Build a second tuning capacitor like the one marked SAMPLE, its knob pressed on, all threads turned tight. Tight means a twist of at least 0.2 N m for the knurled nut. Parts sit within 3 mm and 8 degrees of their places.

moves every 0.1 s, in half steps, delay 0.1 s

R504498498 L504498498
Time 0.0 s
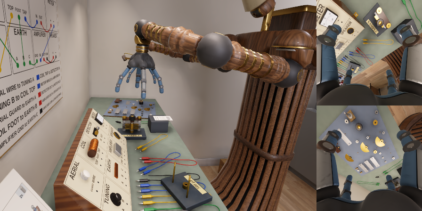C517 R475571646500600500522500402195t500390679i609500679m500609679r391500679e571515687 L484555493500600500478500598195t500610679i610500679m500390679r390500679e547501412

hold
R503498499 L501494498
Re492498497 L501488498e497492505
Re494494498 L504482498e497484505
Re494492498 L504478498e497482505
R504500498e494492498 L504476498e497480505
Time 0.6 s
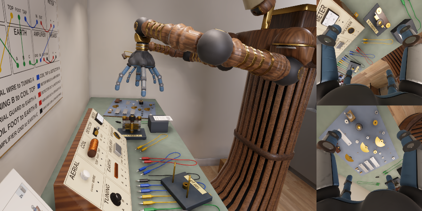C517 R475571647500600500522500402195t500390679i609500679m500609679r391500679e571514687 L484552493500600500478500598195t500610679i610500679m500390679r390500679e547498412

Re494490498 L503470499e497474505
Re495488497 L503466499e497470505
Re495486497 L504464498e497468505
Re495484497 L504462498e497466505
Re495484497 L502460497e497464505
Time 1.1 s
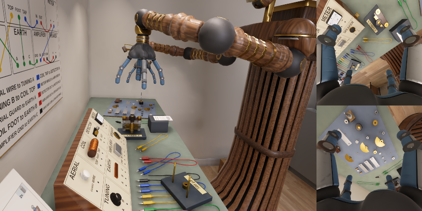C517 R475571647500600500522500402195t500390679i609500679m500609679r391500679e571511687 L484543493500600500478500598195t500610679i610500679m500390679r390500679e547490412

Re495484497 L501458498e497460505
Re495484497 L503456499e497460505
Re495482497 L504456498e497460505
Re495482497 L504456498e497462505
Re495484497 L504458498e497462505
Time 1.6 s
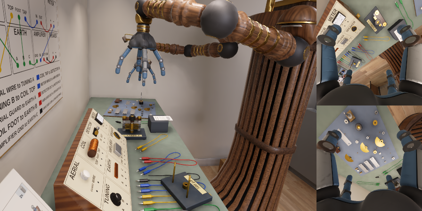C517 R475571647500600500522500402195t500390679i609500679m500609679r391500679e572504687 L484530493500600500478500598195t500610679i610500679m500390679r390500679e547476412

Re495484494 L504458498e497464505
Re495482494 L502460497e497464505
Re495484494 L501464498e495466507
Re493488495 L503468499e495472507
Re493488495 L504472498e497476505
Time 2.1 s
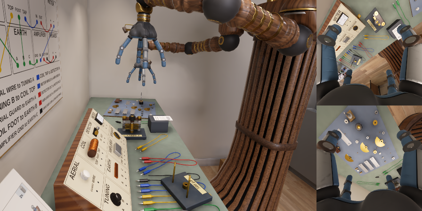C517 R476572646501600500522500402195t500390679i609500679m500609679r391500679e572500687 L484520493500600500478500598195t500610679i610500679m500390679r390500679e547468412

R501494498e493490495 L504474498e497478505
Re493492495 L504478498e497482505
Re493494495 L504484498e497488505
L504488498
hold
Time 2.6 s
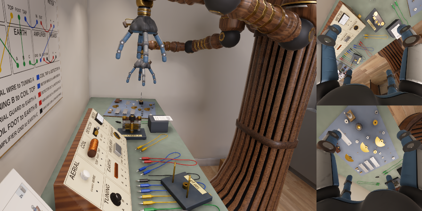C517 R475571646500600500522500402195t500390679i609500679m500609679r391500679e572497686 L484515493500600500478500598195t500610679i610500679m500390679r390500679e547461411

hold
L501496498
hold
hold
Rt500501500i499500500m500499500r501500500 L502498480500496500500t500499500i499500500m500501500r501500500
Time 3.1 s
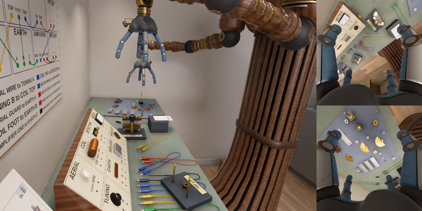C517 R475571646500600500522500402195t500390679i609500679m500609679r391500679e572497686 L484515493500600500478500598195t500610679i610500679m500390679r390500679e547461412

Rt500507500i494500500m500494500r506500500 L500498458500494500500t500493500i493500500m500507500r507500500
Rt500512500i488500500m500488500r512500500 L496498432502488501500t500488500i488500500m500512500r512500500
R504498498t500511500i489500500m500489500r511500500 L494498411502484501500t500489500i489500500m500511500r511500500
Rt500508500i489500500m500489500r511500500 L496498393500482500500t500492500i489500500m500511500r511500500
Rt500505500i489500500m500489500r511500500 L500498384500480500500t500495500i489500500m500511500r511500500
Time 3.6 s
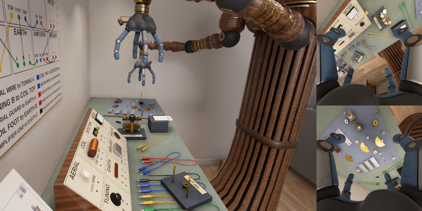C517 R475571646500600500522500402171t500404679i595500679m500595679r405500679e573497686 L482515473500600500466500594172t500596679i595500679m500405679r405500679e555461400

R503500499t500505500i489500500m500489500r511500500 L504498381500478500500t500495500i489500500m500511500r511500500
Rt500506500i489500500m500489500r511500500 L508498382498478499500t500494500i489500500m500511500r511500500
R501500498t500507500i489500500m500489500r511500500 L513498383498480499500t500493500i489500500m500511500r511500500
Rt500508500i489500500m500489500r511500500 L517498383499480502500t500492500i489500500m500511500r511500500
R504500498t500509500i489500500m500489500r511500500 L523498382499480502500t500491500i488500500m500512500r512500500e553510451
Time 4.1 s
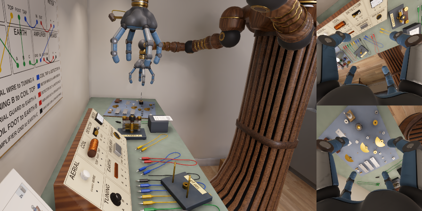C517 R475572647500600500522500402143t500415679i578500679m500578679r422500679e572498686 L484515440500600500448500585144t500585679i578500679m500422679r422500679e571462383

Rt500509500i489500500m500489500r511500500 L527498383498480499500t500491500i488500500m500512500r512500500
R503500499t500509500i488500500m500488500r512500500 L533500385498478499500t500491500i488500500m500512500r512500500
Rt500509500i488500500m500488500r512500500 L537500387500478500500t500491500i488500500m500512500r512500500e566474460
R501500498t500509500i488500500m500488500r512500500 L540500389500480500500t500491500i488500500m500512500r512500500e568468464
Rt500511500i487500500m500487500r513500500 L546498388498480499500t500489500i488500500m500512500r512500500
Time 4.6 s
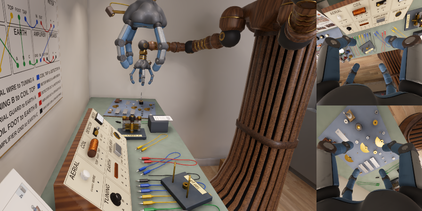C517 R475573646500600500522500402111t500430679i560500679m500560679r440500679e573498686 L493515408500600500431500573110t500571679i559500679m500441679r441500679e590459370

R503500499t500512500i487500500m500487500r513500500 L550498391500478500500t500488500i487500500m500513500r513500500
Rt500512500i487500500m500487500r513500500 L554498394500478500500t500488500i489500500m500511500r511500500
R502500497t500513500i487500500m500487500r513500500 L560500395498480499500t500487500i494500500m500506500r506500500
Rt500513499i487500499m500487499r513500499 L563500398498480499500t500487500i497500500m500503500r503500500
R503500499t500513499i486500499m500486499r514500499 L566498400500480500500t500496499i494500498m500506498r506500498
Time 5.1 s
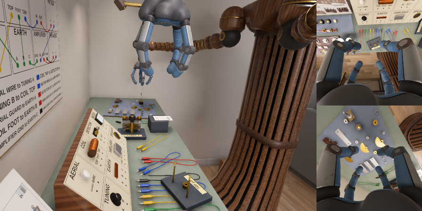C517 R475573646500600500522500402075t500448679i542500679m500542679r458500679e572498686 L507515382500600500419500559079t500552679i546500679m500454679r454500679e607459363

Rt500513500i487500500m500487500r513500500 L569498407500480500500t500489496i480500493m500520493r520500493
Rt500512500i495500500m500495500r505500500 L561500425498482499500t500498500i499500500m500501500r501500500
Rt500512500i495500500m500495500r505500500 L549500444498486499500t500490498i491500497m500509497r509500497
R500500500t500509500i499500500m500499500r501500500 L532498464498492499500t500501502i510500503m500490503r489500503
Rt500506497i487500495m500487495r513500495 L519498479500496500500m500492502
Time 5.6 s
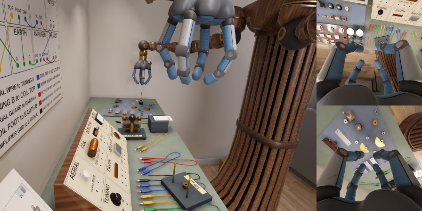C517 R476573646500600500522500402041t500468679i529500679m500529679r471500679e572498686 L522515360500600500411500545056t500541677i535500676m500465676r465500676e625459358

R502500501t500501500i498500500m500498500r502500500 L510498490i509500503r491500503
Rt500503499i495500498m500495498r505500498 Lm500496501
Rt500514494i484500491m500484491r516500491 Lt500501500
Rt500502501i503500501m500503501r497500501
Rt500502499i496500498m500496498r504500498
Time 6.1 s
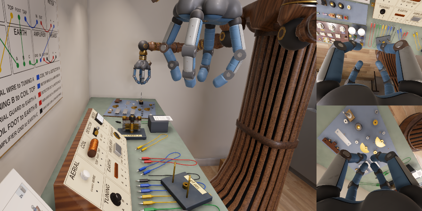C517 R475574646500600500522500402015t500480674i515500673m500515673r485500673e572498686 L524515358500600501410500544069t500545679i544500679m500456679r455500679e628459358

Rt500494504i511500506m500511506r489500506
R503498499
R504496501 L504498501
hold
hold
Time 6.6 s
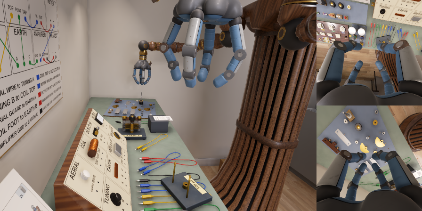C517 R476573646500600500522500402032t500474679i525500679m500525679r475500679e573498686 L524515358500600500410500544070t500545679i544500679m500456679r455500679e628459358

hold
B501500501
B506498511
B516496528
B524494542
L494504498500498500500 B526494545
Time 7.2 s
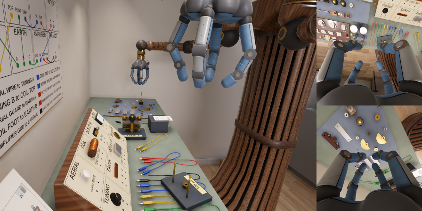C517 R469573640500600499526500403032t500474679i526500679m500526679r474500679e563499683 L529514354500600500408500540070t500545679i544500679m500456679r455500679e631459357

B522495538
R506496502 B513497522
hold
hold
hold
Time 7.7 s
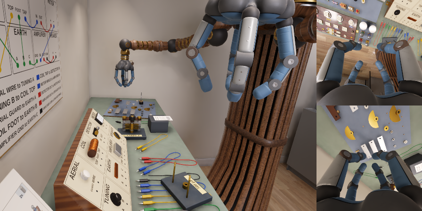C517 R447573618501600500536500407032t500474679i526500679m500526679r474500679e538498673 L538515341500600500404500529070t500545679i544500679m500456679r455500679e642459356

hold
hold
hold
hold
hold
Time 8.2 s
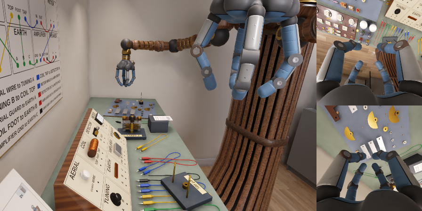C517 R447574618500600500537500407032t500474679i526500679m500526679r474500679e537498672 L538515341500600500404500529070t500545679i544500679m500456679r455500679e641459356

hold
R507498500
R517510492
R532524485500498500500
R554538479500496500500
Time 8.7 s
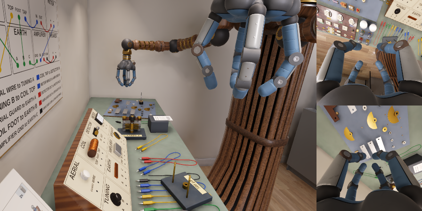C517 R450575617500600500537500407032t500474679i526500679m500526679r474500679e539500673 L539514341500600500404500529070t500545679i544500679m500456679r455500679e641459356

R575550472500494500500
R590556468500494500500
R597562465500494500500e544538511
R595564464e542536510
R594564463498496499500e542538507
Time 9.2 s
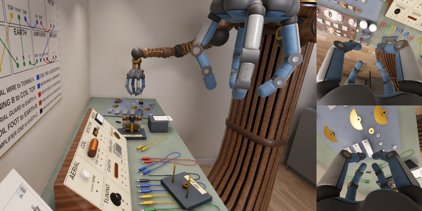C517 R472591609499600500541501409032t500474679i526500679m500526679r474500679e553511677 L539514341500600500404500529070t500545679i544500679m500456679r455500679e642459356

R594564463498494499500
R590560465498494499500
R575548472500494500500
R558536479
R538524487499498497500
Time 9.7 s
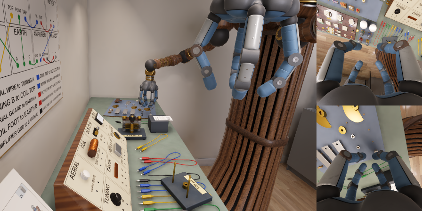C517 R496607599499600500546501411032t500474679i526500679m500526679r474500679e563520678 L539515341500600500404500529070t500545679i544500679m500456679r455500679e641459356

R523514491
R511506495
R504502501
hold
hold
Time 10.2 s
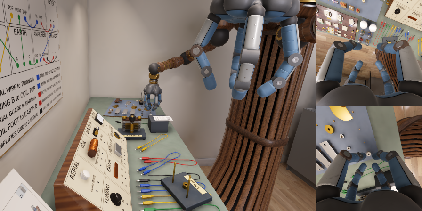C517 R500610598500600500546500411032t500474679i526500679m500526679r474500679e564521678 L539515341500600500404500529070t500545679i544500679m500456679r455500679e641459356

hold
hold
hold
R499500502
hold
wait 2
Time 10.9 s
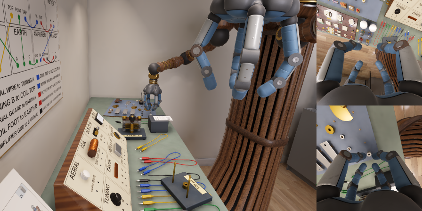C517 R499610598500600500546500411032t500474679i526500679m500526679r474500679e564521678 L539515341500600500404500529070t500545679i544500679m500456679r455500679e641459356

R502502501
R502506501
R502510501
R502510501
R502510501
R502510501
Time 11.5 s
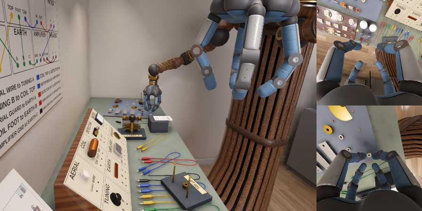C517 R499612598500600500546500411032t500474679i526500679m500526679r474500679e564522677 L539515341500600500404500529070t500545679i544500679m500456679r455500679e641459356

R502510501
R502510501
R502510501
R502510501
R500510500
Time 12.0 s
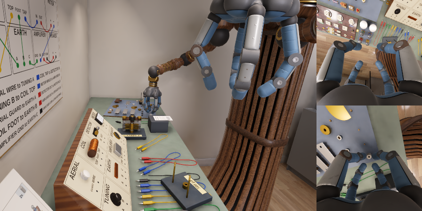C517 R499615598500600500546500411032t500474679i526500679m500526679r474500679e564523677 L539515341500600500404500529070t500545679i544500679m500456679r455500679e641459356

R500510500
R502510501
R502510501501498503500
R502510501
R502510501500500500500
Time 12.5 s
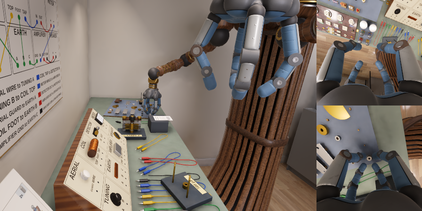C517 R499618598499600500547500412032t500474679i526500679m500526679r474500679e565525676 L539515341500600500404500529070t500545679i544500679m500456679r455500679e641459356

R502510501
R502510501
R502510501
R502510501
R502510501
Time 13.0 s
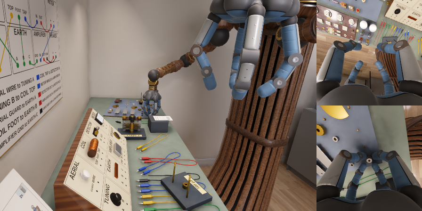C517 R499621598500600500547500412032t500474679i526500679m500526679r474500679e565526675 L539515341500600500404500529070t500545679i544500679m500456679r455500679e641459356

R502508501
R502500501
Ri501500500m500501500r499500500
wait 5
R500502500
R500506500
R500512500
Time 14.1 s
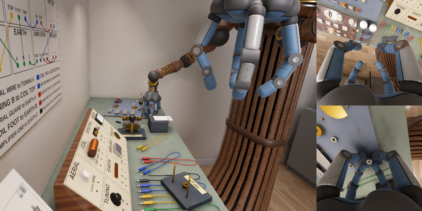C517 R499622598500600500547500412032t500474679i526500679m500526679r474500679e564527675 L539515341500600500404500529070t500545679i544500679m500456679r455500679e641459356

R502500501
hold
hold
hold
hold
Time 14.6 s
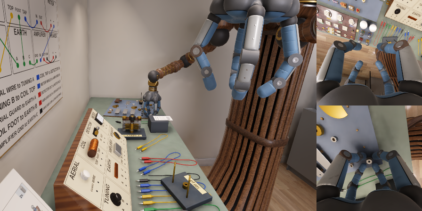C517 R499622598500600500547500412033t500474679i527500679m500526679r474500679e564527675 L539515341500600500404500529070t500545679i544500679m500456679r455500679e641459356

hold
R501498503t500501500i499500500m500499500r501500500
R501496503t500505500i495500500m500496500r505500500
Rm500495500
Rt500505500i495500500m500495500r505500500
Rt500505500i495500500m500495500r505500500
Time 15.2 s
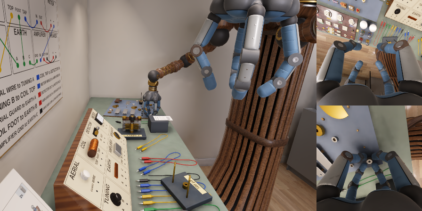C517 R499622598500600500547500412024t500479679i522500679m500522679r478500679e564526675 L539515341500600500404500529070t500545679i544500679m500456679r455500679e641459356

Rt500505500i495500500m500495500r505500500
Rt500505500i495500500m500495500r505500500
Rt500505500i494500500m500495500r506500500
Rt500500499i497500500m500499500r506500500
Rt500503498i495500497m500495497r504500497
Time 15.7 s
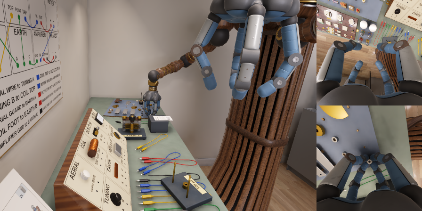C517 R499622598500600500547500412014t500484680i517500680m500518680r484500680e565526675 L539515341500600500404500529070t500545679i544500679m500456679r455500679e641459356

Rt500507496i490500494m500489494r509500494
Rt500510495i486500491m500486492r513500491
Ri487500492
hold
hold
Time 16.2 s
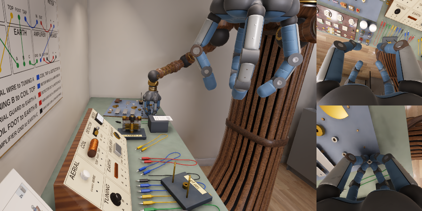C517 R499622598500600500547500412011t500485679i516500679m500516679r485500679e564526675 L539515341500600500404500529070t500545679i544500679m500456679r455500679e641459356

Ri487500493m500486493
R502496501t500509495i486500492m500486492r513500492
R502486501
R502472497t500510495r514500492
R503454485i485501492m499485492
R505440467
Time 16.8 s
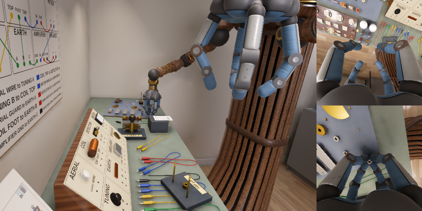C517 R499619597500600500547500412011t500485679i516500679m500516679r485500678e564525676 L539515341500600500404500529070t500545679i544500679m500456679r455500679e641459356

R511434435
R515436404
R518446386
R519456377
R520464375
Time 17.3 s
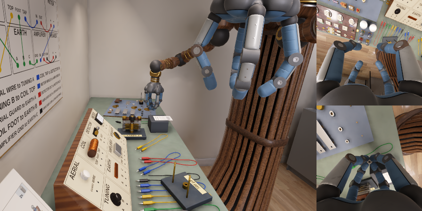C517 R502602577499600500547501412011t500486679i516500679m500516679r485500678e550525670 L539515341500600500404500529070t500545679i544500679m500456679r455500679e641459356

R521470374498498499500
R520474373
R520478373
R522482372
R521484374
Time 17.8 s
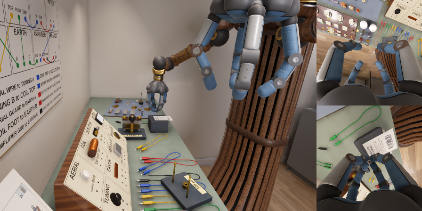C517 R507594541500600500547500412011t500486679i516500679m500516679r485500678e524534644 L539515341500600500404500529070t500545679i544500679m500456679r455500679e641459356

R520486373
R520488373499498502500
R521490374
R520492375
R519494374e452468372
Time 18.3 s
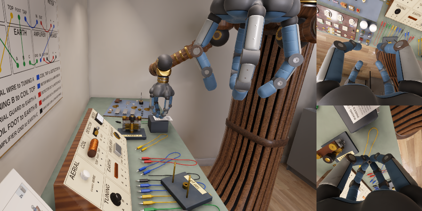C517 R513590501500600501548501412011t500486679i516500679m500516679r485500678e504540599 L539515341500600500404500529070t500545679i544500679m500456679r455500679e642459356

R519496374e438422375
R517496373e456432373
R517496373e488470373
R519498374496498499500e506486375
R519500374t500510494m501485491e515486377
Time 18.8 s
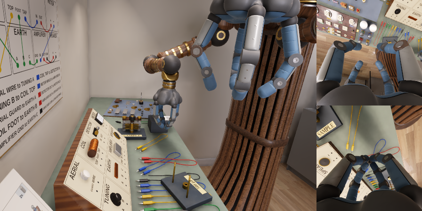C517 R519589465500600502548501412011t500486679i516500679m500516679r485500678e496527562 L539515341500600500404500529070t500545679i544500679m500456679r455500679e642459356

R516504375e523486378
R516506375e531484381
R516510375e538480381
R513512378e545478385
R512510399
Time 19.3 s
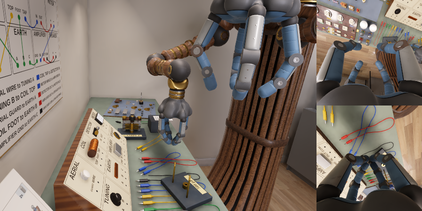C517 R524591432501600502549501413011t500486678i516500679m500516679r485500678e504523534 L539515341500600500404500529070t500545679i544500679m500456679r455500679e642459356

R508510421
R504508449
R499504473
R494500491
Rm500485492r513499493
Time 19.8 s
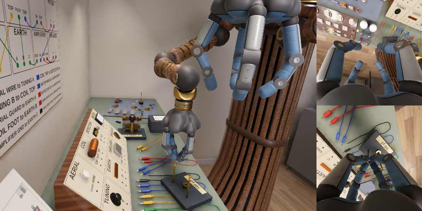C517 R527595411500600501549501413011t500486678i516500679m500516679r485500678e514520515 L539515341500600500404500529070t500545679i544500679m500456679r455500679e642458356

hold
R501498503
hold
hold
R501496503
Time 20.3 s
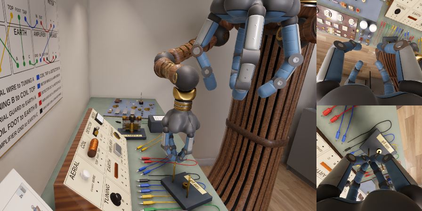C517 R527595411500600500549500413011t500486678i516500679m500516679r485500678e513520515 L539515341500600500404500529070t500545679i544500679m500456679r455500679e642459356

R501496506
hold
R501498503
hold
hold
R501500503500498500500
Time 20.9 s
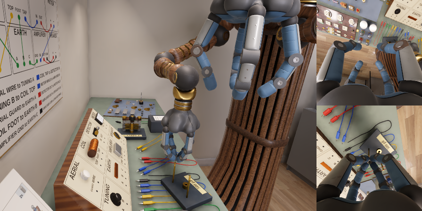C517 R526594411500600500549500413011t500486678i516500679m500516679r485500678e513520516 L539515341500600500404500529070t500545679i544500679m500456679r455500679e642459356

R498504503
R498508506500498500500
R499508504
R501508503
R503510502
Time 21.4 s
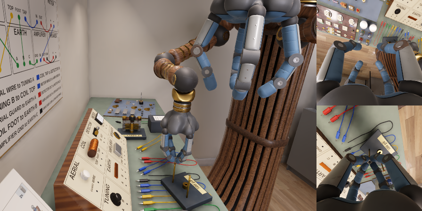C517 R526596412500600500550500414011t500486678i516500679m500516679r485500678e514521516 L539515341500600500404500529070t500545679i544500679m500456679r455500679e642459356

R502510504t500509495i485500491m500484491
R502508504
R501510503
R501510503
R502508504
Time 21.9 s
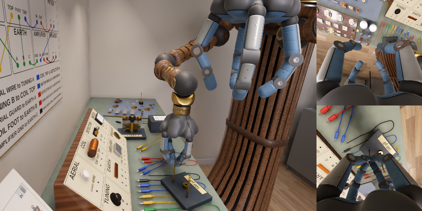C517 R526600412500600500550500414011t500486678i516500678m500516679r485500678e515522516 L539515341500600500404500529070t500545679i544500679m500456679r455500679e642459356

R502508504
R501510503
R502508501
Re503494492
hold
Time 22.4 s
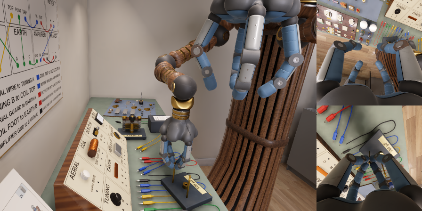C517 R526602412500600500550500414011t500486678i516500678m500516679r485500678e515524516 L539515341500600500404500529070t500545679i544500679m500456679r455500679e642459356

hold
hold
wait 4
R502526504
R502556504
R503566502
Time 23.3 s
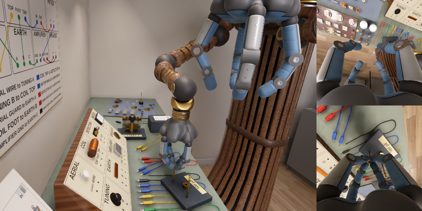C517 R526605412500600500550500414011t500485678i516500678m500516679r485500679e515524516 L539515341500600500404500529070t500545679i544500679m500456679r455500679e642459356

R501560503
R502542504
R502522504
R501508503
hold
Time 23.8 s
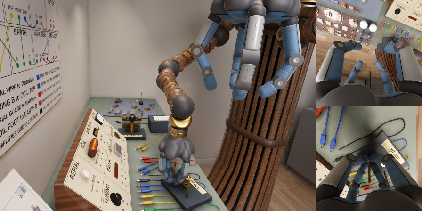C517 R526619412500600501550500414011t500485678i515500678m500516679r485500679e520530515 L539515341500600500404500529070t500545679i544500679m500456679r455500679e642459356

hold
Rt500505497i493500496m500492496r507500496
Rt500499500i499500500m500499500r501500500
Ri501500500m500501500r499500500
Rt500499500i501500500m500502500r498500500
R502498504t500498499i502500499m500502499r498500499
Rt500497500i502500500m500503500r497500500
Rt500491500i508500500m500508500r492500500
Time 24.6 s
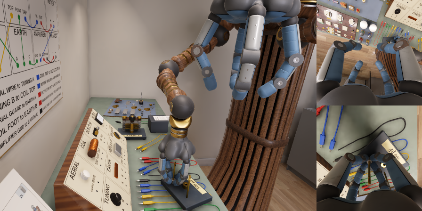C517 R526619412500600500550500414017t500482678i518500678m500519679r482500679e520530515 L539515341500600500404500529070t500545679i544500679m500456679r455500679e642459356

hold
Ri506500500m500505500
hold
hold
Rr499500500
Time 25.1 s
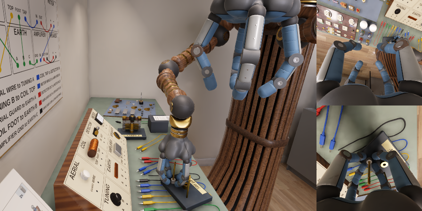C517 R526619412500600500550500414032t500474679i526500679m500526679r474500679e520530515 L539515341500600500404500529070t500545679i544500679m500456679r455500679e642459356

R502486501e500486490
R502466501
R501436503
R502410504
R498400513e473458503
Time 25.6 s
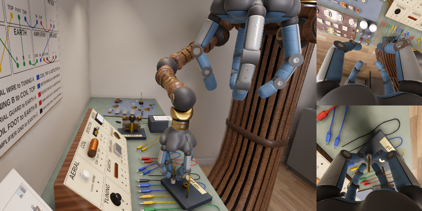C517 R526606412500600500550500414033t500474679i526500679m500526679r474500679e516525516 L539515341500600500404500529070t500545679i544500679m500456679r455500679e642459356

R495408528500498500500
R487422554500494500500
R478440585503492499500
R471456609503492499500e450496587
R469470622501490498500e451502602
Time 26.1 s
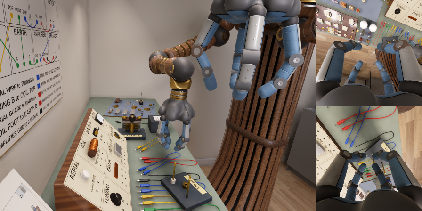C517 R522587429499600499555500416033t500474679i526500679m500526679r474500679e503520533 L539515341500600500404500529070t500545679i544500679m500456679r455500679e642459356

R469480627502490497500e460508608
R469490629504490498500e468510609
R468496628503488499500e476508612
R468500628503488499500e483508617
R468504628504490498500e490506617
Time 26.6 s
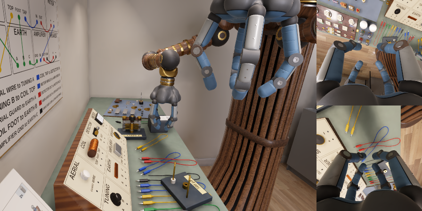C517 R513584460499600498563500422033t500474679i526500679m500526679r474500679e495522560 L539515341500600500404500529070t500545679i544500679m500456679r455500679e642459356

R468508628504490498500e497504617
R468508628503488499500e505502620
R469510629503488499500e513500623
R469512629504490498500e520496623
R468512628504490498500e526492620
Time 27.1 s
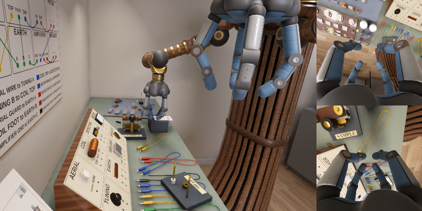C517 R504586495499600499571500429033t500474679i526500679m500526679r474500679e495523596 L539515341500600500404500529070t500545679i544500679m500456679r455500679e642459356

R468514628503490499500e533488618
R469516627501490498500e540484618
R469516627501490498500
R469516627503490499500
R469516627502490501500
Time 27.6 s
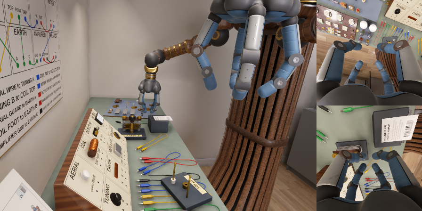C517 R494591533500600500578500437033t500474679i526500679m500526679r474500679e509519637 L539515341500600500404500529070t500545679i544500679m500456679r455500679e642459356

R468518624500488500500
R468520624501488498500
R468520624503490499500
R471520623502490501500e563470570
R470520625502490501500e563472563
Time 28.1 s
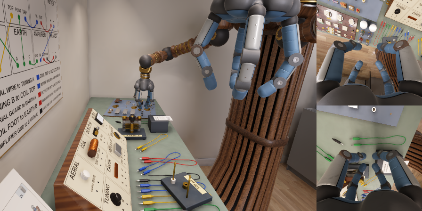C517 R484597568500600500585500447033t500474679i526500679m500526679r474500679e529512662 L539515341500600500404500529070t500545679i544500679m500456679r455500679e642459356

R468520624500490500500e562474555
R469522622500490500500e558476547
R469522622502490501500e553482539
R469522622502490501500e548482533
R469522622502490501500e541480528
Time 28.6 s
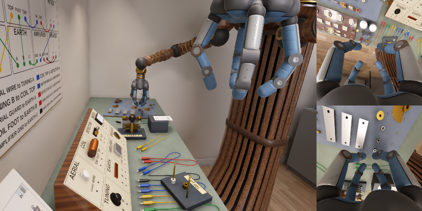C517 R476602599500600500589500455033t500474679i526500679m500526679r474500679e543507673 L539515341500600500404500529070t500545679i544500679m500456679r455500679e642459356

R469524622500490500500
R469524622500490500500
R469522622501490503500
R470524620501490503500
R472524619502492501500e508500503
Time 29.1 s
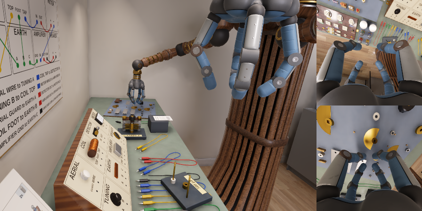C517 R467610633500600499593499464033t500474679i526500679m500526679r474500679e553504679 L539515341500600500404500529070t500545679i544500679m500456679r455500679e641459356

R474522608502492501500
R479518587502492501500
R485512560503494502500
R491506538
R496502519
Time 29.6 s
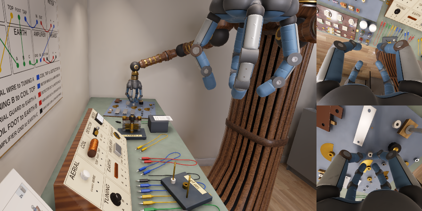C517 R460615658500600500596500470033t500474679i526500679m500526679r474500679e555506680 L539514342500600500404500529070t500545679i544500679m500456679r455500679e641459356

hold
R503498499
hold
hold
hold
hold
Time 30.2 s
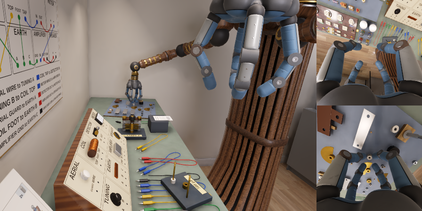C517 R460616659500600501596500470033t500474679i526500679m500526679r474500679e555506680 L539515341500600500404500529070t500545679i544500679m500456679r455500679e641459356

R502498497
hold
hold
hold
R501518498497498501500t500504500i495500500m500495500r505500500e487506494
R500534500e490518490
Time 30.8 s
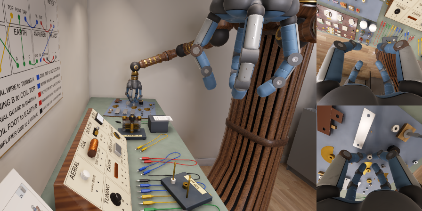C517 R460617659500600500596500471031t500475679i525500679m500525679r475500679e554506679 L539514341500600500404500529070t500545679i544500679m500456679r455500679e641459356

R502528501500500500500t500504500i495500500m500495500r505500500e491518492
R502514501t500504500i495500500m500495500r505500500
R502504501t500504500i495500500m500495500r505500500
Rt500504500i495500500m500495500r505500500
Rt500504500i494500500m500494500r506500500
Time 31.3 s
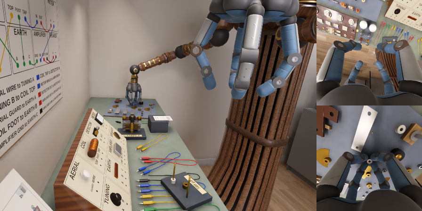C517 R460622659500600500596500471016t500482679i518500679m500518679r482500679e554509678 L539514341500600500404500529070t500545679i544500679m500456679r455500679e641459356

Rt500504501i494500500m500494500r506500500
Rt500501499i496500498m500496498r504500498
Rt500505496i491500494m500491494r509500494
R503498499t500509493i486500490m500486490r515500490
R503486499t500510494i485501490m500485491r515501490
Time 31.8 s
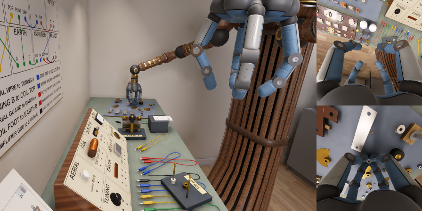C517 R460622659500600500596500471012t500483678i516499679m500515679r484499679e554509678 L539515341500600500404500529070t500545679i544500679m500456679r455500679e641459356

R502472497t500509495i485501491m500486492r515501491
R508456481
R514446461r514500492
R522444430500502500500e500470507
R529446401e495472504
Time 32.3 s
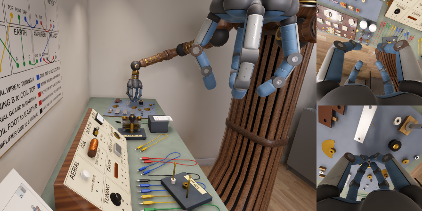C517 R463610650499600500595501470011t500484678i515500678m500515678r485500678e556502681 L539514342500600500404500529070t500545679i544500679m500456679r455500679e641459356

R534456383498502499500e487484498
R537466380498504499500e478494492
R538474378e472502488
R536478377498502499500e461502483
R537482375498504499500e454512475
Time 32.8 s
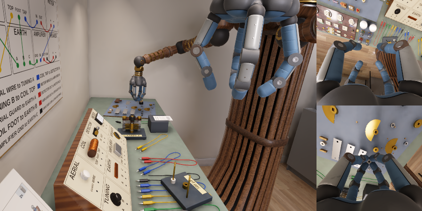C517 R471601620499600500595501468011t500484678i515500678m500515678r485500678e553500680 L539515341500600500404500529070t500545679i544500679m500456679r455500679e641459356

R536482377e449514472
R537486375498502499500
R537488375498502499500
R536488377498504499500
R538488378
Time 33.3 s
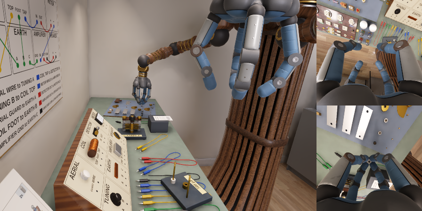C517 R482597581499600500593501464011t500484678i515500678m500515678r485500678e535505669 L539515341500600500404500529070t500545679i544500679m500456679r455500679e641459356

R538490378500502500500
R537492375498502499500
R537492375498502499500
R538494378500504500500
R538494378
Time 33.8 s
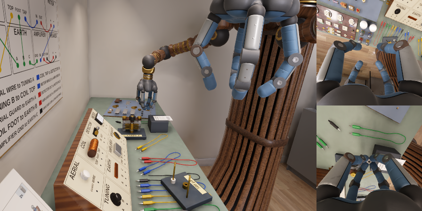C517 R493595546499600500592501462011t500484678i515500678m500515678r485500678e515514648 L539515341500600500404500529070t500545679i544500679m500456679r455500679e641459356

R538494378498502499500e433524393
R536496377
R536496377497502501500
R538496378497504501500
R538496378
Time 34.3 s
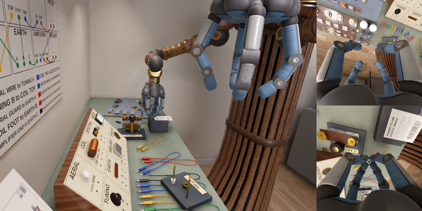C517 R503594511500600500591500459011t500484678i515500678m500515678r485500678e499522615 L539515341500600500404500529070t500545679i544500679m500456679r455500679e642459356

R538496378499502502500
R537496380499504502500e476508369
R537496380e484504368
R538498378497502501500e495504370
R538498378497502501500e504504371
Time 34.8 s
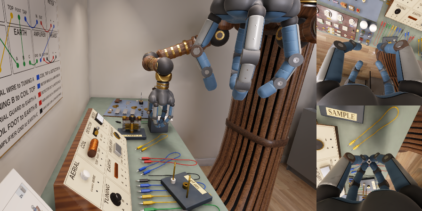C517 R512593479500600501590501457011t500484678i515500678m500515678r485500678e494524585 L539515341500600500404500529070t500545679i544500679m500456679r455500679e642459356

R535498378497502501500e510500373
R535498378497504501500e519498374
R537496380i486500492e525490376
R537498380496502502500e532488379
R535498378496504502500e540484379
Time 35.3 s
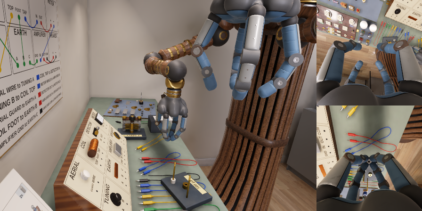C517 R524593441500600501589501454011t500484678i515499678m500515678r485500678e500522542 L539515341500600500404500529070t500545679i544500679m500456679r455500679e642459356

R535498378
R533498377496502502500
R533496377494504501500
R532496383e571470386
R528498403496502502500
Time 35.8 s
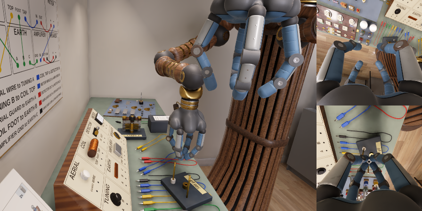C517 R534593406501600501587500452011t500484678i515499678m500515678r485500678e517516509 L539515341500600500404500529070t500545679i544500679m500456679r455500679e642459356

R521496424
R511496452
R504494473
R500496490
hold
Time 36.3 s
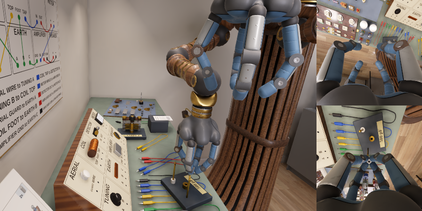C517 R538593393500600500587500451011t500484678i515499678m500515678r485500678e528513497 L539515341500600500404500529070t500545679i544500679m500456679r455500679e641458356

hold
hold
hold
hold
R499496504
R498496506500502500500
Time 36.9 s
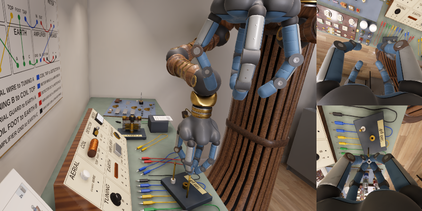C517 R538593393500600500587500451011t500484678i515499678m500515678r485500678e527513497 L539515341500600500404500529070t500545679i544500679m500456679r455500679e642458356

hold
hold
hold
R502500504
R501506506
R499508504m499486492r514499492
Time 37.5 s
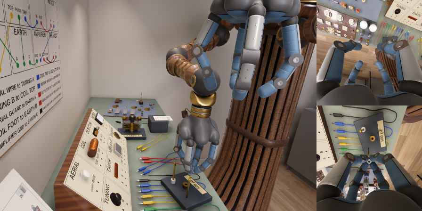C517 R538593393500600500587500450011t500484678i515499678m500515678r485500678e527513498 L539515341500600500404500529070t500545679i544500679m500456679r455500679e642458356

R501508503
R502508504
R502510504
R502510504
R502508504
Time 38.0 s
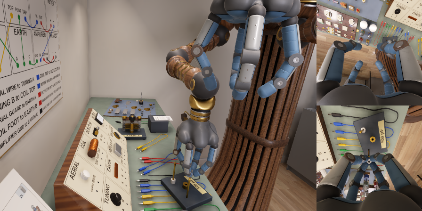C517 R537597393500600500587500450011t500484678i515499678m500515678r485499678e528515498 L539515341500600500404500529070t500545679i544500679m500456679r455500679e642458356

R502510504
R502512504
R502510504
R504510505
R504510505
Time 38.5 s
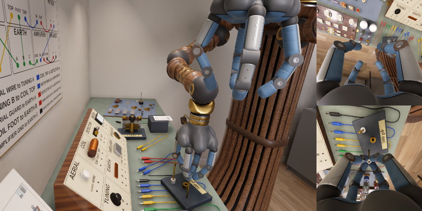C517 R537599393500600500587500450011t500484678i515499678m499515678r484499678e529516497 L539515341500600500404500529070t500545679i544500679m500456679r455500679e642458356

R502508504
R502504504
hold
hold
R502528504i487500493m501486493r515500492
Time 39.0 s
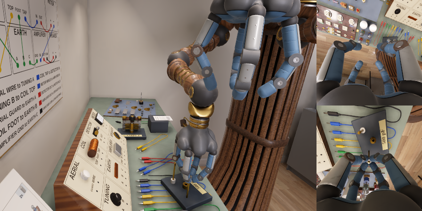C517 R537602393500600500587500450011t500484678i515500678m499515678r484499678e529517497 L539515341500600500404500529070t500545679i544500679m500456679r455500679e642458356

R502556504e527516485
R502566504
R504562505
R504542505
R502520504
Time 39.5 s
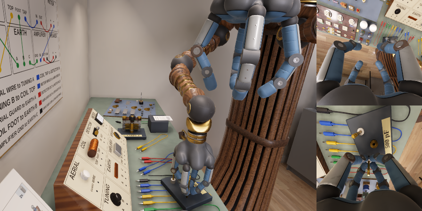C517 R537616393500600500587500450011t500484678i515499678m500514679r484499679e535522496 L539515341500600500404500529070t500545679i544500679m500456679r455500679e642458356

R504508505
hold
hold
R502498504
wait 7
Ri488500493m501487492
Rt500504498i494500497m500494496r507500496
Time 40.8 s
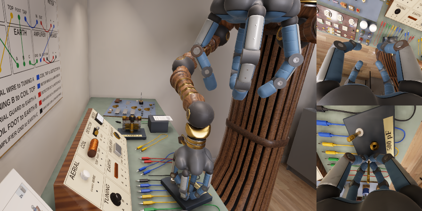C517 R537618393500600500587500450011t500484678i515499678m500514679r484499679e536523496 L539515341500600500404500529070t500545679i544500679m500456679r455500679e642458356

Rt500499500i500500501m500500501r499500500
Ri501500500m500501500
Rt500499500i501500500m500501500r499500500
Rt500498499i502500499m500502499r498500499
Rt500497499i503500499m500503499r497500499
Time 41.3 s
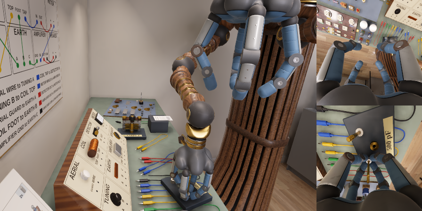C517 R537618393500600500587500450015t500482679i517499679m499516679r482499679e536523496 L539515341500600500404500529070t500545679i544500679m500456679r455500679e642458356

Rt500496500i504500500m500504500r496500500
Rt500498500i504500500m500504500
Rt500500501m500504501
Rt500500501i502501500r499501500
R501482506
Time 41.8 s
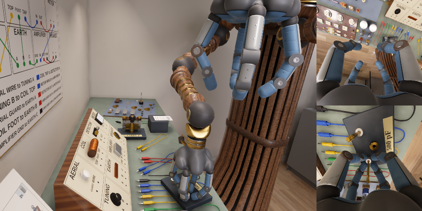C517 R537618393500600500587500450024t500478678i521499678m500521679r478499679e536523496 L539515341500600500404500529070t500545679i544500679m500456679r455500679e642458356

R502462504
R501434503
R501408506
R496398517501502498500e466460511
R488404535501508498500e454462521
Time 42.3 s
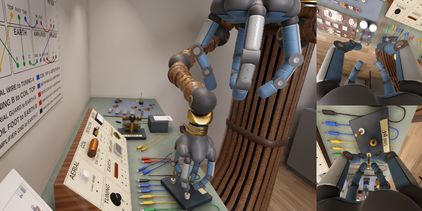C517 R537602394499600499587500450025t500478679i522500678m500522679r477500679e527517499 L539515341500600500404500529070t500545679i544500679m500456679r455500679e642458356

R477420562501514498500
R466434588501520498500
R458448607501524498500
R456460617501526498500e435510594
R456472620504526498500e443510597
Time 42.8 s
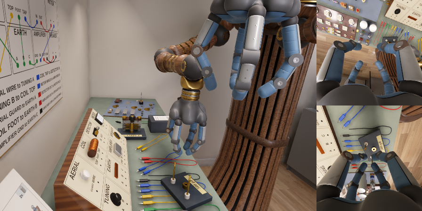C517 R528583415499600498577500436025t500478679i522500678m500522679r477500679e507516523 L539515341500600500404500529070t500545679i544500679m500456679r455500679e642458356

R453478621504526498500e454516599
R453484621504528498500e462520600
R453488621504528498500e469520605
R452492622503528499500e474518608
R452494622503528499500e469490612
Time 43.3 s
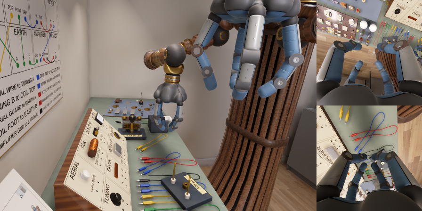C517 R515578448499600499557499418025t500478679i522500678m500522679r477500679e496522554 L539515341500600500404500529070t500545679i544500679m500456679r455500679e642459356

R454498624504528498500e473480613
R451498624502528497500e488498616
R454500624501526498500e501510615
R454504624503526499500e497480617
R452504622503528499500e501470615
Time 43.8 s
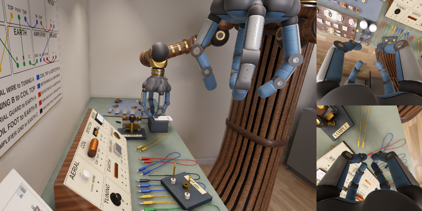C517 R503577478499600499536499407025t500478679i522500678m500522679r477500679e492521582 L539515341500600500404500529070t500545679i544500679m500456679r455500679e642459356

R452504622501530498500e517490613
R452506622501528498500e528502611
R452506622503526499500
R455508622503528499500
R455508622501528498500
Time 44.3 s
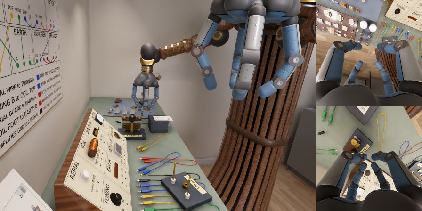C517 R488579515499600499507499400025t500478679i522500678m500522679r477500679e501519622 L539515341500600500404500529070t500545679i544500679m500456679r455500679e642459356

R453510621501528498500e549498592
R454510619502528501500e549494584
R454510619502526501500e552496577
R453512621500526500500e554500569
R453512621500528500500e555498562
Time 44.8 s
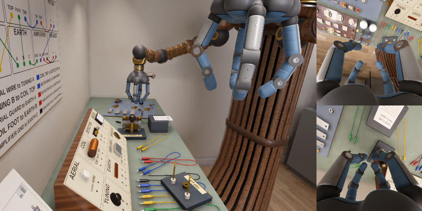C517 R475582548500600499481499402025t500478679i522500678m500522679r477500679e517519647 L539515341500600500404500529070t500545679i544500679m500456679r455500679e642459356

R454514619502528501500e550498554
R454514619502526501500e546496546
R456514617502526501500
R461510602502524501500
R469510581502518501500
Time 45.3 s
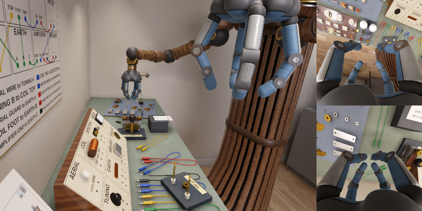C517 R461587581500600499456499410025t500478679i522500678m500522679r477500679e531519661 L539515341500600500404500529070t500545679i544500679m500456679r455500679e642459356

R479506556502512501500
R489504534502508501500
R496500517
R500498507500502500500
R502498501
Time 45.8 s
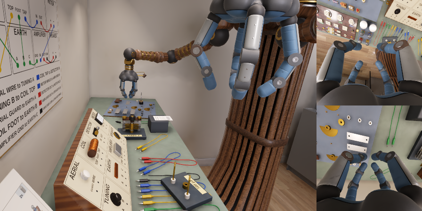C517 R457588592500600500448500414025t500478679i522500678m500522679r477500679e534520663 L539515341500600500404500529070t500545679i544500679m500456679r455500679e642459356

hold
hold
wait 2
R503500499
hold
hold
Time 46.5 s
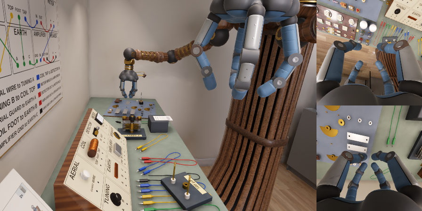C517 R457588592500600500448500415025t500478679i522500678m500522679r477500679e534520663 L539515341500600500404500529070t500545679i544500679m500456679r455500679e642459356

R502494501
R501476503e492482502
R498456511500498500500
R489450536500492500500
R477458565500488500500
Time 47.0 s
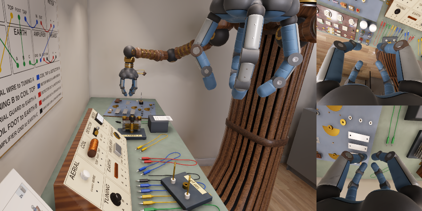C517 R456583593500600500449500414025t500478679i522500678m500522679r477500679e534516664 L539515341500600500404500529070t500545679i544500679m500456679r455500679e642459356

R464474594500484500500e510466521
R458496614500478500500e512468521
R454510624500476500500
R452520622500476500500
R453528621501478503500e501494503
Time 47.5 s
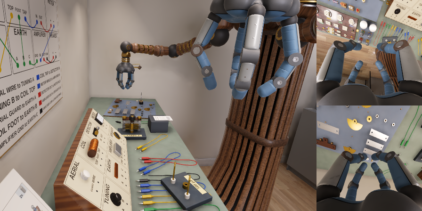C517 R446579619501600499465500406025t500478679i522500678m500522679r477500679e537508670 L539514341500600500404500529070t500545679i544500679m500456679r455500679e642459356

R457532616502480504500e496494499
R465528597503482502500e486496493
R473524574502486501500e485500490
R483518549503490502500e487502491
R491510528503494502500e490500493
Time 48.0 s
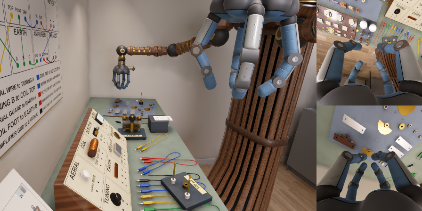C517 R434586648501600499483499402025t500478679i522500678m500522679r477500679e536507669 L539514341500600500404500529070t500545679i544500679m500456679r455500679e642459356

R498504511
hold
hold
hold
hold
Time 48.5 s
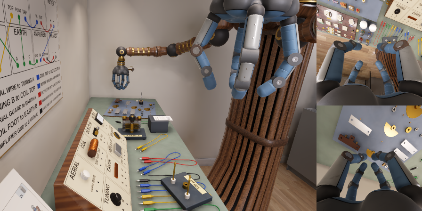C517 R433588652500600500485500401025t500478679i522500678m500522679r477500679e536507669 L539515341500600500404500529070t500545679i544500679m500456679r455500679e642459356

hold
R501498498
R502498497
hold
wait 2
R503480499
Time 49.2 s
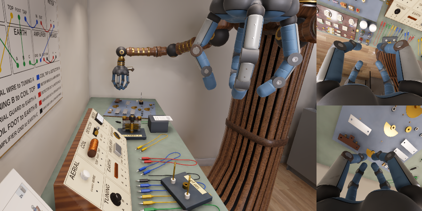C517 R433588651500600500485500401025t500478679i522500678m500522679r477500679e536507669 L539515341500600500404500529070t500545679i544500679m500456679r455500679e642459356

R501462498499506502500
R495456494499520502500
R491460489500536500500
R484476484500552500500e474492485
R481496482500562500500e470502480
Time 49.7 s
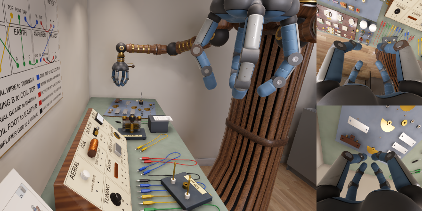C517 R432580650500600500470500405025t500478679i522500678m500522679r477500679e535505669 L539514341500600500404500529070t500545679i544500679m500456679r455500679e642459356

R481514482500562500500e473514476
R484528481500556500500e475520476
R489532488500544500500
R494528491500530500500
R498520496499520502500
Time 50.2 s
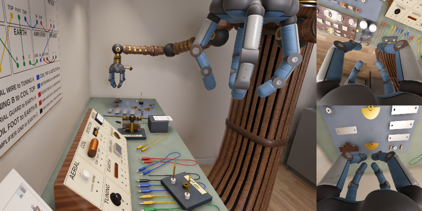C517 R426585645500600500423500436025t500478679i522500678m500522679r477500679e529509663 L539515341500600500404500529070t500545679i544500679m500456679r455500679e642459356

R499514497499510502500
R501506498500504500500
hold
hold
hold
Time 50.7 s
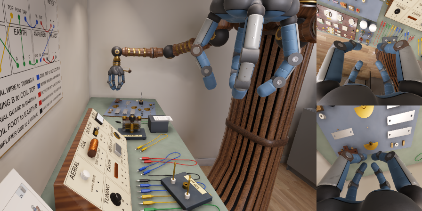C517 R425588645500600500419500442025t500478679i522500678m500522679r477500679e528510662 L539515341500600500404500529070t500545679i544500679m500456679r455500679e642459356

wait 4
R515500513502492501500t500494500i506500501m500506500r495500500
R532502527502484501500r494500500
R553506544500474500500t500495500i505500500
R570510558498462499500e560502539
R584514572498454499500e578498546
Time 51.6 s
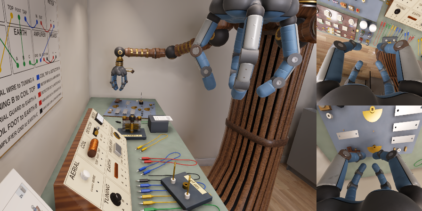C517 R432589650500600501426500432036t500472679i528500679m500527679r472500679e535511667 L539515341500600500404500529070t500545679i544500679m500456679r455500679e642459356

R593516581500448500500e585500546
R594516582500446500500e590500542
R595516580498448499500e587498536
R594516579498450499500e586496530
R587514575500452500500e578496524
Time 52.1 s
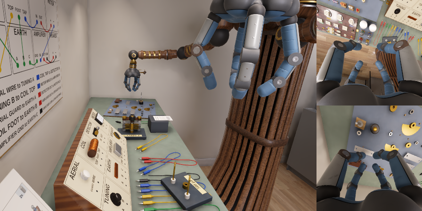C517 R456594672499600500468500405037t500471679i528500679m500528679r472500679e561511680 L539514342500600500404500529070t500545679i544500679m500456679r455500679e641459356

R571512559501460498500e559496516
R551508542501472498500e539494510
R532504527500482500500e522490508
R520500516500490500500e511488505
R510500507
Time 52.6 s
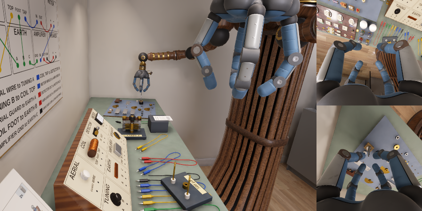C517 R473597687499600500501500400037t500471679i528500679m500528679r472500679e577509685 L539514341500600500404500529070t500545679i544500679m500456679r455500679e641459356

hold
R503498499
hold
R503500499500502500500t500503500i498500500m500497500r503500500
R499516502500514500500t500505500i495500500m500494500r505500500
R498534503500524500500t500505500
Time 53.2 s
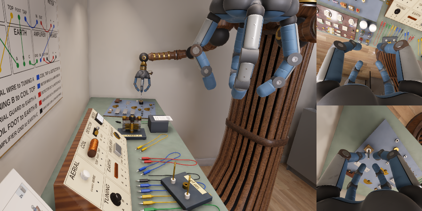C517 R474598688499600500500500400034t500473679i528500679m500527679r473500679e577510685 L539514341500600500404500529070t500545679i544500679m500456679r455500679e641459356

R499544502500516500500t500505500i495500500m500494500r505500500
R500546500t500505500i495500500m500494500r505500500
R501538498t500505500i495500500m500494499r505500500
R503530499t500505500i495500500m500493499r506500500e491510496
R503518499t500505500i495500500m500494500r506500500
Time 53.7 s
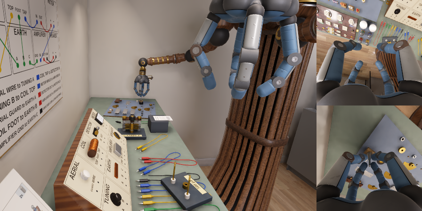C517 R474609688500600500490500400018t500481679i521500679m500519679r480500679e576516683 L539514342500600500404500529070t500545679i544500679m500456679r455500679e641459356

R503508499t500505500i495500500m500495500r506500500
Rt500505500i494500500m500494500r506500500
Rt500505500i494500500m500494500r506500500
Rt500506499i494500499m500498499r507500499
Rt500501499i493500499r507500498
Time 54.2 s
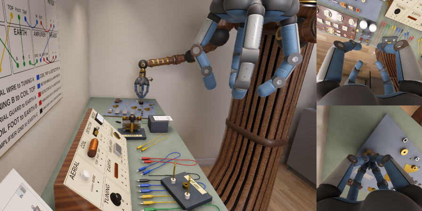C517 R474612688500600500491500400005t500488680i514500680m500512680r487500680e575516682 L539514341500600500404500529070t500545679i544500679m500456679r455500679e641459356

Rt500504497i495500497m500492496r506500496
Rt500508496i489500493m501485493r511500493
Rt500510495i486500491m501482491r515500491
Rm501484491r514501492
R503496499
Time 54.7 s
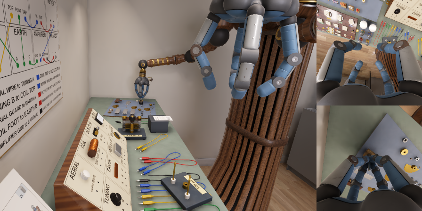C517 R474612688500600500491500400002t500489679i511500679m500510680r490499679e575516682 L539514341500600500404500529070t500545679i544500679m500456679r455500679e641459356

R503484499
R503470499
R504454491
R508442474e505470511
R514442444500496500500t500510494i485500491m500484490r514501492e506440519
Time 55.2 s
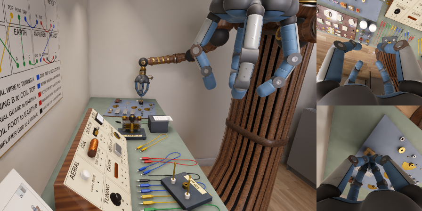C517 R474606688499600500491500400002t500489679i511500679m500510680r490499679e577514684 L539514342500600500404500529070t500545679i544500679m500456679r455500679e641459356

R520448419500494500500t500511494m500483490e497414522
R524456398498494499500t500512493i483500490m501481489r516501490e490414518
R528462381498492499500t500513492i481500488m501480487r518501489e492446509
R531468373498492499500m501479487e492480502
R530472372498492499500e484490499
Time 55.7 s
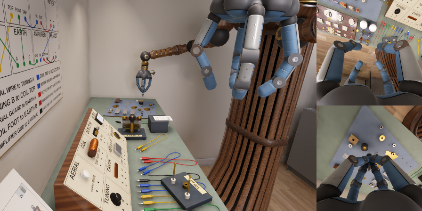C517 R480592660499600501497501400001t500490679i511500679m500510680r490500679e578495688 L539515341500600500404500529070t500545679i544500679m500456679r455500679e641459356

R531478371497492498500e472498495
R531480371497492498500e464504492
R529482370498492499500e456510489
R530486368498490499500e447514485
R531488371498490499500e436514480
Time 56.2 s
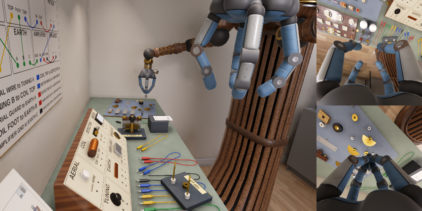C517 R488587624499600501504501400001t500490679i511500679m500510680r490500679e568495686 L539514341500600500404500529070t500545679i544500679m500456679r455500679e641459356

R531488371498492499500i482501489m501480488r517501490e427514476
R529488370498492499500t500512493m501481488
R531490371498492499500t500513492i481500488m501479487r518501489
R531492371498492499500
R530492372498492499500
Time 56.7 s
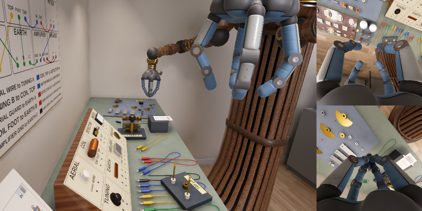C517 R497584588500600501512501401001t500490679i511500679m500510680r490500679e545501676 L539515341500600500404500529070t500545679i544500679m500456679r455500679e641459356

R530494372498492499500
R531496371498492499500e394528417
R531494371497490501500e396526404
R530496372497490501500e403530394
R531498373498492499500t500512494i483500490m501481489r516501491e408530383
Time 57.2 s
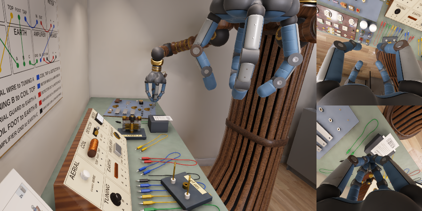C517 R505582551500600501521501402001t500490679i511500679m500510680r490500679e516509651 L539515341500600500404500529070t500545679i544500679m500456679r455500679e641459356

R531498373500492500500t500513492i482500488m501480487r517501489e415530376
R530498372499492502500i481500488m501479487e425526369
R530500372497492501500t500512493i483500490m501481489r516501491e438522365
R531502373497492501500t500513493i482500489m501480488r517501490e448518364
R530502375497492501500t500513492m501479487e459516362
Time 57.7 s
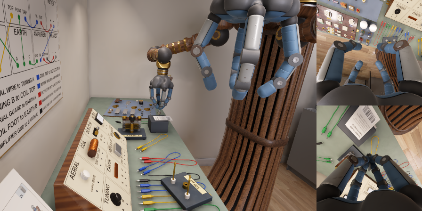C517 R513582515500600501528501404001t500490679i511500679m500510680r490500679e496516613 L539515341500600500404500529070t500545679i544500679m500456679r455500679e642459356

R529502374497492501500e470514360
R530504375497490501500e479508362
R530506375497490501500e489506364
R529506374497492501500e500506366
R529508374497492501500e508500369
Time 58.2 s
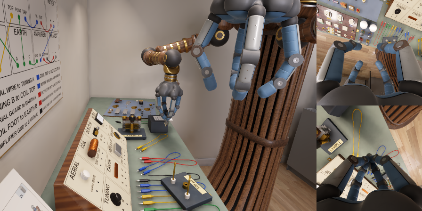C517 R522584478500600501536501407001t500490679i511500679m500510680r490500679e491518573 L539515341500600500404500529070t500545679i544500679m500456679r455500679e642459356

R527510376497492501500e515498372
R527510376496492502500e523496375
R527514376496492502500e531494378
R526516374497492501500e540496382
R525520376496492499500e549498383
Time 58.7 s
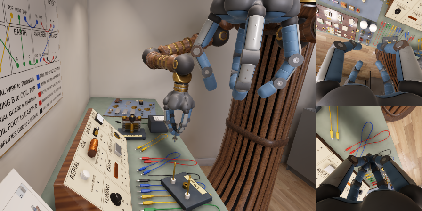C517 R530588442500600502543502410001t500490679i511500679m500510680r490500679e499516537 L539515341500600500404500529070t500545679i544500679m500456679r455500679e642459356

R526526377494492501500e562510389
R524532381496492502500
R520538400496494502500
R513542424495494504500
R506536456
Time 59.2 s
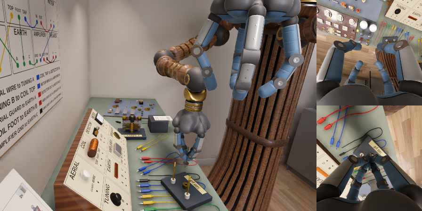C517 R538598410501600502549502413001t500490679i511500679m500510680r490500679e517518510 L539515341500600500404500529070t500545679i544500679m500456679r455500679e642458356

R498526482
R495514497i481501488r517502489
R498504503t500512493i482501489r516502490
Rt500509495i486501492m501484491r512502493
R501498503498500499500
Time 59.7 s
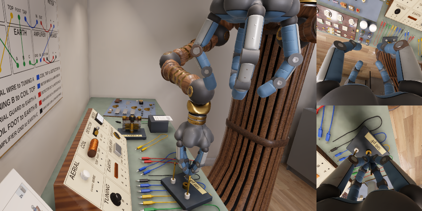C517 R538603406499600501550501413001t500490679i511500679m500510680r490500679e520520508 L539515341500600500404500529070t500545679i544500679m500456679r455500679e642458356

hold
Ri486500492m501483490
hold
hold
R498498506
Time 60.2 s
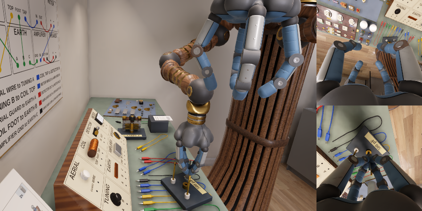C517 R538603405500600500550500413001t500490679i511500679m500511680r490500679e520520508 L539515341500600500404500529070t500545679i544500679m500456679r455500679e642458356

hold
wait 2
R501498503
R499500502
R499504504
R501508503
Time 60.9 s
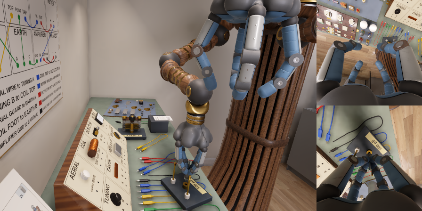C517 R537604406500600500550500413001t500490679i511500679m500511680r490500679e519520508 L539515341500600500404500529070t500545679i544500679m500456679r455500679e642458356

R501508503
R502508504
R502510504
R501510503e507498490
R501510503i485501491m502482489
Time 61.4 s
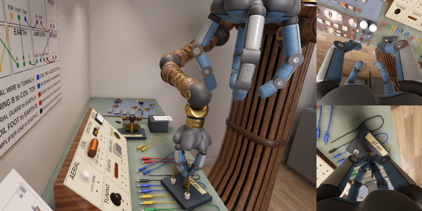C517 R537606406500600500550500413001t500490679i511500679m500511680r490500679e520521509 L539515341500600500404500529070t500545679i544500679m500456679r455500679e642458356

R501498503t500511494i483501490m502480488r514501492
Rt500512493i482500489m501479487r516501491
hold
hold
hold
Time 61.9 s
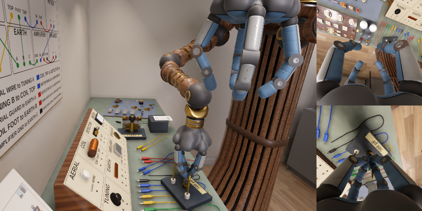C517 R537607406500600500550500413001t500490679i511500679m500510680r490500680e520521508 L539515341500600500404500529070t500545679i544500679m500456679r455500679e641459356

hold
hold
R502500504
R502506504
R501510503
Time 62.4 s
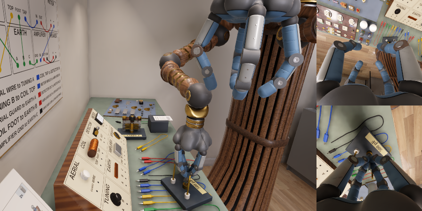C517 R537607406500600500550500413001t500490679i511500679m500510680r490500680e520521508 L539515341500600500404500529070t500545679i544500679m500456679r455500679e642458356

R501510503t500509495i486501492m501483490r511502494
R502504504
hold
hold
Rt500509495i487501492m501484491r510502494
Rt500504498i494500497m501493496r505501497
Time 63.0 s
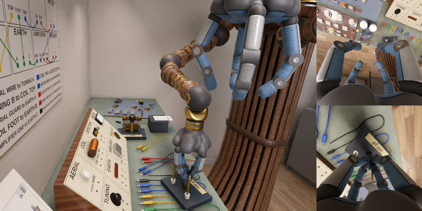C517 R537609406500600500550500413003t500489679i512500679m500511680r489500680e521522508 L539515341500600500404500529070t500545679i544500679m500456679r455500679e642458356

Rt500499500i501500500m500501500r499500500
Rt500499500
Rt500498500i501500500m500501500r499500500
Rt500498499i502500499m500502499r498500499
Rt500496499i504500499m500503499r496500499
Rt500493499i507500499m500508499r491500499
Rt500495500i506500500r493500500
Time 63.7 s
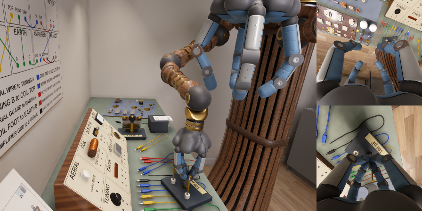C517 R537609406500600500550500413009t500485679i514500679m500514680r486500679e521522508 L539515341500600500404500529070t500545679i544500679m500456679r455500679e642458356

Ri503500500m500505499r496500500
Rm500501500
hold
R501496503
R501482503
R502460504
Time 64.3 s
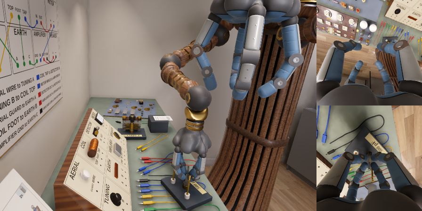C517 R537608406500600500550500413020t500480679i520500679m500520679r480500679e520521508 L539515341500600500404500529070t500545679i544500679m500456679r455500679e642458356

R498438511500498500500
R494422523500496500500
R484432547500494500500e460474533
R475456575500490500500e450488558
R470482586501488498500e453502568
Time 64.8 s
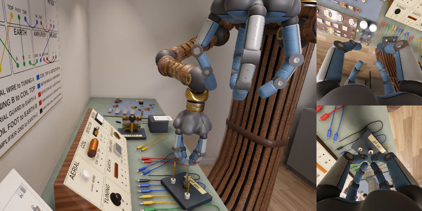C517 R536593411499600499553500415020t500480679i520500679m500520679r480500679e513516514 L539515341500600500404500529070t500545679i544500679m500456679r455500679e642458356

R472502583503488499500e464510563
R480510561503490499500e478508543
R489510536503494499500e490508525
R496506519503496499500e497502508
Re501502498
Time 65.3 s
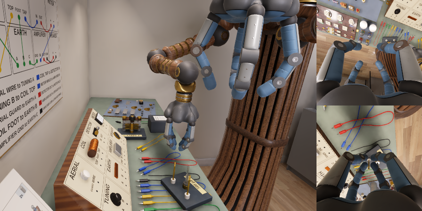C517 R529592429499600499561500421020t500480679i520500679m500520679r480500679e503518531 L539515341500600500404500529070t500545679i544500679m500456679r455500679e642459356

hold
hold
hold
Rt500493503i511500504m500508503r489500504
Rt500468508i538500510m500532508r462500510
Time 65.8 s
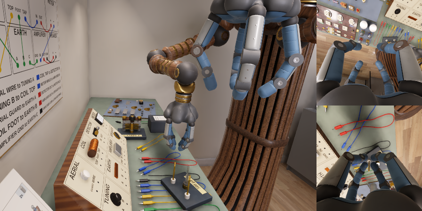C517 R529593429500600500561500421020t500480679i520500679m500520679r480500679e503518531 L539515341500600500404500529070t500545679i544500679m500456679r455500679e642459356

Rt500435507i583500502m500564507r417500502
Rt500429498i600500483m500573498r400500483
Rt500448492i578500475m500558491r422500475
Rt500471492i541500480
Ri516500489r484500489
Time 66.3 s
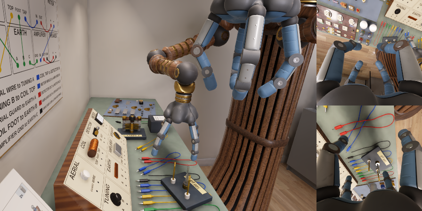C517 R529593429500600500561500421185t500397681i630500669m500602682r370500670e503518531 L539515341500600500404500529070t500545679i544500679m500456679r455500679e642459356

Ri512500490r488500490
Ri509500493
Rt500504500m500499500r494500495
R497496515500498500500t500510500m500493500
R490494532500496500500t500513500m500488500
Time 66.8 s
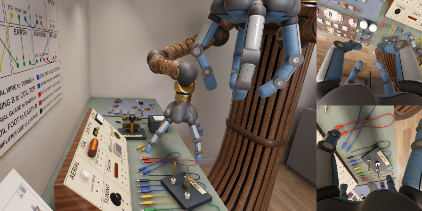C517 R529593429500600500561500421195t500390679i646500657m500609679r355500658e503518531 L539515341500600500404500529070t500545679i544500679m500456679r455500679e642459356

R481490555500492500500t500510500m500488500
R474486577500488500500t500507500m500488500e471496567
R468486592500486500500t500505500m500488500e467494587
R465486604501484498500t500505500m500488500e470494593
R463486610501484498500t500506500m500488500e473494603
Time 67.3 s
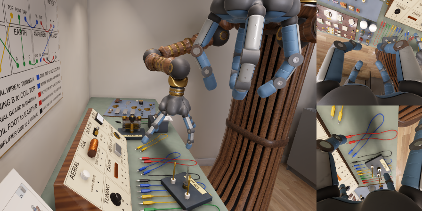C517 R522590446499600499568500427164t500406679i646500658m500590679r354500657e496518547 L539515341500600500404500529070t500545679i544500679m500456679r455500679e642458356

R461488609503484499500t500508500m500488500e479492602
R461490609503484499500t500508500m500488500e484490601
R463492610503484499500t500508500m500488500e489488604
R461492609503484499500t500508500m500488500e495486606
R460492611503482499500t500509500m500488500e502484606
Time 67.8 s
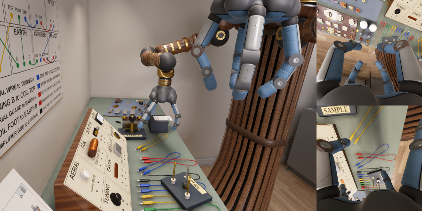C517 R512587475499600499579500438134t500418679i646500658m500571679r354500657e490516579 L539515341500600500404500529070t500545679i544500679m500456679r455500679e642459356

R460494611503482499500t500509500m500488500e508482605
R463498610503484499500t500508500m500488500e513482604
R463500610501484498500t500511500m500488500e519480603
R461500609501484498500t500512500m500488500e525478602
R461500609503484499500t500512500m500488500e530478598
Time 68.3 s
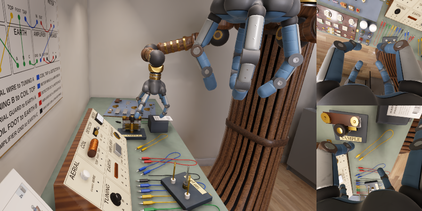C517 R499586509500600499589500454097t500435679i646500658m500551679r354500657e495510617 L539515341500600500404500529070t500545679i544500679m500456679r455500679e642459356

R461504609503484499500t500513500m500488500e535476594
R462508608500484500500t500513500m500487500e541478592
R461508609500484500500t500513500m500487500
R463510610502484501500t500513500m500487500
R464514609502484501500t500513499m500494499
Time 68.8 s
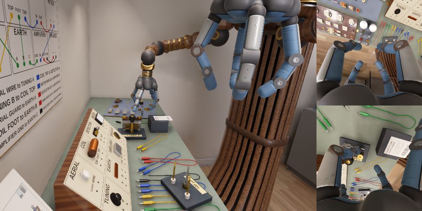C517 R489588536500600499595500468061t500453679i646500658m500534679r354500657e505505639 L539515341500600500404500529070t500545679i544500679m500456679r455500679e642459356

R462518608501484498500t500513499m500494499
R461522606500484500500t500513500m500496500e548482557
R463526606502486501500t500501500m500498500e545482551
R465528604502486501500t500503498i498500501m500491497r503500503e544488545
R466536603500484500500t500504500i500499500m500499500r500500501e543496539
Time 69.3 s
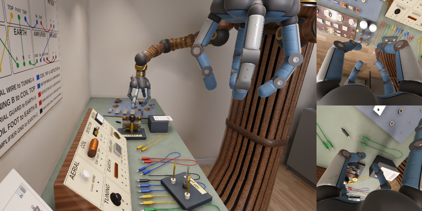C517 R477595568500600500599500485034t500471679i646500658m500525679r354500657e523499661 L539515341500600500404500529070t500545679i544500679m500456679r455500679e642459356

R465540600500484500500t500504499i500499500m500496498r501500501e537502531
R466546595501486503500t500507497i495500504m500492495r503500503e533504525
R469550591501488503500t500502501i500501500m500502501r499500499
R476548573502490501500t500501500i500501500m500499500r499500499
R484538552502492501500t500504498i496500503m500494498r502500501
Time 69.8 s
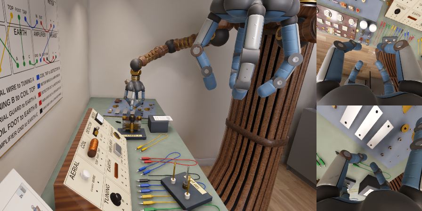C517 R467607595501600500600499499022t500477678i644500660m500519676r356500659e532501668 L539515341500600500404500529070t500545679i544500679m500456679r455500679e642459356

R490526532t500499501i502500498m500504502r499500499
R494516520501498503500
R498508511r497500497
hold
R502498501500500500500
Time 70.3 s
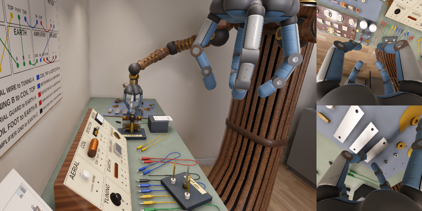C517 R465613602500600500600500503027t500476679i646500658m500523679r355500658e534503669 L539515341500600500404500529070t500545679i544500679m500456679r455500679e642459356

hold
R502500501t500501500m500499500
R503512499t500505500m500495500
R501530498t500505500
R501530498t500505500m500495500
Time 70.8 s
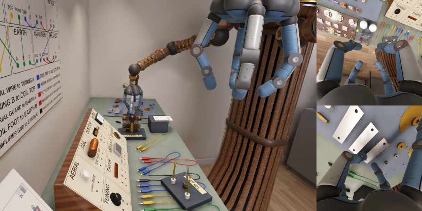C517 R465617602500600500600500503020t500480679i646500657m500520679r354500657e534505668 L539515341500600500404500529070t500545679i544500679m500456679r455500679e641459356

R503518499t500505500m500495500
R502506501t500505500m500495500
R502502501t500505500m500495500
Rt500505500m500495500
Rt500500499m500496500
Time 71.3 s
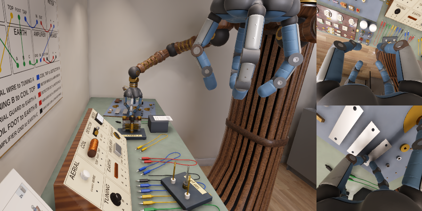C517 R465619601500600500600500503006t500486680i646500657m500512678r354500657e534506668 L539515341500600500404500529070t500545679i544500679m500456679r455500679e642459356

Rt500500499m500496501
Rm500496501
Rt500504498m500499499
Rt500512494i495500504m500489492r503500503
Rt500519489i492500506m500480484r506500505
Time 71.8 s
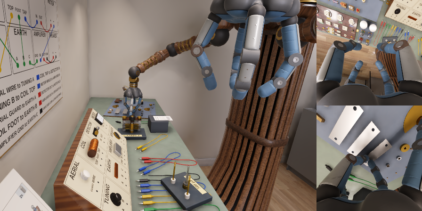C517 R465619601500600500600500503000t500487678i646500658m500506677r354500657e534506668 L539515341500600500404500529070t500545679i544500679m500456679r455500679e641459356

Rt500519488i492500506m500476482r508500506
Rt500497502i498500501m500505503r501500501
Rt500501502i507500495m500501503r494500496
Ri508500494
Rt500501500m500505502
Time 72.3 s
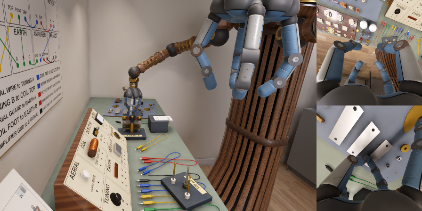C517 R465619601500600500600500503000t500489680i644500659m500505678r356500659e534506668 L539515341500600500404500529070t500545679i544500679m500456679r455500679e642459356

Rt500494499m500512501
Rt500488500i503500498m500517501
Rt500488500m500519501
Ri502500498m500517501
Rm500513501
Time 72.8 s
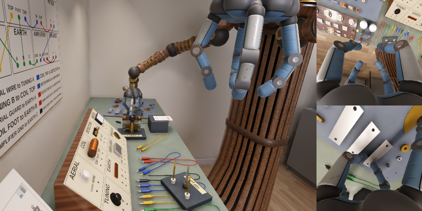C517 R465619601500600500600500503028t500477679i646500657m500524678r354500657e534506668 L539515341500600500404500529070t500545679i544500679m500456679r455500679e641459356

Rm500503501
Rm500497501
R502496501m500495501
R502486501m500496500
R502474501
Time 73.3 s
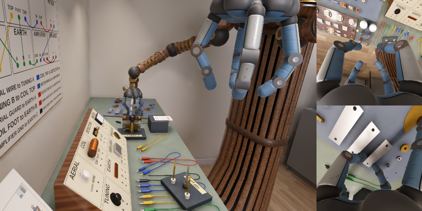C517 R465618601500600500600500503029t500476679i646500657m500525679r354500657e534506668 L539515341500600500404500529070t500545679i544500679m500456679r455500679e642459356

R502472501
R502478501
R503486499
hold
hold
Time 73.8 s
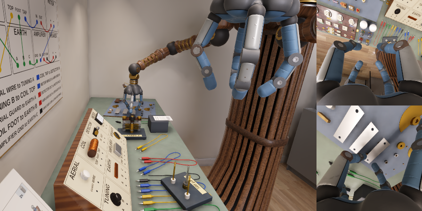C517 R465613601500600500600500503029t500476679i646500657m500524679r354500657e534503669 L539515341500600500404500529070t500545679i544500679m500456679r455500679e642459356

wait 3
R503500499
hold
hold
R482498498
R462498498e469498478
R451500498
R448500498
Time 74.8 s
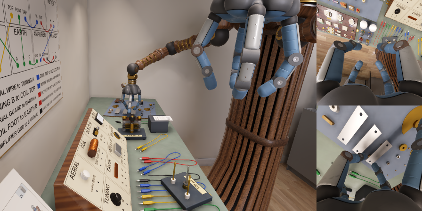C517 R459614601500600500600500503028t500476679i646500657m500524679r354500657e529503666 L539515341500600500404500529070t500545679i544500679m500456679r455500679e641459356

R461498500
R477498501
R490498500
hold
R502498501
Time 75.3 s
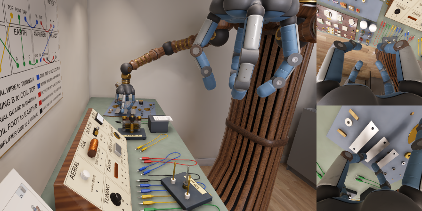C517 R451614601501600500600499503028t500476679i646500657m500524679r354500657e526504662 L539515341500600500404500529070t500545679i544500679m500456679r455500679e642459356

hold
R502502501t500504500m500497500
R502516501t500506500m500494500
R502530501t500506500
R500526500t500506499m500494499
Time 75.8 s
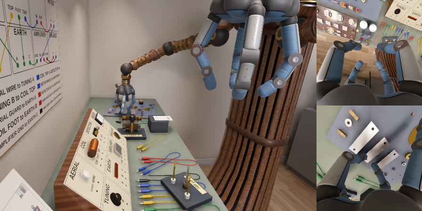C517 R451615601500600500600500503023t500479679i646500657m500522679r354500657e526505662 L539515341500600500404500529070t500545679i544500679m500456679r455500679e642459356

R500514500t500506499m500494499
R502506501t500505500m500494500
Rt500502500
Rt500499500m500496501
Rt500499499m500496500
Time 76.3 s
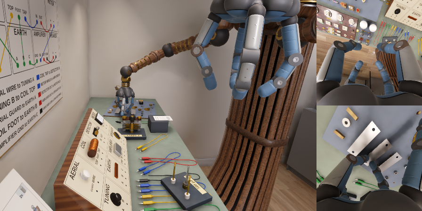C517 R451619601500600500600500503007t500486680i646500657m500512678r354500657e526507661 L539515341500600500404500529070t500545679i544500679m500456679r455500679e642459356

Rm500496500
Rt500504498m500497498
R502498501t500512494i495500505m500487492r504500503
R502498501t500519489i493500506m500479484r507500506
Rt500517489i492500506m500477483r508500506
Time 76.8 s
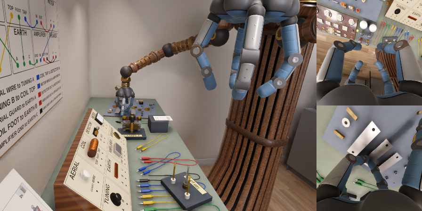C517 R451619601500600500600500503000t500489677i645500658m500505676r355500659e526507661 L539515341500600500404500529070t500545679i544500679m500456679r455500679e641459356

Ri492500506r508500506
Ri493500505r507500505
Rt500511493i498500502m500485489r502500502
R503500499t500498498i506500496m500503497r494500496
Rt500487502i511500491m500518503r489500492
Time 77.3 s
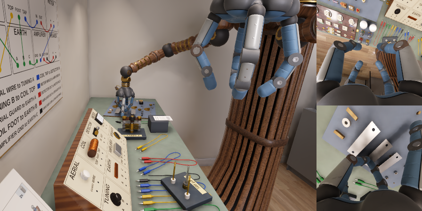C517 R451619601500600500600500503000t500490676i635500667m500504675r365500666e526507661 L539515341500600500404500529070t500545679i544500679m500456679r455500679e642459356

R502500501t500485503i509500492m500520504r491500492
hold
Rt500496501i505500496r496500496
Rm500503501r497500497
Rr497500497
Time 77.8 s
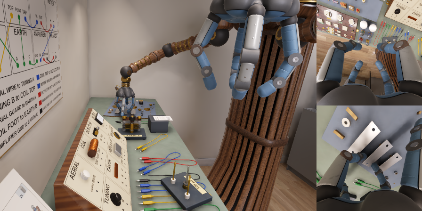C517 R451619601500600500600500503029t500475679i642500661m500524678r358500661e526507661 L539515341500600500404500529070t500545679i544500679m500456679r455500679e642459356

Rt500501500m500499500
Rr497500497
R503486499r497500497
R503474499r497500497
R502472501r497500497
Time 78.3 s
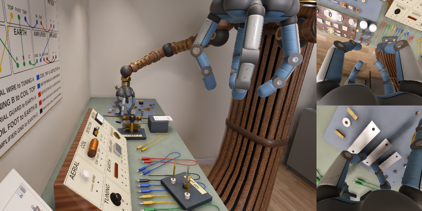C517 R451617600500600500600500503028t500476679i646500657m500524679r361500664e526506662 L539515341500600500404500529070t500545679i544500679m500456679r455500679e642459356

R502476501r497500497
R502484501
Rr495500496
hold
Rr494500495
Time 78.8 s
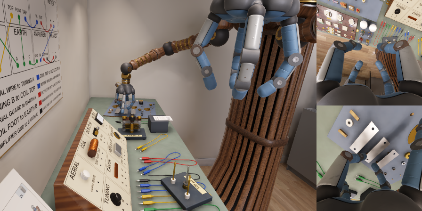C517 R451613601500600500600500503028t500476679i646500657m500524679r360500663e526504663 L539515341500600500404500529070t500545679i544500679m500456679r455500679e642459356

Rr495500496
R487498501r496500496
R466498501r497500497
R452500499
R448500498
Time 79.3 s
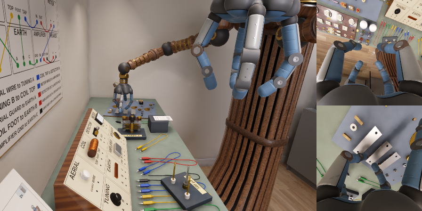C517 R446614600500600500600500503028t500476679i646500657m500524679r355500658e524505661 L539514341500600500404500529070t500545679i544500679m500456679r455500679e642459356

R457498499e467496470
R473498501e476494479
R487496501e489502488
hold
hold
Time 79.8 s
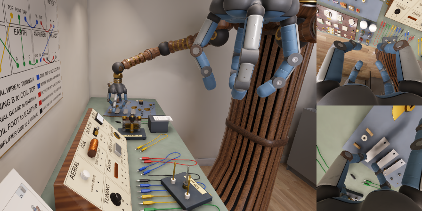C517 R437614600500600500600500503028t500476679i646500657m500523679r354500658e518505655 L539514341500600500404500529070t500545679i544500679m500456679r455500679e642459356

hold
R502518501t500502500m500499500
R502534501t500505500m500496500
R503528499t500505500m500496500
R502514501t500505500m500495500
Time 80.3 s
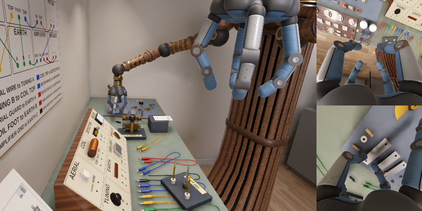C517 R437619600501600500600499503021t500480679i646500657m500521679r354500658e518508654 L539515341500600500404500529070t500545679i544500679m500456679r455500679e642459356

Rt500505500m500495500
Rt500505500m500495500
Rt500506500m500495500
Rt500502499m500498499
Rt500508495i498500502m500488493r503500502
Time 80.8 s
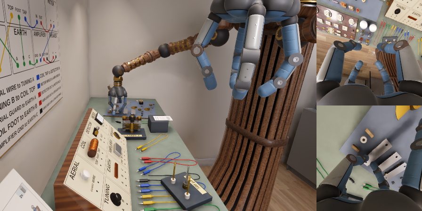C517 R437619600500600500600500503012t500486680i646500657m500517680r354500658e518509653 L539515341500600500404500529070t500545679i544500679m500456679r455500679e642459356

Rt500515490i494500505m500477486r508500506
Rt500521486i492500506m500470479r508500506
R502488501i492500506r508500506
R503474499i492500506r508500506
R505452493502502501500i492500506r508500505
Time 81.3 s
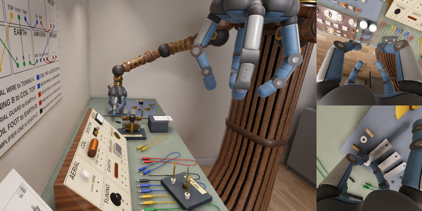C517 R437618600500600500600500503012t500486679i637500664m500518680r364500665e518508654 L539515341500600500404500529070t500545679i544500679m500456679r455500679e642459356

R510434482500506500500i492500505r508500505e494464505
R521420459500516500500i492500505r508500505e489458502
R531414437500526500500t500520487i492500505r507500504e487460498
R542422417500532500500i492500505r507500504e482468490
R547432404498538499500i493500504r507500504e476476481
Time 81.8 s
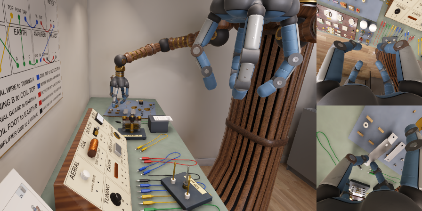C517 R442598589499600501599501487012t500486679i625500673m500518680r376500673e518498656 L539515341500600500404500529070t500545679i544500679m500456679r455500679e642459356

R550444396499540497500r506500503e467486467
R552454393499542497500r505500503e462494459
R553462391498542499500e460498453
R553466391498542499500
R554470389498544499500
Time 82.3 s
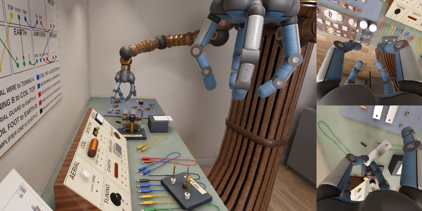C517 R458583556499600501584501446012t500486679i619500676m500518680r384500677e508494647 L539515341500600500404500529070t500545679i544500679m500456679r455500679e642459356

R555476388498544499500e454512432
R555480388499544497500e453510427
R554482389498544499500e455514418
R554486389498544499500e458518413
R554488389498544499500e459518404
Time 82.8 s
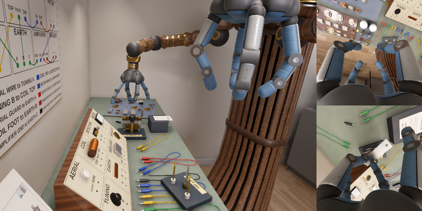C517 R471578528499600501557501418012t500486679i619500676m500518680r384500677e498496631 L539515341500600500404500529070t500545679i544500679m500456679r455500679e642459356

R555492388498544499500
R555494388498544499500
R556496390500546500500e474522390
R557498389499546502500e479518389
R555502388497544501500e486520386
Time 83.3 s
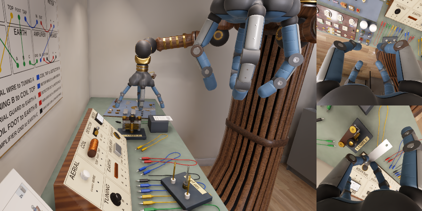C517 R487577496500600501516501401012t500486679i619500676m500518680r384500677e489502603 L539515341500600500404500529070t500545679i544500679m500456679r455500679e642459356

R554502389497544501500e494522382
R554504389497544501500e501522382
R556508390497544501500e508522382
R555512392497544501500e516522382
R555514392497544501500e523520382
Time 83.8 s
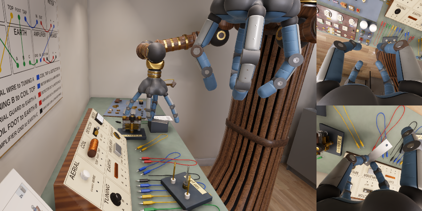C517 R502579463500600501472501404012t500486679i619500676m500518680r384500677e488507570 L539515341500600500404500529070t500545679i544500679m500456679r455500679e642459356

R554516389497544501500e530518382
R553520391497544501500e538518385
R553526391497544501500e546518388
R552528393496542502500e552518390
R551532397496540502500e558518394
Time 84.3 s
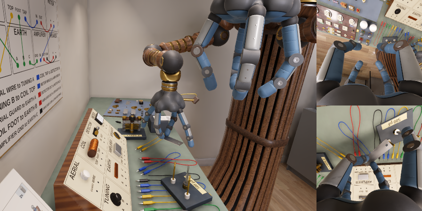C517 R519586429500600502431501427012t500486679i619500676m500518680r384500677e501513531 L539515341500600500404500529070t500545679i544500679m500456679r455500679e642459356

R547536404496538502500e561514404
R538532424496532502500
R525524447496522502500
R514516469497514501500
R509510484497508501500
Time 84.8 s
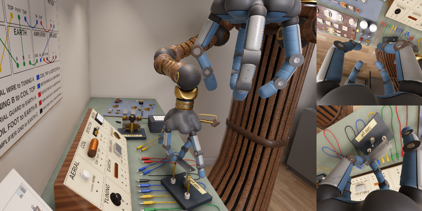C517 R528594409500600502414501448012t500486679i619500676m500518680r384500677e514516512 L539515341500600500404500529070t500545679i544500679m500456679r455500679e642458356

R502504494
hold
R501498503497500501500
hold
hold
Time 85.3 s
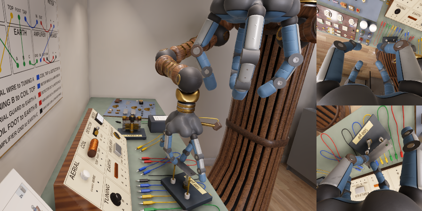C517 R529595408500600500414500450012t500486679i619500676m500518680r384500677e515516512 L539515341500600500404500529070t500545679i544500679m500456679r455500679e642458356

R501500503499500502500
R501504506498500503500
R501508506498500503500
R501508503
R501508503
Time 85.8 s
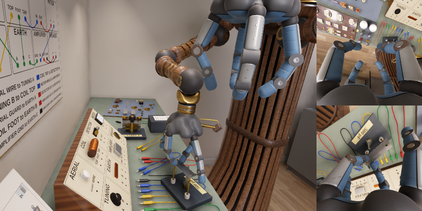C517 R529597408498600499414498450012t500486679i619500676m500518680r384500677e514517512 L539515341500600500404500529070t500545679i544500679m500456679r455500679e642458356

R501510503
R502514501503500499500
R501498503500500500500
hold
hold
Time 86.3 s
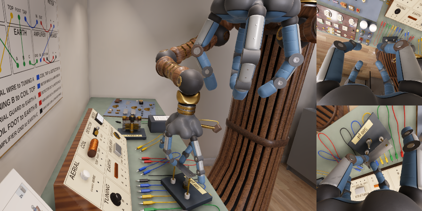C517 R528597408498600499414498450012t500485679i619500676m500517679r384500677e515517512 L539515341500600500404500529070t500545679i544500679m500456679r455500679e641459356

hold
hold
hold
R502494501
R502492501
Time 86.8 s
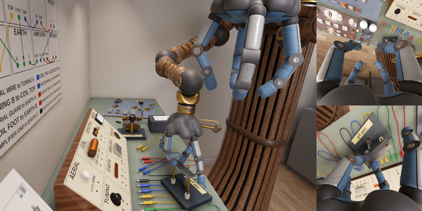C517 R528597408498600499414498450012t500485679i619500676m500517679r384500677e515518513 L539515341500600500404500529070t500545679i544500679m500456679r455500679e642458356

R501488503499500502500
R501486506498502503500
hold
hold
R501498503
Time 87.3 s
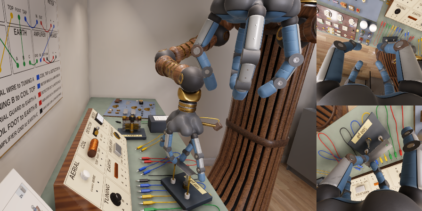C517 R528595408497600498413496451013t500485679i619500676m500517679r384500677e514517513 L539515341500600500404500529070t500545679i544500679m500456679r455500679e642458356

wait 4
R501496506
hold
hold
hold
R501500503
R499502502502498497500
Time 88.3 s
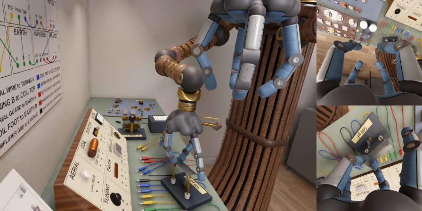C517 R528595408497600498413496451013t500485679i619500676m500517679r384500677e514517513 L539515341500600500404500529070t500545679i544500679m500456679r455500679e642458356

R499504502501498496500
R501502503495500497500
R499504504493500495500
R499506504495500497500
R502508504
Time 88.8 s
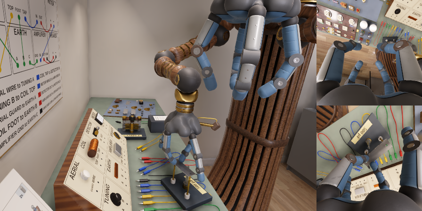C517 R528596408500600497413498450013t500485679i619500676m500517679r384500677e513518515 L539515341500600500404500529070t500545679i544500679m500456679r455500679e642458356

R503504502500498500500
R503502502502496501500
hold
R502498504502498501500
R501498503502502501500
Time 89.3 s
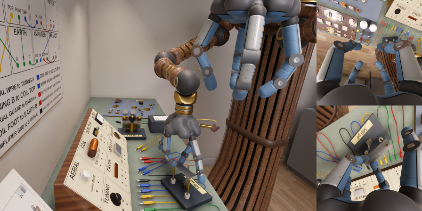C517 R528598408500600496414498448013t500485679i619500676m500517679r384500677e514519515 L539515341500600500404500529070t500545679i544500679m500456679r455500679e642458356

R502498501500506500500
R501500503500506500500
hold
R501498503
R502498501501498503500
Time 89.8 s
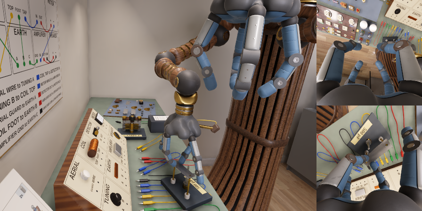C517 R528598408500600497413499451013t500485679i619500676m500517679r384500677e514519514 L539515341500600500404500529070t500545679i544500679m500456679r455500679e642458356

R502500501503498502500
R502502501507498500500
R500502500511500495500
R499502497513500492500
R498502496514500490500
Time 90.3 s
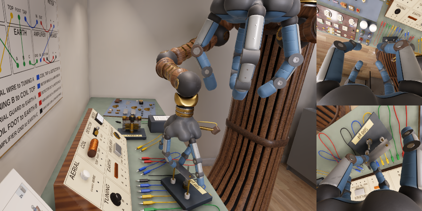C517 R528599408501600503413502450013t500485679i619500676m500517679r384500677e517518510 L539515341500600500404500529070t500545679i544500679m500456679r455500679e642458356

R498504499512502494500
R500506500505502496500
R499508502
R501508503
R501510503499500502500e508496488
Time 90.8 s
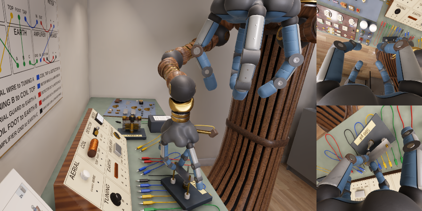C517 R527601408507599511414512451013t500485679i619500676m500517679r384500677e522517504 L539515341500600500404500529070t500545679i544500679m500456679r455500679e642458356

R501510503497500505500
R502508504492500509500
R503508507489500509500
R504508508486500510500
R504506508490500508500
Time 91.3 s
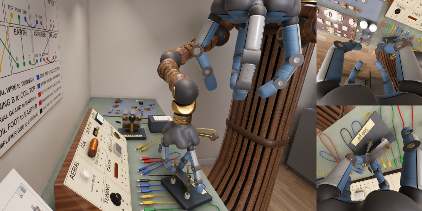C517 R528603408502600506413505450013t500485679i619500676m500517679r384500677e520518507 L539515341500600500404500529070t500545679i544500679m500456679r455500679e642458356

hold
hold
R502516504
R502536504497498501500
R502544504494498501500
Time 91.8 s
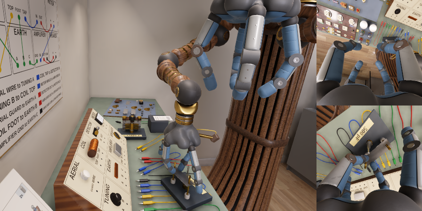C517 R528606408499600502413500450013t500485679i619500676m500517679r384500677e518521510 L539515341500600500404500529070t500545679i544500679m500456679r455500679e642458356

R501538503
R499526504
R502512504
R502504504
hold
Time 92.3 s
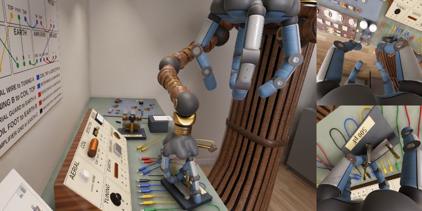C517 R528615408498600500414499450013t500485679i619500676m500517679r384500677e520525511 L539515341500600500404500529070t500545679i544500679m500456679r455500679e642458356

hold
Ri499500500m500471480
Rt500515491i506500496m500478486r492500496
Rt500503496i516500490m500492494r480500488
Rt500495499i517500490m500502499r479500487
Rt500494500i516500489m500504500r484500489
Rt500494501i514500489m500505501r487500490
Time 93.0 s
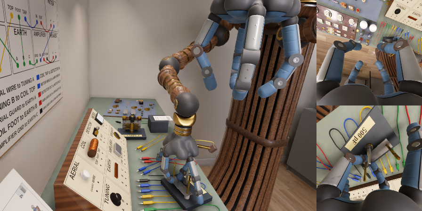C517 R528615408498600500414499450014t500483678i632500668m500517678r368500668e520526511 L539515341500600500404500529070t500545679i544500679m500456679r455500679e642458356

Rt500498501m500503501r491500493
hold
R501494503
R501478503e497484493
R501458503e491476496
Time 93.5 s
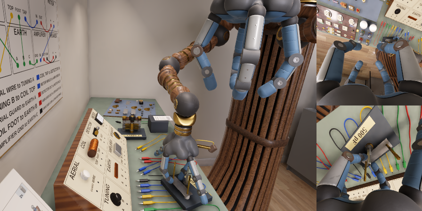C517 R528615408498600500414499449023t500479679i646500657m500521679r354500658e520525511 L539515341500600500404500529070t500545679i544500679m500456679r455500679e642458356

R502430504e485468497
R500408507e480464501
R497410522500496500500e472464512
R494428540501492498500
R486454563501486498500
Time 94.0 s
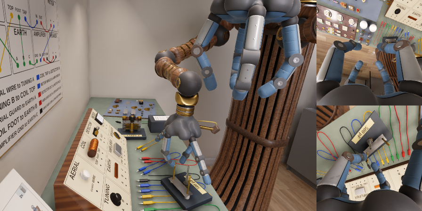C517 R527595411498600499415498448023t500479679i646500657m500521679r354500658e511516517 L539515341500600500404500529070t500545679i544500679m500456679r455500679e642458356

R482480580501482498500
R482500575502484497500e468508561
R487510561502486497500e478504543
R493512542503490499500e489506526
R497510525503496499500
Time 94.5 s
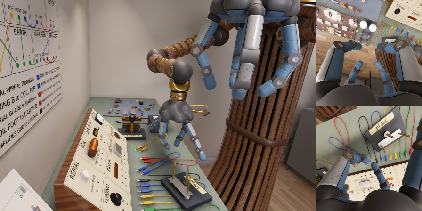C517 R523592429499600499423499436023t500479679i646500657m500521679r354500658e502518533 L539515341500600500404500529070t500545679i544500679m500456679r455500679e642459356

R498504513
hold
hold
R501498503500498500500
hold
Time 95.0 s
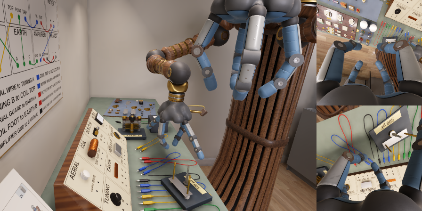C517 R522593431500600500424500435023t500479679i646500657m500521679r354500658e502518534 L539515341500600500404500529070t500545679i544500679m500456679r455500679e642459356

hold
hold
Rt500487504m500512504
Rt500459509m500541509
Rt500435505m500567505
Rt500438498m500569497
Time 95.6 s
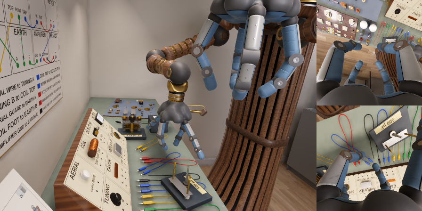C517 R522593431500600500424500435055t500461685i646500657m500536684r354500658e502518534 L539515341500600500404500529070t500545679i544500679m500456679r455500679e642458356

Rt500453491m500550491
Rt500474492
hold
hold
hold
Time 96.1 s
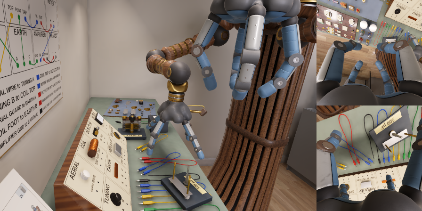C517 R522593431500600500424500435195t500389678i646500657m500609679r354500658e502518534 L539515341500600500404500529070t500545679i544500679m500456679r455500679e642458356

R499498519500498500500t500507501m500499500
R494496537500492500500t500516501m500493500
R488494560500486500500t500513500m500489500
R482492580500484500500t500508499m500489499e475500568
R480492596500480500500t500505499m500490499e471496584
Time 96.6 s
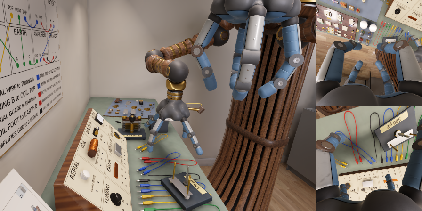C517 R520592440499600500430499429177t500403679i646500657m500600679r354500658e497519546 L539515341500600500404500529070t500545679i544500679m500456679r455500679e642458356

R478492606501476498500t500504500m500489500e473496596
R474492611501474498500t500505500m500488500e477494601
R474492611503474499500t500507500m500488500e482492600
R476496612503476499500t500508500m500488500e488492601
R476496609503476499500t500508500m500488500e493486602
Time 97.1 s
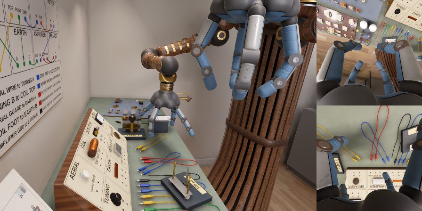C517 R514590467499600499446499416153t500411679i646500657m500583679r354500658e492518570 L539515341500600500404500529070t500545679i544500679m500456679r455500679e642459356

R476496609503476499500t500507500m500488500e497482603
R476498612503476499500t500507500m500488500e503482604
R475500614503476499500t500508500m500488500e509480603
R474500611503474499500t500509500m500488500e515478605
R474500611501474498500t500509500m500488500e522474602
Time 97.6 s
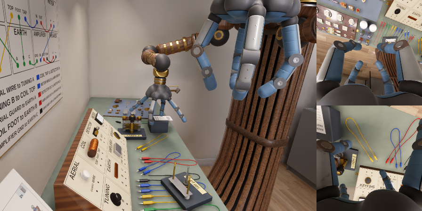C517 R507590497499600499468499405122t500424679i646500657m500565679r354500658e492513601 L539515341500600500404500529070t500545679i544500679m500456679r455500679e642459356

R474502611501476498500t500511500m500488500e527470601
R476504609503476499500t500512500m500488500
R477504611503476499500t500512500m500488495
R476506609501476498500t500512500m500488490
R476508609501476498500t500512500m500489488e546466588
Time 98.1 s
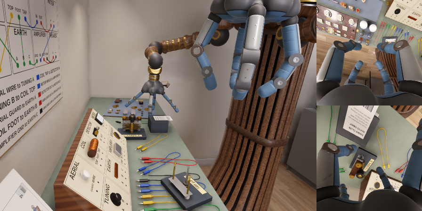C517 R499591528499600499493499400085t500441679i646500657m500546678r354500658e501506632 L539515341500600500404500529070t500545679i544500679m500456679r455500679e642459356

R476512609502476501500t500512497m500488489e548462582
R476514609502476501500t500512491m500489493e553466578
R476516609500478500500t500511488m500490497e558472571
R477520608500478500500t500511488e558472567
R477524608502476501500t500511493m500496500
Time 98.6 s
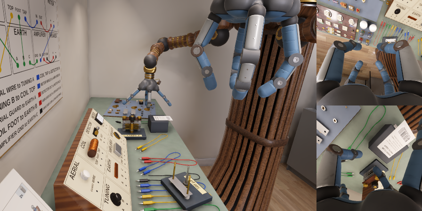C517 R491595561500600499519499402044t500463668i646500657m500527663r354500658e520495660 L539515341500600500404500529070t500545679i544500679m500456679r455500679e642459356

R476530605502476501500
R477538601500478500500t500505499
R479546597500478500500t500504500
R483558585502482501500t500496501m500499499
R486564570502486501500t500502500m500499500e516512509
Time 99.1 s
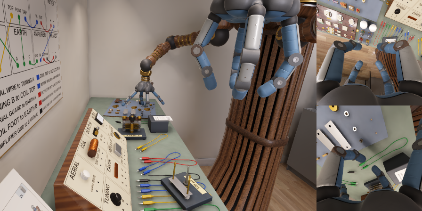C517 R485607589500600499541499409030t500474663i646500657m500524663r354500658e534493671 L539515341500600500404500529070t500545679i544500679m500456679r455500679e641459356

R491560545502490501500e506518502
R497550522
R502534508502498501500
R502520504
R502510501
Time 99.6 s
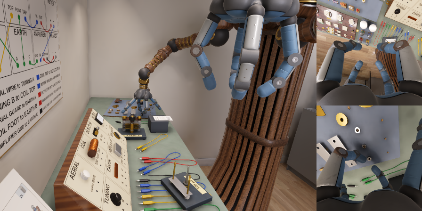C517 R483620597500600500547500412028t500476663i646500657m500523663r354500658e536498671 L539515341500600500404500529070t500545679i544500679m500456679r455500679e641459356

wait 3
R502498501
hold
R501498498
hold
R503500499
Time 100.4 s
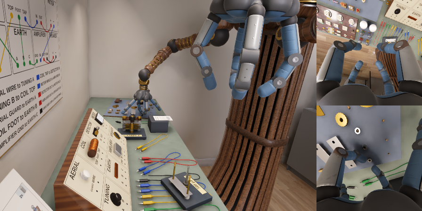C517 R483621597500600500547500412028t500476663i646500657m500523663r354500658e535499671 L539515341500600500404500529070t500545679i544500679m500456679r455500679e641459356

hold
hold
R502518501t500505500m500495500
R502536501
R502530501t500505500m500495500
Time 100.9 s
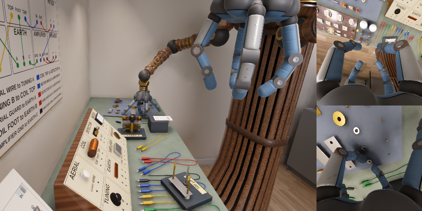C517 R483626597500600500547500412021t500480663i646500657m500520663r354500658e535502670 L539515341500600500404500529070t500545679i544500679m500456679r455500679e641459356

R502514501t500505500m500495500
Rt500505500m500495500
R502504501t500504501m500496501
Rt500499500m500500501
Rt500501499i498500502m500497498r501500501
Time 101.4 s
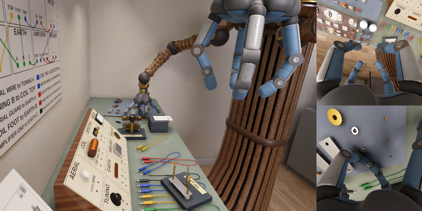C517 R483627597500600500547500412010t500485663i646500657m500515663r354500658e535503670 L539515341500600500404500529070t500545679i544500679m500456679r455500679e641459356

Rt500504497i493500506m500494495r505500504
Rt500506496i492500506m500492494r509500507
R503502502t500505497i492500506r508500506
R504490501i492500506r508500506
R504474498i492500505r508500506
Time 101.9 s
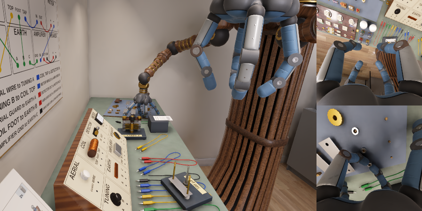C517 R483627597500600500547500412008t500486661i636500665m500514661r364500665e535502670 L539515341500600500404500529070t500545679i544500679m500456679r455500679e641459356

R504454488i492500505r508500505
R507440473500502500500i492500505r508500505
R514430444500506500500i492500505r508500505
R522426415498508499500i491500505r508500505e458478473
R526432399498506499500i491500504r507500504e446484463
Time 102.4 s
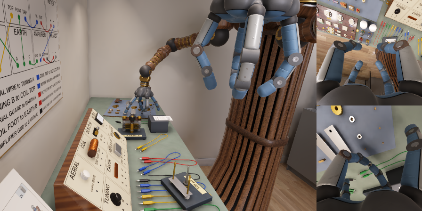C517 R486610585500600500543500410008t500486661i623500673m500514661r376500674e531495669 L539514341500600500404500529070t500545679i544500679m500456679r455500679e641459356

R524442391500506500500i493500504e436498449
R526452384501508498500e430510440
R529458384499510497500e428516428
R530462382498508499500e430518422
R530466382500508500500e429520412
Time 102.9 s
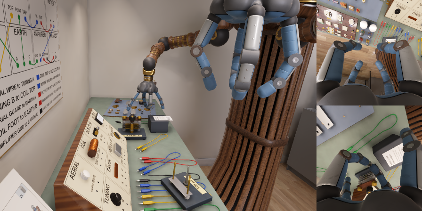C517 R493596553500600500536500407008t500486661i616500677m500514661r381500676e513497651 L539515341500600500404500529070t500545679i544500679m500456679r455500679e641459356

R530470382500508500500e430520404
R528472381498508499500e436524395
R527476380498508499500e441522391
R528478381499508502500e447520383
R528482381499510502500e453516378
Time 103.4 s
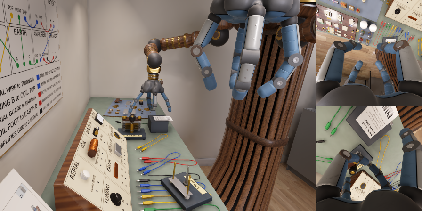C517 R500590522500600500529500404008t500486661i616500677m500514661r381500676e498502628 L539515341500600500404500529070t500545679i544500679m500456679r455500679e642459356

R530484380497510501500
R530486380497508501500
R530490380498508499500e478514373
R528492381498508499500e486510372
R528494381499508502500e495510373
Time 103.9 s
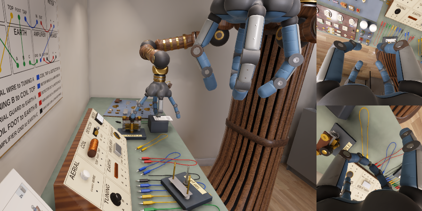C517 R508586487501600501520501402008t500486661i616500677m500514661r381500676e488506593 L539515341500600500404500529070t500545679i544500679m500456679r455500679e642459356

R530498380499510502500t500505496m499493496r502500500e502508373
R530502380497510501500e511508374
R528506381496508502500r502500501e520510380
R527510383496508502500e527510383
R527514383497508501500e536510381
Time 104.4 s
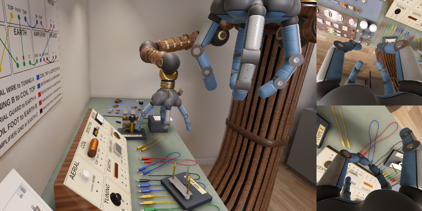C517 R517587449501600501510501400008t500486661i616500677m499514661r383500677e492508550 L539515341500600500404500529070t500545679i544500679m500456679r455500679e642459356

R527520383497508501500e544510383
R526526384496510502500e551510387
R524532391496508502500e558512392
R521532410496506502500e555514414
R514528434496506502500e545510434
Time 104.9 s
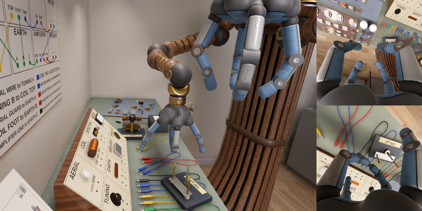C517 R525595418501600502502502400008t500486661i616500677m499514661r383500677e506511520 L539515341500600500404500529070t500545679i544500679m500456679r455500679e642458356

R506522460
R502512480
R500504493496500502500
hold
hold
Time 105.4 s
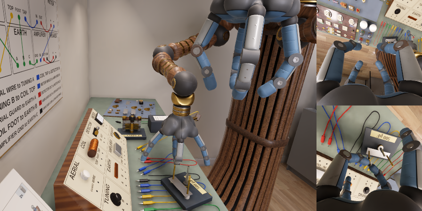C517 R526599411500600500500500400008t500486661i616500677m499514661r383500677e511512514 L539515341500600500404500529070t500545679i544500679m500456679r455500679e642458356

hold
hold
hold
R499498504t500504497m501492495r501500500
hold
R499498504
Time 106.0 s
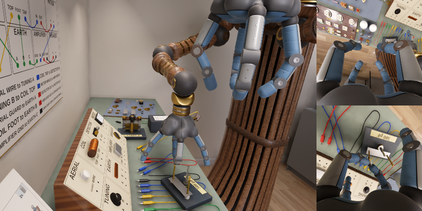C517 R526599411500600500500500400008t500486661i616500677m500514661r384500677e511512514 L539515341500600500404500529070t500545679i544500679m500456679r455500679e642459356

hold
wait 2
R502500504
R502504504
R503508502
R503510502
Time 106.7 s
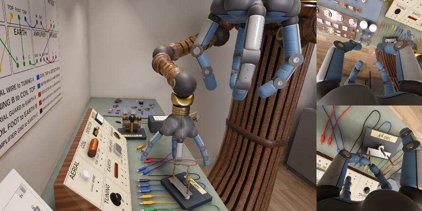C517 R526600412500600500500500400008t500486661i616500677m500514661r385500677e511512514 L539515341500600500404500529070t500545679i544500679m500456679r455500679e642459356

R502510504
R502508504
R501508503
R501510503
R502510504
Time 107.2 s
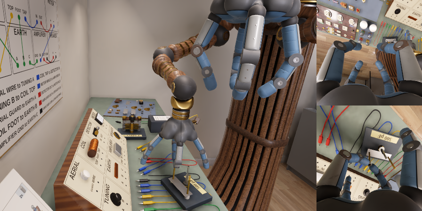C517 R526603412500600500500500400008t500486661i616500677m500514661r385500677e512514514 L539515341500600500404500529070t500545679i544500679m500456679r455500679e642459356

R503508502
R502508501
R501508503
R501508503
R501508503
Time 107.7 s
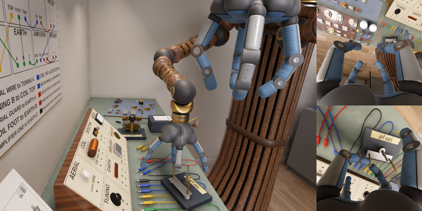C517 R526606412500600500500500400008t500486661i616500677m500514661r385500677e513516514 L539515341500600500404500529070t500545679i544500679m500456679r455500679e642459356

hold
hold
R502502504
R502520504
R501538503e516514487
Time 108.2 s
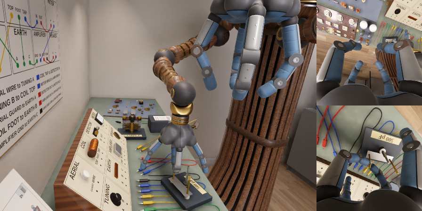C517 R526608412500600500500500400008t500486661i616500677m500514661r385500677e513517514 L539515341500600500404500529070t500545679i544500679m500456679r455500679e642459356

R501546503e519516486
R501544503
R502532504
R503516502
R501506503
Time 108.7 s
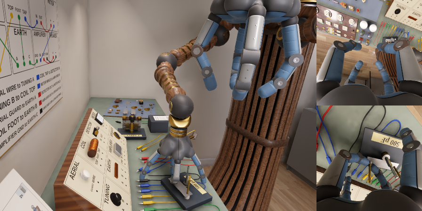C517 R526619412500600500500500400008t500486661i616500677m500514661r385500677e517522513 L539515341500600500404500529070t500545679i544500679m500456679r455500679e642458356

R501500503
hold
hold
Rt500502499m499496498
Rt500501500m500499500
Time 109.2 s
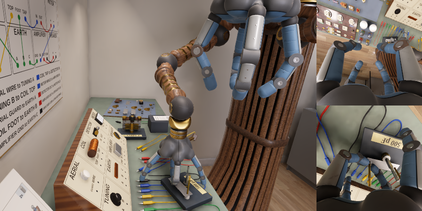C517 R526620412500600500500500400008t500486661i616500677m500514661r385500677e517522513 L539515341500600500404500529070t500545679i544500679m500456679r455500679e642458356

Rt500499500m500501500
Rt500498500m500502500
Rt500498499m500502499
Rt500497500m500503500
Rt500493500i512500493m500508501r487500494
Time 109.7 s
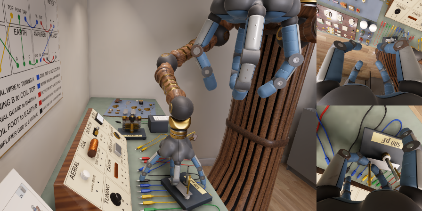C517 R526620412500600500500500400013t500483661i616500677m500516661r385500677e517522513 L539515341500600500404500529070t500545679i544500679m500456679r455500679e642458356

Rt500494501i517500490r483500491
Rt500495501i517500490m500507502r483500490
Rt500498501i516500489m500505502r486500490
Ri513500490m500504502r487500490
R501498503i510500492m500504502r490500492
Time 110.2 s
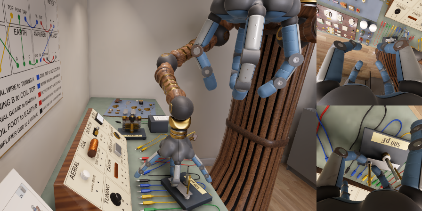C517 R526620412500600500500500400027t500476662i638500664m500523662r363500665e517522513 L539515341500600500404500529070t500545679i544500679m500456679r455500679e642458356

R501486503r494500495
R502466504r497500497
R502440504i501500499m500499500
R502414504m500498499e482458495
R499408516500502500500e473454508
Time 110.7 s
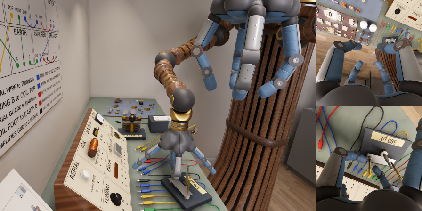C517 R526607412500600499500499400030t500476663i645500658m500525663r355500658e512516514 L539515341500600500404500529070t500545679i544500679m500456679r455500679e642458356

R496418534e467462523
R489432563501504498500m500499500
R480440596501506498500
R477452618501506498500e445492598
R476464627501506498500e451494602
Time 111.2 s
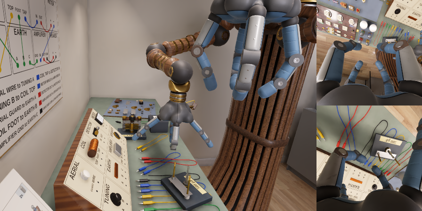C517 R522590428499600499496498400028t500476663i646500658m500524663r354500658e501510528 L539515341500600500404500529070t500545679i544500679m500456679r455500679e642458356

R475474628503508499500e460498608
R475482628504508498500e467500611
R476488629504508498500e475502614
R475490631504508498500e482502621
R474494633504508498500e490500624
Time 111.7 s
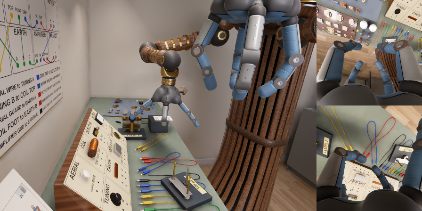C517 R514584467499600499488499401028t500476663i646500658m500524663r354500658e489509569 L539515341500600500404500529070t500545679i544500679m500456679r455500679e642459356

R474500633501508498500e499500625
R475502631501508498500e506498625
R475504631504508498500e515498627
R475506631503508499500e525496626
R475510631503508499500e534494628
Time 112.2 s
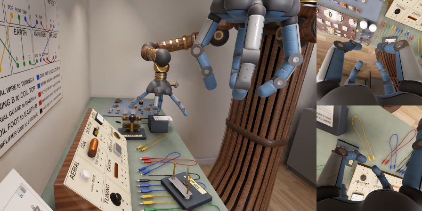C517 R507584499499600499482499402028t500476663i646500658m500524663r354500658e490509599 L539515341500600500404500529070t500545679i544500679m500456679r455500679e642459356

R475514631503508499500e541492623
R476514629501508498500e551490620
R476516629501506498500e559488618
R475520628503506499500e563486609
R475522628503508499500e571488602
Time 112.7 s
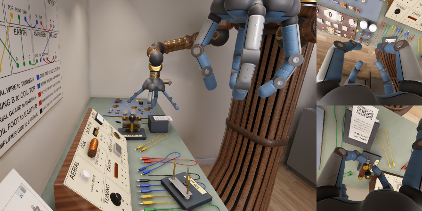C517 R499589538499600499475499403028t500476663i646500658m500524663r354500658e508506642 L539515341500600500404500529070t500545679i544500679m500456679r455500679e642459356

R476524627501508498500e577486597
R476528627500508500500e579484586
R476530627502508501500e579486576
R477534625502508501500e578490566
R477538622500508500500e575490557
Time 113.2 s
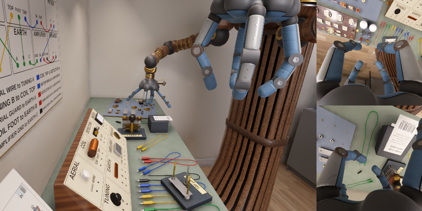C517 R493597570500600499468499405028t500476663i646500658m500524663r354500657e527503664 L539515341500600500404500529070t500545679i544500679m500456679r455500679e642459356

R475542621500508500500e569490548
R476546619502508501500
R478550616502508501500
R481556613502506501500
R482556600502506501500
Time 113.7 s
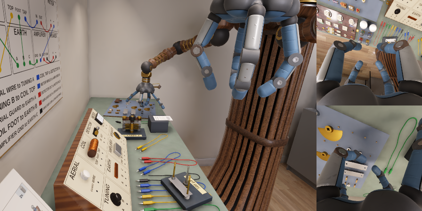C517 R486610603500600499461500408028t500476663i646500658m500524663r354500657e547501677 L539515341500600500404500529070t500545679i544500679m500456679r455500679e641459356

R484548579502506501500
R490536556e512508504
R496524534502502501500e504504501
R499512516
hold
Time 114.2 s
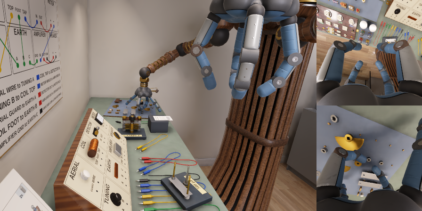C517 R482621621500600500458500409028t500476663i646500658m500524663r354500657e555504680 L539514341500600500404500529070t500545679i544500679m500456679r455500679e641459356

hold
hold
hold
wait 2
R501500498
hold
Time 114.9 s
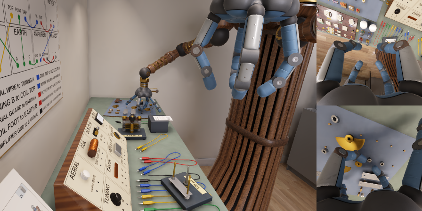C517 R482621620500600500458500409028t500476663i646500658m500524663r354500657e555505680 L539515341500600500404500529070t500545679i544500679m500456679r455500679e641459356

hold
R503498499
hold
R502502501t500502500m500497500
R502518501t500505500m500495500
R502534501m500495500
R500528500t500505500m500495500
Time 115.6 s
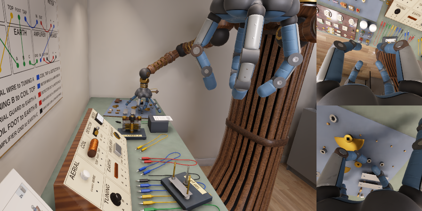C517 R482623620500600500458500409024t500478663i646500658m500522663r354500657e555506679 L539515341500600500404500529070t500545679i544500679m500456679r455500679e641459356

R500514500t500505500m500495500
Rt500505500m500495500
R503504502t500504501m500496501
Rt500499500m499500500
Rt500501498i498500502m500497497r502500502
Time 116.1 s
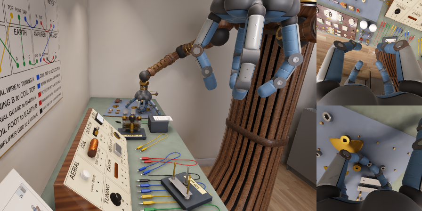C517 R482627620500600500458500409010t500486663i646500658m500515663r354500657e554508678 L539515341500600500404500529070t500545679i544500679m500456679r455500679e641459356

Rt500504497i493500506m500493495r506500505
Rt500506497i492500506m500492495r508500506
R502500501t500505497i492500506r508500506
R503488499i492500506r508500506
R502474497i492500505m500492495r508500506
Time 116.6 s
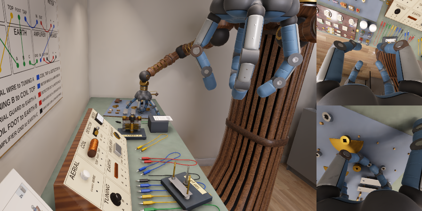C517 R482627620500600500458500409008t500486661i637500665m500514661r361500663e554508679 L539515341500600500404500529070t500545679i544500679m500456679r455500679e641459356

R505452482497498501500i492500505r508500505
R511436464498494499500i492500505r508500505e485464504
R519430433500488500500i492500505r508500505e467464495
R524430402500482500500i491500505r508500505e454474485
R527438387501480498500i491500504r509500504e439484475
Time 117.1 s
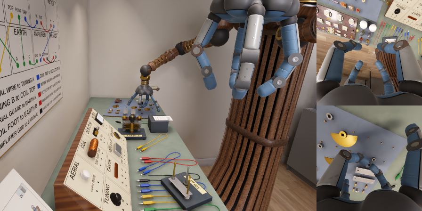C517 R484614611499600499463499407008t500486661i625500672m500514661r373500671e552501680 L539514341500600500404500529070t500545679i544500679m500456679r455500679e641459356

R530450380501480498500i493500503r509500504e429494466
R531456378500480500500e423498457
R531460378498478499500e419502449
R532464376498478499500e414508438
R533468375498480499500e410512426
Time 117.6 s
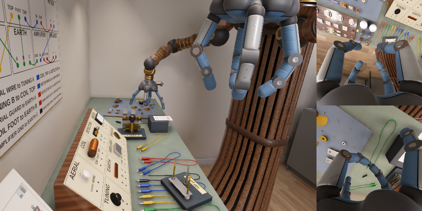C517 R492599578499600500482500402008t500486661i616500676m500514661r384500676e533499669 L539515341500600500404500529070t500545679i544500679m500456679r455500679e641459356

R531472373498478499500
R531474373498478499500
R531476373500478500500
R532480376500478500500e418514383
R532482376498478499500e427512380
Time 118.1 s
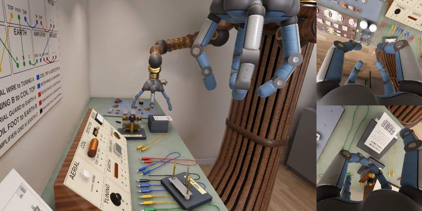C517 R502591539500600501505501400008t500486661i616500677m500514661r384500677e504503638 L539515341500600500404500529070t500545679i544500679m500456679r455500679e642459356

R531482373498478499500e433506371
R531484373497478501500
R531486373497478501500
R533488375499478502500
R532490376499478502500e473502363
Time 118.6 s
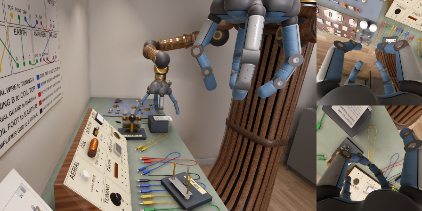C517 R510587502500600501526501404008t500486661i616500677m500514661r384500677e489506600 L539515341500600500404500529070t500545679i544500679m500456679r455500679e642459356

R530492375497478501500e483496362
R531494373497478501500e494500365
R531498373497478501500e504502367
R530500375497478501500e513500368
R530502375497480501500e522500369
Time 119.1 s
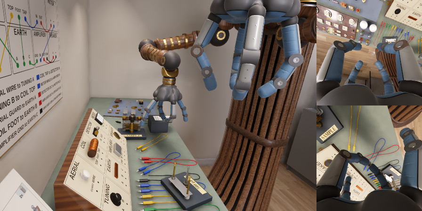C517 R519586466500600501546501411008t500486661i616500677m500514661r384500677e489505561 L539515341500600500404500529070t500545679i544500679m500456679r455500679e642458356

R530504375497480501500e530502375
R530506375497478501500e539500376
R530512375496478502500e548500378
R529516374496478502500e557502382
R529518377496478502500e567504386
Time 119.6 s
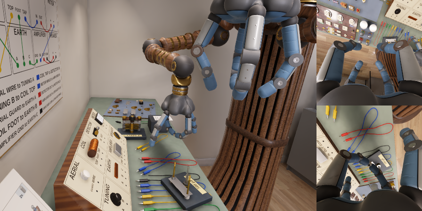C517 R528589430500600501564501423008t500486661i616500677m500514661r384500677e501505525 L539515341500600500404500529070t500545679i544500679m500456679r455500679e642459356

R528524378496480502500e578506386
R524530383496480502500e588508390
R521530403496482502500e584510410
R516526428496488502500e573510433
R507518454494492501500e551510457
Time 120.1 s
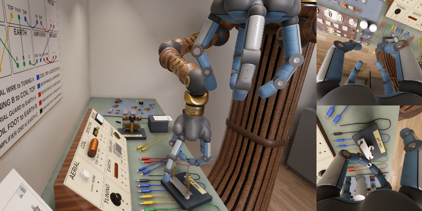C517 R536596400501600502577501436008t500486661i616500677m500514661r384500677e520506501 L539515341500600500404500529070t500545679i544500679m500456679r455500679e642458356

R501510477e531504473
R497504493e516502487
R497500501498500503500
hold
R501498503497500501500
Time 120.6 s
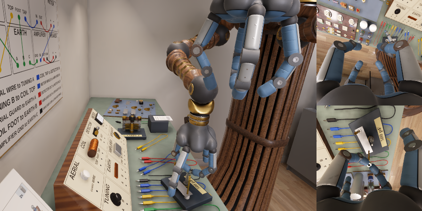C517 R537599393500600501579500439008t500486661i616500677m500514661r384500677e527507495 L539515341500600500404500529070t500545679i544500679m500456679r455500679e641458356

hold
hold
hold
hold
R501498506
R501496506
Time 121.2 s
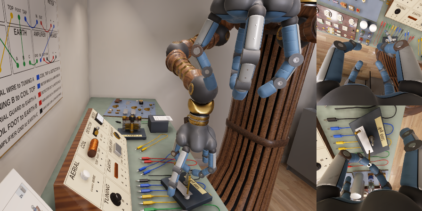C517 R537599393500600499579500439008t500486661i616500677m500514661r384500677e526507496 L539515341500600500404500529070t500545679i544500679m500456679r455500679e642458356

R501496506
hold
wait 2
R501500503
R502506504
R502508504
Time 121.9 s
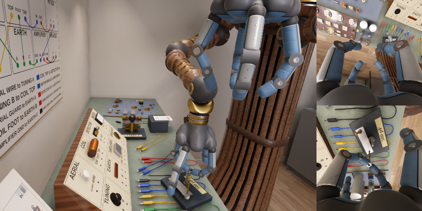C517 R537599393500600499579500439008t500486661i616500677m500514661r384500677e526507496 L539515341500600500404500529070t500545679i544500679m500456679r455500679e642458356

R502508504
R502508504
R502508504
R501508503
R501508503
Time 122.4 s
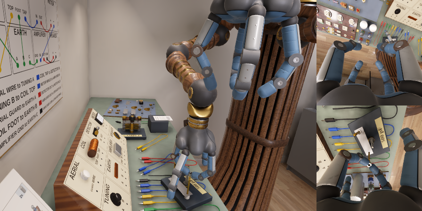C517 R537602393500600500579500439008t500486661i616500677m500514661r384500677e527509496 L539515341500600500404500529070t500545679i544500679m500456679r455500679e642458356

R501508503
R501510503
R502510504
R502508504
R501508503
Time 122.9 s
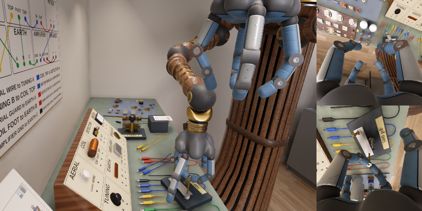C517 R537606393500600500579500439008t500486661i616500677m500514661r384500677e529511495 L539515341500600500404500529070t500545679i544500679m500456679r455500679e642458356

R501508503
R502504504
hold
hold
R499518504
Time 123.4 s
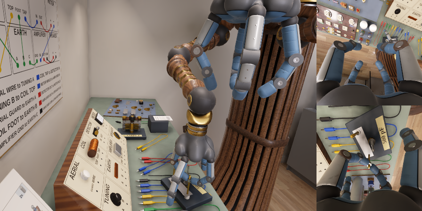C517 R537607393500600499579500439008t500486661i616500677m500514661r384500677e529511495 L539515341500600500404500529070t500545679i544500679m500456679r455500679e642458356

R499540504
R502548504
R502544504
R501532503
R501518503t500505497m501493496
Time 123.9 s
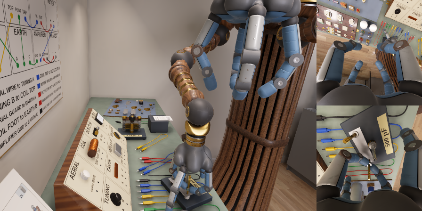C517 R537618393500600500579500439008t500486661i616500677m500514661r384500677e534518494 L539515341500600500404500529070t500545679i544500679m500456679r455500679e642458356

hold
R502498504
hold
Rm500492495
Rt500504498m500494496
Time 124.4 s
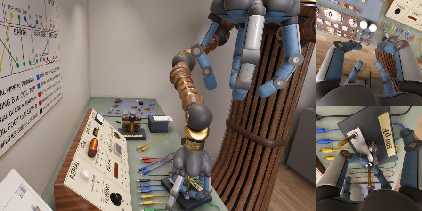C517 R537620393500600499579500439008t500486661i616500677m501514662r384500677e535518494 L539515341500600500404500529070t500545679i544500679m500456679r455500679e642458356

Rt500501499m500498499
Rt500499500m500501500
Rm500501500
Rt500498500m500502500
Rt500497500m500503500
Rt500493500i507500497m500506500r493500497
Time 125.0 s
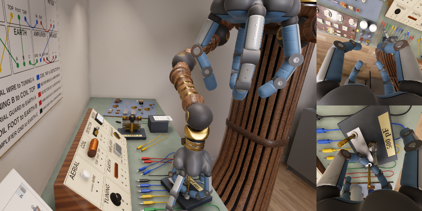C517 R537620393500600499579500439012t500485661i616500677m501516662r384500677e535518494 L539515341500600500404500529070t500545679i544500679m500456679r455500679e642458356

Rt500487501i516500492m499512501r482500490
Rt500487501i517500490m499509501r480500488
Rt500489502i516500489r481500487
Ri514500489r487500490
Ri510500493r491500494
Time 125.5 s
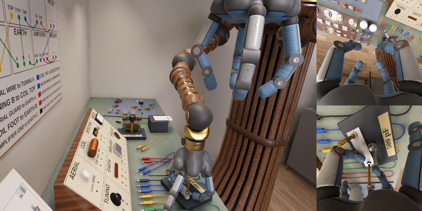C517 R537620393500600499579500439036t500470662i634500667m500526663r364500665e535518494 L539515341500600500404500529070t500545679i544500679m500456679r455500679e642458356

R502494504t500499502i507500495r496500497e508492488
R502476504t500500502i503500497r498500498
R499452504500500500500t500502501r499500499
R498424506t500504499i501500499
R498404511t500504499
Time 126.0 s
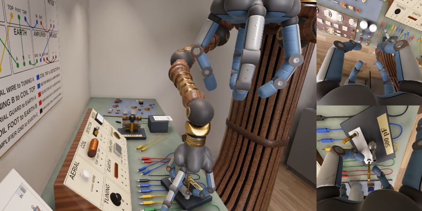C517 R537615393500600499579500439039t500469664i644500658m500527663r355500658e532515495 L539515341500600500404500529070t500545679i544500679m500456679r455500679e641458356

R491406530501498498500i501500500e455456520
R480418554e440462541
R466434581501498498500e427472564
R457446604501496498500e421478584
R451458617503496499500e424486596
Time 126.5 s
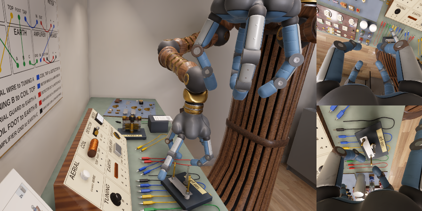C517 R531591407499600499580500440035t500473663i646500657m500527663r354500657e509503513 L539515341500600500404500529070t500545679i544500679m500456679r455500679e642458356

R452468620503496499500e434492600
R452476620504496498500e442494601
R449482620504496498500e449494606
R449488623504496498500e456494610
R449492623502496497500e463496613
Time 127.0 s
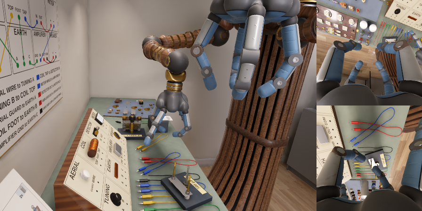C517 R517583440499600499583500444035t500473663i646500658m500527663r354500657e491500545 L539515341500600500404500529070t500545679i544500679m500456679r455500679e642459356

R449494623501496498500e471496616
R448496625503496499500e479496615
R448498625e487494615
R449500623503496499500e493492612
R449502623503496499500e500490616
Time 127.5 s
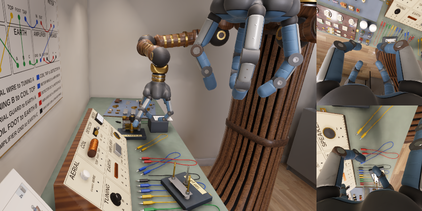C517 R504582470499600499584500446035t500473663i646500658m500527663r354500657e486499573 L539515341500600500404500529070t500545679i544500679m500456679r455500679e642458356

R449504623503496499500e508496615
R450504621501496498500e515494612
R450506621501496498500e522492610
R449508623e527486606
R449508623503498499500
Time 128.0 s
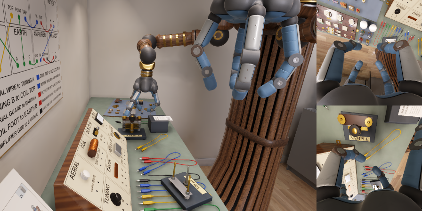C517 R488584507500600499587500450035t500473663i646500658m500527663r354500657e491495614 L539515341500600500404500529070t500545679i544500679m500456679r455500679e642459356

R450510621503496499500
R452512620500496500500
R452512620500496500500e545488587
R450514621502496501500e544486577
R450514621502496501500e546490571
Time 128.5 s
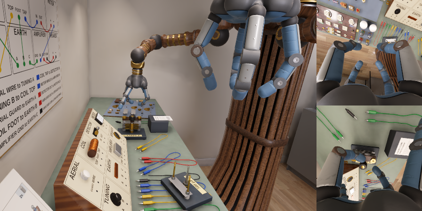C517 R473587540500600499589500454035t500473663i646500658m500527663r354500657e504493641 L539515341500600500404500529070t500545679i544500679m500456679r455500679e642459356

R450516619e545492562
R450518619502498501500e541492553
R452518620502496501500
R452520620500496500500
R453522618500498500500e533506533
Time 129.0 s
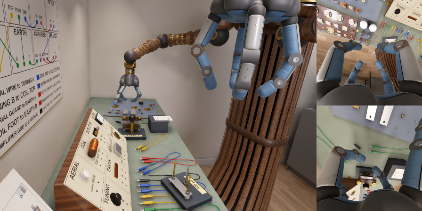C517 R459592573500600500590500457035t500473663i646500658m500527663r354500657e517492657 L539515341500600500404500529070t500545679i544500679m500456679r455500679e642459356

R453524618502498501500e530504528
R451524617502496501500e524504521
R452528615501496503500e522510518
R452530615501496503500e516518511
R453534614e508520503
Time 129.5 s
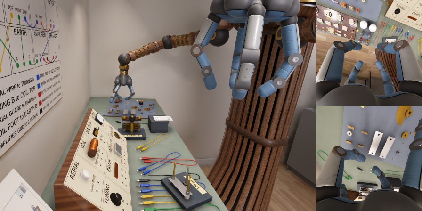C517 R445600606500600499592499461035t500473663i646500658m500527663r354500657e525494664 L539515341500600500404500529070t500545679i544500679m500456679r455500679e642459356

R453538614502498501500
R454544612503496502500
R459550603
R466550581501498503500e486536478
R478548557e484532477
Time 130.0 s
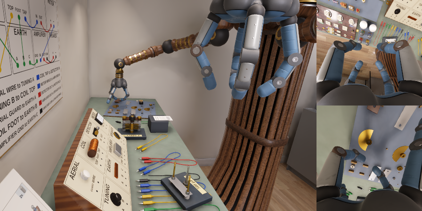C517 R433611634501600499593499463035t500473663i646500658m500527663r354500657e525502663 L539515341500600500404500529070t500545679i544500679m500456679r455500679e642459356

R490538529503500502500e485526480
R496524509e489516485
R500510500
R501502498
hold
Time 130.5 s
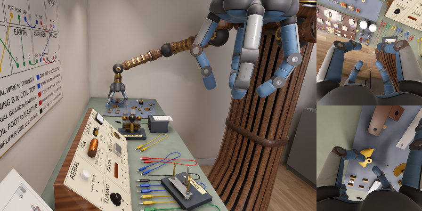C517 R429621643500600500593500464035t500473663i646500658m500527663r354500657e523507659 L539515341500600500404500529070t500545679i544500679m500456679r455500679e642459356

hold
hold
hold
R502498497
hold
R502498497
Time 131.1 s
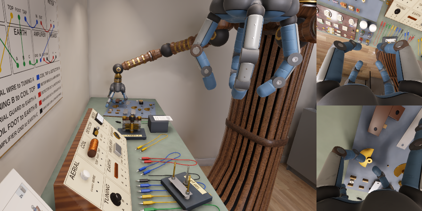C517 R429621642500600500593500464035t500473663i646500658m500527663r354500657e523507659 L539515341500600500404500529070t500545679i544500679m500456679r455500679e642459356

hold
hold
hold
R503516499t500505500m500495500
R503534499500498500500
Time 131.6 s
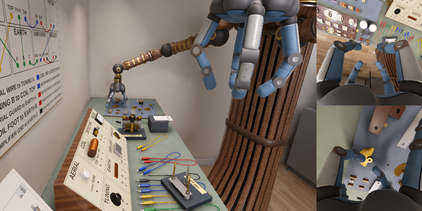C517 R429621642500600500593500464034t500473663i646500658m500527663r354500657e523507659 L539515341500600500404500529070t500545679i544500679m500456679r455500679e642459356

R503530499t500505500m500495500
R502514501t500505500m500495500
Rt500505500m500495500
R503500499t500504501m500495500
Rt500504501m500500499
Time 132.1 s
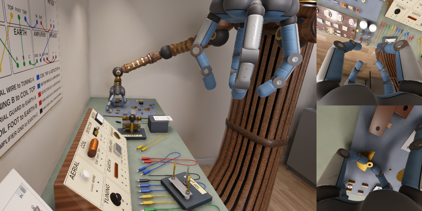C517 R429627642500600500594500465018t500482662i646500658m500519663r354500657e522511657 L539515341500600500404500529070t500545679i544500679m500456679r455500679e642459356

Rt500501499i499500501m500496497r501500501
Rt500503496i496500504m500491493r506500505
Rt500505495i491500507m500486491r508500506
Ri491500507m500488492r508500506
Ri492500506m500489493r508500506
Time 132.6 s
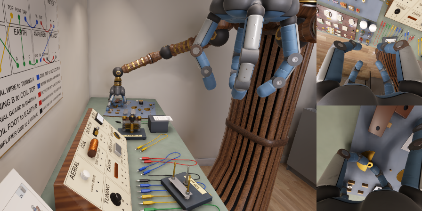C517 R429627642500600500594500465015t500483661i640500663m500518662r361500662e523511657 L539515341500600500404500529070t500545679i544500679m500456679r455500679e642459356

R503496499i492500506m500490494r508500505
R503486499t500505497i492500505m500491494r508500505
R504472498i492500505m500490494r508500505
R507450490t500503498i492500505m500494496r507500505e505468513
R514430476t500502499i492500505m500496498r507500504e504454519
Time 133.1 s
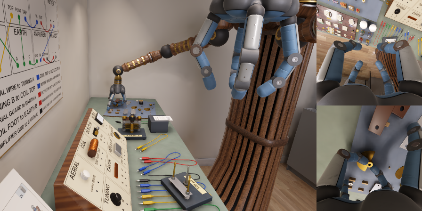C517 R429621641500600500594500465015t500483662i628500671m500517662r372500670e524507659 L539514341500600500404500529070t500545679i544500679m500456679r455500679e642459356

R526418448500496500500i491500505r507500504e509450523
R537418421500494500500t500504497i494500503m500494496r507500504e508450520
R545428402498494499500t500505496i496500502m500493495r506500503e504456512
R552442393498494499500i497500501m500492495r506500503e495464504
R552452385499494497500t500506496i497500501m500491494e487474494
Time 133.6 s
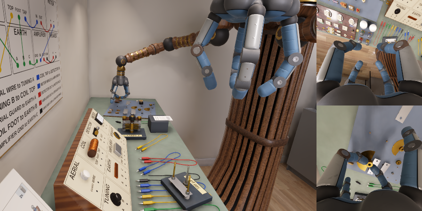C517 R438602622499600500595501468015t500483662i619500676m500518662r381500675e527496665 L539514341500600500404500529070t500545679i544500679m500456679r455500679e642459356

R553460384499492497500i497500501m500490493e477482484
R554466382497492498500t500507495e474480482
R556470380497492498500
R556474380498492499500
R556478380498492499500e458498462
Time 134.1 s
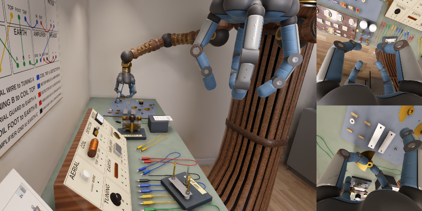C517 R453592589499600500597501475015t500483662i616500677m500517662r384500677e522489663 L539515341500600500404500529070t500545679i544500679m500456679r455500679e642459356

R556482380498492499500e451496452
R556484380499494497500
R556486380499494497500
R556488380498492499500e446512431
R557490382498492499500e444510423
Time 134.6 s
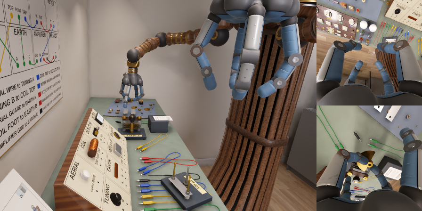C517 R469588556500600501598500481014t500483662i616500677m500517662r384500677e510489650 L539515341500600500404500529070t500545679i544500679m500456679r455500679e642459356

R557492382498492499500e446516417
R557492382500492500500e445514407
R554494382500492500500e449514402
R554496382498492499500e455520396
R556498383498492499500e460518392
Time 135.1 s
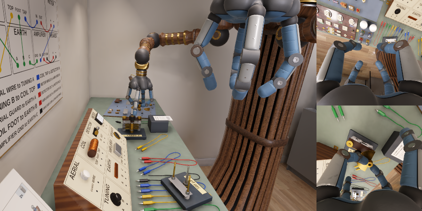C517 R484586522500600501599500489014t500483662i616500677m500517662r384500677e495492626 L539515341500600500404500529070t500545679i544500679m500456679r455500679e642459356

R556498383497492501500e466518384
R556500383497494501500e472518381
R556502383497494501500
R556502383499492502500
R556504383500492500500e495516370
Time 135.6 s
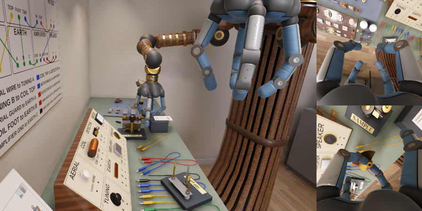C517 R501587485500600501600500497014t500483662i616500677m500517662r384500677e486498586 L539515341500600500404500529070t500545679i544500679m500456679r455500679e642459356

R556506383498492499500e504514371
R555506385497492501500e512516377
R555508385497492501500e520516375
R555510385497494501500e529514374
R555510385497494501500e537514375
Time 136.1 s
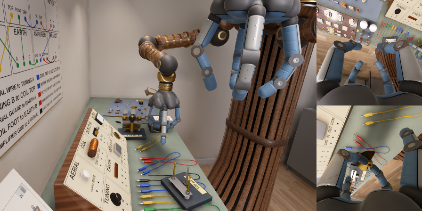C517 R515589454500600501600499503014t500483662i616500677m500517662r384500677e488500557 L539515341500600500404500529070t500545679i544500679m500456679r455500679e642459356

R555512385497492501500e546514376
R555516385496492502500e553516384
R554518387496492502500e562514385
R550520389496494502500e570512388
R543518406496494502500e566512407
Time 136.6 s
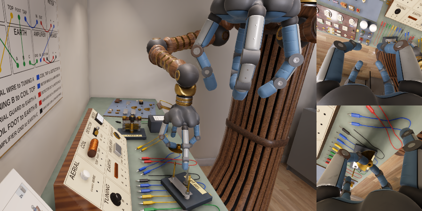C517 R531594421500600502599499510014t500483662i616500677m500517662r384500677e502504523 L539515341500600500404500529070t500545679i544500679m500456679r455500679e642458356

R534516429e557510428
R522510454497498501500
R510504475
R501500491
hold
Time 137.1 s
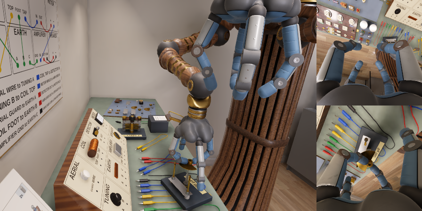C517 R538598405500600501599500513014t500483662i616500677m500517662r384500677e516506505 L539515341500600500404500529070t500545679i544500679m500456679r455500679e642458356

R501498503497500501500
hold
hold
R501502503496498502500
R501506503493498503500
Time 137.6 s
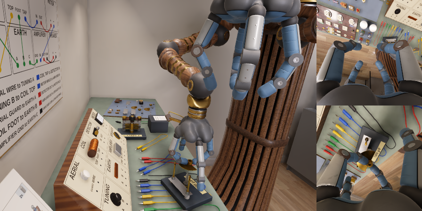C517 R538598405500600500599500513014t500483662i616500677m500517662r384500677e516506506 L539515341500600500404500529070t500545679i544500679m500456679r455500679e642458356

R501508503
R501508503
R501508503t500507495m500490495
R501510503
R502510504
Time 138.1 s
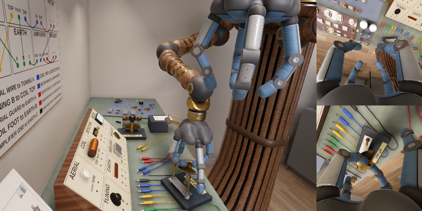C517 R538602405499600498599501514014t500483661i616500677m500517663r384500677e515508507 L539515341500600500404500529070t500545679i544500679m500456679r455500679e642458356

R502508504
R501508503
R501508503
R501508503
R501508503
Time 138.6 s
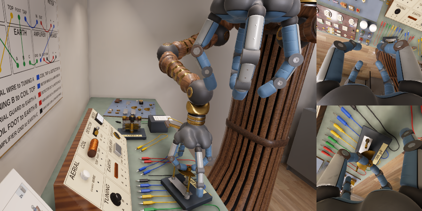C517 R538605405499600498599501514014t500483661i616500677m500517663r384500677e516510507 L539515341500600500404500529070t500545679i544500679m500456679r455500679e642458356

R502508504
R502508504
R501510503m500490492
R501510503
R503508502
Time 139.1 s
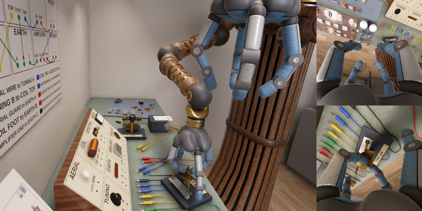C517 R537608405499600498599501514014t500483661i616500677m500517663r384500677e517511507 L539515341500600500404500529070t500545679i544500679m500456679r455500679e642458356

R503508502
R501508503
R501508503e508500491
R502508504
R501506503
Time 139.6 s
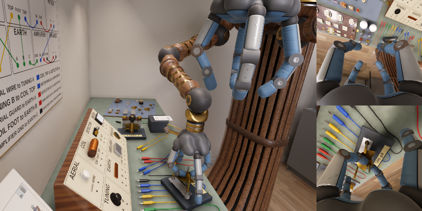C517 R538611405499600498599501514014t500483661i616500677m500517662r384500677e518512506 L539515341500600500404500529070t500545679i544500679m500456679r455500679e642458356

R501508503
R502508501
R503508502
R502508504
R502508504
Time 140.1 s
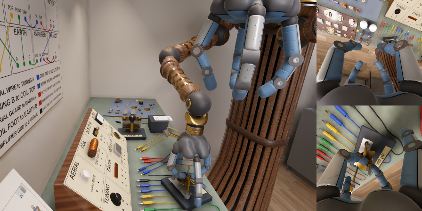C517 R538614405499600498599501514014t500483661i616500677m500517662r384500677e519514506 L539515341500600500404500529070t500545679i544500679m500456679r455500679e642458356

R501508503
R501510503
R501510503
R501508503
R501506503
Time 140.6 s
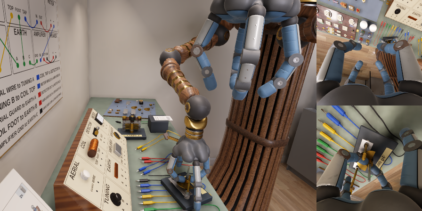C517 R537617405499600498599501514014t500483661i616500677m500517662r384500677e520516506 L539515341500600500404500529070t500545679i544500679m500456679r455500679e642458356

R502506504
R502504504t500505497m500494497
Rt500503498m500497498
Ri501500500r499500500
Rm500495497
Rt500503498i499500500m500496498r500501500
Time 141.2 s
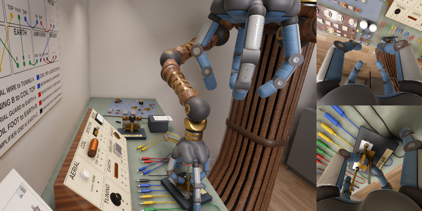C517 R537618405499600498599501514016t500483662i615500677m500518663r384500677e520517506 L539515341500600500404500529070t500545679i544500679m500456679r455500679e642458356

Rt500501500i499500500m500499500r501500500
R502498501t500499500m500501500
Rt500498500
Rt500498500m500502500
Rt500497500m500503500
Rt500496500m500504500
Rt500496500
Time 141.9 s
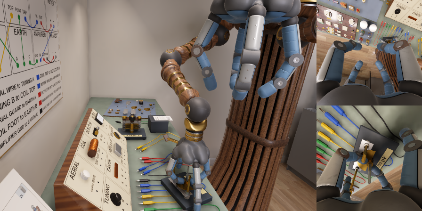C517 R538619405499600498599501514022t500480662i616500677m500521663r384500677e520517506 L539515341500600500404500529070t500545679i544500679m500456679r455500679e642458356

Rt500498500
hold
Rt500501500i502500499r498500499
Rt500500501i515500492r486500493
R502492504i521500488r483500491
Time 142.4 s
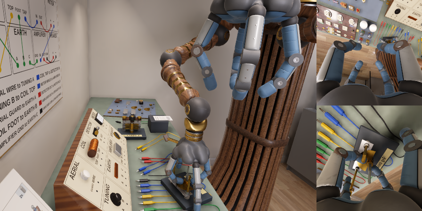C517 R538619405499600498599501514026t500477662i617500676m500523663r383500676e520517506 L539515341500600500404500529070t500545679i544500679m500456679r455500679e642458356

R502476504i518500489r484500491
R501458503i512500492r487500491
R501434503t500499500i509500494r489500492e487464494
R500420507i507500495r491500493e481456499
R492424522i504500496r494500495e475464512
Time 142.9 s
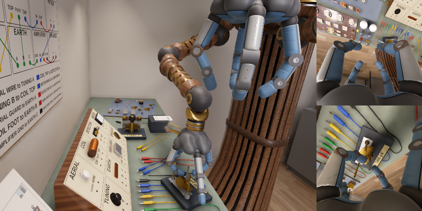C517 R537605406499600497599502514027t500476663i643500660m500523663r357500660e516509507 L539515341500600500404500529070t500545679i544500679m500456679r455500679e642458356

R483438542e466472525
R472454568504500498500i502500498e454480553
R465466585504502498500r499500499e450488565
R467478579504502498500i501500499e459494559
R477490562e473498542
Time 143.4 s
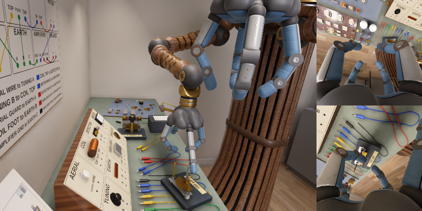C517 R531593421499600498599501513028t500476663i646500658m500523663r355500659e504504520 L539515341500600500404500529070t500545679i544500679m500456679r455500679e642458356

R486496541
R493498524r498500498
R496500512503500499500
hold
hold
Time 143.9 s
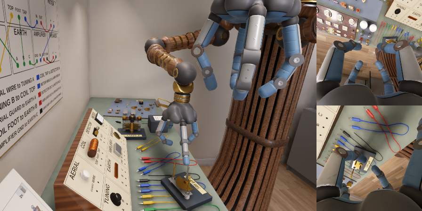C517 R527593429500600500599500513028t500476663i646500657m500523663r356500659e499503528 L539515341500600500404500529070t500545679i544500679m500456679r455500679e642459356

Rr497500497
hold
R502498504
R501498506
R501498506
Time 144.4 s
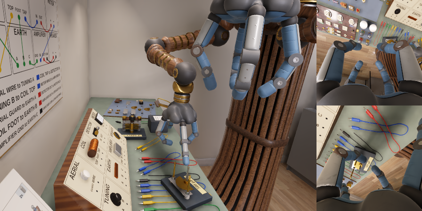C517 R527593429500600500599500513028t500476663i646500657m500523663r356500660e499503528 L539515341500600500404500529070t500545679i544500679m500456679r455500679e642459356

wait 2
Rt500499501m500501501
Rt500488509m500513509
Rt500462518m500541519
Rt500434517m500561517
Rt500435506m500570505
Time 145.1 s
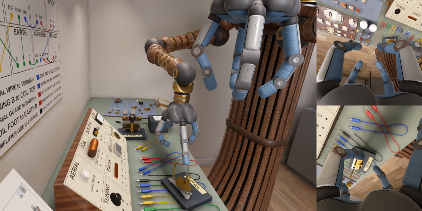C517 R527593429500600500599500513060t500460674i646500657m500539674r356500660e499503528 L539515341500600500404500529070t500545679i544500679m500456679r455500679e642459356

Rt500455497m500548497
hold
hold
hold
Rt500499500
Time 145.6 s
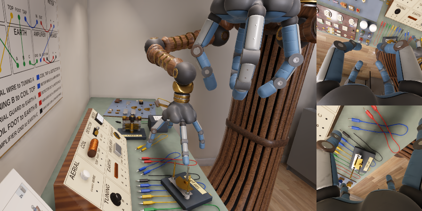C517 R527593429500600500599500513195t500391679i646500657m500609679r356500660e499503528 L539515341500600500404500529070t500545679i544500679m500456679r455500679e642459356

R501498506t500505500m500498500r498500498
R495496518t500514500m500493500
R487492537t500512500m500489500
R475488561t500509500m500489500e476494549
R466486581t500505500m500489500e468490571
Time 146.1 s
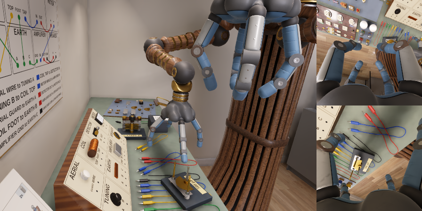C517 R525592434499600500599501513176t500403679i646500657m500599679r357500661e495502536 L539515341500600500404500529070t500545679i544500679m500456679r455500679e642458356

R460486596t500504500m500489500e466488588
R456486606501502498500t500504499m500490499e469492598
R455486608t500506499m500489499e474490601
R455488608t500507500m500489500e480490603
R454490609t500508500m500487500e486490605
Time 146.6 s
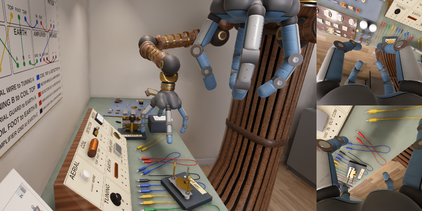C517 R514589459500600499599501512153t500411679i646500657m500584679r357500661e488500559 L539515341500600500404500529070t500545679i544500679m500456679r455500679e642459356

R454492609t500508500m500487500e492488604
R454494609503502499500t500508500m500488500e497486603
R456494610t500508500m500488500e503486604
R454494609t500508500m500488500e510486606
R455498608t500508500m500488500e515484602
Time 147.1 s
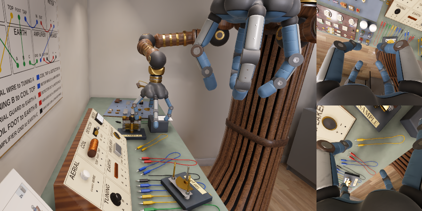C517 R500586492500600499599500511119t500425679i646500657m500563679r357500661e487495597 L539515341500600500404500529070t500545679i544500679m500456679r455500679e642459356

R455500608t500511500m500488500
R455500608t500512500m500488500
R455502608500502500500t500512500m500488500
R454504609t500512500m500488500e535484590
R456506610t500512500m500488500e538484582
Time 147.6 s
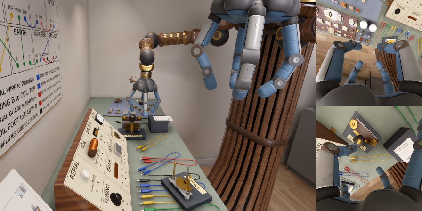C517 R487587522500600499599500511083t500443679i646500657m500545679r357500661e495491626 L539515341500600500404500529070t500545679i544500679m500456679r455500679e642459356

R457508609503502499500t500512500m500488500e540488579
R455512608t500512500m500488500e540490569
R453516606t500512500m500488500e541490564
R456518606t500512500m500494500e543496561
R457522604t500512500m500495500e544500557
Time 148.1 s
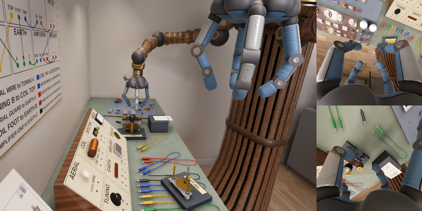C517 R475590548500600500599500510049t500461679i646500657m500529679r357500661e505489644 L539515341500600500404500529070t500545679i544500679m500456679r455500679e642459356

R456526606t500512500e540504547
R457530604499502502500t500502498i499500501m500493497e538506541
R459536603t500501500i501500500m500499500
R458542600502502501500t500502500m500498499
R461548595t500508498i496500503m500493497r499500499
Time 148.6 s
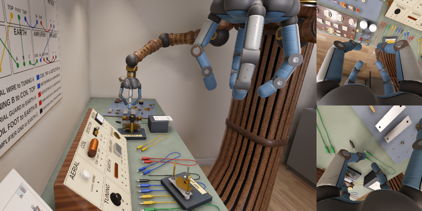C517 R462598577500600499600500509030t500473678i646500658m500522678r357500661e518490658 L539515341500600500404500529070t500545679i544500679m500456679r455500679e642459356

R464552587t500501500i499500500m500501500r497500497e516522511
R471546570t500500501i501500499r495500496
R480536547m500505502r495500496
R488526531
R494516520
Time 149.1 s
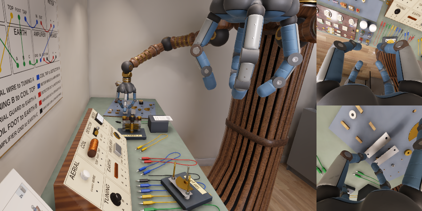C517 R453611598501600499600499509027t500476679i646500657m500523678r355500658e523496662 L539515341500600500404500529070t500545679i544500679m500456679r455500679e642459356

R499506509
hold
hold
hold
hold
hold
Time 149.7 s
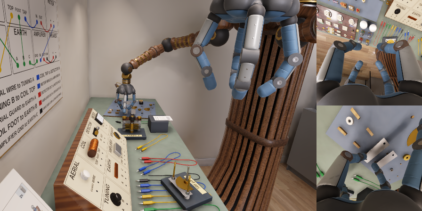C517 R452614601500600500600500509027t500476679i646500657m500523679r355500659e524497662 L539515341500600500404500529070t500545679i544500679m500456679r455500679e642459356

R501500498
hold
R503498499
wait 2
R502518501t500503500m500498500
R502534501500502500500t500505500m500496500
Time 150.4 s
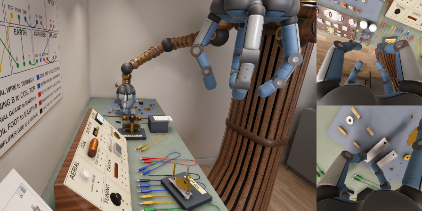C517 R452614601500600500600500509027t500476679i646500657m500523679r355500659e523497662 L539515341500600500404500529070t500545679i544500679m500456679r455500679e642459356

R503528499t500505500m500495500
R502514501t500505500m500495500
Rt500505500m500495500
Rt500505500m500495500
Rt500506500m500499500
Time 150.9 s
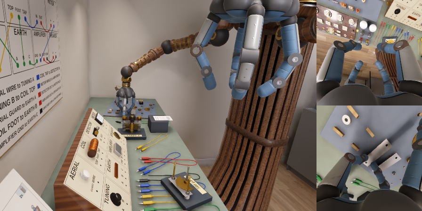C517 R452619601500600500600500508015t500484679i646500657m500518679r355500659e523501661 L539515341500600500404500529070t500545679i544500679m500456679r455500679e642459356

Rt500501499m500497499
Rt500508495i496500503m500487493r501500500
Rt500515490i493500506m500476485r504500504
Rt500520487i492500506m500469480r507500506
R503490499i492500506r508500506
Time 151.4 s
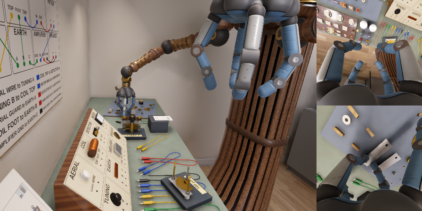C517 R452619601500600500600500508012t500486679i643500660m500518680r359500662e523501661 L539515341500600500404500529070t500545679i544500679m500456679r455500679e641459356

R504476498i492500506r508500506e496484499
R508456488500506500500i492500505m500469479r506500505e494474501
R514440473500512500500i492500505r506500504e495466504
R524434444500522500500i492500505r503500502e488468496
R535436415500534500500i492500504e479478485
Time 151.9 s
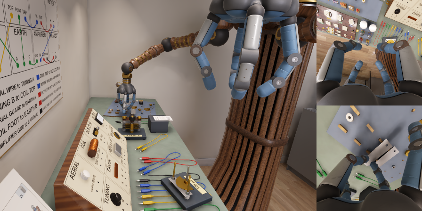C517 R454609596500600500600500501012t500486679i629500669m500518680r372500671e522494662 L539515341500600500404500529070t500545679i544500679m500456679r455500679e642459356

R540444396500540500500i492500504e469488474
R544454390499542497500i493500504r498500498e462498464
R546460388499544497500e456502455
R547468386498546499500i495500503e455512449
R548472385498546499500e452518440
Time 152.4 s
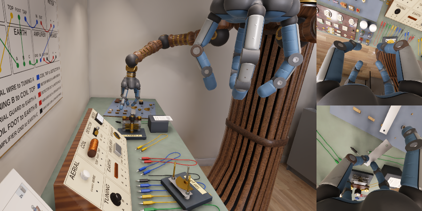C517 R465595566499600500592501461012t500486679i619500675m500518680r376500674e513493652 L539515341500600500404500529070t500545679i544500679m500456679r455500679e642459356

R548476385498546499500e448520430
R546478384500546500500
R548480385500548500500
R549482383498548499500
R546486384498546499500e453524402
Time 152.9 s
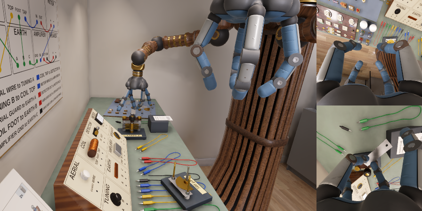C517 R478589533499600500565501424012t500486679i616500677m500518680r377500675e499500631 L539515341500600500404500529070t500545679i544500679m500456679r455500679e642459356

R548488385498546499500
R548488385498548499500
R548492385498548499500e471532387
R548492385499546502500e474522383
R548494385499546502500e482526381
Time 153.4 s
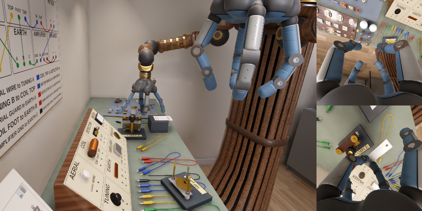C517 R490586503500600500528500404012t500486679i616500677m500518680r377500675e491505607 L539515341500600500404500529070t500545679i544500679m500456679r455500679e642459356

R548496385498546499500e491526379
R548498385498548499500e498524380
R547500386497548501500e506522378
R548502385497546501500e513522378
R548502385497546501500e521520378
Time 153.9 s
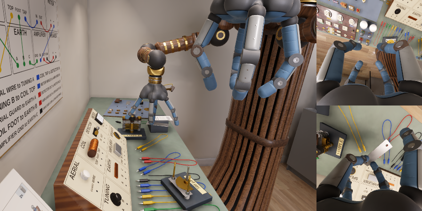C517 R503586470501600501482501402012t500486679i616500677m500518680r377500675e489512573 L539515341500600500404500529070t500545679i544500679m500456679r455500679e642459356

R547506386499546502500e528516378
R547508386498546503500e536514381
R548510385496546502500e542512386
R545514385496546502500e549508386
R544518390496546502500e557508389
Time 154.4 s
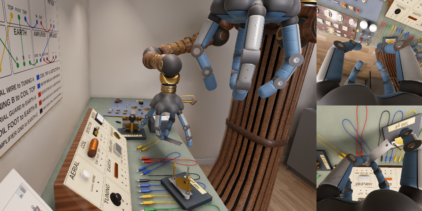C517 R518588434500600501437501423012t500486679i616500677m500518680r377500675e501516533 L539515341500600500404500529070t500545679i544500679m500456679r455500679e642458356

R541520397497544501500e560506398
R532518418496534502500e554504418
R524514441496524502500e542502442
R515510464496516502500
R505504482496508502500
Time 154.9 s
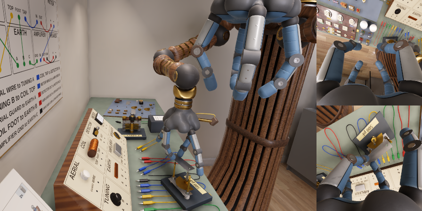C517 R527594411501600502415501447012t500486679i616500677m500518680r377500675e513517514 L539515341500600500404500529070t500545679i544500679m500456679r455500679e642458356

R500500493
R500498500497500501500
hold
hold
hold
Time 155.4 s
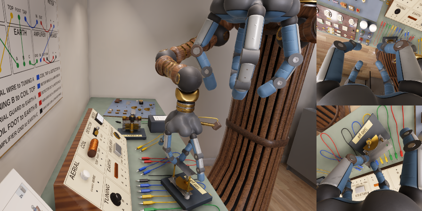C517 R528595408500600500413500450012t500486679i616500677m500518680r377500675e515517512 L539515341500600500404500529070t500545679i544500679m500456679r455500679e642458356

hold
hold
R501496506
hold
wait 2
R502502504498500503500
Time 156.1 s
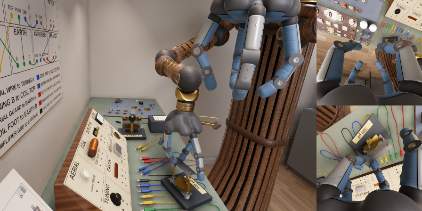C517 R528594408500600500413500450012t500486679i616500677m500518680r377500675e515517512 L539515341500600500404500529070t500545679i544500679m500456679r455500679e642458356

R504506505493500507500
R503508507493500507500
R503508507
R502508504499500502500
R502510504
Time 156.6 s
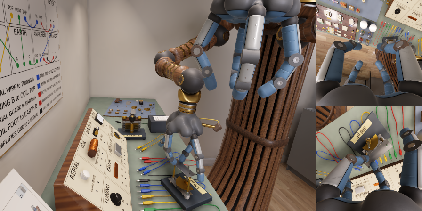C517 R528597409496600496414494450012t500486679i616500677m500518680r377500675e514519515 L539515341500600500404500529070t500545679i544500679m500456679r455500679e642458356

R502510504
R502506501504500498500
R498502499510500492500
R497502498512502489500
R498502496514502490500
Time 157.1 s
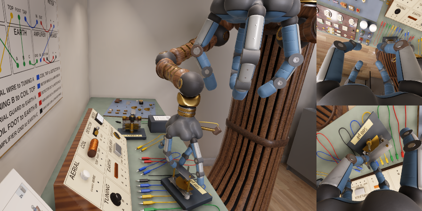C517 R528599408498600500413498450012t500486679i616500677m500518680r377500675e516519512 L539515341500600500404500529070t500545679i544500679m500456679r455500679e642458356

R498504499512500494500
R499506502
R501508503
R501508503
R501510503
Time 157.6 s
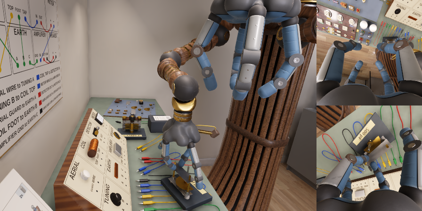C517 R528601408504600508413507450012t500486679i616500677m500518680r377500675e520518507 L539515341500600500404500529070t500545679i544500679m500456679r455500679e642458356

R502510504495500504500
R503510507490500508500e489506516
R503510507488500511500e485506521
R504506508488500511500
hold
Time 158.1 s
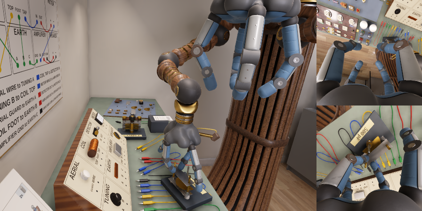C517 R528604408498600502413500450012t500486679i616500677m500518680r377500675e518520510 L539515341500600500404500529070t500545679i544500679m500456679r455500679e642458356

hold
hold
R502526504497500501500
R502548504494500501500
R501538506494500501500
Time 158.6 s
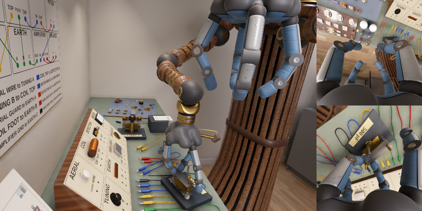C517 R528607408496600498413495450012t500486679i616500677m500518680r377500675e517522513 L539515341500600500404500529070t500545679i544500679m500456679r455500679e642458356

R502516504
R502504504
hold
hold
hold
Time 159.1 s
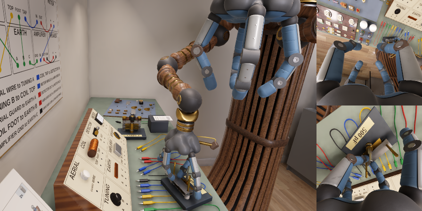C517 R528613409495600496413494450012t500486679i616500677m500518680r377500675e518526514 L539515341500600500404500529070t500545679i544500679m500456679r455500679e642458356

Rt500517489i502500499m500472481r497500498
Rt500508494i514500493m500483489r487500491
Rt500497499i524500486m500497497r479500485
Rt500494500i522500486m500503499r481500486
Rt500493501i516500487r488500491
Ri507500494m500504500r494500494
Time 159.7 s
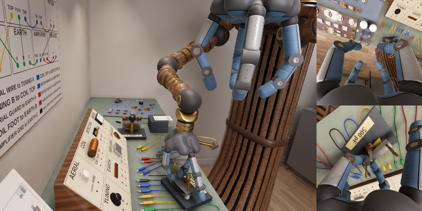C517 R528613409495600496413494450017t500482678i640500663m500519678r360500663e518526514 L539515341500600500404500529070t500545679i544500679m500456679r455500679e642458356

Ri505500496m500502500r495500495
Rt500501500
R501488503t500501500
R501470503e496482492
R501446503m500499500e490472493
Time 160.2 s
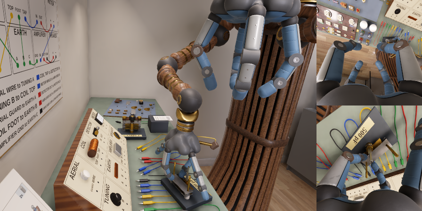C517 R528612409495600496413494450023t500479679i646500658m500521678r355500657e517526514 L539515341500600500404500529070t500545679i544500679m500456679r455500679e642458356

R499424504e486466493
R499418516501498498500e479468505
R495428533e474474516
R489450555504496498500e469486534
R483476578506494495500e465502554
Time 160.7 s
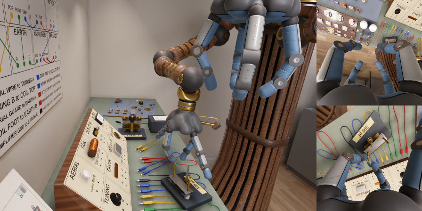C517 R528594412495600496414494449022t500479679i646500657m500520678r354500657e511518518 L539515341500600500404500529070t500545679i544500679m500456679r455500679e642458356

R482494582505494493500e468510561
R484506572503496495500e478512550
R490512554505498496500
R496512534
R499506519503498499500
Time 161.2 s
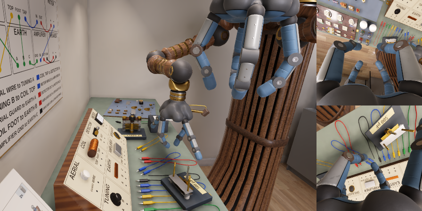C517 R523592431499600499416499446022t500479679i646500657m500520678r354500657e502520534 L539515341500600500404500529070t500545679i544500679m500456679r455500679e642458356

hold
hold
hold
Rm500501501
Rt500487505m500513505
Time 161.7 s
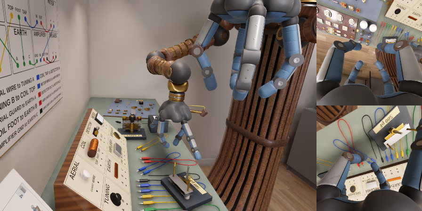C517 R523593433500600500417500445022t500479679i646500657m500520679r354500657e502521535 L539515341500600500404500529070t500545679i544500679m500456679r455500679e642458356

Rt500458509m500542509
Rt500433504m500567504
Rt500435496m500569496
Rt500454491m500550491
Rt500476493
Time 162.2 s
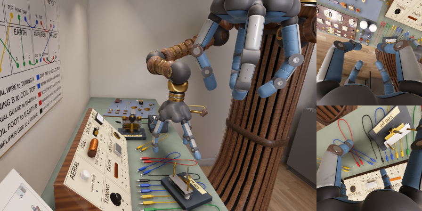C517 R523593433500600500417500445151t500413685i646500657m500584686r354500657e502521535 L539515341500600500404500529070t500545679i544500679m500456679r455500679e642458356

hold
hold
hold
R497496522t500507500m500498500
R492494543500498500500t500515500m500492500
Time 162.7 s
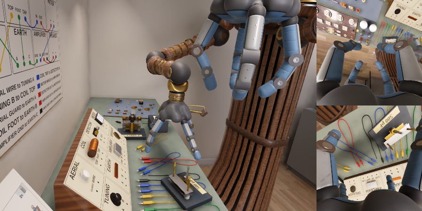C517 R523593433500600500417500445195t500389679i646500657m500609679r354500657e502521535 L539515341500600500404500529070t500545679i544500679m500456679r455500679e642458356

R485494567500496500500t500513500m500488500e479502556
R483492588500494500500t500509500m500489500e475502575
R477492603501492498500t500505500m500489500e475506592
R476492612501492498500t500504500m500489500e479506602
R477492615501492498500t500505500m500489500e483502605
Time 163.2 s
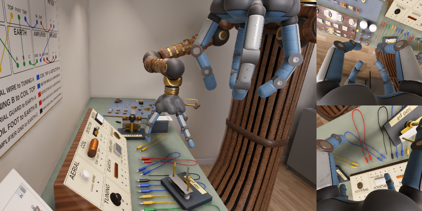C517 R517591455499600499420499440166t500407679i646500657m500592679r354500657e494522561 L539515341500600500404500529070t500545679i544500679m500456679r455500679e642459356

R477494615503492499500t500507500m500489500e488498609
R477496615503494499500t500508500m500489500e495496606
R476496617503494499500t500508500m500489500e500494609
R476496617503492499500t500507500m500489500e506492608
R476498617504492498500t500507500m500488500e512490610
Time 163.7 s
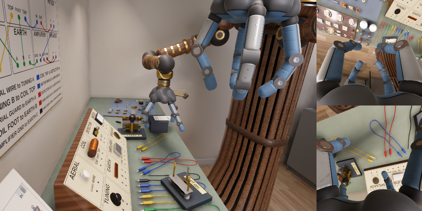C517 R511590484499600499424498435140t500417679i646500657m500577679r354500657e493522587 L539515341500600500404500529070t500545679i544500679m500456679r455500679e642459356

R476500617502492497500t500508500m500488500e519486610
R474500616501492498500t500508500m500488500e526482610
R476500617503494499500t500508500m500488500e531480606
R477502615503494499500t500511500m500488500e537478605
R477504615503492499500t500512500m500487500e543478603
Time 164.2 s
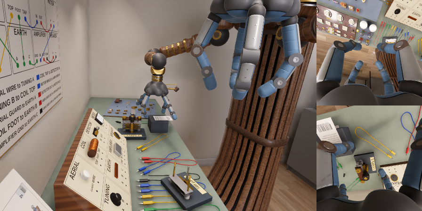C517 R504590516500600499429499429110t500429679i646500657m500559679r354500657e500518621 L539515341500600500404500529070t500545679i544500679m500456679r455500679e642459356

R475504614503492499500t500512500m500487495e548476599
R475506614500494500500t500512500m500487490e555472596
R477508615500492500500t500512500m500489487
R477510615503492499500t500512496m500489489
R475512614503494499500t500513491m500489494
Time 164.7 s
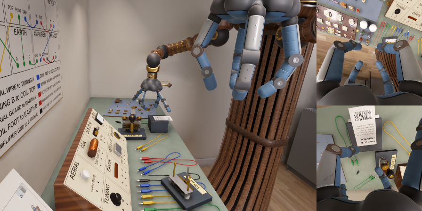C517 R496592550500600499436499423066t500451679i646500657m500536667r354500657e520509655 L539515341500600500404500529070t500545679i544500679m500456679r455500679e642459356

R476516612500494500500t500511489m500489497e568470571
R476520612500492500500t500511489m500493499
R476524612502492501500t500511492
R477528611502494501500t500508496
R478536606500494500500t500505499m500499500
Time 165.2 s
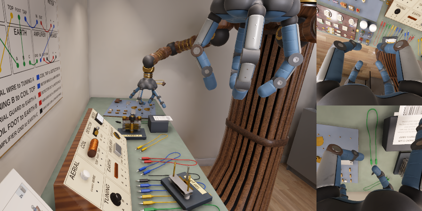C517 R489597579500600500441500419036t500469664i646500657m500525663r354500657e536504670 L539515341500600500404500529070t500545679i544500679m500456679r455500679e642459356

R479544602500494500500t500504500e547494527
R483556592502494501500t500496501m500499499e536504518
R484564579502496501500t500502500m500499500e526516508
R491562552502498501500e514524500
R496554527e503524495
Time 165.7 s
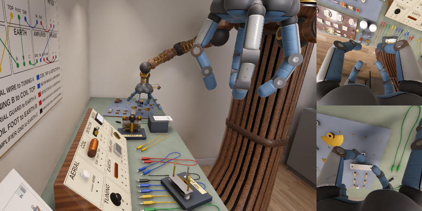C517 R483613607501600500446500416030t500473663i646500657m500523663r354500657e550505677 L539514341500600500404500529070t500545679i544500679m500456679r455500679e641459356

R499538512
R501522506m500501500
R502510501
hold
hold
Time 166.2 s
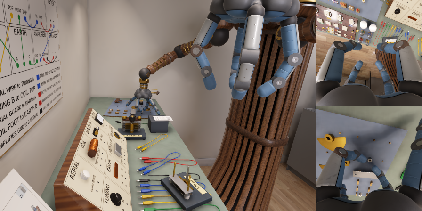C517 R483621609500600500446500416029t500476663i646500657m500524663r354500657e550508677 L539515341500600500404500529070t500545679i544500679m500456679r455500679e641459356

hold
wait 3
R501500498
hold
hold
hold
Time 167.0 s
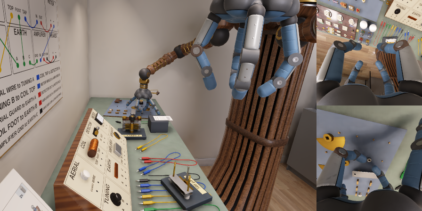C517 R483621609500600500446500416029t500476663i646500657m500524663r354500657e550509677 L539515341500600500404500529070t500545679i544500679m500456679r455500679e641459356

R502518501t500505500m500495500
R503536502500498500500
R502530501t500505500m500495500
R502514501t500505500m500495500
R503504499t500505500m500495500
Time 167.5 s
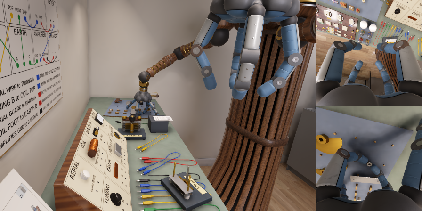C517 R482627609500600500447500415017t500482663i646500657m500519663r354500657e550512675 L539515341500600500404500529070t500545679i544500679m500456679r455500679e641459356

Rt500505500m500495500
Rt500505500m500495500
Rt500501499i499500501m500497498r501500501
Rt500503497i495500505m500494495r504500504
Rt500505495i493500506m500491492r507500506
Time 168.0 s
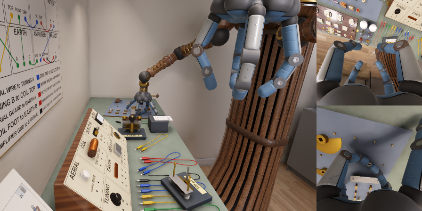C517 R483627609500600500447500415009t500486662i645500658m500515662r355500658e550512675 L539515341500600500404500529070t500545679i544500679m500456679r455500679e641459356

Ri491500507m500492494r508500506
R502490501i491500507m500492495r508500506
R503474499i494500504r508500506
R503452492i496500502m501492495r508500505
R505436482500498500500r508500505
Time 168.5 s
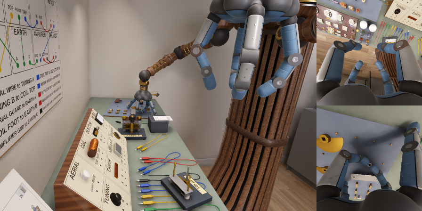C517 R483623608500600500447500415008t500487661i629500671m499514661r366500667e550511676 L539515341500600500404500529070t500545679i544500679m500456679r455500679e641459356

R511420456500494500500r508500505e477460501
R517414429498492499500i504500497r508500505e462464491
R520422407498490499500r509500505e447474478
R524436395500488500500r509500504e433484466
R526448389501486498500e424496455
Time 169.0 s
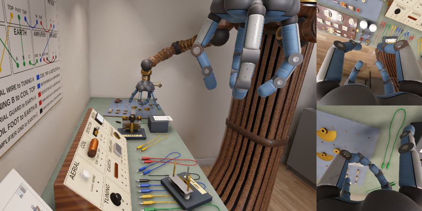C517 R487602590500600500453500412008t500487661i623500675m500514661r379500674e544502675 L539514341500600500404500529070t500545679i544500679m500456679r455500679e641459356

R526458384499484497500e419506444
R528466381498484499500e416508435
R528470381498486499500e414512424
R527474380500486500500e414514417
R530478380500486500500e415514405
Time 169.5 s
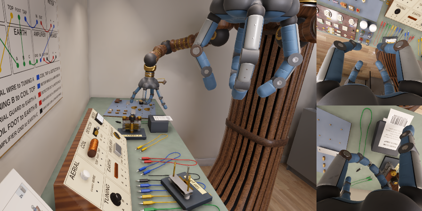C517 R495591554500600501467500406008t500487661i623500675m500514661r384500676e517503654 L539515341500600500404500529070t500545679i544500679m500456679r455500679e641459356

R530482380498486499500e421516397
R528486378498484499500e427518391
R527490380497484501500e434516384
R530492380497486501500e442514380
R530492380497486501500e450514376
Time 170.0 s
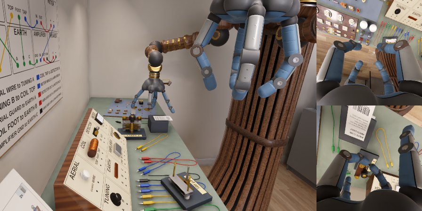C517 R502588519500600500481500402008t500487661i623500675m500514661r384500676e497506623 L539515341500600500404500529070t500545679i544500679m500456679r455500679e642459356

R528494381499484502500e458514374
R527498380499484502500e466512372
R527500380498486499500e475506371
R527502380497486501500
R528504381497484501500
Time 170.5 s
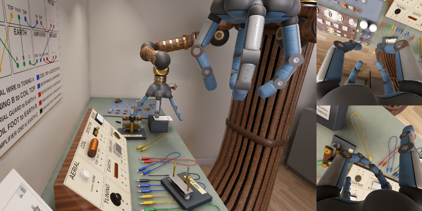C517 R509587488501600501494501400008t500487661i623500675m500514661r384500676e489508593 L539515341500600500404500529070t500545679i544500679m500456679r455500679e642459356

R528506381497484501500e501504375
R526508382497486501500e509500375
R526508382497486501500e517502376
R527510380496486502500e526504377
R526514382496486502500e534504380
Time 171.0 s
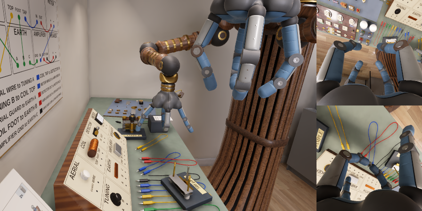C517 R517590454501600501509501400008t500487661i623500675m500514661r384500676e491509557 L539515341500600500404500529070t500545679i544500679m500456679r455500679e642459356

R526518382496484502500e542504383
R524522383496484502500e549504386
R523524389496486502500e556504390
R519520409496490502500e552504410
R515518433496492502500e544504433
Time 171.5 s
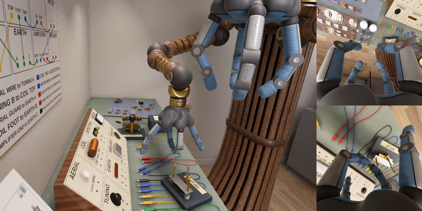C517 R525597419501600501523501403008t500487661i623500675m500514661r384500676e506510520 L539515341500600500404500529070t500545679i544500679m500456679r455500679e642458356

R507512458
R501506477497498501500
R498502492497498501500
R499500502
hold
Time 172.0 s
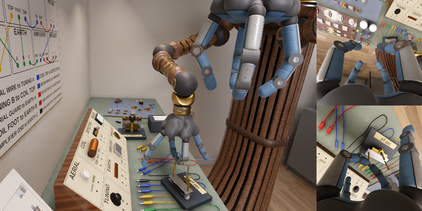C517 R526599411500600501526500403008t500487661i623500675m500514661r384500676e511510513 L539515341500600500404500529070t500545679i544500679m500456679r455500679e642458356

hold
hold
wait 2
R501498506
hold
hold
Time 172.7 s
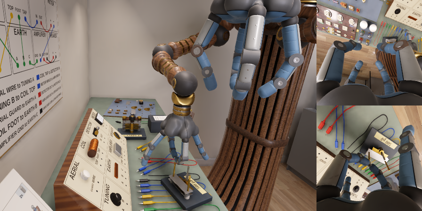C517 R526599412500600500526500403008t500487661i623500675m500514661r384500676e510511514 L539515341500600500404500529070t500545679i544500679m500456679r455500679e642459356

hold
R501500503
R501504503
R501508503
R501510503
R501510503
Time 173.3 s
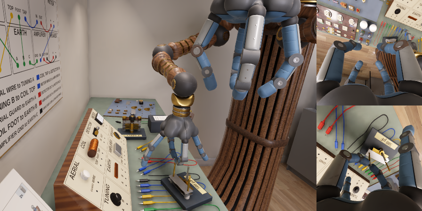C517 R526600412500600500526500403008t500487661i623500675m500514661r384500676e511511514 L539515341500600500404500529070t500545679i544500679m500456679r455500679e642459356

R501508503
R502508504
R502508504
R501508503
R502510504
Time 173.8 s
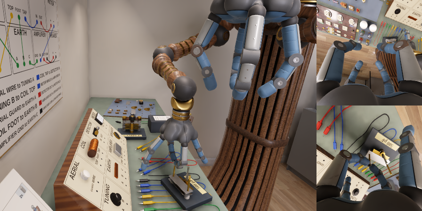C517 R526604412500600500526500403008t500487661i623500675m500514661r384500676e511513514 L539515341500600500404500529070t500545679i544500679m500456679r455500679e642459356

R503510502
R503510502
R502508504
R501508503
R501504503
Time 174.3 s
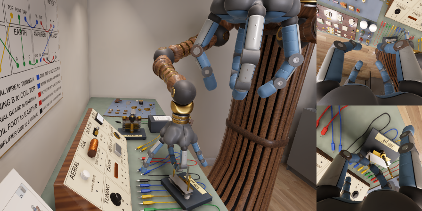C517 R526606412500600500526500403008t500487661i623500675m500514661r384500676e512515514 L539515341500600500404500529070t500545679i544500679m500456679r455500679e642459356

hold
hold
R501528503e514508487
R501556503
R502546504
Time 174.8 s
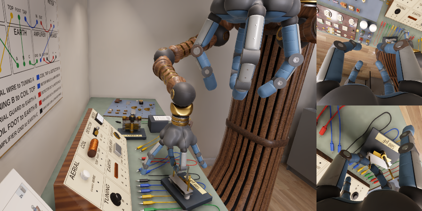C517 R526612412500600500526500403008t500487661i623500675m500514661r384500676e514517513 L539515341500600500404500529070t500545679i544500679m500456679r455500679e642458356

R502522504
hold
hold
hold
hold
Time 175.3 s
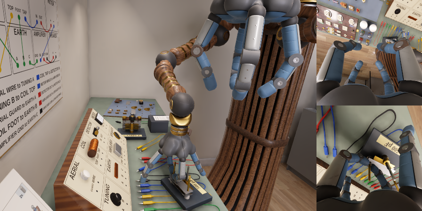C517 R526617412500600500526500403008t500487661i623500675m500514662r384500676e515519513 L539515341500600500404500529070t500545679i544500679m500456679r455500679e642458356

Rt500502499i503500498m500496498
Rt500499500i501500500m500499500
Rm500501500
Rt500499499i501500499m500502499
Rt500498499m500502499
Rt500497500m500503500r498500499
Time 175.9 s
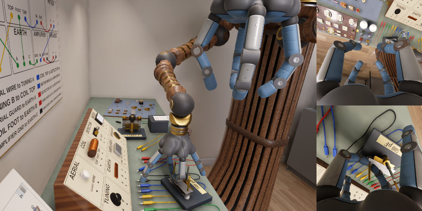C517 R526617412500600500526500403011t500485662i623500675m500516662r384500676e515519513 L539515341500600500404500529070t500545679i544500679m500456679r455500679e642458356

Rt500493501i512500492m500507501r486500493
Rt500493501i516500490r483500491
Rt500495501i518500487r480500488
Ri513500490r484500489
Ri508500493m501502501r489500491
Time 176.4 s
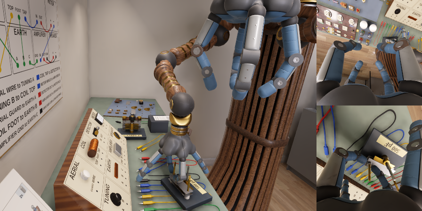C517 R526617412500600500526500403026t500477662i637500665m500523662r366500667e515519513 L539515341500600500404500529070t500545679i544500679m500456679r455500679e642458356

Rr494500495
R501486503i502500498r497500497
R501464503i505500496m500502501
R501438503m500500501
R501416506i503500497m500499500r497500497e482460502
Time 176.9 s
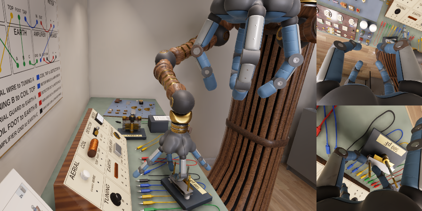C517 R526613412500600500526500403028t500476663i643500660m500524663r356500660e514518513 L539515341500600500404500529070t500545679i544500679m500456679r455500679e642458356

R500412524500496500500r496500496e471456514
R498422552500492500500e459464538
R494436583501486498500e450476565
R489448611501482498500e444482588
R486460626501478498500e445486605
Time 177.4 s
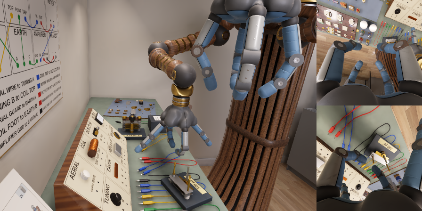C517 R525591425499600499534499406028t500476663i646500657m500524663r357500660e499507531 L539515341500600500404500529070t500545679i544500679m500456679r455500679e642458356

R489470633503478499500e453490606
R489478636504478498500e461490609
R487484635504476498500e468488614
R487490635504476498500e476488617
R488494637504478498500e484492622
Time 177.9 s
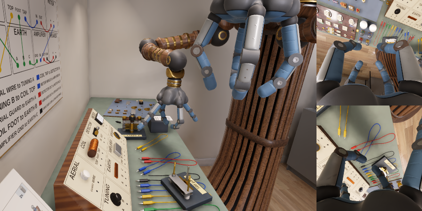C517 R521584458499600498551499414028t500476663i646500657m500524663r357500660e489504558 L539515341500600500404500529070t500545679i544500679m500456679r455500679e642459356

R488496637503478499500e491490625
R488500637503478499500e499486628
R488502637504478498500e508482627
R489504636504478498500e516480628
R487506635503476499500e526476632
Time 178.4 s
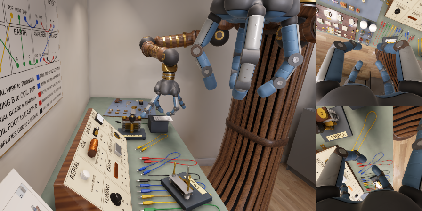C517 R517583499500600499570500429028t500476663i646500657m500524663r357500660e489499603 L539515341500600500404500529070t500545679i544500679m500456679r455500679e642459356

R486508636503476499500e536474634
R488510637501478498500e549472633
R489512636501478498500e559468630
R489514633503478499500e564462622
R489516633503480499500e573460613
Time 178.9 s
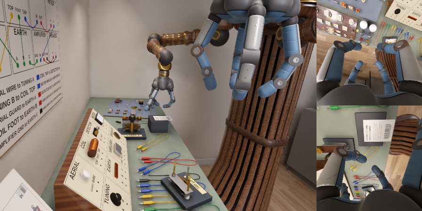C517 R513586533500600499583500445028t500476663i646500657m500524663r357500660e500492634 L539515341500600500404500529070t500545679i544500679m500456679r455500679e642459356

R489518633503480499500e582460610
R489520633500478500500e591456601
R489522633500478500500
R489524633502478501500
R488528630502480501500
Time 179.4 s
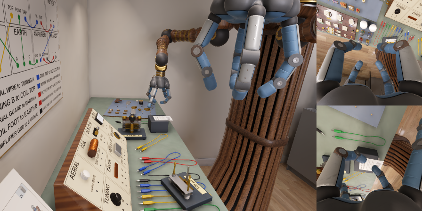C517 R509592573500600499594500466028t500476663i646500657m500524663r357500660e530478669 L539515341500600500404500529070t500545679i544500679m500456679r455500679e642459356

R488532627500480500500
R488532627501478498500
R489536629502478501500
R490540627502480501500
R490544624502480501500
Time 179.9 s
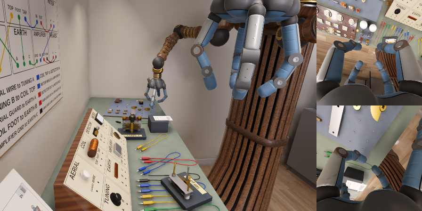C517 R506601606500600499599500485028t500476663i646500657m500524663r357500660e548470680 L539515341500600500404500529070t500545679i544500679m500456679r455500679e641459356

R488548623502480501500
R489554621500480500500
R492554606502482501500
R493548585502486501500
R495534560502490501500
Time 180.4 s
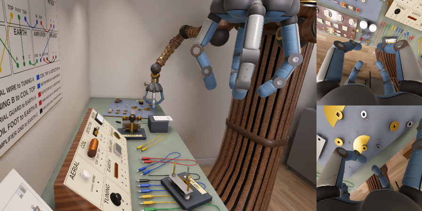C517 R502617641501600499600499505028t500476663i646500657m500524663r357500660e560471685 L539514341500600500404500529070t500545679i544500679m500456679r455500679e641459356

R499520536502494501500e502510501
R500510517e494502498
Re494502498
hold
hold
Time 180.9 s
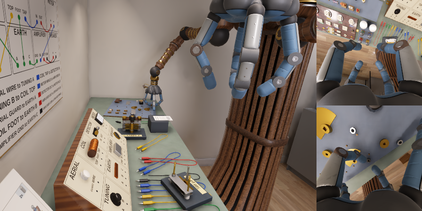C517 R501621649500600500600500509028t500476663i646500657m500524663r357500660e560472685 L539514341500600500404500529070t500545679i544500679m500456679r455500679e641459356

hold
hold
R503500499
R502500497
hold
hold
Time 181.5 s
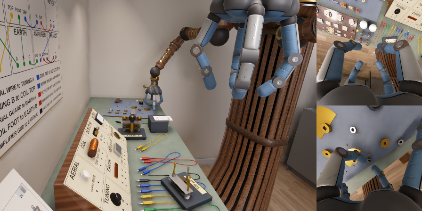C517 R501621648500600500600500509028t500476663i646500657m500524663r357500660e560473685 L539515341500600500404500529070t500545679i544500679m500456679r455500679e641459356

hold
R503518499t500505500m500495500r497500497
R503536499
R503530499t500505500m500495500
R500514500t500505500m500494499r497500497
R502504501t500505500m500495500
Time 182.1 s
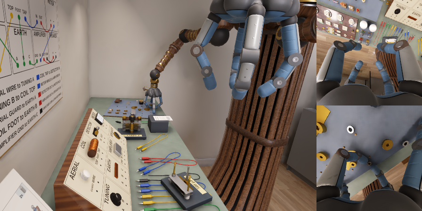C517 R501627648501600500600499509016t500482662i646500657m500518663r357500661e559478685 L539514341500600500404500529070t500545679i544500679m500456679r455500679e641459356

Rt500504501m500496501
Rt500499500m499500500
Rt500501498i497500503m500497497r497500498
Rt500504496i493500506m500493494r501500501
Rt500505497i493500506m500492495r506500505
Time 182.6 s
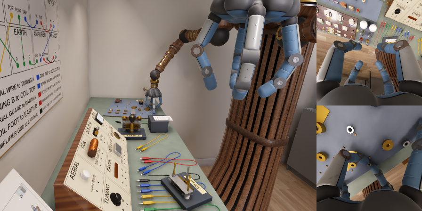C517 R501627648500600500600500509010t500485661i645500658m500514661r357500660e559478685 L539515341500600500404500529070t500545679i544500679m500456679r455500679e641459356

Ri492500506r508500506
R503488499i492500506r509500507
R502474497i492500506r509500506
R504456483t500505497i492500506r508500506
R506442463500502500500i492500505r508500505
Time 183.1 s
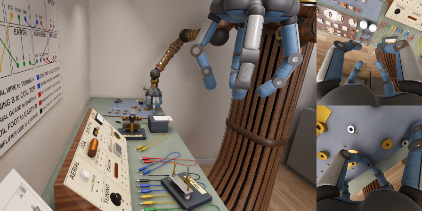C517 R502625648500600500600500509008t500486661i635500667m500514661r366500668e559476685 L539515341500600500404500529070t500545679i544500679m500456679r455500679e641459356

R510438432500506500500i492500505r507500504
R515440401500508500500i492500504m500492495r503500502
R518446386500510500500i493500504r504500502
R517456380498510499500t500505497i494500503e454496483
R518464379498510499500i494500503r502500501
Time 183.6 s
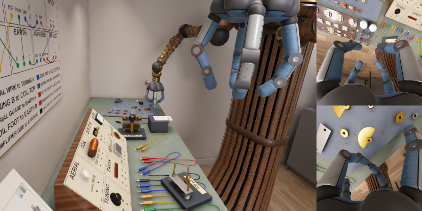C517 R504609626500600500600500503008t500486661i623500674m500514661r374500673e556468683 L539515341500600500404500529070t500545679i544500679m500456679r455500679e641459356

R520468375498510499500r503500501
R519472374498510499500
R517474376500510500500i497500501r503500501
R520478375500510500500r504500502
R519480374498510499500
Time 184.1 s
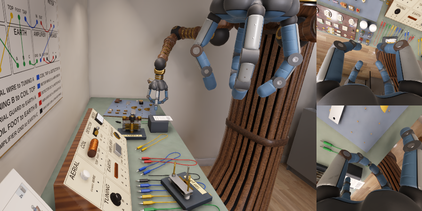C517 R509600591500600500600500493008t500486662i617500677m501514661r380500675e539474675 L539515341500600500404500529070t500545679i544500679m500456679r455500679e641459356

R519482374498510499500
R519484374500510500500
R519484374500510500500
R519486374498510499500
R519488374497510501500
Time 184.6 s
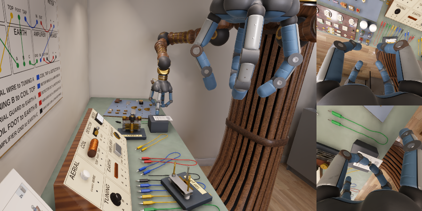C517 R515594552500600500598500481008t500486662i615500677m501514661r383500677e509492648 L539515341500600500404500529070t500545679i544500679m500456679r455500679e641458356

R520488375499510502500
R520490375500510500500
R519492374498510499500
R519492374497510501500e454528366
R520492375499510502500
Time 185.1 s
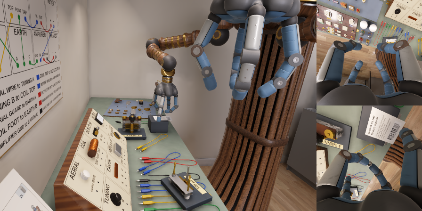C517 R520592516501600500596500471008t500486662i615500677m501514661r384500677e492503611 L539515341500600500404500529070t500545679i544500679m500456679r455500679e642459356

R520494375499510502500
R517494376497510501500
R517496376497510501500
R517498376497510501500e502514373
R517500376497510501500e510508373
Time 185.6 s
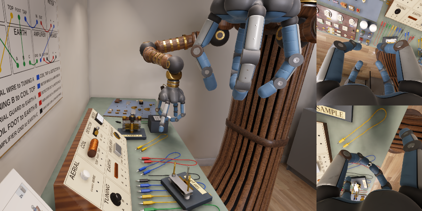C517 R525591480500600501592500461008t500486662i615500677m501514661r384500677e489509573 L539515341500600500404500529070t500545679i544500679m500456679r455500679e642459356

R517500376497510501500e517508376
R517502376496510502500e525508379
R517502376496510502500e533506382
R517504376496510502500e541504385
R516506375496510502500e548502385
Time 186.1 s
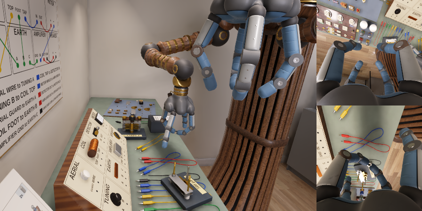C517 R530592444501600502588500452008t500486662i615500677m501514661r384500677e497510538 L539515341500600500404500529070t500545679i544500679m500456679r455500679e642458356

R515510377496512502500t500506496m499493496r501500500e554500389
R515512377496512502500e564498389
R515514377496510502500e574496388
R516516382496508502500e583498394
R512516401496508502500e580500412
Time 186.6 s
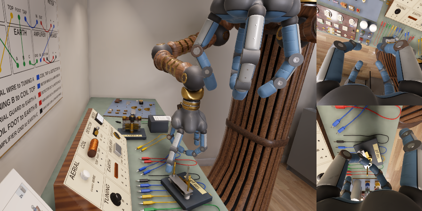C517 R535596409501600502582500443008t500487662i615500677m500514662r385500677e517510506 L539515341500600500404500529070t500545679i544500679m500456679r455500679e642458356

R507514427495508504500t500505496m500492494e569500431
R501510452e549500456
R498504474e531500473
R496500492496500502500
R497498501
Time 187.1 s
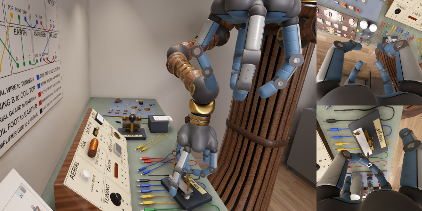C517 R538599393500600501580500440008t500487661i615500677m500514662r385500677e528509495 L539515341500600500404500529070t500545679i544500679m500456679r455500679e641458356

hold
hold
hold
hold
hold
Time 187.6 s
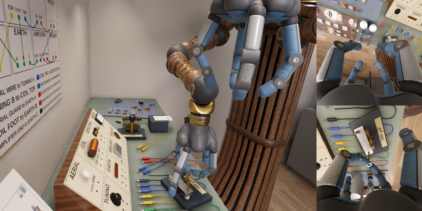C517 R537599393500600500580500439008t500487661i615500677m500514662r385500677e528510496 L539515341500600500404500529070t500545679i544500679m500456679r455500679e642458356

R499496504
hold
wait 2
R502500504
R501506506
R501508506
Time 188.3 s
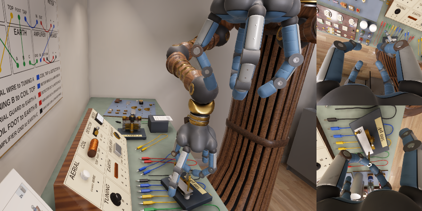C517 R537599393500600500580500440008t500487661i615500677m500514662r385500677e527510496 L539515341500600500404500529070t500545679i544500679m500456679r455500679e642458356

R499508504
R501508503
R502510504
R502508504500502500500
R501508503
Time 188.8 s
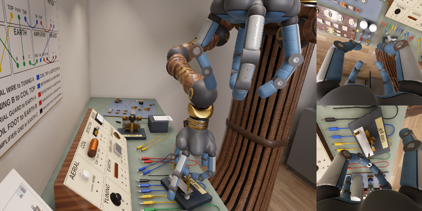C517 R537603393500600500580500439008t500487661i615500677m500514662r385500677e528511496 L539515341500600500404500529070t500545679i544500679m500456679r455500679e642458356

R501508503
R502508504
R502508504
R502510504
R502510504
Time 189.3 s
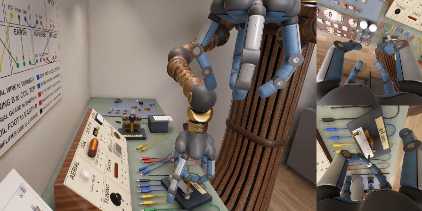C517 R537605393500600500579500439008t500487661i615500677m500514662r385500677e529513496 L539515341500600500404500529070t500545679i544500679m500456679r455500679e642458356

R501508503
Rt500505497m501492494
R502498504
hold
hold
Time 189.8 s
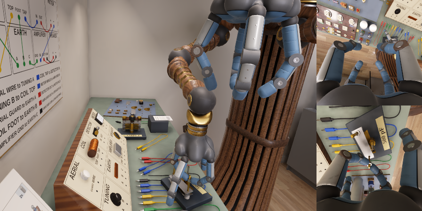C517 R537607393500600500579500439008t500486662i615500677m501514662r385500677e530514495 L539515341500600500404500529070t500545679i544500679m500456679r455500679e642458356

hold
R502528504
R502556504
R502548504
R502522504
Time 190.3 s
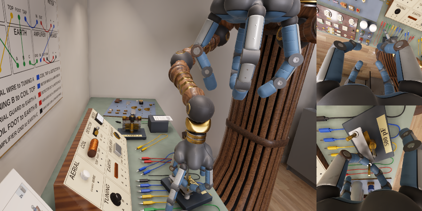C517 R537615393500600501579500439008t500486662i615500677m500514661r385500677e533517495 L539515341500600500404500529070t500545679i544500679m500456679r455500679e642458356

R502506504e513498492
hold
hold
hold
Rt500504497m500494496
Rt500501499m500498499
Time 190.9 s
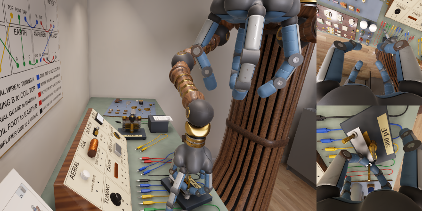C517 R537617393500600500579500439008t500486662i615500677m501514661r385500677e534518494 L539515341500600500404500529070t500545679i544500679m500456679r455500679e642458356

Rt500499500m500501500
Rt500499500m500501500
Rt500498500m500502499
R501498503t500497500m500502500
Rt500493500i506500497m500506500r494500497
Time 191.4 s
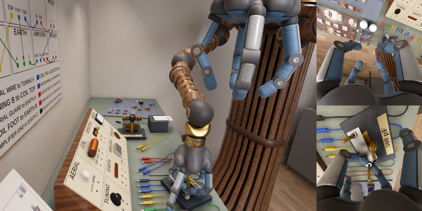C517 R537617393500600500579500439012t500484662i615500677m500516661r385500677e534518494 L539515341500600500404500529070t500545679i544500679m500456679r455500679e642458356

Rt500487501i517500491m500510501r484500491
Rt500487501i517500491m500509501r480500488
Rt500490501i516500490r480500487
Rt500494501i515500489r485500490
Ri512500491r491500493
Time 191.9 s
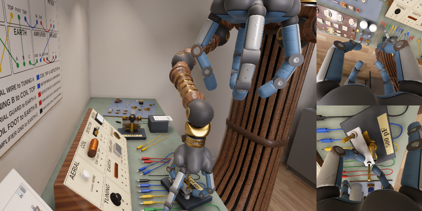C517 R537617393500600500579500439037t500469662i635500666m500526663r362500664e534518494 L539515341500600500404500529070t500545679i544500679m500456679r455500679e642458356

R502494504t500499501i508500493m500501500r495500496
R502476504t500501502
R502452504t500503501i501500499
R501428506t500504500i505500496
R499414512t500504499i505500496e472460505
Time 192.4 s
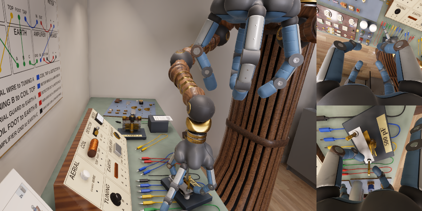C517 R537610393500600500579500439038t500470664i642500661m500527663r354500658e530514496 L539515341500600500404500529070t500545679i544500679m500456679r455500679e642458356

R494418530501502498500e458462522
R487430554501504498500e444474542
R477444586501508498500e428488569
R469452612501510498500e418494594
R465462624501510498500e423500605
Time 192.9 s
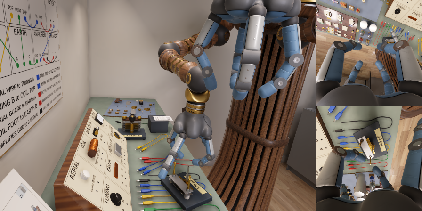C517 R534592404499600499577500436035t500473663i645500659m500527663r354500658e515508508 L539515341500600500404500529070t500545679i544500679m500456679r455500679e642458356

R467472625502510497500e435504606
R469480627504510498500e445504605
R468484628504510498500e452504608
R468488628504512498500e460506611
R466492630504512498500e468506614
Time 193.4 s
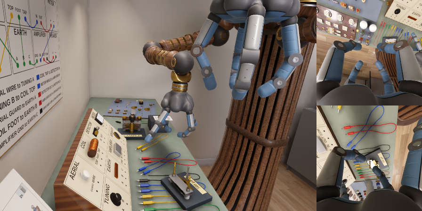C517 R523584442499600498569499428035t500473663i645500659m500527663r354500658e493509547 L539515341500600500404500529070t500545679i544500679m500456679r455500679e642458356

R466494630504510498500e474502616
R466496630503510499500e482502618
R465498629503512499500e490504620
R466502630504512498500e498502623
R466504630504510498500e506500625
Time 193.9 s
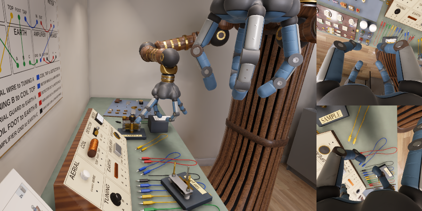C517 R514583474499600498562499422035t500473663i645500659m500527663r354500658e488509576 L539515341500600500404500529070t500545679i544500679m500456679r455500679e642459356

R466504630503510499500e515500627
R466506630503512499500e524498628
R466508630503512499500e532494626
R465510629501510498500e541492623
R466512627501510498500e548488621
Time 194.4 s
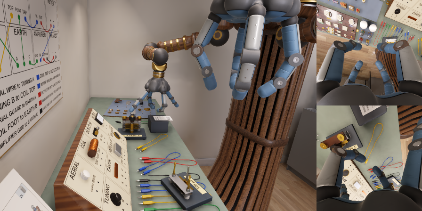C517 R504584513499600499553499415035t500473663i645500659m500527663r354500658e497508621 L539515341500600500404500529070t500545679i544500679m500456679r455500679e642459356

R466514627503512499500
R468514628503512499500
R469516627501512498500
R469518627500510500500
R467520625502510501500e572478586
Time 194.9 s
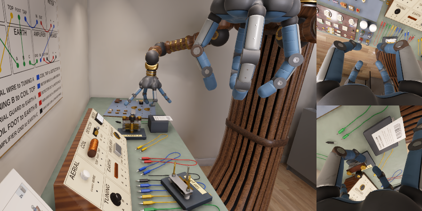C517 R494589548500600499543499410035t500473663i645500659m500527663r354500658e517506653 L539515341500600500404500529070t500545679i544500679m500456679r455500679e642459356

R467522625503512499500
R465524624502512501500
R468526624502510501500
R468528624500510500500
R469530622500512500500
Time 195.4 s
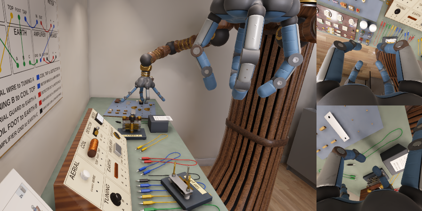C517 R484596582500600499534499406035t500473663i645500659m500527663r354500658e538502672 L539515341500600500404500529070t500545679i544500679m500456679r455500679e642459356

R470534620502512501500e553494532
R469536619502510501500e543492525
R467540618502510501500
R470544618502510501500
R471548616502510501500
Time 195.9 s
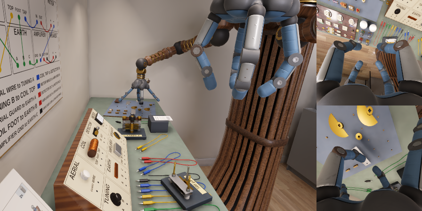C517 R475607616501600499524499403035t500473663i645500659m500527663r354500658e552503679 L539515341500600500404500529070t500545679i544500679m500456679r455500679e641459356

R471550609501510503500
R476546591501510503500e510518500
R482538568502508501500
R489526544
R496514524
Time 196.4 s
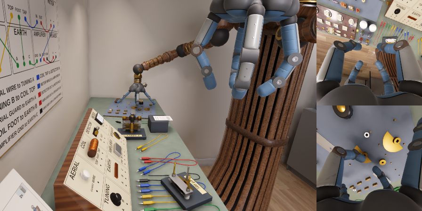C517 R468619640501600499516499401035t500473663i645500659m500527663r354500658e555507680 L539514342500600500404500529070t500545679i544500679m500456679r455500679e641459356

R499506509
R502500501
hold
hold
hold
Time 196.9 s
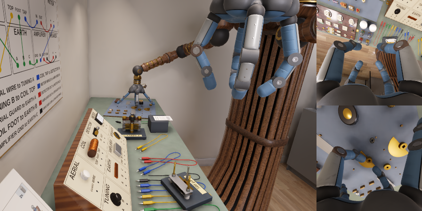C517 R467621643500600500516500401035t500473663i645500659m500527663r354500658e556508679 L539515341500600500404500529070t500545679i544500679m500456679r455500679e641459356

hold
hold
R501498498
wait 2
R503500499
hold
R503508499t500505500m500495500
R501526498
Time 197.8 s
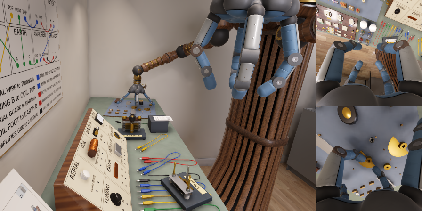C517 R467621643500600500516500401034t500473663i645500659m500527663r354500658e556509679 L539515341500600500404500529070t500545679i544500679m500456679r455500679e641459356

R501532498t500505500m500495500
R500520500t500505500m500495500
R502508501t500505500m500495500
Rt500504500m500495500
Rt500498501m500496501
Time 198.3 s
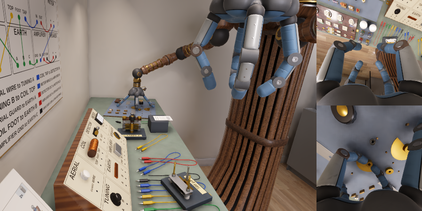C517 R467627643500600500516500401019t500481662i645500659m500519662r354500658e555512678 L539515341500600500404500529070t500545679i544500679m500456679r455500679e641459356

Rt500501500i501500499m500498499
R503504499t500504497i498500501m500495496r503500502
Rt500508495i494500505m500491493r507500506
Ri492500506m500490493r508500506
Rt500507496i494500505r508500506
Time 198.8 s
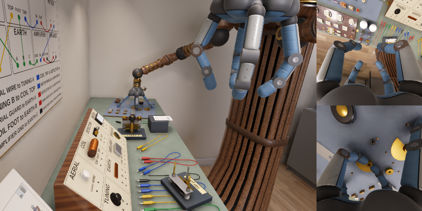C517 R467627643500600500516500401015t500482661i639500664m500517662r358500661e555512678 L539515341500600500404500529070t500545679i544500679m500456679r455500679e641459356

Ri494500504r508500506
R501494498i494500504r508500506
R501482498
R505464489i492500505r508500505
R511444474499498502500i493500504r508500505e500466510
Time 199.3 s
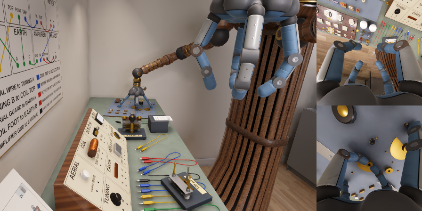C517 R467625643501600500516500401014t500483662i631500669m500517662r367500668e555511678 L539515341500600500404500529070t500545679i544500679m500456679r455500679e641459356

R518432449502496501500i494500504r508500505
R526428416500494500500i494500503r508500504
R532434393498494499500
R535444386499494497500e464480489
R536454381499492497500i497500501r505500502e455486484
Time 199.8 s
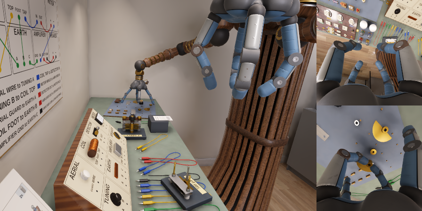C517 R473606622499600500520500402014t500483662i621500675m500517662r380500675e552501680 L539515341500600500404500529070t500545679i544500679m500456679r455500679e641459356

R537460380498492499500i496500502e451494479
R538464378498492499500
R539466376498492499500i497500501
R537470375498492499500
R537472375498494499500
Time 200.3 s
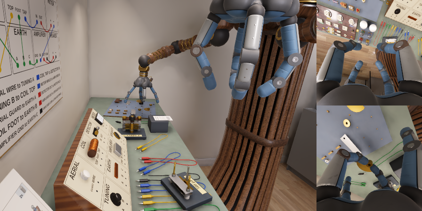C517 R483597591500600500527500404014t500483662i617500677m500517662r384500677e541501674 L539515341500600500404500529070t500545679i544500679m500456679r455500679e641459356

R537476375498494499500e418514436
R539478376500492500500
R539478376500492500500
R539482376498492499500
R539484376498492499500
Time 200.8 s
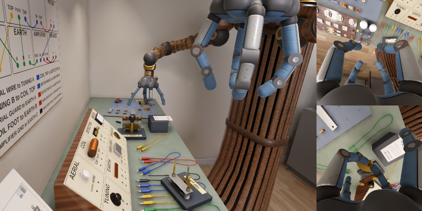C517 R494590552500600501534501406014t500483662i616500677m500517662r384500677e515507650 L539515341500600500404500529070t500545679i544500679m500456679r455500679e641459356

R538484378498492499500e424516392
R536486377498492499500e428512382
R537488375498492499500e436516374
R540490375497492501500e447518369
R538492378499492502500e457518368
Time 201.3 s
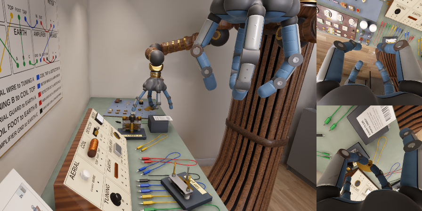C517 R504586517500600501541500409014t500483662i616500677m500517662r384500677e496511617 L539515341500600500404500529070t500545679i544500679m500456679r455500679e642459356

R538494378497492501500e467514365
R539494376498492499500e474508365
R538496378497492501500e484506365
R538500378497492501500e494506367
R538502378497492501500e503504369
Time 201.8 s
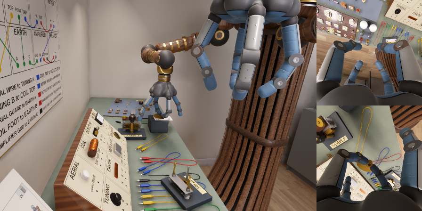C517 R515585481501600501548501412014t500483662i616500677m500517662r384500677e490513578 L539515341500600500404500529070t500545679i544500679m500456679r455500679e642459356

R536504377497492501500e511502371
R536506377497494501500e520502373
R538510378496494502500e529502374
R535514378496492502500e536500377
R535516378497492501500e546500381
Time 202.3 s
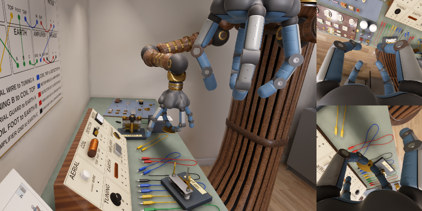C517 R525587449501600501553501415014t500483662i616500677m500517662r384500677e494513548 L539515341500600500404500529070t500545679i544500679m500456679r455500679e642459356

R535520378496492502500e553500384
R534528380496492502500e562500389
R529530394496494502500e564500401
R525526415496496502500
R516522441494496501500
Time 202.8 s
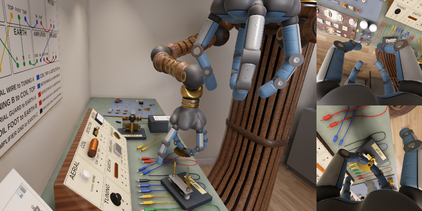C517 R536595413501600502559501419014t500483662i616500677m500517662r384500677e513513512 L539515341500600500404500529070t500545679i544500679m500456679r455500679e642458356

R507514466
R499506484
R498500496
hold
hold
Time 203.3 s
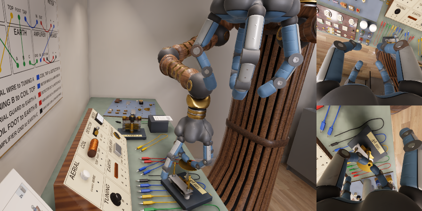C517 R538598405501600500560500420014t500483662i616500677m500517662r384500677e517514507 L539515341500600500404500529070t500545679i544500679m500456679r455500679e642458356

R499498504499500502500
hold
hold
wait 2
R501496506
hold
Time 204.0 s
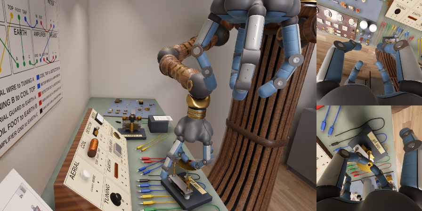C517 R538598406500600500560500420014t500483662i616500677m500517662r384500677e517514508 L539515341500600500404500529070t500545679i544500679m500456679r455500679e642458356

hold
hold
R501500503499498502500
R501504503498494506500
R502508504497494508500
R502508504
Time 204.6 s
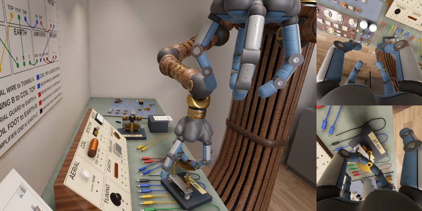C517 R537599406498600499562500422014t500483662i616500677m500517662r384500677e517514508 L539515341500600500404500529070t500545679i544500679m500456679r455500679e642458356

R501510503
R501510503
R501508503
R501508503
R502508504
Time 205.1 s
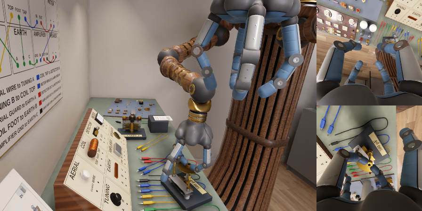C517 R537602406497600498563501422014t500483662i616500677m500517662r384500677e517516508 L539515341500600500404500529070t500545679i544500679m500456679r455500679e642458356

R502508504
R501508503
R501510503
R502510504e507498490
R502508504
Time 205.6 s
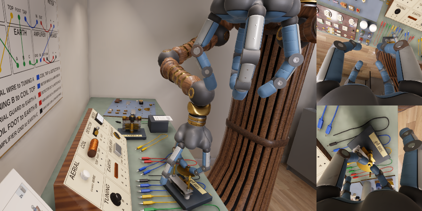C517 R537605406497600498563501422014t500483662i616500677m500517662r384500677e518517508 L539515341500600500404500529070t500545679i544500679m500456679r455500679e642458356

R501506503
R501508503
R501510503
R501510503
R502508504
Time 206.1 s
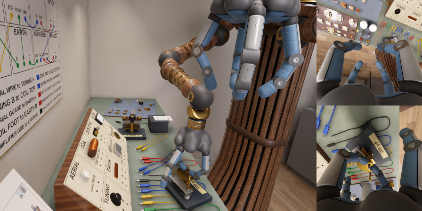C517 R537609406497600498563501422014t500483662i616500677m500517662r384500677e519518508 L539515341500600500404500529070t500545679i544500679m500456679r455500679e642458356

R502508504
R502508501
R502508501
R502508504
R502508504
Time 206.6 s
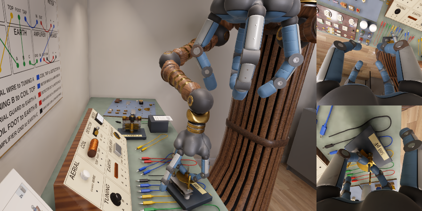C517 R537612406497600498563501422014t500483662i616500677m500517662r384500677e520520508 L539515341500600500404500529070t500545679i544500679m500456679r455500679e642458356

R501508503
R501508503
R502508504
R502508504
R501506503
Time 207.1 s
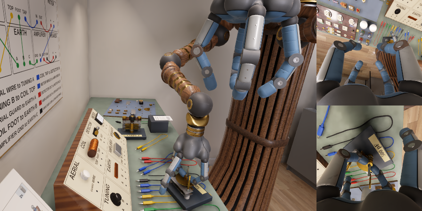C517 R537615406497600498563501422014t500483662i616500677m500517662r384500677e520521508 L539515341500600500404500529070t500545679i544500679m500456679r455500679e642458356

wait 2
Rt500504497m500494496
Rt500501499m500498499
Rt500499500m500501500
Rt500498500m500501500
Rt500498500m500502500
Rt500497500m500503500
Rt500496500m500504500
Rm500504500
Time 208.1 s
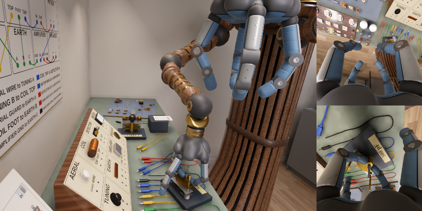C517 R537616406496600498563501422020t500480661i616500677m500520661r384500677e521521508 L539515341500600500404500529070t500545679i544500679m500456679r455500679e642458356

Rt500497501
Rm500503501
R503492502m500502501
R503474502
R501454503i510500495m500500501r490500495
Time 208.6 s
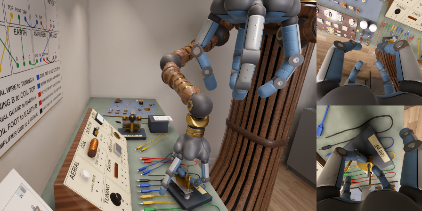C517 R537613406496600498563501422028t500476662i616500677m500524662r384500677e520520508 L539515341500600500404500529070t500545679i544500679m500456679r455500679e642458356

R499432504i519500489r481500489e487464491
R499422512502502501500i520500488r480500488
R491428530501508498500i518500488r482500488
R483446554501514496500i512500491r489500492
R473464578501522496500t500500501i508500494r492500494
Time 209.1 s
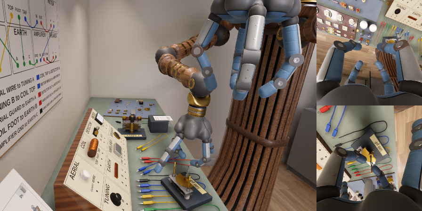C517 R536597410496600498560501420028t500476662i640500663m500524663r360500663e514513511 L539515341500600500404500529070t500545679i544500679m500456679r455500679e642458356

R469480591503526495500e453506575
R474492580503522495500i502500498e465506561
R483496556502516497500r499500499e479506541
R491500538502512497500
R496500524
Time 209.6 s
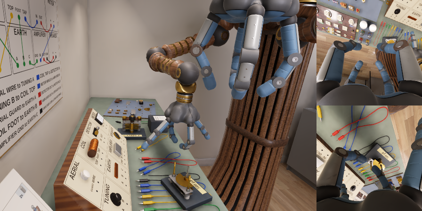C517 R529593430500600499542499409028t500476663i645500658m500524663r354500658e502515531 L539515341500600500404500529070t500545679i544500679m500456679r455500679e642459356

R498500511503502499500
hold
R501498503
hold
Rt500499501m500501501
Rt500486510m500514510
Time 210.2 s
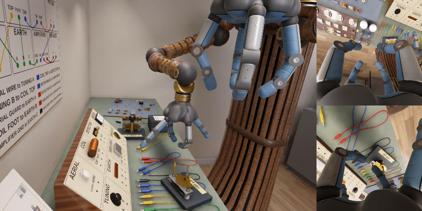C517 R529593431500600500541500409028t500476663i646500658m500524663r354500658e501515532 L539515341500600500404500529070t500545679i544500679m500456679r455500679e642458356

Rt500458519m500543520
Rt500437516m500566517
Rt500435504m500564505
Rt500457496m500545496
hold
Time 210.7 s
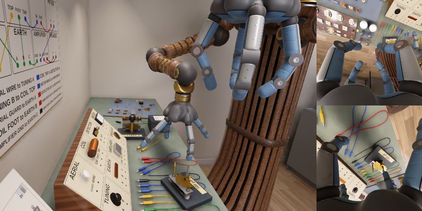C517 R529593431500600500541500409184t500397681i646500658m500601681r354500658e501515532 L539515341500600500404500529070t500545679i544500679m500456679r455500679e642458356

hold
Rt500498500
Rt500499500
R501498506t500505500m500498499
R496496519500504500500t500514500m500493500
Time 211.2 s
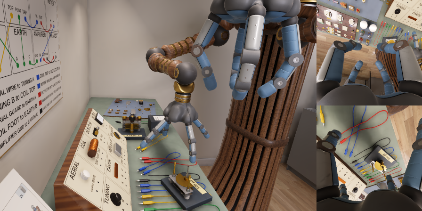C517 R529593431500600500541500409195t500392679i646500658m500608679r354500658e501515532 L539515341500600500404500529070t500545679i544500679m500456679r455500679e642458356

R489492536500510500500m500489500
R482490561500518500500t500509500m500488500
R474488584500524500500t500505500m500489500e473506574
R467486601500528500500t500504500m500489500e471506594
R463486613500532500500t500505500m500489500e476512605
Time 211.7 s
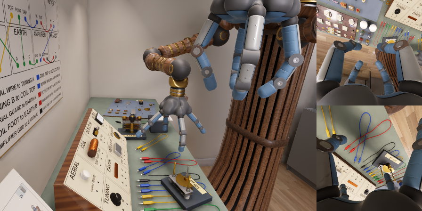C517 R522590449499600499524500403163t500408679i646500658m500591679r354500657e495517551 L539515341500600500404500529070t500545679i544500679m500456679r455500679e642458356

R463488618501534498500t500506500m500489500e482512611
R463488618501534498500t500507500m500489500e489510611
R462490615503534499500t500508500m500489500e496510611
R461492616503534499500t500508500m500489500e503508612
R461492616503534499500t500508500m500488500e509508613
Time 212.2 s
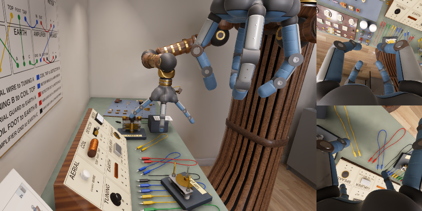C517 R512588478499600499494499400138t500418679i646500658m500575679r354500657e492520578 L539515341500600500404500529070t500545679i544500679m500456679r455500679e642459356

R462494619503534499500t500508500m500488500e517506613
R462496619502534497500t500508500m500488500e524504614
R462498619501534498500t500507500m500488500e532502609
R463500618503534499500t500510500m500488500
R461500616503534499500t500512500m500487500
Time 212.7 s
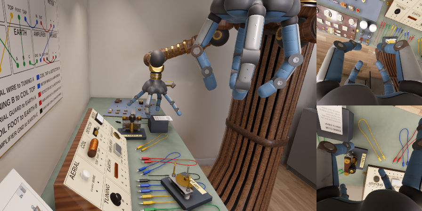C517 R501586510500600499461499408107t500430679i646500658m500557679r354500657e498522612 L539515341500600500404500529070t500545679i544500679m500456679r455500679e642459356

R461502616503532499500t500512500m500487500
R463506618503532499500t500513500m500487500e553496595
R463508618501534498500t500513500m500487500e559494591
R461508616500534500500t500513500m500487500e563496585
R461512616502534501500t500513499m500487499e564498576
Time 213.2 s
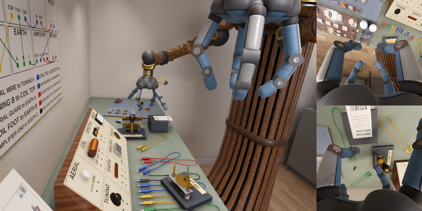C517 R489588545500600499431499427062t500453679i646500658m500535680r354500657e518523646 L539515341500600500404500529070t500545679i544500679m500456679r455500679e642459356

R462516615503534499500t500513499e564500566
R463518613503534499500t500512500m500494500e565500561
R463522613502532501500t500511500m500496500e561500552
R463526613502532501500t500508500m500499500e560502544
R464530612502532501500t500502498i499500501m500493497r502500501e555506536
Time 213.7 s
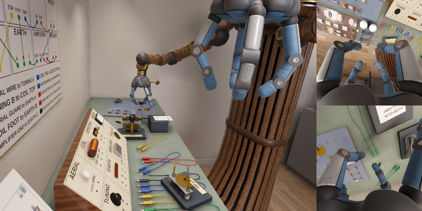C517 R479593574500600500413500450035t500471679i646500658m500525679r354500657e534523661 L539515341500600500404500529070t500545679i544500679m500456679r455500679e642459356

R464536609500532500500t500501500i501500500m500498500r500501500e551508528
R465542607500532500500m500499500r499500499e546512522
R467548601502530501500t500505498i496500503m500495497r502500502e539514514
R471552594502528501500t500501500i499500500m500501500r500499500e532518507
R478546575502522501500m499500500e522516503
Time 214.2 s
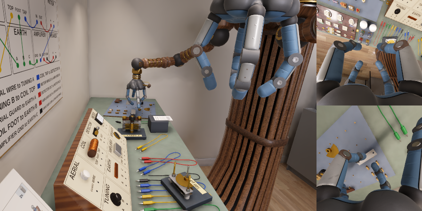C517 R469605603501600499402501478025t500475677i642500661m500520677r355500659e549525669 L539515341500600500404500529070t500545679i544500679m500456679r455500679e641459356

R483538554502516501500t500503499i503500497m500495498r503500502e513514499
R490526532501510503500t500509496i499500501m500487494r508500506e505510496
R496516519501506503500t500510495i496500503m500485492r508500506
R499506509t500496503i507500493m500508504r495500496
R501500503502500501500t500494505i506500494r494500495
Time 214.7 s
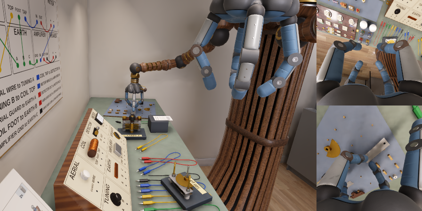C517 R465614615500600499400500491010t500482675i638500664m500511673r360500662e554529669 L539515341500600500404500529070t500545679i544500679m500456679r455500679e641459356

Ri508500493r494500495
R501498498t500499501
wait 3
R503500499
hold
R501498498
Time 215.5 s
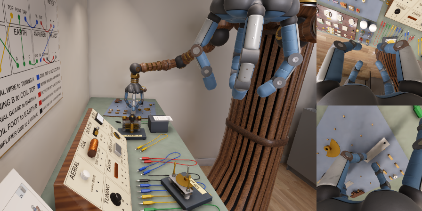C517 R465614615500600500400500490028t500476679i646500657m500523679r355500658e553529669 L539515341500600500404500529070t500545679i544500679m500456679r455500679e641459356

hold
hold
R502518501t500506500m500495500
R502534504
R502528504t500506500m500495500
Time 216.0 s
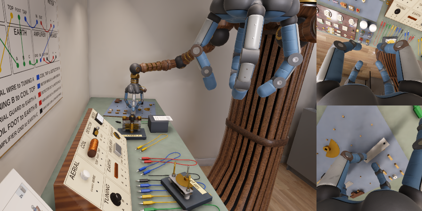C517 R465617614500600500400500490022t500479679i646500657m500521679r355500658e553531668 L539515341500600500404500529070t500545679i544500679m500456679r455500679e641459356

R502514501t500506500m500495500
Rt500506500m500495500
Rt500505500m500494500
Rt500502499m500497499
Rt500509494i496500503m500487492r503500503
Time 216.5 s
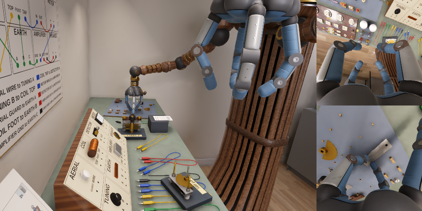C517 R465619615500600500400500490012t500486681i646500657m500517681r355500658e553531668 L539515341500600500404500529070t500545679i544500679m500456679r455500679e641459356

Rt500517489i493500506m500477484r506500505
Rt500522486i492500506m500470479r508500506
R502502501i492500506r508500506
R503490499i492500506r508500506
R502476497i492500505r508500505
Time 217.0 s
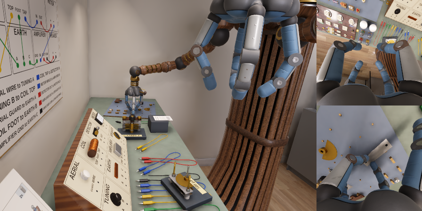C517 R465619615500600500400500490012t500485680i636500665m500517680r364500665e553531668 L539515341500600500404500529070t500545679i544500679m500456679r455500679e641459356

R506456485i492500505r508500505
R513440467500498500500i492500505r508500505e484476506
R521432437500496500500i492500504r508500505e474478499
R529434408500494500500i492500504r508500504e463488487
R534446390500494500500i493500504r508500504e453496477
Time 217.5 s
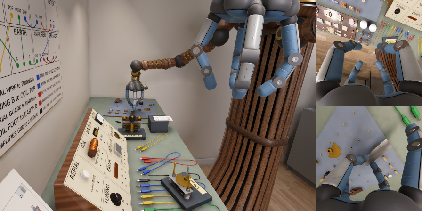C517 R467606607500600500401500489012t500485680i625500672m500517680r375500672e551527669 L539514341500600500404500529070t500545679i544500679m500456679r455500679e641459356

R537456382499492497500r507500504e443504466
R537462380499492497500i496500503e437508457
R537466380498494499500e435510450
R540472379498492499500e433512442
R540476379498492499500e430514432
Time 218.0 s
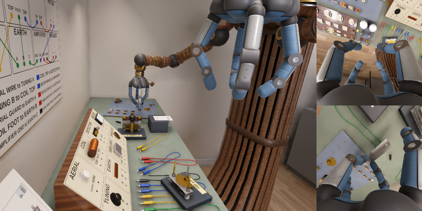C517 R478593571500600500402500482012t500485680i617500677m500517680r384500677e533529657 L539515341500600500404500529070t500545679i544500679m500456679r455500679e641459356

R538478378498492499500e428514424
R538482378498492499500e429514417
R539484376500492500500e417484416
R539484376499492502500e414470409
R538486378497492501500e428486400
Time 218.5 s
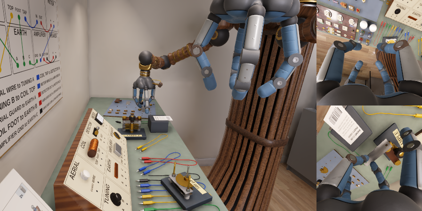C517 R489588536500600501403500474012t500485680i617500677m500517680r384500677e511527633 L539515341500600500404500529070t500545679i544500679m500456679r455500679e642459356

R540490379498492499500e444508391
R540490379498492499500e451510384
R538492378497494501500e458504381
R538494378497494501500e466502377
R538496378497492501500e474500375
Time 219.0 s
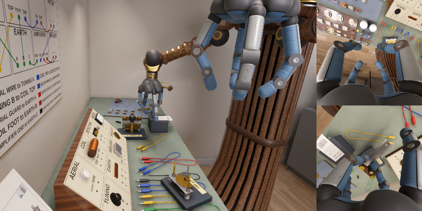C517 R500586501500600501405501468012t500485680i617500677m500517680r384500677e498528600 L539515341500600500404500529070t500545679i544500679m500456679r455500679e642459356

R537498380497492501500e481498375
R537498380497492501500e489494376
R537500380497492501500e497492374
R537502380496492502500e506490375
R538506378496492502500e515490377
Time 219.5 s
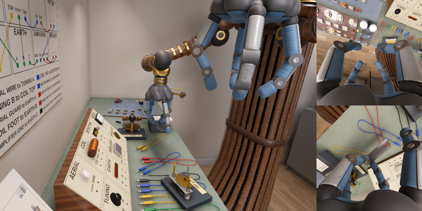C517 R509586469501600501408501462012t500485680i617500677m500517680r384500677e495526571 L539515341500600500404500529070t500545679i544500679m500456679r455500679e642459356

R536506377496492502500e522488377
R537510380497492501500e528486378
R536512381497492501500e536484381
R534516380496492502500e546484384
R533518385496494502500e553484391
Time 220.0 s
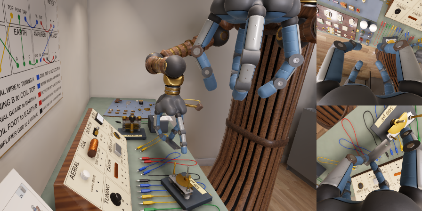C517 R521589431501600502411502454012t500485680i617500677m500517680r384500677e505521529 L539515341500600500404500529070t500545679i544500679m500456679r455500679e642458356

R528520403496494502500e552486407
R521518424e545488427
R511510452496498502500
R504506476496498502500
R498502492
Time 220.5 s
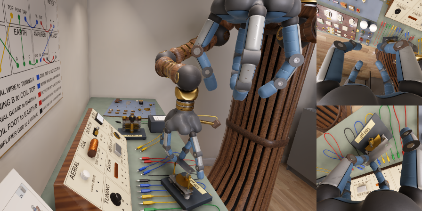C517 R528594409500600502413501451012t500485680i617500677m500517680r384500677e516518511 L539515341500600500404500529070t500545679i544500679m500456679r455500679e642458356

hold
R498498503497500501500
hold
hold
R502502504497500501500
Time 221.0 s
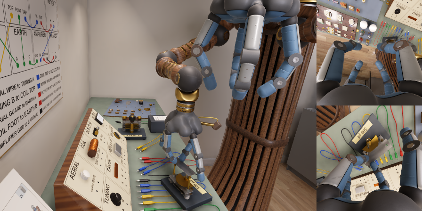C517 R528594408500600500413500450012t500485680i617500677m500517680r384500677e516519512 L539515341500600500404500529070t500545679i544500679m500456679r455500679e642458356

R503506507494500501500
R501508506
R499508504
R501510503
R502510501
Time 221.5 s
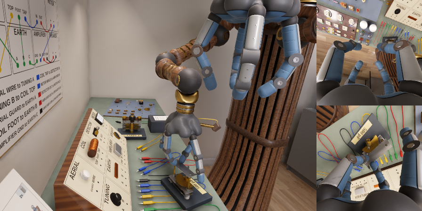C517 R528597408499600498413498450012t500485680i617500677m500517680r384500677e515521514 L539515341500600500404500529070t500545679i544500679m500456679r455500679e642458356

R502508501503500499500
R500504500508500496500
R499502497511500491500
R498502496514500490500
R498502496513500492500
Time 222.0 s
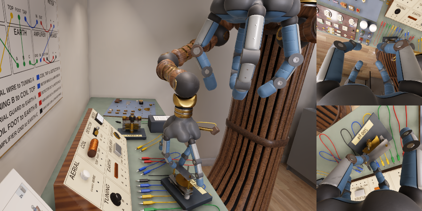C517 R528599408504600505413506450012t500485680i617500677m500517680r384500677e520519507 L539515341500600500404500529070t500545679i544500679m500456679r455500679e642458356

R501504498506500495500
R502508501
R502512501
R502510501
R501498503
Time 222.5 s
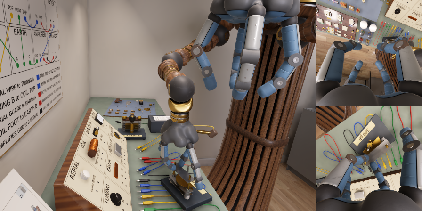C517 R527601407508599510414512451012t500485680i617500677m500517679r384500677e523519505 L539515341500600500404500529070t500545679i544500679m500456679r455500679e642458356

R500498500
R500500500
hold
hold
hold
R501500498
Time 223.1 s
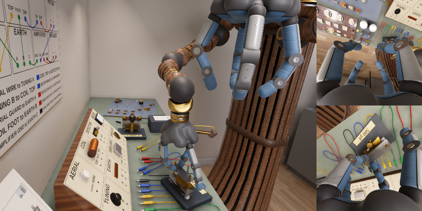C517 R527601407508599510414512450012t500485680i617500677m500517679r384500677e523519505 L539515341500600500404500529070t500545679i544500679m500456679r455500679e642458356

R499500497500500500500
R501500496500498500500
R502500497
R504500498497502501500
R504502501
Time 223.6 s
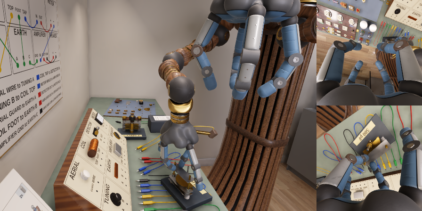C517 R527601407508599511414512450012t500484680i617500677m498516679r384500677e523519504 L539515341500600500404500529070t500545679i544500679m500456679r455500679e641458356

R505502503499504502500
R505502506
hold
R503502507498502499500
R500502507
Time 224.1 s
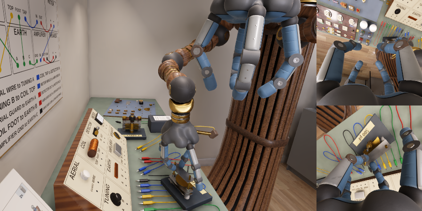C517 R528601407508599510413511452012t500485680i617500677m498517679r384500677e523520505 L539515341500600500404500529070t500545679i544500679m500456679r455500679e642458356

R500502507500500500500
R499502504500498500500
R498500503500496500500
R499498502
R500498500
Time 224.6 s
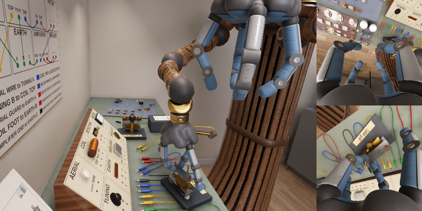C517 R527602407508599510414512450012t500485680i617500677m498516679r384500677e523520505 L539515341500600500404500529070t500545679i544500679m500456679r455500679e642458356

R500498500500498500500
R501498498
R503498499499502502500
hold
R503498502499502502500
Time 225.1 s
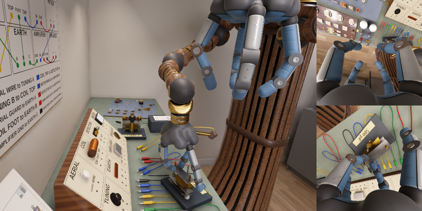C517 R528602407508599510414512450012t500485680i617500677m498516679r384500677e523520504 L539515341500600500404500529070t500545679i544500679m500456679r455500679e641458356

R502498504
hold
R499498504
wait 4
R501498506
R500498507
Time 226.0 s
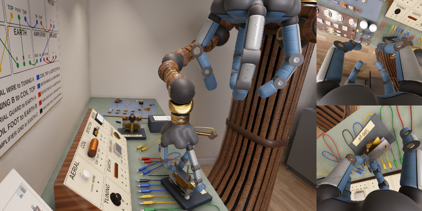C517 R528602407507599510414511451012t500485680i617500677m498517679r384500677e523520505 L539515341500600500404500529070t500545679i544500679m500456679r455500679e642458356

hold
hold
R502498504499500504500
R505498503495502514500
R505500503495502518500
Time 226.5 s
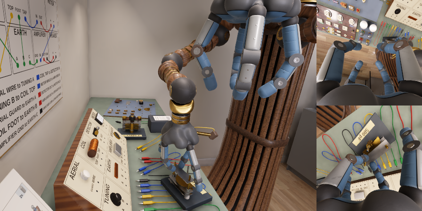C517 R528602407503600508413506451012t500485680i617500677m498517679r384500677e522521506 L539515341500600500404500529070t500545679i544500679m500456679r455500679e642458356

R503500502
R502498501498500503500
R501498503
hold
hold
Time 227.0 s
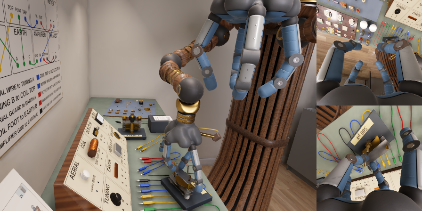C517 R528602407498600506413501451012t500485680i617500677m498516679r384500677e521521507 L539515341500600500404500529070t500545679i544500679m500456679r455500679e642458356

R501524503
R501546503e519510484
R501538503e516506484
R501514503e511504488
R501504503
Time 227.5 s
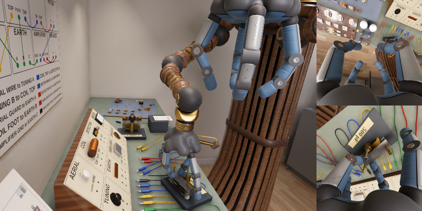C517 R528610407498600507413502451012t500485680i617500677m498516679r384500677e523523506 L539515341500600500404500529070t500545679i544500679m500456679r455500679e642458356

hold
hold
hold
R501498503
hold
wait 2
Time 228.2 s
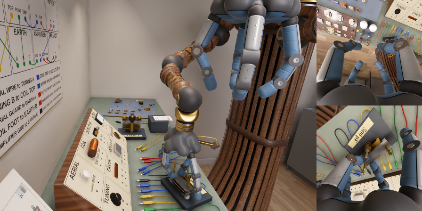C517 R528609407498600506413501451012t500485680i617500677m498516679r384500677e523523506 L539515341500600500404500529070t500545679i544500679m500456679r455500679e641458356

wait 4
Ri499500500
R501498503500500500500t500520488i503500498m502474483r496500498
R501500503t500509493i515500491m502486491r484500491
Rt500498498i517500491m502500498r477500486
R501500503t500495499i522500486m502504500r483500489
Rt500495500i518500487m502506501r485500488
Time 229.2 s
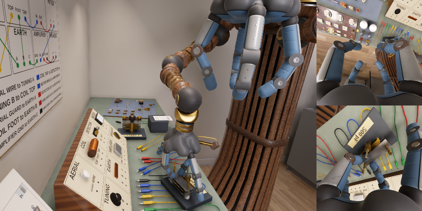C517 R528610407498600507413502451015t500482678i635500667m500517678r364500666e523523506 L539515341500600500404500529070t500545679i544500679m500456679r455500679e642458356

R502498504m500505501r490500492
Rt500499500m500502500
hold
R502486504
R501468503
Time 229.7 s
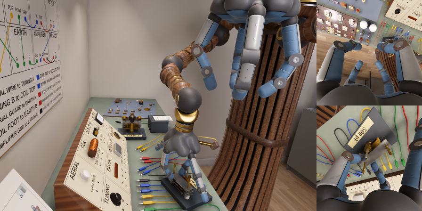C517 R528609407498600507413501451023t500479679i646500658m500521679r354500657e523523507 L539515341500600500404500529070t500545679i544500679m500456679r455500679e642458356

R500444507
R501426513
R496426531e470478523
R491440555498498499500e455486544
R484464579497496498500e447504573
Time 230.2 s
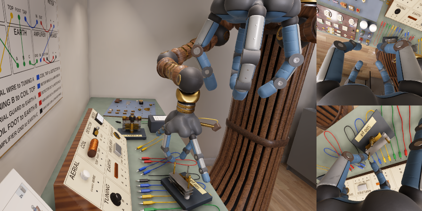C517 R527593412498600505413501451023t500479679i646500658m500521679r354500658e517519511 L539515341500600500404500529070t500545679i544500679m500456679r455500679e642458356

R481488598495494497500e447522595
R482504597495494497500e458528593
R487512579497496498500e475526572
R493514553499498497500
R497512532
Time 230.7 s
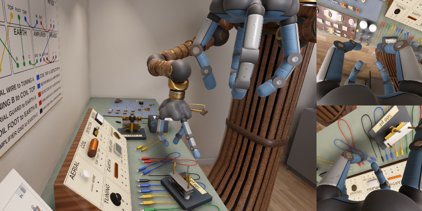C517 R522592434499600500415499447023t500479679i646500658m500521679r354500658e503524535 L539514341500600500404500529070t500545679i544500679m500456679r455500679e642458356

R500506517501498498500
hold
R499498504
R499498504
hold
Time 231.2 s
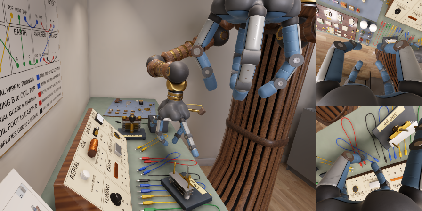C517 R522593437500600500416500446023t500479679i646500658m500521679r354500658e502526540 L539515341500600500404500529070t500545679i544500679m500456679r455500679e642458356

Rt500495502m500505502
Rt500472508m500528508
Rt500443508m500560507
Rt500427499m500574500
Rt500446493m500560492
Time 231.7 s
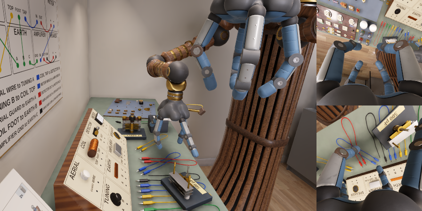C517 R522593437500600500416500446135t500421687i646500658m500576687r354500658e502526540 L539515341500600500404500529070t500545679i544500679m500456679r455500679e642458356

Rt500467491
hold
Rt500494498
hold
Rt500501500
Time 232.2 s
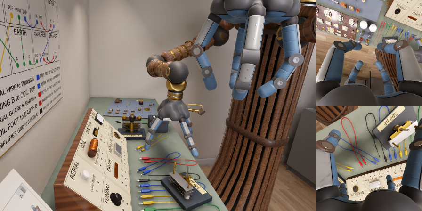C517 R522593437500600500416500446195t500388678i646500658m500609679r354500658e502526540 L539515341500600500404500529070t500545679i544500679m500456679r455500679e642458356

R498498513t500514500m500494500
R496496534t500514500m500488500
R490494564500498500500t500511500m500488500e484504552
R484490591500494500500t500507500m500489500e477504579
R479490612500492500500t500505500m500489500e478508599
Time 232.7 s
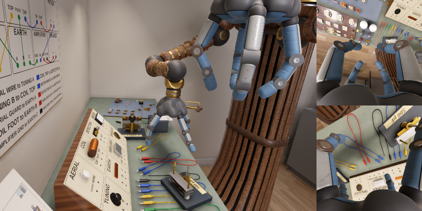C517 R520592447500600500417500445173t500404679i646500658m500597679r354500658e500527547 L539515341500600500404500529070t500545679i544500679m500456679r455500679e642458356

R477492622501494498500t500505500m500488500e483508610
R477492625503494499500t500506500m500488500e488504613
R479494626503492499500t500507500m500488500e495502616
R478494628503492499500t500508500m500488500e502498620
R478496628503494499500t500508500m500488500e508494622
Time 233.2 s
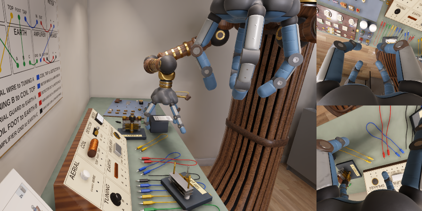C517 R513590480499600499421499439145t500414679i646500658m500578679r354500658e496529580 L539515341500600500404500529070t500545679i544500679m500456679r455500679e642459356

R478498628504494498500t500508500m500488500e514490621
R475498628504494498500t500508500m500488500e521486621
R475498628503492499500t500508500m500488500e530482622
R478500628503492499500t500508500m500488500e538480621
R478502628503494499500t500510500m500488500e546476619
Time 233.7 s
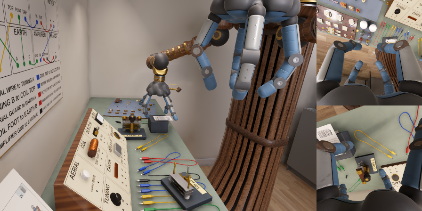C517 R506590515499600499426499433113t500427679i646500658m500560679r354500658e502526617 L539515341500600500404500529070t500545679i544500679m500456679r455500679e642459356

R476504627501494498500t500512500m500488500e554472615
R476504627501494498500t500512500m500488495e560468610
R478506628503494499500t500512500m500487490e567466604
R478508628503494499500t500512500m500489488e572464596
R476508627501494498500t500512497m500488489
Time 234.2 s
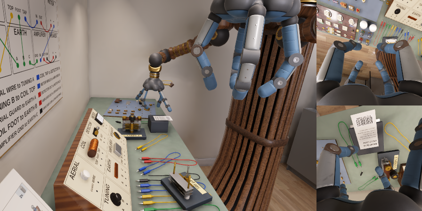C517 R500591550499600500430499429074t500446679i646500658m500539672r354500658e519518650 L539515341500600500404500529070t500545679i544500679m500456679r455500679e642459356

R477510625501492498500t500512492m500489494
R477512625502492501500t500511490m500490497
R477516625502494501500t500510489m500493499e576464562
R478518623502494501500t500512491e571466552
R478520623500494500500t500509495e570472543
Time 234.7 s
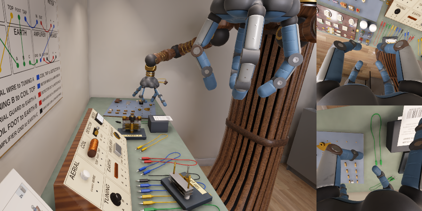C517 R492596589500600500436500423038t500467665i646500658m500525663r354500658e547507676 L539515341500600500404500529070t500545679i544500679m500456679r455500679e642459356

R478522623500494500500t500507498e565476535
R478526623502494501500t500504500e557480527
R479530622502494501500t500499501m500499499
R480534617502494501500t500499498i499500501m500494496r502500502
R478538616502494501500t500503500i500501500m500499500r500501500
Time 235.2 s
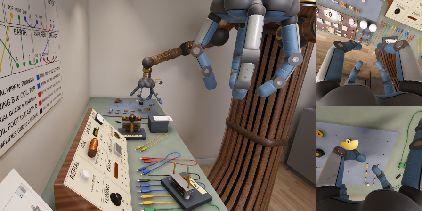C517 R485604623500600500441500419030t500473663i646500658m500522662r354500658e564502684 L539515341500600500404500529070t500545679i544500679m500456679r455500679e641459356

R479544615502494501500m500501501
R481550613502496501500m500503502r499500499e515506503
R484550598502496501500
R487542576502496501500i500499500
R491532552
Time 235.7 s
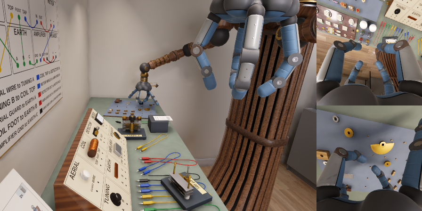C517 R480616649501600499445500416027t500477663i646501658m500523663r354500658e569504685 L539515341500600500404500529070t500545679i544500679m500456679r455500679e641459356

R496520531502498501500
R500510514
R501504506
hold
hold
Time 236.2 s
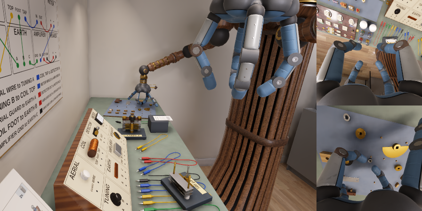C517 R479621656500600500446500416027t500477663i646500658m500524663r354500658e569507684 L539515341500600500404500529070t500545679i544500679m500456679r455500679e641459356

hold
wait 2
R502498497
R503498495
hold
hold
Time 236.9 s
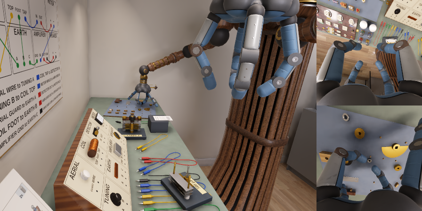C517 R479621655500600500446500416027t500477663i646500658m500524663r354500658e569507684 L539515341500600500404500529070t500545679i544500679m500456679r455500679e641459356

R500520500t500502500m500498500
R497538501t500505500m500495500
R498530499t500505500
R502514501t500506500m500495500
Rt500506500m500495500
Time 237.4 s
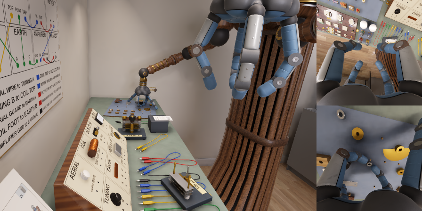C517 R478627655500600500446500416018t500482663i646500658m500519663r354500658e568511683 L539515341500600500404500529070t500545679i544500679m500456679r455500679e641459356

Rt500505500m500495500
Rt500505500m500495500
Rt500501499m500498498r501500501
Rt500503496i497500503m500494495r506500505
Rt500505495i493500506m500491493r507500506
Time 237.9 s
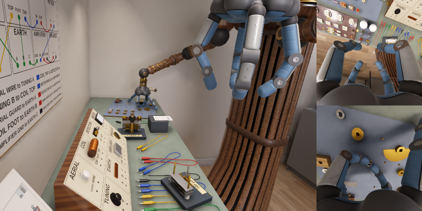C517 R478627655500600500446500416009t500487663i646500658m500516663r354500658e568511683 L539515341500600500404500529070t500545679i544500679m500456679r455500679e641459356

Ri491500508r508500506
R503488499i492500506r508500506e496488502
R503472495i491500507r508500506e497478505
R505454482500498500500i493500505r508500506
R508440464500496500500r508500505
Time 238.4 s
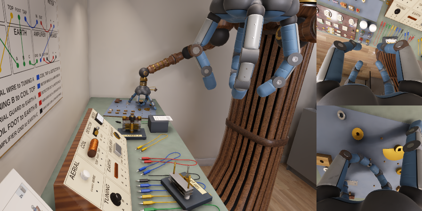C517 R479624655500600500446500416008t500487662i632500669m500515662r364500666e568508683 L539514341500600500404500529070t500545679i544500679m500456679r455500679e641459356

R514434430500494500500r508500505
R520436400500490500500i498500501r508500505e482472502
R524446383498488499500i497500502r508500505e471480497
R525456379498488499500i497500502r508500504e460486492
R525464376498488499500
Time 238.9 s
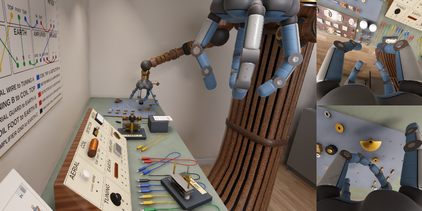C517 R483607630499600501454500411008t500487662i628500672m500515662r378500674e564500684 L539515341500600500404500529070t500545679i544500679m500456679r455500679e641459356

R526468374498488499500
R526472374498488499500r503500501
R526474374498486499500
R526476374498486499500e416512457
R525480372498488499500e410514450
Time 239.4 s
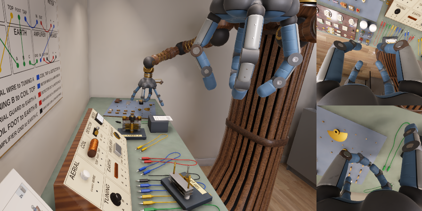C517 R490599594499600500465500406008t500487662i626500673m500515662r384500677e546503676 L539515341500600500404500529070t500545679i544500679m500456679r455500679e641459356

R525482372498488499500
R527484373500488500500
R526484374500488500500
R526486374498486499500
R526488374498486499500e409522399
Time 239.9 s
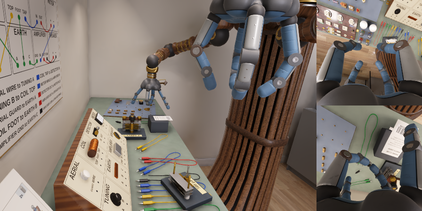C517 R497594562499600501475500403008t500487662i626500673m500515662r384500677e526508661 L539515341500600500404500529070t500545679i544500679m500456679r455500679e641459356

R527490373498488499500e413520389
R527490373500488500500e421524382
R527492373499488502500e430522376
R526494374497486501500e439516373
R526494374497486501500e449514370
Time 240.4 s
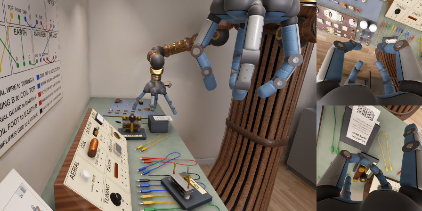C517 R504591522500600501488501401008t500487662i626500673m500515661r384500677e499515622 L539515341500600500404500529070t500545679i544500679m500456679r455500679e642459356

R526496374497488501500e458514367
R526496374497488501500e468512366
R526498374497488501500e478508366
R525500376497488501500e487504367
R525500376497486501500e496502368
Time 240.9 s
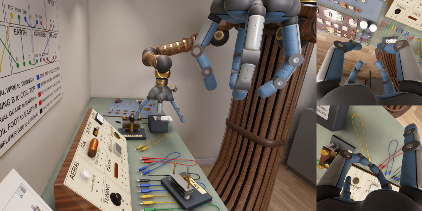C517 R512591486500600501500501400008t500487662i626500673m500515661r384500677e491517584 L539515341500600500404500529070t500545679i544500679m500456679r455500679e642459356

R525502376497486501500e504500367
R523506375497488501500e511496371
R523508375496488502500e520496373
R523508375496488502500e529496377
R523510375496488502500e538494378
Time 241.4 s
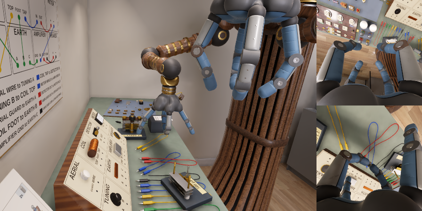C517 R519593450500600502513501401008t500487662i626500673m500515661r384500677e496516547 L539515341500600500404500529070t500545679i544500679m500456679r455500679e642458356

R522514377496488502500e547494379
R521518381496488502500e553494384
R518518400496490502500e552494400
R512514423496492502500
R505508450496494502500
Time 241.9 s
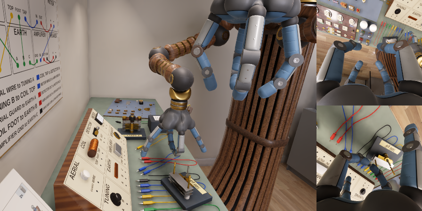C517 R526598417500600502523502403008t500487662i626500673m500515661r384500677e510514517 L539515341500600500404500529070t500545679i544500679m500456679r455500679e642458356

R501506474
R498502492
hold
R498496503497500501500
hold
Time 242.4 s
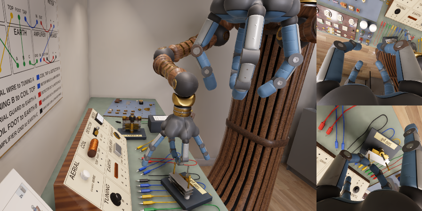C517 R526599412500600501525501403008t500487662i626500673m500515661r384500677e512514514 L539515341500600500404500529070t500545679i544500679m500456679r455500679e642458356

R501498503
hold
R501498506
hold
R499498504
hold
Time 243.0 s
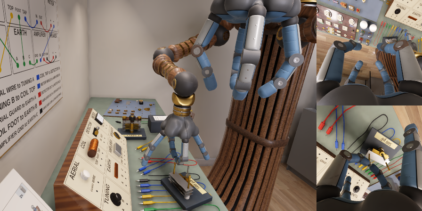C517 R526599412500600500525500403008t500487662i626500673m500515661r384500677e512515515 L539515341500600500404500529070t500545679i544500679m500456679r455500679e642458356

hold
hold
R502500504
R502506504
R502508501
R502508501
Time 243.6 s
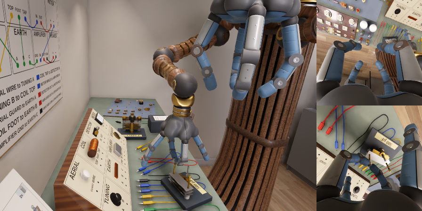C517 R526601412500600500525500403008t500487662i626500673m500515661r384500677e512515515 L539515341500600500404500529070t500545679i544500679m500456679r455500679e642458356

R501510503
R502510504
R502508504
R502510504
R501510503
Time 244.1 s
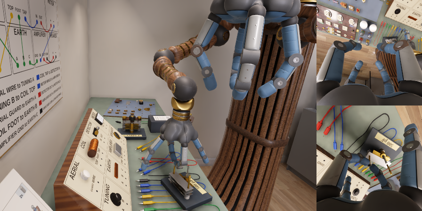C517 R526604412500600500525500403008t500487662i626500673m500515661r384500677e513517515 L539515341500600500404500529070t500545679i544500679m500456679r455500679e642458356

R502508501
R503508502
R502510504
R501508503t500506496m498492495
R501508503
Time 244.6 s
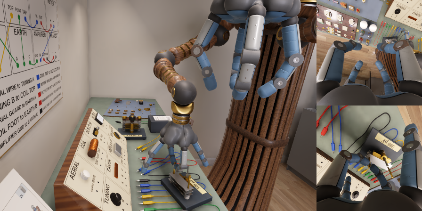C517 R526607412500600500525500403008t500487662i626500673m500515661r384500677e513518514 L539515341500600500404500529070t500545679i544500679m500456679r455500679e642458356

R501508503e506498492
R501510503
R501508503
R501508503
R501508503
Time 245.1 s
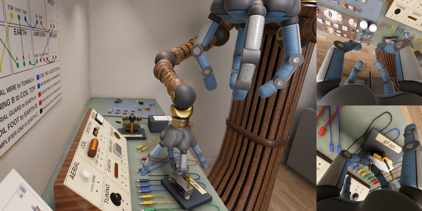C517 R526610412500600500525500403008t500487662i626500673m499515662r384500677e514519514 L539515341500600500404500529070t500545679i544500679m500456679r455500679e642458356

R501510503
R501510503
R501510503
R501510503
R501510503
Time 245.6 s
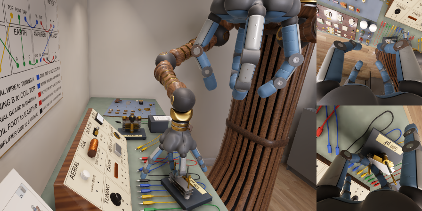C517 R526613412500600500525500403008t500487662i626500673m499515662r384500677e515520514 L539515341500600500404500529070t500545679i544500679m500456679r455500679e642458356

hold
R501500503
Rm500492495
hold
Rt500505497m500493496
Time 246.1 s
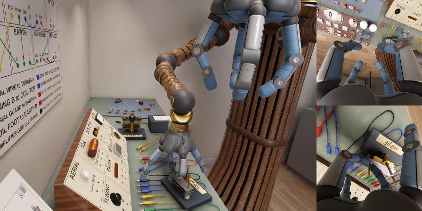C517 R526614412500600500525500403008t500487662i626500673m500515661r384500677e515521514 L539515341500600500404500529070t500545679i544500679m500456679r455500679e642458356

Rt500502498m500496498
Rt500499500m499500500
Rm500501500
Rt500499500m500502500
Rt500498500m500503500
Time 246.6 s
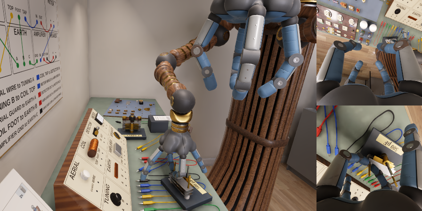C517 R526614412500600500525500403010t500486662i626500673m500516661r384500677e515521514 L539515341500600500404500529070t500545679i544500679m500456679r455500679e642458356

Rt500496500m499504500
Rt500490501i509500494m500509501r486500493
R503498502t500489501i510500493m500510502r483500491
Rt500492502i509500494m500509503r483500490
Rt500499501i505500496m500507503r484500489
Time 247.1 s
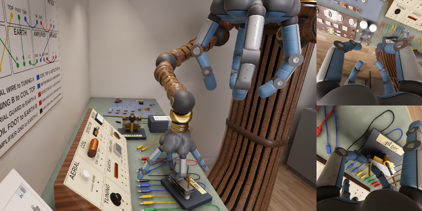C517 R526614412500600500525500403030t500474663i634500667m500524661r368500669e515521514 L539515341500600500404500529070t500545679i544500679m500456679r455500679e642458356

Ri505500496r487500490
Rt500502500i507500494m501505503r491500493
R501486503i508500493m501504503
R501466503m501503503r497500497
R500440507m500498501e486470500
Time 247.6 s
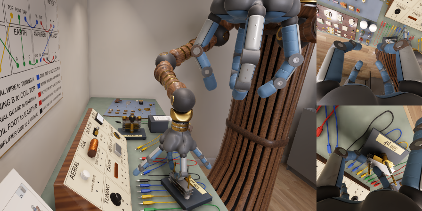C517 R526612412500600500525500403034t500476663i643500660m500529664r355500659e515521514 L539515341500600500404500529070t500545679i544500679m500456679r455500679e642458356

R500418517500498500500m500495499e475460507
R499412543i501500499e463466533
R497420575e451476561
R491436601501498498500m500498499e446484582
R492452618501496498500e448490593
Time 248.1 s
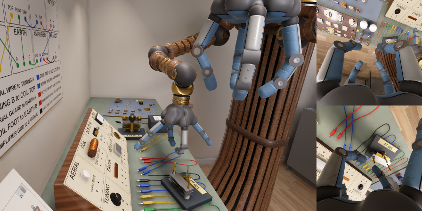C517 R525591423499600499526499404029t500476663i646500658m500525664r354500658e505513524 L539515341500600500404500529070t500545679i544500679m500456679r455500679e642458356

R491464625
R491476630504496498500
R491484630e470502608
R491488630504498498500e474498611
R491494632504496498500e483500612
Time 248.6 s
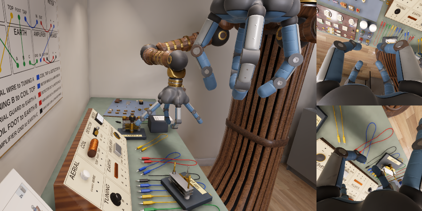C517 R522583458499600499529499404028t500476663i646500657m500524663r354500658e492512555 L539515341500600500404500529070t500545679i544500679m500456679r455500679e642459356

R491498632e490502620
R491500632503498499500e498500623
R491504632503496499500e506498625
R491506632e515496627
R491508632504496498500e522492630
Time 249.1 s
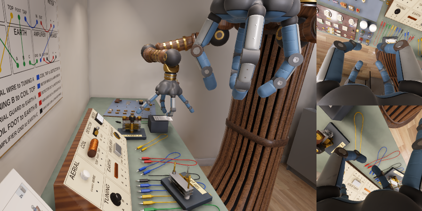C517 R519583494499600499532499405028t500476663i646500657m500524663r354500658e490512591 L539515341500600500404500529070t500545679i544500679m500456679r455500679e642459356

R490510631e531488631
R490510631503498499500e543488632
R491512632503498499500e553482631
R492514631503496499500e561474627
R492516628e570470624
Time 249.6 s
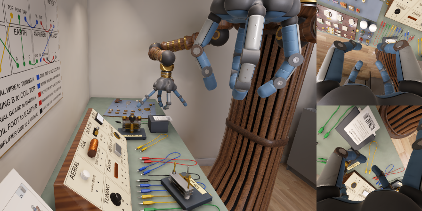C517 R516587533499600499536500407028t500476663i646500657m500524663r354500658e505507637 L539515341500600500404500529070t500545679i544500679m500456679r455500679e642459356

R491516630501498498500
R491518630501498498500
R492520628503496499500
R492520628
R490520627500498500500
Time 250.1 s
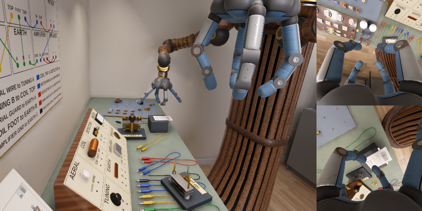C517 R513592566500600500539500408028t500476663i646500657m500524663r354500658e526499664 L539515341500600500404500529070t500545679i544500679m500456679r455500679e642459356

R490522627500498500500
R490524627502498501500
R491524625502498501500
R491526625500498500500
R491526625500498500500
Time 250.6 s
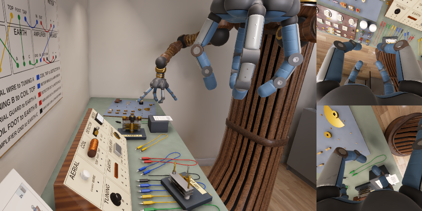C517 R510600604500600499541500409028t500476663i646500657m500524663r354500658e561486685 L539515341500600500404500529070t500545679i544500679m500456679r455500679e641459356

R493528624502498501500e566468521
R493530624502498501500e534446511
R493532624500496500500e519442504
R490532624e524470504
R491534622502498501500
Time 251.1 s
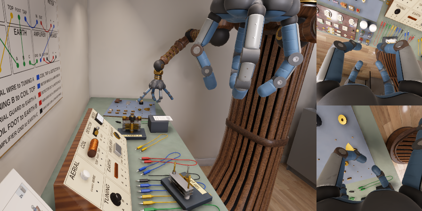C517 R507608636500600499544499410028t500476663i646500657m500524663r354500658e571475688 L539515341500600500404500529070t500545679i544500679m500456679r455500679e641459356

R493534624502498501500
R495542620500498500500
R493536605502498501500
R497530583
R497522557
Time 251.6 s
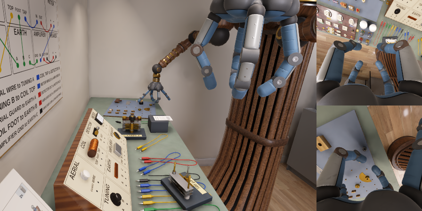C517 R505618668500600499546499411028t500476663i646500657m500524663r354500658e579478690 L539514342500600500404500529070t500545679i544500679m500456679r455500679e641459356

R498514535502498501500
R500506517
hold
hold
R502498501
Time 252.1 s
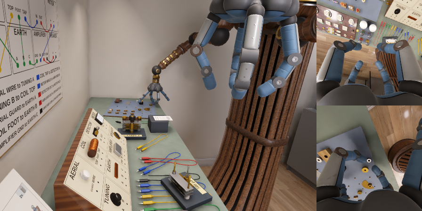C517 R504621674500600500547500412028t500476663i646500657m500524663r354500658e580481690 L539515341500600500404500529070t500545679i544500679m500456679r455500679e641459356

Rt500501500m500499500
R501510498t500505500m500495500e487502498
R501530498t500505500e485520497
R500532500t500505500m500495500e489526498
R501520498t500505500m500495500
R501508498t500505500m500495500
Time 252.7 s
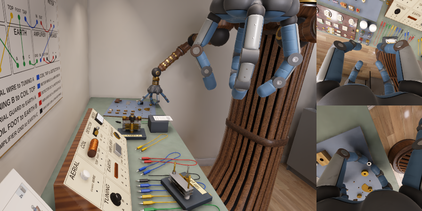C517 R504626674500600500547500412018t500481663i646500657m500519663r354500658e578484690 L539515341500600500404500529070t500545679i544500679m500456679r455500679e641459356

Rt500505500m500495500
Rt500500499m499499499
R502504501t500502497i497500503m499496496r503500503
Rt500505496i493500506m499492494r508500506
Rt500506496i492500506m500491494
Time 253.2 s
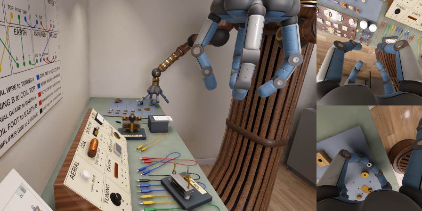C517 R504627674500600500547500412010t500485662i646500658m500515662r354500658e578485689 L539515341500600500404500529070t500545679i544500679m500456679r455500679e641459356

Rt500505497i492500506r508500506
R503492499i492500506r508500506
R504478498i492500505
R505462486i492500505r508500505
R505446467i492500505r508500505
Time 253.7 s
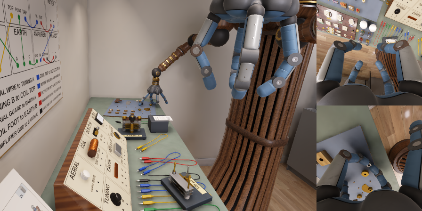C517 R504624674500600500547500412008t500486661i631500669m500514661r367500668e579482690 L539514341500600500404500529070t500545679i544500679m500456679r455500679e641459356

R510438436500498500500i492500505r508500505
R513438404i491500505m501492496r508500505e485450497
R515446384500496500500i492500504r509500505
R516454375t500505497i494500503m501492495r508500504
R515464372498496499500
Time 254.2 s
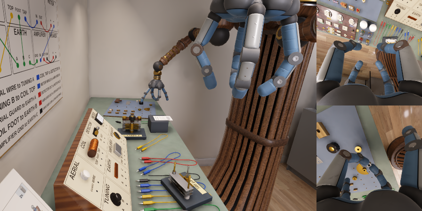C517 R506610654499600501548501413008t500486662i620500675m500514662r378500674e577472689 L539514341500600500404500529070t500545679i544500679m500456679r455500679e641458356

R515468372498496499500
R516472370498496499500
R516474370498494499500
R516478370e416526474
R516480370498496499500
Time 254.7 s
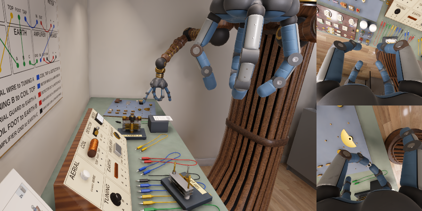C517 R511600614499600501552501415008t500486662i617500677m500514662r383500677e560475685 L539515341500600500404500529070t500545679i544500679m500456679r455500679e641459356

R516482370498496499500
R517482369498496499500
R517484369498494499500
R516486370
R516488370500496500500
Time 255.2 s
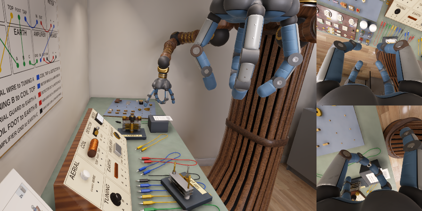C517 R515595577500600500555500417008t500486662i617500677m500514662r383500677e531489670 L539515341500600500404500529070t500545679i544500679m500456679r455500679e641459356

R517488369500494500500
R517490369
R517490369498496499500
R516492370497494501500
R516492370e426534361
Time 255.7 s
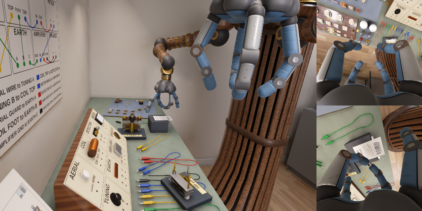C517 R519593543500600501558501419008t500486662i617500677m500514662r383500677e508500644 L539515341500600500404500529070t500545679i544500679m500456679r455500679e641459356

R516494370499496502500
R516494370
R516496370498496499500
R515498372498494499500t500506496i499500500m502492494r501500500e472516361
R515498372497494501500
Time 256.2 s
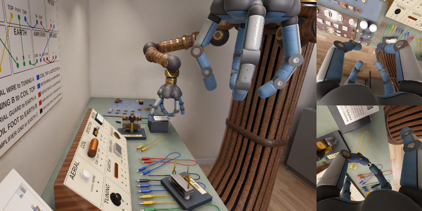C517 R524591502501600501562501421008t500486662i617500677m500514662r383500677e490510596 L539515341500600500404500529070t500545679i544500679m500456679r455500679e642459356

R515498372
R515498372496496502500
R515500372e509502370
R515502372497496501500e516498370
R514504371497496501500e526500374
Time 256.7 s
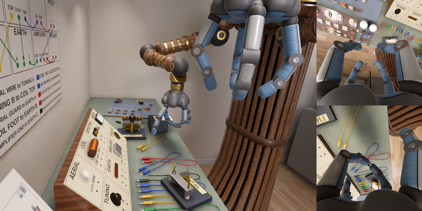C517 R528591469500600501564501423008t500486662i615500677m501514662r384500677e490512565 L539515341500600500404500529070t500545679i544500679m500456679r455500679e642458356

R514506371496496502500e532498379
R514506371496496502500e541498380
R512508373496496502500e549498383
R512510373496496502500e559494383
R511512374496496502500e568496387
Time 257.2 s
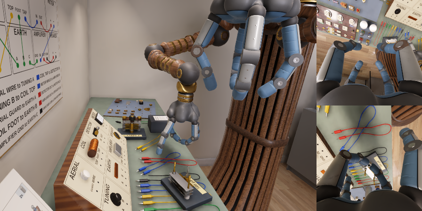C517 R533594428501600502568501426008t500486662i615500677m501514662r384500677e504510523 L539515341500600500404500529070t500545679i544500679m500456679r455500679e642458356

R510514376496496502500e578496391
R508516389494496501500e579496404
R507514408493496503500
R504510435
R500506461
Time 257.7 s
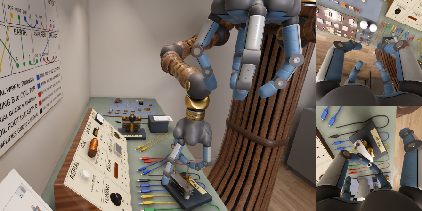C517 R537599397501600502570500429008t500486662i615500677m501514662r384500677e525510498 L539515341500600500404500529070t500545679i544500679m500456679r455500679e642458356

R495502482
R493500495
hold
hold
hold
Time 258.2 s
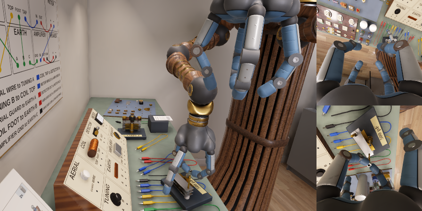C517 R536600393500600500570500429008t500486662i615500677m501514662r384500677e527510496 L539515341500600500404500529070t500545679i544500679m500456679r455500679e642458356

hold
R502498504
R502502504
R501506506
R501508506
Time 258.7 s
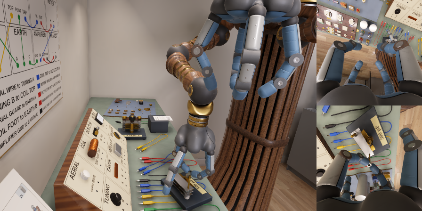C517 R537601393500600500570500429008t500486662i615500677m501514662r384500677e528510496 L539515341500600500404500529070t500545679i544500679m500456679r455500679e642458356

R502508504
R502508504m499492495
R502508504
R501508503
R501508503
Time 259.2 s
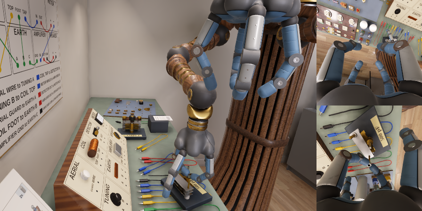C517 R537604393500600500570500429008t500487662i615500677m500514662r384500677e528512496 L539515341500600500404500529070t500545679i544500679m500456679r455500679e642458356

R501508503
R501510503
R501510503
R501510503
R501508503t500505497m501491494
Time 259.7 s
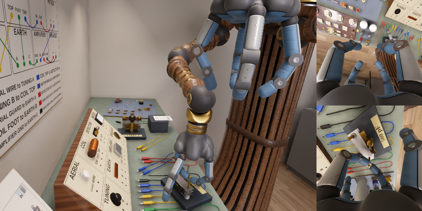C517 R537607393500600500570500429008t500487662i615500677m500514662r384500677e529513496 L539515341500600500404500529070t500545679i544500679m500456679r455500679e642458356

R502508504
R502508504
R501508503
R501508503
R502508504
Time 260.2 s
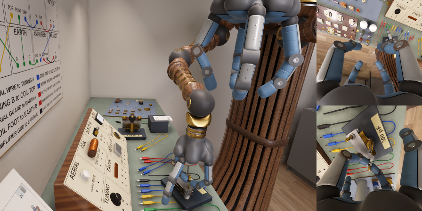C517 R537610393500600500570500429008t500486662i615500677m501514662r384500677e531515495 L539515341500600500404500529070t500545679i544500679m500456679r455500679e642458356

R502510504
R501510503500498500500
R502508504
R502508504
R501510503e515498489
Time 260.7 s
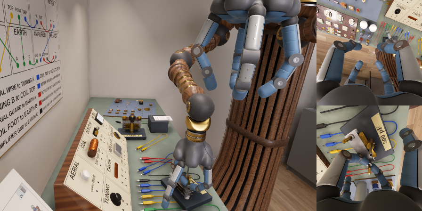C517 R537613393500600500571500430008t500486662i615500677m501514662r384500677e532516495 L539515341500600500404500529070t500545679i544500679m500456679r455500679e642458356

R501508503
hold
R501502506
hold
hold
R502498504m499491494
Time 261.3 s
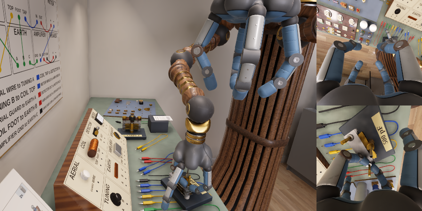C517 R537614393500600500571500430008t500487662i615500677m501514662r384500677e532516495 L539515341500600500404500529070t500545679i544500679m500456679r455500679e642458356

hold
hold
hold
R502498504
hold
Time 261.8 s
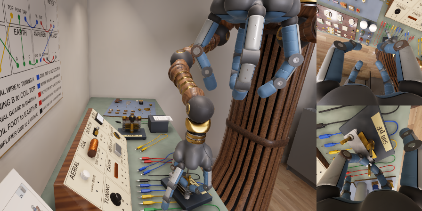C517 R537614393500600500571500430008t500487662i615500677m500514662r384500677e532516495 L539515341500600500404500529070t500545679i544500679m500456679r455500679e642458356

hold
hold
Rm500492495
Rt500502499m500496498
R501500503t500499500m500500499
R501502503m500501500
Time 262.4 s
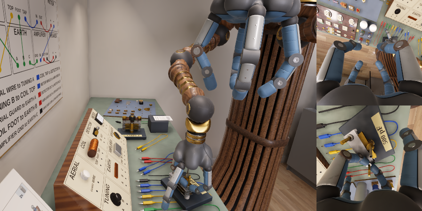C517 R537614393500600500571500429008t500487662i615500677m500514662r384500677e532516495 L539515341500600500404500529070t500545679i544500679m500456679r455500679e642458356

Rt500498500m500502500
Rt500497500m500502500
Rt500495500m500504500
Rt500488501i514500493m500511501r486500493
Rt500486502i517500491m500515502r483500491
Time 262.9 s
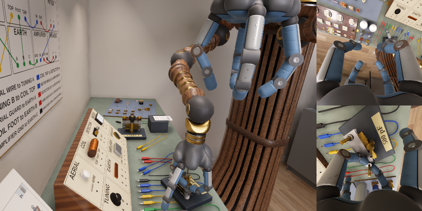C517 R537614393500600500571500429015t500482661i616500677m500517661r384500677e533516494 L539515341500600500404500529070t500545679i544500679m500456679r455500679e642458356

Rt500487503i517500490m499514502r483500490
Rt500491503i516500489m500504501r484500489
Rt500494503i513500490m500498500r487500490
R501500506t500496503i509500493r491500493
R501484506t500497503i505500496r495500496
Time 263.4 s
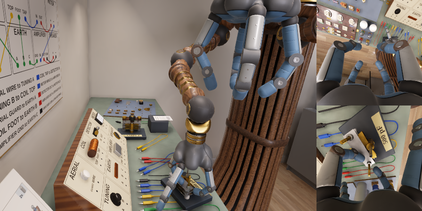C517 R537614393500600500571500430040t500469662i642500661m500529663r358500661e533516494 L539515341500600500404500529070t500545679i544500679m500456679r455500679e642458356

R501464506t500498503
R499440509t500503500
R500424514t500505499
R494426540500496500500e452466528
R490436571503492499500t500503499
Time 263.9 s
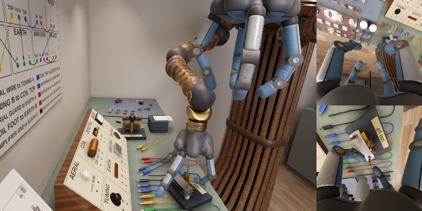C517 R536600395500600499571500430037t500471664i646500658m500527663r354500658e522509500 L539515341500600500404500529070t500545679i544500679m500456679r455500679e642458356

R484444598501490498500
R481454616501488498500e422492592
R480466625503486499500e429492597
R479474629504486498500e437496602
R479480629504486498500e446498603
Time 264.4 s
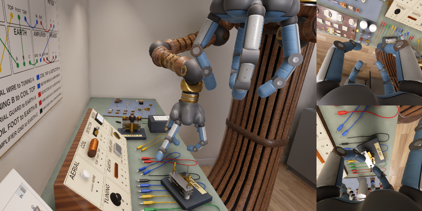C517 R532588421499600499578500437035t500473663i646500658m500527663r354500658e504507522 L539515341500600500404500529070t500545679i544500679m500456679r455500679e642458356

R479484629504486498500e453496606
R481488630504486498500e460500611
R480492632504486498500e467498611
R479496633504486498500e474494616
R477496632503486499500e480492620
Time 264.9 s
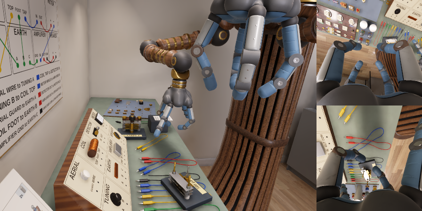C517 R525584460499600499586500449035t500473663i646500658m500527663r354500658e489506562 L539515341500600500404500529070t500545679i544500679m500456679r455500679e642458356

R478498631503486499500e489492619
R480500632504486498500e497490621
R480502632504486498500e504486624
R480506632503486499500e512484630
R478508631503486499500e521480628
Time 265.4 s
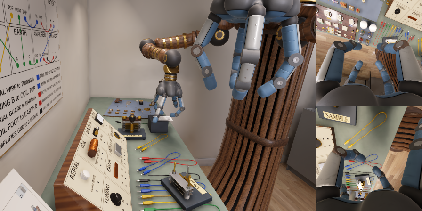C517 R519584492500600499592500460035t500473663i646500658m500527663r354500658e488503592 L539515341500600500404500529070t500545679i544500679m500456679r455500679e642458356

R478508631503486499500e531478628
R478510631503488499500e539472627
R479512629503488499500
R481514630501486498500
R479516629501486498500
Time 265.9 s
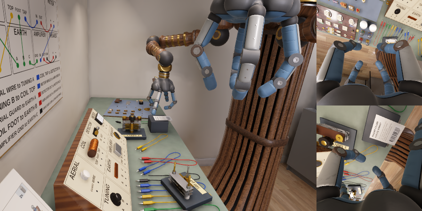C517 R513587528499600500596500473035t500473663i646500658m500527663r354500658e498496630 L539515341500600500404500529070t500545679i544500679m500456679r455500679e642459356

R480518627502488501500
R480520627502488501500
R480522627501488498500
R479524626500488500500e580454577
R479526626502488501500e577456565
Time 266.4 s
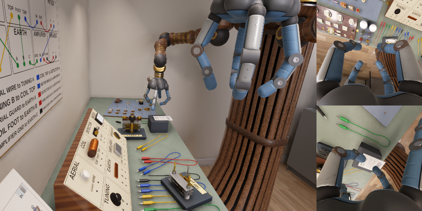C517 R506593567500600499599500487035t500473663i646500658m500527663r354500658e525484666 L539515341500600500404500529070t500545679i544500679m500456679r455500679e642459356

R480528625502486501500e577464558
R480532625502486501500e572470550
R481534623500488500500e568480539
R481538623500488500500
R482542621502488501500
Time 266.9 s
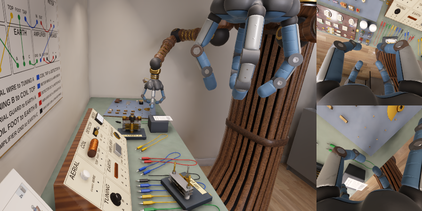C517 R500602602500600500600500500035t500473663i646500658m500527663r354500658e546476679 L539514341500600500404500529070t500545679i544500679m500456679r455500679e641458356

R482548618502488501500
R481550616502488501500
R485548599502490501500
R489542580502492501500
R494532554
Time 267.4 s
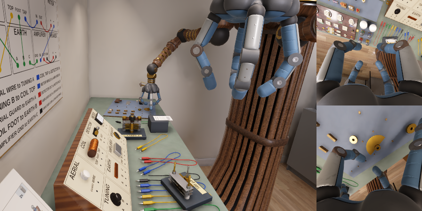C517 R495615630500600500599500511035t500473663i646500658m500527663r354500658e555477683 L539515341500600500404500529070t500545679i544500679m500456679r455500679e641458356

R496520531501498503500
R499508516
hold
hold
hold
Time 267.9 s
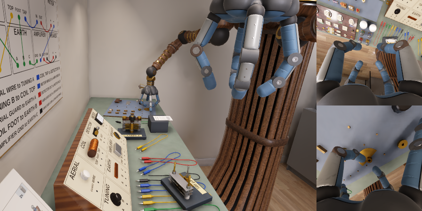C517 R494620639500600500599500513035t500473663i646500658m500527663r354500658e557480684 L539515341500600500404500529070t500545679i544500679m500456679r455500679e641458356

hold
hold
R501500498
hold
R503498499
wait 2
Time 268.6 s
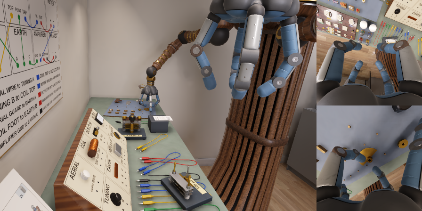C517 R494620639499600500599501513035t500473663i646500658m500527663r354500658e557480684 L539515341500600500404500529070t500545679i544500679m500456679r455500679e641458356

R503518499500498500500t500503500m500497500
R506536499t500505500m500495500
R503530499t500505500
R500514500t500505500m500495500
R502504501500500500500t500505500m500495500
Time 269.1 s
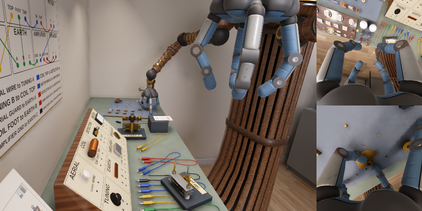C517 R494626638500600500599500514024t500479663i646500658m500522663r354500658e556484683 L539515341500600500404500529070t500545679i544500679m500456679r455500679e641458356

Rt500505500m500495500
R503500499t500504500m500495500
Rt500500499m500499499
Rt500502498i499500501m500495496r501500501
Rt500505496i495500505m500491493r505500505
Rt500507495i491500508m500489492r509500508
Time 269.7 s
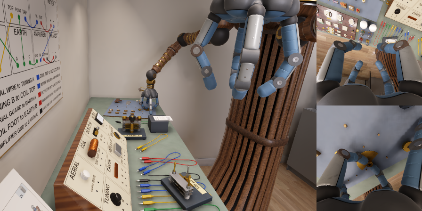C517 R494627638500600500599500514017t500482662i646500658m500519663r354500658e556485683 L539515341500600500404500529070t500545679i544500679m500456679r455500679e641458356

Rt500506496i492500507r508500507
Rt500506496i492500506r508500506
R503486499i492500506r508500506
R504472498i493500505r507500505
R505456486r503500502
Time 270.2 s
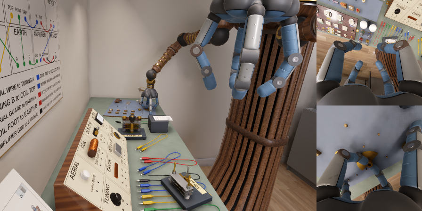C517 R494625638500600500599500514014t500483661i632500669m500518662r367500668e556484683 L539515341500600500404500529070t500545679i544500679m500456679r455500679e641458356

R505442467
R513434436500498500500i499500501r499500499
R519430409500496500500e469464486
R522438391e456474479
R522448384498496499500e448488476
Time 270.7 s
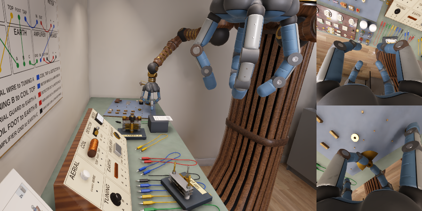C517 R497610625499600500599501515014t500484661i629500671m500518661r375500673e554474683 L539514341500600500404500529070t500545679i544500679m500456679r455500679e641459356

R524456383499496497500
R523460382499496497500
R524468381498496499500
R525468379500496500500
R523472378500496500500
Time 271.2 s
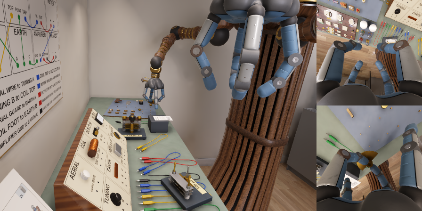C517 R503597588500600501598500519014t500484661i627500672m500518661r376500674e533475671 L539515341500600500404500529070t500545679i544500679m500456679r455500679e641459356

R523474378498496499500
R526476377498494499500
R523478378
R523480378498496499500
R525482379498496499500
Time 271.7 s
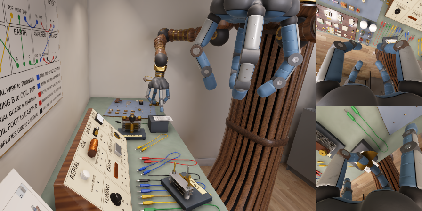C517 R509591557500600501597500522014t500484661i627500672m500518661r376500674e513482653 L539515341500600500404500529070t500545679i544500679m500456679r455500679e641459356

R526484377500496500500
R525486376499496502500e429522371
R525488376497496501500
R523488378498494499500
R525490379
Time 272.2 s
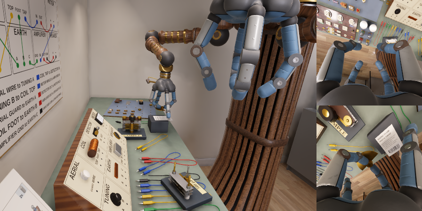C517 R516587522500600501597500526014t500484661i627500672m500518661r376500674e492489619 L539515341500600500404500529070t500545679i544500679m500456679r455500679e642459356

R525492379497496501500
R523496378497496501500e481516368
R522498379499496502500e490512367
R522498379499496502500e499514371
R525500379497496501500e509516375
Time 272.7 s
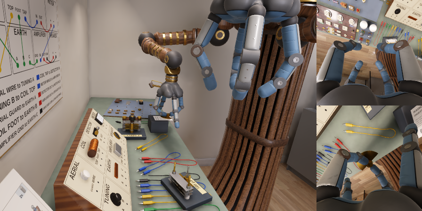C517 R522585487500600501595500530014t500484661i627500672m500518661r376500674e485494581 L539515341500600500404500529070t500545679i544500679m500456679r455500679e642458356

R525502379497496501500e515512379
R523504378497496501500e523510378
R522508379496496502500e531510381
R522512379496496502500e538516388
R522516379497496501500m499490494e546518391
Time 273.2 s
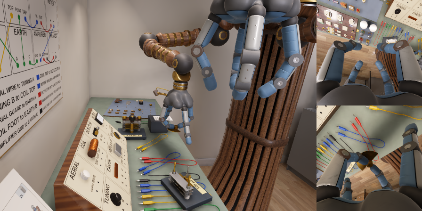C517 R530587448500600502594499534014t500484661i627500672m500518661r376500674e493498539 L539515341500600500404500529070t500545679i544500679m500456679r455500679e642458356

R521522381497496501500e554516389
R520524383496496502500e561516394
R519528387496496502500e568516398
R517528408496496502500
R512524433
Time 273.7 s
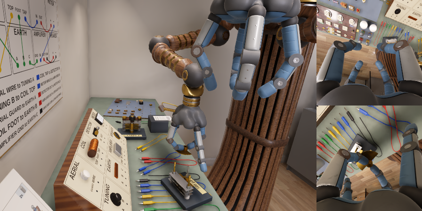C517 R536595415501600502593498537014t500483662i627500672m500517662r376500674e511502510 L539515341500600500404500529070t500545679i544500679m500456679r455500679e642458356

R505518457
R500510476
R498504492
hold
hold
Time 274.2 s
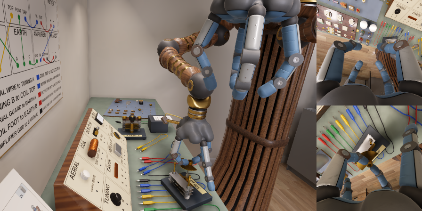C517 R538598405500600501593499538014t500483662i627500672m500517662r376500674e516505505 L539515341500600500404500529070t500545679i544500679m500456679r455500679e642458356

hold
R501496503499498502500
hold
R499500504
R499506504497502501500
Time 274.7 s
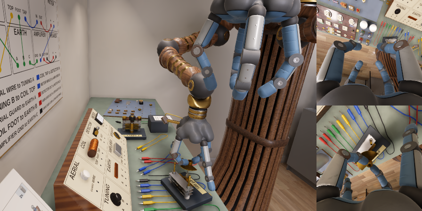C517 R538598405499600500592500539014t500483662i627500672m500517662r376500674e516504505 L539515341500600500404500529070t500545679i544500679m500456679r455500679e642458356

R501508503
R501508503
R501508503
R502508504
R502508504
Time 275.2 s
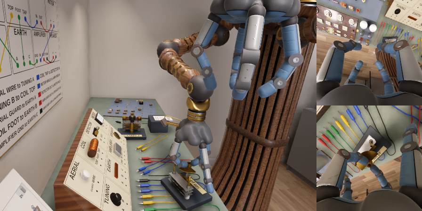C517 R537601405499600500593501538014t500483662i627500672m500517662r376500674e516506506 L539515341500600500404500529070t500545679i544500679m500456679r455500679e642458356

R501508503
R502508501
R502510501
R502510504
R502508504
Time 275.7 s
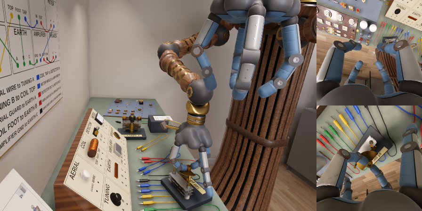C517 R537604405499600499593501538014t500483662i627500672m500517662r376500674e517508505 L539515341500600500404500529070t500545679i544500679m500456679r455500679e642458356

R501508503e510500490
R501508503
R501508503
R502510504
R501508503
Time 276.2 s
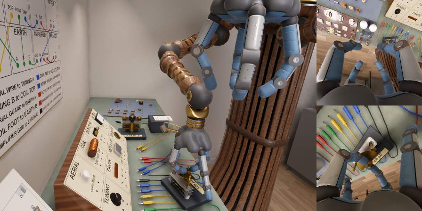C517 R537608405499600499592501538014t500483662i627500672m500517662r376500674e518509505 L539515341500600500404500529070t500545679i544500679m500456679r455500679e642458356

R501508503
R502508504
R502508504
R501508503
R501508503
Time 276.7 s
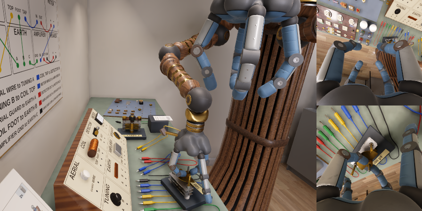C517 R537611405499600499593501538014t500483662i627500672m500517662r376500674e519511505 L539515341500600500404500529070t500545679i544500679m500456679r455500679e642458356

R502508504
R502506504
R502502501
hold
hold
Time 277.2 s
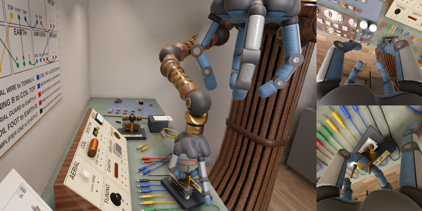C517 R537613405499600499593501538014t500483661i627500672m500517662r376500674e519512505 L539515341500600500404500529070t500545679i544500679m500456679r455500679e642458356

Rm500492495r496500497
Rt500502499i501500500m500497499r498500499
Rt500499500m500501500r499500500
hold
Rt500498500i500500501m500502500
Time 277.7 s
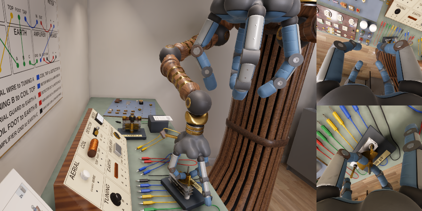C517 R537613405499600499593501538017t500482661i627500672m500519662r376500674e519512505 L539515341500600500404500529070t500545679i544500679m500456679r455500679e642458356

Rt500497500i500500501m500502500r501500500
Rt500495501i501500499m500504500r498500499
Rm500503500r497500498
Rt500496501
Ri501500500
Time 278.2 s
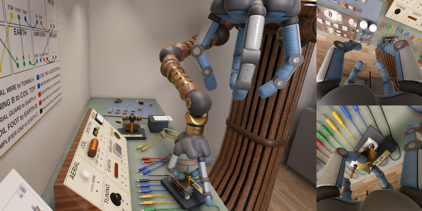C517 R538613405499600499593501538025t500478661i629500671m500523662r376500674e519512505 L539515341500600500404500529070t500545679i544500679m500456679r455500679e642458356

Ri499500501
Ri500500501r495500497
R501496503
R501480503i501500500
R501462506t500501500i503500498r494500496
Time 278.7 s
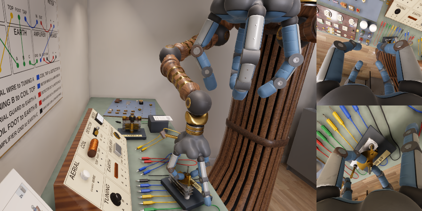C517 R537612405499600499593501538027t500476662i628500672m500523662r376500675e519512505 L539515341500600500404500529070t500545679i544500679m500456679r455500679e642458356

R497442515500504500500t500501500i509500494r492500495e482470505
R493430527500510500500i510500493r486500490e471466517
R485434550501518498500t500500501r489500492e457470541
R476448578501528498500t500499501i505500496r486500489e446478560
R469464595501534498500i507500494m500501501r488500490e443488575
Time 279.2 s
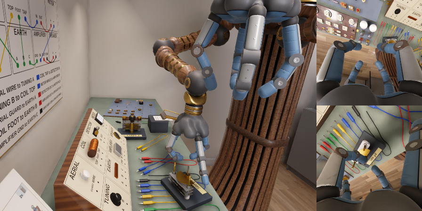C517 R535596413499600499596501528026t500477662i638500665m500523662r367500668e510504511 L539515341500600500404500529070t500545679i544500679m500456679r455500679e642458356

R468480599501536498500i507500494e449498581
R472492583503530499500i506500495r492500493e465504565
R481498562504522498500r495500496e478506546
R489502541504516498500r495500496
R493502524501510498500
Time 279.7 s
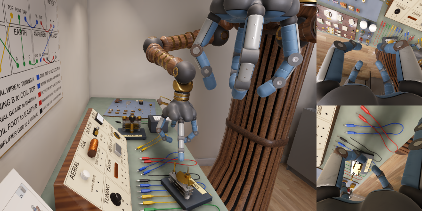C517 R527593435500600499600500500028t500476663i645500658m500524663r356500659e497502532 L539515341500600500404500529070t500545679i544500679m500456679r455500679e642458356

R498500513
Rr498500498
hold
hold
hold
hold
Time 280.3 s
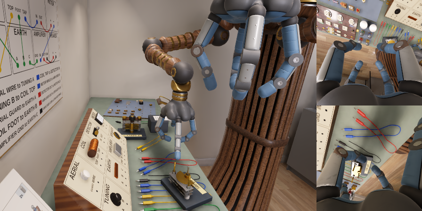C517 R527593437500600500600500497028t500476663i645500658m500524663r356500659e496503535 L539515341500600500404500529070t500545679i544500679m500456679r455500679e642458356

hold
R499498504
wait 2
R502498504
hold
Rt500497502m500503502
Rt500481512m500519512
Rt500454519m500545519
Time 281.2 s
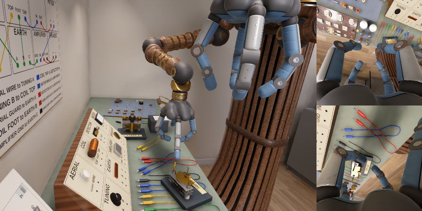C517 R526593437500600500600500497029t500475663i645500658m500524664r356500659e496503536 L539515341500600500404500529070t500545679i544500679m500456679r455500679e642458356

Rt500432514m500566514
Rt500439503m500561504
Rt500462496m500543496
Rm500521496
hold
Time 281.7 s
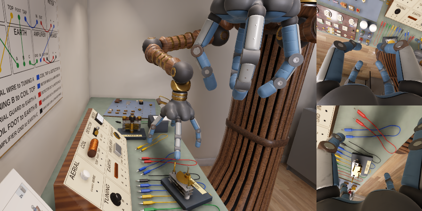C517 R526593437500600500600500497187t500395680i645500658m500602681r356500659e496503536 L539515341500600500404500529070t500545679i544500679m500456679r455500679e642458356

hold
hold
R495496521500508500500t500511500m500495500r498500498
R488494543500516500500t500513500m500489500
R477490572500524500500t500511500m500489500e477498562
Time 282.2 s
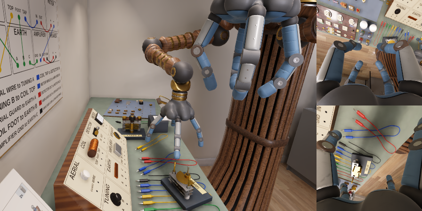C517 R526593439500600500600500495195t500394679i645500658m500608679r356500659e495503537 L539515341500600500404500529070t500545679i544500679m500456679r455500679e642458356

R469488595500534500500t500507500m500490499e473496586
R462488612500542500500t500505500m500490499e473500606
R461490624501546498500t500504500m500489500e478504621
R459492627501546498500t500505500m500488500e485504623
R459492627503546499500t500507500m500488500e494504625
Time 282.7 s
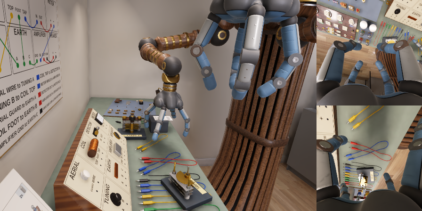C517 R516590468500600499590500457159t500409679i645500658m500588679r357500660e487503572 L539515341500600500404500529070t500545679i544500679m500456679r455500679e642458356

R459492627503548499500t500508500m500488500e502500628
R459494627503548499500t500508500m500488500e510498631
R458494629503546499500t500507500m500488500e519498627
R456494627503546499500t500507500m500488500e528496626
R456496627501548498500t500508500m500488500e539498624
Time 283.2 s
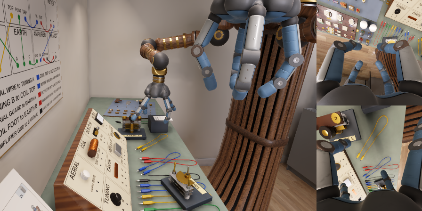C517 R503588503499600499562500422128t500421679i645500658m500569679r357500660e491503610 L539515341500600500404500529070t500545679i544500679m500456679r455500679e642459356

R458498629501548498500t500508500m500488500e547498622
R460500628503546499500t500509500m500488500e553496614
R459500627503546499500t500511500m500488500e558496606
R457500626500548500500t500512500m500488500e565492600
R457502626500548500500t500512500m500488500
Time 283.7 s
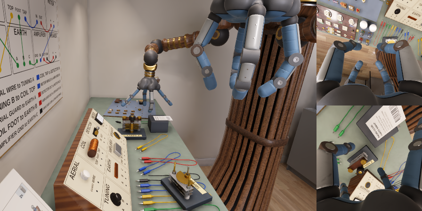C517 R491588538500600499520499402095t500436679i645500658m500551679r357500660e508502644 L539515341500600500404500529070t500545679i544500679m500456679r455500679e642459356

R459504627503546499500t500513500m500488500
R460506625503546499500t500513500m500487500
R460508625502546501500t500513500m500487500e569496565
R460508625502548501500t500513500m500487500e567494558
R458510624500548500500t500513499m500494499e564500549
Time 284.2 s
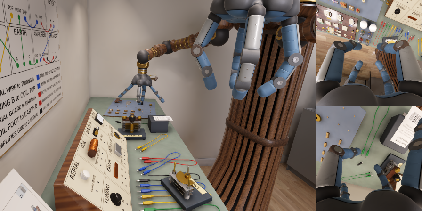C517 R480589570500600500479500402059t500455679i645500658m500534679r357500660e526501663 L539515341500600500404500529070t500545679i544500679m500456679r455500679e642459356

R458512624500546500500t500513499m500494499e561502542
R458514624502546501500t500513500e553506532
R459518623502546501500t500501499m500494498r498500498e546508525
R459520623502546501500t500501500m500499500e540508520
R459522623502546501500t500501500e530510513
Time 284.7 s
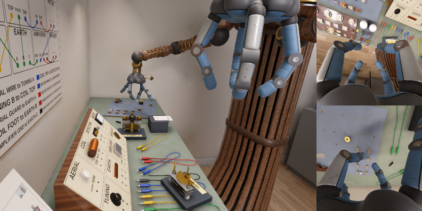C517 R468594605500600499437500422031t500473679i645500658m500524678r357500660e543502675 L539515341500600500404500529070t500545679i544500679m500456679r455500679e642459356

R460526621502546501500t500507498i499500501m500495497r498500498e526518508
R460530621502546501500t500501500i501500499m500500501r497500497e515516503
R462536619502544501500t500501500m500499500
R461540616503544502500t500504498i498500501m500494497r499500499
R462544612503542502500t500499500i501500499m499500500r496500496e492528487
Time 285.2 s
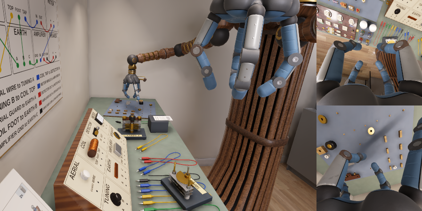C517 R456602639501600499410501457027t500475678i645500659m500522678r358500661e550507677 L539515341500600500404500529070t500545679i544500679m500456679r455500679e641459356

R465548604502540501500t500502499i501500499m500495498r497500497e483524483
R473544586503532502500t500506498i499500501m500491496r501500500e481524482
R479536563503524502500t500509496i494500505m500487493r505500504e483518483
R487524537502516504500t500497503i505500496m500508504r497500497
R494514520503508502500i505500495r493500494
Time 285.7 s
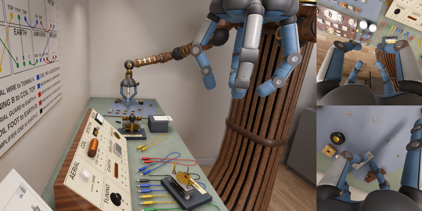C517 R447615665501600499400501491009t500483675i640500663m500511673r364500666e547513673 L539514342500600500404500529070t500545679i544500679m500456679r455500679e641459356

R497504508i505500496r491500493
Ri505500496r493500494
R501498498
Rr495500496
Rr492500493
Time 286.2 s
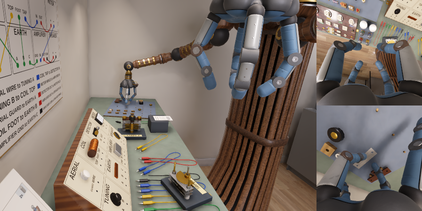C517 R446617668500600500400500494027t500476679i645500659m500523679r360500663e546515672 L539514341500600500404500529070t500545679i544500679m500456679r455500679e641459356

Rr495500496
R502498497r496500497
hold
R502498497
hold
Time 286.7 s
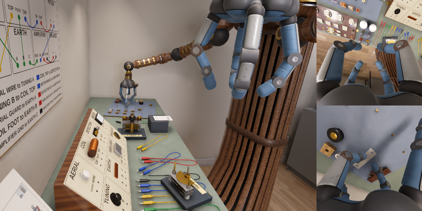C517 R446617668500600500400500494028t500476679i646500657m500523679r354500658e546515672 L539514341500600500404500529070t500545679i544500679m500456679r455500679e641459356

hold
hold
R504516501t500506500m500495500
R507532500
R506528499t500506499m500494499
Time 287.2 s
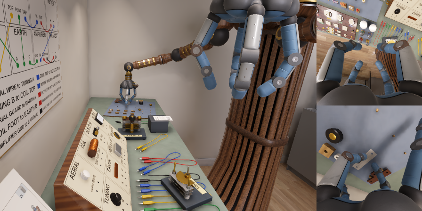C517 R446619668500600500400500494022t500479680i646500657m500521679r355500658e546516672 L539514341500600500404500529070t500545679i544500679m500456679r455500679e641459356

R503512499t500506499m500494499
Rt500506500m500495500
Rm500495500
R502500501t500506496i498500502m500490494r501500500
Rt500513490i494500505m500480486r504500503
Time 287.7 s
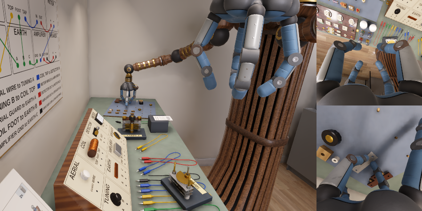C517 R447622667500600500400500494012t500485680i646500657m500517680r355500659e546518671 L539515341500600500404500529070t500545679i544500679m500456679r455500679e641459356

Rt500520486i493500506m500471479r507500506
Rt500520487i492500506r507500505
R503498499i492500506r506500504
R503488499i492500506r505500503
R502472497i492500505r508500505e501484506
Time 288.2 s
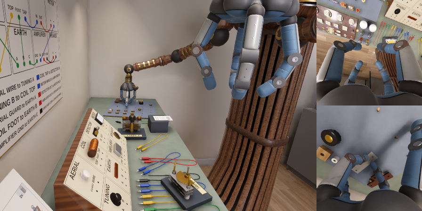C517 R447622667500600500400500494013t500484679i635500666m500517679r368500668e546518671 L539515341500600500404500529070t500545679i544500679m500456679r455500679e641459356

R507454483i492500505r508500505e504474512
R513442463500498500500i492500505r508500505e509472516
R525438432500496500500i492500505r506500503e515474517
R533440406498496499500e514476515
R537450390498494499500e504482508
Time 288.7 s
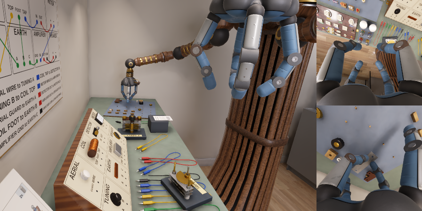C517 R450609656499600501400500492013t500484679i623500674m500517679r378500675e549512675 L539514342500600500404500529070t500545679i544500679m500456679r455500679e641459356

R539458384498494499500i498500501r503500501e501492503
R538464381498494499500r504500502e492498497
R538468381498494499500e481496492
R540472379498494499500e476500489
R541476377497494498500e466504482
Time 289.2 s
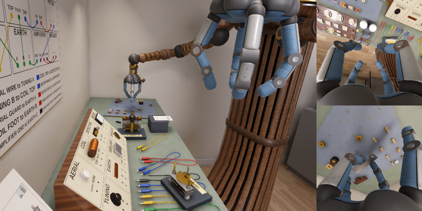C517 R462597620499600501401499486013t500484679i620500676m500517679r383500677e549508676 L539515341500600500404500529070t500545679i544500679m500456679r455500679e641459356

R541480377497494498500e460506477
R541480377498494499500e453508473
R541482377498492499500e446512465
R541482380499492497500e441514459
R541484380498494499500e438514452
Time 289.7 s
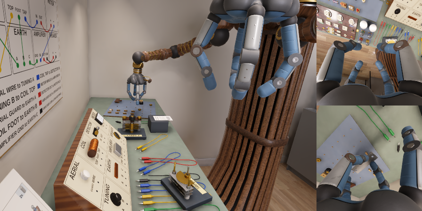C517 R473592586499600501402499480013t500484679i620500676m500517679r383500677e537510668 L539515341500600500404500529070t500545679i544500679m500456679r455500679e641459356

R540486379498494499500
R540488379498494499500
R541488380498494499500e429518430
R541488380498494499500e428514421
R540488379498494499500e429518412
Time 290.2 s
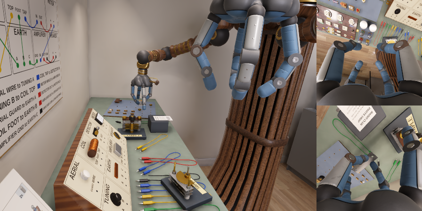C517 R484588552500600500403500475013t500484679i620500676m500517679r383500677e518515650 L539515341500600500404500529070t500545679i544500679m500456679r455500679e642459356

R540490379500494500500e432520405
R541492380500492500500e437520398
R540494382497492501500e443516393
R540494382497494501500e448514389
R541494380497494501500e454512383
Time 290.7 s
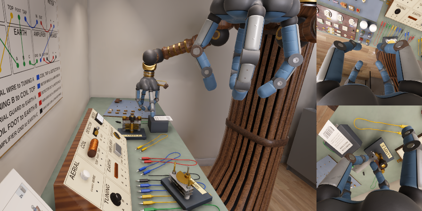C517 R495586517500600501405500469013t500484679i620500676m500517679r383500677e501519621 L539515341500600500404500529070t500545679i544500679m500456679r455500679e642459356

R540496382497494501500e462510379
R540496382498494499500e469508376
R540496382498494499500e476506372
R540500382499494502500e484504375
R540500382496494502500e492502373
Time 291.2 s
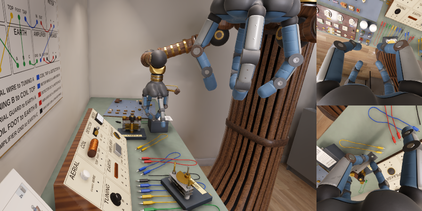C517 R506586483500600501407501464013t500484679i620500676m500517679r383500677e493521586 L539515341500600500404500529070t500545679i544500679m500456679r455500679e642458356

R540500382497494501500e500500376
R540500382497494501500e509496375
R540504382497492501500e515494379
R538504381497492501500e523492378
R538506381496494502500e531490378
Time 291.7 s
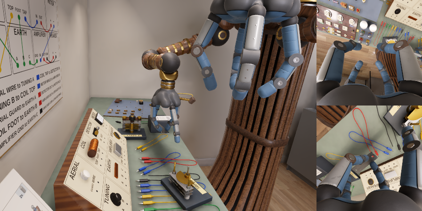C517 R517587452501600502409501458013t500484679i620500676m500517679r383500677e494520557 L539515341500600500404500529070t500545679i544500679m500456679r455500679e642458356

R537506382496494502500e537488382
R537510382496494502500e546488384
R536510381496494502500e556486383
R537512382496494502500e567488386
R536516388496494502500e572486392
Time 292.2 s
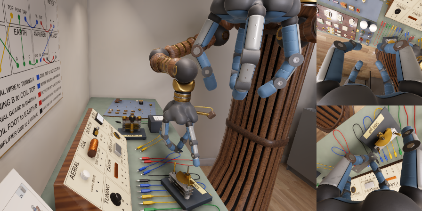C517 R529590415500600502412501453013t500484679i620500676m500517679r383500677e510515517 L539515341500600500404500529070t500545679i544500679m500456679r455500679e642458356

R529516406496494502500e570486410
R520512429e560490430
R512506455494498501500e542494453
R504502476
R498500492
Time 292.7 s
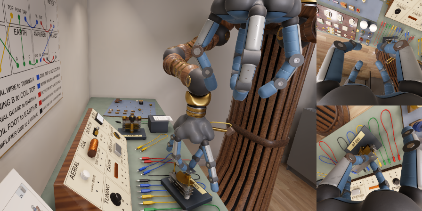C517 R535594397500600501413501450013t500484679i620500676m500517679r383500677e524513501 L539515341500600500404500529070t500545679i544500679m500456679r455500679e642458356

hold
hold
hold
hold
hold
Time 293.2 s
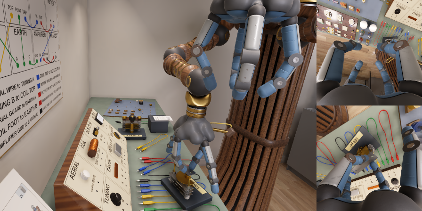C517 R535594396500600500413500450013t500484679i620500676m500517679r383500677e524513500 L539515341500600500404500529070t500545679i544500679m500456679r455500679e642458356

R501498506
R500498507
hold
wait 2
R501500503
R499504504503500499500
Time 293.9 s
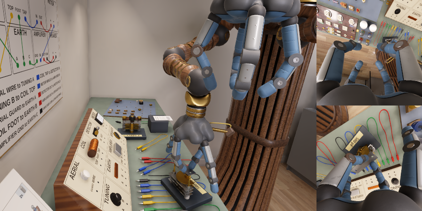C517 R534594396500600500413500450013t500484679i620500676m500517679r383500677e524513500 L539515341500600500404500529070t500545679i544500679m500456679r455500679e642458356

R499506504
R501508503
R502510504
R502508504
R502508504
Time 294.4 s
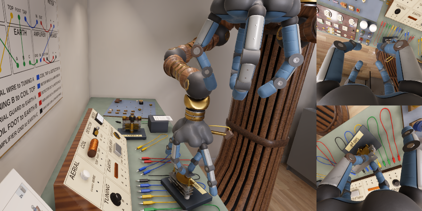C517 R534597396500600501413501450013t500484679i620500676m500517679r383500677e525514500 L539515341500600500404500529070t500545679i544500679m500456679r455500679e642458356

R502510504496500502500
R501510506491500506500
R503504507486500510500
R503500509485500511500
R503502509486500510500
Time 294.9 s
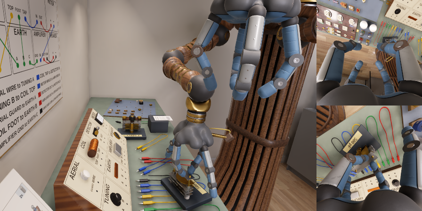C517 R534599397496600495413494450013t500484679i620500676m500516679r383500677e522517504 L539515341500600500404500529070t500545679i544500679m500456679r455500679e642458356

R503506507
R501508506
R501510503e508498491
R501512503e510498490
R499510504504500498500
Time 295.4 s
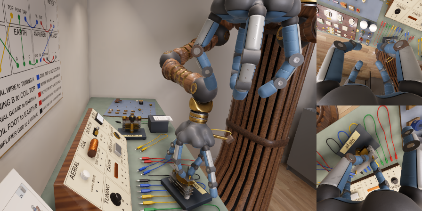C517 R535601397492599489414487451013t500484679i620500676m500517679r383500677e520518507 L539515341500600500404500529070t500545679i544500679m500456679r455500679e642458356

R499508502509500494500
R497508501511500491500
R496508499511500491500
R497508501510500492500
R500506500508500496500
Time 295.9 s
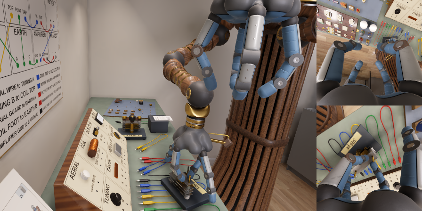C517 R534605396499600498413498450013t500484679i620500676m500516679r383500677e526518501 L539515341500600500404500529070t500545679i544500679m500456679r455500679e642458356

R501506503
R501508503502500501500
hold
R501500503
hold
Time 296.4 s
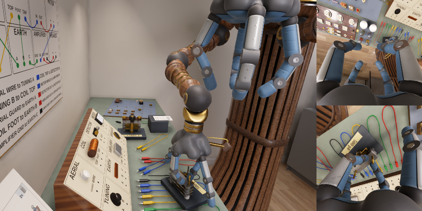C517 R534607396500600501413501450013t500484679i620500676m500516679r383500677e528518499 L539515341500600500404500529070t500545679i544500679m500456679r455500679e642458356

hold
Rt500519488m500473482
Rt500511492i508500495m500483488r491500495
Rt500498497i519500487m500499496r479500487
Rt500491500i518500488m500508500r479500487
Rt500491501i516500489m500510502r482500487
Ri510500492r488500491
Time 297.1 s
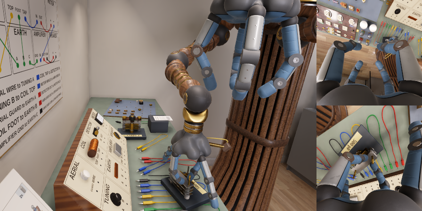C517 R534607396500600501413500450017t500481677i636500666m500517676r366500667e528518499 L539515341500600500404500529070t500545679i544500679m500456679r455500679e642458356

Rt500498500i506500495m500504501
Rm500501500
Rt500501500
hold
R502490504
R502470504
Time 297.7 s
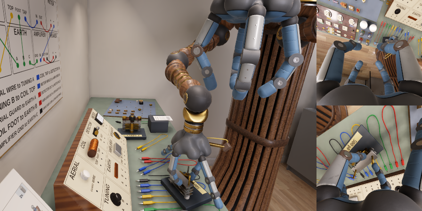C517 R534607396500600501413500450031t500475679i646500658m500525679r354500657e528518499 L539515341500600500404500529070t500545679i544500679m500456679r455500679e642458356

R498450506
R493436517e476474510
R484430537e457472527
R467434569e438482555
R453444594501502498500e428492579
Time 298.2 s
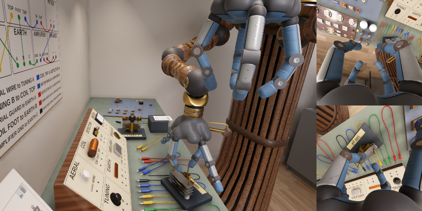C517 R531591402499600500413499450031t500475679i646500658m500525679r354500657e516512508 L539515341500600500404500529070t500545679i544500679m500456679r455500679e642458356

R445456608501504498500e431500593
R443466614e438502598
R443476618504502498500e445504601
R443482618504504498500e453506604
R443486618e461506606
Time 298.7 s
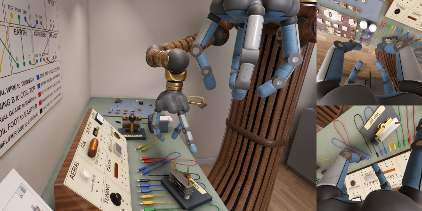C517 R515581432499600500412499452031t500475679i646500658m500525679r354500657e497513539 L539515341500600500404500529070t500545679i544500679m500456679r455500679e642458356

R440490619503502499500e468506607
R440494619503502499500e474504608
R442496620504504498500e481506608
R440498619e487504610
R440500619501502498500e494502608
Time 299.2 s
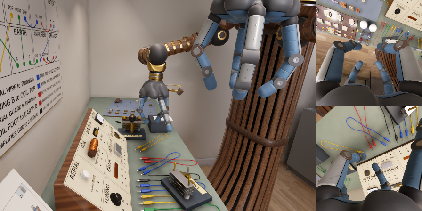C517 R500579461499600500411499454031t500475679i646500658m500525679r354500657e491515565 L539515341500600500404500529070t500545679i544500679m500456679r455500679e642458356

R440502619e500500609
R440506619503504499500e507500607
R440508619e513500601
R440508619503504499500e517496599
R441510617e522498595
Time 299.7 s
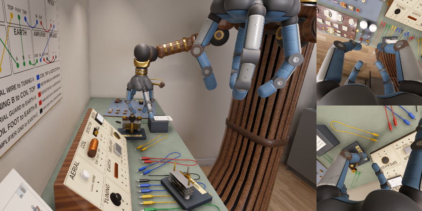C517 R481581497500600500410500457031t500475679i646500658m500525679r354500657e493515604 L539515341500600500404500529070t500545679i544500679m500456679r455500679e642459356

R441512617502502501500e527498591
R442514616500504500500e530496586
R442516616e532496578
R441518617502502501500e533498572
R442520616502504501500e533498564
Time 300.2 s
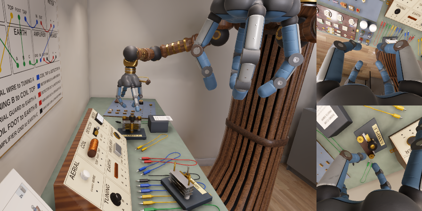C517 R466584525500600500409500459031t500475679i646500658m500525679r354500657e500515625 L539515341500600500404500529070t500545679i544500679m500456679r455500679e642459356

R443524614e534498557
R443526614e533498552
R443528614502504501500e530498545
R443530614e528502536
R445534612e526502530
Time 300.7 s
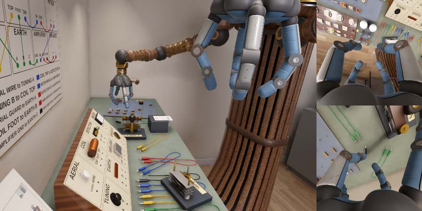C517 R448592560500600500408500462031t500475679i646500658m500525679r354500657e512514644 L539515341500600500404500529070t500545679i544500679m500456679r455500679e642459356

R445538612500504500500e522502525
R444542610e517506517
R446546606501502503500e512512508
R447550605501502503500e507514500
R452552598501504503500e500514493
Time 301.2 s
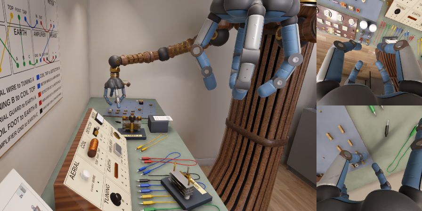C517 R433603588501600500407501463031t500475679i646500658m500525679r354500657e517516649 L539515341500600500404500529070t500545679i544500679m500456679r455500679e642459356

R461546578e495512487
R471538556
R483524535
R492512519
R497504508
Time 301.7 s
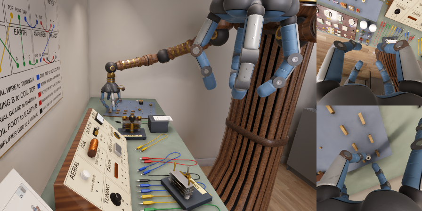C517 R423616609501600499406500465031t500475679i646500658m500525679r354500657e517519647 L539515341500600500404500529070t500545679i544500679m500456679r455500679e642459356

hold
hold
hold
hold
R501498498
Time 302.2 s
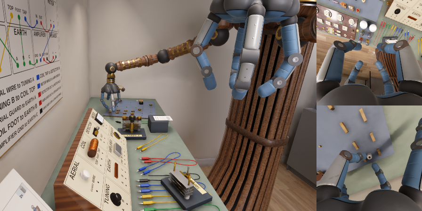C517 R422616609500600500406500465031t500475679i646500658m500525679r354500657e517519647 L539515341500600500404500529070t500545679i544500679m500456679r455500679e642459356

R502498497
hold
hold
R502518501t500501500m500499500
R502534501t500505500m500495500
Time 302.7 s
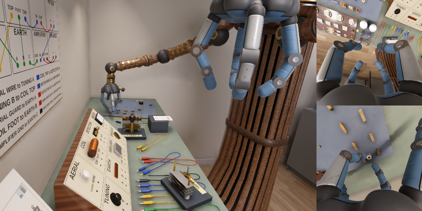C517 R422618609500600500406500465030t500475679i646500658m500525679r354500657e517520646 L539515341500600500404500529070t500545679i544500679m500456679r455500679e642459356

R503528499
R502514501t500505500m500495500
R502504501t500505500m500495500
Rt500505500m500495500
Rt500505500m500494500
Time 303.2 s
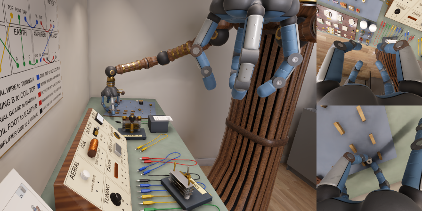C517 R422622608500600500406500465016t500483679i646500658m500519679r354500657e517523644 L539515341500600500404500529070t500545679i544500679m500456679r455500679e642459356

Rt500501500m500498499
Rt500504498i498500501m500493496r502500501
Rt500508495i494500505m500488492r505500504
R502498501t500510493i492500506m500485491r508500506
R503486499t500510494i492500506r508500506
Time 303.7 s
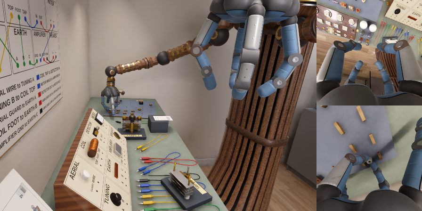C517 R422622609500600500406500465011t500485678i641500662m500516678r359500661e517523645 L539515341500600500404500529070t500545679i544500679m500456679r455500679e642459356

R504472498i492500506r508500506
R508454488i492500505r508500505e494478508
R516442473i492500505r508500505e494468513
R531436444i492500505r508500505
R544436419i492500505r508500505
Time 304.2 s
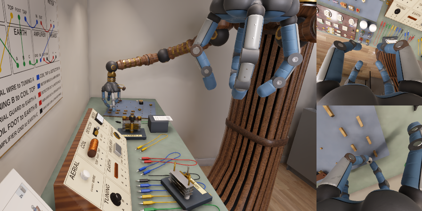C517 R426609601499600500406499465011t500485678i628500670m500516678r371500670e518517649 L539515341500600500404500529070t500545679i544500679m500456679r455500679e642459356

R552444403i492500504r508500504
R556452398i492500504r508500504e483492486
R557460393i493500504r506500503e478490480
R559466390e473496472
R559470390i497500502r504500502e472504464
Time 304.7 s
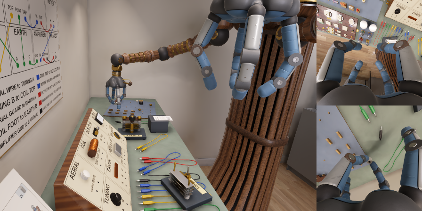C517 R439597576499600500406499465011t500485678i618500676m500516678r381500675e516515648 L539515341500600500404500529070t500545679i544500679m500456679r455500679e642459356

R559474390499498497500e469506457
R560476388e465504452
R560478388e464506446
R559480390e464510439
R560484391e463508433
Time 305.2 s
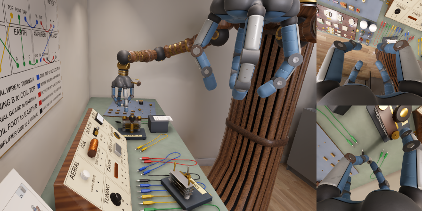C517 R456590544499600501407500464011t500485678i616500677m500516678r384500676e508515637 L539515341500600500404500529070t500545679i544500679m500456679r455500679e642459356

R559486390498498499500e464508429
R558486392e464508422
R559488390e466510416
R560490391e469510408
R560490391e473508406
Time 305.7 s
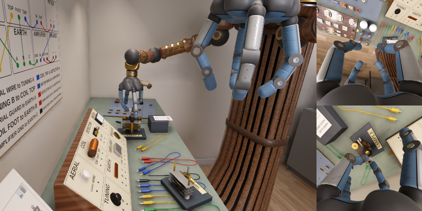C517 R474587510500600501407500464011t500485678i616500677m500516678r384500676e496518612 L539515341500600500404500529070t500545679i544500679m500456679r455500679e642459356

R559492390e476506401
R558494392e481508397
R559496393e486506393
R560496391497498501500e493504391
R560498391e499506388
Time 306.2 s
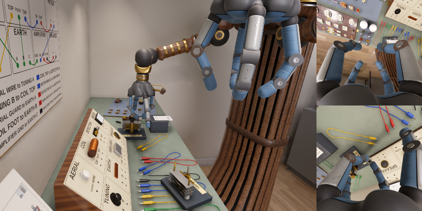C517 R490585478500600501407500463011t500485678i616500677m500516678r384500676e492519582 L539515341500600500404500529070t500545679i544500679m500456679r455500679e642458356

R559500393e503502386
R559502393e509498385
R558504392497498501500e517500383
R560508391e525500386
R560510391e532498386
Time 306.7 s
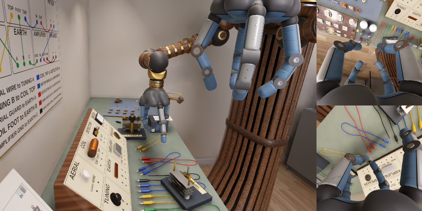C517 R505587450500600501407501463011t500485678i616500677m500516678r384500676e494519557 L539515341500600500404500529070t500545679i544500679m500456679r455500679e642458356

R558510392e539496386
R558516394e546496388
R556518398e552496393
R546516415497498501500t500510494m499487493e550498410
R534516436e542496432
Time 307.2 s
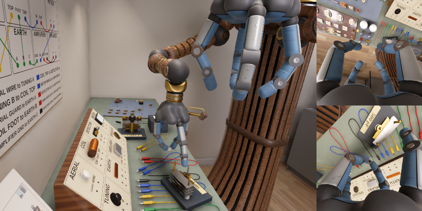C517 R523592418501600502407501462011t500485678i616500677m500516678r384500676e508517521 L539515341500600500404500529070t500545679i544500679m500456679r455500679e642458356

R520512460
R510504478496500502500
R505500493
hold
hold
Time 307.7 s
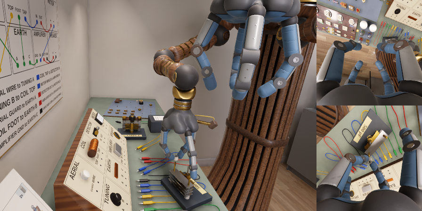C517 R526594411500600500408500462011t500485678i616500677m500516678r384500676e512517515 L539515341500600500404500529070t500545679i544500679m500456679r455500679e642458356

hold
hold
hold
R499498504
R500498507
hold
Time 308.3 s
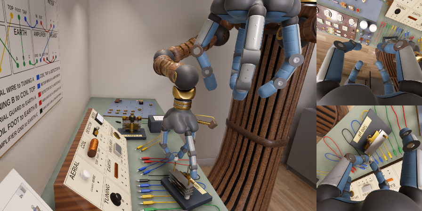C517 R526594411500600500408500462011t500485678i616500677m500516678r384500676e512517515 L539515341500600500404500529070t500545679i544500679m500456679r455500679e642458356

hold
hold
R502500501
R503506502
R503508502
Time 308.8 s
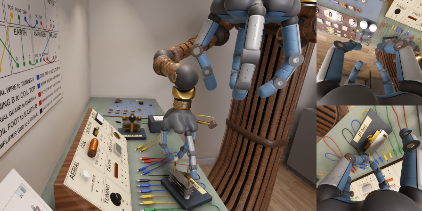C517 R526594411500600500408500462011t500485678i616500677m500516678r384500676e512517515 L539515341500600500404500529070t500545679i544500679m500456679r455500679e642458356

R502508504t500510495m501486493
R502508504
R502510504
R501510503
R501510503t500509495m499485492
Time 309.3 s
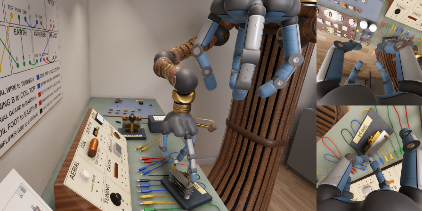C517 R526597412500600500408500462011t500486678i616500677m501517679r384500676e513519515 L539515341500600500404500529070t500545679i544500679m500456679r455500679e642458356

R502510504
R502508504
R501508503
R501508503
R502510504
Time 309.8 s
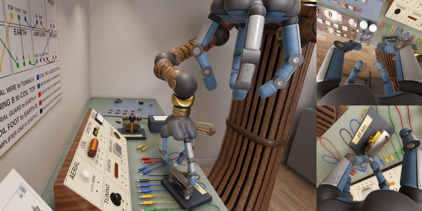C517 R526601412500600500408500462011t500486678i616500677m500516679r384500676e514521515 L539515341500600500404500529070t500545679i544500679m500456679r455500679e642458356

R502510501
R502508501
R502508504
R502510504
R501510503
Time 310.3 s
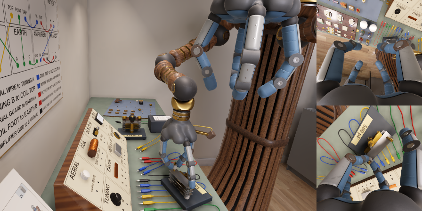C517 R526604412500600500408500462011t500486678i616500677m500516679r384500676e515522515 L539515341500600500404500529070t500545679i544500679m500456679r455500679e642458356

R501508503
R501508503
hold
hold
hold
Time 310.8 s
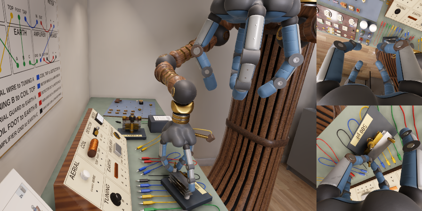C517 R526606412500600500408500462011t500486678i616500677m500516679r384500676e515523515 L539515341500600500404500529070t500545679i544500679m500456679r455500679e642458356

Rt500505498m500492496
Rt500501500m500499500
Rt500499500m500501500
Rt500499499m500502500
Rt500498499m500502499
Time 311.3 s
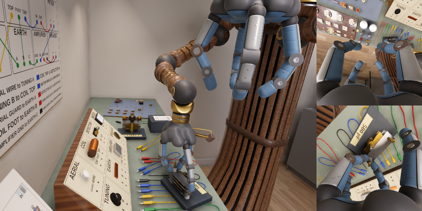C517 R526606412500600500408500462015t500484679i616500677m500518680r384500676e515523515 L539515341500600500404500529070t500545679i544500679m500456679r455500679e642458356

Rt500498499i502500499m500503499r498500499
Rt500492500i514500493m500507500r487500493
Ri519500489r483500491
Ri517500490r479500487
Ri514500490r484500489
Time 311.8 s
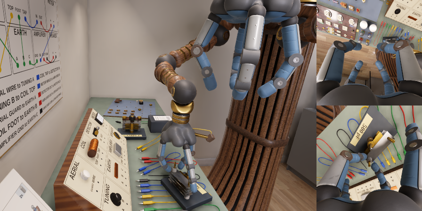C517 R526606412500600500408500462030t500475678i633500668m500525679r367500667e515523515 L539515341500600500404500529070t500545679i544500679m500456679r455500679e642458356

Ri511500491r489500492
Ri505500495r493500495
R502486504i505500496r496500497
R501464506i503500497e493480495
R498444518500498500500e482476509
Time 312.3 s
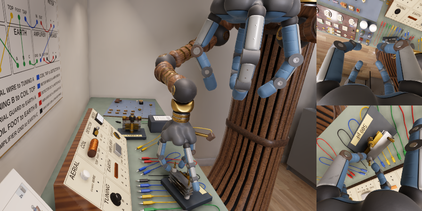C517 R526604412500600500408500462031t500475679i640500663m500525679r354500658e515523515 L539515341500600500404500529070t500545679i544500679m500456679r455500679e642458356

R494434540500494500500i505500496e468476529
R487436571500492500500i507500494e454482556
R480446600501488498500e448492583
R475462621501484498500i505500496e448500600
R472474629501484498500e454504609
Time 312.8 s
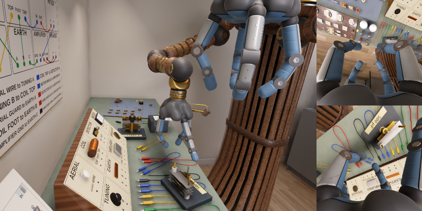C517 R521587433499600499412499453031t500475679i644500659m500525679r354500658e500518537 L539515341500600500404500529070t500545679i544500679m500456679r455500679e642458356

R473482632504484498500e462506612
R474490633504482498500e469504615
R474496633504482498500e477502618
R473498632503484499500e486502619
R474500633503484499500e493500624
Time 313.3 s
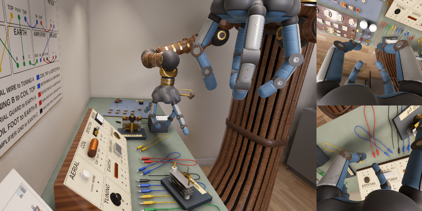C517 R513585469499600499421498439031t500475679i646500657m500525679r354500658e492519572 L539515341500600500404500529070t500545679i544500679m500456679r455500679e642458356

R473504634504482498500e500496626
R471506633504482498500e508492627
R471506633503484499500e516490628
R474508633503484499500e525486626
R474510633503484499500e535484626
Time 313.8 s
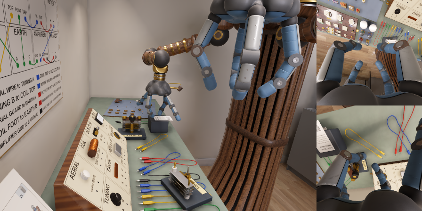C517 R505586505499600499432499426031t500475679i646500657m500525679r354500658e496517610 L539515341500600500404500529070t500545679i544500679m500456679r455500679e642459356

R471512633503484499500e543480624
R473512632501482498500e549474619
R473514632501482498500e558472617
R473514632503484499500e562468608
R474514630503484499500e567468600
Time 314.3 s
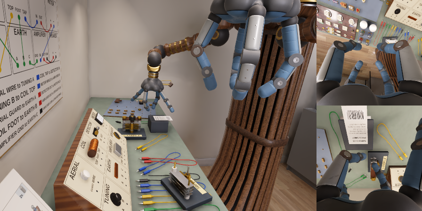C517 R498590538500600499444499417031t500475679i646500657m500525679r354500658e508512639 L539515341500600500404500529070t500545679i544500679m500456679r455500679e642459356

R474514630501484498500e572466593
R474516630500484500500e576468584
R474518630502484501500e576466577
R474518630502484501500e572464564
R475518628501484498500
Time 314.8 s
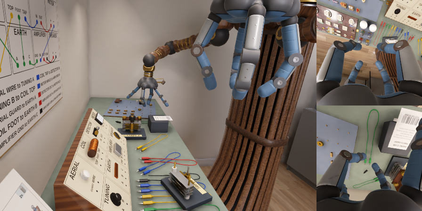C517 R489595578500600499461499408031t500475679i646500657m500525679r354500658e534500670 L539515341500600500404500529070t500545679i544500679m500456679r455500679e642459356

R474518630501484498500
R474518630502484501500
R473518627501484503500e558476532
R474520626502484501500e548478526
R475520628502484501500e540480520
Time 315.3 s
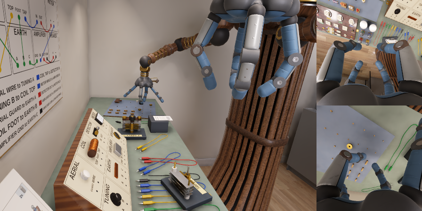C517 R481601614500600500476500403031t500475679i646500657m500525679r354500658e552493681 L539514341500600500404500529070t500545679i544500679m500456679r455500679e641459356

R473520627502484501500
R473520627502484501500
R475522628502484501500
R476524627502484501500e518506505
R474524626502484501500e504506501
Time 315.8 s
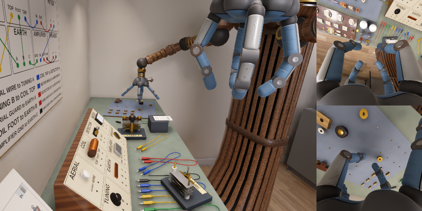C517 R473607650501600500492500400031t500475679i646500657m500525679r354500658e561493685 L539514341500600500404500529070t500545679i544500679m500456679r455500679e641459356

R474524626502484501500e501512498
R475524624501484503500e498522496
R479522612501486503500e487522494
R483520592502488501500e482522490
R487516564503492502500e484520491
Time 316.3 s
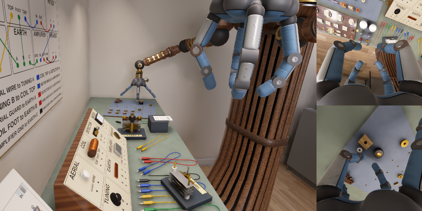C517 R466614682501600499507499400031t500475679i646500657m500525679r354500658e560498683 L539514342500600500404500529070t500545679i544500679m500456679r455500679e641459356

R492510536503496502500e487512494
R496504517
R499500504502498501500
R503498499
hold
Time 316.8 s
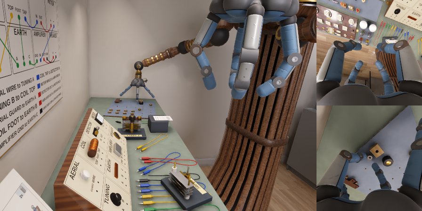C517 R465616687500600500510500400031t500475679i646500657m500525679r354500658e559500683 L539515341500600500404500529070t500545679i544500679m500456679r455500679e641459356

hold
hold
R501498498
R501498496
hold
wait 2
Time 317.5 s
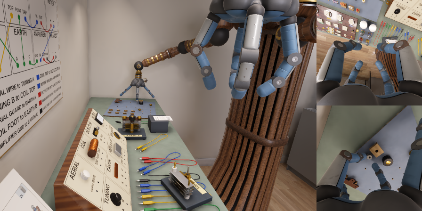C517 R465616687500600500509500400031t500475679i646500657m500525679r354500658e559500683 L539514341500600500404500529070t500545679i544500679m500456679r455500679e641459356

R503516499t500504501m500494500
R503532499
R503528499t500505500m500494500
R503514499t500506499m500494499
Rt500506499m500494499
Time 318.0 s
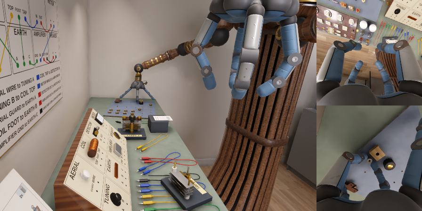C517 R465622687500600500509500400020t500480679i646500657m500519679r354500658e558503681 L539514342500600500404500529070t500545679i544500679m500456679r455500679e641459356

Rt500505500m500494500
Rt500501499m500497498
Rt500505497i496500503m500491495r502500502
Rt500509494i493500506m500486491r506500505
Rt500510494i492500506r510500508
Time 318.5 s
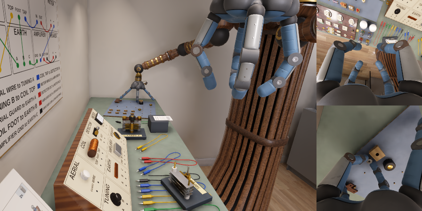C517 R465622687500600500509500400013t500483679i644500659m500515679r355500659e558504681 L539514341500600500404500529070t500545679i544500679m500456679r455500679e641459356

R500496500t500510494i492500506m501486492
R501486498i492500506r508500506
R503472495t500509495i492500505r508500506e499480504
R508456481i492500505r508500505e503466509
R512444462i492500505r507500504
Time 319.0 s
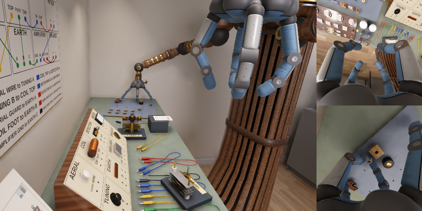C517 R465617685500600500510500400011t500484678i630500669m500515678r370500670e559499683 L539514342500600500404500529070t500545679i544500679m500456679r455500679e641459356

R520442429500498500500i492500505r505500503
R525444401i491500505r506500503e510460510
R528452386498496499500i492500504r506500503e501460506
R531462381498496499500e496472502
R532470376499496497500i496500502r505500502e487478498
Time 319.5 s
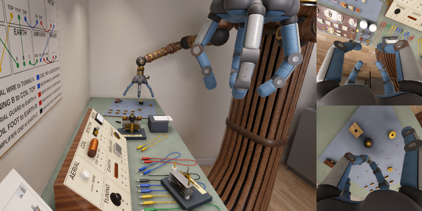C517 R471604662499600501512501401011t500484678i619500676m500515678r379500675e563489685 L539515341500600500404500529070t500545679i544500679m500456679r455500679e641459356

R532472376498496499500e477482494
R532476376498496499500r504500502
R532480376498496499500
R530480375497496498500
R530482375497496498500e449506479
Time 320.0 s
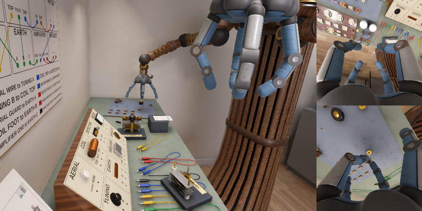C517 R480597627499600501515501401011t500484678i616500677m500515678r384500677e558485684 L539515341500600500404500529070t500545679i544500679m500456679r455500679e641459356

R530484375498496499500e439508472
R530486375498496499500e436512470
R530488375498496499500e428518463
R532488376498496499500e422522454
R532488376500496500500
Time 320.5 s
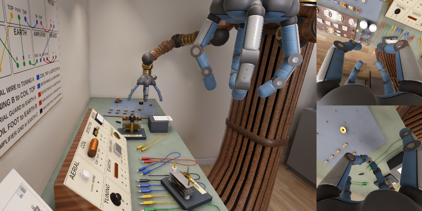C517 R488593592500600500518500402011t500484678i616500677m500515678r384500677e542488677 L539515341500600500404500529070t500545679i544500679m500456679r455500679e641459356

R532490376500496500500
R532490376498496499500
R532492376498496499500
R532492376498496499500e414530409
R532492376498496499500e417528399
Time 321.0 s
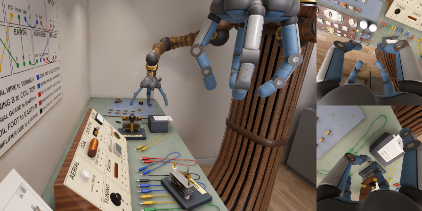C517 R497591557500600501522501402011t500484678i616500677m500515678r384500677e519496659 L539515341500600500404500529070t500545679i544500679m500456679r455500679e641459356

R531494378499496502500e423528393
R531496378499496502500e428528385
R531494378498496499500e436526378
R532494376498496499500e445526375
R532496376497494501500e455524372
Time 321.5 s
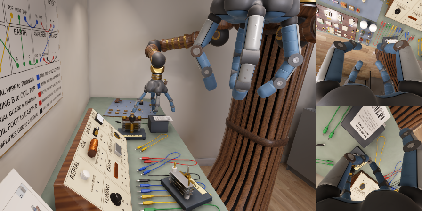C517 R505589521500600501525501403011t500484678i616500677m500515678r384500677e498503627 L539515341500600500404500529070t500545679i544500679m500456679r455500679e642459356

R531498378e463518370
R531498378499496502500
R530498380499496502500
R531498378497496501500
R532500379497496501500e498508372
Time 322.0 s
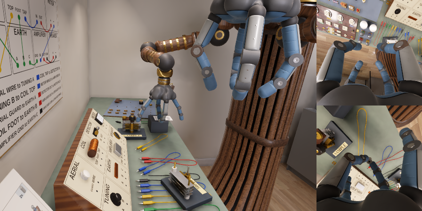C517 R515589482500600501530501404011t500484678i616500677m500515678r384500677e489510582 L539515341500600500404500529070t500545679i544500679m500456679r455500679e642459356

R530500380497496501500e505502372
R530500380497496501500e514502374
R530502380497496501500e523502375
R528500378496496502500m502486492e531500378
R528502378496496502500e538500381
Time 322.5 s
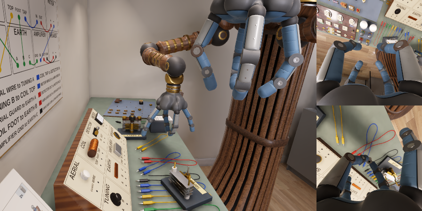C517 R522590451501600502533501406011t500484678i616500677m500515678r384500677e492510553 L539515341500600500404500529070t500545679i544500679m500456679r455500679e642458356

R531504378e546498381
R530506380497496501500e554496382
R528504378496496502500e563494383
R528506378496496502500e574494386
R526508382496496502500e583494390
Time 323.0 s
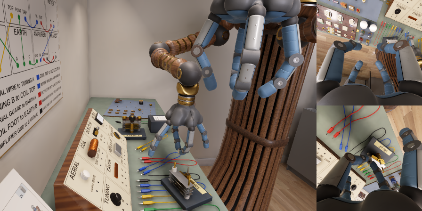C517 R532592412501600502536502407011t500484678i616500677m500515678r384500677e511508513 L539515341500600500404500529070t500545679i544500679m500456679r455500679e642458356

R521508403e579492406
R515504425496498502500
R508502452
R503502475
R497500491
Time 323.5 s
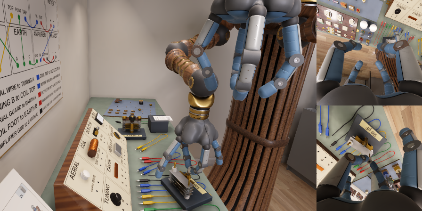C517 R537594393501600502538502407011t500484678i616500677m500515678r384500677e526507496 L539515341500600500404500529070t500545679i544500679m500456679r455500679e642458356

R498498499496498502500
hold
R499496504497500501500
hold
hold
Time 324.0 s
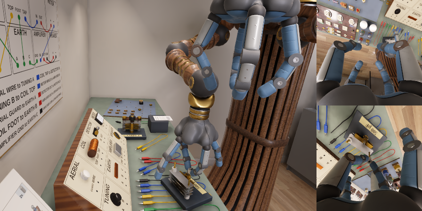C517 R536594392500600500538500408011t500484678i616500677m500515678r384500677e526507496 L539515341500600500404500529070t500545679i544500679m500456679r455500679e642458356

hold
hold
R501498506
R500498507
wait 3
R501500503
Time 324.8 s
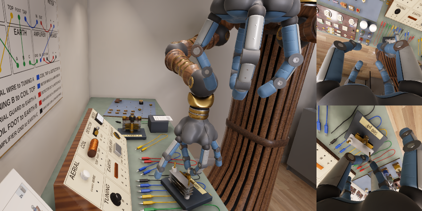C517 R536594393500600500538500408011t500484678i616500677m500515678r384500677e526507497 L539515341500600500404500529070t500545679i544500679m500456679r455500679e642458356

R502504501
R503508502
R502508504
R502508504
R502508504
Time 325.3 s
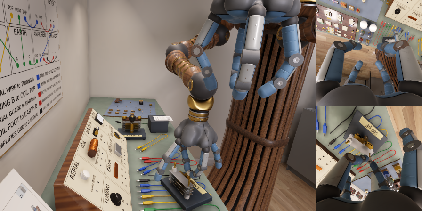C517 R536597393500600500538500408011t500484678i616500677m500515678r384500677e527508496 L539515341500600500404500529070t500545679i544500679m500456679r455500679e642458356

R502510504
R503510502
R502510504
R501508503
R501508503t500510495m500487493
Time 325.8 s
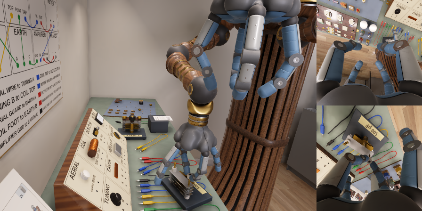C517 R536600393500600500538500408011t500484678i616500677m501515678r384500677e527510496 L539515341500600500404500529070t500545679i544500679m500456679r455500679e642458356

R502508504
R502508504
R501508503
R501508503
R502508504
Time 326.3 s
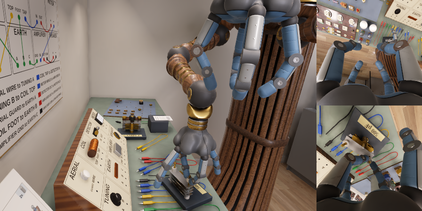C517 R536603393500600500538500408011t500484678i616500677m500515679r384500677e529512496 L539515341500600500404500529070t500545679i544500679m500456679r455500679e642458356

R502508504
R499510504
R499510504
R501508503
hold
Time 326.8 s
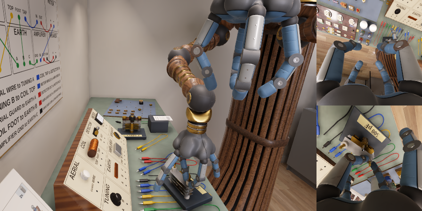C517 R536606393500600500538500408011t500484678i616500677m500515679r384500677e530513496 L539515341500600500404500529070t500545679i544500679m500456679r455500679e642458356

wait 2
Rt500505497m500493496
Rt500501500m500499500
Rt500499500m500501500
Rt500498500m500501500
Rt500498499m500502499
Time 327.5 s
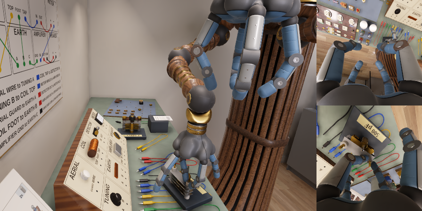C517 R536606393500600500538500408014t500483679i616500677m500517679r384500677e530513496 L539515341500600500404500529070t500545679i544500679m500456679r455500679e642458356

Rt500497499m500503499
Rt500494500i513500493m500506500r488500493
Rt500496501i517500491r483500491
Ri520500488r480500488
Rt500499500i516500489r484500489
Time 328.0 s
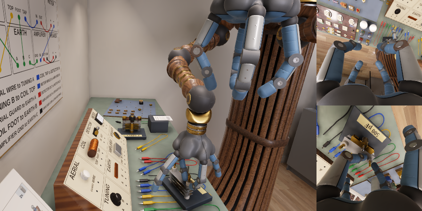C517 R536606393500600500538500408026t500477679i629500670m500523679r371500670e530513496 L539515341500600500404500529070t500545679i544500679m500456679r455500679e642458356

Ri512500490r488500490
Ri508500493r492500493
R502486504r495500496e505488489
R501466506r497500498
R497444515500502500500
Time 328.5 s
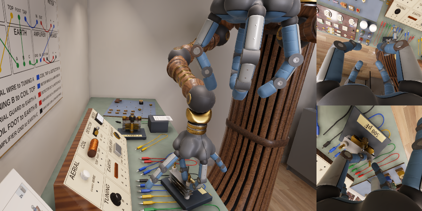C517 R536604393500600500538500408028t500476678i645500658m500523679r354500658e528511496 L539515341500600500404500529070t500545679i544500679m500456679r455500679e642458356

R490428532500506500500i501500499
R480428557501512498500
R467438584501516498500e429480565
R457452604501520498500e422484585
R454466616503522499500e429496597
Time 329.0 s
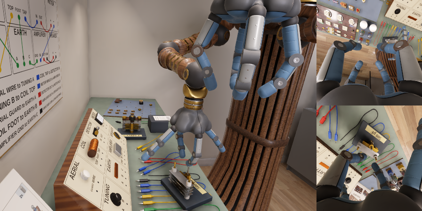C517 R532588404499600499531499405028t500476678i646500657m500523679r354500658e514506508 L539515341500600500404500529070t500545679i544500679m500456679r455500679e642458356

R453476621504524498500e438504601
R453484621502524497500e446508603
R453490621502524497500e453510606
R454496624504524498500e462514608
R452500622503524499500e470512608
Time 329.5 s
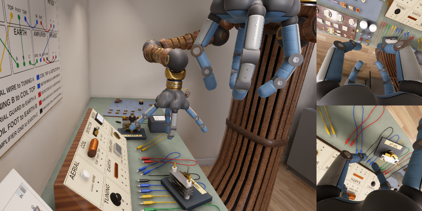C517 R517582440500600499506499400028t500476678i646500657m500523679r354500658e493507546 L539515341500600500404500529070t500545679i544500679m500456679r455500679e642458356

R452502622503524499500e476510612
R452504622503524499500e483510612
R452506622503524499500e491510615
R452508622504524498500e497508617
R452508622501524498500e505508615
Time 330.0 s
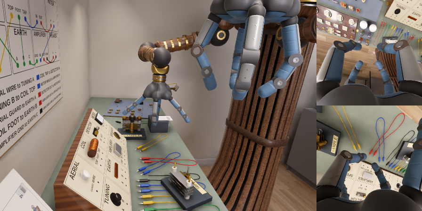C517 R504583470499600499485499401028t500476678i646500657m500523679r354500658e489509574 L539515341500600500404500529070t500545679i544500679m500456679r455500679e642458356

R452510622501524498500e513508616
R453512621503524499500e519506610
R453512621503524499500e526504607
R453512621503524499500e532506605
R453514621503524499500e536500603
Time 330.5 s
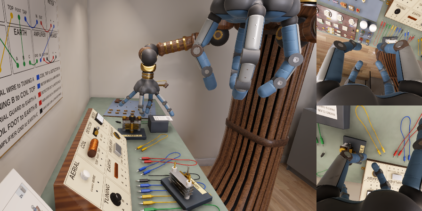C517 R489586507500600500460500408028t500476678i646500657m500523679r354500658e495512614 L539515341500600500404500529070t500545679i544500679m500456679r455500679e642459356

R454514619500524500500e541498596
R452514620500524500500e546500592
R452514620503522499500e547500583
R454514619503522499500e548498575
R454516619500524500500e552498572
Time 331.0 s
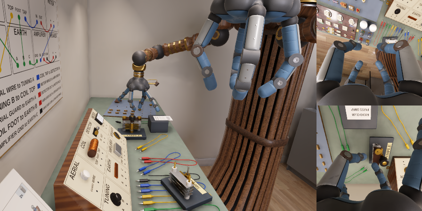C517 R477590536500600500443500418028t500476678i646500657m500523679r354500658e506512637 L539515341500600500404500529070t500545679i544500679m500456679r455500679e642459356

R454518619500524500500e551498564
R454518619502524501500e549500556
R453518618502524501500e546500549
R453518618502524501500e543496544
R454516616502524501500e538498536
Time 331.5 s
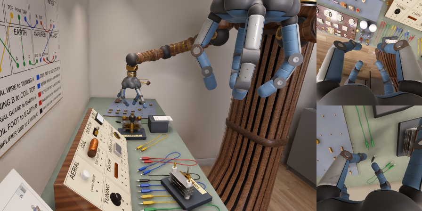C517 R462596573501600500424500435028t500476678i646500657m500523679r354500658e524511658 L539515341500600500404500529070t500545679i544500679m500456679r455500679e642459356

R456516617502524501500e536502529
R456518617502522501500e532502524
R453520618501522503500e524502519
R453520618501524503500e518504512
R454518616502524501500e512502508
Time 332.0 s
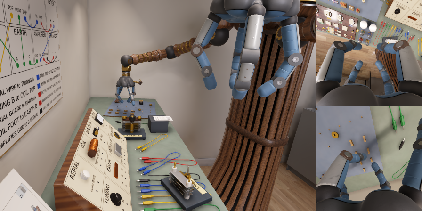C517 R448601606500600500411500454028t500476678i646500657m500523679r354500658e533512665 L539515341500600500404500529070t500545679i544500679m500456679r455500679e642459356

R456518617502524501500e503502502
R455518615502524501500e499504497
R455518615501524503500e491504492
R454518616502522504500e485506487
R454518616503522502500e473504479
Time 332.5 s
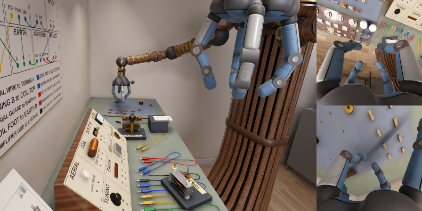C517 R435607639501600499403501476028t500476678i646500657m500523679r354500658e533513665 L539514341500600500404500529070t500545679i544500679m500456679r455500679e642459356

R453518614502524501500e463502469
R458514600503520502500e459502464
R467510579503516502500e459502464
R479508556503512502500e467500470
R487502533503508502500
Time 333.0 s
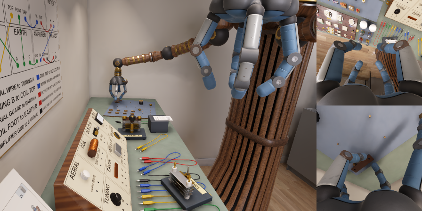C517 R424612666501600499400501495028t500476678i646500657m500523679r354500658e523513657 L539515342500600500404500529070t500545679i544500679m500456679r455500679e642459356

R493498514
hold
R501498498
hold
hold
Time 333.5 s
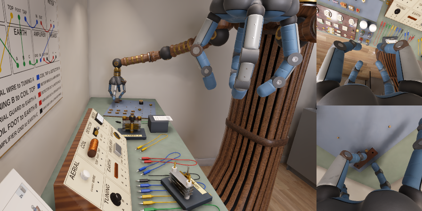C517 R422612669500600500400500497028t500476678i646500657m500523679r354500658e522513655 L539514341500600500404500529070t500545679i544500679m500456679r455500679e642459356

hold
hold
R502498497
R503498495
hold
hold
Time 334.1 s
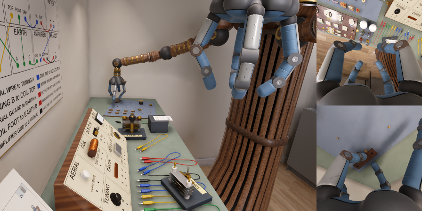C517 R422613669500600500400500497028t500476678i646500657m500523679r354500658e522513656 L539514341500600500404500529070t500545679i544500679m500456679r455500679e642459356

hold
R503516502t500504500m500495500
R503532502
R501528498t500504501m500495500
R501512498t500504501m500494500
R503504499t500505500m500495500
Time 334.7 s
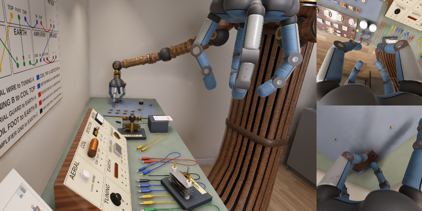C517 R422618669500600500400500497019t500480679i646500657m500519679r354500658e521516653 L539514341500600500404500529070t500545679i544500679m500456679r455500679e642459356

Rt500506500m500494500
Rt500506499m500493499
Rt500501499m500493499
Rt500505497i500500501m500493496
Rt500512493i496500504m500484490r503500503
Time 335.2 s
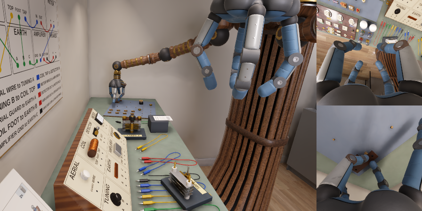C517 R422618669500600500400500497010t500484680i646500657m500513680r354500658e521516653 L539515341500600500404500529070t500545679i544500679m500456679r455500679e642459356

R504500501t500519489i492500506m500476483r507500506
R504488501t500521488i492500506m500472481r509500508
R505472496i492500506r508500506
R511454481i492500506r509500506
R517440461500498500500t500521487i492500505r506500504e525472534
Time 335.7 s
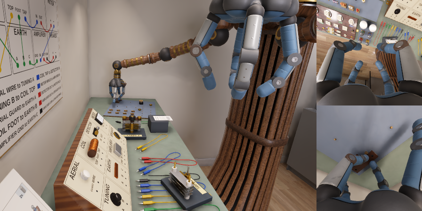C517 R423616669500600500400500497010t500484680i637500664m500514680r364500666e522515655 L539515341500600500404500529070t500545679i544500679m500456679r455500679e642459356

R529440433500496500500i492500505r501500501e530472538
R539444408498496499500i492500505r498500499e535480534
R545452392498494499500i492500505e528486526
R547460386498494499500i491500505e517490517
R550464381497494498500i492500504e510494510
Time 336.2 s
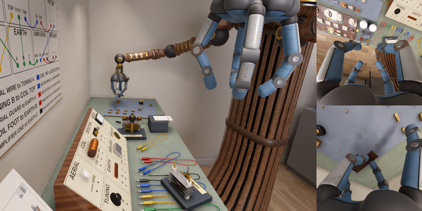C517 R432600645499600502400499493010t500485680i623500673m500514680r371500671e534508667 L539515341500600500404500529070t500545679i544500679m500456679r455500679e642459356

R550468379497494498500e502498501
R552474378497494498500e493502495
R551476377497492498500e485502490
R551480377498492499500e478506482
R551480377498494499500e471504478
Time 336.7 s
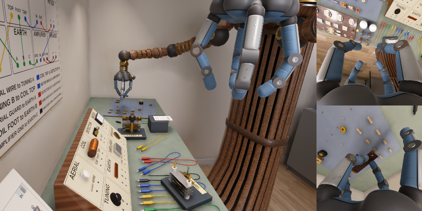C517 R446592612499600501401499487010t500485680i617500677m500514680r371500671e533508667 L539515341500600500404500529070t500545679i544500679m500456679r455500679e642459356

R552482375498494496500e466508472
R551484377499494497500e461510466
R551486377498492499500e455510459
R550486379498492499500e451510454
R551488380498494499500e449512448
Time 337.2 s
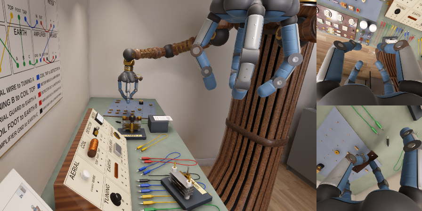C517 R460588578499600501402499481010t500485680i617500677m500514680r371500671e523510658 L539515341500600500404500529070t500545679i544500679m500456679r455500679e642459356

R552488378498494499500e445512438
R550490379498492499500e444514433
R550492379498492499500e443516424
R551494380498494499500e443514417
R551492380498494499500e444514408
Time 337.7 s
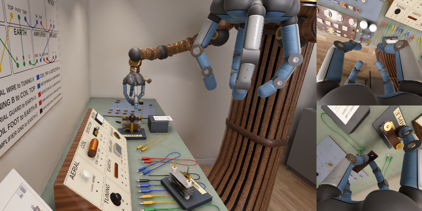C517 R472586546499600501403500475010t500485680i617500677m500514680r371500671e511513643 L539515341500600500404500529070t500545679i544500679m500456679r455500679e642459356

R550494381498494499500e449514402
R551496380498494499500e452514397
R551496380500492500500e456512392
R550496381499492502500e462510386
R550496381497494501500e470508385
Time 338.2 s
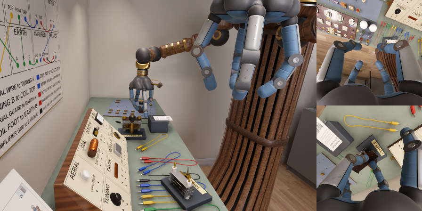C517 R488584509500600501405500469010t500485680i617500677m500514680r371500671e495516609 L539515341500600500404500529070t500545679i544500679m500456679r455500679e642459356

R550498381497494501500e476508379
R550500381497494501500e483506377
R552502383498494499500e491504375
R550500381497492501500e499502375
R550502381497492501500e506500375
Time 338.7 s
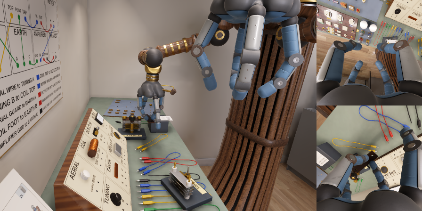C517 R500585478500600501407501464010t500485680i617500677m500514680r371500671e491517581 L539515341500600500404500529070t500545679i544500679m500456679r455500679e642458356

R550504381497494501500e514498374
R550504381497494501500e522496377
R550506381497494501500e530494375
R547508382496494502500e538494378
R547510382496492502500e547492379
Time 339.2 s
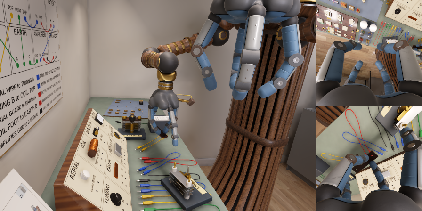C517 R516586440501600502409501458010t500485680i617500677m500514680r371500671e498515539 L539515341500600500404500529070t500545679i544500679m500456679r455500679e642458356

R549512383497492501500e556490380
R547512382496494502500e566492383
R546514384496494502500e575488384
R539516401496494502500e574488400
R530512421496496502500e567492420
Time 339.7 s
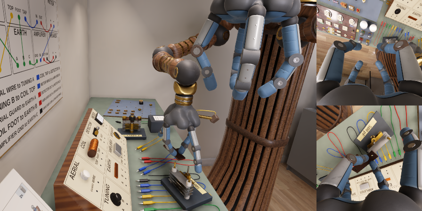C517 R530591407501600502412502452010t500485680i617500677m500514680r371500671e517512507 L539515341500600500404500529070t500545679i544500679m500456679r455500679e642458356

R519510448496496502500e552494446
R510506471
R502500489
R500498500
R499498504497500501500
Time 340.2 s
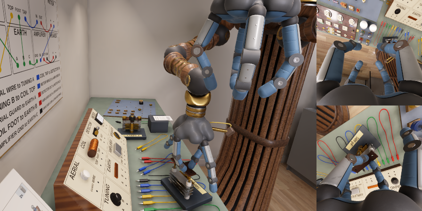C517 R534593396500600501413500450010t500485680i617500677m500514680r371500671e525511499 L539515341500600500404500529070t500545679i544500679m500456679r455500679e642458356

R501498503
hold
hold
R499496504
R500498507
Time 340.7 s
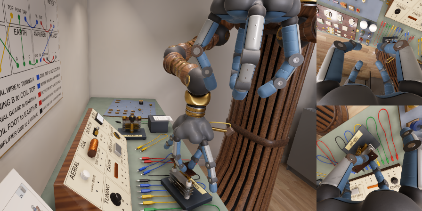C517 R534594395500600500413500450010t500485680i617500677m500514680r371500671e524511499 L539515341500600500404500529070t500545679i544500679m500456679r455500679e642458356

R500498507
hold
hold
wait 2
R502502504
R501506506
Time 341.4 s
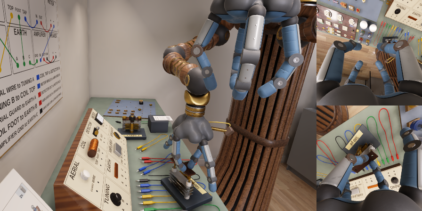C517 R534593396500600500413500450010t500485680i617500677m500514680r371500671e524511500 L539515341500600500404500529070t500545679i544500679m500456679r455500679e642458356

R501508506503500499500
R502506504
R503502502500500500500
hold
R501498503
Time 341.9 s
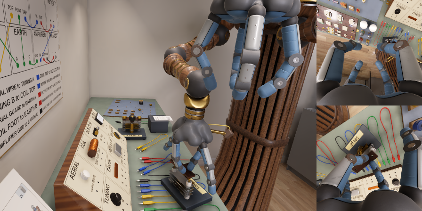C517 R534596396500600502413501450010t500485680i617500677m500514680r371500671e525512499 L539515341500600500404500529070t500545679i544500679m500456679r455500679e642458356

hold
R502498501
R503498502
R505500503
R504500505
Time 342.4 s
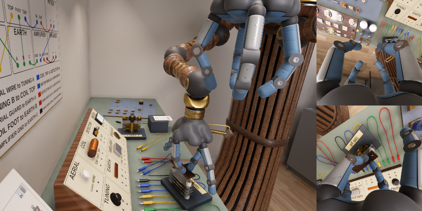C517 R534596396500600501413501450010t500485680i617500677m500514680r371500671e525512499 L539515341500600500404500529070t500545679i544500679m500456679r455500679e642458356

R503498507
R501498506
R498498506
R498498503
R498498503
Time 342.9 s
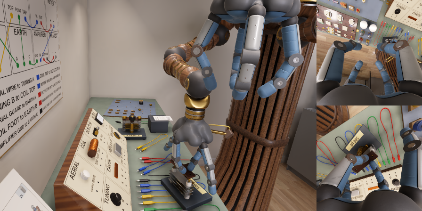C517 R534596396500600501413501450010t500485680i617500677m501514680r371500671e525513500 L539515341500600500404500529070t500545679i544500679m500456679r455500679e642458356

R498498503
R499498502
R500498500
hold
R502500501
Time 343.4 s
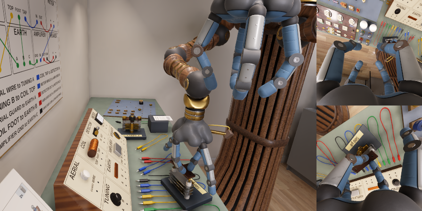C517 R534596396500600502413501450010t500484680i617500677m500514680r371500671e525513499 L539515341500600500404500529070t500545679i544500679m500456679r455500679e642458356

R502504501
R499508504496500499500
R497508508489500495500
R496506509487500494500
R497508508492500497500
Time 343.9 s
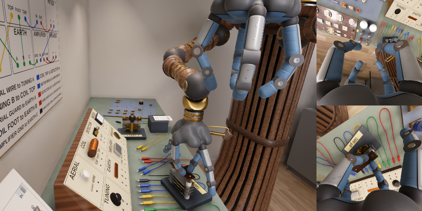C517 R534598396502600498413501450010t500484680i617500677m500514680r371500671e523515502 L539515341500600500404500529070t500545679i544500679m500456679r455500679e642458356

R499510504
R499512504
R502510501505500503500
R501498503500500500500
hold
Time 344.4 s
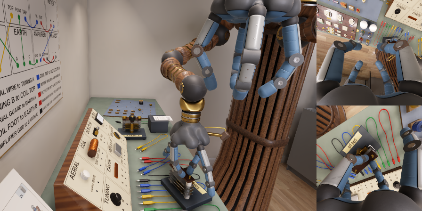C517 R534600397503600496413500450010t500484680i617500677m501514680r371500671e523517503 L539515341500600500404500529070t500545679i544500679m500456679r455500679e642458356

hold
hold
hold
hold
hold
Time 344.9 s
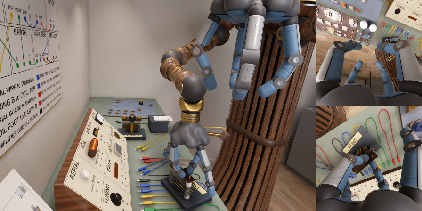C517 R534600397504600495413501450010t500484680i617500677m501514680r371500671e522517504 L539515341500600500404500529070t500545679i544500679m500456679r455500679e642458356

R499498502499498502500
R500498500499496502500
R500498500500498500500
R502498501500502500500
R503498502
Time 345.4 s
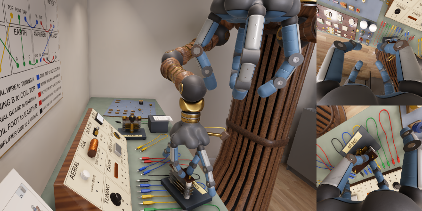C517 R534600396504600495414501450010t500484680i617500677m500514680r371500671e522517504 L539515341500600500404500529070t500545679i544500679m500456679r455500679e642458356

R505498503499502502500
R504498505
R503498507500502500500
R500498507
hold
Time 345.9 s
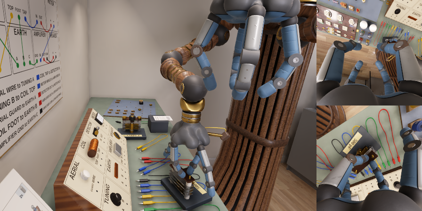C517 R534600397503600495413500451010t500485680i617500677m501514680r371500671e522518505 L539515341500600500404500529070t500545679i544500679m500456679r455500679e642458356

R498500506
R497500505500498500500
R498498503500496500500
R496498502
R497498501500498500500
hold
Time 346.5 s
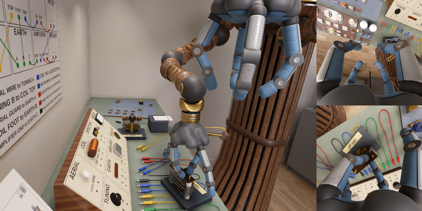C517 R533600397504600495414501449010t500484680i617500677m500514680r371500671e522518504 L539515341500600500404500529070t500545679i544500679m500456679r455500679e642458356

R500500500
R503500499
R503498499499502502500
R503498502
R502498504
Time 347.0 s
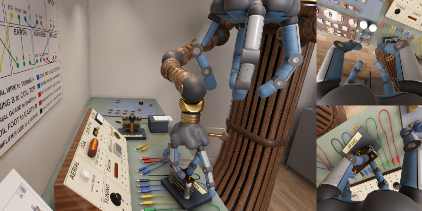C517 R534601396504600495413501450010t500485680i617500677m501514680r371500671e523518504 L539515341500600500404500529070t500545679i544500679m500456679r455500679e641458356

R499498504
hold
R499498504
hold
hold
hold
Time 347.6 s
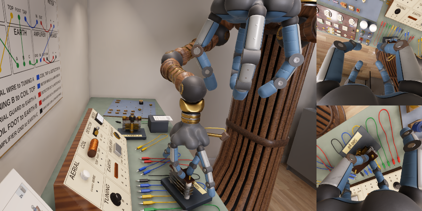C517 R534601397504600494413500450010t500485680i617500677m501514680r371500671e522518505 L539515341500600500404500529070t500545679i544500679m500456679r455500679e642458356

R499496504494496498500
R498496506489492495500
R497498508484494491500
R496498509486498493500
R499502504496498499500
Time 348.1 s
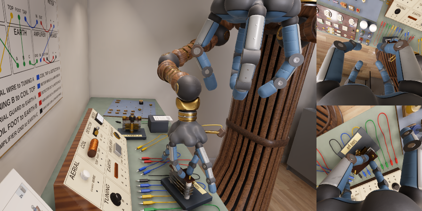C517 R533600397508599486415500447010t500484680i617500677m500514680r371500671e518521510 L539515341500600500404500529070t500545679i544500679m500456679r455500679e642458356

R501506498508498506500
R501504498508500506500
R502502501503500502500
hold
hold
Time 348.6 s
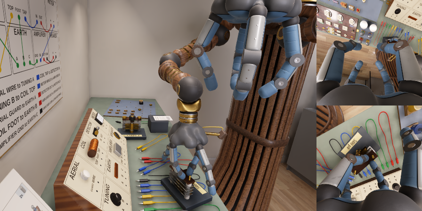C517 R534601397506599490415500447010t500484680i617500677m501514680r371500671e520521509 L539515341500600500404500529070t500545679i544500679m500456679r455500679e642458356

hold
hold
R501498503500500500500
hold
hold
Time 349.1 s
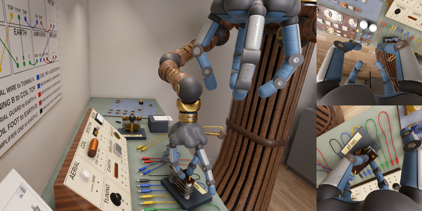C517 R533601397507599490415500448010t500484680i617500677m501514680r371500671e520521509 L539515341500600500404500529070t500545679i544500679m500456679r455500679e642458356

hold
R502498504500500500500
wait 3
Ri499500500
R501498503t500518489i503500499m499475483r498500499
R501500503499496502500t500508494i515500492m499488491r494500496
Rt500498498i521500487m499502497r486500489
R501500503t500495499i523500485m499507499
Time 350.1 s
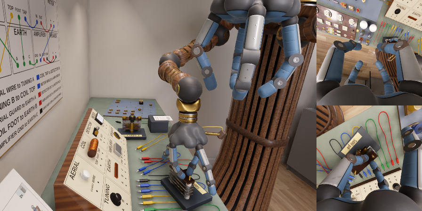C517 R533602397506599489415500447011t500484679i625500672m501514679r368500669e520521509 L539515341500600500404500529070t500545679i544500679m500456679r455500679e642458356

Rt500495500i517500487m499508500
Rr492500493
Ri504500497m500502501r495500496
R502496501r495500496
R501486503t500501500r498500498
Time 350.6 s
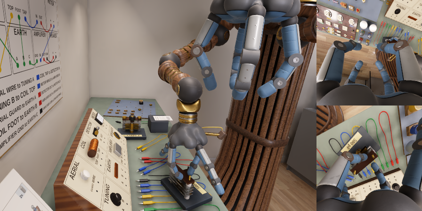C517 R533602397506599489415500447024t500479679i647500657m500522679r356500659e520521509 L539515341500600500404500529070t500545679i544500679m500456679r455500679e642458356

R500468507m500499500
R497456522502498501500
R491454545505494503500r497500497
R484464572508492506500r497500497e464488538
R477480596510490507500e456492553
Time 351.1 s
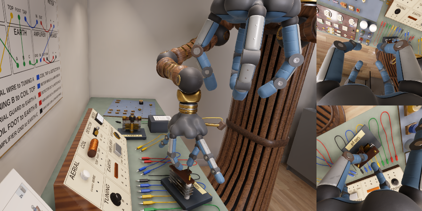C517 R532592404504600491417499444022t500480679i646500657m500521679r356500660e513518516 L539515341500600500404500529070t500545679i544500679m500456679r455500679e642458356

R479494595511488505500e464498548
R485504575509490504500e478502536
R491510552508494503500r496500496
R496508531506498502500
R498506518504498501500
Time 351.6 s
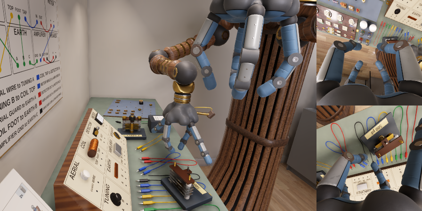C517 R527592423500600498422498438022t500480679i646500657m500521679r357500660e506518527 L539515341500600500404500529070t500545679i544500679m500456679r455500679e642458356

hold
hold
hold
Rt500494502i498500502m500506502r498500498
Rt500471508i489500509m500529508r508500506
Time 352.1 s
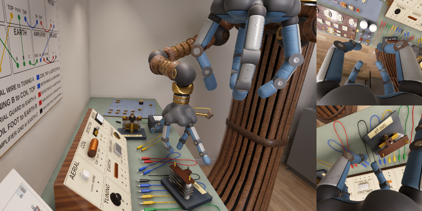C517 R526593425500600500422500437022t500480679i646500657m500521679r356500660e505519528 L539515341500600500404500529070t500545679i544500679m500456679r455500679e642458356

Rt500444508i476500516m500560507r521500514
Rt500432500i469500517m500569500r527500515
Rt500443492i475500512m500560492r520500509
Rt500467492r512500504
Rt500486495r504500500
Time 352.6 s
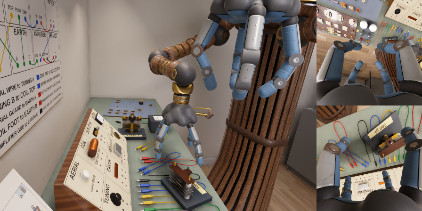C517 R526593425500600500422500437183t500398682i613500677m500600682r388500679e505519527 L539515341500600500404500529070t500545679i544500679m500456679r455500679e642458356

hold
hold
hold
R496496524500498500500t500511500i495500500m500495500r505500500
R490492549500494500500t500513500i489500500m500490499r511500500
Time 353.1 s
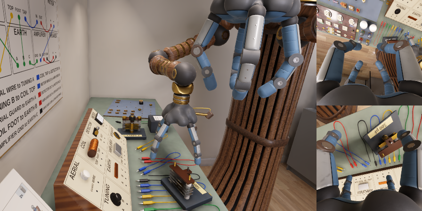C517 R526593425500600500422500437195t500390678i610500679m500609679r391500679e505519527 L539515341500600500404500529070t500545679i544500679m500456679r455500679e642458356

R483490578500492500500t500511500i488500500m500489500r512500500e469500563
R477488601500490500500t500507500i489500500m500489500r511500500
R473486617501486498500t500505500i488500500m500488500r511500500
R473488624503484499500t500504500i488500500m500489500r512500500e470500608
R471490626503486499500t500505500i488500500m500489500r512500500e474494611
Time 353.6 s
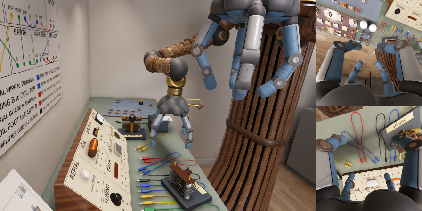C517 R521590447500600499428499430166t500407679i592500679m500593679r408500679e497521550 L539515341500600500404500529070t500545679i544500679m500456679r455500679e642458356

R471490626503486499500t500507500i488500500m500489500r512500500e481494616
R471492626503486499500t500508500i488500500m500489500r512500500e488494616
R470494628504486498500t500508500i488500500m500489500r512500500e494490618
R470494628504486498500t500509500i488500500m500488500r512500500e502486620
R469494627503484499500t500509500i488500500m500488500r512500500e509482621
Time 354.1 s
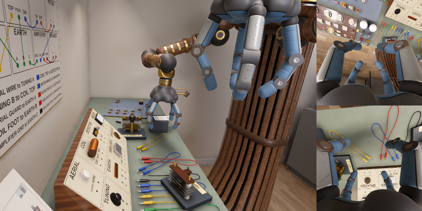C517 R513588481499600499439499421138t500418679i573500679m500575679r427500679e492519585 L539515341500600500404500529070t500545679i544500679m500456679r455500679e642459356

R470498628503484499500t500509500i488500500m500488500r512500500e518480622
R470500628503486499500t500509500i488500500m500488500r512500500e525476622
R469500627503486499500t500511500i488500500m500488500r512500500e534474620
R470502628503486499500t500512500i488500500m500488500r512500500e542474616
R470504628503486499500t500512500i488500500m500487500r512500500e548468613
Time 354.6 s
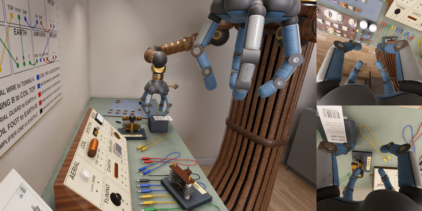C517 R504588516499600499452499412105t500433679i555500679m500557679r445500679e499513621 L539515341500600500404500529070t500545679i544500679m500456679r455500679e642458356

R471506626501486498500t500512500i488500500m500487500r512500500e558468610
R471508626501486498500t500512500i487500500m500487500r513500500e563468602
R470510625503486499500t500512500i487500500m500487500r513500500e566470594
R470512625503486499500t500512500i489500500m500488500r508500500e569468586
R473516624502486501500t500512500i494500500m500494500r506500500e570466578
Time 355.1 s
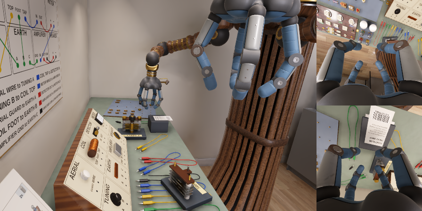C517 R494590555500600500466500406061t500455679i534500679m500536680r466500679e521503658 L539515341500600500404500529070t500545679i544500679m500456679r455500679e642459356

R471520623502486501500t500512500i496500500m500495500r504500500
R471522623500486500500t500502499i495500498m500494498r505500498
R472526622500486500500t500506496i488500494m500487494r513500494
R473530620502486501500t500505500i501500500m500500499r501500500e558478540
R473534620502486501500t500506499i494500498m500494498r506500498e551478532
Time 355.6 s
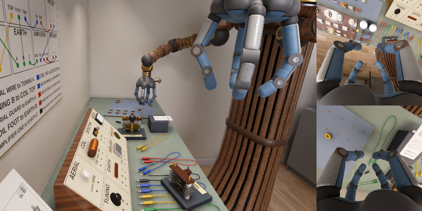C517 R487596585500600499479499402039t500466677i525500677m500525677r474500677e538497673 L539515341500600500404500529070t500545679i544500679m500456679r455500679e642459356

R473540617500486500500t500510496i487500494m500488494r513500494
R473548613502488501500t500499501i505500502m500505502r495500502
R477552608502488501500t500497503
R482548587502490501500
R487540564502492501500
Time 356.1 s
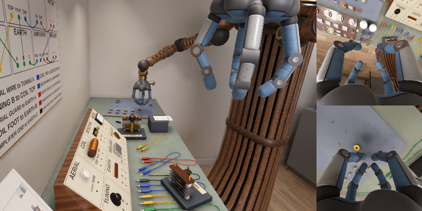C517 R478610620500600500493500400036t500471678i527500678m500527678r473500678e552497680 L539515341500600500404500529070t500545679i544500679m500456679r455500679e641459356

R492528540
R497516522502498501500e498504499
R499506509e494498498
hold
hold
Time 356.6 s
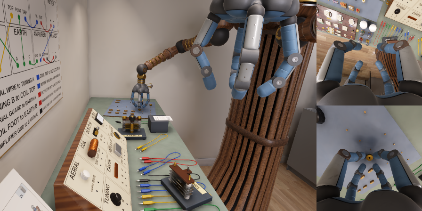C517 R476616628500600500496500400039t500471679i529500679m500529678r471500679e553498681 L539515341500600500404500529070t500545679i544500679m500456679r455500679e641459356

hold
hold
hold
R504500498
hold
hold
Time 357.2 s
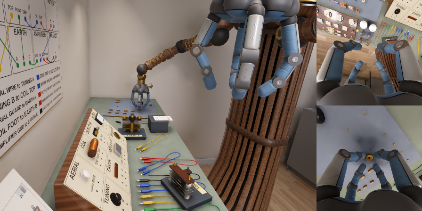C517 R476616628500600500496500400039t500471679i529500679m500529678r471500679e553498681 L539515341500600500404500529070t500545679i544500679m500456679r455500679e641459356

hold
R500518500t500506500i495500500m500496500r505500500
R500536500
R500532500t500506500i494500500m500495500r505500500
R502516501t500506500i494500500m500495500r506500500
Rt500505500i494500500m500495500r505500500
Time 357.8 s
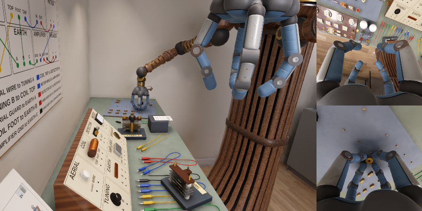C517 R476622628500600500496500400029t500477679i525500679m500525679r475500679e552502679 L539515341500600500404500529070t500545679i544500679m500456679r455500679e641459356

Rt500506500i494500500m500495500r505500500
Rt500504500i494500500m500495500r506500500
Rt500503498i496500498m500496498r504500498
Rt500506495i491500494m500491494r510500494
Rt500510494i485500491m500486492r515500491
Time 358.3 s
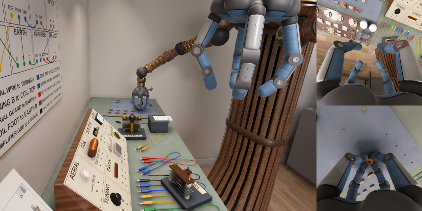C517 R476622628500600500496500400020t500481680i520500680m500521679r480500680e552502679 L539515341500600500404500529070t500545679i544500679m500456679r455500679e641459356

Rt500510494i485501491m500485492
Rm499486493
R502498501
R503486499r514499492
R502472497
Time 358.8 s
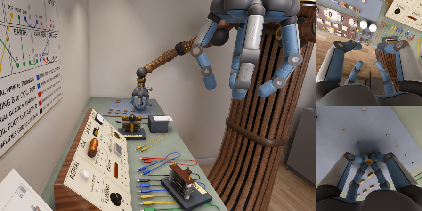C517 R476622628500600500496500400018t500483678i519500678m500520678r481501679e552502679 L539515341500600500404500529070t500545679i544500679m500456679r455500679e641459356

R504454483500498500500
R511440464500496500500e489466502
R519434430500494500500e478466497
R525438401500492500500e462472488
R526448384498492499500
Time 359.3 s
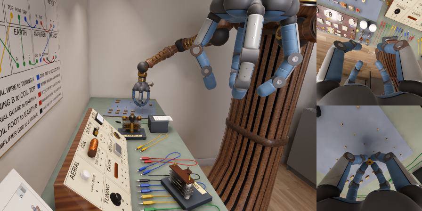C517 R479608616499600500499500400018t500483678i519500678m500520678r481500678e549494679 L539514341500600500404500529070t500545679i544500679m500456679r455500679e641459356

R529456377498492499500
R529464374498490499500
R529470374498490499500e424506452
R531476373498490499500
R531478373500490500500
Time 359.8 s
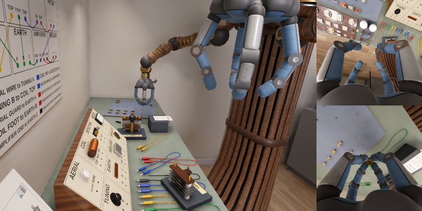C517 R486598585499600500507500400018t500483678i519500678m500520678r481500678e535494671 L539515341500600500404500529070t500545679i544500679m500456679r455500679e641459356

R530480372500490500500
R530482372498490499500e414520414
R531484373498490499500e415516405
R531486373500490500500
R530488372500490500500
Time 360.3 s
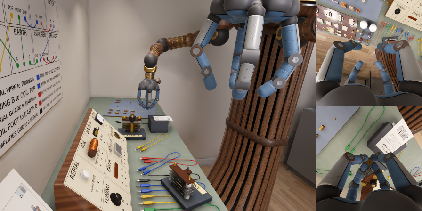C517 R495592545500600501518501402018t500483678i519500678m500520678r481500678e507500643 L539515341500600500404500529070t500545679i544500679m500456679r455500679e642459356

R531490373498490499500
R531490373497490501500e443522378
R531492373497490501500t500509496i486501493m499485492e449514370
R530492375498490499500e457510368
R530494375497492501500e468512366
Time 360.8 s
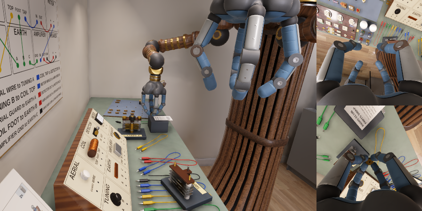C517 R503590509500600501527501404018t500482678i519500679m500520678r481500678e491505607 L539515341500600500404500529070t500545679i544500679m500456679r455500679e642458356

R531496373497490501500
R531496373497490501500
R530498375499490502500e495506366
R529500374499490502500e503502369
R529500374497490501500e514504371
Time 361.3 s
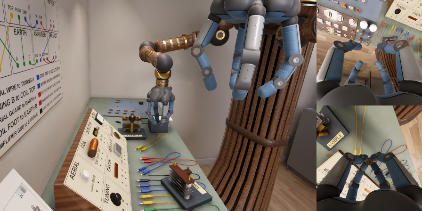C517 R511589476500600501535501406018t500483679i519500679m500520678r481500678e488507576 L539515341500600500404500529070t500545679i544500679m500456679r455500679e642458356

R530502375497490501500e521502374
R530504375496490502500e530502375
R527506376496490502500e539502376
R527508376497492501500e548500378
R526510377496492502500e556500380
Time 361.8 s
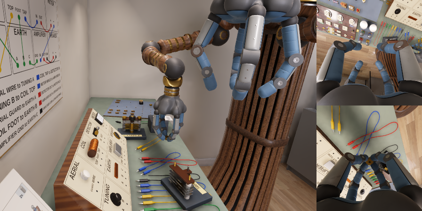C517 R520591440500600502544501410018t500483679i519500679m500520678r481500678e495508540 L539515341500600500404500529070t500545679i544500679m500456679r455500679e642458356

R523512397496492502500e554500401
R517510422496494502500e548500424
R508506450496496502500
R504502473
R498500492
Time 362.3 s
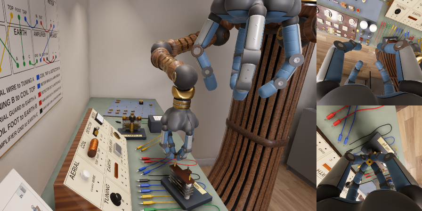C517 R526594413500600502549501413018t500483679i519500679m500520678r481500678e509507515 L539515341500600500404500529070t500545679i544500679m500456679r455500679e642458356

R497498501
hold
hold
hold
hold
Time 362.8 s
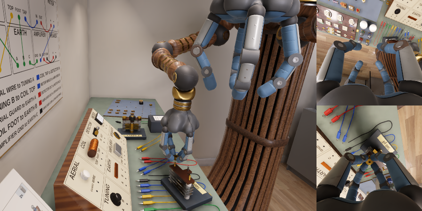C517 R526594412500600500550500413018t500483679i519500679m500520678r481500678e510507514 L539515341500600500404500529070t500545679i544500679m500456679r455500679e642458356

R499498504
R498496506
hold
hold
hold
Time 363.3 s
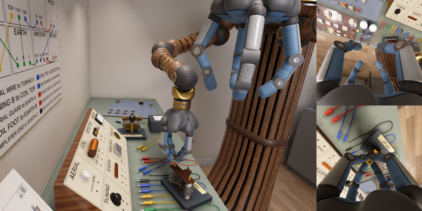C517 R526594412500600500550500413018t500483679i519500679m500520678r481500678e509507514 L539515341500600500404500529070t500545679i544500679m500456679r455500679e642458356

R503502502
R503506502500498500500
R502508504r513498493
R501508503
R501508503
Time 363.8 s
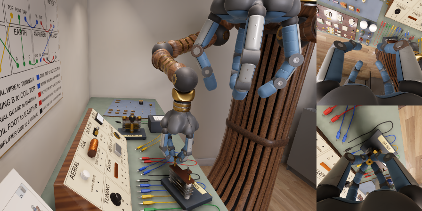C517 R526596412500600500550500414018t500482679i519500679m500520678r481500678e510509514 L539515341500600500404500529070t500545679i544500679m500456679r455500679e642458356

R502508504
R502510504
R503510502
R503508502
R501508503
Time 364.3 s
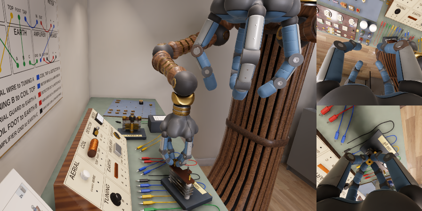C517 R526599412500600500550500414018t500482679i519500679m500520678r481500678e511510514 L539515341500600500404500529070t500545679i544500679m500456679r455500679e642458356

R501506503
hold
hold
R501498503500530500500e505502496
R501498503500562500500
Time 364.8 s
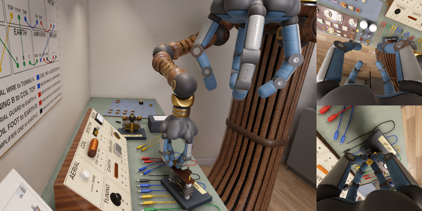C517 R526600412500600500547500412018t500482679i519500679m500520678r481500678e511511514 L539515341500600500404500529070t500545679i544500679m500456679r455500679e642458356

R501498503499578502500e507510497
R501498503499588502500
R501498503498592499500e508514496
R501498503498594499500
R501498503500594500500
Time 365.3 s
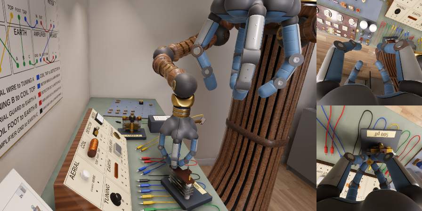C517 R526600412500600500460500408018t500482679i519499679m500520678r481500678e512515515 L539515341500600500404500529070t500545679i544500679m500456679r455500679e642458356

R499498504500592500500e509514494
R499498504499592502500
R499498504499592502500
R499498504500592500500e511514495
R499498504500594500500t501510494i485502492m497486492r513499493
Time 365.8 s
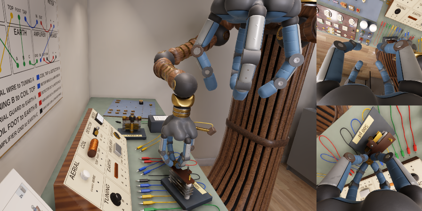C517 R526600412500600500403500475018t500482679i519499679m501520678r481500678e513519516 L539515341500600500404500529070t500545679i544500679m500456679r455500679e642458356

R499498504499594502500
R499498504499592502500e511516495
R499498504500592500500
R499498504500592500500e515516493
R499498504502588501500
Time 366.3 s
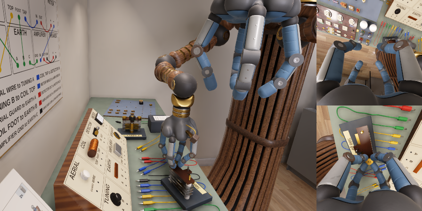C517 R526600412501600500416501554018t500482679i519499679m500519678r481500678e515524516 L539515341500600500404500529070t500545679i544500679m500456679r455500679e642458356

R501498506502580501500e512510494
R501498506499560502500m498487493
R500498507499530502500
hold
hold
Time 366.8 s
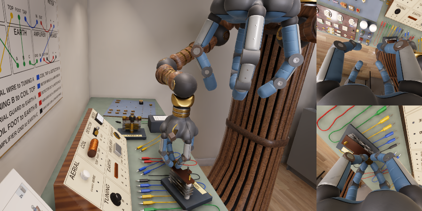C517 R526600412500600499456501590018t500481679i519499679m500519678r481499678e517528517 L539515341500600500404500529070t500545679i544500679m500456679r455500679e642458356

R502498504500500500500
hold
hold
hold
R502498504500500500500
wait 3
Rm499488494
Rt500506497i492501496m499493497r507500496
Rt500501500i499500500m500499500r501500500
Rt500499500i501500500m500501500r499500500
Rt500498500i501500500r499500500
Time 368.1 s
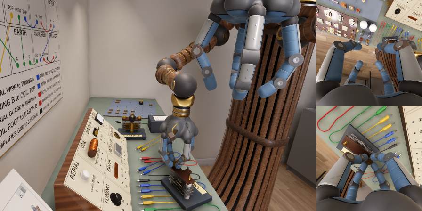C517 R526600412500600499456501590021t500480679i521499679m500521679r480500679e517528517 L539515341500600500404500529070t500545679i544500679m500456679r455500679e642458356

Rt500498499i502500499m500502499r498500499
Rt500498499i502500499m500503499r497500499
Rt500497500i504500500m500504500r496500500
Rt500497500m500502500
R501498503502484501500i502501500m500501501
R499498504502454501500i501501500
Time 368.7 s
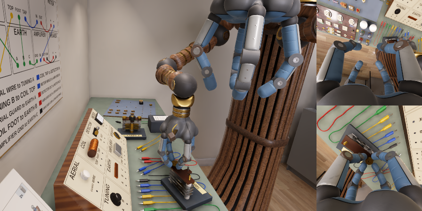C517 R526601412500600500455501589029t500476679i525499679m500524678r476500678e517527516 L539515341500600500404500529070t500545679i544500679m500456679r455500679e642458356

R499498504500428500500t500499500e490472490
R499498504500414500500
R501496503500410500500m500501500e492470490
R503498502500408500500
R501496503500406500500
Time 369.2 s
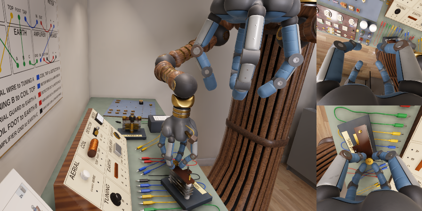C517 R526601412500600500409499542030t500475679i525500679m500525679r475500679e514522516 L539515341500600500404500529070t500545679i544500679m500456679r455500679e642458356

R501498503501406498500e497480493
R501496503501406498500
R501496503500408500500e498482492
R503498502500408500500
R501498503500406500500e500482490
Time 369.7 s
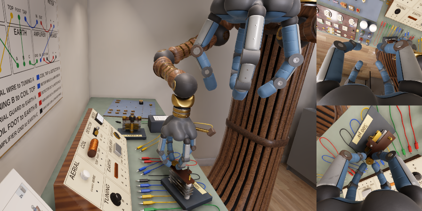C517 R526601412500600500411500454031t500475679i525500679m500526679r475500679e512517515 L539515341500600500404500529070t500545679i544500679m500456679r455500679e642458356

R501498503501406498500
R501496503500408500500e501484488
R503498502500408500500
R501498503500406500500e501486491
R501498503500406500500
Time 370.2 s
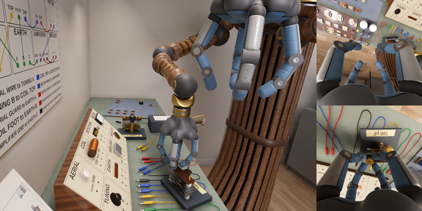C517 R526601412500600500491500400031t500475679i525500679m500526679r475500679e511511514 L539515341500600500404500529070t500545679i544500679m500456679r455500679e642458356

R501496503500406500500
R502498504501406498500e504488491
R502498504500408500500
R502498501500408500500e504488491
R501498503500406500500
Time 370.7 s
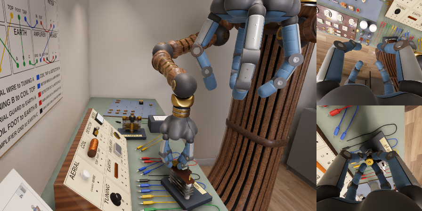C517 R526601412500600500567500426031t500475679i525500679m500526679r475500679e510509514 L539515341500600500404500529070t500545679i544500679m500456679r455500679e642458356

R501496503500406500500e504490491
R502498504500408500500
R502498504500408500500e505490489
R502498504500406500500
R502496501500406500500
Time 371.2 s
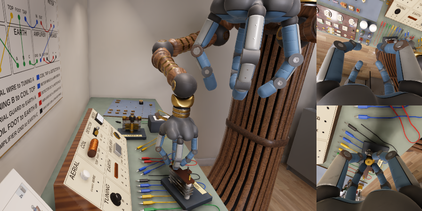C517 R526601412500600500598500517031t500475679i525500679m500526679r475500679e510505513 L539515341500600500404500529070t500545679i544500679m500456679r455500679e642458356

R502498501500406500500e506494492
R501498503500406500500
R501498503500408500500e505494493
R502498504498408499500
R501496503498414499500e503494492
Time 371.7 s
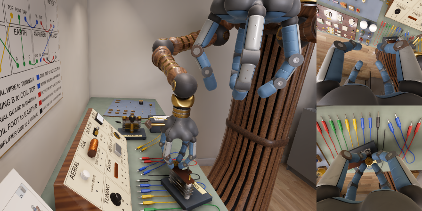C517 R526601412500600501554500584031t500475679i525500679m500526679r475500679e510503512 L539515341500600500404500529070t500545679i544500679m500456679r455500679e642458356

R501498503500426500500
R501498503499452502500
R502498504
hold
hold
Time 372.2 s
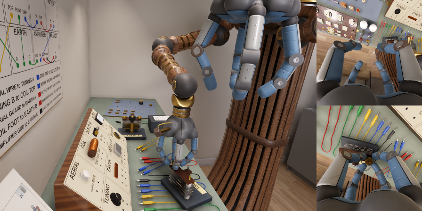C517 R526601412500600500501500600031t500475679i525500679m500526679r475500679e509502512 L539515341500600500404500529070t500545679i544500679m500456679r455500679e642458356

Rt500501500i498500500m500499500r501500500
Rt500504500i495500500m500496500r504500500
Rt500504500
Rt500504500i495500500m500495500r505500500
Rt500499500i495500500m500495500r505500500
Rt500499500i499500500m500495500r500501500
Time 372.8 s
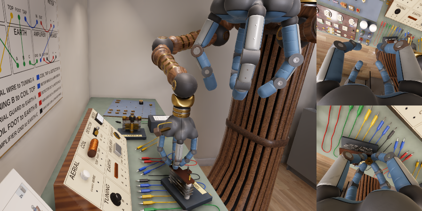C517 R526601412500600500502500600024t500478679i521500679m500522679r478500679e509502512 L539515341500600500404500529070t500545679i544500679m500456679r455500679e642458356

Rt500502499i496500498m500498499r503500498
Rt500507497i491500495m500493496r509500495
Rt500510495i485500492m500488492r515500492
Rt500511495i484500491m500486492r516500492
R501498503500502500500
R501498503500524500500
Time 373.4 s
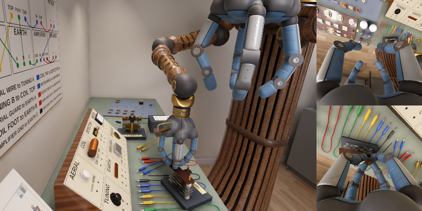C517 R526601412500600500502500600020t500479678i519500679m500519678r480500679e509502512 L539515341500600500404500529070t500545679i544500679m500456679r455500679e642458356

R502498504500554500500e507504493
R503498502500576500500e509522497
R502498501500588500500e516564509
R501496503500594500500e518572512
R501498503500596500500
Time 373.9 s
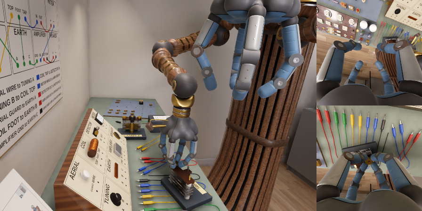C517 R526601412500600500554500584020t500480678i519500679m501519678r480501679e510509514 L539515341500600500404500529070t500545679i544500679m500456679r455500679e642458356

R501498503499594502500
R501498503499592502500
R501498503500594500500e510512492
R501498503500594500500i485501492m499486493
R501498503500594500500
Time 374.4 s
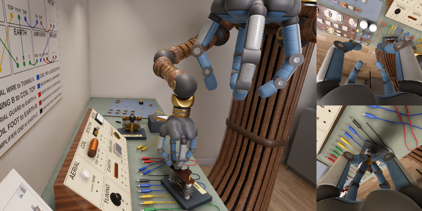C517 R526601412500600500600500508020t500480678i519500679m501519678r480501679e512517515 L539515341500600500404500529070t500545679i544500679m500456679r455500679e642458356

R501498503500594500500e512514494
R501498503500594500500
R501498503500592500500
R501498503500592500500
R501498503500594500500e513514495
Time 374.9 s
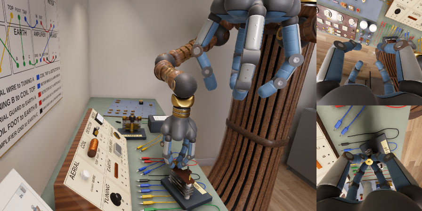C517 R526601412500600500567500426020t500480678i519501679m500520679r480501679e515523516 L539515341500600500404500529070t500545679i544500679m500456679r455500679e642458356

R499498504500594500500
R499498504500594500500
R501498503502594501500e516516494
R502498504502594501500
R501498506499596502500
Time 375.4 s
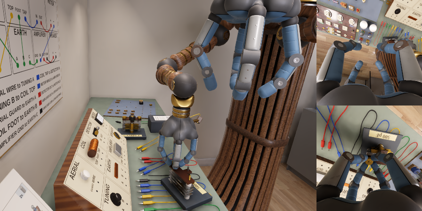C517 R526601412500600500482500402020t500480678i519501679m501520679r480501679e518528516 L539515341500600500404500529070t500545679i544500679m500456679r455500679e642458356

R501498506499596502500e515518496
R501498506500598500500m498486493r515498492
R502498504500598500500
R502498504500598500500e520516492
R502498504499598502500
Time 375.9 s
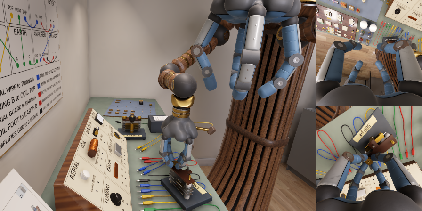C517 R526601412500600500410500457020t500480678i519501679m500519679r480501679e522535516 L539515341500600500404500529070t500545679i544500679m500456679r455500679e642458356

R502498504499598502500
R502498504500598500500e520516492
R502498504500598500500
R502498504500596500500
R502498504500588500500
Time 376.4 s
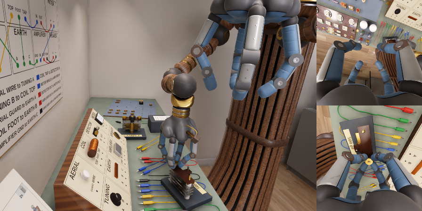C517 R526601412500600500413500550020t500480679i519501679m500519679r480500679e527541516 L539515341500600500404500529070t500545679i544500679m500456679r455500679e642458356

R502498504501578503500e517508490
R502498504501552503500
hold
R502498504500502500500
hold
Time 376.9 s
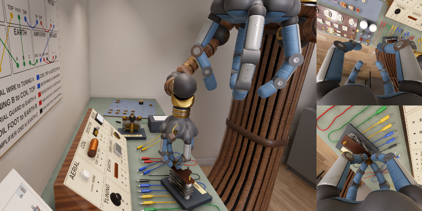C517 R526601412500600500455500589020t500480679i519501679m500519679r480500679e531544516 L539515341500600500404500529070t500545679i544500679m500456679r455500679e642458356

Ri486501493m499488494r513500493
Rt500504498i494500497m500495497r506500497
Rt500499500i501500500m500501500r499500500
Rt500499500
Rt500498500i501500500m500501500r499500500
Rt500498500i502500500m500502500r498500500
Rt500497500i503500500m500503500r497500500
R502498501
Rt500499500i503500500m500503500r498500500
hold
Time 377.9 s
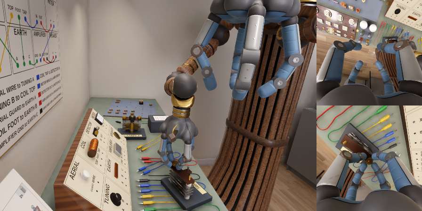C517 R526601412500600500455500589029t500475679i524501679m500523679r476500679e531544515 L539515341500600500404500529070t500545679i544500679m500456679r455500679e642458356

Rr499500500
R501498503500478500500
R501498503500446500500
R501496503500424500500i500499499e482478498
R502496504500410500500
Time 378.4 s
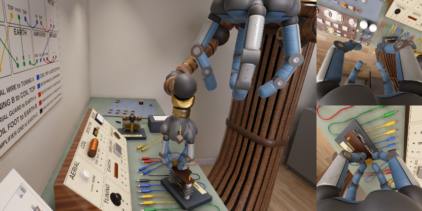C517 R526601412500600501426499567031t500474679i526500679m500525679r475500679e529542516 L539515341500600500404500529070t500545679i544500679m500456679r455500679e642458356

R501498503498404499500
R501498503498402499500e478472497
R499498504500402500500
R501496503500402500500
R503498502501402498500e478462492
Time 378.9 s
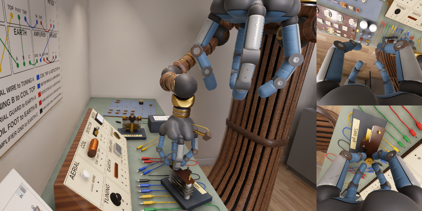C517 R526601412499600500402499478031t500474679i526500678m500525679r475500679e523536517 L539515341500600500404500529070t500545679i544500679m500456679r455500679e642458356

R501498503501402498500
R498496503500404500500e483468493
R502498504500406500500
R501496503500406500500
R502498504501406498500e491476492
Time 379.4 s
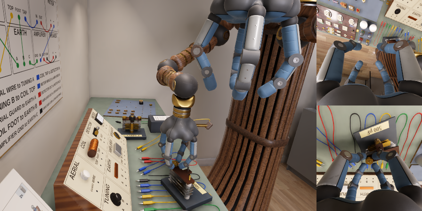C517 R526601412499600500452500413031t500474679i526500678m500525679r475500679e518529516 L539515341500600500404500529070t500545679i544500679m500456679r455500679e642458356

R501498503501406498500
R501498503500408500500
R501498503500408500500e494476491
R501496503500406500500
R502496504500406500500
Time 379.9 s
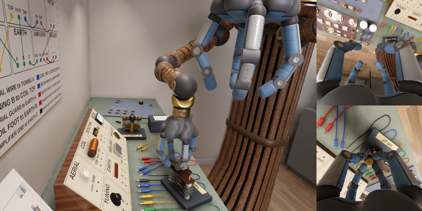C517 R526601412500600500548500412031t500474679i526500678m500525679r475500679e515522516 L539515341500600500404500529070t500545679i544500679m500456679r455500679e642458356

R503498502500408500500e497478491
R502498501500408500500
R501496503500406500500
R502498504500406500500e498482489
R502498504500406500500
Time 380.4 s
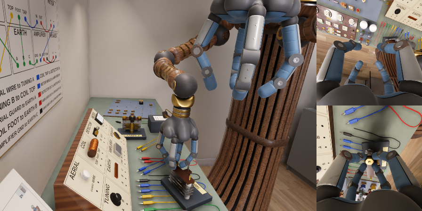C517 R526601412500600500597500476031t500474679i526500678m500525679r475500679e513518515 L539515341500600500404500529070t500545679i544500679m500456679r455500679e642458356

R501496503500406500500
R501498503500408500500e501484488
R501498503500408500500
R501498503500406500500
R502498504500406500500e501482488
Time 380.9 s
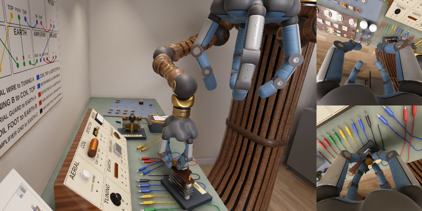C517 R526601412500600500578500562031t500474679i526500678m500525679r475500679e511514514 L539515341500600500404500529070t500545679i544500679m500456679r455500679e642458356

R502498504500408500500e497460483
R502496501500412500500e497450483
R501496503500420500500
R501496503500444500500
R501498503498476499500e503500495
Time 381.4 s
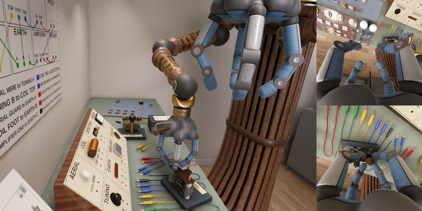C517 R526601412499600500504500600031t500474679i526500678m500525679r475500679e510505512 L539515341500600500404500529070t500545679i544500679m500456679r455500679e642458356

hold
R501498506500500500500
R502498504
Rt500506500i496500500m500495500r505500500
hold
Rt500506500i496500500m500495500r506500500
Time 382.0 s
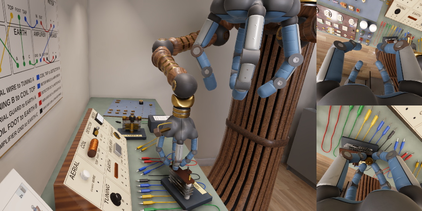C517 R526601412500600500501500600028t500476679i525500679m500524679r476500679e510504512 L539515341500600500404500529070t500545679i544500679m500456679r455500679e642458356

Rt500506500i495500500m500495500r506500500
Rt500501499m500497500r501500499
Ri495500500m500500499
Rt500506497i496500498m500494497r507500497
Rt500511496i492501495m500489495r513500495
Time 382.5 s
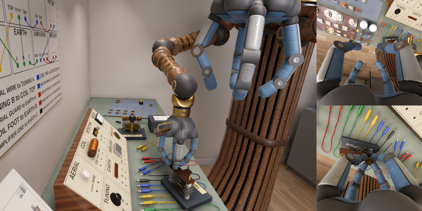C517 R526601412500600500502500600021t500480679i520499680m500520679r479500679e510504512 L539515341500600500404500529070t500545679i544500679m500456679r455500679e642458356

Rt500511496i491501494m500488494r514500494
Rt500511495i490500494m499487494r514499493
R499498504500518500500t500511494i488500493m499486492r515499492
R501498506500548500500
R502498504500570500500m499485492e510526500
R502498504500586500500t500513493i486500493m499484492r517499491e514546505
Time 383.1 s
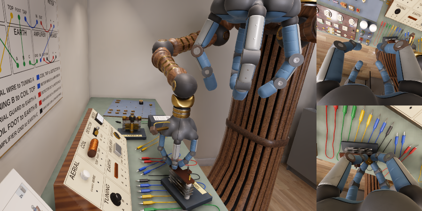C517 R526601412500600500526500597018t500481680i519500678m501519679r481500679e510505513 L539515341500600500404500529070t500545679i544500679m500456679r455500679e642458356

R502498504500594500500
R502498504500594500500
R502498504500594500500
R502498504502594501500e512514494
R502498504502594501500
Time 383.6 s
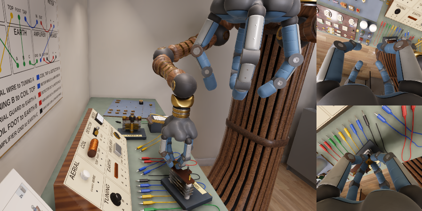C517 R526601412500600500595500531018t500482680i519499678m500519679r481501679e512515515 L539515341500600500404500529070t500545679i544500679m500456679r455500679e642458356

R502498504500592500500e511516495
R502498504500592500500
R502498504500594500500e511512495
R502498504500594500500
R502498504500594500500
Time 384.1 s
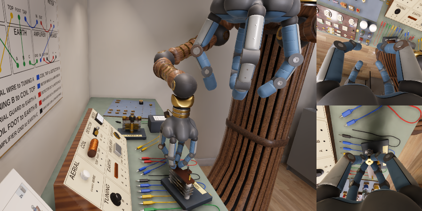C517 R526601412500600500583500444018t500482680i519500678m500519679r481501679e513520516 L539515341500600500404500529070t500545679i544500679m500456679r455500679e642458356

R502498504500594500500e512516494
R502498504500592500500
R502498504500592500500
R502498504500594500500e515516493
R502498504500594500500
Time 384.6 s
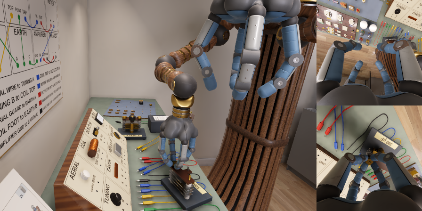C517 R526601412500600500515500401018t500482679i519500679m501519679r481501679e515524516 L539515341500600500404500529070t500545679i544500679m500456679r455500679e642458356

R502498504500594500500
R502498504500594500500e516518491
R501498503500594500500
R501498503500594500500
R502498504499596502500t500512494i486500492m498483491r516498491e517518492
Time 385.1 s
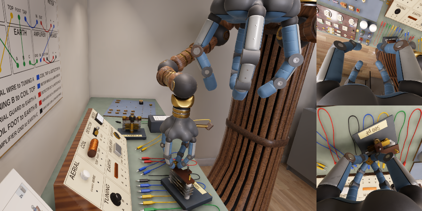C517 R526601412500600500424501435018t500482679i519500679m501519679r482501679e520531517 L539515341500600500404500529070t500545679i544500679m500456679r455500679e642458356

R501498503499598502500
R501498503500598500500
R501498503500598500500e518516491
R502498504499598502500
R502498504499598502500
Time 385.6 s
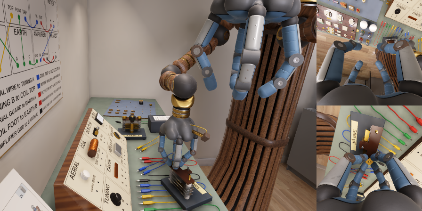C517 R526601412500600500401500515018t500482680i519499679m501519679r482500679e523536516 L539515341500600500404500529070t500545679i544500679m500456679r455500679e642458356

R502498504500598500500e521516490
R502498504500594500500
R502498504499584502500
R502498504499562502500
R502498504502530501500
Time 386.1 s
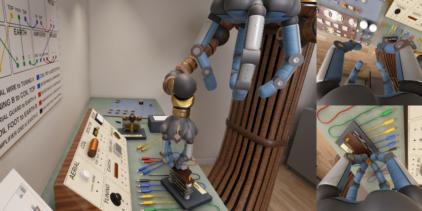C517 R526601412500600500452501588018t500482680i519499679m501519679r482500679e530544516 L539515341500600500404500529070t500545679i544500679m500456679r455500679e642458356

R501498503502508501500
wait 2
Rt500508496i491500495m498490495r509499495
Rt500501499i498500499m500498499r502500499
Rt500499500i501500500m500501500r499500500
Rt500499500i502500500m500501500r499500500
R502500504t500498500i502500500m500502500r499500500
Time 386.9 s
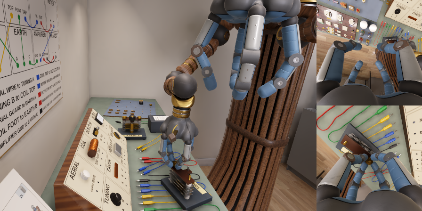C517 R526601412500600500455500589021t500480680i521499679m501520680r480500680e530543516 L539515341500600500404500529070t500545679i544500679m500456679r455500679e642458356

Rt500498500i502500500m500503500r498500500
Rt500493499i506500500m500506499r494500499
Rt500493499i504500500m500504499r495500499
Rt500494499i502501500
Rr499500500
R501496503500488500500t500501500
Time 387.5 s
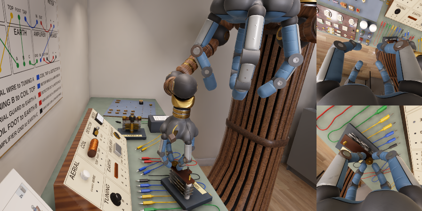C517 R526601412500600500455500589034t500472679i526500679m501525679r474500679e530544516 L539515341500600500404500529070t500545679i544500679m500456679r455500679e642458356

R501496503500460500500t500502500
R501498503500432500500t500503500
R501498503500414500500
R502498504498406499500m499500500
R501498503498402499500e480472498
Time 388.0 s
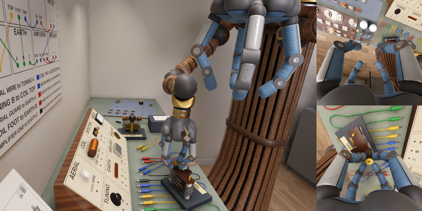C517 R526601412499600500414499551031t500475678i526500679m501525679r474500679e527541516 L539515341500600500404500529070t500545679i544500679m500456679r455500679e642458356

R501498503500402500500
R501496503500402500500
R503498502501402498500e477464494
R501498503501402498500
R498496503500404500500e483468493
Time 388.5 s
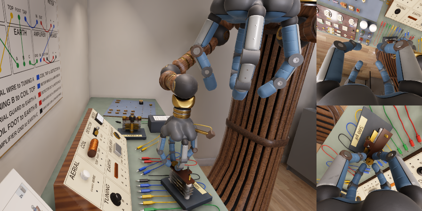C517 R526601412499600500406500467031t500475678i525500679m500525679r474500679e522534517 L539515341500600500404500529070t500545679i544500679m500456679r455500679e642458356

R502498504500404500500
R502498504501406498500
R501498503501408498500e490472490
R502496501500406500500
R503498502500406500500m502499500
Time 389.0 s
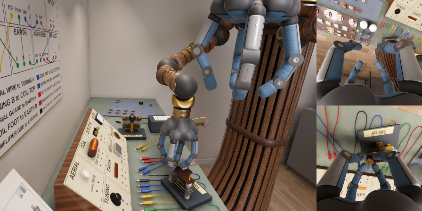C517 R526601412499600500479500402031t500475678i525500679m499526679r474500679e516526516 L539515341500600500404500529070t500545679i544500679m500456679r455500679e642458356

R501498503501408498500
R501496503501406498500e495476494
R502498504500406500500
R501498503500408500500
R501498503500408500500e497478491
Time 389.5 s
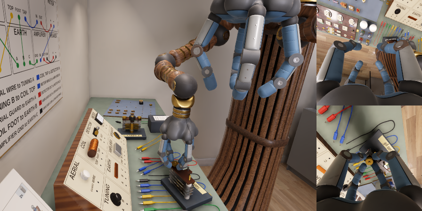C517 R526601412500600500558500418031t500475678i525500679m500525679r474500679e514521516 L539515341500600500404500529070t500545679i544500679m500456679r455500679e642458356

R502498501500406500500
R502498501500406500500
R502498504500406500500e498484492
R502496504500406500500
R502498504500408500500e500482490
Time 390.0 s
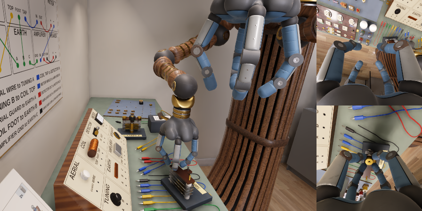C517 R526601412500600500600500496030t500475678i525500679m500525679r475500679e512516515 L539515341500600500404500529070t500545679i544500679m500456679r455500679e642458356

R502498504500408500500
R501496503500406500500
R501498503500406500500e502486487
R501498503500406500500e497462483
R502498501500410500500e498450479
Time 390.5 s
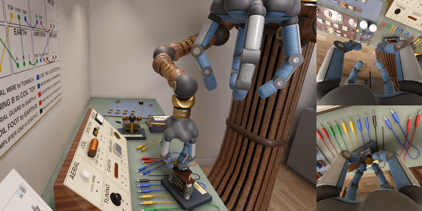C517 R526601412499600500557500582030t500475678i525500679m500525679r475500679e511509513 L539515341500600500404500529070t500545679i544500679m500456679r455500679e642458356

R501498503500418500500
R501496503499432497500e503490492
R501498506499462497500
hold
R502498504500500500500
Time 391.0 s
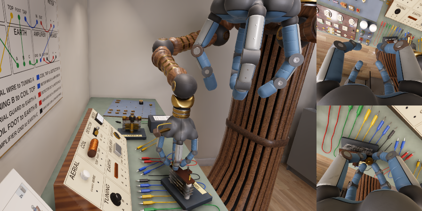C517 R526601412500600500502500600031t500475679i525500679m500525679r475500679e510504512 L539515341500600500404500529070t500545679i544500679m500456679r455500679e642458356

hold
hold
hold
Rt500504500i495500500m500495500r505500500
hold
Rt500504500i495500500m500495500r505500500
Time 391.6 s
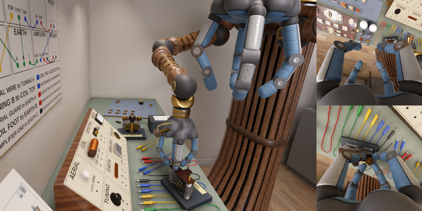C517 R526601412500600500502500600029t500476679i524500679m500524679r476500679e510504512 L539515341500600500404500529070t500545679i544500679m500456679r455500679e642458356

Rt500505500i495500500m500494500r505500500
Rt500499500i497500500m500494500r501500500
Rt500503498i495500497m500495497r505500497
Rt500507496i490499494m500490493r511500494
Rt500511494i485500491m500486490r516500491
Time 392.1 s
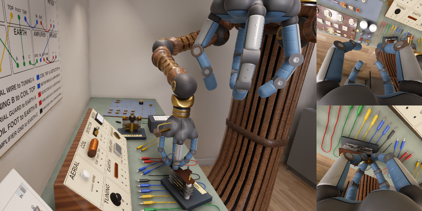C517 R526601412500600500502500600021t500479679i520500679m500519679r480500679e510504512 L539515341500600500404500529070t500545679i544500679m500456679r455500679e642458356

R502498501500518500500i486500492m500486492r515500492
R502496501499550502500
R502496501499574502500e510530500
R501496503500586500500t500508496r513498493e514548505
R501496503500592500500
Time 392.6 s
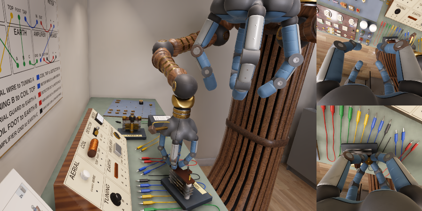C517 R526601412500600500535500594018t500481678i519499678m501519678r481502678e510507513 L539515341500600500404500529070t500545679i544500679m500456679r455500679e642458356

R501498503499594502500
R501496503499594502500
R501496503500594500500i486502493m497487493r513497493e509512494
R501496503500594500500
R501496503500594500500
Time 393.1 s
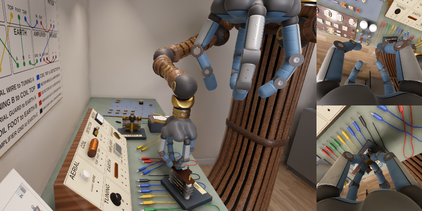C517 R526601412500600500598500521019t500480678i519500678m501519678r481501678e512516515 L539515341500600500404500529070t500545679i544500679m500456679r455500679e642458356

R501496503500592500500e511512495
R501498503500592500500
R501498503499594502500
R501496503499594502500e511514495
R501496503500594500500i486502493r514496493
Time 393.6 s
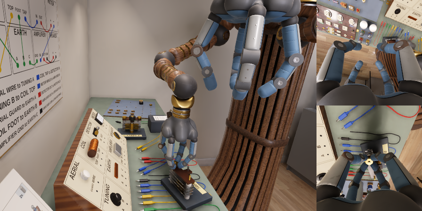C517 R526601412500600500576500435019t500480678i519500678m500519678r481501678e514521516 L539515341500600500404500529070t500545679i544500679m500456679r455500679e642458356

R501498503500594500500
R502498504500594500500e513516495
R502496504500592500500
R502498504500592500500
R502498504500594500500e513518495
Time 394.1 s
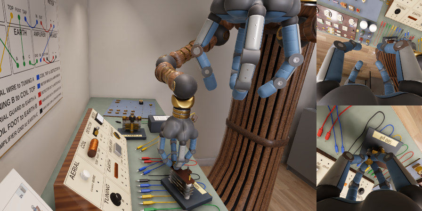C517 R526601411500600500495500400019t500480678i519500679m500519678r481500679e517526516 L539515341500600500404500529070t500545679i544500679m500456679r455500679e642458356

R502498504500594500500
R502498504499594502500
R502498504499596502500e516516494
R502498504500596500500
R502498504500596500500
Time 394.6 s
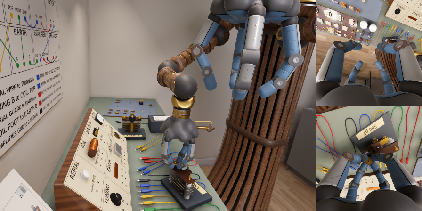C517 R526601411500600500423500436019t500480678i519500679m500519678r481500679e519531516 L539515341500600500404500529070t500545679i544500679m500456679r455500679e642458356

R502498504500598500500e519518494
R502498504499598502500
R503498502499598502500
R503498502500598500500e521516490
R503498502500598500500i486504492r515493491
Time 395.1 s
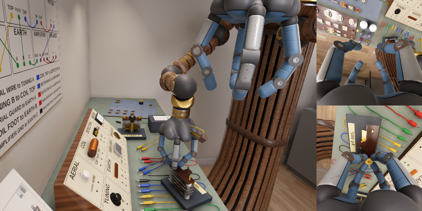C517 R526601412500600500406500535018t500480678i519499679m500518678r480504679e525538516 L539515341500600500404500529070t500545679i544500679m500456679r455500679e642458356

R503498502499594502500r515488491
R504498501499584502500
R504498501499560502500
R504498501499528502500
Rm502488494
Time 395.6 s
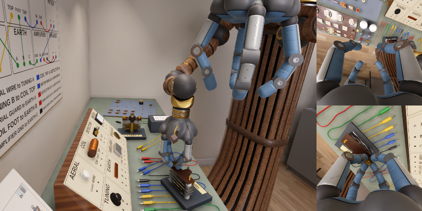C517 R526601412500600500455500589019t500480678i518502678m498518678r481503678e530543516 L539515341500600500404500529070t500545679i544500679m500456679r455500679e642458356

hold
R502498501500498500500
Rt500505498i493501496m501493497r508496496
Rt500501500i499500500m500499500r501499500
R504498501t500499500i501500500m500501500r499500500
Rt500498500i501500500m500501500r499499500
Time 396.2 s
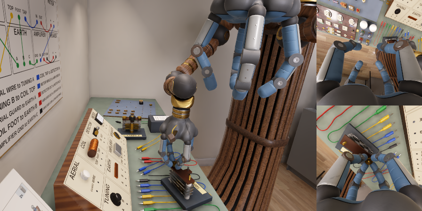C517 R526601412500600500456500590020t500479679i519502679m498519679r479504679e530543516 L539515341500600500404500529070t500545679i544500679m500456679r455500679e642458356

Rt500498499i502500499m500502499r498499499
Rt500497500i502500499m500502499r497499499
Rt500497500i502499500m500502499
Rt500499500
R501498503500486500500
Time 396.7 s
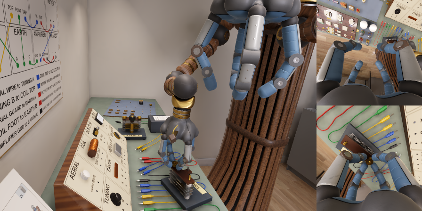C517 R526601411500600500455500589027t500476678i522502678m498522678r476502678e530543516 L539515341500600500404500529070t500545679i544500679m500456679r455500679e642458356

R501498503500456500500i501500500m500501500
R501498503500430500500m500501500
R501498503500412500500
R501498503500404500500i501500500m500501500e478472497
R501498503500402500500t500499501
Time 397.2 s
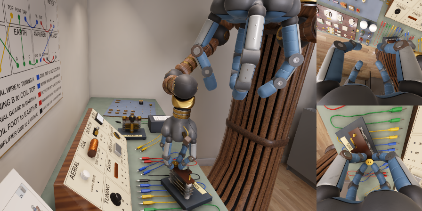C517 R526601411500600500413499549027t500476678i523501679m498523678r476502678e526539516 L539515341500600500404500529070t500545679i544500679m500456679r455500679e642458356

R501498503501402498500
R502498504501402498500e479468495
R505498503498402499500i498495499e473462496
R507496505499402497500i498491499
R509496504501402498500i498487499
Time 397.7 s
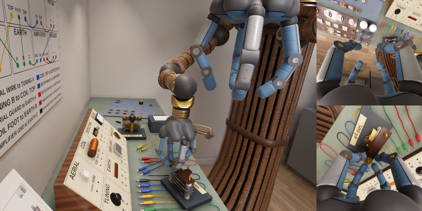C517 R525601411499600500410499457030t500474679i525513678m498524678r476502678e520531517 L539515341500600500404500529070t500545679i544500679m500456679r455500679e642458356

R512498504501402498500t500502499i499482500e491474489
R505496503501404498500e490470490
R498498503501406498500i501499501m501500501r499499501
R498498503501406498500t500499500i502502501
R501498503500408500500m501501500r499498500e494478491
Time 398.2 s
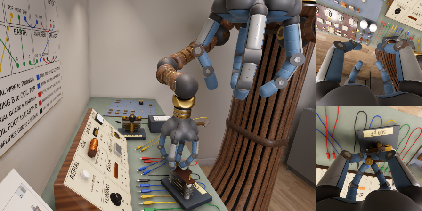C517 R526601412500600500481500402029t500476679i524498678m499524678r475502679e517526516 L539515341500600500404500529070t500545679i544500679m500456679r455500679e642458356

R502498501500408500500r500499500
R502498504500406500500i500501500m501502500
R503498502500406500500e494478491
R501498503500406500500m501501501
R501498503500406500500
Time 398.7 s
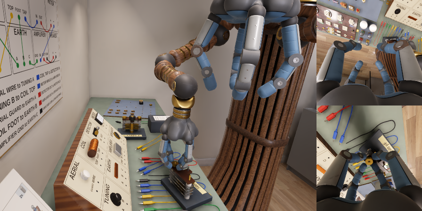C517 R526601411500600500559500419030t500475679i525500678m499525678r475501679e514521515 L539515341500600500404500529070t500545679i544500679m500456679r455500679e642458356

R502498504500408500500e499480487
R502498504500408500500
R502498504500406500500
R503500502500406500500
R506500502501406498500r502505499e502482487
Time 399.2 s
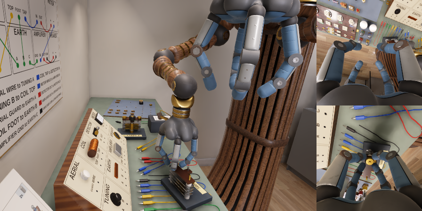C517 R525601411499600500600501506031t500475679i525500678m500525679r473494679e512516515 L539515341500600500404500529070t500545679i544500679m500456679r455500679e642458356

R509498504501406498500r502510499
R511498505501404498500r501514500
R507498505500404500500m500499499r500507500e502486489
R501498503500406500500e499458480
R499498502500410500500r499499501e498450482
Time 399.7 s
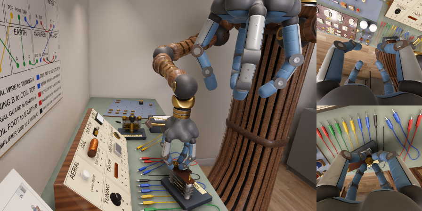C517 R527601411500600500555500583031t500475679i525500678m500525679r476502678e511508513 L539515341500600500404500529070t500545679i544500679m500456679r455500679e642458356

R501498503500418500500r499499501
R501498503500434500500e504490491
R504498505500466500500
R508498506499490497500t500504499
hold
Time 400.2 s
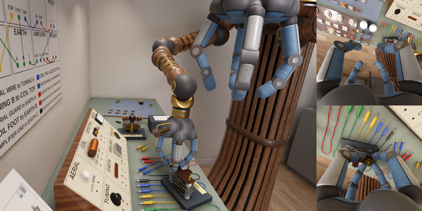C517 R525601411499600500502500600034t500471680i525500678m500525678r475500679e510503512 L539515341500600500404500529070t500545679i544500679m500456679r455500679e642458356

Rt500506498
R511500505t500507497r500501500
R515500506
R518500505t500508496
Rt500509496
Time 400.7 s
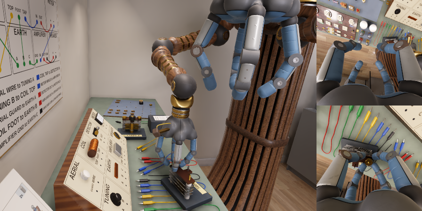C517 R525601411499600499502501600034t500471680i525500678m500525678r475500679e510504512 L539515341500600500404500529070t500545679i544500679m500456679r455500679e642458356

R517500507501498498500
Rt500509496
Rt500510496
Rt500508496
Rt500504498i496500500m500496500r500499500
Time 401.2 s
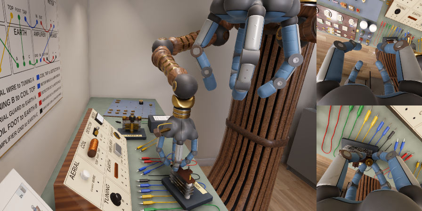C517 R526601411499600500502500600033t500473680i525500678m500525678r475501679e510504512 L539515341500600500404500529070t500545679i544500679m500456679r455500679e642458356

Rt500502499
Ri496500500m500496500
Ri495500500m500501500
hold
Ri495500500
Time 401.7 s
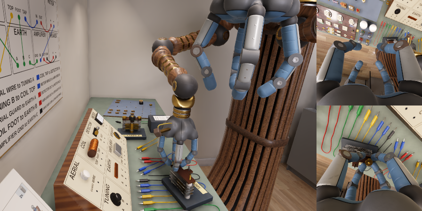C517 R526601412499600500502500600033t500471680i519500679m500524679r475500679e510504512 L539515341500600500404500529070t500545679i544500679m500456679r455500679e642458356

Ri495500500
Ri495500500
Rt500505498i497500498m500497499r503500499
Rt500512494i487500492m500487494r513500494
Rt500519490i478500485m500478488r522500488
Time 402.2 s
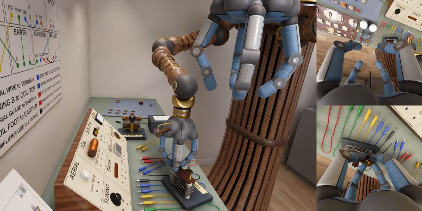C517 R526601411499600500502500600031t500471680i517500680m500522678r476500678e510504512 L539515341500600500404500529070t500545679i544500679m500456679r455500679e642458356

R512500504501500498500t500522488i473500482m500475485r525500485
R514500505501522498500t500521489
R514498505499552497500
R515498503499574497500m499477486e513538499
R512498501501588496500t500509495e518554502
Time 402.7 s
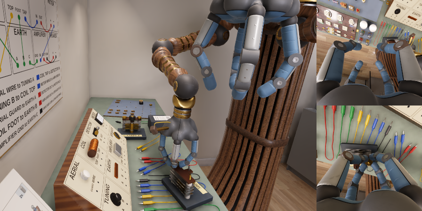C517 R526601412498600500529501596016t500483674i517495679m504519677r478500677e510505512 L539515341500600500404500529070t500545679i544500679m500456679r455500679e642458356

R512498501498594496500i473507482m494479486r522500487
R512498501499596497500i472508482m492479487r521499488
R510496500499596497500i474508483m491479487r520498488
R510496500498594499500i475509484m490479488e511516495
R511496498498594499500e511514495
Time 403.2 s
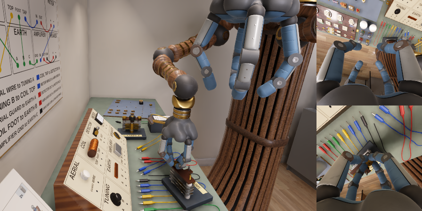C517 R526602413499600501596501529016t500483675i515494678m506519676r480500677e512515515 L539515341500600500404500529070t500545679i544500679m500456679r455500679e642458356

R509496497498596499500e512516494
R509496497498596499500e512516494
R508496496498594499500i476510484m490480487e513518495
R506496495498594499500e515518493
R506496495498596499500i476513484m490480487e515518493
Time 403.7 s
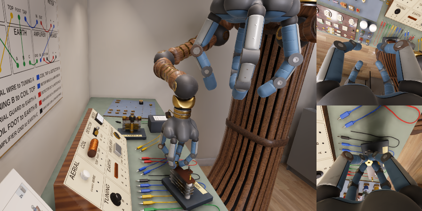C517 R527602413500600501582501443016t500483675i514491678m505518676r479499677e514519515 L539515341500600500404500529070t500545679i544500679m500456679r455500679e642458356

R506496495497596501500i478516485r520499488e513520495
R505496496497596501500t501510494i479520486m489479487r520498488e513520495
R507496497498596499500i480523487m488479487r521497487
R507496497498598499500i479510486m487478486r519499489
R502496497497598501500i478504485r521503488e515520496
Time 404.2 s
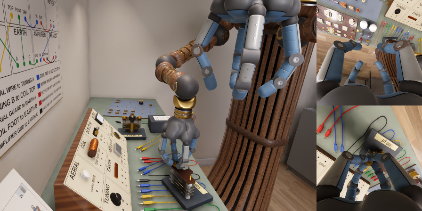C517 R528602412500600501505501400017t500483675i513496677m499519677r479493676e516525516 L539515341500600500404500529070t500545679i544500679m500456679r455500679e642458356

R497496498497598501500i478499485m496478486r521509488
R497496501497598501500i479498486m498478487r522511488
R497496501499594502500e513516495
R499496502500588500500i479499486r522511488
R499496504500580500500
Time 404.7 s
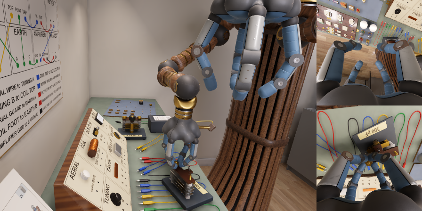C517 R528602412500600500431500428017t500483675i512493676m502519677r479495677e519530516 L539515341500600500404500529070t500545679i544500679m500456679r455500679e642458356

R499496504499572502500i479499486m492478487r522509487
R499496504499564502500t500509495e511508495
R499498504500558500500i483503489m488478486
R499498504500554500500i486505491m486478486
R501498506499550502500r523504486
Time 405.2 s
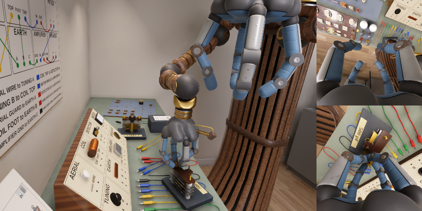C517 R528602411500600500401500484015t500484674i509488674m506519677r479501677e522534516 L539515341500600500404500529070t500545679i544500679m500456679r455500679e642458356

R501498506499548502500m485478486
R500498507500548500500i486505492e508506496
R502498508500548500500t500508495i487506492m484478486
R502498508500546500500m483478486r523504486
R503498507500546500500
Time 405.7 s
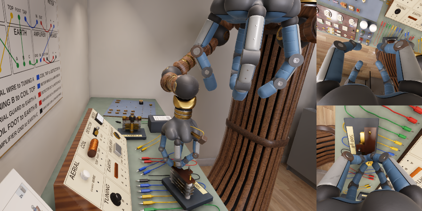C517 R527602411500600500406500534015t500484674i509488674m506519677r479500677e525539516 L539515341500600500404500529070t500545679i544500679m500456679r455500679e642458356

R504498508500544500500i487506492r524504485
R504498508500542500500i488506493m482478485e509502494
R504498508502542501500
R506498509502542501500
R506498509500542500500i488507493m482477485
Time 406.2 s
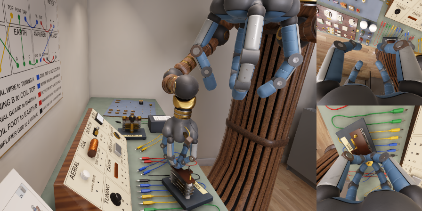C517 R527602411500600500428500570015t500484674i509488675m506520677r479500677e528541516 L539515341500600500404500529070t500545679i544500679m500456679r455500679e642458356

R504498508500540500500
R505498506500536500500
R507498507500532500500r523504486
R507498507500522500500r524504485
R508498506500510500500
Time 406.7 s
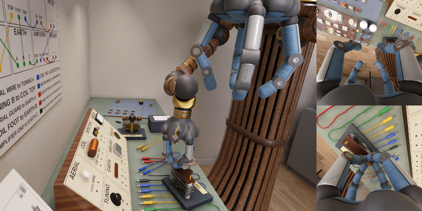C517 R527602412500600500453500588015t500484674i509488675m506520677r479500677e530543516 L539515341500600500404500529070t500545679i544500679m500456679r455500679e642458356

hold
hold
R507496505t500505498i494504497m490486493r514502493
R507492505t500501500i499500500m499499500r501500500
R507478505501500498500t500499500i501500500m500501500r499500500
R505466506t500498499i501500499m499501499r499500499
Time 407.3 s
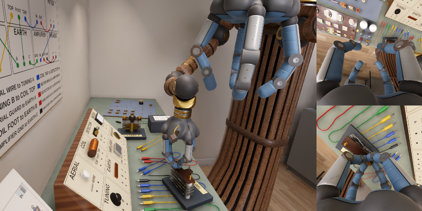C517 R527601412500600500455500589018t500484675i511488676m507521678r479500678e530543516 L539515341500600500404500529070t500545679i544500679m500456679r455500679e642458356

R504462505t500498499i500500498m499501499r497500500
R501466503501498498500t500492502i509504501m498506501r493500501
R499480502t500492504i513504502m496507502
Rt500492503i512509502m496506501r496500501
Rt500495502i508507502m497503501r498500501
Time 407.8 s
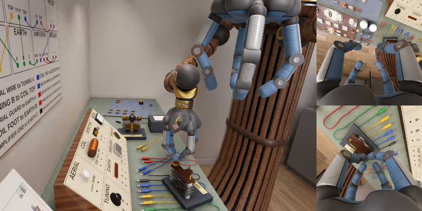C517 R528593412501600500455500589032t500475677i523492677m503526678r473500678e529541515 L539515341500600500404500529070t500545679i544500679m500456679r455500679e642458356

Ri504506501m498502500
Rt500500501i500503501m498499500r501500501
R505500506t500503499i495502498m499494498r505500498
R506504509499502502500t500501500i499501500m500499500r501500500
Rt500504498i493500497m500494497r507500497
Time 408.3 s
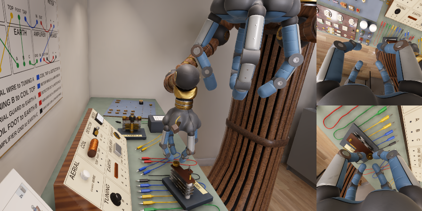C517 R528594412501600500455500589032t500474678i525500678m500525678r474500678e530542516 L539515341500600500404500529070t500545679i544500679m500456679r455500679e642458356

Rt500499501i502500501m500502501r498500501
hold
hold
hold
R502500504
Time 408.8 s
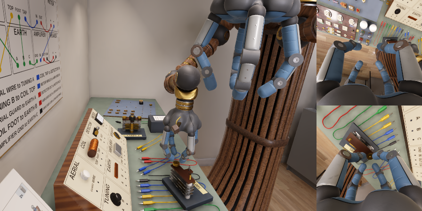C517 R528594413500600500455500590034t500473679i527500679m500527678r473500678e530543516 L539515341500600500404500529070t500545679i544500679m500456679r455500679e642458356

R501506503
R501510503
R501510503
R501508503
R501508503
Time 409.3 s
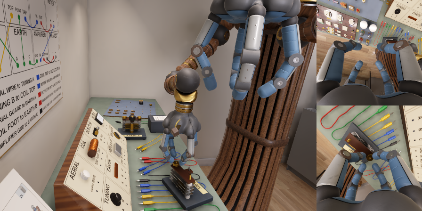C517 R528597413500600500455500590034t500473679i527500679m500527678r473500678e530543516 L539515341500600500404500529070t500545679i544500679m500456679r455500679e642458356

R502508504
R502508504
R501510503
R501510503
R502510504
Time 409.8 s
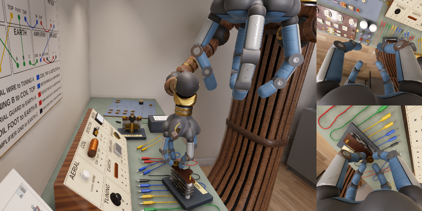C517 R528600413500600500455500590034t500473679i527500679m500527678r473500678e531544516 L539515341500600500404500529070t500545679i544500679m500456679r455500679e642458356

R502508504
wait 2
Rt500501500i499500500m500499500r501500500
Rt500503499i496500499m500496499r504500499
Rt500509496i487500494m500488494r512500494
Rt500515493i479500489m500479489r521500489
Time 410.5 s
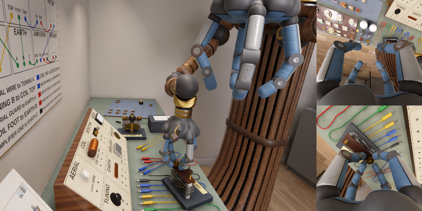C517 R528601413500600500455500590030t500475678i524500678m500524678r475500678e531545517 L539515341500600500404500529070t500545679i544500679m500456679r455500679e642458356

R501498503500498500500t500514493i479500488m500480489r520500489
R503496502500474500500t500505497i486500493m501489495r507500497
R503496502500442500500t500501499i493500496m501495498r501500500
R503496502500420500500t500499500i495499498m502498499r498500501e479474495
R503496502498408499500
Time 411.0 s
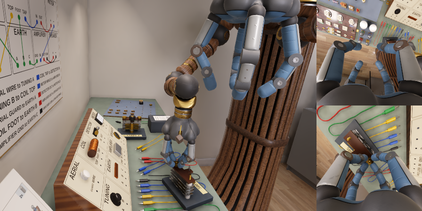C517 R528601413500600500437500578019t500480676i521501677m499519676r483500674e530544517 L539515341500600500404500529070t500545679i544500679m500456679r455500679e642458356

R503498502498410499500t500501500m502496498r500501500
R503498502500418500500t500502499i493499496m501494497r503500498e483474493
R503498502501444498500
R503498502499476497500r503500499
Rt500501500i494498497m502495497
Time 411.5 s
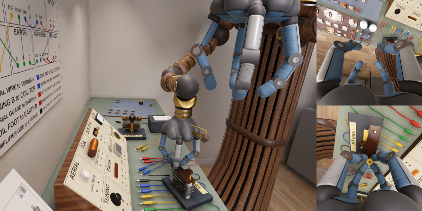C517 R527601413500600501401500511020t500480675i521502677m498520676r482500674e524538517 L539515341500600500404500529070t500545679i544500679m500456679r455500679e642458356

Ri493498497m502494497r504500499
R503498502500502500500
Ri494498497r503500498
R503496499t500500499i496498498m503497499r501501500
Rt500499500i498498498m503498499r499501500
Rt500498501i499499499m503499500
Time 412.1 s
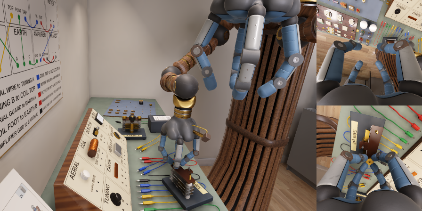C517 R527601413500600501401500510021t500480676i521501677m498520676r481500675e524538517 L539515341500600500404500529070t500545679i544500679m500456679r455500679e642458356

Rt500500501i497499498m501497498r502500499
Rt500495503i505499503m501505503r494500504
Rt500496502i507499503m501506503r492500504
Rt500502501i505500502m501504502r494500502
Rt500504501
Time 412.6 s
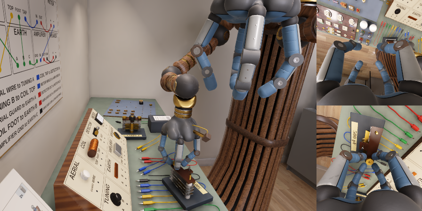C517 R528601412500600500401500510030t500476678i526500679m500526679r474500679e524538517 L539515341500600500404500529070t500545679i544500679m500456679r455500679e642458356

Rt500504500
Rt500505500
Rt500505500
Rt500505500
Rt500502498i496500498m500495498r504500498
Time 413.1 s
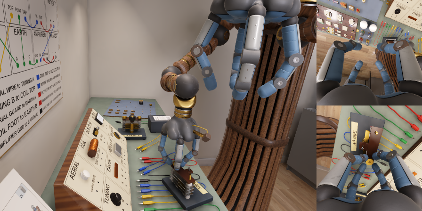C517 R528601412500600500401500511023t500483680i526500679m500526679r473500679e524538517 L539515341500600500404500529070t500545679i544500679m500456679r455500679e642458356

Rt500507495i488500495m500487494r512500495
Rt500513491i480500489m500479489r520500489
Rt500514491i483500490m500481489r518500490
R501496503500508500500i486500493r514500493
R501496503500518500500t500515491i485500491m501480488r515500491
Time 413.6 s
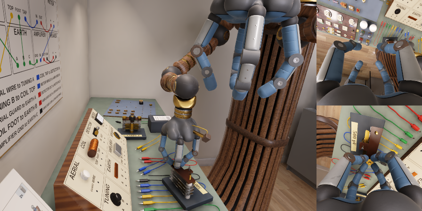C517 R528601412501600501401501513018t500484678i519500675m500521677r481500675e525538517 L539515341500600500404500529070t500545679i544500679m500456679r455500679e642458356

R499496504499528502500i484500491m500479488r516500491
R499496504499534502500r516499491
R501496503500534500500i483502490m498479488r515498491
R501498503500530500500
R501498503500518500500
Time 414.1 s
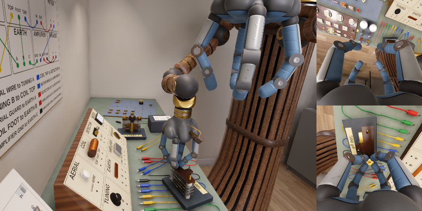C517 R528601412501600500408500539017t500484678i519499675m502521677r482501675e526540517 L539515341500600500404500529070t500545679i544500679m500456679r455500679e642458356

hold
R499498504499502502500
Rt500516490m496480488r515497491
hold
hold
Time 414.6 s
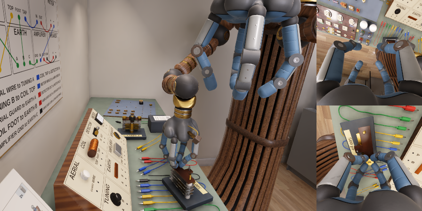C517 R528601412500600500410500544017t500484678i519499675m501521677r482500675e527541517 L539515341500600500404500529070t500545679i544500679m500456679r455500679e642458356

R499496504500510500500
R499496504500522500500e501494491
R499498504502530501500
R499498504502534501500
R499496504500532500500
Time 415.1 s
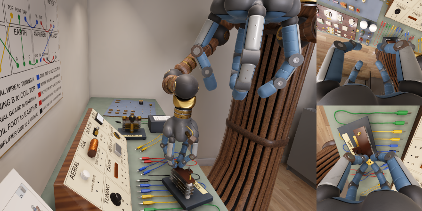C517 R528601412500600500422500562017t500484678i519499675m501521677r482500675e528542516 L539515341500600500404500529070t500545679i544500679m500456679r455500679e642458356

R499496504500528500500r515497491
R499498504499518502500
hold
hold
hold
R501498506500508500500
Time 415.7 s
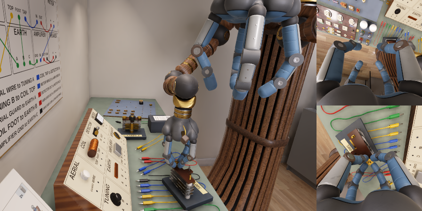C517 R527601412500600500431500572017t500484678i519499675m500521677r482500675e529543517 L539515341500600500404500529070t500545679i544500679m500456679r455500679e642458356

R501496506500518500500
R499496504502522501500r515496492
R501498506502524501500
R501498506500526500500
R501498506500526500500e502496494
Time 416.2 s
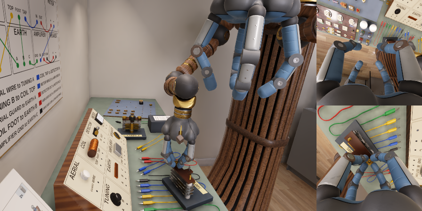C517 R527601412500600500443500582017t500484678i519499675m500521677r482499675e530544516 L539515341500600500404500529070t500545679i544500679m500456679r455500679e642458356

R501498506500524500500
R501498506500520500500
R501498506502512501500
hold
R501498506500500500500
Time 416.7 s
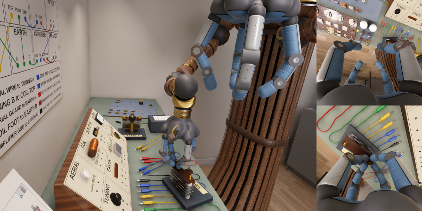C517 R527601412500600500460500592017t500484678i519499675m500521677r482499675e531545516 L539515341500600500404500529070t500545679i544500679m500456679r455500679e642458356

hold
Rt501513493i487502493m497485492r511497494
Rt500504498i495501498m499495498r504499498
Rt500499500i501500500m500501500r499500500
R501498506i501500500m500501500r499500500
Rt500499499i501500499m500502499r498500499
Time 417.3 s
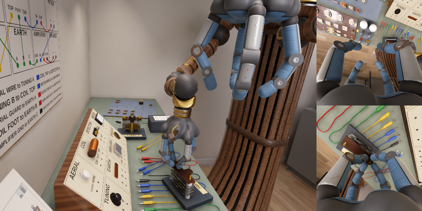C517 R527601412500600500460500592021t500481679i520499676m500522677r480499676e531545516 L539515341500600500404500529070t500545679i544500679m500456679r455500679e642458356

Ri501500500m500502500r499500500
Rt500500499m500501500r499500500
Ri501501500m500499500
R502498504500494500500m500498500r501500500
R502498504500468500500m500498500r502500500
R501498503500438500500i499500500r503500500
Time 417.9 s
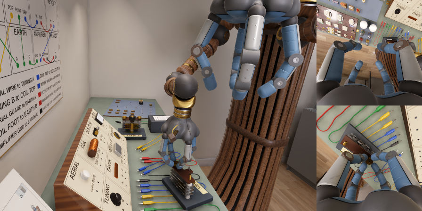C517 R527601413500600500455500589023t500480678i522499676m500522677r479499675e531544516 L539515341500600500404500529070t500545679i544500679m500456679r455500679e642458356

R501498503500418500500e481476496
R501496503500408500500t500502499
R502496501498412499500i499499499r503501499
R502498501498422499500m500498499e483476496
R501498503500450500500r503501498
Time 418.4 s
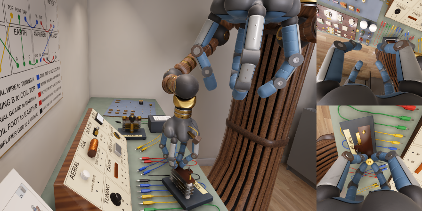C517 R527601412500600500405500530022t500481678i521499676m500522677r480498676e525539517 L539515341500600500404500529070t500545679i544500679m500456679r455500679e642458356

R501496503500482500500m501498499r504501498
Ri499500500r504502498
Rm501497499
Rt500500501i505501503m501501501r498503502
Rt500506497i495501498m501492496r506502497
Rt500511494i487501494m501484492r514501493
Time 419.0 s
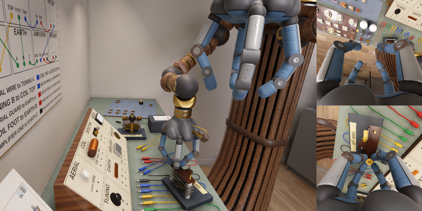C517 R527601412500600500401500516023t500480678i523499677m500522678r479499677e525538517 L539515341500600500404500529070t500545679i544500679m500456679r455500679e642458356

Ri487501493m500485492r514500492
Rt500511494i488500493m500484491r515500491
R501498503500506500500t500513493i486500492m500482490r517500490
R501498503500514500500t500514492i484501491m501480488r520500488
R501498503500520500500
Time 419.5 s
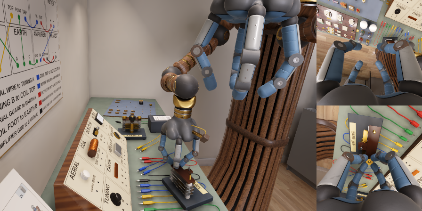C517 R527601412500600501402500519018t500482677i519499675m499520676r481499676e525539517 L539515341500600500404500529070t500545679i544500679m500456679r455500679e642458356

R501498503500524500500m500480488
R502498501500526500500r519499489
R502498501499526502500m497481489r518498489
R501498503499524502500
R499498502500520500500i485504491m496481488r519496488
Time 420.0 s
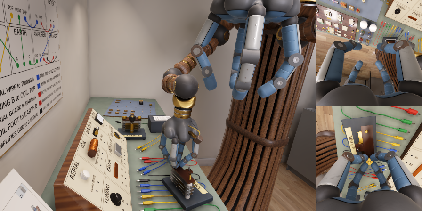C517 R527601413500600501408500540018t500482677i519498675m502520676r482501676e527540517 L539515341500600500404500529070t500545679i544500679m500456679r455500679e642458356

R499498502500512500500
hold
hold
R501498503500508500500
R501498503500518500500e501494496
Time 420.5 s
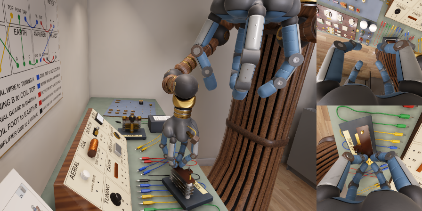C517 R527601412501600501412500548017t500482677i519499675m500519676r482499675e527541517 L539515341500600500404500529070t500545679i544500679m500456679r455500679e642458356

R501498503499522502500
R501498503499524502500t500514491i486503492m496481489r518496489
R501502503500526500500t500513493i493501497m498487493r513498493
R502506501500526500500t500506496i489500493m501486492r514502492
R501506503500524500500t500507496i488500493m501485491r515502491
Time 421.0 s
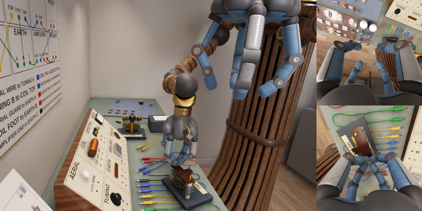C517 R527600412500600500426500568007t500488674i516500673m499515674r485498674e528542516 L539515341500600500404500529070t500545679i544500679m500456679r455500679e641458356

R501506503500518500500r515502491
R501506503500510500500
hold
hold
R501498503
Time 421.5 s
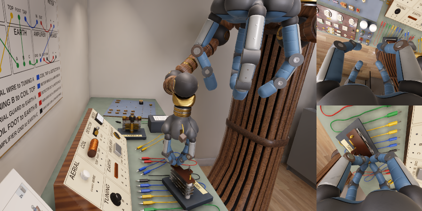C517 R527600413501600500434500575007t500488674i516500673m499515674r485498674e529543516 L539515341500600500404500529070t500545679i544500679m500456679r455500679e641458356

hold
hold
hold
R502498504
hold
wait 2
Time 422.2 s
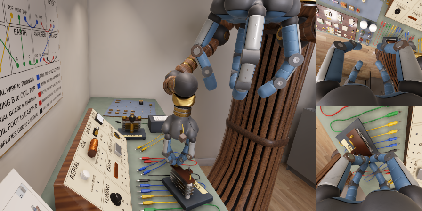C517 R527600413501600500434500575007t500488674i516500673m499515674r485498674e529543517 L539515341500600500404500529070t500545679i544500679m500456679r455500679e642458356

hold
R501500503t500505496i489500493m501487492r513502492
R501506503t500498500i497500499m501496498r504502498
R501508503t500490504i506500504m501506503r493502503
Rt500487506i510500506m501510505r490503505
R502508501t500486506i511501506m501512505r488503505
Rt500489504i508500504r490502504
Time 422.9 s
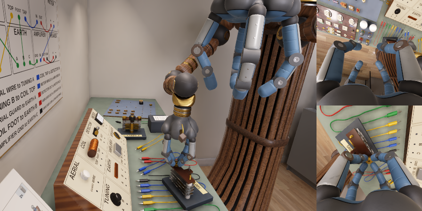C517 R527601413501600500434500575028t500476679i524500678m500523678r477500678e529543516 L539515341500600500404500529070t500545679i544500679m500456679r455500679e641458356

Rt500497501i502500501m500503501r497500501
Rm500499500r501500500
Rm500499500
Ri499500499
hold
hold
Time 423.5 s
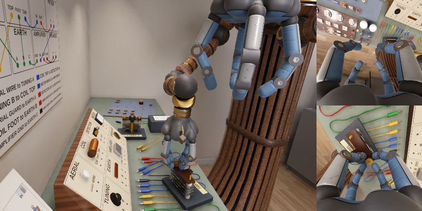C517 R527601412501600500434500575032t500474679i525500679m500525679r475500679e529543517 L539515341500600500404500529070t500545679i544500679m500456679r455500679e642458356

R501500503
hold
Rt500499500
Rt500499500
Rt500501500
hold
Rt500502500i498500500m500497500r503500500
Rt500505500i495500500m500495500r505500500
Rt500505500m500494500r506500500
Rt500505500i495500500m500494500r506500500
Rt500505500i495500500m500494500r503500500
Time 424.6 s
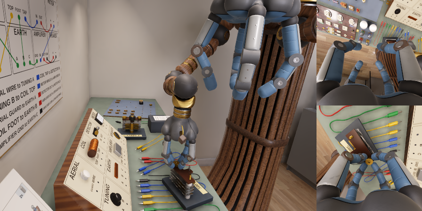C517 R527601412501600500434500575022t500479679i521500679m500521679r479500680e529543517 L539515341500600500404500529070t500545679i544500679m500456679r455500679e642458356

Rt500500499i495500500m500499499r501500499
Rt500506496i491500495m500489494r512500494
Rt500513492i482500488m500479487r522500487
R502500504500502500500i481500488
R502500504500508500500t500512494i482500489m500481489r520500489
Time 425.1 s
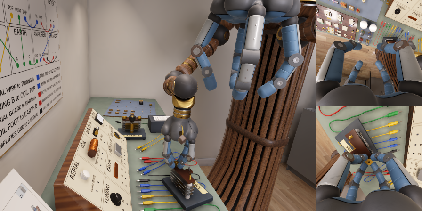C517 R527602412501600500435500576018t500481678i519500679m500519679r481500679e529543517 L539515341500600500404500529070t500545679i544500679m500456679r455500679e642458356

R501498503500516500500
R501498503500522500500t500513493i479501487m499479488r522499488
R501500503500526500500t500512494i481501489m498481489r519499489
R501500503502526501500
R501500503502526501500t500512493i481501488m498480488r520498488
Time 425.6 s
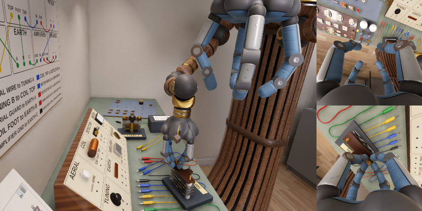C517 R527602412501600500448501585017t500482678i519499678m501519679r482501679e531545517 L539515341500600500404500529070t500545679i544500679m500456679r455500679e642458356

R501500503499524502500t500511494i482501489m498481489r519498489
R501500503499518502500t500512493i481501488m498480488r520498488
R501500503500510500500t500514493i478502487m498477487r523498487
Rt500516491i476502485m498475485r525498485
Ri475502484m498474484r526498484
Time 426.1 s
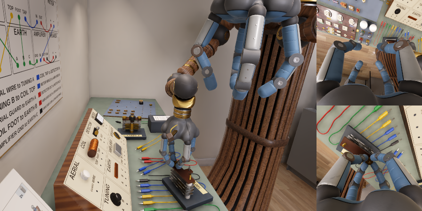C517 R527602412501600500464500593017t500482678i519499678m501519679r482501679e532546516 L539515341500600500404500529070t500545679i544500679m500456679r455500679e642458356

hold
Rt500512493i480501488m498480488r520499488
Rt500504498i493500497m499493497r507500497
Rt500499500i501500500m500501500r499500500
Rt500499500i501500500m500501500r499500500
Rt500498500i502500500m500502500r499500500
Rt500497500i502500500m500502500r498500500
Rt500495500i504500499m500504499r496500499
hold
Rt500495501i502500500m500502500
hold
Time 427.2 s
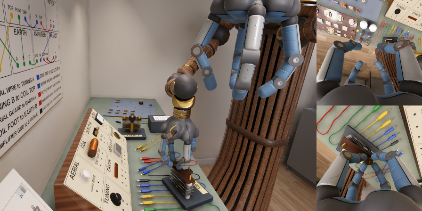C517 R527602413501600500465500594027t500477677i524499678m501524678r476501679e532546516 L539515341500600500404500529070t500545679i544500679m500456679r455500679e642458356

R503498502500494500500
R503498502500468500500e487484494
R501498503500438500500t500498501
R499498504500418500500
R501500503500408500500t500499501e481474496
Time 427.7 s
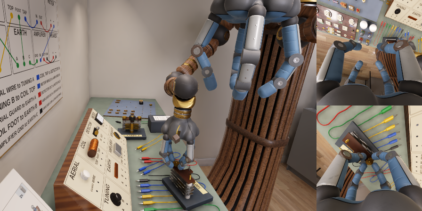C517 R527602412500600500442500582030t500475678i524499678m501524679r475501679e530544516 L539515341500600500404500529070t500545679i544500679m500456679r455500679e642458356

R501500503500412500500
R499500504500422500500
R502500504500450500500
R505500503501482498500t500500501
Ri498496499
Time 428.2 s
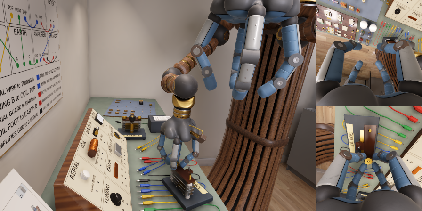C517 R526601412500600500402500520030t500475678i525503679m501524679r475501679e525539517 L539515341500600500404500529070t500545679i544500679m500456679r455500679e642458356

Ri498495499
Rt500501501i499495500m499498500r501499500
Rt500505500i500496500m499495500r504499500
Rt500505500i500497500m499495500
Rt500506500m500494500r505500500
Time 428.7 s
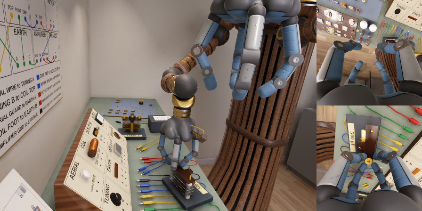C517 R527601412500600500402500520023t500478679i527503679m500521679r478500679e525539517 L539515341500600500404500529070t500545679i544500679m500456679r455500679e642458356

Rt500500499m500494500r505500500
Rt500503498i496497498m500496498r503500498
Rt500510495i486499494m500487492r512500493
Rt500517491i478500488m499478486r521500487
Rt500519489i478500487m499474484r524500485
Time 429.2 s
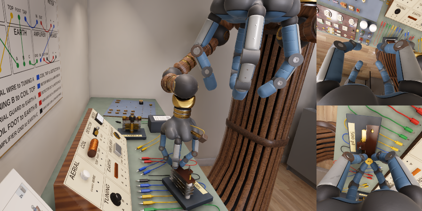C517 R527601413500600501402500520018t500481679i519500676m500518679r481500678e526539517 L539515341500600500404500529070t500545679i544500679m500456679r455500679e642458356

R502500501500508500500i481500489
R502500501500516500500m499475484
R502500501499522502500i482500490e503498495
R503500502499526502500
R502500501500528500500
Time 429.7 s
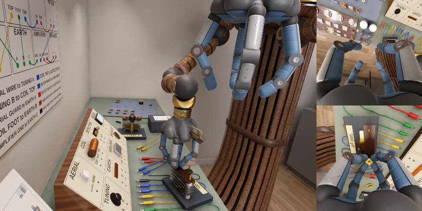C517 R527601413500600501405500532017t500481678i519500676m502518678r482501678e526540517 L539515341500600500404500529070t500545679i544500679m500456679r455500679e642458356

R502500501500528500500
R502500501500524500500i481501488m496475484r522497486
R502500501500522500500
R502500501499514502500
Ri482502489m496475484
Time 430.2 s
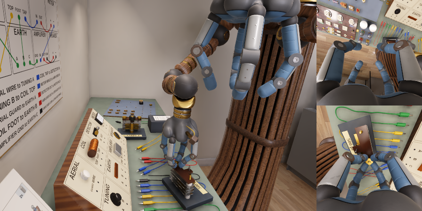C517 R527601413500600501415500552017t500481678i519500676m501518678r482501677e528542517 L539515341500600500404500529070t500545679i544500679m500456679r455500679e642458356

hold
R502500501500502500500
R501498503500500500500
hold
hold
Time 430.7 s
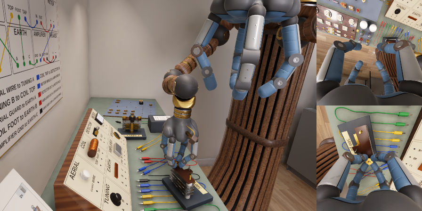C517 R527601413500600500414500552017t500481678i519500676m501518678r482501678e528542517 L539515341500600500404500529070t500545679i544500679m500456679r455500679e642458356

Rt500517491m495475484r522497487
hold
hold
hold
hold
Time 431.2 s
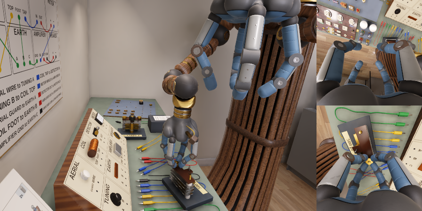C517 R527601413500600500415500552017t500481678i519500676m500518678r482500678e528542517 L539515341500600500404500529070t500545679i544500679m500456679r455500679e642458356

hold
Rt500510495i490501495m498485492r513498493
Rt500501499i499500499m500498499r501500499
Rt500499500i501500500m500501500r499500500
Rt500499500i501500500m500501500r499500500
Rt500498500i502500500m500501500r499500500
Rt500497500i502500500m500502500r498500500
Rt500497499i503500499m500503499r497500499
Rt500497500i501500500
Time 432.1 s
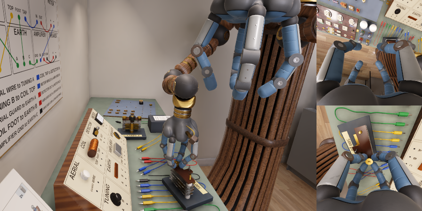C517 R527601413500600500415500552023t500479678i522500676m500521679r479501678e528542517 L539515341500600500404500529070t500545679i544500679m500456679r455500679e642458356

R502498504i499500500m500501500r499500500
Ri497500500
hold
Ri498500500
Ri498500500
hold
Ri497500499
Rt500495500i504500500m500506500r495500500
R503500502i507500501
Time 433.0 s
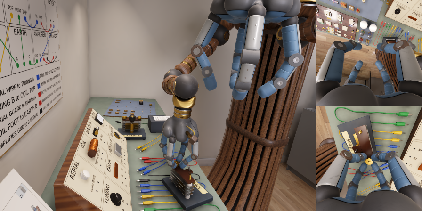C517 R527601413500600500415500552028t500476678i521500677m500523679r477501678e528542517 L539515341500600500404500529070t500545679i544500679m500456679r455500679e642458356

R503500502500502500500t500496501i509500502r495499501
Rt500497501i506500502
R502498501
Rt500497501
R501490506
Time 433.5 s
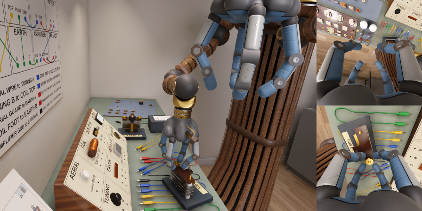C517 R527601412500600501415500553037t500472678i529500678m500529679r471500679e528542517 L539515341500600500404500529070t500545679i544500679m500456679r455500679e642458356

R500470510500498500500
R497454525500492500500
R495448557500482500500t500501500
R493452588500472500500e463514564
R489464614500464500500e460522586
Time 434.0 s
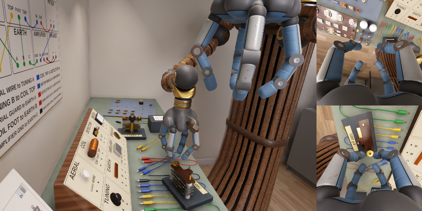C517 R526592421500600500410500544039t500470679i529500679m500529679r471500679e522544526 L539515341500600500404500529070t500545679i544500679m500456679r455500679e642458356

R486476629501460498500e468530599
R486486633504458498500e476530602
R487494632504458498500e480526603
R488498630504458498500e486524605
R486500629506460499500e488516606
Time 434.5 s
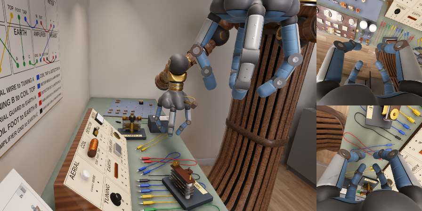C517 R522586456500600498400500506038t500471679i529500679m500529679r471500679e516553558 L539515341500600500404500529070t500545679i544500679m500456679r455500679e642458356

R489504626506460499500e488506606
R488506623504460498500e491502608
R489506619504462498500e500500607
R488506613503464499500e497488607
R488508613503464499500e483462617
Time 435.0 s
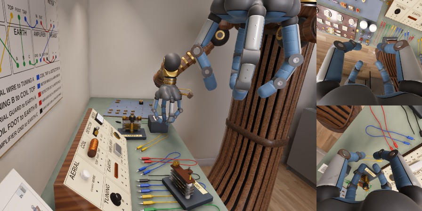C517 R519588489500600499405499469038t500471679i529500679m500529679r471500679e515554591 L539515341500600500404500529070t500545679i544500679m500456679r455500679e642458356

R487510617504464498500e490456620
R488510620504464498500e509466621
R488512620504462498500e522468620
R488512623503462499500e531462624
R487512625501460498500e541454628
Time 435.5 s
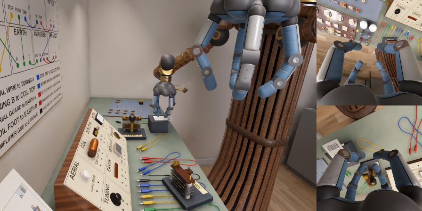C517 R515591521499600499422499437038t500471679i529500679m500529679r471500679e519544627 L539515341500600500404500529070t500545679i544500679m500456679r455500679e642459356

R486514629501460498500e551444627
R485516631501460498500
R487518632501458498500
R487518632503458499500
R487518632503458499500
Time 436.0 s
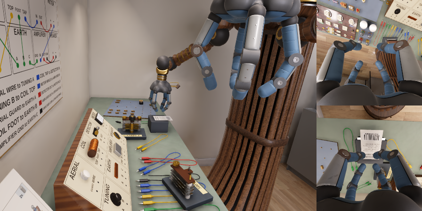C517 R511595553500600499450499414038t500471679i529500679m500529679r471500679e534531656 L539515341500600500404500529070t500545679i544500679m500456679r455500679e642459356

R487518632501458498500
R487518632501458498500
R488520630500458500500
R488522630500458500500
R488522630500460500500
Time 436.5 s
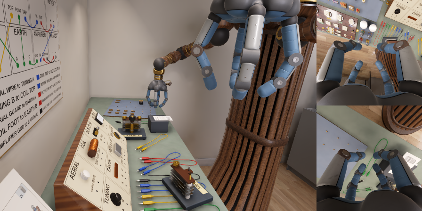C517 R507601593500600500493500400038t500471679i529500679m500529679r471500679e562506682 L539515341500600500404500529070t500545679i544500679m500456679r455500679e641459356

R486522629500458500500
R486522629502458501500
R488524630502458501500
R488524630500458500500
R488526627500460500500e520454509
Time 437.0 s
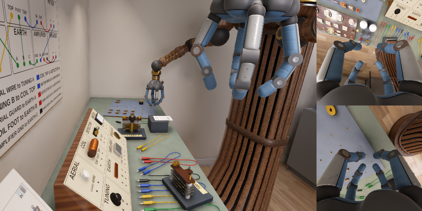C517 R503607626500600500529500404038t500471679i529500679m500529679r471500679e575493688 L539515341500600500404500529070t500545679i544500679m500456679r455500679e641459356

R489528626502460501500e495440504
R489526619501460503500e496454502
R491520598501468503500
R494516571502478501500
R498510545502486501500
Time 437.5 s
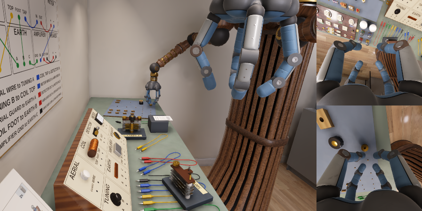C517 R499615661500600499563499422038t500471679i529500679m500529679r471500679e578482689 L539515341500600500404500529070t500545679i544500679m500456679r455500679e641459356

R500506524502492501500
R500502510502496501500
hold
R503498499
hold
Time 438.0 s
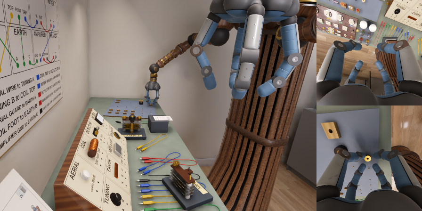C517 R498617666500600500568500426038t500471679i529500679m500529679r471500679e578483690 L539515341500600500404500529070t500545679i544500679m500456679r455500679e641459356

hold
hold
hold
R502500497
hold
hold
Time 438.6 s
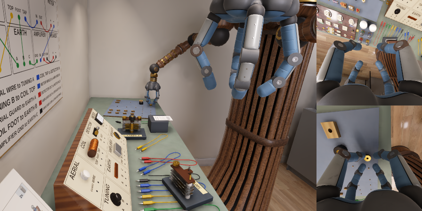C517 R499617665500600500568500426038t500471679i529500679m500529679r471500679e578483690 L539515341500600500404500529070t500545679i544500679m500456679r455500679e641459356

R502500501t500501500r501500500
R500516500t500505500i496500500m500495500r505500500
R497532498t500505500
R497528498t500505500i495500500m500495500r505500500
R500516500500500500500t500505500i495500500m500495500r505500500
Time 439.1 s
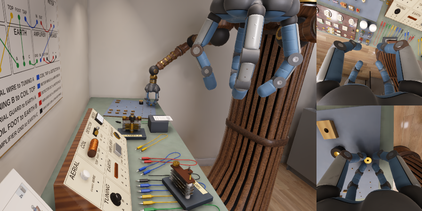C517 R498622665500600500568500426029t500476679i526500679m500524679r476500679e577487689 L539515341500600500404500529070t500545679i544500679m500456679r455500679e641459356

Rt500505500i495500500m500495500r505500500
Rt500505500i495500500m500495500r505500500
Rt500500499i495500500m500495500r500500499
Rt500500499i495500500m500499499
Rt500503499i499500499m500498499r503500499
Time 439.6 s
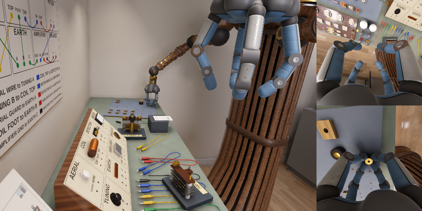C517 R498622665500600500568500426022t500478679i520500679m500519679r478500679e577487689 L539515341500600500404500529070t500545679i544500679m500456679r455500679e641459356

R502504501t500508497i495500497m500494497r509500497
Rt500511495i490499494m500488494r515500493
Rt500512494i486499492m500484491r517499491
R502498501
Ri487500493
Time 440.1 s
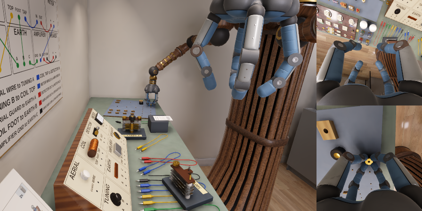C517 R498622666500600500568500426018t500480679i518500678m501518678r480501678e576487689 L539515341500600500404500529070t500545679i544500679m500456679r455500679e641459356

Ri487501493m498486493r515498493
hold
Rt500509496i489501494m498488494r513498494
R503500499t500504498i495500497m499495497r505499497
R504502498t500499500i500499500m501500500r500500499
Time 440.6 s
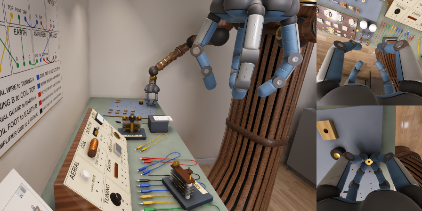C517 R498622666500600500568500426019t500480679i518500678m501519679r480501679e576487689 L539514341500600500404500529070t500545679i544500679m500456679r455500679e641459356

Ri501500500m500501500r499500500
Rt500498500i502500500m500501500r499500500
Rt500497500i502500500m500502500r498500500
Rt500495500i504500500m500505500r495500500
R503502499t500491500i508500500m499510500r490499500
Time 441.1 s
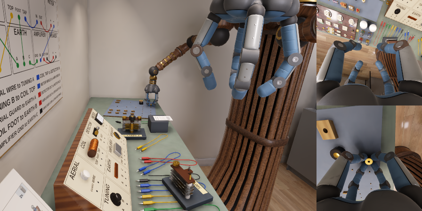C517 R498622665500600500568500426023t500478679i521500678m501520678r478501679e577487689 L539515341500600500404500529070t500545679i544500679m500456679r455500679e641459356

Rt500491500m499511500r490499500
Rt500492500m499510500r491499500
Rt500495501m499507501r494499501
Ri501500500m500503500r497500500
R502500501t500504499i495500498m500494498r506500498
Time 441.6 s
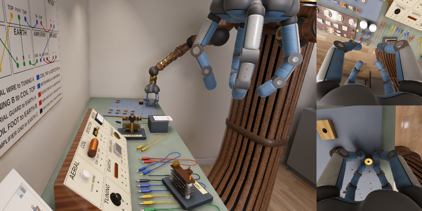C517 R498623665500600500568500426045t500468678i528500678m500532678r467500678e577487689 L539515341500600500404500529070t500545679i544500679m500456679r455500679e641459356

R502488501t500508497i489500495m500487495r512500495
R502474501t500510496i487500494m500485494r515500494
R502470501m500490496r510500496
R503476499t500494503i511500505m500509505r491500505
R504486498t500493504m500511506r490500506
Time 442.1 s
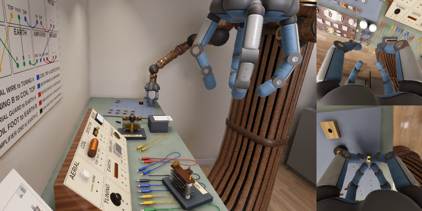C517 R498617665500600500568500426024t500476675i518500674m500520674r479500674e578484689 L539514341500600500404500529070t500545679i544500679m500456679r455500679e641459356

hold
hold
R500498500500488500500
R500498500500474500500
R502498501500460500500
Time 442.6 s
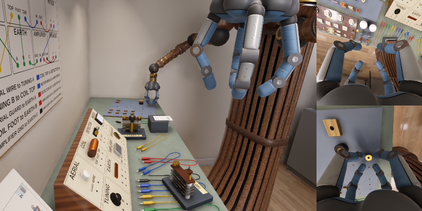C517 R498617665500600500572500431039t500471679i529500679m500529678r471500679e578483689 L539514341500600500404500529070t500545679i544500679m500456679r455500679e641459356

R502498501500448500500
R502498501500438500500e482482498
R502500501500436500500
R501498498500446500500
R503498499500460500500
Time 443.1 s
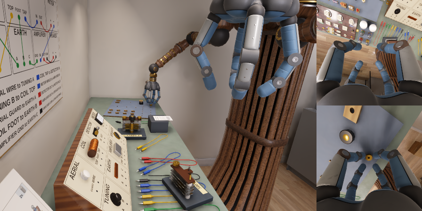C517 R498617665500600500598500482039t500471679i529500679m500529678r471500679e575480689 L539515341500600500404500529070t500545679i544500679m500456679r455500679e641459356

R503498499500474500500
R502498501500486500500
R502498501500494500500
hold
hold
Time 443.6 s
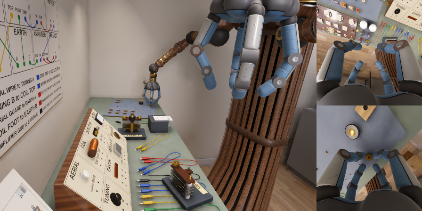C517 R498617666500600500600500496039t500471679i529500679m500529678r471500679e574479689 L539514341500600500404500529070t500545679i544500679m500456679r455500679e641459356

R503520499t500505500i495500500m500496500r504500500
R501538498
R501530498t500505500i495500500m500496500r505500500
R502514501499500502500t500505500i495500500m500495500r505500500
R502504501t500505500i495500500r505500500
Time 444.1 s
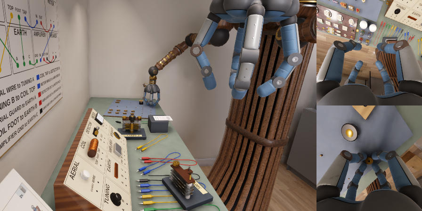C517 R498622665500600500600500496027t500477679i524500679m500524679r476500679e573484689 L539514341500600500404500529070t500545679i544500679m500456679r455500679e641459356

Rt500504500i495500500m500495500r505500500
Rt500499500i495500500m500495500r505500500
Rt500499500i495500500m500495500r501500500
Rt500501499i498500499m500499499r501500499
Rt500506497i493500496m500494496r507500496
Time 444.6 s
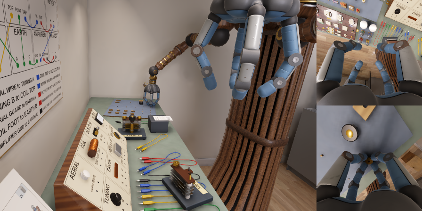C517 R498622666500600500600500496022t500478679i520500680m500520679r479500680e573484689 L539515341500600500404500529070t500545679i544500679m500456679r455500679e641459356

Rt500510496i488500493m500489493r513500493
Rt500511495i485500492m500486492r516500492
R503502499
R504490498
R505476496i486500493
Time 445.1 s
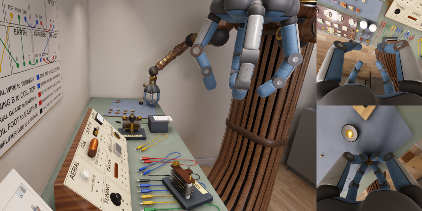C517 R497622665500600500600500496018t500481678i519500678m500519678r481500678e573484689 L539515341500600500404500529070t500545679i544500679m500456679r455500679e641459356

R505454482i485501492e497462501
R507440461
R513436429500502500500
R518440400
R517448383499502497500
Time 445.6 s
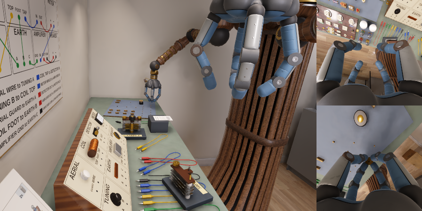C517 R500609653499600500600501495018t500481678i519500678m500519678r481501678e574474689 L539514341500600500404500529070t500545679i544500679m500456679r455500679e641459356

R518458379499504497500e455484488
R519464377500504500500e453494487
R520468375498504499500e447508485
R521472374e436518480
R519474374498502499500e425522475
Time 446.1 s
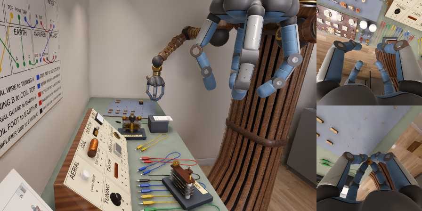C517 R505598619500600500600500492018t500481678i519500678m500519678r481501678e564471686 L539514341500600500404500529070t500545679i544500679m500456679r455500679e641459356

R520480373498504499500e418532470
R519480374
R521482374500502500500
R520482373500504500500i486502492m499487493
R520484373
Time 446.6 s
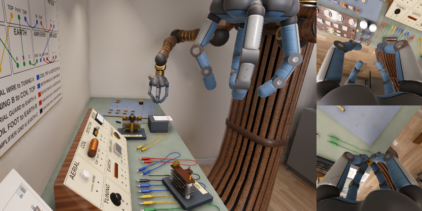C517 R510592583500600501599500489018t500481678i519500678m500519678r481501678e541479676 L539515341500600500404500529070t500545679i544500679m500456679r455500679e641459356

R521486374498502499500
R521488374498504499500
R520488373497504501500
R519488374499502502500
R519490374500502500500
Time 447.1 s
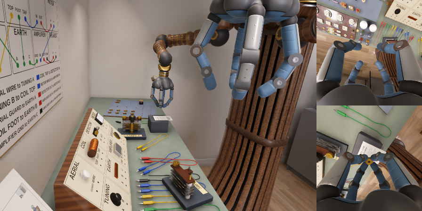C517 R516588544500600500599500485018t500481678i519500678m500519678r481501678e507495645 L539515341500600500404500529070t500545679i544500679m500456679r455500679e641459356

R520492373498504499500
R521492374497504501500
R521492374499504502500
R520494375e458522360
R520496375497502501500e470516363
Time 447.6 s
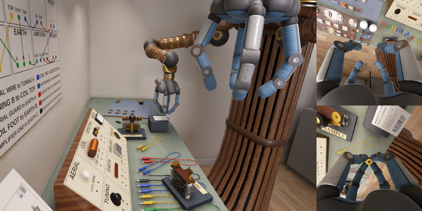C517 R521586511500600501598500481018t500481678i519500678m500519678r481501678e492503614 L539515341500600500404500529070t500545679i544500679m500456679r455500679e642459356

R520496375497504501500e481516365
R519496374497504501500e490516369
R519498374e499512371
R519500377497502501500e508510372
R517500376497504501500e515508377
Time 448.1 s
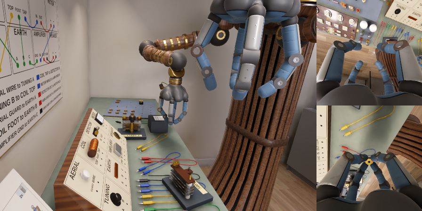C517 R527586471501600501598500478018t500481678i519500678m500519678r481501678e489507567 L539515341500600500404500529070t500545679i544500679m500456679r455500679e642458356

R517502376497504501500i486502493m499488494e522504379
R517504376496504502500e530504382
R517504376496504502500e537500382
R517506376e546502384
R516508375496502502500e554500387
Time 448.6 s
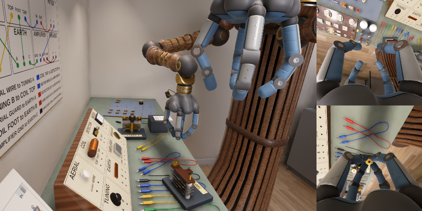C517 R532587439501600501597500475018t500481678i519501678m500519678r481501678e495508540 L539515341500600500404500529070t500545679i544500679m500456679r455500679e642458356

R516510375496504502500e562498389
R515514377496504502500e570496391
R514516381496504502500e580496390
R510514400
R509512424
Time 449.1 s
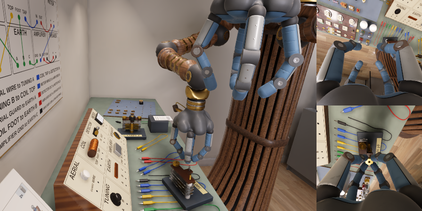C517 R537592401501600502596499472018t500481678i519501678m499519678r481501678e519507503 L539515341500600500404500529070t500545679i544500679m500456679r455500679e642458356

R502508451495502504500
R498504474
R497498491
Rt501510495m501487494r515500492
R498498503497500501500
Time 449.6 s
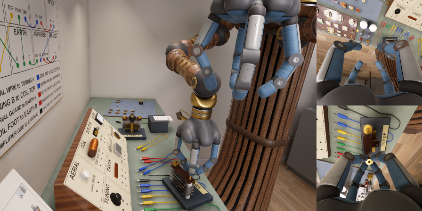C517 R538594393500600500596500471018t500482678i519501678m500519678r481501678e526507496 L539515341500600500404500529070t500545679i544500679m500456679r455500679e641458356

R498498503
Rt501509495m500486492
hold
R499496504
hold
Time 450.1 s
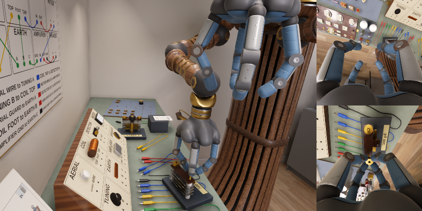C517 R538594393500600500596500471018t500482678i519501679m500520679r481502678e525507497 L539515341500600500404500529070t500545679i544500679m500456679r455500679e642458356

R499496504
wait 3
R501500503
R499504504
R499508504
R499510504
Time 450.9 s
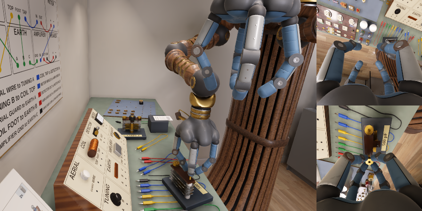C517 R537595394500600500596500471018t500482678i519501679m500520679r481502678e525508497 L539515341500600500404500529070t500545679i544500679m500456679r455500679e642458356

R501508503
R502508504
R502508504
R502508504
R502508504
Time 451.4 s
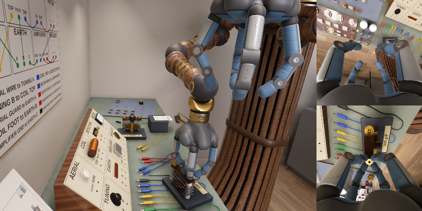C517 R537598394500600500596500471018t500482678i519501679m500520679r481502678e526509497 L539515341500600500404500529070t500545679i544500679m500456679r455500679e642458356

R502510504
R501506503
R501502503
R502498504
hold
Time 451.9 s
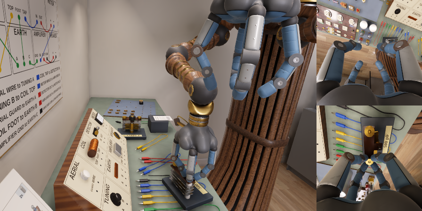C517 R537600394500600500596500471018t500482678i519501679m500520678r481502678e527511497 L539515341500600500404500529070t500545679i544500679m500456679r455500679e642458356

hold
R502496504500530500500e510496490
R502496504500562500500
R503496502500580500500t501509495i486502493m498486493r515500492e521534498
R503496502500592500500t501509495e532562503
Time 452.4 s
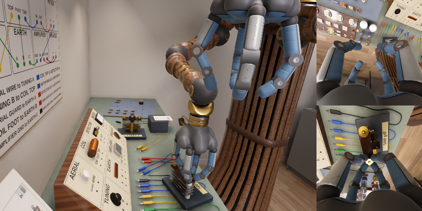C517 R537600394500600500586500449018t500482678i519501679m500520678r481502678e527510497 L539515341500600500404500529070t500545679i544500679m500456679r455500679e642458356

R502496504500596500500t501509495i486503492
R502496504500596500500t501509495
R501496503499594502500t501509495m499485492r515499492
R501496503499594502500t501509495
R501496503500594500500t501509495
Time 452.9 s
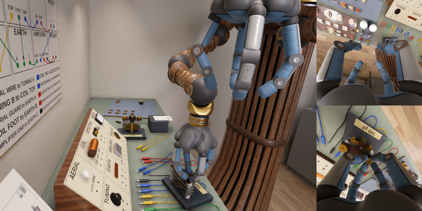C517 R537600394500600500513500401018t500482678i519501679m500520679r481502678e531521499 L539515341500600500404500529070t500545679i544500679m500456679r455500679e642458356

R501496503500594500500t501509495
R501496503500594500500t501509495
R501496503499592502500t501509495e513504492
R501496503499592502500t501509495
R501496503500594500500t501509495m498486492r514500492
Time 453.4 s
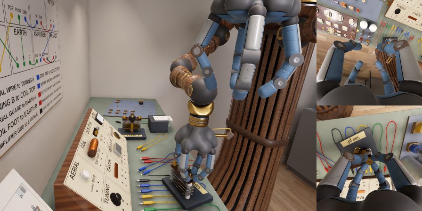C517 R537600394500600500429500430018t500482678i519501679m500519679r481501678e534526499 L539515341500600500404500529070t500545679i544500679m500456679r455500679e642458356

R501496503500594500500t502509495
R499496504499594502500t502509495e512506494
R501496506499594502500t502509494
R499496504500592500500t502509494
R499496504500594500500t502509495
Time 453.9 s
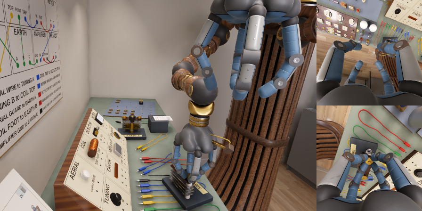C517 R537600394500600500403500523018t500481678i519501679m500519678r481501678e537530499 L539515341500600500404500529070t500545679i544500679m500456679r455500679e642458356

R502496504499596502500t502510495e516506491
R502496504499592502500t502510495
R501496506500582500500t502509495
R501496506500562500500t502509495
R502496504500530500500t502510495
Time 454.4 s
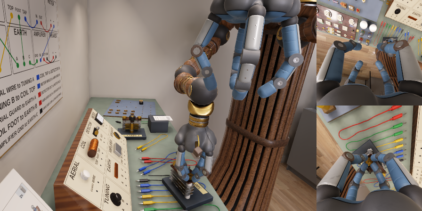C517 R537601394501600500453500588018t500481678i519501678m500519678r481501678e541534499 L539515341500600500404500529070t500545679i544500679m500456679r455500679e642458356

Rt502510495
Rt502509495
Rt502509495
Rt501506497i491502496m499492496r509500496
Rt500501499i498500499m500499499r502500499
Rt500499500i501500500m500501500r499500500
Rt500499500i501500500m500501500r499500500
Rt500498500i502500500m500502500r498500500
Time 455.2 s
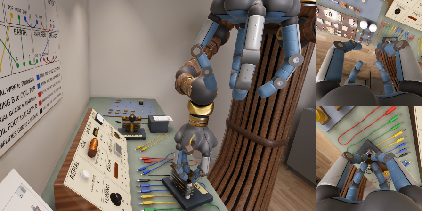C517 R537600394500600500459500591022t500479679i521500679m500521679r479501679e541534499 L539515341500600500404500529070t500545679i544500679m500456679r455500679e642458356

Rt500498499i502500499r498500499
Rt500495500i505500500m500504500r495500500
Rt500496500m500504500
Rr497499500
Rr499499500
R501498503500488500500
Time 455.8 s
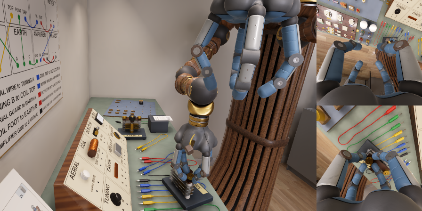C517 R537600394500600500459500591031t500474678i526500679m500525678r474500679e541534499 L539515341500600500404500529070t500545679i544500679m500456679r455500679e642458356

R501498503500460500500m500501500e495482494
R502496504499432502500
R501496506499414502500
R502498504500406500500
R501498503501406498500e491474489
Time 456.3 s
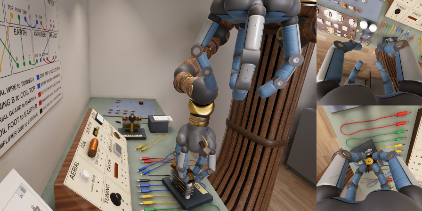C517 R537600394500600500416500555032t500474678i526500679m500526679r474500679e538532499 L539515341500600500404500529070t500545679i544500679m500456679r455500679e642458356

R501498503500406500500
R501498503500406500500
R501496503500406500500e492474490
R501496503500408500500
R501498506501408498500e493474493
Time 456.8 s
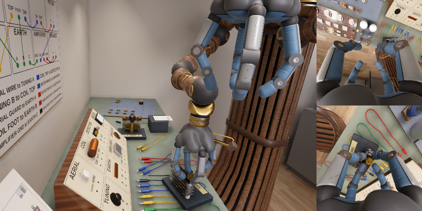C517 R537600394499600500406499467033t500474678i526500679m500526679r474500679e534527499 L539515341500600500404500529070t500545679i544500679m500456679r455500679e642458356

R502498504501406498500
R501496503500406500500
R503496502498408499500
R502496504500408500500e497480491
R499498504500406500500
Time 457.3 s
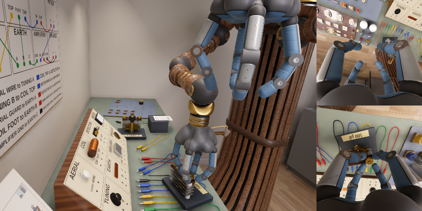C517 R537600394500600500460500408033t500474678i526500679m500526679r474500679e532523499 L539515341500600500404500529070t500545679i544500679m500456679r455500679e642458356

R501498503500406500500
R501498503500408500500
R501498503500408500500e502480489
R502498504500406500500
R502496504500406500500
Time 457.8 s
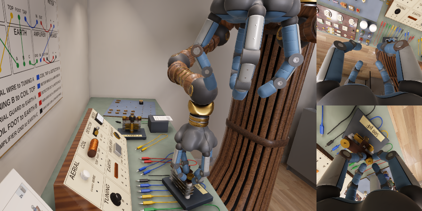C517 R537600394500600500556500417033t500474678i526500679m500526679r474500679e530518498 L539515341500600500404500529070t500545679i544500679m500456679r455500679e642458356

R502496504500406500500
R501498503500406500500e502484489
R502498504500408500500
R501496503500408500500
R503496502500406500500
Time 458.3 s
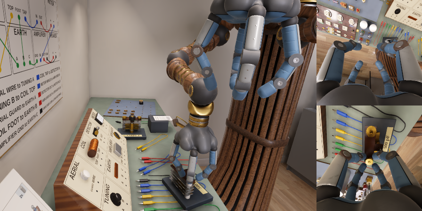C517 R537600394500600500599500485033t500474678i526500679m500526679r474500679e528516498 L539515341500600500404500529070t500545679i544500679m500456679r455500679e642458356

R502498504499406502500e504486491
R502498504499406502500
R501496503500408500500
R501498503500408500500
R501498503500408500500e504482491
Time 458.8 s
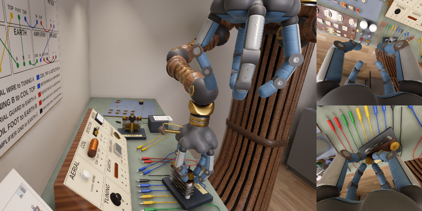C517 R537600394500600500572500569033t500474678i526500679m500526679r474500679e528513497 L539515341500600500404500529070t500545679i544500679m500456679r455500679e642458356

R502498504500414500500
R502496504500424500500e504486491
R502498504498452499500
R501496503
hold
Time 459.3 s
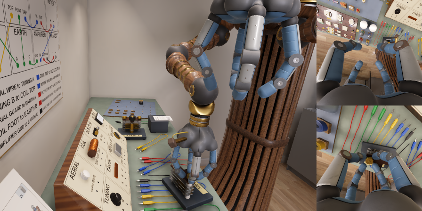C517 R537600394500600500506500600033t500474678i526500679m500526679r474500679e526510497 L539515341500600500404500529070t500545679i544500679m500456679r455500679e642458356

hold
R501498503500500500500
hold
Rt500503500i495500499m500496500r504500500
hold
Rt500504501i495500500m500496500r505500500
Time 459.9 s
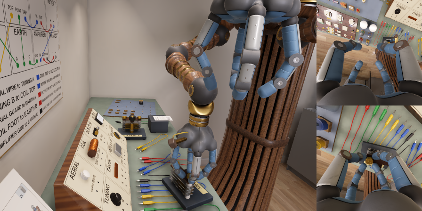C517 R537600393500600500506500600029t500476678i524500679m500525679r476500679e527510497 L539515341500600500404500529070t500545679i544500679m500456679r455500679e642458356

Rt500504501i496500500m500495500r505500500
Rt500504500i495500500r505500500
Ri500499500m500498500r500500499
Rt500504498i494500497m500495497r506500497
Rt500507496i488500494m500489494r512500494
Rt500510494i484500491m500485491r516500491
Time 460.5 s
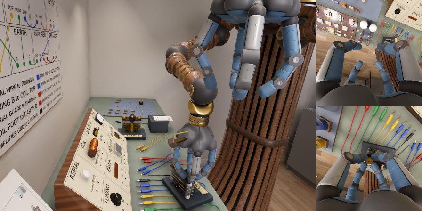C517 R537600394500600500507500600021t500480679i520500679m500520679r480500679e527510497 L539515341500600500404500529070t500545679i544500679m500456679r455500679e642458356

Rm500486492
R502498504500512500500r515500492
R502496504500540500500
R502496504500568500500m500487493
R502496504500586500500e523544501
R502496504500594500500e536568501
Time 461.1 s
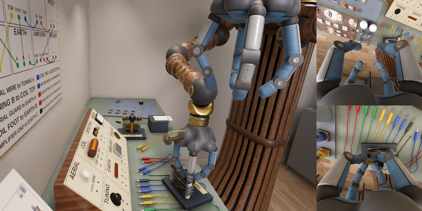C517 R537600394500600500535500593019t500481678i519498678m501519678r481501678e527511497 L539515341500600500404500529070t500545679i544500679m500456679r455500679e642458356

R502498504500596500500i486504492m497487493r514496492
R502498504499594502500
R502498504499594502500
R502498504500594500500
R502496504501594498500
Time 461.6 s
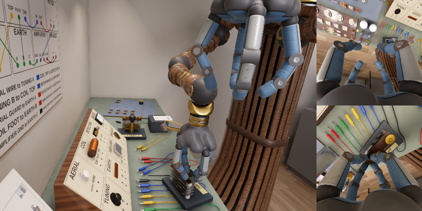C517 R537600394500600499596500528019t500481678i519499678m501519678r481501678e531523499 L539515341500600500404500529070t500545679i544500679m500456679r455500679e642458356

R501496503500594500500i486504493m497488494
R501498503502592501500
R502498504500592500500
R502498504500594500500t500508496m497487493r515496492
R501498503500594500500
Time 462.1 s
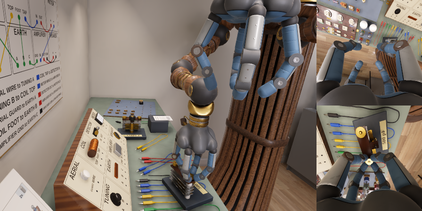C517 R537600394500600500581500441019t500481678i519500678m500519678r480501678e535528499 L539515341500600500404500529070t500545679i544500679m500456679r455500679e642458356

R501498503500594500500e514502490
R501498503500594500500
R501498503500594500500
R502498504500594500500
R501498506502596501500
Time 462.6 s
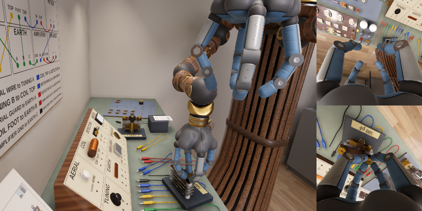C517 R537600394501600500502500400019t500481678i519500678m500519678r481500678e538531499 L539515341500600500404500529070t500545679i544500679m500456679r455500679e642458356

R499498504502598501500
R501498503499598502500e515506493
R501498506499598502500
R501498506500598500500
R499498504500598500500
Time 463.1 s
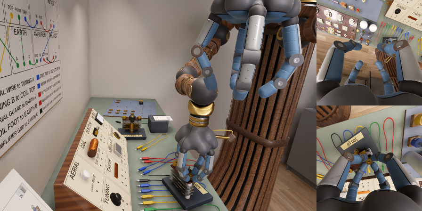C517 R537601394500600500415500448019t500481678i519500678m500519678r481499678e543536498 L539515341500600500404500529070t500545679i544500679m500456679r455500679e641458356

R501498506500598500500
R501498506499596502500e514502490
R502498504501592503500
R502498504500590500500
R502498504500594500500
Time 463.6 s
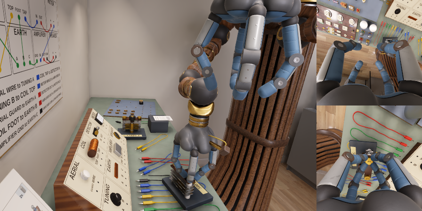C517 R537601393500600500407500537019t500481678i519500678m500519678r481499678e548539498 L539515341500600500404500529070t500545679i544500679m500456679r455500679e641458356

R502498504500594500500i486503492r514499493
R502498504500584500500
R502498504501566503500
R502498504501534503500
hold
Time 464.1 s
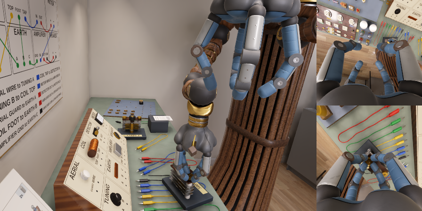C517 R537601394500600500459500591019t500481678i518501678m499519678r481499678e552541497 L539515341500600500404500529070t500545679i544500679m500456679r455500679e641458356

R502498504500500500500
hold
Rt500505497i491501495m499492496r510499495
Rt500501499i498500499m500498499r502500499
Rt500499500i501500500m500501500r499500500
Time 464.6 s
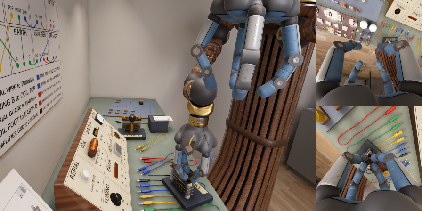C517 R537601394500600500459500591020t500480678i520500679m500520678r480499679e552541497 L539515341500600500404500529070t500545679i544500679m500456679r455500679e641458356

Rt500499500i501500500m500501500r499500500
Rt500498500i501500500m500502500r498500500
Rt500498500i502500500m500502500r497500500
Rt500496500i504501500m500504500r496500500
Rt500498500m500502500
Rt500498500i503500500m500502500
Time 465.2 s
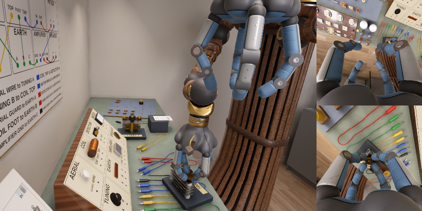C517 R537601394500600500459500591028t500476678i523501679m500523678r476499679e552541497 L539515341500600500404500529070t500545679i544500679m500456679r455500679e641458356

Ri502499500m500502500r499500500
R501496503500496500500
R501494503500482500500t500499500m500502501r499501500
R502492504499460502500i501500500
R501494506499434502500
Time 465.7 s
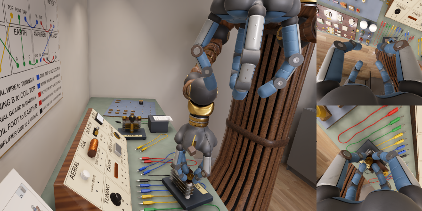C517 R537600394500600500445500584032t500474678i526500679m500526679r474500679e552541497 L539515341500600500404500529070t500545679i544500679m500456679r455500679e641458356

R499498504500414500500
R501498503501404498500
R502498504501404498500
R501498503498404499500
R501496503498404499500
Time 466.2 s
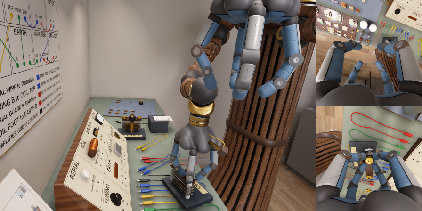C517 R537600394500600500402500519033t500474678i526500679m500526679r474500679e548539498 L539515341500600500404500529070t500545679i544500679m500456679r455500679e641458356

R502496504500404500500e482476495
R502498504500404500500
R501498503500406500500
R501498503500406500500
R502498504501404498500
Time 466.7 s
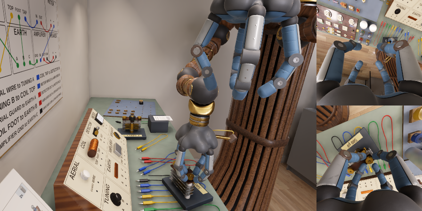C517 R537600394499600500427499432033t500474678i526500679m500526679r474500679e543536499 L539515341500600500404500529070t500545679i544500679m500456679r455500679e642458356

R502498504501404498500e486476493
R501496503500404500500
R501496503500404500500
R502498504500404500500
R501498503500406500500
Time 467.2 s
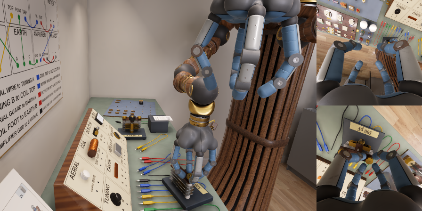C517 R537600394500600500512500401033t500474678i526500679m500526679r474500679e539532499 L539515341500600500404500529070t500545679i544500679m500456679r455500679e642458356

R501496503500406500500e491476492
R502498504500404500500
R501498503500404500500
R501498503501404498500
R501496506500404500500
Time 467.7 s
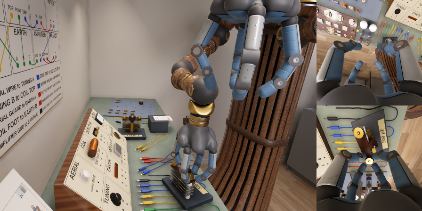C517 R537600394500600500591500460033t500474678i526500679m500526679r474500679e535527499 L539515341500600500404500529070t500545679i544500679m500456679r455500679e642458356

R502496504498404499500e492478494
R501496503500404500500e490468490
R501498503500406500500
R502498504500406500500
R502498504500404500500e498480492
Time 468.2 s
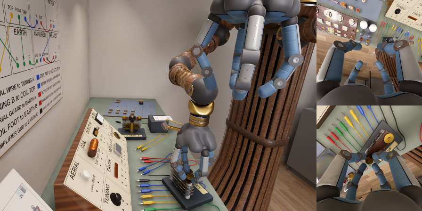C517 R537600394500600500591500541033t500474678i526500679m500526679r474500679e532523498 L539515341500600500404500529070t500545679i544500679m500456679r455500679e642458356

R502496504500404500500e491462489
R501496503498406499500e481440485
R501496503498408499500e484434481
R499498504500426500500
R501500503501450498500e510488490
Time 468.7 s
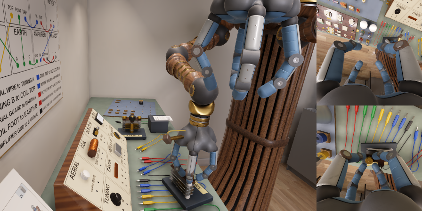C517 R537600394499600500518500598033t500474678i526500679m500526679r474500679e527510497 L539515341500600500404500529070t500545679i544500679m500456679r455500679e642458356

R502502504501474498500
hold
R502498504498498499500
hold
Ri499500500m500499500r501500500
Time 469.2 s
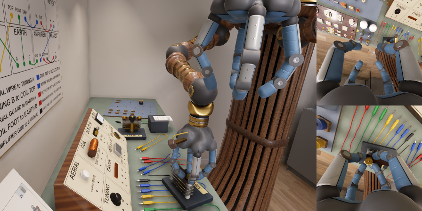C517 R537601394500600500506500600033t500474678i526500679m500526679r474500679e527509496 L539515341500600500404500529070t500545679i544500679m500456679r455500679e642458356

Rt500504500i495500500m500495500r505500500
hold
Rt500504501i495500500m500494500r505500500
Rt500504501i495500500m500494500r505500500
R502498504t500505500i495500500m500494500r503500500
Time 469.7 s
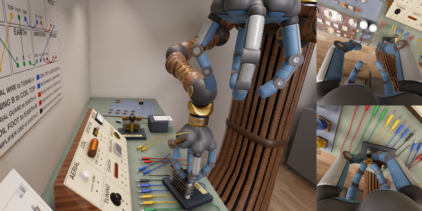C517 R537601394500600500506500600023t500478680i521500679m500521680r479500679e527510497 L539515341500600500404500529070t500545679i544500679m500456679r455500679e642458356

Rt500503498i496500498m500496498r504500498
Rt500506496i491500495m500490494r510500495
R502500504500502500500t500509494i487500492m500487491r514500492
R502498504500524500500t500507496i490500494m500490494r510500494
R501498503500554500500
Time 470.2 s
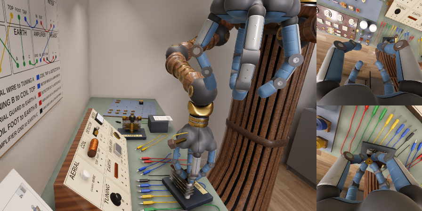C517 R537601394500600500514500599020t500479679i520500679m500519678r481500679e527510497 L539515341500600500404500529070t500545679i544500679m500456679r455500679e642458356

R503496502500576500500t500508496i489500494m500489494r510500494e518524495
R503496502500590500500i488500494m500488494r513499494e527552499
R502496504500596500500t500510495i486499493m500486493r514499493e533562501
R502496504499594502500m500486492
R501498503501594503500
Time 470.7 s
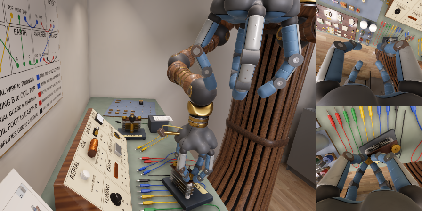C517 R537601394501600500583500555019t500480678i519500678m499519678r480500678e531522499 L539515341500600500404500529070t500545679i544500679m500456679r455500679e642458356

R501496503502594501500
R501496503500594500500
R501498503500594500500
R501496503500592500500
R502496504499592502500
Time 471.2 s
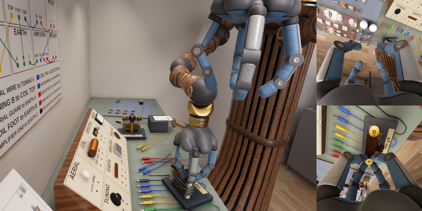C517 R537601394501600500595499467019t500480678i519501678m499519678r481500678e534526499 L539515341500600500404500529070t500545679i544500679m500456679r455500679e642458356

R501498506499594502500e510506492
R499496504500594500500
R499496504500594500500t500509495r514501492
R501498506500594500500
R501498506500594500500
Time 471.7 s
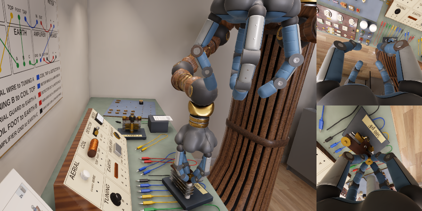C517 R537601394500600500531500405019t500481678i519501678m499519678r481501678e537530499 L539515341500600500404500529070t500545679i544500679m500456679r455500679e642458356

R502498504500594500500
R502498504500596500500e517502490
R502496504500598500500
R501496506500598500500
R502498504500598500500
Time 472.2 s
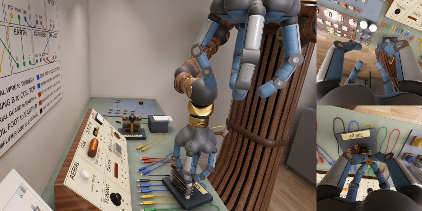C517 R537601394500600500449500414019t500481678i519501678m500519678r481501678e540533499 L539515341500600500404500529070t500545679i544500679m500456679r455500679e642458356

R502496504500598500500
R502496504500596500500e516502491
R502498504500596500500i486498492m501486493r513500493
R502496504500598500500
R502496504500598500500
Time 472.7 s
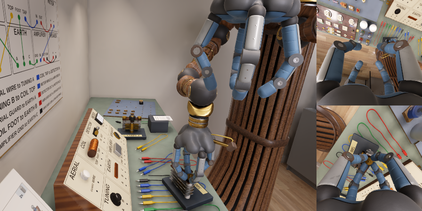C517 R537601394501600500400501501019t500480678i519500678m500519678r481500678e545537498 L539515341500600500404500529070t500545679i544500679m500456679r455500679e642458356

R502498504501598503500
R504498505501594503500e516500491
R502496504500590500500
R502496504500584500500
R502498504499578502500
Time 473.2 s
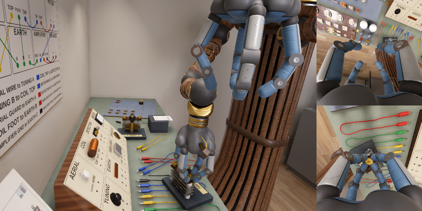C517 R537601394501600500438500579019t500480678i520500678m500519678r481500678e550540498 L539515341500600500404500529070t500545679i544500679m500456679r455500679e642458356

R502498504499554502500
R502496504500522500500
hold
hold
Rt500507497i489499494m500490495r510501495
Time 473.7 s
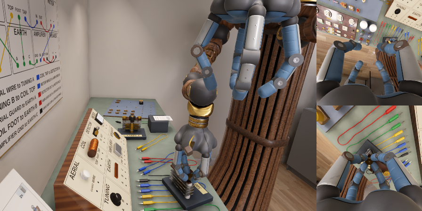C517 R537601394500600500460500592019t500480678i519500678m500519678r481500678e551541498 L539515341500600500404500529070t500545679i544500679m500456679r455500679e642458356

Rt500504498i493500496m500494497r506500497
Rt500501499i498500499m500498499r502500499
Rt500500499i501500500m500501500r499500500
Rt500499500m500501500r499500500
Rt500499500i501500500m500502500r498500500
Rt500498500i502500500m500502500r498500500
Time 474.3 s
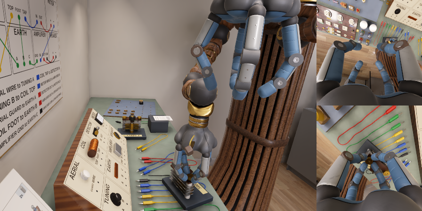C517 R537601394500600500460500591023t500478679i522500679m500520679r479500679e551541498 L539515341500600500404500529070t500545679i544500679m500456679r455500679e642458356

Rt500497500i503500500m500503500r497500500
hold
Ri502500500m500504500r497500500
Rt500499500i502500500
R501498503500496500500
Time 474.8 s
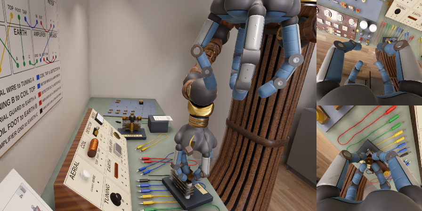C517 R537601394500600500459500591029t500475679i525500679m500524679r476500678e551541498 L539515341500600500404500529070t500545679i544500679m500456679r455500679e642458356

R502494504500482500500
R502492504499464502500r499500500
R501494503499438502500
R501498503500414500500
R501498503501406498500
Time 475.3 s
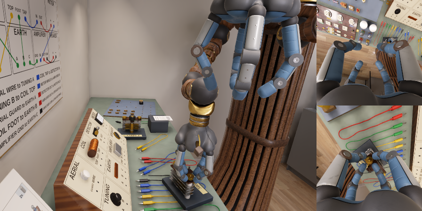C517 R537600394500600500428500569032t500474679i526500679m500526679r474500679e549540498 L539515341500600500404500529070t500545679i544500679m500456679r455500679e642458356

R502498504501404498500
R502496504500404500500
R501496503500404500500
R501498503498404499500
R501498503498404499500e481480496
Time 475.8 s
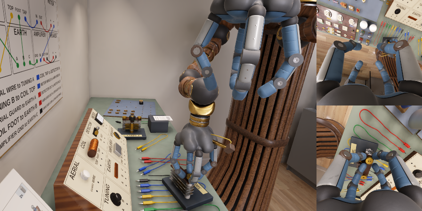C517 R537600394500600500400500492032t500474679i526500679m500526679r474500679e546537498 L539515341500600500404500529070t500545679i544500679m500456679r455500679e642458356

R501498503500404500500
R499496504500406500500
R502498504500406500500
R501498503500404500500
R501498503501404498500
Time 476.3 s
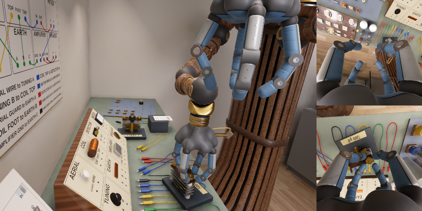C517 R537600394500600500447499415032t500474679i526500679m500526679r474500679e541534499 L539515341500600500404500529070t500545679i544500679m500456679r455500679e642458356

R502496504500404500500e486474493
R502498504500404500500
R499496504500404500500
R502498504500404500500
R502496501500406500500
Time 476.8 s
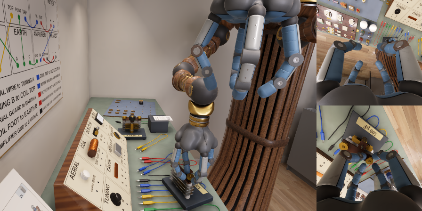C517 R537600394500600500546500411032t500474679i526500679m500526679r474500679e536529499 L539515341500600500404500529070t500545679i544500679m500456679r455500679e642458356

R501496503500406500500
R501498503500404500500
R502498504500404500500e494476491
R501496503500404500500
R499496504500404500500e491472492
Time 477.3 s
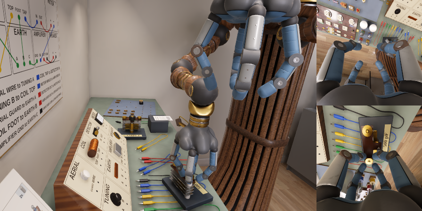C517 R537600394500600500597500475032t500474679i526500679m500526679r474500679e534526499 L539515341500600500404500529070t500545679i544500679m500456679r455500679e642458356

R502500504500404500500
R501496503498406499500
R502498504500406500500
R501496503500408500500e497476491
R503496502500408500500e487450486
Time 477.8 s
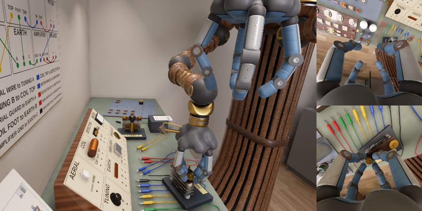C517 R537601394500600500571500570032t500474679i526500679m500526679r474500679e530520498 L539515341500600500404500529070t500545679i544500679m500456679r455500679e642458356

R502496504500406500500e484428481
R499498504498420499500e491444482
R498500503499446497500
R502502504501472498500
R502500504500490500500
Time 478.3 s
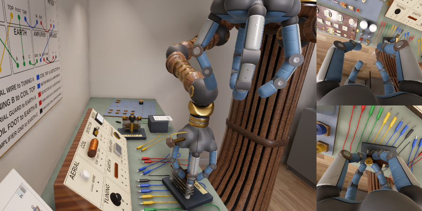C517 R537601394500600500509500600032t500474679i526500679m500526679r474500679e527509496 L539515341500600500404500529070t500545679i544500679m500456679r455500679e642458356

R502498504
hold
hold
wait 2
R503498502
R505498503
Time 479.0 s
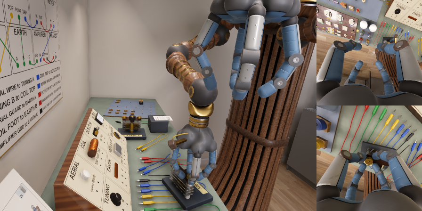C517 R537601394500600500507500600032t500474679i526500679m500526679r474500679e527509496 L539515341500600500404500529070t500545679i544500679m500456679r455500679e642458356

hold
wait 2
Rt500505500i495500500m500495500r504500500
hold
Rt500505500i495500500m500495500r504500500
Rt500505500i495500500m500495500r505500500
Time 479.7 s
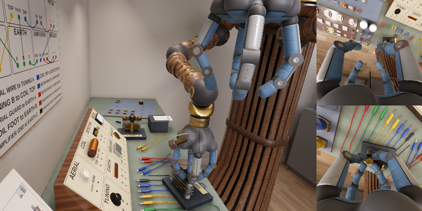C517 R538601394500600500507500600025t500478679i523500679m500523679r476500679e527509496 L539515341500600500404500529070t500545679i544500679m500456679r455500679e642458356

Rt500499500i499500500m500495500
Rt500499499m500494499r505500500
Rt500499499m500499499r505500500
Rt500502499i497500498m500497498r501500499
Rt500506498i491500496m500492496r506500496
Rt500508497i487500494m500487494r510500494
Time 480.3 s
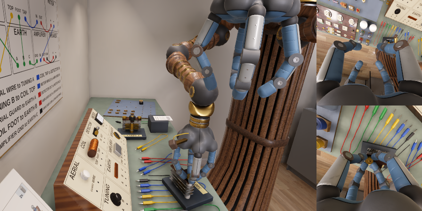C517 R538601394500600500507500600021t500479679i521500679m500519679r481500679e527509496 L539515341500600500404500529070t500545679i544500679m500456679r455500679e642458356

R501498503500520500500
R501498503498550499500
R502498504498574499500t500507496m500488493r511500494e511522498
R503498502500590500500t500508495i487501493m499486492r512500493e524550504
R502498501500594500500t500510495i485501492m499484491r514500492e538570502
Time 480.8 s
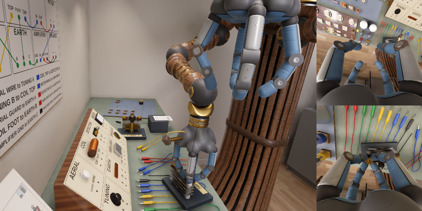C517 R538601394501600500548500588018t500480679i520499679m500518679r482500678e528515498 L539515341500600500404500529070t500545679i544500679m500456679r455500679e642458356

R501498503500594500500e539562500
R501498506501594503500
R501498506501594503500
R502498504500594500500
R501498506500594500500
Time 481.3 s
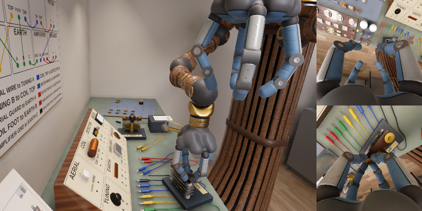C517 R538601393500600500599500514018t500480679i520500679m500518679r482500678e534526499 L539515341500600500404500529070t500545679i544500679m500456679r455500679e642458356

R501498506500594500500
R501498506500594500500i486502493r513500493
R501498506502594501500e514502490
R501498506502594501500
R504498505500592500500
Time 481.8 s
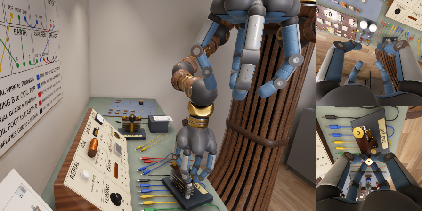C517 R537601393500600500577500437018t500480678i519500679m499518679r482500678e536529499 L539515341500600500404500529070t500545679i544500679m500456679r455500679e642458356

R504498505500594500500
R504498505500596500500
R504498505500598500500
R504498505500598500500e516502491
R504498505500598500500
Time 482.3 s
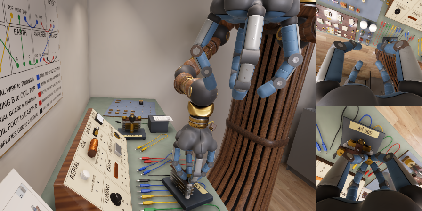C517 R537601393500600500486500401018t500481678i519500679m502519679r481500678e541534499 L539515341500600500404500529070t500545679i544500679m500456679r455500679e642458356

R502498504500598500500m495483491
R504498505500598500500i487501493m490483491
R501498506502598501500t500509495i488501494m485483491
R502498504500598500500
R501498506500594500500i489499494m486484491
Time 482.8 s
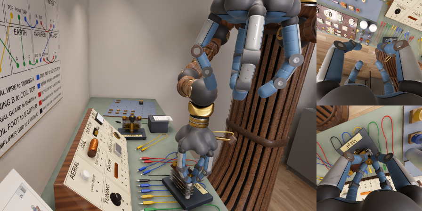C517 R537601393500600500416500446017t500481678i518502678m506518679r480500679e545537498 L539515341500600500404500529070t500545679i544500679m500456679r455500679e642458356

R503498507500590500500
R503498507500592500500
R504498505500596500500r514502493
R504498505500598500500i490498495
R504498505500598500500
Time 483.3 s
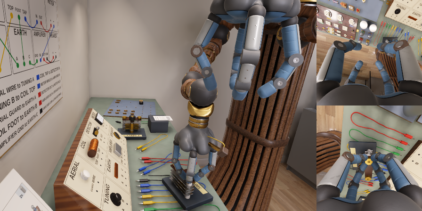C517 R537601393500600500410500544018t500480678i518501678m505518679r480499679e551541497 L539515341500600500404500529070t500545679i544500679m500456679r455500679e642458356

R504498505500590500500
R505498503499580502500
R505498503499554502500t500510494r515504492e507496493
R505498503500522500500
hold
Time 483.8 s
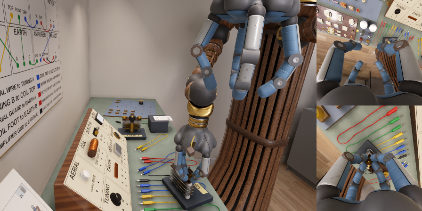C517 R537601394500600500458500591018t500480678i518501678m504517679r480499679e555542497 L539515341500600500404500529070t500545679i544500679m500456679r455500679e641458356

R505498503
R502498504500500500500
Ri491497495r515504492
hold
hold
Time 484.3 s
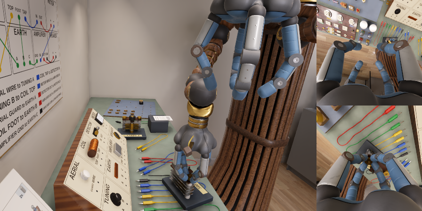C517 R537601394500600501461500592018t500480678i518500678m504517678r479499679e555542496 L539515341500600500404500529070t500545679i544500679m500456679r455500679e642458356

hold
Rt500506497i495499497m496491496r509503496
Rt500501500i499500500m499499500r501500500
Rt500499500i501500500m500501500r499500500
Rt500499500i501500500m499502500r498500500
Rt500498499i502500499m499502499r498500499
Rt500498500i502500500m498503500r497500500
Rt500495500i506499500m497508500r496501500
Rt500497500m495509501
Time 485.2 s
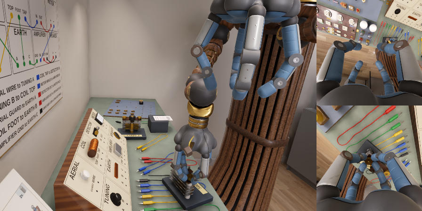C517 R537601394500600500460500592026t500476679i522501679m504522678r475499679e555542496 L539515341500600500404500529070t500545679i544500679m500456679r455500679e642458356

Rm496506500
Rm498502500
R501496503500492500500i501500500
R503494502499476502500m500499500
R505492503497454501500
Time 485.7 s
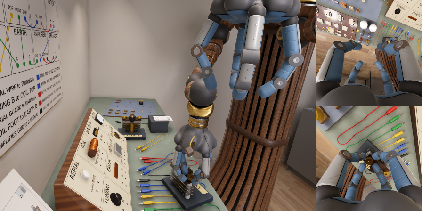C517 R537601394500600500456500590034t500474678i526500679m500527678r474499679e555542496 L539515341500600500404500529070t500545679i544500679m500456679r455500679e641458356

R502494504500428500500
R501496503500410500500r500501499
R501498503500404500500
R501498503500404500500
R501498503500406500500e479478495
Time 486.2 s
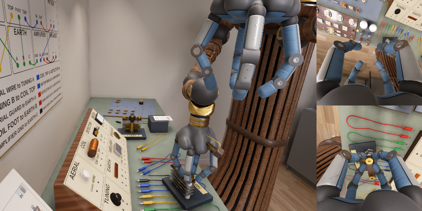C517 R537601394499600500405499533033t500474678i526500679m500526678r474500679e551541497 L539515341500600500404500529070t500545679i544500679m500456679r455500679e641458356

R502498504501404498500
R501496506501404498500
R502496504498404499500
R501498503498404499500
R501498503500406500500
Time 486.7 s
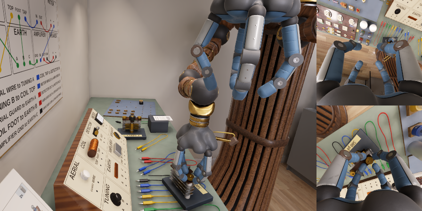C517 R537601394500600499424499435033t500474678i526500679m500526678r474500678e545538499 L539515341500600500404500529070t500545679i544500679m500456679r455500679e642458356

R501498503500406500500
R501498503501404498500e484474491
R501496503500404500500
R501496503500404500500
R502496504500404500500
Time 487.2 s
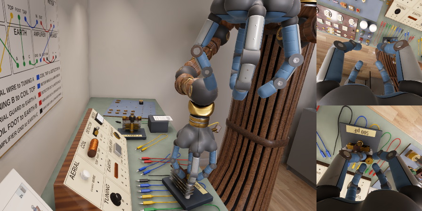C517 R537601394500600500507500400033t500474678i526500679m500526678r474500678e540534499 L539515341500600500404500529070t500545679i544500679m500456679r455500679e641458356

R502498504500406500500
R502498504500404500500e488474492
R501498503500404500500
R501496503500406500500
R502498504500404500500
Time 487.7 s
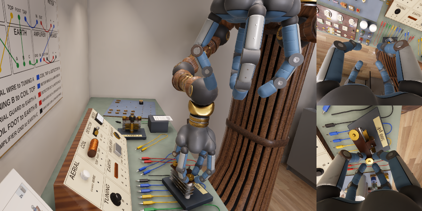C517 R537601394500600500579500439033t500474678i526500679m500526678r474500678e537530499 L539515341500600500404500529070t500545679i544500679m500456679r455500679e642458356

R501496503500404500500
R502496504500404500500
R502498504500404500500
R501498503500404500500
R501496503500406500500e490470490
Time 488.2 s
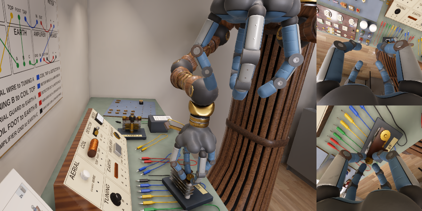C517 R537601394500600500596500528033t500474678i526500679m500526678r474500678e534527499 L539515341500600500404500529070t500545679i544500679m500456679r455500679e642458356

R502498504500406500500
R501496503500404500500e486454488
R502498504500402500500e479432485
R498494503498406499500e479424481
R499498504499430497500e492446483
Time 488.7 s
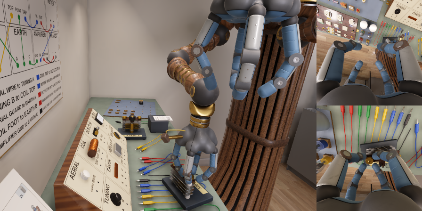C517 R537601394499600500526500597033t500474678i526500679m500526678r474500678e527511497 L539515341500600500404500529070t500545679i544500679m500456679r455500679e642458356

R501500503499458497500
R502500504498482499500
R502498504500496500500
hold
Rm500500501
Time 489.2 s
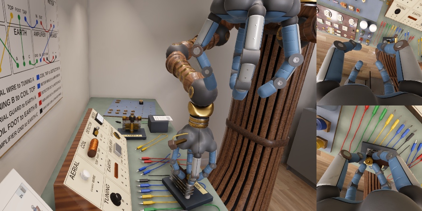C517 R537601394500600500506500600032t500474678i526500679m500526678r474500678e527509496 L539515341500600500404500529070t500545679i544500679m500456679r455500679e642458356

Rt500502500i497500500m500498500r503500500
Rt500504500i495500500m500496500r504500500
Rm500495500r504500500
Rt500504500i500500499r505500500
Rt500504500i501500499m500496500r504500500
Rt500499500m500496500r505500500
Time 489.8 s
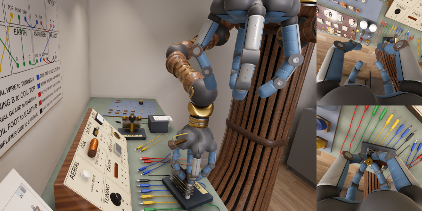C517 R537601394500600500507500600023t500478679i524500679m500521679r478500679e527509496 L539515341500600500404500529070t500545679i544500679m500456679r455500679e642458356

Rt500501500i499500500m499499500r501500500
Rt500508496i489500495m499490494r510500494
Rt500515492i480500489m499481488r519499488
Rt500518489i476500486m499476484r525499484
R501496503500508500500t500517490i478500487m499477485r524500485
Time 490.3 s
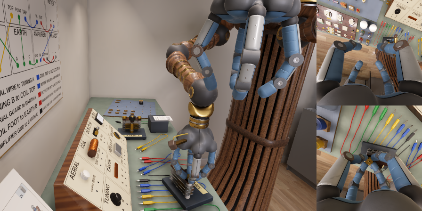C517 R537602394500600500507500600019t500480678i520500677m501519678r481500678e527509496 L539515341500600500404500529070t500545679i544500679m500456679r455500679e642458356

R501496503500536500500i479500488m499477486
R501496503499564502500t500513493i484499491m500481489r519500489
R501496503499582502500t500512494i486499493m500483491r517500491e516532499
R501496503500592500500t500514492i482499490m500479488r521500488e528560502
R501496503500596500500t500516491i480499488m500477486r523500486e538570502
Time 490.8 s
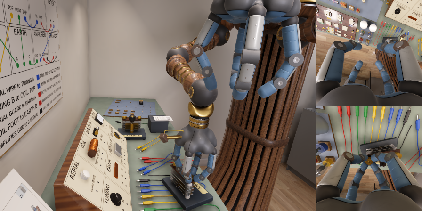C517 R537601394501600500564500577018t500481678i520501677m500519678r482500678e529517498 L539515341500600500404500529070t500545679i544500679m500456679r455500679e642458356

R502496504500594500500m500476485r523500485
R502496504501592503500i480498488
R501496503501592503500
R501496503500594500500
R501496506500594500500
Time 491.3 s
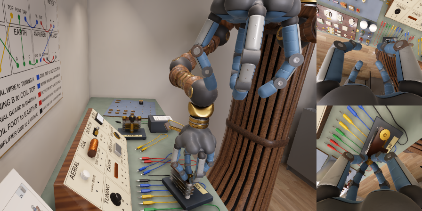C517 R537602393500600500600500506018t500481678i520500677m500519678r482500678e533524499 L539515341500600500404500529070t500545679i544500679m500456679r455500679e642458356

R501496506500596500500
R502496504500596500500
R502496504500596500500
R502496504500598500500
R502496504500596500500
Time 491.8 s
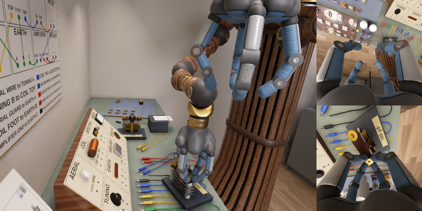C517 R537602393500600500556500417018t500481678i519500677m500519678r482500678e537530499 L539515341500600500404500529070t500545679i544500679m500456679r455500679e642458356

R502496504500594500500e516502491
R502496504500590500500
R502496504500582500500
R502496504500576500500
R502496504499568502500
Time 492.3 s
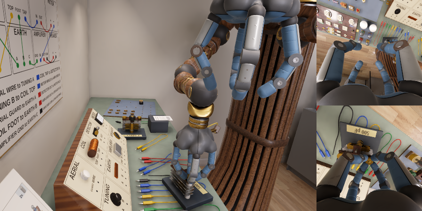C517 R537602393500600501475501403018t500481678i520500677m500518678r482500678e540533498 L539515341500600500404500529070t500545679i544500679m500456679r455500679e642458356

R502496504497562501500
R502496504498556499500
R502496504500552500500e508494491
R502496504499550502500
R502496504500548500500
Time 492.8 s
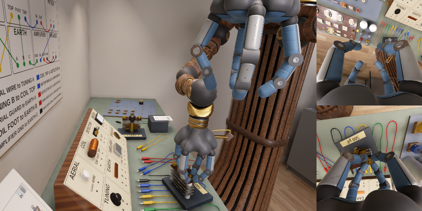C517 R537602394500600500428500430018t500481678i520500677m500518678r482500678e542535499 L539515341500600500404500529070t500545679i544500679m500456679r455500679e642458356

R502496504500548500500
R503496502500546500500
R503496502500544500500
R503496502499544502500
R502496504499544502500
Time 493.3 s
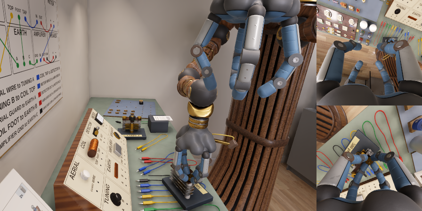C517 R537602394500600500407500464018t500481678i519500677m501518678r482501678e545536498 L539515341500600500404500529070t500545679i544500679m500456679r455500679e642458356

R503496502500542500500
R503496502500542500500t500513493i485498492m500481489r518500490
R503496502498542499500t500512493i487498493m500483490r516500491
R503496502498540499500t500513492i484498491m499480488r518499489
R503496502499538502500t500515491i481499489m499478486r521499487
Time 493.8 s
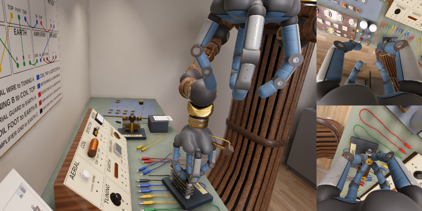C517 R537602394501600500400501505018t500481678i520499677m501519678r482501678e547538498 L539515341500600500404500529070t500545679i544500679m500456679r455500679e642458356

R502496501499538502500t500517490i480499488m499476485r522499486
R502496501500538500500
R502496501500538500500
R502496501499536502500
R502496501499536502500
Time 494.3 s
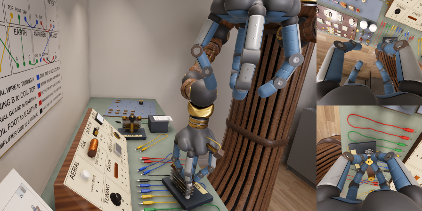C517 R537602394500600500410500544018t500481678i520499677m501518678r482501678e550540498 L539515341500600500404500529070t500545679i544500679m500456679r455500679e642458356

R502496501500536500500
R502496501498534499500
R502496501497534501500
R502496501499536502500
R502496501500536500500
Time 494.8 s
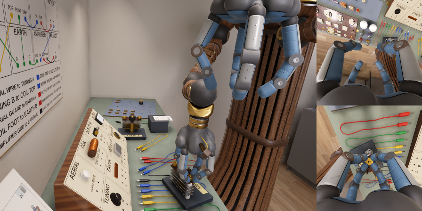C517 R537602394500600500431500572018t500481678i520499677m501518677r482501677e552541497 L539515341500600500404500529070t500545679i544500679m500456679r455500679e642458356

R502496501500534500500
R502496501499534502500
R501496503499532502500i480500488m498477485r522498487
R501496503500528500500
R501494503500518500500t500516490i481500489m498478486r521498487
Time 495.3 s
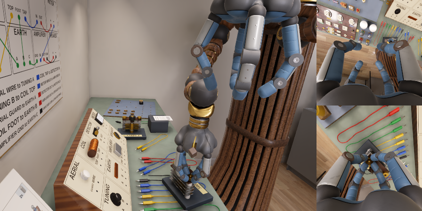C517 R537602394500600500457500590018t500481678i520499677m501518677r482500678e554542497 L539515341500600500404500529070t500545679i544500679m500456679r455500679e642458356

Rt500512493i487499493m498483490r515498491
Rt500514492i484499491m498481489r518499490
Rt500516491i482499490m499478487r521499488
Rt500517490i480499488m499477485r522499486
hold
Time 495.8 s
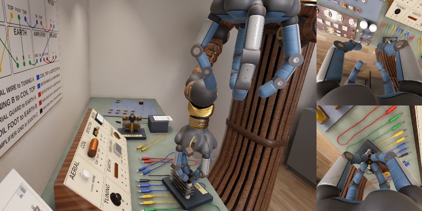C517 R537602394500600500459500591018t500481678i519500677m500518677r482500678e554542497 L539515341500600500404500529070t500545679i544500679m500456679r455500679e642458356

R501494503
R499492502
hold
hold
R502498504
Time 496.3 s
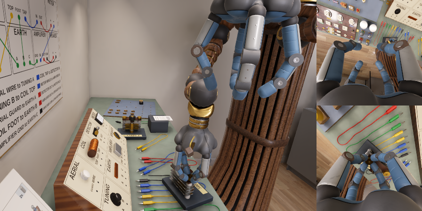C517 R537602394500600500459500591018t500481678i519500677m499518677r482500678e554542497 L539515341500600500404500529070t500545679i544500679m500456679r455500679e642458356

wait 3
Rt499513493i485498492m500482490r517500491
Rt500504498i495499498m500494497r506500497
Rt500499500i501500500m500501500r499500500
Rt500499500m500501500
Rt500499499i501500499m500501499r499500499
Rt500498499i502500499m500502499r498500499
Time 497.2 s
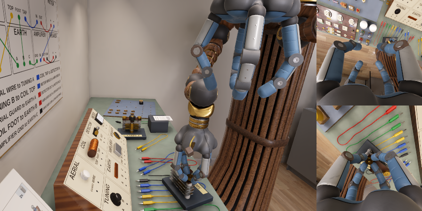C517 R537602394500600500459500591022t500478678i521500677m500520678r480500678e554542497 L539515341500600500404500529070t500545679i544500679m500456679r455500679e641458356

Rt500497500i503500500m500503500r497500500
Rt500498500m500502500r498500500
R501496503500498500500m500502501r497500501
R501492503500484500500t500499501i501500501m500503501r497500501
R501488503498466499500t500498501i501500502
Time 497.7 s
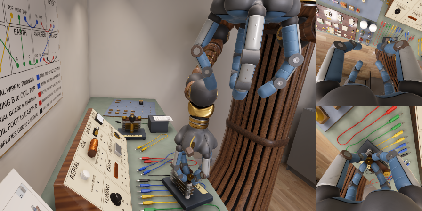C517 R537601394500600500454500589028t500476678i524500677m500524678r476500678e554542497 L539515341500600500404500529070t500545679i544500679m500456679r455500679e641458356

R499490504498440499500i502500502
R499494504500418500500
R501496503500410500500r499500500
R501498503500408500500m500501501
R501498503500406500500e481480496
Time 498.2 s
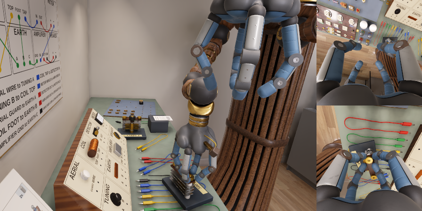C517 R537600394500600500406500533032t500474679i526500679m500526679r474500679e550540497 L539515341500600500404500529070t500545679i544500679m500456679r455500679e641458356

R502498501500406500500
R501496503498408499500
R502496504498408499500
R499498504500408500500
R501498503500412500500e484474491
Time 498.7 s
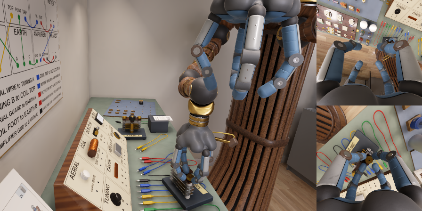C517 R537600394500600499411499454033t500474679i526500679m500526679r474500679e546538499 L539515341500600500404500529070t500545679i544500679m500456679r455500679e642458356

R502500504501432498500
R499502504501456498500
R503502502500480500500
hold
R502498504500500500500
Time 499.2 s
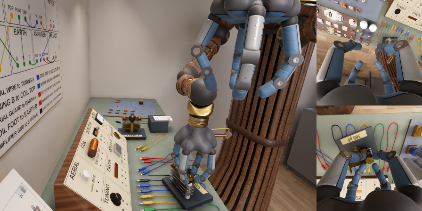C517 R537601394500600500441500419033t500474679i526500679m500526679r474500679e543535498 L539515341500600500404500529070t500545679i544500679m500456679r455500679e642458356

hold
hold
R503498502
R503500502
hold
hold
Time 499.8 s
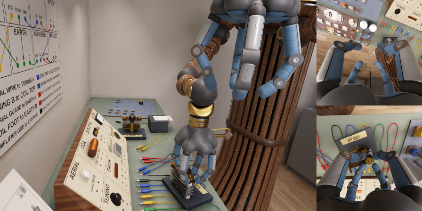C517 R537601394500600500441500419033t500474679i526500679m500526679r474500679e543535498 L539515341500600500404500529070t500545679i544500679m500456679r455500679e642458356

R502498504
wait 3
R502500504
hold
R502500504
hold
Rr499500501
hold
Rt500505500i495500500m500494500r504500501
hold
Rt500505500i494500499m500494499r505500500
Rt500505500i494500500m500493499r506500500
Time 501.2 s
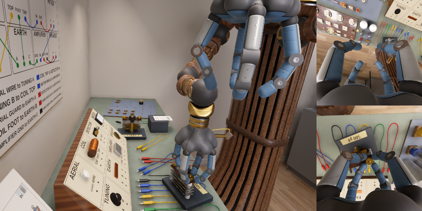C517 R537601394500600500441500419025t500478679i523500679m500523680r477500679e543535498 L539515341500600500404500529070t500545679i544500679m500456679r455500679e642458356

Rt500501500i499500499m500499499r505500500
Rt500503498i494500497m501494497r504500498
Rt500510494i484500491m501484491r514500492
Rt500517490i475500485m500475485r522500486
R503502502498506499500t500518489i473500483m501472483r525501484
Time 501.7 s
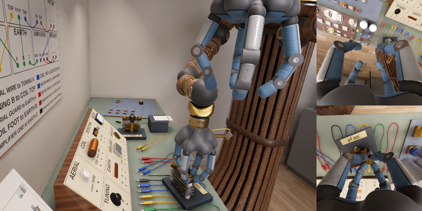C517 R537601394500600500441500419021t500480679i520500679m499521679r481499679e543535498 L539515341500600500404500529070t500545679i544500679m500456679r455500679e641458356

R502500504498516499500i474501484
R502500504501524498500i475501485m501473484
R503500502501530498500t500517490r524501485
R503500502500534500500m498473483
R502500504501536498500
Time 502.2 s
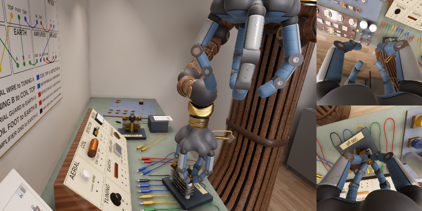C517 R537602394500600499426499433019t500481678i519498678m502520679r481501678e544537499 L539515341500600500404500529070t500545679i544500679m500456679r455500679e642458356

R502498504501536498500i476504485m496475485r523497485
R503498502502536501500
R503498502500536500500t500516491i476507485m493476485r523494486
R502498504500534500500
R502498504500534500500i476508485r523493486
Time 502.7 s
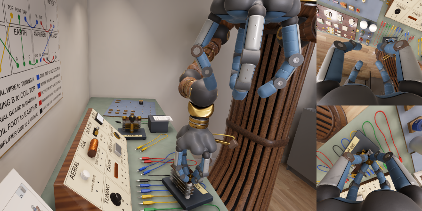C517 R537602394500600500407500463017t500482678i518497678m503519678r482503677e546538498 L539515341500600500404500529070t500545679i544500679m500456679r455500679e642458356

R502498504500536500500
R502498504500536500500m492475485r523492486
R502498504500536500500
R502498504500536500500i477507485m489475484r523491485e503494492
R502498504500536500500
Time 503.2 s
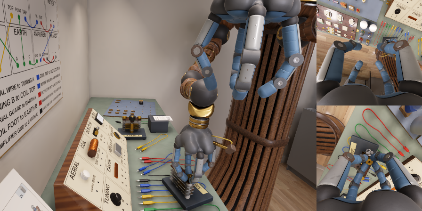C517 R537602393500600500400500499018t500482678i518499678m505520679r481501678e548539498 L539515341500600500404500529070t500545679i544500679m500456679r455500679e642458356

R502498504500532500500m486474483
R502498504501522498500
R501498506501516498500t501516491i479504487m483474483r524495485
R502498504499496502500
Rt501516491i480502489m481474483r525496485
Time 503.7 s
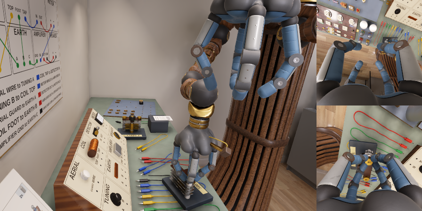C517 R537602393500600500401500516018t500482678i517502677m507519679r480499678e549540498 L539515341500600500404500529070t500545679i544500679m500456679r455500679e642458356

R501498506
Rt501515491i481500489m481473482r525498485
Rt501515491
R500496507t501509495i490500494m489484491r515499492
Rt500501500i499500500m499499500r502500500
R500494510t500499500i501500500m500501500r499500500
Rt500499500i501500500m500502500r499500500
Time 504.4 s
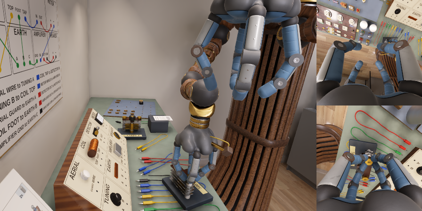C517 R537601393499600499401499512020t500481679i518503678m506520679r479499679e549540498 L539515341500600500404500529070t500545679i544500679m500456679r455500679e642458356

Rt500499499i500500498m500502499r498500499
Rt500498499i500501499m500503500r497500500
Rt500497499i501501498m500503500
Rr499500500
Rt500499500
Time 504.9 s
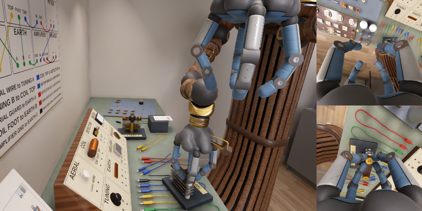C517 R537601394499600499401499513026t500478678i522503678m506524679r477499678e549540499 L539515341500600500404500529070t500545679i544500679m500456679r455500679e641458356

Rt500499501i502497501m494498500r500501501
Rt500502501i499497502m494495500r503501501
Rt500503501m496495500
Rt500504501i496499501m499495500r505501500
Rt500505500i495499500m500494500r505500500
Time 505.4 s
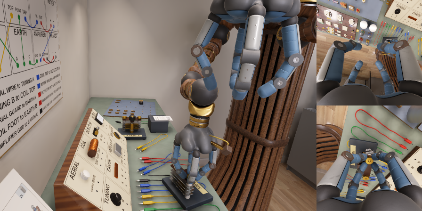C517 R537601394499600499401499512022t500478679i522500679m500520679r479500679e549540499 L539515341500600500404500529070t500545679i544500679m500456679r455500679e641458356

Rt500500499i500500499m500499500r505500500
Rt500503498i496500498m500496498r503500498
Rt500510495i485500493m500486492r513500493
Rt500515492i478500488m500479487r519500488
Rt500514493i480499489m500480488
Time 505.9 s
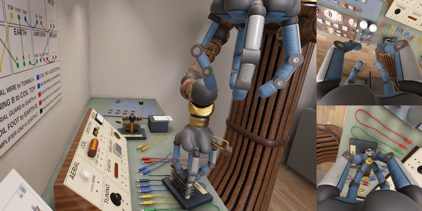C517 R537601394499600499401499512019t500480679i520501679m500518679r482500679e549540498 L539515341500600500404500529070t500545679i544500679m500456679r455500679e641458356

Rt500514493i480499489
R502498504500504500500t500516492i478499487m501478487r521501487
R501498503500512500500t500517490i475499485m501475485r523501485
R501498503500520500500t500518489i473499483m501473483r525500484
R501498503500524500500
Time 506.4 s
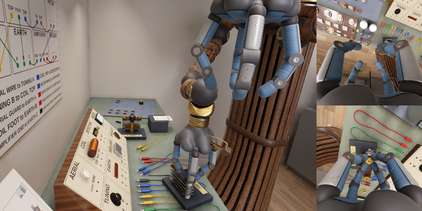C517 R537601394499600500402499521017t500481679i520500679m501518679r483501678e549540498 L539515341500600500404500529070t500545679i544500679m500456679r455500679e642458356

R501498503500526500500t500517490i474500484m499474484r523499485
R502498501500526500500t500512493i481501489m498481489r517498490
R502496501500524500500i481503489m497481489
R502496501497520501500t500514493i479504488m496479488r519496489
R502498501499514502500t500516491i476505486m495476486r521495487
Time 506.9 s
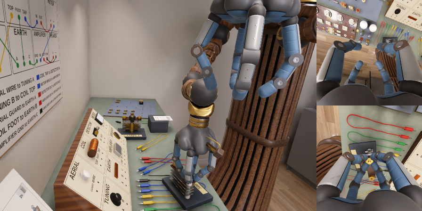C517 R537601394500600500410500543017t500481679i519497679m503518679r483503678e551541498 L539515341500600500404500529070t500545679i544500679m500456679r455500679e641458356

R501496503500506500500t500518490i474505484m495474483r524494485
Ri474506484m495473483
Rm494473483r524493485
Ri474507484
hold
R502498501500506500500i474508484m493474483r524492484
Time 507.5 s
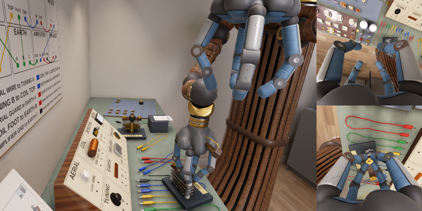C517 R537601394500600500411500545017t500481679i519498679m503518679r483503678e551541498 L539515341500600500404500529070t500545679i544500679m500456679r455500679e641458356

R502498501500512500500
R501496503499514502500
R501496503499514502500i474509484m492474483r524490484
R502498501500510500500
Rt501518489i474511484m491474483r524489484
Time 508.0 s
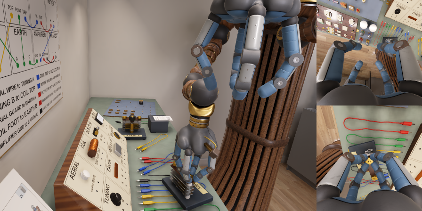C517 R537601394499600500415500552017t500481679i519497679m503518679r483503678e552542498 L539515341500600500404500529070t500545679i544500679m500456679r455500679e641458356

R501496503
hold
Rt501515492i479506487m496478487r521493487
Rt500506497i492504496m497491496r508496496
Rt500499500i501500500m500501500r499500500
Rt500499500
Rt500499500i501501500m499502500r499499500
Rt500498499i502501499m499502499r498499499
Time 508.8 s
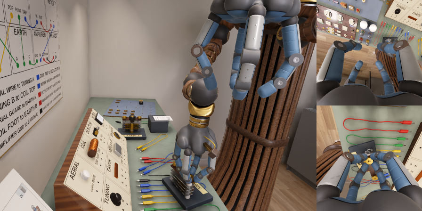C517 R537601394499600500416500554021t500479679i521497679m504520679r480504679e552541497 L539515341500600500404500529070t500545679i544500679m500456679r455500679e641458356

Rt500496499i505501499m499505499r495499499
Rt500496499i504502500m498505500r495497500
Rt500498500
Rm498501501
hold
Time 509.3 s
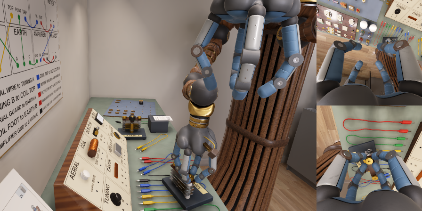C517 R537601394499600500416500554031t500475679i525499679m501525679r475501678e552541497 L539515341500600500404500529070t500545679i544500679m500456679r455500679e641458356

Ri500501500m499500500
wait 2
R501486503t500498500i502500500m500502500r498499500
R501474503501500498500
R499468504r498500500
R499472509
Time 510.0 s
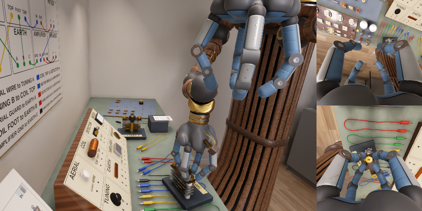C517 R537597394500600500416500554034t500473679i527500679m500527679r473500678e551540497 L539515341500600500404500529070t500545679i544500679m500456679r455500679e641458356

R491476523
R482480544
R470488564e471530543
R461496578
R466502567
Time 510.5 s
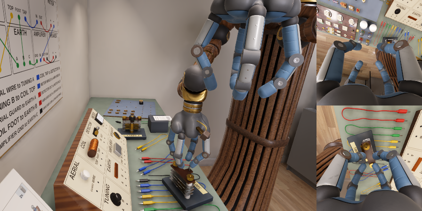C517 R530593407500600499416500554034t500473679i527500679m500527679r473500679e545548508 L539515341500600500404500529070t500545679i544500679m500456679r455500679e641458356

R477506547
R490506525
R499506509
hold
hold
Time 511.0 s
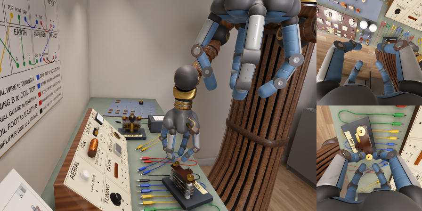C517 R527594413500600500416500554035t500473679i527500679m500527679r473500679e544552512 L539515341500600500404500529070t500545679i544500679m500456679r455500679e642458356

hold
hold
R501502503
R502506504
R502508504
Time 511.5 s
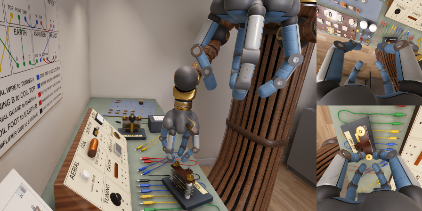C517 R527595413500600500416500554035t500473679i527500679m500527679r473500679e544552512 L539515341500600500404500529070t500545679i544500679m500456679r455500679e641458356

R502508504
R501508503
R501510503
R501510503
R502508504
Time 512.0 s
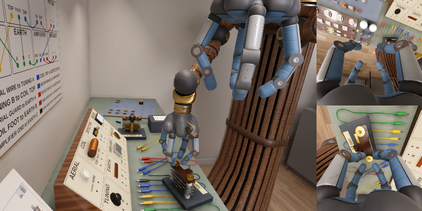C517 R527598413500600501416500554035t500473679i527500679m500527679r473500679e545553513 L539515341500600500404500529070t500545679i544500679m500456679r455500679e642458356

R502508504
R501510503
R501510503
R503506502
hold
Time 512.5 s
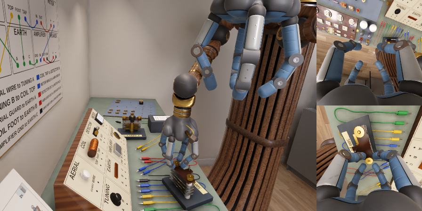C517 R527601413500600501416500554035t500473679i527500679m500527679r473500679e545554513 L539515341500600500404500529070t500545679i544500679m500456679r455500679e642458356

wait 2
Rt500502500i498500500m500497500r502500500
R501498503t500505500i496500500m500495500r504500500
Ri496500500m500495500r504500500
Rt500505500i495500500m500494500r505500500
Rt500505500i495500500m500494500r505500500
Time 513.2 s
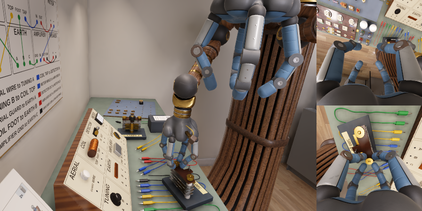C517 R527601413500600500416500554025t500477679i523500679m500522679r476500679e545554513 L539515341500600500404500529070t500545679i544500679m500456679r455500679e642458356

Rt500505500i495500500m500494499r505500500
Rt500499500i498500500m500499499r505500500
Ri500500499r505500500
Rt500508496i490500495m500489494r508500495
Rt500515493i481500489m500479489r517500489
R501498503500502500500t500515493i480500489m500479489r519500488
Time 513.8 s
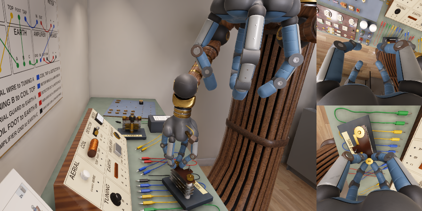C517 R527601413500600500416500554020t500480679i521500679m500519679r481500680e545554513 L539515341500600500404500529070t500545679i544500679m500456679r455500679e642458356

R501498503500508500500r518500490
R501498503499514502500r517500490
R501498503499520502500m499480489
R501498503500526500500
R501498503500528500500
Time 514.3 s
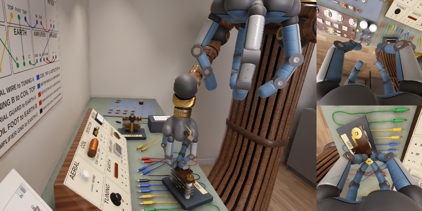C517 R527601413500600500423500564017t500481679i519499678m501518679r482501678e547554513 L539515341500600500404500529070t500545679i544500679m500456679r455500679e641458356

R501498503500526500500
R501498503500522500500t500515492i479502488m498478487r518499489
R501498503500520500500t500516491i478502487m498477486r519498488
R501496503499512502500
Ri477501487m498475485r520499488
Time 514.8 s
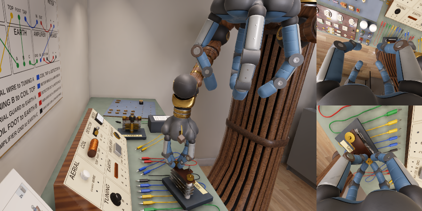C517 R527601413501600500438500579017t500481679i519500678m501518679r482501678e548555512 L539515341500600500404500529070t500545679i544500679m500456679r455500679e641458356

Rt500518489i475501485m498473483r523499486
Rt500519489i474502484
R501496503500502500500m499472483
R501496503500508500500
R501496503500514500500e495490494
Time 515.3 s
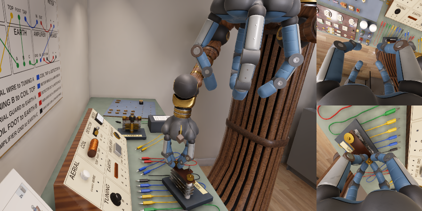C517 R527601413500600500441500580017t500481679i519500678m500518679r482501678e549555513 L539515341500600500404500529070t500545679i544500679m500456679r455500679e641458356

R501496503500522500500
R501496503500526500500
R501496503500526500500
R501496503500526500500
R501496503500524500500
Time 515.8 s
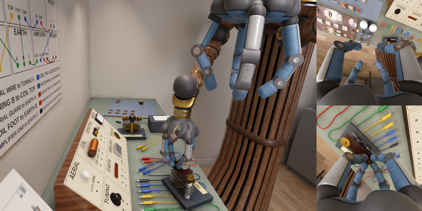C517 R527601413501600500459500591017t500481679i519500678m500518679r482501678e550555512 L539515341500600500404500529070t500545679i544500679m500456679r455500679e642458356

R501498503499520502500
hold
R501496503500504500500
Rm498472482
hold
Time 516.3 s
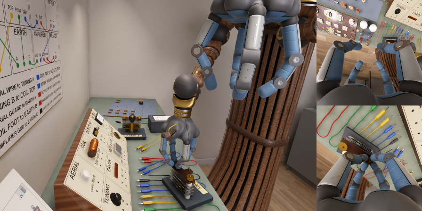C517 R527601413500600500471500596017t500481679i519500678m500518679r482500678e551556512 L539515341500600500404500529070t500545679i544500679m500456679r455500679e641458356

Rt500515491i479502488m499477486r518499489
Rt500506497i492501496m500491495r507500496
Rt500499500i501500500m501500500r499500500
Rt500499500i501500500m500501500
Rt500499500i502500500m500501500r499500500
Rt500498499i502500499m500502499r499500499
Rt500495499i505500499m500506499r496500499
Rt500495499i504500500m500507499r494500499
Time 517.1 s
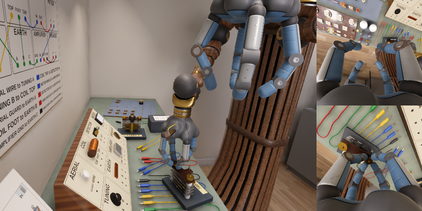C517 R527601413500600500471500596022t500478679i521500678m500520679r479500679e551556512 L539515341500600500404500529070t500545679i544500679m500456679r455500679e641458356

Rt500497500i504500501m500505500r495500500
Ri502500501r498500501
R502498504500498500500
R502496504500486500500
R501494503500468500500
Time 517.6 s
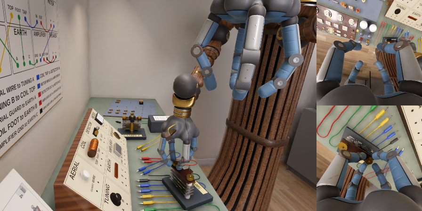C517 R527601413500600500469500595033t500474678i526500679m500526678r474500679e550556512 L539515341500600500404500529070t500545679i544500679m500456679r455500679e642458356

R501494503500440500500
R501496503500414500500
R501496503498404499500e469482503
R501498503498402499500
R501498503500402500500
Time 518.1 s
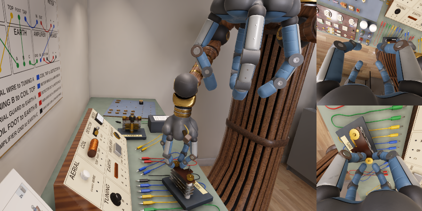C517 R527600413500600500414500551033t500474678i526500679m500526678r474500679e544553514 L539515341500600500404500529070t500545679i544500679m500456679r455500679e642458356

R502498501500402500500
R501498503498418499500
R499502504499444497500e480486501
R502502504501470498500
R501500503500490500500
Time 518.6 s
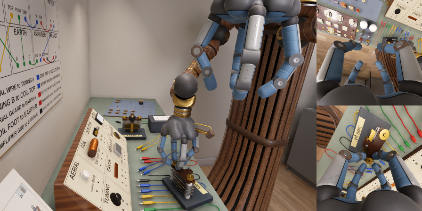C517 R527601413500600500402500479033t500474678i526500679m500526678r474500679e539550515 L539515341500600500404500529070t500545679i544500679m500456679r455500679e642458356

hold
hold
Ri499500500
Rt500504500i495500500m500496500r505500500
hold
Rt500504500i495500500m500495500r505500500
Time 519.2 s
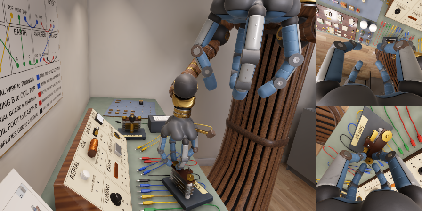C517 R527601413500600500403500477027t500477678i523500679m500524679r477500679e539550515 L539515341500600500404500529070t500545679i544500679m500456679r455500679e642458356

Rt500504500i495500500m500495500r506500500
Rt500504500i495500500m500495500r505500500
Rt500504500i500500499m500495500r503500499
Rt500501499i496500498m500498499r504500498
Rt500508495i486500492m500488493r514499492
Rt500514492i476500487m500479487r523499487
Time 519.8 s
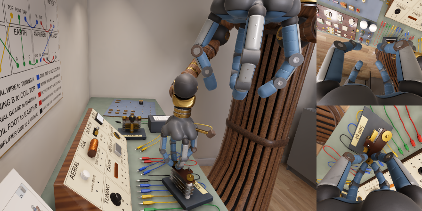C517 R527601413500600500403500477020t500480679i520500679m500520679r481500680e539550515 L539515341500600500404500529070t500545679i544500679m500456679r455500679e642458356

Rt500517490i472500483m500475484r527500483
R502498504500506500500
R501496503500514500500
R501496503500518500500i474500484r526499484
R502496501500524500500m499476485
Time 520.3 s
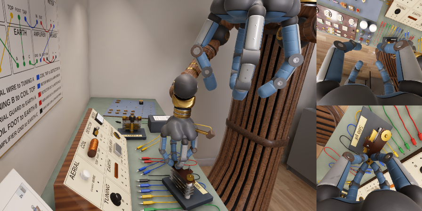C517 R527601413500600500401501484017t500481678i519499679m501518678r482501679e540551515 L539515341500600500404500529070t500545679i544500679m500456679r455500679e642458356

R502496501500526500500
R503496502499526502500
R503496502499524502500
R502496501500522500500
R502496501500514500500i473502484m498476485r526497484
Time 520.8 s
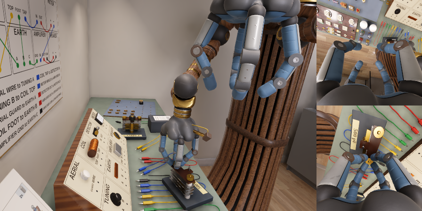C517 R527601413500600500400500508017t500481678i519499679m501518678r482501679e542552514 L539515341500600500404500529070t500545679i544500679m500456679r455500679e642458356

hold
hold
R501496503500510500500
R501496503500518500500
R502496504500522500500
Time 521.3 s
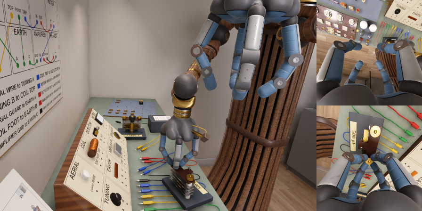C517 R527601413500600500401500515017t500481678i519500679m500518678r482501679e542552514 L539515341500600500404500529070t500545679i544500679m500456679r455500679e642458356

R503496502499524502500
R503496502499526502500
R502496501500526500500
R502496501500524500500
R501496503500518500500e498494496
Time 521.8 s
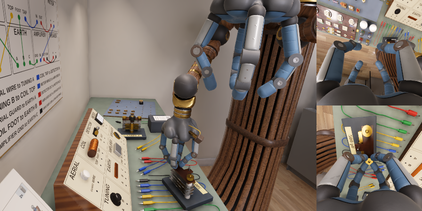C517 R527601413500600500407500537017t500481678i519500679m500518678r482501679e544553513 L539515341500600500404500529070t500545679i544500679m500456679r455500679e642458356

R501496503500510500500
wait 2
Rt500512493i480502488m499482489r520498488
Rt500504498i493501497m499494497r507499497
Rt500499500i501500500m500501500r499500500
Rt500499500i501500500m500501500r499500500
Rt500499499i501500499m500501499r499500499
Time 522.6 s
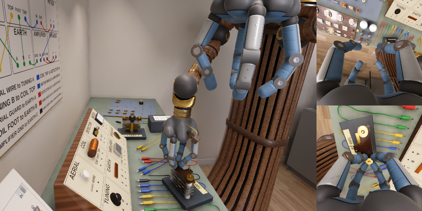C517 R527601413500600500411500545021t500480679i520500680m500520679r480501680e544553513 L539515341500600500404500529070t500545679i544500679m500456679r455500679e642458356

Rt500498499i502500499m500502499r498500499
Rt500495500i506500500m500505500r494500500
Rt500495501r494499500
Rt500497501m500504501r496499500
hold
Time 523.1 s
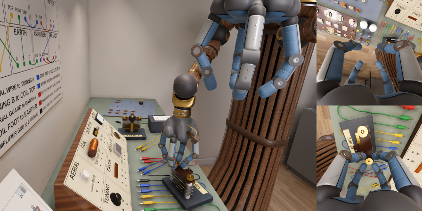C517 R527601413500600500411500545031t500474678i526500679m500525678r474500679e544553513 L539515341500600500404500529070t500545679i544500679m500456679r455500679e642458356

R503498502500498500500
R503496502500486500500
R501494503499466502500
R499494504497440501500
R502496504500416500500
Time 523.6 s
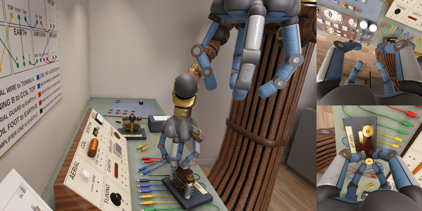C517 R527601412500600500404500527033t500474679i527500679m500526679r474500679e543553514 L539515341500600500404500529070t500545679i544500679m500456679r455500679e642458356

R502498504500406500500e471476500
R501498503501406498500
R501498503501406498500
R501498503500406500500
R501498503498406499500
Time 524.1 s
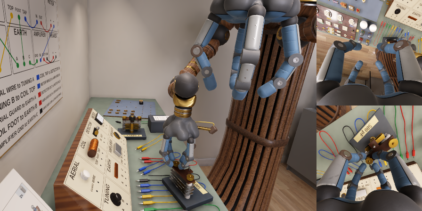C517 R527601413500600500425500434033t500474679i527500679m500526679r474500679e535548516 L539515341500600500404500529070t500545679i544500679m500456679r455500679e642458356

R501496503498406499500e472476498
R502498504500406500500
R501496503500406500500
R501498503501406498500
R501498503501410498500
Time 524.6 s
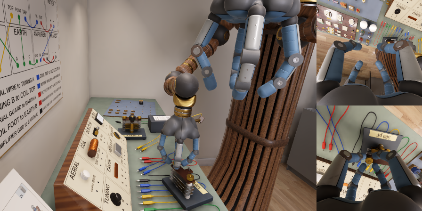C517 R527600413500600500499500400033t500474679i527500679m500526679r474500679e530544517 L539515341500600500404500529070t500545679i544500679m500456679r455500679e642458356

R503500502498432499500e483478496
R501502503498456499500
R499500504500478500500
hold
hold
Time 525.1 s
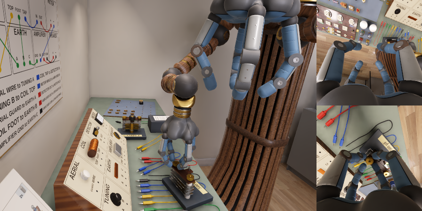C517 R527601413500600500545500411033t500474679i527500679m500526679r474500679e526540517 L539515341500600500404500529070t500545679i544500679m500456679r455500679e642458356

hold
Rt500505500i494500499m500495500r505500500
hold
Rt500505500i494500500m500495500r505500500
Rt500505500i495500500m500495500r506500500
Rt500505500i495500500m500495500r505500500
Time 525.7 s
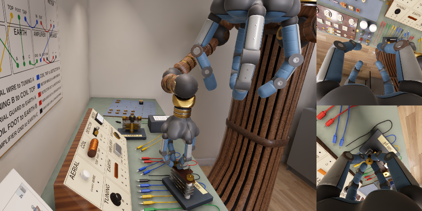C517 R527601413500600500544500410022t500479679i521500679m500521679r479500679e526540517 L539515341500600500404500529070t500545679i544500679m500456679r455500679e642458356

Rt500500499i499500500m500499500r503500500
Rt500507496i490500494m500490494r510500494
Rt500513492i480500488m500480488r520500488
Rt500518490i473500483m500473483r526500483
Ri474500484m500474484
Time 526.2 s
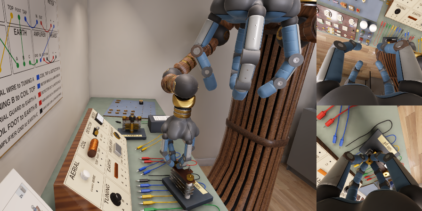C517 R527601413500600500544500410017t500482678i518500678m500519678r482500679e526540517 L539515341500600500404500529070t500545679i544500679m500456679r455500679e642458356

R502498504500506500500t500517490m500475484
R501498503500518500500
R501498503500528500500
R502496504500534500500
R502496504500538500500i475503484m497475484
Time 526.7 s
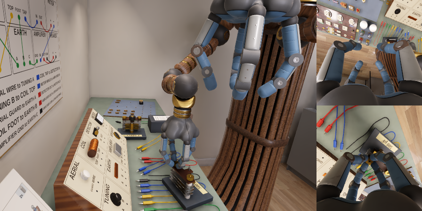C517 R527601413501600500529500404017t500482678i518498678m503519678r482502678e527541517 L539515341500600500404500529070t500545679i544500679m500456679r455500679e642458356

R503496502499538502500r524496484
R503496502499538502500
R503496502500536500500i475507484m492475484r523493485
R503496502500530500500i475509484m490475485r523491486
R502496501499522502500i476510485m489475485r523488486
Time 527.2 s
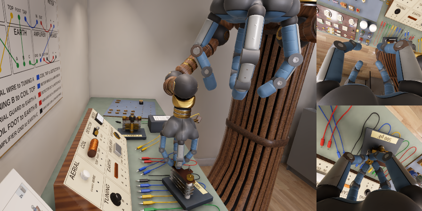C517 R527601413501600500495500400017t500482678i517495678m506518678r482506678e530543517 L539515341500600500404500529070t500545679i544500679m500456679r455500679e642458356

R501496503499516502500i477511486r524487485
R499496502500512500500i478513486m488476485r525486484
R499496502500512500500i479513487r526485484
R498496503498512499500
R498496503498518499500i479513487m490476485r527486483
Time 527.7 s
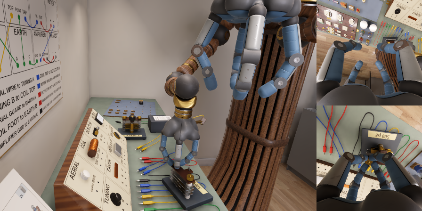C517 R528601412500600500481500402017t500481679i516498677m501518678r480503679e531545516 L539515341500600500404500529070t500545679i544500679m500456679r455500679e642458356

R498498503500528500500e500496493
R498498503500534500500i479508487m494476485
R499498504500536500500i480502487m498476485r527497483
R499496504500530500500i481497488m502476485r527504483
R499498504500520500500i480496488r527504483
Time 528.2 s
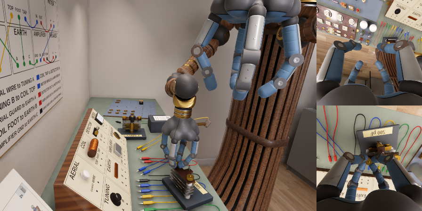C517 R527601412500600500456500410017t500482678i516505677m496518678r481493679e532546516 L539515341500600500404500529070t500545679i544500679m500456679r455500679e642458356

R502498504500494500500
Ri478497487r527503484
Ri479495487m500476485r527504484
Ri479494487m501476485r527505484
Ri479493487r527506483
R501498503500502500500
R501498503500510500500i479492487m502476485r527507483
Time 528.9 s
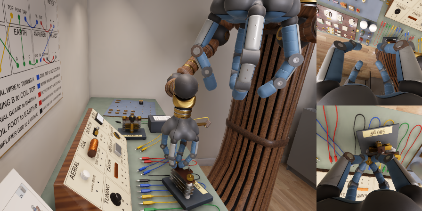C517 R527601412501600500456500410017t500482678i517504678m497518678r481495679e532546516 L539515341500600500404500529070t500545679i544500679m500456679r455500679e642458356

R502498504500518500500
R502498504500522500500i479491487r527508483
R501498503500526500500
R501498503499526502500
R502498504499524502500
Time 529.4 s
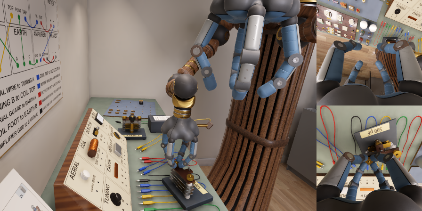C517 R527601412501600500442501419017t500481678i518499678m500518678r481498679e534547516 L539515341500600500404500529070t500545679i544500679m500456679r455500679e642458356

R502498504500522500500t499518489i477498486m497476485
R502498501500518500500
Ri476501486m494476485r525501485
hold
hold
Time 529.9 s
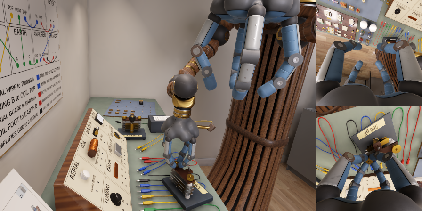C517 R527601413500600500428500430017t500482678i519496678m503518678r482502678e535548516 L539515341500600500404500529070t500545679i544500679m500456679r455500679e642458356

R502496501500506500500i476503486r524499485
R502496501500512500500
R502498501500514500500m492475484r524498484
R503498502500512500500
R502496501499508502500i476505485r524496484
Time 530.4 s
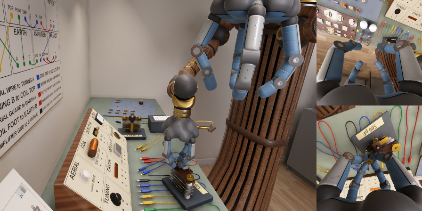C517 R527601413501600500423501436017t500482678i519496678m504519678r482503678e536548515 L539515341500600500404500529070t500545679i544500679m500456679r455500679e642458356

hold
Ri476507485m490475484r524494484
hold
hold
R502498501500506500500i476508486m489475484r525493484
R502498501500510500500
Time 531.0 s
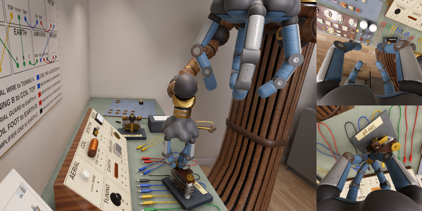C517 R527601413500600500421500438018t500482678i519496678m504519678r482503678e536549516 L539515341500600500404500529070t500545679i544500679m500456679r455500679e642458356

R502496501500510500500i477509486m488475484r525492484
R502496501500510500500
Ri477510486m487475484r525490484
hold
Rt501518489i477512486m486475484r525489484
R501498503
Rt501514492i483504490m494480488r520496488
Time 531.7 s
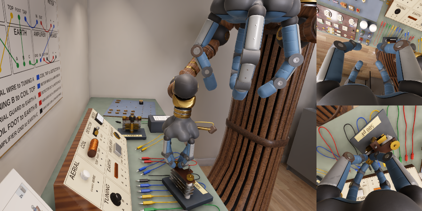C517 R527601413500600500419501442018t500481678i518496678m504519678r481503678e536549515 L539515341500600500404500529070t500545679i544500679m500456679r455500679e642458356

Rt500505498i494503498m496493497r507497497
Rt500499500i501500500m500501500r500499500
Rt500499500i501501500r499499500
Rt500499499i502501499m499502499r499499499
Rt500498499i502501499r498499499
R502498504t500497500i504501500m499504500r496499500
Rt500497500
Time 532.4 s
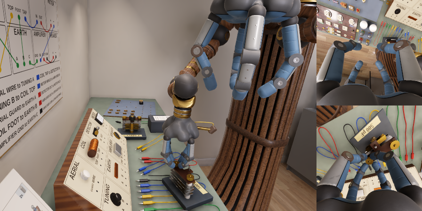C517 R527601413500600501418501443024t500478678i521496678m504522678r478503678e536549515 L539515341500600500404500529070t500545679i544500679m500456679r455500679e642458356

hold
Ri501502500m498501500r499499500
Ri501503500m497501500r499498500
hold
Ri501502500
R501496503t500498500i503501500m499502500r498499500
R501486503
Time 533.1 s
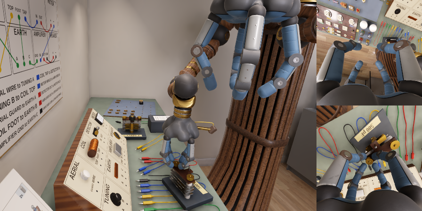C517 R527601413500600501418501443030t500475678i525499678m501525678r475501679e536549515 L539515341500600500404500529070t500545679i544500679m500456679r455500679e642458356

R502474504499500502500
R503470502t500499500
R505472496e492480487
R512474482
R519480465
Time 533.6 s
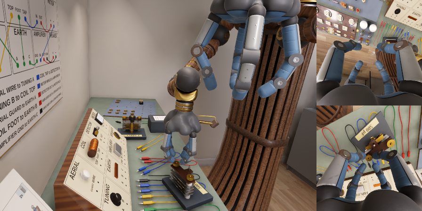C517 R528595412499600500418500443034t500473678i527500678m500527678r473500679e535547515 L539515341500600500404500529070t500545679i544500679m500456679r455500679e642458356

R532488442
R542496429
R538500438
R526502459
R512502482
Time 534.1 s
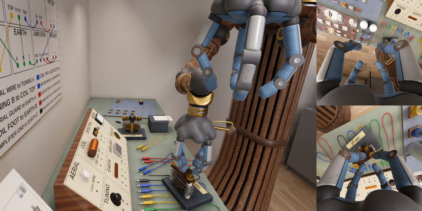C517 R537594395500600501418501443034t500473678i527500678m500527678r473500679e542536500 L539515341500600500404500529070t500545679i544500679m500456679r455500679e642458356

R504504498
hold
hold
hold
hold
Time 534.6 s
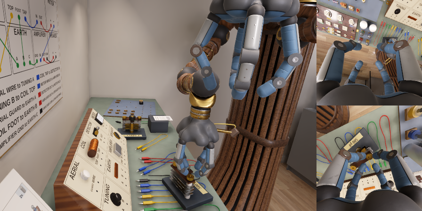C517 R537594394500600500418500443034t500473678i527500678m500527678r473500679e543535498 L539515341500600500404500529070t500545679i544500679m500456679r455500679e641458356

hold
R502500504
R499506504
R501508503
R502508504498502499500
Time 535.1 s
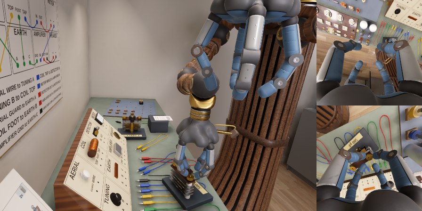C517 R537596394500600500418500443034t500473678i527500678m500527678r473500679e544536498 L539515341500600500404500529070t500545679i544500679m500456679r455500679e641458356

R502508504
R501510503
R502508501
R502508504
R502508504
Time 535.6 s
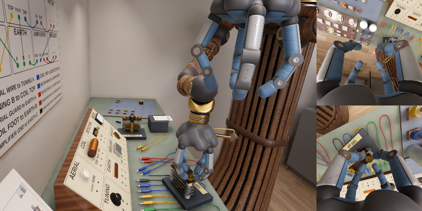C517 R537599393500600500417500444034t500473678i527500678m500527678r473500679e544537498 L539515341500600500404500529070t500545679i544500679m500456679r455500679e641458356

R501508503
R501508503
R502506504
R502502504
hold
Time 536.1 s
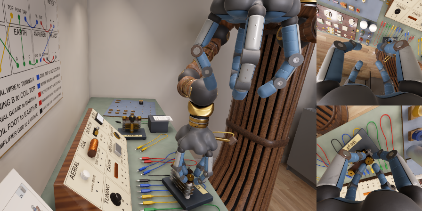C517 R537601394500600500417500444034t500473678i527500678m500527678r473500679e545537499 L539515341500600500404500529070t500545679i544500679m500456679r455500679e641458356

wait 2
Rt500504500i496500500m500496500r504500500
Rr505500500
Rt500504500i496500500m500496500r505500500
Rt500504500i495500500m500495500r505500500
Rt500504500r505500500
Rt500504500i495500500m500495500r505500500
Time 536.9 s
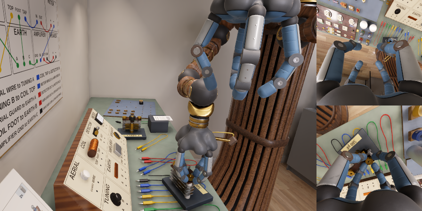C517 R537601394500600500417500444025t500478679i523500679m500522679r478500679e545537499 L539515341500600500404500529070t500545679i544500679m500456679r455500679e641458356

Rt500504500i495500500m500499500r500500499
Rt500502499i496500498m500496498r505500498
Rt500508495i487500492m500486492r515500492
Rt500512492i482500488m500480488r521500488
R501498503500502500500i483500490m500481489r520500489
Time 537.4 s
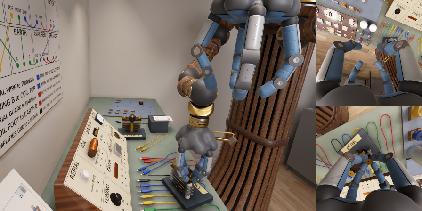C517 R537601394500600500417500444019t500481679i519500679m500520679r481500679e545537499 L539515341500600500404500529070t500545679i544500679m500456679r455500679e641458356

R501496503500510500500t500511494m500482490
R502496504499518502500
R502496504499522502500r518500490
R501496503500524500500i483502491
R502496501500526500500i483503490m497483490r518498490
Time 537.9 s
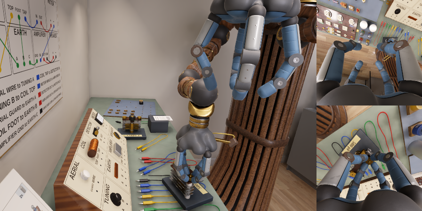C517 R537601394500600500410500456018t500481678i519498678m502519678r482501678e546538498 L539515341500600500404500529070t500545679i544500679m500456679r455500679e641458356

R503496502500526500500t500512493i482504489m496482490r519498489
R503496502498522499500t500514492i479504487m495479488r521497487e500492493
R501496503497516501500t500515491i477504486m495477486r524496485
R501496503499508502500t500516491i476504485m495475485r525496484
Ri476505485
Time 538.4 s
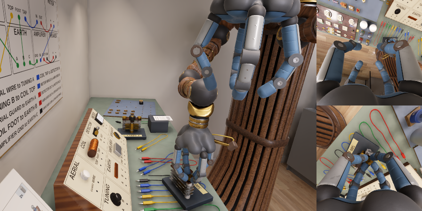C517 R537601394500600500403500474017t500482678i519498678m502519678r482502678e546539499 L539515341500600500404500529070t500545679i544500679m500456679r455500679e641458356

Rm495476485
hold
R501496503500504500500
R502496504500512500500i476505485m495476485r525495484
R502496504498518499500
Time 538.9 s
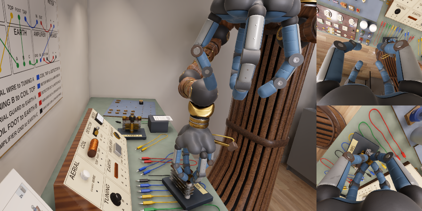C517 R537601394500600500403500477017t500482678i519498678m502518678r482501678e546538498 L539515341500600500404500529070t500545679i544500679m500456679r455500679e641458356

R502496501498524499500
R501496503500526500500
R502496504500526500500
R502496504500526500500
R502496504499524502500t500515491i478506486m495477486r523495485
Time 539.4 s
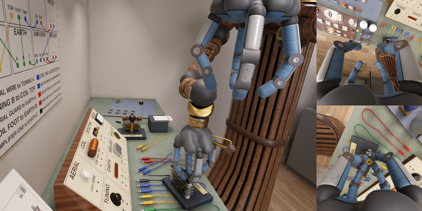C517 R537602394500600500400500500017t500482678i519499678m501519678r482501678e548539498 L539515341500600500404500529070t500545679i544500679m500456679r455500679e642458356

R502496504499516502500i477506486r524495485
R502496504500508500500
Rt500516490i476504485m496476485r525496484
hold
hold
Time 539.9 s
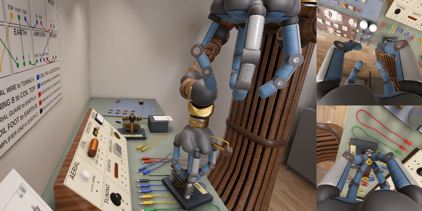C517 R537602394500600500400500510017t500482678i518500678m500519678r482500678e548540498 L539515341500600500404500529070t500545679i544500679m500456679r455500679e642458356

R502496504500508500500
R502496504500518500500
R502496504500522500500
R502496504500524500500
R501496503499528502500
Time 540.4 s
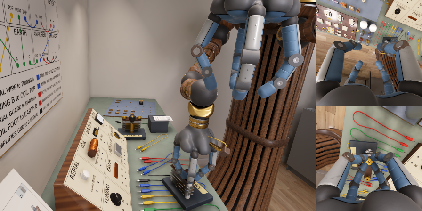C517 R537602394500600500403500525017t500482678i518500678m500519678r482500678e549540498 L539515341500600500404500529070t500545679i544500679m500456679r455500679e642458356

R501496503499528502500
R502496504498524499500
R501496503498518499500
R501496503500510500500
hold
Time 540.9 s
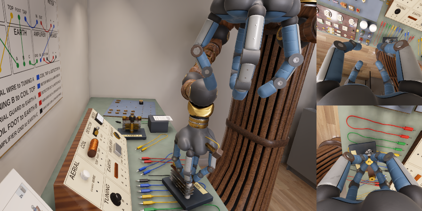C517 R537602394500600500410500543017t500482678i518499678m501518678r482500678e550541498 L539515341500600500404500529070t500545679i544500679m500456679r455500679e641458356

hold
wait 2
R501494503
hold
hold
R501494503499508502500
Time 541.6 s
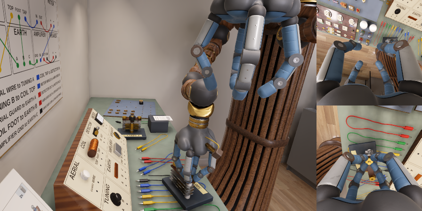C517 R537602393500600500410500543017t500482678i518500678m499518678r481499678e550541498 L539515341500600500404500529070t500545679i544500679m500456679r455500679e641458356

R502494504499512502500
R502494504500514500500
R501494503500514500500
hold
Ri477503486m496476485r526497484
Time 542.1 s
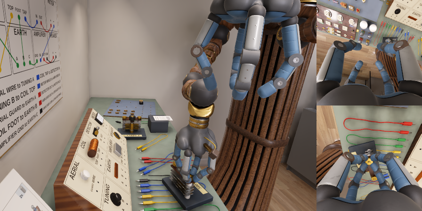C517 R537601393500600500415500552017t500482678i518500678m499518678r481499678e551541497 L539515341500600500404500529070t500545679i544500679m500456679r455500679e641458356

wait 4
Ri478501486m497476485r526499484
R502492504
hold
hold
R502494504498508499500
R502494504498518499500
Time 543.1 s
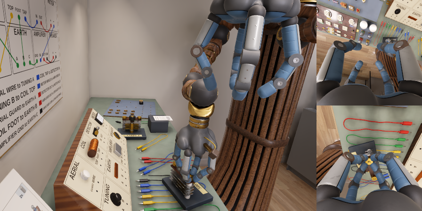C517 R537601393500600500415500553017t500482678i518500678m499518678r481499679e551541498 L539515341500600500404500529070t500545679i544500679m500456679r455500679e642458356

R502492504500522500500e498488492
R502492504500524500500
R501494503500526500500
R502494504499528502500
R502494504499524502500i477504486r526495483
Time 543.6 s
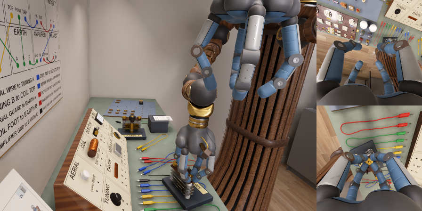C517 R537601394500600500427500568017t500482678i518498678m501519678r482502678e551541497 L539515341500600500404500529070t500545679i544500679m500456679r455500679e642458356

R501494503500520500500
R501494503500512500500i477507486m492476485r525493484
hold
Ri477508486m490476485r525491484
hold
Rt500512493i482504490m492481489r520493488
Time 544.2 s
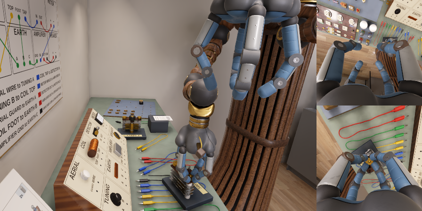C517 R537601394500600500437500578017t500482678i519497678m503519678r482503678e552542497 L539515341500600500404500529070t500545679i544500679m500456679r455500679e641458356

Rt500504498i494502497m497493497r507497497
Rt500499500i501500500m500501500r499500500
R501494503t500499500m500501500r499500500
Rt500499499i501501499m500502499r499500499
Rt500498499i502501499m500502499r499500499
Rt500497500i503500500m500503500r498500499
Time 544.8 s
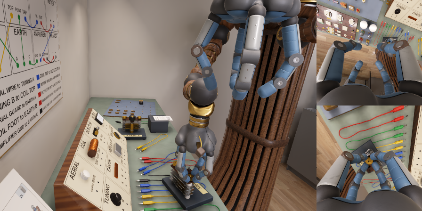C517 R537601393500600500438500578023t500479678i521497677m504521678r479504679e552542497 L539515341500600500404500529070t500545679i544500679m500456679r455500679e641458356

Rt500498500r498499499
hold
Ri502502500m498501500r497498500
Rt500499501i502503501m497502500r497498501
Rr498498501
Rt500499501
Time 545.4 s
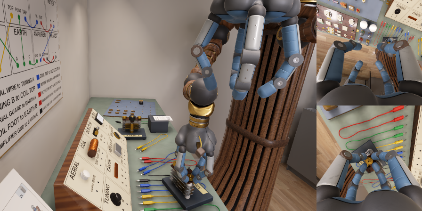C517 R537601394500600500438500578030t500476679i525499679m501525678r475501678e552542497 L539515341500600500404500529070t500545679i544500679m500456679r455500679e641458356

Rt500499500
Rm499500500
R502500504
hold
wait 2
R501486503t500498500i502501500m500502500r498499500
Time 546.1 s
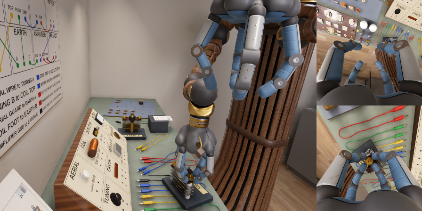C517 R537601394500600500438500578031t500475679i525499679m500525678r475501679e552542497 L539515341500600500404500529070t500545679i544500679m500456679r455500679e641458356

R501474503
R501468506
R499472509i501500500
R491476523500496500500
R481480542500490500500
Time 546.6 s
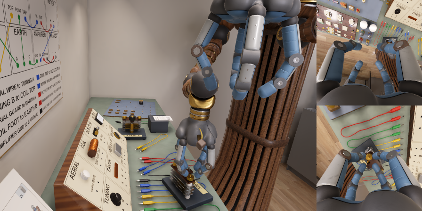C517 R536594396500600499437500577034t500473679i527500679m500527678r473500679e551542499 L539515341500600500404500529070t500545679i544500679m500456679r455500679e641458356

R470488564500486500500
R461498578501488498500
R468504568e475526543
R479506549503498499500
R490506525
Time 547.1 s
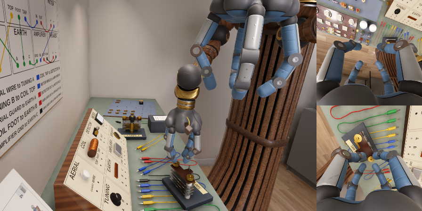C517 R528594412500600499430501572034t500473679i527500679m500527678r473500679e545552512 L539515341500600500404500529070t500545679i544500679m500456679r455500679e641458356

R497506508
hold
hold
hold
R502498504
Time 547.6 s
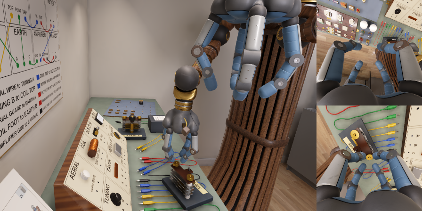C517 R527595413500600500430500572035t500473679i527500679m500527678r473500679e544552512 L539515341500600500404500529070t500545679i544500679m500456679r455500679e642458356

R502502504
R503508502
R502510501
R501508503
R501508503
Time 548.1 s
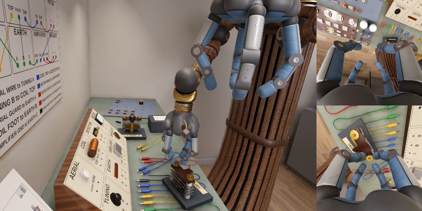C517 R527597413500600500430500572035t500473679i527500679m500527678r473500679e545553512 L539515341500600500404500529070t500545679i544500679m500456679r455500679e641458356

R501510503
R502510504
R502508504
R501508503
R501510503
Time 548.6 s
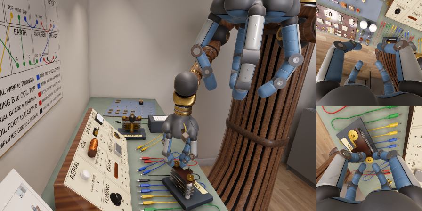C517 R527600413500600500431500572035t500473679i527500679m500527678r473500679e545554513 L539515341500600500404500529070t500545679i544500679m500456679r455500679e641458356

R502508504
hold
hold
Rt500501500i499500500r501500500
Rt500504500i495500500m500496500r504500500
Rt500504500
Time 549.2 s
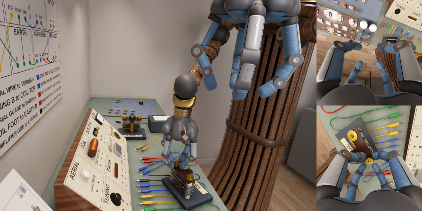C517 R527601413500600500430500572034t500474679i526500679m500527678r474500679e546554513 L539515341500600500404500529070t500545679i544500679m500456679r455500679e641458356

Rt500504500i495500500m500496500r505500500
Rt500504500i495500500m500496500r505500500
Rt500504500i498500500m500496500r505500500
Rt500502500i500500499m500496500r505500500
Ri496500498m500498499r503500499
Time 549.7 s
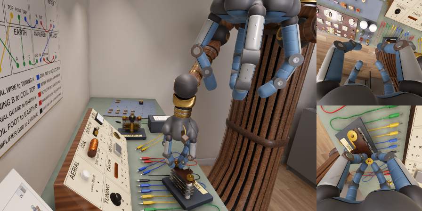C517 R527601413500600500430500572023t500479679i522500680m500521679r480500679e546554513 L539515341500600500404500529070t500545679i544500679m500456679r455500679e641458356

Rt500508496i485500493m500489494r512500493
Rt500513493i478500489m500482490r518500489
Rt500513493m500483490r518500489
R502498501499506502500
R502498501499514502500t500513492i478500487m500481489r520500488
R501498503500520500500t500512493i479500489m500482490r519500489
R501498503500526500500i480500489r518499489
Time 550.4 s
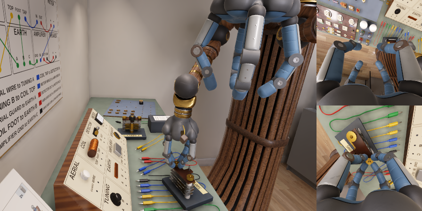C517 R527601413500600500436500577019t500481678i520500679m501520678r481501678e547555513 L539515341500600500404500529070t500545679i544500679m500456679r455500679e641458356

R501498503500528500500t500511494m499483491r517498490
R501498503500526500500i480502489m498483491
R501498503500522500500
R502498504500520500500
R502498504500512500500i482504490m497484491r518496490
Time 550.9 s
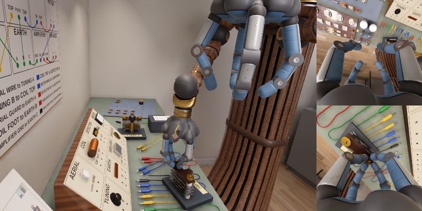C517 R527601413500600500454500589019t500481678i519498679m502519678r481502678e548555513 L539515341500600500404500529070t500545679i544500679m500456679r455500679e641458356

R503498502500504500500
Rt500512493i480506489m495483490r519495489
Rt500514492i478506487m495481489r521494488
Rt500516491i474505484m495477486r524494485
R502496504500506500500
R501496503500514500500r524496485
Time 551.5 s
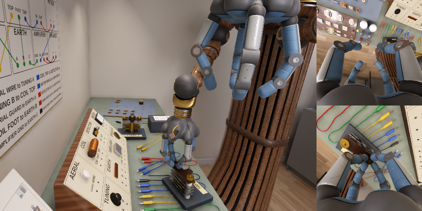C517 R527601413500600500459500591018t500482678i519500679m502519678r482500678e549555512 L539515341500600500404500529070t500545679i544500679m500456679r455500679e641458356

R501498503500522500500
R502496504497526501500
R502496504499526502500
R501498503500526500500
R501498503500520500500i475507484m493478486r523494485
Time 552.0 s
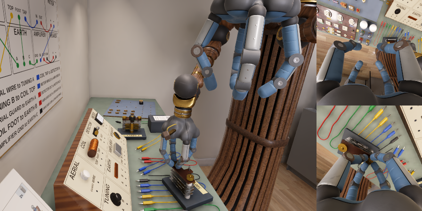C517 R527601413500600500477500597017t500482678i519498679m503518677r482501678e551556512 L539515341500600500404500529070t500545679i544500679m500456679r455500679e642458356

R501496503500512500500
R501496503500510500500i475509484m491478486r523492485e493492495
R501496503500508500500
R499496504500508500500t501515491i475510484m490478486r523490485
R502496504500508500500
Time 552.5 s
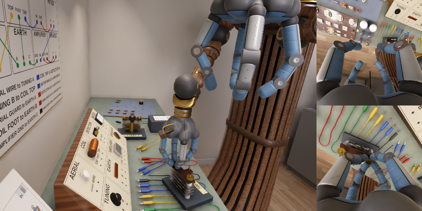C517 R527601412500600500489500599017t500482678i519497678m503518677r482502678e551556512 L539515341500600500404500529070t500545679i544500679m500456679r455500679e641458356

hold
Rt501516491i475511484m489478486r523489485
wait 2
Rt501510494i484507491m493486492r515493491
R501498503t500502499i497501499m499497499r503499499
Rt500499500i501500500m500501500r499500500
Rt500499500i501500500m500501500r499500500
Rt500498499i502501499m500502499r498499499
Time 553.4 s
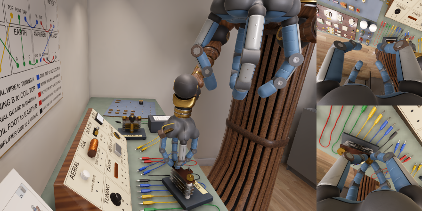C517 R527601413500600500492500600020t500480678i520497679m504520678r481503678e551556512 L539515341500600500404500529070t500545679i544500679m500456679r455500679e642458356

Rt500498499i502501499m500502499r498499499
Rt500498500i503501500m500503500r497499500
Ri502500500m500502500r498500500
Ri502501500m499501500r498500500
Rt500499500m498501501r498499500
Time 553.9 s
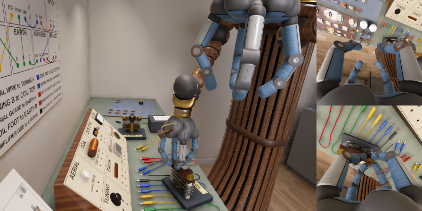C517 R527601413500600500493500600026t500477678i524498678m503523677r477502678e551556512 L539515341500600500404500529070t500545679i544500679m500456679r455500679e641458356

Rt500498501i501502501m497502502r498499501
Rm498502501r498499501
Rr499499501
Rt500495500i505501500m499505500r495499500
Rt500490500i510501500m499510500r490499500
R502496504t500490500i510500500m500510500r490500500
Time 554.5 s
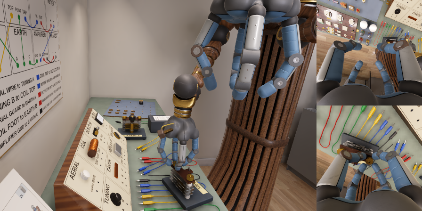C517 R527601413500600500493500600039t500470679i529500679m500529678r471500678e551556512 L539515341500600500404500529070t500545679i544500679m500456679r455500679e641458356

Ri507500500
R501498503
hold
hold
hold
R501490506
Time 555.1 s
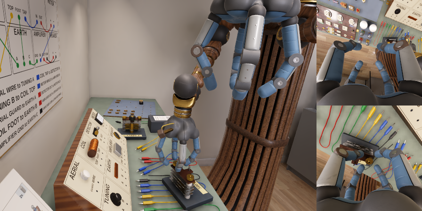C517 R527601413500600500492500600052t500464679i536500679m500536679r464500679e551556512 L539515341500600500404500529070t500545679i544500679m500456679r455500679e641458356

R500470510500498500500
R499458516500494500500
R496462531500488500500
R494468540500484500500e474502523
R493468542500482500500e440488534
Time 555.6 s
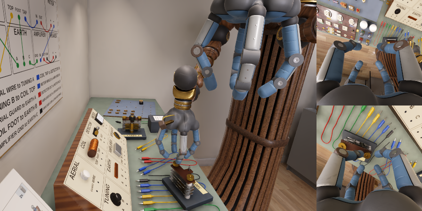C517 R526594416500600500487500599052t500464679i536500679m500536679r464500679e550557513 L539515341500600500404500529070t500545679i544500679m500456679r455500679e641458356

R489472548500480500500e417478547
R487478561501474498500e413478559
R487482571502470497500e420480564
R487482576502468497500e429480565
R485484585501464498500e435482574
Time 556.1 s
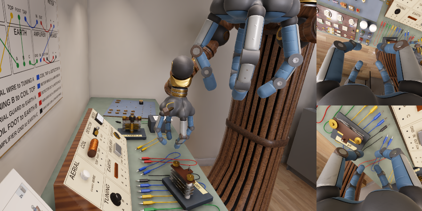C517 R524587431499600499465501594052t500464679i536500679m500536679r464500679e530555529 L539515341500600500404500529070t500545679i544500679m500456679r455500679e641459356

R482486597501458498500e438484586
R480488607502454497500e445486593
R478490616504450498500e454488599
R478494621504448498500e462490605
R475496624504446498500e473494610
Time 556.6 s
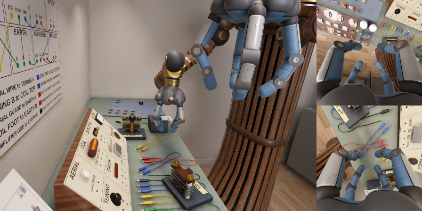C517 R518584461498600498426500568052t500464679i536500679m500536679r464500679e513552562 L539515341500600500404500529070t500545679i544500679m500456679r455500679e642459356

R476498627504446498500e482494614
R476500627504446498500e490492617
R476500627504444498500e493484619
R477502622504446498500e491468622
R477506618504448498500e498464620
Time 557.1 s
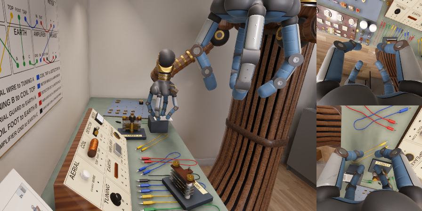C517 R511584495499600498402499521052t500464679i536500679m500536679r464500679e511549597 L539515341500600500404500529070t500545679i544500679m500456679r455500679e642459356

R476506619503448499500e509466621
R477506622501448498500e520464623
R478508628502446497500e529458627
R475510631503444499500e538450625
R474512633503442499500e546444624
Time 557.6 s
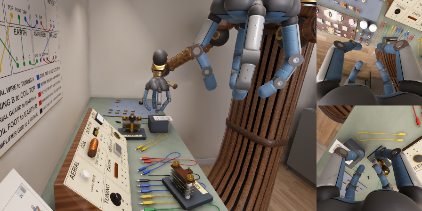C517 R504586528500600499405499469052t500464679i536500679m500536679r464500679e519538634 L539515341500600500404500529070t500545679i544500679m500456679r455500679e642459356

R474512633503442499500e555442618
R477514632501444498500e562438611
R476514629501444498500
R476516629501442498500
R476518629500442500500
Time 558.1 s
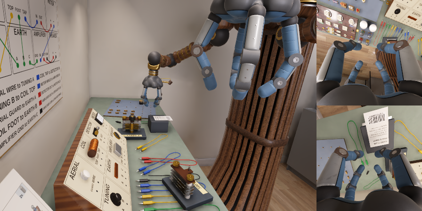C517 R498590561500600499432499427052t500464679i536500679m500536679r464500679e534525660 L539515341500600500404500529070t500545679i544500679m500456679r455500679e642459356

R476518629502444501500
R476518629502444501500e564434559
R478520628500444500500
R478522628500444500500
R476522627502442501500
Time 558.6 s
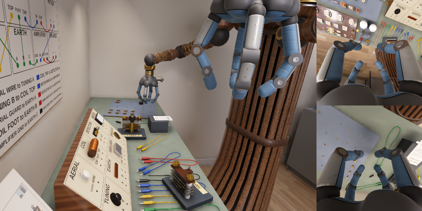C517 R490596601500600499486499401052t500464679i536500679m500536679r464500679e558505681 L539515341500600500404500529070t500545679i544500679m500456679r455500679e641459356

R479524626502442501500
R477526625502444501500
R479528626501444503500
R477530625499444502500e522476510
R477532625502444501500e510476507
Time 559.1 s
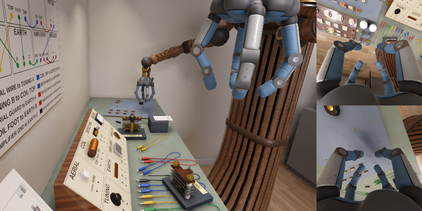C517 R484603632500600499536499407052t500464679i536500679m500536679r464500679e567498685 L539515341500600500404500529070t500545679i544500679m500456679r455500679e641459356

R478534621502446501500e489464502
R480536617502448501500e486474500
R481532601501454503500e494500498
R488528577501464503500e495516497
R494518551503476502500e495514497
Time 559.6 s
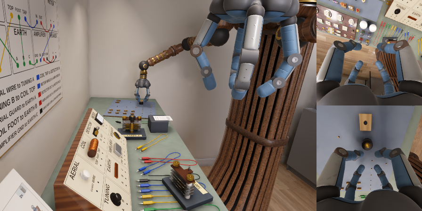C517 R477613665501600498577499436052t500464679i536500679m500536679r464500679e566492686 L539515341500600500404500529070t500545679i544500679m500456679r455500679e641459356

R497512529503486502500e492508497
R500506514502492501500
hold
hold
hold
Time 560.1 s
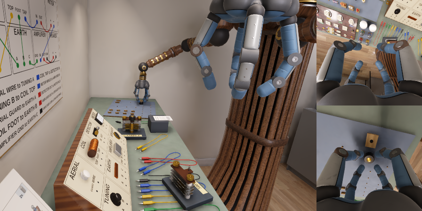C517 R476617674500600499585500447052t500464679i536500679m500536679r464500679e566494686 L539515341500600500404500529070t500545679i544500679m500456679r455500679e641459356

hold
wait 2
R502498497
R501498496
hold
hold
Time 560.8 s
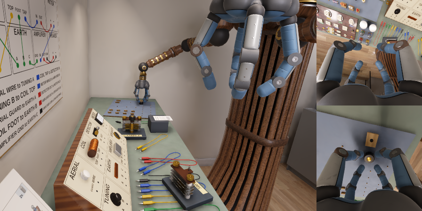C517 R476617673500600500585500447052t500464679i536500679m500536679r464500679e566494686 L539514341500600500404500529070t500545679i544500679m500456679r455500679e641459356

hold
R503516499t500505500i495500500m500496500r505500500
R503532499
R503526499t500505500i495500500m500496500r505500500
R500512500t500505500i494500500m500496500r505500500
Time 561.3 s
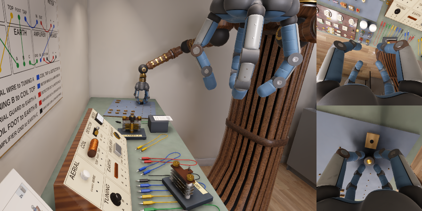C517 R476622673500600500585500447044t500469679i531500679m500532679r469500679e565498685 L539514341500600500404500529070t500545679i544500679m500456679r455500679e641459356

R501504498t500505500i495500500m500496500r505500500
Rt500505500i494500500m500496500r505500500
Rt500505500i494500500m500495500r505500500
Rt500500499i499500499m500495500r500500499
Rt500505497i492500496m500494497r507500496
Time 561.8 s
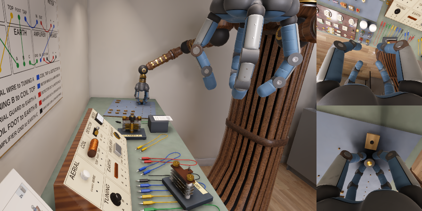C517 R476622673500600500585500447034t500474680i527500680m500528679r473500680e565498685 L539514341500600500404500529070t500545679i544500679m500456679r455500679e641459356

Rt500515492i479500488m500481490r521500489
R502498501t500523487i467500480m500470481r532500481
R503486499t500525485i464500477m499467478r535499478
R503470495t500524486m499467479
R505454482i465500478r534499479
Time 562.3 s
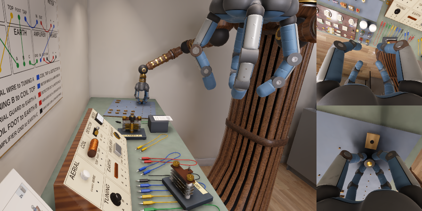C517 R476620672500600500585500447030t500476678i525500678m501526678r475500678e566497685 L539514342500600500404500529070t500545679i544500679m500456679r455500679e641459356

R511442464500502500500e503458507
R520438432500504500500e503452507
R526440402500506500500e498462503
R528448386498506499500e488468499
R528456381498506499500
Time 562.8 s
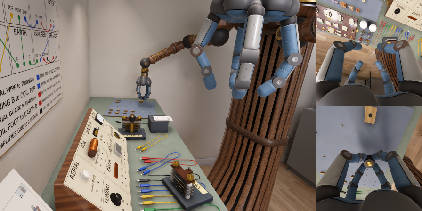C517 R480605655499600500583501444030t500476678i525500678m501526678r475500678e567487687 L539515341500600500404500529070t500545679i544500679m500456679r455500679e641459356

R528464378498506499500
R529468377498508499500
R531472378498508499500e456496487
R530476375498506499500e445500481
R530476375499506497500e440514478
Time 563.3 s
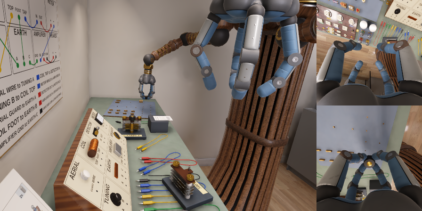C517 R489595617499600500578501438030t500476678i525500678m501526678r475500678e558483684 L539515341500600500404500529070t500545679i544500679m500456679r455500679e641459356

R530478375498506499500e434522472
R532482376498506499500e426526463
R532482376498506499500e419526456
R530486375498506499500
R529486377498506499500
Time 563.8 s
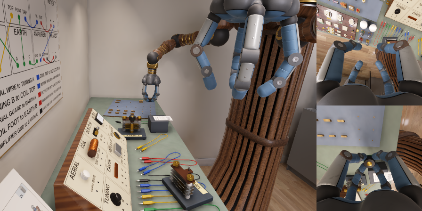C517 R497590582499600500574501433030t500476678i525500678m501526678r475500678e537490673 L539515341500600500404500529070t500545679i544500679m500456679r455500679e641459356

R532488376498508499500
R532488376500508500500
R530488375500506500500
R530490375498506499500e410536394
R530492375498506499500e416534386
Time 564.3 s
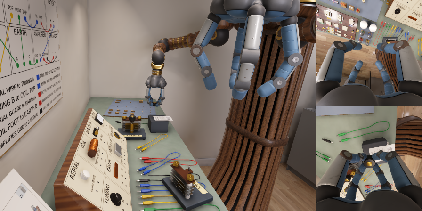C517 R505587550500600501569501428030t500476678i525500678m501526678r475500678e516499655 L539515341500600500404500529070t500545679i544500679m500456679r455500679e641459356

R532492376497506501500e426534379
R531494378497506501500
R531494378499506502500
R532496376500508500500
R529496377498508499500e462524365
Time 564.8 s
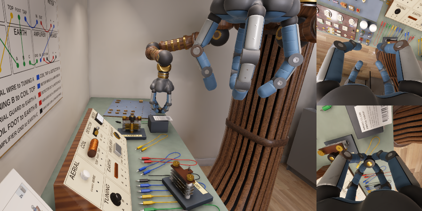C517 R513586514500600501564501424030t500476678i525500678m501526678r475500678e496508620 L539515341500600500404500529070t500545679i544500679m500456679r455500679e642459356

R531498378497506501500e473518367
R531498378497506501500e483516367
R531500378497506501500e493514366
R531502378497506501500e500510369
R528502378497506501500
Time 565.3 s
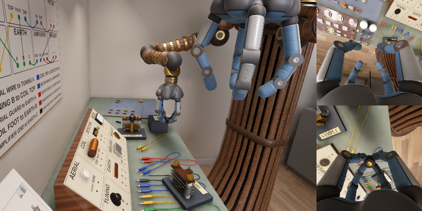C517 R523586475501600501559501419030t500476678i525500678m501526678r475500678e490513574 L539515341500600500404500529070t500545679i544500679m500456679r455500679e642459356

R528502378496508502500
R528504378496508502500e525504376
R528508378497506501500e531498378
R528508378496506502500e538496381
R528510378496508502500i466499478m499467479r534498479e548498385
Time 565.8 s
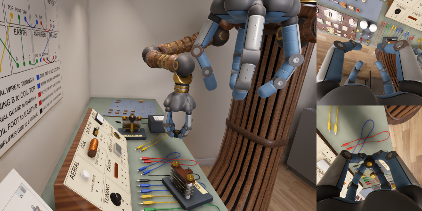C517 R531588440500600501553501415030t500476678i524500678m501526678r475500678e498514538 L539515341500600500404500529070t500545679i544500679m500456679r455500679e642459356

R528514378496506502500e557498386
R527518383496506502500e562498392
R521516403496506502500e558500412
R515512425494504501500e548498434
R508508452494502501500e533496455
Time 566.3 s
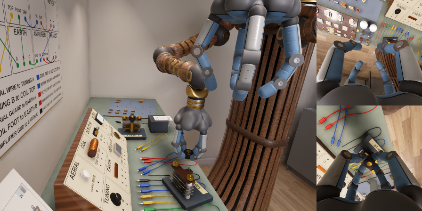C517 R538593410501600501548501412030t500476678i525500678m500526678r475500678e514513511 L539515341500600500404500529070t500545679i544500679m500456679r455500679e642458356

R503504475
R498500492
hold
hold
hold
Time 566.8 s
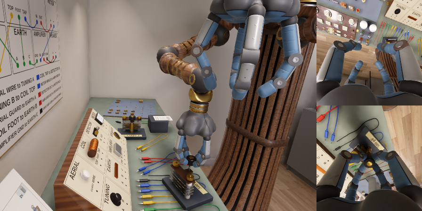C517 R539594406500600500547500412030t500476678i525500678m500526678r475500678e516513508 L539515341500600500404500529070t500545679i544500679m500456679r455500679e642458356

hold
R501498503
R499498504
hold
hold
hold
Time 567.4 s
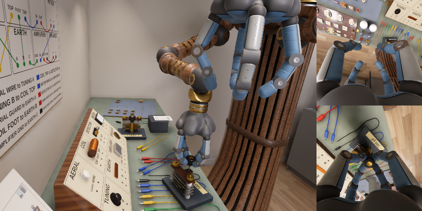C517 R539594406500600500547500412030t500476678i525500678m500526678r475500678e516513509 L539515341500600500404500529070t500545679i544500679m500456679r455500679e642458356

R501500503
R501506506500502500500
R501508506
R501508503500500500500
R501508503
R502510504
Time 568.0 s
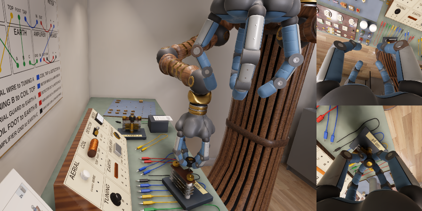C517 R538596407500600500547500412030t500476678i525500678m500526678r475500678e516514509 L539515341500600500404500529070t500545679i544500679m500456679r455500679e642458356

R501508503
R501508503
R502506504i466498478
hold
hold
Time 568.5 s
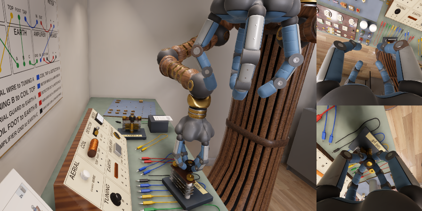C517 R538599407500600500547500412030t500476678i525500678m500526678r475500678e517515509 L539515341500600500404500529070t500545679i544500679m500456679r455500679e642458356

R501502503
R501508503
R502510504
R502510504
R501514503
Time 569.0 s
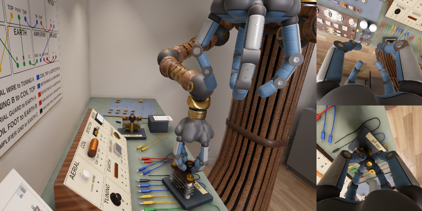C517 R538600407500600500547500412030t500476678i524500678m500525677r475500678e517516509 L539515341500600500404500529070t500545679i544500679m500456679r455500679e642458356

R501516503
hold
Ri466500478m500468480r534500479
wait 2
R501504506
R501496506
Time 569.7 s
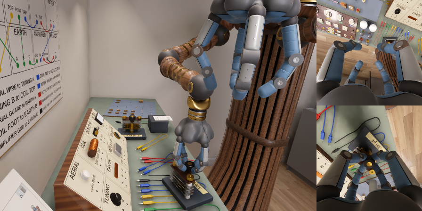C517 R538600407500600500547500412030t500476678i524500678m501525677r475500678e517516509 L539515341500600500404500529070t500545679i544500679m500456679r455500679e641459356

R502494504
R502492504
R502490504
hold
hold
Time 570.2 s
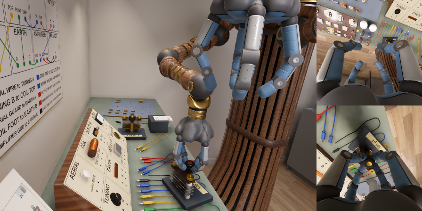C517 R538599407500600500547500412030t500476678i524500678m501525677r475500678e517516509 L539515341500600500404500529070t500545679i544500679m500456679r455500679e642458356

hold
hold
Rt500515492i478500488m499480489r522500488
Rt500503499i496500499m500496499r504500499
Rt500499500i501500500m500501500r499500500
Rt500499500r499500500
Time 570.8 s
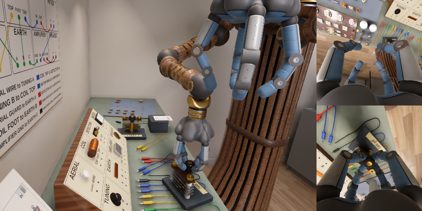C517 R538599407500600500547500412033t500474679i526500679m501527679r473501679e517516509 L539515341500600500404500529070t500545679i544500679m500456679r455500679e642458356

Rt500499499i501500499m500501499r499500499
Rt500498499i502500499m500502499r499500499
Rt500492500i508500500m500508500r493500500
Rt500487500i513500500m500514500r486500500
Rt500485501i515500501m499515501r485500501
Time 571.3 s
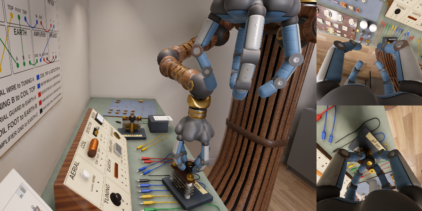C517 R538599407500600500547500412045t500468678i531500678m501533678r468501678e517516509 L539515341500600500404500529070t500545679i544500679m500456679r455500679e642458356

Rm499509501
Rt500495500
hold
Rm500501500
R501496503
R502488504
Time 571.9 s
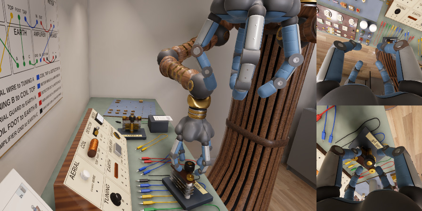C517 R538599407500600500547500412069t500455679i544500679m500545679r456501679e517516509 L539515341500600500404500529070t500545679i544500679m500456679r455500679e642458356

R505470503e498480492
R511444505
R527416507
R542406510
R545416512e499464484
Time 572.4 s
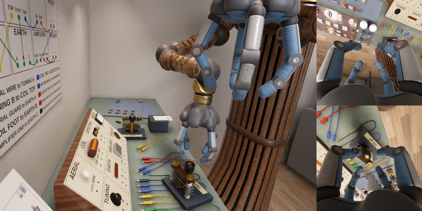C517 R544582408500600499547499412070t500455679i544500679m500545679r456501679e514509509 L539515341500600500404500529070t500545679i544500679m500456679r455500679e642458356

R541438511e501468484
R532460507
R518478505
R507490505
hold
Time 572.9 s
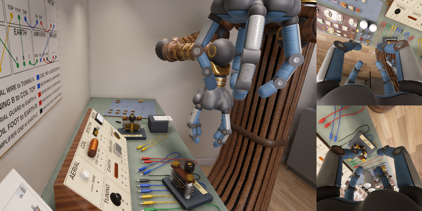C517 R551572409500600499547500412070t500455679i544500679m500545679r456501679e514504507 L539515341500600500404500529070t500545679i544500679m500456679r455500679e642458356

hold
hold
hold
R503498502
hold
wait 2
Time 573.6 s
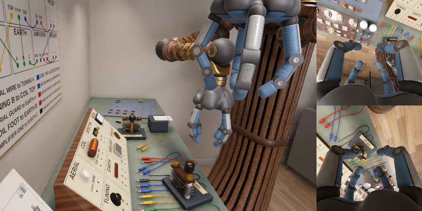C517 R551572409500600500547500412070t500455679i544500679m500545679r456501679e514504507 L539515341500600500404500529070t500545679i544500679m500456679r455500679e642458356

R502498504
hold
hold
hold
hold
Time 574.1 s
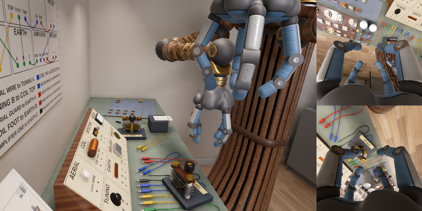C517 R551572409500600500547500412070t500455679i544500679m500545679r456501679e514504507 L539515341500600500404500529070t500545679i544500679m500456679r455500679e642458356

done
